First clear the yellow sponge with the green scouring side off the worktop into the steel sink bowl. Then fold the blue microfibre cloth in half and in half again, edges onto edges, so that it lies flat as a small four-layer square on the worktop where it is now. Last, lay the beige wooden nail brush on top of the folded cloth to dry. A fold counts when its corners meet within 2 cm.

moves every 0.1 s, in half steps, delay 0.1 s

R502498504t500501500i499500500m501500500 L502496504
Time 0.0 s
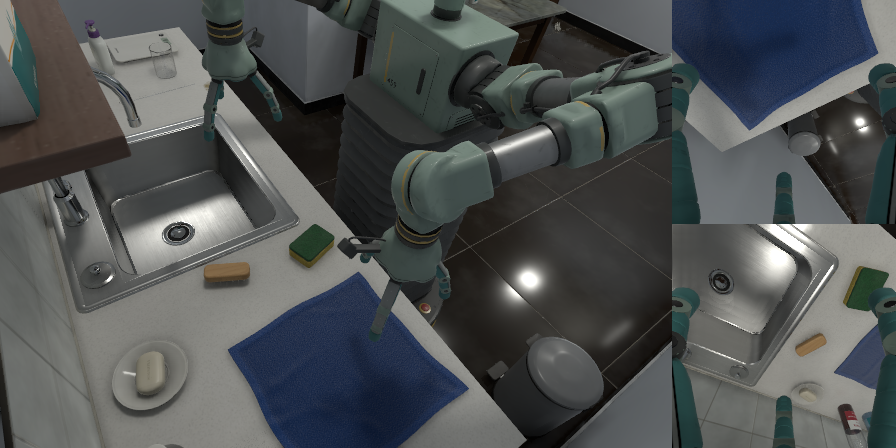C549 R461622426500600500554500416142t500418647i571541647m429541647e459577495 L535644339500600500446500584142t500582647i571459647m429459647e600563360

R512512496500494500500t500509500i492496500m508496500
R532532486500482500500t500512500i490494500m510494500
R551556473500472500500t500511500i491494500m509494500 L500498503
R564572465500464500500t500508499i491495499m509495499
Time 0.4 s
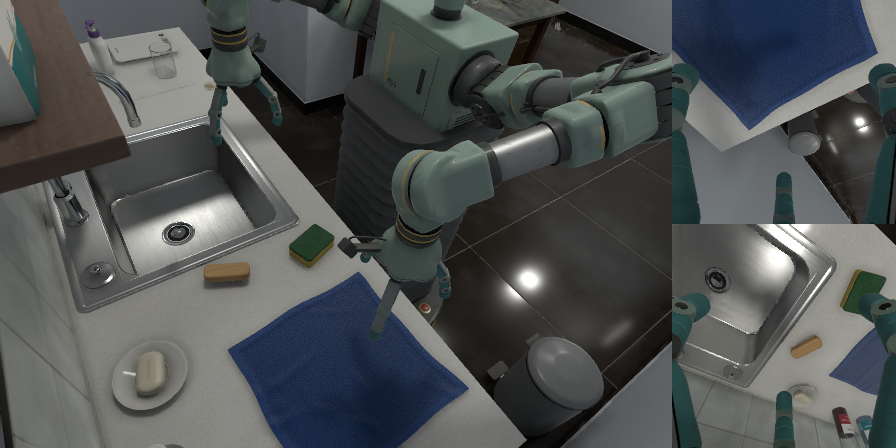C549 R463625424500600500558500419128t500428647i562536647m438536647e459578494 L535643339500600500446500584142t500582647i571459647m429459647e600563360

R572582460500460500500t500506500i491495500m509495500
R577586457500456500500t500505500i497498500m503498500
R579588458497456500500t500506500i496498500m504498500
R579588458498456499500t500499500i494497500m506497500
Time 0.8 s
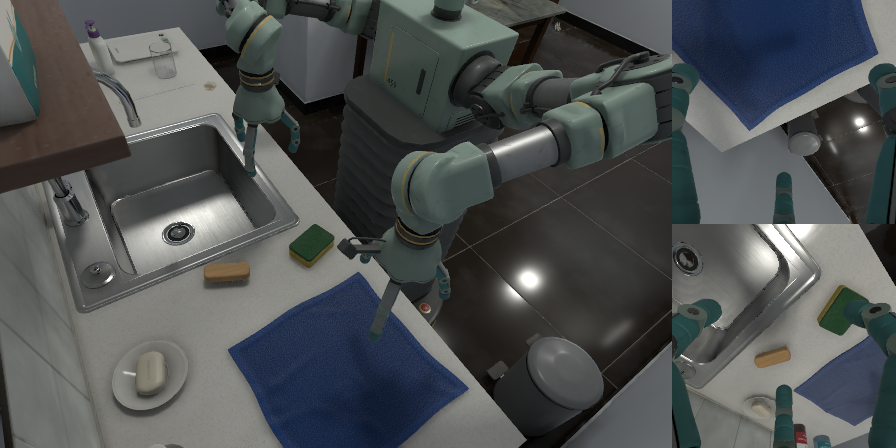C549 R475640416500600501576500435111t500436647i554531647m446531647e460586486 L535644339500600500446500584142t500582647i571459647m429459647e600563360

R579588458498456499500t500509501i480488499m520488499
R578588455500456500500t500502500i500499500m500499500
R577588457499456502500t500512500i491495500m509495500
R576586458499458502500t500498499i509506500m491506500
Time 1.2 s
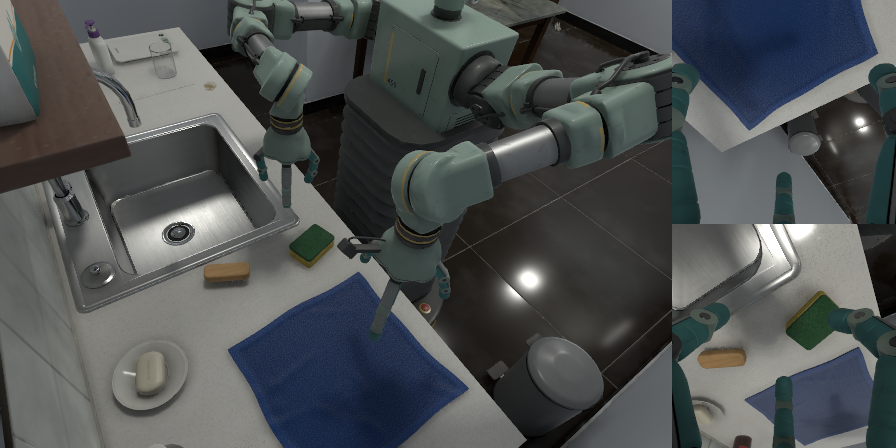C549 R489655408500600501590500457092t500442647i545525647m455525647e464596476 L535644339500600500446500584142t500582647i571459647m429459647e600563360

R572580460498460499500
R564572465498464499500
R549552476498472499500
R528528488
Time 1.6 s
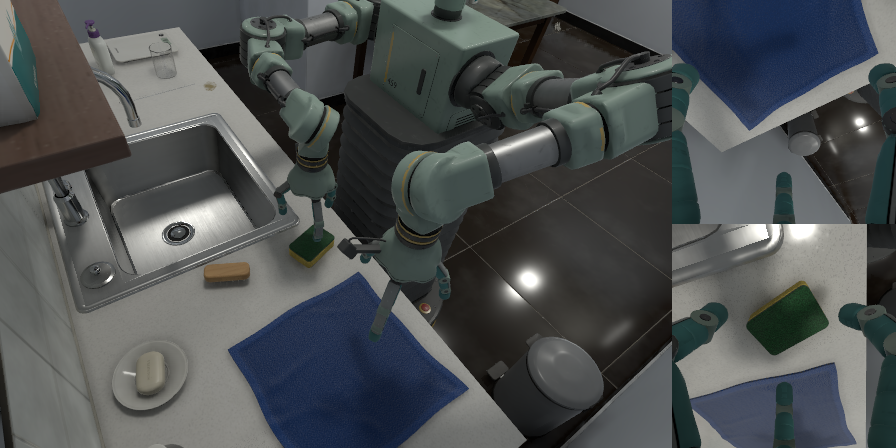C549 R501669401500600500598500479102t500440646i551530647m449530647e471605466 L535644339500600500446500584142t500582647i571459647m429459647e600563360

hold
Ri501500500m499500500
hold
hold
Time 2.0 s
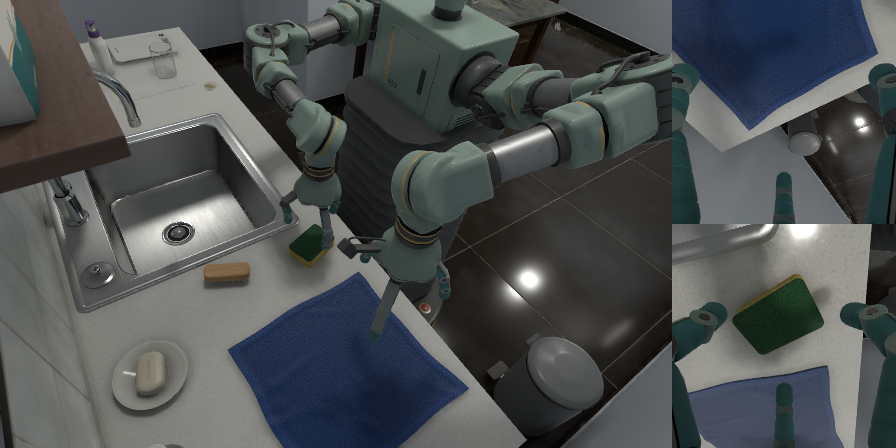C549 R503672400500600500599500484104t500440646i552530647m448530647e473607464 L535644339500600500446500584142t500582647i571459647m429459647e600563360

hold
hold
R501496506
R501494506
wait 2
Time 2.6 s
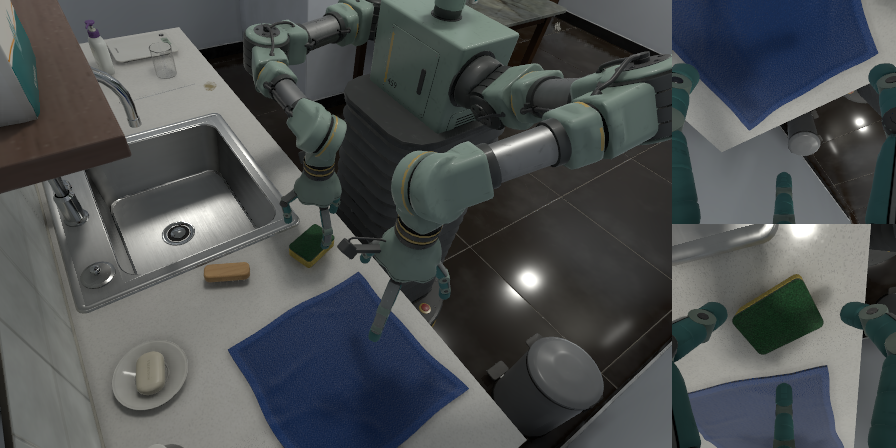C549 R503672400500600500599500483104t500440646i552530647m448530647e473607464 L535644339500600500446500584142t500582647i571459647m429459647e600563360

hold
R502522504
R501548506
R501566506
R499566504
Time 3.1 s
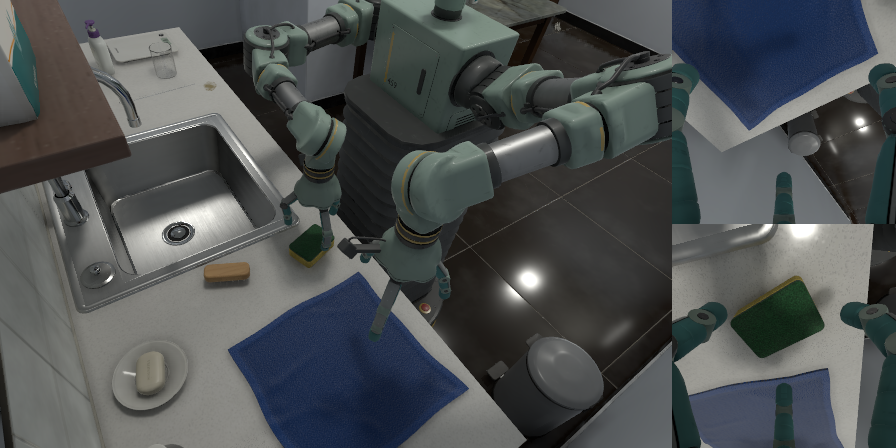C549 R503675400500600500599500483104t500440646i552530647m448530647e473609464 L535644339500600500446500584142t500582647i571459647m429459647e600563360

R499558504500498500500
R500546503
R502528504
R502512504
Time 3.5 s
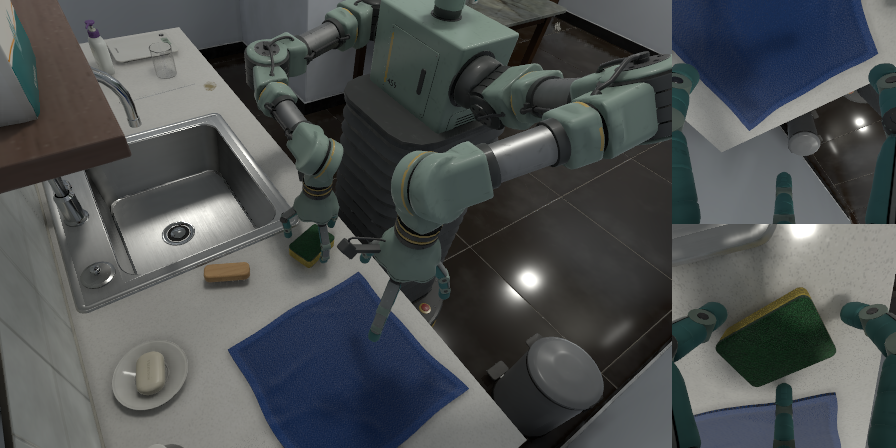C549 R503686400500600500599500484104t500440646i552530647m448530647e473617464 L535644339500600500446500584142t500582647i571459647m429459647e600563360

hold
hold
hold
Rt500509500i493496500m507496500
Rt500513500i490494500m510494500
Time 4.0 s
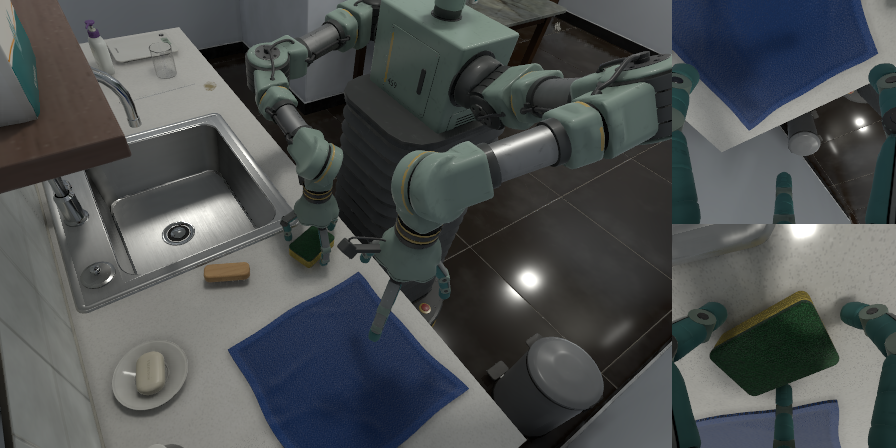C549 R503688400500600500599500484104t500440646i552530647m448530647e474618464 L535644339500600500446500584142t500582647i571459647m429459647e600563360

Ri490494500m510494500
Rt500506500i490494500m510494500
Rt500503500i490494500m510494500
Rt500506500i490494500m510494500
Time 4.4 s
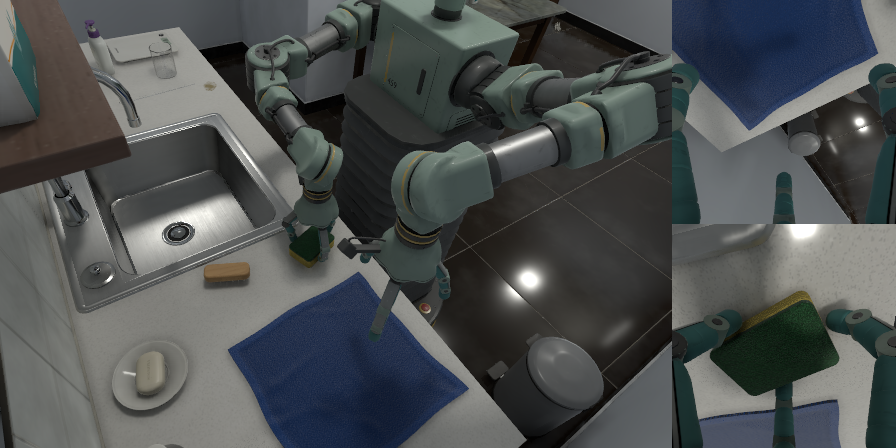C549 R503688400500600500599500484077t500453646i540523647m460523647e474618464 L535644339500600500446500584142t500582647i571459647m429459647e600563360

Rt500511500i495497500m505497500
R500498503t500512500i495497499m505497499
Rt500505500i495497499m505497499
Rt500500499
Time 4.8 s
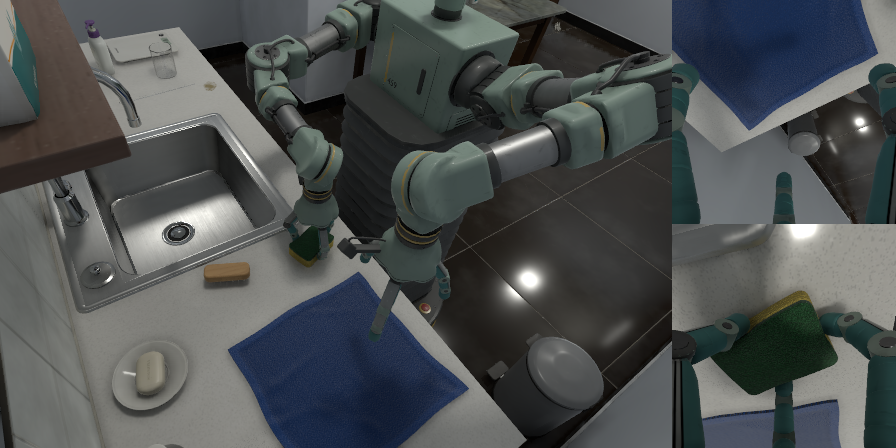C549 R503687400500600500599500484065t500460647i535520647m464521647e474618464 L535644339500600500446500584142t500582647i571459647m429459647e600563360

hold
Ri495497500m505497500
Rt500503500i497499499m503499499
Rt500507499i493496498m507496498
Rt500510499i489494497m511494497
Rt500511498i488493497m512493497
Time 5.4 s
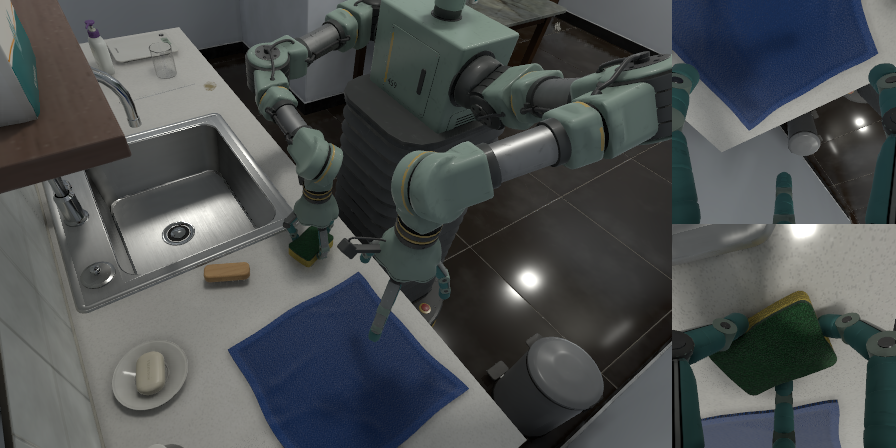C549 R503688400500600500599500484063t500459646i533519646m466519646e474618464 L535644339500600500446500584142t500582647i571459647m429459647e600563360

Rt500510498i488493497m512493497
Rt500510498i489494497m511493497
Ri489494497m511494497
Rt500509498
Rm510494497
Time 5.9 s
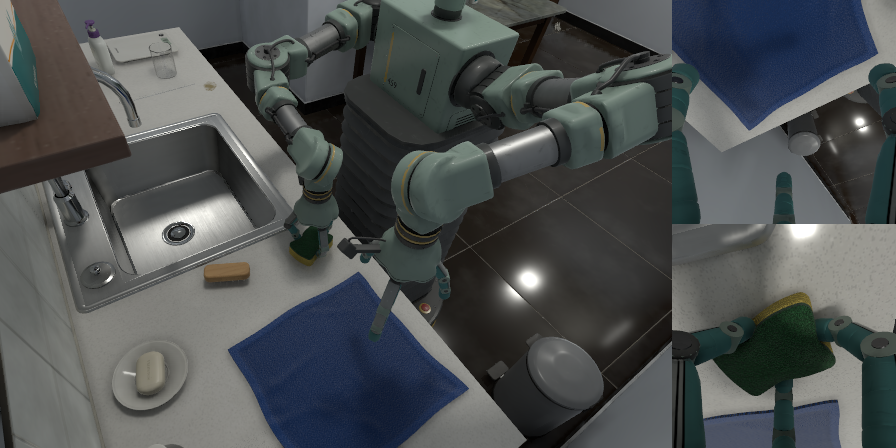C549 R503688400500600500599500484050t500465646i527516646m472516646e474618464 L535644339500600500446500584142t500582647i571459647m429459647e600563360

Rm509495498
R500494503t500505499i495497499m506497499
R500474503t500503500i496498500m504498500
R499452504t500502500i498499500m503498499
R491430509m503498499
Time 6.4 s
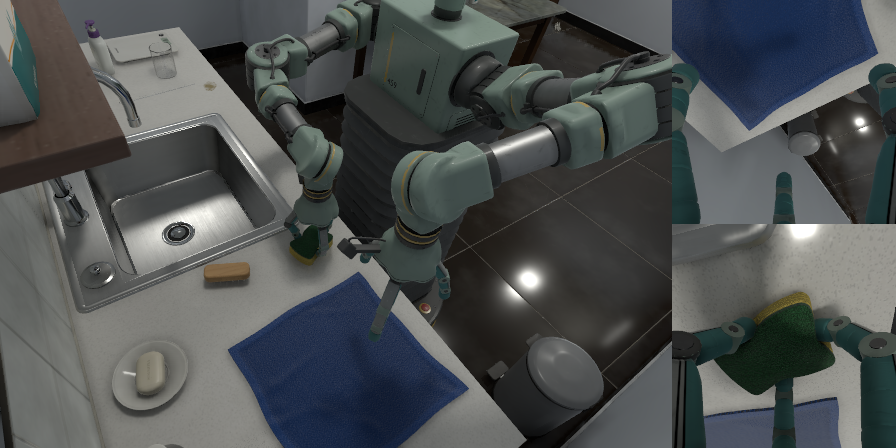C549 R503686400500600500599500484051t500465646i528516647m471517647e474617464 L535644339500600500446500584142t500582647i571459647m429459647e600563360

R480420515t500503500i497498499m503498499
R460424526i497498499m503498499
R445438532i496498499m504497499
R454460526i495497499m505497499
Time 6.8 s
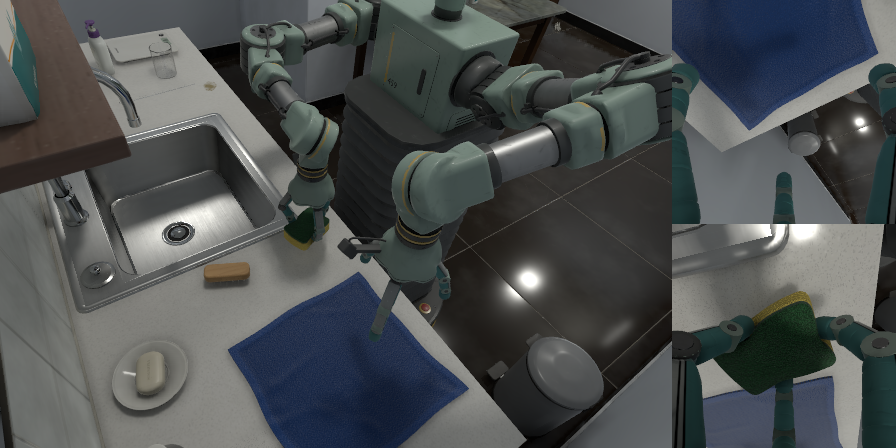C549 R498673402500600500599500484056t500463647i530517647m469518647e471609466 L535644339500600500446500584142t500582647i571459647m429459647e600563360

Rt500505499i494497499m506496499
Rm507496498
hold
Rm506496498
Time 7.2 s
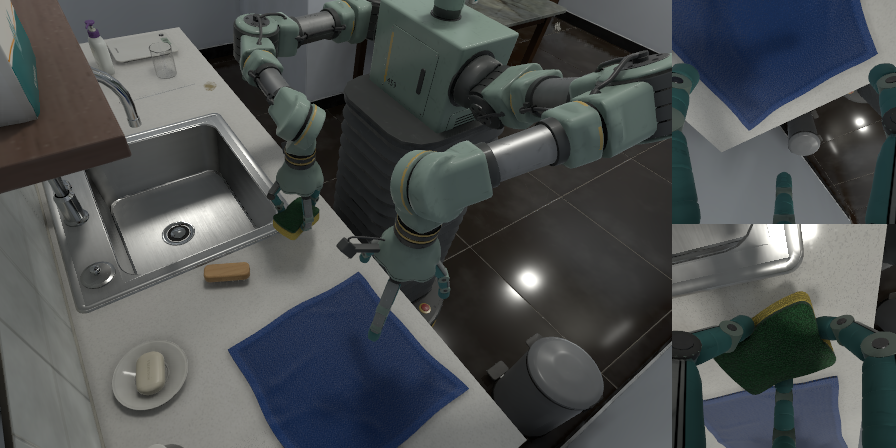C549 R494670405500600500599500484056t500463647i530518647m469518647e467605470 L535644339500600500446500584142t500582647i571459647m429459647e600563360

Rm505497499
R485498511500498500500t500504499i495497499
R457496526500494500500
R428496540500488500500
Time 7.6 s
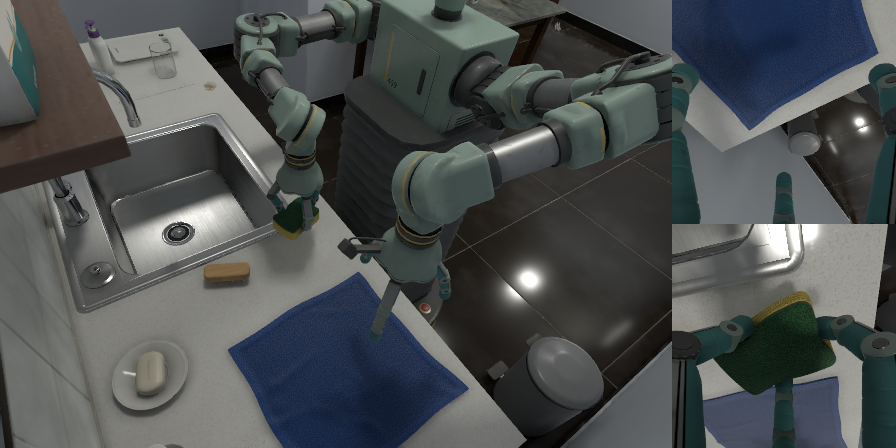C549 R493670405500600500599500485056t500463647i530518647m469518647e467605470 L535644339500600500446500584142t500582647i571459647m429459647e600563360

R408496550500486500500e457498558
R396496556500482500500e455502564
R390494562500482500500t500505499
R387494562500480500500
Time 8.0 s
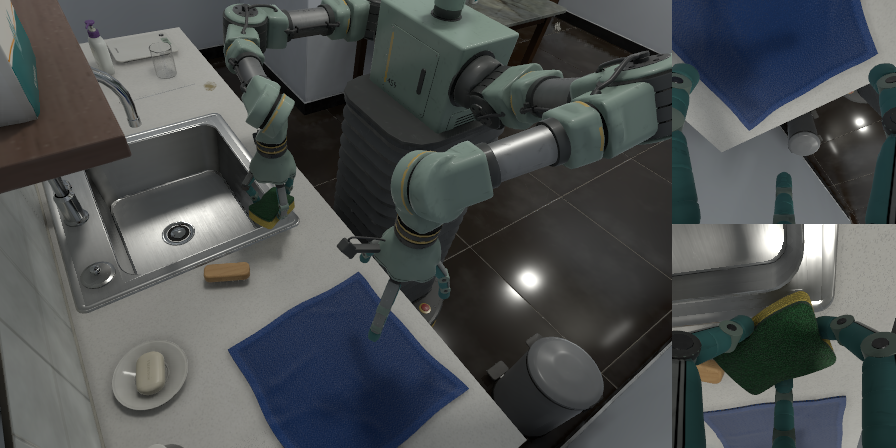C549 R477670413500600500600500494056t500463647i531518647m469518647e460604480 L535644339500600500446500584142t500582647i571459647m429459647e600563360

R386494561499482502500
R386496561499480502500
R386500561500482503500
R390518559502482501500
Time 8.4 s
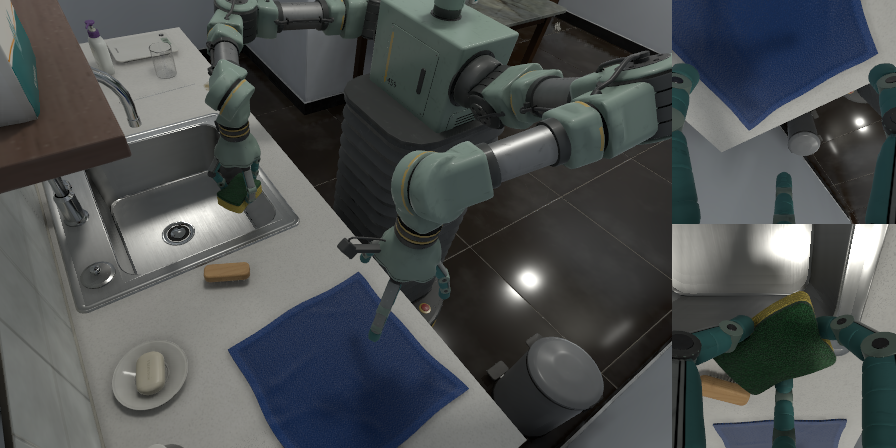C549 R457669423500600500600500505056t500463647i531518647m469518647e453603493 L535644339500600500446500584142t500582647i571459647m429459647e600563360

R400542554500482500500
R423572543500484500500
R446598531500488500500
R473616518499492502500
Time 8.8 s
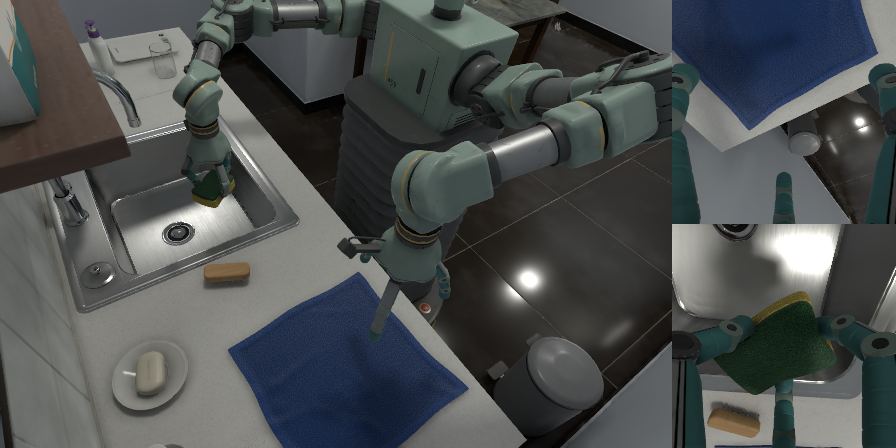C549 R441678432500600500599500515056t500463647i531518647m469518647e450606501 L535644339500600500446500584142t500582647i571459647m429459647e600563360

R489624509499494502500
R499626504
R500626503500496500500
R502624504500496500500
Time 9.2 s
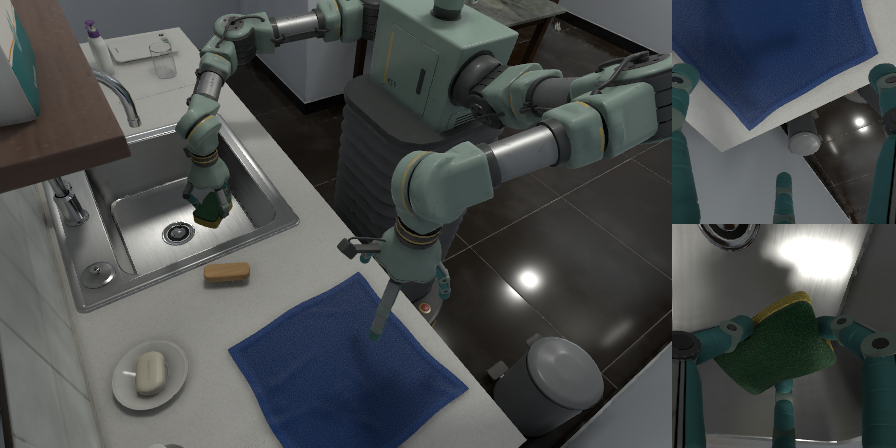C549 R438699433500600500598500519056t500463647i531518647m469518647e450619501 L535644339500600500446500584142t500582647i571459647m429459647e600563360

R502618504
R502606504499496502500
R500590503
R502564501
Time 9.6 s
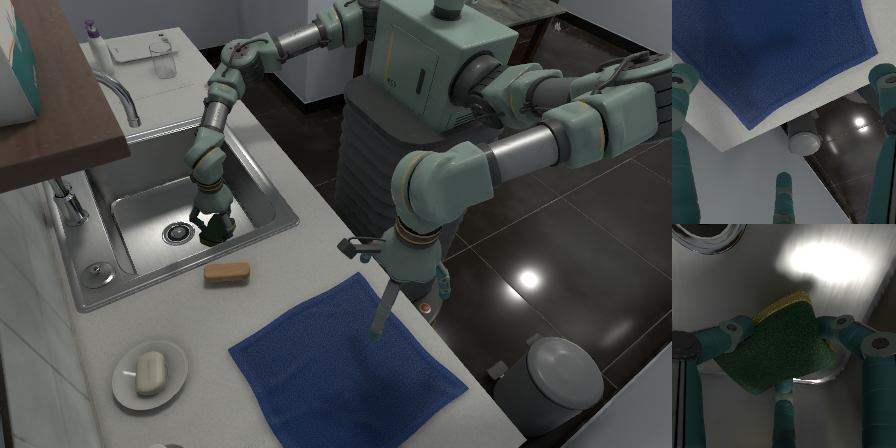C549 R439720433500600500598500521056t500463647i531518647m469518647e454633498 L535644339500600500446500584142t500582647i571459647m429459647e600563360

R502534504
hold
R500500503
hold
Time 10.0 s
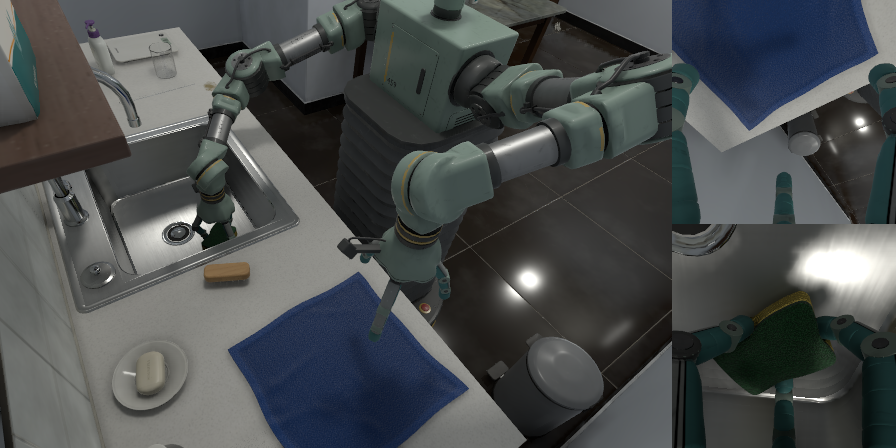C549 R439726433500600500598500521056t500463647i531518647m469518647e456638496 L535644339500600500446500584142t500582647i571459647m429459647e600563360

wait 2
R502500504
R502506504
R502510504
R500510503
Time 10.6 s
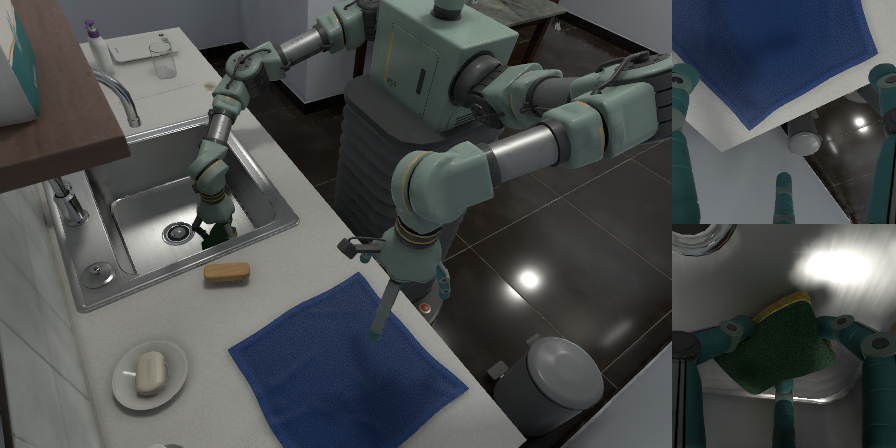C549 R439727433500600500598500521056t500463647i531518647m469518647e457639496 L535644339500600500446500584142t500582647i571459647m429459647e600563360

R500510503
R503510502
R503510502
R500510503
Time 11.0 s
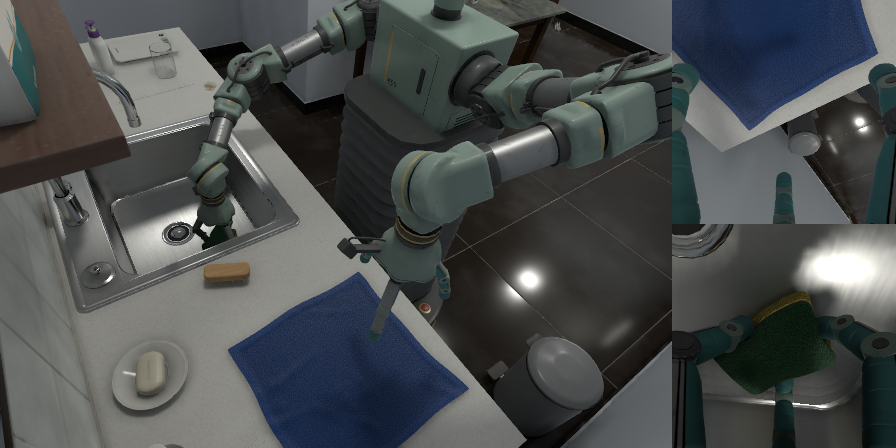C549 R439729433500600500598500521056t500463647i531518647m469518647e457640495 L535644339500600500446500584142t500582647i571459647m429459647e600563360

R500510503
R500512503
R502512504
R502494504
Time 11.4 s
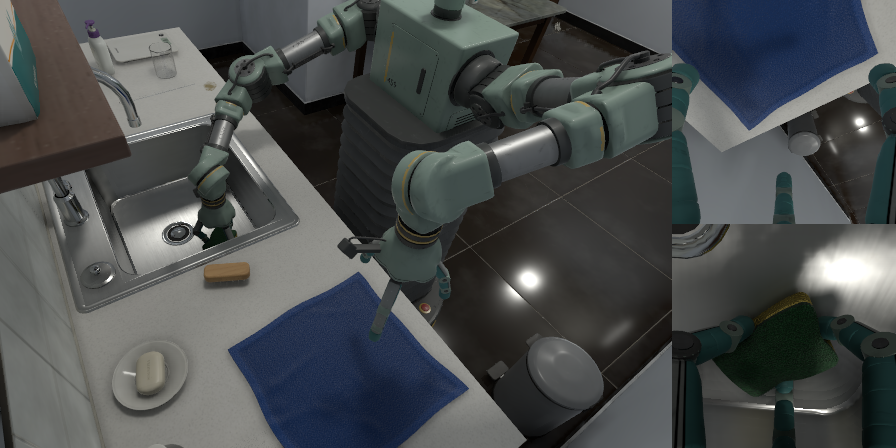C549 R438731433500600500598500521056t500463647i531518647m469518647e458642495 L535644339500600500446500584142t500582647i571459647m429459647e600563360

hold
hold
hold
hold
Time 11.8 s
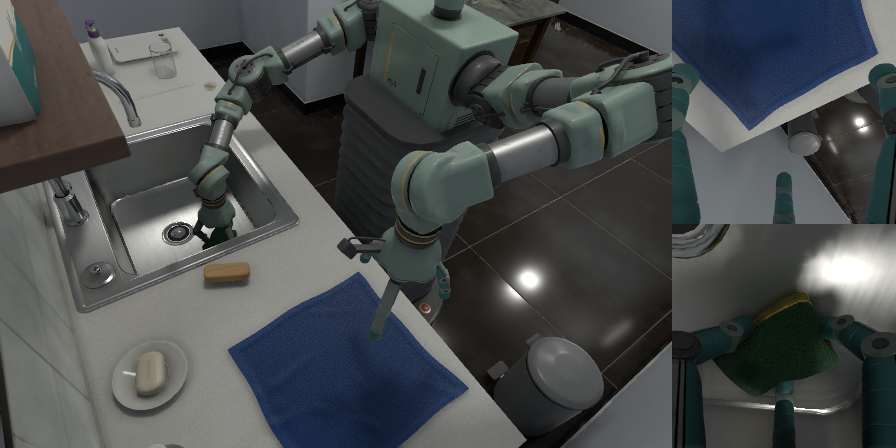C549 R439731433500600500598500521056t500463647i531518647m469518647e458641495 L535644339500600500446500584142t500582647i571459647m429459647e600563360

hold
Rt500502499i497498499m503498499
Rt500494500i504502500m496502500
Rt500486500i513507500m487507500
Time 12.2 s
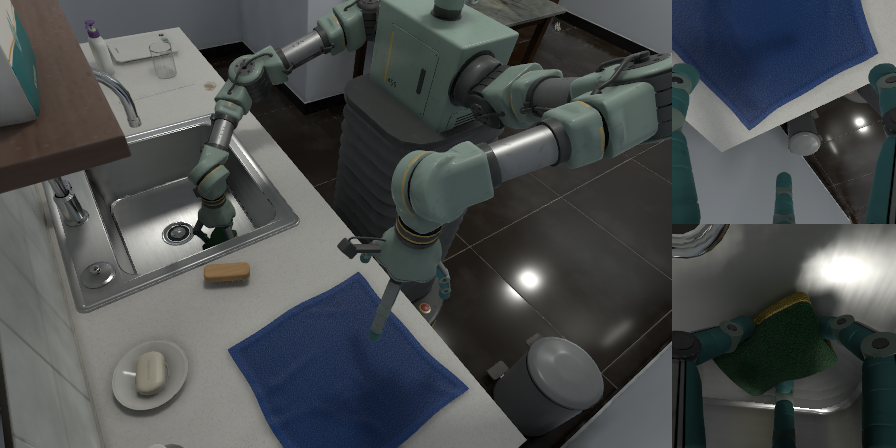C549 R439730433500600500598500521056t500463647i531518647m469518647e458641495 L535644339500600500446500584142t500582647i571459647m429459647e600563360

Rt500485499i515508499m486508499
Rt500487499i513508499m487507499
Rt500494499i507504499m493504499
Rt500499500m498501500
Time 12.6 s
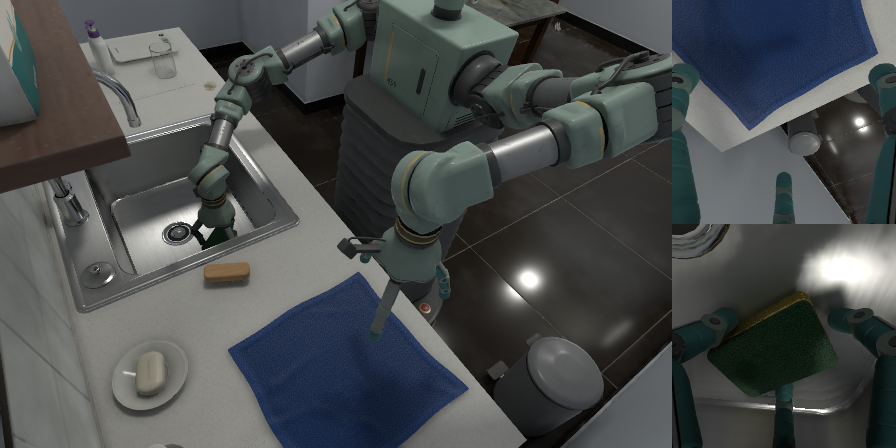C549 R438730433500600500598500521088t500447646i545526647m455526647e458641495 L535644339500600500446500584142t500582647i571459647m429459647e600563360

Ri500499500
Ri499500500
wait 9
R500484503
R502462504
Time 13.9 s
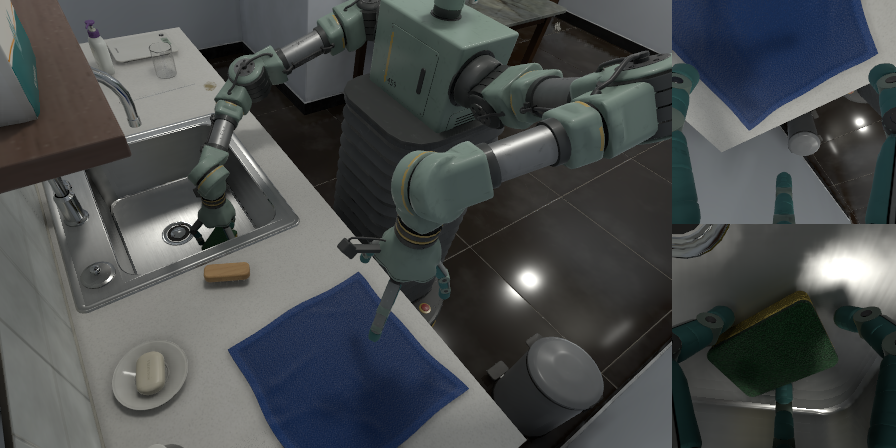C549 R439730433500600500598500521092t500446646i547527647m453527647e458641495 L535644339500600500446500584142t500582647i571459647m429459647e600563360

R500436503
R502416501
R504402498
R510390493
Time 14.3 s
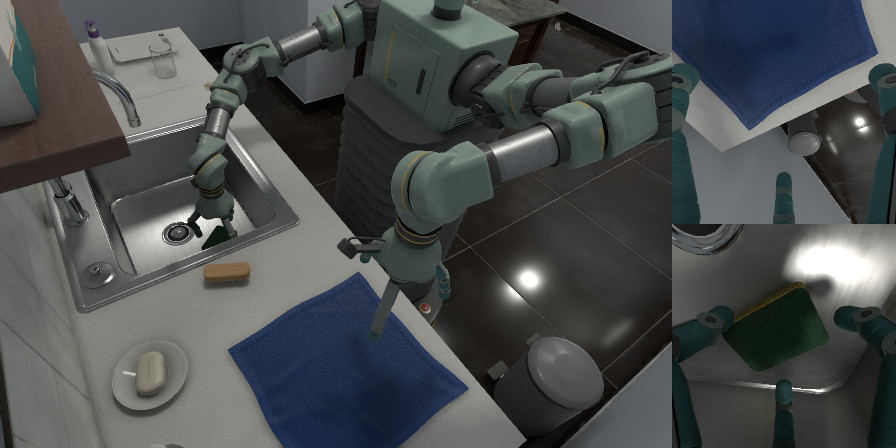C549 R439720433500600500598500521092t500446646i547527647m453527647e455636497 L535644339500600500446500584142t500582647i571459647m429459647e600563360

R512386486
R515384482
R518386478
R518386478
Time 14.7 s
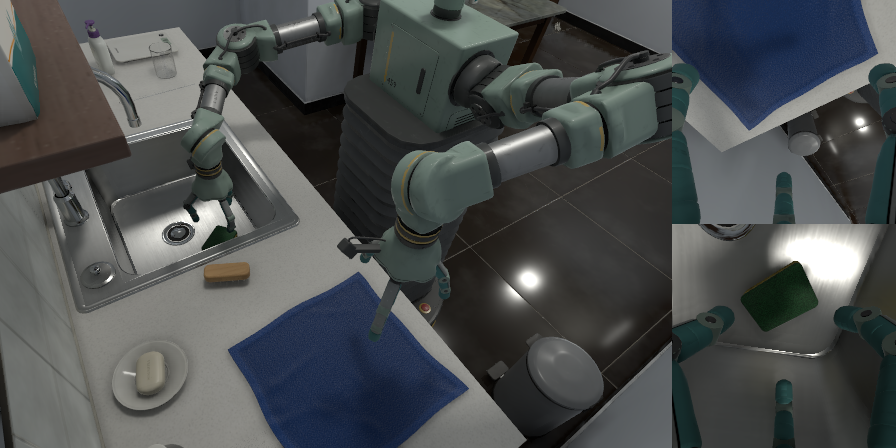C549 R440701430500600500598500521092t500446646i547527647m453527647e452624498 L535644339500600500446500584142t500582647i571459647m429459647e600563360

R519388477
R518392478
R514414483
R509448491
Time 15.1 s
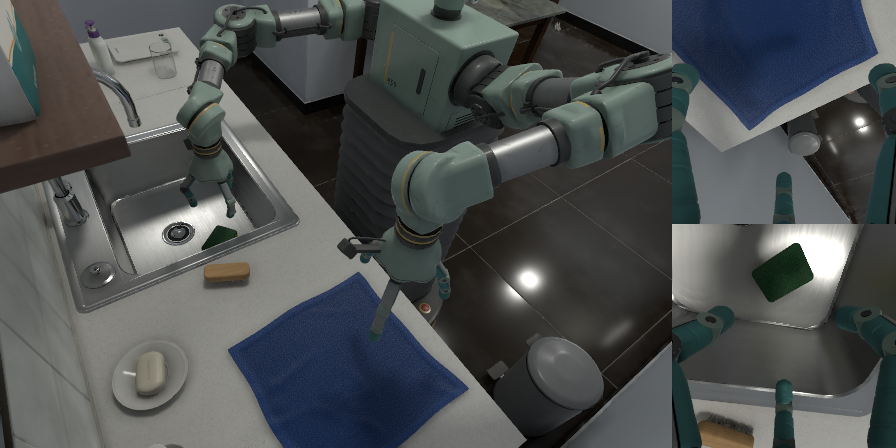C549 R443682426500600500598500521092t500446646i547527647m453527647e452612496 L535644339500600500446500584142t500582647i571459647m429459647e600563360

hold
hold
R500496503
hold
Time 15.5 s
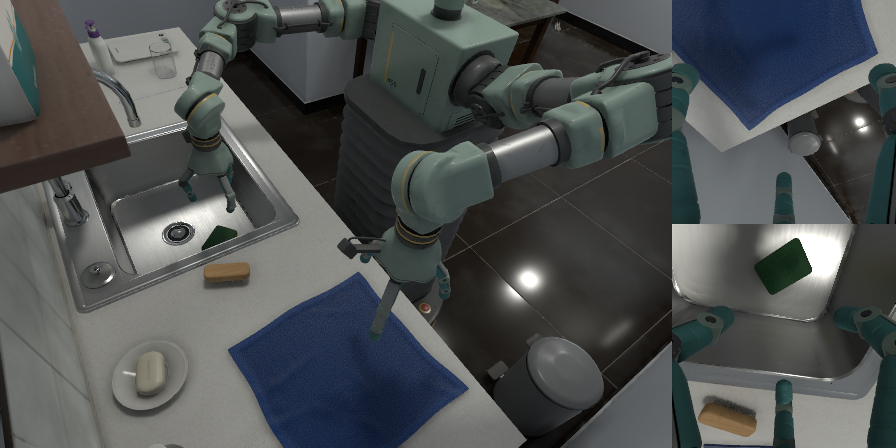C549 R444678425500600500598500521092t500446646i547527647m453527647e452608494 L535644339500600500446500584142t500582647i571459647m429459647e600563360

hold
L505496503
R502498504 L509496504502496501500
L518496503504490501500
L526494501507484500500
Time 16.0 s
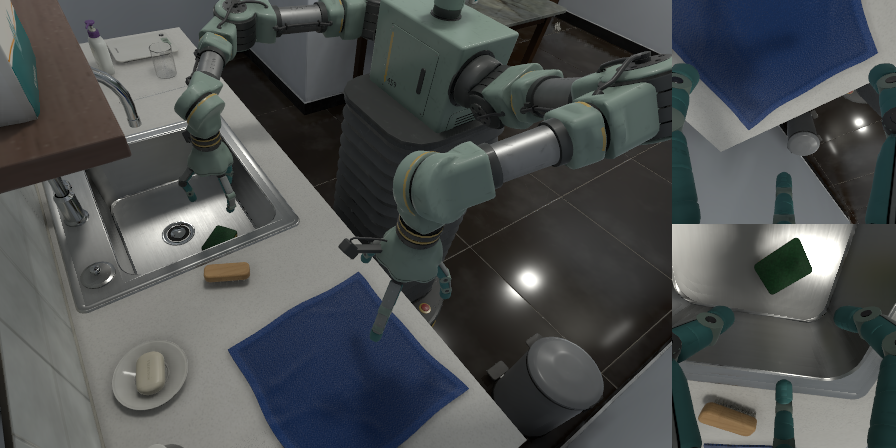C549 R444678425500600500598500521092t500446646i547527647m453527647e452608494 L536644339500600501445499584142t500582647i571459647m429459647e600563360

L536494501507480500500
L544494504512474501500
L551496507514470500500e539508501
L558496512519466501500e543510501
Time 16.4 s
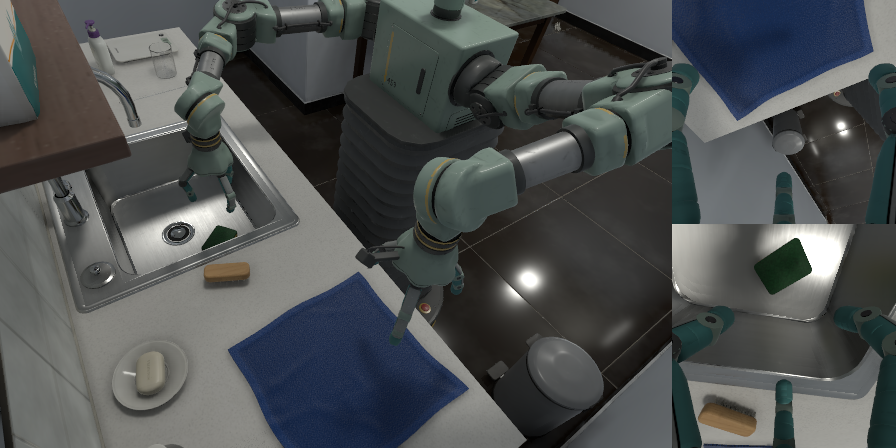C549 R444678425500600500598500521092t500446646i547527647m453527647e452608494 L542643339499600506435495576142t500582647i571459647m429459647e606564360

L563498515522462501500e550516501
L564500521526458501500e558524502
L565504526530454502500e560532501
L563508535538452502500e563540501
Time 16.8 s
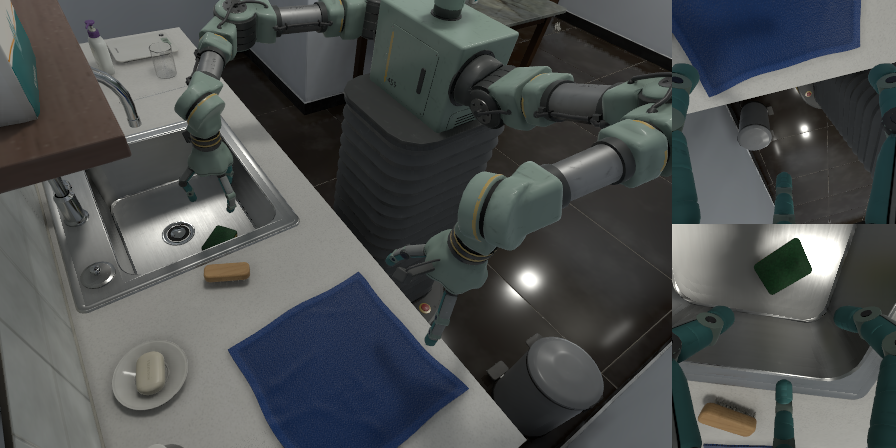C549 R444678425500600500598500521092t500446646i547527647m453527647e452608495 L552643341495598519420485557142t500582647i571459647m429459647e616567360

L560510543542452503500
L553512553548454502500
L544514558552456500500
L535514561554458499500
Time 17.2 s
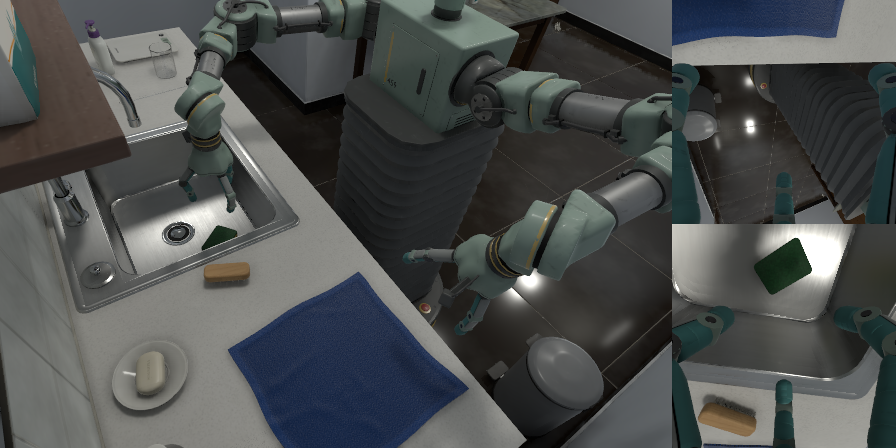C549 R444678425500600500598500521092t500446646i547527647m453527647e452608495 L562646349485590540408472527142t500582647i571459647m429459647e629575361

L524514559556462498500e545580495
L516514553552466495500e539588493
L509514546547470492500e529594491
L503516537540474489500e515590489
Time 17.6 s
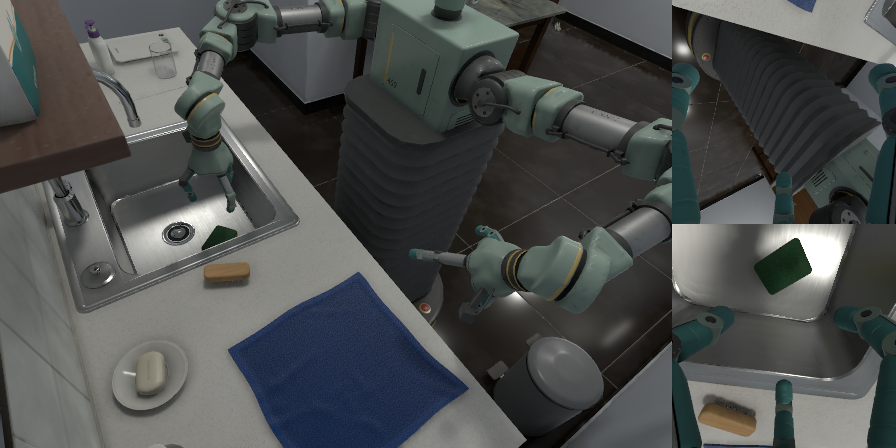C549 R444678425500600500598500521092t500446646i547527647m453527647e452608495 L566648358474574562405470496142t500582647i571459647m429459647e638588361

L494518533538478485500e508596489
L485518531534482483500e494596484
L476514534535486481500
L467512536532490479500e469596478
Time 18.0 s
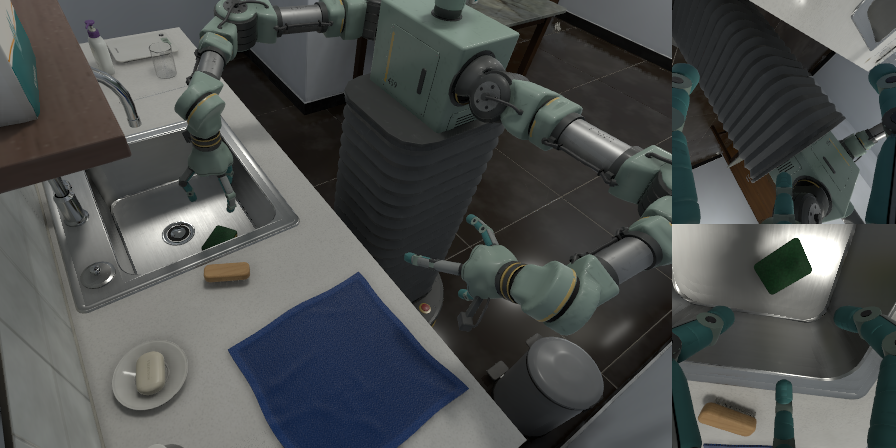C549 R444678425500600500598500521092t500446646i547527647m453527647e452608495 L564651364471561574404482477142t500582647i571459647m429459647e640602359

L459508537532496476500e454590475
L452502537527500475500e438582473
L445498537524504470500e425568471
L439500530514504466500e418554471
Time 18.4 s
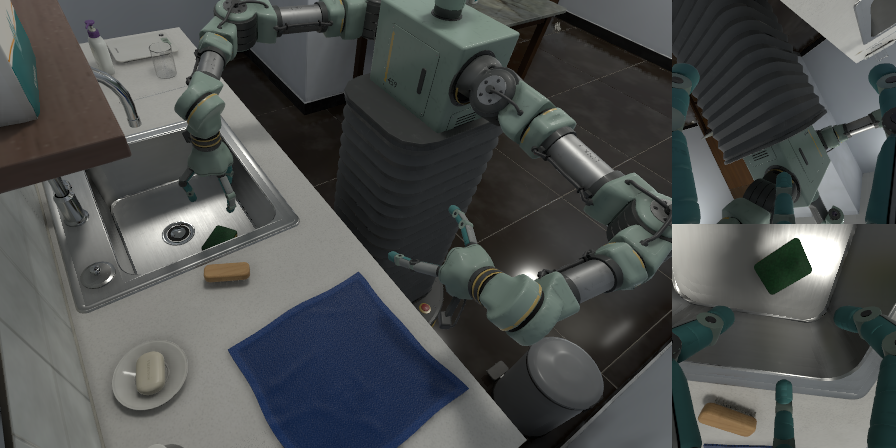C549 R444678425500600500598500521092t500446646i547527647m453527647e452608494 L558652370476550583404500473142t500582647i571459647m429459647e635616356

L440502519505502462500e412538472
L439506506493500458500e406526473
L439506496484498457500e402512475
L437504492477498459500e403498478
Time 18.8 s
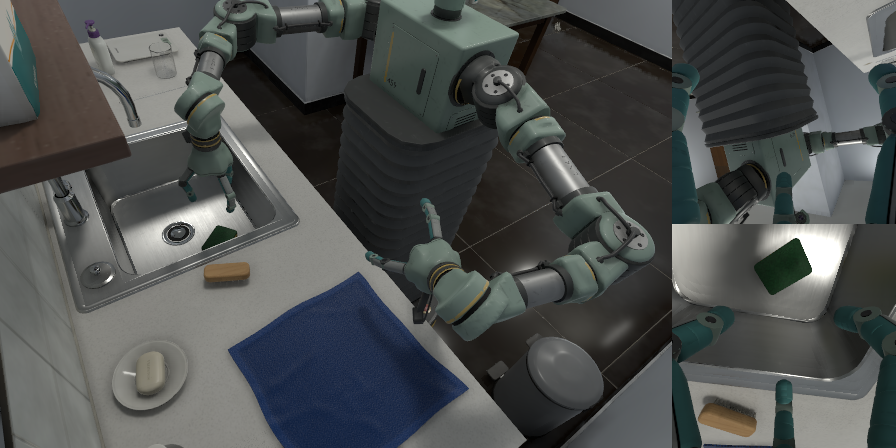C549 R444678425500600500598500521092t500446646i547527647m453527647e452608495 L547653372489552585406523474142t500582647i571459647m429459647e621623351

L432502489470498466500e399488480
L427502485462502478500e399476483
L422502482457508492500e402468487
L420500478453514501500e408458491
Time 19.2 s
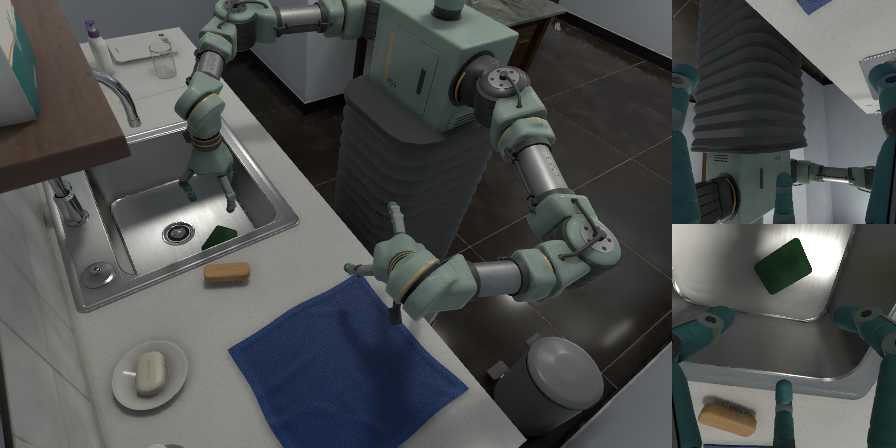C549 R444678425500600500598500521092t500446646i547527647m453527647e452608495 L536655369501568574412535469142t500582647i571459647m429459647e604622348

L421498476450520509500e415458496
L424492473450522511500e420452499
L426486470451524514500e423448502
L433478467452522513500e432444506
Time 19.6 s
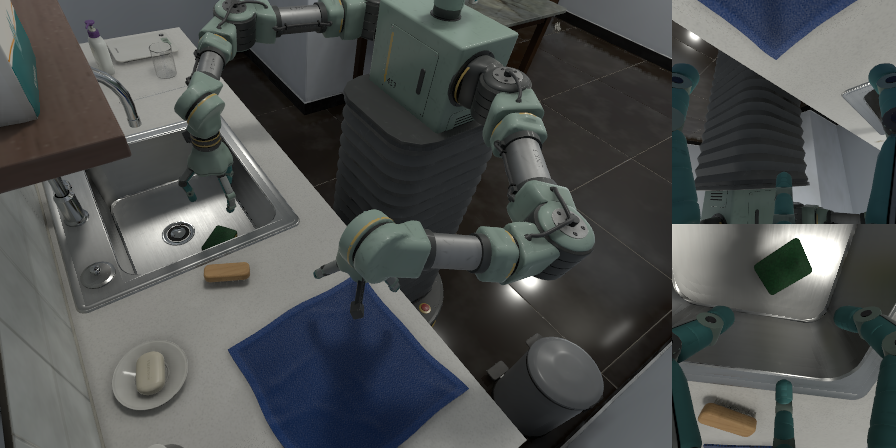C549 R444678425500600500598500521092t500446646i547527647m453527647e452608495 L522656364504586551407522471142t500582647i571459647m429459647e590615347

L437472468453522511500e440442509
L444468468457518509500e446444511
L450466470460518508500e448448512
L456464472464514506500e456454513
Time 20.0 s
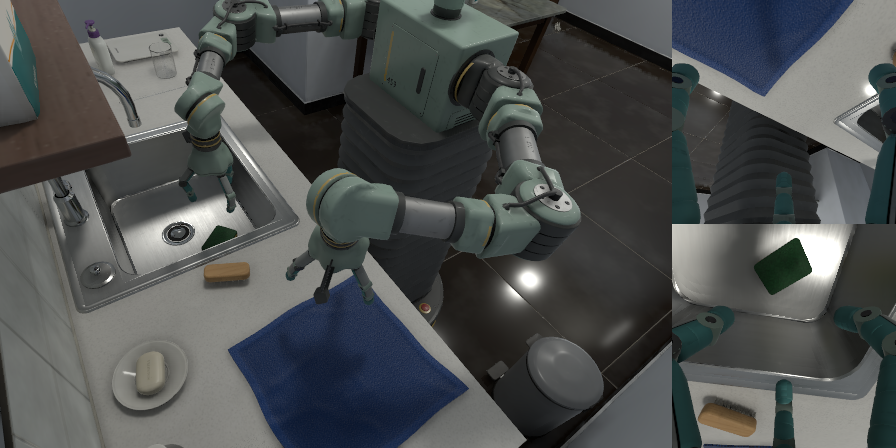C549 R444678425500600500598500521092t500446646i547527647m453527647e452608494 L511652357503596526403509479142t500582647i571459647m429459647e580605348

L464462475467514506500e462460512
L469466478472512505500e469464512
L476470483477510505500e473468510
L482476487482506504500
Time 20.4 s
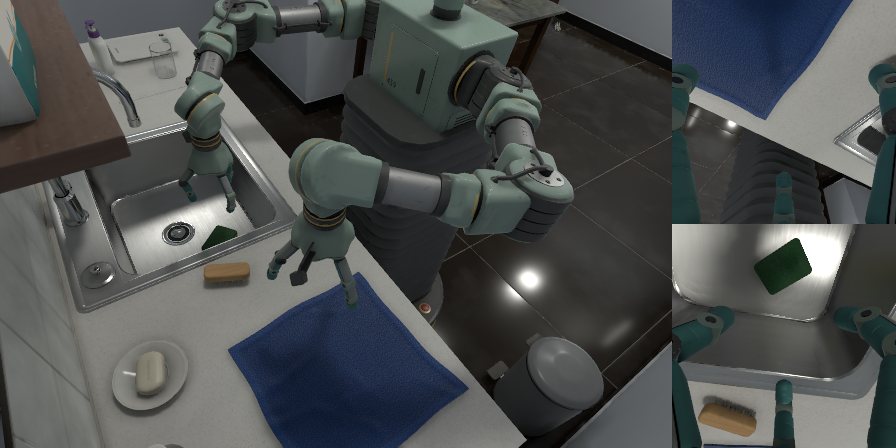C549 R444678425500600500598500521092t500446646i547527647m453527647e452608495 L504646351501600508401502486142t500582647i571459647m429459647e575597350

L489480492486504502500
L493486495
hold
hold
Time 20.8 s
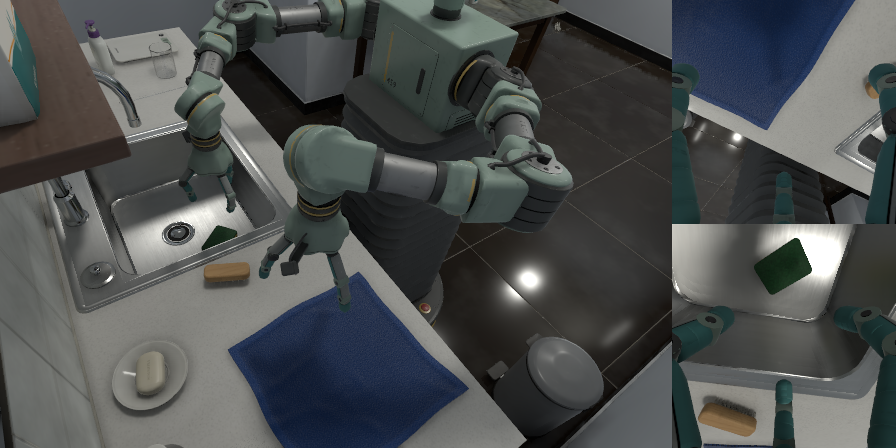C549 R444678425500600500598500521092t500446646i547527647m453527647e452608495 L502644349500600500401500488142t500582647i571459647m429459647e573594351

hold
hold
hold
L501496506
L501494508
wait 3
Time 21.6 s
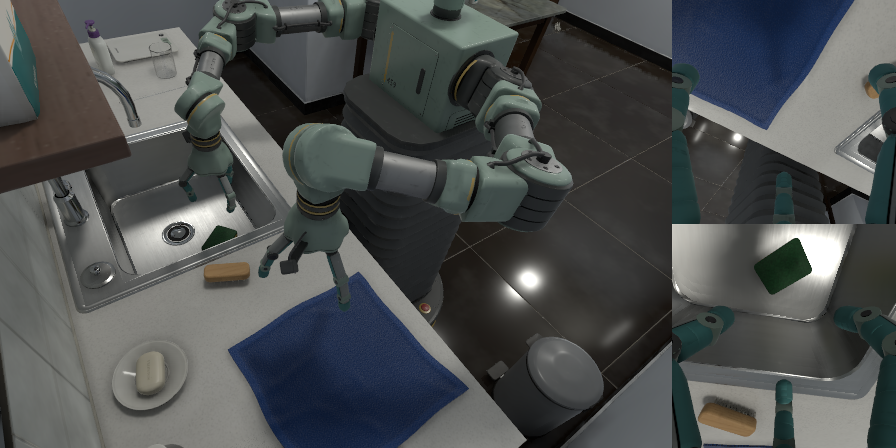C549 R444678425500600500598500521092t500446646i547527647m453527647e452608495 L502643350500600500401500488142t500582647i571459647m429459647e573593351

L502530504t500497500i497502500m503502500
L502566504t500488500i490506500m510506500
L502600504t500488500i490506500m510506500
L502616501t500490500i490505500m510505500
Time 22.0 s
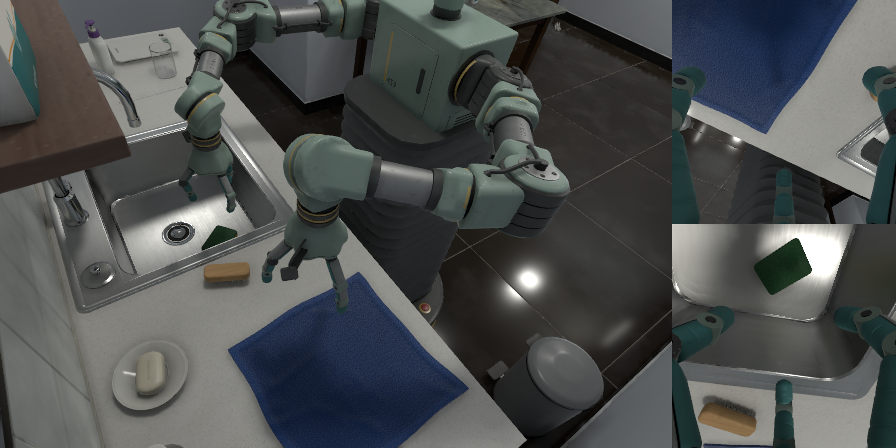C549 R444678425500600500598500521092t500446646i547527647m453527647e452608495 L502650350500600500401500488133t500574647i564463647m436463647e573596351

L503624502t500493500i490505500m509505500
L502626504t500495500i490506500m510506500
L502616504t500495500i491506500m509506500
L502600504t500494500i497502500m503502500
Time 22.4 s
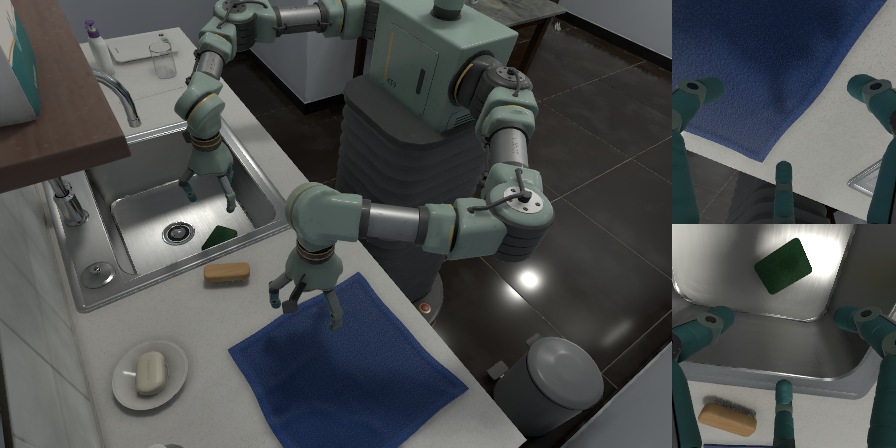C549 R444678425500600500598500521092t500446646i547527647m453527647e452608494 L502671350500600500401500488108t500565647i553469647m447469647e573608349

L502566504t500493500i496502500m504502500
Lt500492500i497502500m504502500
Lt500501500i494503500m506503500
Lt500490500i482511498m518511498
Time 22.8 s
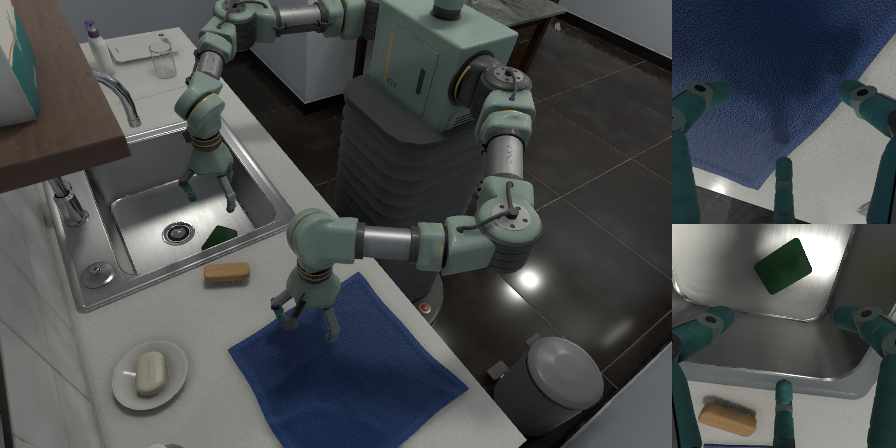C549 R444678425500600500598500521092t500446646i547527647m453527647e452608495 L502683350500600500401500488095t500557647i548472647m452472647e573616350

Lt500498500i499500500m500500499
Lt500497500i499500500m501500500
L500500503i509495500m492495500
L500504503
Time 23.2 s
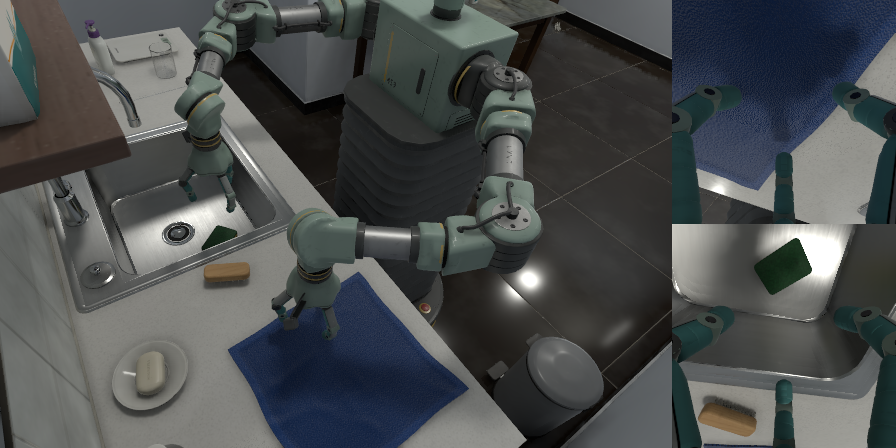C549 R444678425500600500598500521092t500446646i547527647m453527647e452608495 L502683350500600500401500488085t500554647i542475647m458475646e573616350

L500508503i504498500m496498500
L502508501
L502508501
L502510501
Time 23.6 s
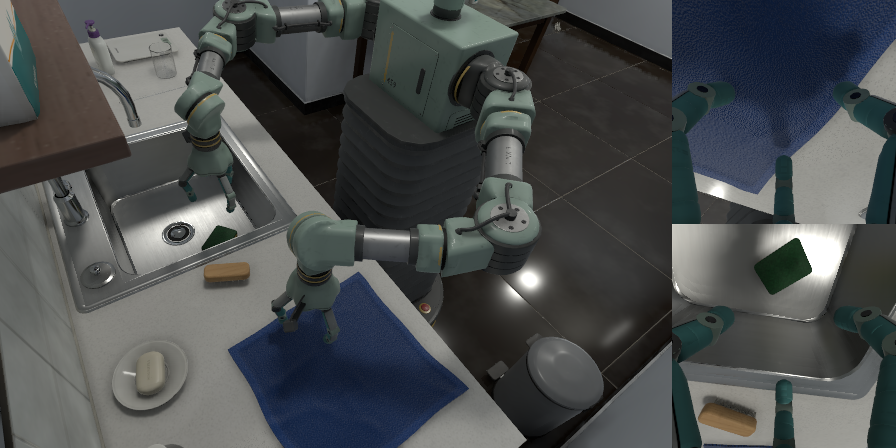C549 R444678425500600500598500521092t500446646i547527647m453527647e452608495 L502684350500600500401500488092t500554647i547473647m454473646e573616350

L500510503
L500510503
L500508503
L502510504
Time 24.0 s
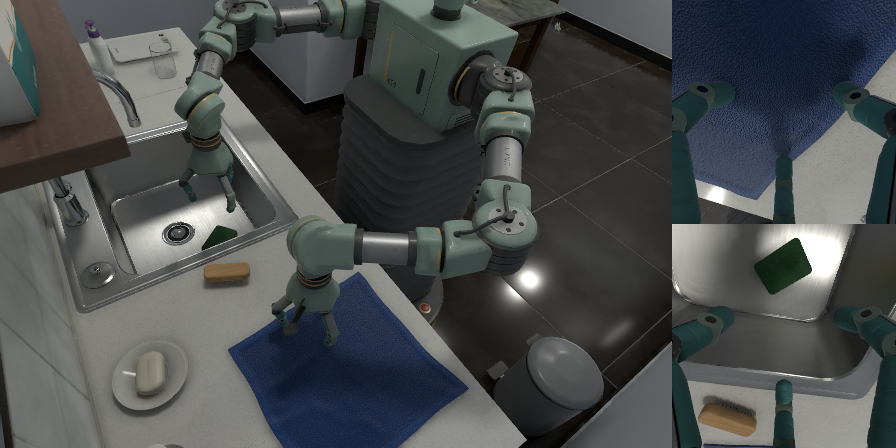C549 R444678425500600500598500521092t500446646i547527647m453527647e452608495 L502687349500600500401500488092t500554647i547473647m453473646e573618350

L502510504
L502510504
L500510503
L500510503
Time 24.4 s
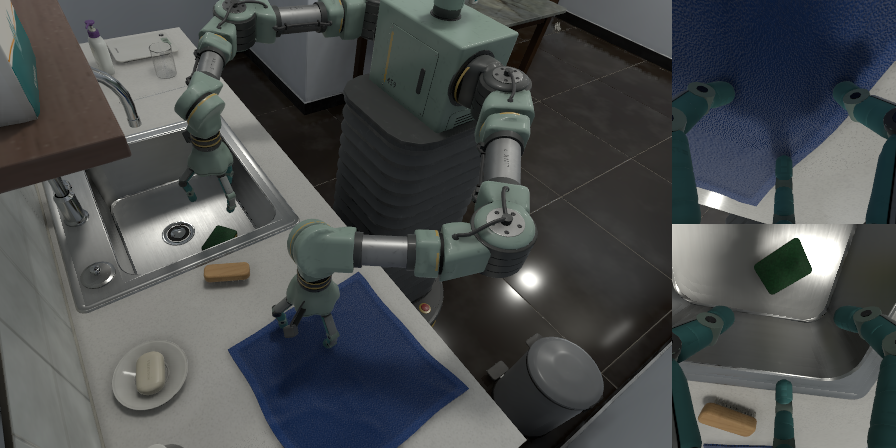C549 R444678425500600500598500521092t500446646i547527647m453527647e452608495 L503689349500600500401500488092t500554647i547473647m453473646e573619350

L500510503
L502510501t500500499
L500496503
hold
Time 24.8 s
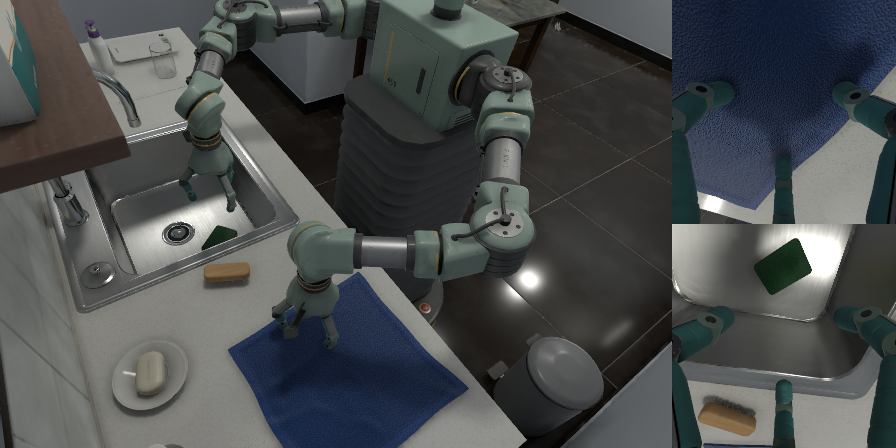C549 R444678425500600500598500521092t500446646i547527647m453527647e452608494 L502690349500600500401500488092t500554647i547473646m453473646e573620350

hold
hold
Lt500501500
Li500501500
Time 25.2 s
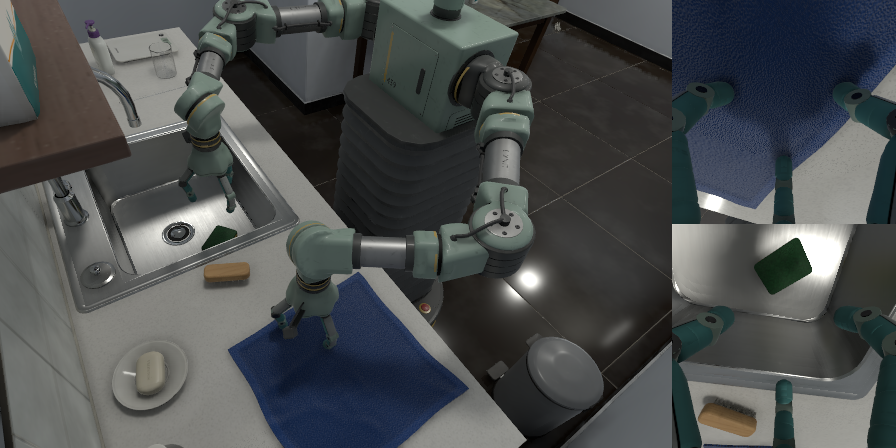C549 R444678425500600500598500521092t500446646i547527647m453527647e452608494 L502690349500600500401500488092t500554646i547472647m453473646e572619350

L503498502
hold
L502500501
L500500503m500500501
Lt500500501
hold
L500502503
hold
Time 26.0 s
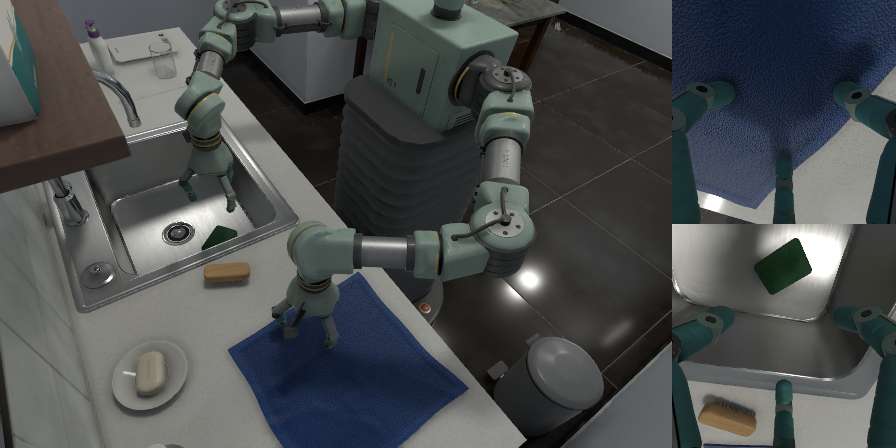C549 R444678425500600500598500521092t500446646i547527647m453527647e452608494 L502690349500600500401500488092t500554647i547473646m453473647e573619350

hold
L500500510500502500500i500500501
L495500524498504499500
L490500542498506499500m499500500
L486500558500506500500t500500499m499500499
L483500569500508500500t500498500i497502500m502502500
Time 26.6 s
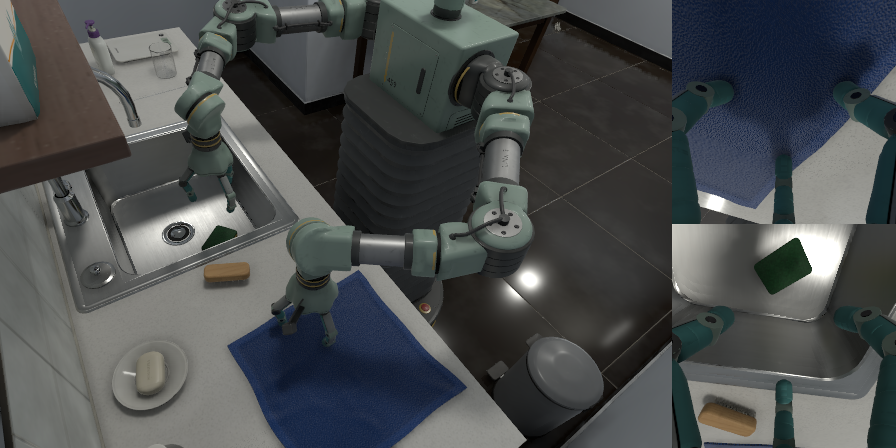C549 R444678425500600500598500521092t500446646i547527647m453527647e452608494 L502690352500600500401500489092t500554647i548473647m454473647e572619350

L483500576500508500500t500494499i492504499m507504499
L482500573500508500500t500493499i490505499m509505499
L485500566500508500500t500494500i493504500m506504500
L489500551t500495500i495503500m504503500
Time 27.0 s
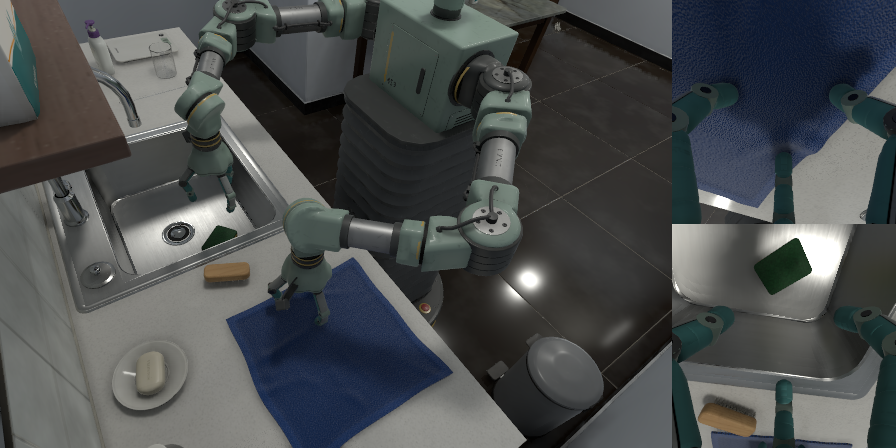C549 R444678425500600500598500521092t500446646i547527647m453527647e452608494 L499690363500600500400500494081t500549646i543475646m460476646e568620351

hold
L498500516t500497500
Li497501500
Li498501500
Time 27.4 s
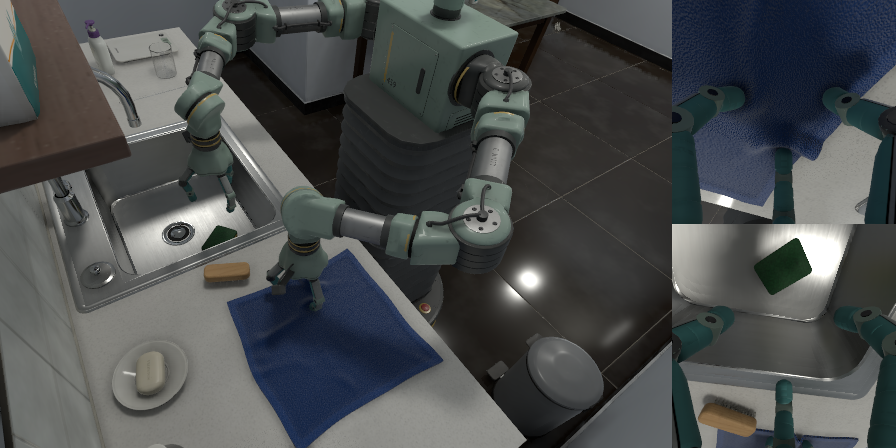C549 R444678425500600500598500521092t500446646i547527647m453527647e452608494 L497690369500600499400500496072t500545646i539478646m464479646e565620352

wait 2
R523486482497502498500 L503468502
R543474460493504495500 L507440493
R567464437489506492500 L525430461498500499500
R579462426487508491500 L547446430495500497500t500508500i506496500m492495500
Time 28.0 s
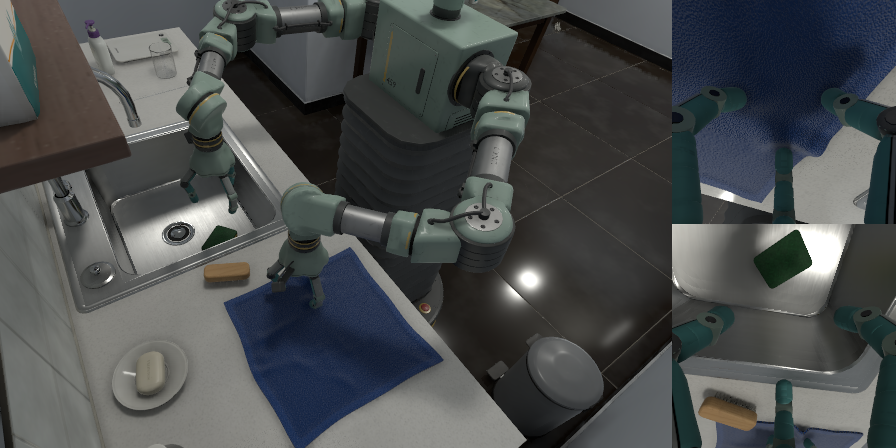C549 R447677422501600498598499521092t500446646i547527647m453527647e453607493 L498686369500600500400500496070t500543646i538478646m464479646e566618352

R589468416485508490500 L564468403493500495500t500511500i509495500m489494500
R592476411485510490500 L571484393493500495500i508495500
R594488409486510488500 L572494387493500495500m495497500
R594494409486510488500 L571500389492500494500
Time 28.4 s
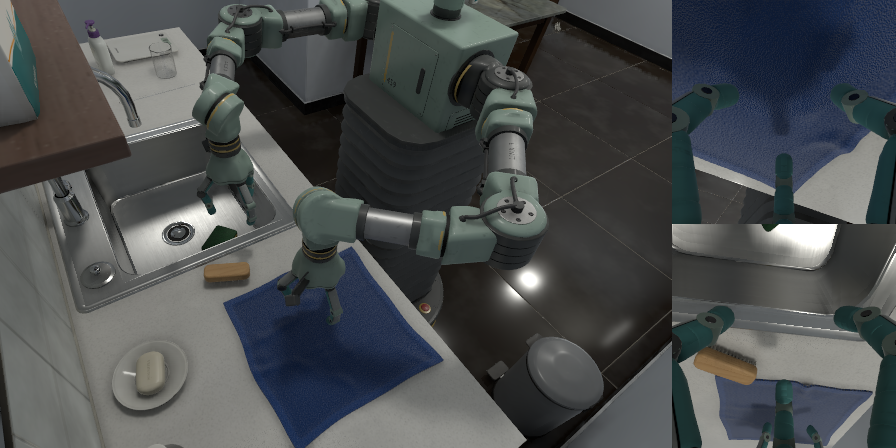C549 R461671407506599490599495516092t500446646i547527647m453527647e458607484 L506679354502600497400502496088t500553646i545474647m455474646e575612349

R594500409485508487500 L571500389491500496500
R592502411484508488500 L570498390491502496500
R594504412484510488500 L568500394491500496500
R593508414484510488500 L563504405493500495500
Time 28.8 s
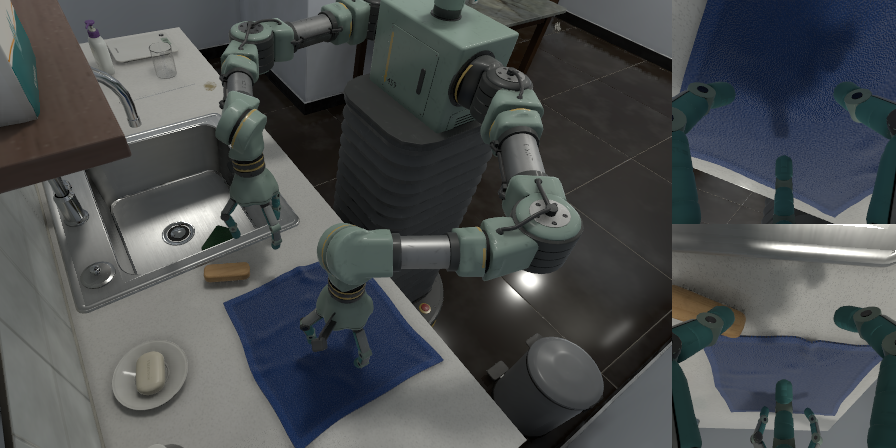C549 R477671390513598482599489511092t500446646i547527647m453527647e466611472 L518680334505600492400504496091t500554646i546473646m454473646e586611347

R587518419485508490500 L550514425495500497500
R574532430487508491500 L535522447495500497500
R550546454 L520520472
R525554478
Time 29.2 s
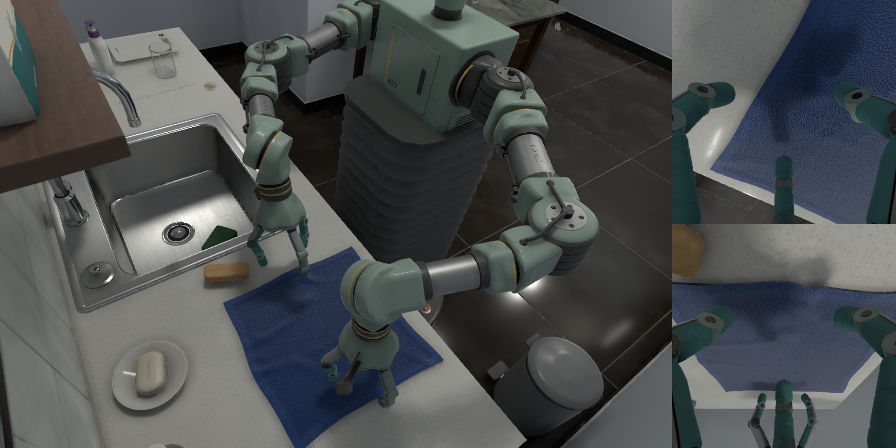C549 R492674375518595473598484507092t500446646i547527647m453527647e475617462 L528682319507599490400506496091t500554646i546473646m454473646e590611347

R507542497
hold
hold
hold
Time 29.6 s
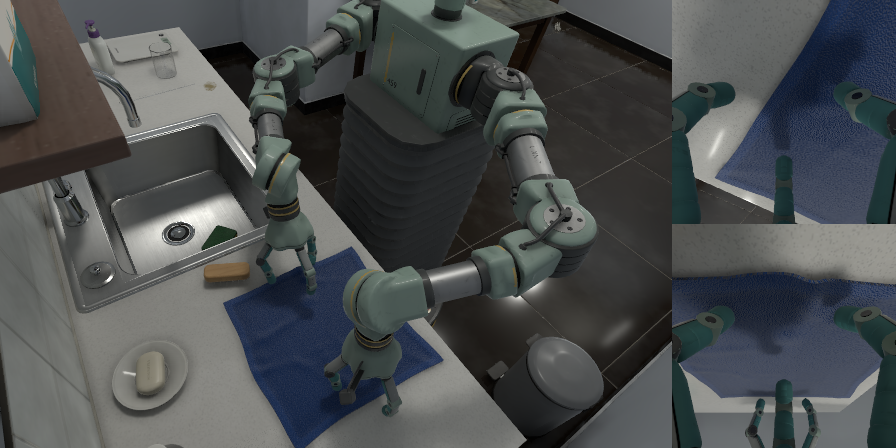C549 R495682372518594472598483506092t500446646i547527647m453527647e479622460 L529684317508599489400507496091t500554646i546473646m454473646e590612347

hold
Rt500520500i486492500m490506500
Rm491505500
Rt500518500i487492500m492505500
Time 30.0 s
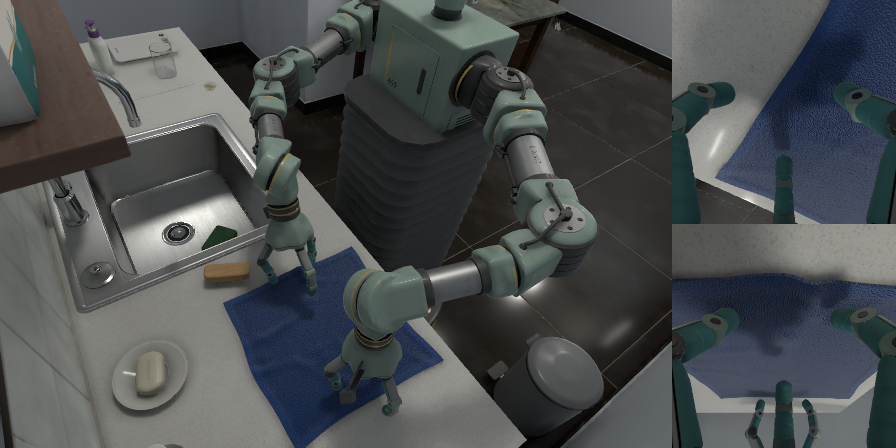C549 R495682372518594471598483506085t500456647i541524647m449529647e479622460 L529684317508599489400507496091t500554646i546473646m454473646e590612347

Ri490494500m494504500
Rm495503501
Rm495503500
Rm495503500
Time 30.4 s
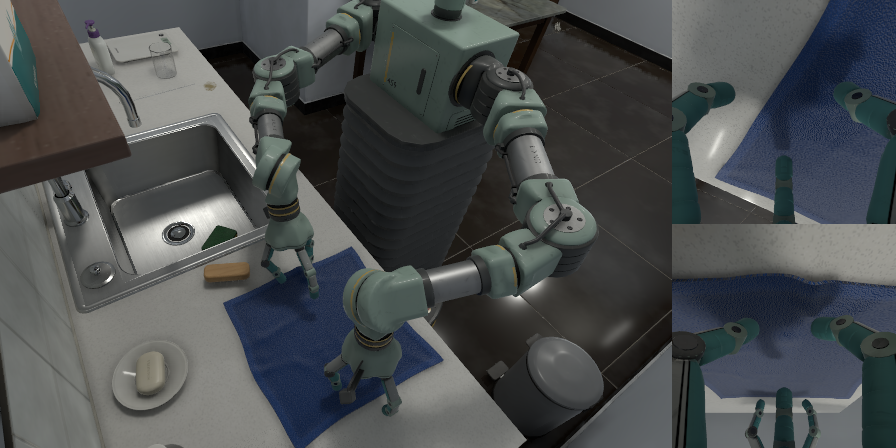C549 R495682372518594471598483506074t500468647i529517647m441534647e479622460 L529684317508599489400507496091t500554646i546473646m454473646e590612347

Rm494503500
hold
Rm494503499
Rm494503499
Rm494504499
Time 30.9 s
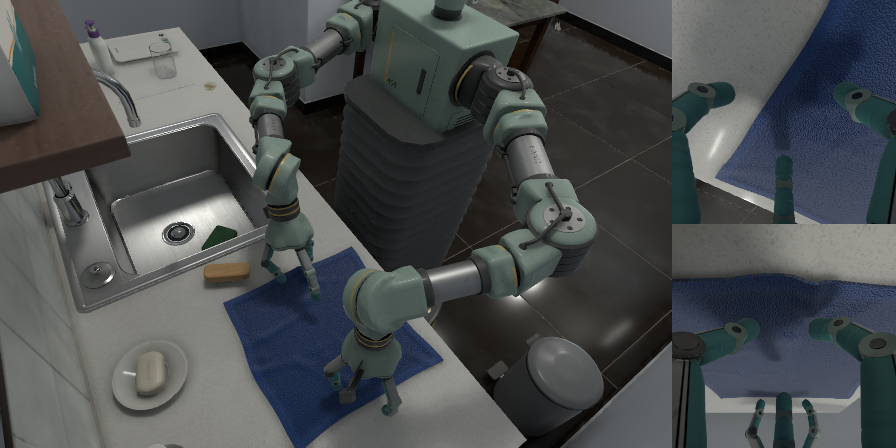C549 R495682372518594471598483506078t500468647i528516647m434538647e479622460 L529684317508599489400507496091t500554646i546473646m454473646e590612347

Rm494503498
hold
Rm498501499 Lt500480500i510494500m513507500
Li509495501m513507501
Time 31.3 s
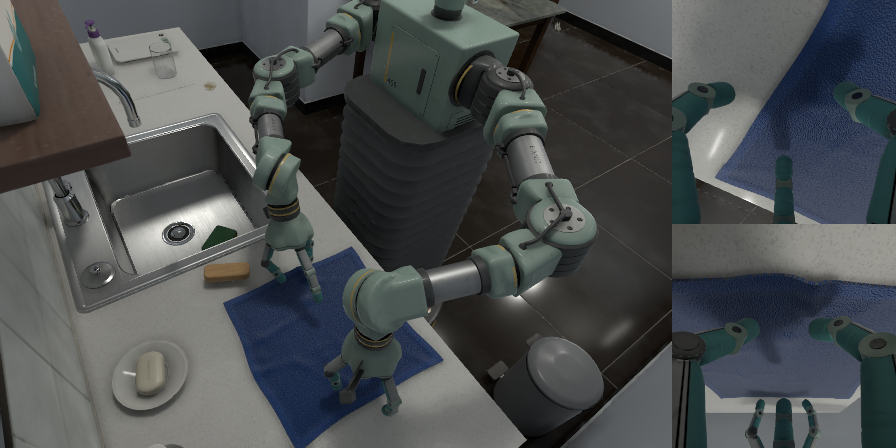C549 R495682372518594471598483506084t500468647i528516647m426542645e479622460 L529684317508599489400507496091t500554646i547473646m454473646e590612347

Lt500481500i508495500m512507500
Lt500492500i506496500m511506500
Li506496500
Li506497500m505503500
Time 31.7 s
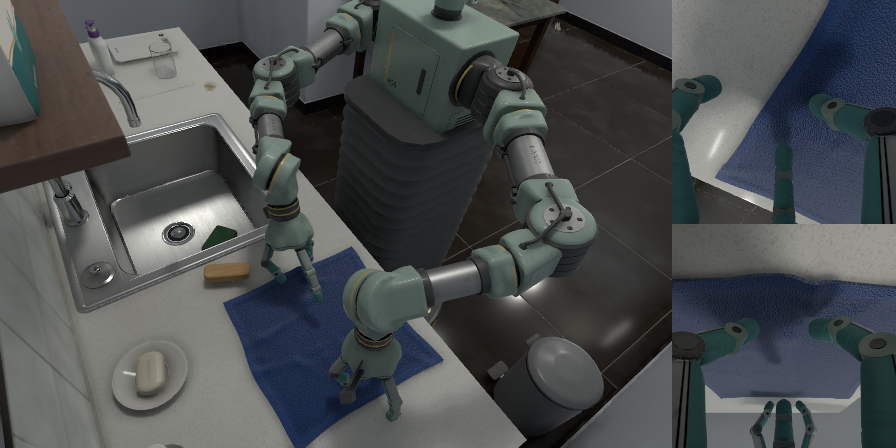C549 R495682372518594471598483506084t500468647i528516647m426543645e479622460 L529684317508599489400507496074t500532647i557467647m469482647e590612347

Li505497500
Li505497500
Li505497500
Li505497500
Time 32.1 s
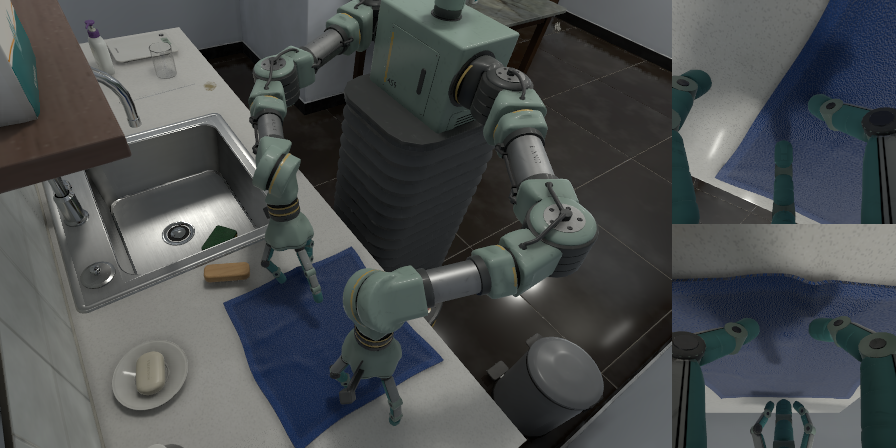C549 R495682372518594471598483506084t500468647i528516647m426543645e479622460 L529684317508599489400507496076t500532647i564463647m472484647e590612347

Li506497499
Li506497499
Li506497498
hold
R501498506 L500498503
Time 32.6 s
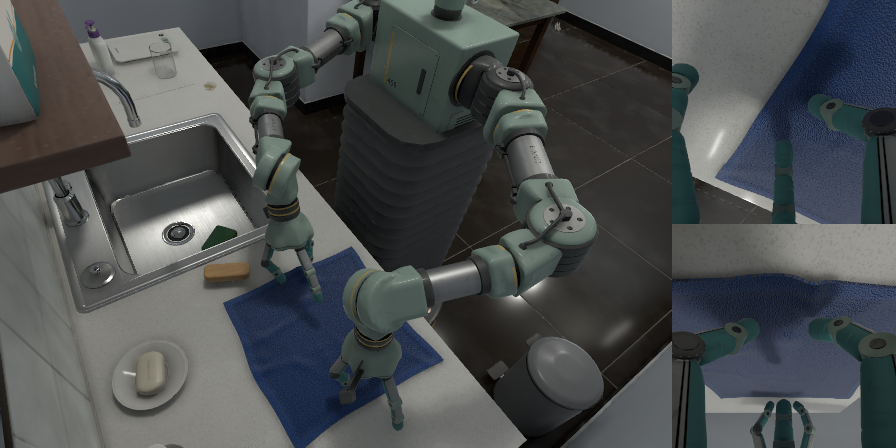C549 R495682372518594471598483506084t500468647i528516647m426543645e479622460 L529684317508599489400507496082t500532647i572458646m472484647e590612347

R497508510503502502500 L500508500500502500500
R494520515508502506500 L498518499
R494528515 L498526499
R497528510 L499526502
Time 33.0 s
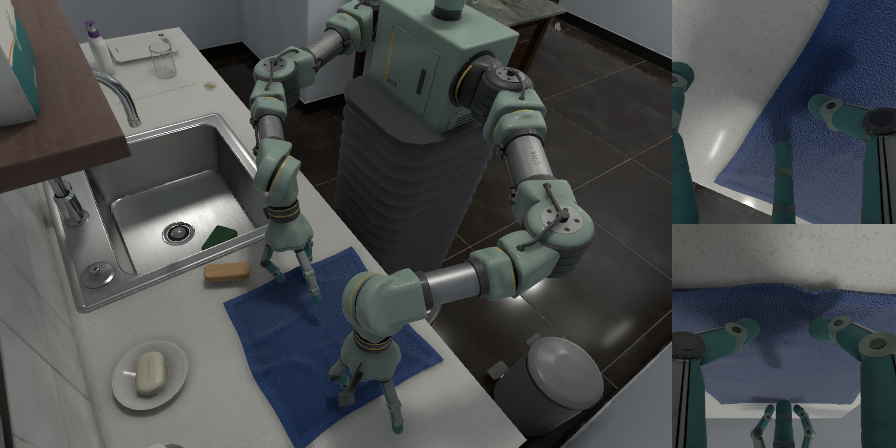C549 R494685373516595474599484505084t500468647i528516647m426543645e479622460 L528686317508599489400507497084t500532647i574457645m472484647e590613347

R500524507 L500522503
R501516506 L502516504
R501510506 L502510504
hold
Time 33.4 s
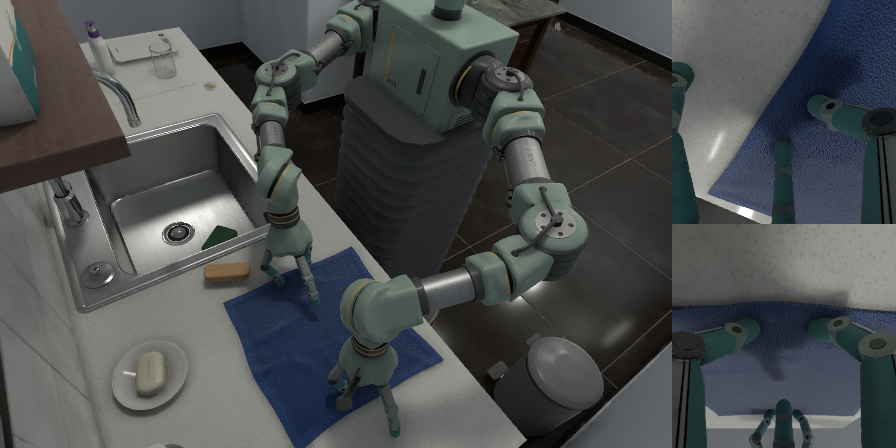C549 R494689374516595475599485505084t500468647i527516647m426543645e480625459 L528689317507599489400507497083t500531646i574457645m473483646e589615347

hold
hold
Rt500510503i493495502
Rt500513500i490493499
Rt500515499i489493498
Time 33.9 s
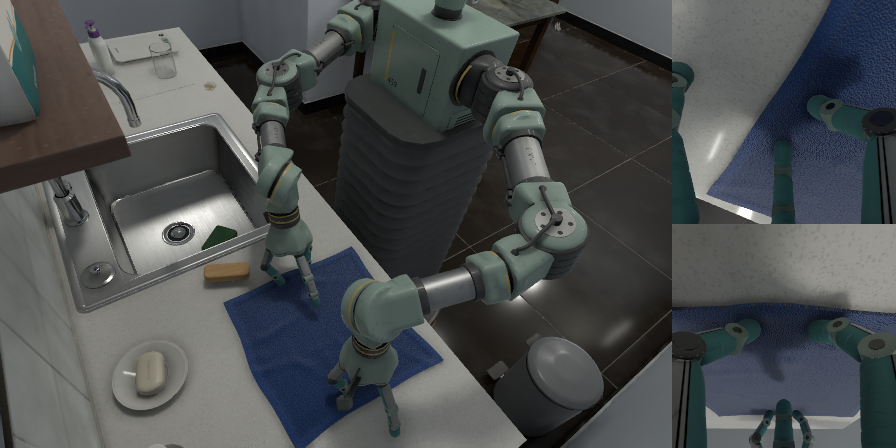C549 R493689374515595475599485505081t500470647i526516647m426543645e480625459 L528689317507599489400506497083t500531646i574457645m473483646e589615347

Rt500518495i488492496
Rt500517495i489493496
Rt500517494i489493496
Ri489493496
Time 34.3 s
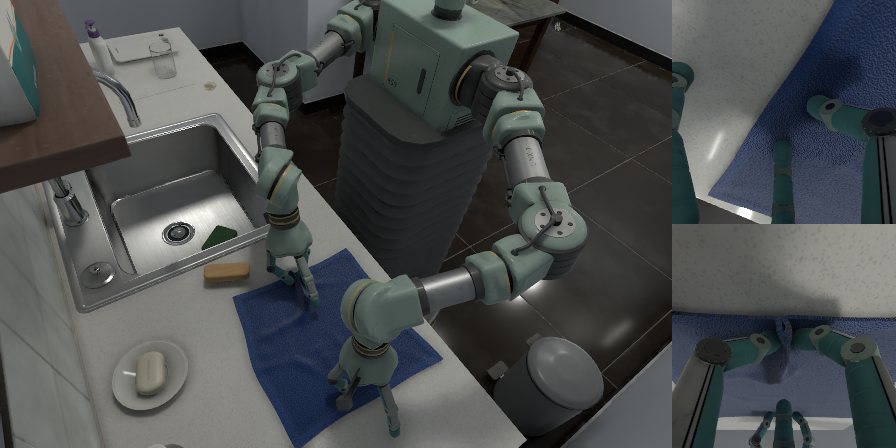C549 R493689374516596475599485505057t500491644i512508644m426543645e480625459 L528689317507599489400506497082t500531646i574457645m473483646e589615347

R500496503
Ri490491495
Ri489490494
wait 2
Lt500489502m507505502
Lt500487501m509507500
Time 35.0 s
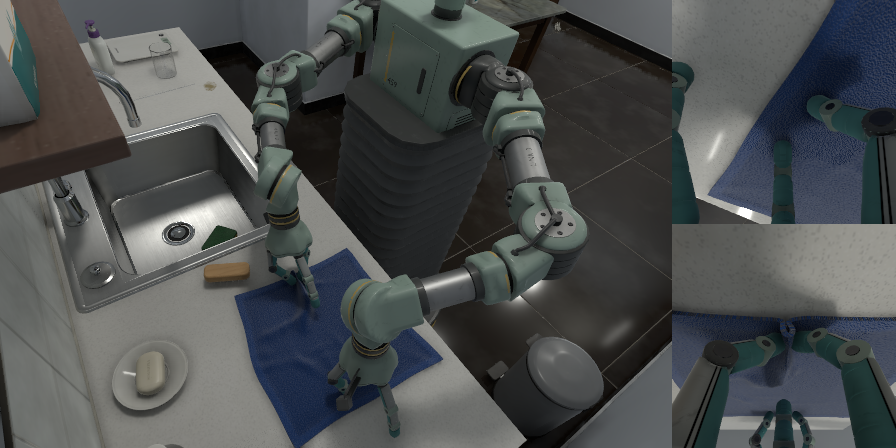C549 R493689374516595475599485505055t500493645i510509645m426543645e480625459 L528689317507599489400506497082t500531646i574457645m473483646e589615347

Lt500486499m510507499
Lt500482496m512508497
Lt500482495m511508497
Lt500483495m511507497
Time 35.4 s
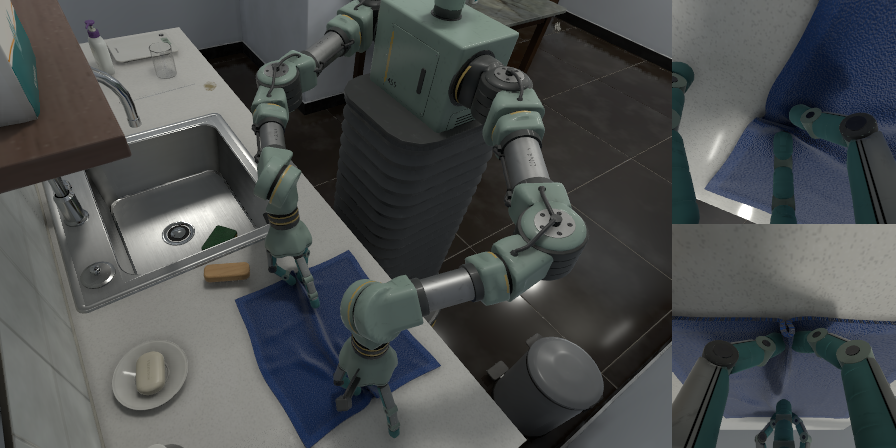C549 R493689374516595475599485505055t500493645i510509645m426543645e480625459 L528690317507599489400507497059t500511645i574457645m486491645e589615347

Ri488490493 Lm511507496
Lm511508495
Lm511509494
L503502502t500494496m512509494
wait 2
R496480499495502507500 L496482499497502505500
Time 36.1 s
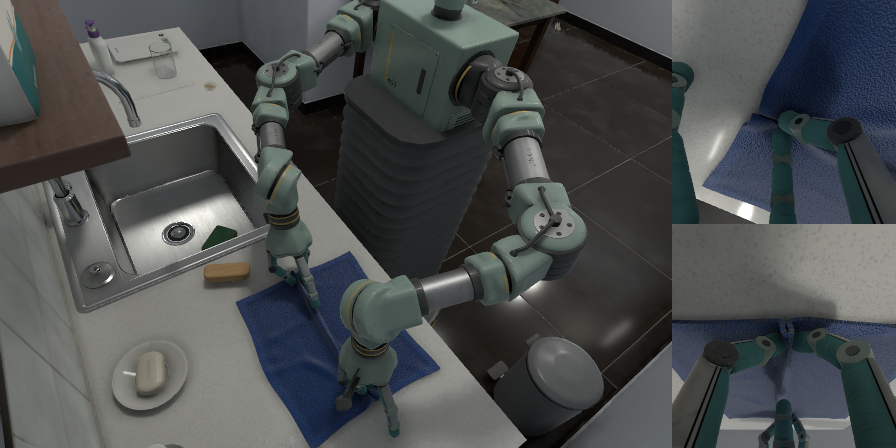C549 R493689374516595475599485505055t500493645i510509645m426543645e480625459 L528690317507599489400507497052t500504643i574457645m489491646e589615347

R489460495491502513500 L489464495493502507500m512509493
R481438489485504521500 L480440491489500512500m512510493
R476428488483504524500 L473426490487500515500
R470418484478504528500 L463414486485500518500m509508494
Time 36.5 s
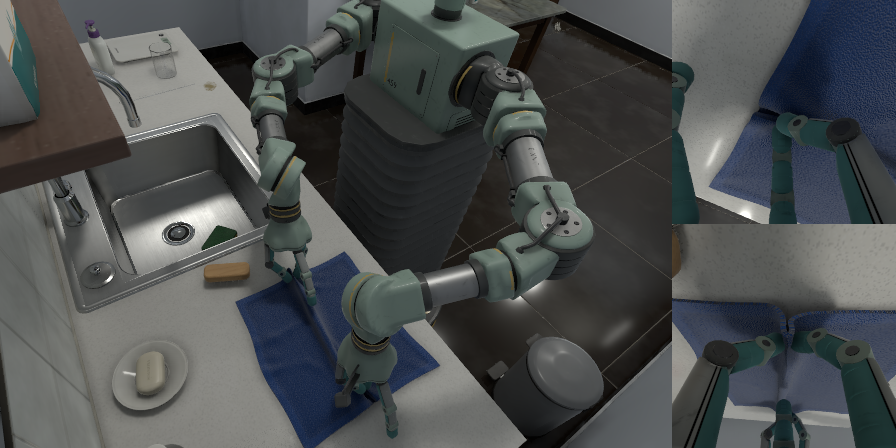C549 R491683372507595469600493504055t500493645i510509645m426543645e478622460 L525684315503599485400502497048t500502642i574457645m493493644e590614347

R463416479476504530500 L457414482485502518500
R470438484482504522500 L467436484488500514500
L481466492
hold
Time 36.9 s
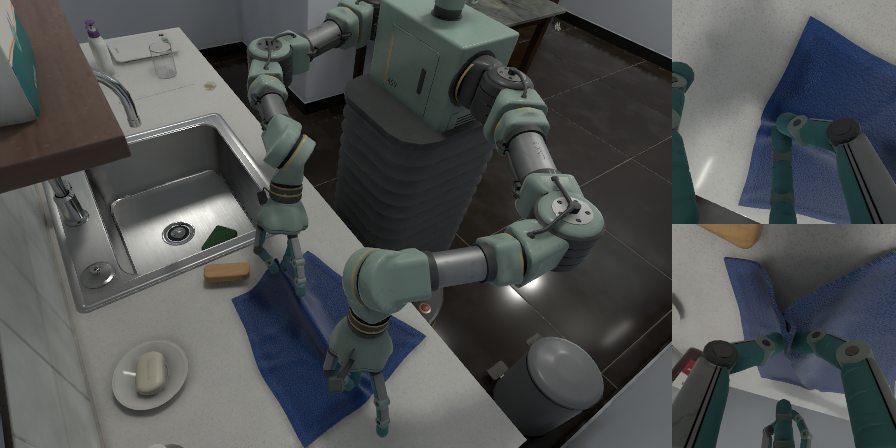C549 R485671368493591459600509501055t500493645i510509645m426543645e475613462 L519672312493597477400492498048t500502642i574457645m493493644e591609347

hold
hold
hold
hold
Lt500514502m490497501
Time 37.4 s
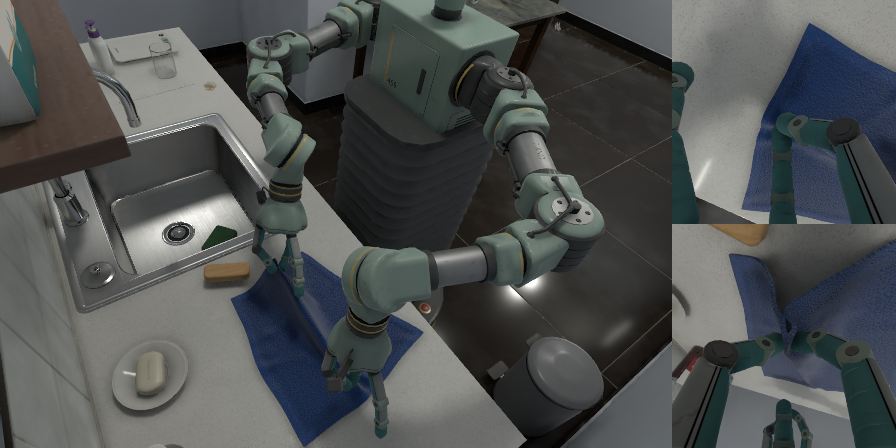C549 R485670368492590458600509501055t500493645i510509645m426543645e475613462 L518671312493597477400492498048t500502642i574457645m493493644e590609347

Lt500513502
Lt500514502m491496501
Lt500517503m490494501
Lt500517502m489494501
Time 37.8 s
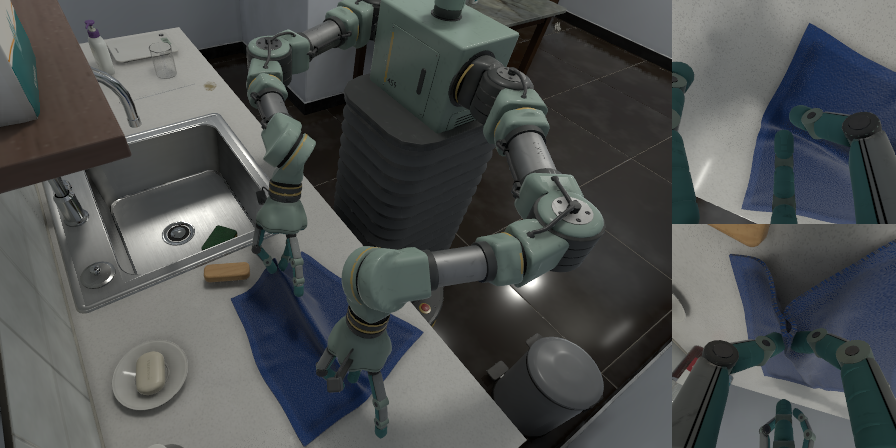C549 R485670368492590458600509501055t500493645i510509645m426543645e475613462 L518671312493597477400492498064t500516644i574457645m484491645e590609347

Lt500514502m490494501
Lm493496501
hold
hold
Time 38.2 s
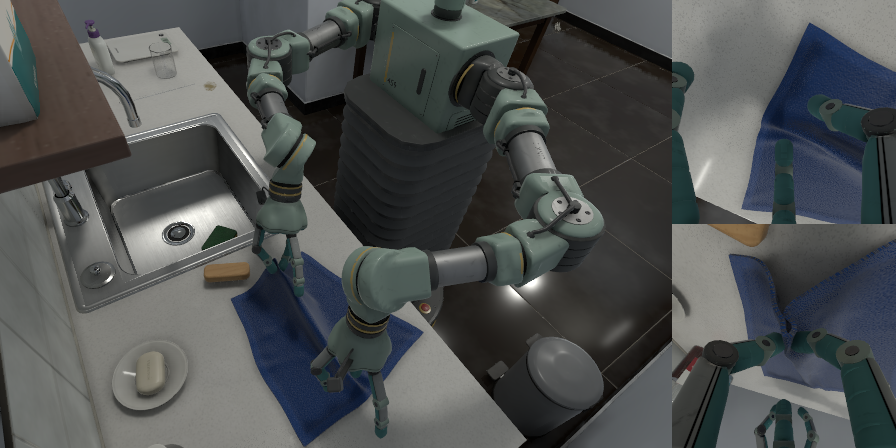C549 R485670368492590458600509501055t500493645i510509645m426543645e475613462 L518671312493597477400492498083t500532647i574457645m473484647e590609347

R503498502 L516514516506488495500
L532532530511478488500
R506500502 L547550541517468483500
R507500500 L550556543518466481500
R509502501 L542560537516470484500
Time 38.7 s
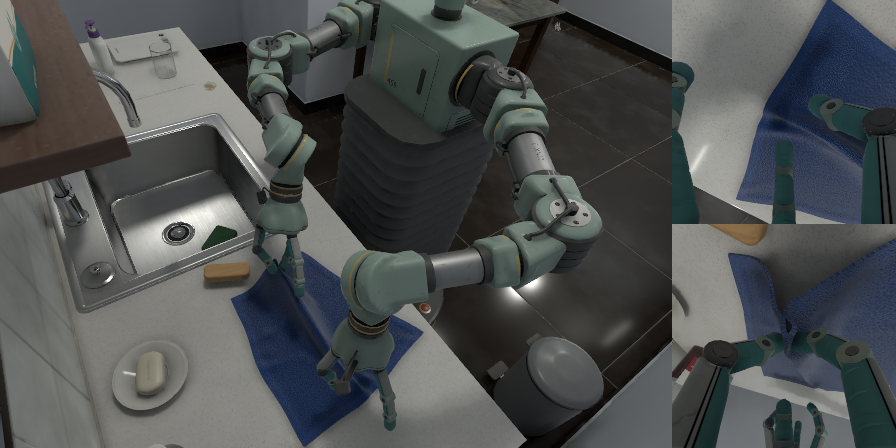C549 R485671368492590458600509501055t500493645i510509645m426543645e475613462 L523676315500598482401498487083t500532647i574457645m473484647e590610347

R509502501 L529560528511478488500
L516552516506488495500
L507538507
L504520505
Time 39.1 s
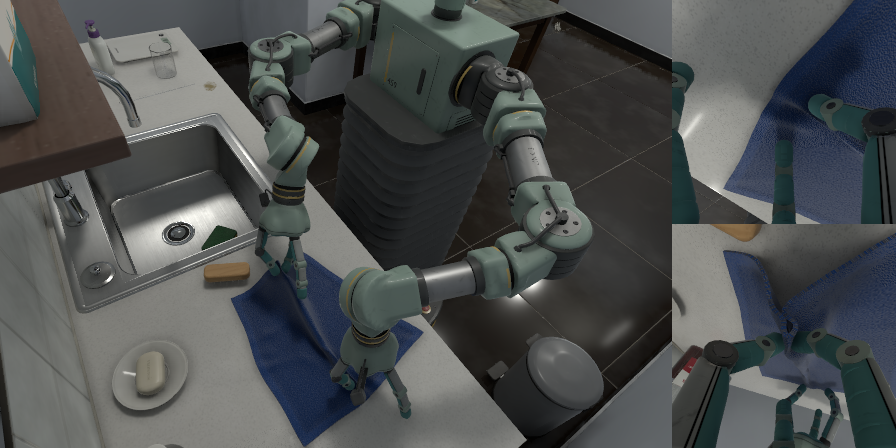C549 R486671367492591458600509501055t500493645i510509645m426543645e476613461 L529687320510599490404507473083t500532647i574457645m472484647e590614347

hold
hold
hold
hold
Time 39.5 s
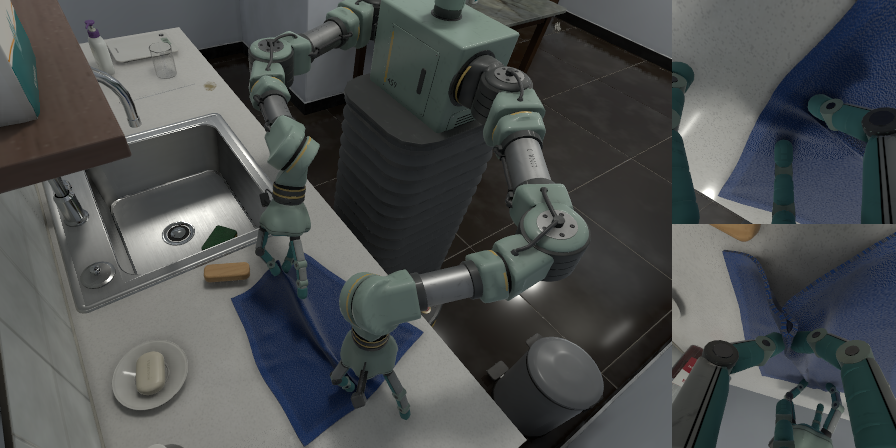C549 R486671367492590458600509501055t500493645i510509645m426543645e476613461 L529689321509599490404506472083t500532647i574457645m473484646e590616347

Lt500490503m507504502
Lt500486500m510506499
Lt500484499m511507498
Lt500481495m512508496
Lt500482494m512507496
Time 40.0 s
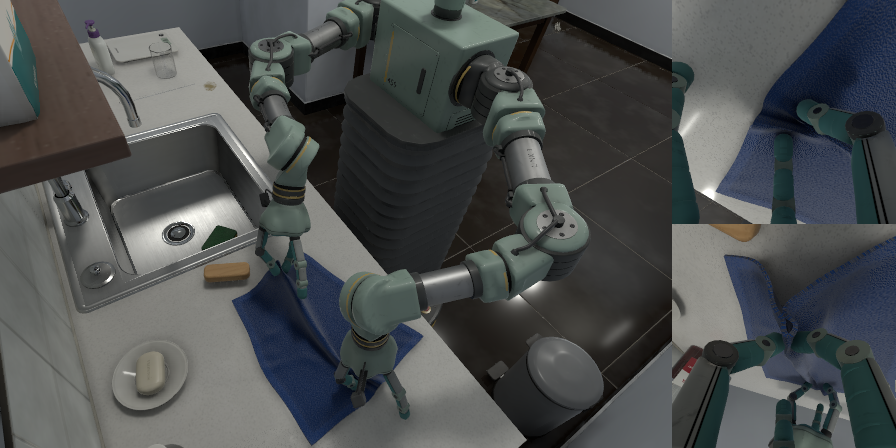C549 R486671367492590458600509501055t500493645i510509645m426543645e476613461 L529689321509599490404506473068t500519647i574457645m481489646e590616347

Lt500483494m511507497
Lm511507496
hold
Lm511509494
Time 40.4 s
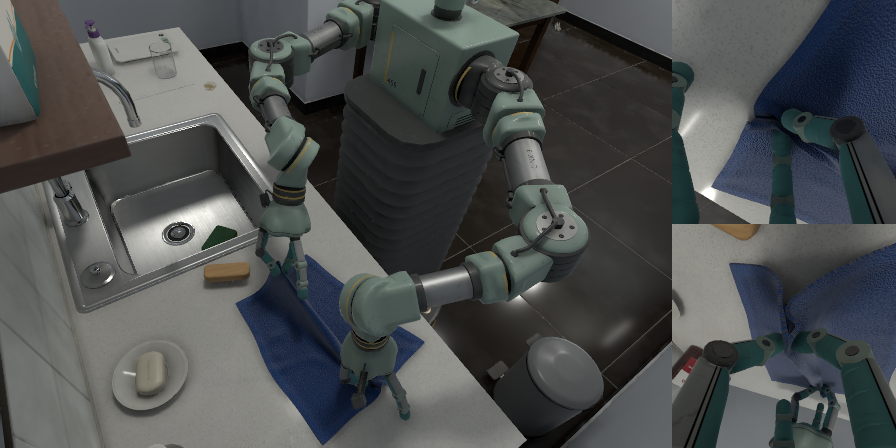C549 R486672367492591458600509501055t500493645i510509645m426543645e476613461 L529690320510599491404507473055t500506645i574457645m488490645e590616347

hold
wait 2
R501494506 L493480495495506504500
L485460490491514506500
R501492508 L477438481487520511500
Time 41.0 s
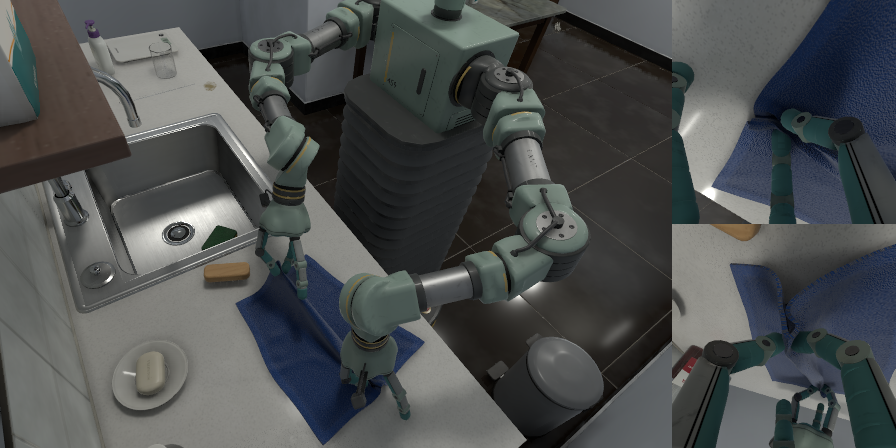C549 R486671367492590458600509501055t500493645i510509645m426543645e476613461 L529689320510599490404507473055t500506645i574457645m488490645e590616347

R500490510 L471426479486526512500
R493484507498500503500 L462418473484526516500
R484476498495500507500 L454414468481526516500
R469466488491502513500 L446414462480520518500
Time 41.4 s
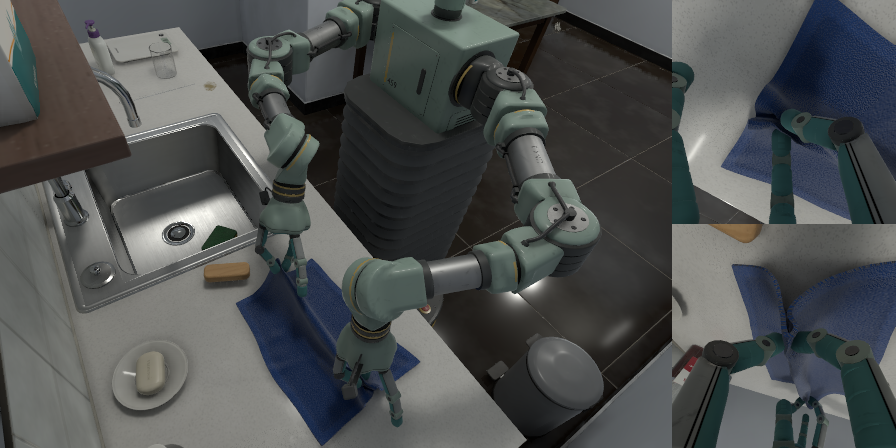C549 R486670368492590458600510501055t500493645i510509645m426543645e475613462 L524679316501598482401498486055t500506645i574457645m488490645e591611347

R458458480487502518500 L440418460481516516500
R445448471484504523500 L434422458483510517500
R438444463481504523500 L431428459485506518500
R434440461480504525500 L433434460486502517500
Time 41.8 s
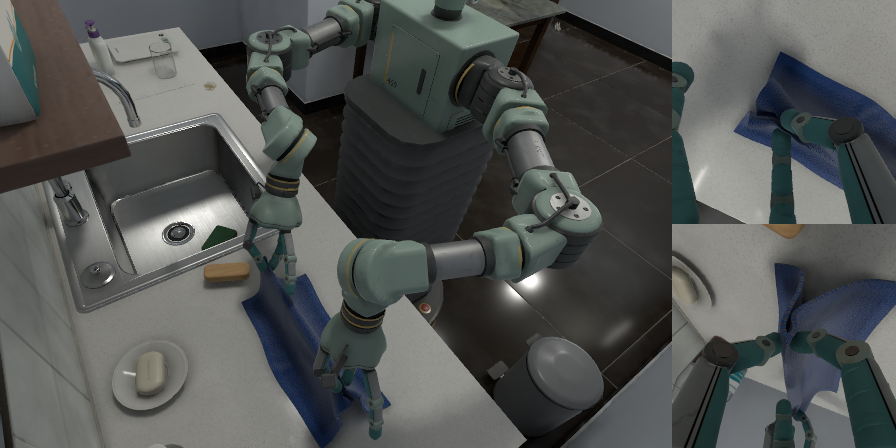C549 R479664364483586453598519499055t500493645i510509645m426543645e475609462 L513665308489595472401487497055t500506645i574457645m488490645e588607347

R438442463480504525500 L438440463487502515500
R444448468484504523500 L446448469488500514500
R452456474486504520500 L454456475489500512500
R470470484491502513500 L470470484
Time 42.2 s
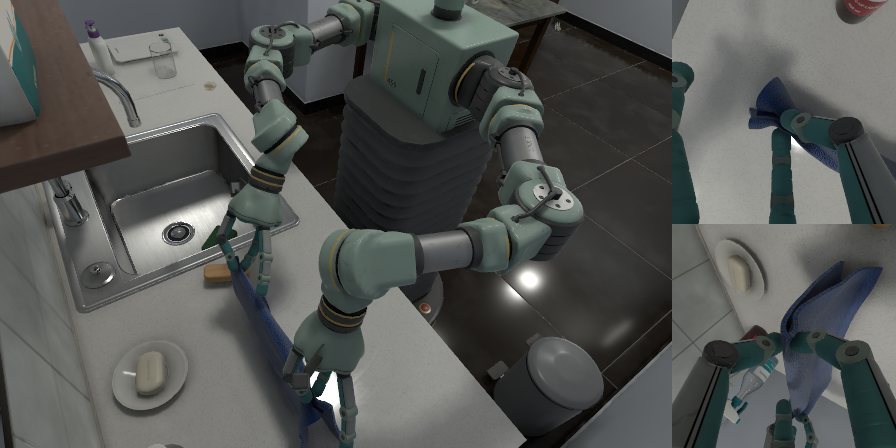C549 R468655357470578444595532494054t500493645i509509645m426543645e477606461 L502655301480592465402478500055t500506645i574457645m488490645e580604348

R486484495 L486482492495500504500m511510494
hold
hold
R501496506497500500500 Lm512510494
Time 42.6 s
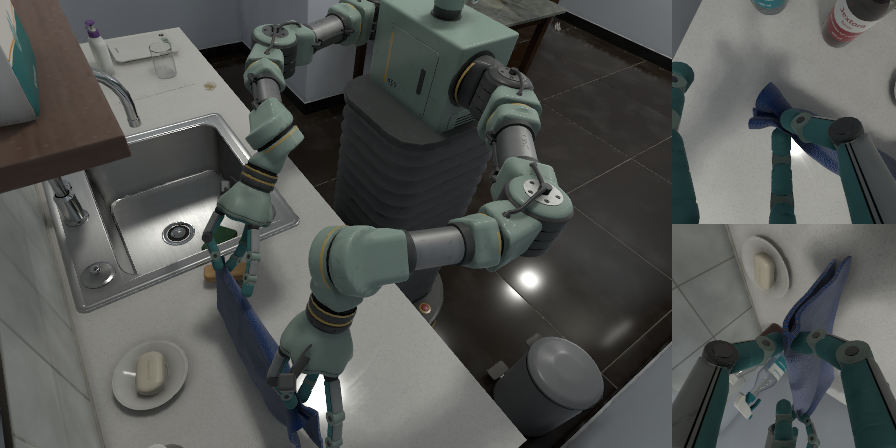C549 R463651354465574442593537492054t500493645i509509645m426543645e478605460 L498651299477590463403475500054t500506645i574457645m488490646e577603349

hold
hold
R502498504500500500500 Lm513510493
hold
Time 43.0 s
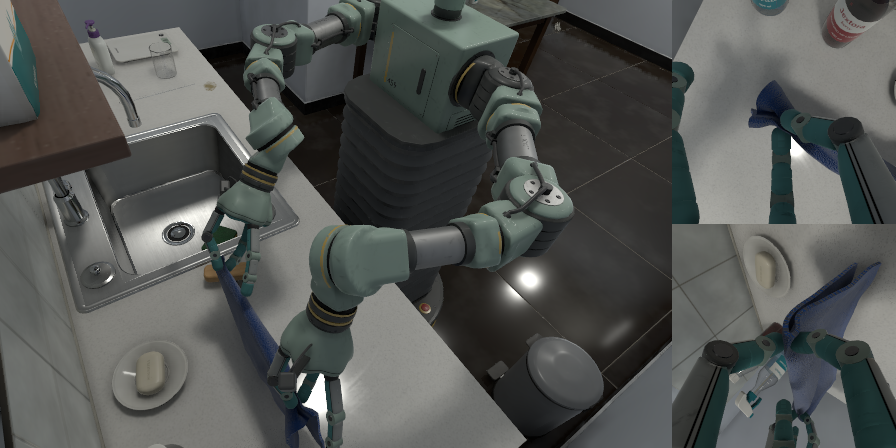C549 R463651354465573441592537492054t500493645i509509645m426543645e477605460 L498651299477590462403475500054t500505645i574457645m489490646e577603349

hold
Lm513511492
L501496506
R501496506
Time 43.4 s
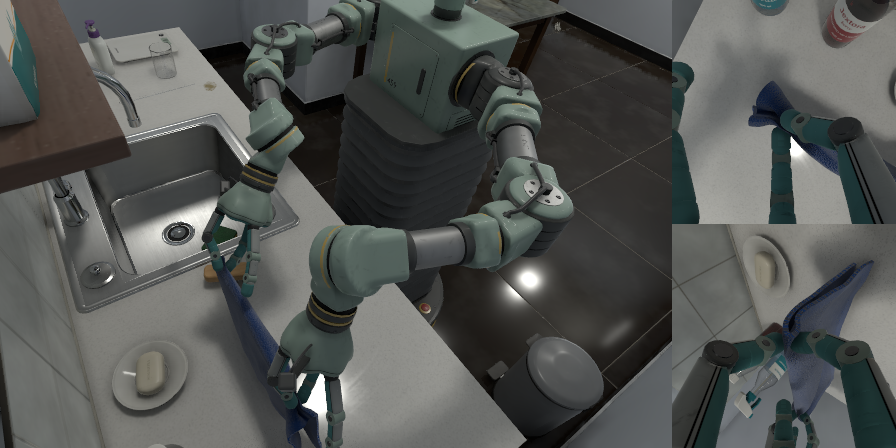C549 R463651354465573441592537492054t500493645i509509645m426543645e478606460 L498651298477590462403475500054t500505645i574457645m489490647e577603349

hold
hold
R501496506
hold
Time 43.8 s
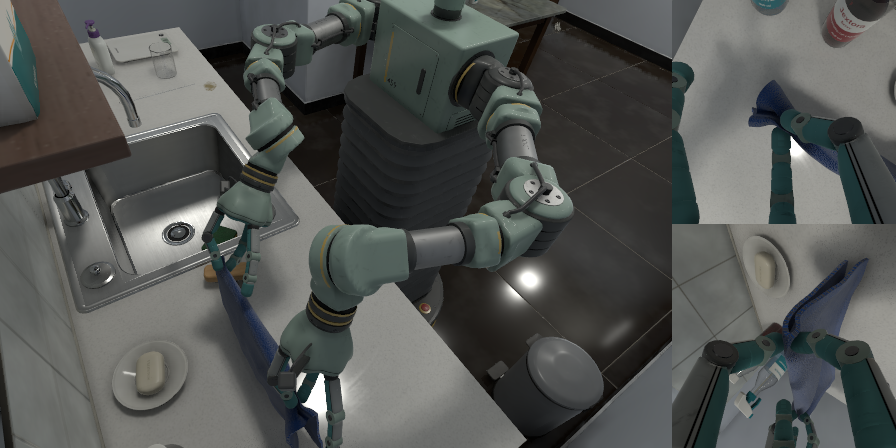C549 R463651354465573441592537492054t500493645i509509645m426543645e478605460 L498651299477590462403475500054t500505645i574457645m489490647e577603349

R507498510 L507498507
R522504518501500498500 L520502517
R536508528 L538508527
R549512535504500498500 L552512534501500498500
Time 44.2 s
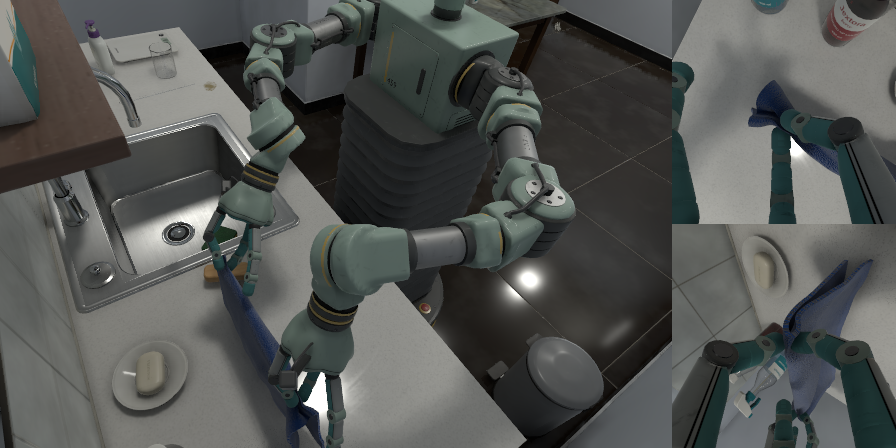C549 R464652355466573441593537492054t500493645i509509645m426543645e477605461 L499652299477590462403475500054t500505645i574457645m489490647e578603349

R559514542504500498500 L560516540
R566518545504500498500 L566518545
R570522550505500496500 L571520548501500498500
R572522551505500496500 L573522552
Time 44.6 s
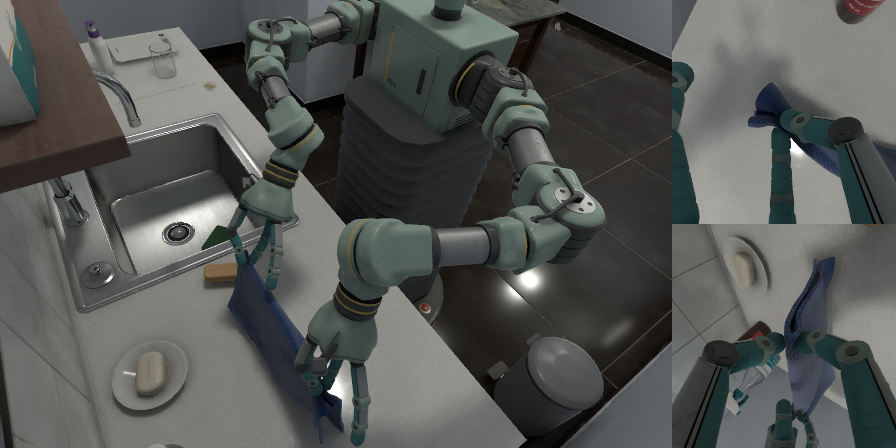C549 R474654361467575443593536493054t500493645i509509645m426543645e474604463 L508655305477590462403476500054t500505645i574457645m489490647e590605347

R573524552506500495500 L575524553502500497500
R575526550507500493500 L573528552
R571534548511498491500 L573534549503500495500
R568542546515498489500 L568542546503500495500
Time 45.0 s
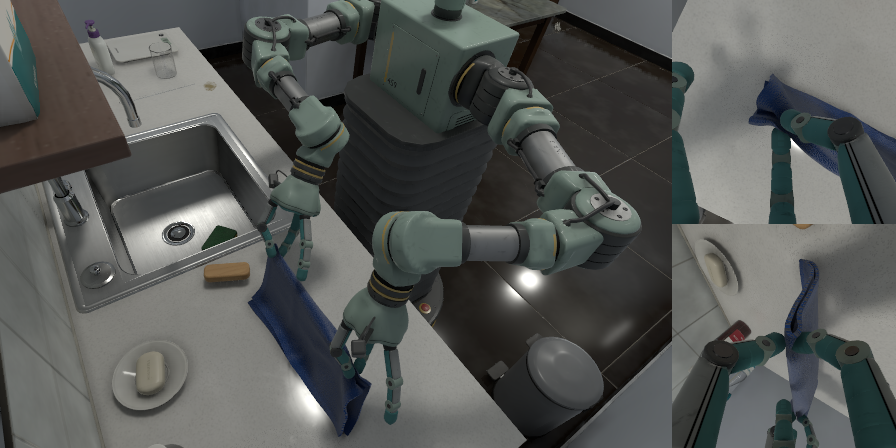C549 R486659369469578446594534494054t500493645i509509645m426543645e473604464 L521659313478590463403477500054t500505645i574457645m489490647e603607347

R563552542519498487500 L563550542505500493500
R558558539522498483500 L559558542506500492500
R553562535522498483500 L554562538506500492500
R546562532520500482500 L549564535504498491500
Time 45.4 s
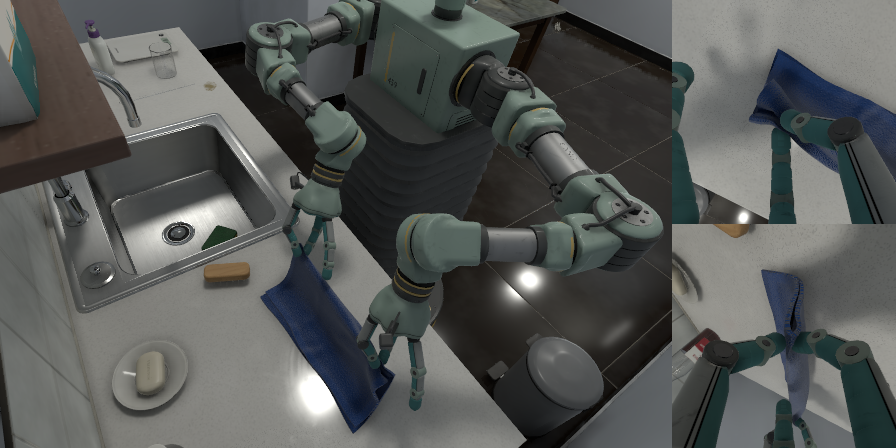C549 R498668376475585453596527498054t500493645i510509645m426543645e474607463 L532668320481592465402480499054t500505644i574457645m489490647e613610349

R542562530518500486500 L544562531503498492500
R538558527516500487500 L536556528503500495500
R533552523514498490500 L531550525503500495500
R526544518511498491500 L528544520
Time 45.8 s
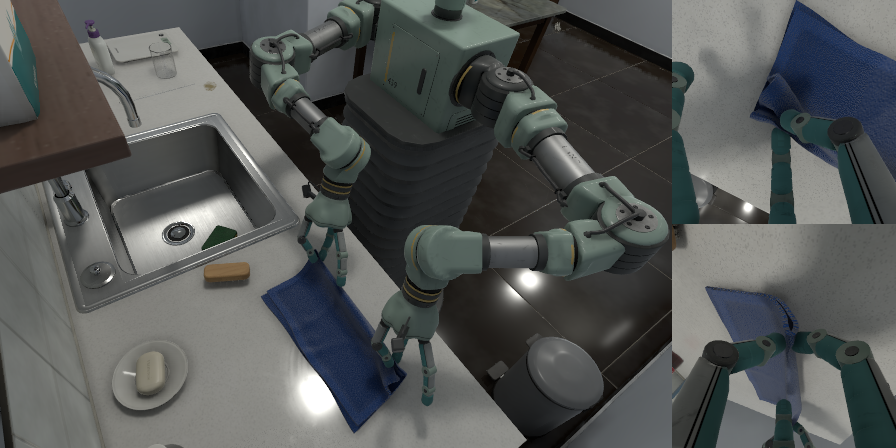C549 R505679381484591463598518501054t500493645i510509645m426543645e476614461 L540679325486593467401484498054t500505644i574457645m489490647e618613350

R520534517507500493500 L523534516502500497500
R512518511
R507506507501500498500
R502498504
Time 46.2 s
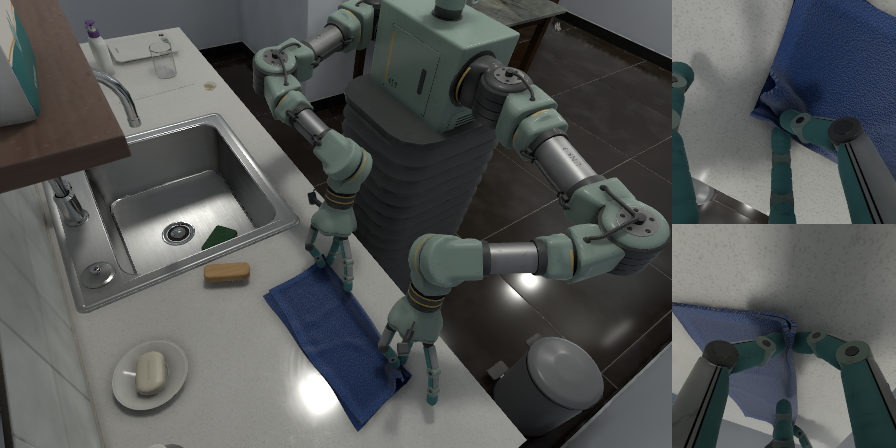C549 R509686384488594468599513502054t500494645i510509645m426543645e478618460 L544686328488594469401486498054t500505644i574457645m489490647e620615350

hold
L500498503
hold
hold
hold
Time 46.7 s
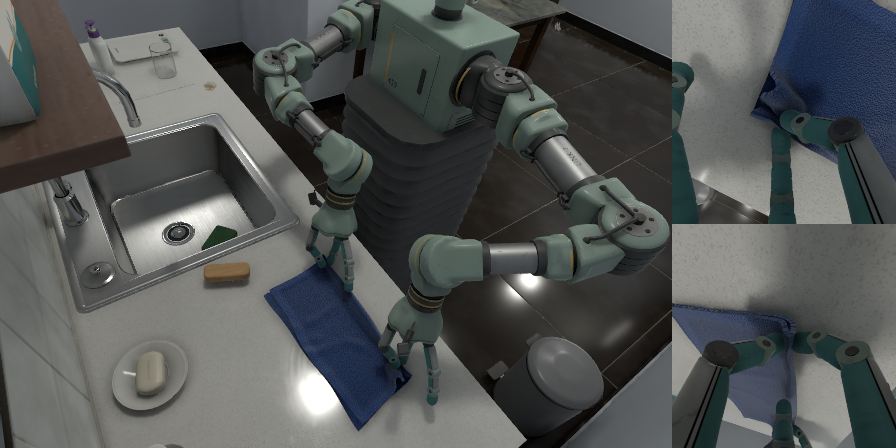C549 R509686384488594468599513502054t500494645i510509645m426543645e478618460 L544687328488594469401486498054t500505644i574457645m489490647e620615350

R499496502
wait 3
Rt500499500i499496499m503498502
Rt500489500i510502500m506497502
Rt500489500
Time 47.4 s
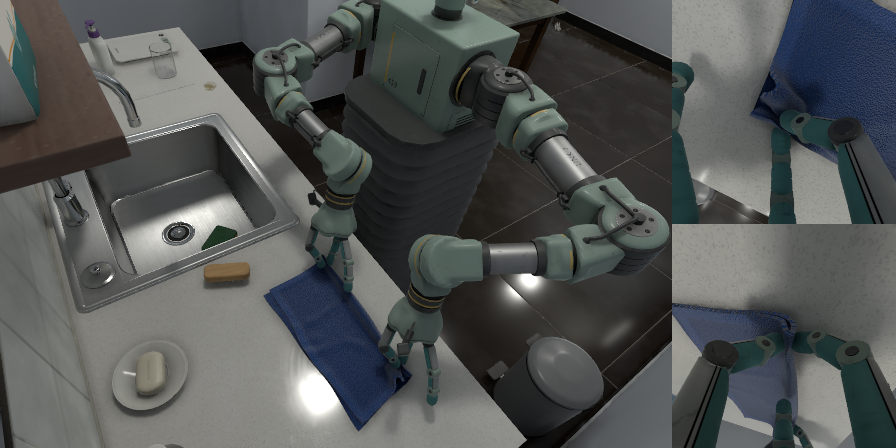C549 R509686384488594468599513502055t500492645i510509646m427542646e478618460 L544687328488594469401486498054t500505644i574457645m489490647e620615350

Rt500487500i510504500
Rt500484501i511506501m504498500
Rt500484501i511506501m504497500
Rt500489501m505497500
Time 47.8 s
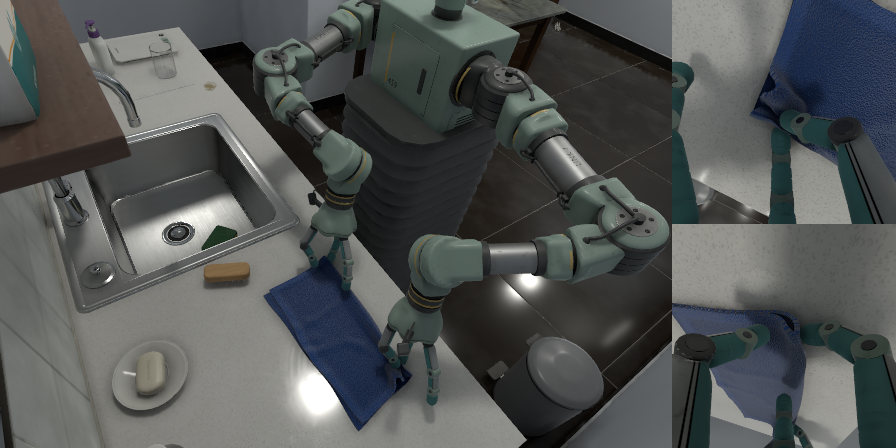C549 R509686384488594468599513502070t500474646i523513646m433539647e478618460 L544687328488594469401486498054t500505644i574457645m489490647e620615350

Rm506497501
Rm506497500
Rm506497500
Rm505497499
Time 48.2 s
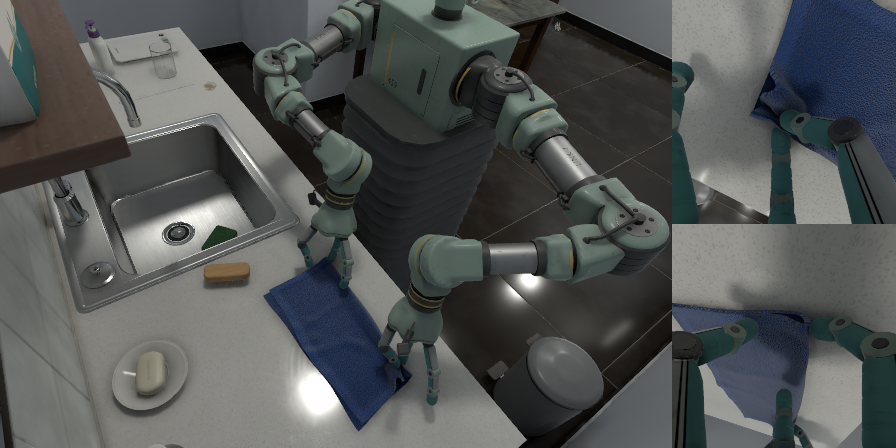C549 R509686384488594468599513502075t500467646i529517646m440535647e478618460 L544687328488594469401486498054t500505644i574457645m489490647e620615350

Rm505497499
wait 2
R500484503 L504496505t500527502i461522503m477491499
R500470503 L507496507t500552499i468518503m463484498
R498456503500500497500 L510494510t500555498i480512499m452476495
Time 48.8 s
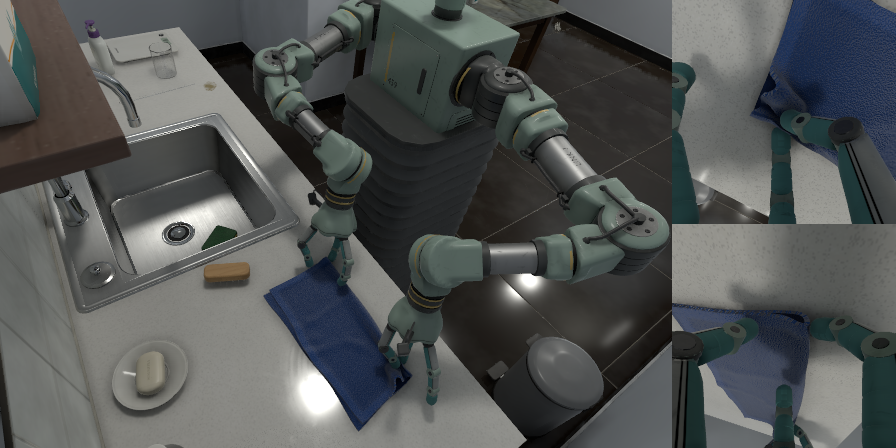C549 R509686384488594468599513502070t500467646i529517646m446531646e478618460 L544687328488594469401486498052t500508645i567461647m487490646e620615350

R494454505499500494500 L512494511t500531499m474485499
R481456506496498488500 L513494509t500506501m493495500
R468460507494496481500 L513496509t500496502m502500502
R454468509490494473500 L510498510m503500502
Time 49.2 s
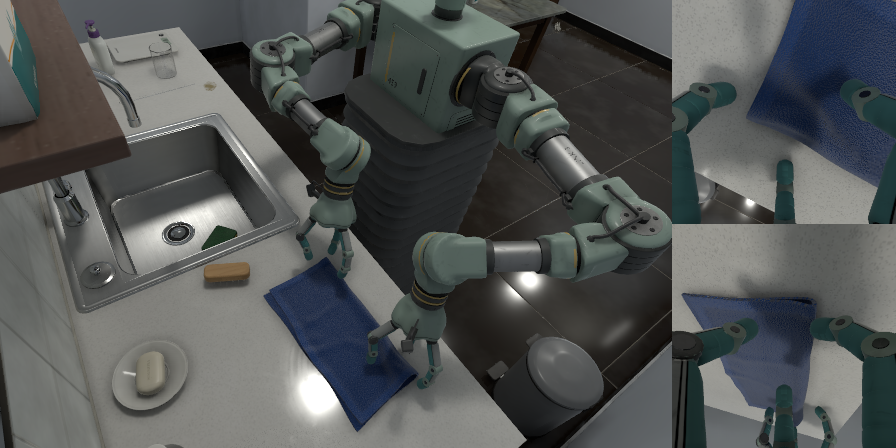C549 R508679384491594468599510502070t500467646i529517646m446531646e475614462 L546686329488594469401486498097t500559645i546474647m450472645e622614351

R447476509489494468500 L510498510t500498501m502499502
R443482511488494465500 L510496510m502499501
R444486510488494465500 L513494509m500498501
R444486510487494466500 L511486508
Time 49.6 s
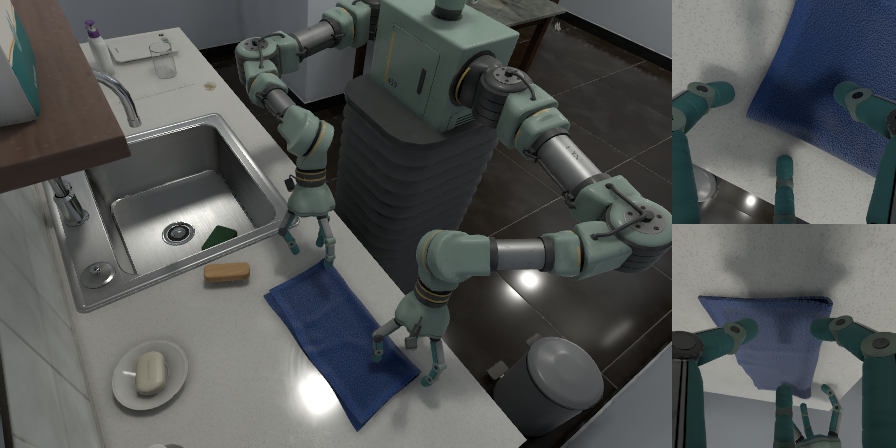C549 R500675385509592462600493506070t500467646i529517646m446531646e466619472 L548686331488594469401487498091t500554647i547473646m454474647e624614351

R450488509488494469500 L510476507
R465490507491496479500 L504464505
L499460504m500500499
R495496504 L495456504m500501499
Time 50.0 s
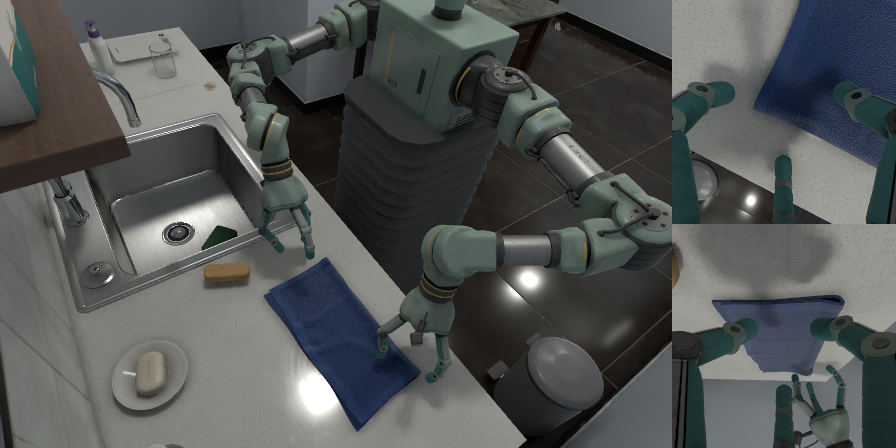C549 R492673386526586457596476510070t500467646i529517646m446531646e461625480 L549683331488594469401486498092t500554647i547473646m453472647e626613352

L492454501
R500498503 L487450501
L486450502
L489462502
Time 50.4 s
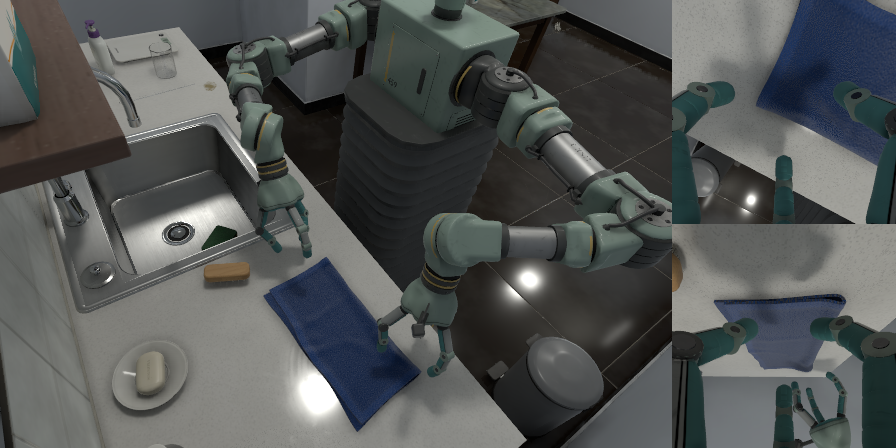C549 R491673385528585456596474510070t500467646i529517646m446531646e461626481 L548676331488594469401486498092t500554647i547473646m454473646e625612352

hold
hold
hold
hold
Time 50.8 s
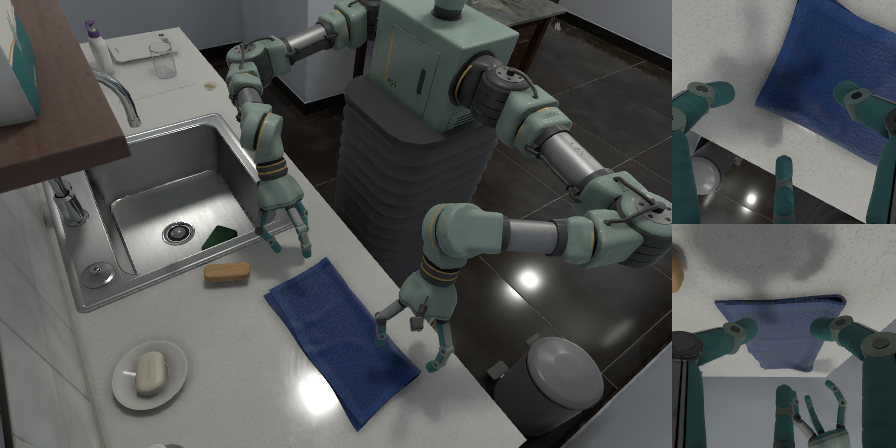C549 R491673385528585456596474510070t500467646i529517646m446531646e461626481 L546671331488594469401486498092t500554647i547473646m454473646e624611352

hold
L482504512506490499500
L463512521511480498500e442498481
L443520528518470498500e419498477
L436522531520466499500
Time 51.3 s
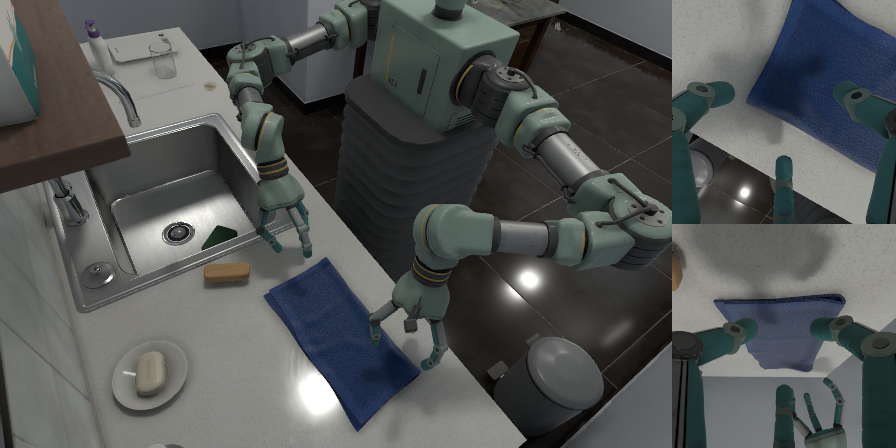C549 R492672386527585456596474510070t500467646i529517646m446531646e461626481 L543673333490596472401487491092t500554647i547473646m454473646e621611350

L431524532521464498500
L431522535521462498500
L431524535523462499500
L431524535523462499500
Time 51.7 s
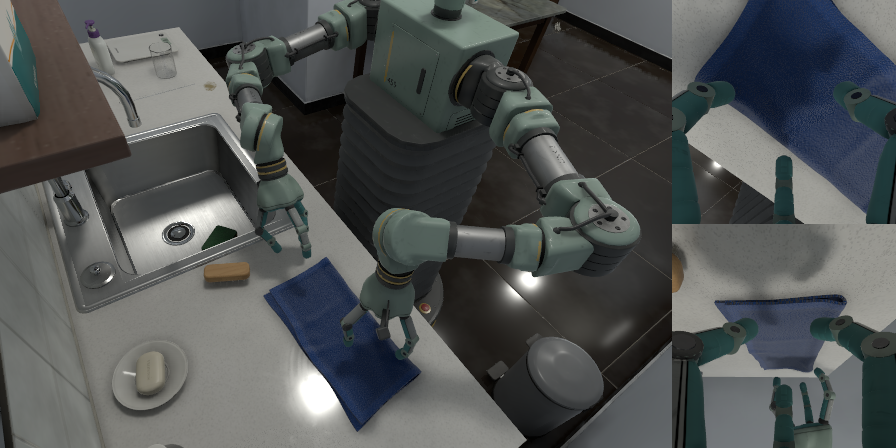C549 R491673385528585456596474510070t500467646i529517646m446531646e461626481 L531678338497598483406491468092t500554647i547473646m454473646e606612347

L431524532523462499500
L432524533520464499500
L447528526517472500500
L463532521512480501500
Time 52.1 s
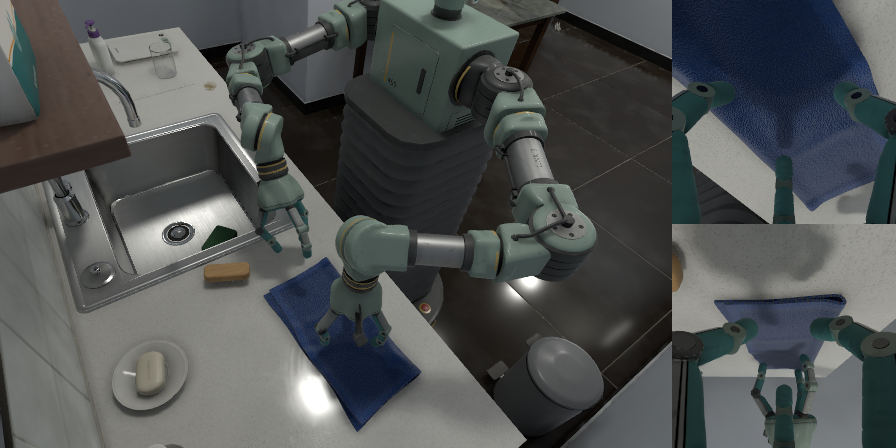C549 R491673385528585456596474510070t500467646i529517646m446531646e461626481 L520683344500600496415498447092t500554647i547473646m454473646e592615347

L482530512
L493524507
L500514503
L500506503500500500500
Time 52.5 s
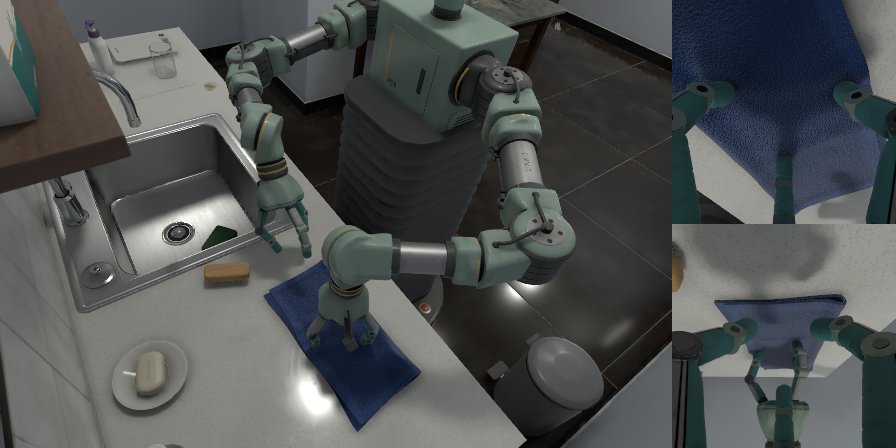C549 R491673385528585456596474510070t500467646i529517646m446531646e461626481 L516688346500600500419500442092t500554647i547473646m454473646e587619348

hold
hold
hold
L499498502500492500500
L494498498500476500500
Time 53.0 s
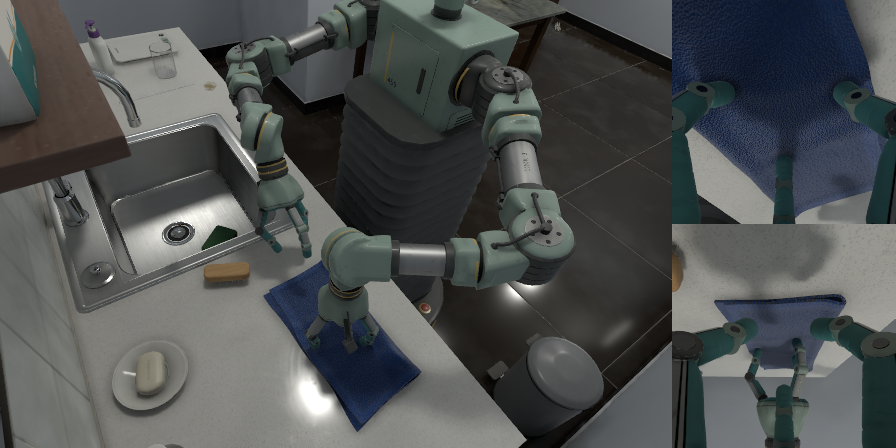C549 R491673386528585456596474510070t500467646i529517646m446531646e461626481 L516689346500600500419500442092t500554647i547473646m454473646e586620348

L489498495500462500500m499499501
L487498494500454500500i500499501
L486500495500452500500
L488500496500452500500t500500499i499499500
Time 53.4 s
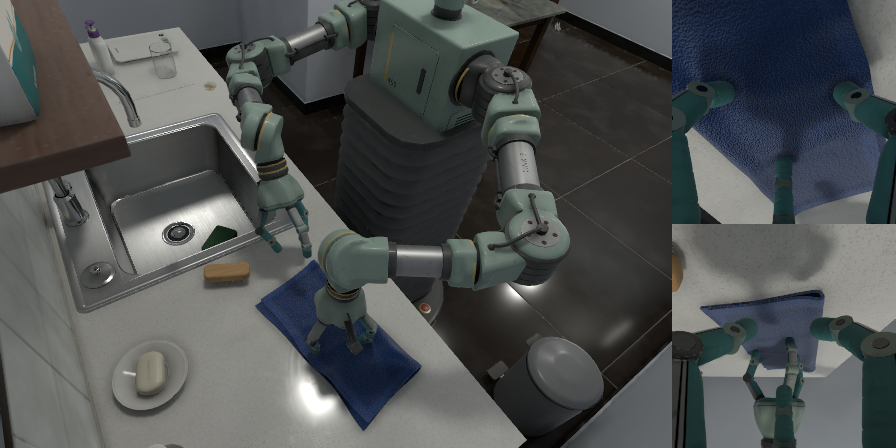C549 R491673385528585456596474510070t500467646i529517646m446531646e461626481 L514689345500600500430500428092t500554647i547473646m453472647e585620348

L489500495500452500500
L491500496500452500500m499501500
L491498496498452499500
L492498497498452499500m499501499
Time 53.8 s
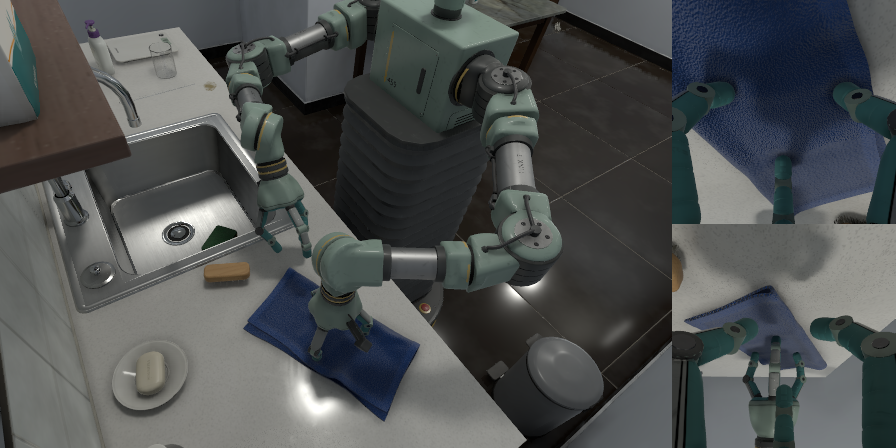C549 R491673386528585456596474510070t500467646i529517646m446531646e461626481 L512689343500600501453500412092t500554646i547473647m453472647e583622348

L494500498500452500500
L494500501499452502500t500500501m499501499
L495500504499452502500
L495500511500452500500
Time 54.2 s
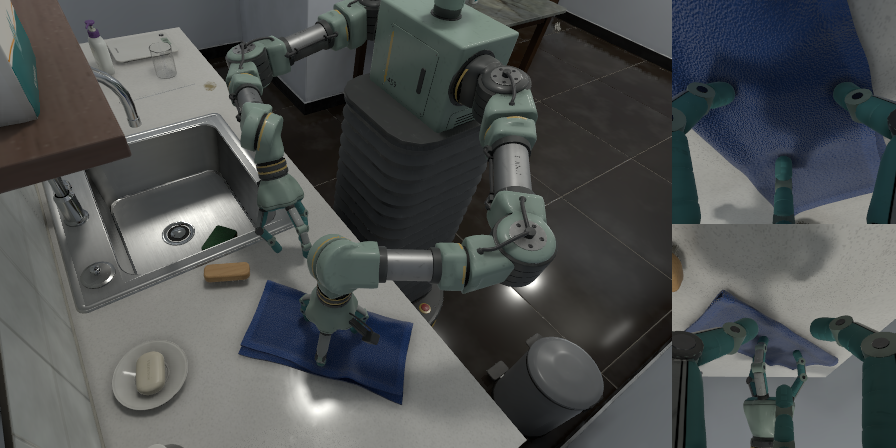C549 R491673385528585456596474510070t500467646i529517646m446531646e461626481 L511689343500600500480500402092t500554646i547473646m453473646e581623349

L491500520500452500500
L486500530500452500500
L481500538500452500500
L476500547500452500500m500500501
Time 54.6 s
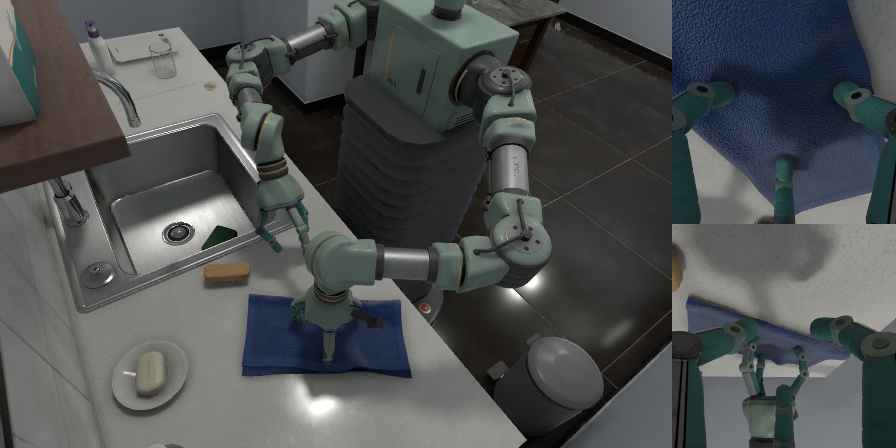C549 R491673385528585456596474510070t500467646i529517646m446531646e461626481 L509689345500600500508500400092t500554647i546473646m453473646e580625349

L474500555500452500500i500499501
L473500559500454500500
L473500562500456500500
L474500558500460500500
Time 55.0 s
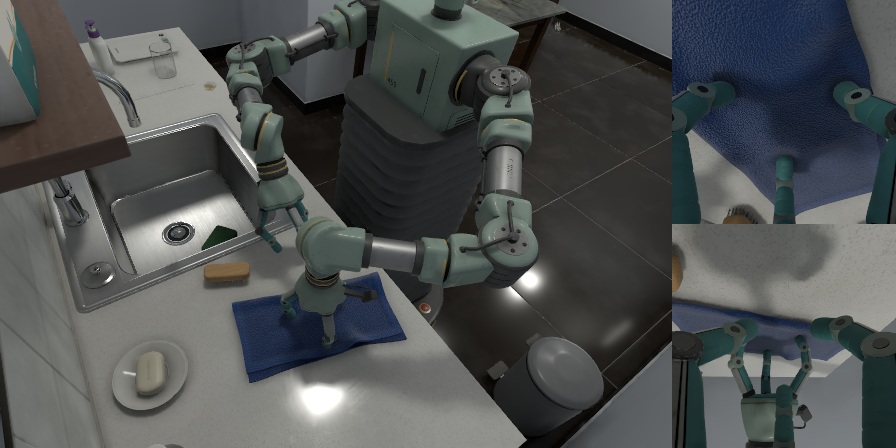C549 R491673386528585456596474510070t500467646i529517646m446531646e461626481 L505689352500600500536500407092t500554647i547473647m453474647e576627350

L479500547500468500500
Li501499500
L497502515
Lm499499501
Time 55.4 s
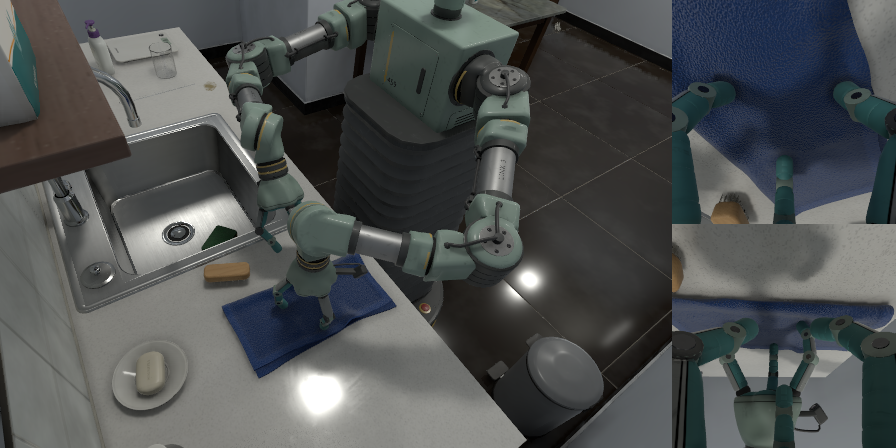C549 R491673386528585456596474510070t500467646i529517646m446531646e461626481 L501689360500600500554500416091t500554647i546473647m453474647e572630352

Lm499498500
L501500506
R502498501 L501498506
R506504485500502500500 L501482506i501498500
R513512465 L503462502i501498499m500499500
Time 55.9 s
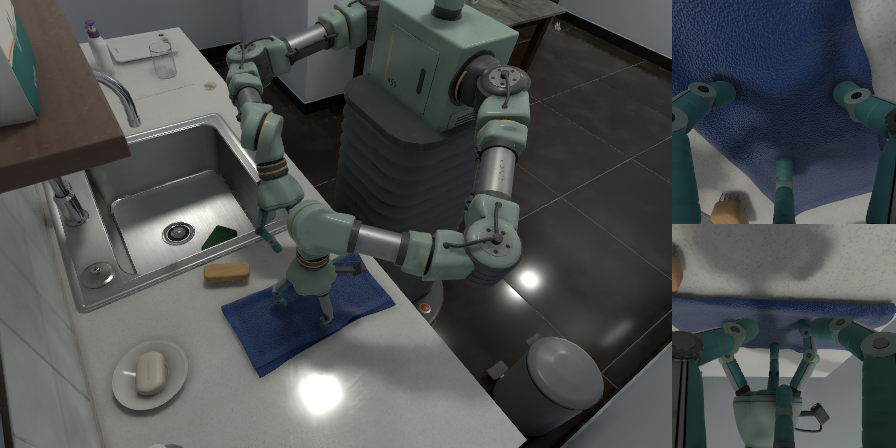C549 R491673385528585456596474510070t500467646i529517646m446531646e461626481 L501689360500600500555500416092t500554647i547474647m453473647e572630352

R519520445500504500500 L510448490497502498500
R521524436500504500500 L517446476495504497500i500500499
R521524436502506501500 L527460462492508494500i500501500m500501500
R515522444502506501500 L531478453489510495500
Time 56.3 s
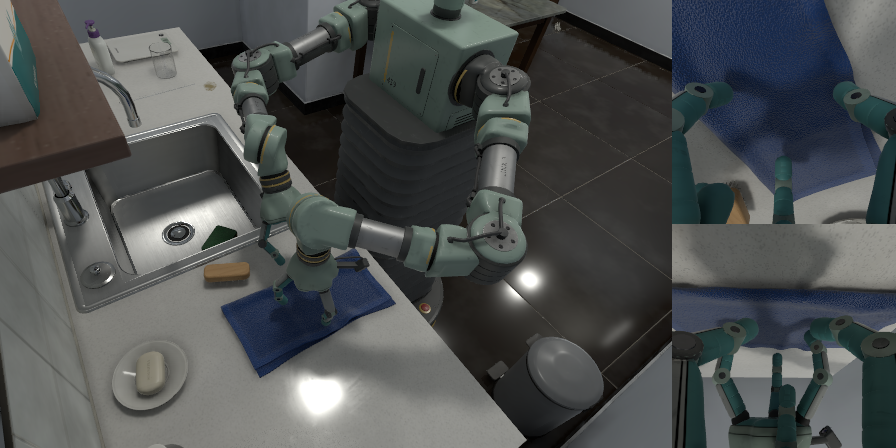C549 R494676378527585455596474510070t500467646i529517646m449534646e466627474 L502683358501600499555499416093t500554647i547472646m453472647e572625351

R509514463 L532494454488510496500
L529500459488508496500
L520500472490506497500
hold
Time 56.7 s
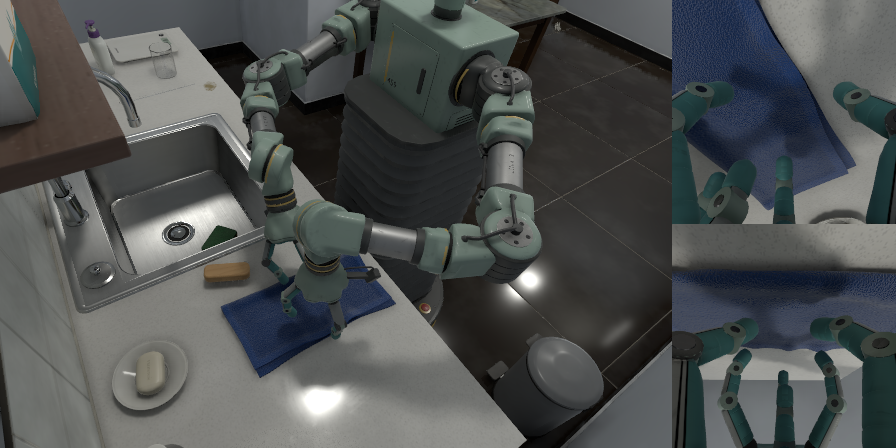C549 R496679370526585455596475507070t500467646i529517646m447531646e473628467 L508681350504600495551494414093t500554647i547473646m453473647e576622350

hold
hold
hold
Lt500512500i492505500m508505500
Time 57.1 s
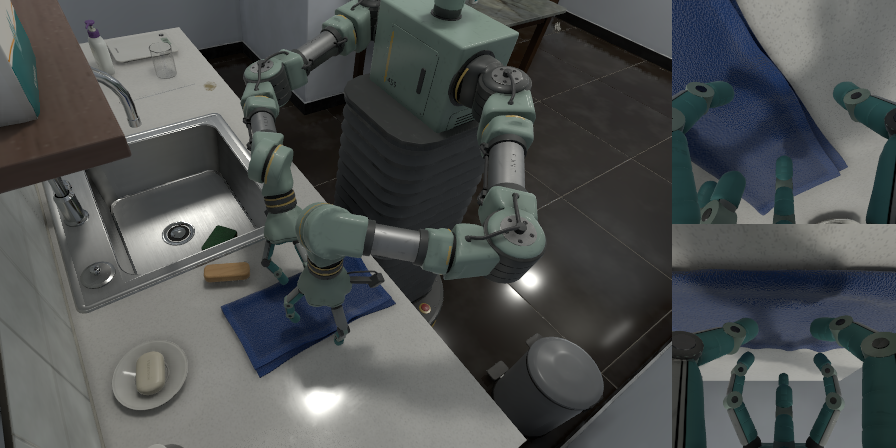C549 R496679370526586455596474507070t500467646i529517646m447531646e473628466 L509681348505600492550491414093t500554647i547473646m453473647e576621349

Lt500507501i486508500m515508500
Lt500507501m514508500
Lt500505501i488507500m512506500
Lt500506501
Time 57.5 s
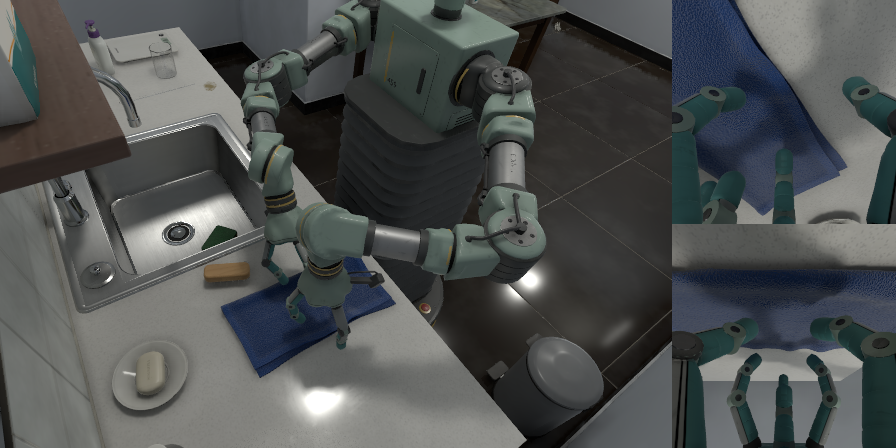C549 R496679369526586456596474507070t500467646i529517646m447531646e473628466 L509681347505600492550491414081t500562648i537479646m464479647e577621349

Lt500506500
Lt500507500
Lt500507500
Lt500507499
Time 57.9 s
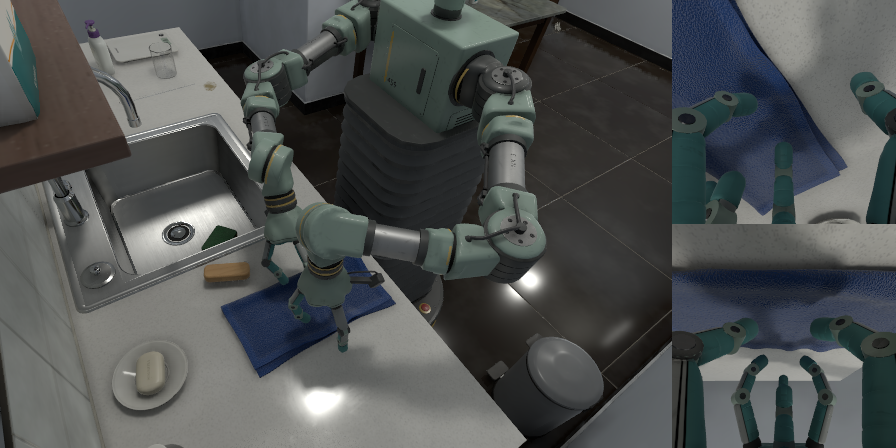C549 R496679370526586455596474507070t500467646i529517646m447531646e473628466 L509681347505600492550491414076t500570648i529483646m471483647e577621349

Lt500508499
Lt500508498
Lt500507498
Lt500508498
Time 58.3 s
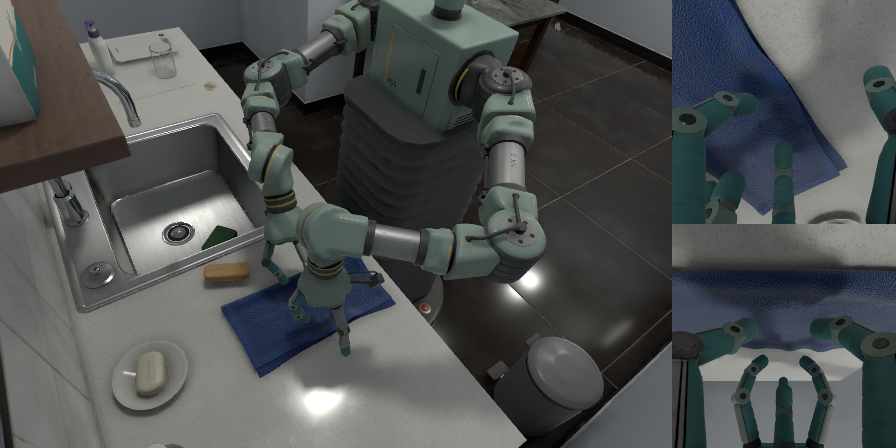C549 R496679370526586455596474507070t500467646i529517646m447531646e473628466 L509681347505600492550491414082t500580647i529483646m471483647e577621349

Lt500507498
R499506504 L500506503t500505498
R498522506500498500500 L502522504500498500500
R497534505 L501534506
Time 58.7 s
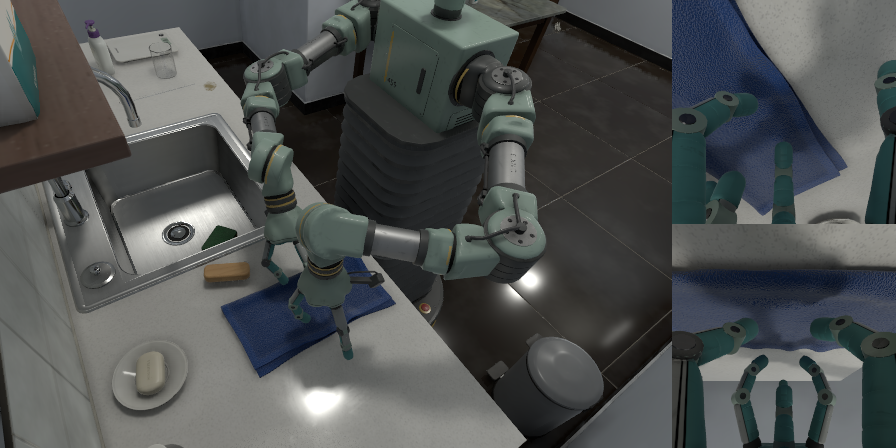C549 R496679370526586455596474507070t500467646i529517646m447531646e473628466 L509681347505600492550491414088t500588645i529483646m471483647e577622349

R498538506 L501536506
R499532504 L500532503500498500500
R499524504 L500524503
R502516504 L502516504
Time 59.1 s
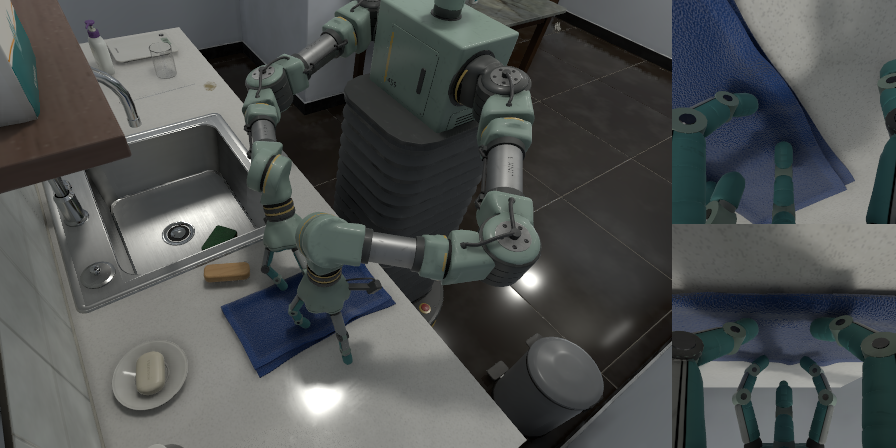C549 R495685370526586456596474508070t500467646i529517646m447531646e474632467 L509687348505600492551491414089t500589644i529483646m471483647e576625350

R502508504
hold
hold
Ri501500501 L502506501
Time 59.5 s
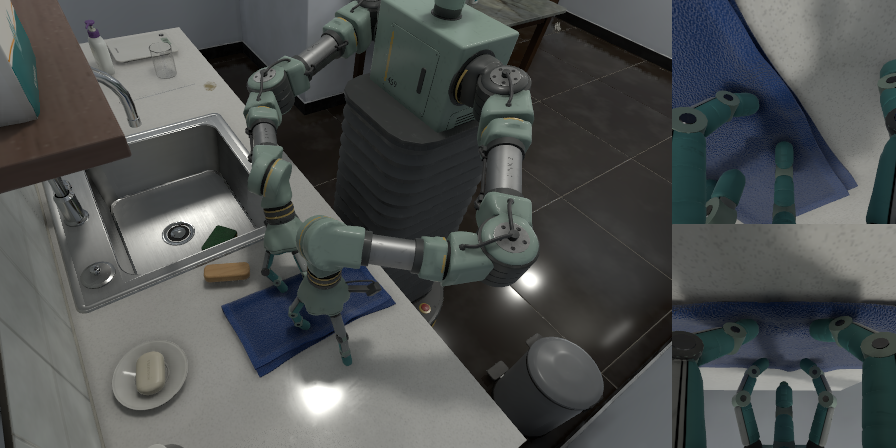C549 R495687370526586456596475508069t500467646i528517646m447531646e474633467 L508689348504600492551491414088t500589644i529484646m471483646e576626350

R500502503
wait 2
Rt500509503i493495502
Rt500512501i490493499
Rt500514500i490493499
Rt500518496i488492497
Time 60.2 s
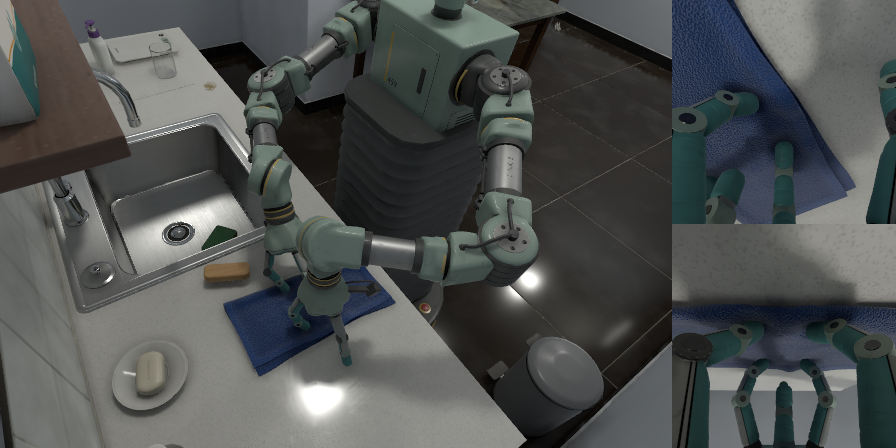C549 R495687370526586456596475508060t500474648i523514647m447531646e475633466 L508689348504600493551491414088t500589644i529484646m471483646e576626350

Rt500518495i489493497
Rt500518494i489493496
Rt500514495i489492495
Ri489491495
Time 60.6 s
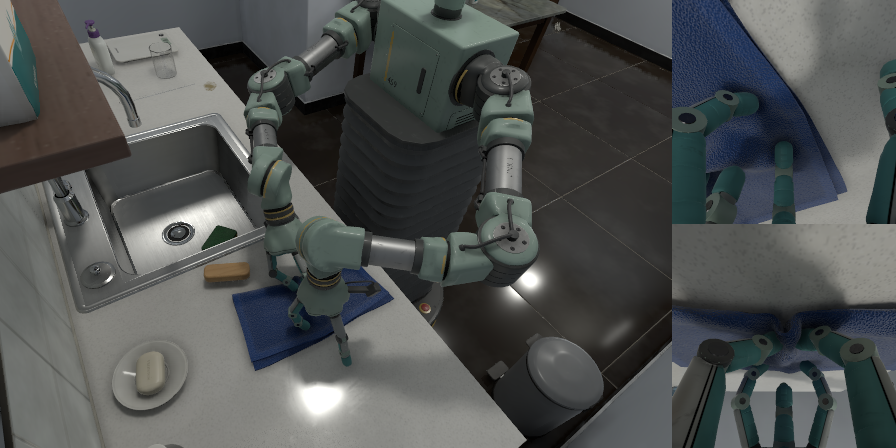C549 R495688370526586456596474508041t500492644i513510645m447531646e475633466 L508689348504600493551491414088t500589644i530484646m471483646e576626350

hold
hold
Ri489489494
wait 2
Ri488489493 Li492503502m507504502
Li490505500m510506500
Li489505499m511506499
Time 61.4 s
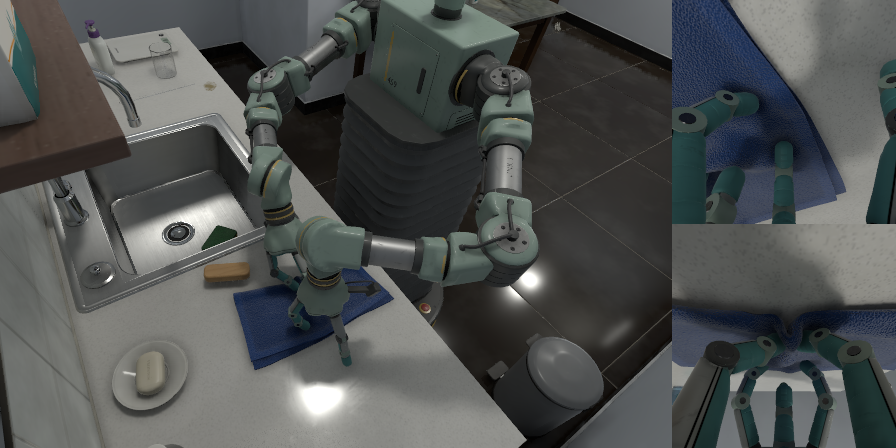C549 R495688370526586456596474508040t500494645i511511646m447531646e475633467 L508689348504600493551491414087t500589644i529485646m472484647e576626350

Li488506497m512507497
Li488506497m512506497
Li489506498m511506497
Li489505497m511506497
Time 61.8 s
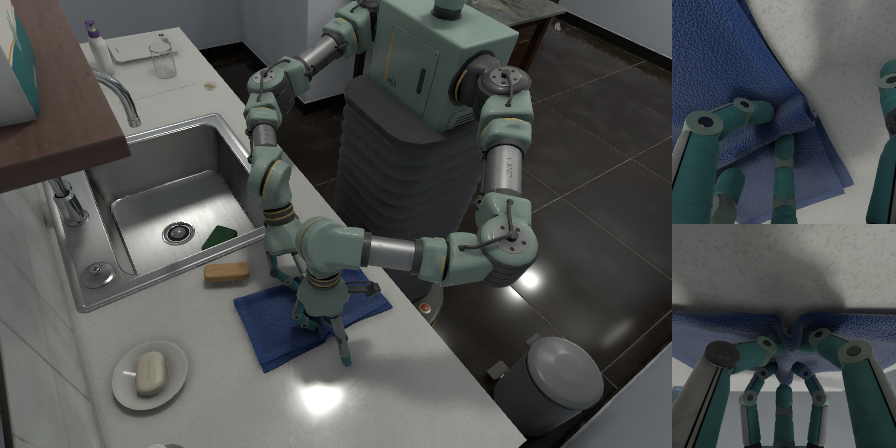C549 R495688370526586456596474508039t500494645i511511646m447531646e475633467 L508689348505600493551491414067t500589644i516492645m485492645e576626350

Li488506496m512506496
Li487506495m512505495
Li487506494m512505494
Li486505494
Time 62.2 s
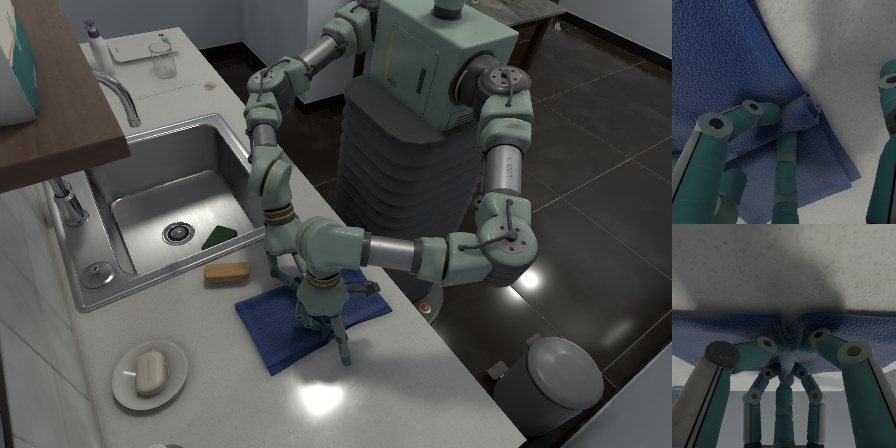C549 R495688370526586456596474508039t500494645i511511646m447531646e475633467 L508689348505600493551491414059t500589644i512496645m490498644e576626350

Li486505494
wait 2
R499496504 L503498500499500502500i487505493
R493480500495500504500 L496482495497500505500
R486460495491502509500 L489462492493500510500
R478440489487504515500 L478440489491498513500i487504493
R470426486483506517500 L469426488488498516500
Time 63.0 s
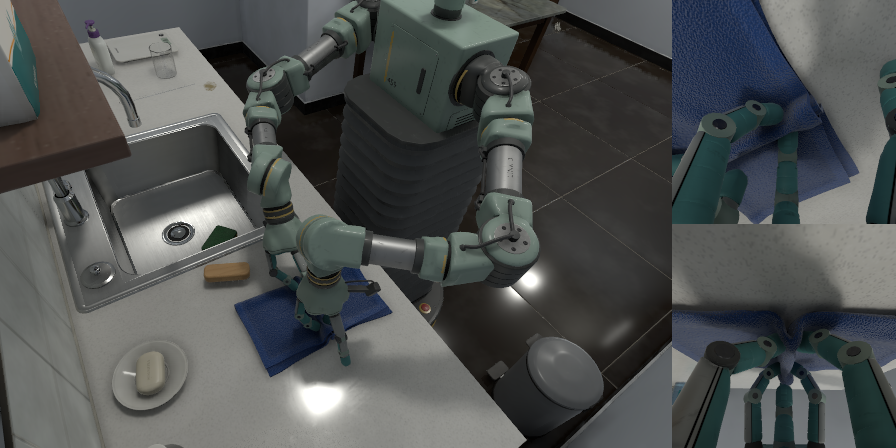C549 R494686369525585454597476508039t500494645i511511646m447531646e474632467 L507688347502600491551491414058t500589644i511497645m490498644e577626350

R462418481481506521500 L461416482486500520500
R452414474479506522500 L450412477487500522500
R444416468479506522500 L442414471487500522500
R438420463479506522500 L434418465488500521500
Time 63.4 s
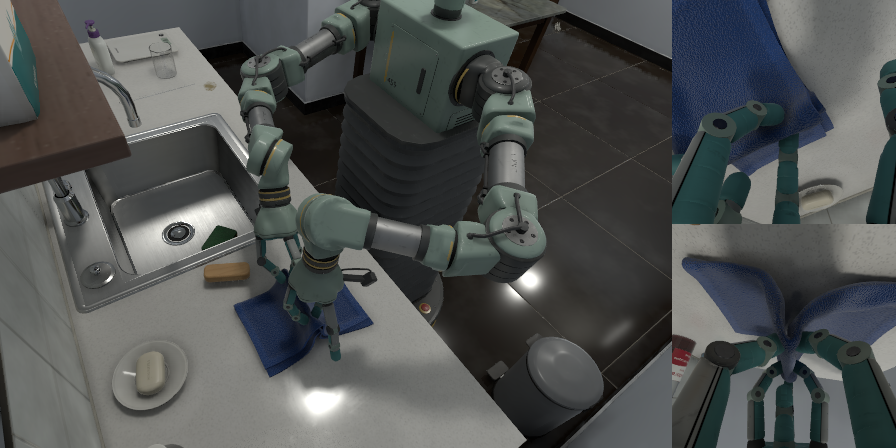C549 R488673365513582445599488506039t500494645i510511646m447531646e471625468 L501675344492598484552491415058t500589644i511498645m489499644e576621349

R433426460481506521500 L432424461486500520500
R428430459482506519500 L429430462487500518500
R430436460483506517500i489488493 L433436463487500518500
R435442464483506517500 L437442465490500517500
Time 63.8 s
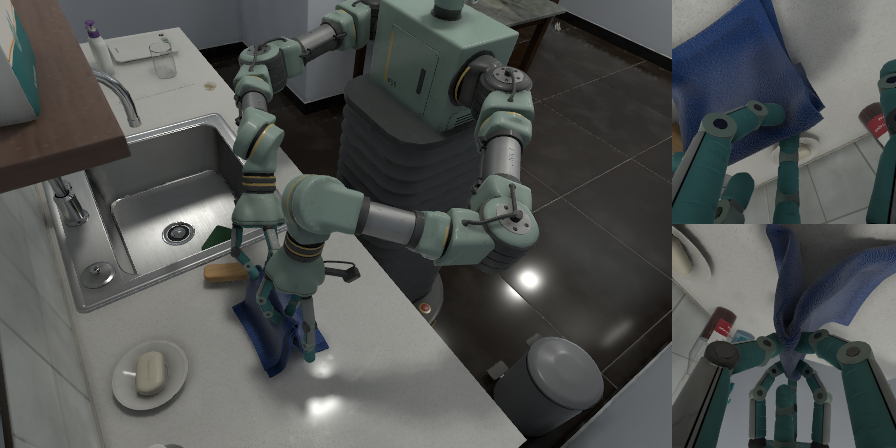C549 R476661358502577436600501504039t500494645i510511646m447531646e471618466 L489662337480595478553491416058t500589644i510498644m489500644e570616350

R444448468484506516500 L444448468491500516500
R452456474486504512500 L452458474494500513500
R469470485491504509500i489488493 L470470484494500508500
R486484495
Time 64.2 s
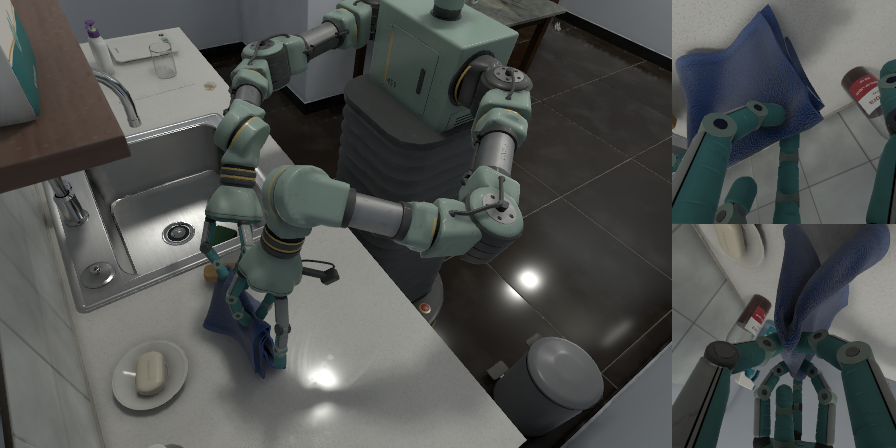C549 R465652351493570429599510500039t500494645i510511646m447531646e474615464 L478653331472592473554492416058t500589644i510498644m489500644e564613352

hold
hold
Rt500509495
hold
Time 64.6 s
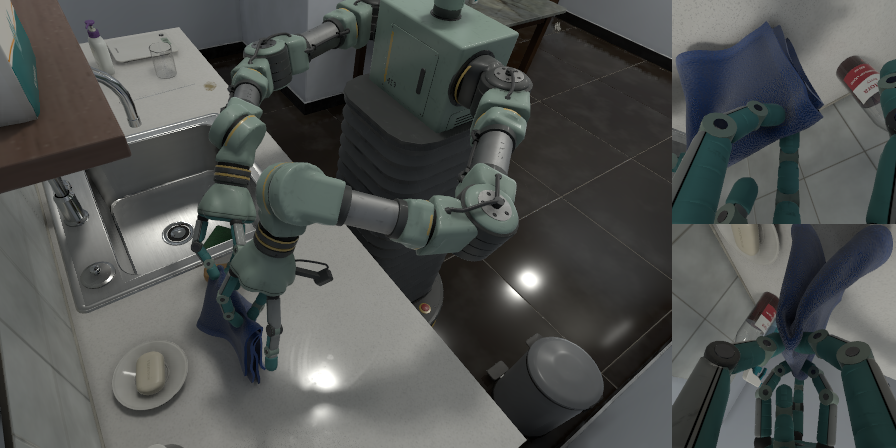C549 R463650350491569428599512499039t500494645i510511646m447531646e474614463 L476651329470591472554492416058t500589644i510498644m489500644e563612353

hold
hold
hold
R503496507
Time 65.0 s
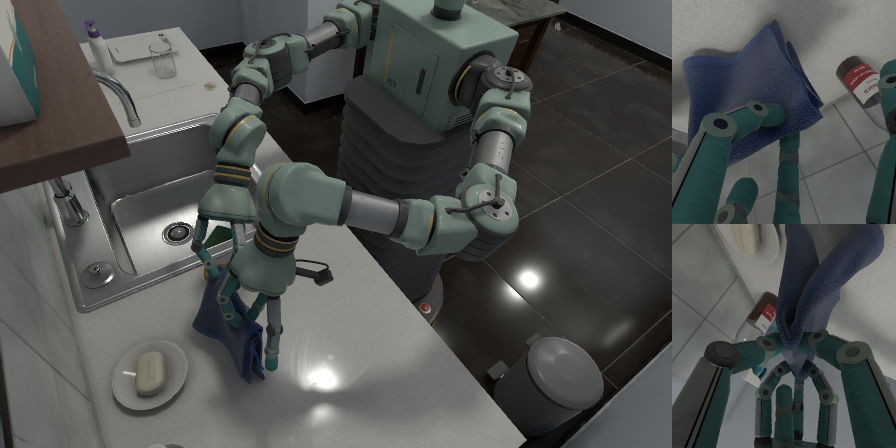C549 R463650350491569428599512499039t500494645i510510646m447531646e474614463 L476651329470591472554492416058t500589644i510498644m489500644e563612353

hold
hold
hold
hold
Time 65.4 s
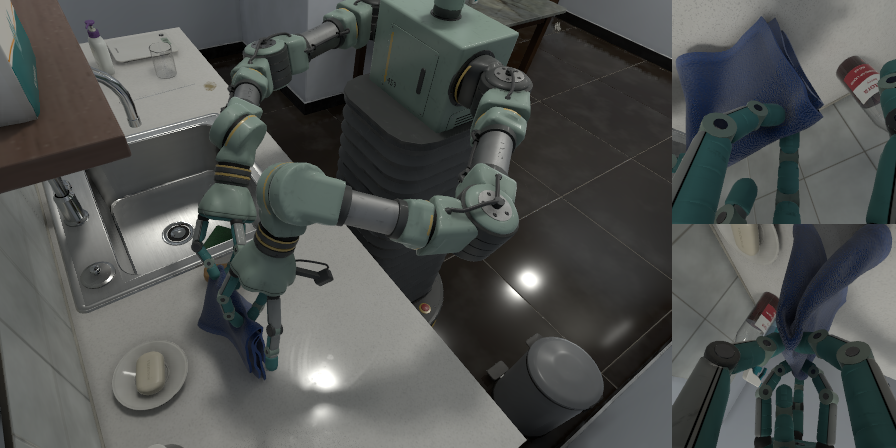C549 R463650350491569428599512499039t500494645i510510646m447531646e474614463 L476651329470591472554492416058t500589644i510498644m489500644e563612353

R517502514 L515502513
R533508526 L531506525
R548514536501500498500 L547512533
R557514540 L557514538
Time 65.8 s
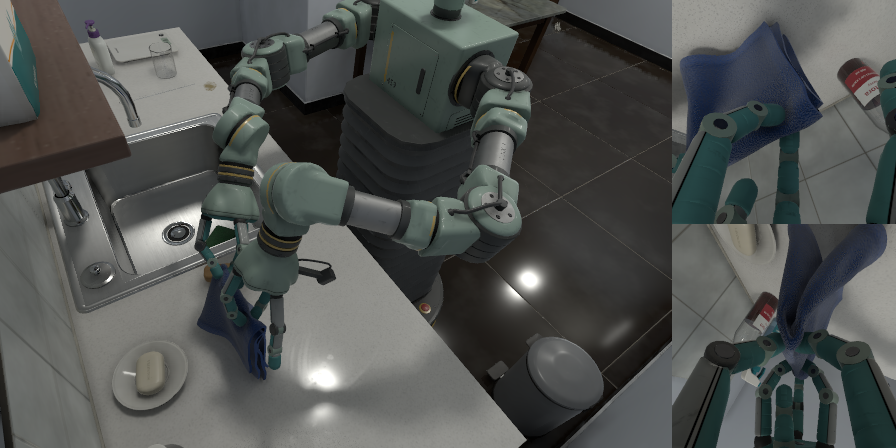C549 R465651351491569428599512499039t500494645i510510646m447531646e473615465 L478652331470591472554492416058t500589644i510498644m489500644e565613352

R562516544 L563516542
R567518547501498498500 L568518546501500498500
R572522551 L571520548
R572524551501498498500 L573524549
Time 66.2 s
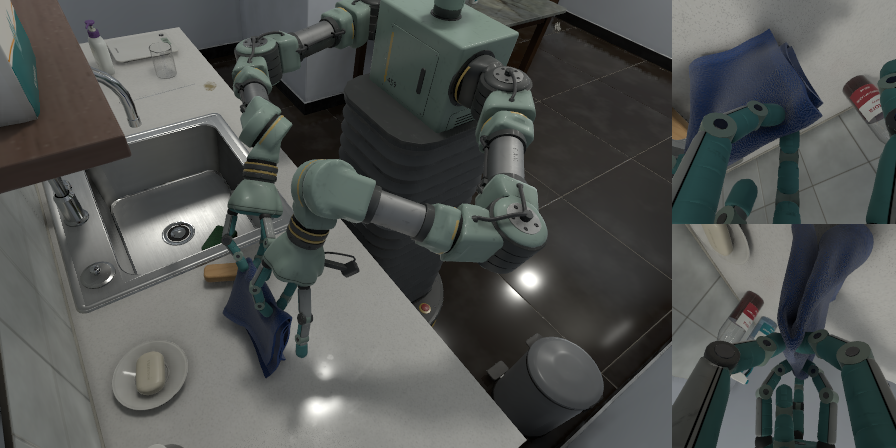C549 R475654358491570429599512499039t500494645i510510646m447531646e468616470 L488655337470591471554492417058t500589644i510498644m489500644e575615349

R573530549505498496500 L573528549502500497500
R571534548506498495500e495512507 L571534548503500495500
R568542546510498493500 L568542546505500493500
R563548542513496489500 L563550542505500493500
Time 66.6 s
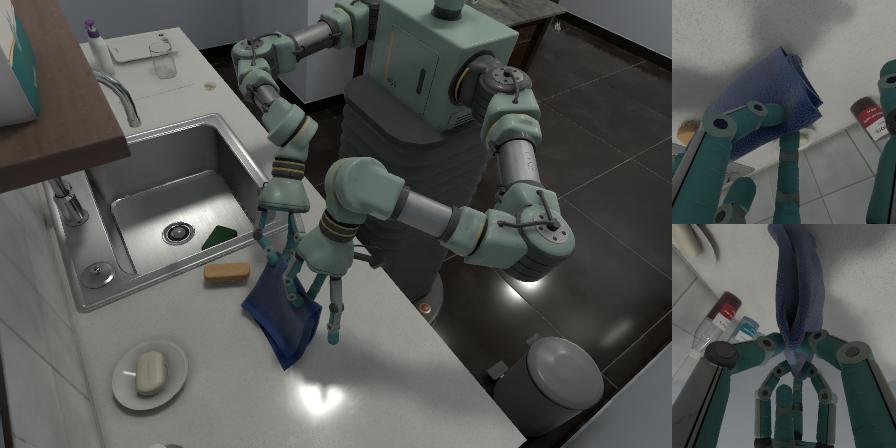C549 R487659366493571430600510501039t500494645i510511646m447531646e466619473 L501661345471592472554492416058t500589644i510498644m489500644e586618348

R558554539514496488500 L560554540504500491500
R555558536514496488500 L556558539504500491500
R551562536514496490500 L552560537506500492500
R547558533514496490500i488488493 L547558533505500493500
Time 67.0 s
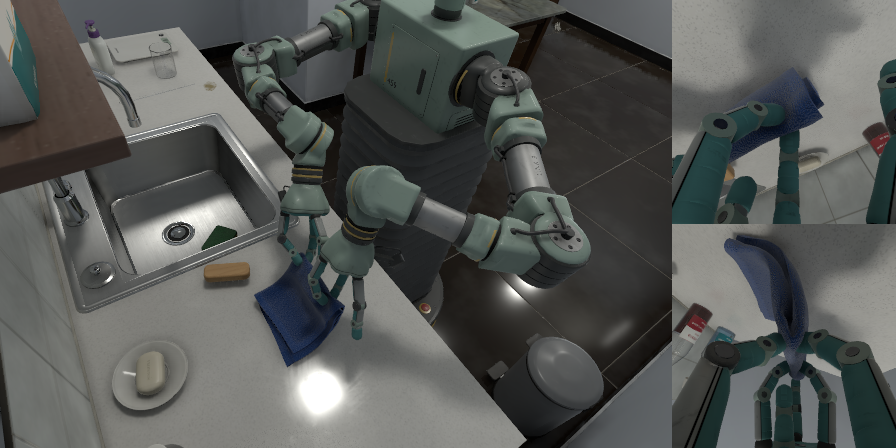C549 R498669372499576435600503503039t500494645i510511646m447531646e466623473 L511670352476594475554491416058t500589644i510498644m489500644e593622347

R542554530511496491500 L544554528505500493500
R538548527510496493500 L538546527505500493500
R533542523507498493500i488488492 L533540523
R526532518506498495500 L528532520502498497500
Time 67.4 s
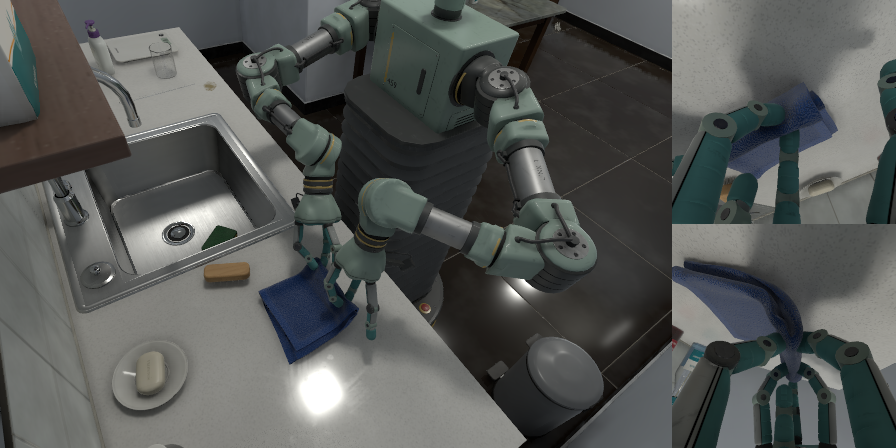C549 R505679377505581441600498505039t500494645i510511646m447531646e467629473 L519680356479595477554492416058t500589644i510498644m489500644e598626348

R518520513 L517520514
R509508509 L509508509
R504500505501500498500
hold
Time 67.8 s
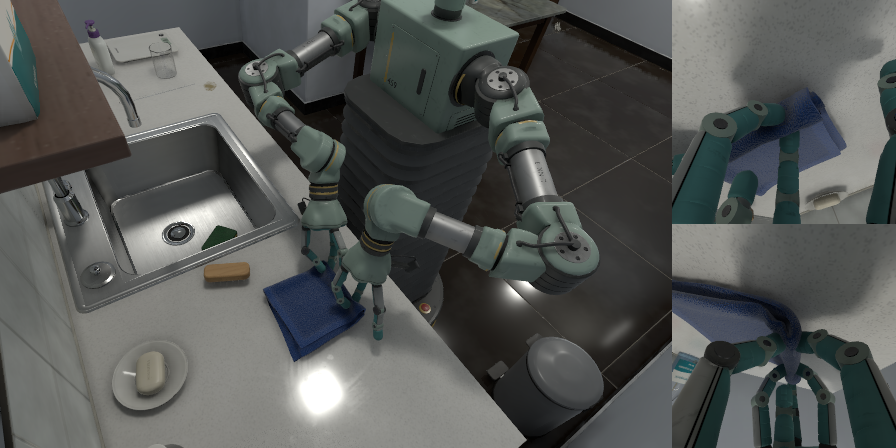C549 R509684379507582443600495506039t500494645i510511646m447531646e468632473 L523685359481596478554492416058t500589644i511498644m489500644e600628349

hold
hold
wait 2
R499496502
hold
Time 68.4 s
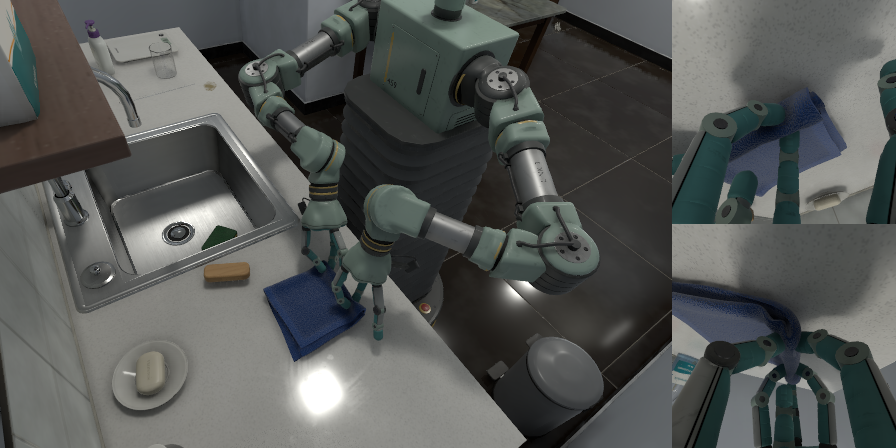C549 R509684379508582444600494506039t500494645i510511646m447531646e468632473 L523685359481596478554492416058t500589644i511498644m489500644e600628349

hold
hold
Rt500492500i506498499m520488502 Lt500490503i507491501m493489502
Rt500464500i526509499m522487500 Lt500470504i544469500m456467501
Rt500453498i536514498m513492500 Lt500468502i551464496m449463497
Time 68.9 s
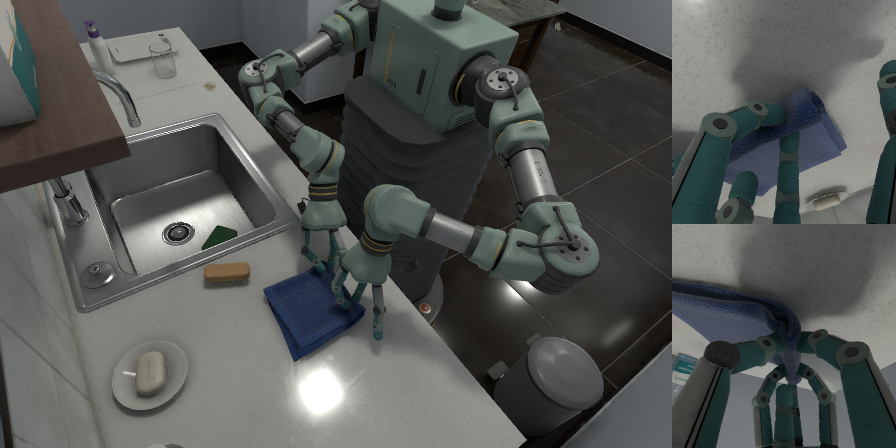C549 R509684379508582444600494506038t500492645i511510646m450529647e468632473 L523685359481596478554492416058t500587645i512497645m489499644e600628349

Rt500463498i530514499 Li539475496m462476497
Rt500490500i511507500 Lt500490498i509495498m491496498
Rt500505502i498501501 Li494505502m506505501
Rt500508502 Lt500499500i491507503m508506502
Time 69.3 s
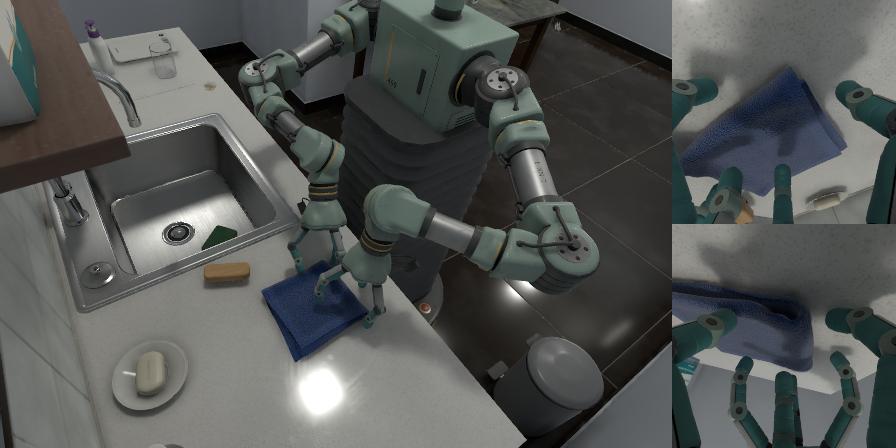C549 R509684379508582444600494506079t500449644i543523645m463521647e468632473 L523685359481596478554492416108t500555647i556466643m445467644e600628349

Lm505504502
Ri498499500
hold
hold
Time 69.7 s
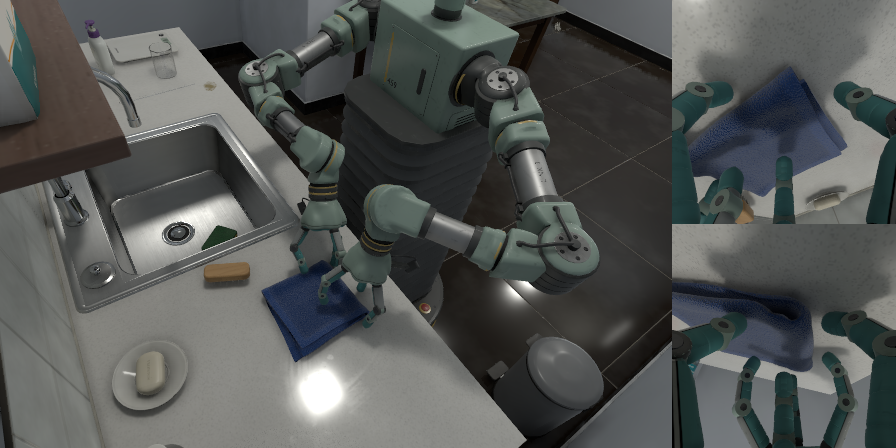C549 R509684379508582444600494506070t500457646i538522646m463521647e468632473 L523685359481596478554492416093t500554647i547473646m453473647e600628348

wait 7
R500492503 L500494503
R497472510 L497474500
R489448512 L492448497500502497500
R465434505502498494500 L487426484499506494500
R441436490506494485500 L486420468497514490500
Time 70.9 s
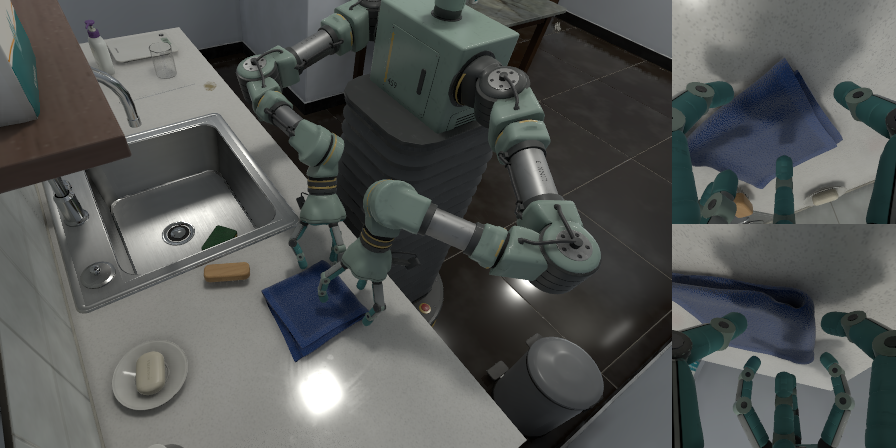C549 R508679380508582444600494506070t500457646i538522646m463521647e467630473 L522680358481596478554491416093t500554647i547473646m453473647e599626348

R419456469507492476500 L488434448495522487500
R410480454509490470500 L491456433496530482500
R417496448508490471500 L494478425495534479500
R429502455507492476500 L497488422495538477500
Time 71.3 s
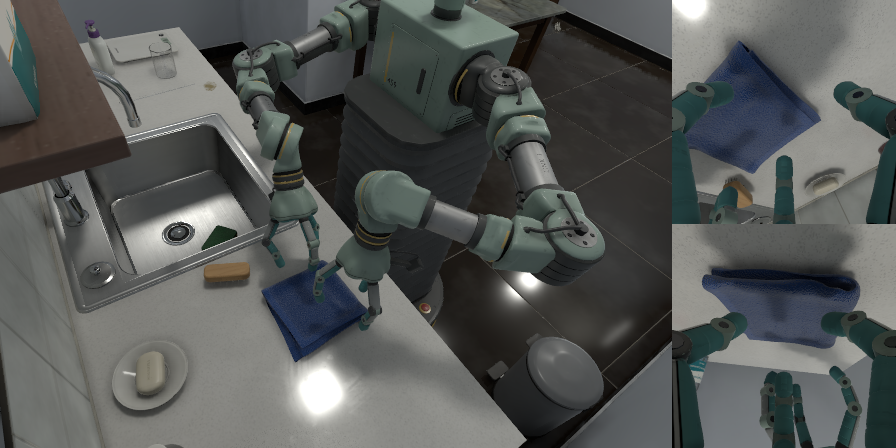C549 R494672374522583449598480510070t500457646i538522646m463521647e466626474 L520670349487597478541485410093t500554647i547473646m453473647e597619347

R458500473 L497494422493538475500
R480498491502498494500 L498494423492538477500
L498494430493536478500
L498492437494532481500
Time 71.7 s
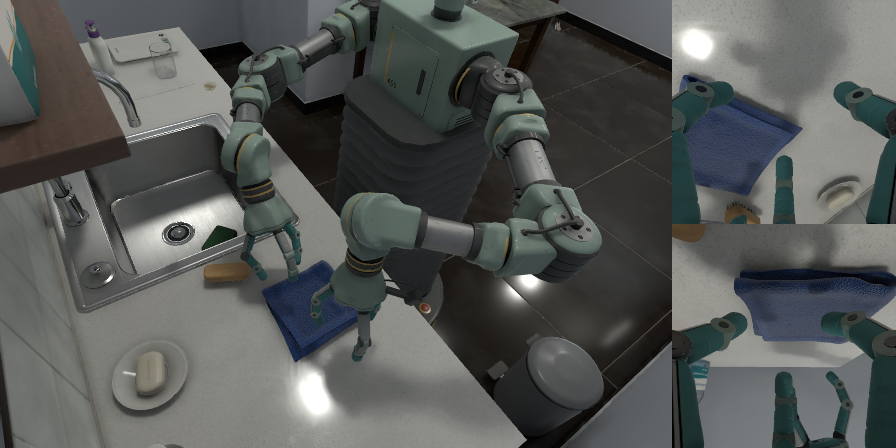C549 R487673369531582452595471512070t500457646i538522646m463521647e470626469 L519670334495597477517478404093t500554647i547473646m453473647e593616347

L498494457495522487500
hold
hold
hold
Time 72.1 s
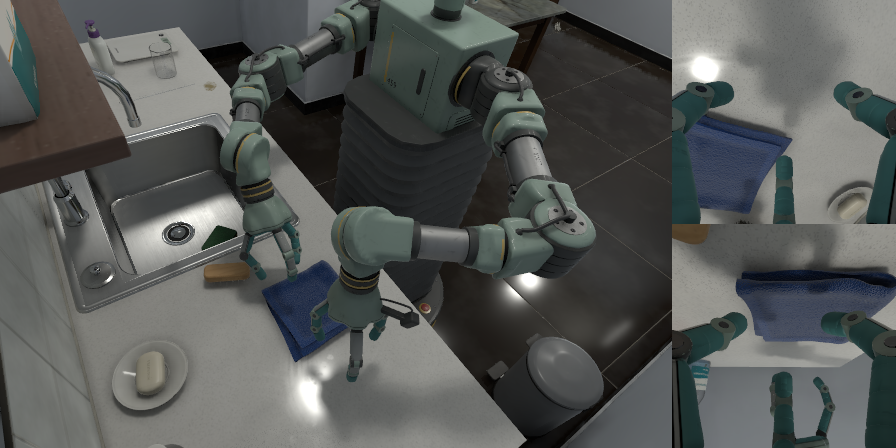C549 R487673369531582452595472512070t500457646i538522646m463521647e470625469 L519669327500597475504475403093t500554647i547473646m453473647e590613347

hold
hold
Rt500517501i490494501m484510500
hold
Rt500513500i489494500
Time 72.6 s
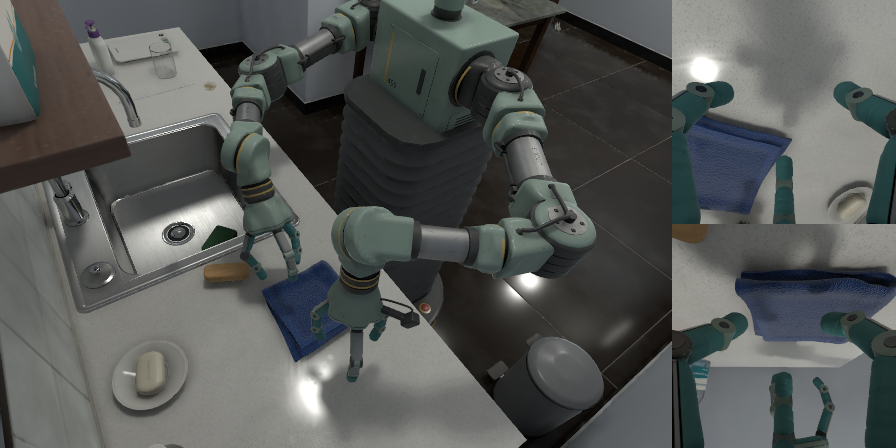C549 R487673369531582452595472512069t500460647i536521647m460523647e470625469 L519669327500597475504475403093t500554647i547473646m453473647e590613347

Ri491495499m494503499
hold
Ri497498500
hold
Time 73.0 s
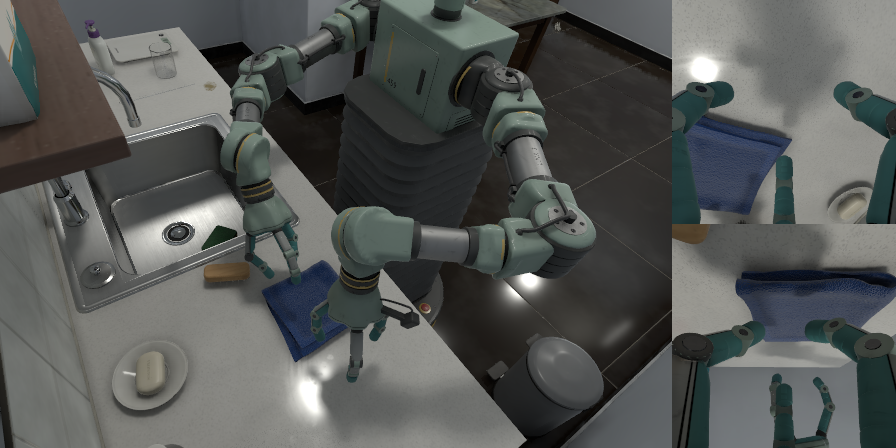C549 R487673369531582452595472512061t500473647i524514647m447531647e470625469 L519669327500597475504475403093t500554647i547473646m453473647e590613347

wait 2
R501514488503510502500
R500532476508518503500
R503548468509522504500
R501552471508520506500
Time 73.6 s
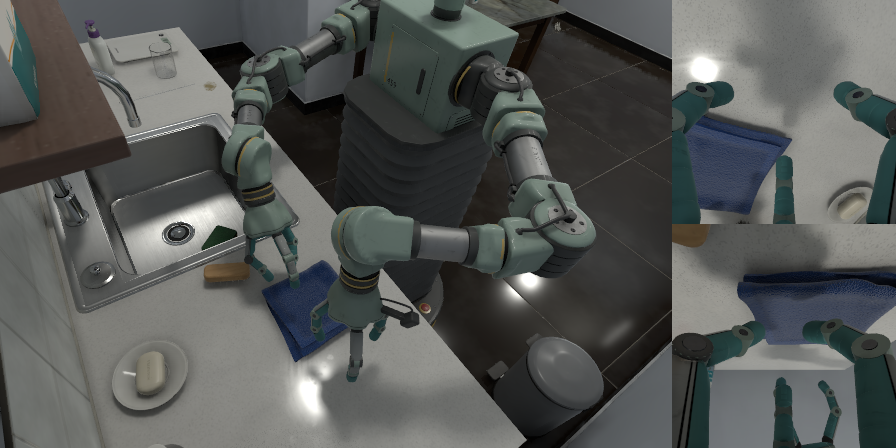C549 R487675367528583452596472507061t500473647i523513647m447531647e472626467 L519669327500597475504475403093t500554647i547473646m453473647e590613347

R502548484505514503500
R501538496
R500520503
R499508504
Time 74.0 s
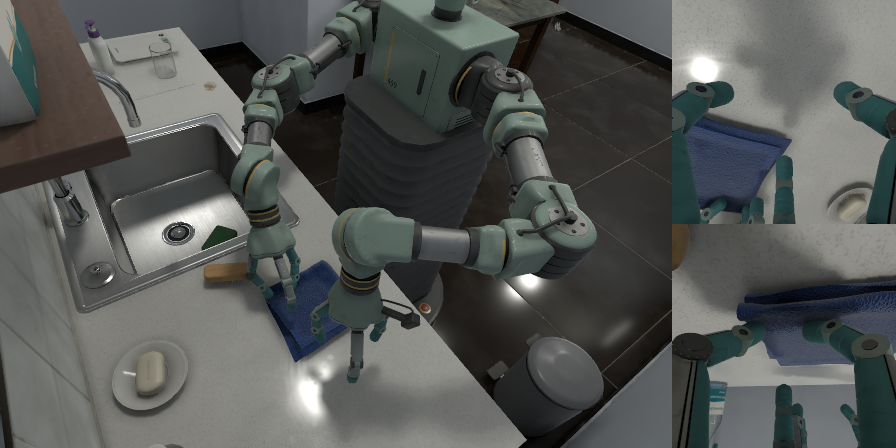C549 R487684363522586453596474497061t500473647i523513647m447531647e478629462 L519669327500597475504475403093t500554647i547473646m453473647e590613347

hold
hold
R502498504
hold
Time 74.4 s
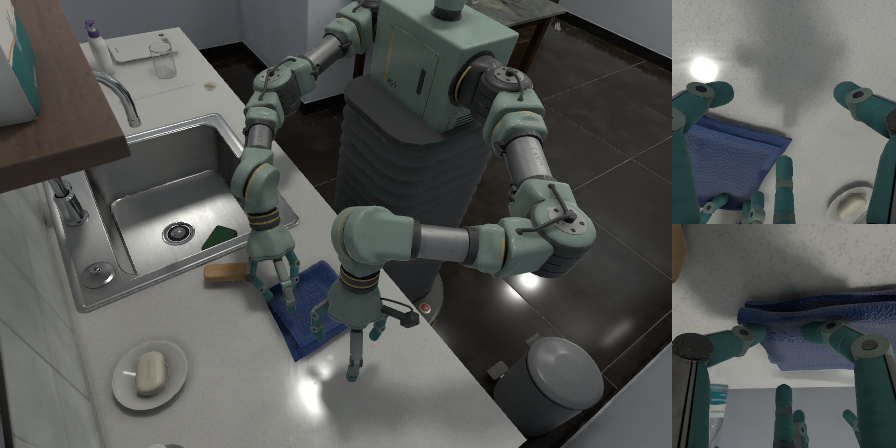C549 R487685363522586453596474497061t500473647i523514647m447531647e479629462 L519669327500597475504475403093t500554647i547473646m453473647e590613347

Rt500511501i493496501
Rt500515499i488493498
Rt500516497i488493497
Rt500519494i487492495
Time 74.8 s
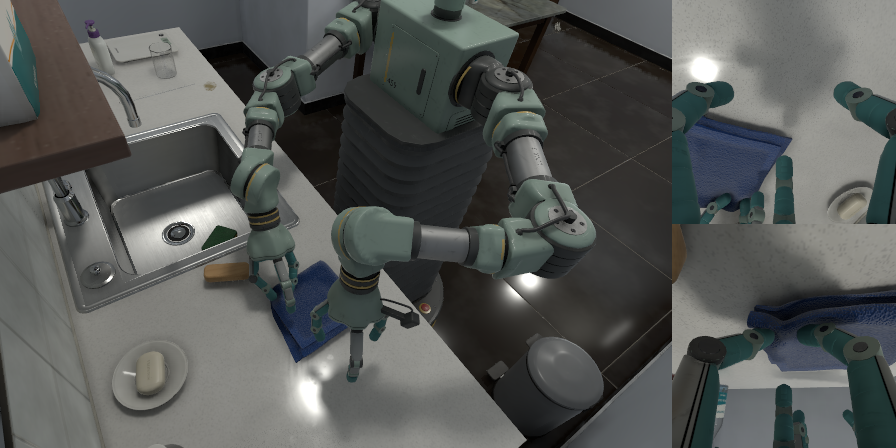C549 R487686363522586453596474497048t500484647i516510647m447531647e479630462 L519669327500597475504475403093t500554647i547473646m453473647e590613347

Rt500516494i487492494
Ri488492494
hold
Ri489490494
hold
Ri488490493
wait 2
R498486506
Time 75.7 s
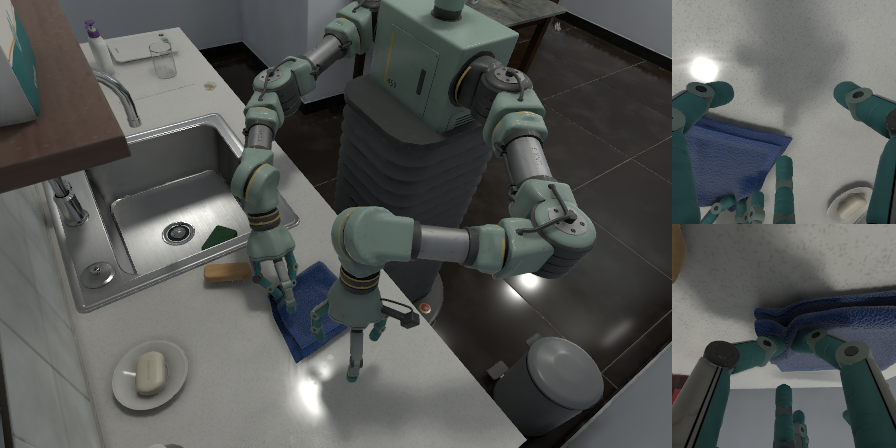C549 R487686363522586453596474497038t500494645i510509645m447531647e479630462 L519669327500597475504475403093t500554647i547473646m453473647e590613347

R495476507
R490468507
R487468508
R481472506
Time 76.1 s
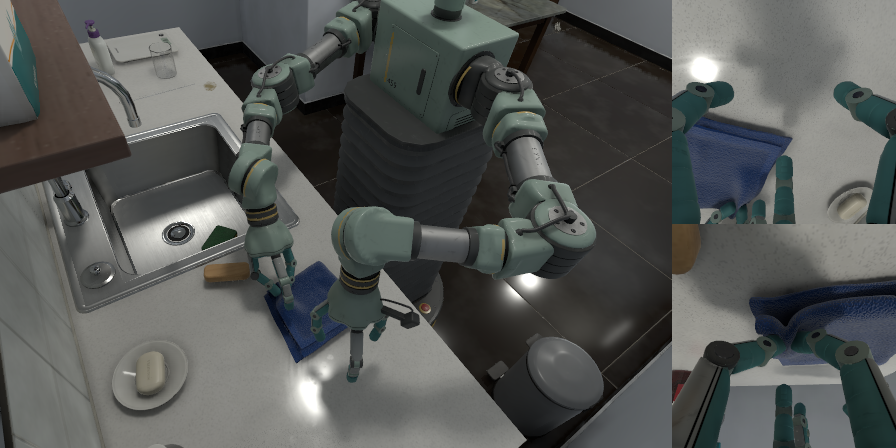C549 R486682363522586453596474497038t500494645i509509645m447531647e478628462 L519669327500597475504475403093t500554647i547473646m453473647e590613347

R478480504
R483488503
hold
hold
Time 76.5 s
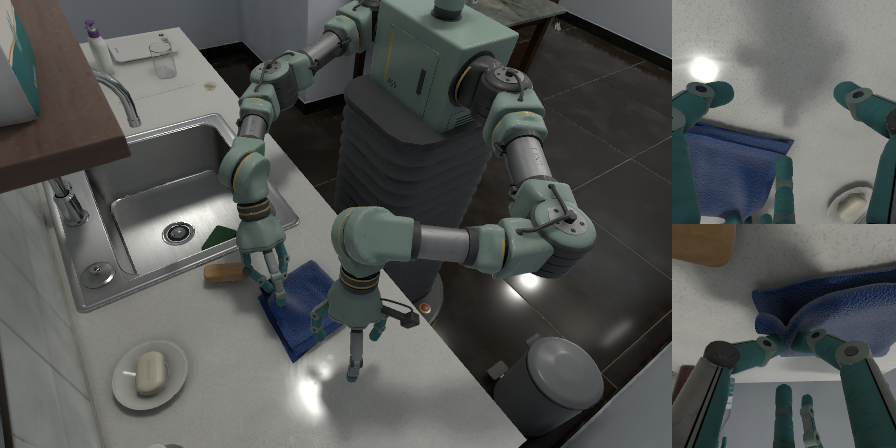C549 R482680363522585453596474497038t500494645i509509645m447531647e477626462 L519669327500597475504475403093t500554647i547473646m453473647e590613347

R501496506
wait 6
R503504502
R507510497
R509518494
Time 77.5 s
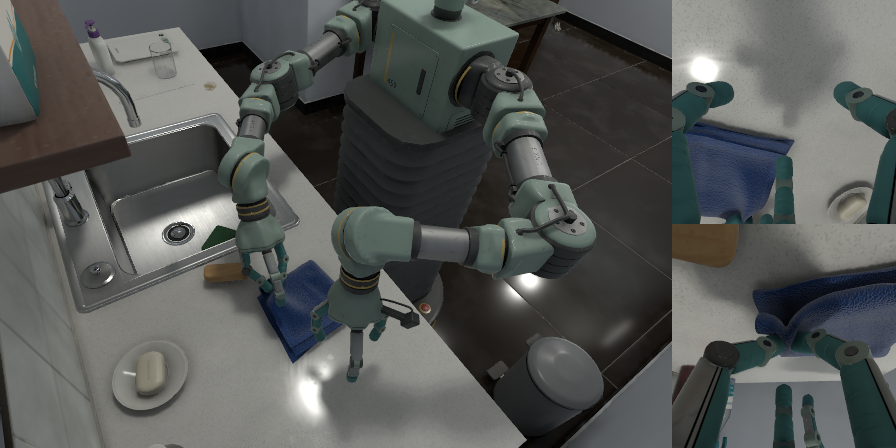C549 R482680363522586453596474497038t500494645i509509645m447531647e477626462 L519669327500597475504475403093t500554647i547473646m453473647e590613347

R509520494
R508522496
R507520497
R504512501
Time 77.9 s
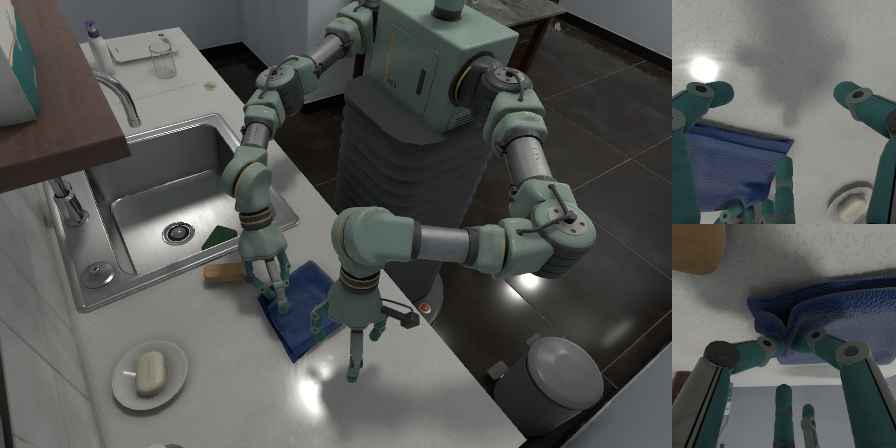C549 R483684361522586453596474497038t500494645i509509645m447531647e480627460 L519669327500597475504475403093t500554647i547473646m453473647e590613347

hold
hold
hold
R504500505 L489512509513500502500
R504502505 L475528514525500506500
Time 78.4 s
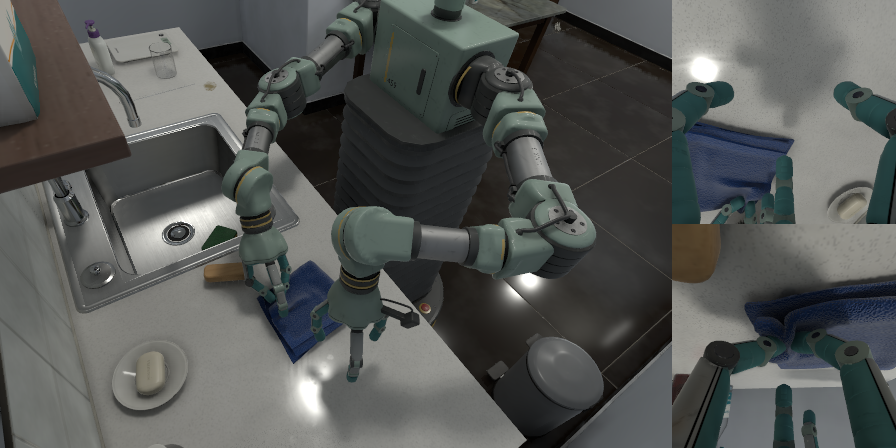C549 R483685361522586453596474497038t500494645i509509645m447531647e482628459 L519669327500597475504475403093t500554647i547473646m453473647e590613347

R502506504 L465542519536502508500
R501506506 L462546519539502508500
L461550521540502509500
L463552521537500507500
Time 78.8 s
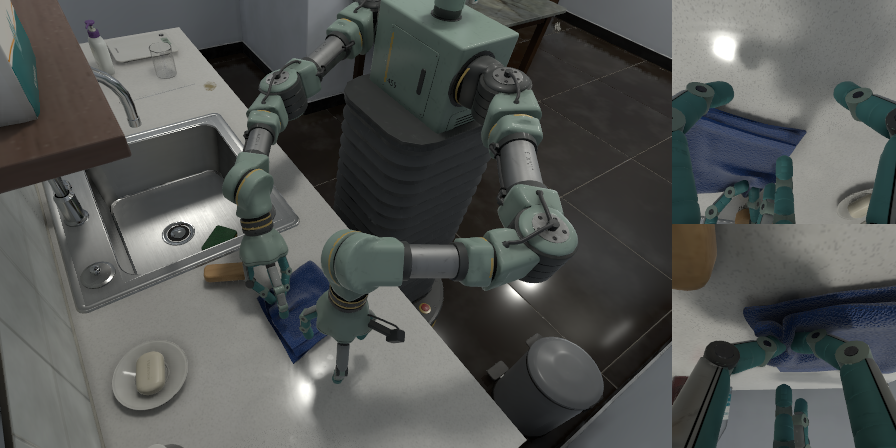C549 R484687361522586453596474497038t500494645i509509645m447531647e482629458 L513677330496600496504496400093t500554647i547473646m453473647e586618347

L472552519528500505500
L481550516
L491540513506500502500
L496528509
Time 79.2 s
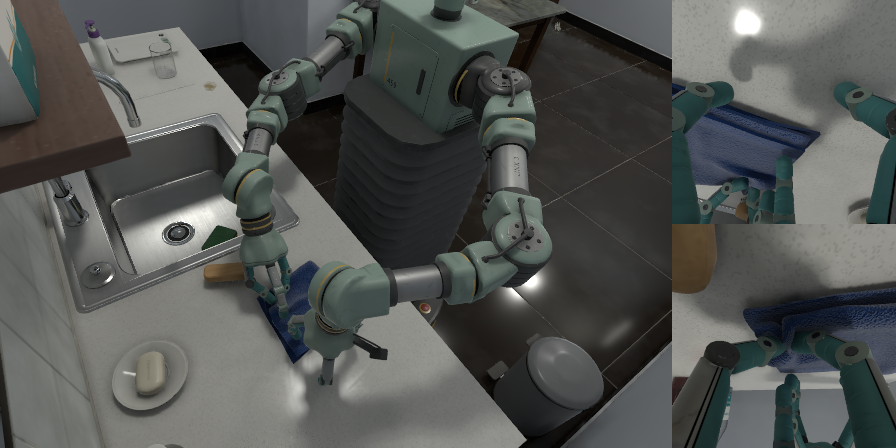C549 R483687361522586453596474497038t500494645i509509645m447531647e482629459 L508686333493599511503511401093t500554647i547473646m453473647e580624349

L500514507
hold
R502498504
hold
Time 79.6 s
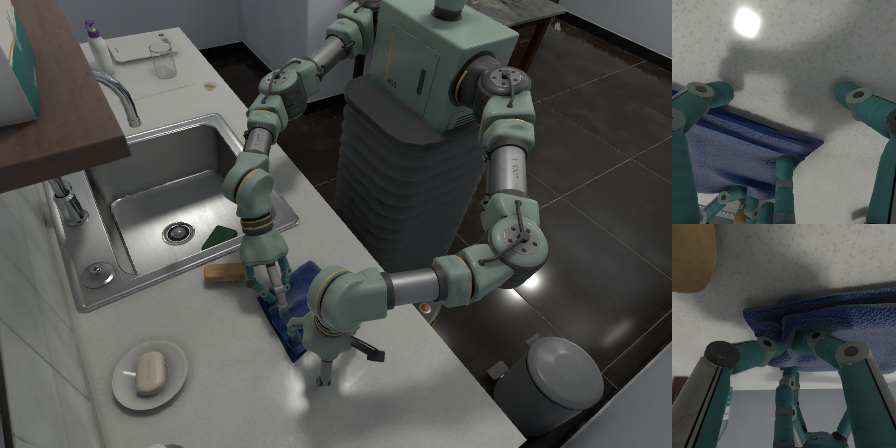C549 R483687361522586453597474497038t500494645i509509645m447531647e482629459 L508689334493599511503511401093t500555647i547473646m453473647e579626349

R502498504
Lt500499500m501499499
L499498504495500497500
R501502506 L499494504485500490500
L498490506481500489500
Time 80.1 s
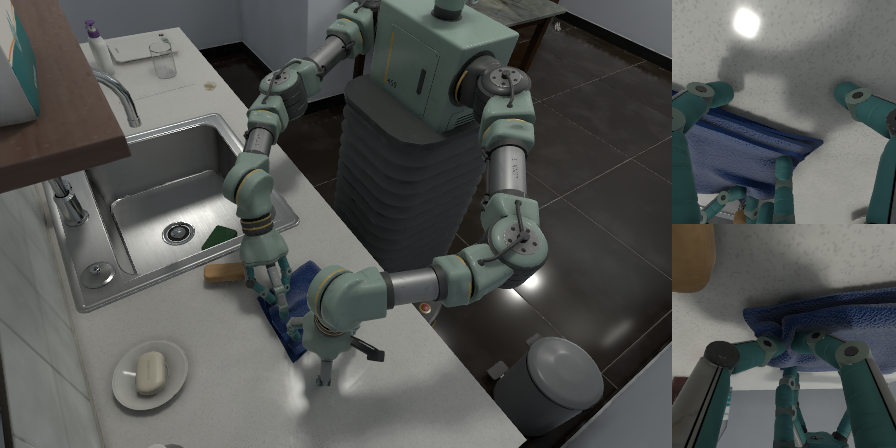C549 R484687361522586453596474497038t500494645i509509645m447531647e482629458 L508689334493599511504511401092t500554647i547473646m454473646e579626349

hold
L502494504493500495500m500500501
Lm499500501
R502500504
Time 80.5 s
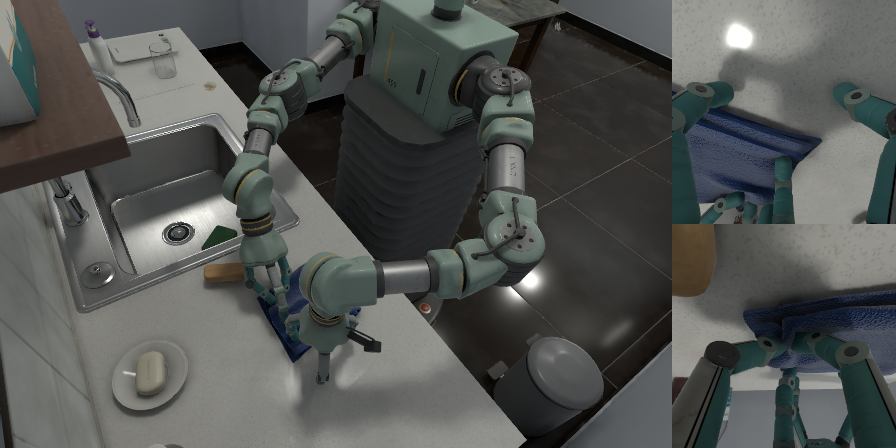C549 R483687361522585453596474497037t500495645i509509645m447531647e482629458 L507688334498600502504502400092t500554647i547473646m454473646e577624349

hold
hold
L502498501
L502498497
L503498492
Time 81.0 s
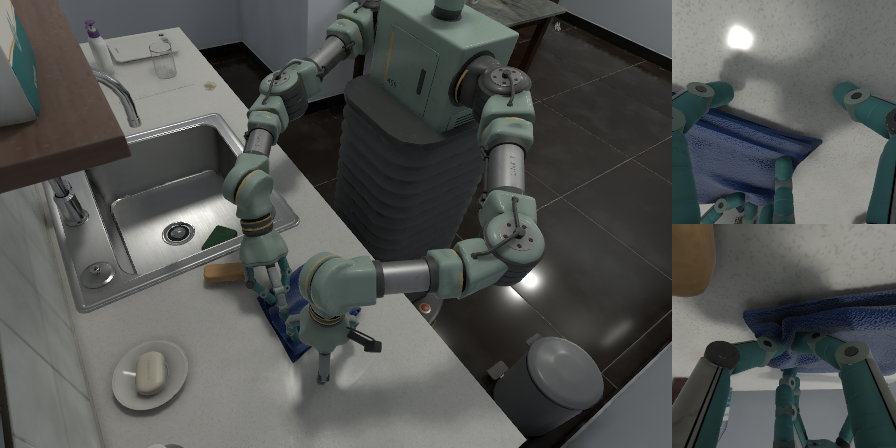C549 R483687361522586453596474497037t500495645i509509645m447531647e483630458 L508688334498600502504502400092t500554647i547473646m453473647e577624349

L504498491
L504498491m500501500
L503498492m501502500
L503498495m501503500
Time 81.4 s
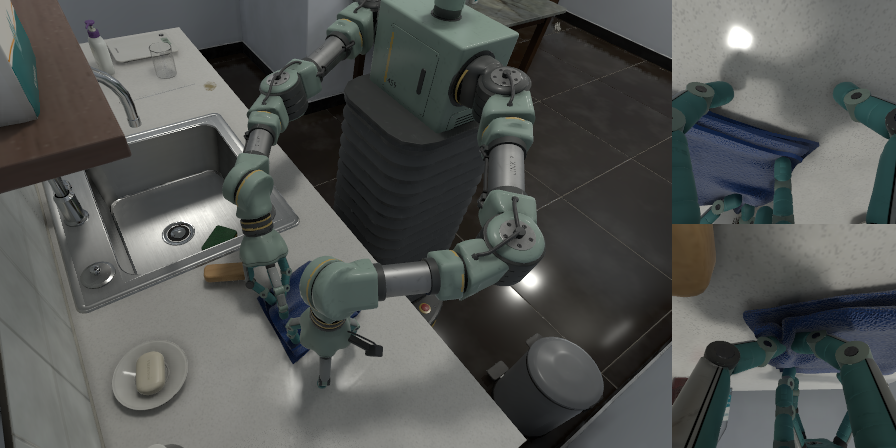C549 R483687361522585453596474497037t500495645i509509645m447531647e483630458 L508688332498600502504503400093t500554647i547473646m452471647e577624349

hold
Lm502504500
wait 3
Lm503503501
hold
L502498501m503504501
L502498497
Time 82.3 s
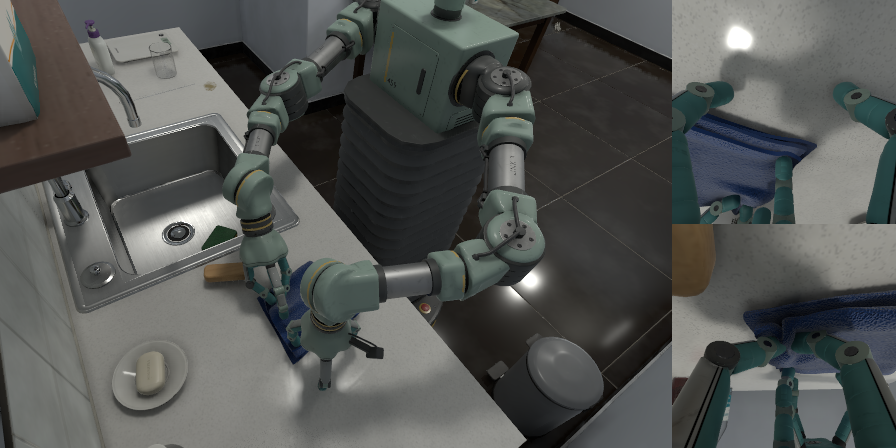C549 R483687361522585453596474497037t500495645i509509645m447531647e483630458 L508688332498600502504502400093t500554647i547473646m453473647e577624349

L505498493
L504498491m503503500
L505498493
hold
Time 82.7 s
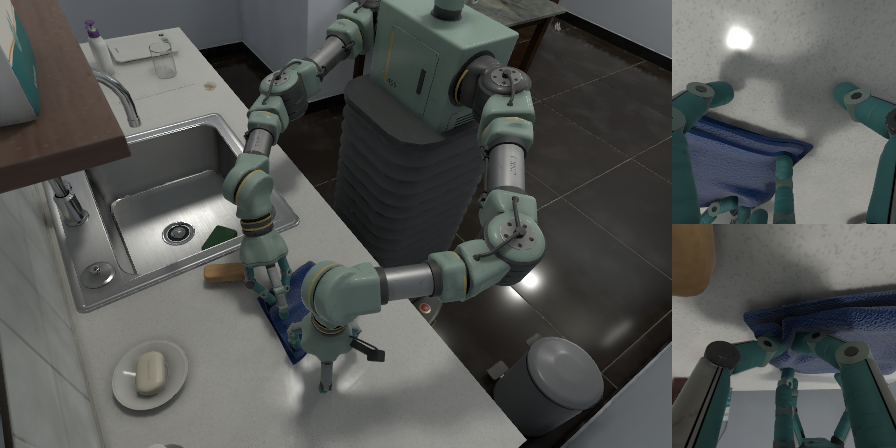C549 R483687361522585453596474497037t500495645i509509645m447531647e483630458 L509688330498600502504503400092t500554647i547473646m453473647e577624349

Lm502503499
hold
Lm502502499
hold
R501498506
R501492506
R501484506 Lm501501501
L500498503
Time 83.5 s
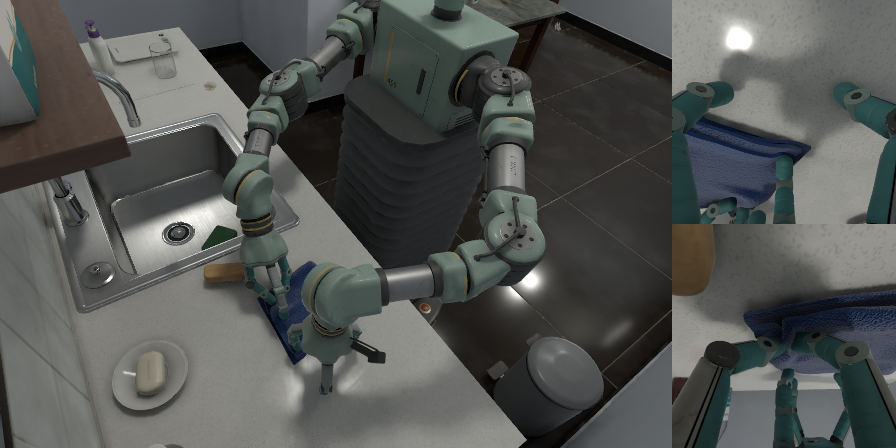C549 R483687361522585453596474497037t500495645i509509645m447531647e483629458 L509688330498600502504502400091t500554647i547473646m454474646e577624349

Lm501501501
R504494505
Lm501500500
hold
hold
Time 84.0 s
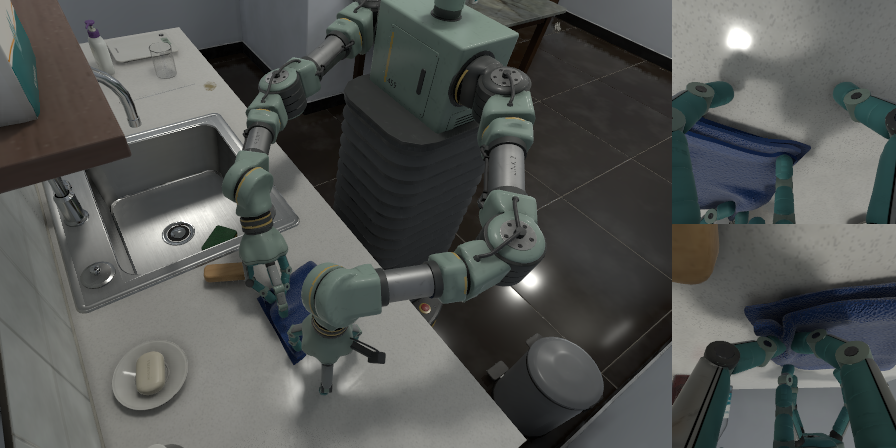C549 R483686361522586453596474497038t500494645i509509645m447531647e482629458 L509688330498600502504502400091t500554647i547473646m454473647e577624349

hold
Lm500501500
R503496507 Lm499500500
hold
R503496507
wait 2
Rt500492501i506500501
Rt500488501i511502501
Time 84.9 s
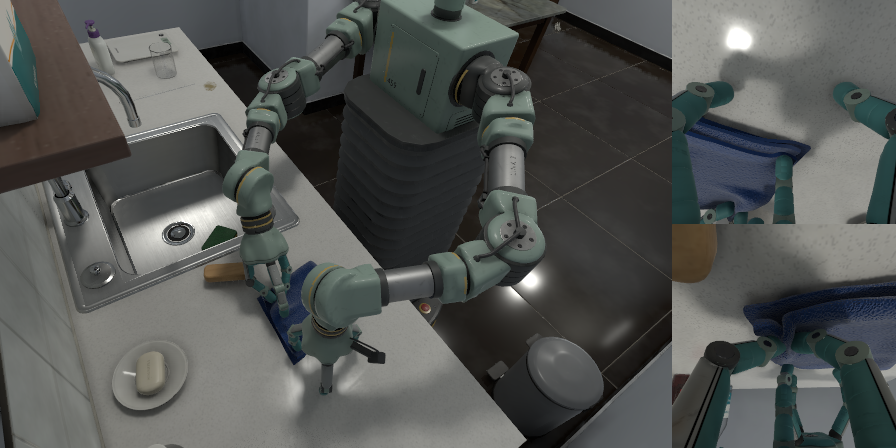C549 R484686361522586453596474497038t500494645i509509645m447531647e482629459 L509688330498600502504502400092t500554647i547473646m454473647e577624349

Rt500487501i510503501
Rt500485501i510505501
Rt500489501 Lm499499500
hold
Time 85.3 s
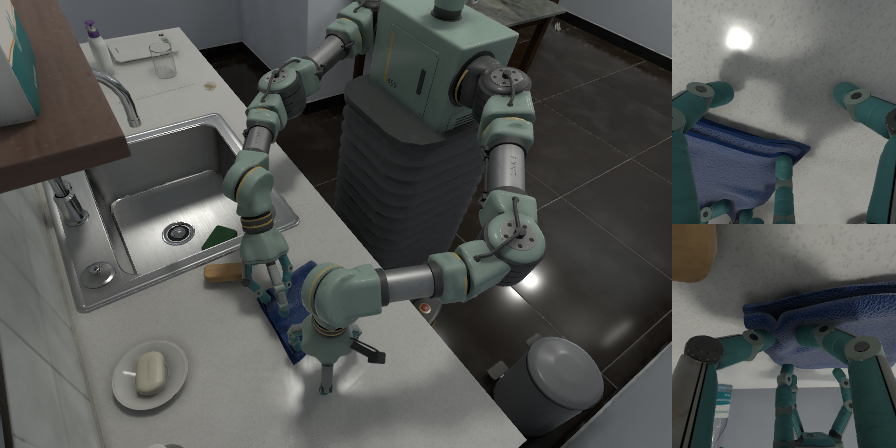C549 R484686361522586453596474497052t500481646i518511646m447531647e482629459 L509688330498600502504502400092t500554647i547473646m454473647e577624349

hold
hold
hold
R503472507 L500484503
R501446513 L502472504
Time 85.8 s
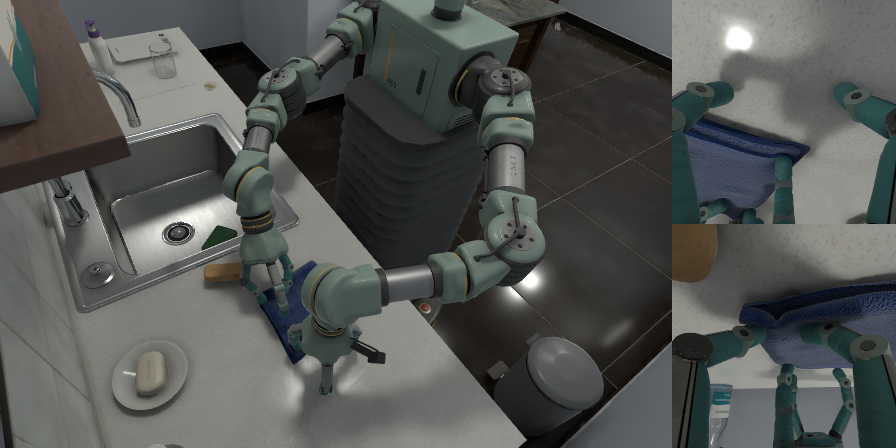C549 R484685361522586453596474497059t500474646i521513646m447531647e482629459 L509688330498600502504502400092t500554647i547473646m453473646e577624349

R493428537 L502460504498502499500
R485428566i501500500 L504456508498506499500
R479442593 L505454513498512499500
R480460591500500500500 L506460516498514499500
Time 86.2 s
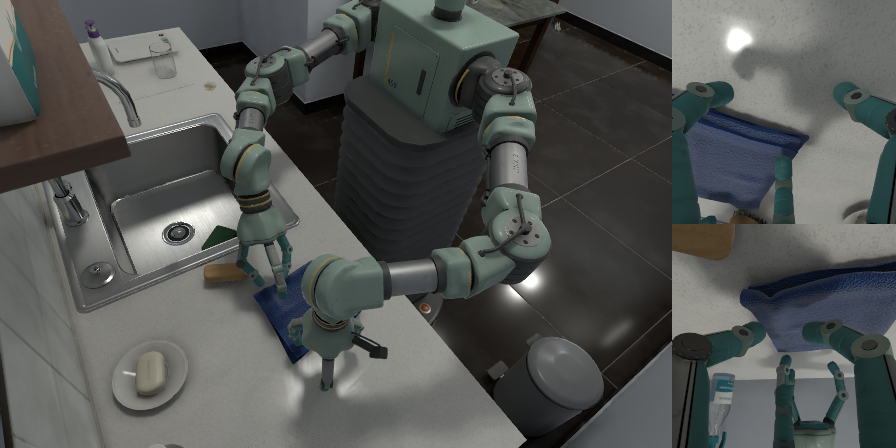C549 R482675367521586453597474497060t500474646i523513647m447531647e474624464 L509682330499600502502502400092t500554647i547473646m453473647e578621349

R487480560 L504474512
R498490528
hold
hold
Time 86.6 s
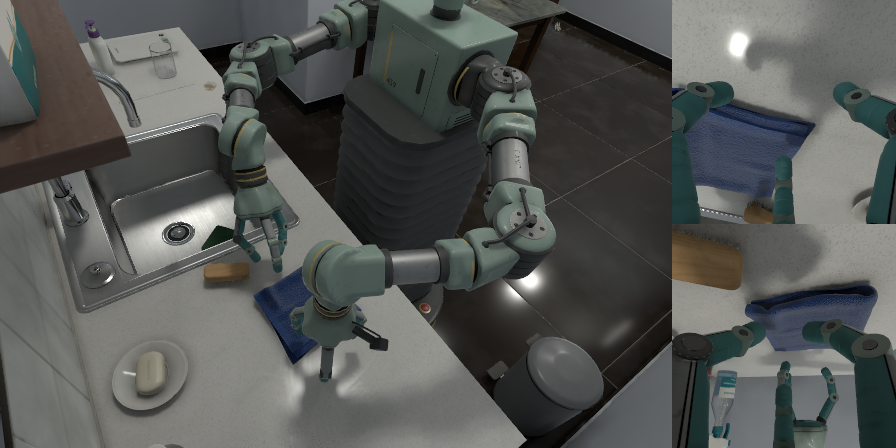C549 R480671376521586453597474497060t500474646i523513647m447531647e464622475 L509678331499600501497501400092t500554647i547473646m453473647e579618349

hold
hold
R492488536 L506478516498510499500
R484482560 L510462524496520499500
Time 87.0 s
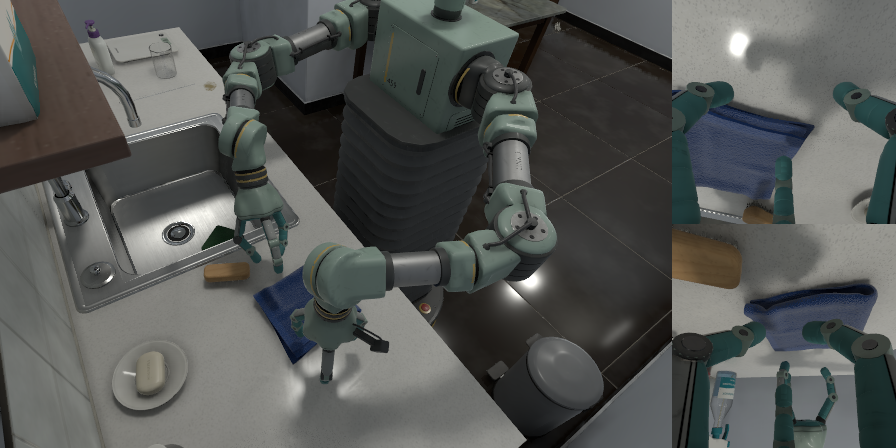C549 R480671376521586453597474497060t500474646i523513647m447531647e464622475 L510679331500600502497501400092t500554647i547473646m453473647e579618349

R484482557 L509464521496520499500
hold
R499496512
hold
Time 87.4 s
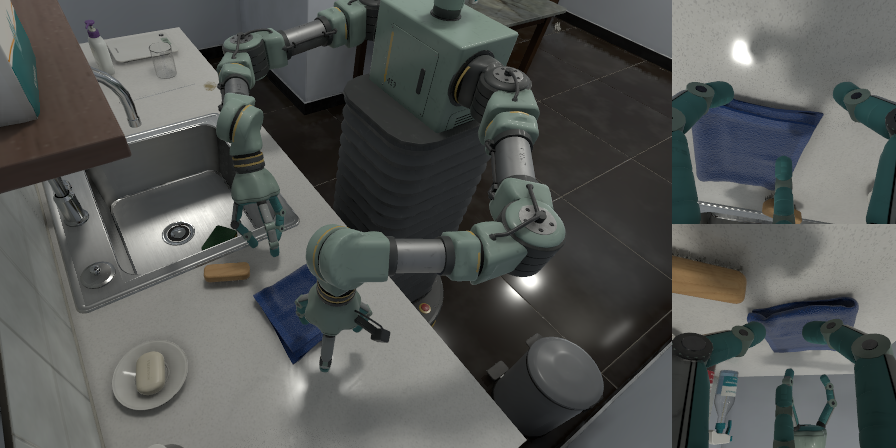C549 R478669384521586453597474497060t500474646i523513647m447531647e459621482 L511674334500600499487499401092t500554647i547473646m453473647e580615348

hold
hold
hold
L501494506
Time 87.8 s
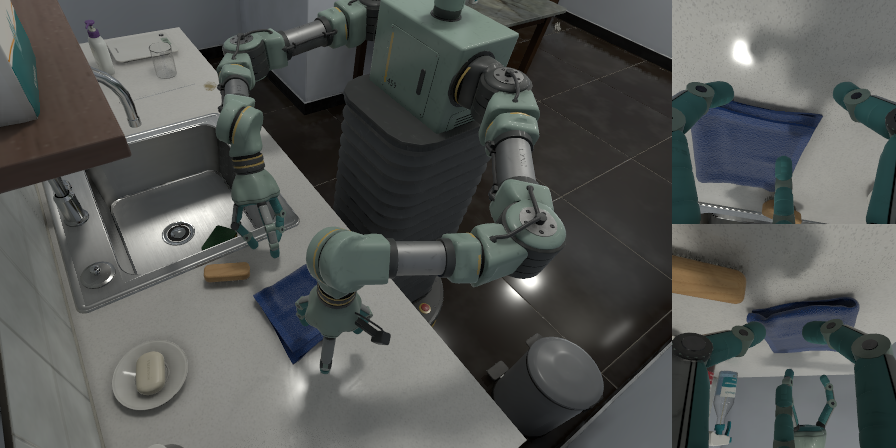C549 R478670384521586453597474497060t500474646i523513647m447531647e459621482 L511674333500600500487500401092t500554647i547473646m453473647e580615348

R499496504 L500492507
hold
hold
hold
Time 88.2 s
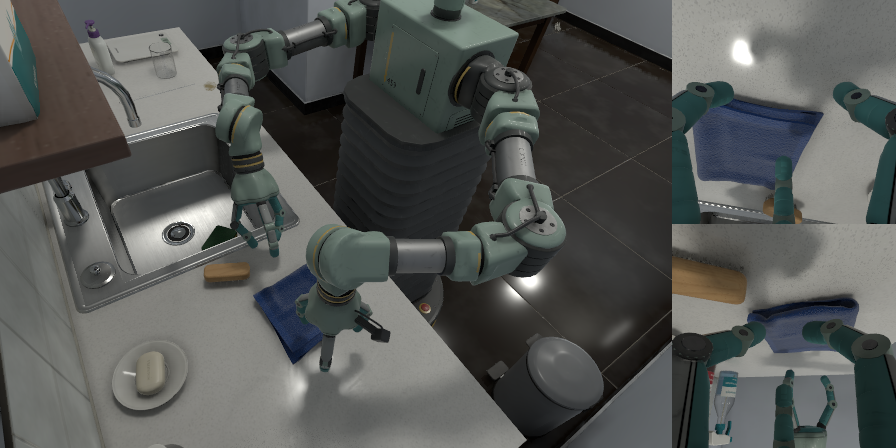C549 R477669384521586453597474497060t500474646i523513647m447531647e459621482 L511674334500600500487500401092t500554647i547473646m453473647e580615348

L501498496508498513500
L500500490519498525500
L502502484525496535500
L500504483527496538500
L498504482527496538500
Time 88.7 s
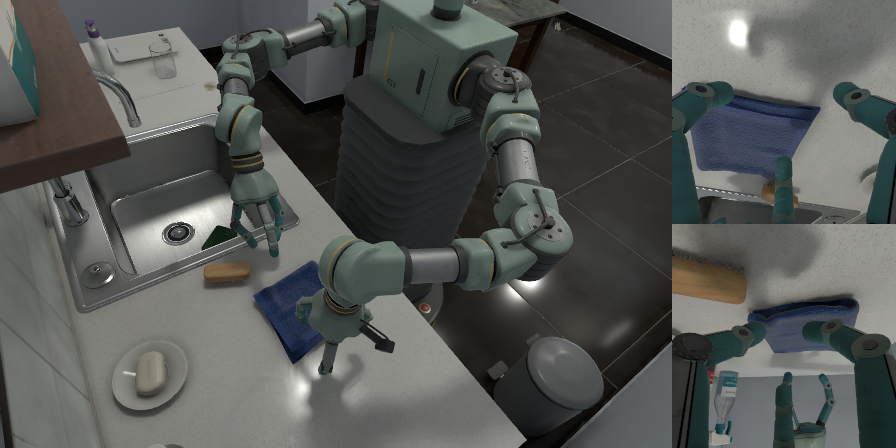C549 R477669384521586453597474497060t500474646i523513647m447531647e459621482 L510674333489599508487507401092t500554647i547473646m453473647e585618348

L498504482527496538500
R499498504 L497504483527496538500
L499506484526496540500
L499508484526496540500
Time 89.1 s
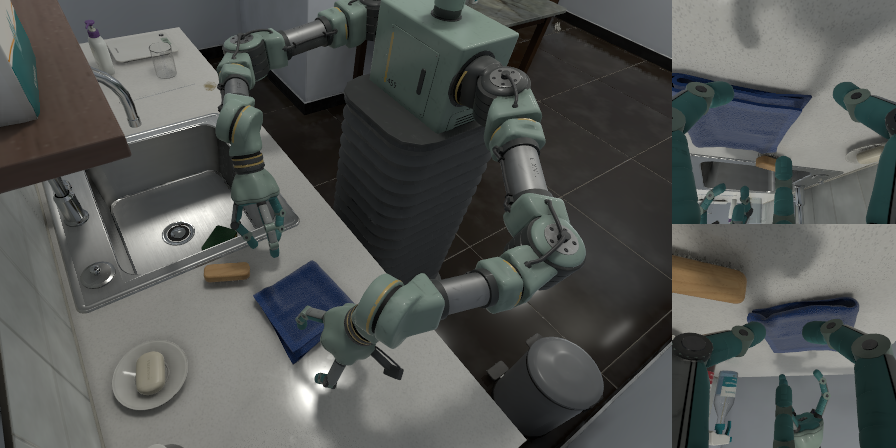C549 R478669384521586453597474497060t500474646i523513647m447531647e459621482 L509675330467592523487520403092t500554647i547473646m453473647e592623348

L499510484526496540500
L500516486527496538500
L501520488527496538500
L499530494525498537500
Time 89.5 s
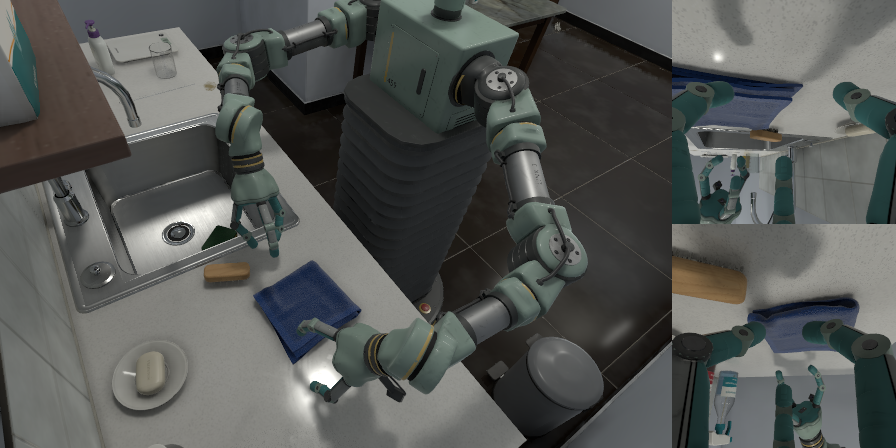C549 R477669384521586453597474497060t500474646i523513647m447531647e459621482 L508677327447577536483532407092t500554647i547473646m453473647e596630349

L501534498522498535500
L500526503515500523500
hold
L501500506502500504500
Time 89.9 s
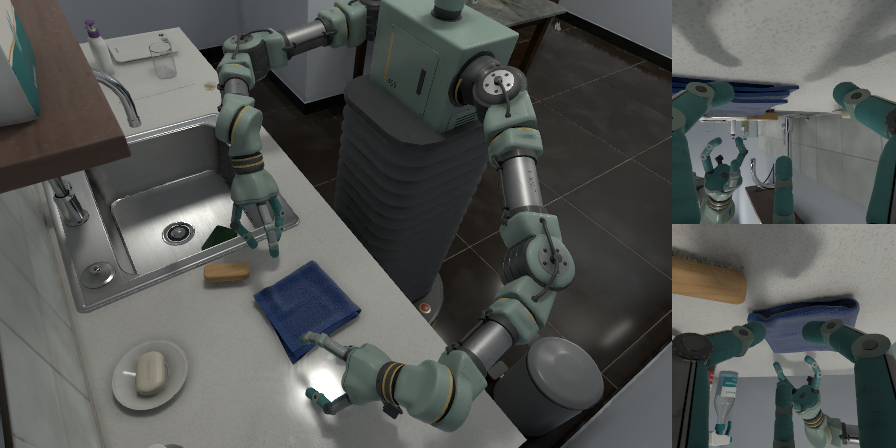C549 R477670384521586453597474497060t500474646i523513647m447531647e459621482 L508682325433559545477540412092t500554647i547473646m453473647e596638351

hold
hold
hold
hold
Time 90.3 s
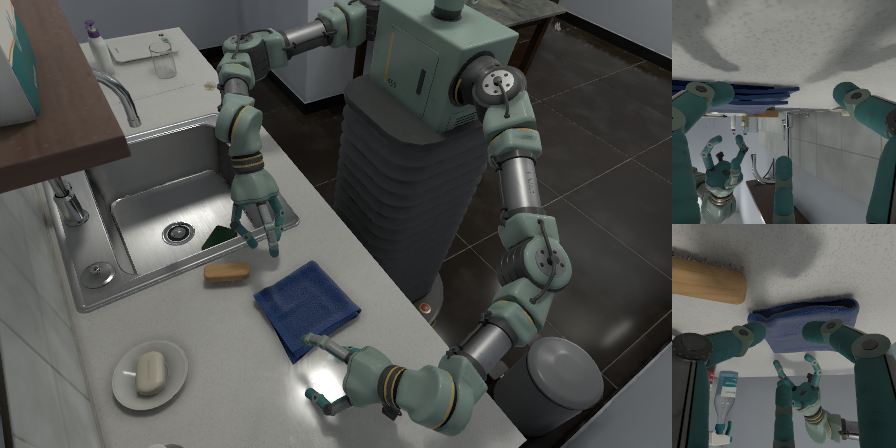C549 R477670384521586453597474497060t500474646i523513647m447531647e459621482 L507683326432557545476541412092t500554647i547473646m453473647e595638351

hold
L502498504
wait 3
R519506487500498500500 L485488507507500493500t500496500i496502500m504502500
R539516469500494500500 L468480511518502486500i495503500m504503500
R559524451500490500500 L451474517524502480500t500495500m504503500
R565528443500490500500 L447476523526502477500t500495500i496503500m504503500
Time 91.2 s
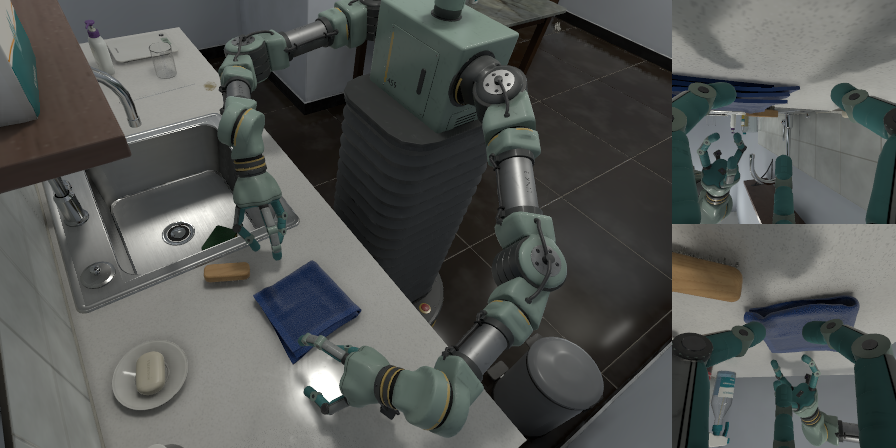C549 R480671382522586453597474498060t500474646i523513647m447531647e461622480 L506682326434558548477545414087t500551647i545474646m455474647e591637351

R569530441500488500500 L450484533523502482500t500497500i496502500m504502500
R566534444499490502500 L456494542516502487500t500488499i485509498m515509498
R553540459499492502500 L467504543511502491500t500497500i496502500m504502500
R536546474 L477510540t500501500i502499500m499499500
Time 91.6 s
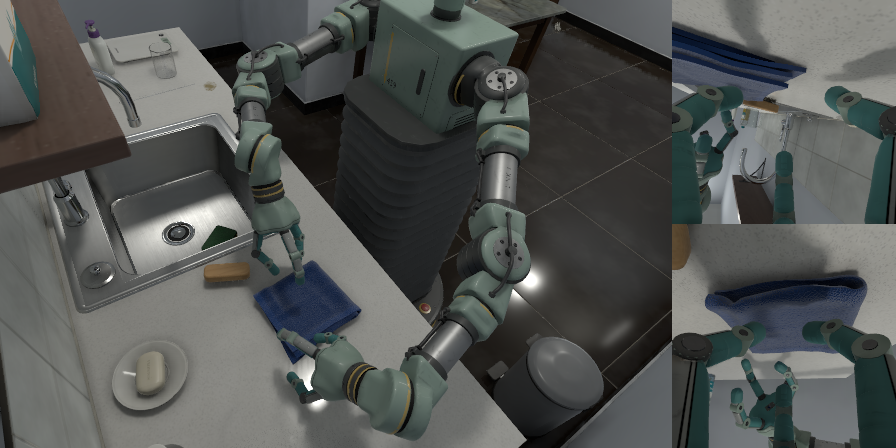C549 R491676371525586455596474505060t500474646i523513647m447531647e470625468 L497680330441557557482559421073t500545647i538478646m461478646e576635352

R517544490 L485514531502500497500
R506536499498498499500 L491516523
R502520504
R502508504 L499502509500500500500
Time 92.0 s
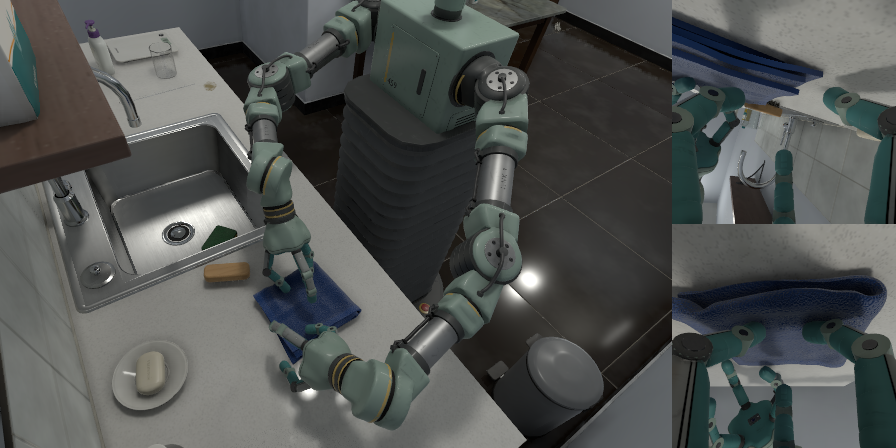C549 R495684367526586456596474507060t500474646i523513647m447531647e475629464 L493683335443557559483562423075t500545646i539477646m461477646e574637353

hold
L503496507
hold
hold
hold
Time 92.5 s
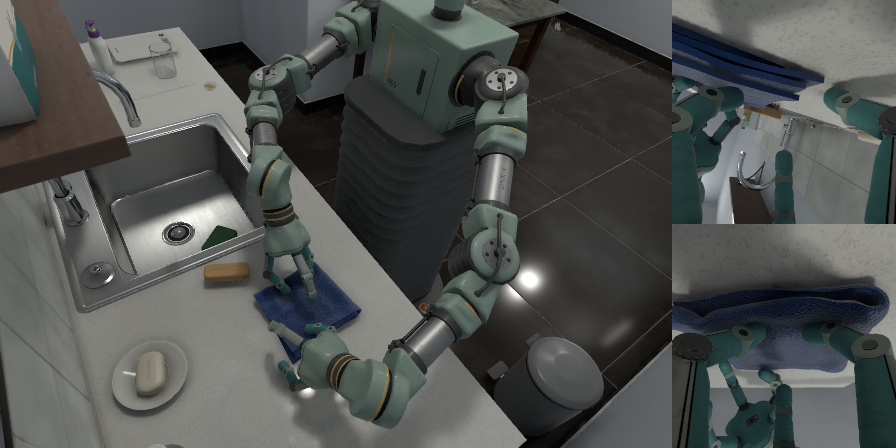C549 R495686367526586455596474507060t500474646i523513646m447531647e476630464 L493683336443557559483562423075t500546646i540477646m461477646e574637353

hold
hold
L503496507
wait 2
L507496510501500498500
L511496513
L514496515502500497500
L514496515
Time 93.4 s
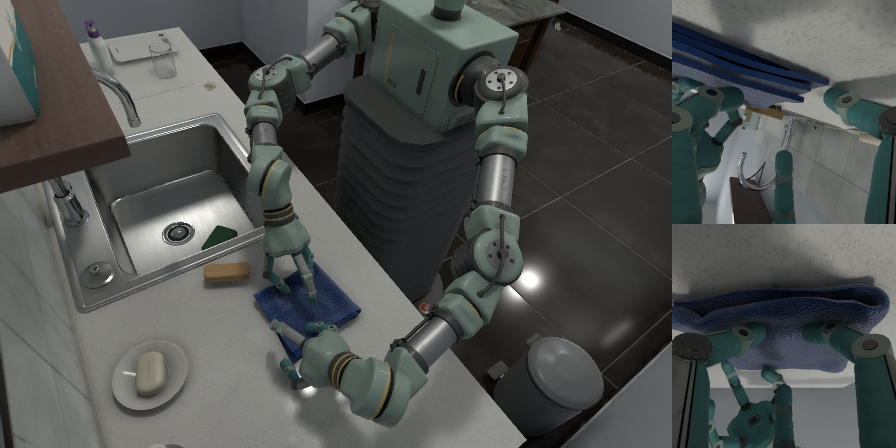C549 R495686367526586455596474507060t500474646i523513646m447531647e476630464 L494683336443557559484562424075t500546646i540477646m461477646e575637353

L516496516
L514496515
L514496515
L514496515
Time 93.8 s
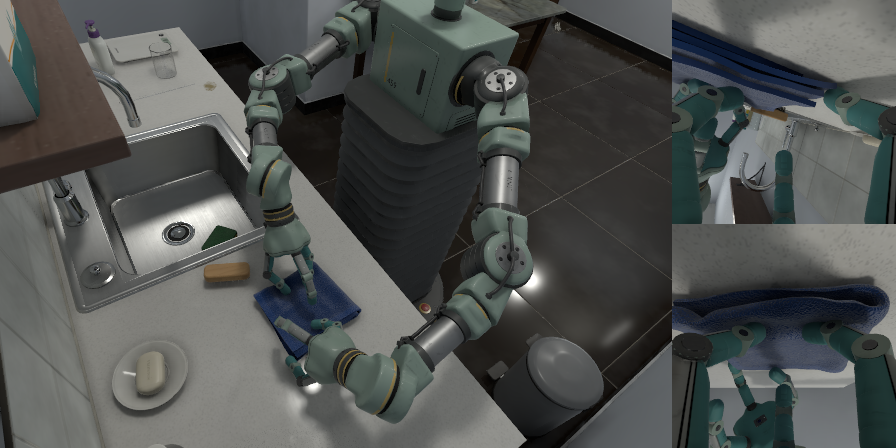C549 R495685367526586455596474507060t500474646i523513646m447531647e476630464 L496683338444558559484563424075t500546646i540477646m461477646e579638352

L514498515
L514496515
hold
hold
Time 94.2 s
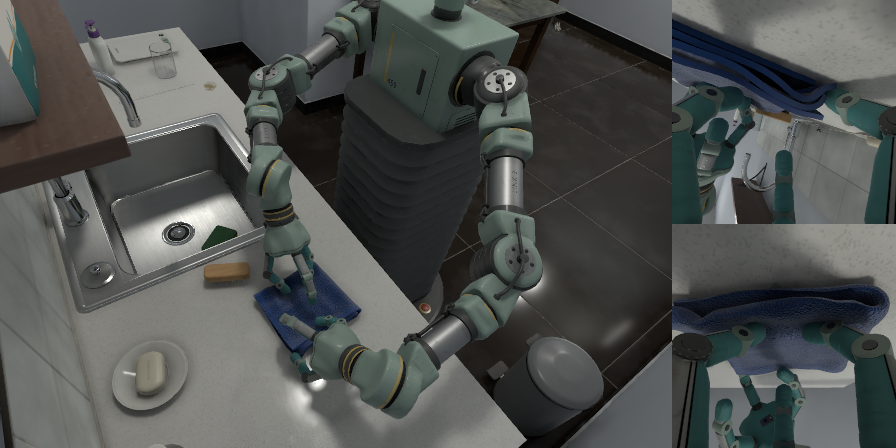C549 R495685367526586455596474507060t500474646i523513646m447531647e476630464 L498683340444558559484563424075t500546646i540477646m461477646e584639352

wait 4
L500496503
hold
hold
L502498504
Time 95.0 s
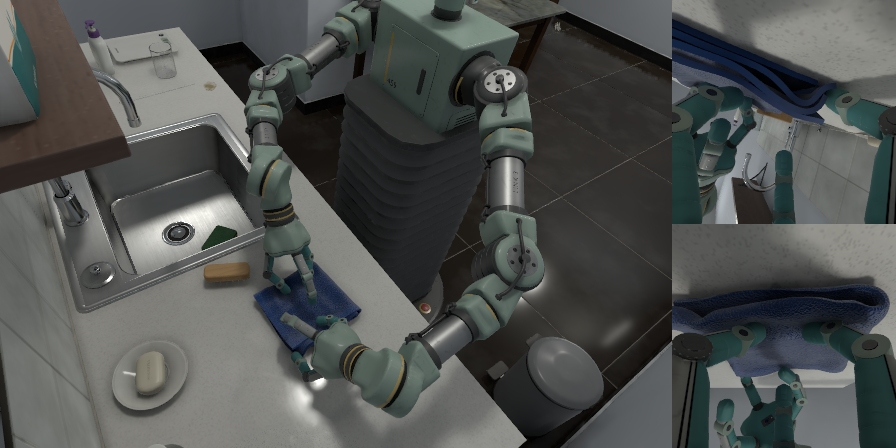C549 R495686367526586455596474507060t500474646i523513646m447531647e476630464 L498683340444558559484563424075t500546646i540477646m461477646e584639352

hold
hold
L492494497t500492500i493504500m507504500
L484492491t500488500i490506500m510506500
L478492487500496497500t500488500i490506500m510506500
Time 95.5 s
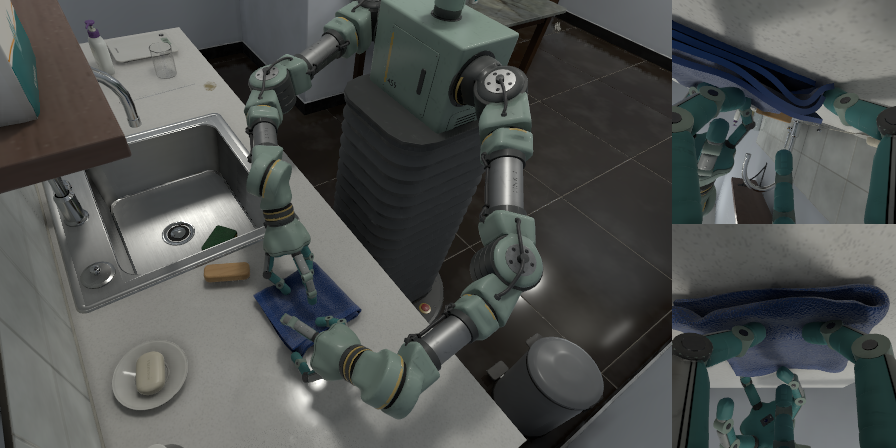C549 R495685367526586455596474507060t500474646i523513646m447531647e476630464 L498683339444557559484563424069t500542647i537479646m463479646e584639352

L479492485502490494500t500497500i497502500m503502500
L482492485504482488500t500489497i486508496m514508496
L483492483504478483500t500499500i498501500m501501500
L484492484504474481500t500489497i488507496m513507496
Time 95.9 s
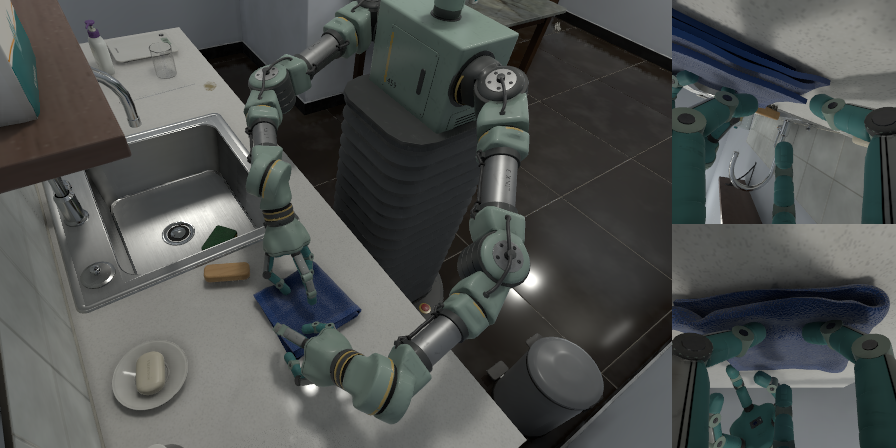C549 R495686367527586455596474507060t500474646i523513646m447531647e476630464 L494683336443559557492565424044t500530645i526485645m475485645e578637352

L486494485504474481500t500502502i502498502m498499502
L489496492502480487500t500502501i503498502m497498502
hold
Lm497498501
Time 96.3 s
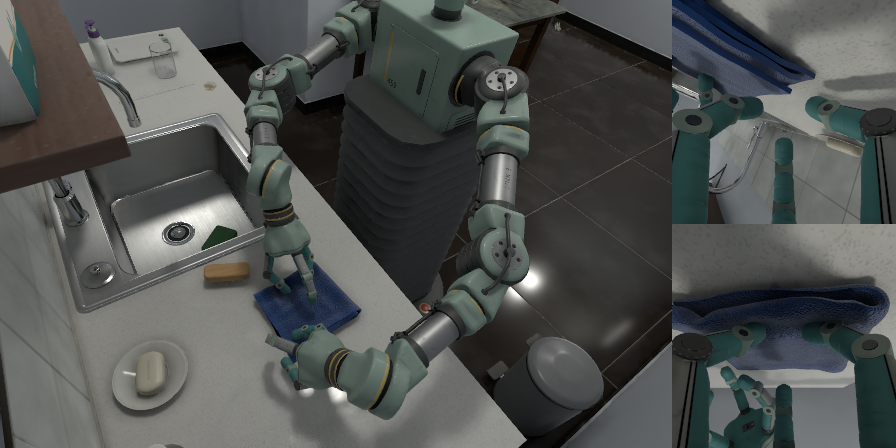C549 R495685367526586455596474507060t500474646i523513646m447531647e476630464 L491683333442564550509566426043t500530646i526485646m475485646e577636352

L502496504
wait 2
Li493504502
hold
Li493504502
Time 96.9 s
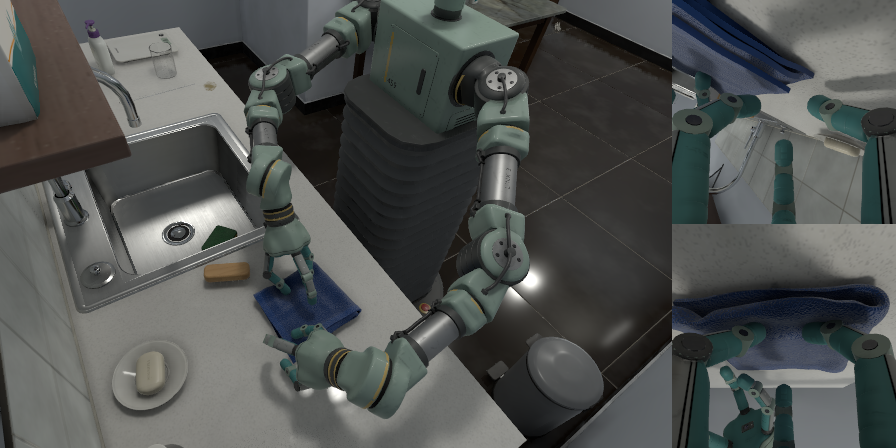C549 R495686367526586455596474507060t500474646i523513646m447531647e476630464 L491683333441564550509566426045t500531646i525485648m473484647e577636352

Li491505500
Li490506499
Li489507498
Li492505498
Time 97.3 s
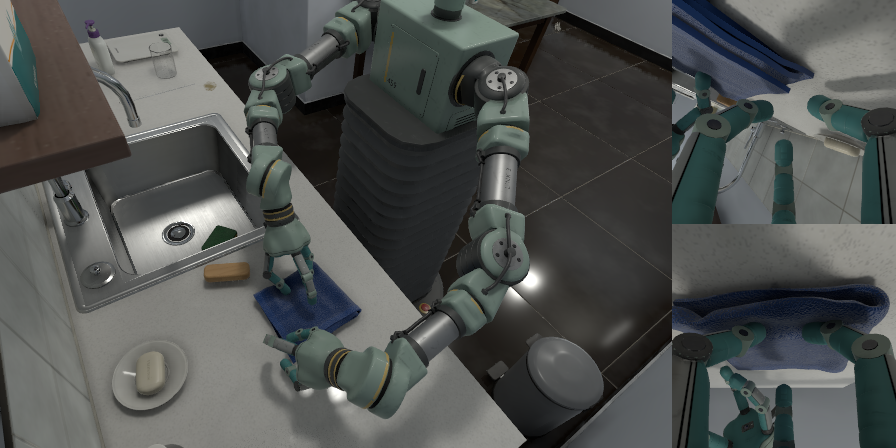C549 R495686367526586455596474507060t500474646i523513646m447531647e476630464 L491683333441564550509566426037t500531646i515491649m473484647e577636352

hold
hold
L504502505500502500500
L505508506500504500500
L507512507500506500500
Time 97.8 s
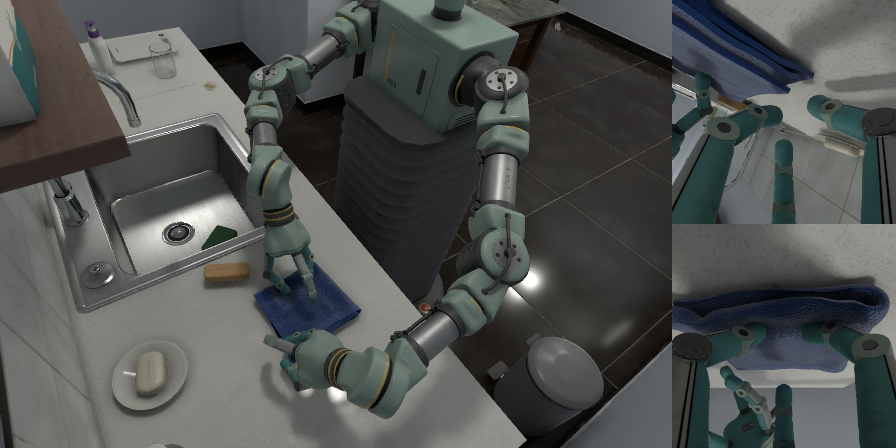C549 R495685367526586455596474507060t500474646i523513646m447531647e476630464 L491683332442564550509566426032t500531646i509495647m473484647e577636352

L509512509500508500500
L510508510498508499500
L514502512498510499500
L517498514500510500500
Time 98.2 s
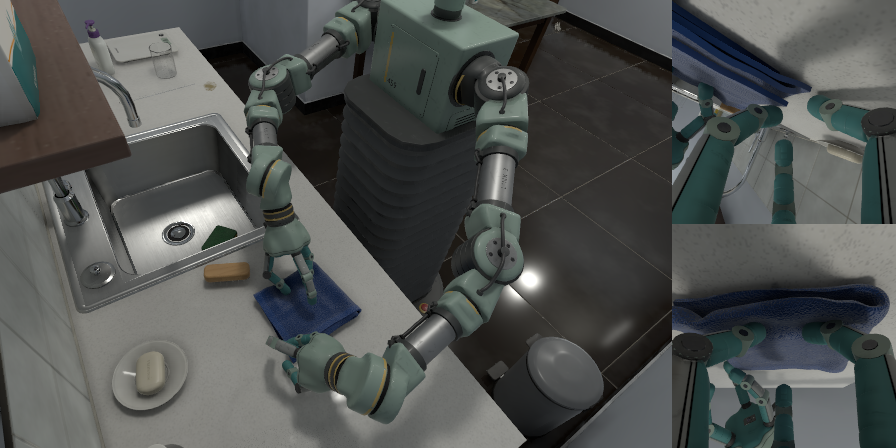C549 R495686367526586455596474507060t500474646i523513646m447531647e476630464 L492685333444564552506566425032t500531646i509495647m473484647e575636353

L517496514500510500500
L517498514500510500500
L517498514500510500500
L517496514500510500500
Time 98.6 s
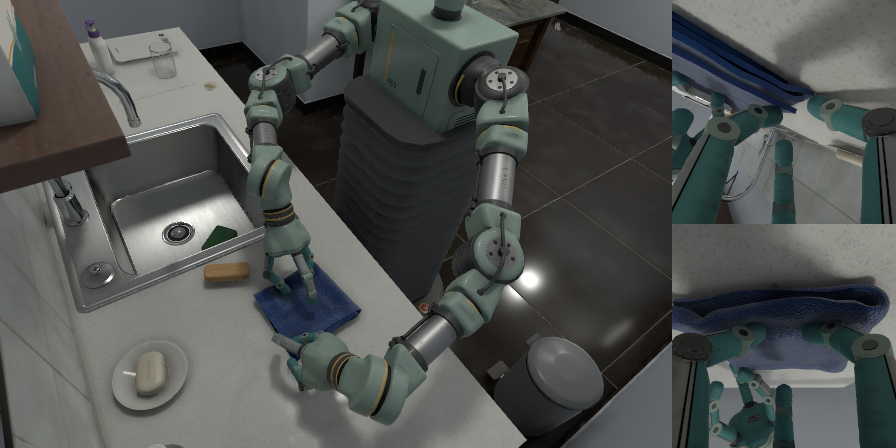C549 R495685367526586455596474507060t500474646i523513646m447531647e476630464 L495686334447564555502566425032t500531646i509495647m473484647e575636353

L514496515500508500500
L511496513
hold
hold
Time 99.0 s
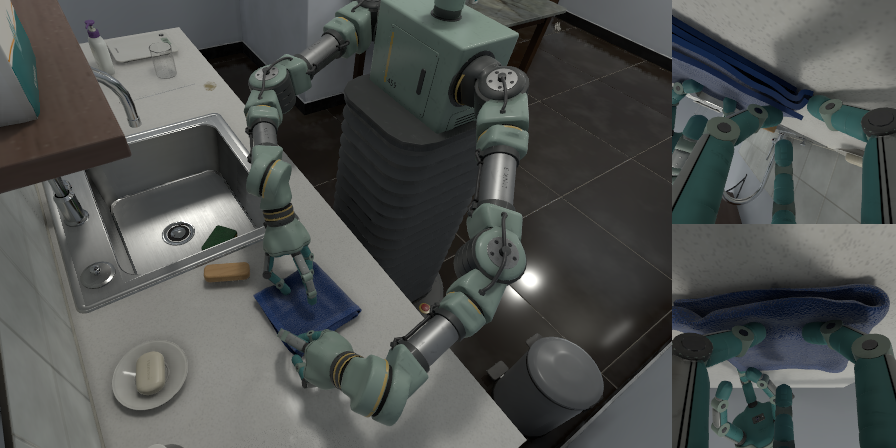C549 R495686367526586455596474507060t500474646i523513646m447531647e476630464 L497686336450564558498566425032t500531646i509495647m473484647e576636352

hold
L498494503507490490500
L495494504514482483500
L495494504513484485500
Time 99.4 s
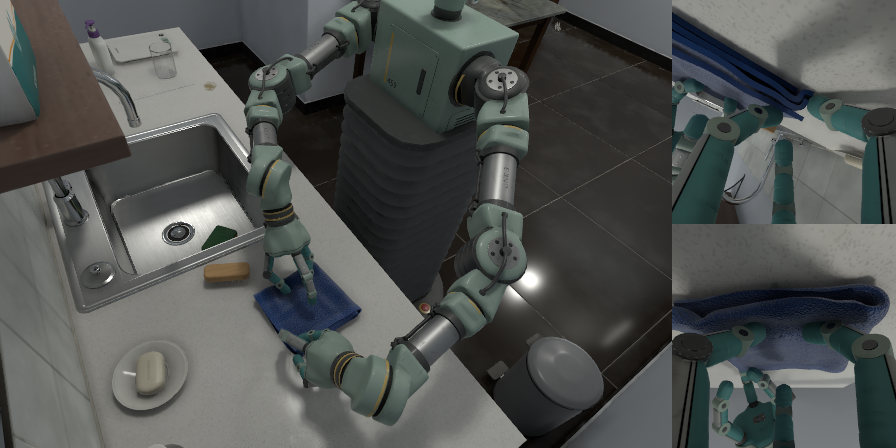C549 R495686367526586455596474507060t500474646i523513646m447531647e476630464 L497685336450564558502568427032t500531646i509495647m473484647e576636352

hold
L501494506502496497500
hold
L502496504
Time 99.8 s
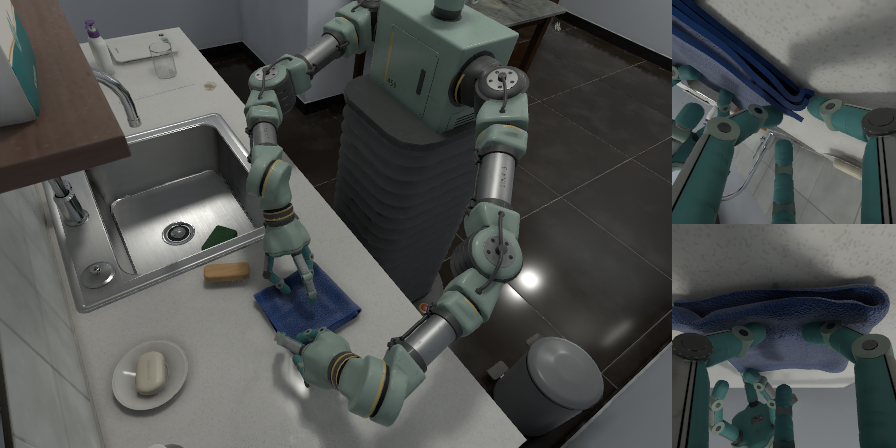C549 R495686367526586455596474507060t500474646i523513646m447531647e476630464 L496685336450564558510571430032t500531646i509495647m473484647e574635353

hold
hold
hold
Li507496499
hold
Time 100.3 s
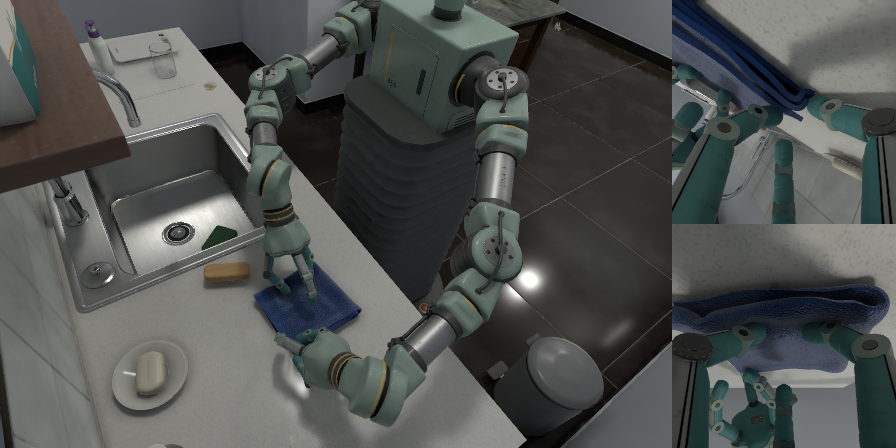C549 R495686367526586455596474507060t500474646i523513646m447531647e476630464 L496685336450564558510571430032t500531646i509495647m473484647e574635353

Li512493503
Li515491504
Li515491504
Li513492502
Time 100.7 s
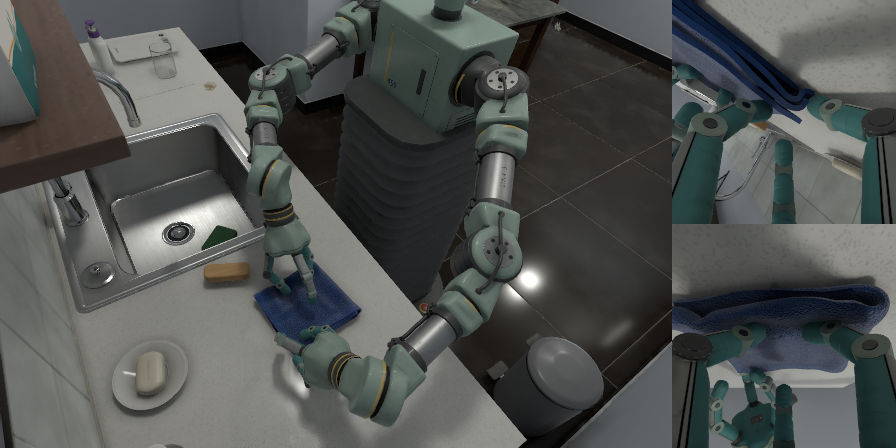C549 R495686367526586455596474507060t500474646i523513646m447531647e476630464 L496685336450564558510571430041t500531646i520489649m473484647e574635353

Li513493501
Li512493500
Li512493499
Li512493498
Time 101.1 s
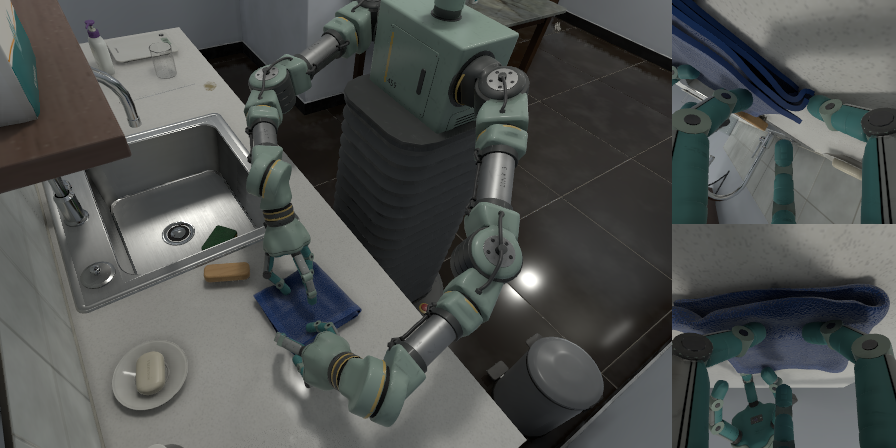C549 R495686367526586455596474507060t500474646i523513646m447531647e476630464 L496685336450564558510571430053t500531646i536480651m473484647e574635353

Li512493498
Li512493497
Li511494497
Li507496498
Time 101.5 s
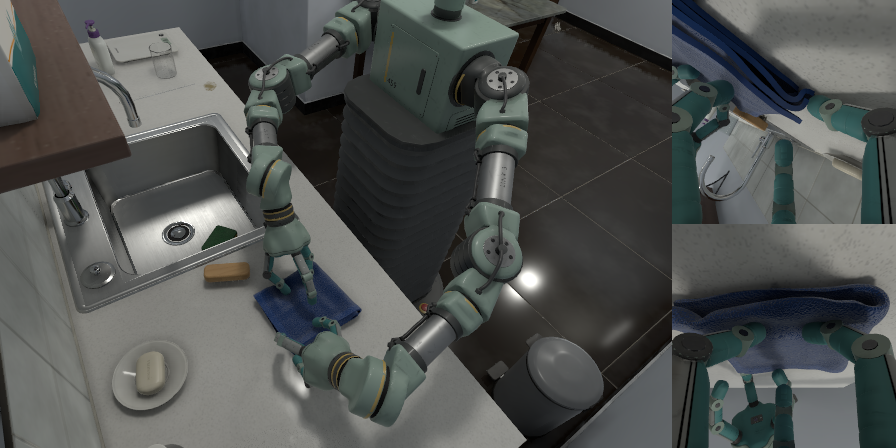C549 R495686367526586455596474507060t500474646i523513646m447531647e476630464 L496685336450564558510571430063t500531646i549472649m473484647e574635353

hold
L503496507
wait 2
L503496507
hold
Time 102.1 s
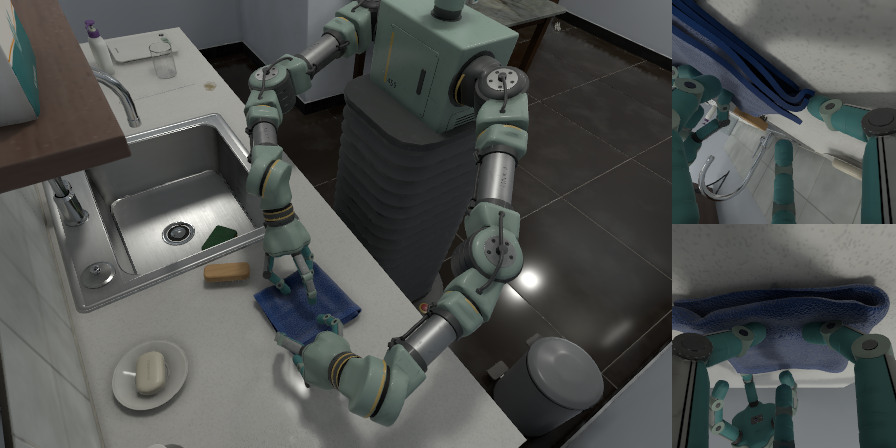C549 R495686367526586455596474507060t500474646i523513646m447531647e476630464 L496685336450564558510571430069t500531646i556468647m473484647e574635353

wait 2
L504496508494508505500
L507498507489514512500
L509498509486518517500
L509498509486518517500
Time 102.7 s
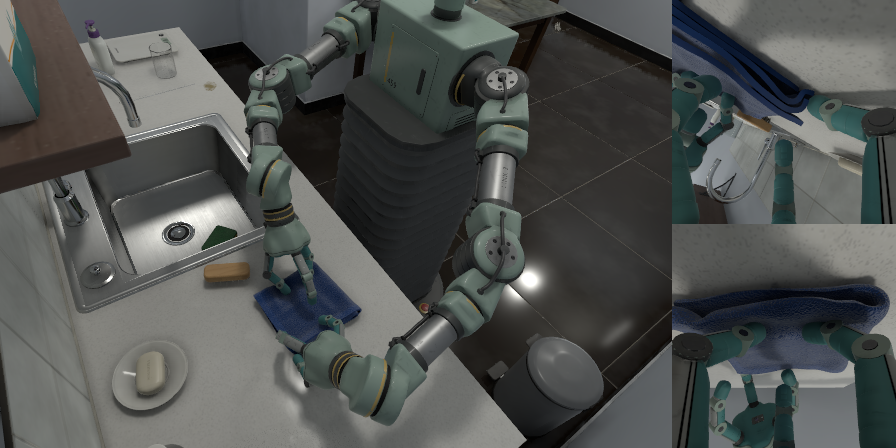C549 R495686367526586455596474507060t500474646i523513646m447531647e476630464 L497685336450564558504569427069t500531646i556468647m473484647e575635352

L506498509
L504498508494506505500
hold
hold
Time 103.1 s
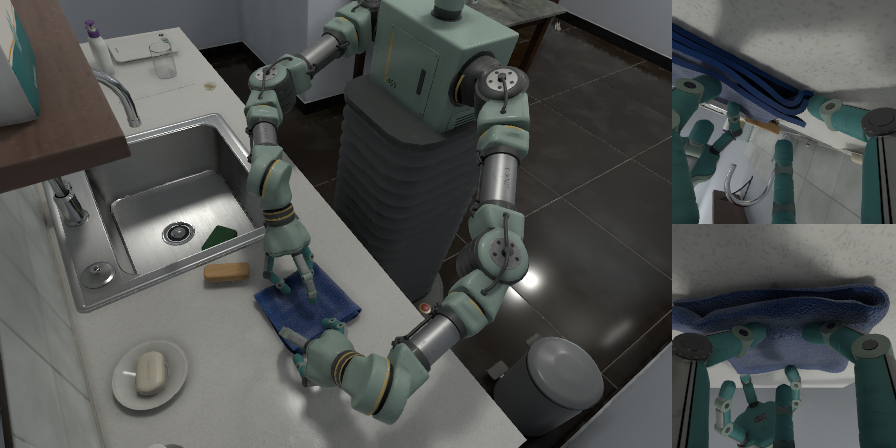C549 R495686367526586455596474507060t500474646i523513646m447531647e476630464 L498686336450564558495565424069t500531646i556468647m473484647e577636352

hold
L502496504i506497500
Li504498501
Li504498501
Li504498501
Li505497500
Li505497499
Li506496499
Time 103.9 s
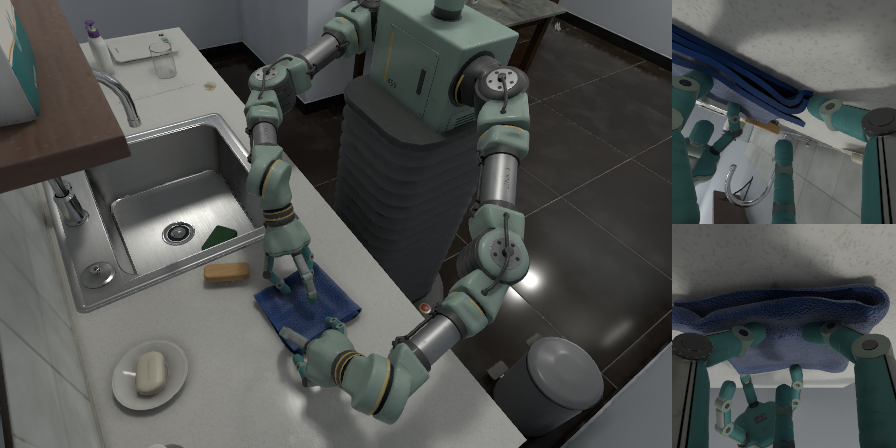C549 R495686367526586455596474507060t500474646i523513646m447531647e476630464 L498686336450564558495564424074t500531646i563464648m473484647e577636352

Li506497499
Li505497499
Li505497499
hold
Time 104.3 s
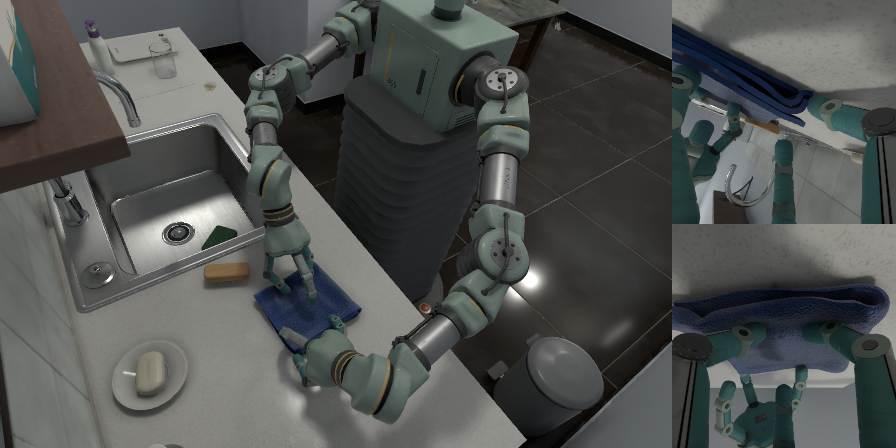C549 R495686367526586455596474507060t500474646i523513646m447531647e476630464 L498686336450564558495564424080t500531646i571459646m473484647e577636352

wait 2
Li497502500
Li498502500
Li497502500
Li495503501
Li495503501
Li494503501
Li494503500
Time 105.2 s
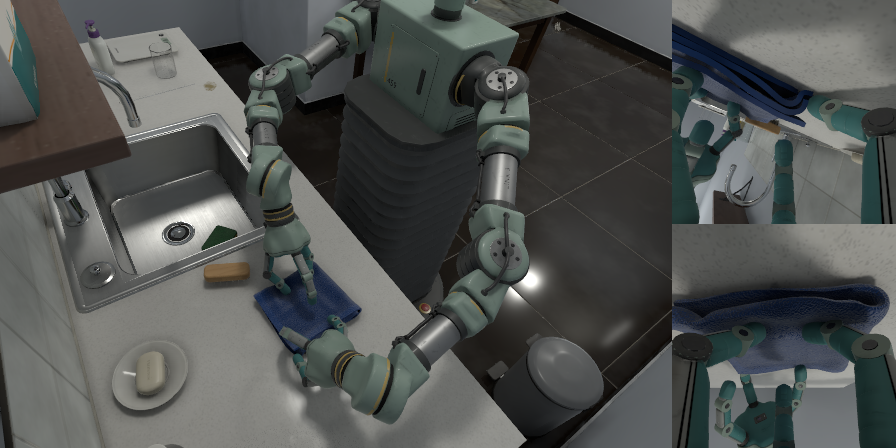C549 R495685367526586455596474507060t500474646i523513646m447531647e476630464 L498686336450564558495564424077t500531646i567461647m473484647e577636352

Li494503500
Li495504500
Li494504500
Li495504500
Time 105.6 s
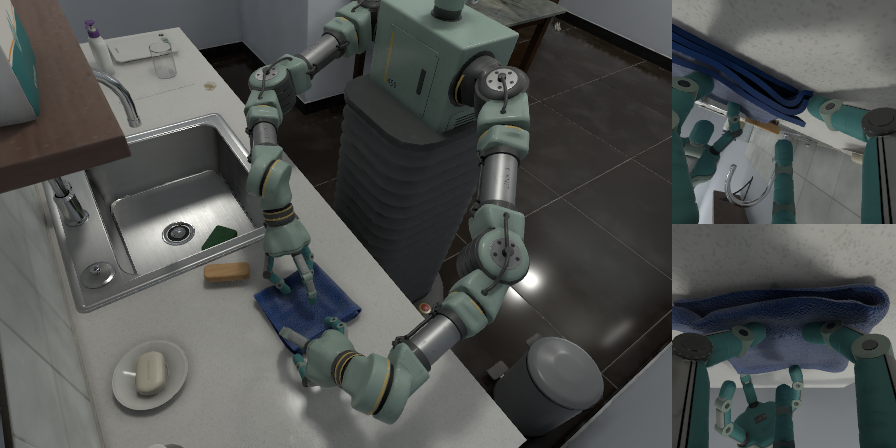C549 R495686367526586455596474507060t500474646i523513646m447531647e476630464 L498686336450564558495564424072t500531646i560465647m473484647e577636352

hold
hold
hold
L504498505497506505500
L505498506493510510500i499500500
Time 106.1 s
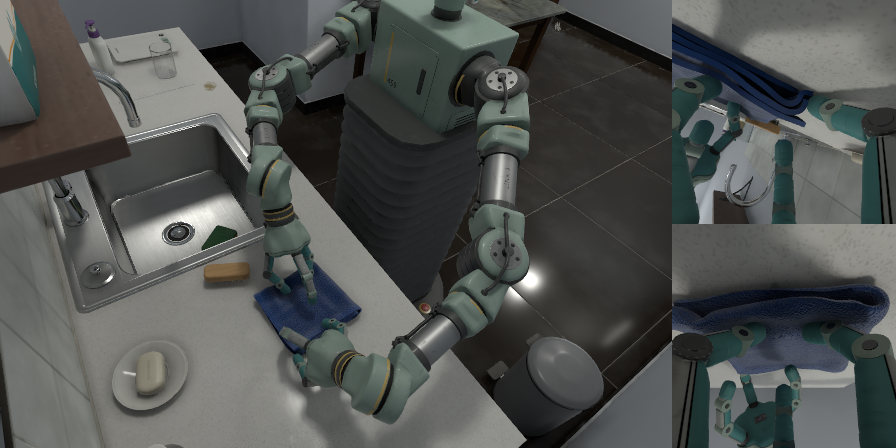C549 R495686367526586455596474507060t500474646i523513646m447531647e476630464 L498686336450564558495564424068t500531646i556468647m473484647e577636352

L505498506491510509500
hold
hold
hold
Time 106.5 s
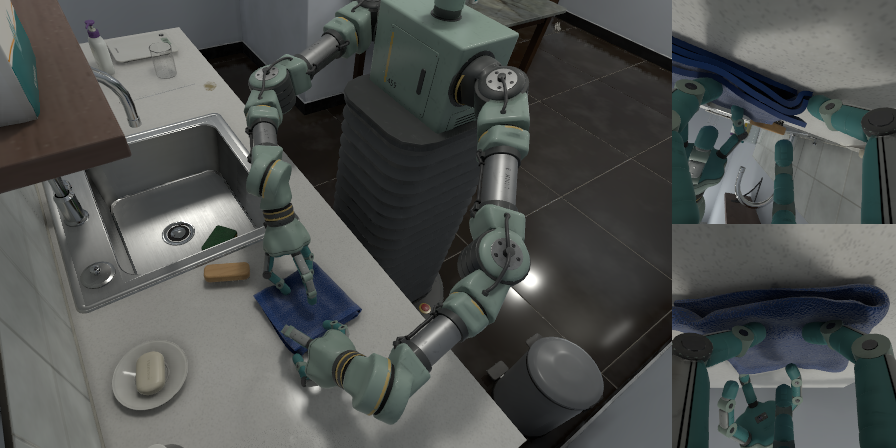C549 R495685367526586455596474507060t500474646i523513646m447531647e476630464 L498686337450564558488561422068t500531646i555467647m473484647e577636352

Li507497500
Li505498501
Li505498501
Li505498500
Li506498500
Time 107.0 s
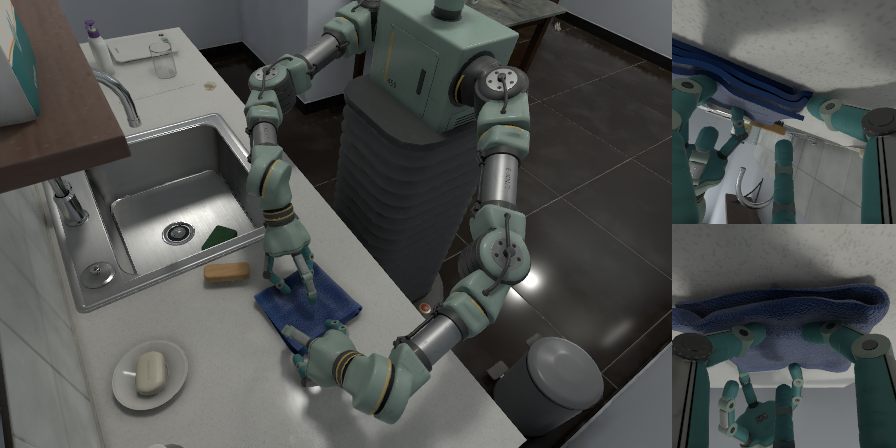C549 R495686367526586455596474507060t500474646i523513646m447531647e476630464 L498686336450565558488561422071t500531646i559465648m473484647e577636352

Li506498499
Li506498499
Li506498499
Li506498499
Li506498499
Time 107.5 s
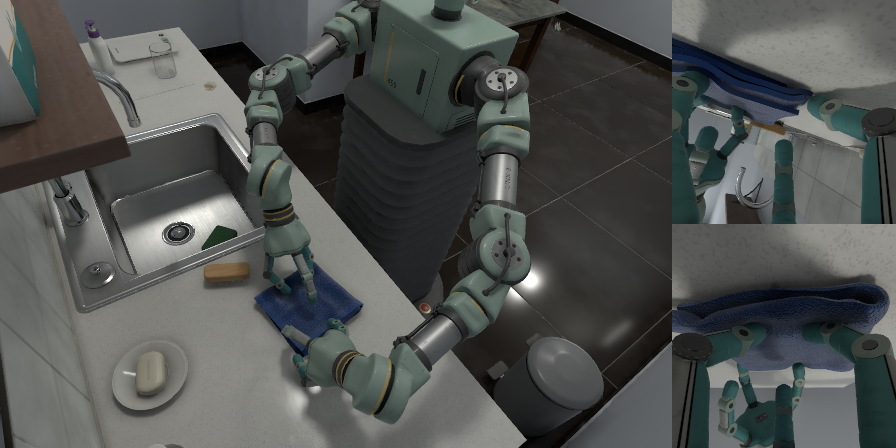C549 R495686367527586455596474507060t500474646i523513646m447531647e476630464 L498686336450565558488561422076t500531646i564462647m473484647e577636352

Li506498499
Li506498499
hold
hold
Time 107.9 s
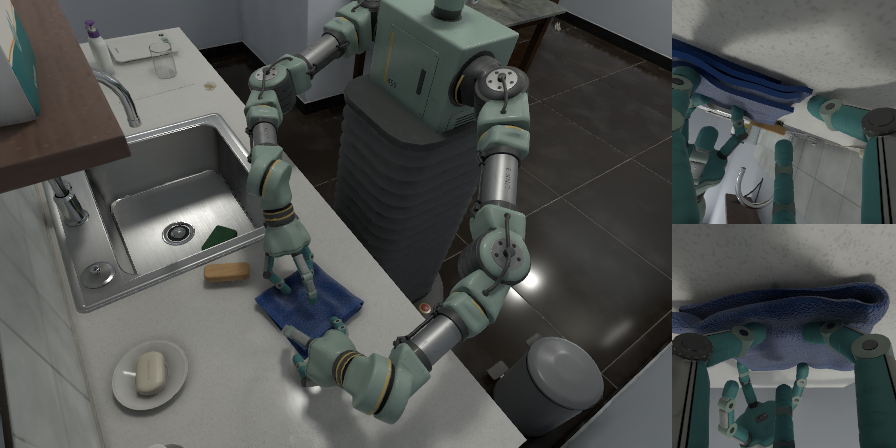C549 R495686367527586455596474507060t500474646i523513646m447531647e476630464 L498686336450565558488561422081t500531646i571458646m473484647e577636352

L494496501i502500499
R499494504 L488496496
R499480504 L482494495501496498500
R496462502 L482490497502490497500
R483456493493500495500 L484482501502482494500
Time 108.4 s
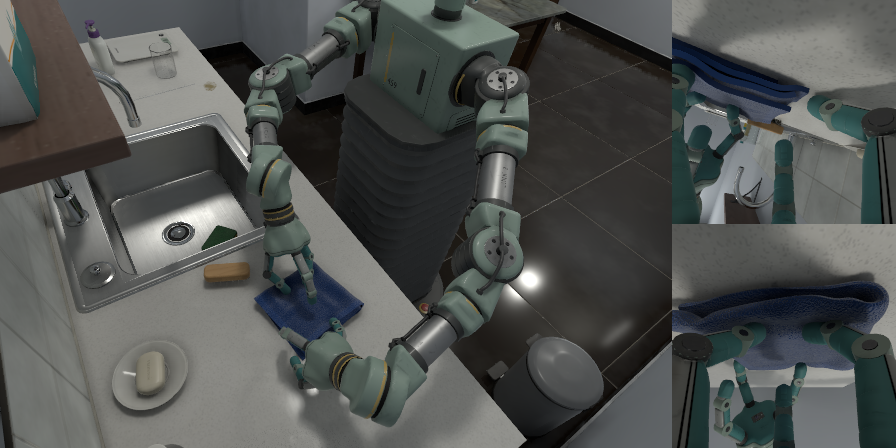C549 R495685367526586455596474507060t500474646i523513646m447531647e475630464 L496686335450564558489561422082t500531646i573457645m473484647e574635353

R470462484487498494500 L487478505503476492500
R460476477484496491500 L487478508503476492500
R459488476483496490500 L484480508503478492500
R470496484 L487486508
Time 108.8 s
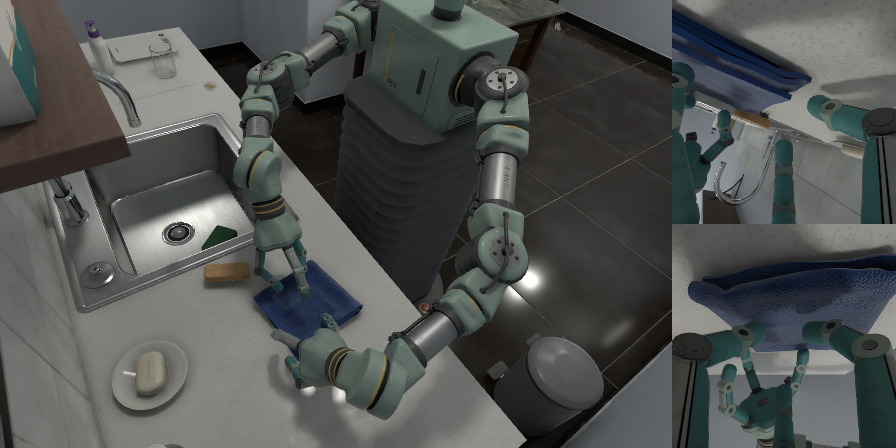C549 R491679364529582451595472510060t500474646i523513646m447531647e475628464 L493683335446566553501563422082t500531646i573457645m473484647e577635352

hold
hold
hold
R492496497494498498500 L497492505501494498500
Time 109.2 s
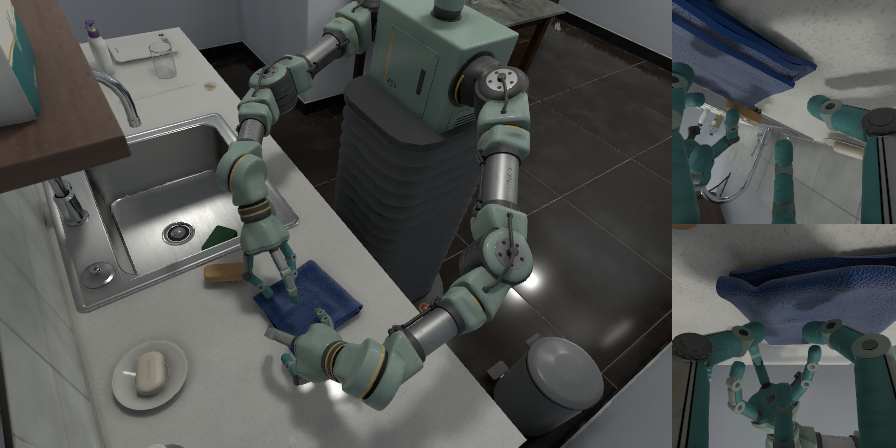C549 R487679362533579448594469512060t500474646i523513646m446531647e477629463 L491682335445567550507564423082t500531646i573457645m473484647e578635352

R484496491491498496500 L489490505502490497500
R483496493492498494500 L489490505502490497500
hold
R498496503
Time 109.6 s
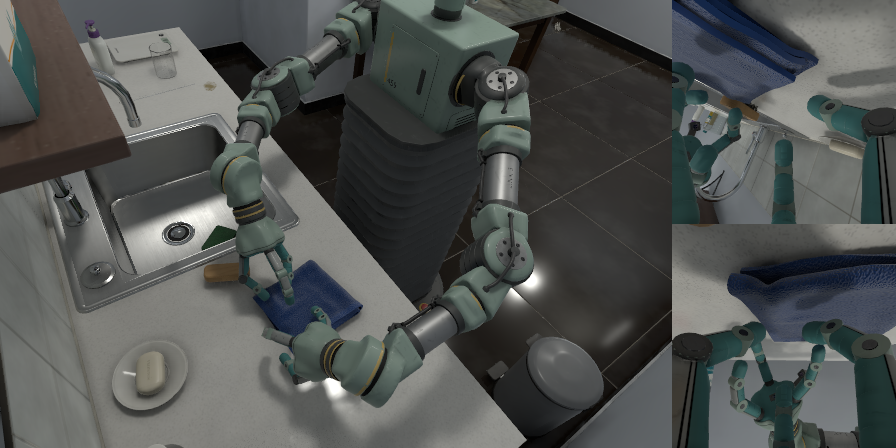C549 R485678360535576445594468514060t500474646i523513646m446531647e478630462 L490681335444567549511564424082t500531646i573457645m473484647e578635352

hold
hold
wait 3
L500498503
hold
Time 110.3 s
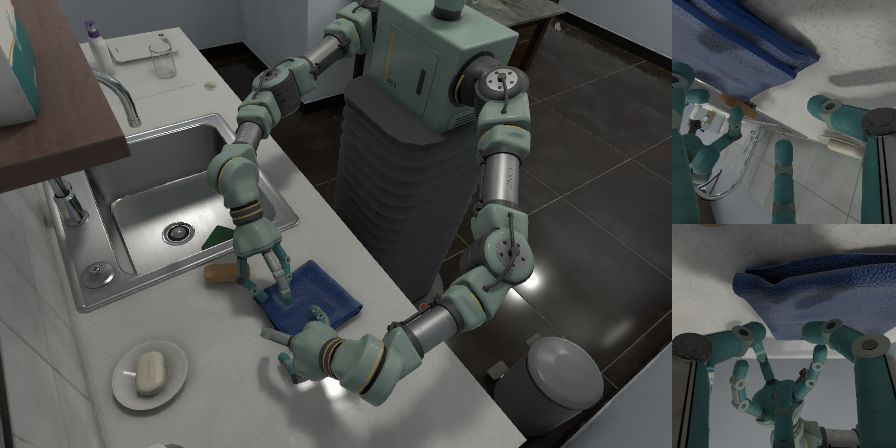C549 R484678360535575445593467515060t500474646i523513646m446531647e478630462 L490681335444567548511564424082t500531646i573457645m473484647e578635352

hold
hold
Rm508496500
Rm517490500
Rm517491500
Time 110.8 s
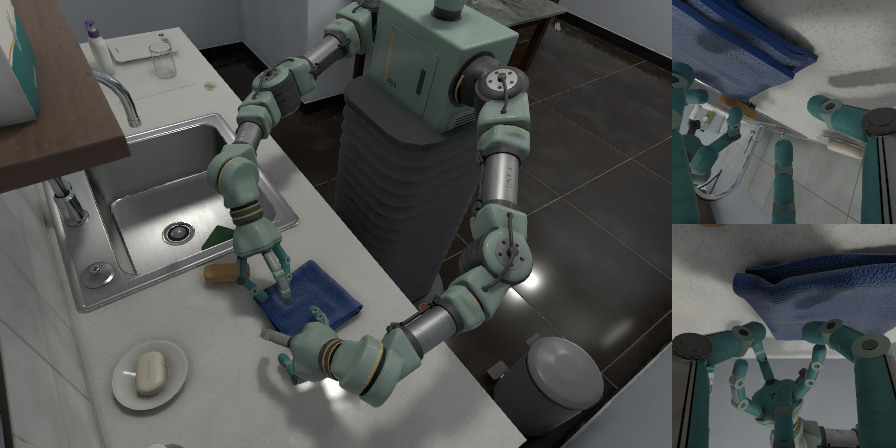C549 R484678360535575445593467515059t500474646i523513646m448530647e478630462 L490681335444567548511564424082t500531646i573457645m473484647e578635352

hold
Rm505497500
hold
hold
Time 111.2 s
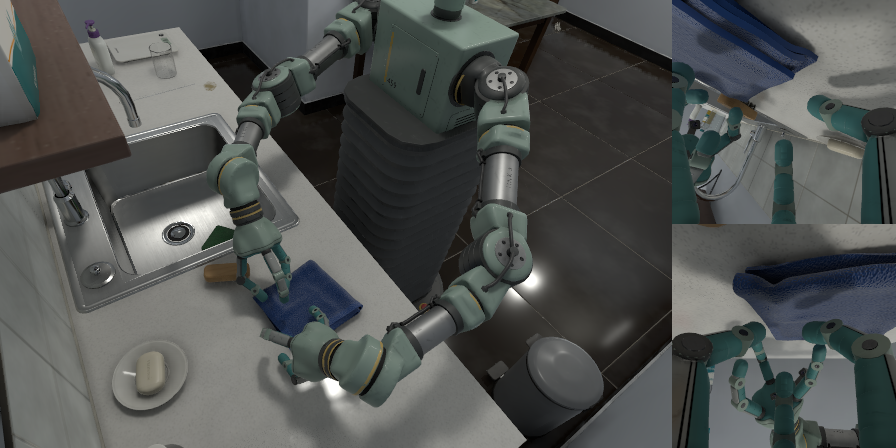C549 R484678360535575445593467515047t500474646i523513646m464521647e478630462 L490681335444567548511564424082t500531646i573457645m473484647e578635352

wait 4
R504496505
hold
hold
Li496503501
Li484509506
Li482510506
Li482510505
Li482510503
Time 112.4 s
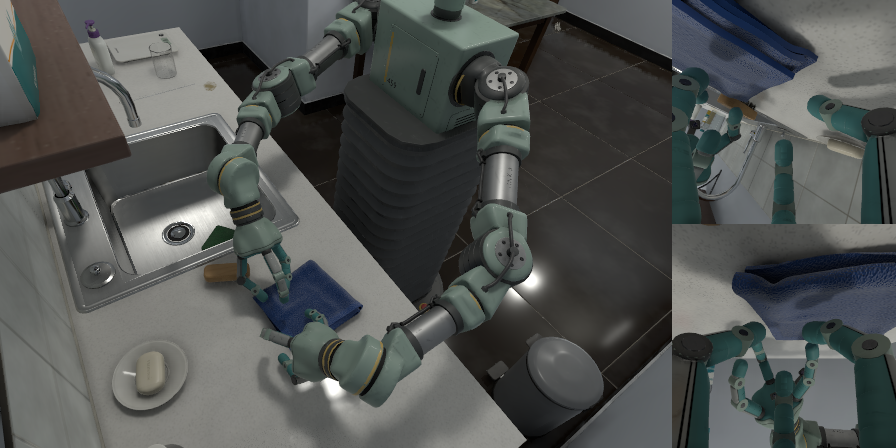C549 R484678359535575445593467515047t500474646i523513646m464521647e478630462 L490681335444567548511564424073t500531646i562464650m473484647e578635352

Li486508501
Li489507500
Li492505499
Li493504498
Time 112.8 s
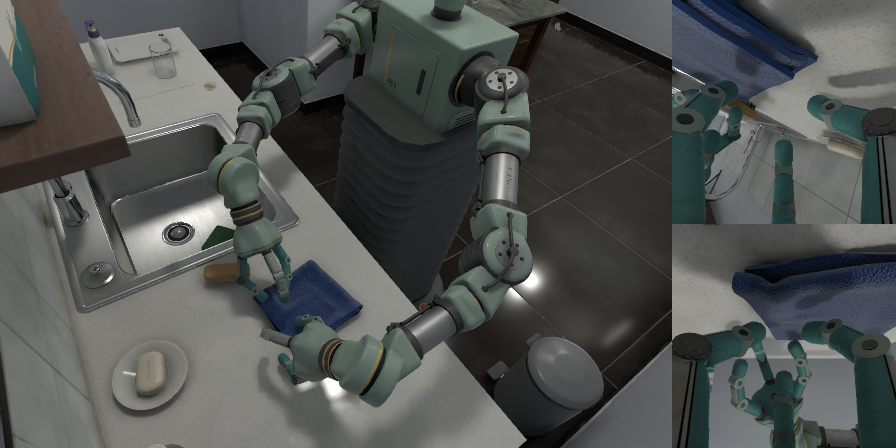C549 R484678359535575445593467515047t500474646i523513646m464521647e478630462 L490681335444567548511564424059t500531646i544475652m473484647e578635352

Li494503498
Li494503498
Li494503498
Li495503497
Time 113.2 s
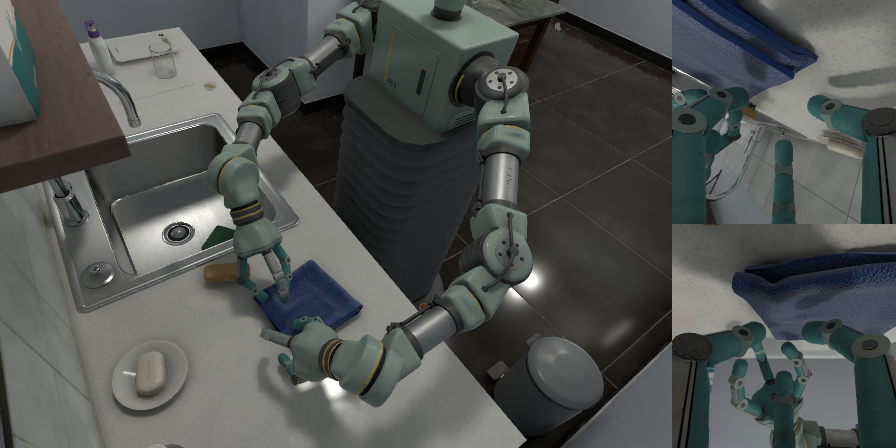C549 R484678359535575445593467515047t500474646i523513646m464521647e478630462 L490681335444567548511564424053t500531646i536479650m473484647e578635352

Li495503497
R504498505502506501500 L504498508497506498500
R504504505507518505500 L506502509492516494500
R504510505510526507500 L509504511487526491500
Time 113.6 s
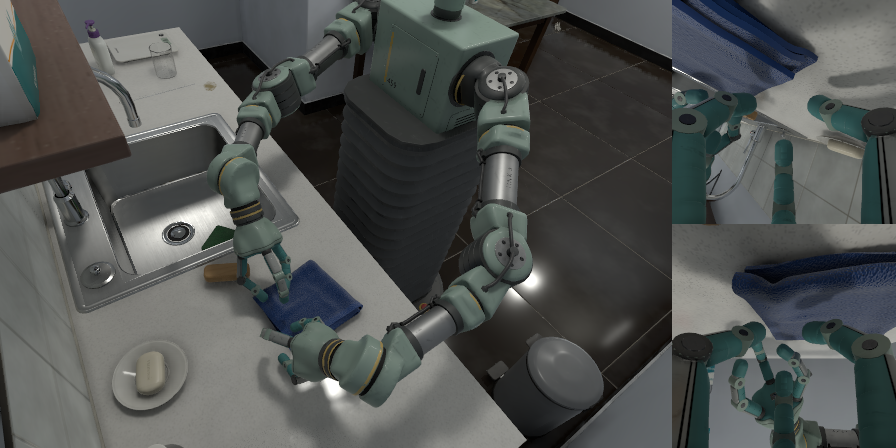C549 R484678359535576445593467514047t500474646i523513646m464521647e478630462 L490682335444567549511564424048t500531646i530483647m473484647e577635352

R501514506511530508500 L512504511486532488500
R501516506511526505500 L512504511485534487500
R502518504509518504500 L512504511485536487500
R502518504506510502500 L512506511485532490500
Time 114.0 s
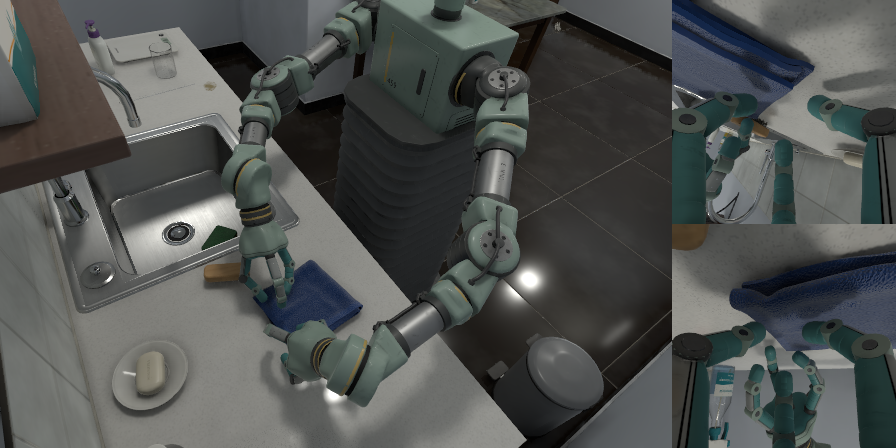C549 R484681360523580445595470497047t500474646i523513646m464521647e477630463 L492683336457574552501558419048t500531646i529483646m473484647e570631353

R504518505 L514508512489524492500
R501514506 L514506512493514495500
L516502516498508496500
L516498516
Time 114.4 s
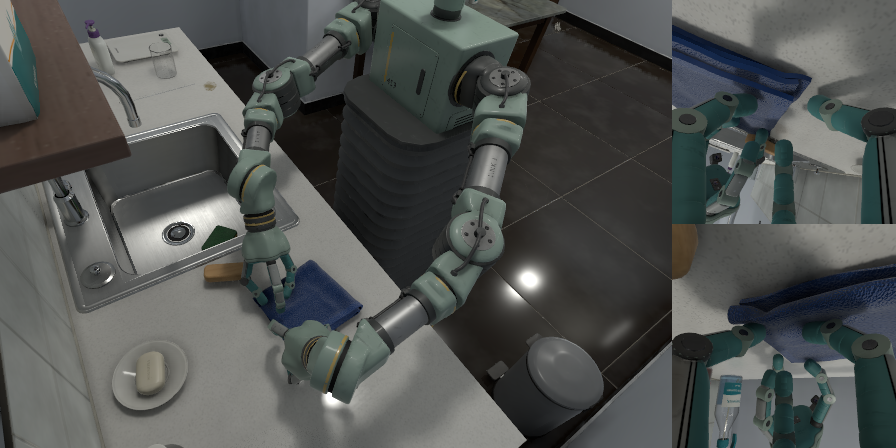C549 R484685359520582446595471492047t500474646i523513646m464521647e479630462 L494685337469579552491552415048t500531646i529483646m473484647e564628354

L518496515
L518494515
L517494514
L516494516
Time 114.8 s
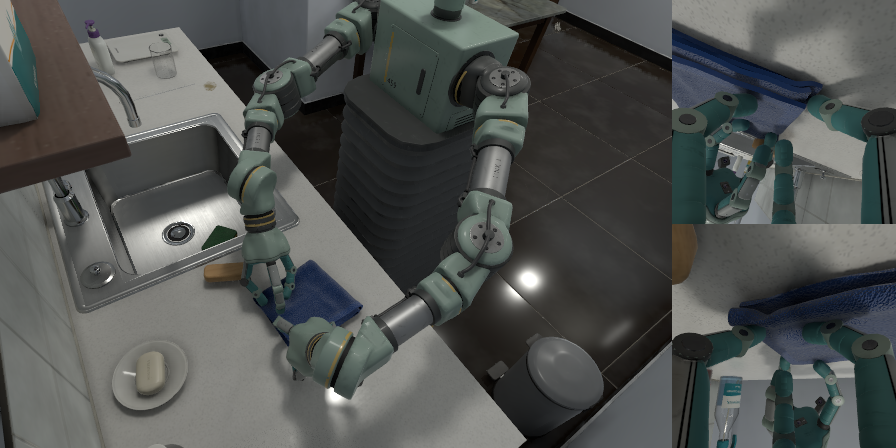C549 R484685359520582446595471492046t500474646i523513646m464521647e479631462 L496685338471580553490552415048t500531646i529483646m473484647e568629353

L516494516
L512494514
L510494510
L505496506
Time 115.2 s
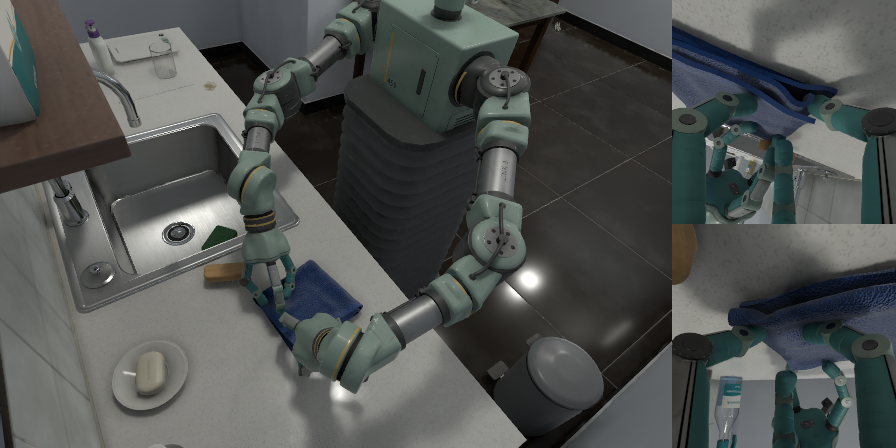C549 R484685359520582447595471492046t500474646i523513646m464521647e479631462 L499685340471580553491552415048t500531646i529483646m473484647e573629351

hold
hold
hold
L504496508492500497500
L506498512487500494500
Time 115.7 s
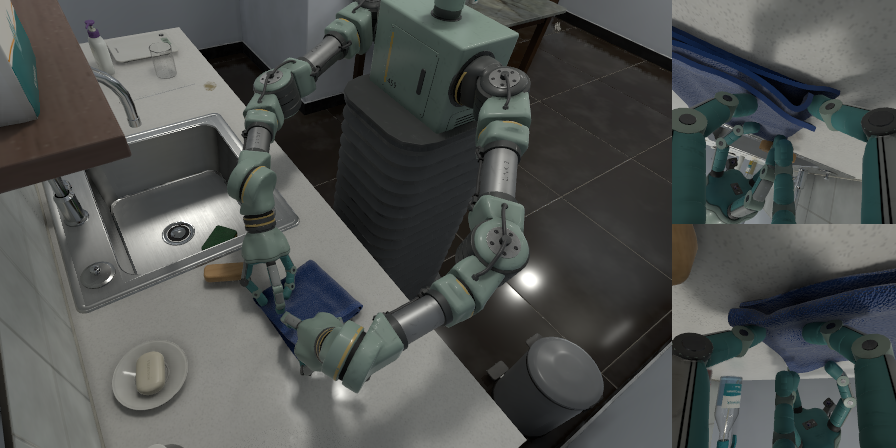C549 R484685359520582447595471492046t500474646i522513646m464521647e479631462 L499685340471580553491552415048t500531646i529483646m473484647e574629351

L510498514483500490500
L511498515483500490500
hold
hold
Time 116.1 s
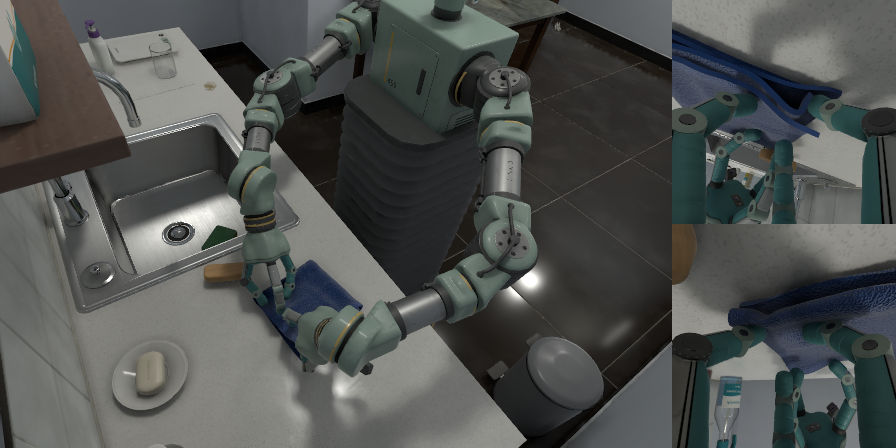C549 R484685359520582447595471492046t500474646i522513646m464521647e479631462 L500685342474585546493546411048t500531646i529483646m473484647e577628350

hold
hold
Lt500491500i491505500
Lt500487501i492505501
Lt500486500i489506499
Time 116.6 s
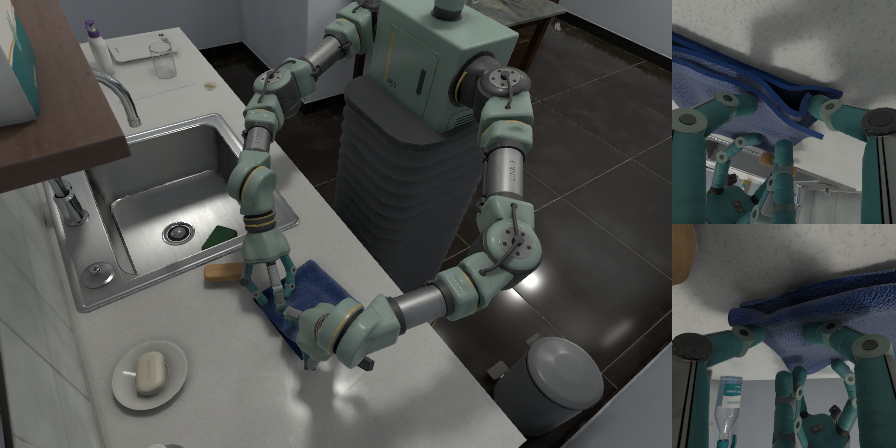C549 R484685359520582447595471492046t500474646i522513646m464521647e479631462 L501685342475586544493544410046t500530647i528484647m473484647e578628350

Lt500484498i488507498
Lt500482495i488507497
Lt500482494i488507496
Li488507495
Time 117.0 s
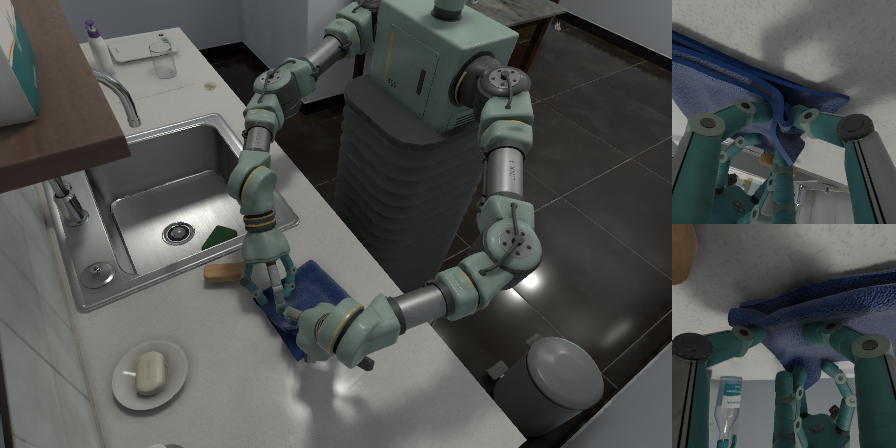C549 R484685359520582447595471492046t500474646i522513646m464521647e479631462 L501685342475586544493544410023t500510645i515491646m473484647e578628350

Li489509495
Li489510495
hold
Lt500492495i488510494
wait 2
Rt500511502i493495502 Li488510493
Rt500514499i489493498
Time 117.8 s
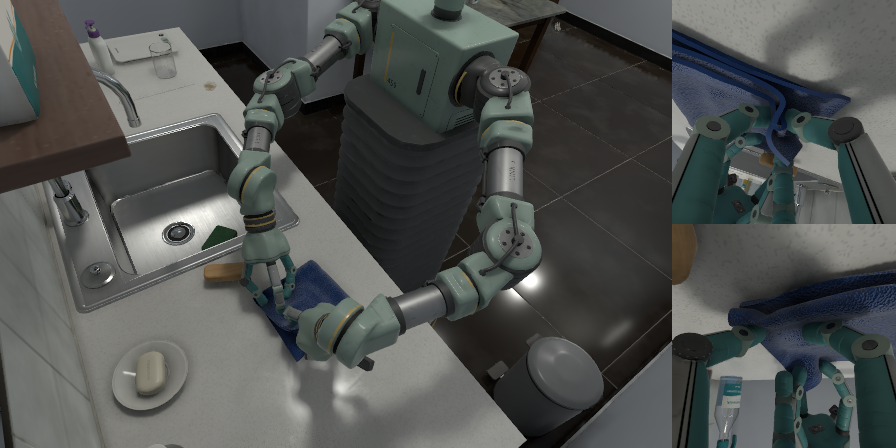C549 R484685359520582447595471492046t500474646i522513646m464521647e479631462 L501685342475586544493544410019t500506645i512490646m473484647e578628350

Rt500516498i488493497
Rt500519493i486492494
Rt500516494i488492495
Ri488492495
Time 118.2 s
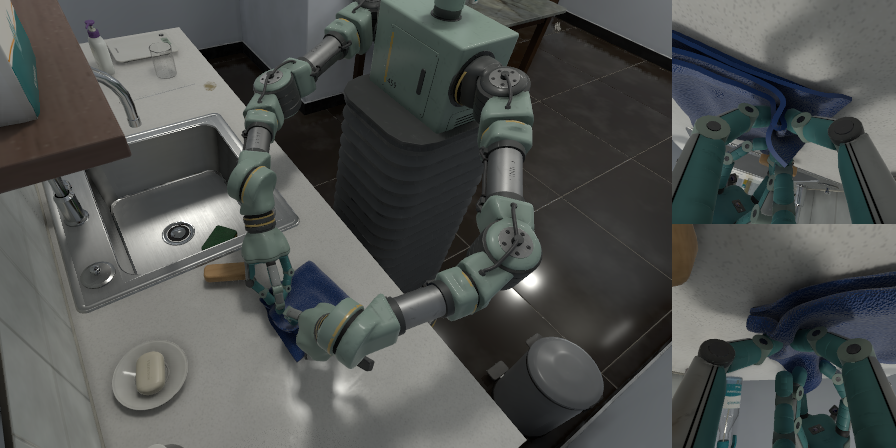C549 R484685359520582447595471492025t500493645i511508645m464521647e479631462 L501685342475586544493544410019t500506645i512490646m473484647e578628350

Ri489491494
Ri488490493
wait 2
R505486506 L505486506
R509476509 L509476509
R511466513 L510466510
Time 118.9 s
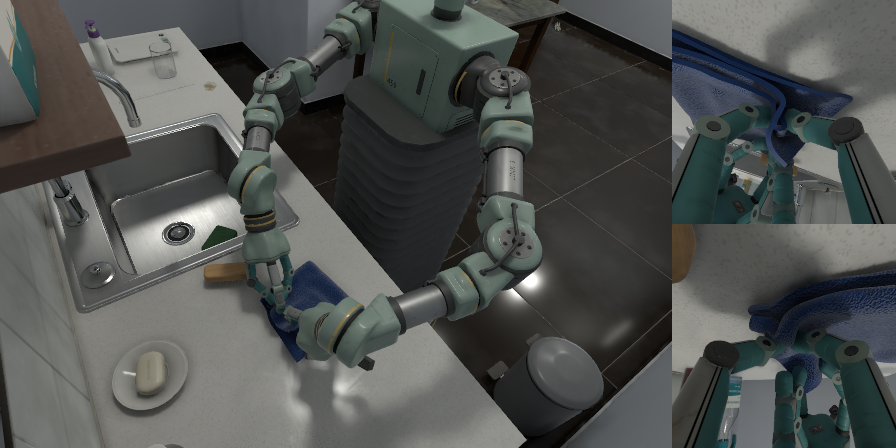C549 R484685360520582447595471492024t500494645i510508645m464521647e479631462 L501685342475586544493544410019t500506645i512490646m473484647e578628350

R511462513 L510462510
R511460513 L510460510
R512464511 L510462510
R509474509 L509474509
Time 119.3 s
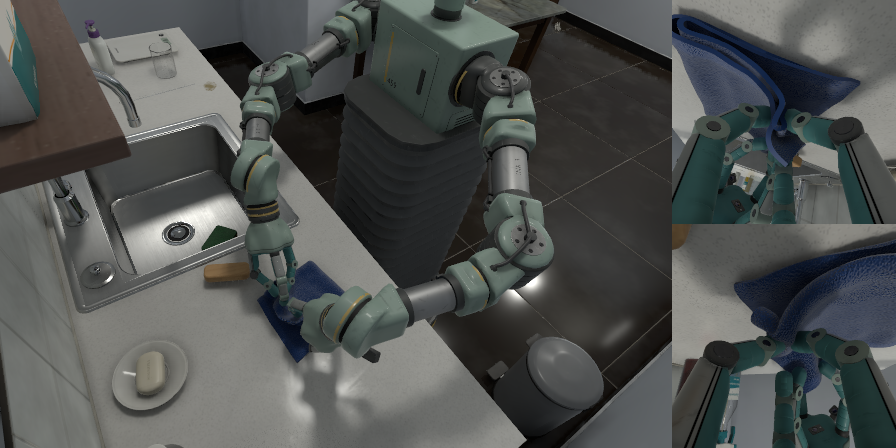C549 R486679361520582447595471492024t500494645i510508645m464521647e476628463 L503679343475586544493543410019t500506645i512490646m473484647e581625349

R505484506
hold
hold
hold
R509476509 L504474505
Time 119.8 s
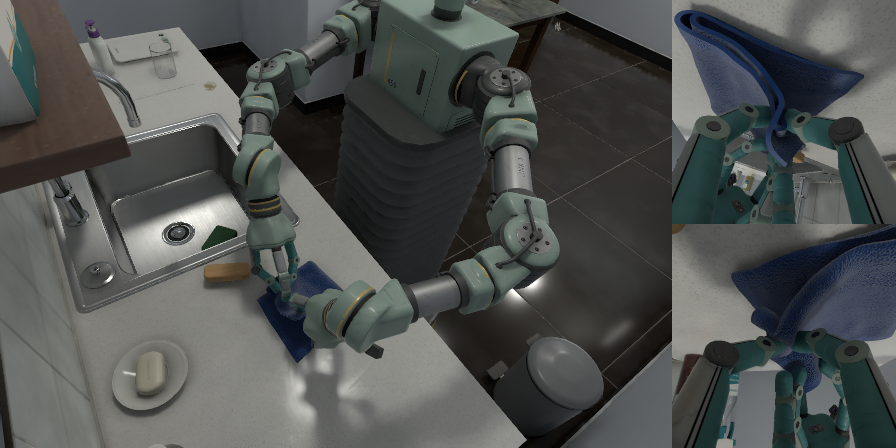C549 R487677361520582447595471492024t500494645i510508645m464521647e475626464 L504677344475586544493544410019t500506645i512490646m473484647e582624349

R515456513 L505450506
R523434516 L509428509
R526422518 L509416511
R528414520 L509406511
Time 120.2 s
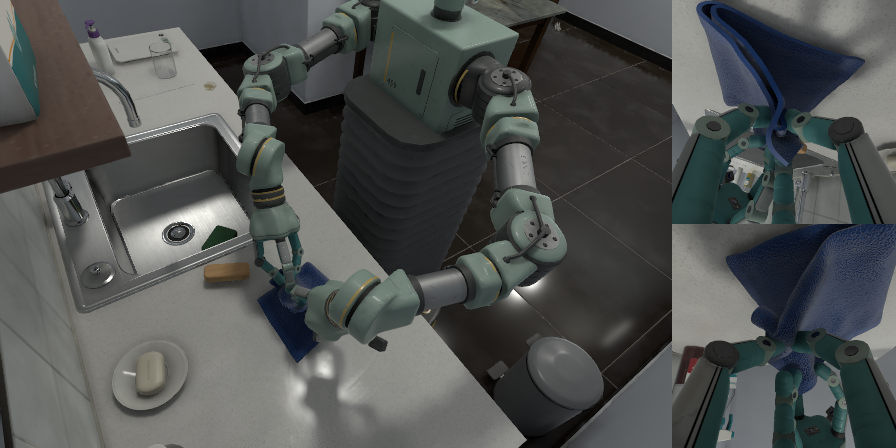C549 R489670363520582446595471492024t500494645i510508645m464521647e473623465 L504669344475586544493544410019t500506645i512490646m473484647e583621348

R525406520 L507398507
R514402512 L499396502
R500398503 L488396496
R486398492 L478396489
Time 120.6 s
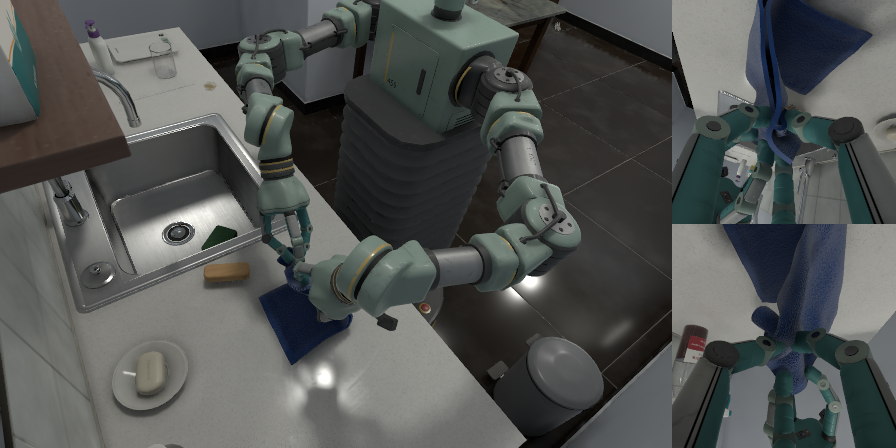C549 R492654365520582446595471492024t500494645i510508645m464521647e471613466 L505652344475586544493543410019t500506645i512490646m473484647e584613347

R478398487 L472398488
R473402486 L470400486
R475406487 L474406489
R486418495 L486418495
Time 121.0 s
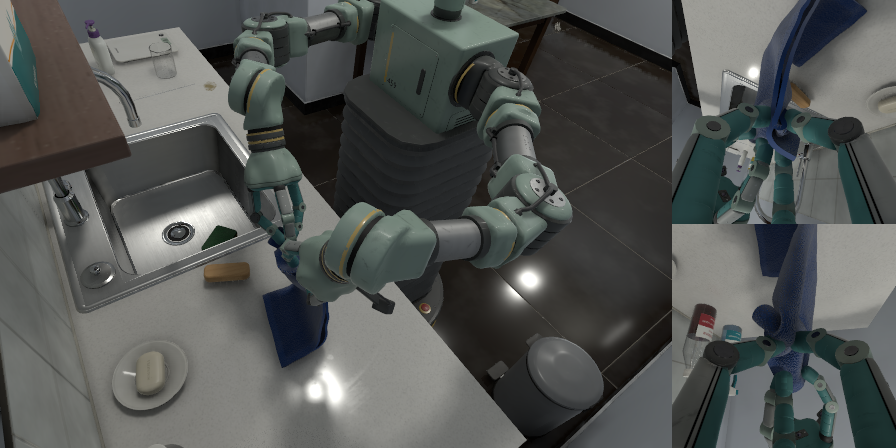C549 R488637362520582447595471492024t500494645i510508645m464521647e474602464 L500635342475586544493544410019t500506645i512490646m473484647e576603349

R501436506 L502436504
R520460517 L520460517
R529480521 L530482524
R525494520 L525494520
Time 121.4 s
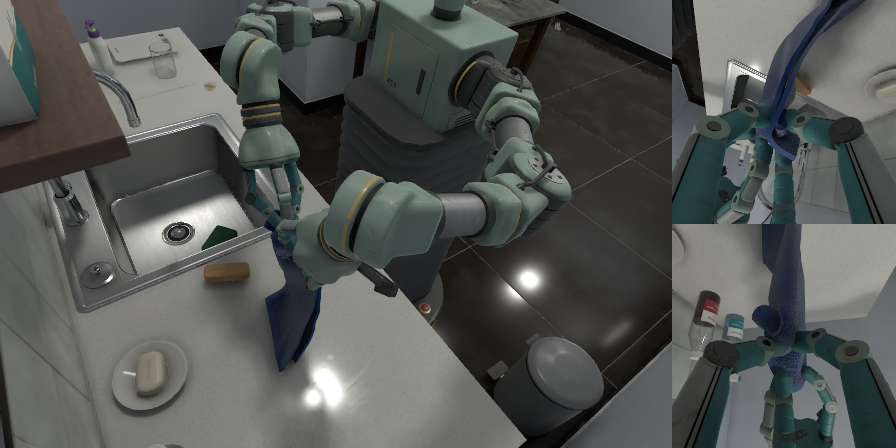C549 R489627362520582447595471492024t500494645i510508645m464521647e476595463 L500625342475586544493544410019t500506645i512490646m473484647e573595351

hold
hold
hold
hold
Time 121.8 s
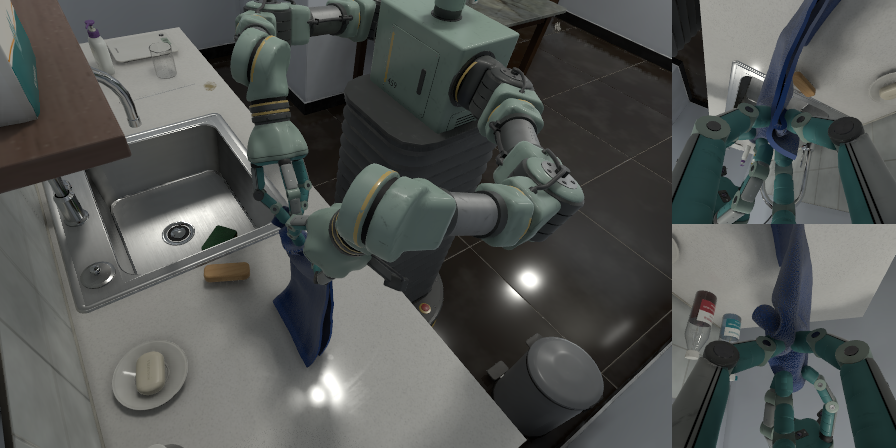C549 R491627364520582446595471492024t500494645i510508645m464521647e475594465 L503625343475586544493544410019t500506645i512490646m473484647e577596350

L504496505
L504496505
hold
R505496506 L504496505
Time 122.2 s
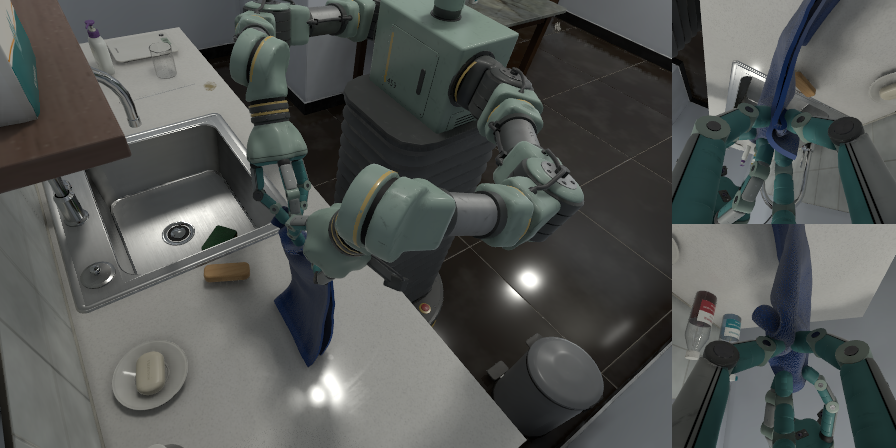C549 R491627364520582447595471492024t500494645i510508645m464521647e475594465 L503625343475586544493544410019t500506645i512490646m473484647e577596350

R515500513 L515500513
R528504522 L530504524
R541512532 L541512532
R549520535 L549520535
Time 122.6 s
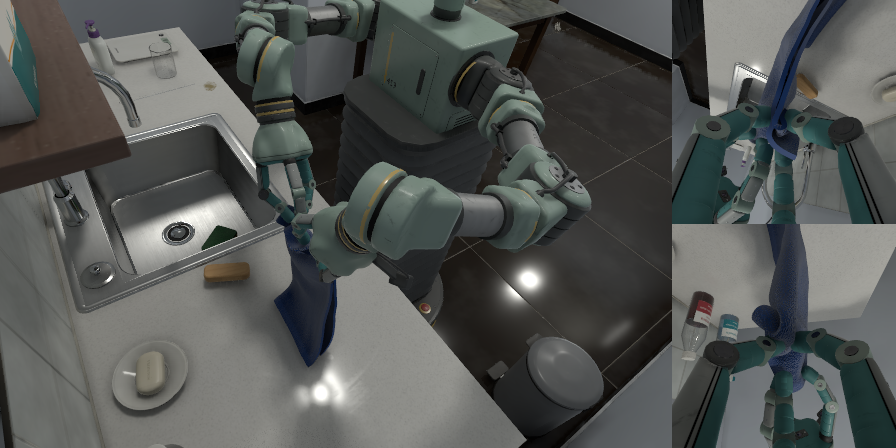C549 R494628365520582446595471492024t500494645i510508645m464521647e474595465 L505626345475586544493544410019t500506645i512490646m473484647e580597349

R551534536 L551534536
R549546535 L551544536
R549554537 L551552536
R552556537 L551556536
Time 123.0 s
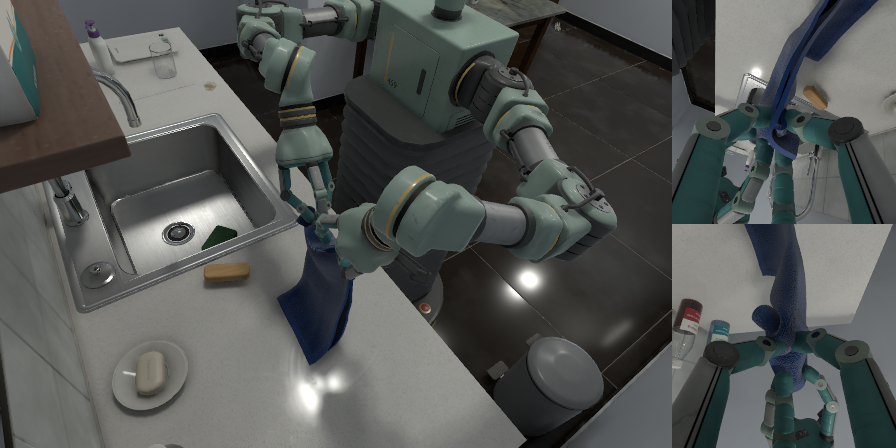C549 R502634371520582446596471492024t500494645i510508645m464521647e470598469 L514632350475587544493543410019t500506645i512490646m473484647e591603347

R552556537 L552556537
R552556537 L554556538
R554558538 L554556538
R554558538 L554556538
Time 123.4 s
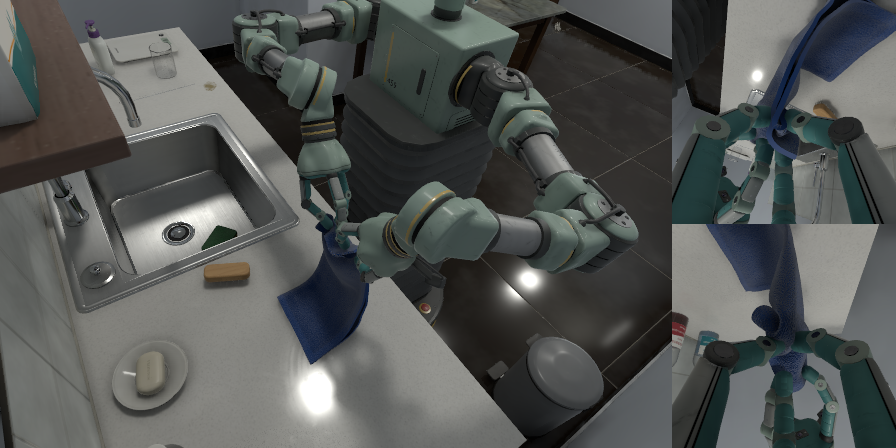C549 R511645376520582446595471492024t500494645i510508645m464521647e467604470 L523643356475586544493543410019t500506645i512490646m473484647e602609347

R551556536 L551556536
R547554533 L547552533
R542548530 L542550530
R534546524 L533546526
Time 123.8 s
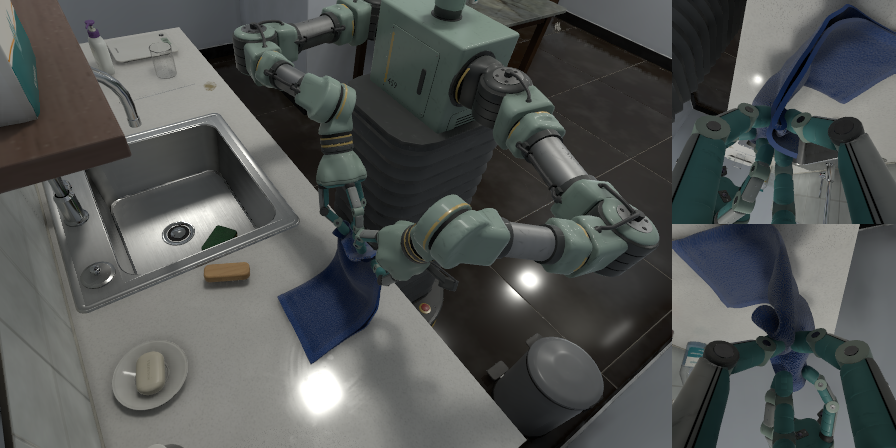C549 R520655382520582446595471492024t500494645i510508645m464521647e467610471 L531653361475586544493544410019t500506645i512490646m473484647e613613349

R512536511 L512538511
R491528499 L492528497
R483516493 L486514492
L488506496
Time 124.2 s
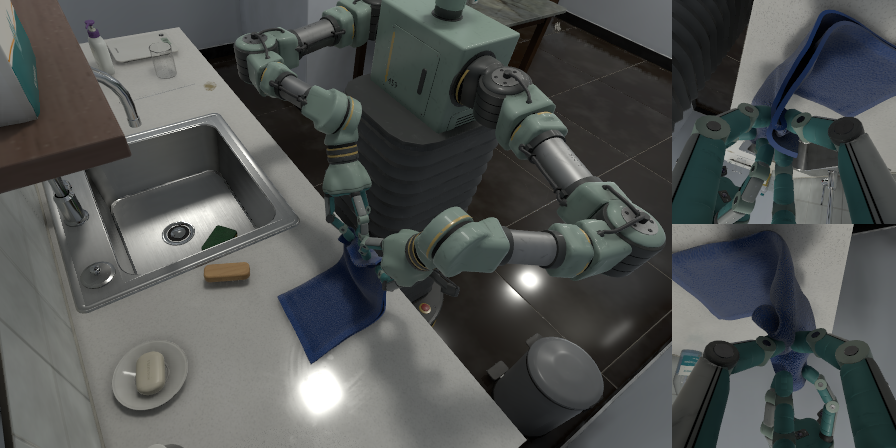C549 R521661383520582447595471492024t500494645i510508645m464521647e467615471 L533659363475586544493544410019t500506645i512490646m473484647e617615350

hold
hold
hold
hold
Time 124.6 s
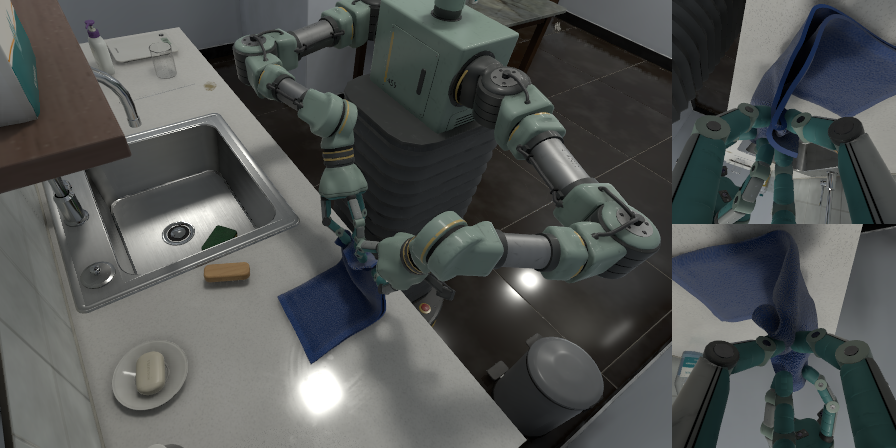C549 R520662382520582447595471492024t500494645i510508645m464521647e467616471 L532660362475586544493544410019t500506645i512490646m473484647e616615349

L500496503
hold
R499498502 L499496502
R499498502 L499496502
hold
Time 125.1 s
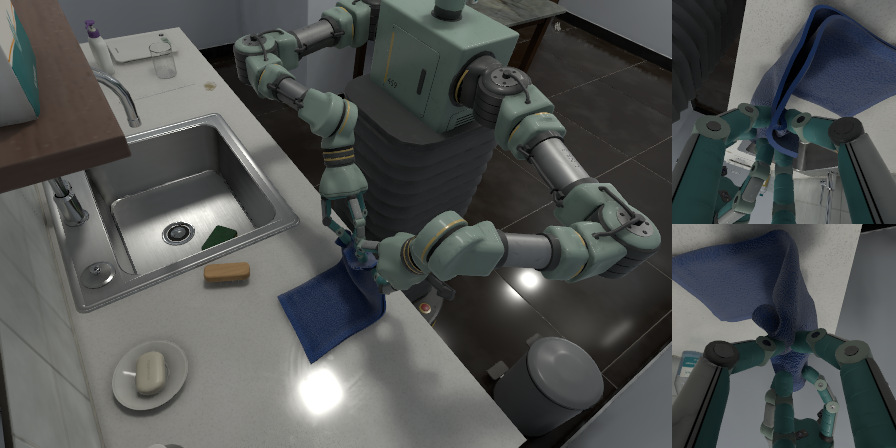C549 R520662382520582447595471492024t500494645i510508645m464521647e467616471 L532660362475586544493544410019t500506645i512490646m473484647e616615349

hold
R491484496495500507500 L492482497491500513500
R480470491492500511500 L484468491483500524500
R472456485490500515500 L479458488476500534500
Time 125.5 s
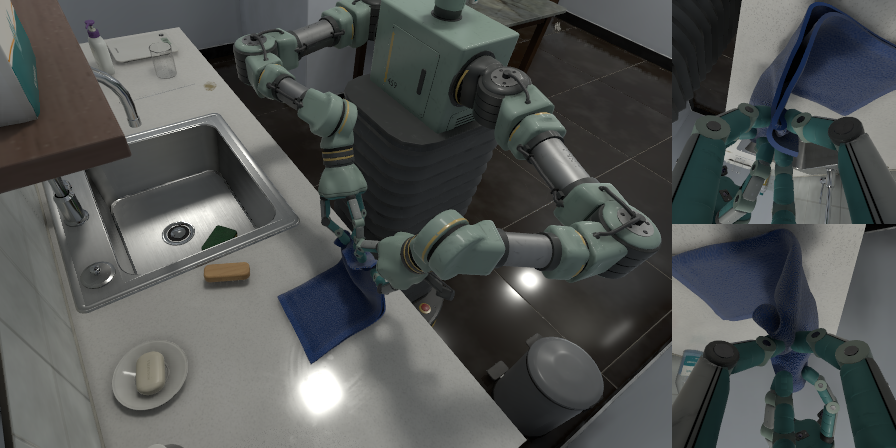C549 R519661381519582446596473492024t500494645i510508645m464521647e467616471 L531659361472586542492541409019t500506645i512490646m473484647e616615349

R470452484490500515500 L476456488476498537500
R468452482490502515500 L475456487475498539500
R468454482488502516500 L475456487475500539500
R467454481488500516500 L475456487474500540500
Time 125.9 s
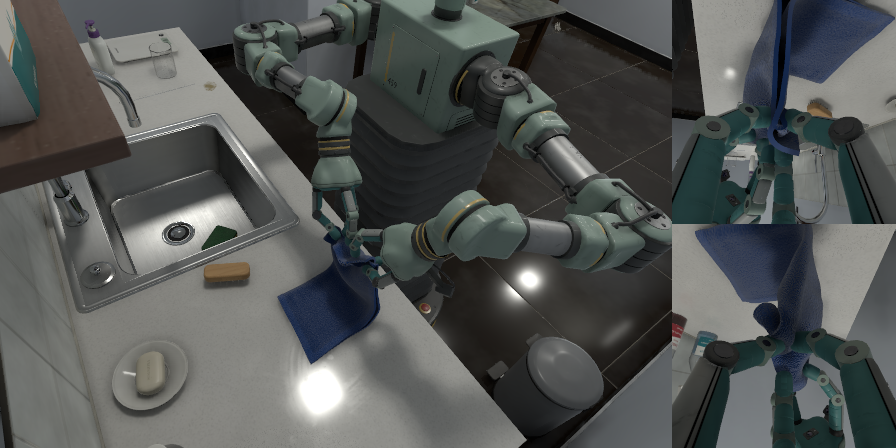C549 R514654378512580441598481494024t500493645i510508645m464521647e467610471 L526652358454584529485525404019t500506645i512490646m473484647e622614351

R467454481488500516500 L473454486474500540500
R468452482490500515500 L473456486474500540500
R470454484488500516500 L475456487475500539500
R470454484490500517500 L475456487475500539500
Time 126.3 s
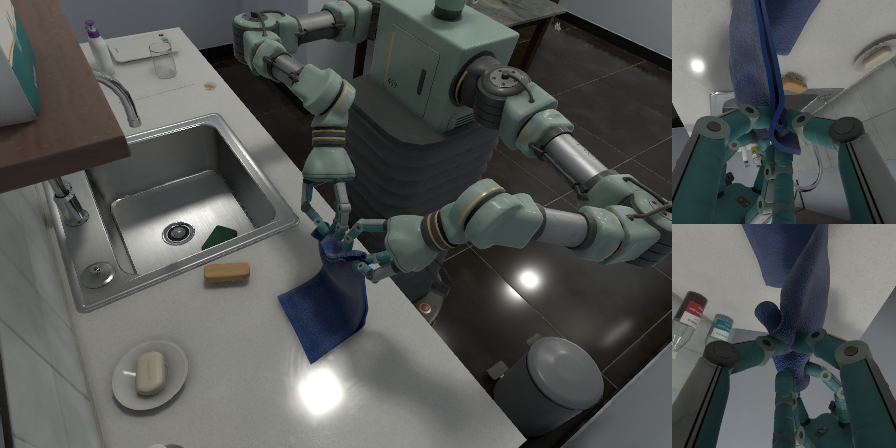C549 R508646374504577436599490495024t500493645i510508645m464521647e467604471 L521645355435574517481506402019t500506645i511490646m473484647e628612353

R468454482490500517500 L476456485475500539500
R470454484488500516500 L474456484475500539500
R473454483488500516500 L474454484474500540500
R473454483488502516500 L474454484474500540500
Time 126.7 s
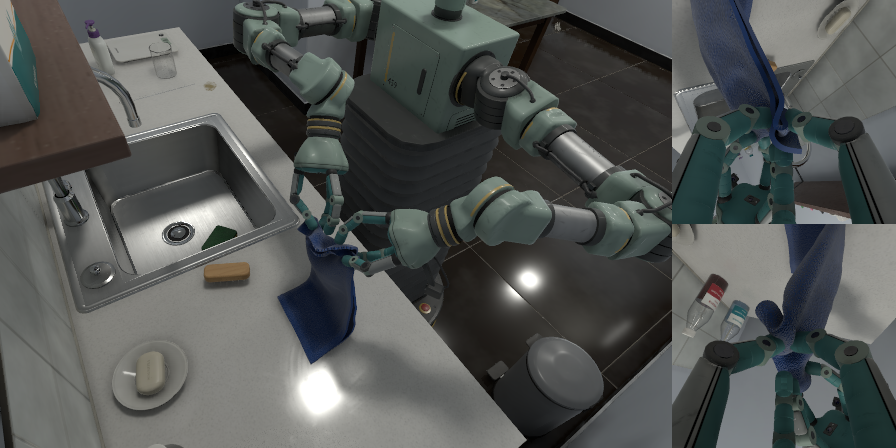C549 R502639371497573431600499495024t500493645i509508645m464521647e467599471 L516637351420559508481488403019t500507645i511490645m473484647e633611355

R474452482487502518500 L474452484474500540500i489511494
R474448482485500521500 L476452483477500540500
R473444479485500524500 L477452481477500540500
R472440478484500526500 L477450481475500539500i489511494
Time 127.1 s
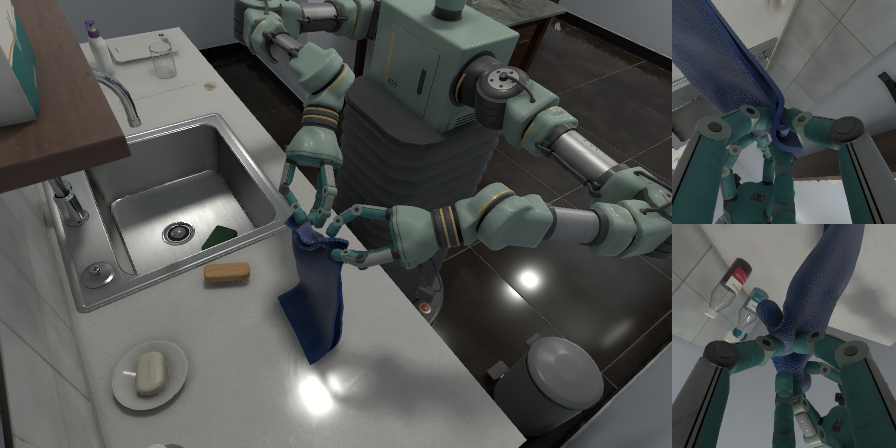C549 R497631367489567426599510494024t500493645i509508645m464521647e468595471 L511629348408539501486470406019t500507645i510490645m473484647e635611356

R470440476483500524500 L477452481474498540500
R469446475483500524500 L473454479474500540500i488511493
R468454472484500523500 L470460476475500539500
R472466473487500518500 L470470476480500532500
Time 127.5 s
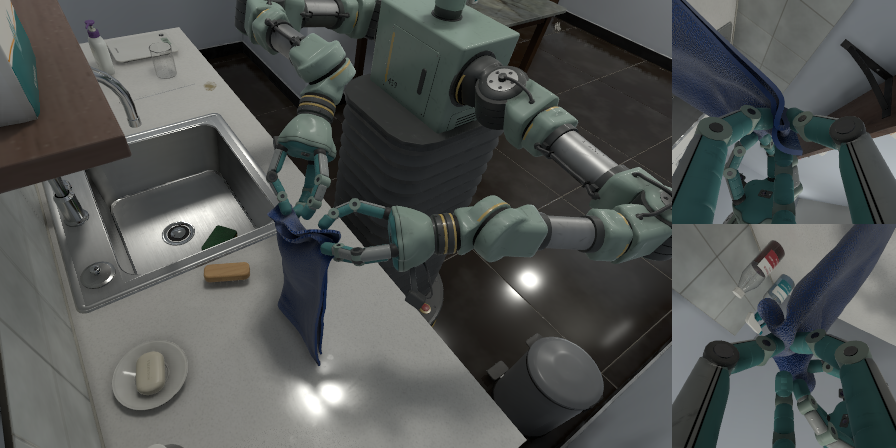C549 R491621362480557420597524493024t500493645i509508645m464521647e470590471 L507621344401517497495454411019t500508646i509490645m473484647e635612356

R477480477491500513500e505502489 L475482477485500524500e472528488
R479488481493500510500 L478490479488500516500
R481490482494500508500e509504487 L481492482490500515500e471556492
R482490480494500508500e510504485 L481492482490500515500e468572497
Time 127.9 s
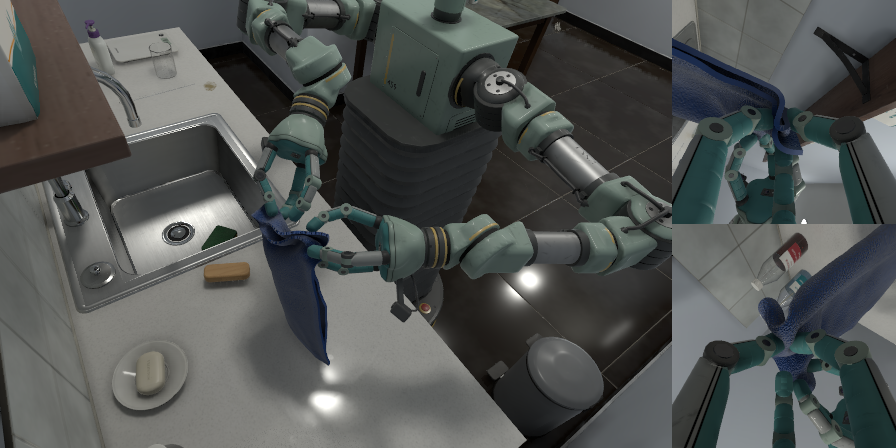C549 R487618357475551418595531491024t500493645i509508645m464521647e471590470 L502618339400503495503446416019t500508646i509490645m473484647e631616354

R473486469493500510500e513506478 L473492469487500522500e453602501
R460498452491500513500e519526469 L460508449482500529500e421654508
R451504441490500515500 L455512436481500533500
R450504440490500515500 L455510432482498532500
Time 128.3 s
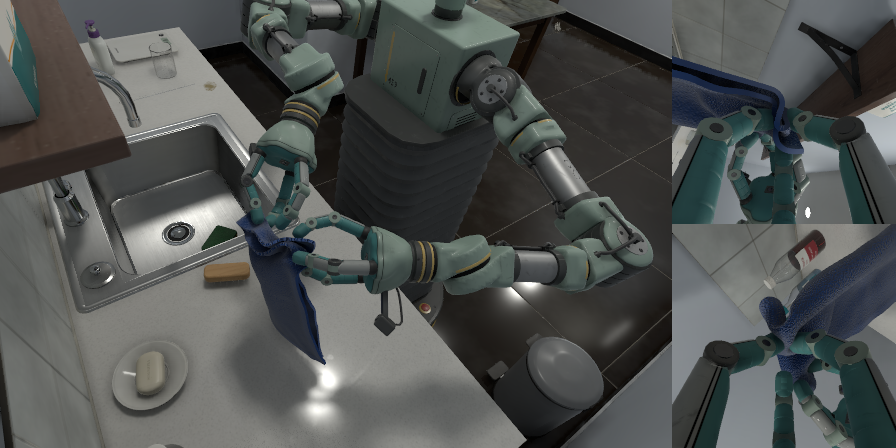C549 R482616350472546416592537490024t500493645i509508645m464521647e473591467 L496617333400491497508440420019t500508646i509490645m473484647e624629354

R455500449490500515500 L463506442483498527500
R463498459491502513500 L467502457484498523500
R476494475493502510500 L477500474488500516500
R490496490
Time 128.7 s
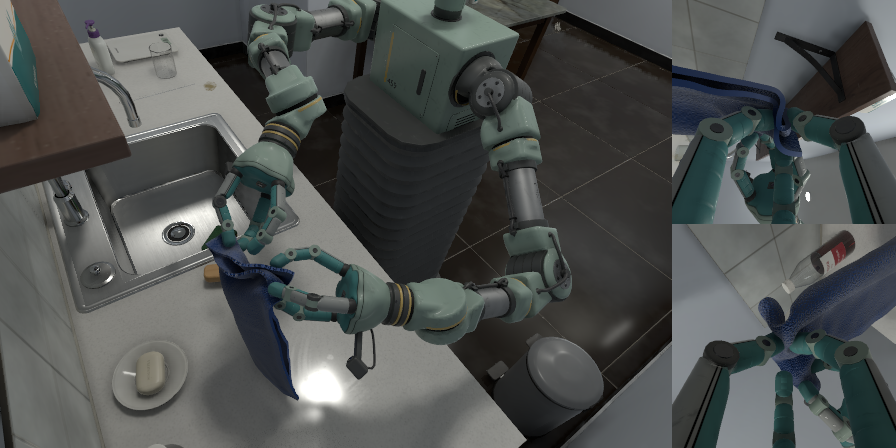C549 R473617340469539414589544488024t500493645i509508645m464521647e477596462 L490619323403475498518435426019t500508646i508490645m473484647e607653358

hold
L500494503499498502500
hold
hold
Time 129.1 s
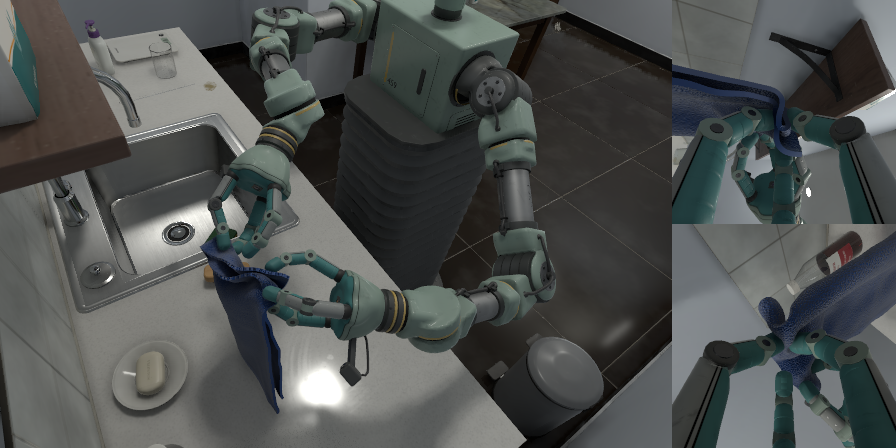C549 R473617339468538413588545487024t500493645i509508645m464521647e478597461 L489618322404473498520435427019t500508646i508490645m473484647e602657359

hold
hold
hold
hold
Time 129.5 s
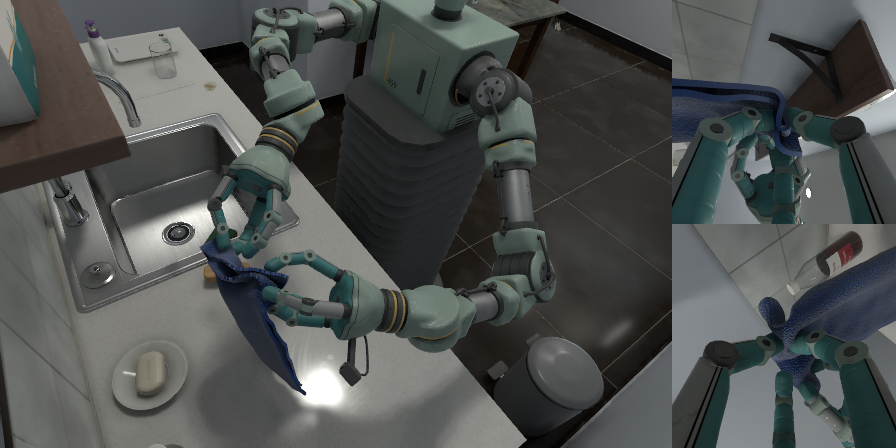C549 R473617339468538413588545487024t500493645i509508645m464521647e478597461 L488618322404472498520435427019t500508646i508490645m473484647e602657359

hold
hold
hold
hold
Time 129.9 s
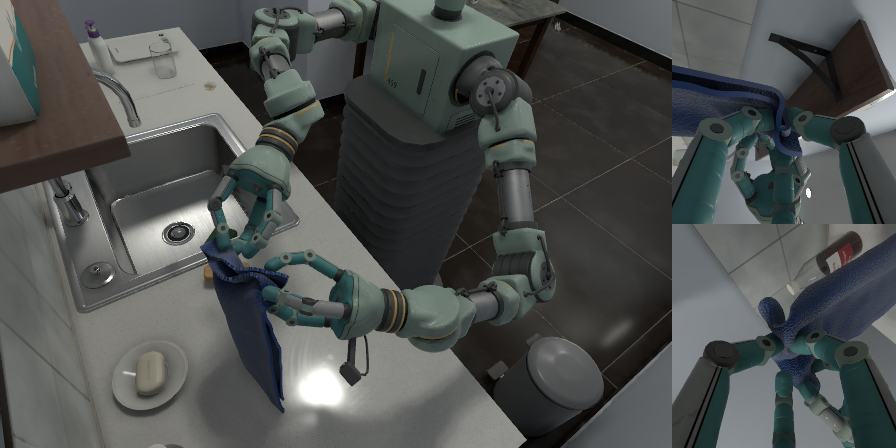C549 R473617339468538413588545487024t500493645i509508645m464521647e478597461 L489618322404472498520435427019t500508646i508490645m473484647e602657359

hold
hold
hold
hold
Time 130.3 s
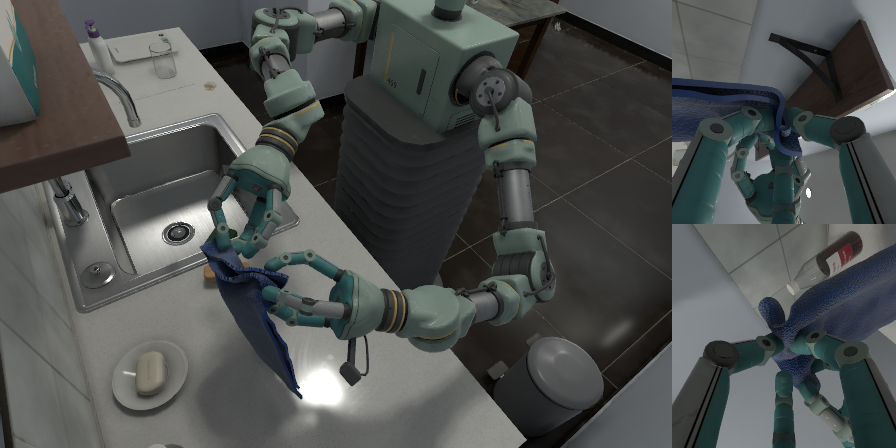C549 R473617339468538413588545487024t500493645i509508645m464521647e478597461 L489618322404473498520435427019t500508646i508490645m473484647e602657359

hold
hold
hold
hold
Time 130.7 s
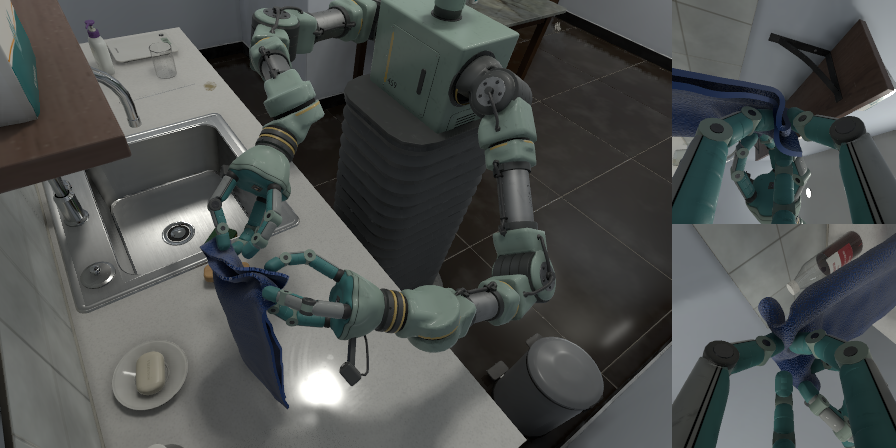C549 R473617339468538413588545487024t500493645i509508645m464521647e478597461 L489618322404473498520435427019t500508646i508490645m473484647e602657359

hold
hold
hold
hold
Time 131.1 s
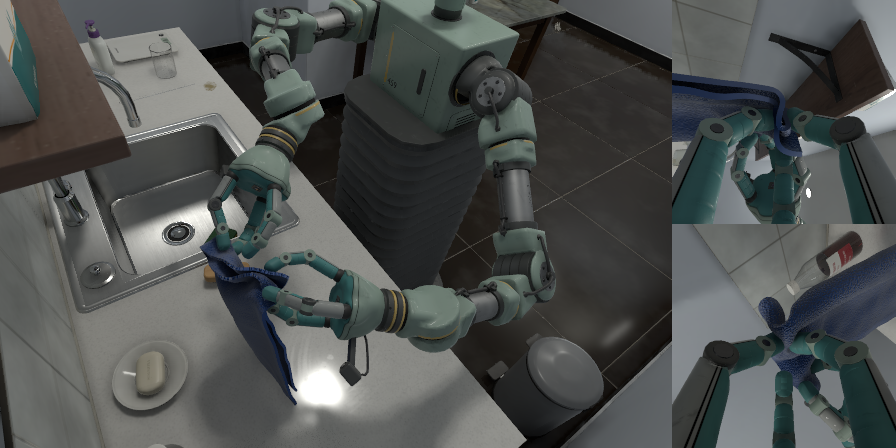C549 R473617339468538413588545487024t500493645i509508645m464521647e478597461 L489618322404473498520435427019t500508646i508490645m473484647e602657359

hold
hold
hold
hold
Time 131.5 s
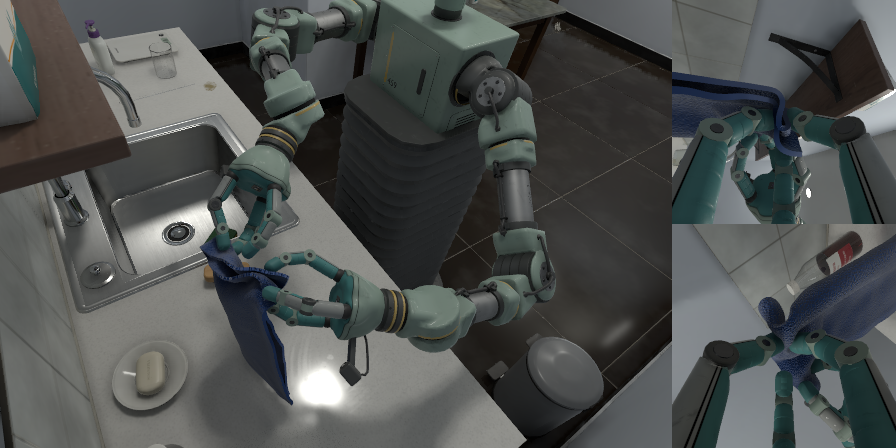C549 R473617339468538413588545487024t500493645i509508645m464521647e478597461 L489618322404473498520435427019t500508646i508490645m473484647e602657359

hold
hold
R507510507501500498500 L507512507
R514524512503500495500 L514526512
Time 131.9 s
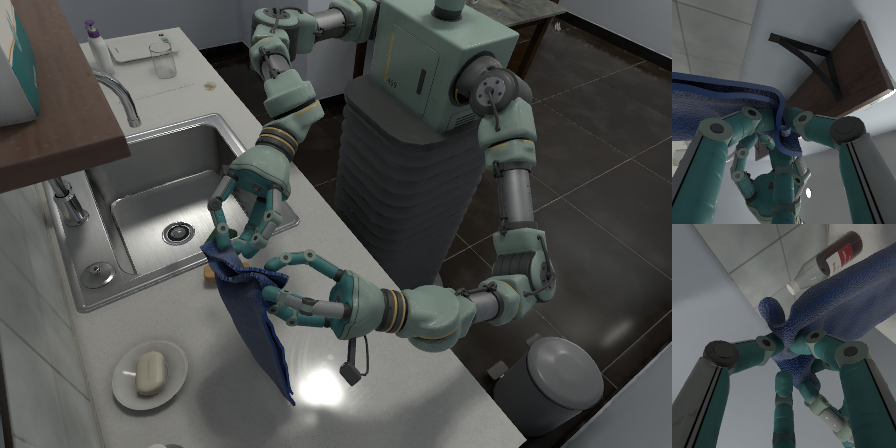C549 R473617339468538413588545487024t500493645i509508645m464521647e478597461 L489618322404472498520435427019t500508646i508490645m473484647e602657359

R523536519505500493500 L525536520
R531534525506500492500 L533534526
R544530531508500489500 L546530532
R552522537509500487500 L554524538
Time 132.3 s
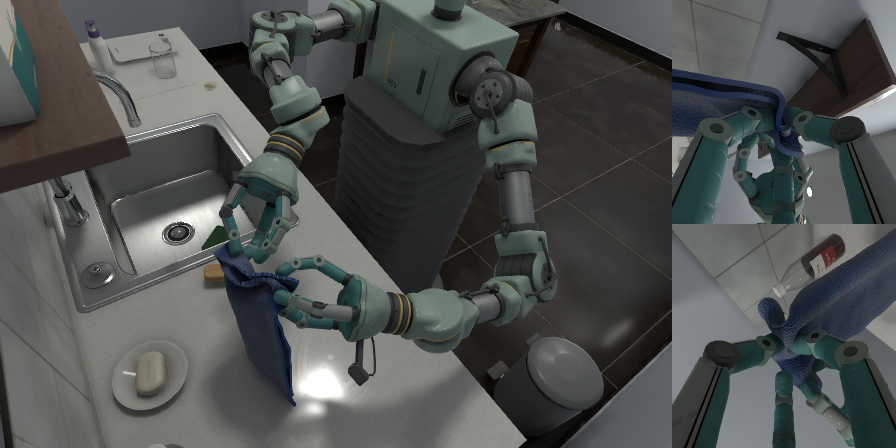C549 R477623342470542414590541488024t500493645i509508645m464521647e477599461 L493625324404473498520435427019t500508646i508490645m473484647e605661362

R559520542509500484500e494488508 L562520544
R562516544509500484500e495488507 L565518546
R564518545512500484500 L565520546
R564518545512500484500 L565520546
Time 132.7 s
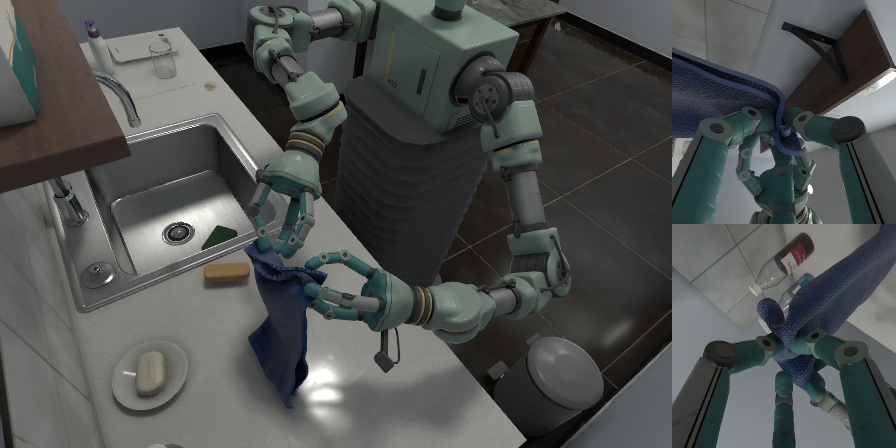C549 R487627348474549417594534490024t500493645i509508645m464521647e475598463 L503629331404473498521435427019t500508646i508490645m473484647e616664367

R562520544512500484500 L565522546
R560526543510500483500 L564526545
R559532542511500481500 L560534543
R556542539512500479500 L556542539
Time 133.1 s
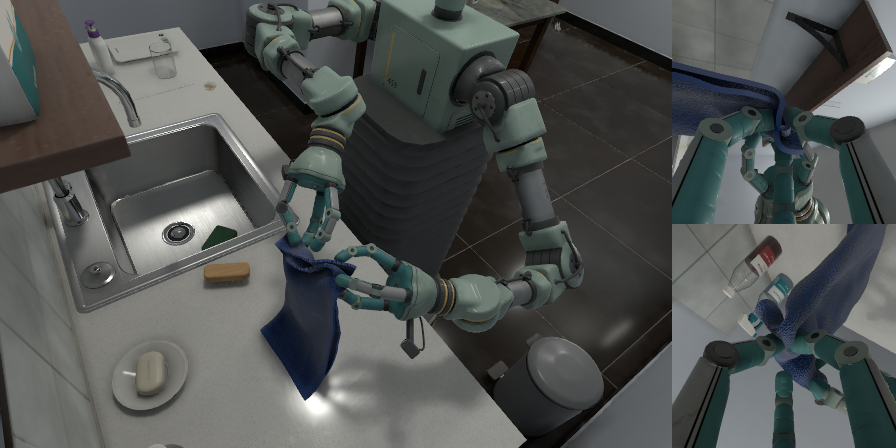C549 R497632355479556420597525492024t500493645i509508645m464521647e475597464 L514634338404473497520435427019t500508646i508490645m473484647e627668375

R551546536514498480500 L552548537
R547550533514498480500 L551550536
R549550532514498480500e501528496 L551552536
R547550533514500480500e503524495 L552552537
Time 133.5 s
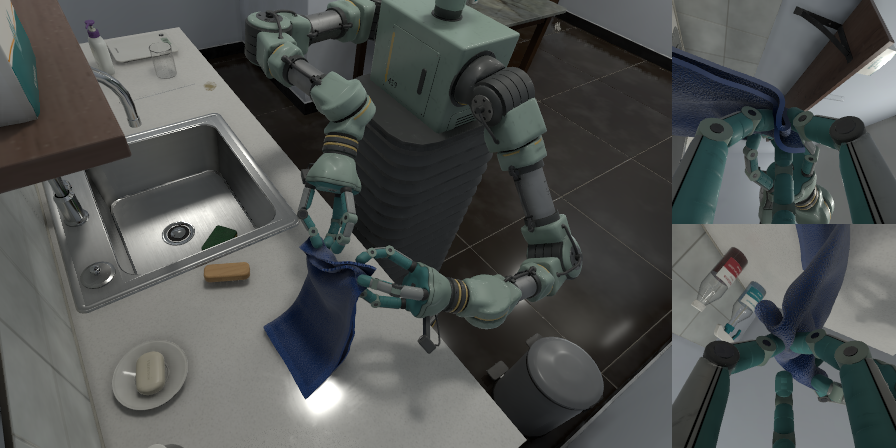C549 R506640361487564425599514494024t500493645i509509645m464521647e474601464 L523642344404473498520435427019t500508646i508490645m473484647e634674385

R547552533514500480500 L552552537e524530563
R547552533514500480500 L551552536e522526562
R546546532511500481500 L549548535e518518562
R542546530511500481500 L546548532e517516559
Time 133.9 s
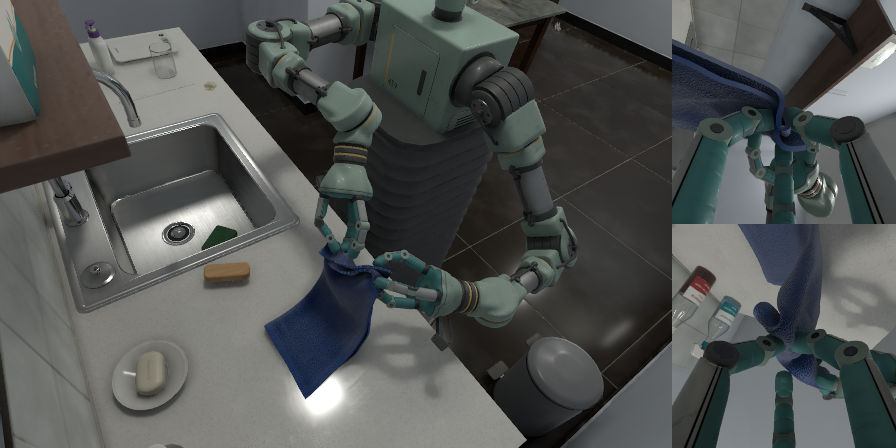C549 R515650366495571430600503495024t500494645i509509645m464521647e474605463 L532652349404473498520435427019t500508646i508490645m473484647e640679397

R536544528510500483500 L541546529501502498500e516514550
R531540522510500485500 L533540523502502497500e515508538
R514534512508500489500 L514530512506500492500
R499528502 L497522500508500486500
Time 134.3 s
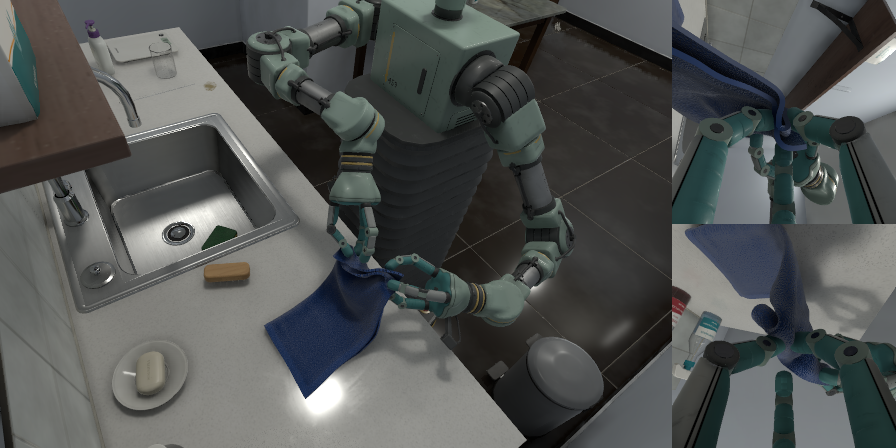C549 R521658370502576435600493495024t500494645i509509645m464521647e474611463 L539660354404474498519435426019t500508646i508490645m473484647e643681406

R491516499 L491510496506500487500
hold
hold
R500496503
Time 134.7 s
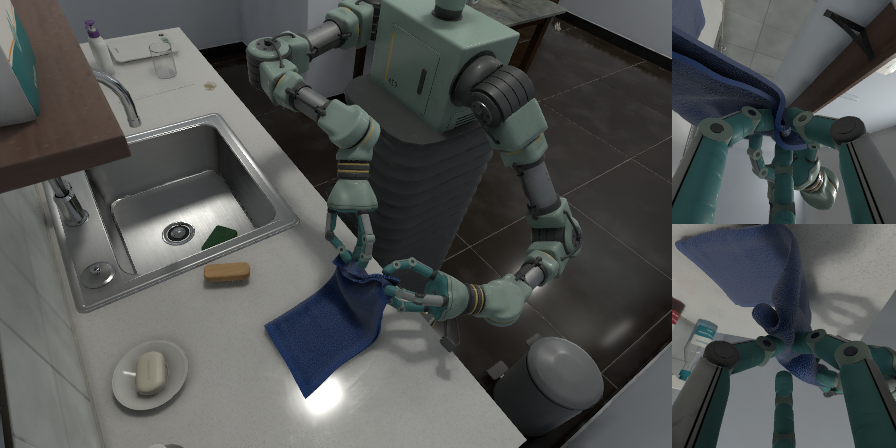C549 R520661370503577436599491495024t500494645i509509645m464521647e474614463 L538663353402480497515437424019t500508646i508490645m473484647e646679404

R500496503
hold
R496498499 L496496499505500493500
R489500495 L485494494514500480500
R484500491 L476492488520500468500
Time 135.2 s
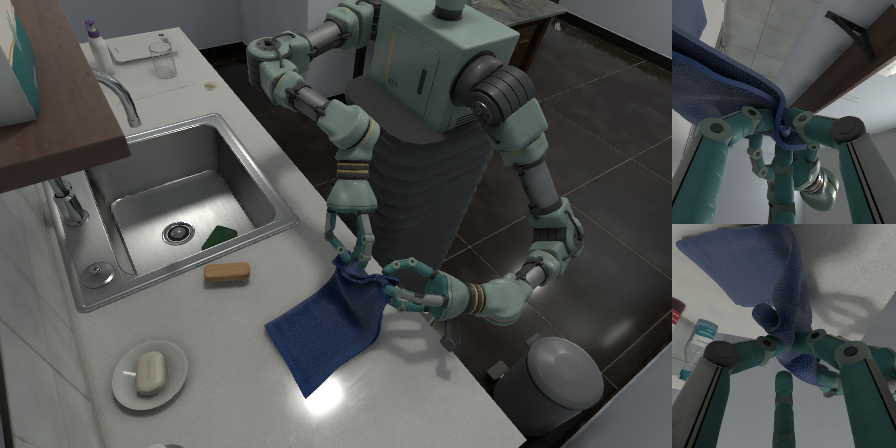C549 R520661369503577436599491495024t500494645i509509645m464521647e474614463 L538663353402482497514437423019t500508646i508490645m473484647e646678404

R481500489 L472490485524500463500
R479500488 L471490482525500461500
R478502487 L471492482525500461500
R476504488 L469492481526500460500
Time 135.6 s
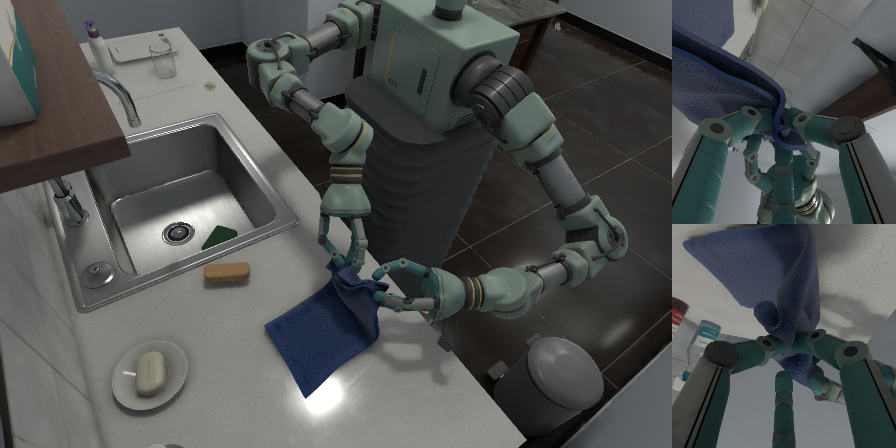C549 R516662367503577436599491495024t500494645i509509645m464521647e474615463 L533662349400504496501447415019t500508645i509490646m473484647e653661389

R475504487 L468492482526500460500
R473506486 L468492482526500460500
R473506483 L468494482525498461500
R473510483 L466498483525500461500
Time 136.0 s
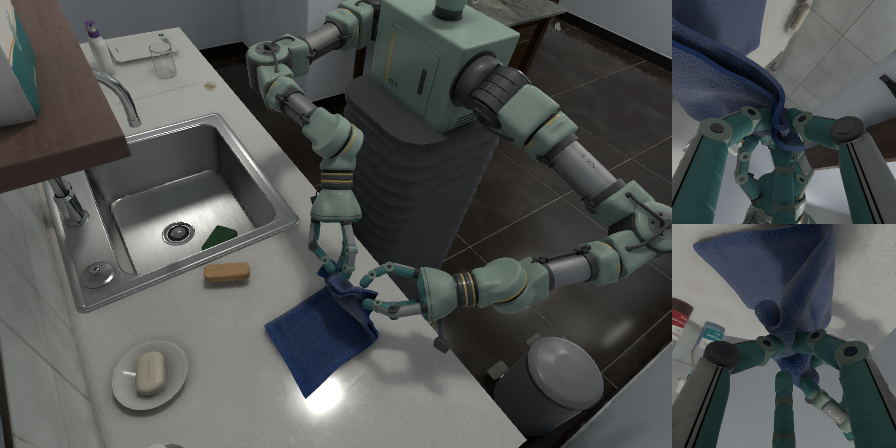C549 R512663364503577436599491495024t500494645i509509645m464521647e474616463 L528663345404528499490461408019t500507645i509490646m473484647e651632369

R474512482499500502500 L463500483525500461500
R471516482498500503500 L464504482526500460500
R471518482e506512495 L465508480526498460500e415430454
R473520483498500503500e510520493 L466510476526498460500e402418455
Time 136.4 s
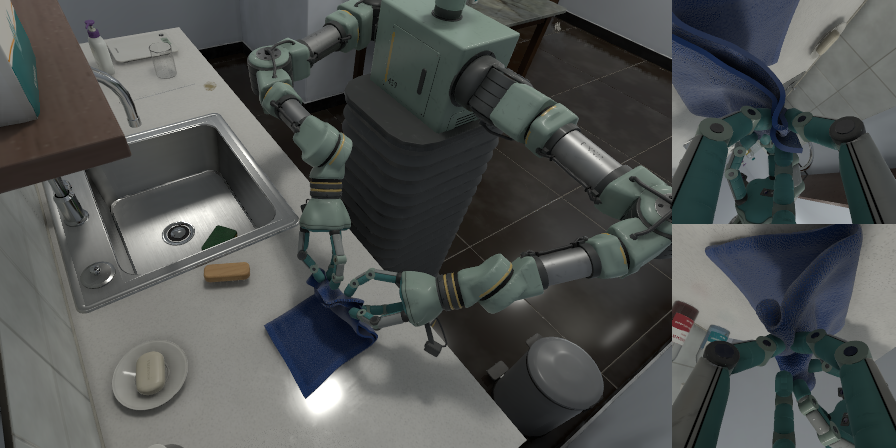C549 R507666360503576435600492495024t500494645i509509645m464521647e475618463 L522664342413549505483478404018t500507645i509490646m473484647e639614358

R476518485498500503500e510520493 L467512474526498460500e394414459
R479520485498500503500e513522492 L467516474524498459500e385424465
R477522484497500505500 L465520477524500459500e378438472
R476528483497500505500 L465522477526500460500e371452478
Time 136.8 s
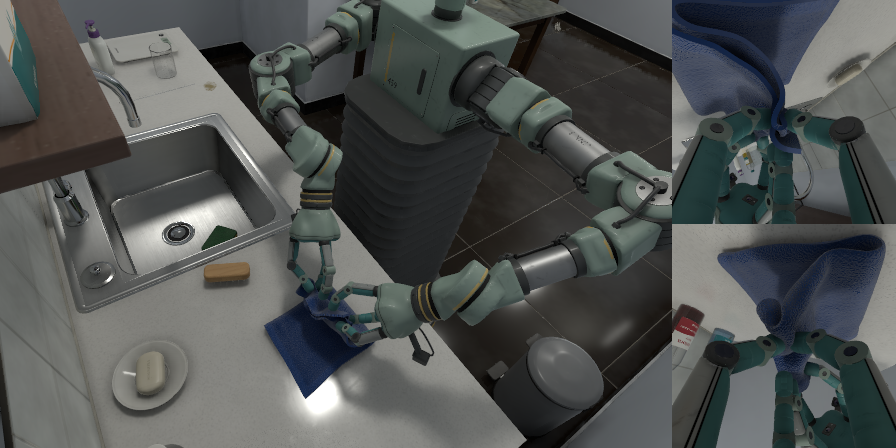C549 R502670357502576435600494495024t500494645i509509645m464521647e476621462 L516668337427567513481498402018t500506645i509490646m473484647e622601352

R474534482497502505500 L465526477525500461500e365466483
R476536483497502505500 L466530479525500461500e362476491
R479536485495500507500 L468532480524500463500e360490497
R482532487 L474532484521500466500e366498503
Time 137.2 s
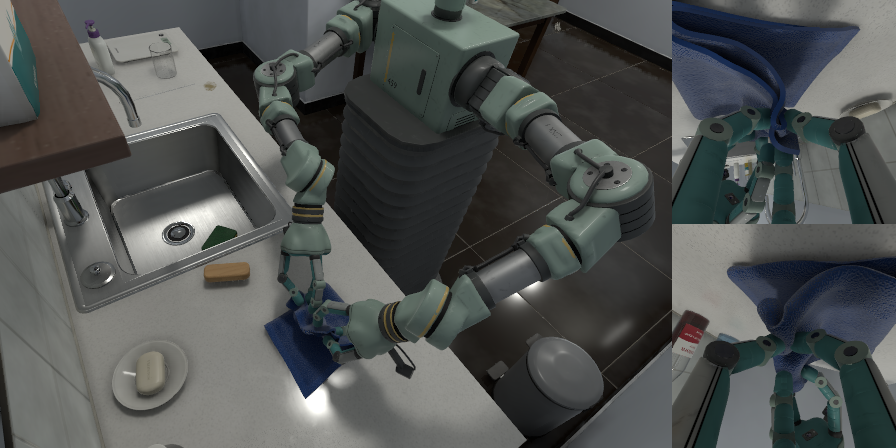C549 R498676353499575433600496494024t500494645i509509645m464521647e478625461 L510674333445580524482517403018t500506645i510489646m473484647e601593349

R487528491497500505500 L481528489517500473500e371494512
R490522493 L486524495513500478500e362482525
R495514497498500503500 L487510494508500486500e370478531
R497506500 L492500494e411486525
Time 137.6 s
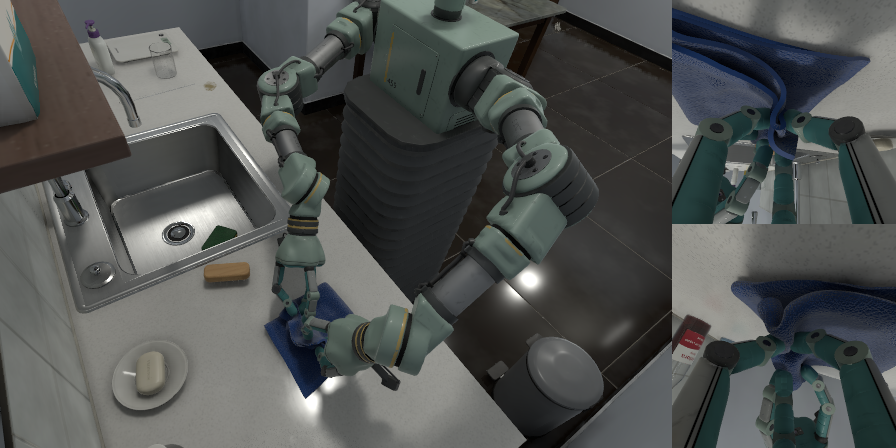C549 R495681351497573432600499495024t500494645i509509645m464521647e481629460 L507680331459585534486530406018t500506644i510489647m473484647e579591350

L495492497
hold
hold
hold
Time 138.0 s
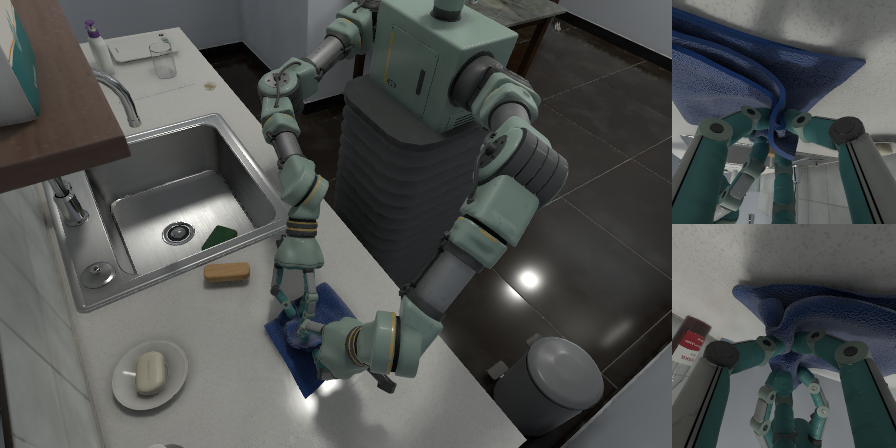C549 R495682350497573432600499495024t500494645i509509645m464521647e481630460 L506679330460585534486531406018t500506644i510489647m473484647e569588354

hold
hold
hold
R501496506 L501498506
R501496506
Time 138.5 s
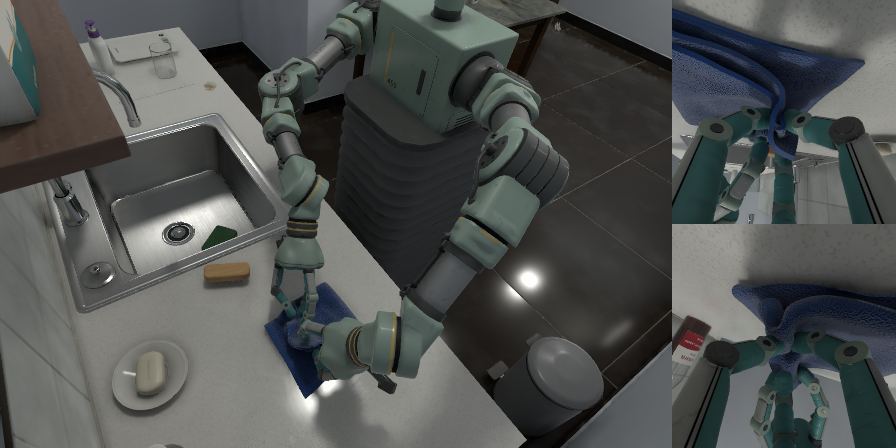C549 R495682350497573432600499495024t500494645i509509645m464521647e481630460 L506680330460585534486531406018t500506644i510489647m473484647e569588354

hold
hold
R501496498494500498500 L504496498494500501500
R501496491488500496500 L504498491489500502500
R500498486485500497500 L506500485486500502500
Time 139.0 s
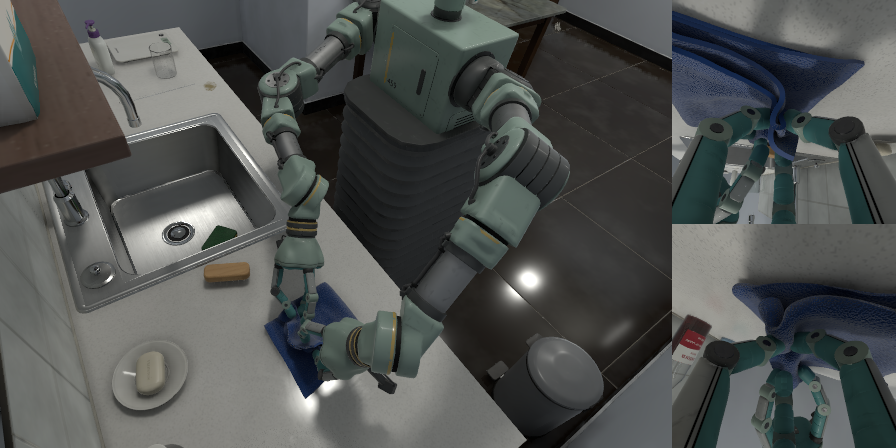C549 R495682350497572431600499495024t500494645i509509645m464521647e481630460 L506680329460586533486529405018t500506644i510489647m473484647e569588354

R500500486485500497500 L506504485486500502500
R500502486487502498500 L505508486486500502500
R501504488 L503510490488500504500
R499506492494500498500 L501514496489500502500
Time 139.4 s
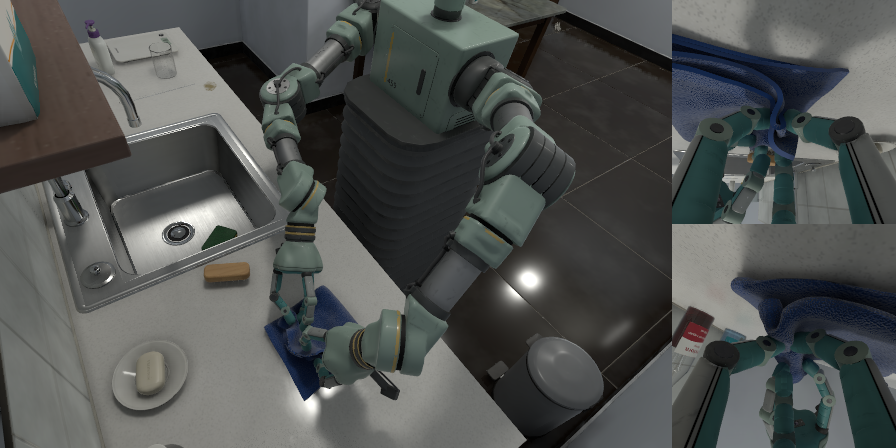C549 R495682347498566425600496495024t500494645i509509645m464521647e482634460 L507681326459587526486522403018t500506644i510489647m473484647e570587353

R498506496 L500514497492500501500
R500504500 L500510500494500501500
hold
hold
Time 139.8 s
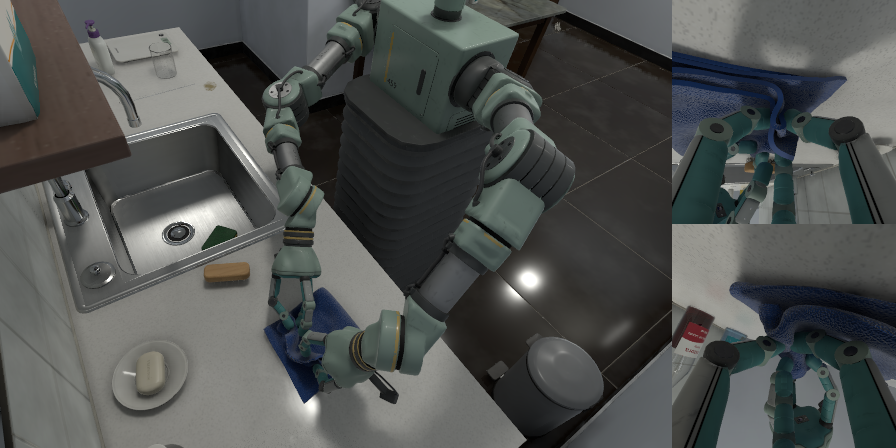C549 R494684345499565424600496495024t500494645i509509645m464521647e483636460 L507684325458588522485517403018t500506645i510489647m473484647e571588353

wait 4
R504496505
hold
hold
hold
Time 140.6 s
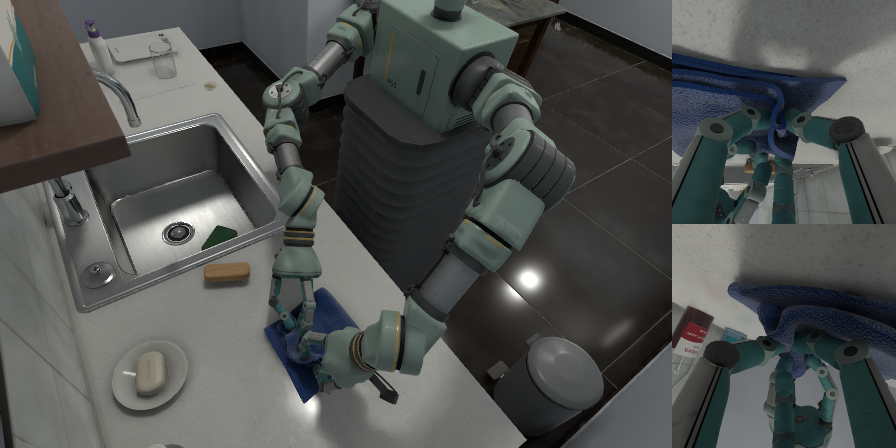C549 R494684345499565424600496495024t500494645i509509645m464521647e484636460 L507684325458588522485517403018t500506645i510489647m473484647e571588353

hold
R502494501 L504490501498500499500
R504492498 L507486497497500498500
R506490495 L506486495495500497500
R507494493 L506492495495500497500
R505498496 L505500493
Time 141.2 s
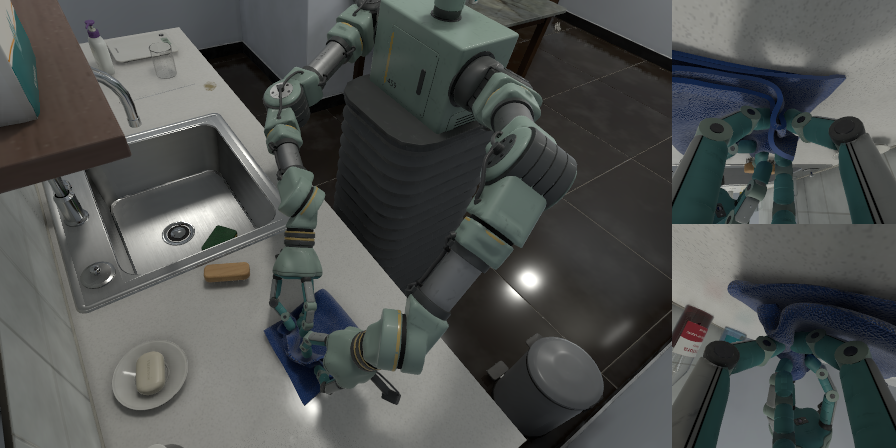C549 R495683344499565424600496495024t500494645i509509645m464521647e484636459 L508683324458589521486516402018t500506645i510489647m473484647e571587353

R504502498 L505506493
L504508498
hold
hold
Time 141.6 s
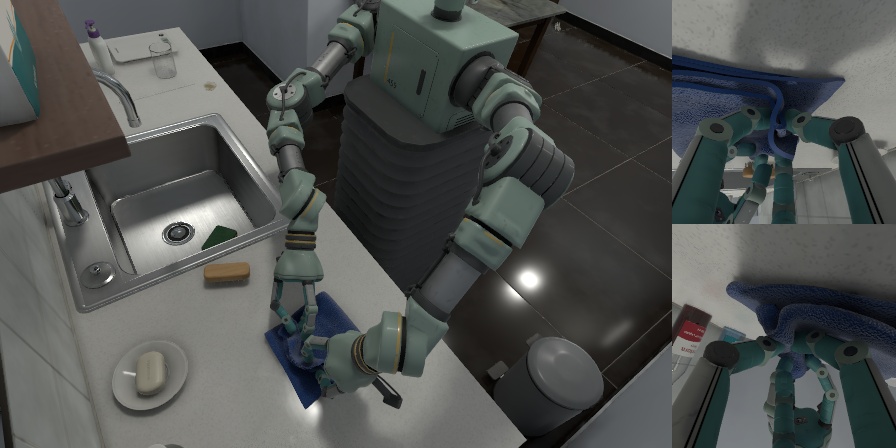C549 R495684343499565424600496495024t500494645i509509645m464521647e486636458 L508684322459589519486515402018t500506645i510489646m473484647e570587353

hold
R505488506 L505484506
R509478509 L510472507
R513472509 L514464508
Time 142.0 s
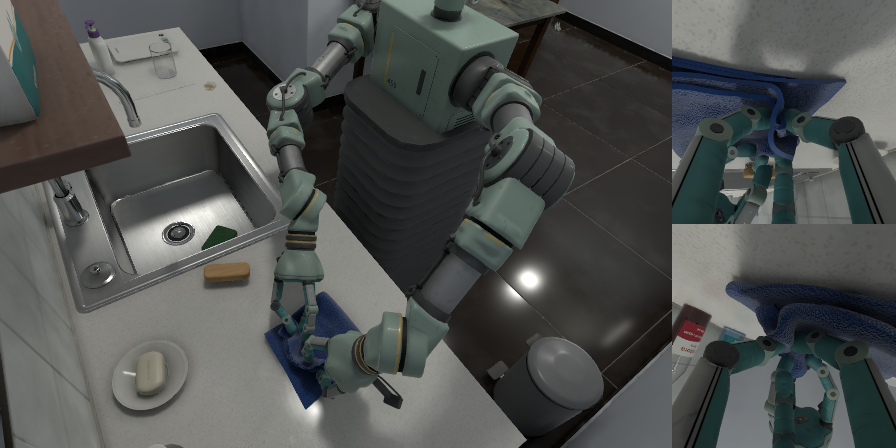C549 R496683343499565424600496495024t500494645i509509645m464521647e486636458 L509683322459589519486515402018t500506645i510489646m473484647e570587353

R513470509 L514464508497500500500
R513476499495500497500 L516470502494500498500
R510484493492500494500 L516480494493500495500
R504498488490500493500 L513496489492500494500
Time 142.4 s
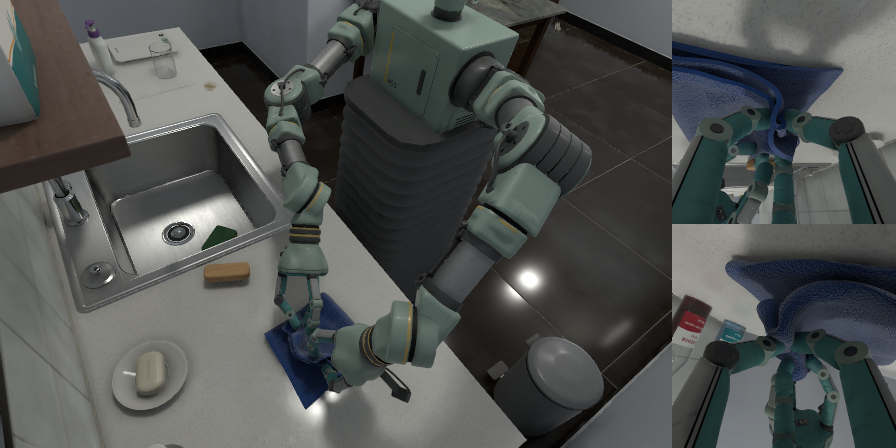C549 R497679343500564423600495495024t500494645i509509645m464521647e485634458 L511678323459590518486513402018t500506645i510489646m473484647e573582354

R498508489 L504510491
R494516491494500498500 L496518492
R493518495 L493522495
R494518498 L492522497
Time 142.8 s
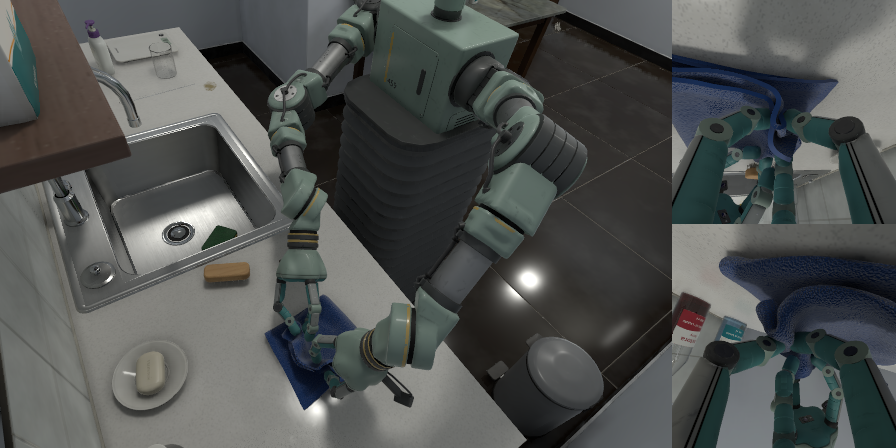C549 R497681340501561421600492495024t500494645i509508645m464521647e487637457 L512680320462591515486511402018t500506645i510489646m473484647e572582354

R494514501 L491520499
R496508502 L494512501
hold
hold
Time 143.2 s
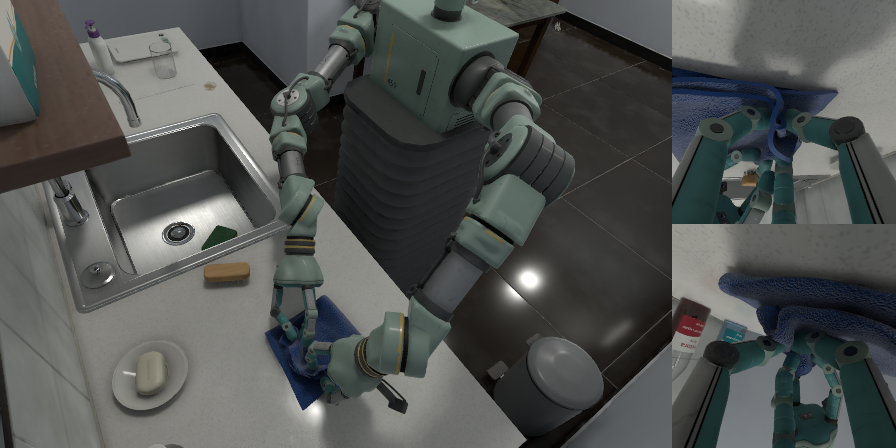C549 R496684340501560420600492495024t500494645i509508645m464521647e489639457 L510684319462591515486511402018t500506645i510489646m473484647e570586354

hold
R504490508 L504488505
R506482509 L505480506
R507476510 L506472509
R506478512 L506472509
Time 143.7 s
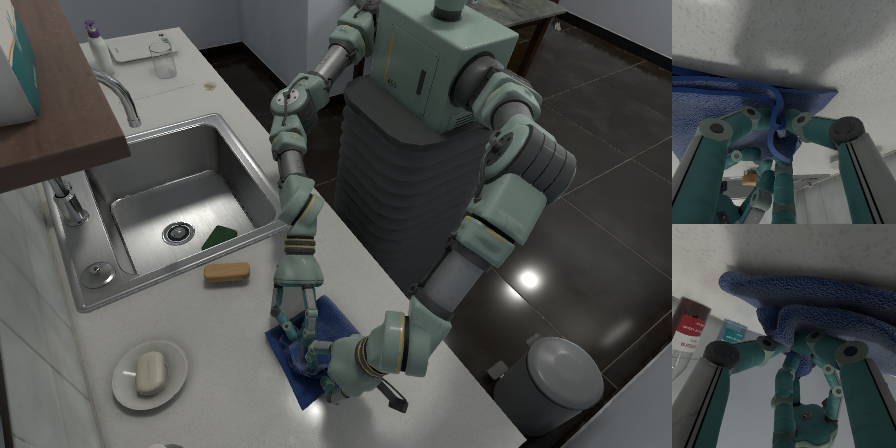C549 R496683340501560420600492495024t500494645i509508645m464521647e488638457 L510683320461591515486510402018t500506645i510489646m473484647e570586354

R504484512 L500480510
R496494512 L494492508
R494504508 L491506506
R492510504 L490514503
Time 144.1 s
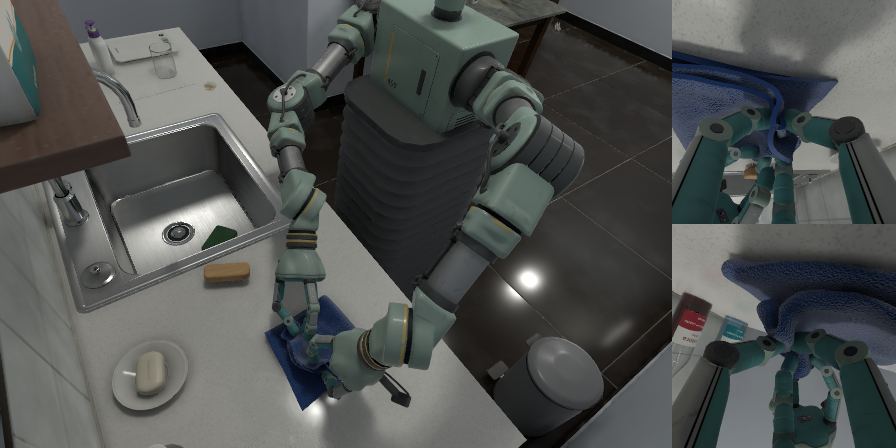C549 R497681341501560420600492495024t500494645i509508645m464521647e486638458 L510680321461591515486510402018t500506645i510489646m473484647e571583354

R494514501 L493518500
R496512499 L494516498
L496512499
R499502504
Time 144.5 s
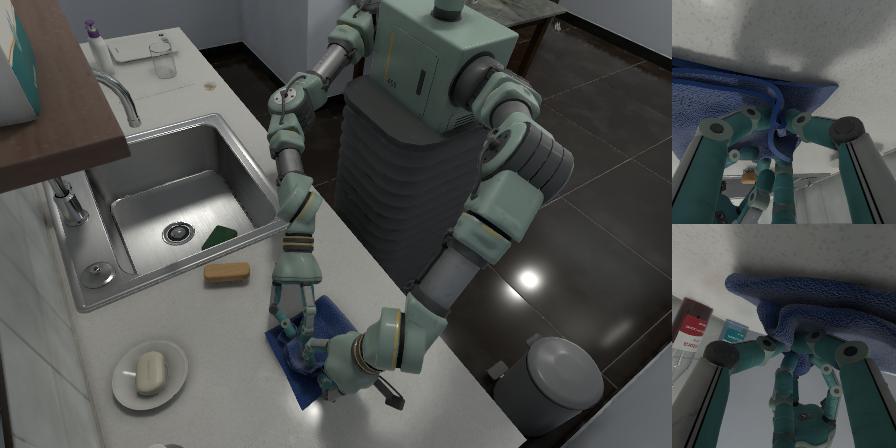C549 R495683341501560420600492495024t500494645i509508645m464521647e487639458 L509683320462591515486511402018t500506645i510489646m473484647e569586354

hold
hold
hold
L502496504
Rt500489499i503498501
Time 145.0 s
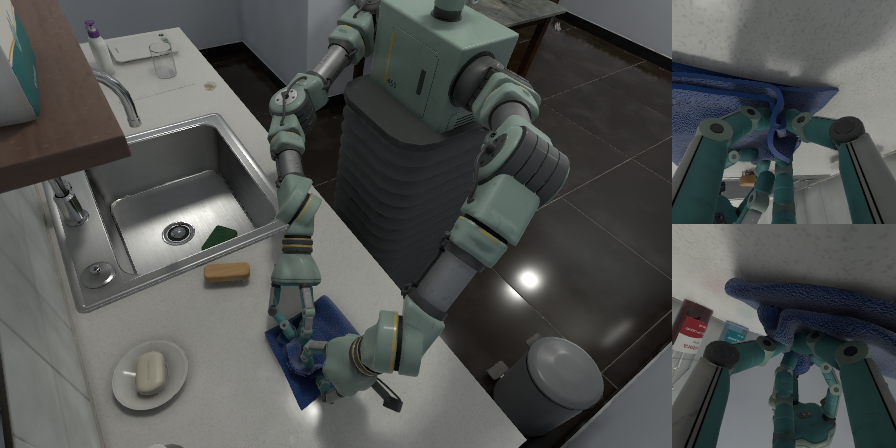C549 R495684340501560420600492495024t500494645i509508645m464521647e488639458 L508684320461591515486510402018t500506645i510489646m473484647e569587354

Rt500486502
Rt500483503
Rt500479504
Rt500480503
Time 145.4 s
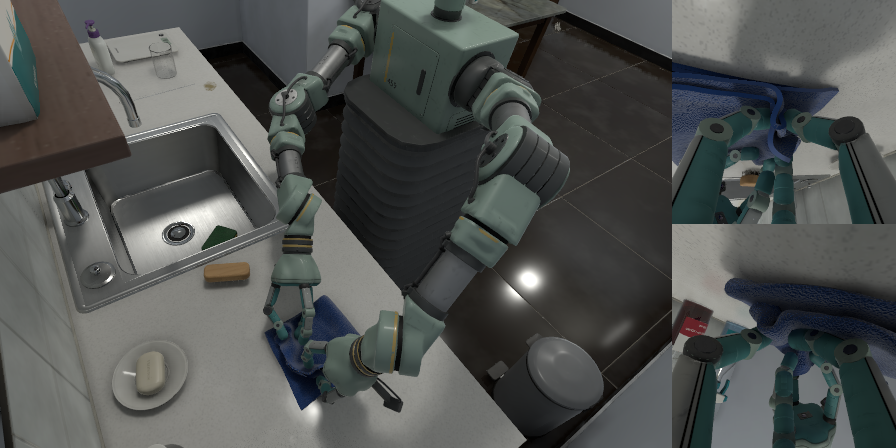C549 R495684340501560420600492495035t500478647i511507646m464521647e488639458 L508684320461591515486510402018t500506645i510489646m473484647e569587354

Rt500481501
Rt500481500
Rt500482498
Rt500484498
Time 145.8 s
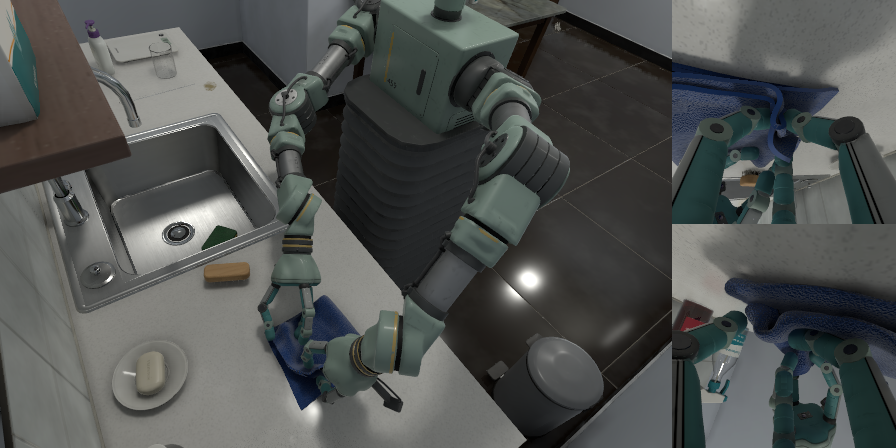C549 R495684340501560420600492495051t500453649i511507646m464521647e488639458 L508684320461591515486510402018t500506645i510489646m473484647e569587354

Rt500490498
hold
hold
Lt500511500i504503500
Lt500515502
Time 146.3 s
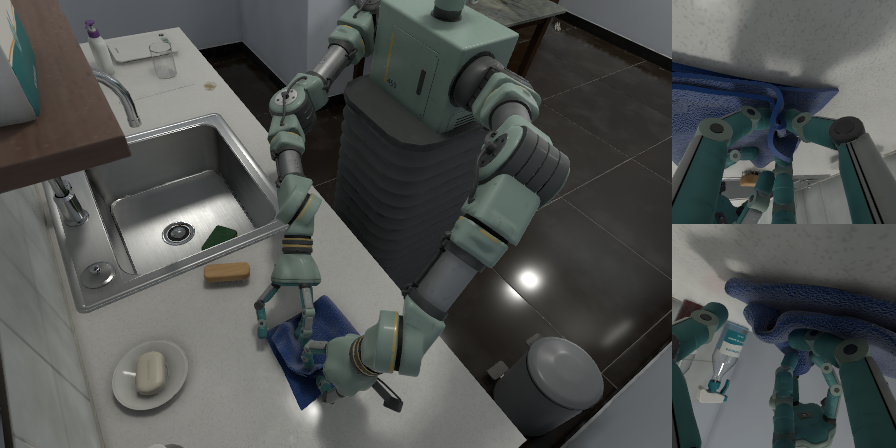C549 R495684340501560420600492495060t500440647i511507646m464521647e488639458 L508684320461591515486510402018t500506645i510489646m473484647e569587354

Lt500525507
Lt500525506
Lt500525504
Lt500525501
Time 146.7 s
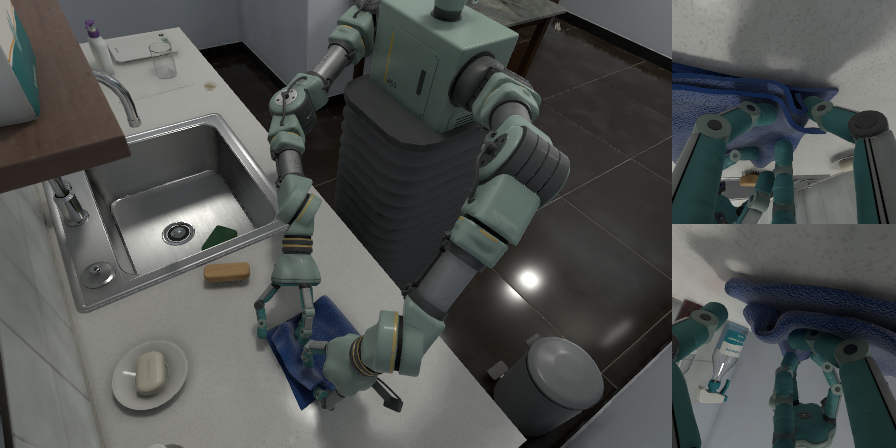C549 R495684340501560420600492495060t500440647i511507646m464521647e488639458 L508684320461591515486510402035t500530650i513492646m473484647e569587354

Lt500524499
Lt500522497
Lt500519495
hold
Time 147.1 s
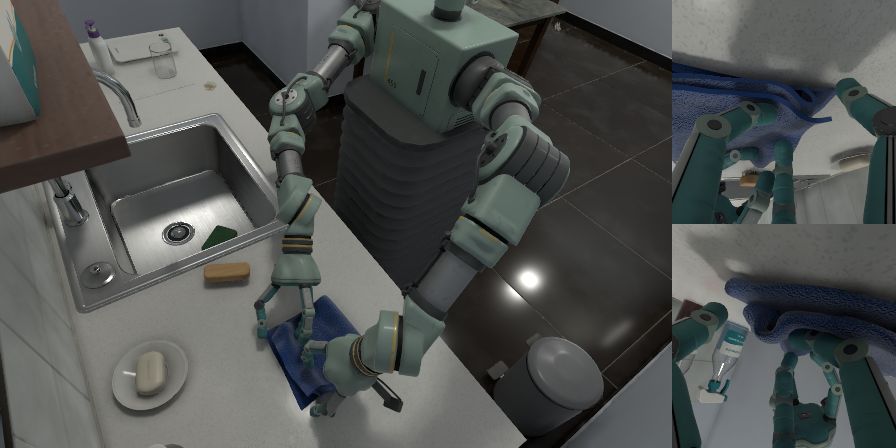C549 R495684340501560420600492495060t500440647i511507646m464521647e488639458 L508684320461591515486510402055t500560650i513492646m473484647e569587354

hold
R500472510 L504472505
R496450517502500501500e477468505 L505444506t500501500e515474503
R487436540503500502500e452456520 L517416507e530454506
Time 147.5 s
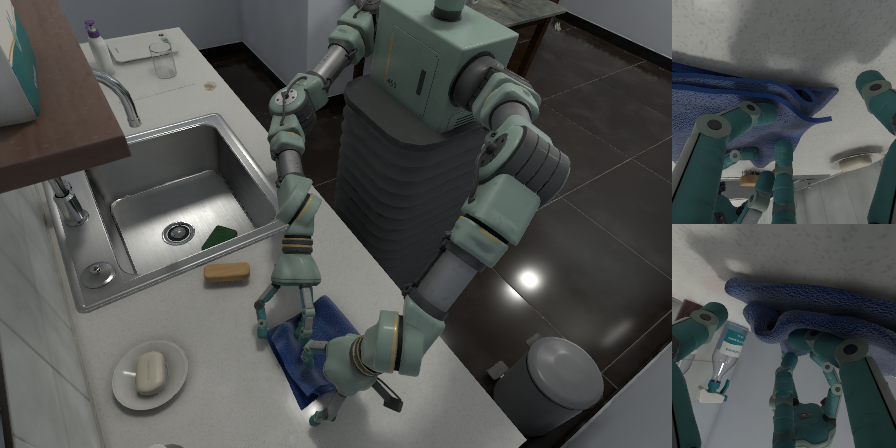C549 R495683341501560420600492495060t500440647i511506646m464521647e487639458 L509684320461591515486510402063t500572647i513492646m473484647e569586354

R479440561508500506500 L532402510
R470458584511500508500 L552396510
R469474596514500508500 L564398511
R469486593514500508500 L567406509
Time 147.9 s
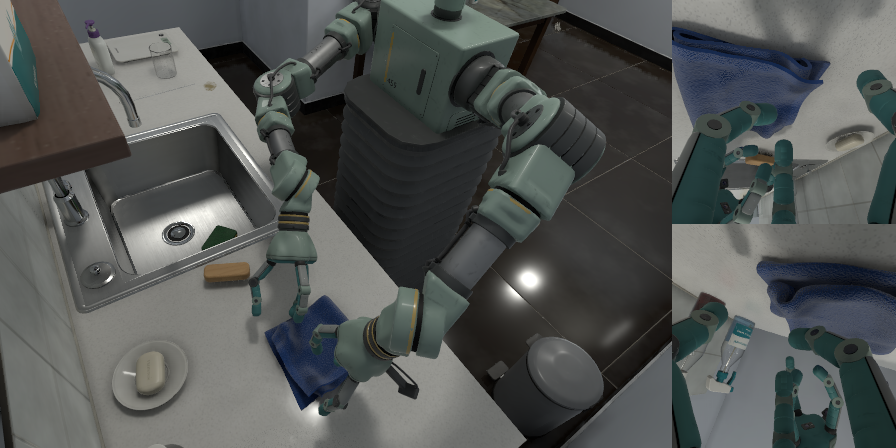C549 R491674349499563423600495495060t500440647i512506646m464521647e477631464 L513669321461591515486510402064t500573647i513492646m473484647e577575356

R474490582513500506500 L563418508
R484494554508500506500 L543444506
R492496529505500503500
hold
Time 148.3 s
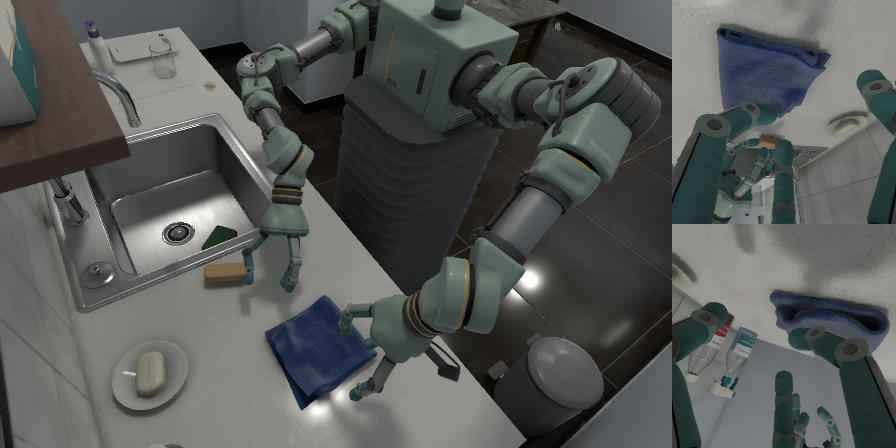C549 R486672363496569427600499494060t500440647i512506646m464521647e467627473 L523655321461591515486510401064t500573647i513492646m473484647e587565359

hold
hold
L502496504
hold
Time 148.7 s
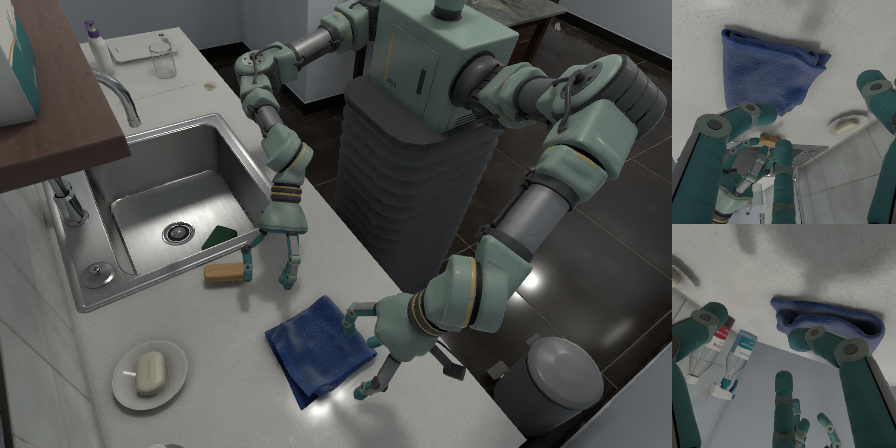C549 R486673363496569428600500494060t500440647i512506646m464521647e467627473 L524654321461591515486511402064t500573647i513492646m473484647e588565359

hold
L504494505
R500498503
hold
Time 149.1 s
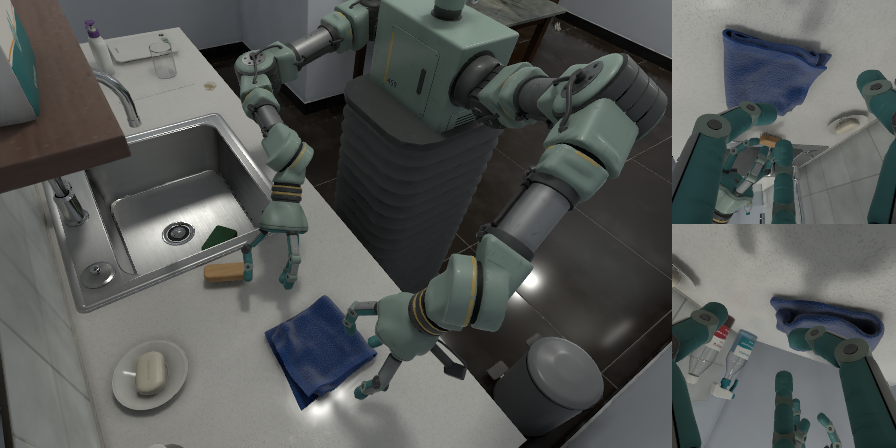C549 R486672364496569428600500494060t500440647i512506646m464521647e466627473 L524654321461591515486510402064t500573647i513492646m473484647e588565359

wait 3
L503496502
L507492500
L513486495497500500500
L523480492
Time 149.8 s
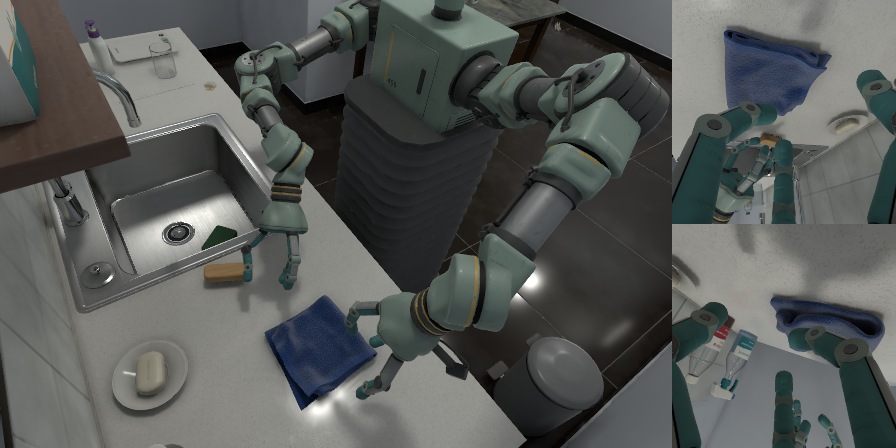C549 R486673364496569428600500494060t500440647i512506646m464521647e467627473 L525653321461591515486510402064t500573647i513492646m473484647e588564359

L531476488496498502500
L540470484496498502500
L548468480493498503500
L557464479493498503500
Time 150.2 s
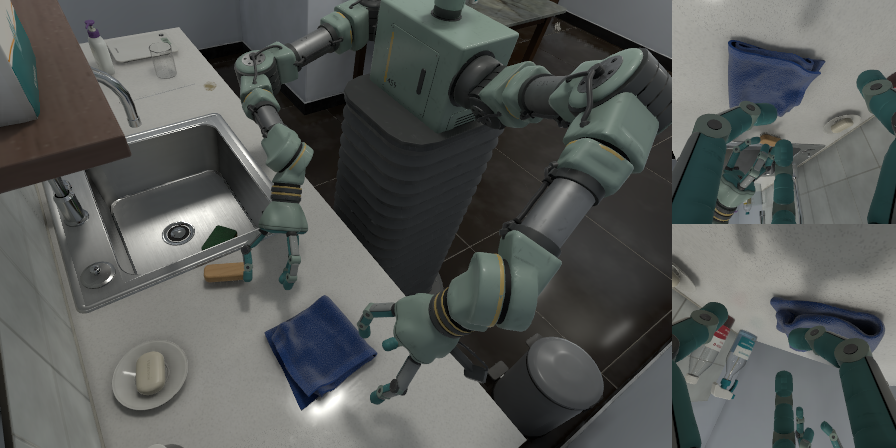C549 R486673363496569428600500494060t500440647i512506646m464521647e467627473 L530650318460591513487508401064t500573647i513492646m473484647e593563360

L565464477493496503500e554500504
L572462478495496504500e561502504
L579464478495496504500e568506504
L583466480494498505500e570508505
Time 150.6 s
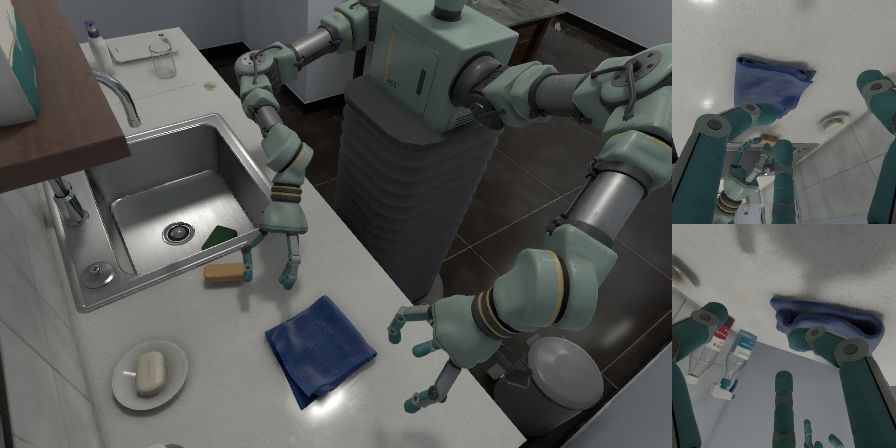C549 R486673364496569428600500494060t500440647i512506646m464521647e466627473 L541644313458590509489504401064t500573647i513492646m473484647e603562361

L588472484494498505500e573512508
L590478488495498507500e576520507
L589486492e576526507
L588494496498500506500e576534507
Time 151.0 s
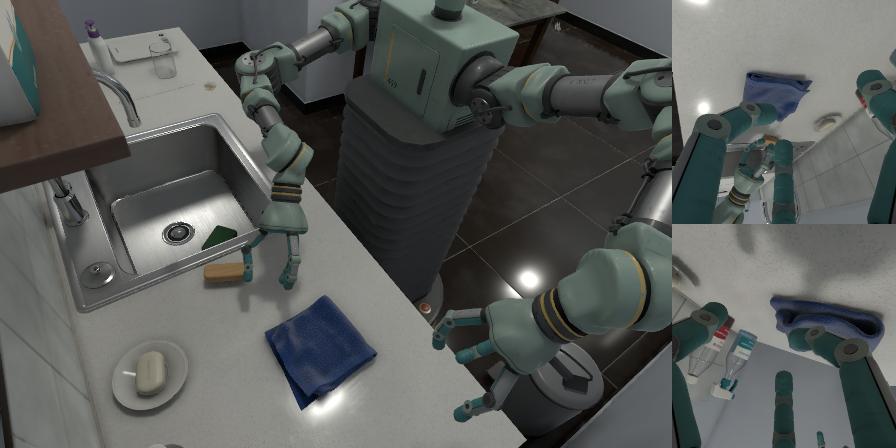C549 R486673364496569428600500494060t500440647i512506646m464521647e466627473 L556640310455589505490501401064t500573647i513492646m473484647e617563363

L585502501500502507500e574540506
L580512505501502508500e574550506
L572520509501504508500e569558502
L561530514503506507500e563566501
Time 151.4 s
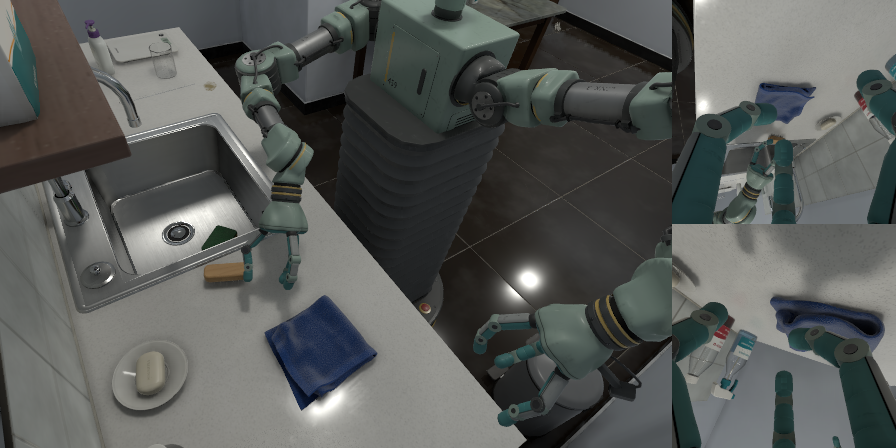C549 R486673364496569428600500494060t500440647i512506646m464521647e466627473 L570641309451587506489500401064t500573647i513492646m473484647e631568366

L548536519503510507500e554570499
L535542523504512508500e547576496
L522546525503514510500e537580492
L509550526503516510500e528584488
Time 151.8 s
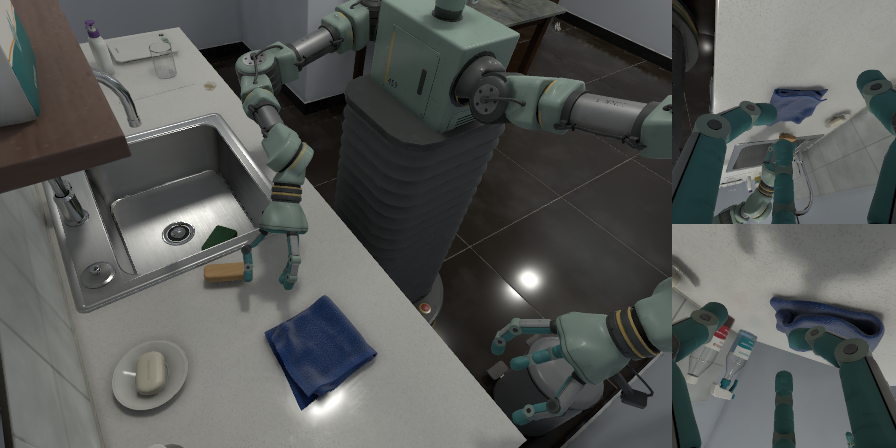C549 R486673364496569428600500494060t500440647i512506646m464521647e466627473 L578647311447584510484502401064t500573647i513492646m473484647e642579366

L493550527503520507500e516586484
L480548528503522507500e503586478
L468544529500524507500e495582477
L456538528500526507500e484582474
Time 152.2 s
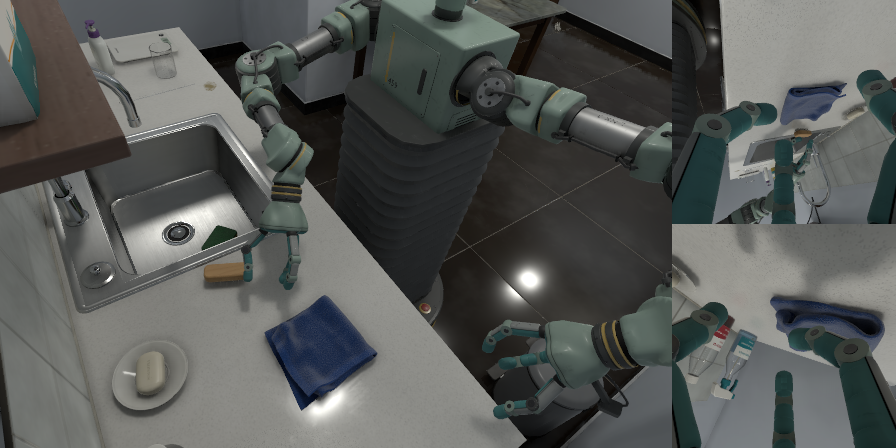C549 R486673364496569428600500494060t500440647i512506646m464521647e466627473 L577656316444581518472502404064t500573647i513492646m473484647e647593365

L446532528498528506500e475576473
L437524527497528505500e465566470
L432516523492530504500e456556469
L428508522490530503500
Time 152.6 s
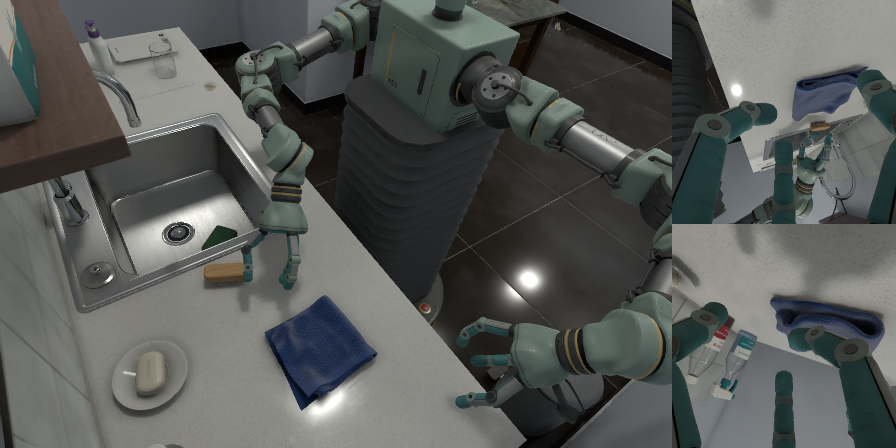C549 R486673364496569428600500494060t500440647i512506646m464521647e466627473 L568662320445579526457500410064t500573647i513492646m473484647e644605361

L426500521490530503500
Re502502494 L427494520489528502500e445534471
L430486516486528502500e442524471
L430480516483528500500e441514473
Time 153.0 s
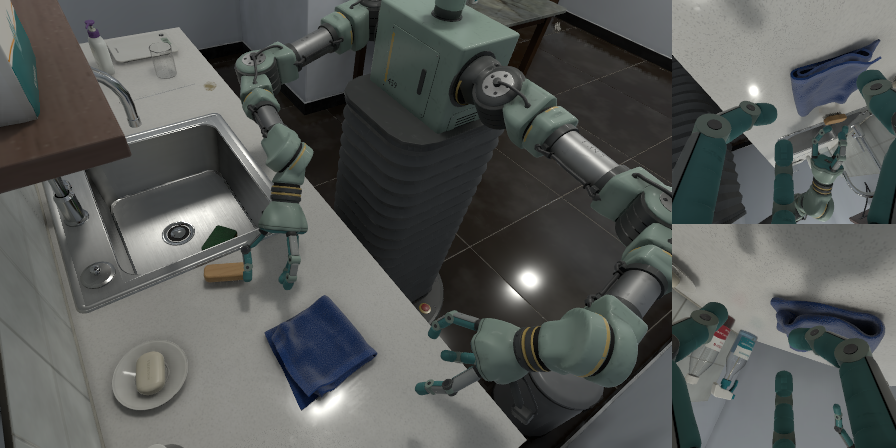C549 R486673363496569428600500494060t500440647i512506646m464521647e466627473 L556663323449580531443495418064t500573647i513492646m473484647e636612357

L428472515483528500500e438506471
L435470513481524499500e441500476
L441466510483522500500e445494478
L447464509484520498500e449490481
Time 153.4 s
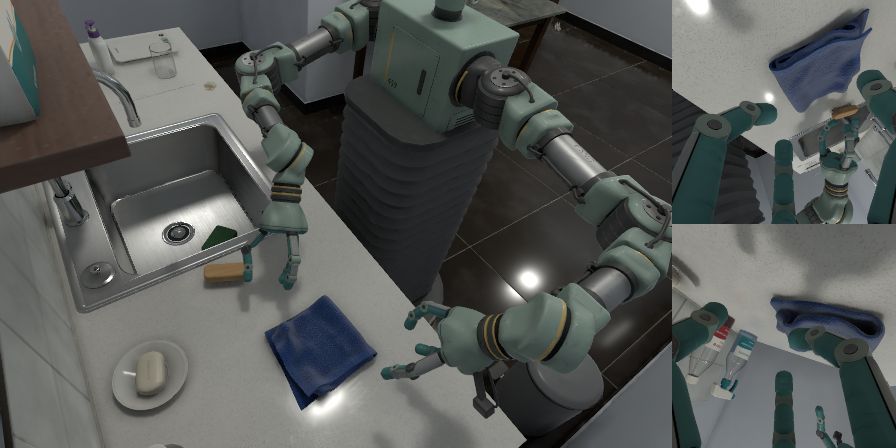C549 R486673364496569428600500494060t500440647i512506646m464521647e466627473 L544659325454583530430487430064t500573647i513492646m473484647e627613353

L454464506484518498500e450490484
L459466506484516498500e454488485
L465468505484514498500e459486488
Re503500495 L469468505487512498500e463484491
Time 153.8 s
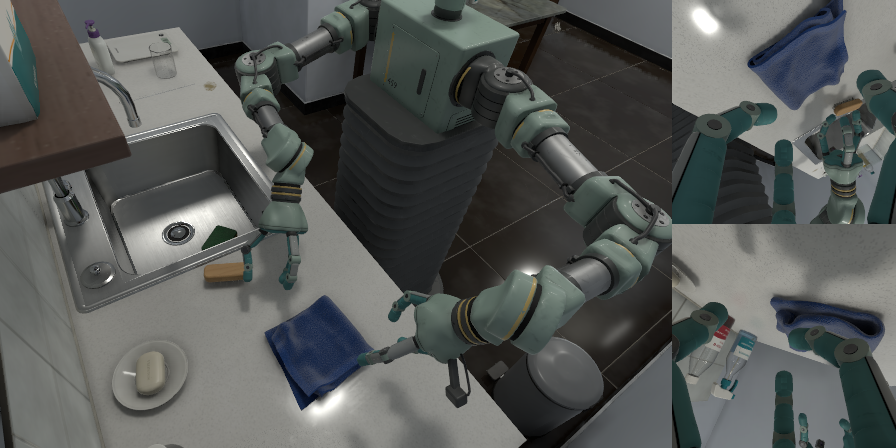C549 R486673364496569428600500494060t500440647i512506646m464521647e466627473 L536654325457586527423481439064t500573647i513492646m473484647e620611350

L477472505490510497500e469486492
L482476504490508497500e472486495
L485480504491506499500
L490486503
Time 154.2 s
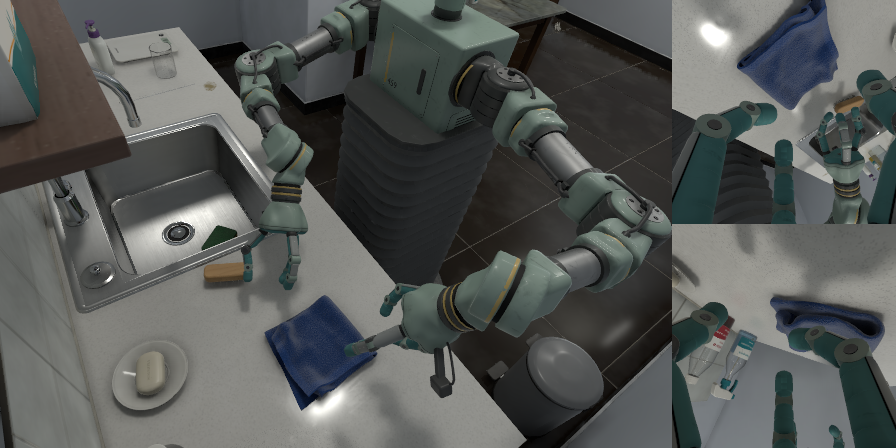C549 R486673363496569428600500494060t500440647i512506646m464521647e466627473 L532650325460589524419478445064t500573647i513492646m473484647e615609349

L495490504
hold
hold
hold
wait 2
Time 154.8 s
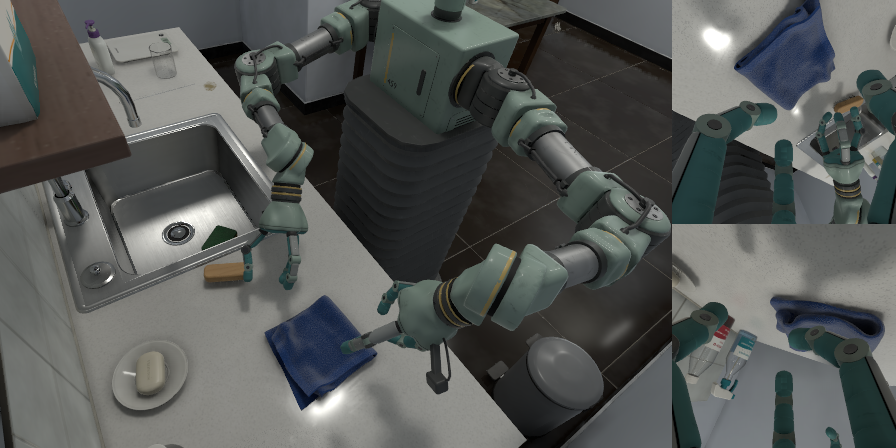C549 R486673363496569428600500494060t500440647i512506646m464521647e466627473 L531649325460589523419478446064t500573647i513492646m473484647e614608349

L499498504
L498498503
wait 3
Lt500505500m491495500
Lt500507499m483490502
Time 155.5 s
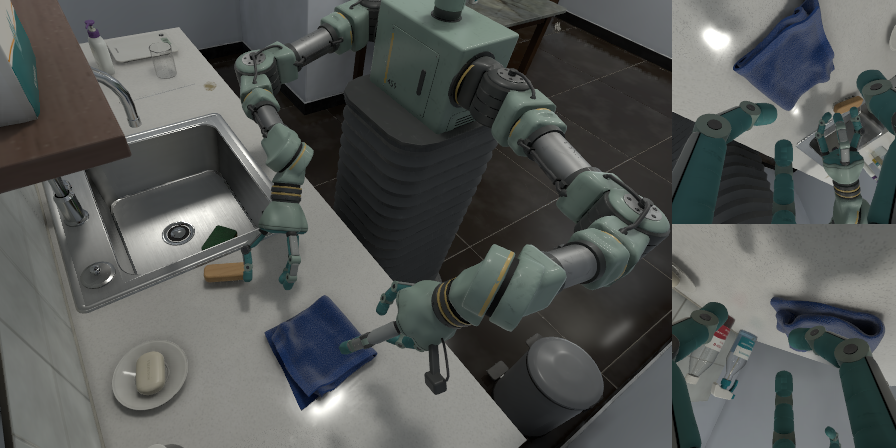C549 R486673364496569428600500494060t500440647i512506646m464521647e466627473 L530649325460589523419478446064t500573647i513492646m473484647e613608349

Lt500512496m483490502
Lt500513495m483490500
Lt500511496m482490499
Lt500507497m482490497
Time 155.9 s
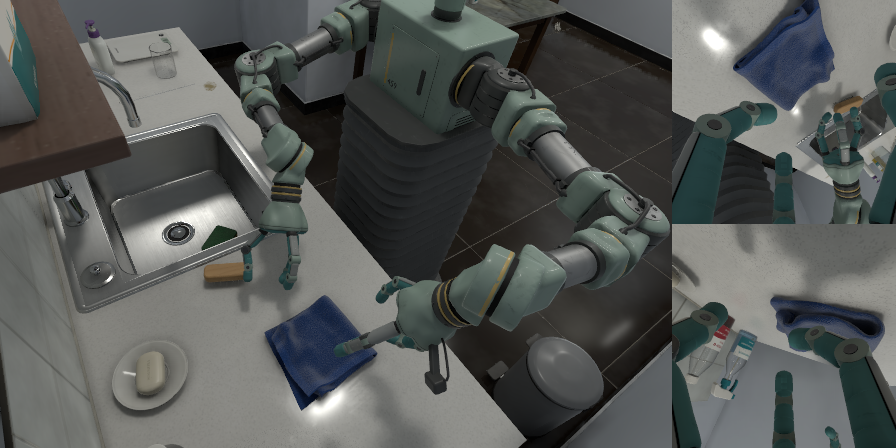C549 R486673364496569428600500494060t500440647i512506646m464521647e466627473 L530649325460589523419478446088t500587643i513492646m453473649e614608349

Lt500506498m483490496
Lt500506498m483490495
Lt500505498m487493496
Lt500507496m490495497
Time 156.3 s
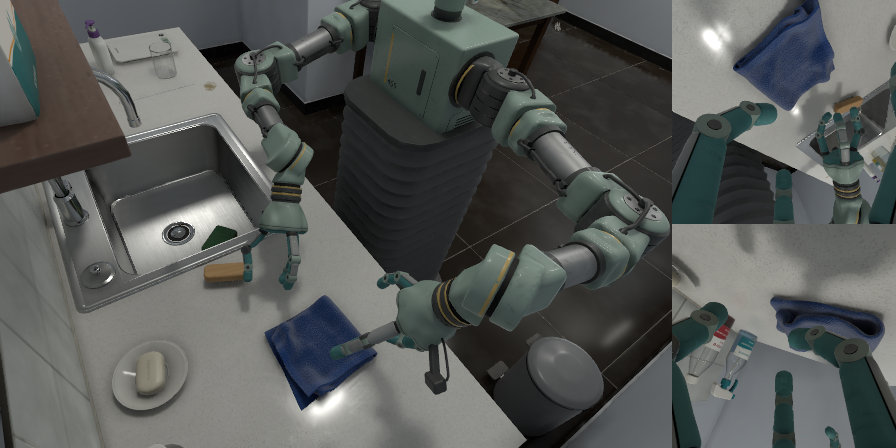C549 R486673364496569428600500494060t500440647i512506646m464521647e466627473 L530649325460589523419478446110t500596640i513492646m432461645e614608349

Lt500508495m493496497
Lt500506496m494496498
Lm495497498
Lt500499500m495497498
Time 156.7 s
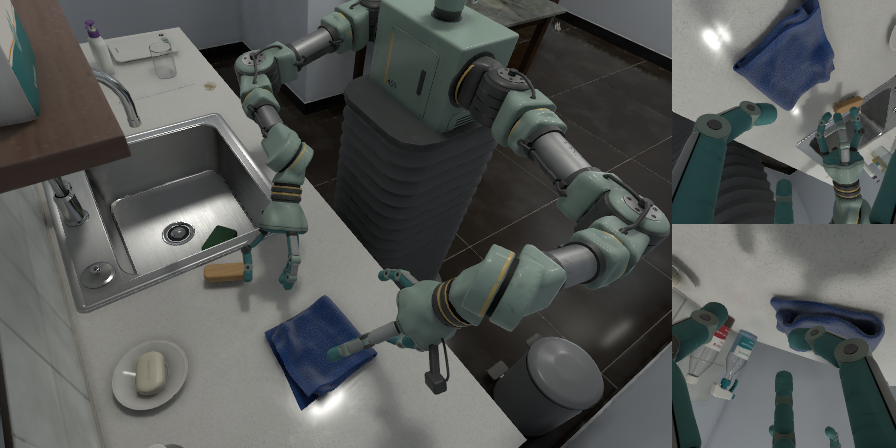C549 R486673364496569428600500494060t500440647i512506646m464521647e466627473 L530649325460589523419478446122t500603635i513492646m423455641e614608349

L495508497t500498501m495497498
L483528483
L467552467t500499501m496498498
L458568456t500499501m497498498
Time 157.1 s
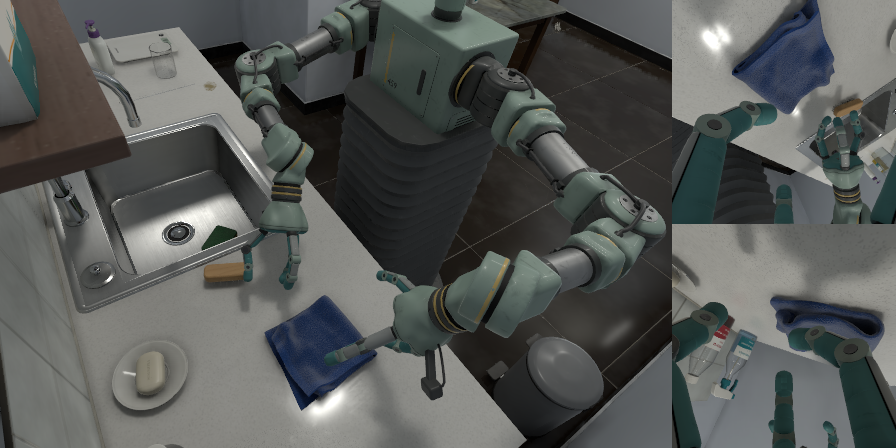C549 R486673364496569428600500494060t500440647i512506646m464521647e466627473 L529652324460589523419478446126t500602636i513492646m417452639e612608348

L450578450
L448584446497500500500m498499499
L450586450
L457590457
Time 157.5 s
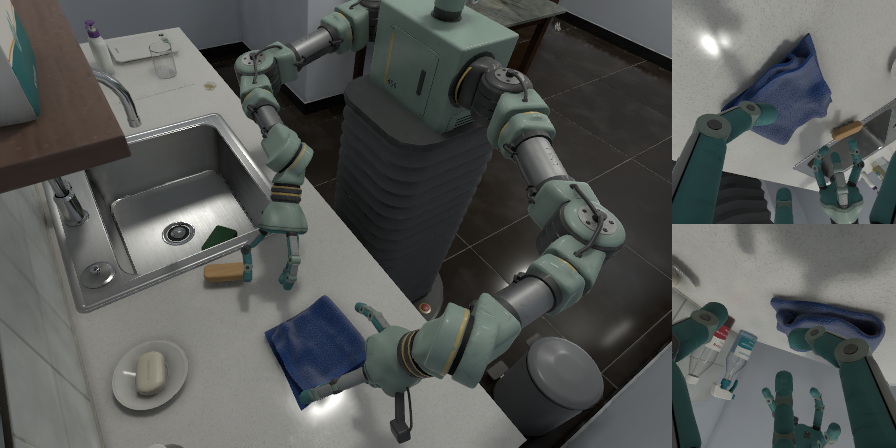C549 R486673363496569428600500494060t500440647i512506646m464521647e466627473 L520666314461589523418478447127t500601637i513492646m414450637e600612347

L466586471
L479578485t500499500
L486564495
L493550503
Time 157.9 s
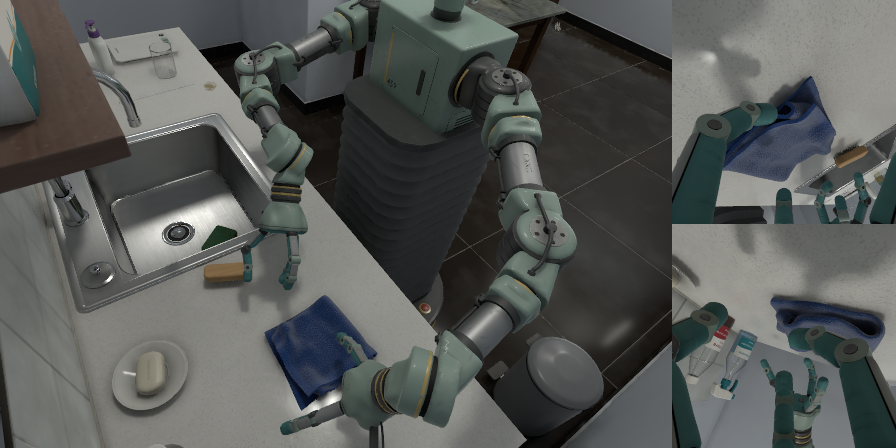C549 R486673363496569428600500494060t500440647i512506646m464521647e466627473 L514681309461589523418478447127t500600637i513492646m414450637e587619348

L497532505
L499516504
hold
hold
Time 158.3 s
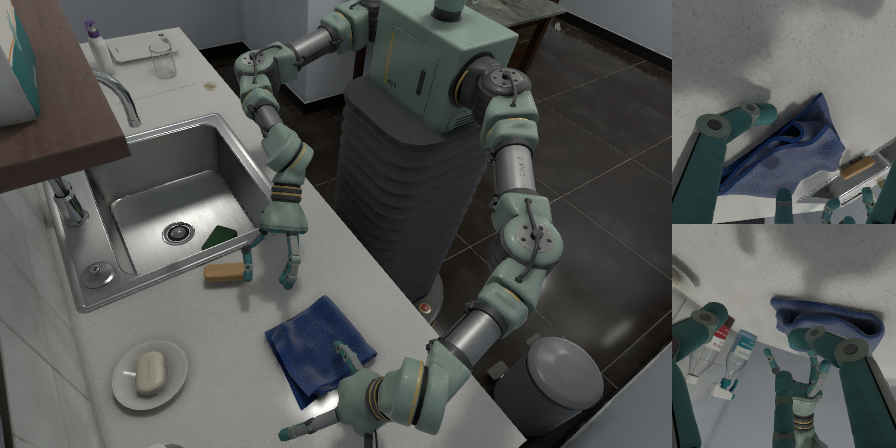C549 R486673364496569428600500494060t500440647i512506646m464521647e466627473 L513687308460589522419477447127t500600637i513492646m414450637e584623348

hold
hold
hold
L503494507
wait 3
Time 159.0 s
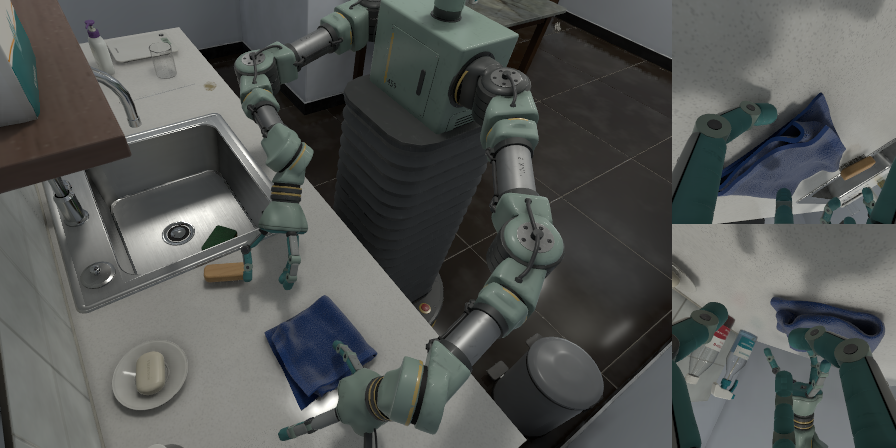C549 R486673363496569428600500494060t500440647i512506646m464521647e466627473 L513687309460589522419477447127t500600637i513492646m414450637e584623348

L496498512
L493500520
L490500525
L490500525
L487500525
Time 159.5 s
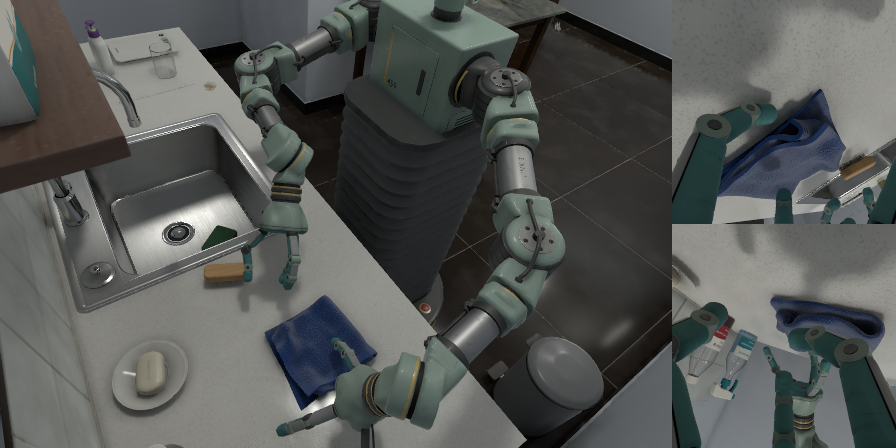C549 R486673363496569428600500494060t500440647i512506646m464521647e466627473 L512687311460589522419477447127t500600637i513492646m414450637e585623348

L487498525
L487494522
L488488521502502501500
L487482518500502503500
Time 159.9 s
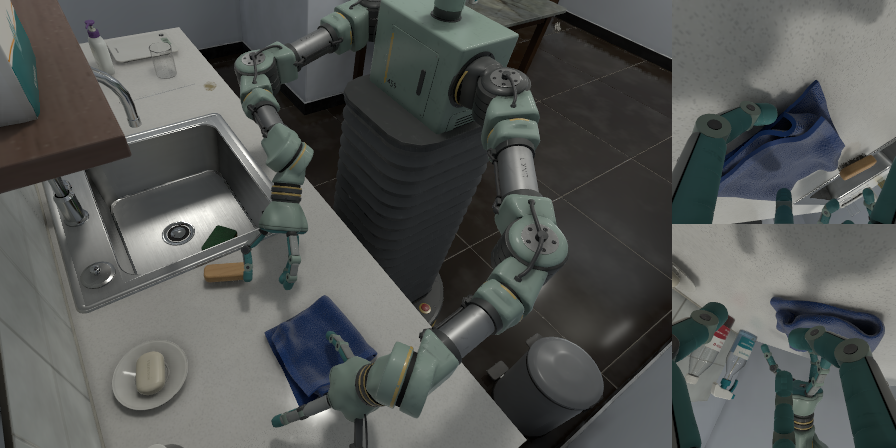C549 R486673363496569428600500494060t500440647i512506646m464521647e466627473 L510688314461589522419477447127t500600637i513492646m414450637e586624348

L488478516501500506500
L488476514498498506500
L487478511497498508500
L485482504495498507500
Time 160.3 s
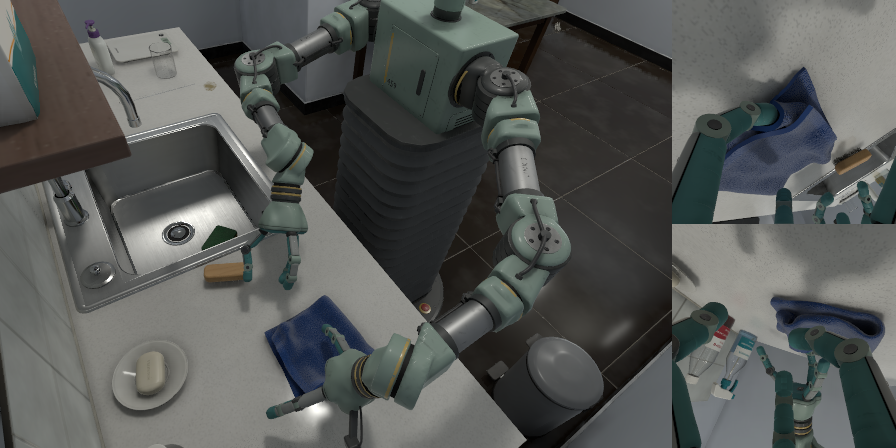C549 R486673363496569428600500494060t500440647i512506646m464521647e466627473 L508685316459588522419475447127t500600637i513492646m414450637e587623348

L484490498495498504500
L480494493493498503500
L480496493
L486496495496500502500
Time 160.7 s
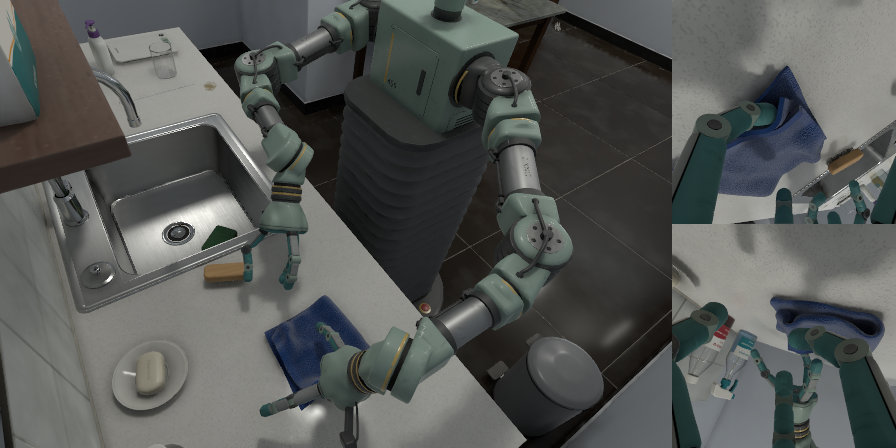C549 R486673364496569428600500494060t500440647i512506646m464521647e466627473 L505683316456588519420472447127t500600637i513492646m414450637e586623348

hold
hold
hold
hold
hold
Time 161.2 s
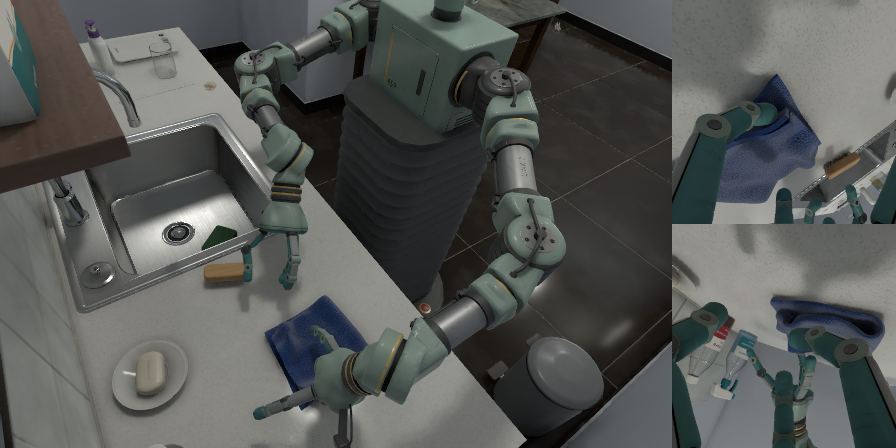C549 R486673363496569428600500494060t500440647i512506646m464521647e466627473 L503683314455587518421470447127t500600637i513492646m414450637e585623348

L498500499
L497504493497498500500
L496508488496498502500
L497506483
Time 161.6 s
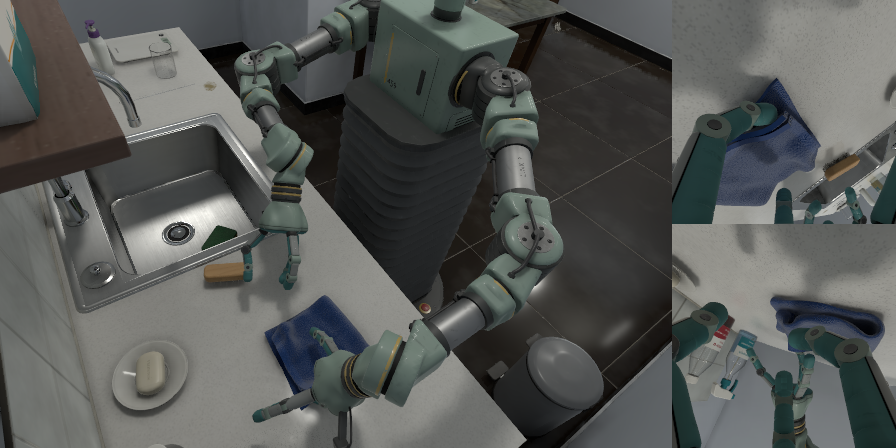C549 R486673364496569428600500494060t500440647i512506646m464521647e466627473 L502684313455588517421470447127t500600637i513492646m414450637e584623348

L498504482495500504500
L499500480495498504500
L502500480495498504500
L503498478495498504500
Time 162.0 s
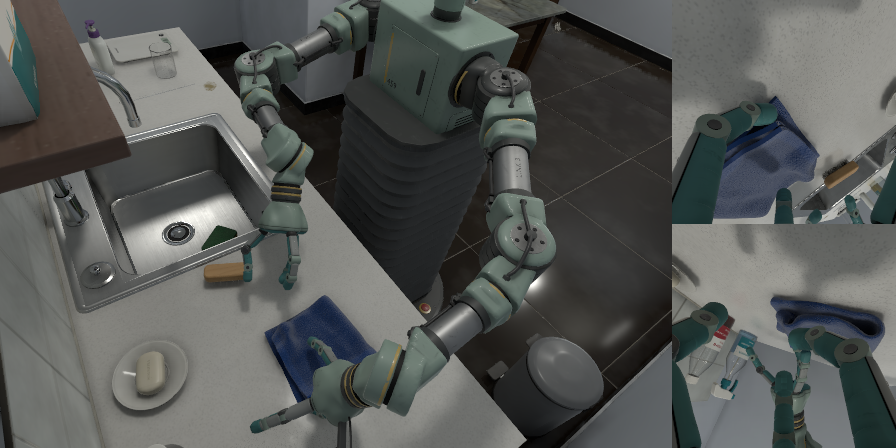C549 R486673363496569428600500494060t500440647i512506646m464521647e466627473 L502685309453587515422467447127t500600637i513492646m414450637e582624349

L507496480497498505500
L509494480495498507500
L511492481495498507500
L511492481495498507500
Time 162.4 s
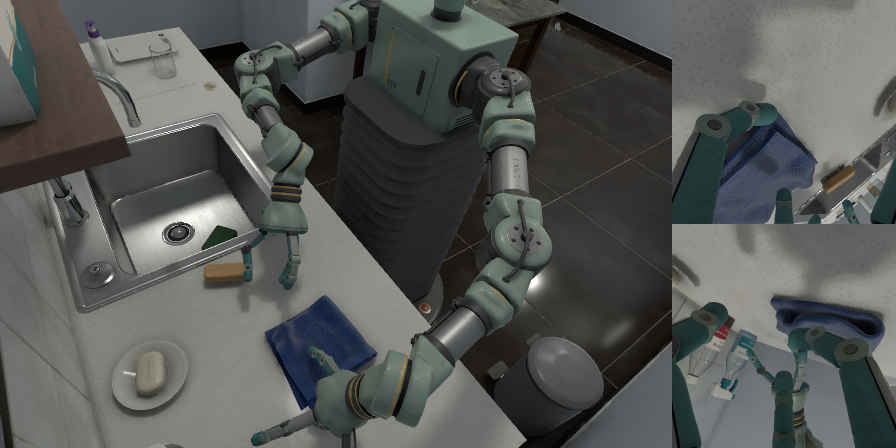C549 R486673363496569428600500494060t500440647i512506646m464521647e466627473 L502685305450586512424463447127t500600637i513492646m414450637e580625349

L509492487
hold
hold
hold
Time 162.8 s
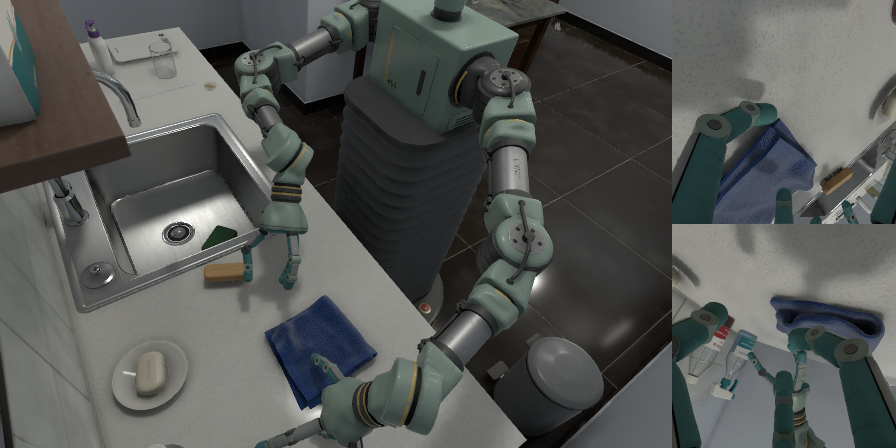C549 R486673363496569428600500494060t500440647i512506646m464521647e466627473 L504685302448585511425461447127t500600637i513492646m414450637e581625349

L508480503509490501500t500486507i516491502m519511509
L514464500520480502500t500468510i533481500m525515509
L521450498529470504500t500470508m522513507
L523450499534468504500t500478503m515509502
L523456502534468504500t500487501m512507501
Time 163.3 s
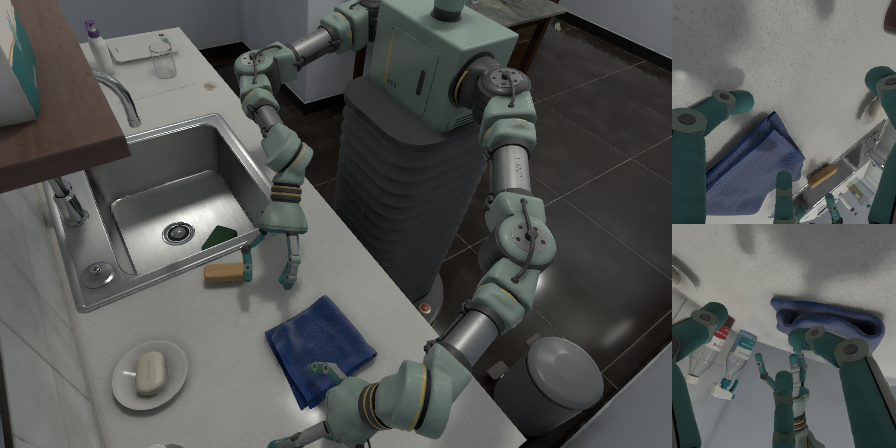C549 R486673363496569428600500494060t500440647i512506646m464521647e466627473 L505680301446583514431466437111t500573646i538478648m436463646e581623349

L522464503535468503500t500489500m512507500
L518474505535468503500t500490500m511506500
L517480507535468503500t500499501i495503500m505502501
L516486509534466504500t500490500i483510498m515509500
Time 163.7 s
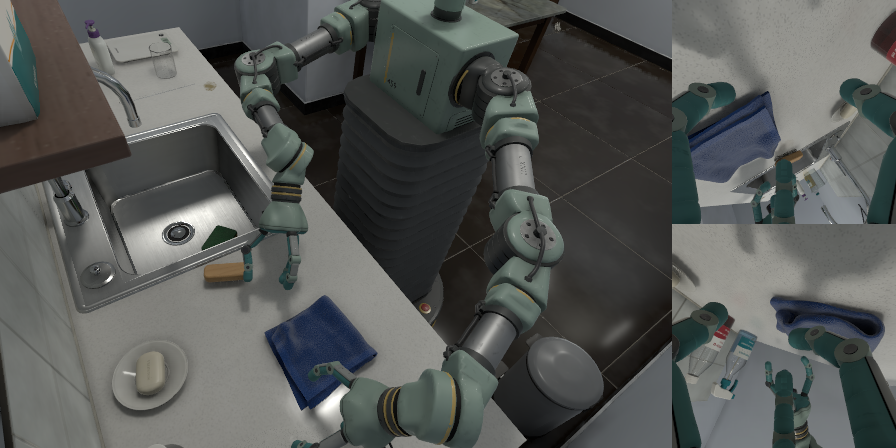C549 R486673363496569428600500494060t500440647i512506646m464521647e466627473 L508674301441579520445479419097t500558646i546473647m449471646e583622348

L517490510534466504500t500499500i501499500m502501500
L517494510534468504500t500498499
L517494510534468504500t500502500
L515498510534468504500
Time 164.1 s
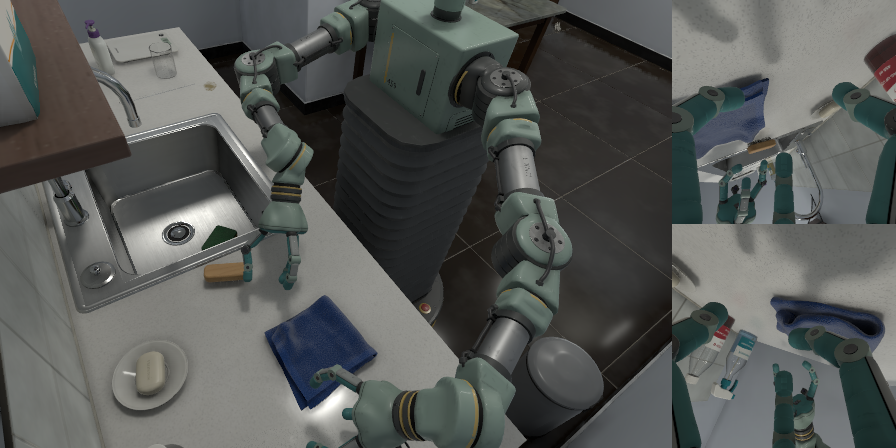C549 R486673363496569428600500494060t500440647i512506646m464521647e466627473 L511673301435573523463496407086t500554647i542476647m456475647e587623348

L515500510534468504500
L514506512534468504500
L514510512532468503500
L512520514532468503500
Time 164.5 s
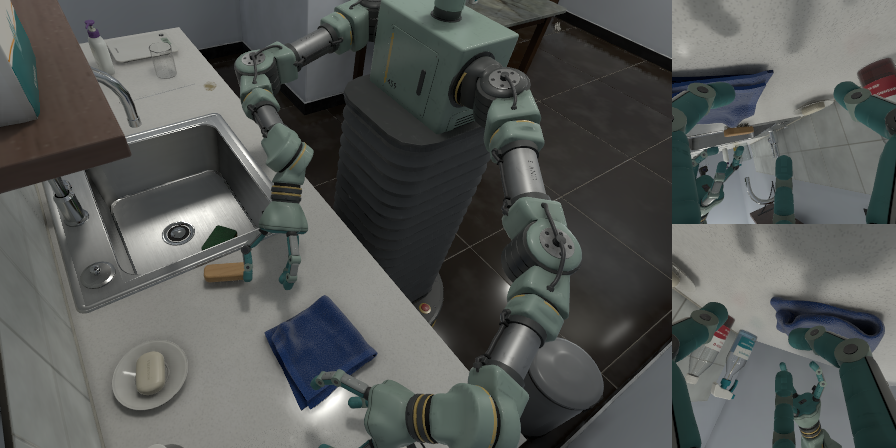C549 R486673363496569428600500494060t500440647i512506646m464521647e466627473 L513673302429567524481515403092t500554647i546473647m454473646e592626348

L510532514532468503500
L508542516530472502500
L504544515525476503500
L501532513516486502500
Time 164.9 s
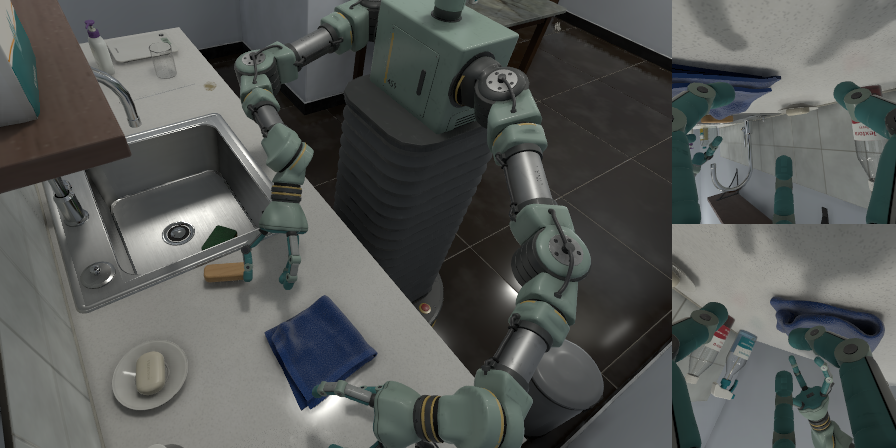C549 R486673364496569428600500494060t500440647i512506646m464521647e466627473 L514678303424561523499534406092t500554647i546473647m454473646e598630349

L501514508
L501502506502498501500
hold
hold
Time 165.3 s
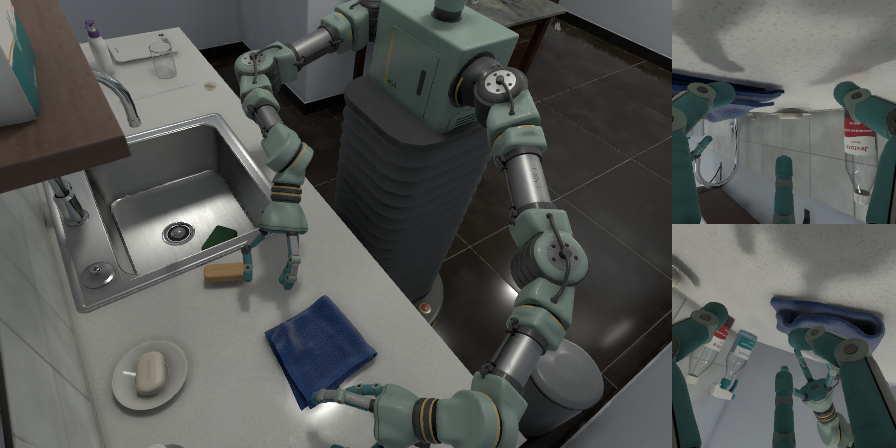C549 R486673363496569428600500494060t500440647i512506646m464521647e466627473 L514683304422559522505541409092t500554647i546473647m454473646e599633349

hold
R508492523496486502500t500509500i531518501m492505500 L499486509489510495500
R515488545490472503500t500506500i535521501m489507500 L499478512476518488500
R519484563488460504500e457502560 L497470515466526486500
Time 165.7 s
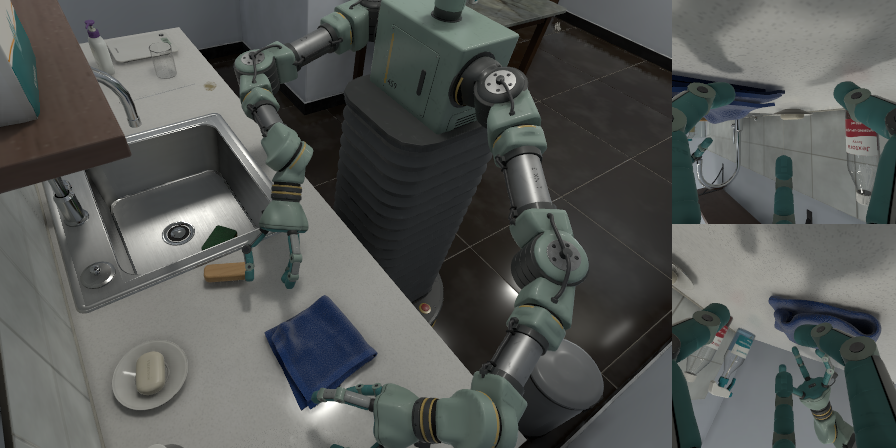C549 R487672365498569427600501498070t500445647i524514648m461522647e466627474 L514682304423560522503538407092t500554647i546473647m454473646e599633349

R520482565485458504500i515509498 L497470515464528485500
R519484563487456505500 L497470515466530486500
R517488559488456504500 L497474515466530486500
R514490556488456504500m499500500 L497476515468532487500
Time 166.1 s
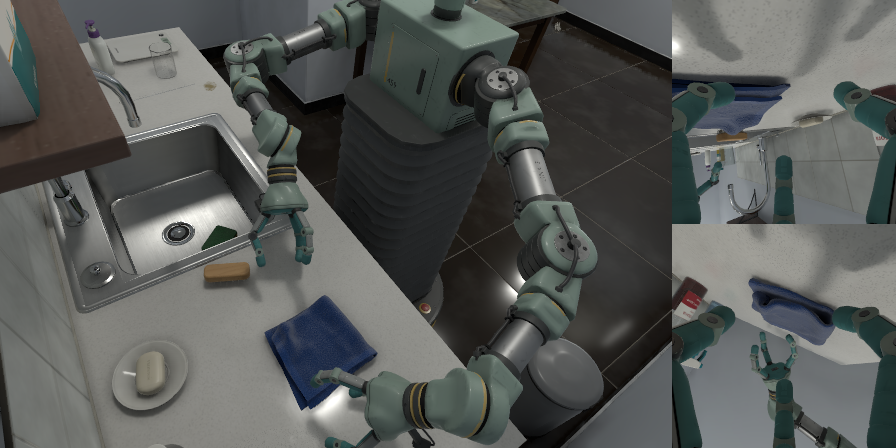C549 R490670375515563424597504523091t500446647i546527647m454527647e458627485 L514678306433571521489518402092t500554647i546473647m454473646e599627348

R511490554486458502500 L496478517468532487500
R506490553485458504500 L495480518469534488500
R503490551485458504500 L493482520469534488500
R501492550487458505500 L495482521472536488500
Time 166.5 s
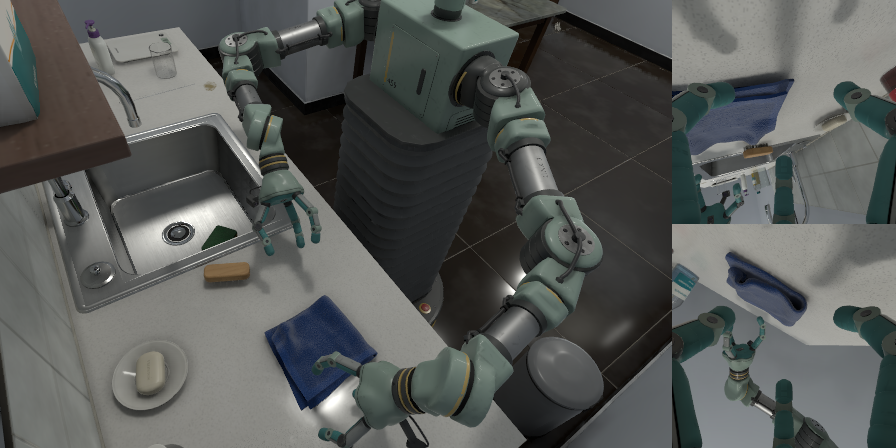C549 R492668384533557425588509546092t500446647i547527646m453527647e454627495 L513675308442579519471501404092t500554647i546473647m454473646e598623348

R502492546488460504500 L495484521472538488500
R503494534490470503500 L496486519474538489500
R503494520 L495488521474538489500
L495488521475538490500
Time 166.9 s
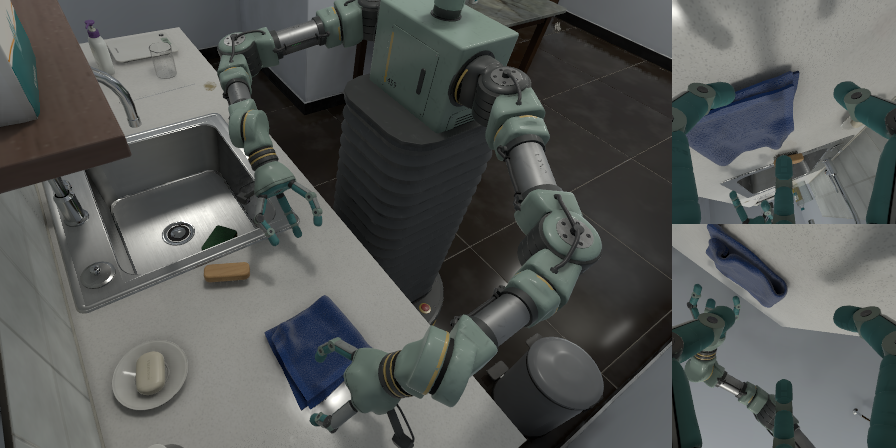C549 R493668391547553430577514562092t500446647i547527646m453527647e452630501 L513674311452586517450489414092t500554647i546473647m454473646e596619347

L497488522475540490500
L497490522477540491500
L494490523477540491500
L495492524478540489500
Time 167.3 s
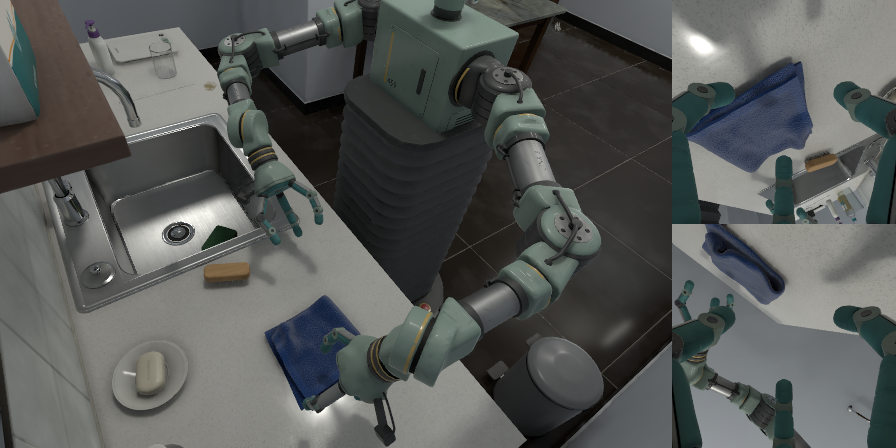C549 R493667391548553430576515563092t500446647i547527646m453527647e452631502 L512673314461591514431481430092t500554647i546473647m454473646e594617347

L493492524480542491500
L495496524480542491500
L495496524481544492500
L495498524483544490500
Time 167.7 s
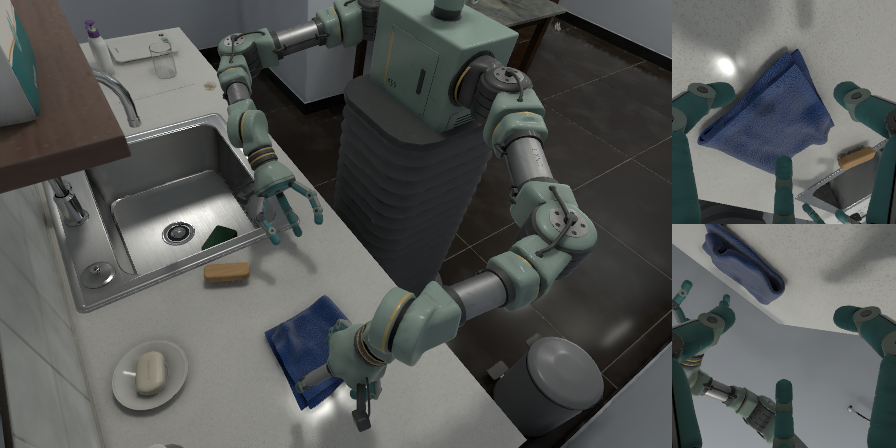C549 R493667391548553430576515563092t500446647i547527646m453527647e452631502 L511672317469594511415478452092t500554647i546473647m454473646e591614347

L494496525484544491500
L493498524484544491500
L494500525486544492500
L494500525487544491500
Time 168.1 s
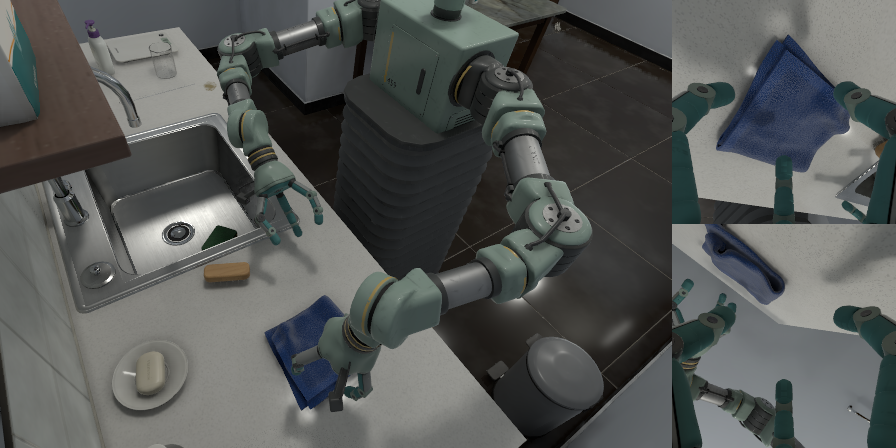C549 R493667391548553430576515563092t500446647i547527646m453527647e452631502 L510672321477597509405479478092t500554647i546473647m454473646e588613347

L495500524487544491500
L495502524487544491500
L495502524489544492500
L495502524490546493500
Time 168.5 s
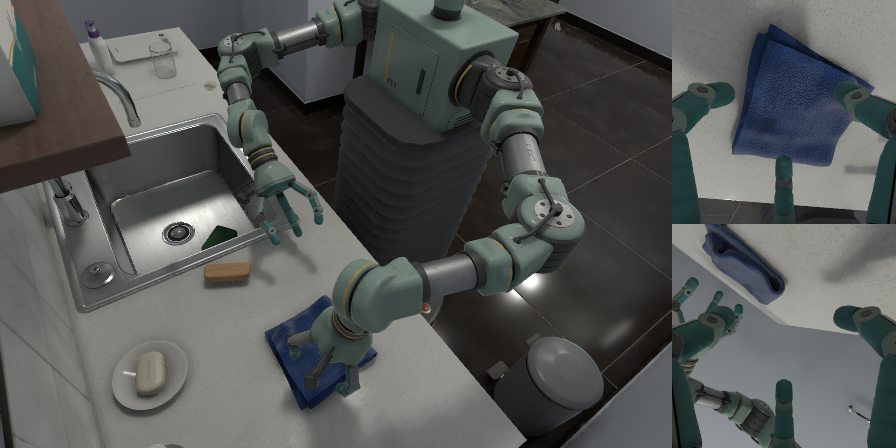C549 R493667391548553430576515563092t500446647i547527646m453527647e452631502 L509673324484598507402484506092t500554647i546473647m454473646e585611347

L494502523490546493500
L495504521490546493500
L495504521490546493500
L496506519492546494500
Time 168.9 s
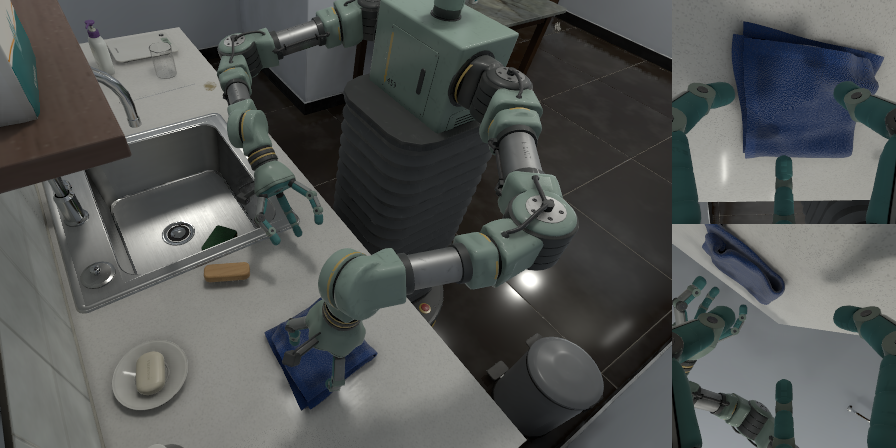C549 R493667391548553430576515563092t500446647i547527646m453527647e452631502 L509674328490599505406489533092t500554647i546473647m454473646e582610348

L496506519493546495500
L497506518493546495500
L497506518493546495500
L497506518493546495500
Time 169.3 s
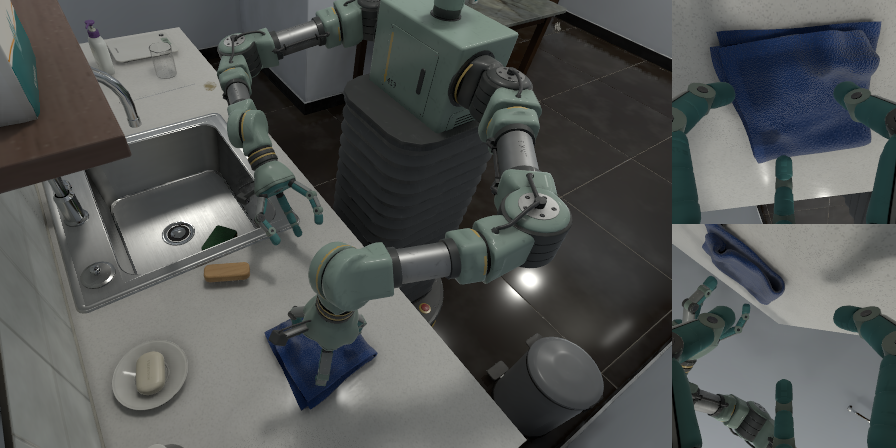C549 R493667391548553430576515563092t500446647i547527646m453527647e452631502 L508676330494600503419493558092t500554647i546473647m454473646e580609348

L496508517496548495500
L496508517496548495500
L496506517496546495500
L497506518496546495500
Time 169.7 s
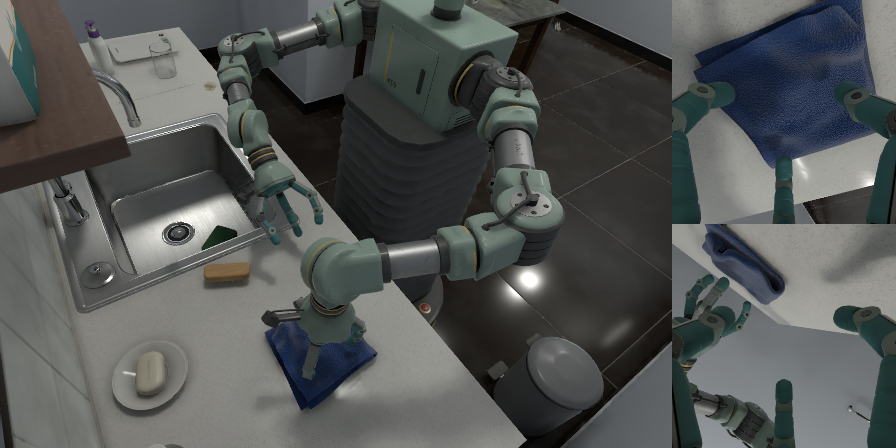C549 R493667391548553430576515563092t500446647i547527646m453527647e452631502 L507678333498600502438497579092t500554647i546473647m454473646e577609348

L497506518496544495500
L498504513497532498500
hold
hold
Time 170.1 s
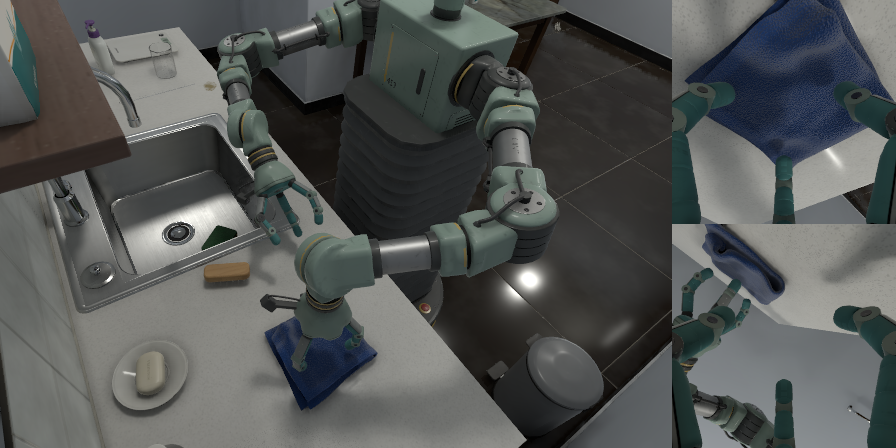C549 R493667391548553430576515563092t500446647i547527646m453527647e452631502 L507679335500600500458500591092t500554647i546473647m454473646e575608349

hold
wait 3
L502498501
hold
hold
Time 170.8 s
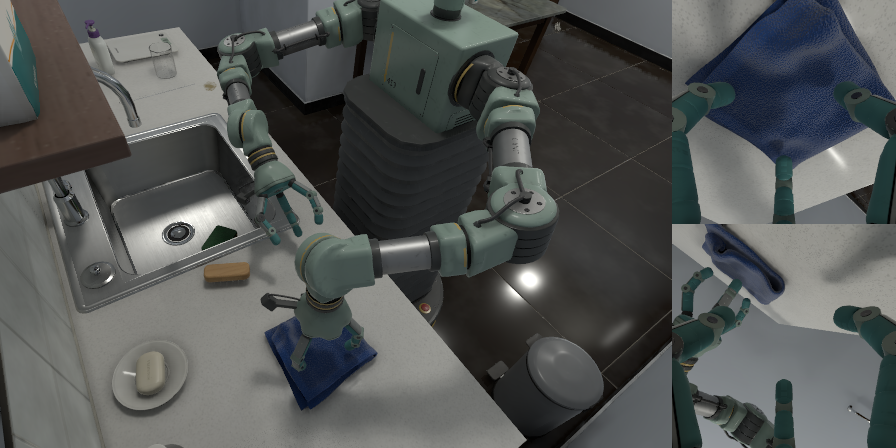C549 R493667391548553430576515563092t500446647i547527646m453527647e452631502 L507680334500600500459500591092t500554647i546473647m454473646e576608349

hold
L500514503
L500530503
L502538504
L500530503
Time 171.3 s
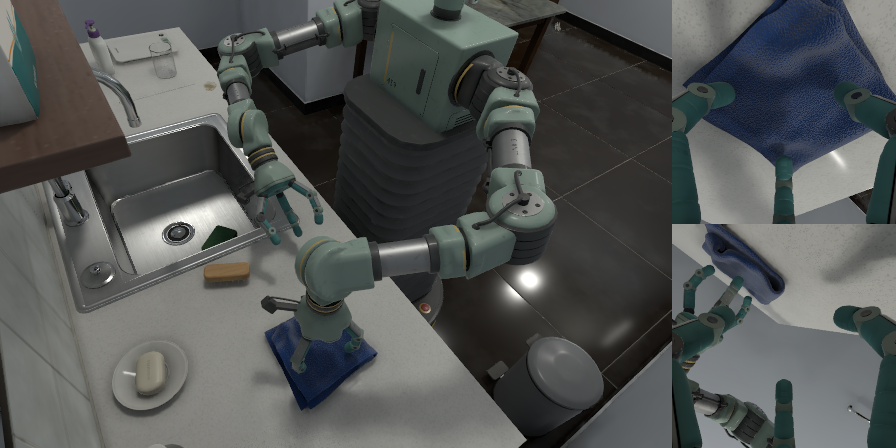C549 R493667391548553430576515563092t500446647i547527646m453527647e452631502 L507682334500600500459500591092t500554647i546473647m454473646e575609349

L502518504
hold
hold
hold
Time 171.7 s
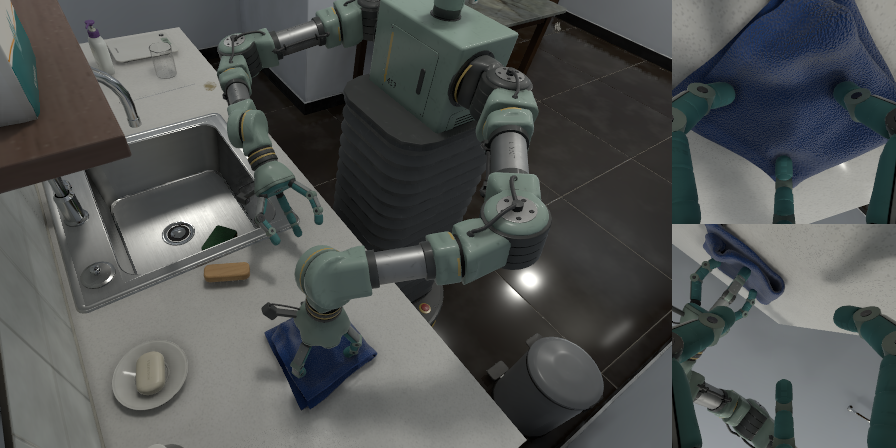C549 R493667391548553430576515563092t500446647i547527646m453527647e452631502 L507686334500600500459500591092t500554647i546473647m453473646e575612349

L500498503500498500500i501500500
L501498506500486500500
L503500510500472500500
L505500511500460500500
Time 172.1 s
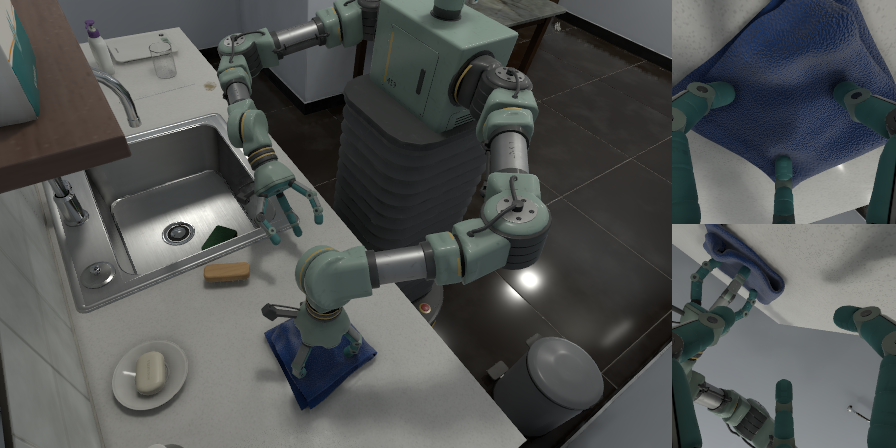C549 R493667391548553430576515563092t500446647i547527646m453527647e452631502 L507686334500600500455500589092t500554647i547473647m454473646e575612349

L506500512500456500500
L506498512500456500500m499500500
L506498512500456500500t500499499
L505498511500456500500
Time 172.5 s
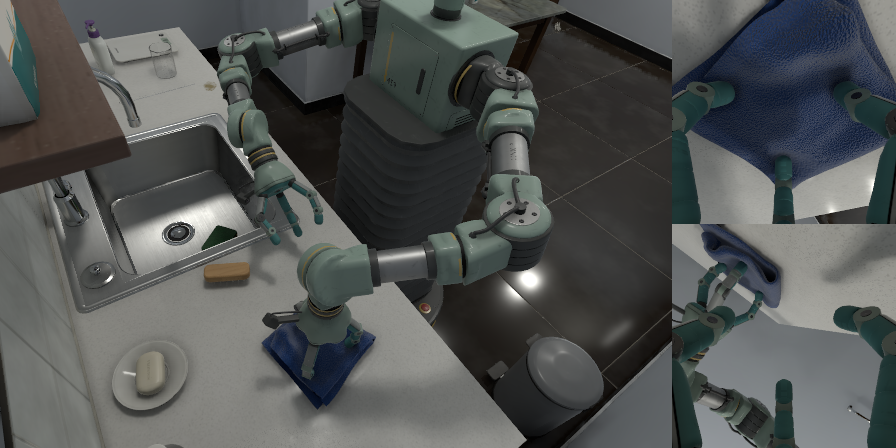C549 R493667391548553430576515563092t500446647i547527646m453527647e452631502 L508687336500600500434500575092t500554647i547473647m454473646e576613349

L505500511500456500500
L506500512500456500500
L506500512500456500500m499501500
L506498512500456500500t500500501
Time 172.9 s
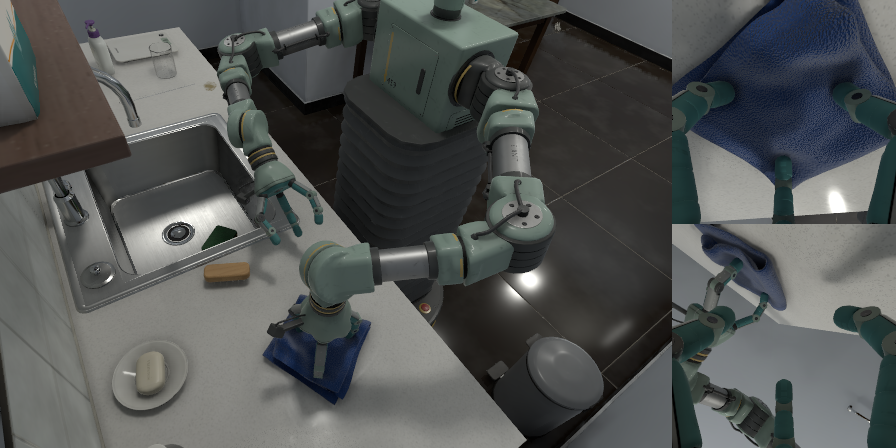C549 R493667391548553430576515563092t500446647i547527646m453527647e452631502 L508687337500600500417500556091t500553646i547473646m454473646e577614349

L505500511500456500500t500501501m498501501
L505500511500456500500
L506500509500456500500
L507498510500456500500
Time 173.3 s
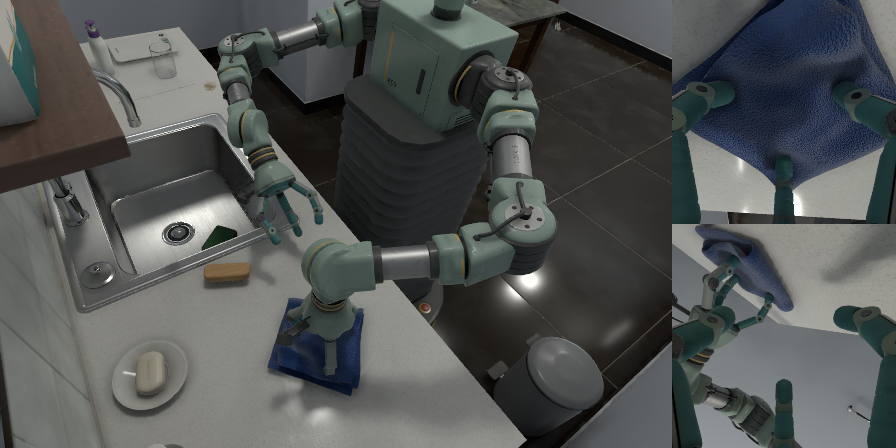C549 R493667391548553430576515563092t500446647i547527646m453527647e452631502 L509687339500600500405500532092t500554647i547473646m453473647e578615348

L506500512500456500500
L506500512500456500500
L506500512500456500500i500499500
L505500511500456500500m499500499
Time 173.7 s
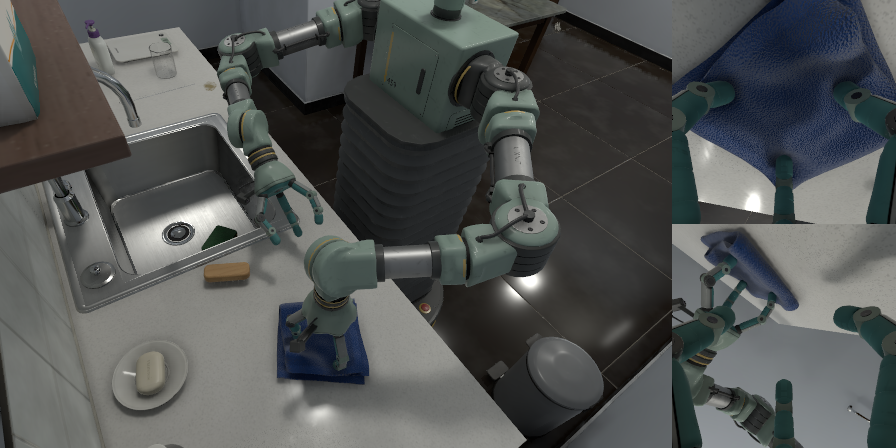C549 R493667391548553430576515563092t500446647i547527646m453527647e452631502 L510687340500600500400500507092t500554647i547473646m453473647e579616348

L505500511500456500500
L505500511500456500500
L506500512500456500500i499499501
L506500512500456500500
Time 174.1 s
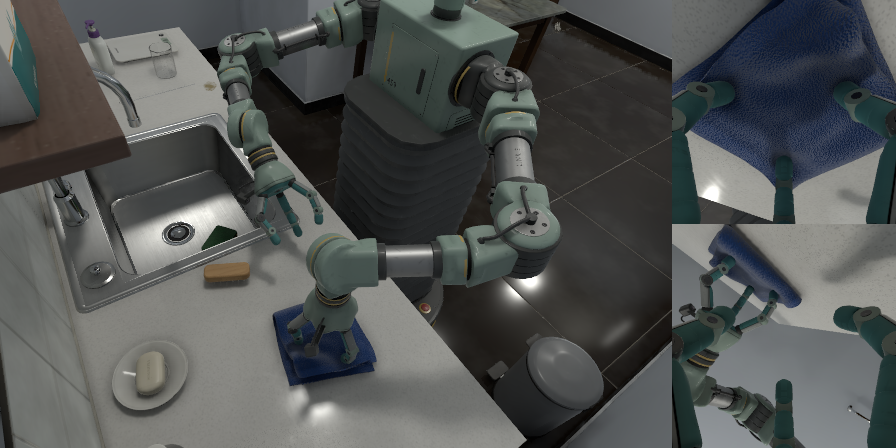C549 R493667391548553430576515563092t500446647i547527646m453527647e452631502 L511687341500600500402500481092t500554647i547473646m453473646e580617348

L506500512500456500500
L506500512500456500500
L507500510500456500500i500499500
L507500510500456500500
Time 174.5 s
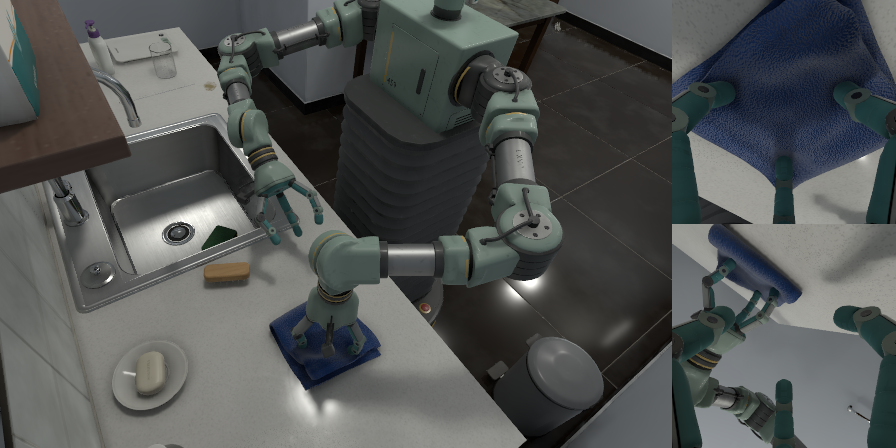C549 R493667391548553430576515563092t500446647i547527646m453527647e452631502 L511687343500600500410500456092t500554647i547473647m453473646e581618348

L506500512500456500500t500499500
L505500511500456500500m499500501
L505500511500456500500i500499499
L505500511500456500500
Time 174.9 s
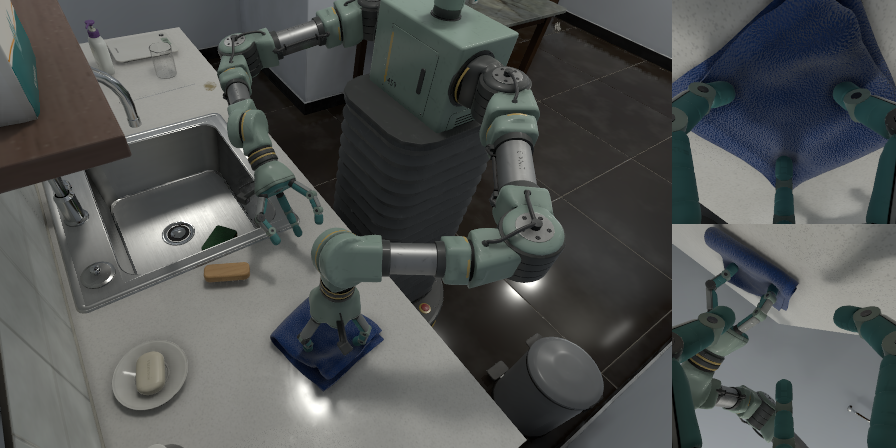C549 R493667391548553430576515563092t500446647i547527646m453527647e452631502 L512687344500600500425500434092t500554647i547473647m453473647e582619348

L506500512500456500500
L506500512500456500500
L506500512500456500500
L505500511500456500500
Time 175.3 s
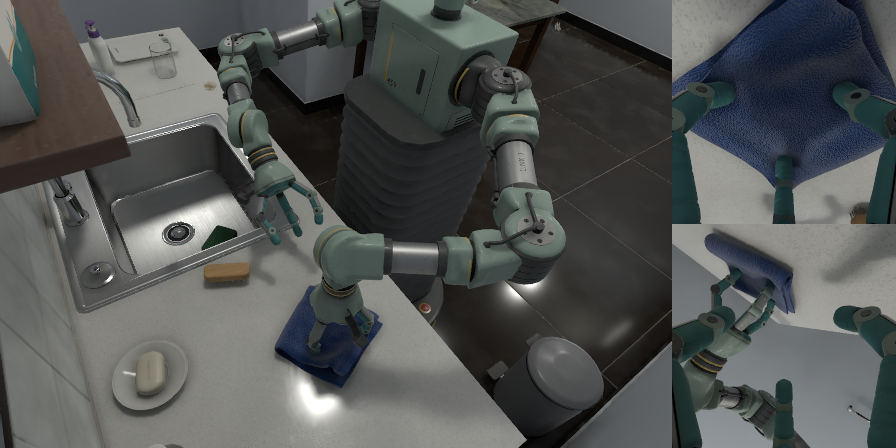C549 R493667391548553430576515563092t500446647i547527646m453527647e452631502 L513687346500600500444500417092t500554647i547473646m453473647e583620348

L505500511500456500500
L505500511500456500500
L506500512500456500500t500501500i500499501m499501500
L506500512500456500500
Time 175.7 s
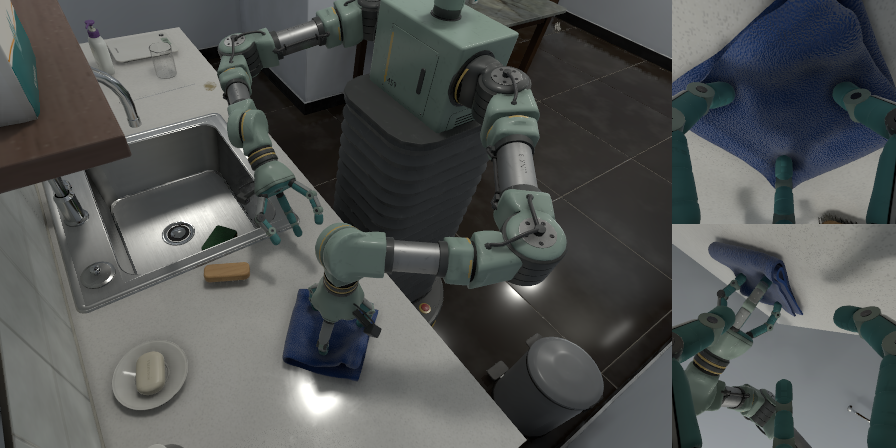C549 R493667391548553430576515563092t500446647i547527646m453527647e452631502 L514687347500600500468500405092t500554647i547473646m453473647e584621348

L506502512500456500500
L506502509500456500500m499500499
L506500509500456500500
L506500509500456500500
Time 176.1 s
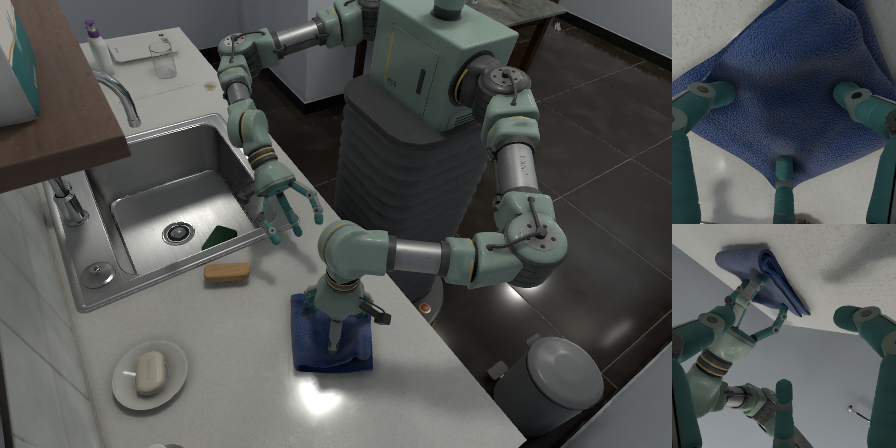C549 R493667391548553430576515563092t500446647i547527646m453527647e452631502 L514687348500600500493500400092t500554647i546473647m453473646e585623348

L506500512500456500500
L506500512500456500500
L506500512500456500500i501498500
L506500512500456500500m500500501
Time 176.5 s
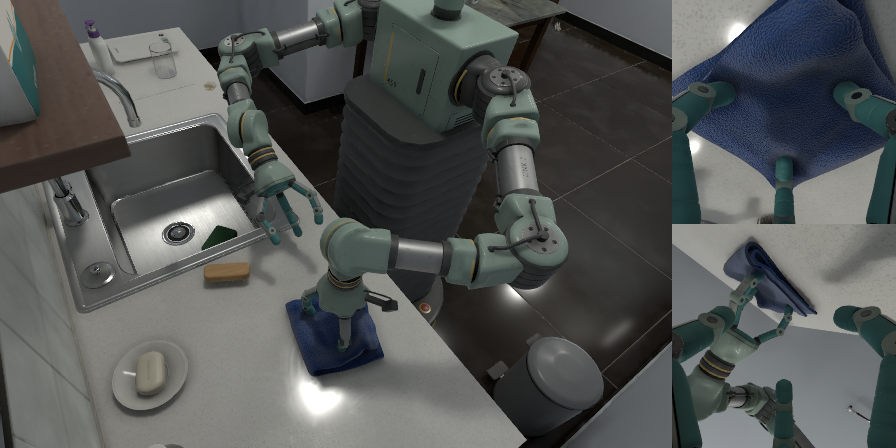C549 R493667391548553430576515563092t500446647i547527646m453527647e452631502 L515687350500600500519500402092t500554647i546473647m453473646e586624348

L505500511500458500500
L503500510500470500500
hold
Li501499500
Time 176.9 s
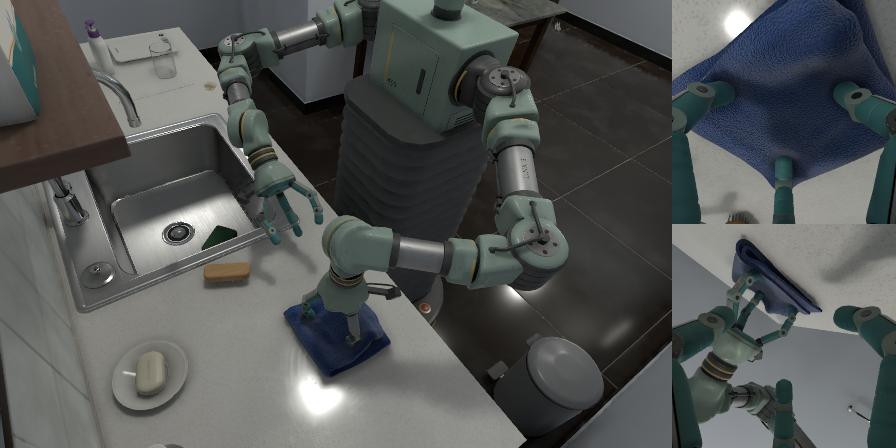C549 R493667391548553430576515563092t500446647i547527646m453527647e452631502 L516687351500600500540500408092t500554647i547473647m453473647e587625348

hold
hold
L504482505
L506462509t500499500
L506440512
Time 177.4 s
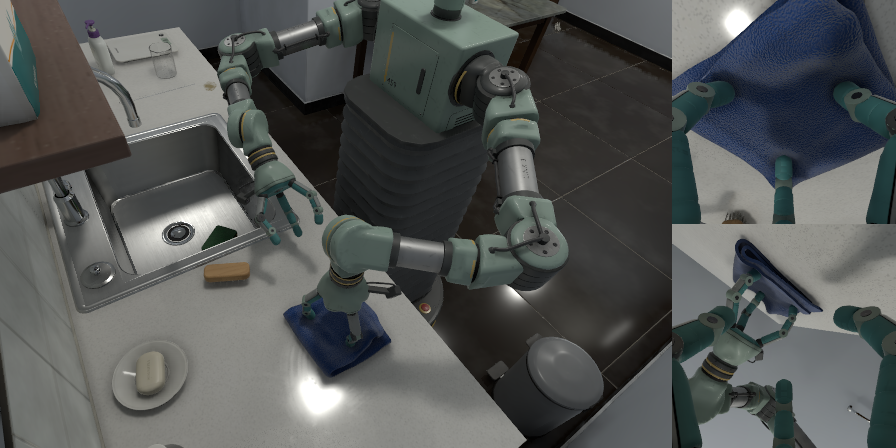C549 R493667391548553430576515563092t500446647i547527646m453527647e452631502 L516687351500600500541500409092t500554647i547473647m453473647e587625348

L508432513
L506448509t500501500i500501500
L504472508
Li499501500
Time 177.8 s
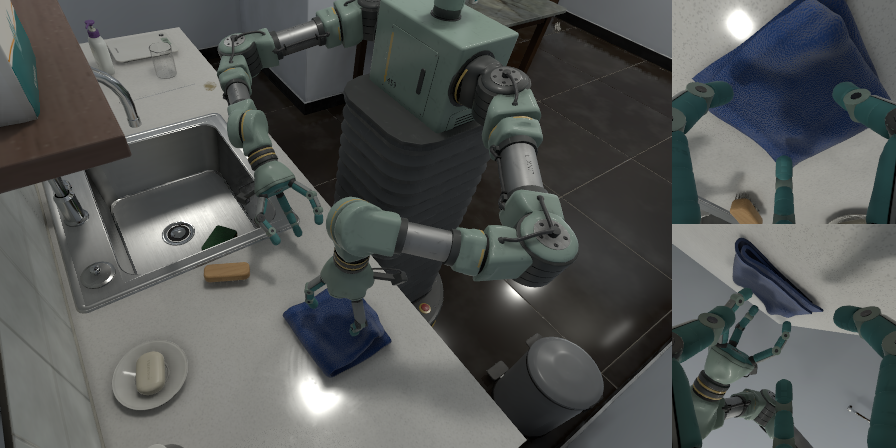C549 R493667391548553430576515563092t500446647i547527646m453527647e452631502 L517677352499600500541500409093t500554647i547472647m453473647e588621348

L500496503
hold
hold
L522490528500488497500t500509500i508495500m492495500
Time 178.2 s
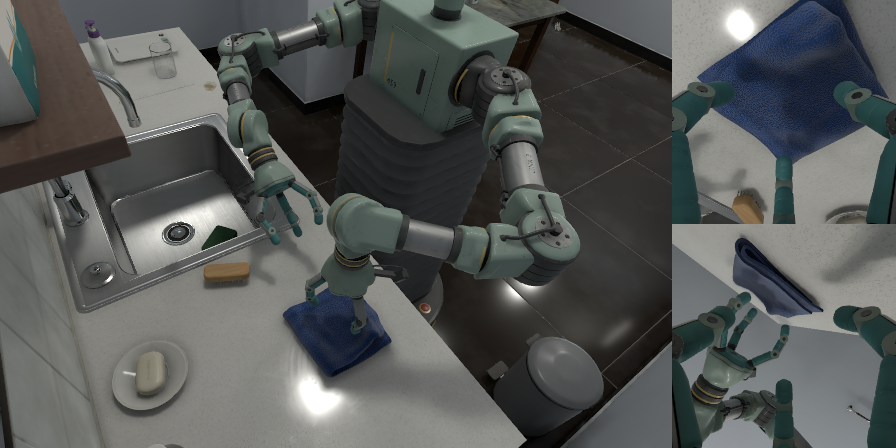C549 R493667391548553430576515563092t500446647i547527646m453527647e452631502 L517677353500600500541500409093t500555647i547473647m453473647e588620348

L543484553500476497500t500516500i515491500m485491500
L560480572500466497500t500524500i521488500m479488500
L566482576500464497500t500520500i518490499m483490499
L568486577502464497500t500511500
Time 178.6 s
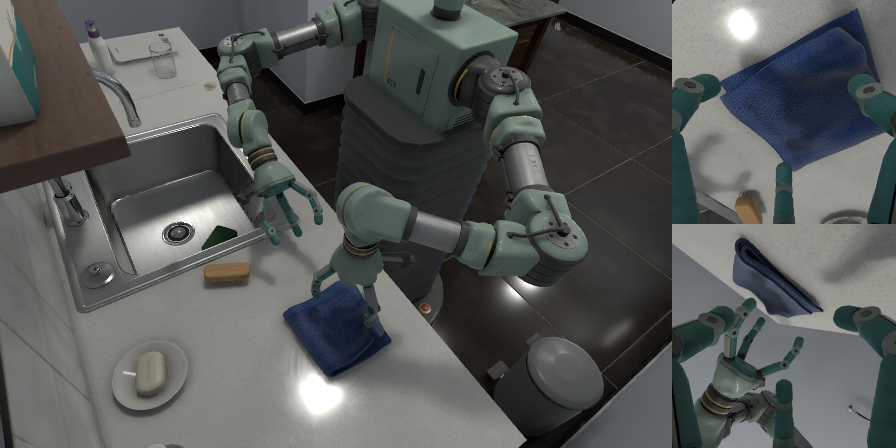C549 R493667391548553430576515563092t500446647i547527646m453527647e452631502 L523675359501600500551499414124t500570647i560465647m439465648e592620347

R504498501 L566492576502464497500t500504500
R522510486500496500500 L565502578502466497500
R544526470502492501500 L562510576501468496500
R562538458503488502500 L558520570501472496500
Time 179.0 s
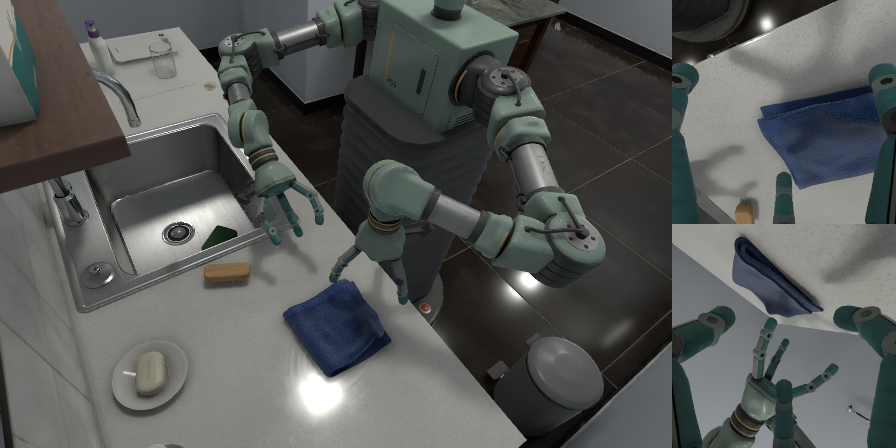C549 R494668390548553430576515564092t500446647i547527646m453527647e452631501 L534674372502600500568499427142t500582647i571459646m429459646e599621347

R568540452503488502500 L550526560501476498500
R564536457503488502500 L538538544501484498500
R554530465503490502500 L522544528
R535518478 L511534515500496500500
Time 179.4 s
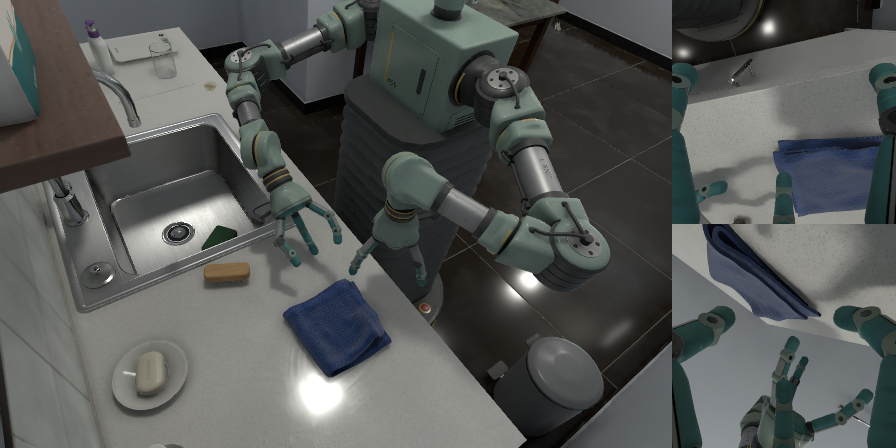C549 R504675382552555435571514569092t500446647i547527646m453527647e458635489 L543678382503600501578498438142t500582647i571459646m429459646e603625348

hold
hold
hold
hold
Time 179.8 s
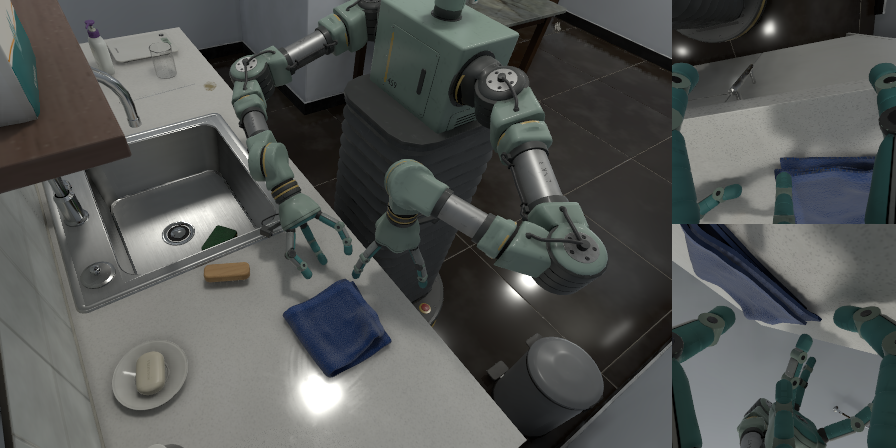C549 R509678379554556437569514571092t500446647i547527646m453527647e461636485 L545683383503600501579498439142t500582647i571459646m429459646e603628349

hold
hold
hold
R500498503 L499498502
hold
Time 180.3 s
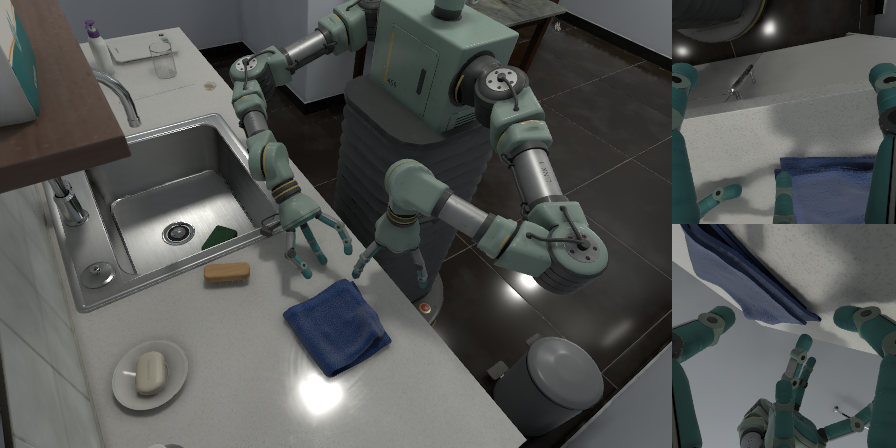C549 R509678379554556437569514571092t500446647i547527646m453527647e461636485 L545683383503600501579498439142t500582647i571459646m429459646e604628349

R500498503
hold
hold
L500506503
R500496503 L499514502
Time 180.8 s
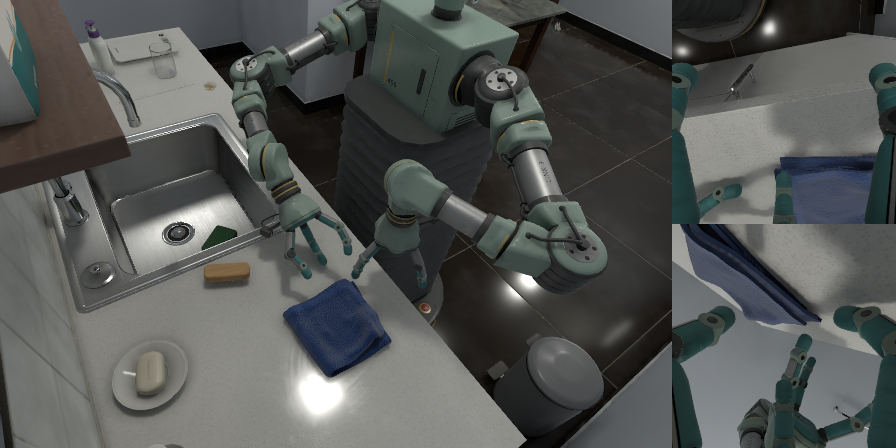C549 R509678379554556437569514571092t500446647i547527646m453527647e461636485 L544683383503600501579498439142t500582647i571459646m429459646e603628349

L499520502
L497520500
L499516502
L498514503
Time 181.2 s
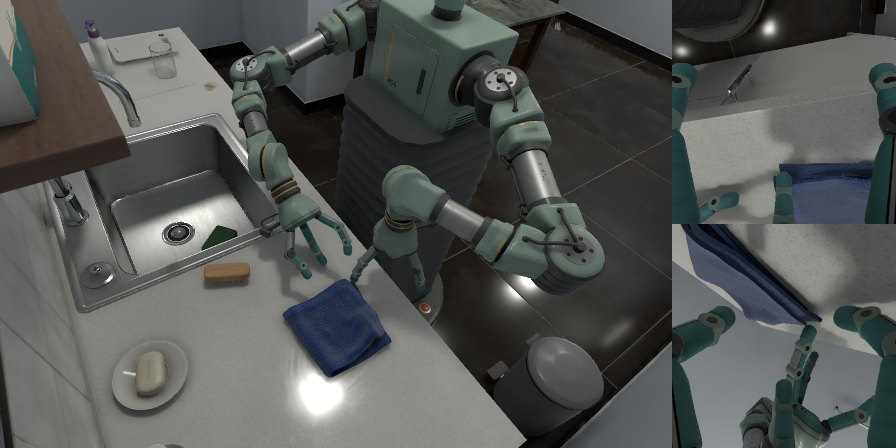C549 R508678379554556437569514571092t500446647i547527646m453527647e461636485 L544687383504600501579498439142t500582647i571459646m429459646e604629349

hold
hold
L500498503500500500500
hold
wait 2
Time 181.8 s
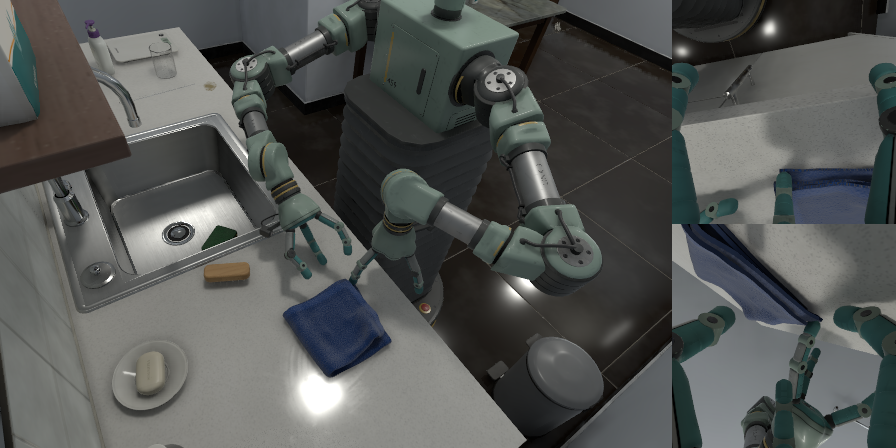C549 R508678379554556437569514571092t500446647i547527646m453527647e461636485 L544689383504600501579498439142t500582647i571459646m429459646e603630349

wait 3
L500498503
hold
L500500503
hold
L500500503
L500500503
L497500500
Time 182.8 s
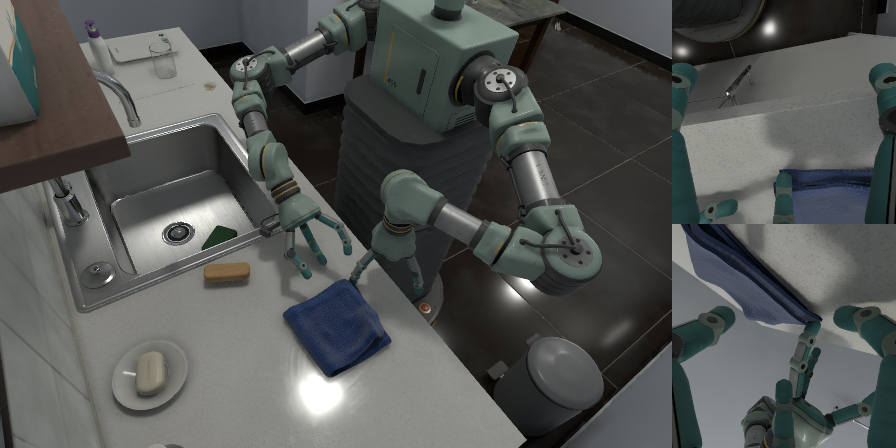C549 R508678379554556437569514571092t500446647i547527646m453527647e461636485 L544689383504600501579498439142t500582647i571459646m429459646e603631349

L496500499
L491500499
L491500499
L490500497
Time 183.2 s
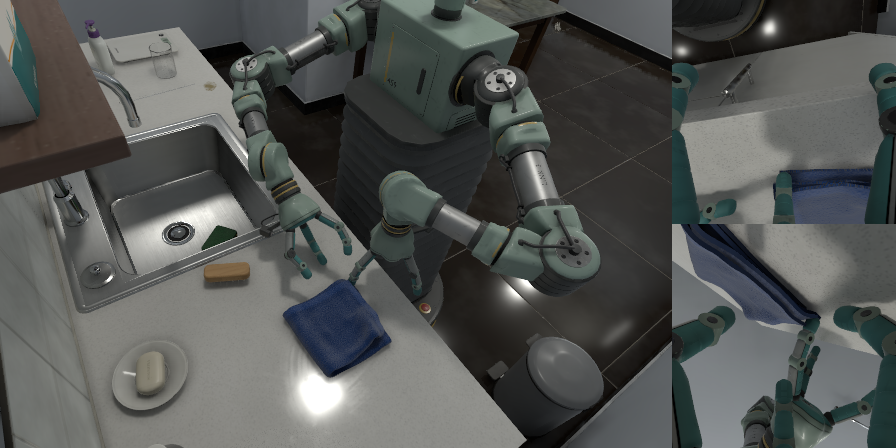C549 R508678379554556437569514571092t500446647i547527646m453527647e461636485 L543689383503600501579498439142t500582647i571459646m429459646e603631349

L491498499
L491498499
L492500497
L494500498
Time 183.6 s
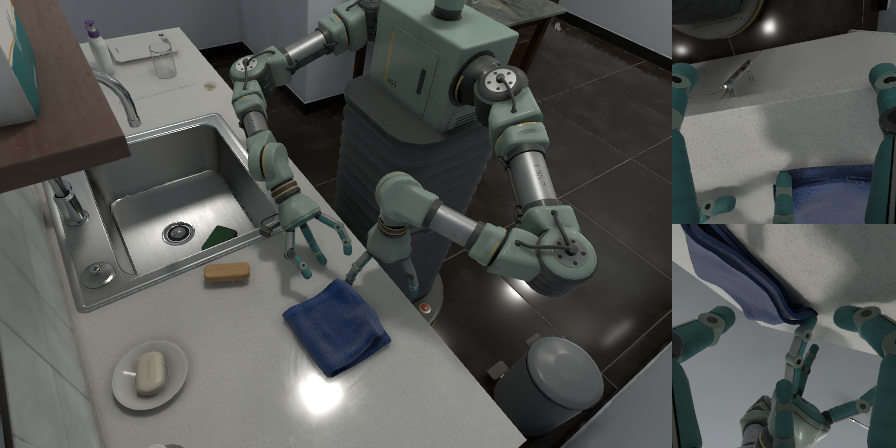C549 R508678379554556437569514571092t500446647i547527646m453527647e461636485 L541689382503600501579498439142t500582647i571459646m429459646e602631349

Lm499500501
hold
hold
hold
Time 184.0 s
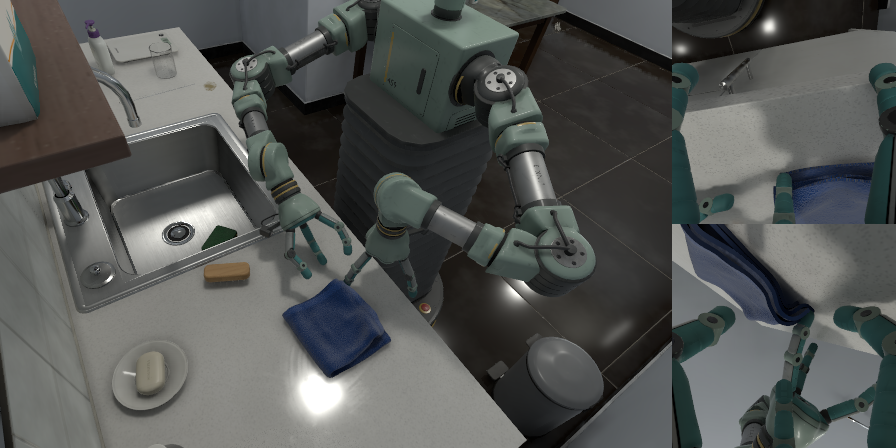C549 R508678379554556437569514571092t500446647i547527646m453527647e461636485 L540689381503600501579498439142t500582647i571459646m427458647e601631349

L504498505m502501500
L507500507
L513500509
L515498510
L516498512m503501501
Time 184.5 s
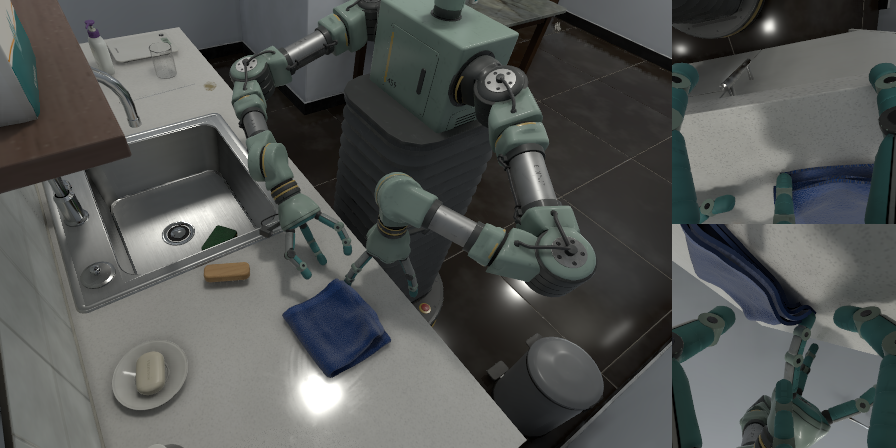C549 R508678379554556437569514571092t500446647i547527646m453527647e461636485 L541690382503600501579498439142t500582647i571459646m427458646e602631349

L516498512m503502501
L515498510m503502501
hold
hold
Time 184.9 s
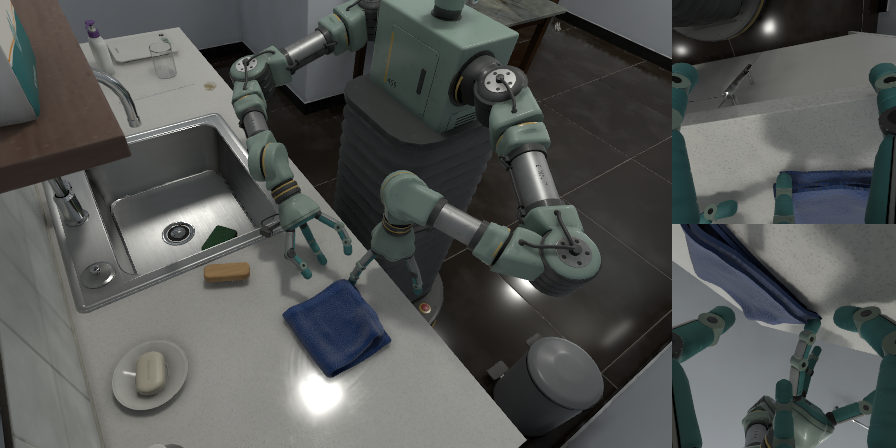C549 R508678379554556437569514571092t500446647i547527646m453527647e461636485 L544690383503600501579498439142t500582647i571459646m429459646e604631349

Lm502501502
hold
Lm503501502
Lm503501501
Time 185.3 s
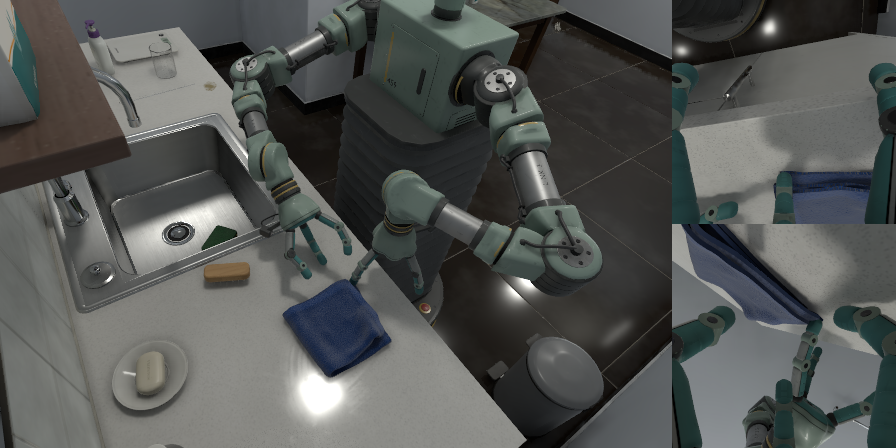C549 R508678379554556437569514571092t500446647i547527646m453527647e461636485 L544689383503600501579498439142t500582647i571459646m429459647e604631349

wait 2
L502492504
L504486505
L508484506
L515488506m501500500
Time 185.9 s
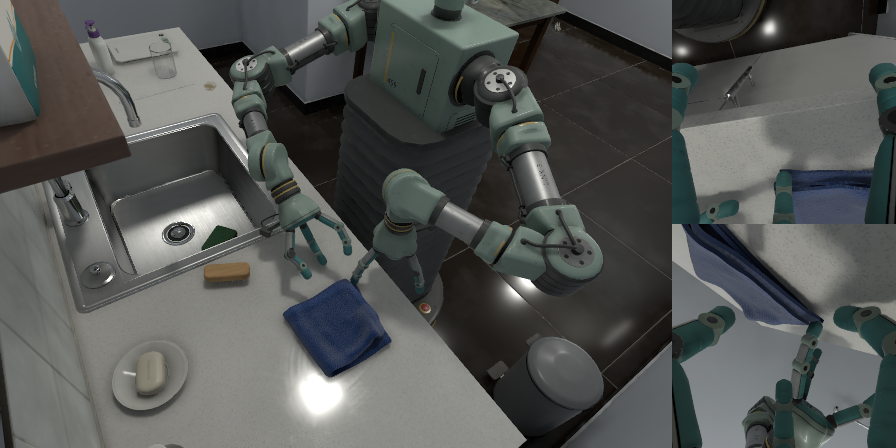C549 R508678379554556437569514571092t500446647i547527646m453527647e461636485 L544688384503600501579498439142t500582647i571459646m430460647e604631349

L520496509m499499499
L525504510m498499499
L519508511
L513508509
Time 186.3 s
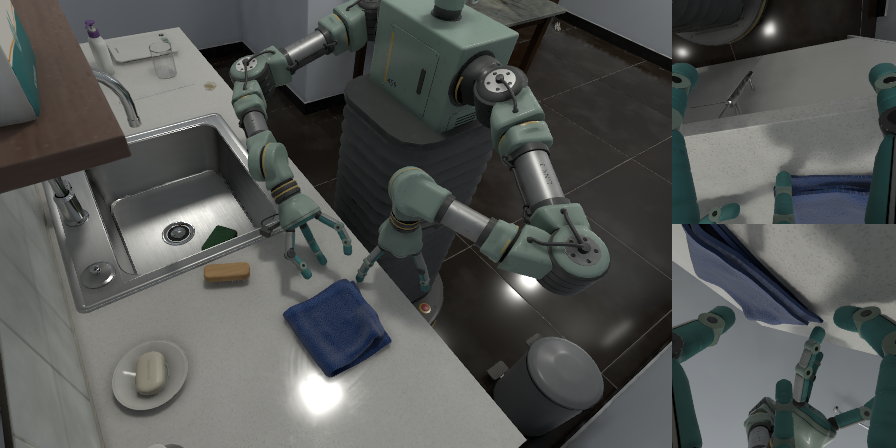C549 R508678379554556437569514571092t500446647i547527646m453527647e461636485 L548688385503600501579498439142t500582647i571459646m430459647e606630350

L502504504
L494502498
L489498495
L487498494
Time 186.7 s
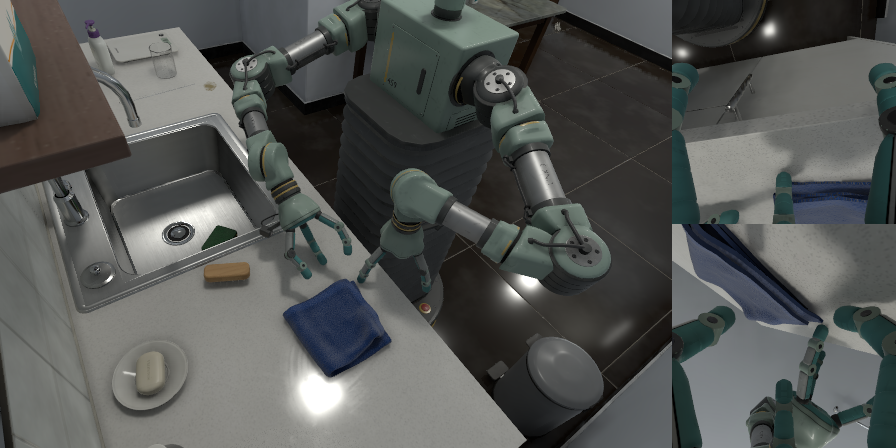C549 R508678379554556437569514571092t500446647i547527646m453527647e461636485 L548690385504600501579498439142t500582647i571459646m429459647e607631350

L487496494
L487498494
L489498495
L491498496
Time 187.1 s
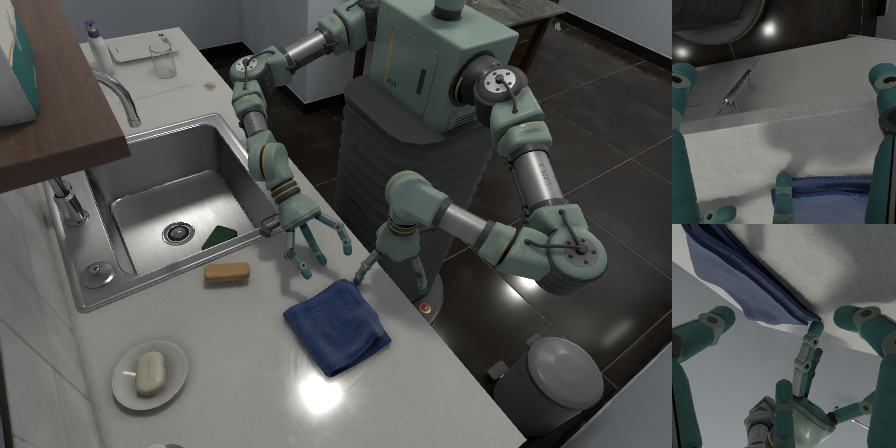C549 R508678379554556437569514571092t500446647i547527646m453527647e461636485 L546690383504600501579498439142t500582647i571459646m429459647e606631350

L491496499
L494496498
L496496499
hold
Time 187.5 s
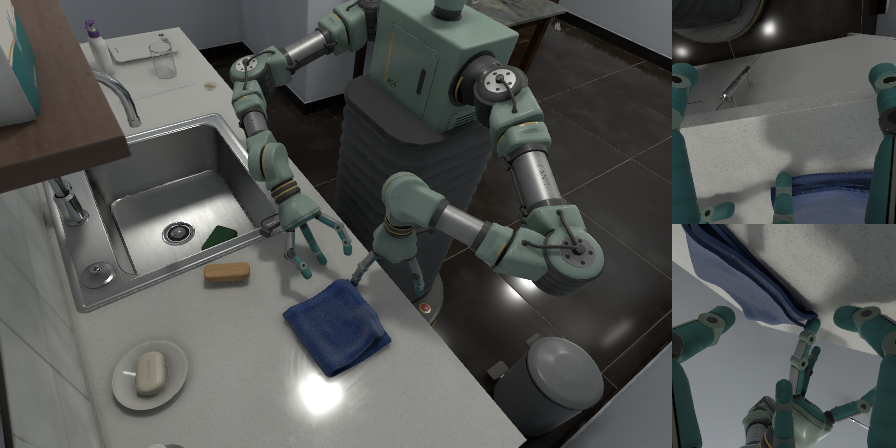C549 R508678379554556437569514571092t500446647i547527646m453527647e461636485 L544690382504600501579498439142t500582647i571459646m429459647e605631350

hold
L500498503
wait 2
L499498502
L496498499
L492498497
L491496499
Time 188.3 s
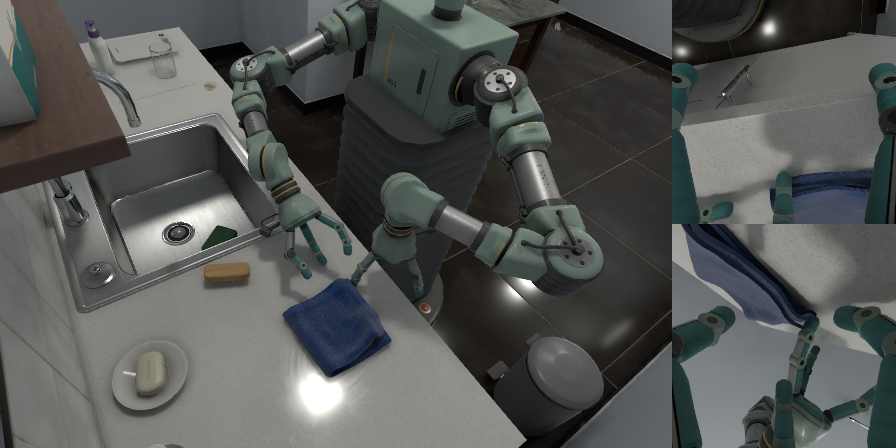C549 R508678379554556437569514571092t500446647i547527646m453527647e461636485 L544690382504600501579498439142t500582647i571459646m429459647e604631350

hold
hold
hold
hold
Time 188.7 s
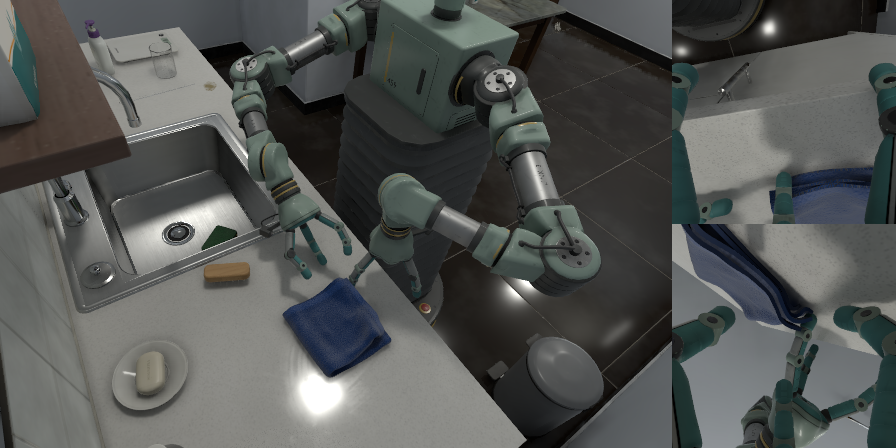C549 R508678379554556437569514571092t500446647i547527646m453527647e461636485 L543690381504600501579498439142t500582647i571459646m429459647e603631349

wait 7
R506498492498498499500
R512500479500496497500
R516502470500494497500
R516502467500494497500 L502498501
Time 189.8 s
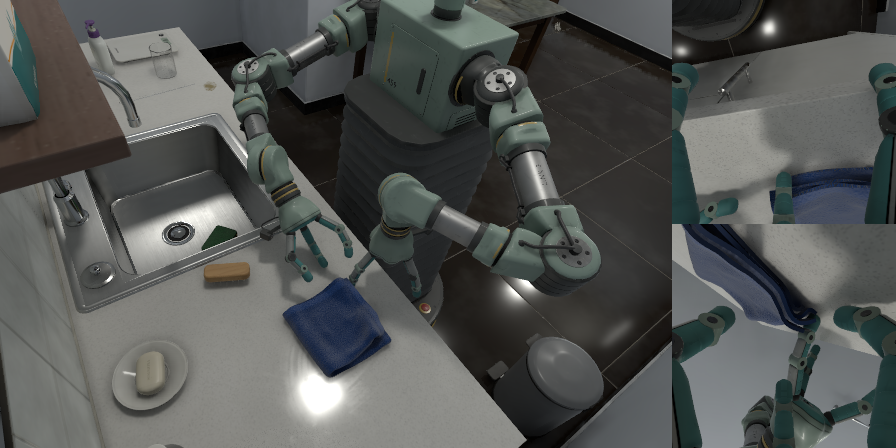C549 R509678377555555438568514572092t500446647i547527646m453527647e462637483 L543690381504600501579498439142t500582647i571459646m429459647e603631349

R515502469500494497500
R514500470
R515500476501496498500
R513500478
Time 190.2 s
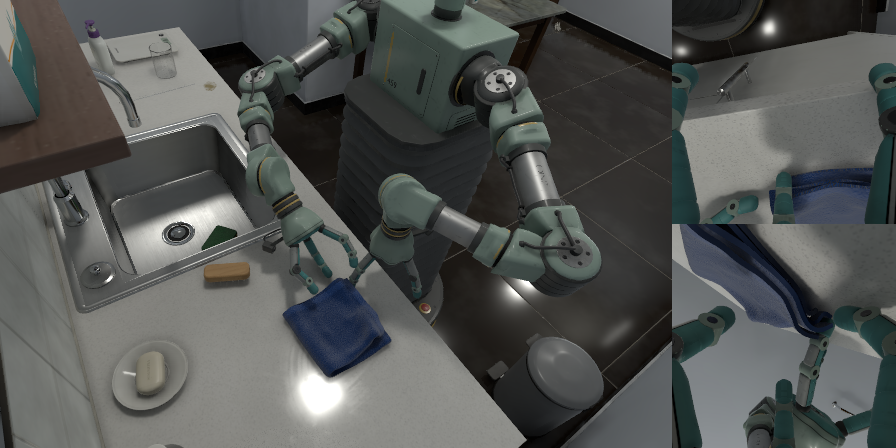C549 R512679371558555439566512574092t500446647i547527646m453527647e467639477 L543690381504600501579498439142t500582647i571459646m429459647e603631349

R513500482
R512500484
R512500486
R511498488
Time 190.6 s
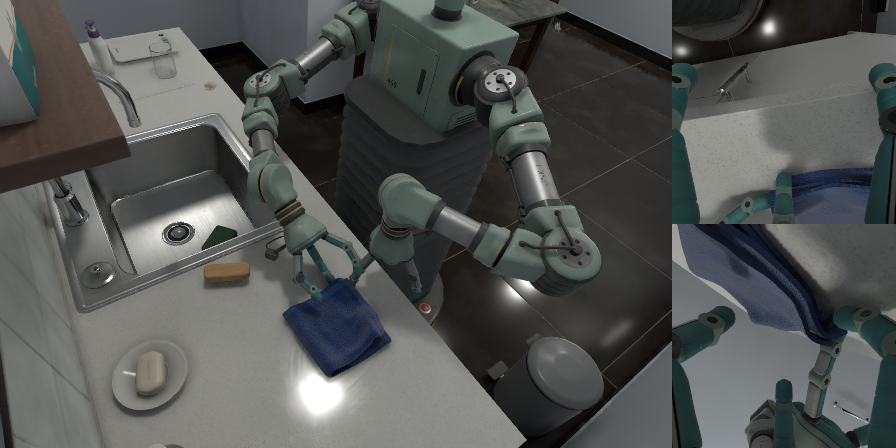C549 R514679367559555440565512575092t500446647i547527646m453527647e471639473 L543690381504600501579498439142t500582647i571459646m429459647e603631349

R511498488
R509496491
R509496494
R508496496
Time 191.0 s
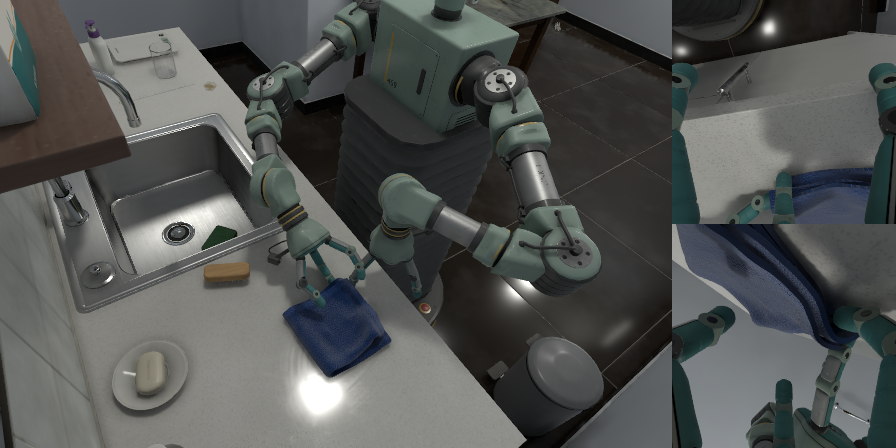C549 R515680365559555440565512575092t500446647i547527646m453527647e473639470 L543690381504600501579498439142t500582647i571459646m429459647e603631349

R504496498
R503494500
R500492503
R502488504
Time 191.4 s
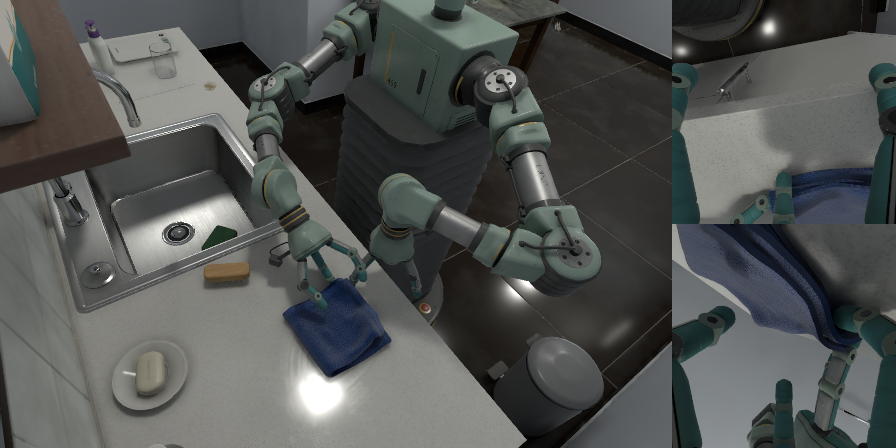C549 R516679364559555440565512575092t500446647i547527646m453527647e474639469 L543690381504600501579498439142t500582647i571459646m429459647e603631349

R502488504
R502488504
R500490503
hold
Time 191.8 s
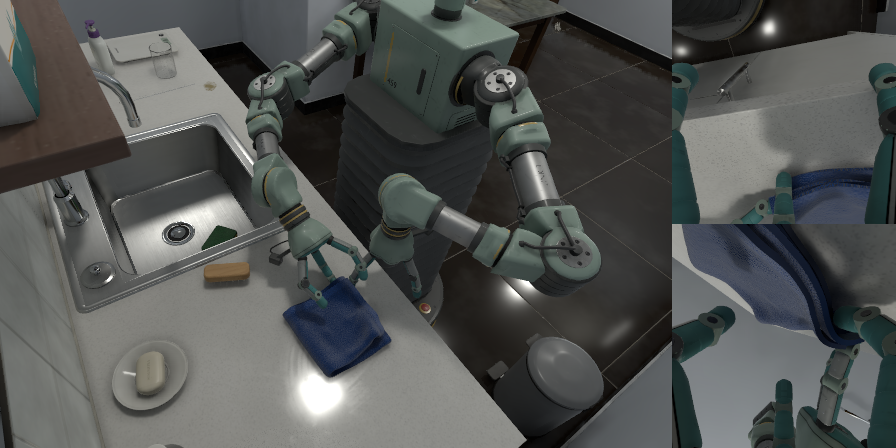C549 R516678363559555440565512575092t500446647i547527646m453527647e474638469 L543690381504600501579498439142t500582647i571459646m429459647e603631349

hold
R502496504
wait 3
R500498507
R499496509
hold
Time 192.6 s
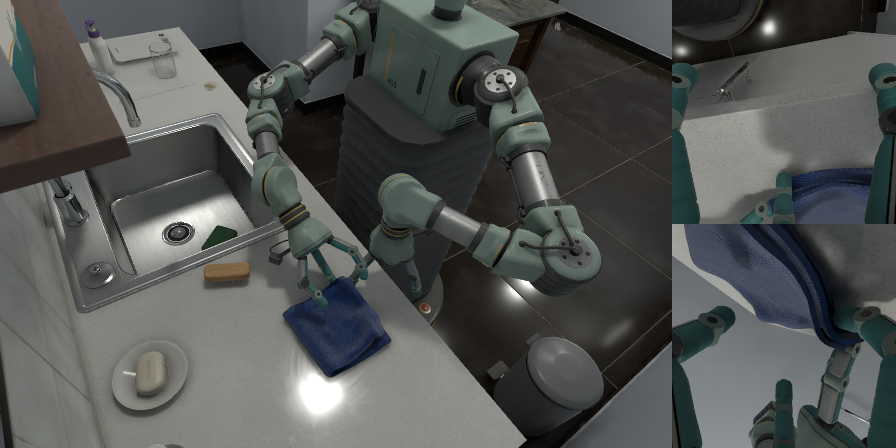C549 R516677363559555440565512575092t500446647i547527646m453527647e474638469 L543690381504600501579498439142t500582647i571459646m429459647e603631349

hold
R499492504
R502490504
R503488502
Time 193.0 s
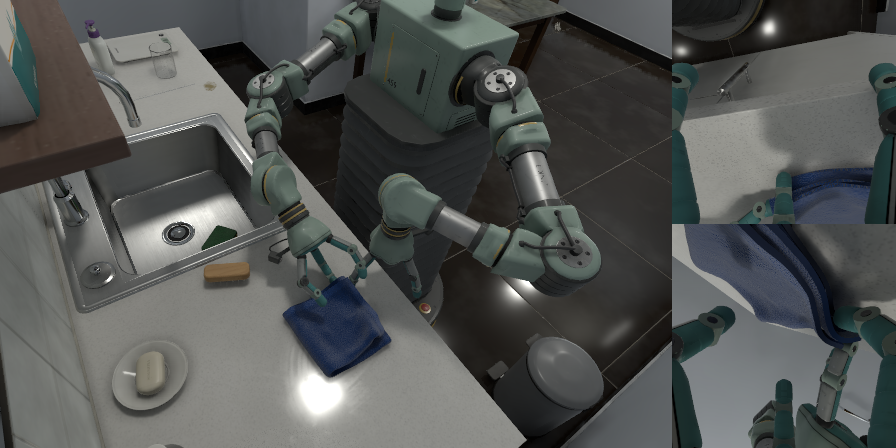C549 R516677364559555440565512575092t500446647i547527646m453527647e473637469 L543690381504600501579498439142t500582647i571459646m429459647e603631349

R503488502
hold
hold
hold
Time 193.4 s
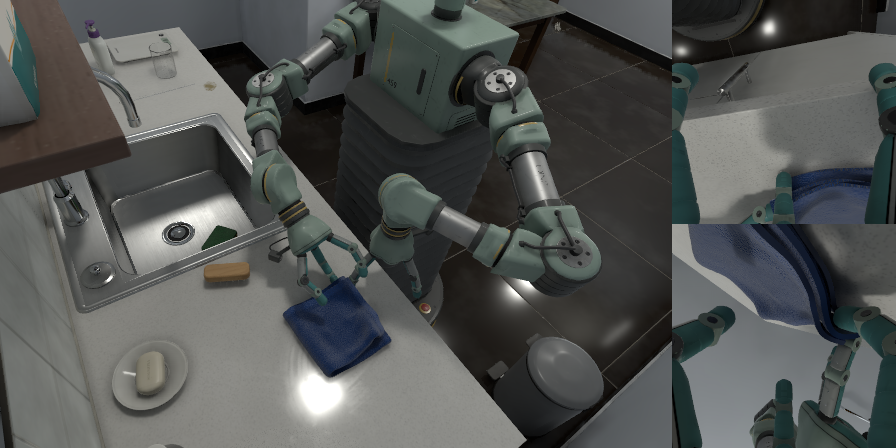C549 R516676364559555440565512575092t500446647i547527646m453527647e473637469 L543690381504600501579498439142t500582647i571459646m429459647e603631349

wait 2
R502498501
R503498500
R506498499
hold
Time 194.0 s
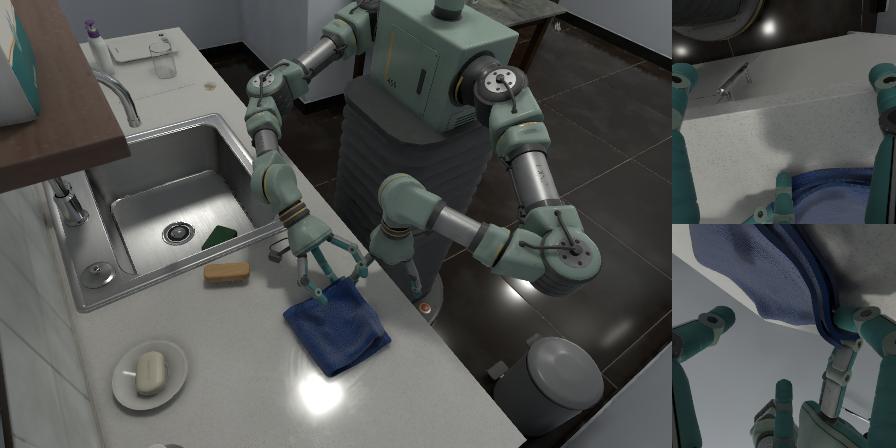C549 R516676363559555440565512575092t500446647i547527646m453527647e473637469 L543690381504600501579498439142t500582647i571459646m429459647e603631349

R503498500 L504496505
R502498501 L507496507
L509496509
L510498510
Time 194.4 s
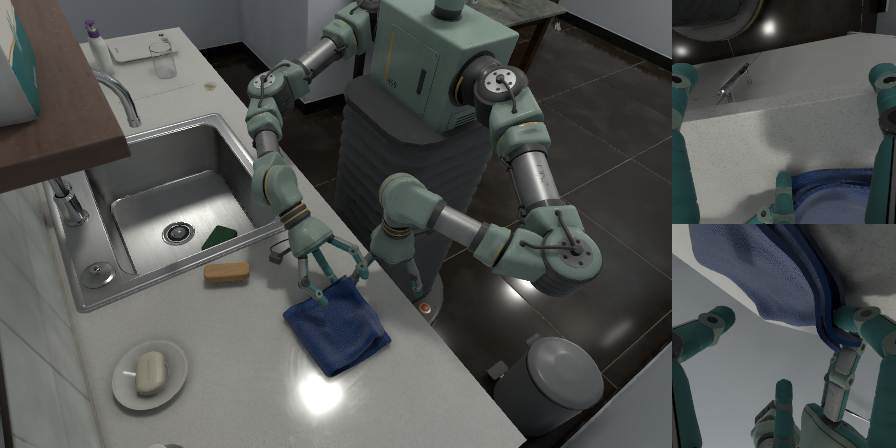C549 R516676363559555440565512575092t500446647i547527646m453527647e474637468 L543690382504600501579498439142t500582647i571459646m429459647e604631349

L509498509
L509496509
L505496506
hold
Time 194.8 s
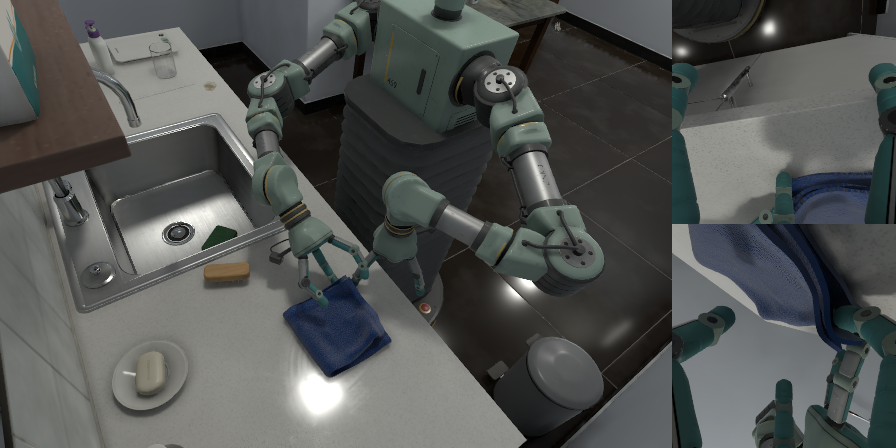C549 R516676363559555440565512575092t500446647i547527646m453527647e474637468 L545689383503600501579498439142t500582647i571459646m429459647e605631350

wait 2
R503498502 L499498502
R506500499 L497498500
R508502496 L496498499
R507504493
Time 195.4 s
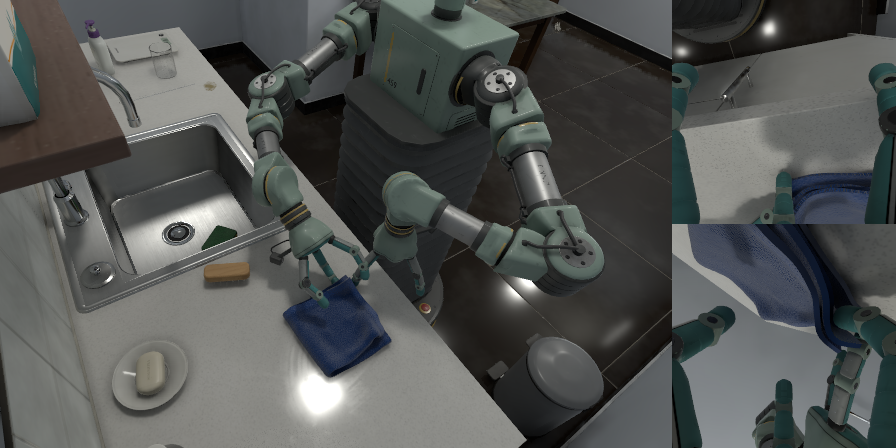C549 R517677362559555440565512575092t500446647i547527646m453527647e474637468 L544690383504600501579498439142t500582647i571459646m429459647e605631350

R509504491
R509502491 L499496502
R510502493
R509500491
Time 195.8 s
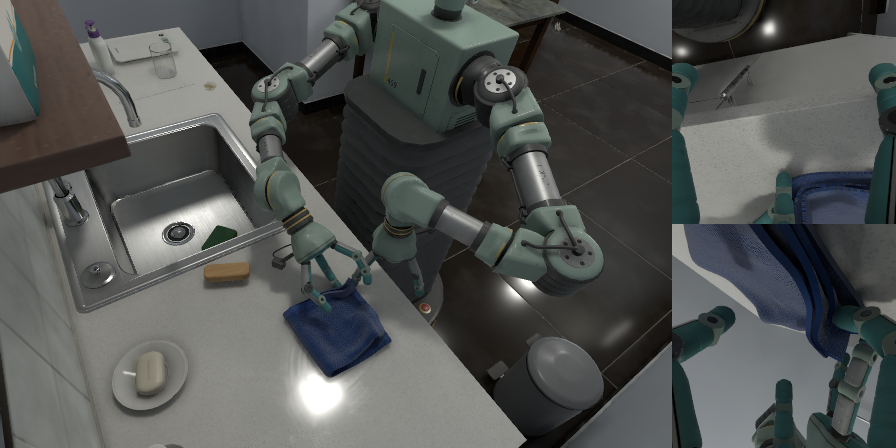C549 R518678360559555440565512575092t500446647i547527646m453527647e477637466 L544690382504600501579498439142t500582647i571459646m429459647e604631350

R509500494
R507498493
hold
hold
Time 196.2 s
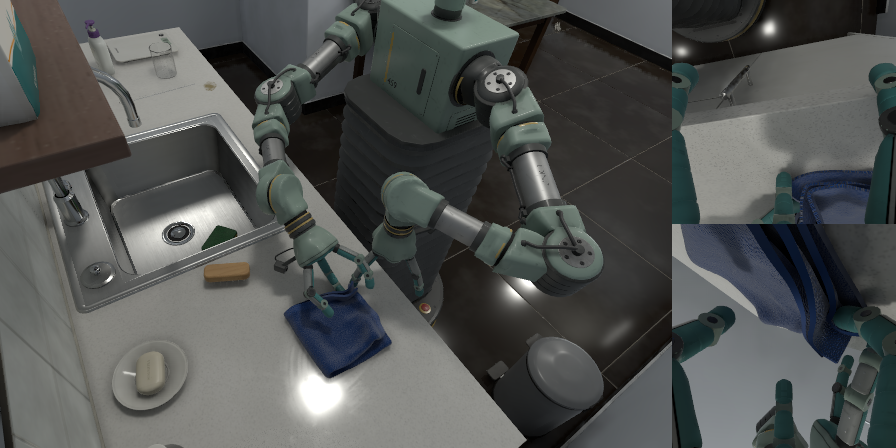C549 R519678359559555440565512575092t500446647i547527646m453527647e479638464 L544689382504600501579498439142t500582647i571459646m429459647e604631350

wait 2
R498494506
R493492507
R486490510
R483490510
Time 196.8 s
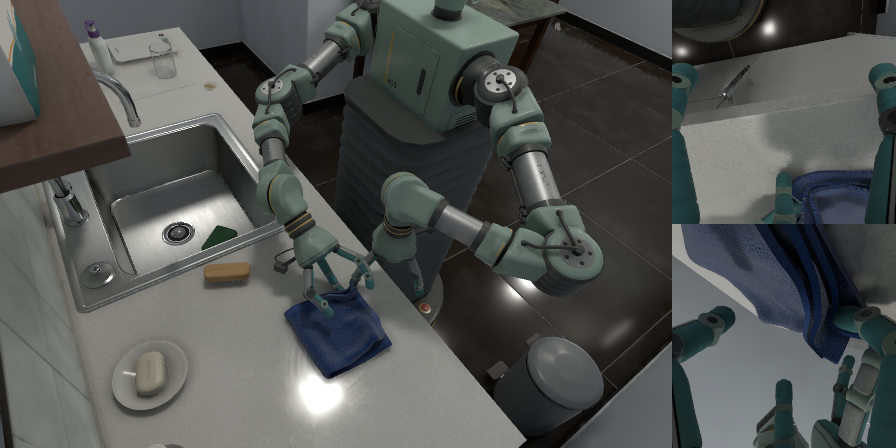C549 R519678359559555440565512575092t500446647i547527646m453527647e479637464 L544689382504600501579498439142t500582647i571459646m429459647e604631350

R482490512
R484490513
R484490513
R487492511
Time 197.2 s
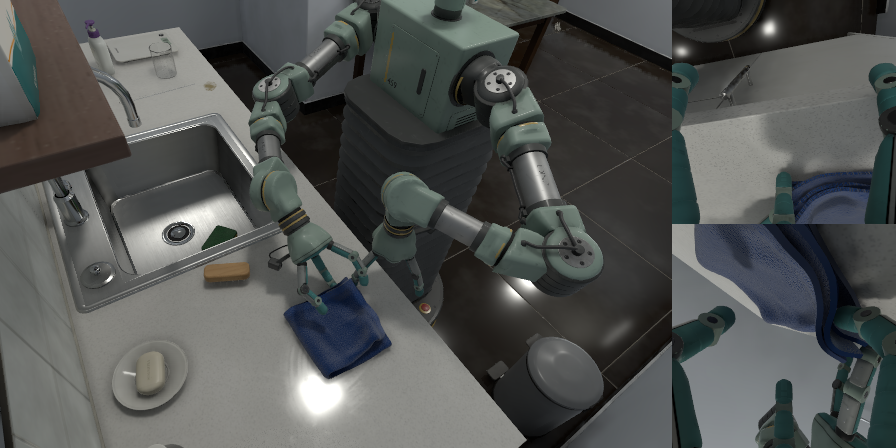C549 R516677360559555440565512575092t500446647i547527646m453527647e477637466 L544689382504600501579498439142t500582647i571459646m429459647e604631350

R493494507
hold
hold
hold
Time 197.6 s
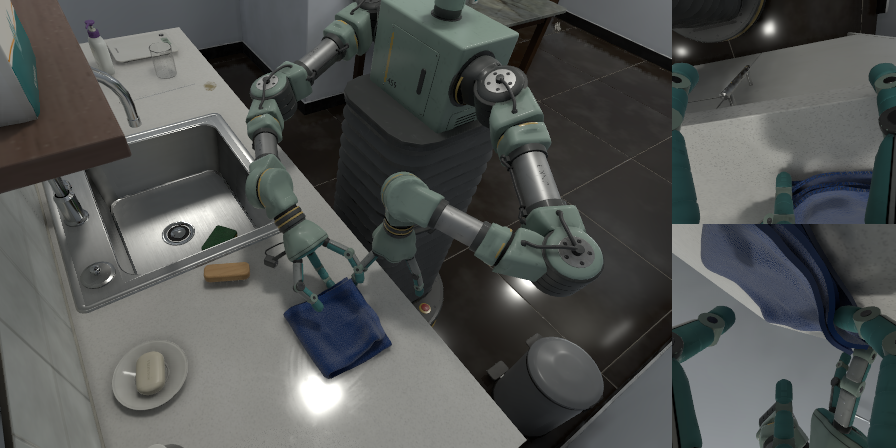C549 R514676361559555440565512575092t500446647i547527646m453527647e476636466 L544689382504600501579498439142t500582647i571459646m429459647e604631350

L502494501
L503490500
L501490496
L496492492
L491494491
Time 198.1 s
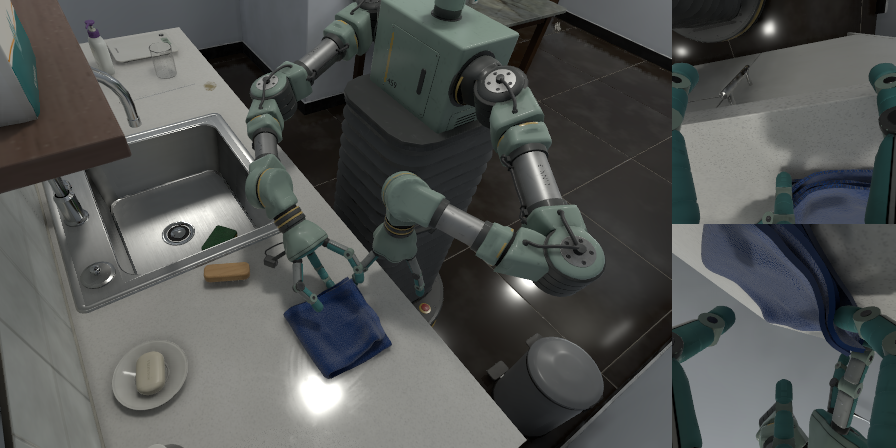C549 R514676361559555440565512575092t500446647i547527646m453527647e476636466 L544689382504600501579498439142t500582647i571459646m429459647e605630349

L489496495
L490496497
L491498499
L494498498
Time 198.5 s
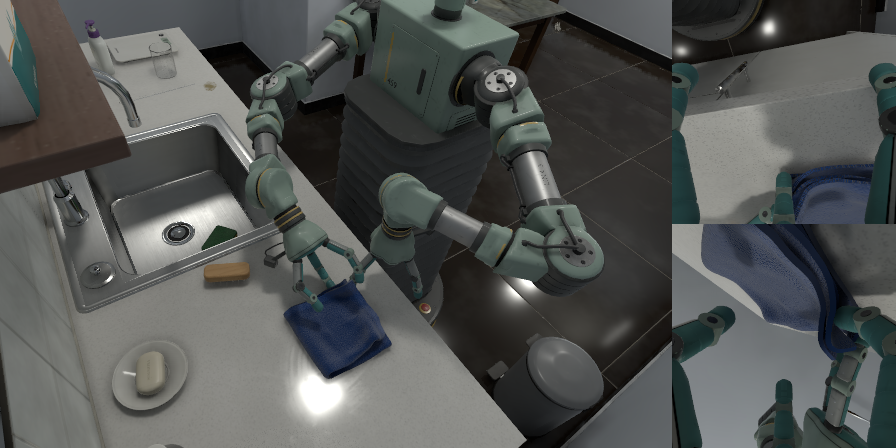C549 R514676361559555440565512575092t500446647i547527646m453527647e476636466 L542688380504600501579498439142t500582647i571459646m429459647e604630349

hold
R501500506
R503502507
R501506508
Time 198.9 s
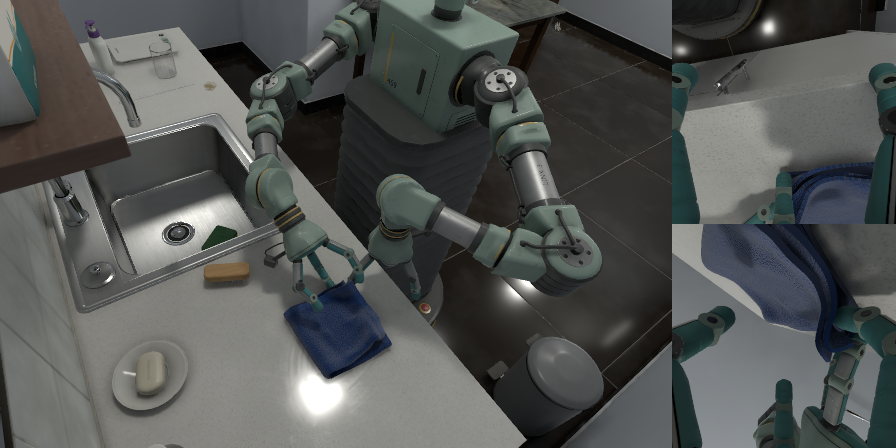C549 R514676361559555440565512575092t500446647i547527646m453527647e476636466 L542688379504600501579498439142t500582647i571459646m429459647e603630349

R503506510
R503506510
R503506507
hold
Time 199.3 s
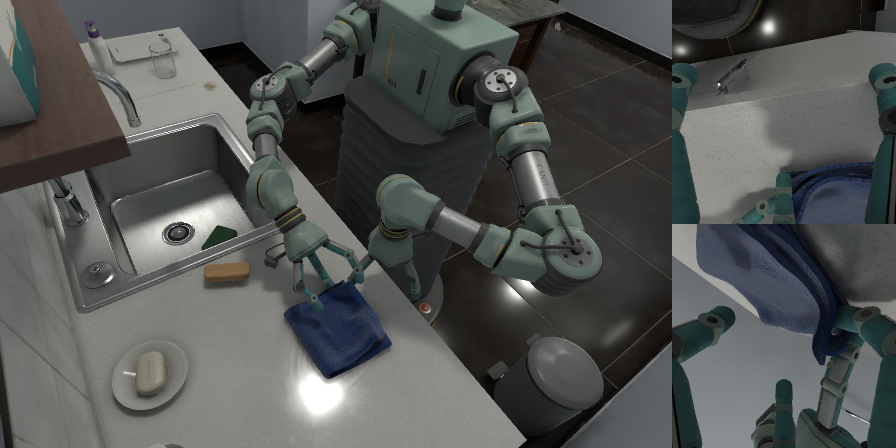C549 R514678361559555440565512575092t500446647i547527646m453527647e476637467 L542688379504600501579498439142t500582647i571459646m429459647e603630349

R502500504
hold
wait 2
R501496506
hold
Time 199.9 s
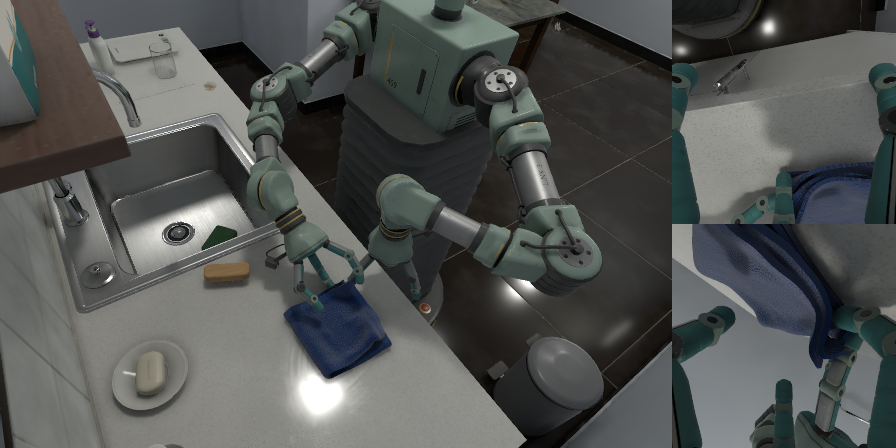C549 R514679361559555440565512575092t500446647i547527646m453527647e476638467 L542689379504600501579498439142t500582647i571459646m429459647e603630349

R501496506
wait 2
R500496507
R496496509
R492496511
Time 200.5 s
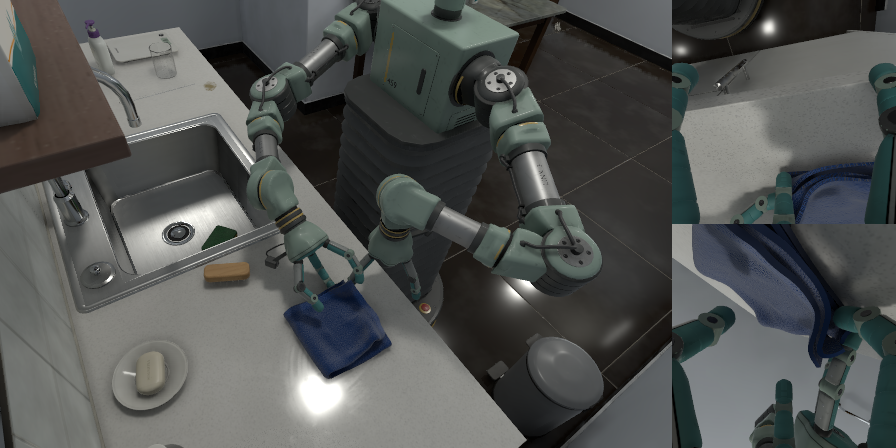C549 R514678362559555440565512575092t500446647i547527646m453527647e475638468 L542689379504600501579498439142t500582647i571459646m429459647e603630349

R491494509
R494492505
R495488504
R497486500
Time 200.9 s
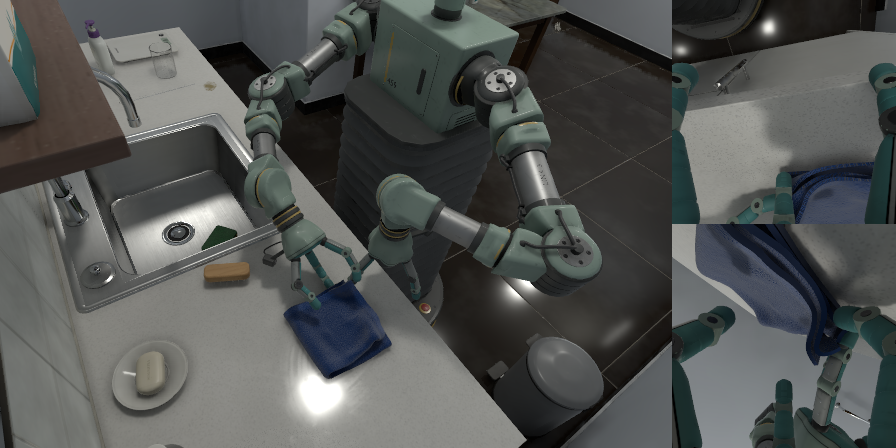C549 R513678363559555440565512575092t500446647i547527646m453527647e474638468 L542688379504600501579498439142t500582647i571459646m429459647e603630349

R497486500
hold
hold
hold
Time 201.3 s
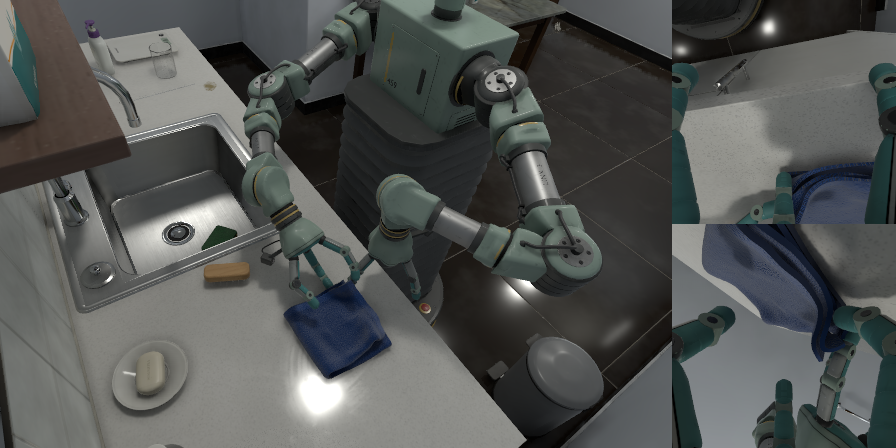C549 R512677362559555440565512575092t500446647i547527646m453527647e474637468 L542689379504600501579498439142t500582647i571459646m429459647e603630349

R493488507497504500500
R483480510495508504500
R473472503494514505500
R471468492494516508500
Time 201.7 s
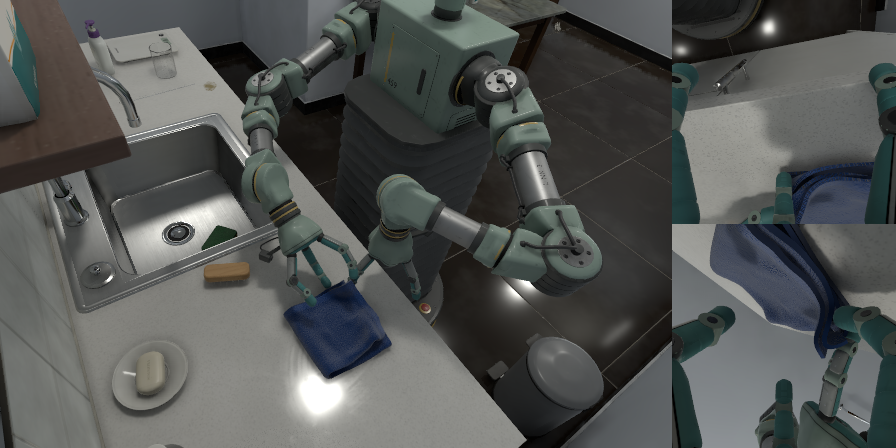C549 R510675363556554438567514573092t500446647i547527646m453527647e473636469 L542689379504600501579498439142t500582647i571459646m429459647e603630349

R471466479493520510500 L499494502
R470468469493522510500 L498494499
R477476459493522510500 L496494495
R485488455494520508500 L496496492
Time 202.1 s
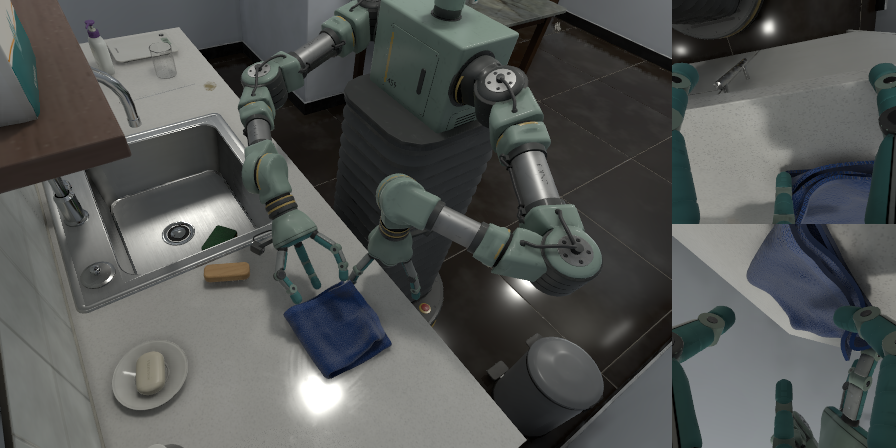C549 R504670358546555430574520564092t500446647i547527646m453527647e470632470 L541688379504600501579498439142t500582647i571459646m429459647e603630349

R492498455494516508500 L495496494
R496506460495514507500 L495498494
R500514473 L497500498
R500518486498506503500 L499502502
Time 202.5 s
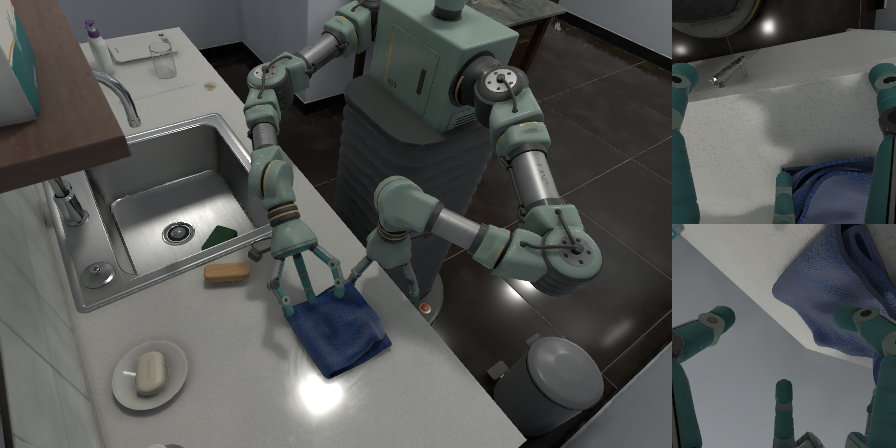C549 R502670350536554424579525556092t500446647i547527646m453527647e474630466 L540688377504600501579498439142t500582647i571459646m429459647e603630349

L500502503
R500504503
hold
hold
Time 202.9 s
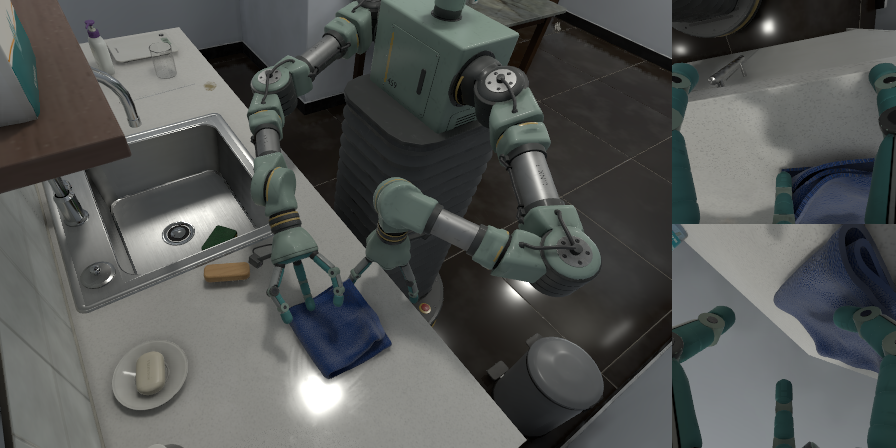C549 R502673348535554423580526555092t500446647i547527646m453527647e477631464 L540689377504600501579498439142t500582647i571459646m429459647e603630349

hold
L500498503
L500500503
hold
L500502503
hold
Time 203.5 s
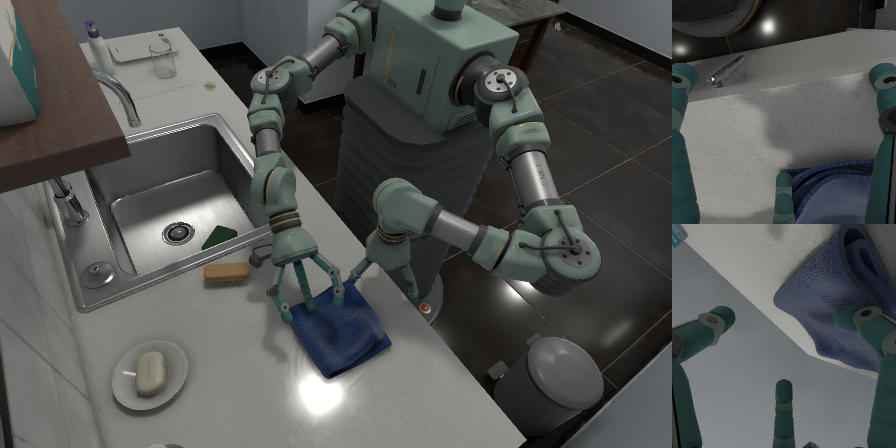C549 R502673348535554423580526555092t500446647i547527646m453527647e477631464 L540689377504600501579498439142t500582647i571459646m429459647e603630349

L502502504
hold
hold
hold
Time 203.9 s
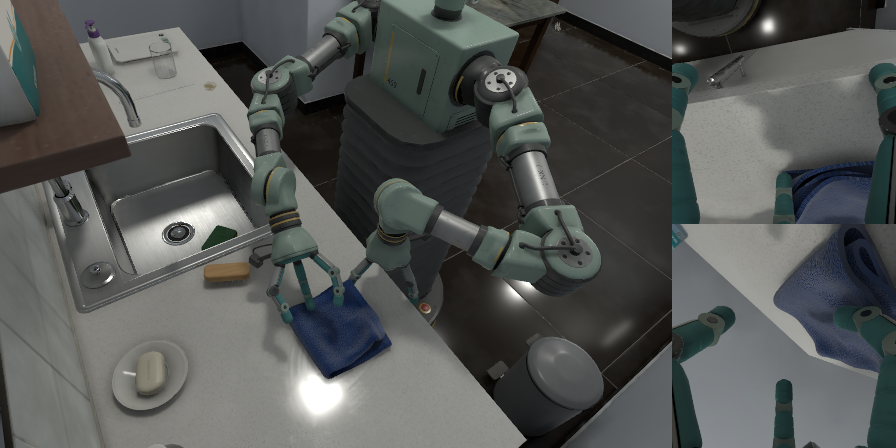C549 R502673348535554423580526555092t500446647i547527646m453527647e477631464 L540690377503600501579498439142t500582647i571459646m428459646e603631349

hold
R502502504
R502508504 L500500503
R502512504 Lm501501501
R502510504
R502508504
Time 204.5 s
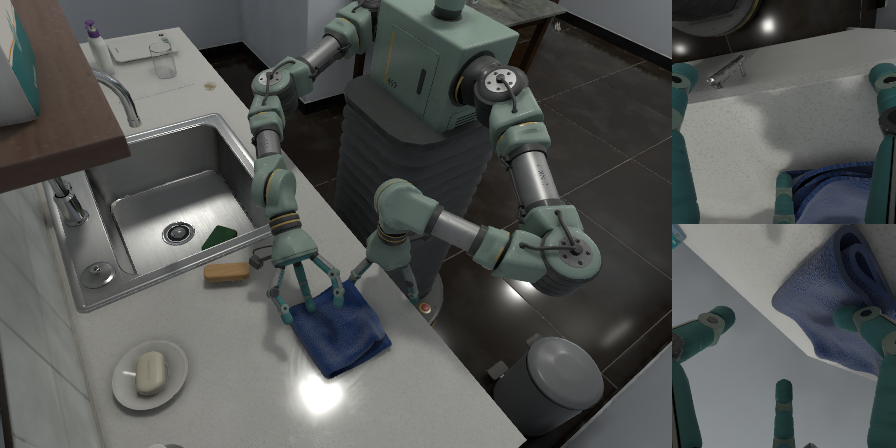C549 R502674348535554423580526555092t500446647i547527646m453527647e477632464 L540690377503600501579498439142t500582647i571459646m428459646e603631349

R501504506
R500502503 Lm502501501
R499500502
R497498500
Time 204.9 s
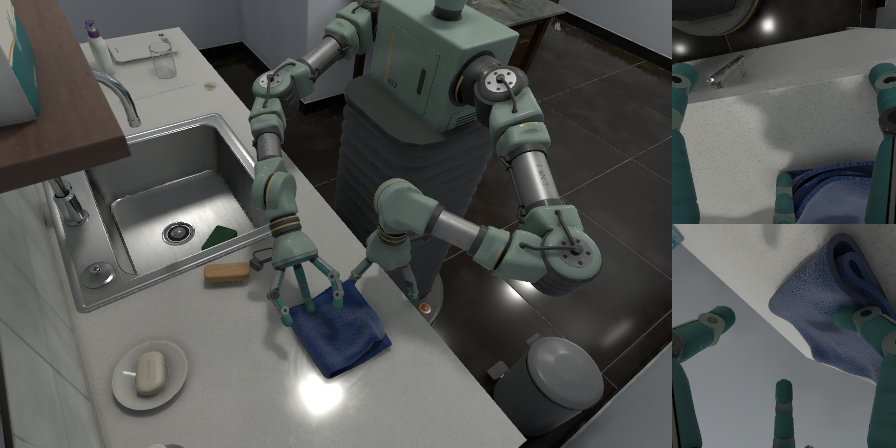C549 R502676348535554423580526555092t500446647i547527646m453527647e477633464 L540690377503600501579498439142t500582647i571459646m428459647e603631349

R496496499
R497496498
R497496498 Lm502501501
hold
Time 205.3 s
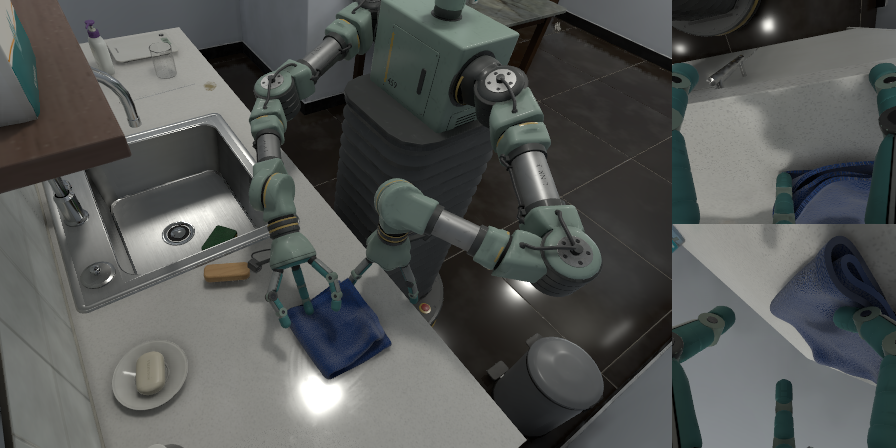C549 R501676348535554423580526555092t500446647i546527646m453527647e478634463 L540690377503600501579498439142t500582647i571459646m428459647e603631349

Lm503501501
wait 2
R499498504
R498500503
R496500502i501499501
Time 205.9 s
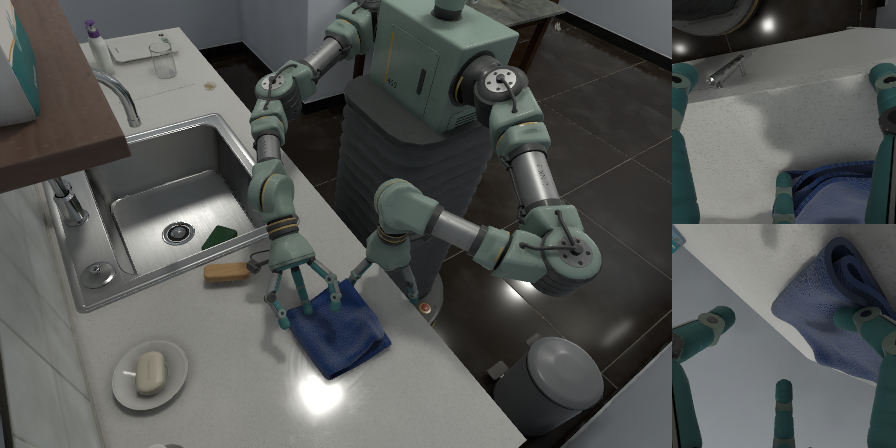C549 R501676347535554423580526555092t500446647i546527646m453527647e479634463 L540690377503600501579498439142t500582647i571459646m429459646e603631349

R496498499 Lm503502501
R496498499
R496496499
Ri501499500 L500500503
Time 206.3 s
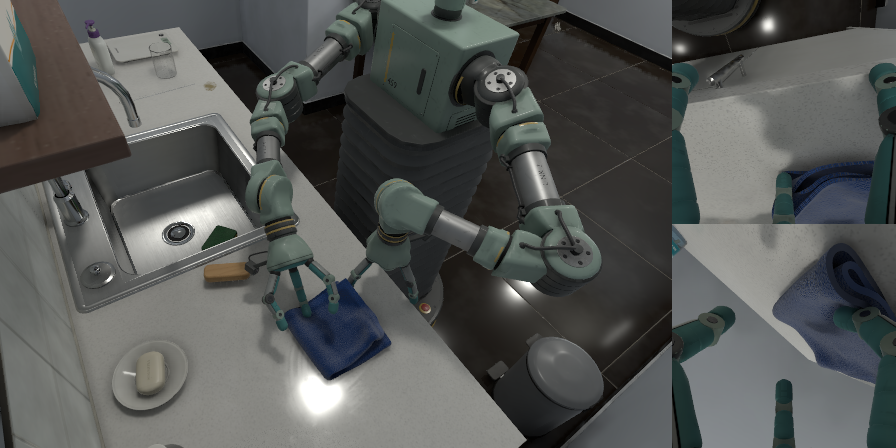C549 R500676347535554424580526555092t500446647i546527647m453527647e480634462 L540690377503600501579498439142t500582647i571459646m429459646e603631349

R500496503
Ri502499499
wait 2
R501486506
R500474510
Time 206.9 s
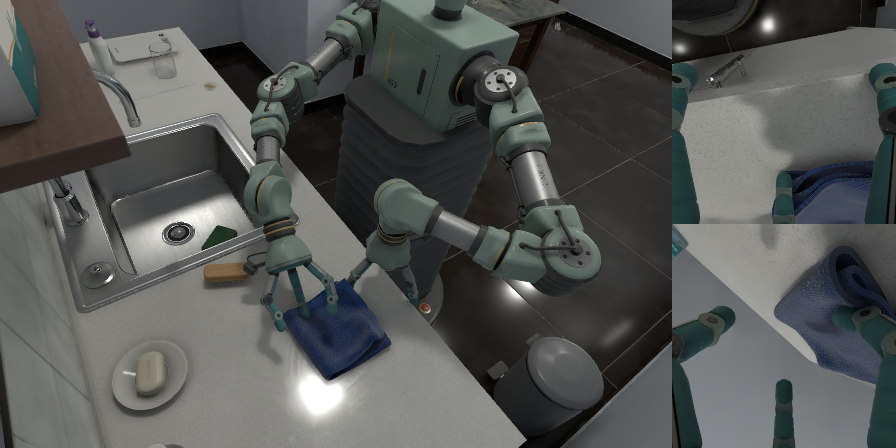C549 R499676346535554423580526555092t500446647i547527646m453527647e480634462 L540690377503600501579498439142t500582647i571459646m429459646e603631349

R496466519500498500500
R494466533i501500500 Lm503502502
R489474546501496498500i499501500
R490484556502494497500
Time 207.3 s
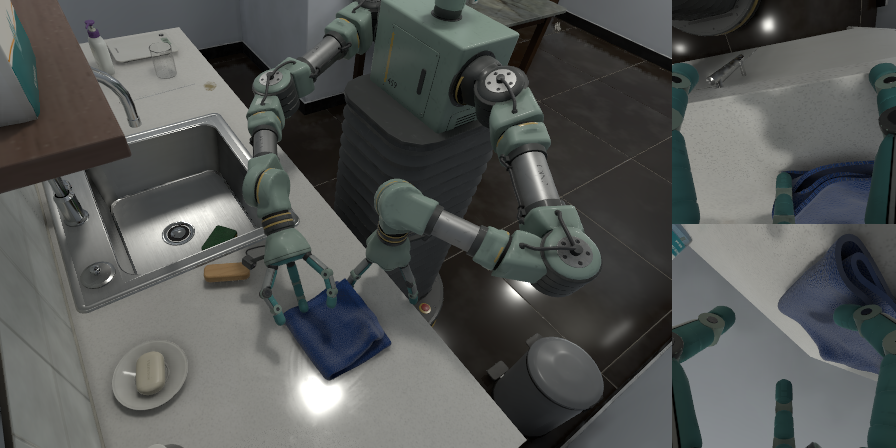C549 R499672348535554424579526555092t500446647i548526646m453527647e477632464 L540690377503600501579499439142t500582647i571459646m429459646e603631349

R491494565501494496500
R500502569501494496500
R517508563
R533512553501496498500
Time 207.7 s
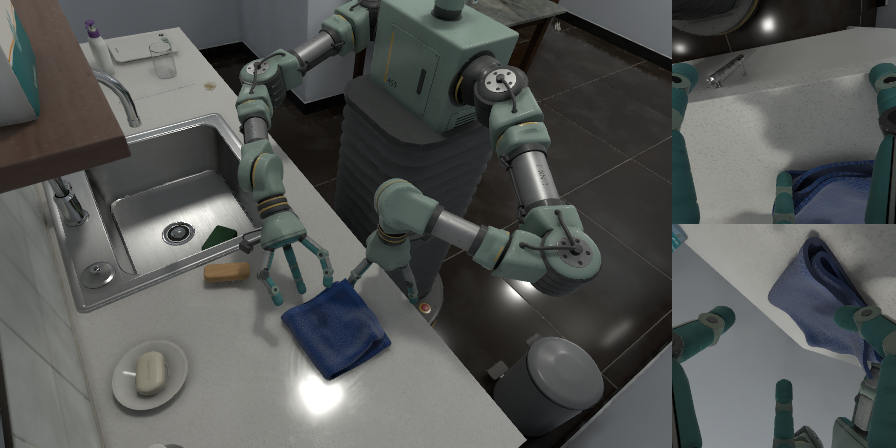C549 R497671358538554425578524557092t500446647i547527646m453527647e468631472 L540690377503600501579499439142t500582647i571459646m429459647e603631349

R542512542
R543512533 Lm503501501
R538512527
R533510523
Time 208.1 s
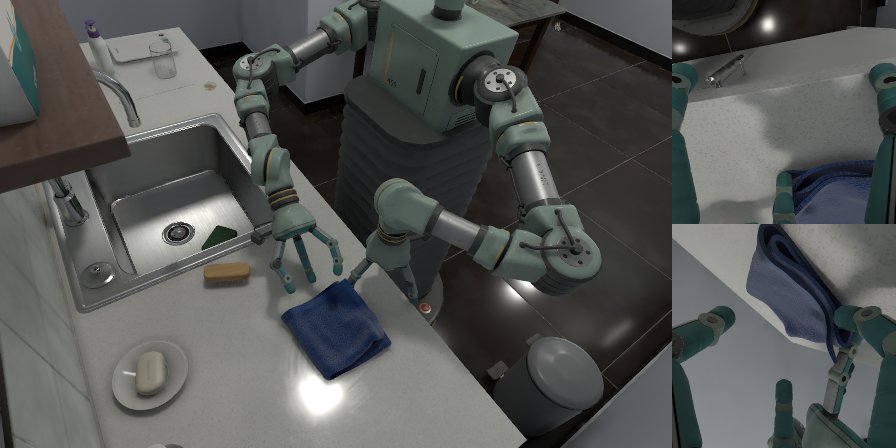C549 R503673365540554426577523559092t500446647i547527646m453527647e464631477 L540690377503600501579499439142t500582647i571459646m429459647e603631349

R522504518
R512500511
hold
hold
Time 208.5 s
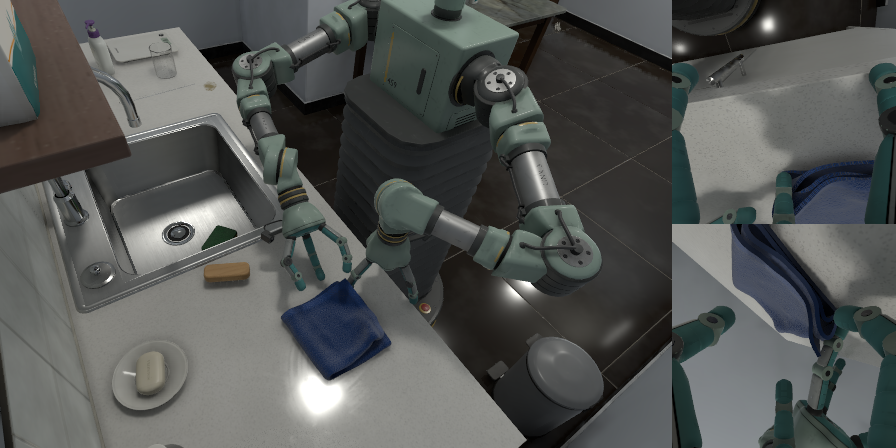C549 R507675368540554426577523559092t500446647i547527646m453527647e464631478 L540690377503600501579499439142t500582647i571459646m429459647e603631349

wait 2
R511498498496494495500
R523500492493490490500
R530504485493490490500
R529502479
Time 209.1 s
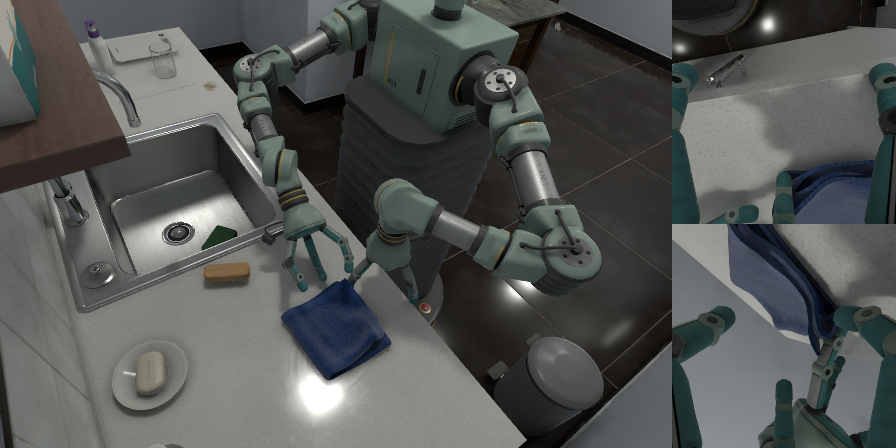C549 R509675367543552427576522561092t500446647i547527646m453527647e465633478 L540690377503600501579499439142t500582647i571459646m429459647e603631349

R524498480
R520494482
R515490486
R510486490
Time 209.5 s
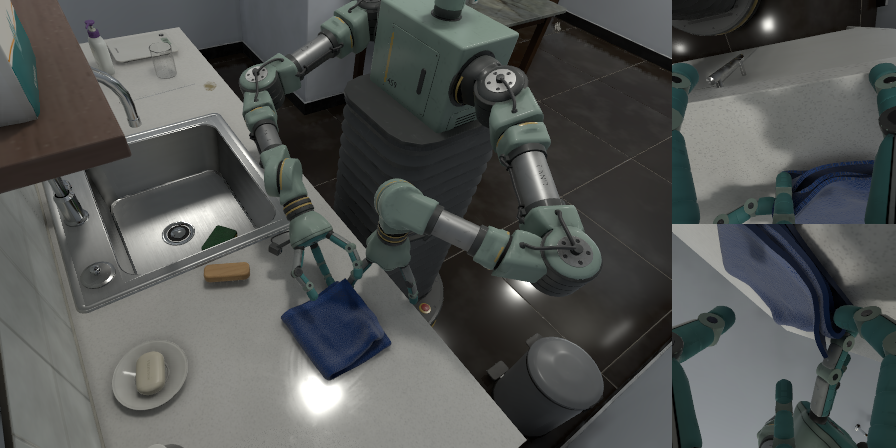C549 R513676363546550427575521562092t500446647i547527646m453527647e468636475 L540690377503600501579499439142t500582647i571459646m429459647e603631349

R510486490
R510488490
R511492488
R511494488 Lm503502501
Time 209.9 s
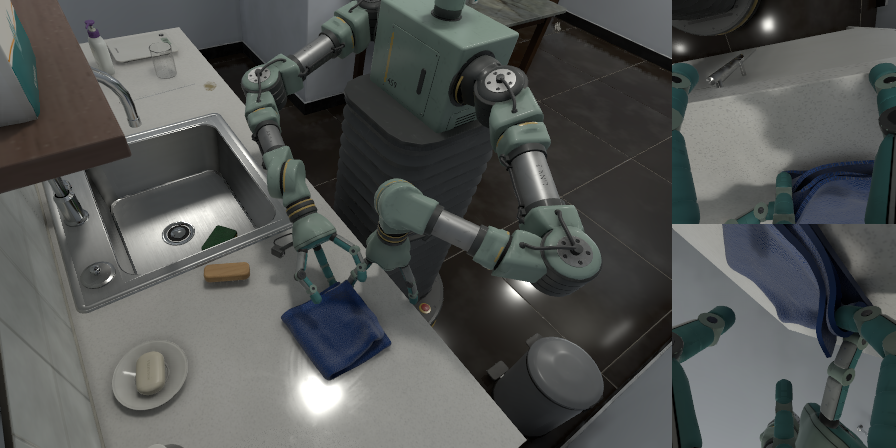C549 R515674361546550427575521562092t500446647i547527646m453527647e470635472 L540690377503600501579498439142t500582647i571459646m429459647e603631349

R511498491
R509500491
hold
R504498501
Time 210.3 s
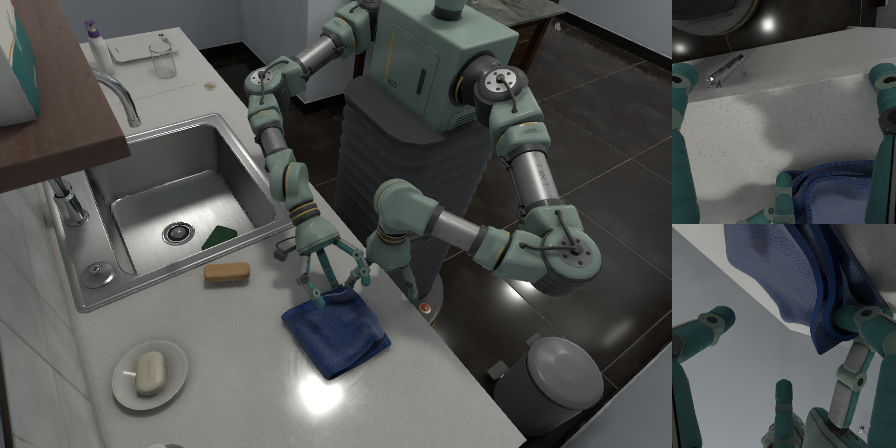C549 R516674358546550427575521562092t500446647i547527646m453527647e472635470 L540690377503600501579499439142t500582647i571459646m429459646e603631349

hold
hold
hold
R500492503
R502486504
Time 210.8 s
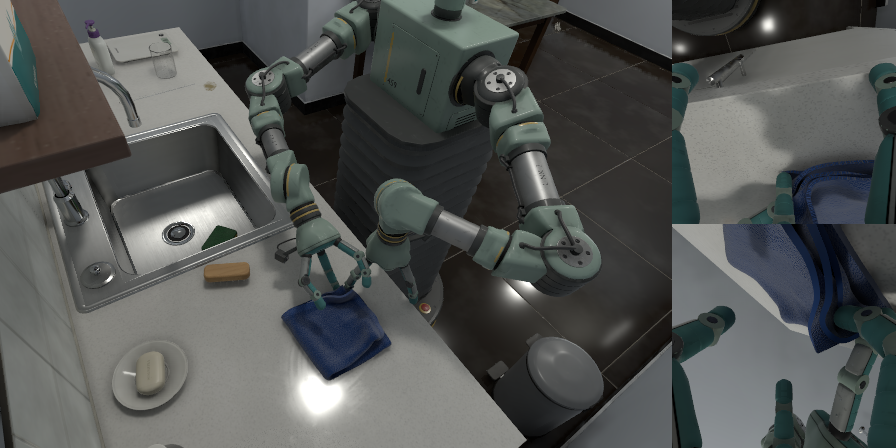C549 R516674358546550427575521562092t500446647i547527646m453527647e472635470 L540690377503600501579498439142t500582647i571459646m429459646e603631349

R502480504
R501480506
hold
hold
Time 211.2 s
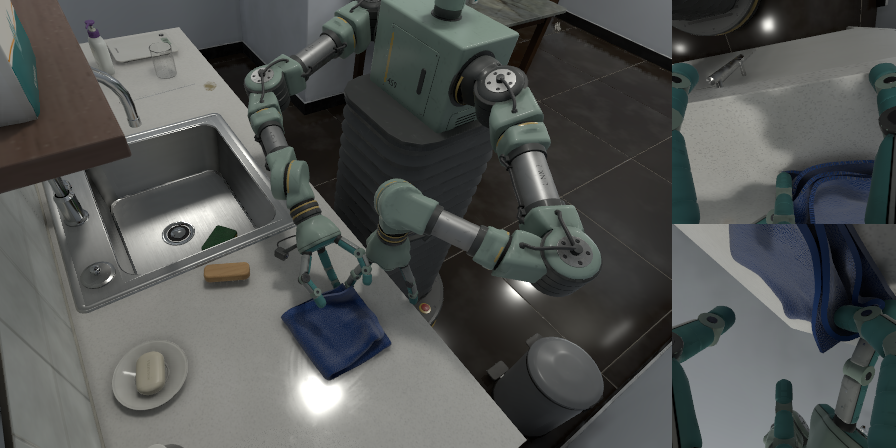C549 R516672358546550427575521562092t500446647i547527646m453527647e472634470 L540690377503600501579499439142t500582647i571459646m429459646e603631349

hold
hold
hold
R502498497
R503502492
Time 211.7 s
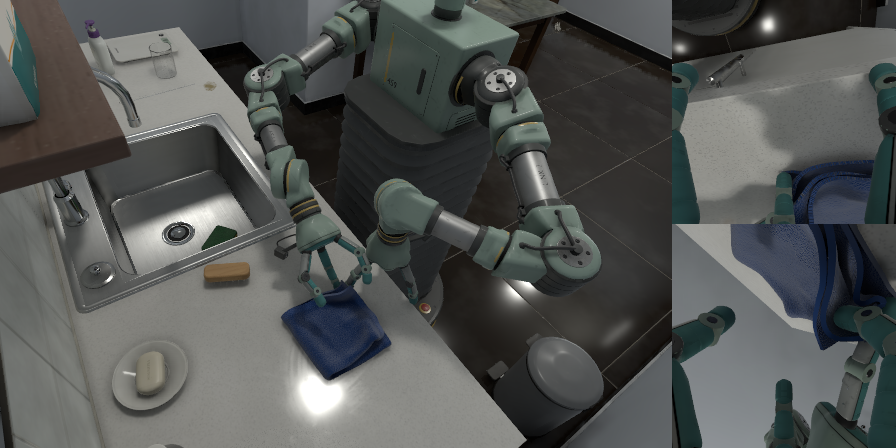C549 R516671358546550427575521562092t500446647i547527646m453527647e472634470 L540690377503600501579499439142t500582647i571459646m429459646e603631349

R504510491
R503516492 Lm503502502
R500520497
R497522500
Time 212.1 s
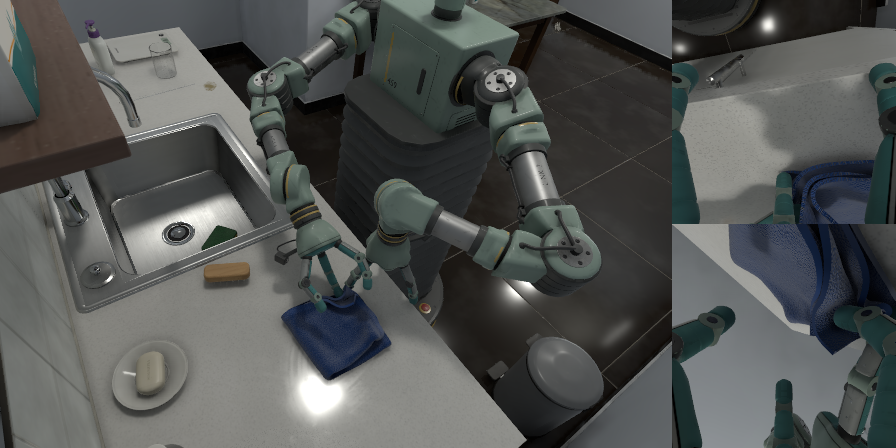C549 R517674356546550427575521562092t500446647i547527646m453527647e474635468 L540690377503600501579499439142t500582647i571459646m429459647e603631349

R498520503
R497516505
R498510503
R498506503
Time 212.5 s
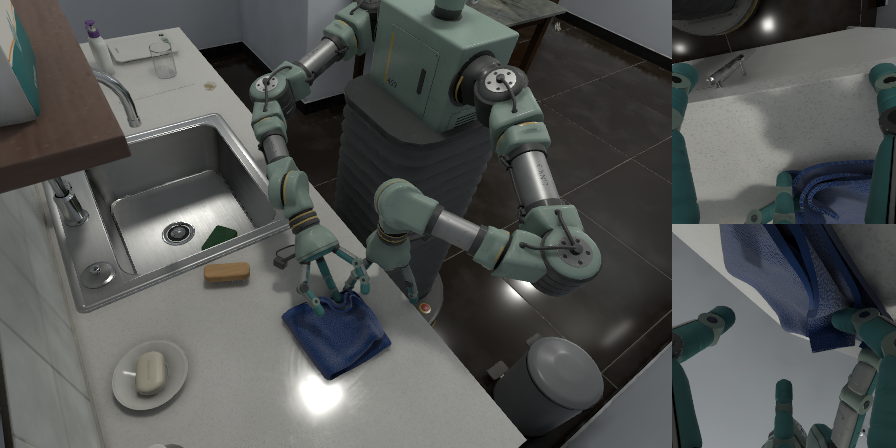C549 R516677356546550427575521562090t500446647i544527646m453527647e475638468 L540690377503600501579499439142t500582647i571459646m429459647e603631349

R497504500i504500501
R494502498i505500501
R492500497i507501501
R492500497500500500500
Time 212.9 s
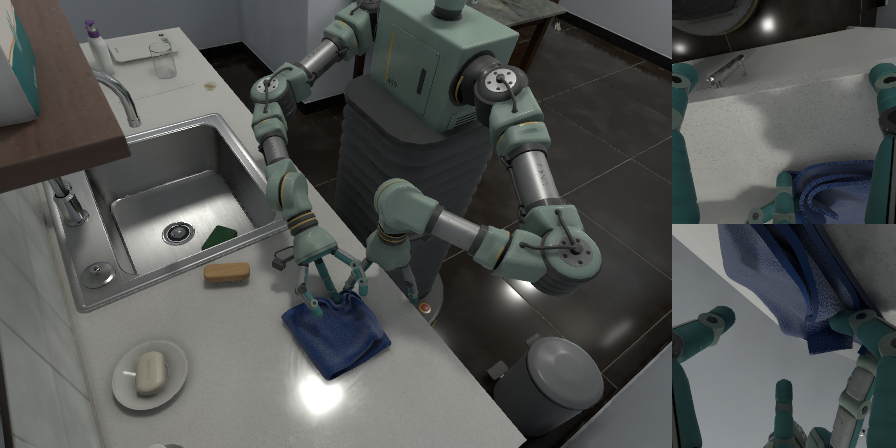C549 R515678356547550427575521562089t500446647i543527647m453527647e475639468 L540690377503600501579499439142t500582647i571459646m429459647e603631349

R494500498i508500500
Ri509500500
hold
Ri510499500
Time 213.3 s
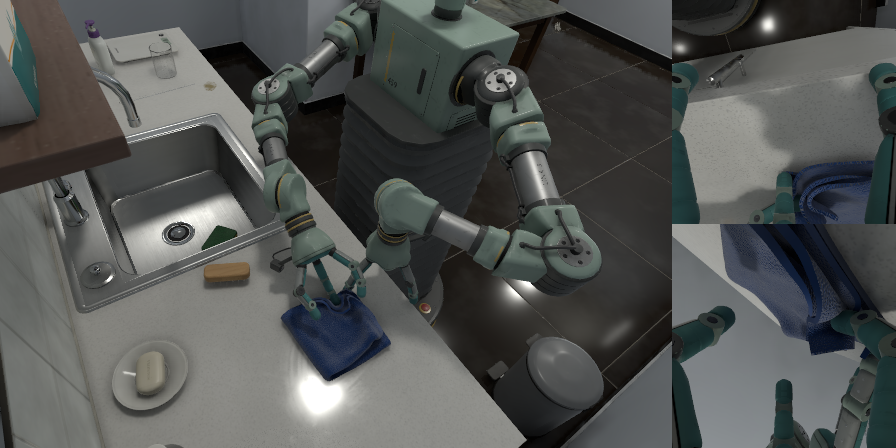C549 R514678355547550427575520562090t500446647i543528647m453527647e476639467 L540690377503600501579498439142t500582647i571459646m428459647e603631349

Ri511499500 Lm504501501
hold
R498498503i512499499
R496496502i512499499
R493496503i512499499
R492498501i511499499
R490498500i511499499
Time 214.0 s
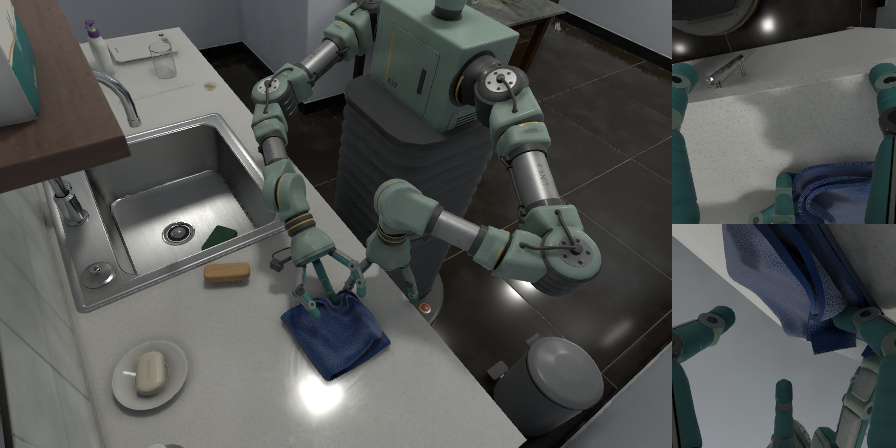C549 R514677355547550427575520562092t500446647i546527647m453527647e476639467 L540690377503600501579498439142t500582647i571459646m429459646e603631349

R490500500 L502500504
R490500500 Lm504502502
hold
L500500503m505502502
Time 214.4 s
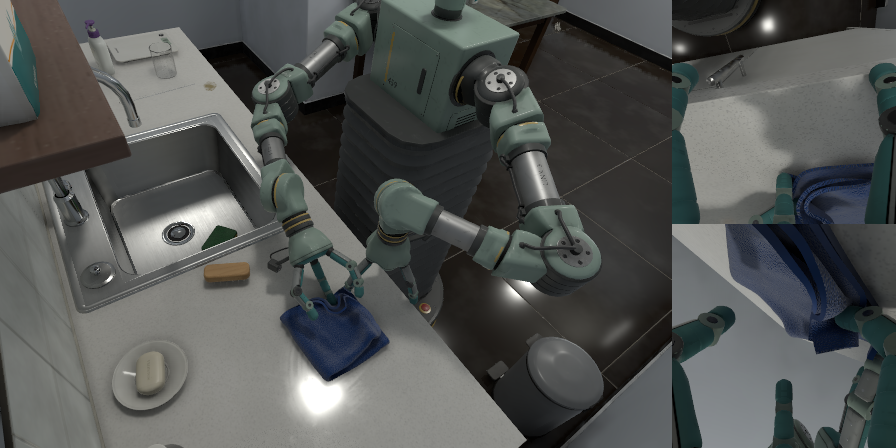C549 R513677354547550427576520562093t500446647i548528646m453527647e476639467 L540690377503600501579498439142t500582647i571459646m428459646e603631349

Ri509498500
Ri509497500
L500502503m506502502
Ri508497500
R499500504
R501500506i508497500 L502500504
R503500507i508497500 L504496505
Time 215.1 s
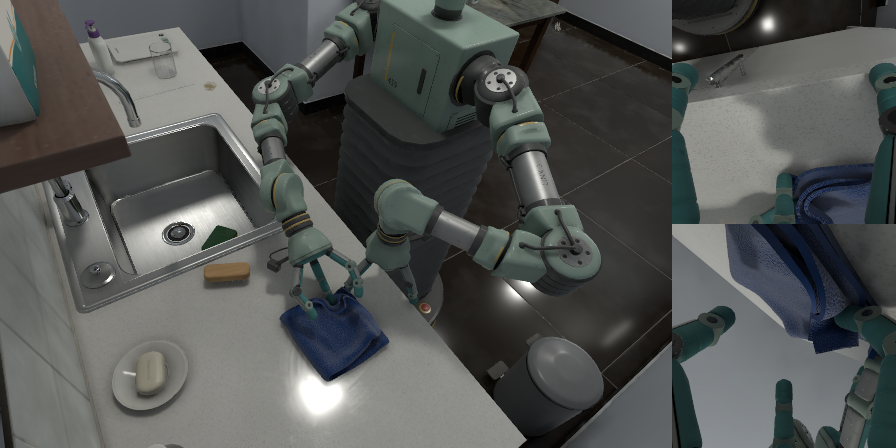C549 R513677354547550427576520562092t500446647i548527647m453527647e476639467 L540690377502600501579499439142t500582647i571459646m428459646e603631349

L505492506m506502503
R501500506 L510490510
Ri507499500 L514486515
L518482520m502500501
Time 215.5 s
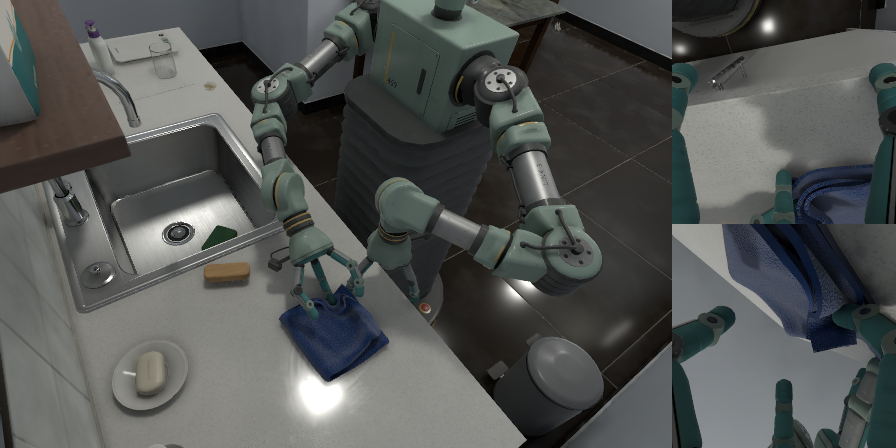C549 R513677355547550427576520562092t500446647i548525647m453527647e476639467 L541689378503600501579498439142t500582647i571459646m433460648e603631349

L520476527m497499499
Ri507501500 L522472531m495498498
L521472529
Ri506502500 L515478520
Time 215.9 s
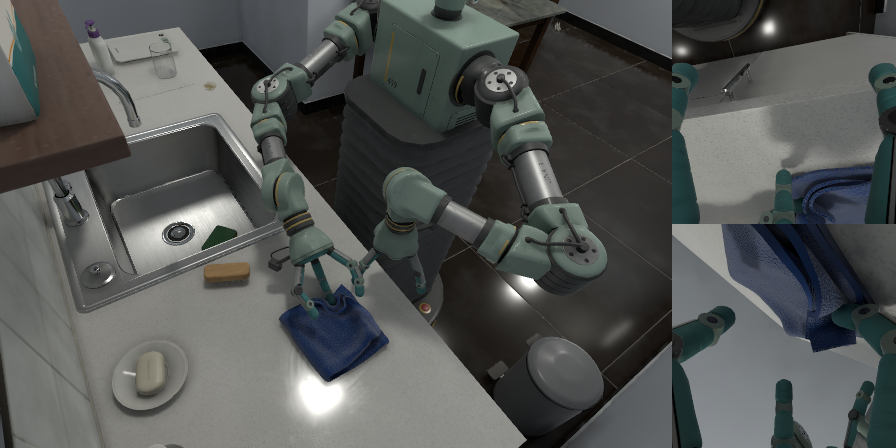C549 R513677355547550427575521562092t500446647i548525647m453527647e476639467 L545686382503600501579498439142t500582647i571459646m431460648e604629349

L509488511
Ri506503500
hold
hold
R500494503i506503499
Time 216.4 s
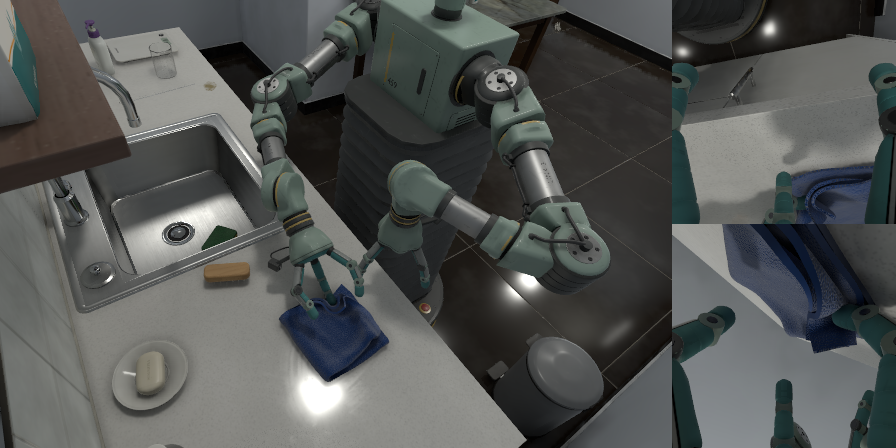C549 R513677355547550427575521562092t500446647i547526647m453527647e476639467 L546684384503600501579498439142t500582647i571459646m429459647e605629349

R501488506
R500486510i506503499
R498484513
R496486519i503502500
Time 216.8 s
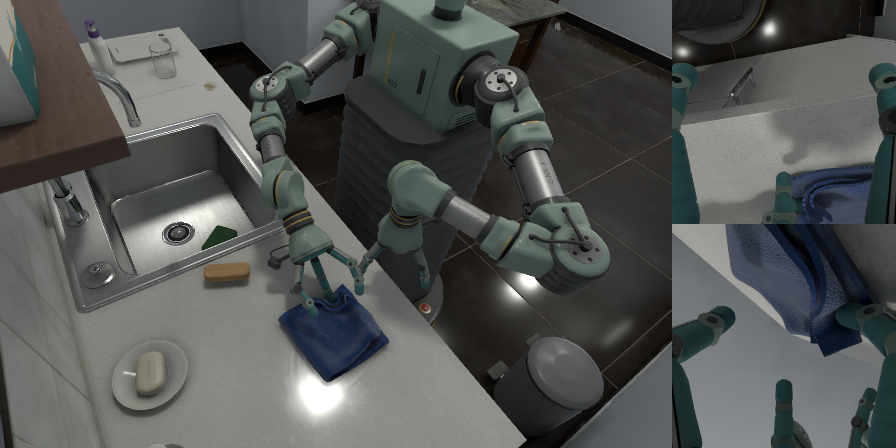C549 R513676355547550427575521562094t500446647i550528646m453527647e475638468 L546684384504600501579498439142t500582647i571459646m429459647e605629349

R494488525i501501500
R491492530i496499501
R490496535i495498501
R488498538
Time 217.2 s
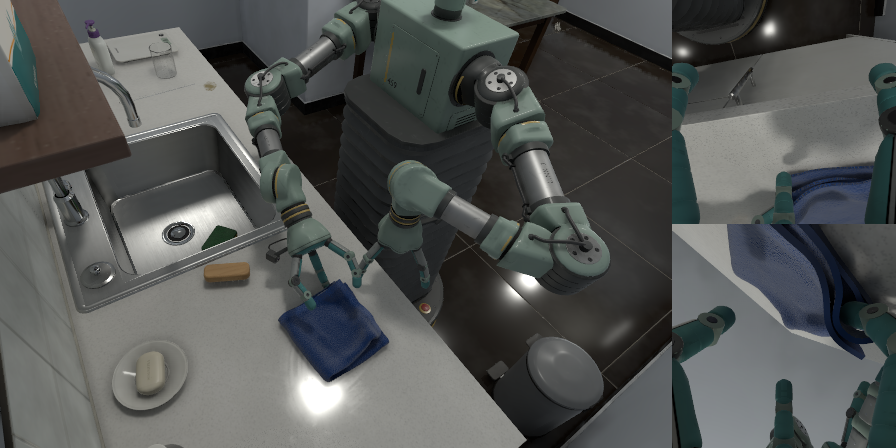C549 R512675359546550427575521562095t500447647i551529646m453527647e472637471 L546684384504600501579498439142t500582647i571459646m429459647e605629349

R485500538i497499500 L499496504
R483500542 L494494513
R484502547 L489492522
R485502548504496501500 L485490528
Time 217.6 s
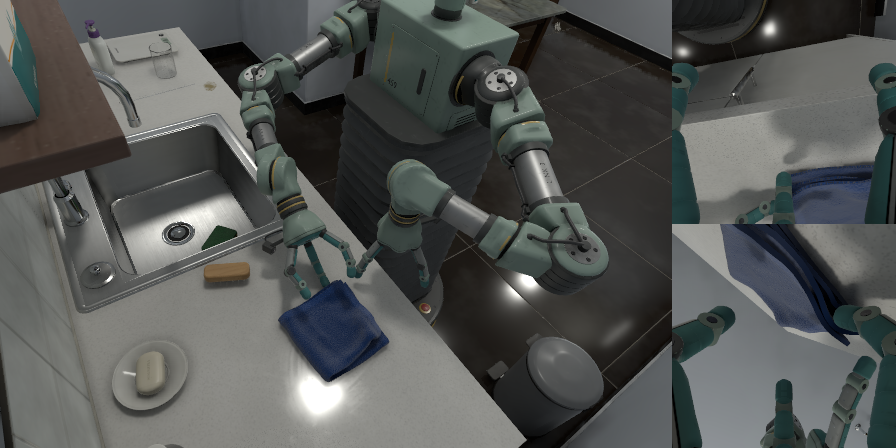C549 R509675365546550427576521562092t500446647i547527647m453527647e467637476 L546684385504600501579498439142t500582647i571459646m429459647e604629349

R490504549507490500500 L485490528
R493502544510488500500 L489492519
R494504543510488500500
R497502539509488501500
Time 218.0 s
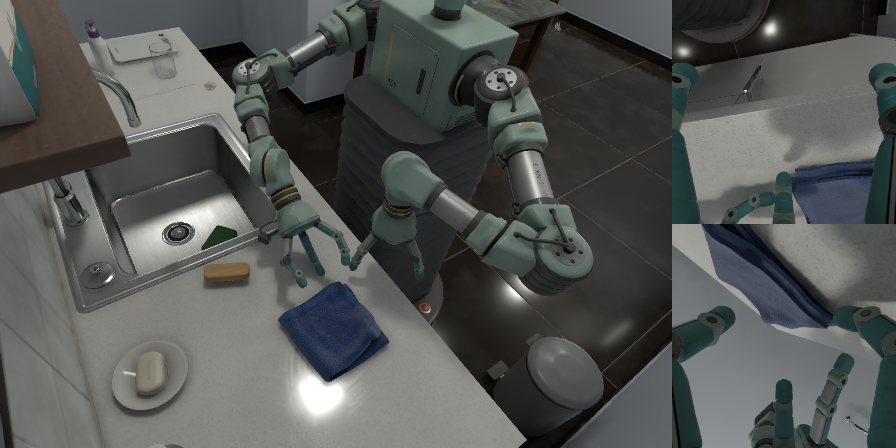C549 R507677373550553431572518566092t500446647i547527647m453527647e463636482 L543682388504600501579498439142t500582647i571459646m429459647e599630349

R497502535509490501500
R498500523
R500498514
R500498507
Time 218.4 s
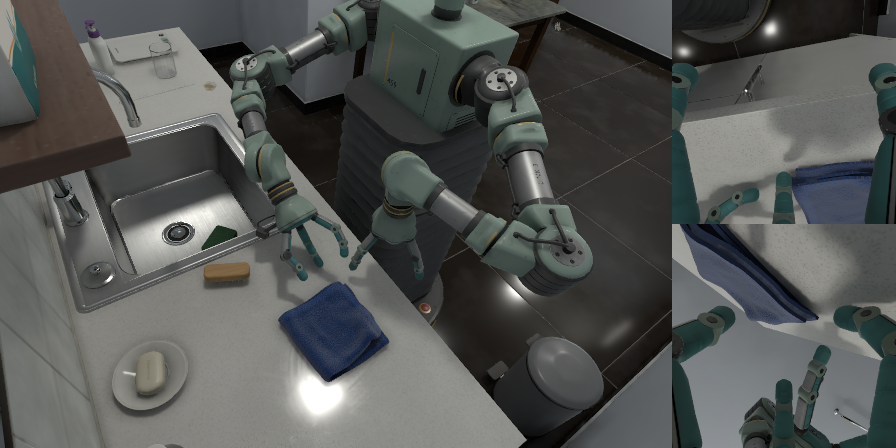C549 R506678378553556436569516571092t500446647i547527647m453527647e461635484 L543682388504600501579498439142t500582647i571459646m429459647e599630349

R499498504500498500500
R500498503
hold
hold
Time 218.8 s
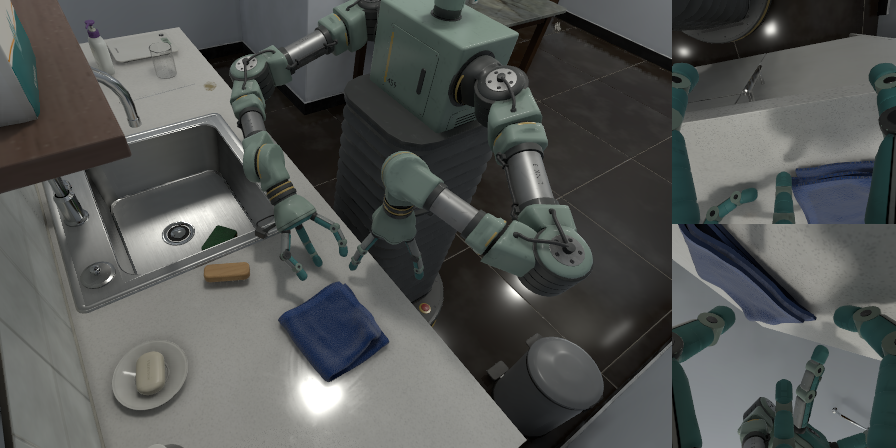C549 R506678378554556437568515571092t500446647i547527647m453527647e461635484 L543682388504600501579498439142t500582647i571459646m429459647e599630349

hold
hold
hold
R500498503
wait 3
R499498512497502493500 L514500488
R497498522496504488500 L527504472
R494498530494506481500 L540506457
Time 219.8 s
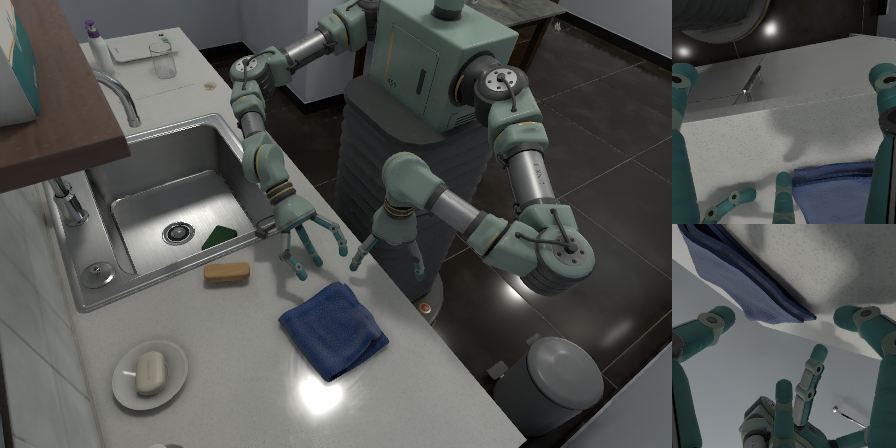C549 R506678378554555436569515571092t500446647i547527647m453527647e461636485 L544683387504600501579498439142t500582647i571459646m429459647e600630349

R494496533493508478500 L543506452
R494496533492508477500 L545506451
R494498533493506478500 L542506454
R492498529494504481500 L537504458
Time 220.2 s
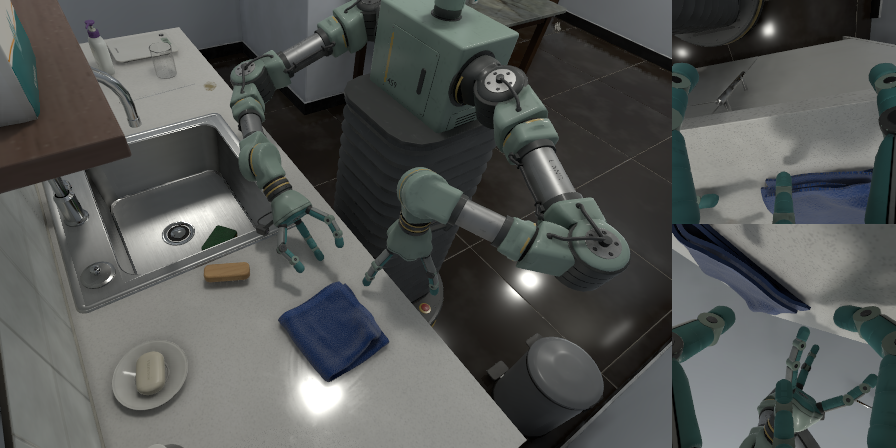C549 R505677383558545432573508567092t500446647i547527647m453527647e460643492 L551684379504600502579498439142t500582647i571459646m429459647e612626350

R494498525494504484500 L531504463
R497496518 L522502476
hold
hold
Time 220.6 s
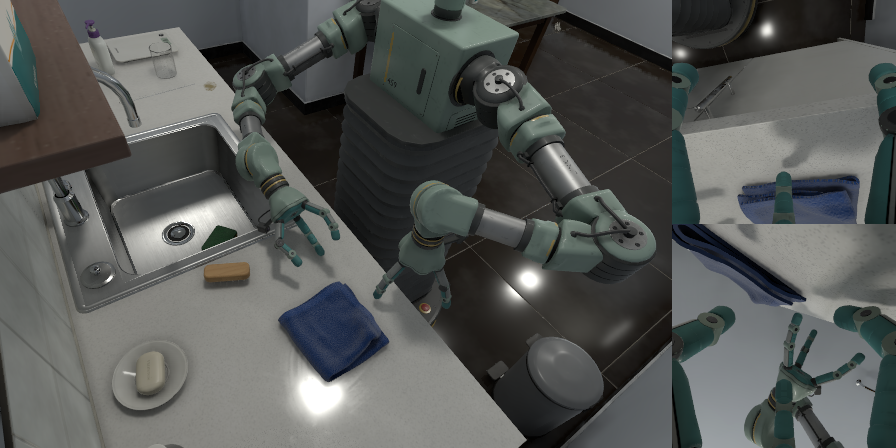C549 R504677387560538429575504566092t500446647i547527647m453527647e460649498 L556685372503600502579498439142t500582647i571459646m429459647e621623351

R500498503
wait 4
R503496502
L499496504
hold
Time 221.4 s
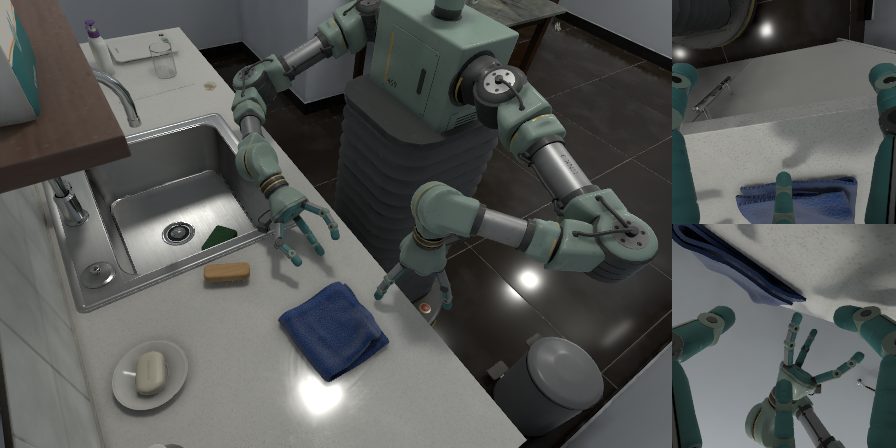C549 R504677387560538429575504566092t500446647i547527647m453527647e460649498 L556685372504600501579498439142t500582647i571459646m429459647e622623352

hold
hold
L505488489
L510478473
L513470460
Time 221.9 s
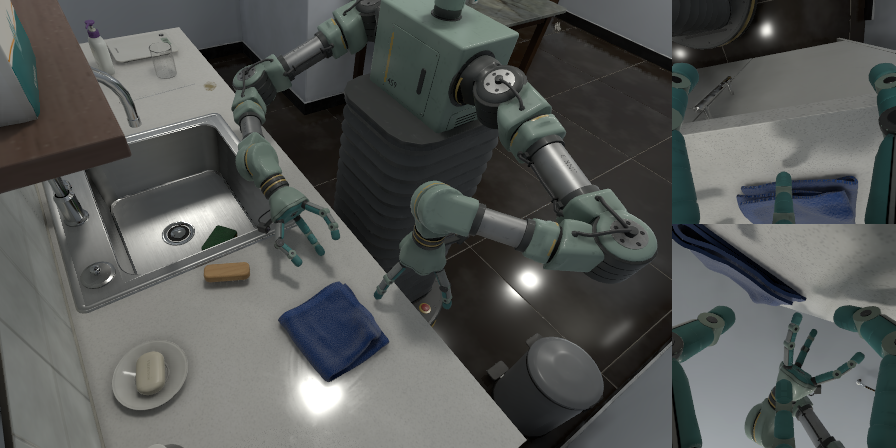C549 R504677387560538429575504566092t500446647i547527647m453527647e460649498 L556685372504600501579498439142t500582647i571459646m429459647e622622352

L514468456
L511472454
L504476453
L495484455
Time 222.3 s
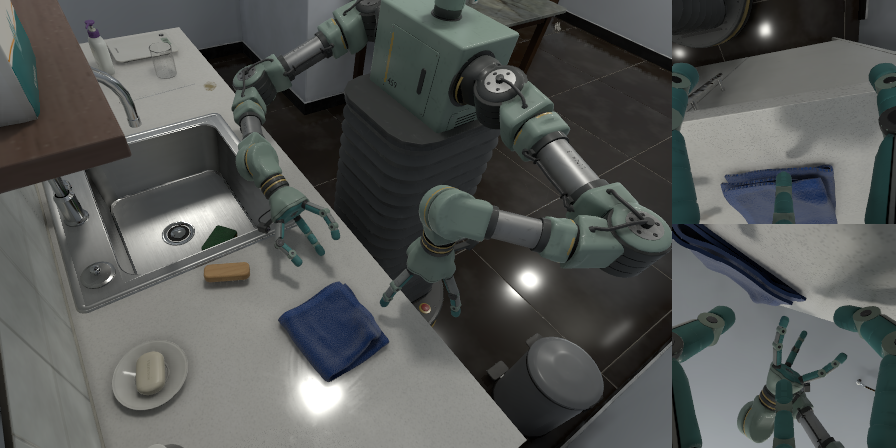C549 R504677387560538429575504566092t500446647i547527647m453527647e460649498 L558680364504600502579498439142t500582647i571459646m429459647e626619352

L489492460
L485498465
L485500472
L487506481
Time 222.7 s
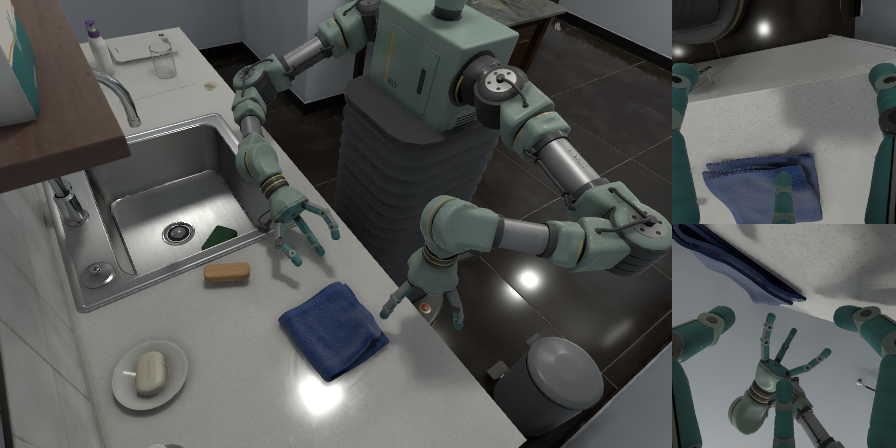C549 R504677387560538429575504566092t500446647i547527647m453527647e460649498 L557679357504600502579498439142t500582647i571459646m429459647e625618352

R502496504 L490512490
L493516495
L494516498
L492514497
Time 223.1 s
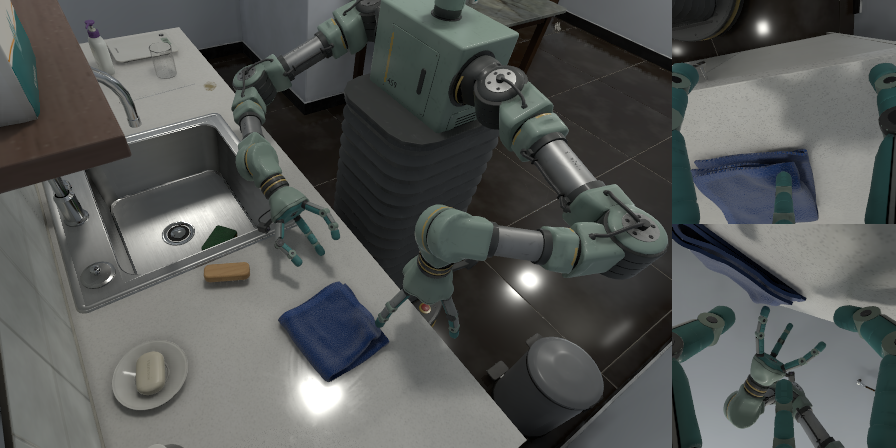C549 R504677387560538429575504566092t500446647i547527647m453527647e460649498 L555681354504600502579498439142t500582647i571459646m429459647e623620352

L491510496
L491506496
L492504497
L497502500
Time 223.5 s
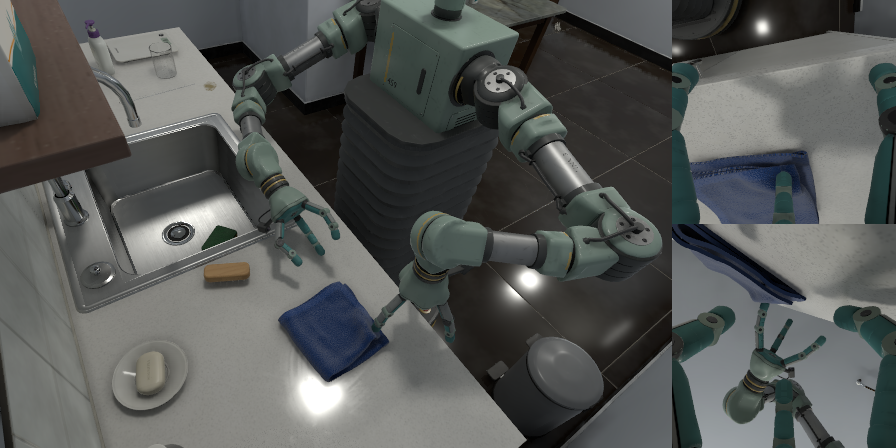C549 R504677387560538429575504566092t500446647i547527647m453527647e460649498 L553683353504600501579498439142t500582647i571459646m429459647e622621351

L505500506
L512496511
L514496512
L512496511
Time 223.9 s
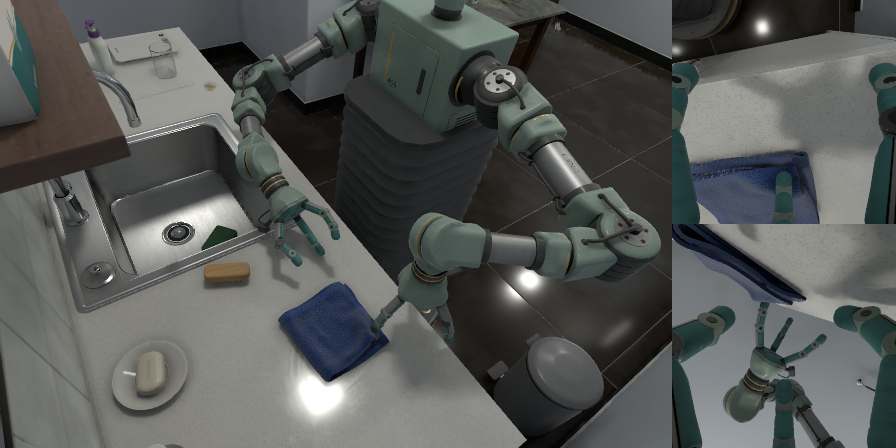C549 R504677387560538429575504566092t500446647i547527647m453527647e460649498 L553684353504600501579498439142t500582647i571459646m429459647e622621351

L510496510
hold
hold
hold
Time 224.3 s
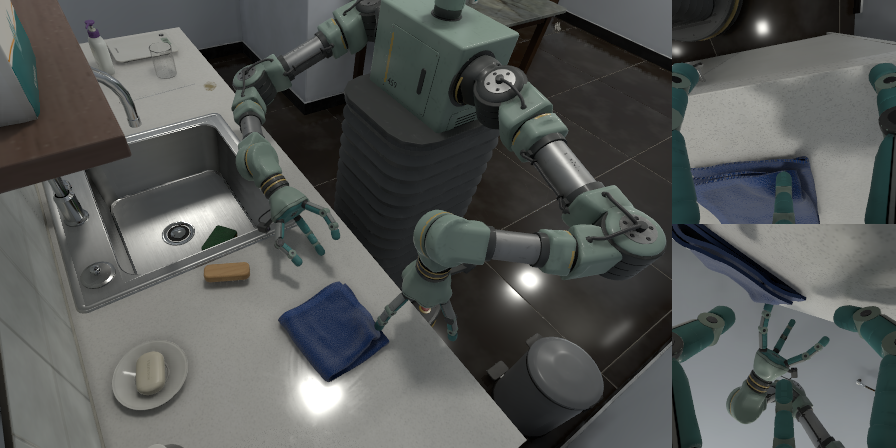C549 R504677387560538429575504566092t500446647i547527647m453527647e460649498 L555684354504600501579498439142t500582647i571459646m429459647e623620352

L500500503
L500502503
L504504505
L507502507
L511502508
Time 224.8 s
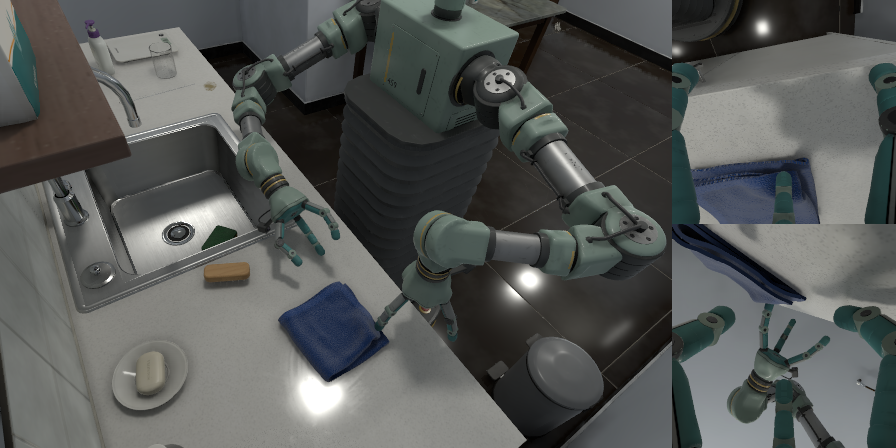C549 R504677387560538429575504566092t500446647i547527647m453527647e460649498 L555685354504600501579498439142t500582647i571459646m429459647e624621352

L513500509
L512500511
L510498510
hold
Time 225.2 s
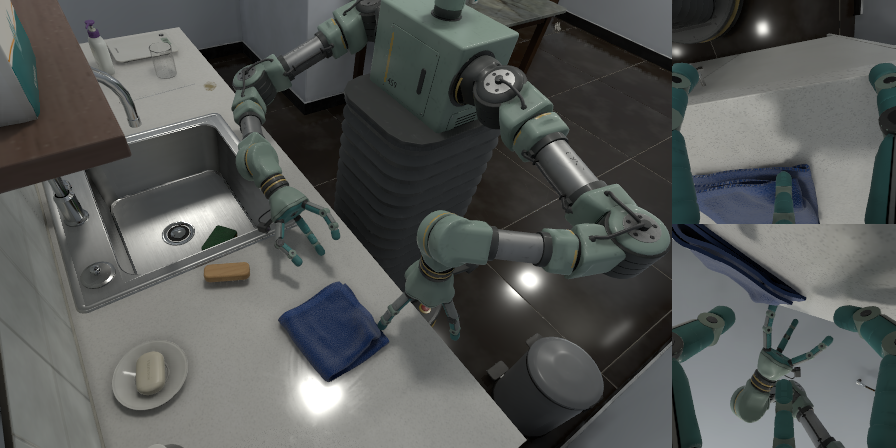C549 R504677387560538429575504566092t500446647i547527647m453527647e460649498 L557685355504600501579498439142t500582647i571459646m429459647e625620352

hold
L502496504
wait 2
L504474501502508504500t500491500i492505501m507504500
L506452495501516508500t500488500i488506501m510506500
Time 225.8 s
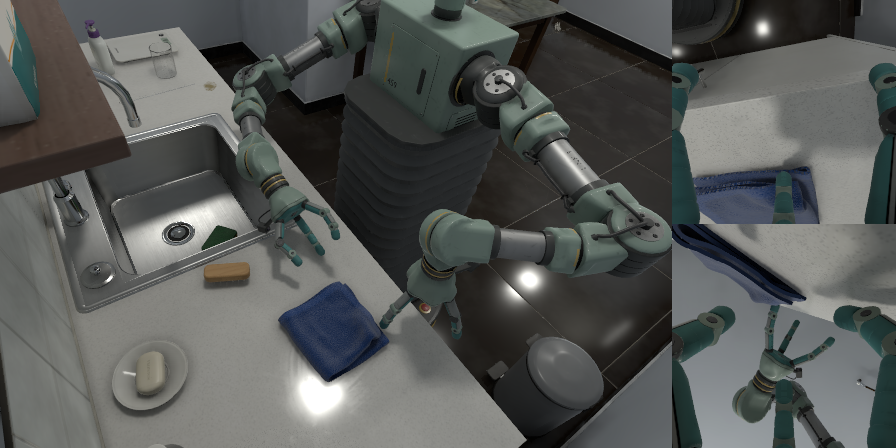C549 R504677387560538429575504566092t500446647i547527647m453527647e460649498 L558685356504600501579498439142t500582647i571459646m429459647e626620353

L505436489501526516500i489506500
L502434484501534520500t500492499i491505499m508505499
L495446479501538523500t500494499i491505499m508505499
L488460475501538523500t500494500i490506500m509505500
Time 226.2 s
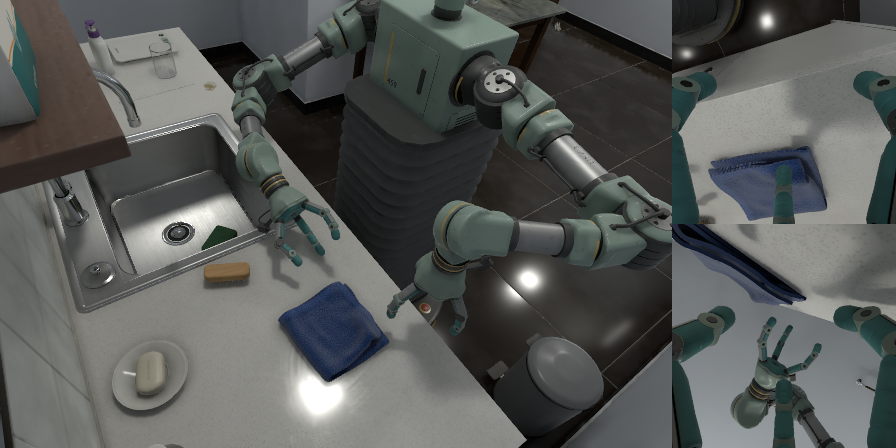C549 R504677387560538429575504566092t500446647i547527647m453527647e460649498 L558677354497600502570504429121t500570647i558466647m440465647e631615354

L484474471499538522500t500494500i495503500m510506500
L481482472499540522500t500493500i495503500m504502500
L479486471498540523500t500492500i496502500m504502500
L479488471498540523500t500497500i499501500m501500500
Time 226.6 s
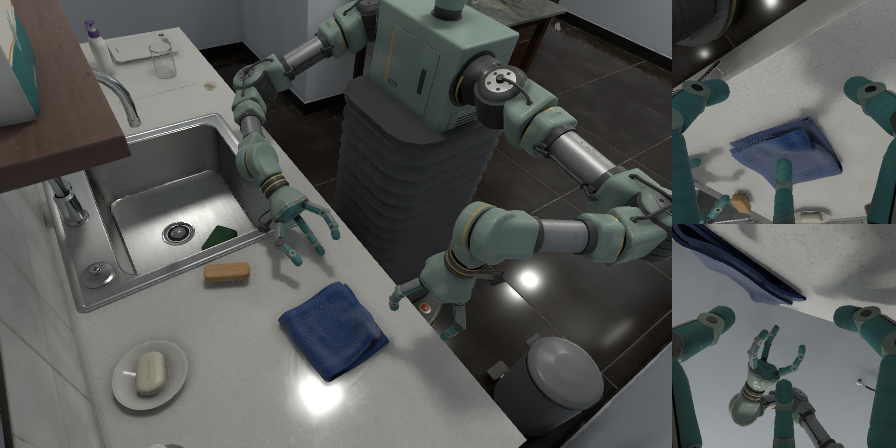C549 R504677387560538429575504566092t500446647i547527647m453527647e460649498 L555672349484599505551513415101t500561647i550471647m451471647e635613356

L479490471498538523500t500496501i489506500m512507500
L478492469498538523500t500501500i499501500m502501500
L478494469498538523500t500497500
L476494468498540523500
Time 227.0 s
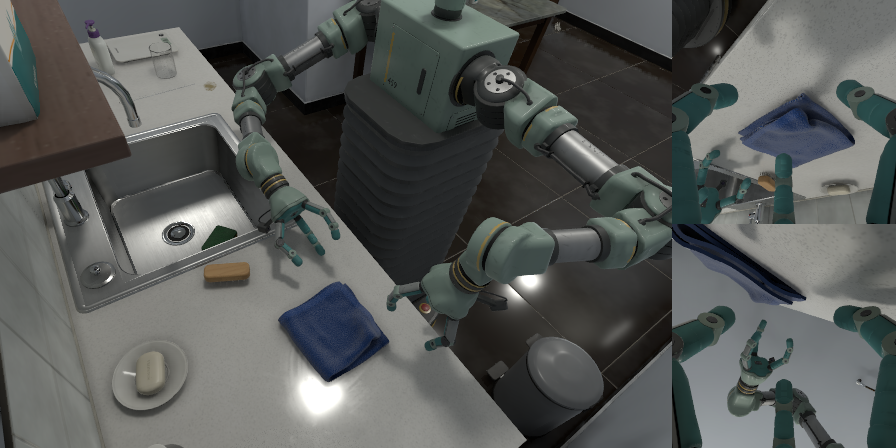C549 R504677387560538429575504566092t500446647i547527647m453527647e460649498 L551670344473596510528518406088t500557647i543475647m457475647e636612356

L478494469498540523500
L478494469498540523500
L478494469498538523500
L478494469498538523500
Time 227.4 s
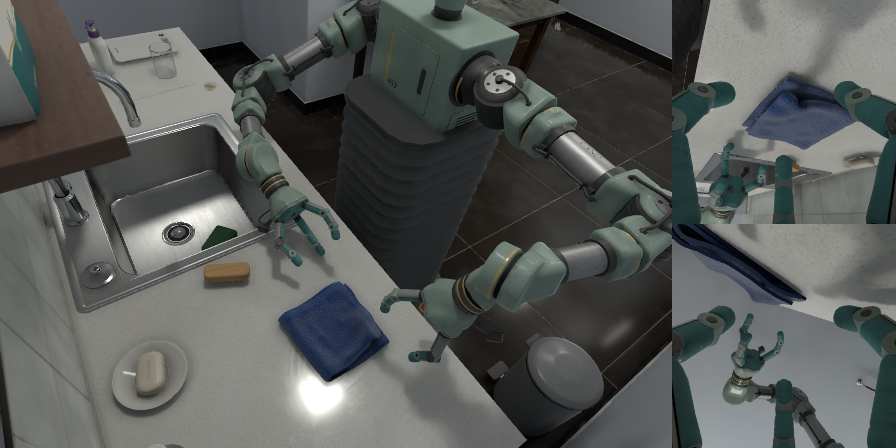C549 R504677387560538429575504566092t500446647i547527647m453527647e460649498 L547670338463591517502519402092t500555647i547473646m454473647e634613356

L478492469498540523500
L478492469498540523500
L476492471498540523500
L476494471500538524500e453516484
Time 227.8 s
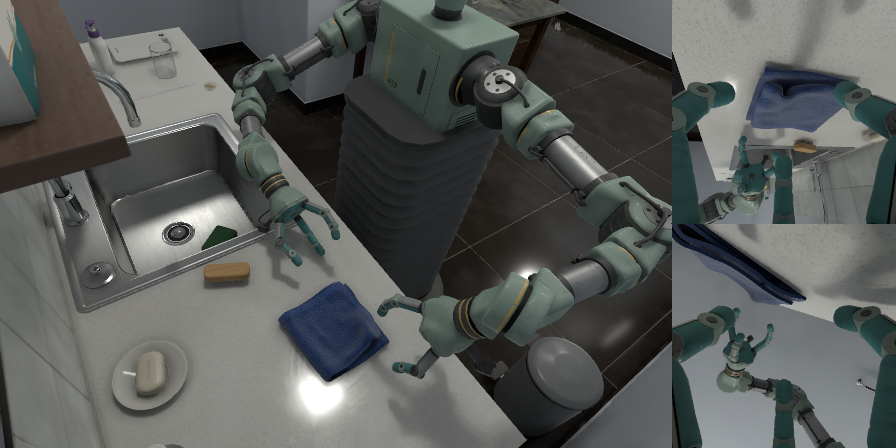C549 R504677387560538429575504566092t500446647i547527647m453527647e460649498 L543669332456586527477518404092t500555647i547473646m454473647e629616354

L477496474499538526500e450518484
L480498476499538526500
L481500482498538528500
L483502486498536528500
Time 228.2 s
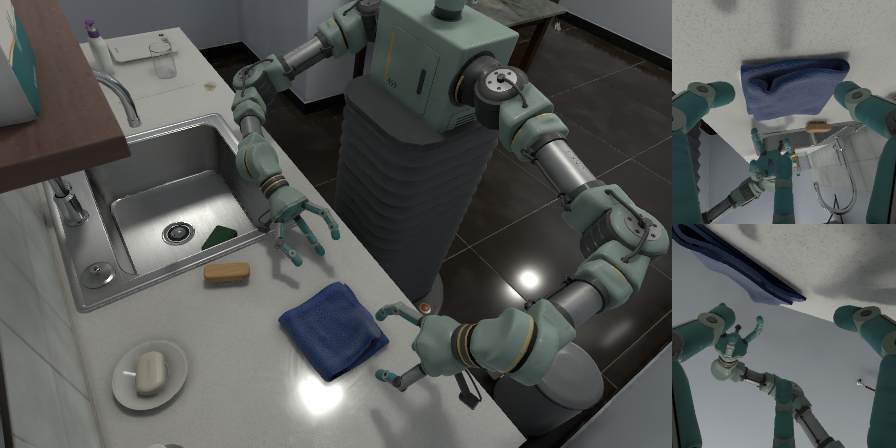C549 R504677387560538429575504566092t500446647i547527647m453527647e460649499 L538668327451579537453513412092t500555647i547473646m454473647e622619351

L487504491498536528500
L490508497498534530500
L494512505500532532500
L497516510500532532500
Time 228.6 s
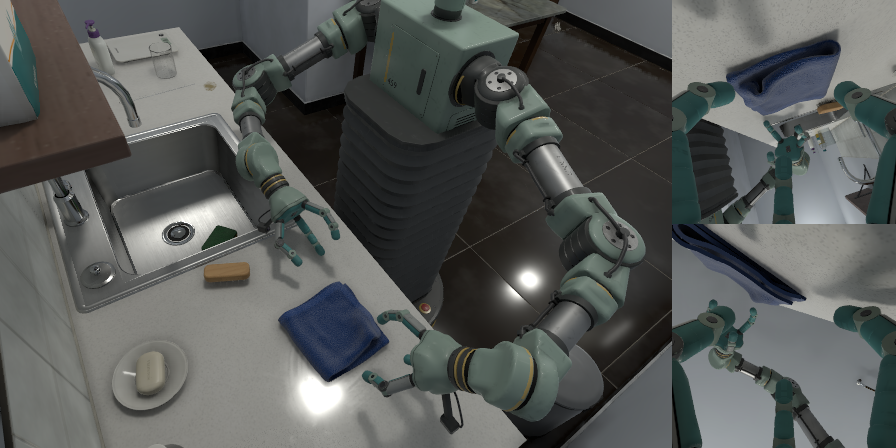C549 R504677387560538429575504566092t500446647i547527647m453527647e460649499 L536669325448571548434503425092t500555647i547473646m454473647e614623350

L498518516500530534500
L501522520500530534500
L501522523502530536500
L501520523501528533500
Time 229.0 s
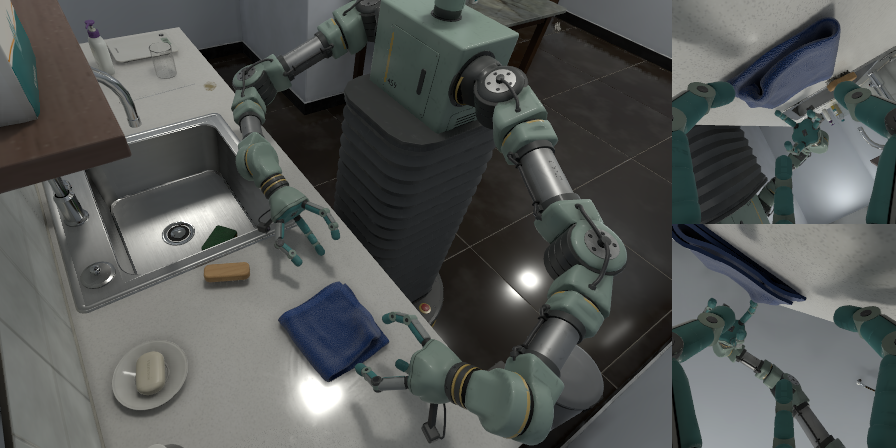C549 R504677387560538429575504566092t500446647i547527647m453527647e460649499 L535673327445559558423489438092t500555647i547473646m454473647e610627350

L500514517500518524500
hold
hold
hold
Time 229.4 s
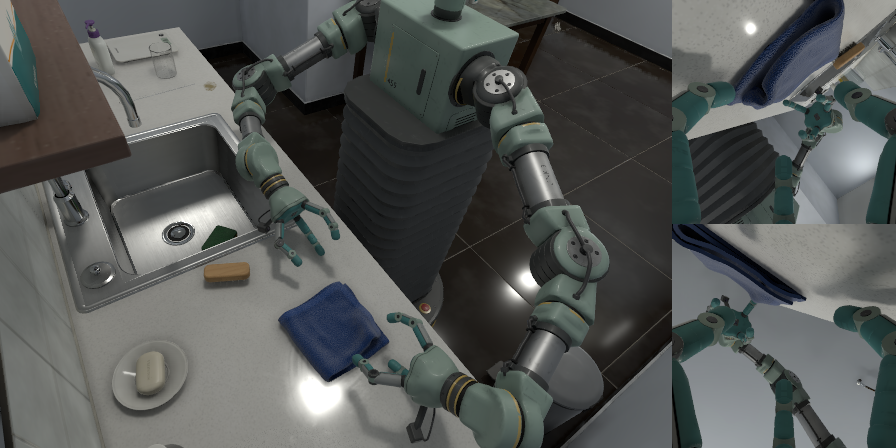C549 R504677387560538429575504566092t500446647i547527647m453527647e460649499 L535676330444550566418477447092t500555647i547473646m454473647e606631350

hold
hold
L486494520500502500500
L471492534
L463492545
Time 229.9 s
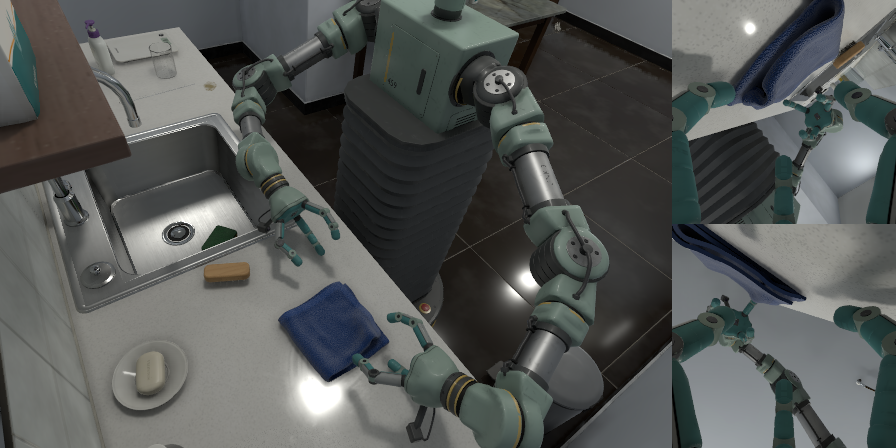C549 R504677387560538429575504566092t500446647i547527647m453527647e460649499 L535676330444550566418476448092t500555647i547473646m454473647e606631350

L464494543
L473496538
L481498531
L488498524
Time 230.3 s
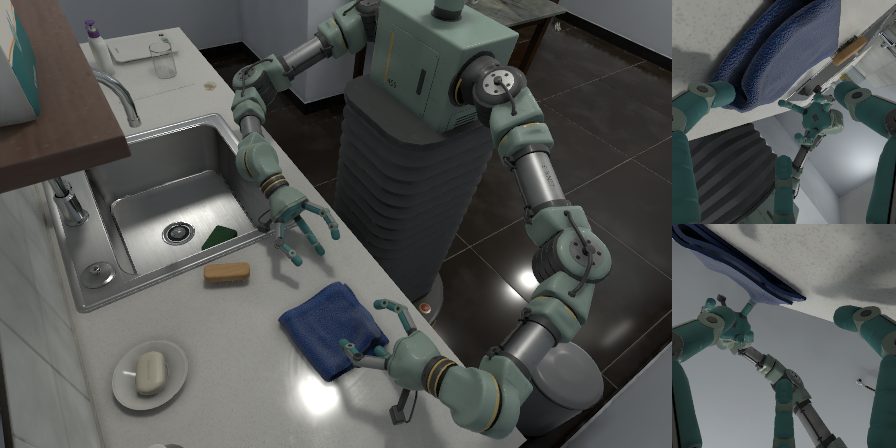C549 R504677387560538429575504566092t500446647i547527647m453527647e460649499 L529675337444550566418477448092t500555647i547473646m454473647e608632350

L495498521
L502496518
L507492517
L513490516
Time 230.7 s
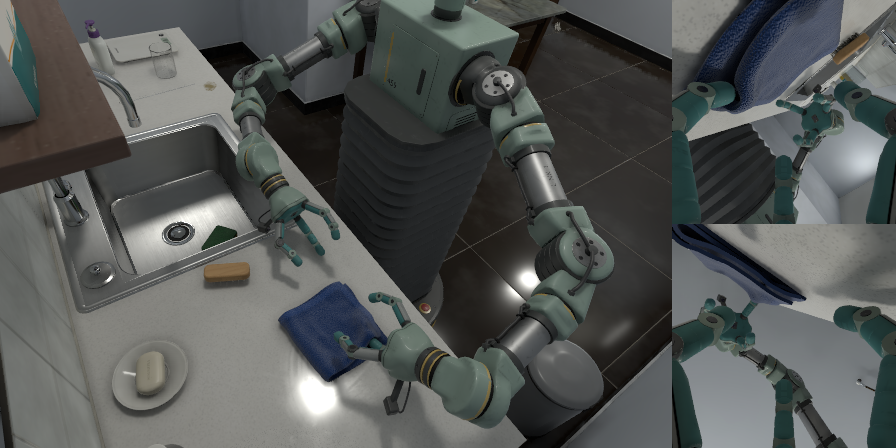C549 R504677387560538429575504566092t500446647i547527647m453527647e460649498 L527675340444550566418476448092t500555647i547473646m454473647e610632350

L517486517
L518486515
L520484514
L516486512
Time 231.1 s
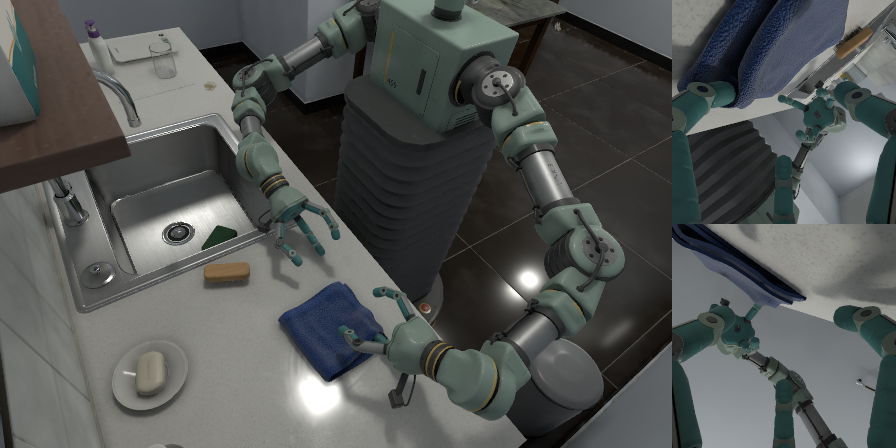C549 R504677387560538429575504566092t500446647i547527647m453527647e460649499 L529674342444550566418476448092t500555647i547473646m454473647e614631351

L515490510
L509492509
hold
hold
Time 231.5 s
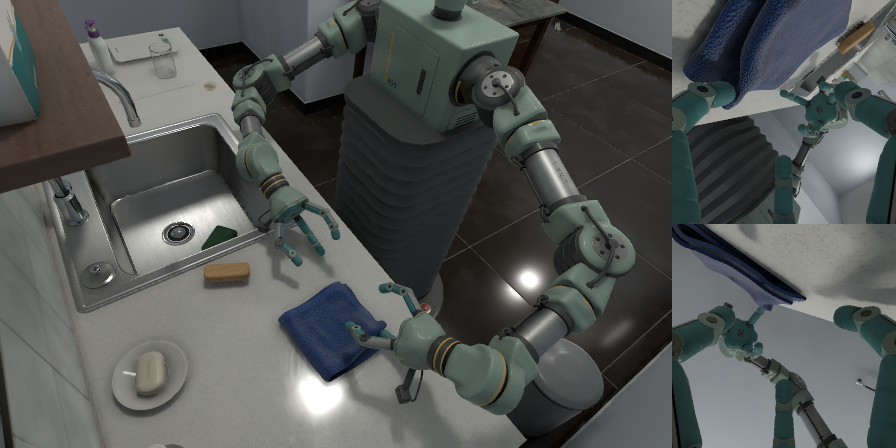C549 R504677387560538429575504566092t500446647i547527647m453527647e460649499 L532672343444550566418476448092t500555647i547473646m454473647e617629351

L502496504
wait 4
L499492504
L498486506
L497480508
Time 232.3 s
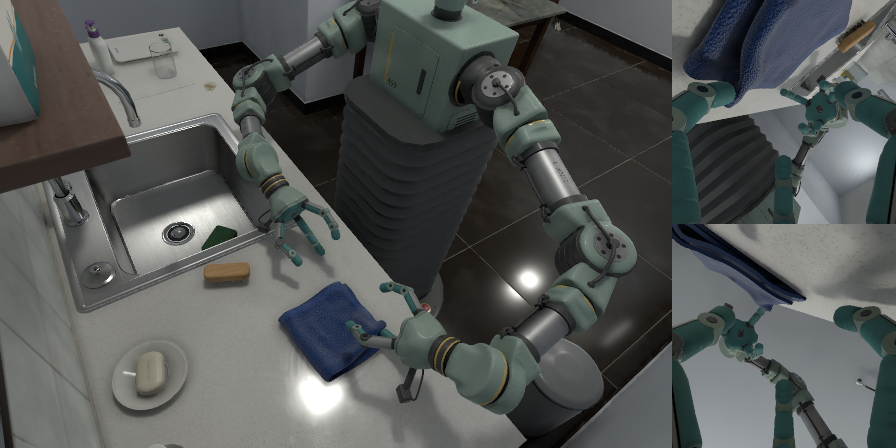C549 R504677387560538429575504566092t500446647i547527647m453527647e460649499 L532672344444550566418477448092t500555647i547473646m454473647e617629351

L495478507
L497480505
L498482503
hold
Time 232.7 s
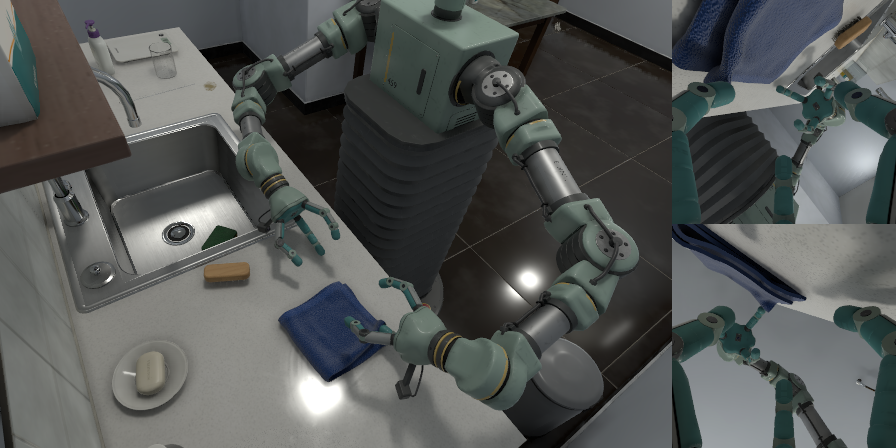C549 R504677387560538429575504566092t500446647i547527647m453527647e460649499 L531669344444550566418476448092t500555647i547473646m454473647e617628351

hold
L499494504
hold
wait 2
R504496483498502506500 L509500487
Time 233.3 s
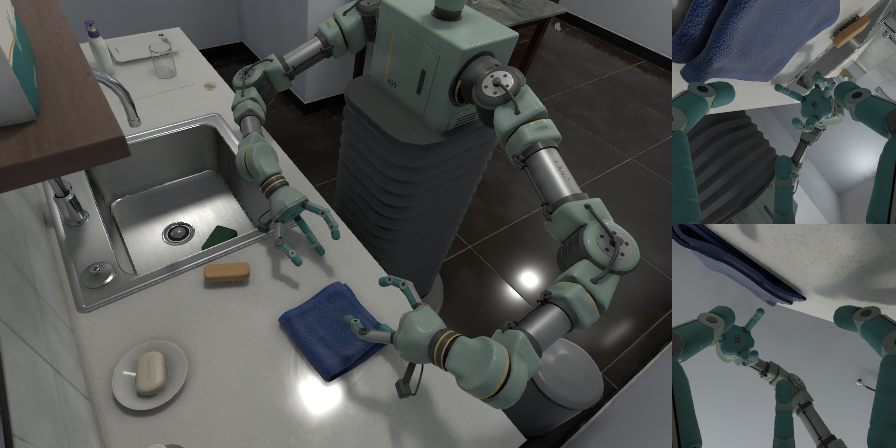C549 R504677387560538429575504566092t500446647i547527647m453527647e460649499 L531668344444550566418477448092t500555647i547473646m454473647e617628351

R507496466498502513500 L519502469
R510494451499504519500 L524506456
R513496448498504520500 L524510456
R512496452499504519500 L515520469
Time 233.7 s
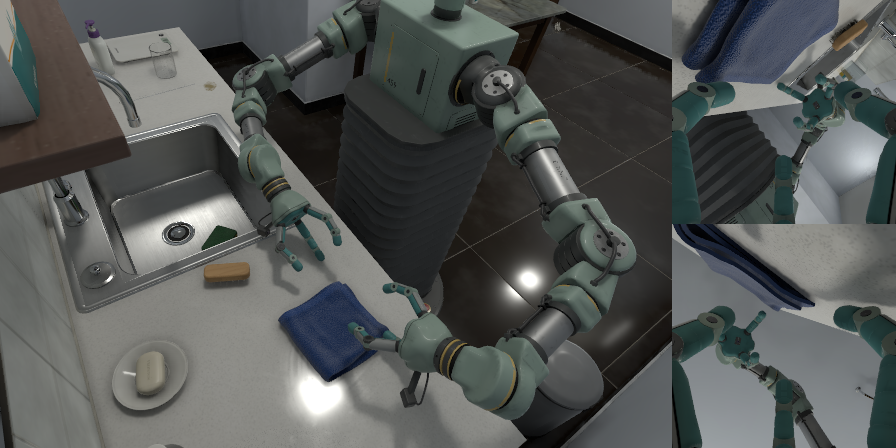C549 R505677382557541429576509565092t500446647i547527647m453527647e461647494 L533669339444550566418476448092t500555647i547473646m454473647e615628351

R510496458498502516500 L507528483
R510496465498502513500 L501532496
R512496469499502509500 L498532503
R516498474 L497526505
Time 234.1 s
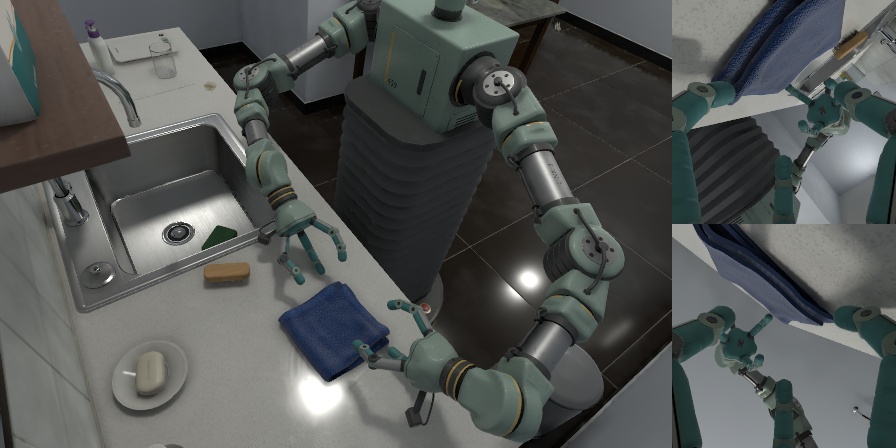C549 R506677373551546427575517564092t500446647i547527647m453527647e463642486 L535673335444550566418476448092t500555647i547473646m454473647e612630350

R515498479 L494522508
R511498488 L494516513
L491508516
R506496499 L495502514
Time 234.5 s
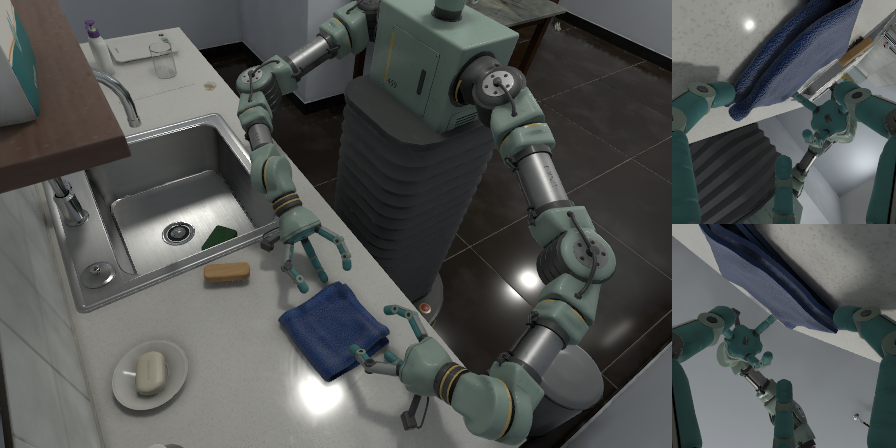C549 R508678369550547427575518563092t500446647i547527647m453527647e465641481 L534678335444550566418477448092t500555647i547473646m454473647e610632351

R507496497
R510496497
R510498497
R510498497
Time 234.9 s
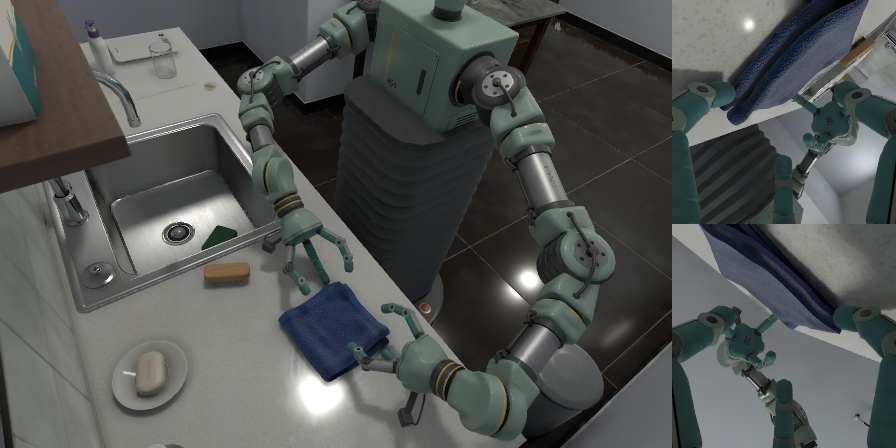C549 R509678368550547427575518563092t500446647i547527647m453527647e466641480 L533679336444550566418476448092t500555647i547473646m454473647e610633351

R510498497
R510498497
R510496497
R510496497
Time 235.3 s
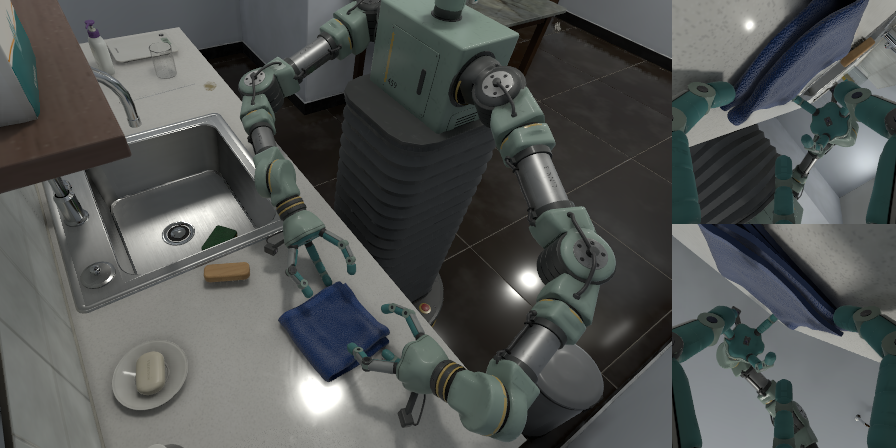C549 R510678367550547427575518563092t500446647i547527647m453527647e467641479 L533679336444550566418477448092t500555647i547473646m454473647e610633351

R510496497
hold
hold
hold
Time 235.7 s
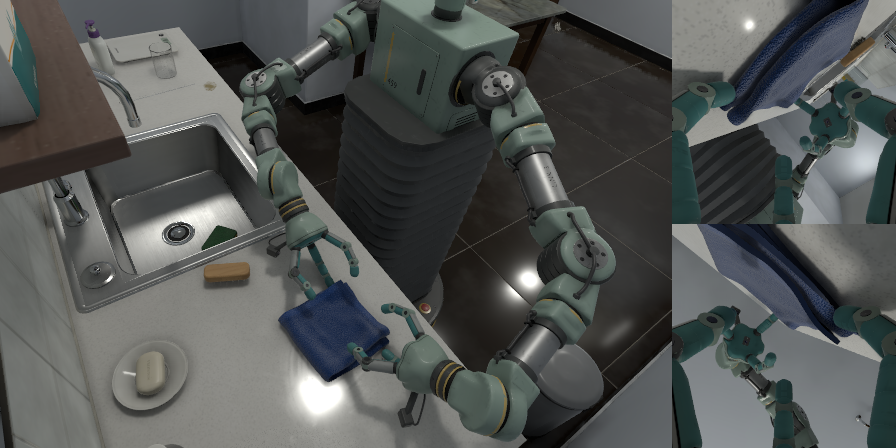C549 R512678366550547427575518563092t500446647i547527647m453527647e468641478 L533679336444550566418477448092t500555647i547473646m454473647e610633351

hold
L502484501
L504472498
L504460501
L499456509
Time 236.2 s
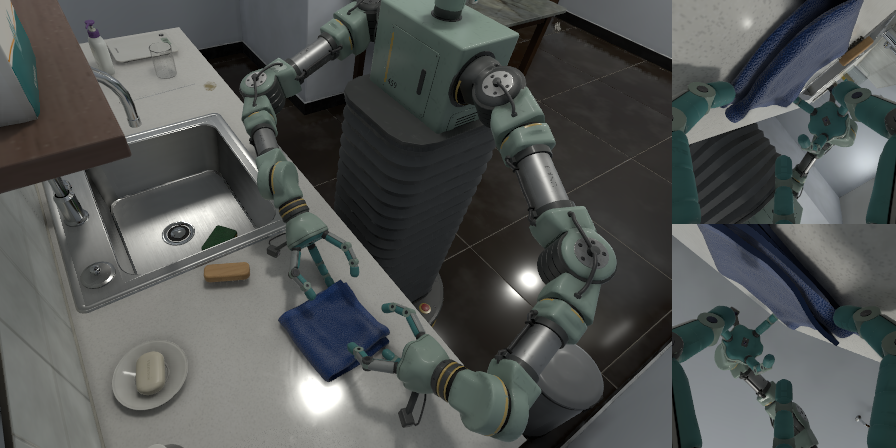C549 R512678366550547427575518563092t500446647i547527647m453527647e468641478 L533677336444550566418476448092t500555647i547473646m454473647e611632351

L491456523
L484462533
L480474542
L476488544
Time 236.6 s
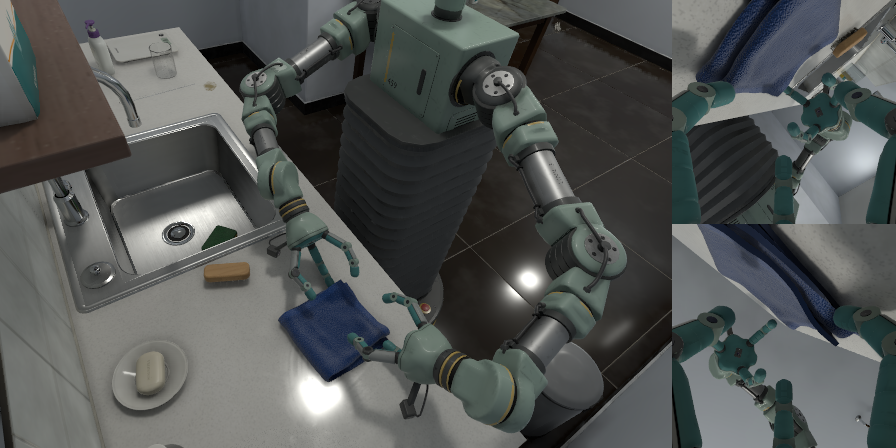C549 R512678366550547427575518563092t500446647i547527647m453527647e468641478 L532670338444550566418476448092t500555647i547473646m454473647e613629351

L477498543
L481502538
L488508528
L494514515
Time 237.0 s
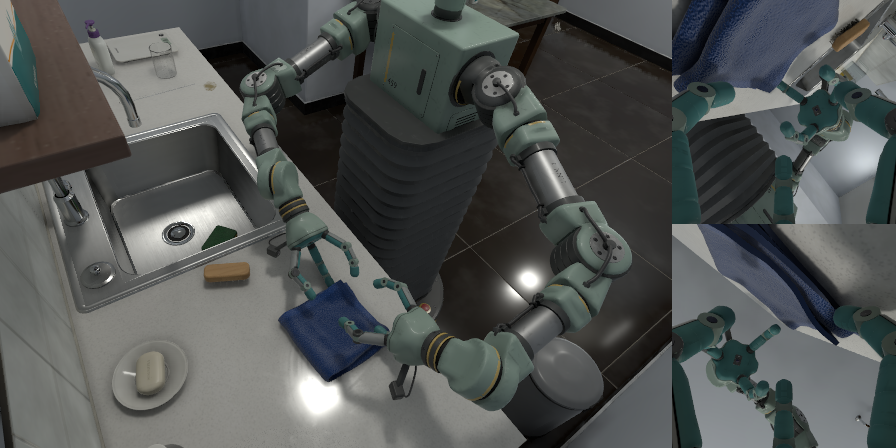C549 R512678366550547427575518563092t500446647i547527647m453527647e468641478 L528670345444550566418477448092t500555647i547473646m454473647e615629351

L499516509
L500514503
L503508500
L504504498
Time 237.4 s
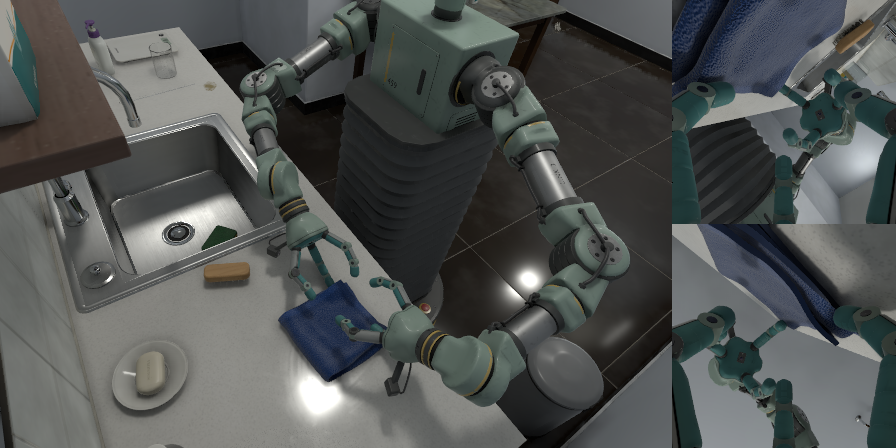C549 R512678366550547427575518563092t500446647i547527647m453527647e468641478 L527673346444550566418477448092t500555647i547473646m454473647e615631351

L505500496
L506498495
L506496492
L505496493
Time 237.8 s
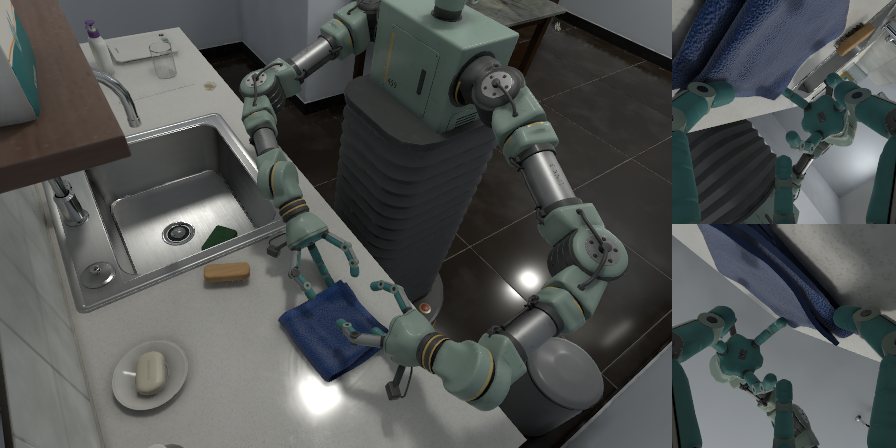C549 R512678366550547427575518563092t500446647i547527647m453527647e468641478 L528674345444550566418476448092t500555647i547473646m454473647e615631351

hold
hold
L502498504
hold
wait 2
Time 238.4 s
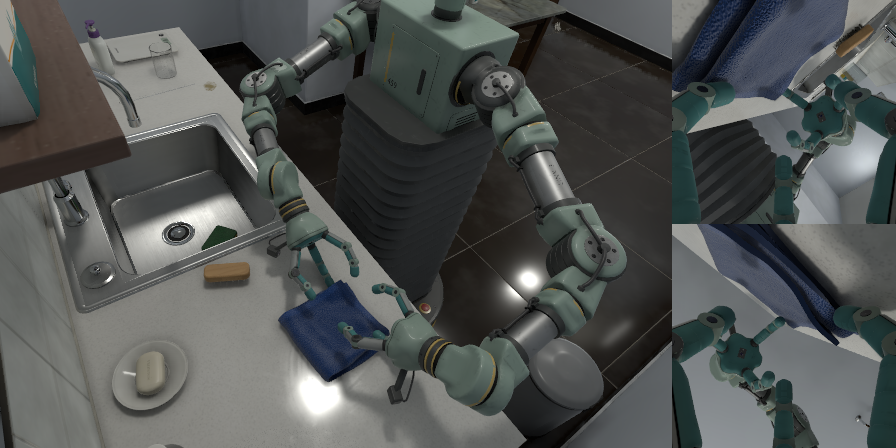C549 R512678366550547427575518563092t500446647i547527647m453527647e468641478 L529674343444550566418476448092t500555647i547473646m454473647e614631351

R499496509 L502488504
R494496515 L502480504
R489496522 L500474507
R487494525500500503500 L497476510
R494492525501504506500 L494484515
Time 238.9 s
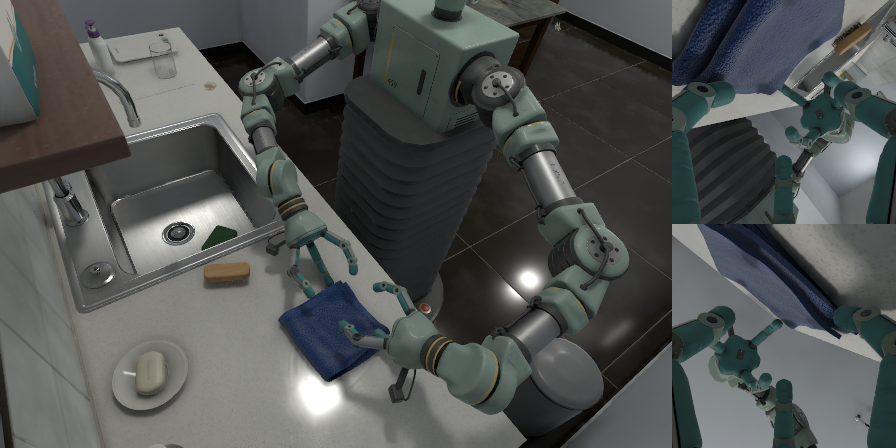C549 R511678367550547427575518563092t500446647i547527647m453527647e467641479 L529672344444550566418477448092t500555647i547473646m454473647e615630351

R504490525504508508500e480454503 L492490519
R517488522506512512500e484430488 L491496520
R529488518508514513500e492436484 L492498519
R538488515508514516500e503460478 L493504517
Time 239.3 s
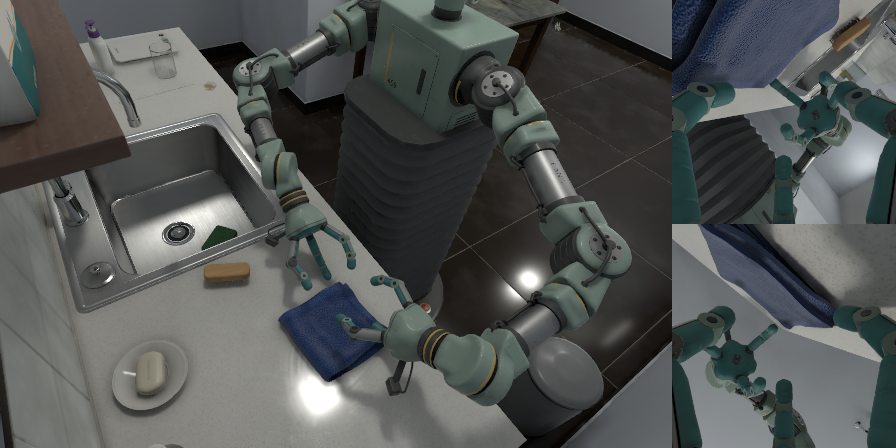C549 R510677371545550426577520561092t500446647i547527647m453527647e463634481 L527670346444550566418476448092t500555647i547473646m454473647e615630351

R542488510510516514500 L494506513
R536488501506516512500 L496506509
R531490490503512510500
R526494484
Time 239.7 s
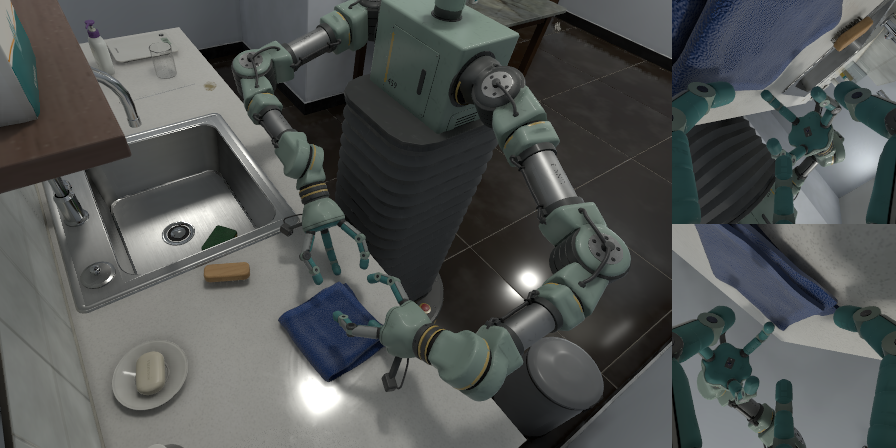C549 R516676372534558426580524555092t500446647i547527647m453527647e464629478 L526671348444550566418476448092t500555647i547473646m454473647e615630351

R521496481
R517498480
R514498480
R512504484
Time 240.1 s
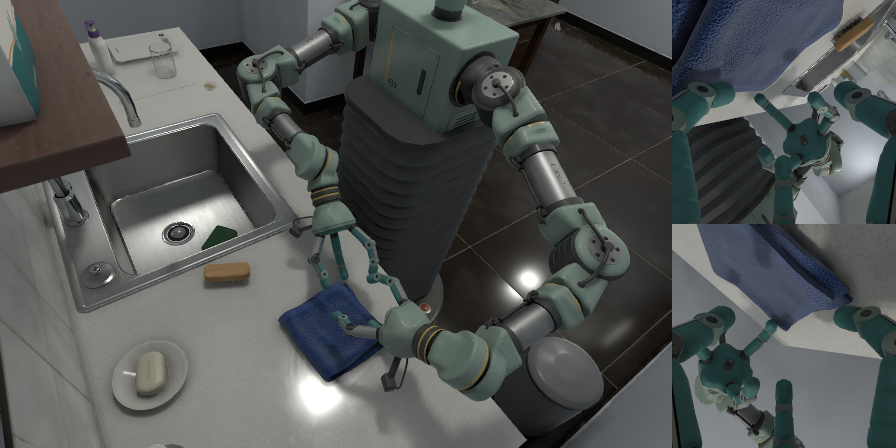C549 R520675368531559425581525553092t500446647i547527647m453527647e467630473 L526671348444550566418477448092t500555647i547473646m454473647e615631351

R510508490
hold
hold
R500498503
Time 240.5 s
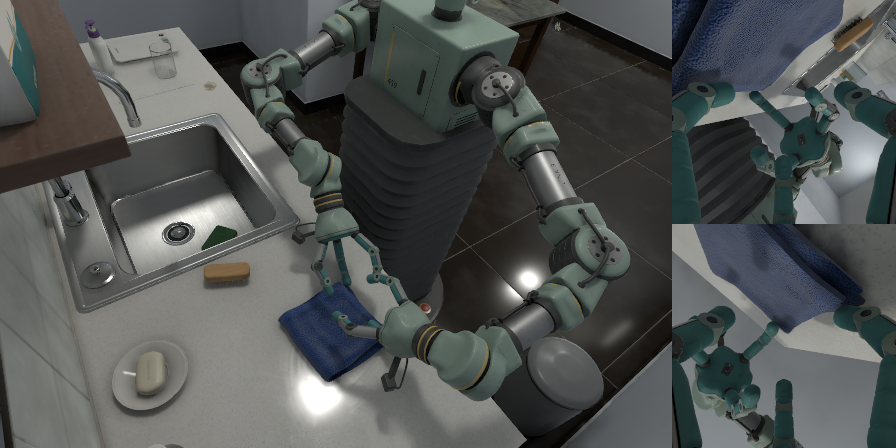C549 R521677365531559425581525553092t500446647i547527647m453527647e470631471 L526671348444550566418477448092t500555647i547473646m454473647e615630351

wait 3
R502500504
R502502504
R500506503
R500506503
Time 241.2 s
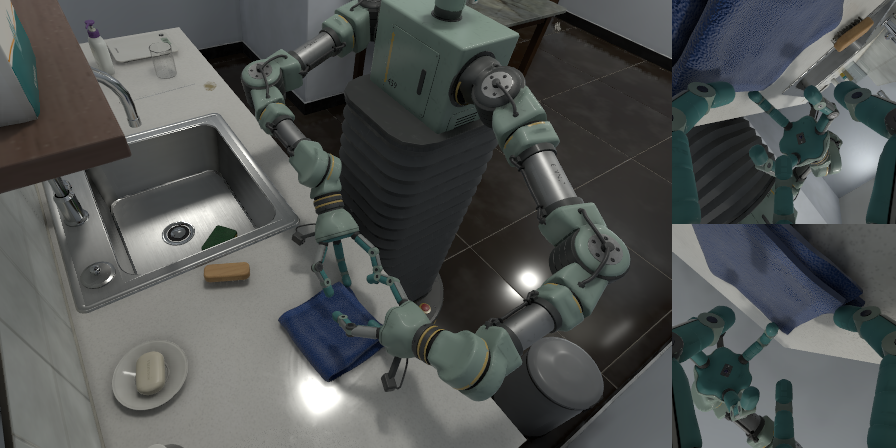C549 R521677365531559425581525553092t500446647i547527647m453527647e470632471 L526671348444550566418476448092t500555647i547473646m454473647e615630351

R500506503
R502506504e505498493
R502506504
R502504504
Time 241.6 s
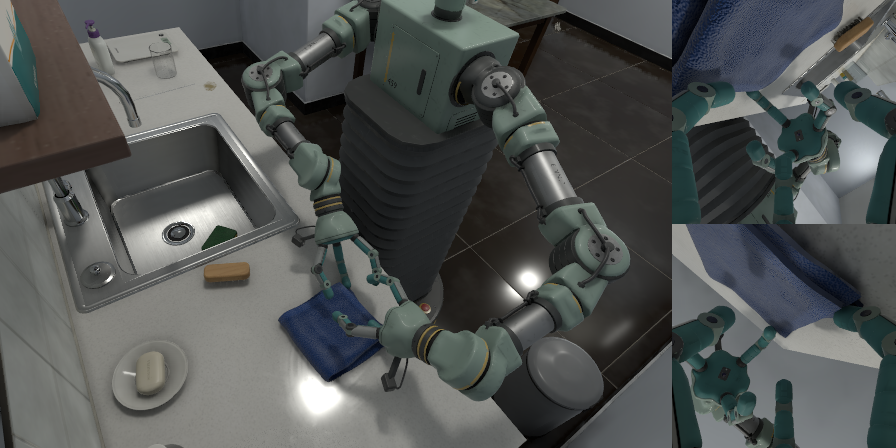C549 R521679365531559425581525553092t500446647i547527647m453527647e470633471 L526671348444550566418477448092t500555647i547473646m454473647e615630351

R502502504
R502504504
hold
hold
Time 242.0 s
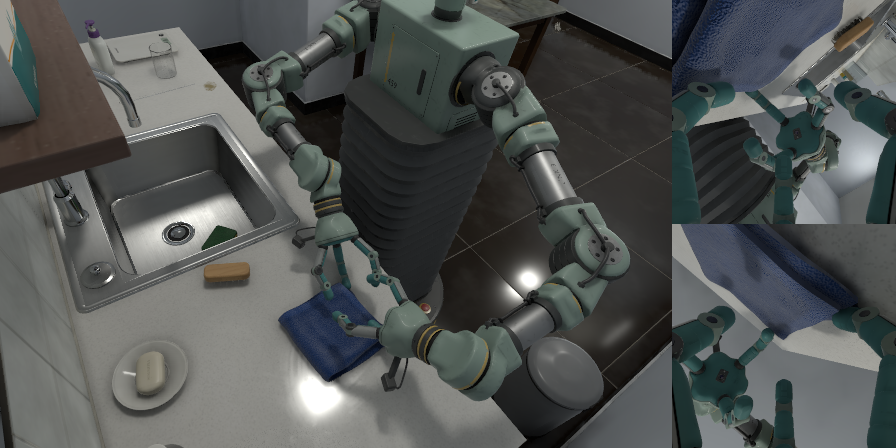C549 R521680365531559425581525553091t500446647i546527647m453527647e470633471 L526671348444550566418476448092t500555647i547473646m454473647e615631351

Ri502501500
Ri503501500
hold
Ri504502501
L502498504
Ri505502500 L502506504
L501516506
Ri505503500 L499520504
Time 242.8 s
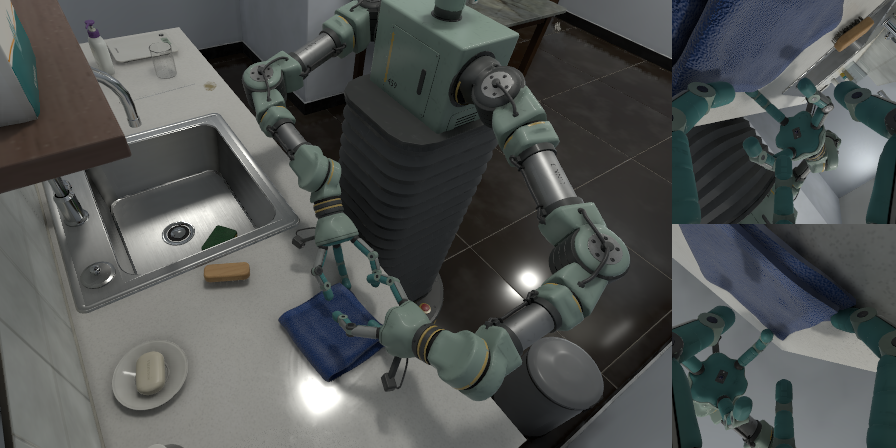C549 R521680365531559425581525553090t500446647i545526647m453527647e470633471 L526672348444550566418476448092t500555647i547473646m454473647e615631351

Ri506503500 L500518503
L502512501
R500500503 L504506498
Ri506503500 L503502495
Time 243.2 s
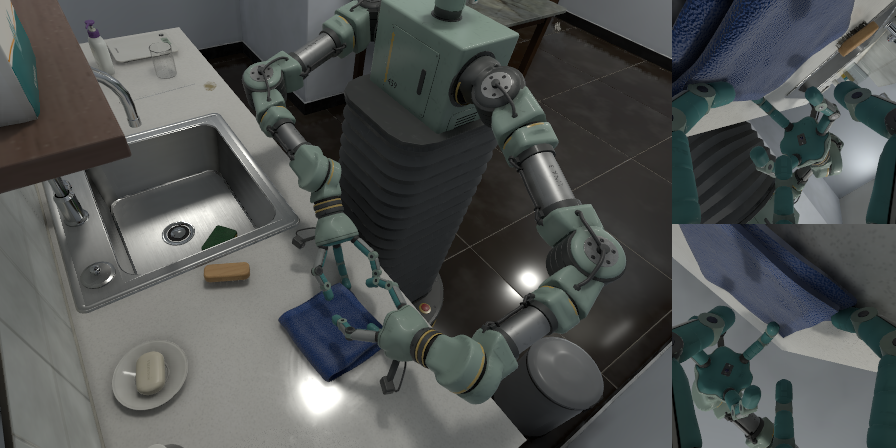C549 R521680365531559425581525553091t500446647i545526647m453527647e470633471 L526675348444550566418476448092t500555647i547473646m454473647e614632351

L505498493
Ri507503500 L505496493
L505496493i501499500
L503496495
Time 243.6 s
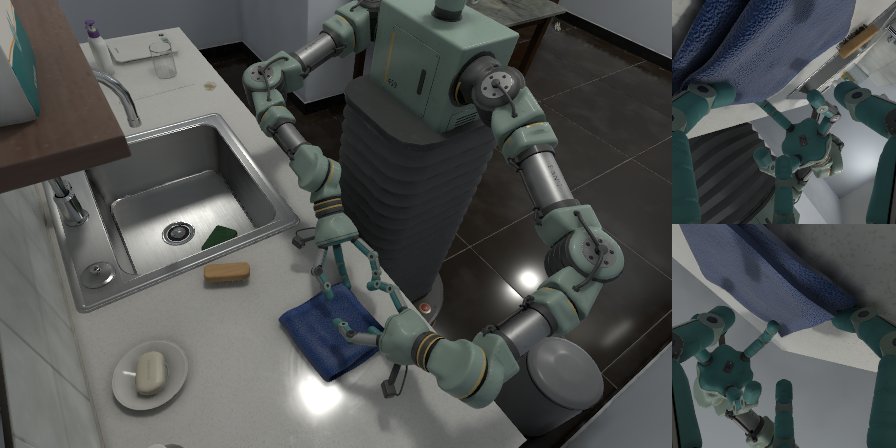C549 R521680365531559425581525553091t500446647i545526647m453527647e470633471 L527676346444550566418476448092t500555647i546473647m454473647e614632351

Ri508503499
hold
Ri508504499
Li502500500
hold
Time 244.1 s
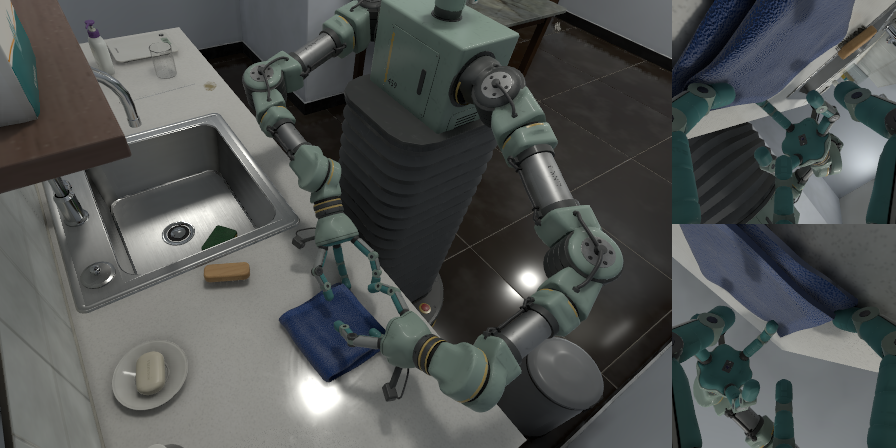C549 R522680365531559425581525553091t500446647i546527646m453527647e470633471 L527676345444550566418477448092t500555647i546473647m454473647e613632351

Ri508504500 L502490504
L502480504
R501494506 L502466504
R504482508 L500454503
R501468516 L500442503i499500500
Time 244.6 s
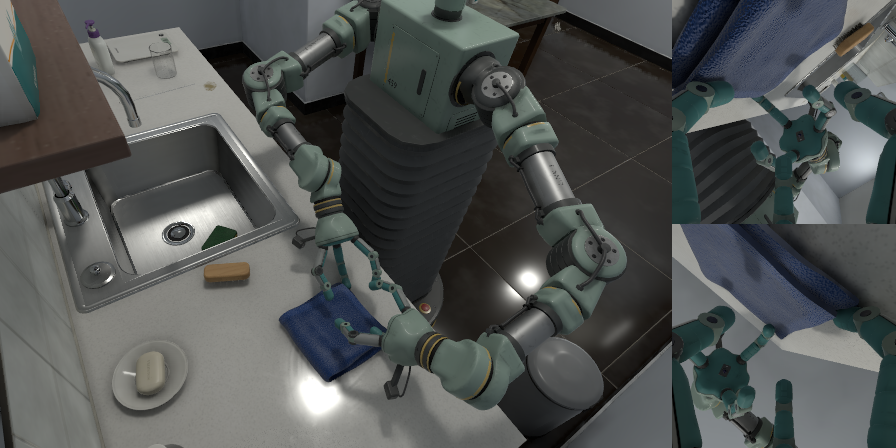C549 R522680365531559425581525553092t500446647i547527647m453527647e470632471 L527672345444550566418477448093t500555647i548473647m454473647e614631351

R494458525 L503432500
R478458541500500497500i501500500 L504430501
R460468560499498494500i495497500e454476551 L504432501
R447486568498494489500i494497500 L502448501
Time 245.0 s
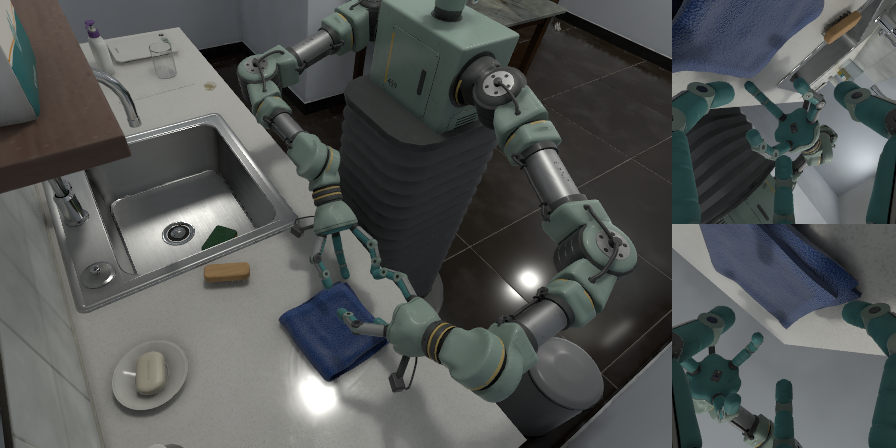C549 R520674369531559425581525553096t500446647i553530646m453527647e467630473 L528662345444550566418477448092t500555647i547473647m454473647e615627351

R447502565497488480500 L502468501
R451514556494486474500i497499500e463522569
R457514543492486470500e477546560
R462516537492486470500e491576557
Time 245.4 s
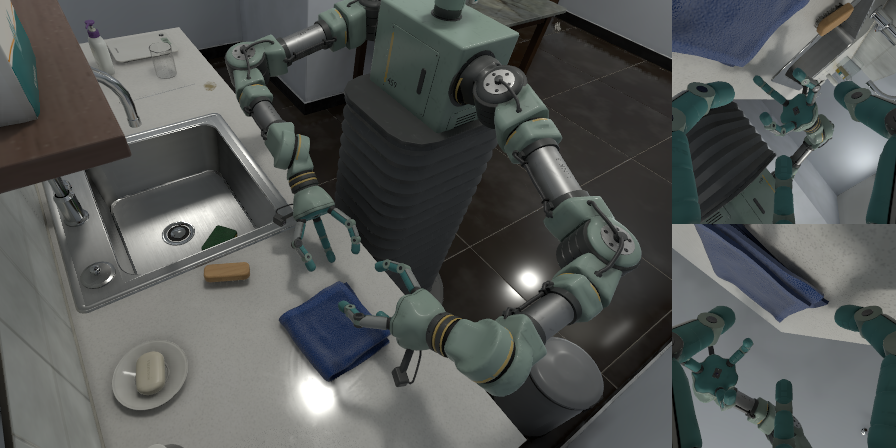C549 R511674380542553426580517558092t500446647i547527646m453527647e459629485 L528657344444550566418476448092t500555647i547473647m454473647e616625350

R465514536492484470500
R468514539492482470500
R476508530493486475500
hold
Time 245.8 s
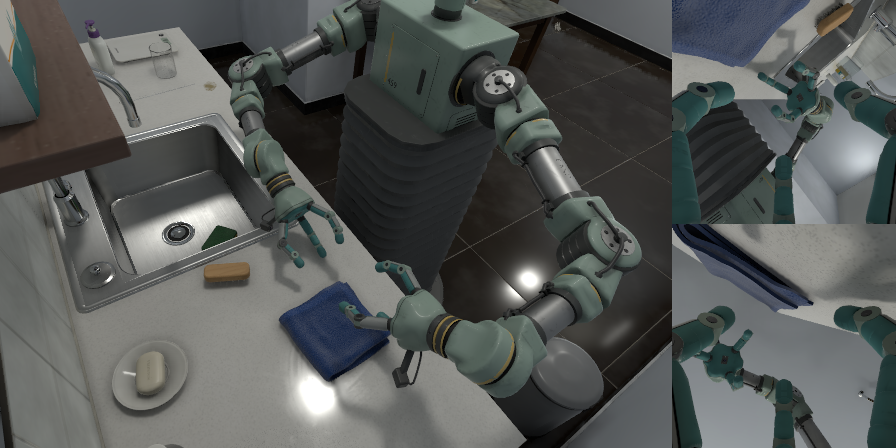C549 R505677386557541429577505564092t500446647i547527646m453527647e458642496 L528657344444550566418476448092t500555647i547473647m454473647e616625350

hold
R502496504
hold
hold
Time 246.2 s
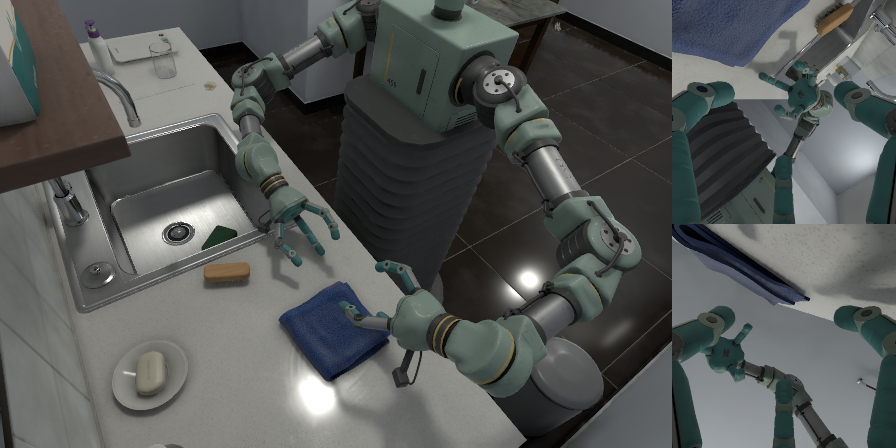C549 R504677387560538429575503566092t500446647i547527646m453527647e459648498 L528657344444550566418476448092t500555647i547473647m454473647e616625350

hold
hold
hold
R500498503
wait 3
R508494486504496512500
R515492469509494526500
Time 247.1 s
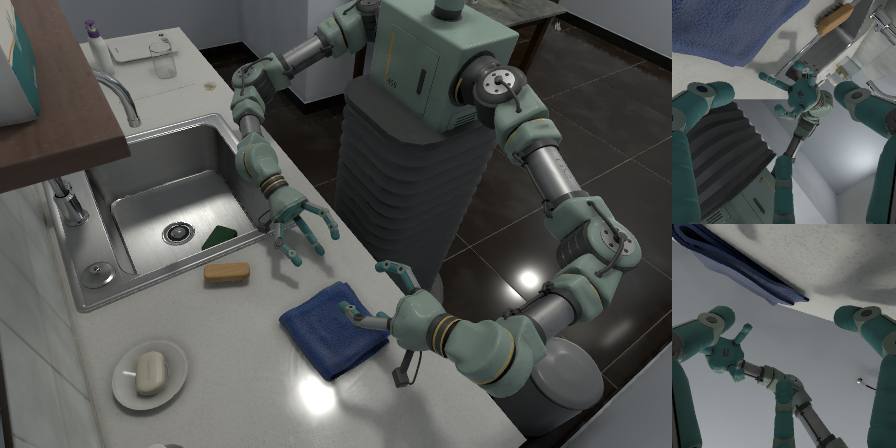C549 R504677387560538430575503566092t500446647i547527646m453527647e459648498 L528657344444550566418476448092t500555647i547473647m454473647e616625350

R520490455512490535500
R520492455512490538500
R513494468
R508494486504496515500
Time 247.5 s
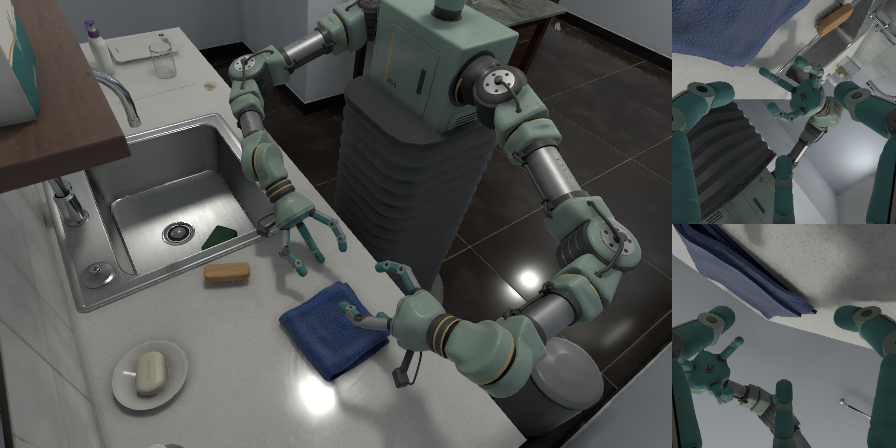C549 R507677379555553436570513570092t500446647i547527646m453527647e460637488 L528657344444550566418477448092t500555647i547473647m454473647e616625350

hold
hold
hold
hold
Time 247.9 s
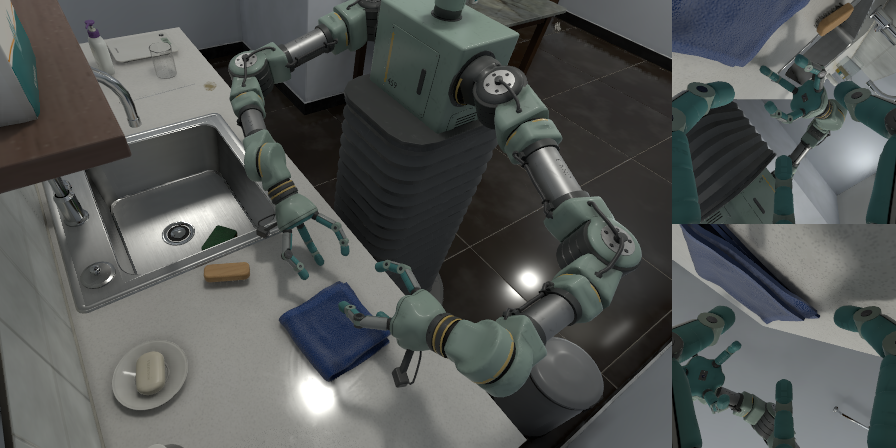C549 R507677378554556437569515571092t500446647i547527646m453527647e461633484 L528657344444550566418477448092t500555647i547473647m454473647e616625350

L497510522
L490524542
L484536564
L481542572
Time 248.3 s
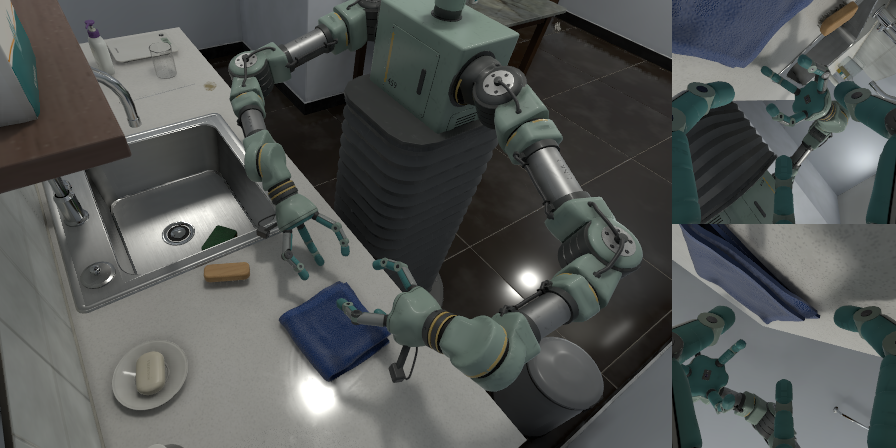C549 R507677378554556437569515571092t500446647i547527646m453527647e461633484 L527660348444550566418477448092t500555647i547473647m454473647e617626351

L483546569
L487548557
L494546540
L497542525
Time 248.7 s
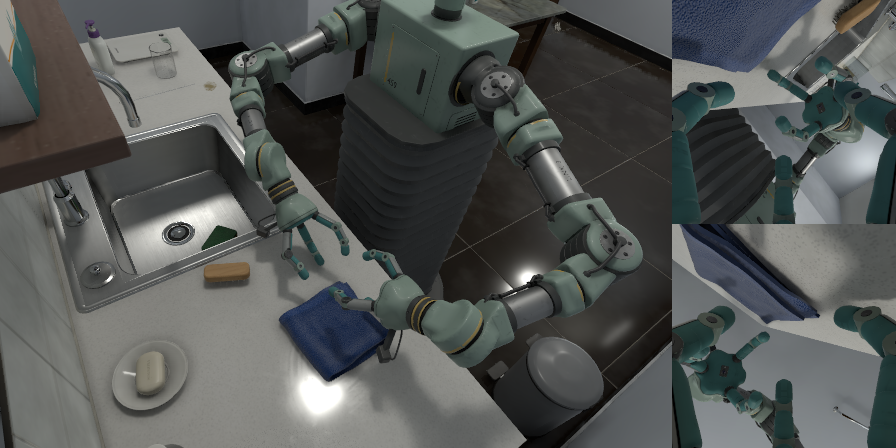C549 R507677378554556437569515571092t500446647i547527646m453527647e461633484 L524668359444550566418476448092t500555647i547473647m454473647e619628352

L500526514
L501512508
hold
hold
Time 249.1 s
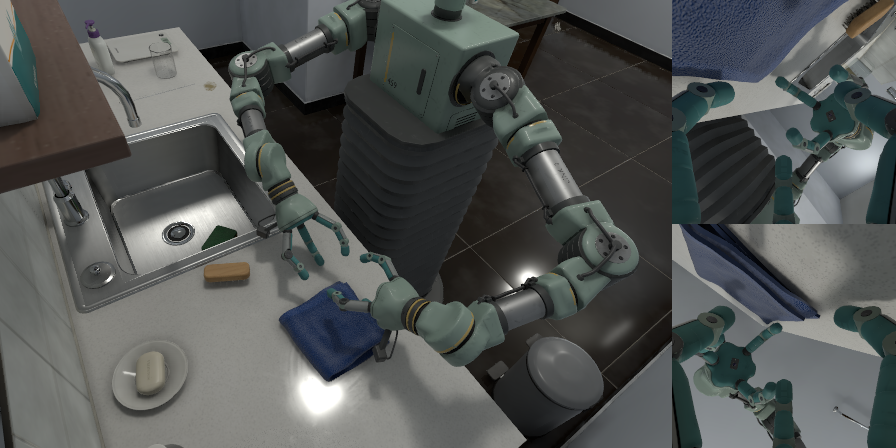C549 R507677378554556437569515571092t500446647i547527646m453527647e461633484 L524673361444550566418477448092t500555647i547473647m454473647e619630352

hold
R496498509 L496500509487496494500
R492498514 L492502514478492487500
R491496520 L491502520468490482500
R492496521 L491502520468490482500e501476496
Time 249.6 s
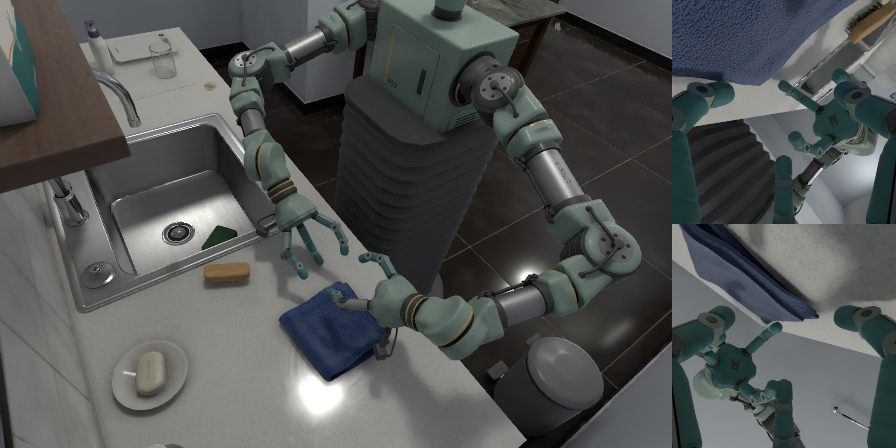C549 R506677379554556437569515571092t500446647i547527646m453527647e460633485 L523674361445555562418476448092t500555647i547473647m454473647e620629352

R494496515 L492506514476492488500
L497510508487496494500
L499514504
L500512503
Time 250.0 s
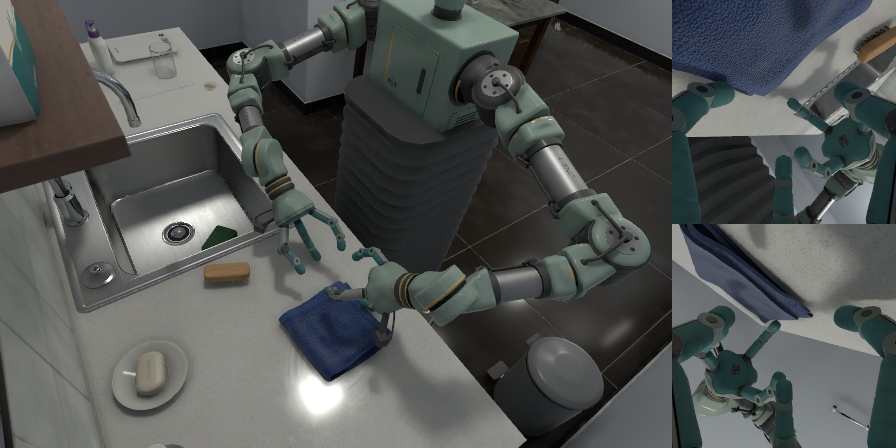C549 R505677381554556437569515571092t500446647i547527646m453527647e459633487 L522675363447568550419475448092t500555647i547473647m454473647e621626352

L500512503
L502508504
L501506506
hold
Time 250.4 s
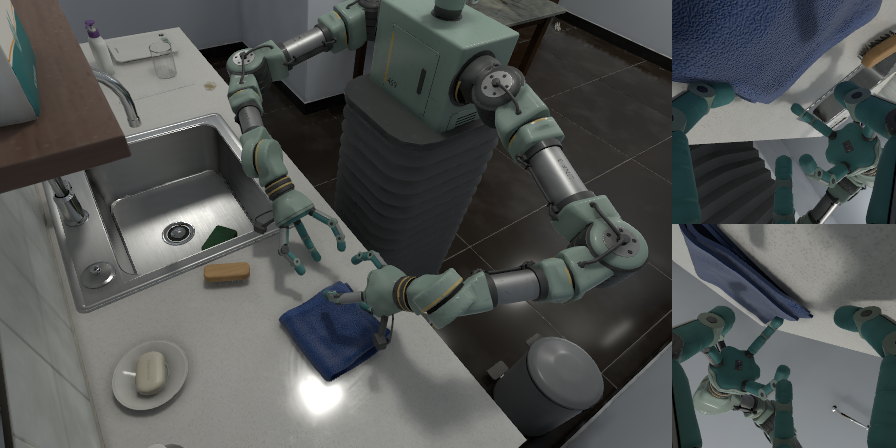C549 R505677381554556437569515571092t500446647i547527646m453527647e459633487 L522678363447568550418475448092t500555647i547473647m454473647e621627352

hold
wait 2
L502498501i501500500
L503498500
L505498496
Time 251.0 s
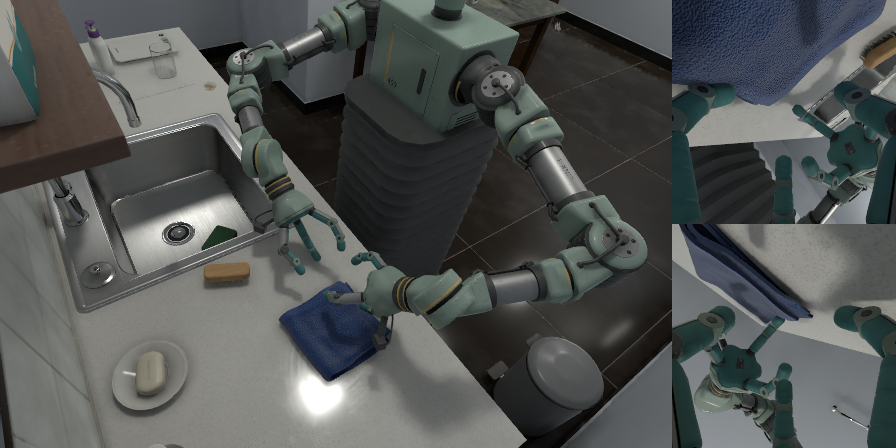C549 R505677381554556437569515571092t500446647i547527646m453527647e459633487 L522679363447568550418475448092t500555647i546473647m454473647e621627352

L507498493
L509498491i501499500
L507498493
L506498495
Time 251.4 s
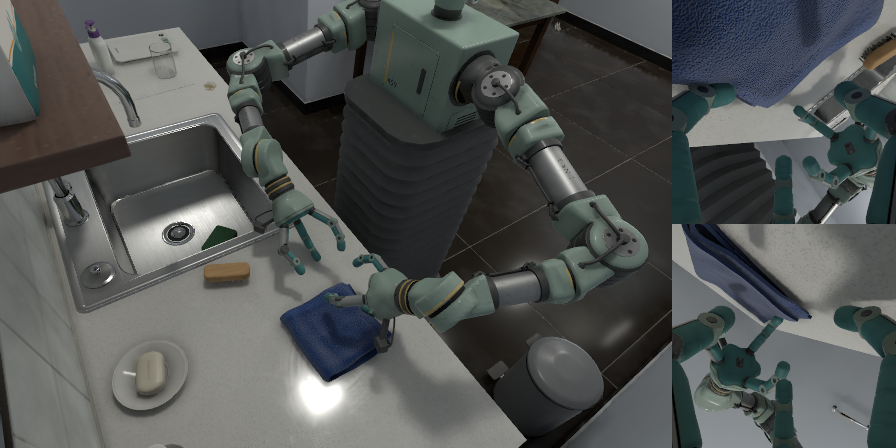C549 R505677381554556437569515571092t500446647i547527646m453527647e459633487 L523679362447568550418475448092t500555647i546473647m454473647e621627352

hold
hold
Li502500500
L500496503
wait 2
L499492504
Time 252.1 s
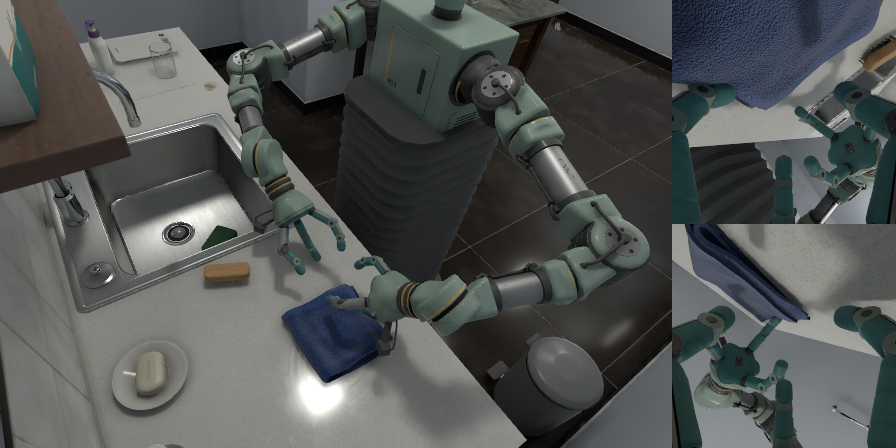C549 R505677381554556437569515571092t500446647i547527646m453527647e459633487 L523679361447568550418475448092t500555647i546473647m454473647e621627352

L499488504i502499500
L499482504
L500474503
L503462495i499500500
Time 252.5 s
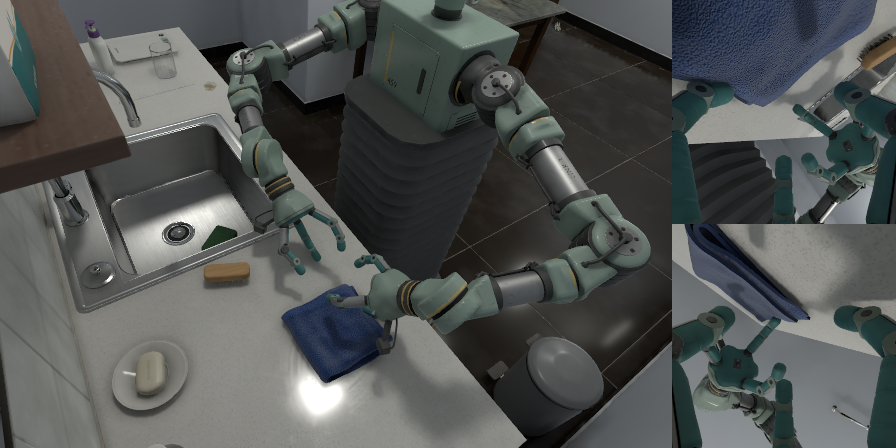C549 R505677381554556437569515571092t500446647i547527646m453527647e459633487 L523677361447568550418475448093t500555647i548472647m454473647e621626352

L509454484502500501500
L519456462509504504500
L530466443516508509500
L540476426522512513500
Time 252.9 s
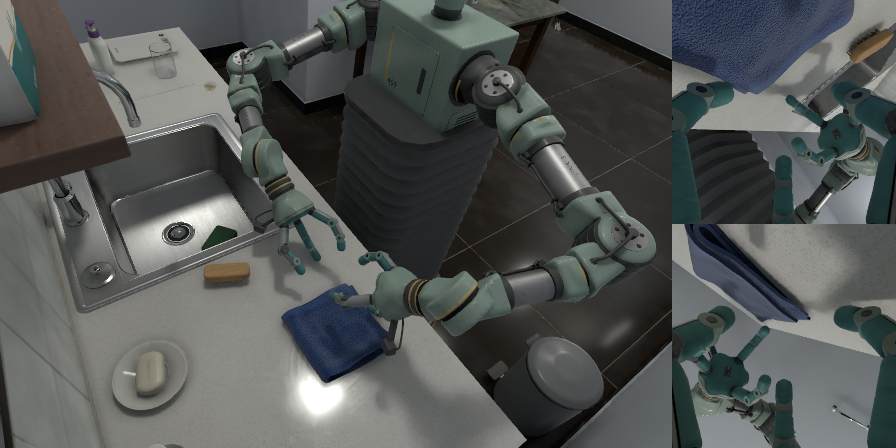C549 R505677381554556437569515571092t500446647i547527646m453527647e459633487 L525671357447566553418476448093t500555647i547472647m453473647e622624352

L543484418527514517500
L542492420527514517500
L537502431524512515500
L529512449515508510500
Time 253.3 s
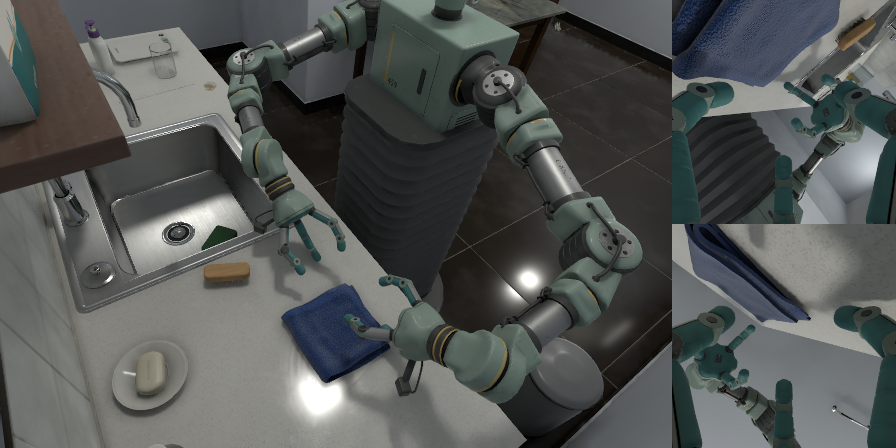C549 R505677381554556437569515571092t500446647i547527646m453527647e459633487 L532668343446552566416476451093t500555647i547472647m453473647e617627351

L519518467
L510516483
L506508495500500500500
hold
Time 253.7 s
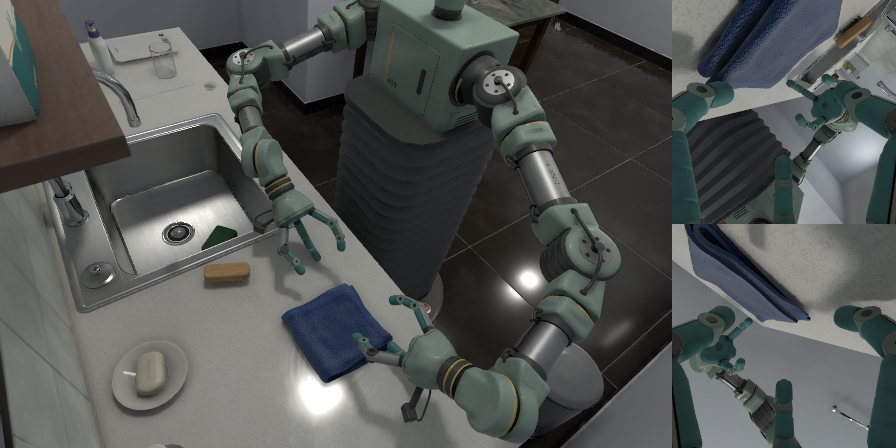C549 R505677381554556437569515571092t500446647i547527646m453527647e459633487 L535671336446547570416476452093t500555647i547472647m453473647e610630350

hold
hold
R522492493495504511500 L495504507
R544484487488506521500 L490512510
R559478483483508527500 L489516512
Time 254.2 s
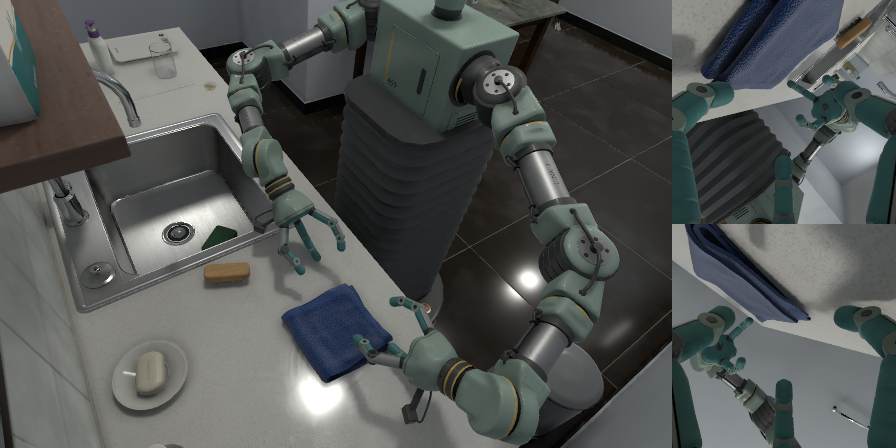C549 R505677381552557436569516571092t500446647i547527646m453527647e459632487 L535672336446547570416476452093t500555647i547472647m453473647e610630350

R560478484483508527500 L495516511
R560480484484506526500 L497514510
R560480484484506526500 L497512510
R560480481483508527500 L496510509
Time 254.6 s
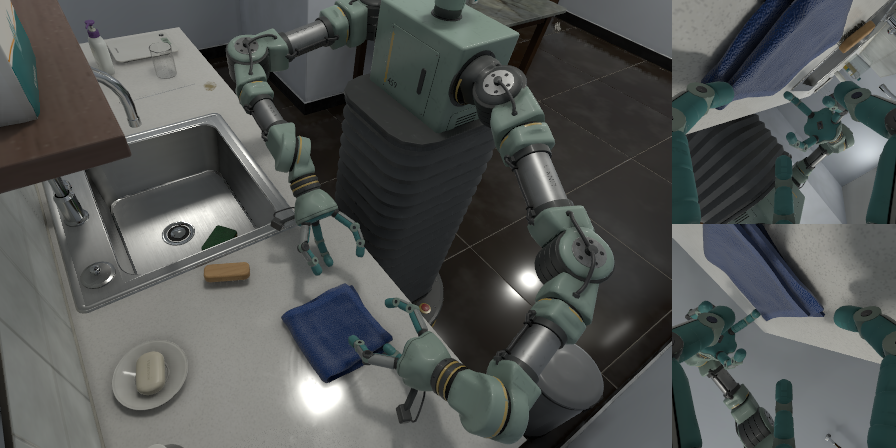C549 R515674377540558429568533566092t500446647i547527646m453527647e461622480 L534675337446547570416476452093t500555647i547472647m453473647e609632350

R562480471483508527500 L496508509
R566480456484508526500e552520441 L499508509
R561486445489506519500e560510432 L501506506
R551494438493504510500e559504437 L501504506
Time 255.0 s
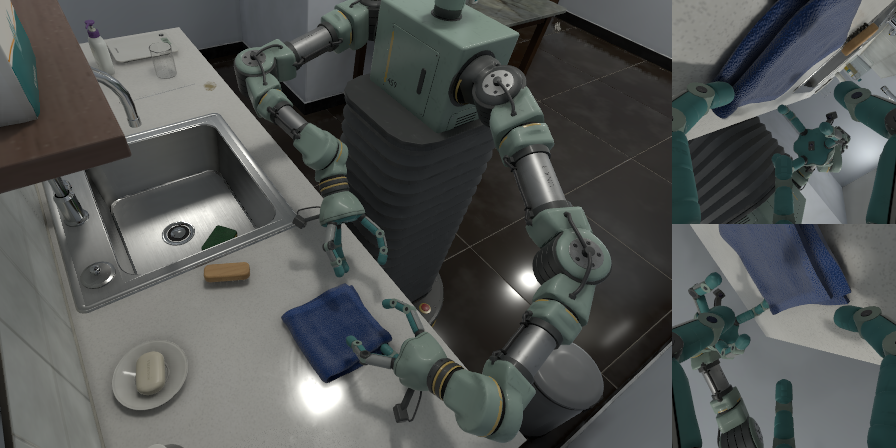C549 R525672372528557423564549560092t500446647i547527646m453527647e467627473 L533677338446547570416476452092t500555647i547472647m453473647e609633351

R539504444e554508448
R527512455e545510461
R517522473
R508526489
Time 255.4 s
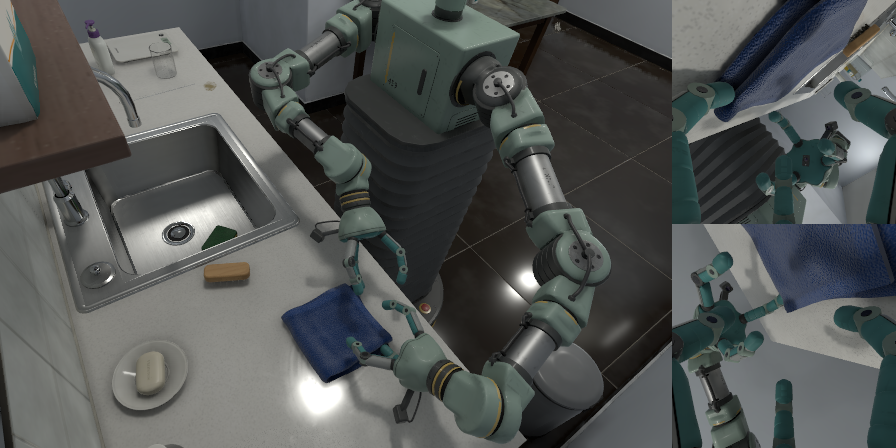C549 R532672361525556421562553557092t500446647i547527646m453527647e476627464 L533678338446547570416476451092t500555647i547473647m453473647e609633351

R504520498
hold
hold
R502498504
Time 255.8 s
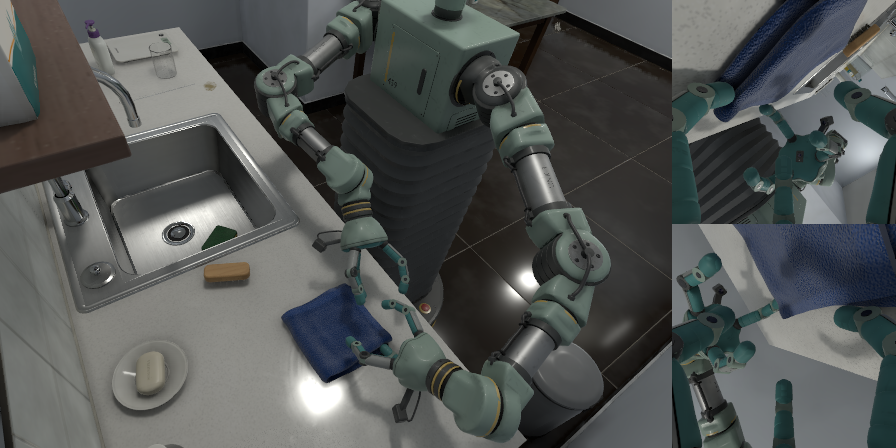C549 R533676359525556421562553557092t500446647i547527646m453527647e478631462 L533678338446547570416476452092t500555647i547473647m453473647e609633351

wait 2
R499504504
R499510504
R500514503
R500514503
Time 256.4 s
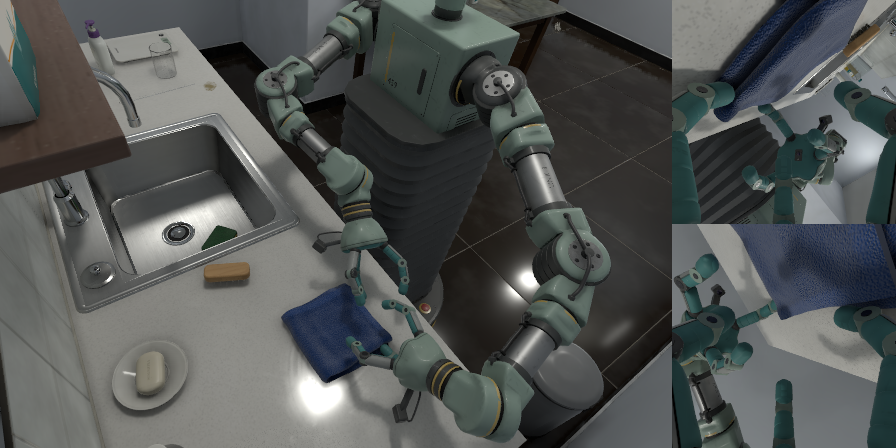C549 R533677359525556421562553557092t500446647i547527646m453527647e478632463 L533678338446547570416476452092t500555647i547473647m453473647e609633351

R500510503
R500508503
hold
R502502504
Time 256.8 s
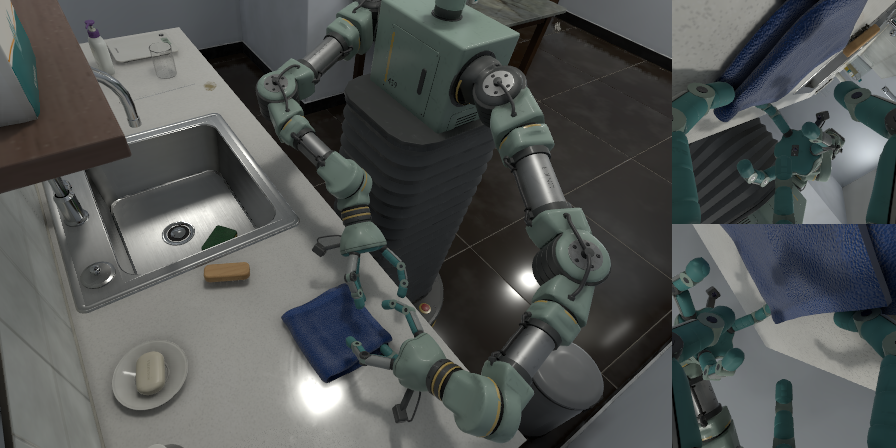C549 R533679359525556421562553557092t500446647i547527646m453527647e479634463 L533678338446547570416476452092t500555647i547473647m453473647e609633351

R503500502
R504500498
R503498495
R505498493
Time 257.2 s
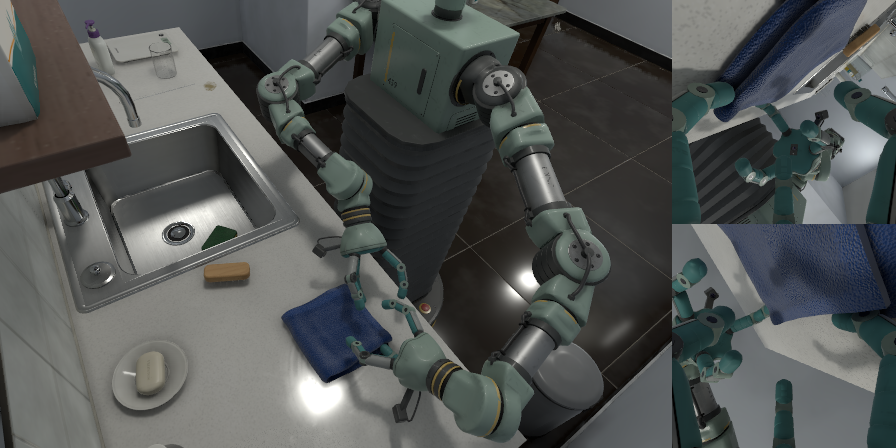C549 R534680358525556421562553557091t500446647i546526646m453527647e479634462 L533678338446547570416476452092t500555647i547473647m453473647e609633351

R506498492i502501501
R506498492
Ri502502501
Ri502502500
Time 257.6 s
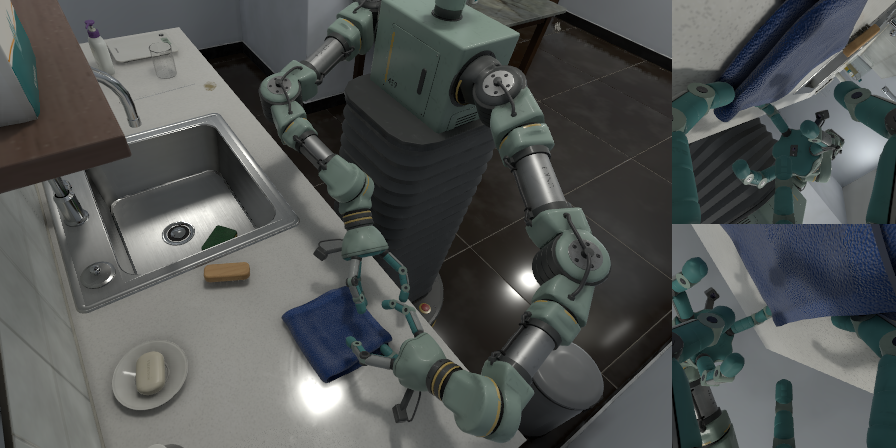C549 R534680357525556421562553557091t500446647i546526647m453527647e481634461 L533678338446547570416476452092t500555647i547473647m453473647e609633351

Ri503503500
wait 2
L502494504
Ri503503499 L502490504
L504484501
L505480496
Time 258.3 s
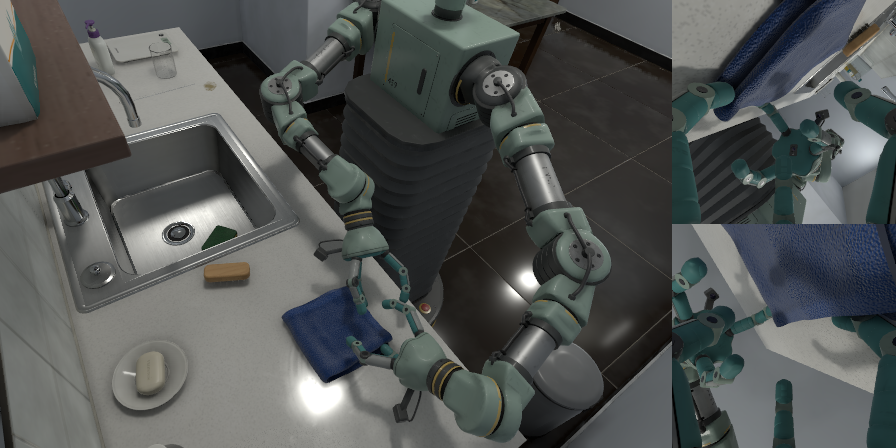C549 R534680356525556421562553557091t500446647i546526647m453527647e481634461 L533677338446547570416476452092t500555647i547473647m453473647e609633351

L509474491
Ri504504500 L512470486
L514468483
L515472482
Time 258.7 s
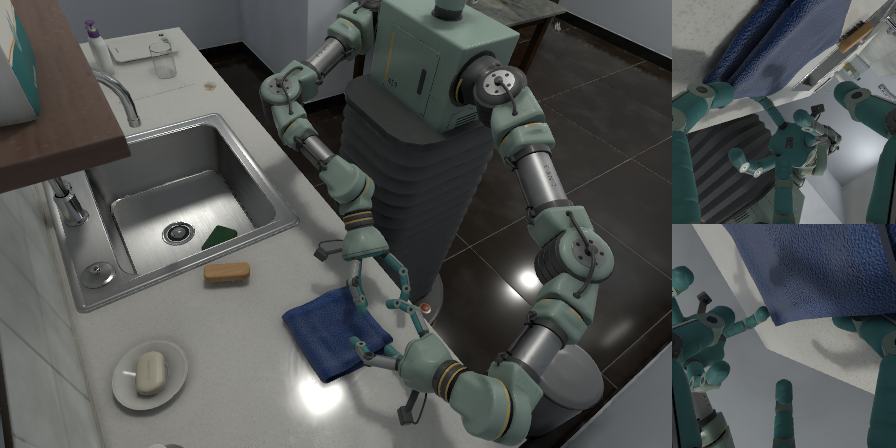C549 R534680356525556421562553557091t500446647i546526646m453527647e481634461 L534674336446547570416476451092t500555647i547473647m453473647e609631350

L513480489
L507488497
hold
hold
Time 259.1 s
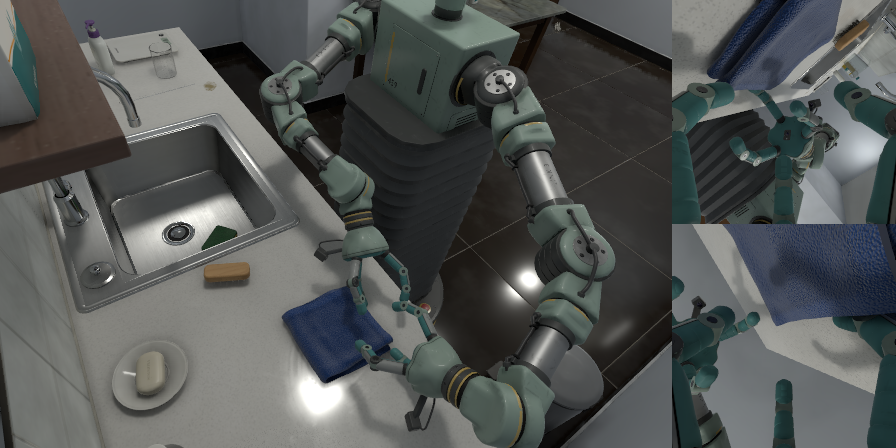C549 R534680356525556421562553557092t500446647i547527646m453527647e481634461 L536671333446547570416476452092t500555647i547473647m453473647e608630350

hold
hold
Ri504504500
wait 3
L495494528500488500500
L487490550500474500500
Ri504504500 L483488569500466500500
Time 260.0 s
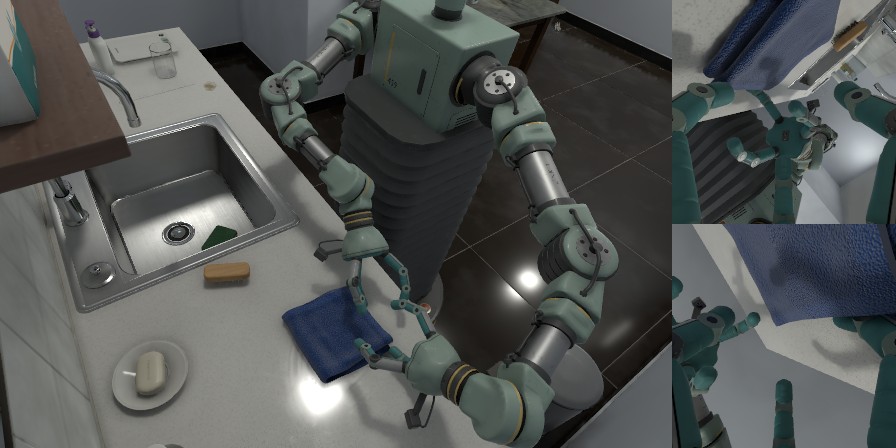C549 R534680356525556421562553557092t500446647i546527647m453527647e481634461 L535671335444547568417476449092t500555647i547473647m453473647e609630350

L481486572500464500500
Ri504504500 L481492565500474500500
L483500552
L489510534
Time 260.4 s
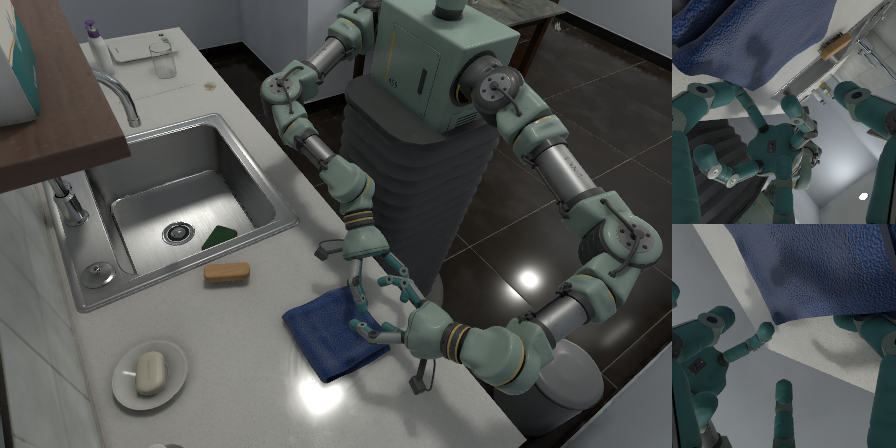C549 R534680357525556421562554557092t500446647i547527647m453527647e481634461 L532670346433548557428476435092t500555647i547473647m453473647e626625353

L493518517
L500522507
L499520504
L502516504
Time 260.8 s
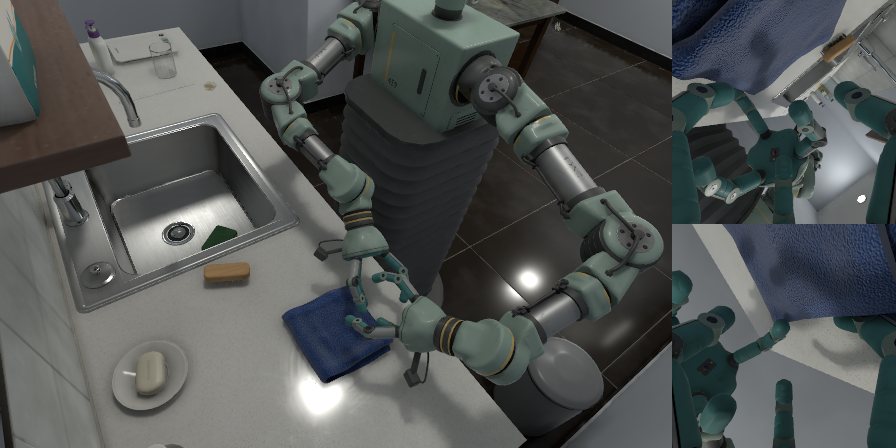C549 R534680356525556421562553557092t500446647i546528647m453527647e481634461 L531673348432547556429476434092t500555647i547473647m453473647e627626354

L500514503
L500514503
Ri505503500 L500512503
hold
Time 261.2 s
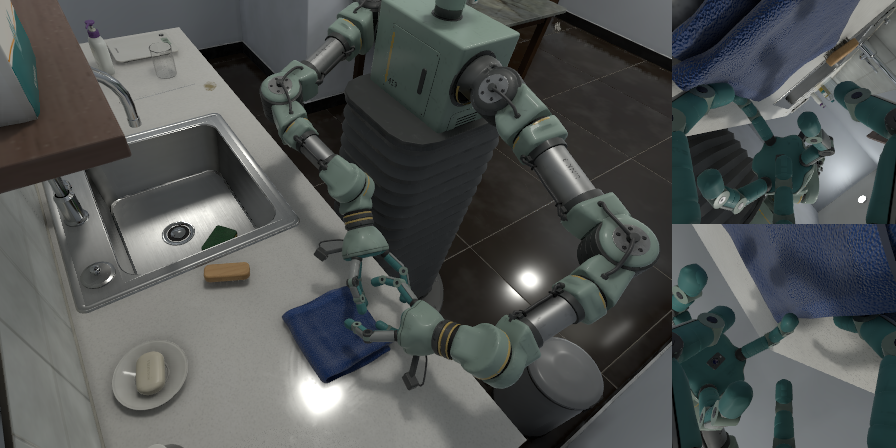C549 R534680356525556421562553557092t500446647i546528647m453527647e481633461 L531676348432547556429476434092t500555647i547473647m453473647e626627354

L502502504
Li501500500
hold
Ri505503500 L500498503
hold
Ri505502500
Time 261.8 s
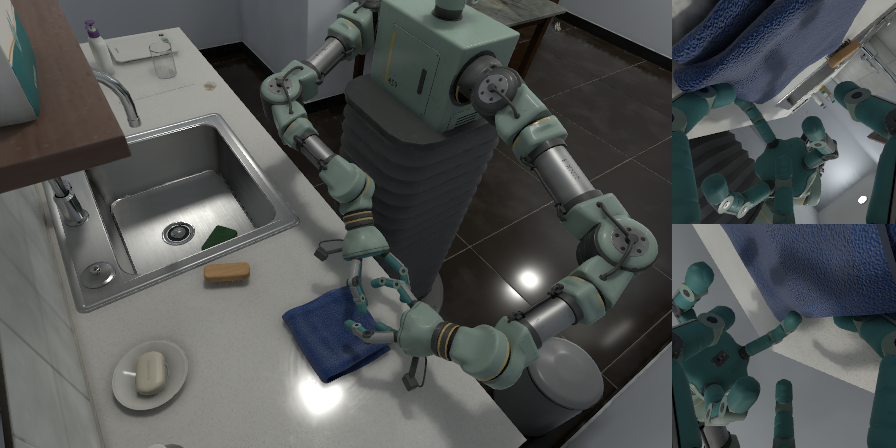C549 R534680356525556421562553557092t500446647i547527647m453527647e481633461 L531677348432547556429476434092t500555647i546473647m453473647e626628354

Li502499500
hold
hold
L499498502
hold
hold
Li503499500
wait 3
L502498501
Ri504503500 L502500501
L504500498
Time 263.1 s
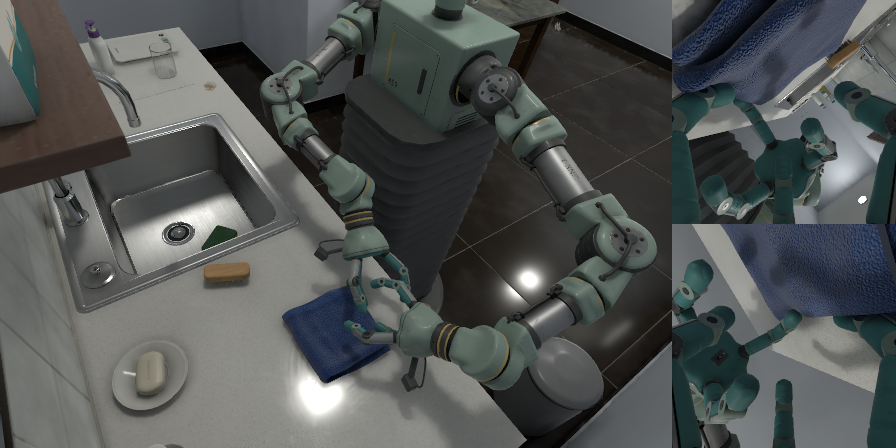C549 R534680357525556421562553557092t500446647i547527647m453527647e481634461 L531677348432547556429476434092t500555647i546473647m453473647e626628354

Ri504503499 L505500496
L506498495i503499500
L506498495
L505496493i504499500
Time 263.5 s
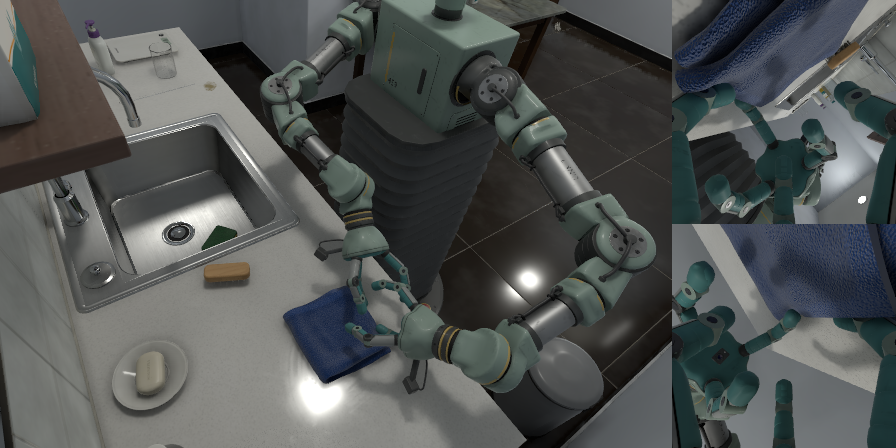C549 R534680356525556421562553557092t500446647i547527646m453527647e481634461 L531678347432547556429476434092t500555647i546473647m453473647e626628354

L505496493
hold
L503498500
hold
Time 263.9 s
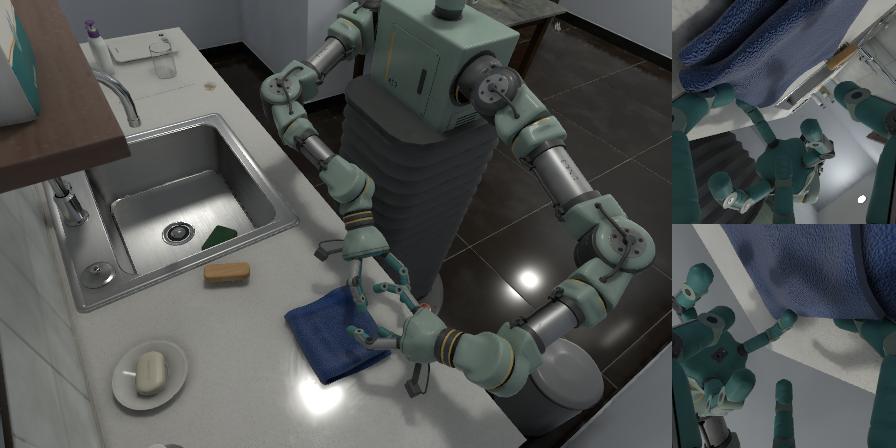C549 R534680356525556421562553557092t500446647i547527646m453527647e481634461 L532677346432547556429476434092t500555647i546473647m453473647e626628354

Ri505503501
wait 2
L503498500i504499500
L504498498
L504498498
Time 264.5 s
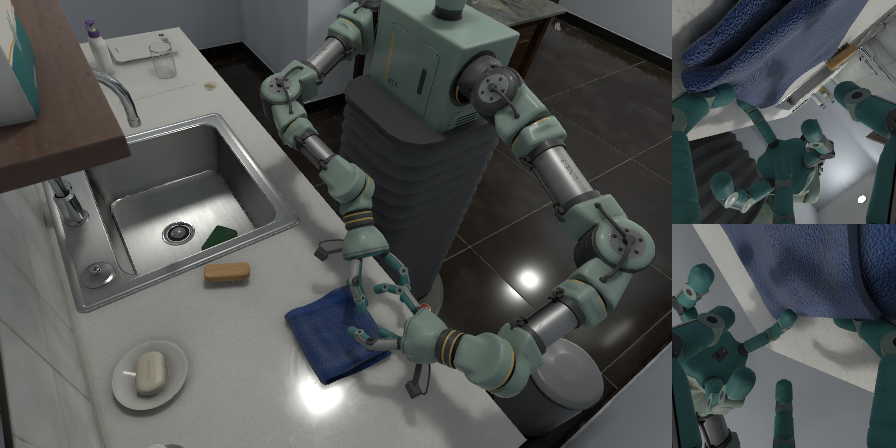C549 R534680357525556421562553557092t500446647i547527647m453527647e481634461 L532678345432547556429476434092t500555647i546473647m453473647e626628354

L504496498
Ri505503499
hold
L500498500i504500499
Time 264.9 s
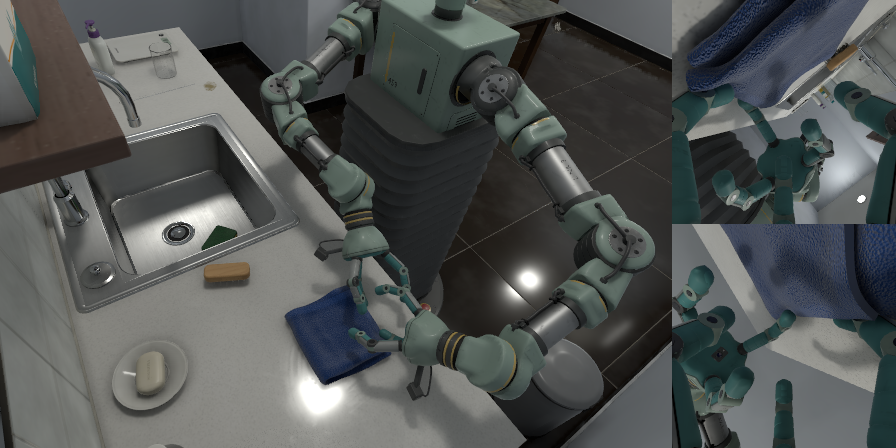C549 R534680357525556421562553557092t500446647i547527647m453527647e481634461 L533677345432547556429476434093t500555647i547472647m453473647e625628354

hold
L500498503
hold
R500500503
R501500498
R503500495 Li503500500
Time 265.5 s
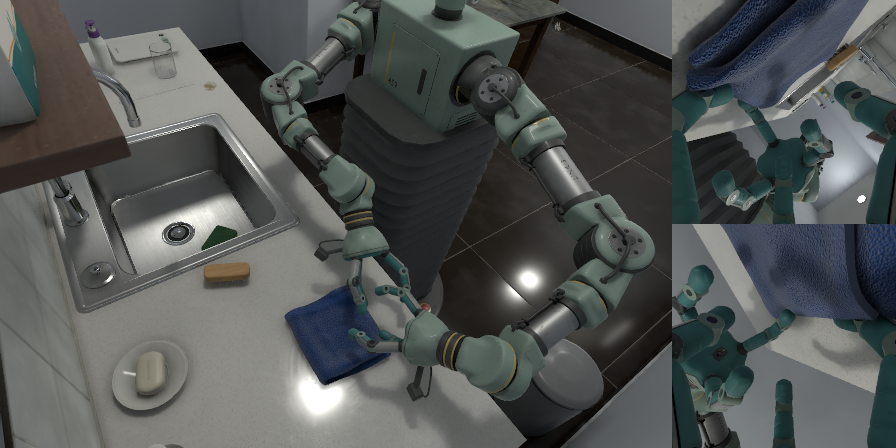C549 R534680356525556421562553557092t500446647i547527646m453527647e481634461 L532678345432547556429476434093t500555647i548473646m453473647e625628354

R503500492
R504500491 Li502500500
R504500491
R505500493
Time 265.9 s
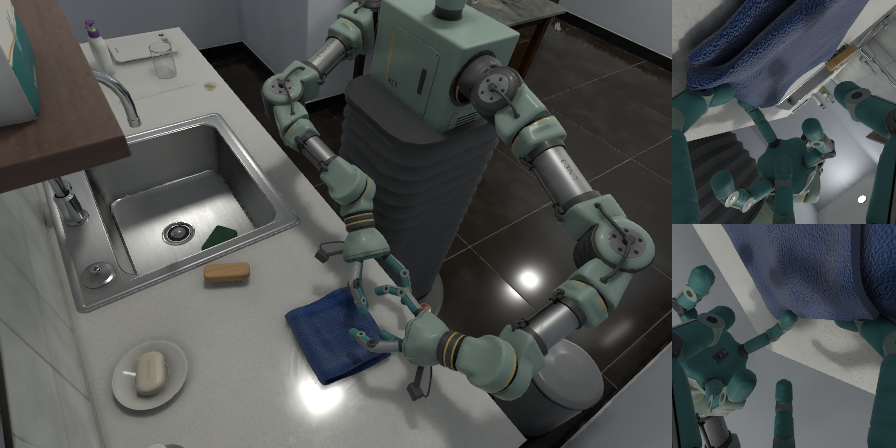C549 R535680355525556421562553557092t500446647i547527646m453527647e482633460 L533677345432547556429476434093t500555647i548473646m453473647e625628354

Ri503503500 Li501500501
hold
hold
L500500503
L500502503
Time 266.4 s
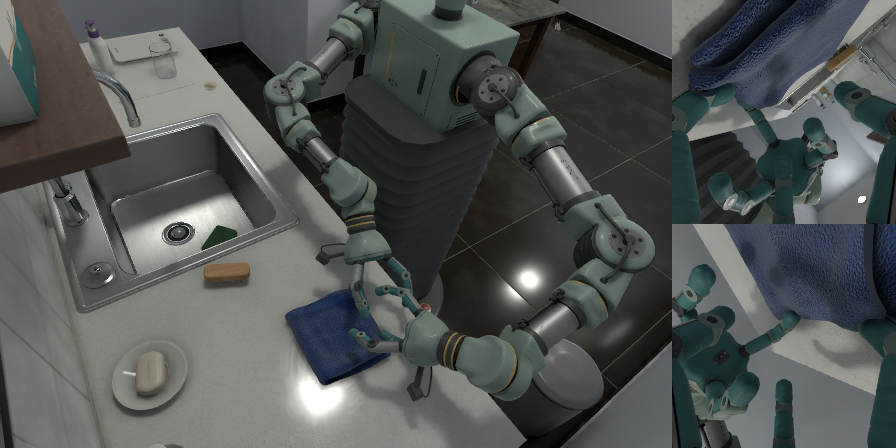C549 R535680354524556421562553557092t500446647i547527646m453527647e483633459 L533678345432548556429476434092t500555647i547474647m453473647e625628354

Ri503503501
L500502503
L502500501
Ri503503500 L502500497i502498499
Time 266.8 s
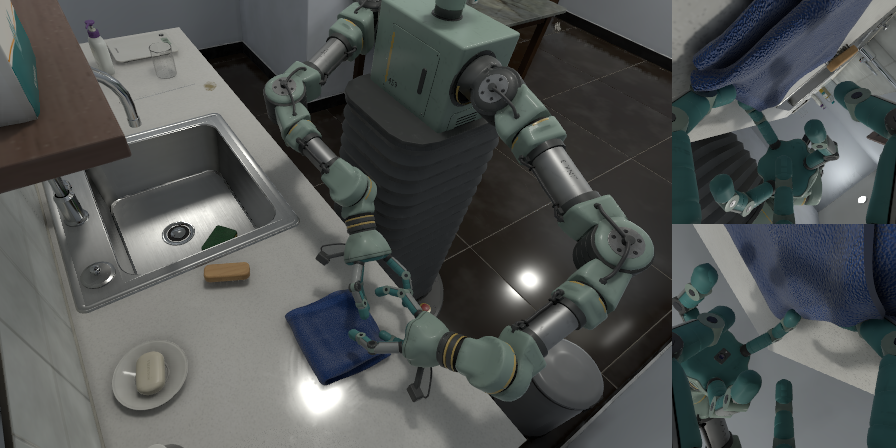C549 R535680354524556421562553557092t500446647i547527647m453527647e483633459 L533678344432548556429476434092t500555647i546474647m453473647e625629354

L502498497
L502498497
Ri503503500 L504498498i504498500
Li505499500
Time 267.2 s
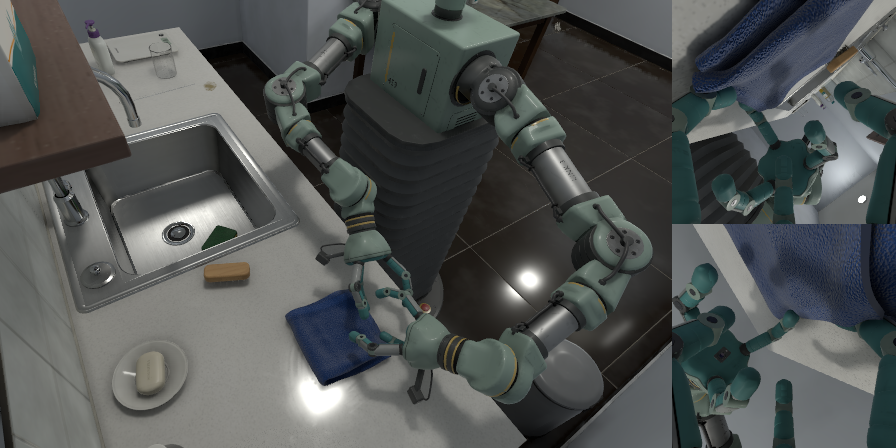C549 R535680354525556421562553557092t500446647i547527647m453527647e483633459 L533678343432547556429476434091t500555647i545473646m453473647e625629354

hold
Li505499500
Li506498500
Ri503503499
R499500504e502498497
R500500507e498494499 Li506498500
R496498512e496500502
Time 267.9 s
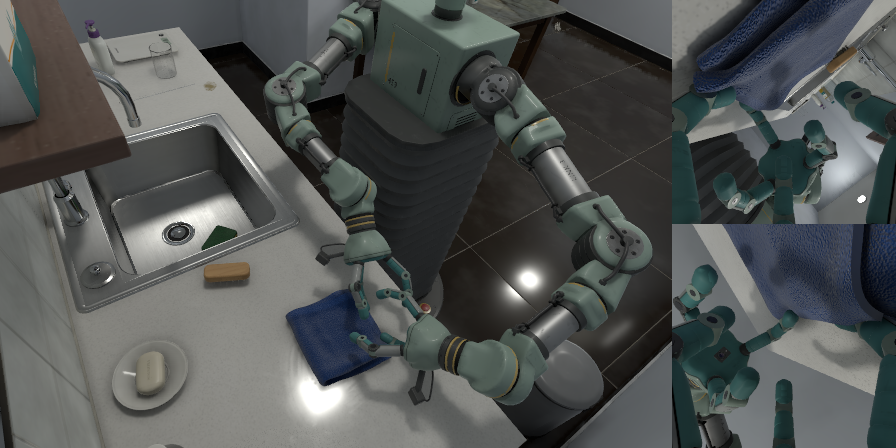C549 R535680354525556421562553557091t500446647i546527646m453527647e483633459 L533678343432547556429476434091t500555647i545473647m453473647e625629354

R496498517e491500506 Li507498500
R495498518e491506509
R496498517i504503500e493504507
R495498514
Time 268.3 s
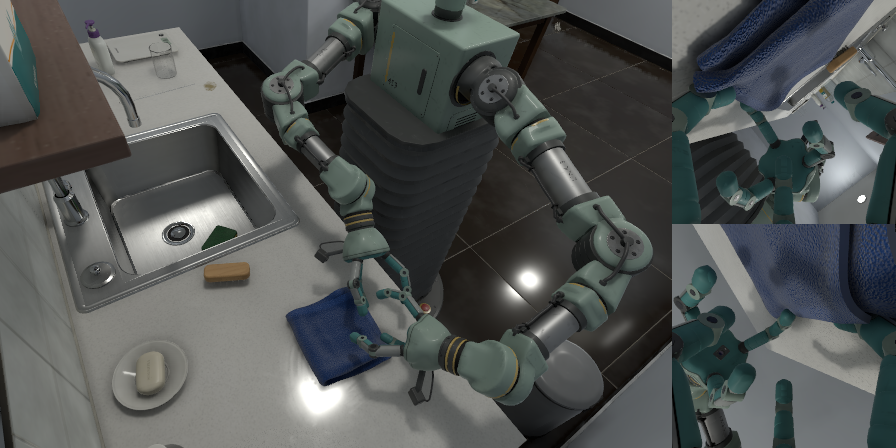C549 R535680356525556421562553557091t500446647i546527646m453527647e482633460 L533678343432547556429476434092t500555647i546473647m453473647e625629354

Ri505503500
hold
Li507498499
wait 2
Ri506502500 L502498501
L503498500i507498500
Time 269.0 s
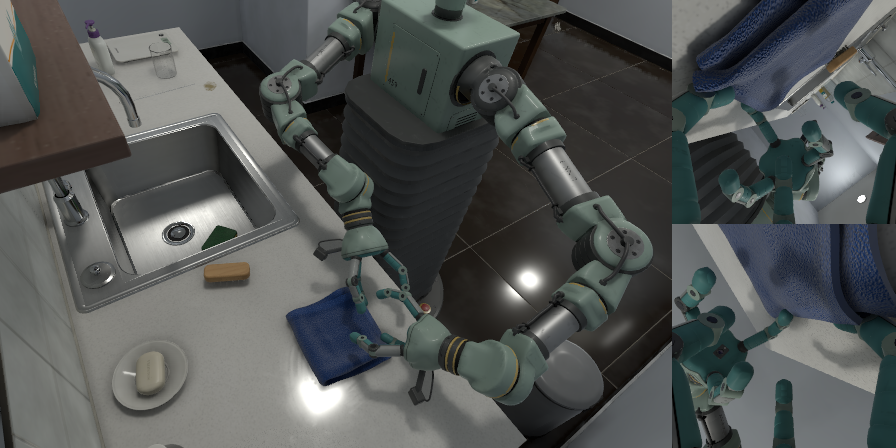C549 R534680357525556421562553557091t500446647i546527646m453527647e481633461 L533678343432547556429476434092t500555647i546473646m453473647e625629354

hold
Ri507503500 L504498498i507499500
hold
hold
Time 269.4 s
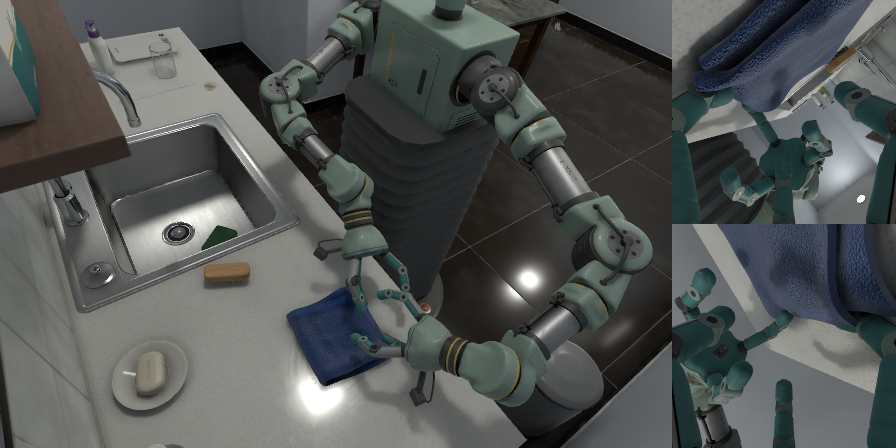C549 R534680357525556421562553557091t500446647i546527647m453527647e481633461 L534678343432547556429476434093t500555647i547472647m453473647e625629354

hold
R503498500
R503500495i507503500
R504498491 Li506500500
R506500487
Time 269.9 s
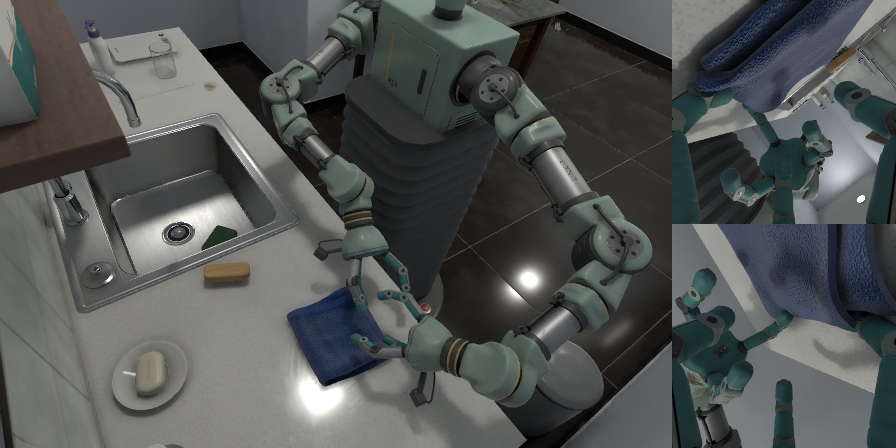C549 R534680357525556421563553557092t500446647i547527647m453527647e481633461 L534678342432547556429476434093t500555647i547472647m453473647e625629354

R506500487
R508500486 L499498502
Ri505504500 Li505500500
hold
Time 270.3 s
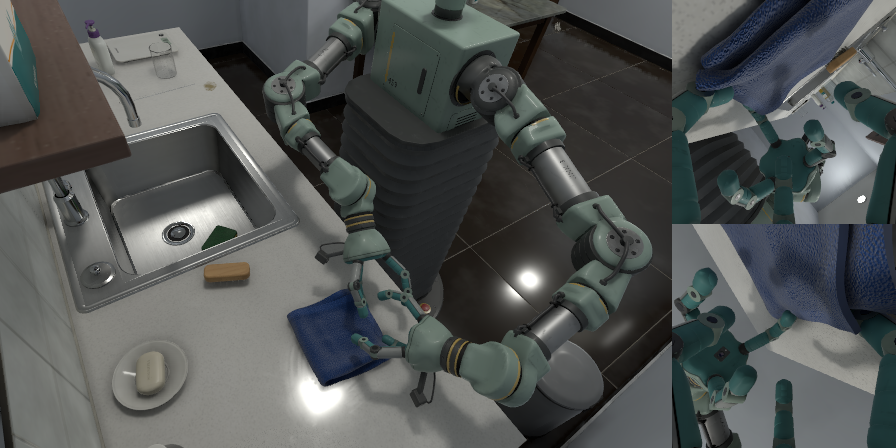C549 R535680354524556421562553557092t500446647i548526647m453527647e483633459 L534678342432548556429476434093t500555647i548473647m453473647e625629354

hold
Ri504505500 Li504500500
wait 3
R503496500i504505500
R504490501
R507486500i503505500 Li503500500
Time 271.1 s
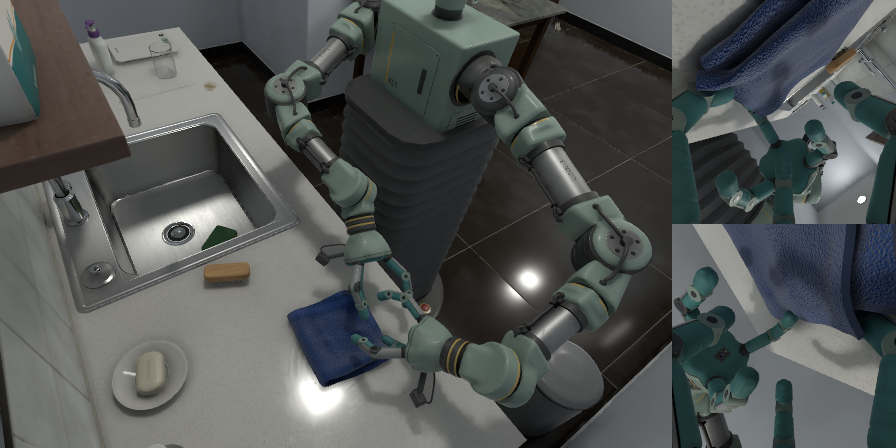C549 R535680353524556421562553557092t500446647i548527647m453527647e484632458 L534678342432548556429476434093t500555647i548473647m453473647e625629354

R512484504
R519482508
R525482513i500501499
R531480522i498497500e503494495 L501492506
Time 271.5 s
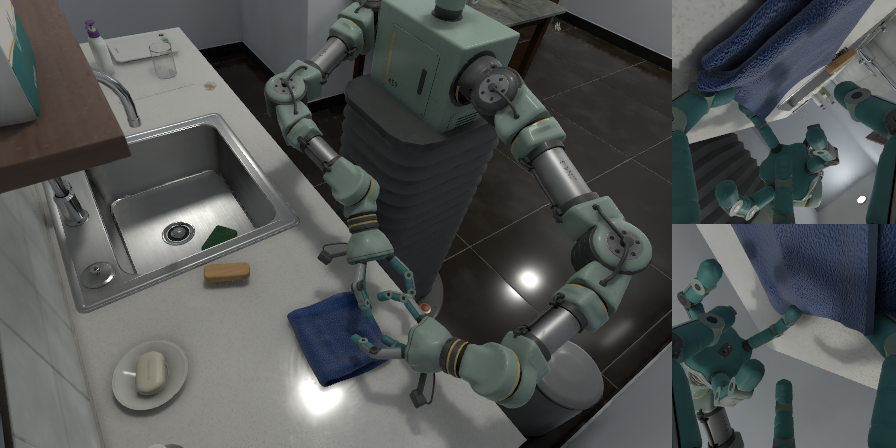C549 R537678353525556421562553557095t500446647i550531647m453527647e484632458 L534678342432548556429476434092t500555647i547473647m453473647e625629354

R531482529i497496500e498494499 L501484506
R516484540501498496500 L502474504
R496488551504496491500i498498500 L503466502
R472488564506496485500 L506454502i500499500
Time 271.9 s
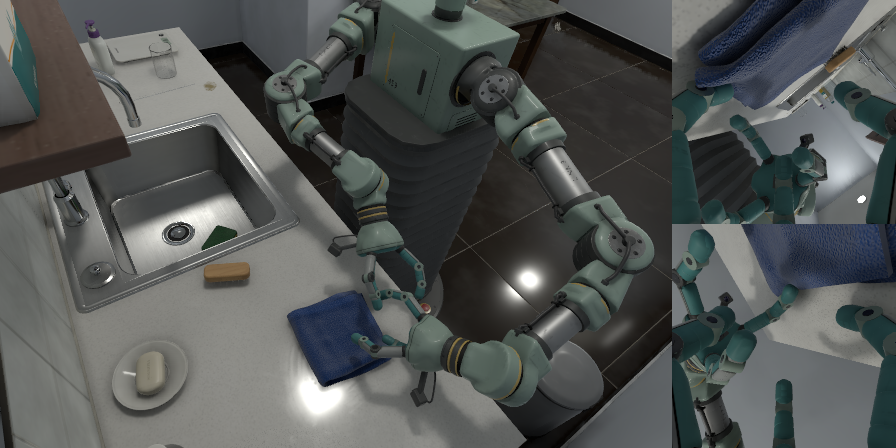C549 R541675357525556421563553557093t500446647i548528647m453527647e483631459 L534677342432548556429476434094t500555647i549473647m453473647e625628354

R458490573508494481500e436494555 L507446500i498500500
R439494579511492478500e425482567 L510440497i497500500
R426498577512490476500e425468572 L511442495
R419504563512490476500e434456566 L508458496
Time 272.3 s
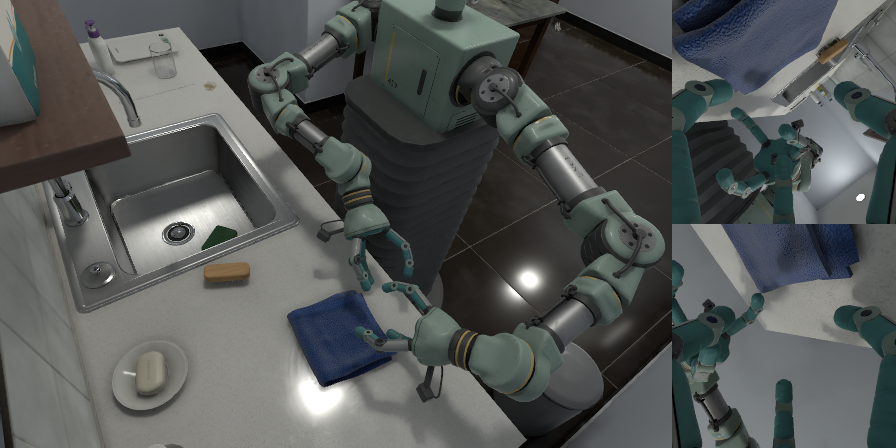C549 R535674369533556424566544561092t500446647i547527647m453527647e472630468 L535669341432548556429476434093t500555647i549473647m453473647e627625354

R417504544509492480500e451452549
R422506523509494484500e467466536
R431504510505494489500
R457500506503496492500 L502496504
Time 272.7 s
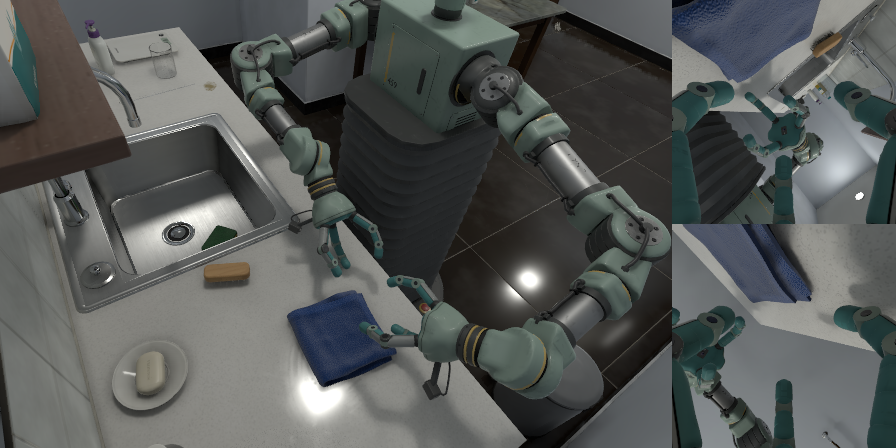C549 R521676377544556430567532567092t500446647i547527647m453527647e462624478 L536664341432548556429476434093t500555647i547473647m453473647e628623354

R479500505
hold
hold
hold
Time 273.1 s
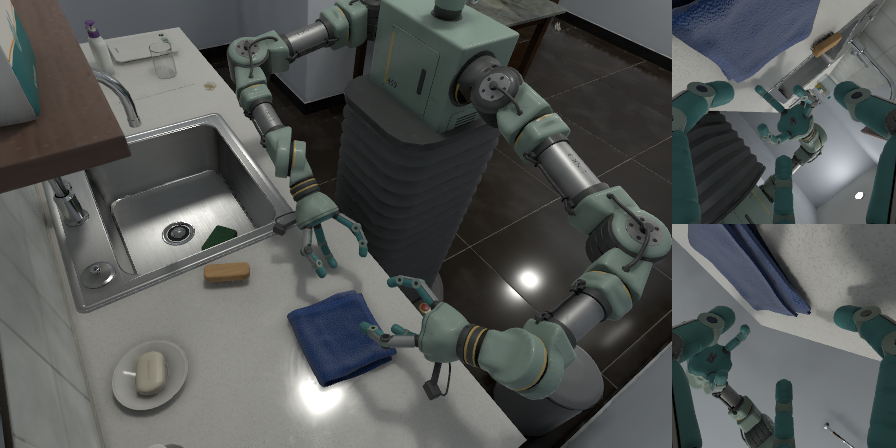C549 R515676377547556431567529569092t500446647i547527647m453527647e461623480 L536664341432547556429476434093t500555647i547473647m453473647e628622354

hold
hold
hold
R504496505
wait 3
R491500509501502488500
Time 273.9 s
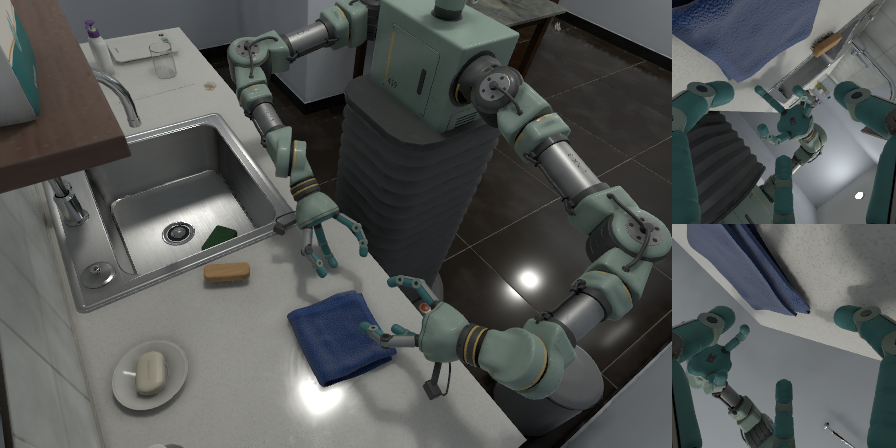C549 R516676378547556431567528569092t500446647i547527647m453527647e461623480 L536664341432547556429476434093t500555647i547473647m453473647e628622354

R479502512500504476500
R468506514501506464500
R464504516501504461500
R464504516501504461500
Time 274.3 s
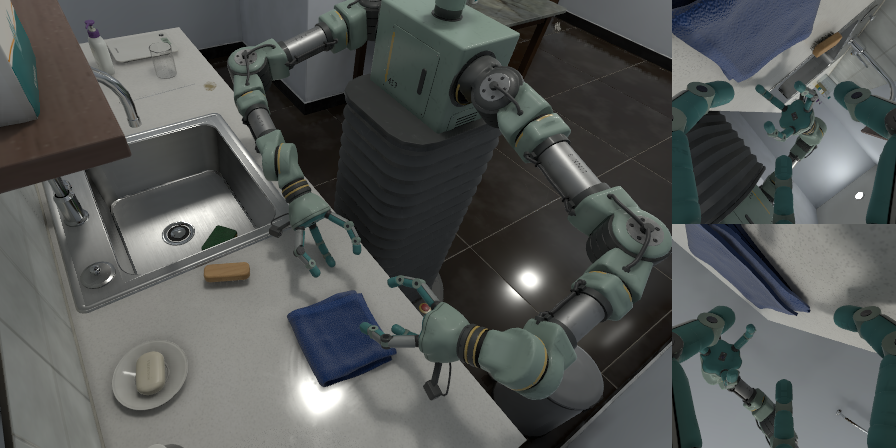C549 R512677379553549431572518567092t500446647i547527647m453527647e460631485 L536664341432547556429476434093t500555647i547473647m453473647e628622354

R468504517499504463500
R479502512498504474500
R490500507
hold
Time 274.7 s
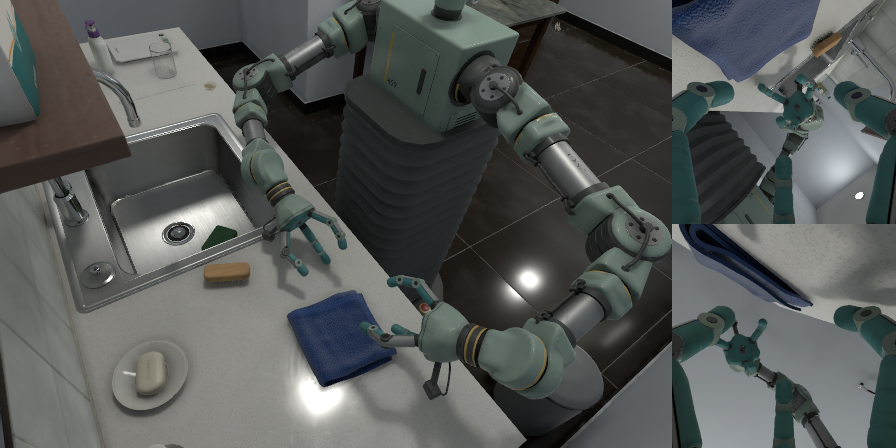C549 R507677381560538429575504566092t500446647i547527647m453527647e461645492 L536664341432547556429476434093t500555647i547473647m453473647e628622354

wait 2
R500498503500500500500
R498496506 L495498507t500497500i496502500m503502500
R488490521505500503500 L478498517491500499500t500490500i491505500m504503500
R475482539510500510500 L456498528483502496500i496502500
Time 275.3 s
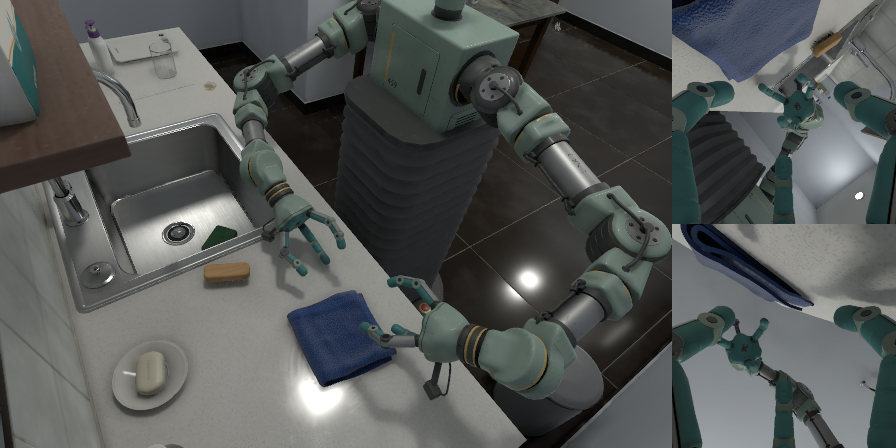C549 R507677381560538429575503566092t500446647i547527647m453527647e461646492 L536664341432547556429476434092t500554647i547473647m454473647e628623354

R461474558516500516500 L435496540473504493500t500496500i496502500m504503500
R451470573519502521500 L418494547467506491500t500498500i497501500m504502500
R441466583523502523500 L406494553463506491500t500498500i497502500m502501500
R435464591526502526500 L400496559459506488500t500491499i490506499m509505499e426512480
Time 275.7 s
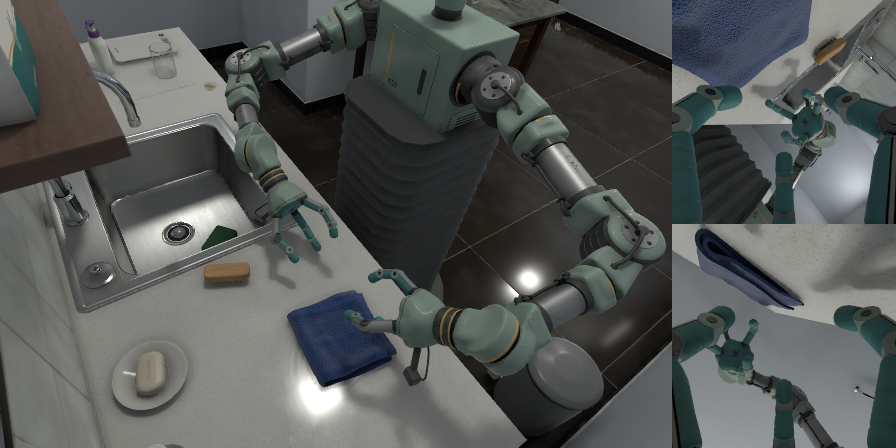C549 R501675389556547432575504565092t500446647i547527647m453527647e455636498 L526664346435557551426470439078t500546647i541476647m459476647e625624353

R433462595528502527500 L397496559459506488500t500497499i497502499m503502499
R433462597528500527500 L397496559459508488500t500502500i501499500m501500500
R435462596528500527500 L397496559458508490500
R435462596528500527500 L397498559456506489500
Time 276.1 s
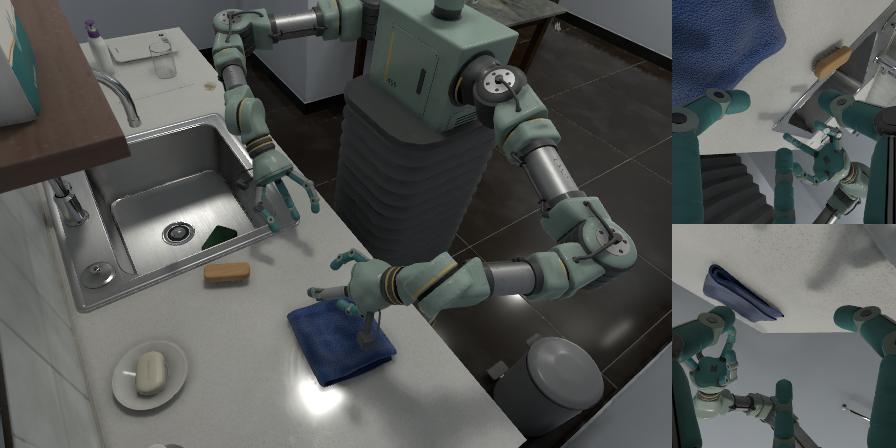C549 R489669405547565440576506565092t500446647i547527647m453527647e448617508 L509665355442571538422462451068t500542646i536479646m463479646e612626350

R433462595528502527500 L397498559456506489500t500501500
R433462595528502527500 L397498559456506489500
R439466589525502523500 L397498559459506488500
R445468581524502522500e507430539 L397498559459506488500
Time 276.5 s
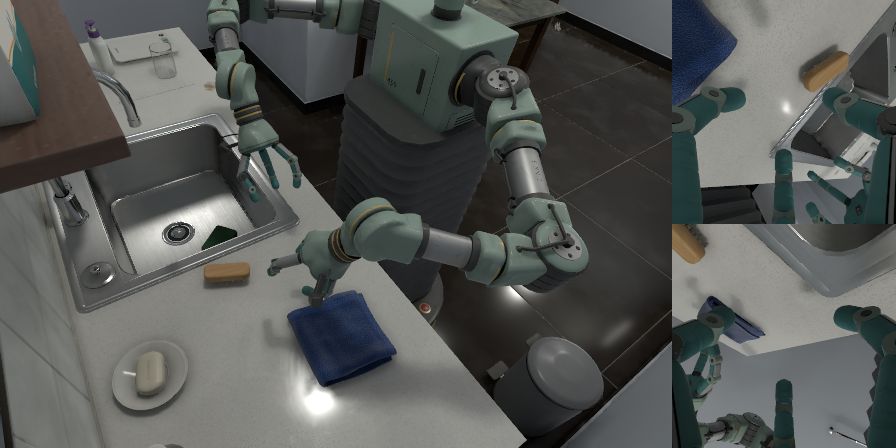C549 R477664421535580452575507565092t500446647i547527647m453527647e446601518 L491666364448583522417457464073t500545647i538477647m462478647e592626348

R453474570521500519500e508442530 L395498558459506488500
R462476557517500517500e508452523 L394502557458508490500
R476484537e505474513 L397508545464506492500
L405516531473504493500
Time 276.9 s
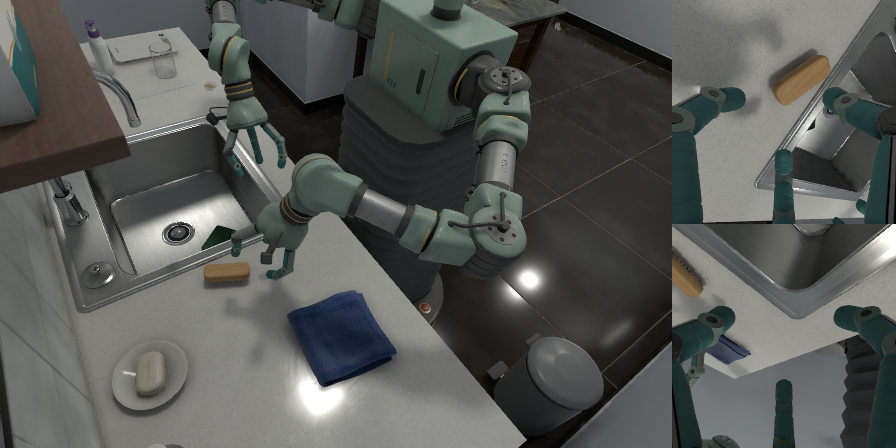C549 R468660434524589462575508566092t500446647i547527647m453527647e448590525 L473666374454589503413456478073t500545647i539477647m462478647e567622352

R498496506 L418522513
L436524501
L461516497
L484508498
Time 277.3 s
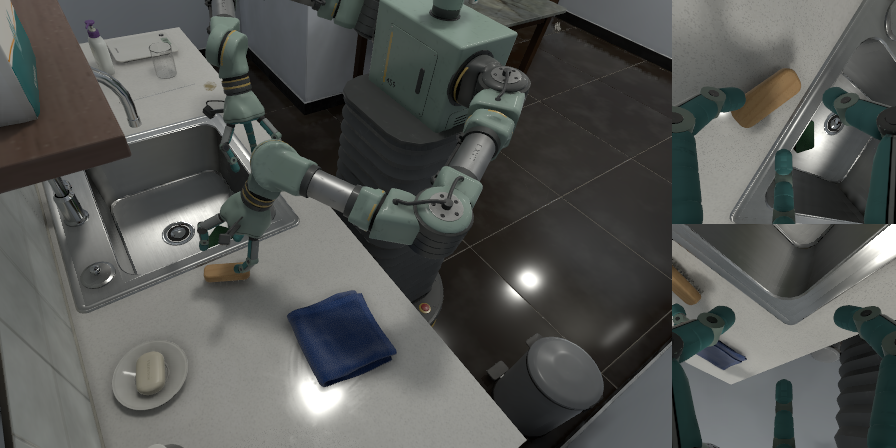C549 R467659436523591464575507566092t500446647i547527647m453527647e448588526 L458670377458590493411457485073t500545647i539477647m462478647e550621359

hold
hold
hold
hold
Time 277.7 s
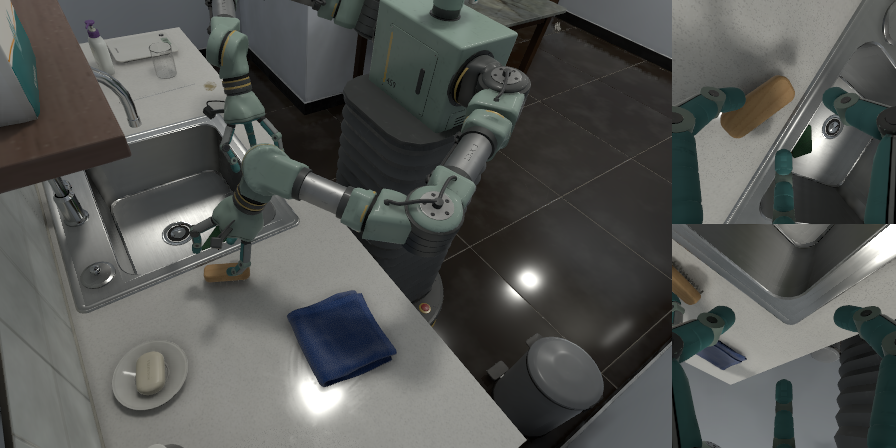C549 R467659436523591464575507566092t500446647i547527647m453527647e448588526 L455671377457590493411457485073t500545647i539477647m462478647e548622360

hold
hold
R501498498 L504496498
hold
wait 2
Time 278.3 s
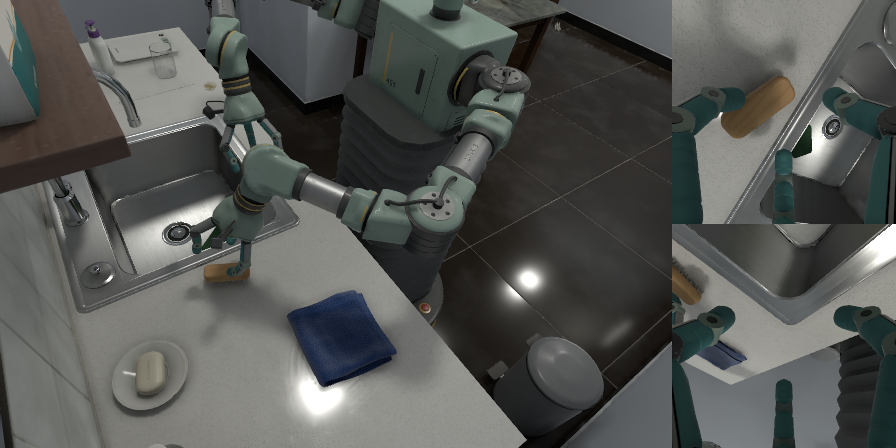C549 R467659436523591464575507566092t500446647i547527647m453527647e448588525 L456671376457590493411457485073t500545647i539477647m462478647e549622360

hold
R518498530 L499520502500502500500
R534498559 L496542499500504500500
R549498586 L494556498
R557498596 L494554498499504502500
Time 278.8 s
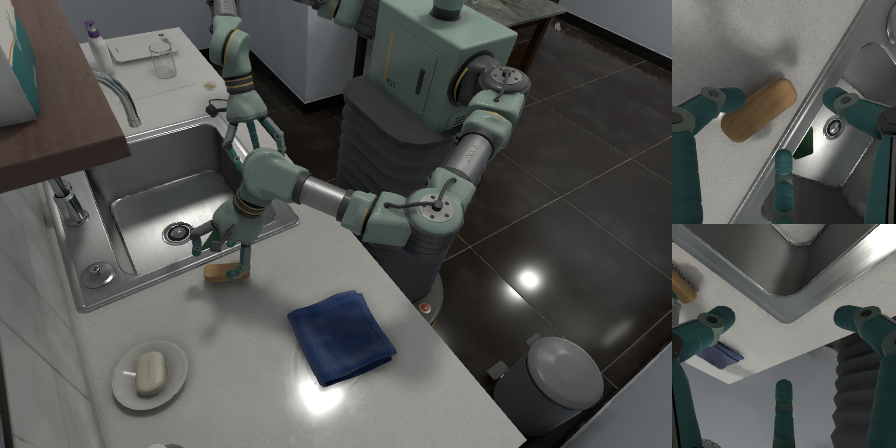C549 R469659439523591464575507566092t500446647i547527647m453527647e448588529 L455674376457590494411457486073t500545647i539477647m462478647e548624361

R558498598 L494548501
R552498589 L496540499500504500500
R536498560 L497524500
hold
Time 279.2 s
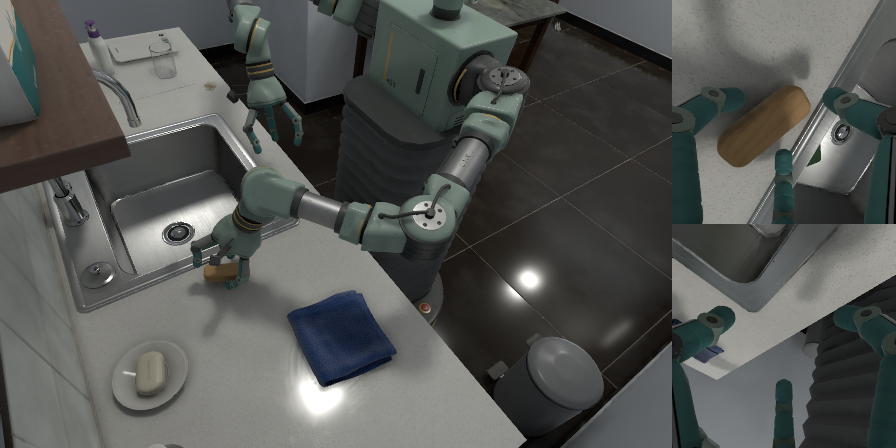C549 R478659455522590464575508566092t500446647i547527647m453527647e449587543 L454683376457590494411456488073t500545647i539477647m462478647e548629362

L503502500
hold
hold
hold
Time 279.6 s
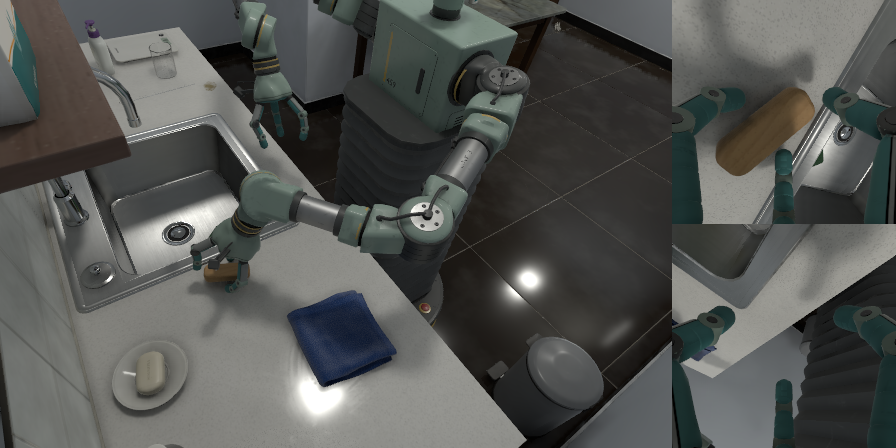C549 R480659459523591464575507566092t500446647i547527647m453527647e450587546 L453685376457590495411457488073t500545647i539477647m462478647e548630362

Li490506501m510506501
Li493504503m507504503
Li493504503m507504503
Li492505502m508505502
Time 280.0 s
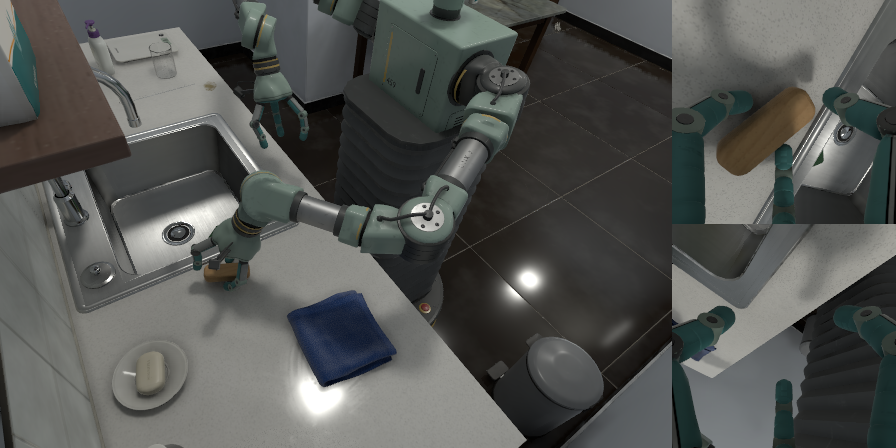C549 R480659459523591464575507566092t500446647i547527647m453527647e450587546 L454685376457590495411457488064t500545647i532481649m468481649e548630362

Li490506500m510506500
Li489507499m511507499
Li488507498m512507498
Li488506498m512507498
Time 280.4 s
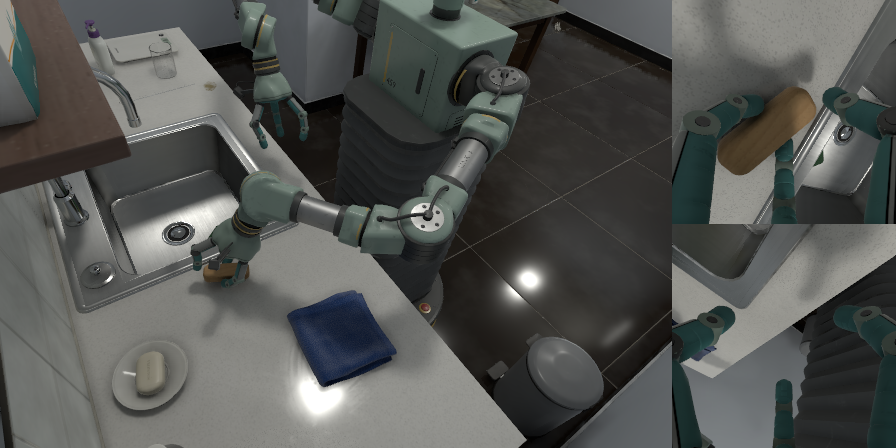C549 R480659459523591464575507566092t500446647i547527647m453527647e450587546 L454685376457590495411457488051t500545647i525487650m476487650e548630362

Li487505497m513505497
Li487503497
Lm513502497
hold
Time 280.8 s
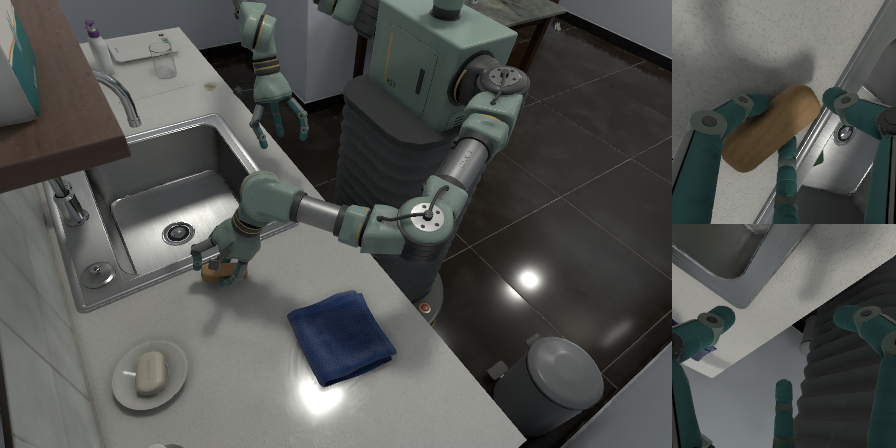C549 R480659459523591464575507566092t500446647i547527647m453527647e450587546 L454685376457590495411457488048t500545647i524490650m477490650e548630362

hold
L509472501
L516448502
L530422499
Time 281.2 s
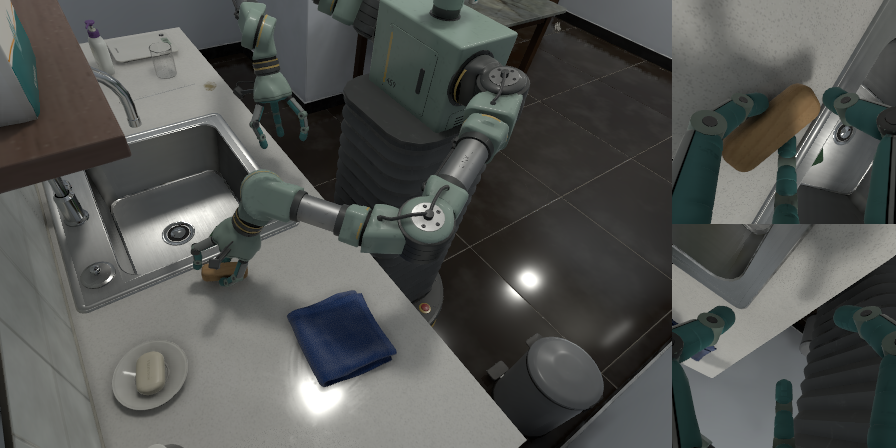C549 R480659459523591464575507566092t500446647i547527647m453527647e450587546 L454683376457590495411457488048t500545647i524490651m477490651e548630362

L546412494
L571422476
L592440460
L608464444500500500500
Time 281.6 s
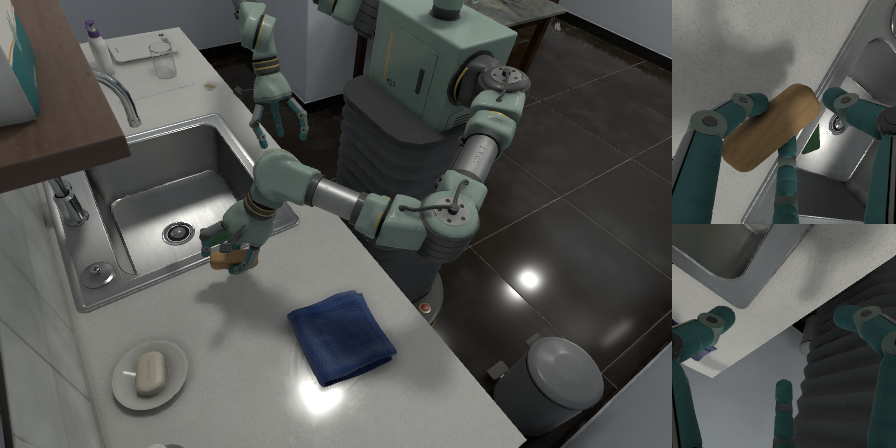C549 R480659459523591464575507566092t500446647i547527647m453527647e450587546 L462670373457590495411456488048t500545647i524490651m477490651e554622357

L614480436
L615492434
L615496434
L614496436
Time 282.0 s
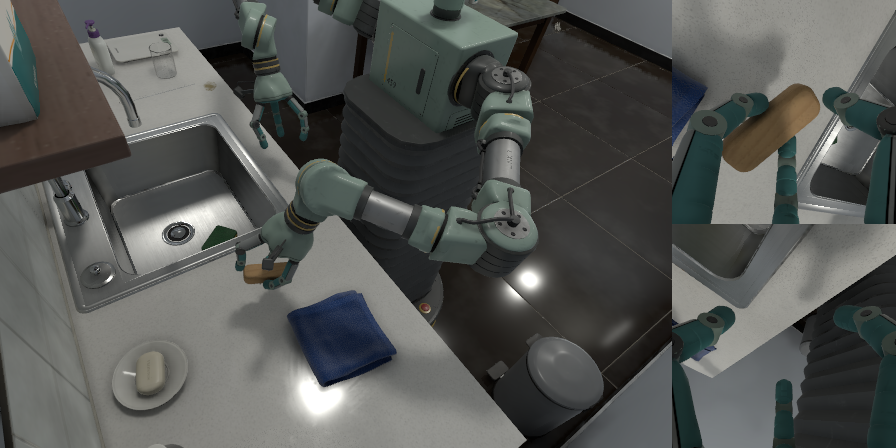C549 R480659459523591464575507566092t500446647i547527647m453527647e450587546 L481667362457590495411456488048t500545647i524490651m477490651e573619350

L615494434
L614494436
L614500436
L606514440
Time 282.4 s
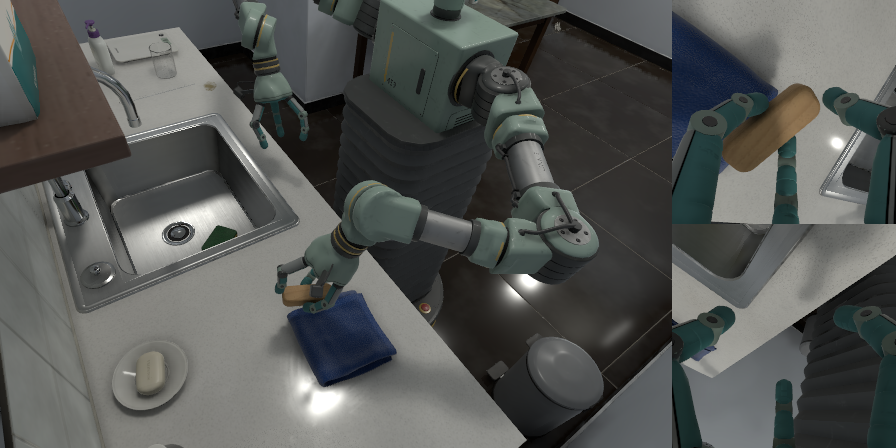C549 R480659459523591464575507566092t500446647i547527647m453527647e450587546 L501666351457590495411456488048t500545647i524490651m477490651e594618347

L593530448
L563546466
L533554481
L511552495
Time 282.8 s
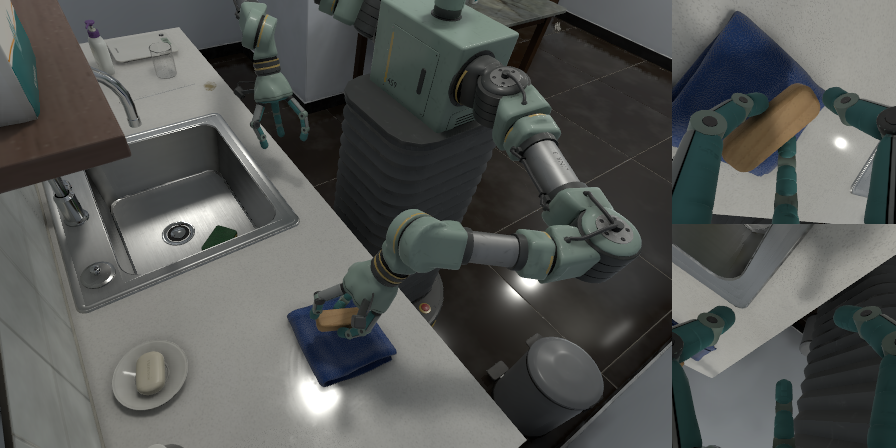C549 R480659459523591464575507566092t500446647i547527647m453527647e450587546 L515672342457590495411456488048t500545647i524490651m477490651e610618348

L502544501
L499526504
L502510504
hold
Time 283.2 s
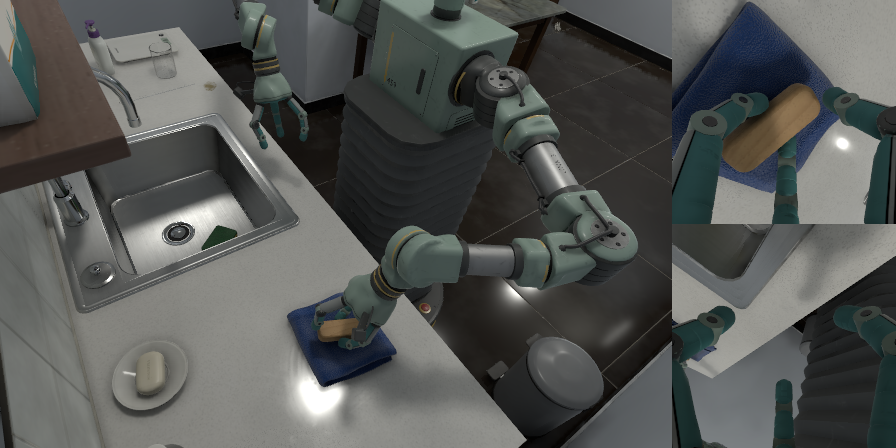C549 R480659459523591464575507566092t500446647i547527647m453527647e450587546 L515680341457590495411457488048t500545647i524490651m477490651e611621349

hold
hold
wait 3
L499496504
hold
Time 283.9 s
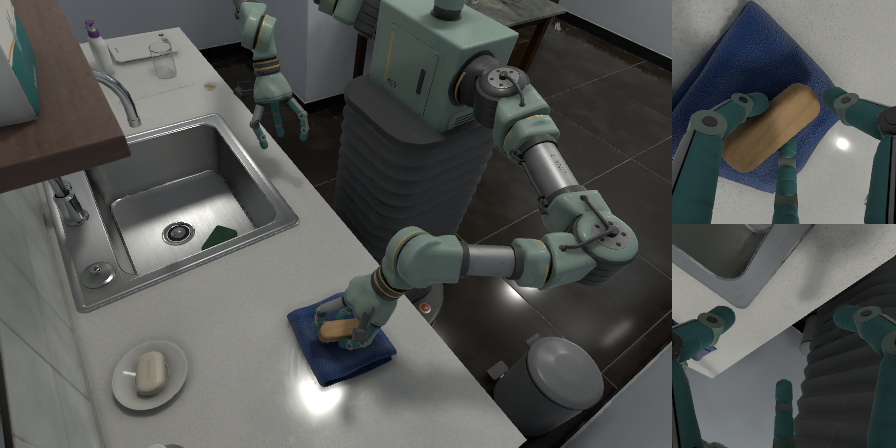C549 R480659459523591464575507566092t500446647i547527647m453527647e450587546 L516680341457590495411457488048t500545647i524490651m477490651e612621349

L499496504
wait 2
L500496503i493501499m507501499
Li499500500m501500500
Lt500502500i501499500m499499500
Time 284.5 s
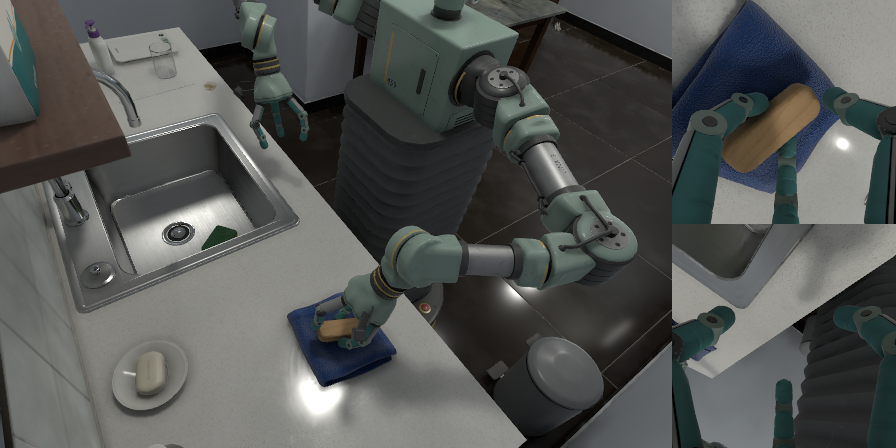C549 R480659459523591464575507566092t500446647i547527647m453527647e450587546 L515680342457590495411457488048t500545647i524490651m476490651e611621349

Lt500503500i502499499m498499499
Lt500505500i503498499m497498499
Lt500508500i507494498m493495498
Lt500512500i515489497m485489497
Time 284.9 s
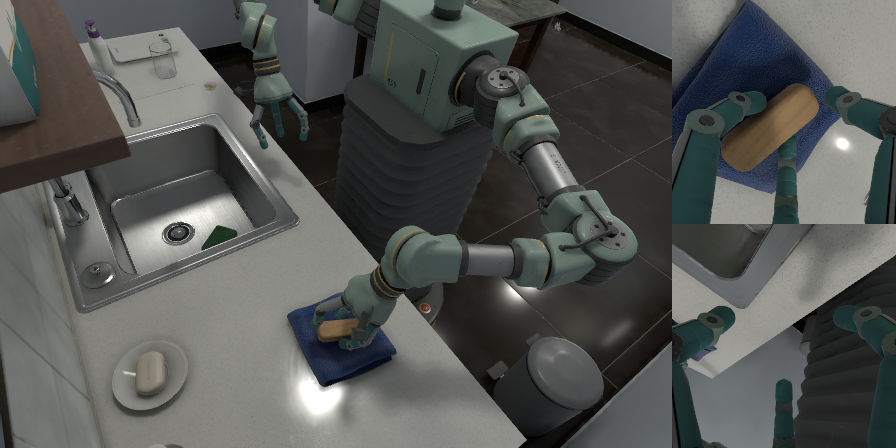C549 R480659459523591464575507566092t500446647i547527647m453527647e450587546 L515680342457590495411457488053t500548647i526489650m474489651e611621349

L500494503t500508500i513490497m486489497
L505478503t500502500i509493498m491492497
L509458504t500496500i503497499m497497498
L514436505t500494500i500499499m500499499
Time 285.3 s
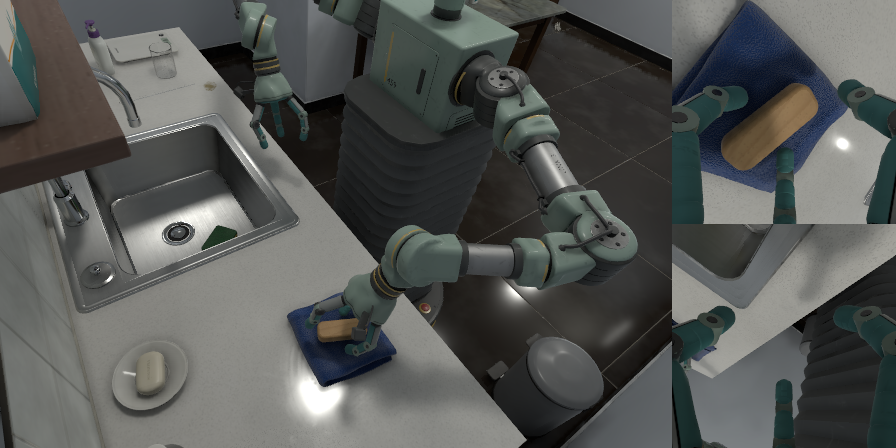C549 R480659459523591464575507566092t500446647i547527647m453527647e450587546 L515679342457590495411457488082t500558647i539478647m461479648e611621349

L518422505t500493500
L521408505t500493500
L525402506t500493500
L527406507
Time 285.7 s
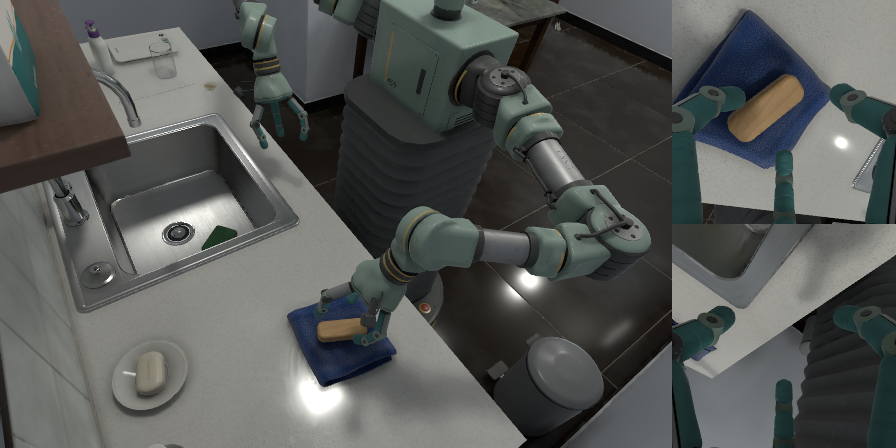C549 R480659459523591464575507566092t500446647i547527647m453527647e450587546 L518667342457590495411456488077t500550647i539478647m461478647e614617349

L527416507
L520444507
hold
L503490502
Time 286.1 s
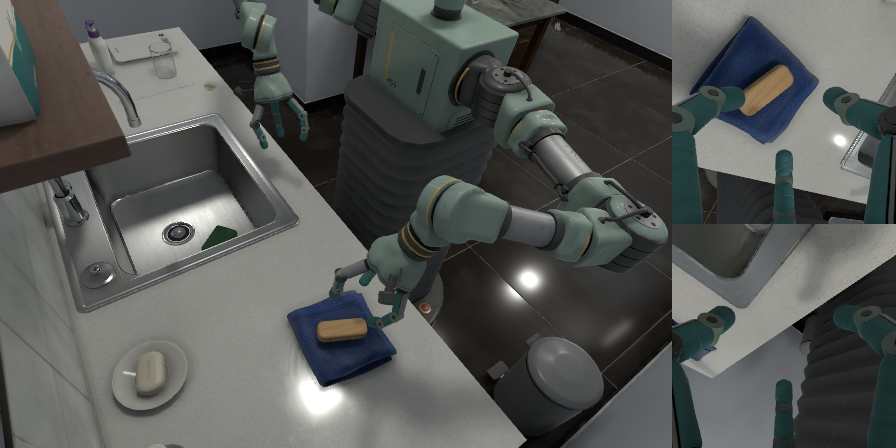C549 R480659459523591464575507566092t500446647i547527647m453527647e450587546 L522653343457590495411456488074t500545647i539478647m461478647e617612350

hold
hold
hold
hold
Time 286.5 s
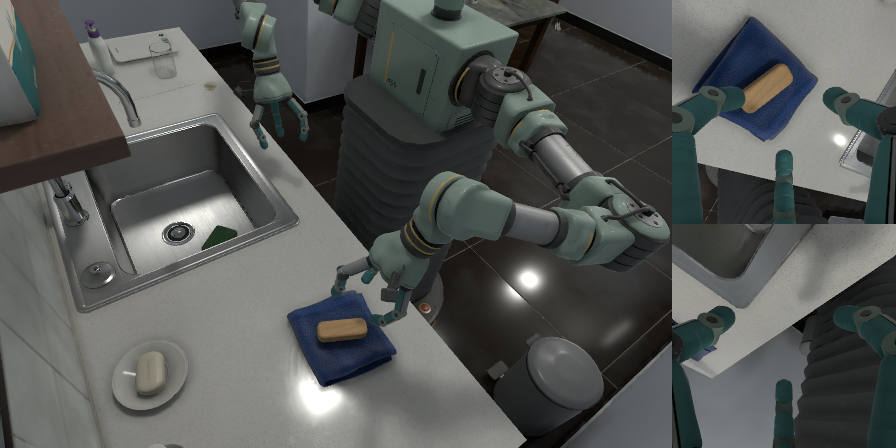C549 R480659459523591464575507566092t500446647i547527647m453527647e450587546 L523652343457590495411457488074t500545647i539478647m461478647e617612350

hold
hold
hold
hold
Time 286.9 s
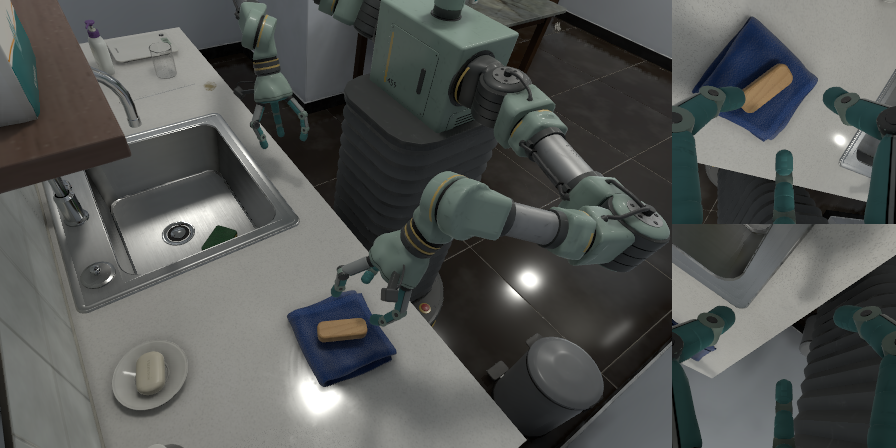C549 R480659459523591464575507566092t500446647i547527647m453527647e450587546 L523652343457590495411457488074t500545647i539478647m461478647e617612350

hold
hold
hold
hold
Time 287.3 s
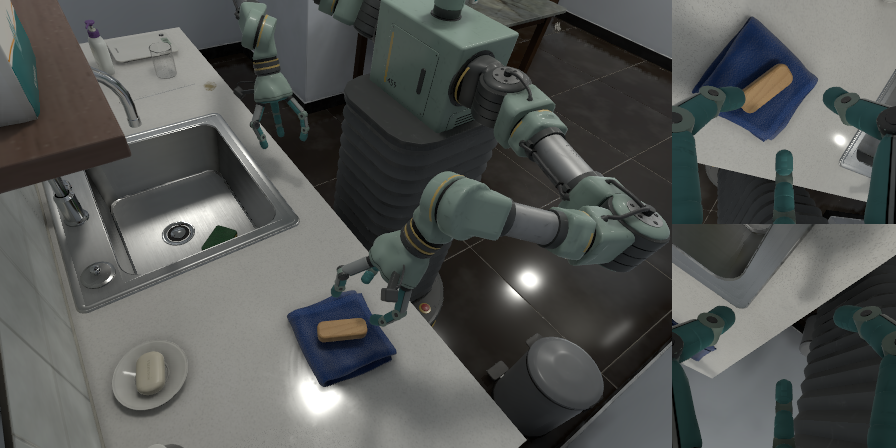C549 R480659459523591464575507566092t500446647i547527647m453527647e450587546 L523652343457590495411457488074t500545647i539478647m461478647e617612350

done
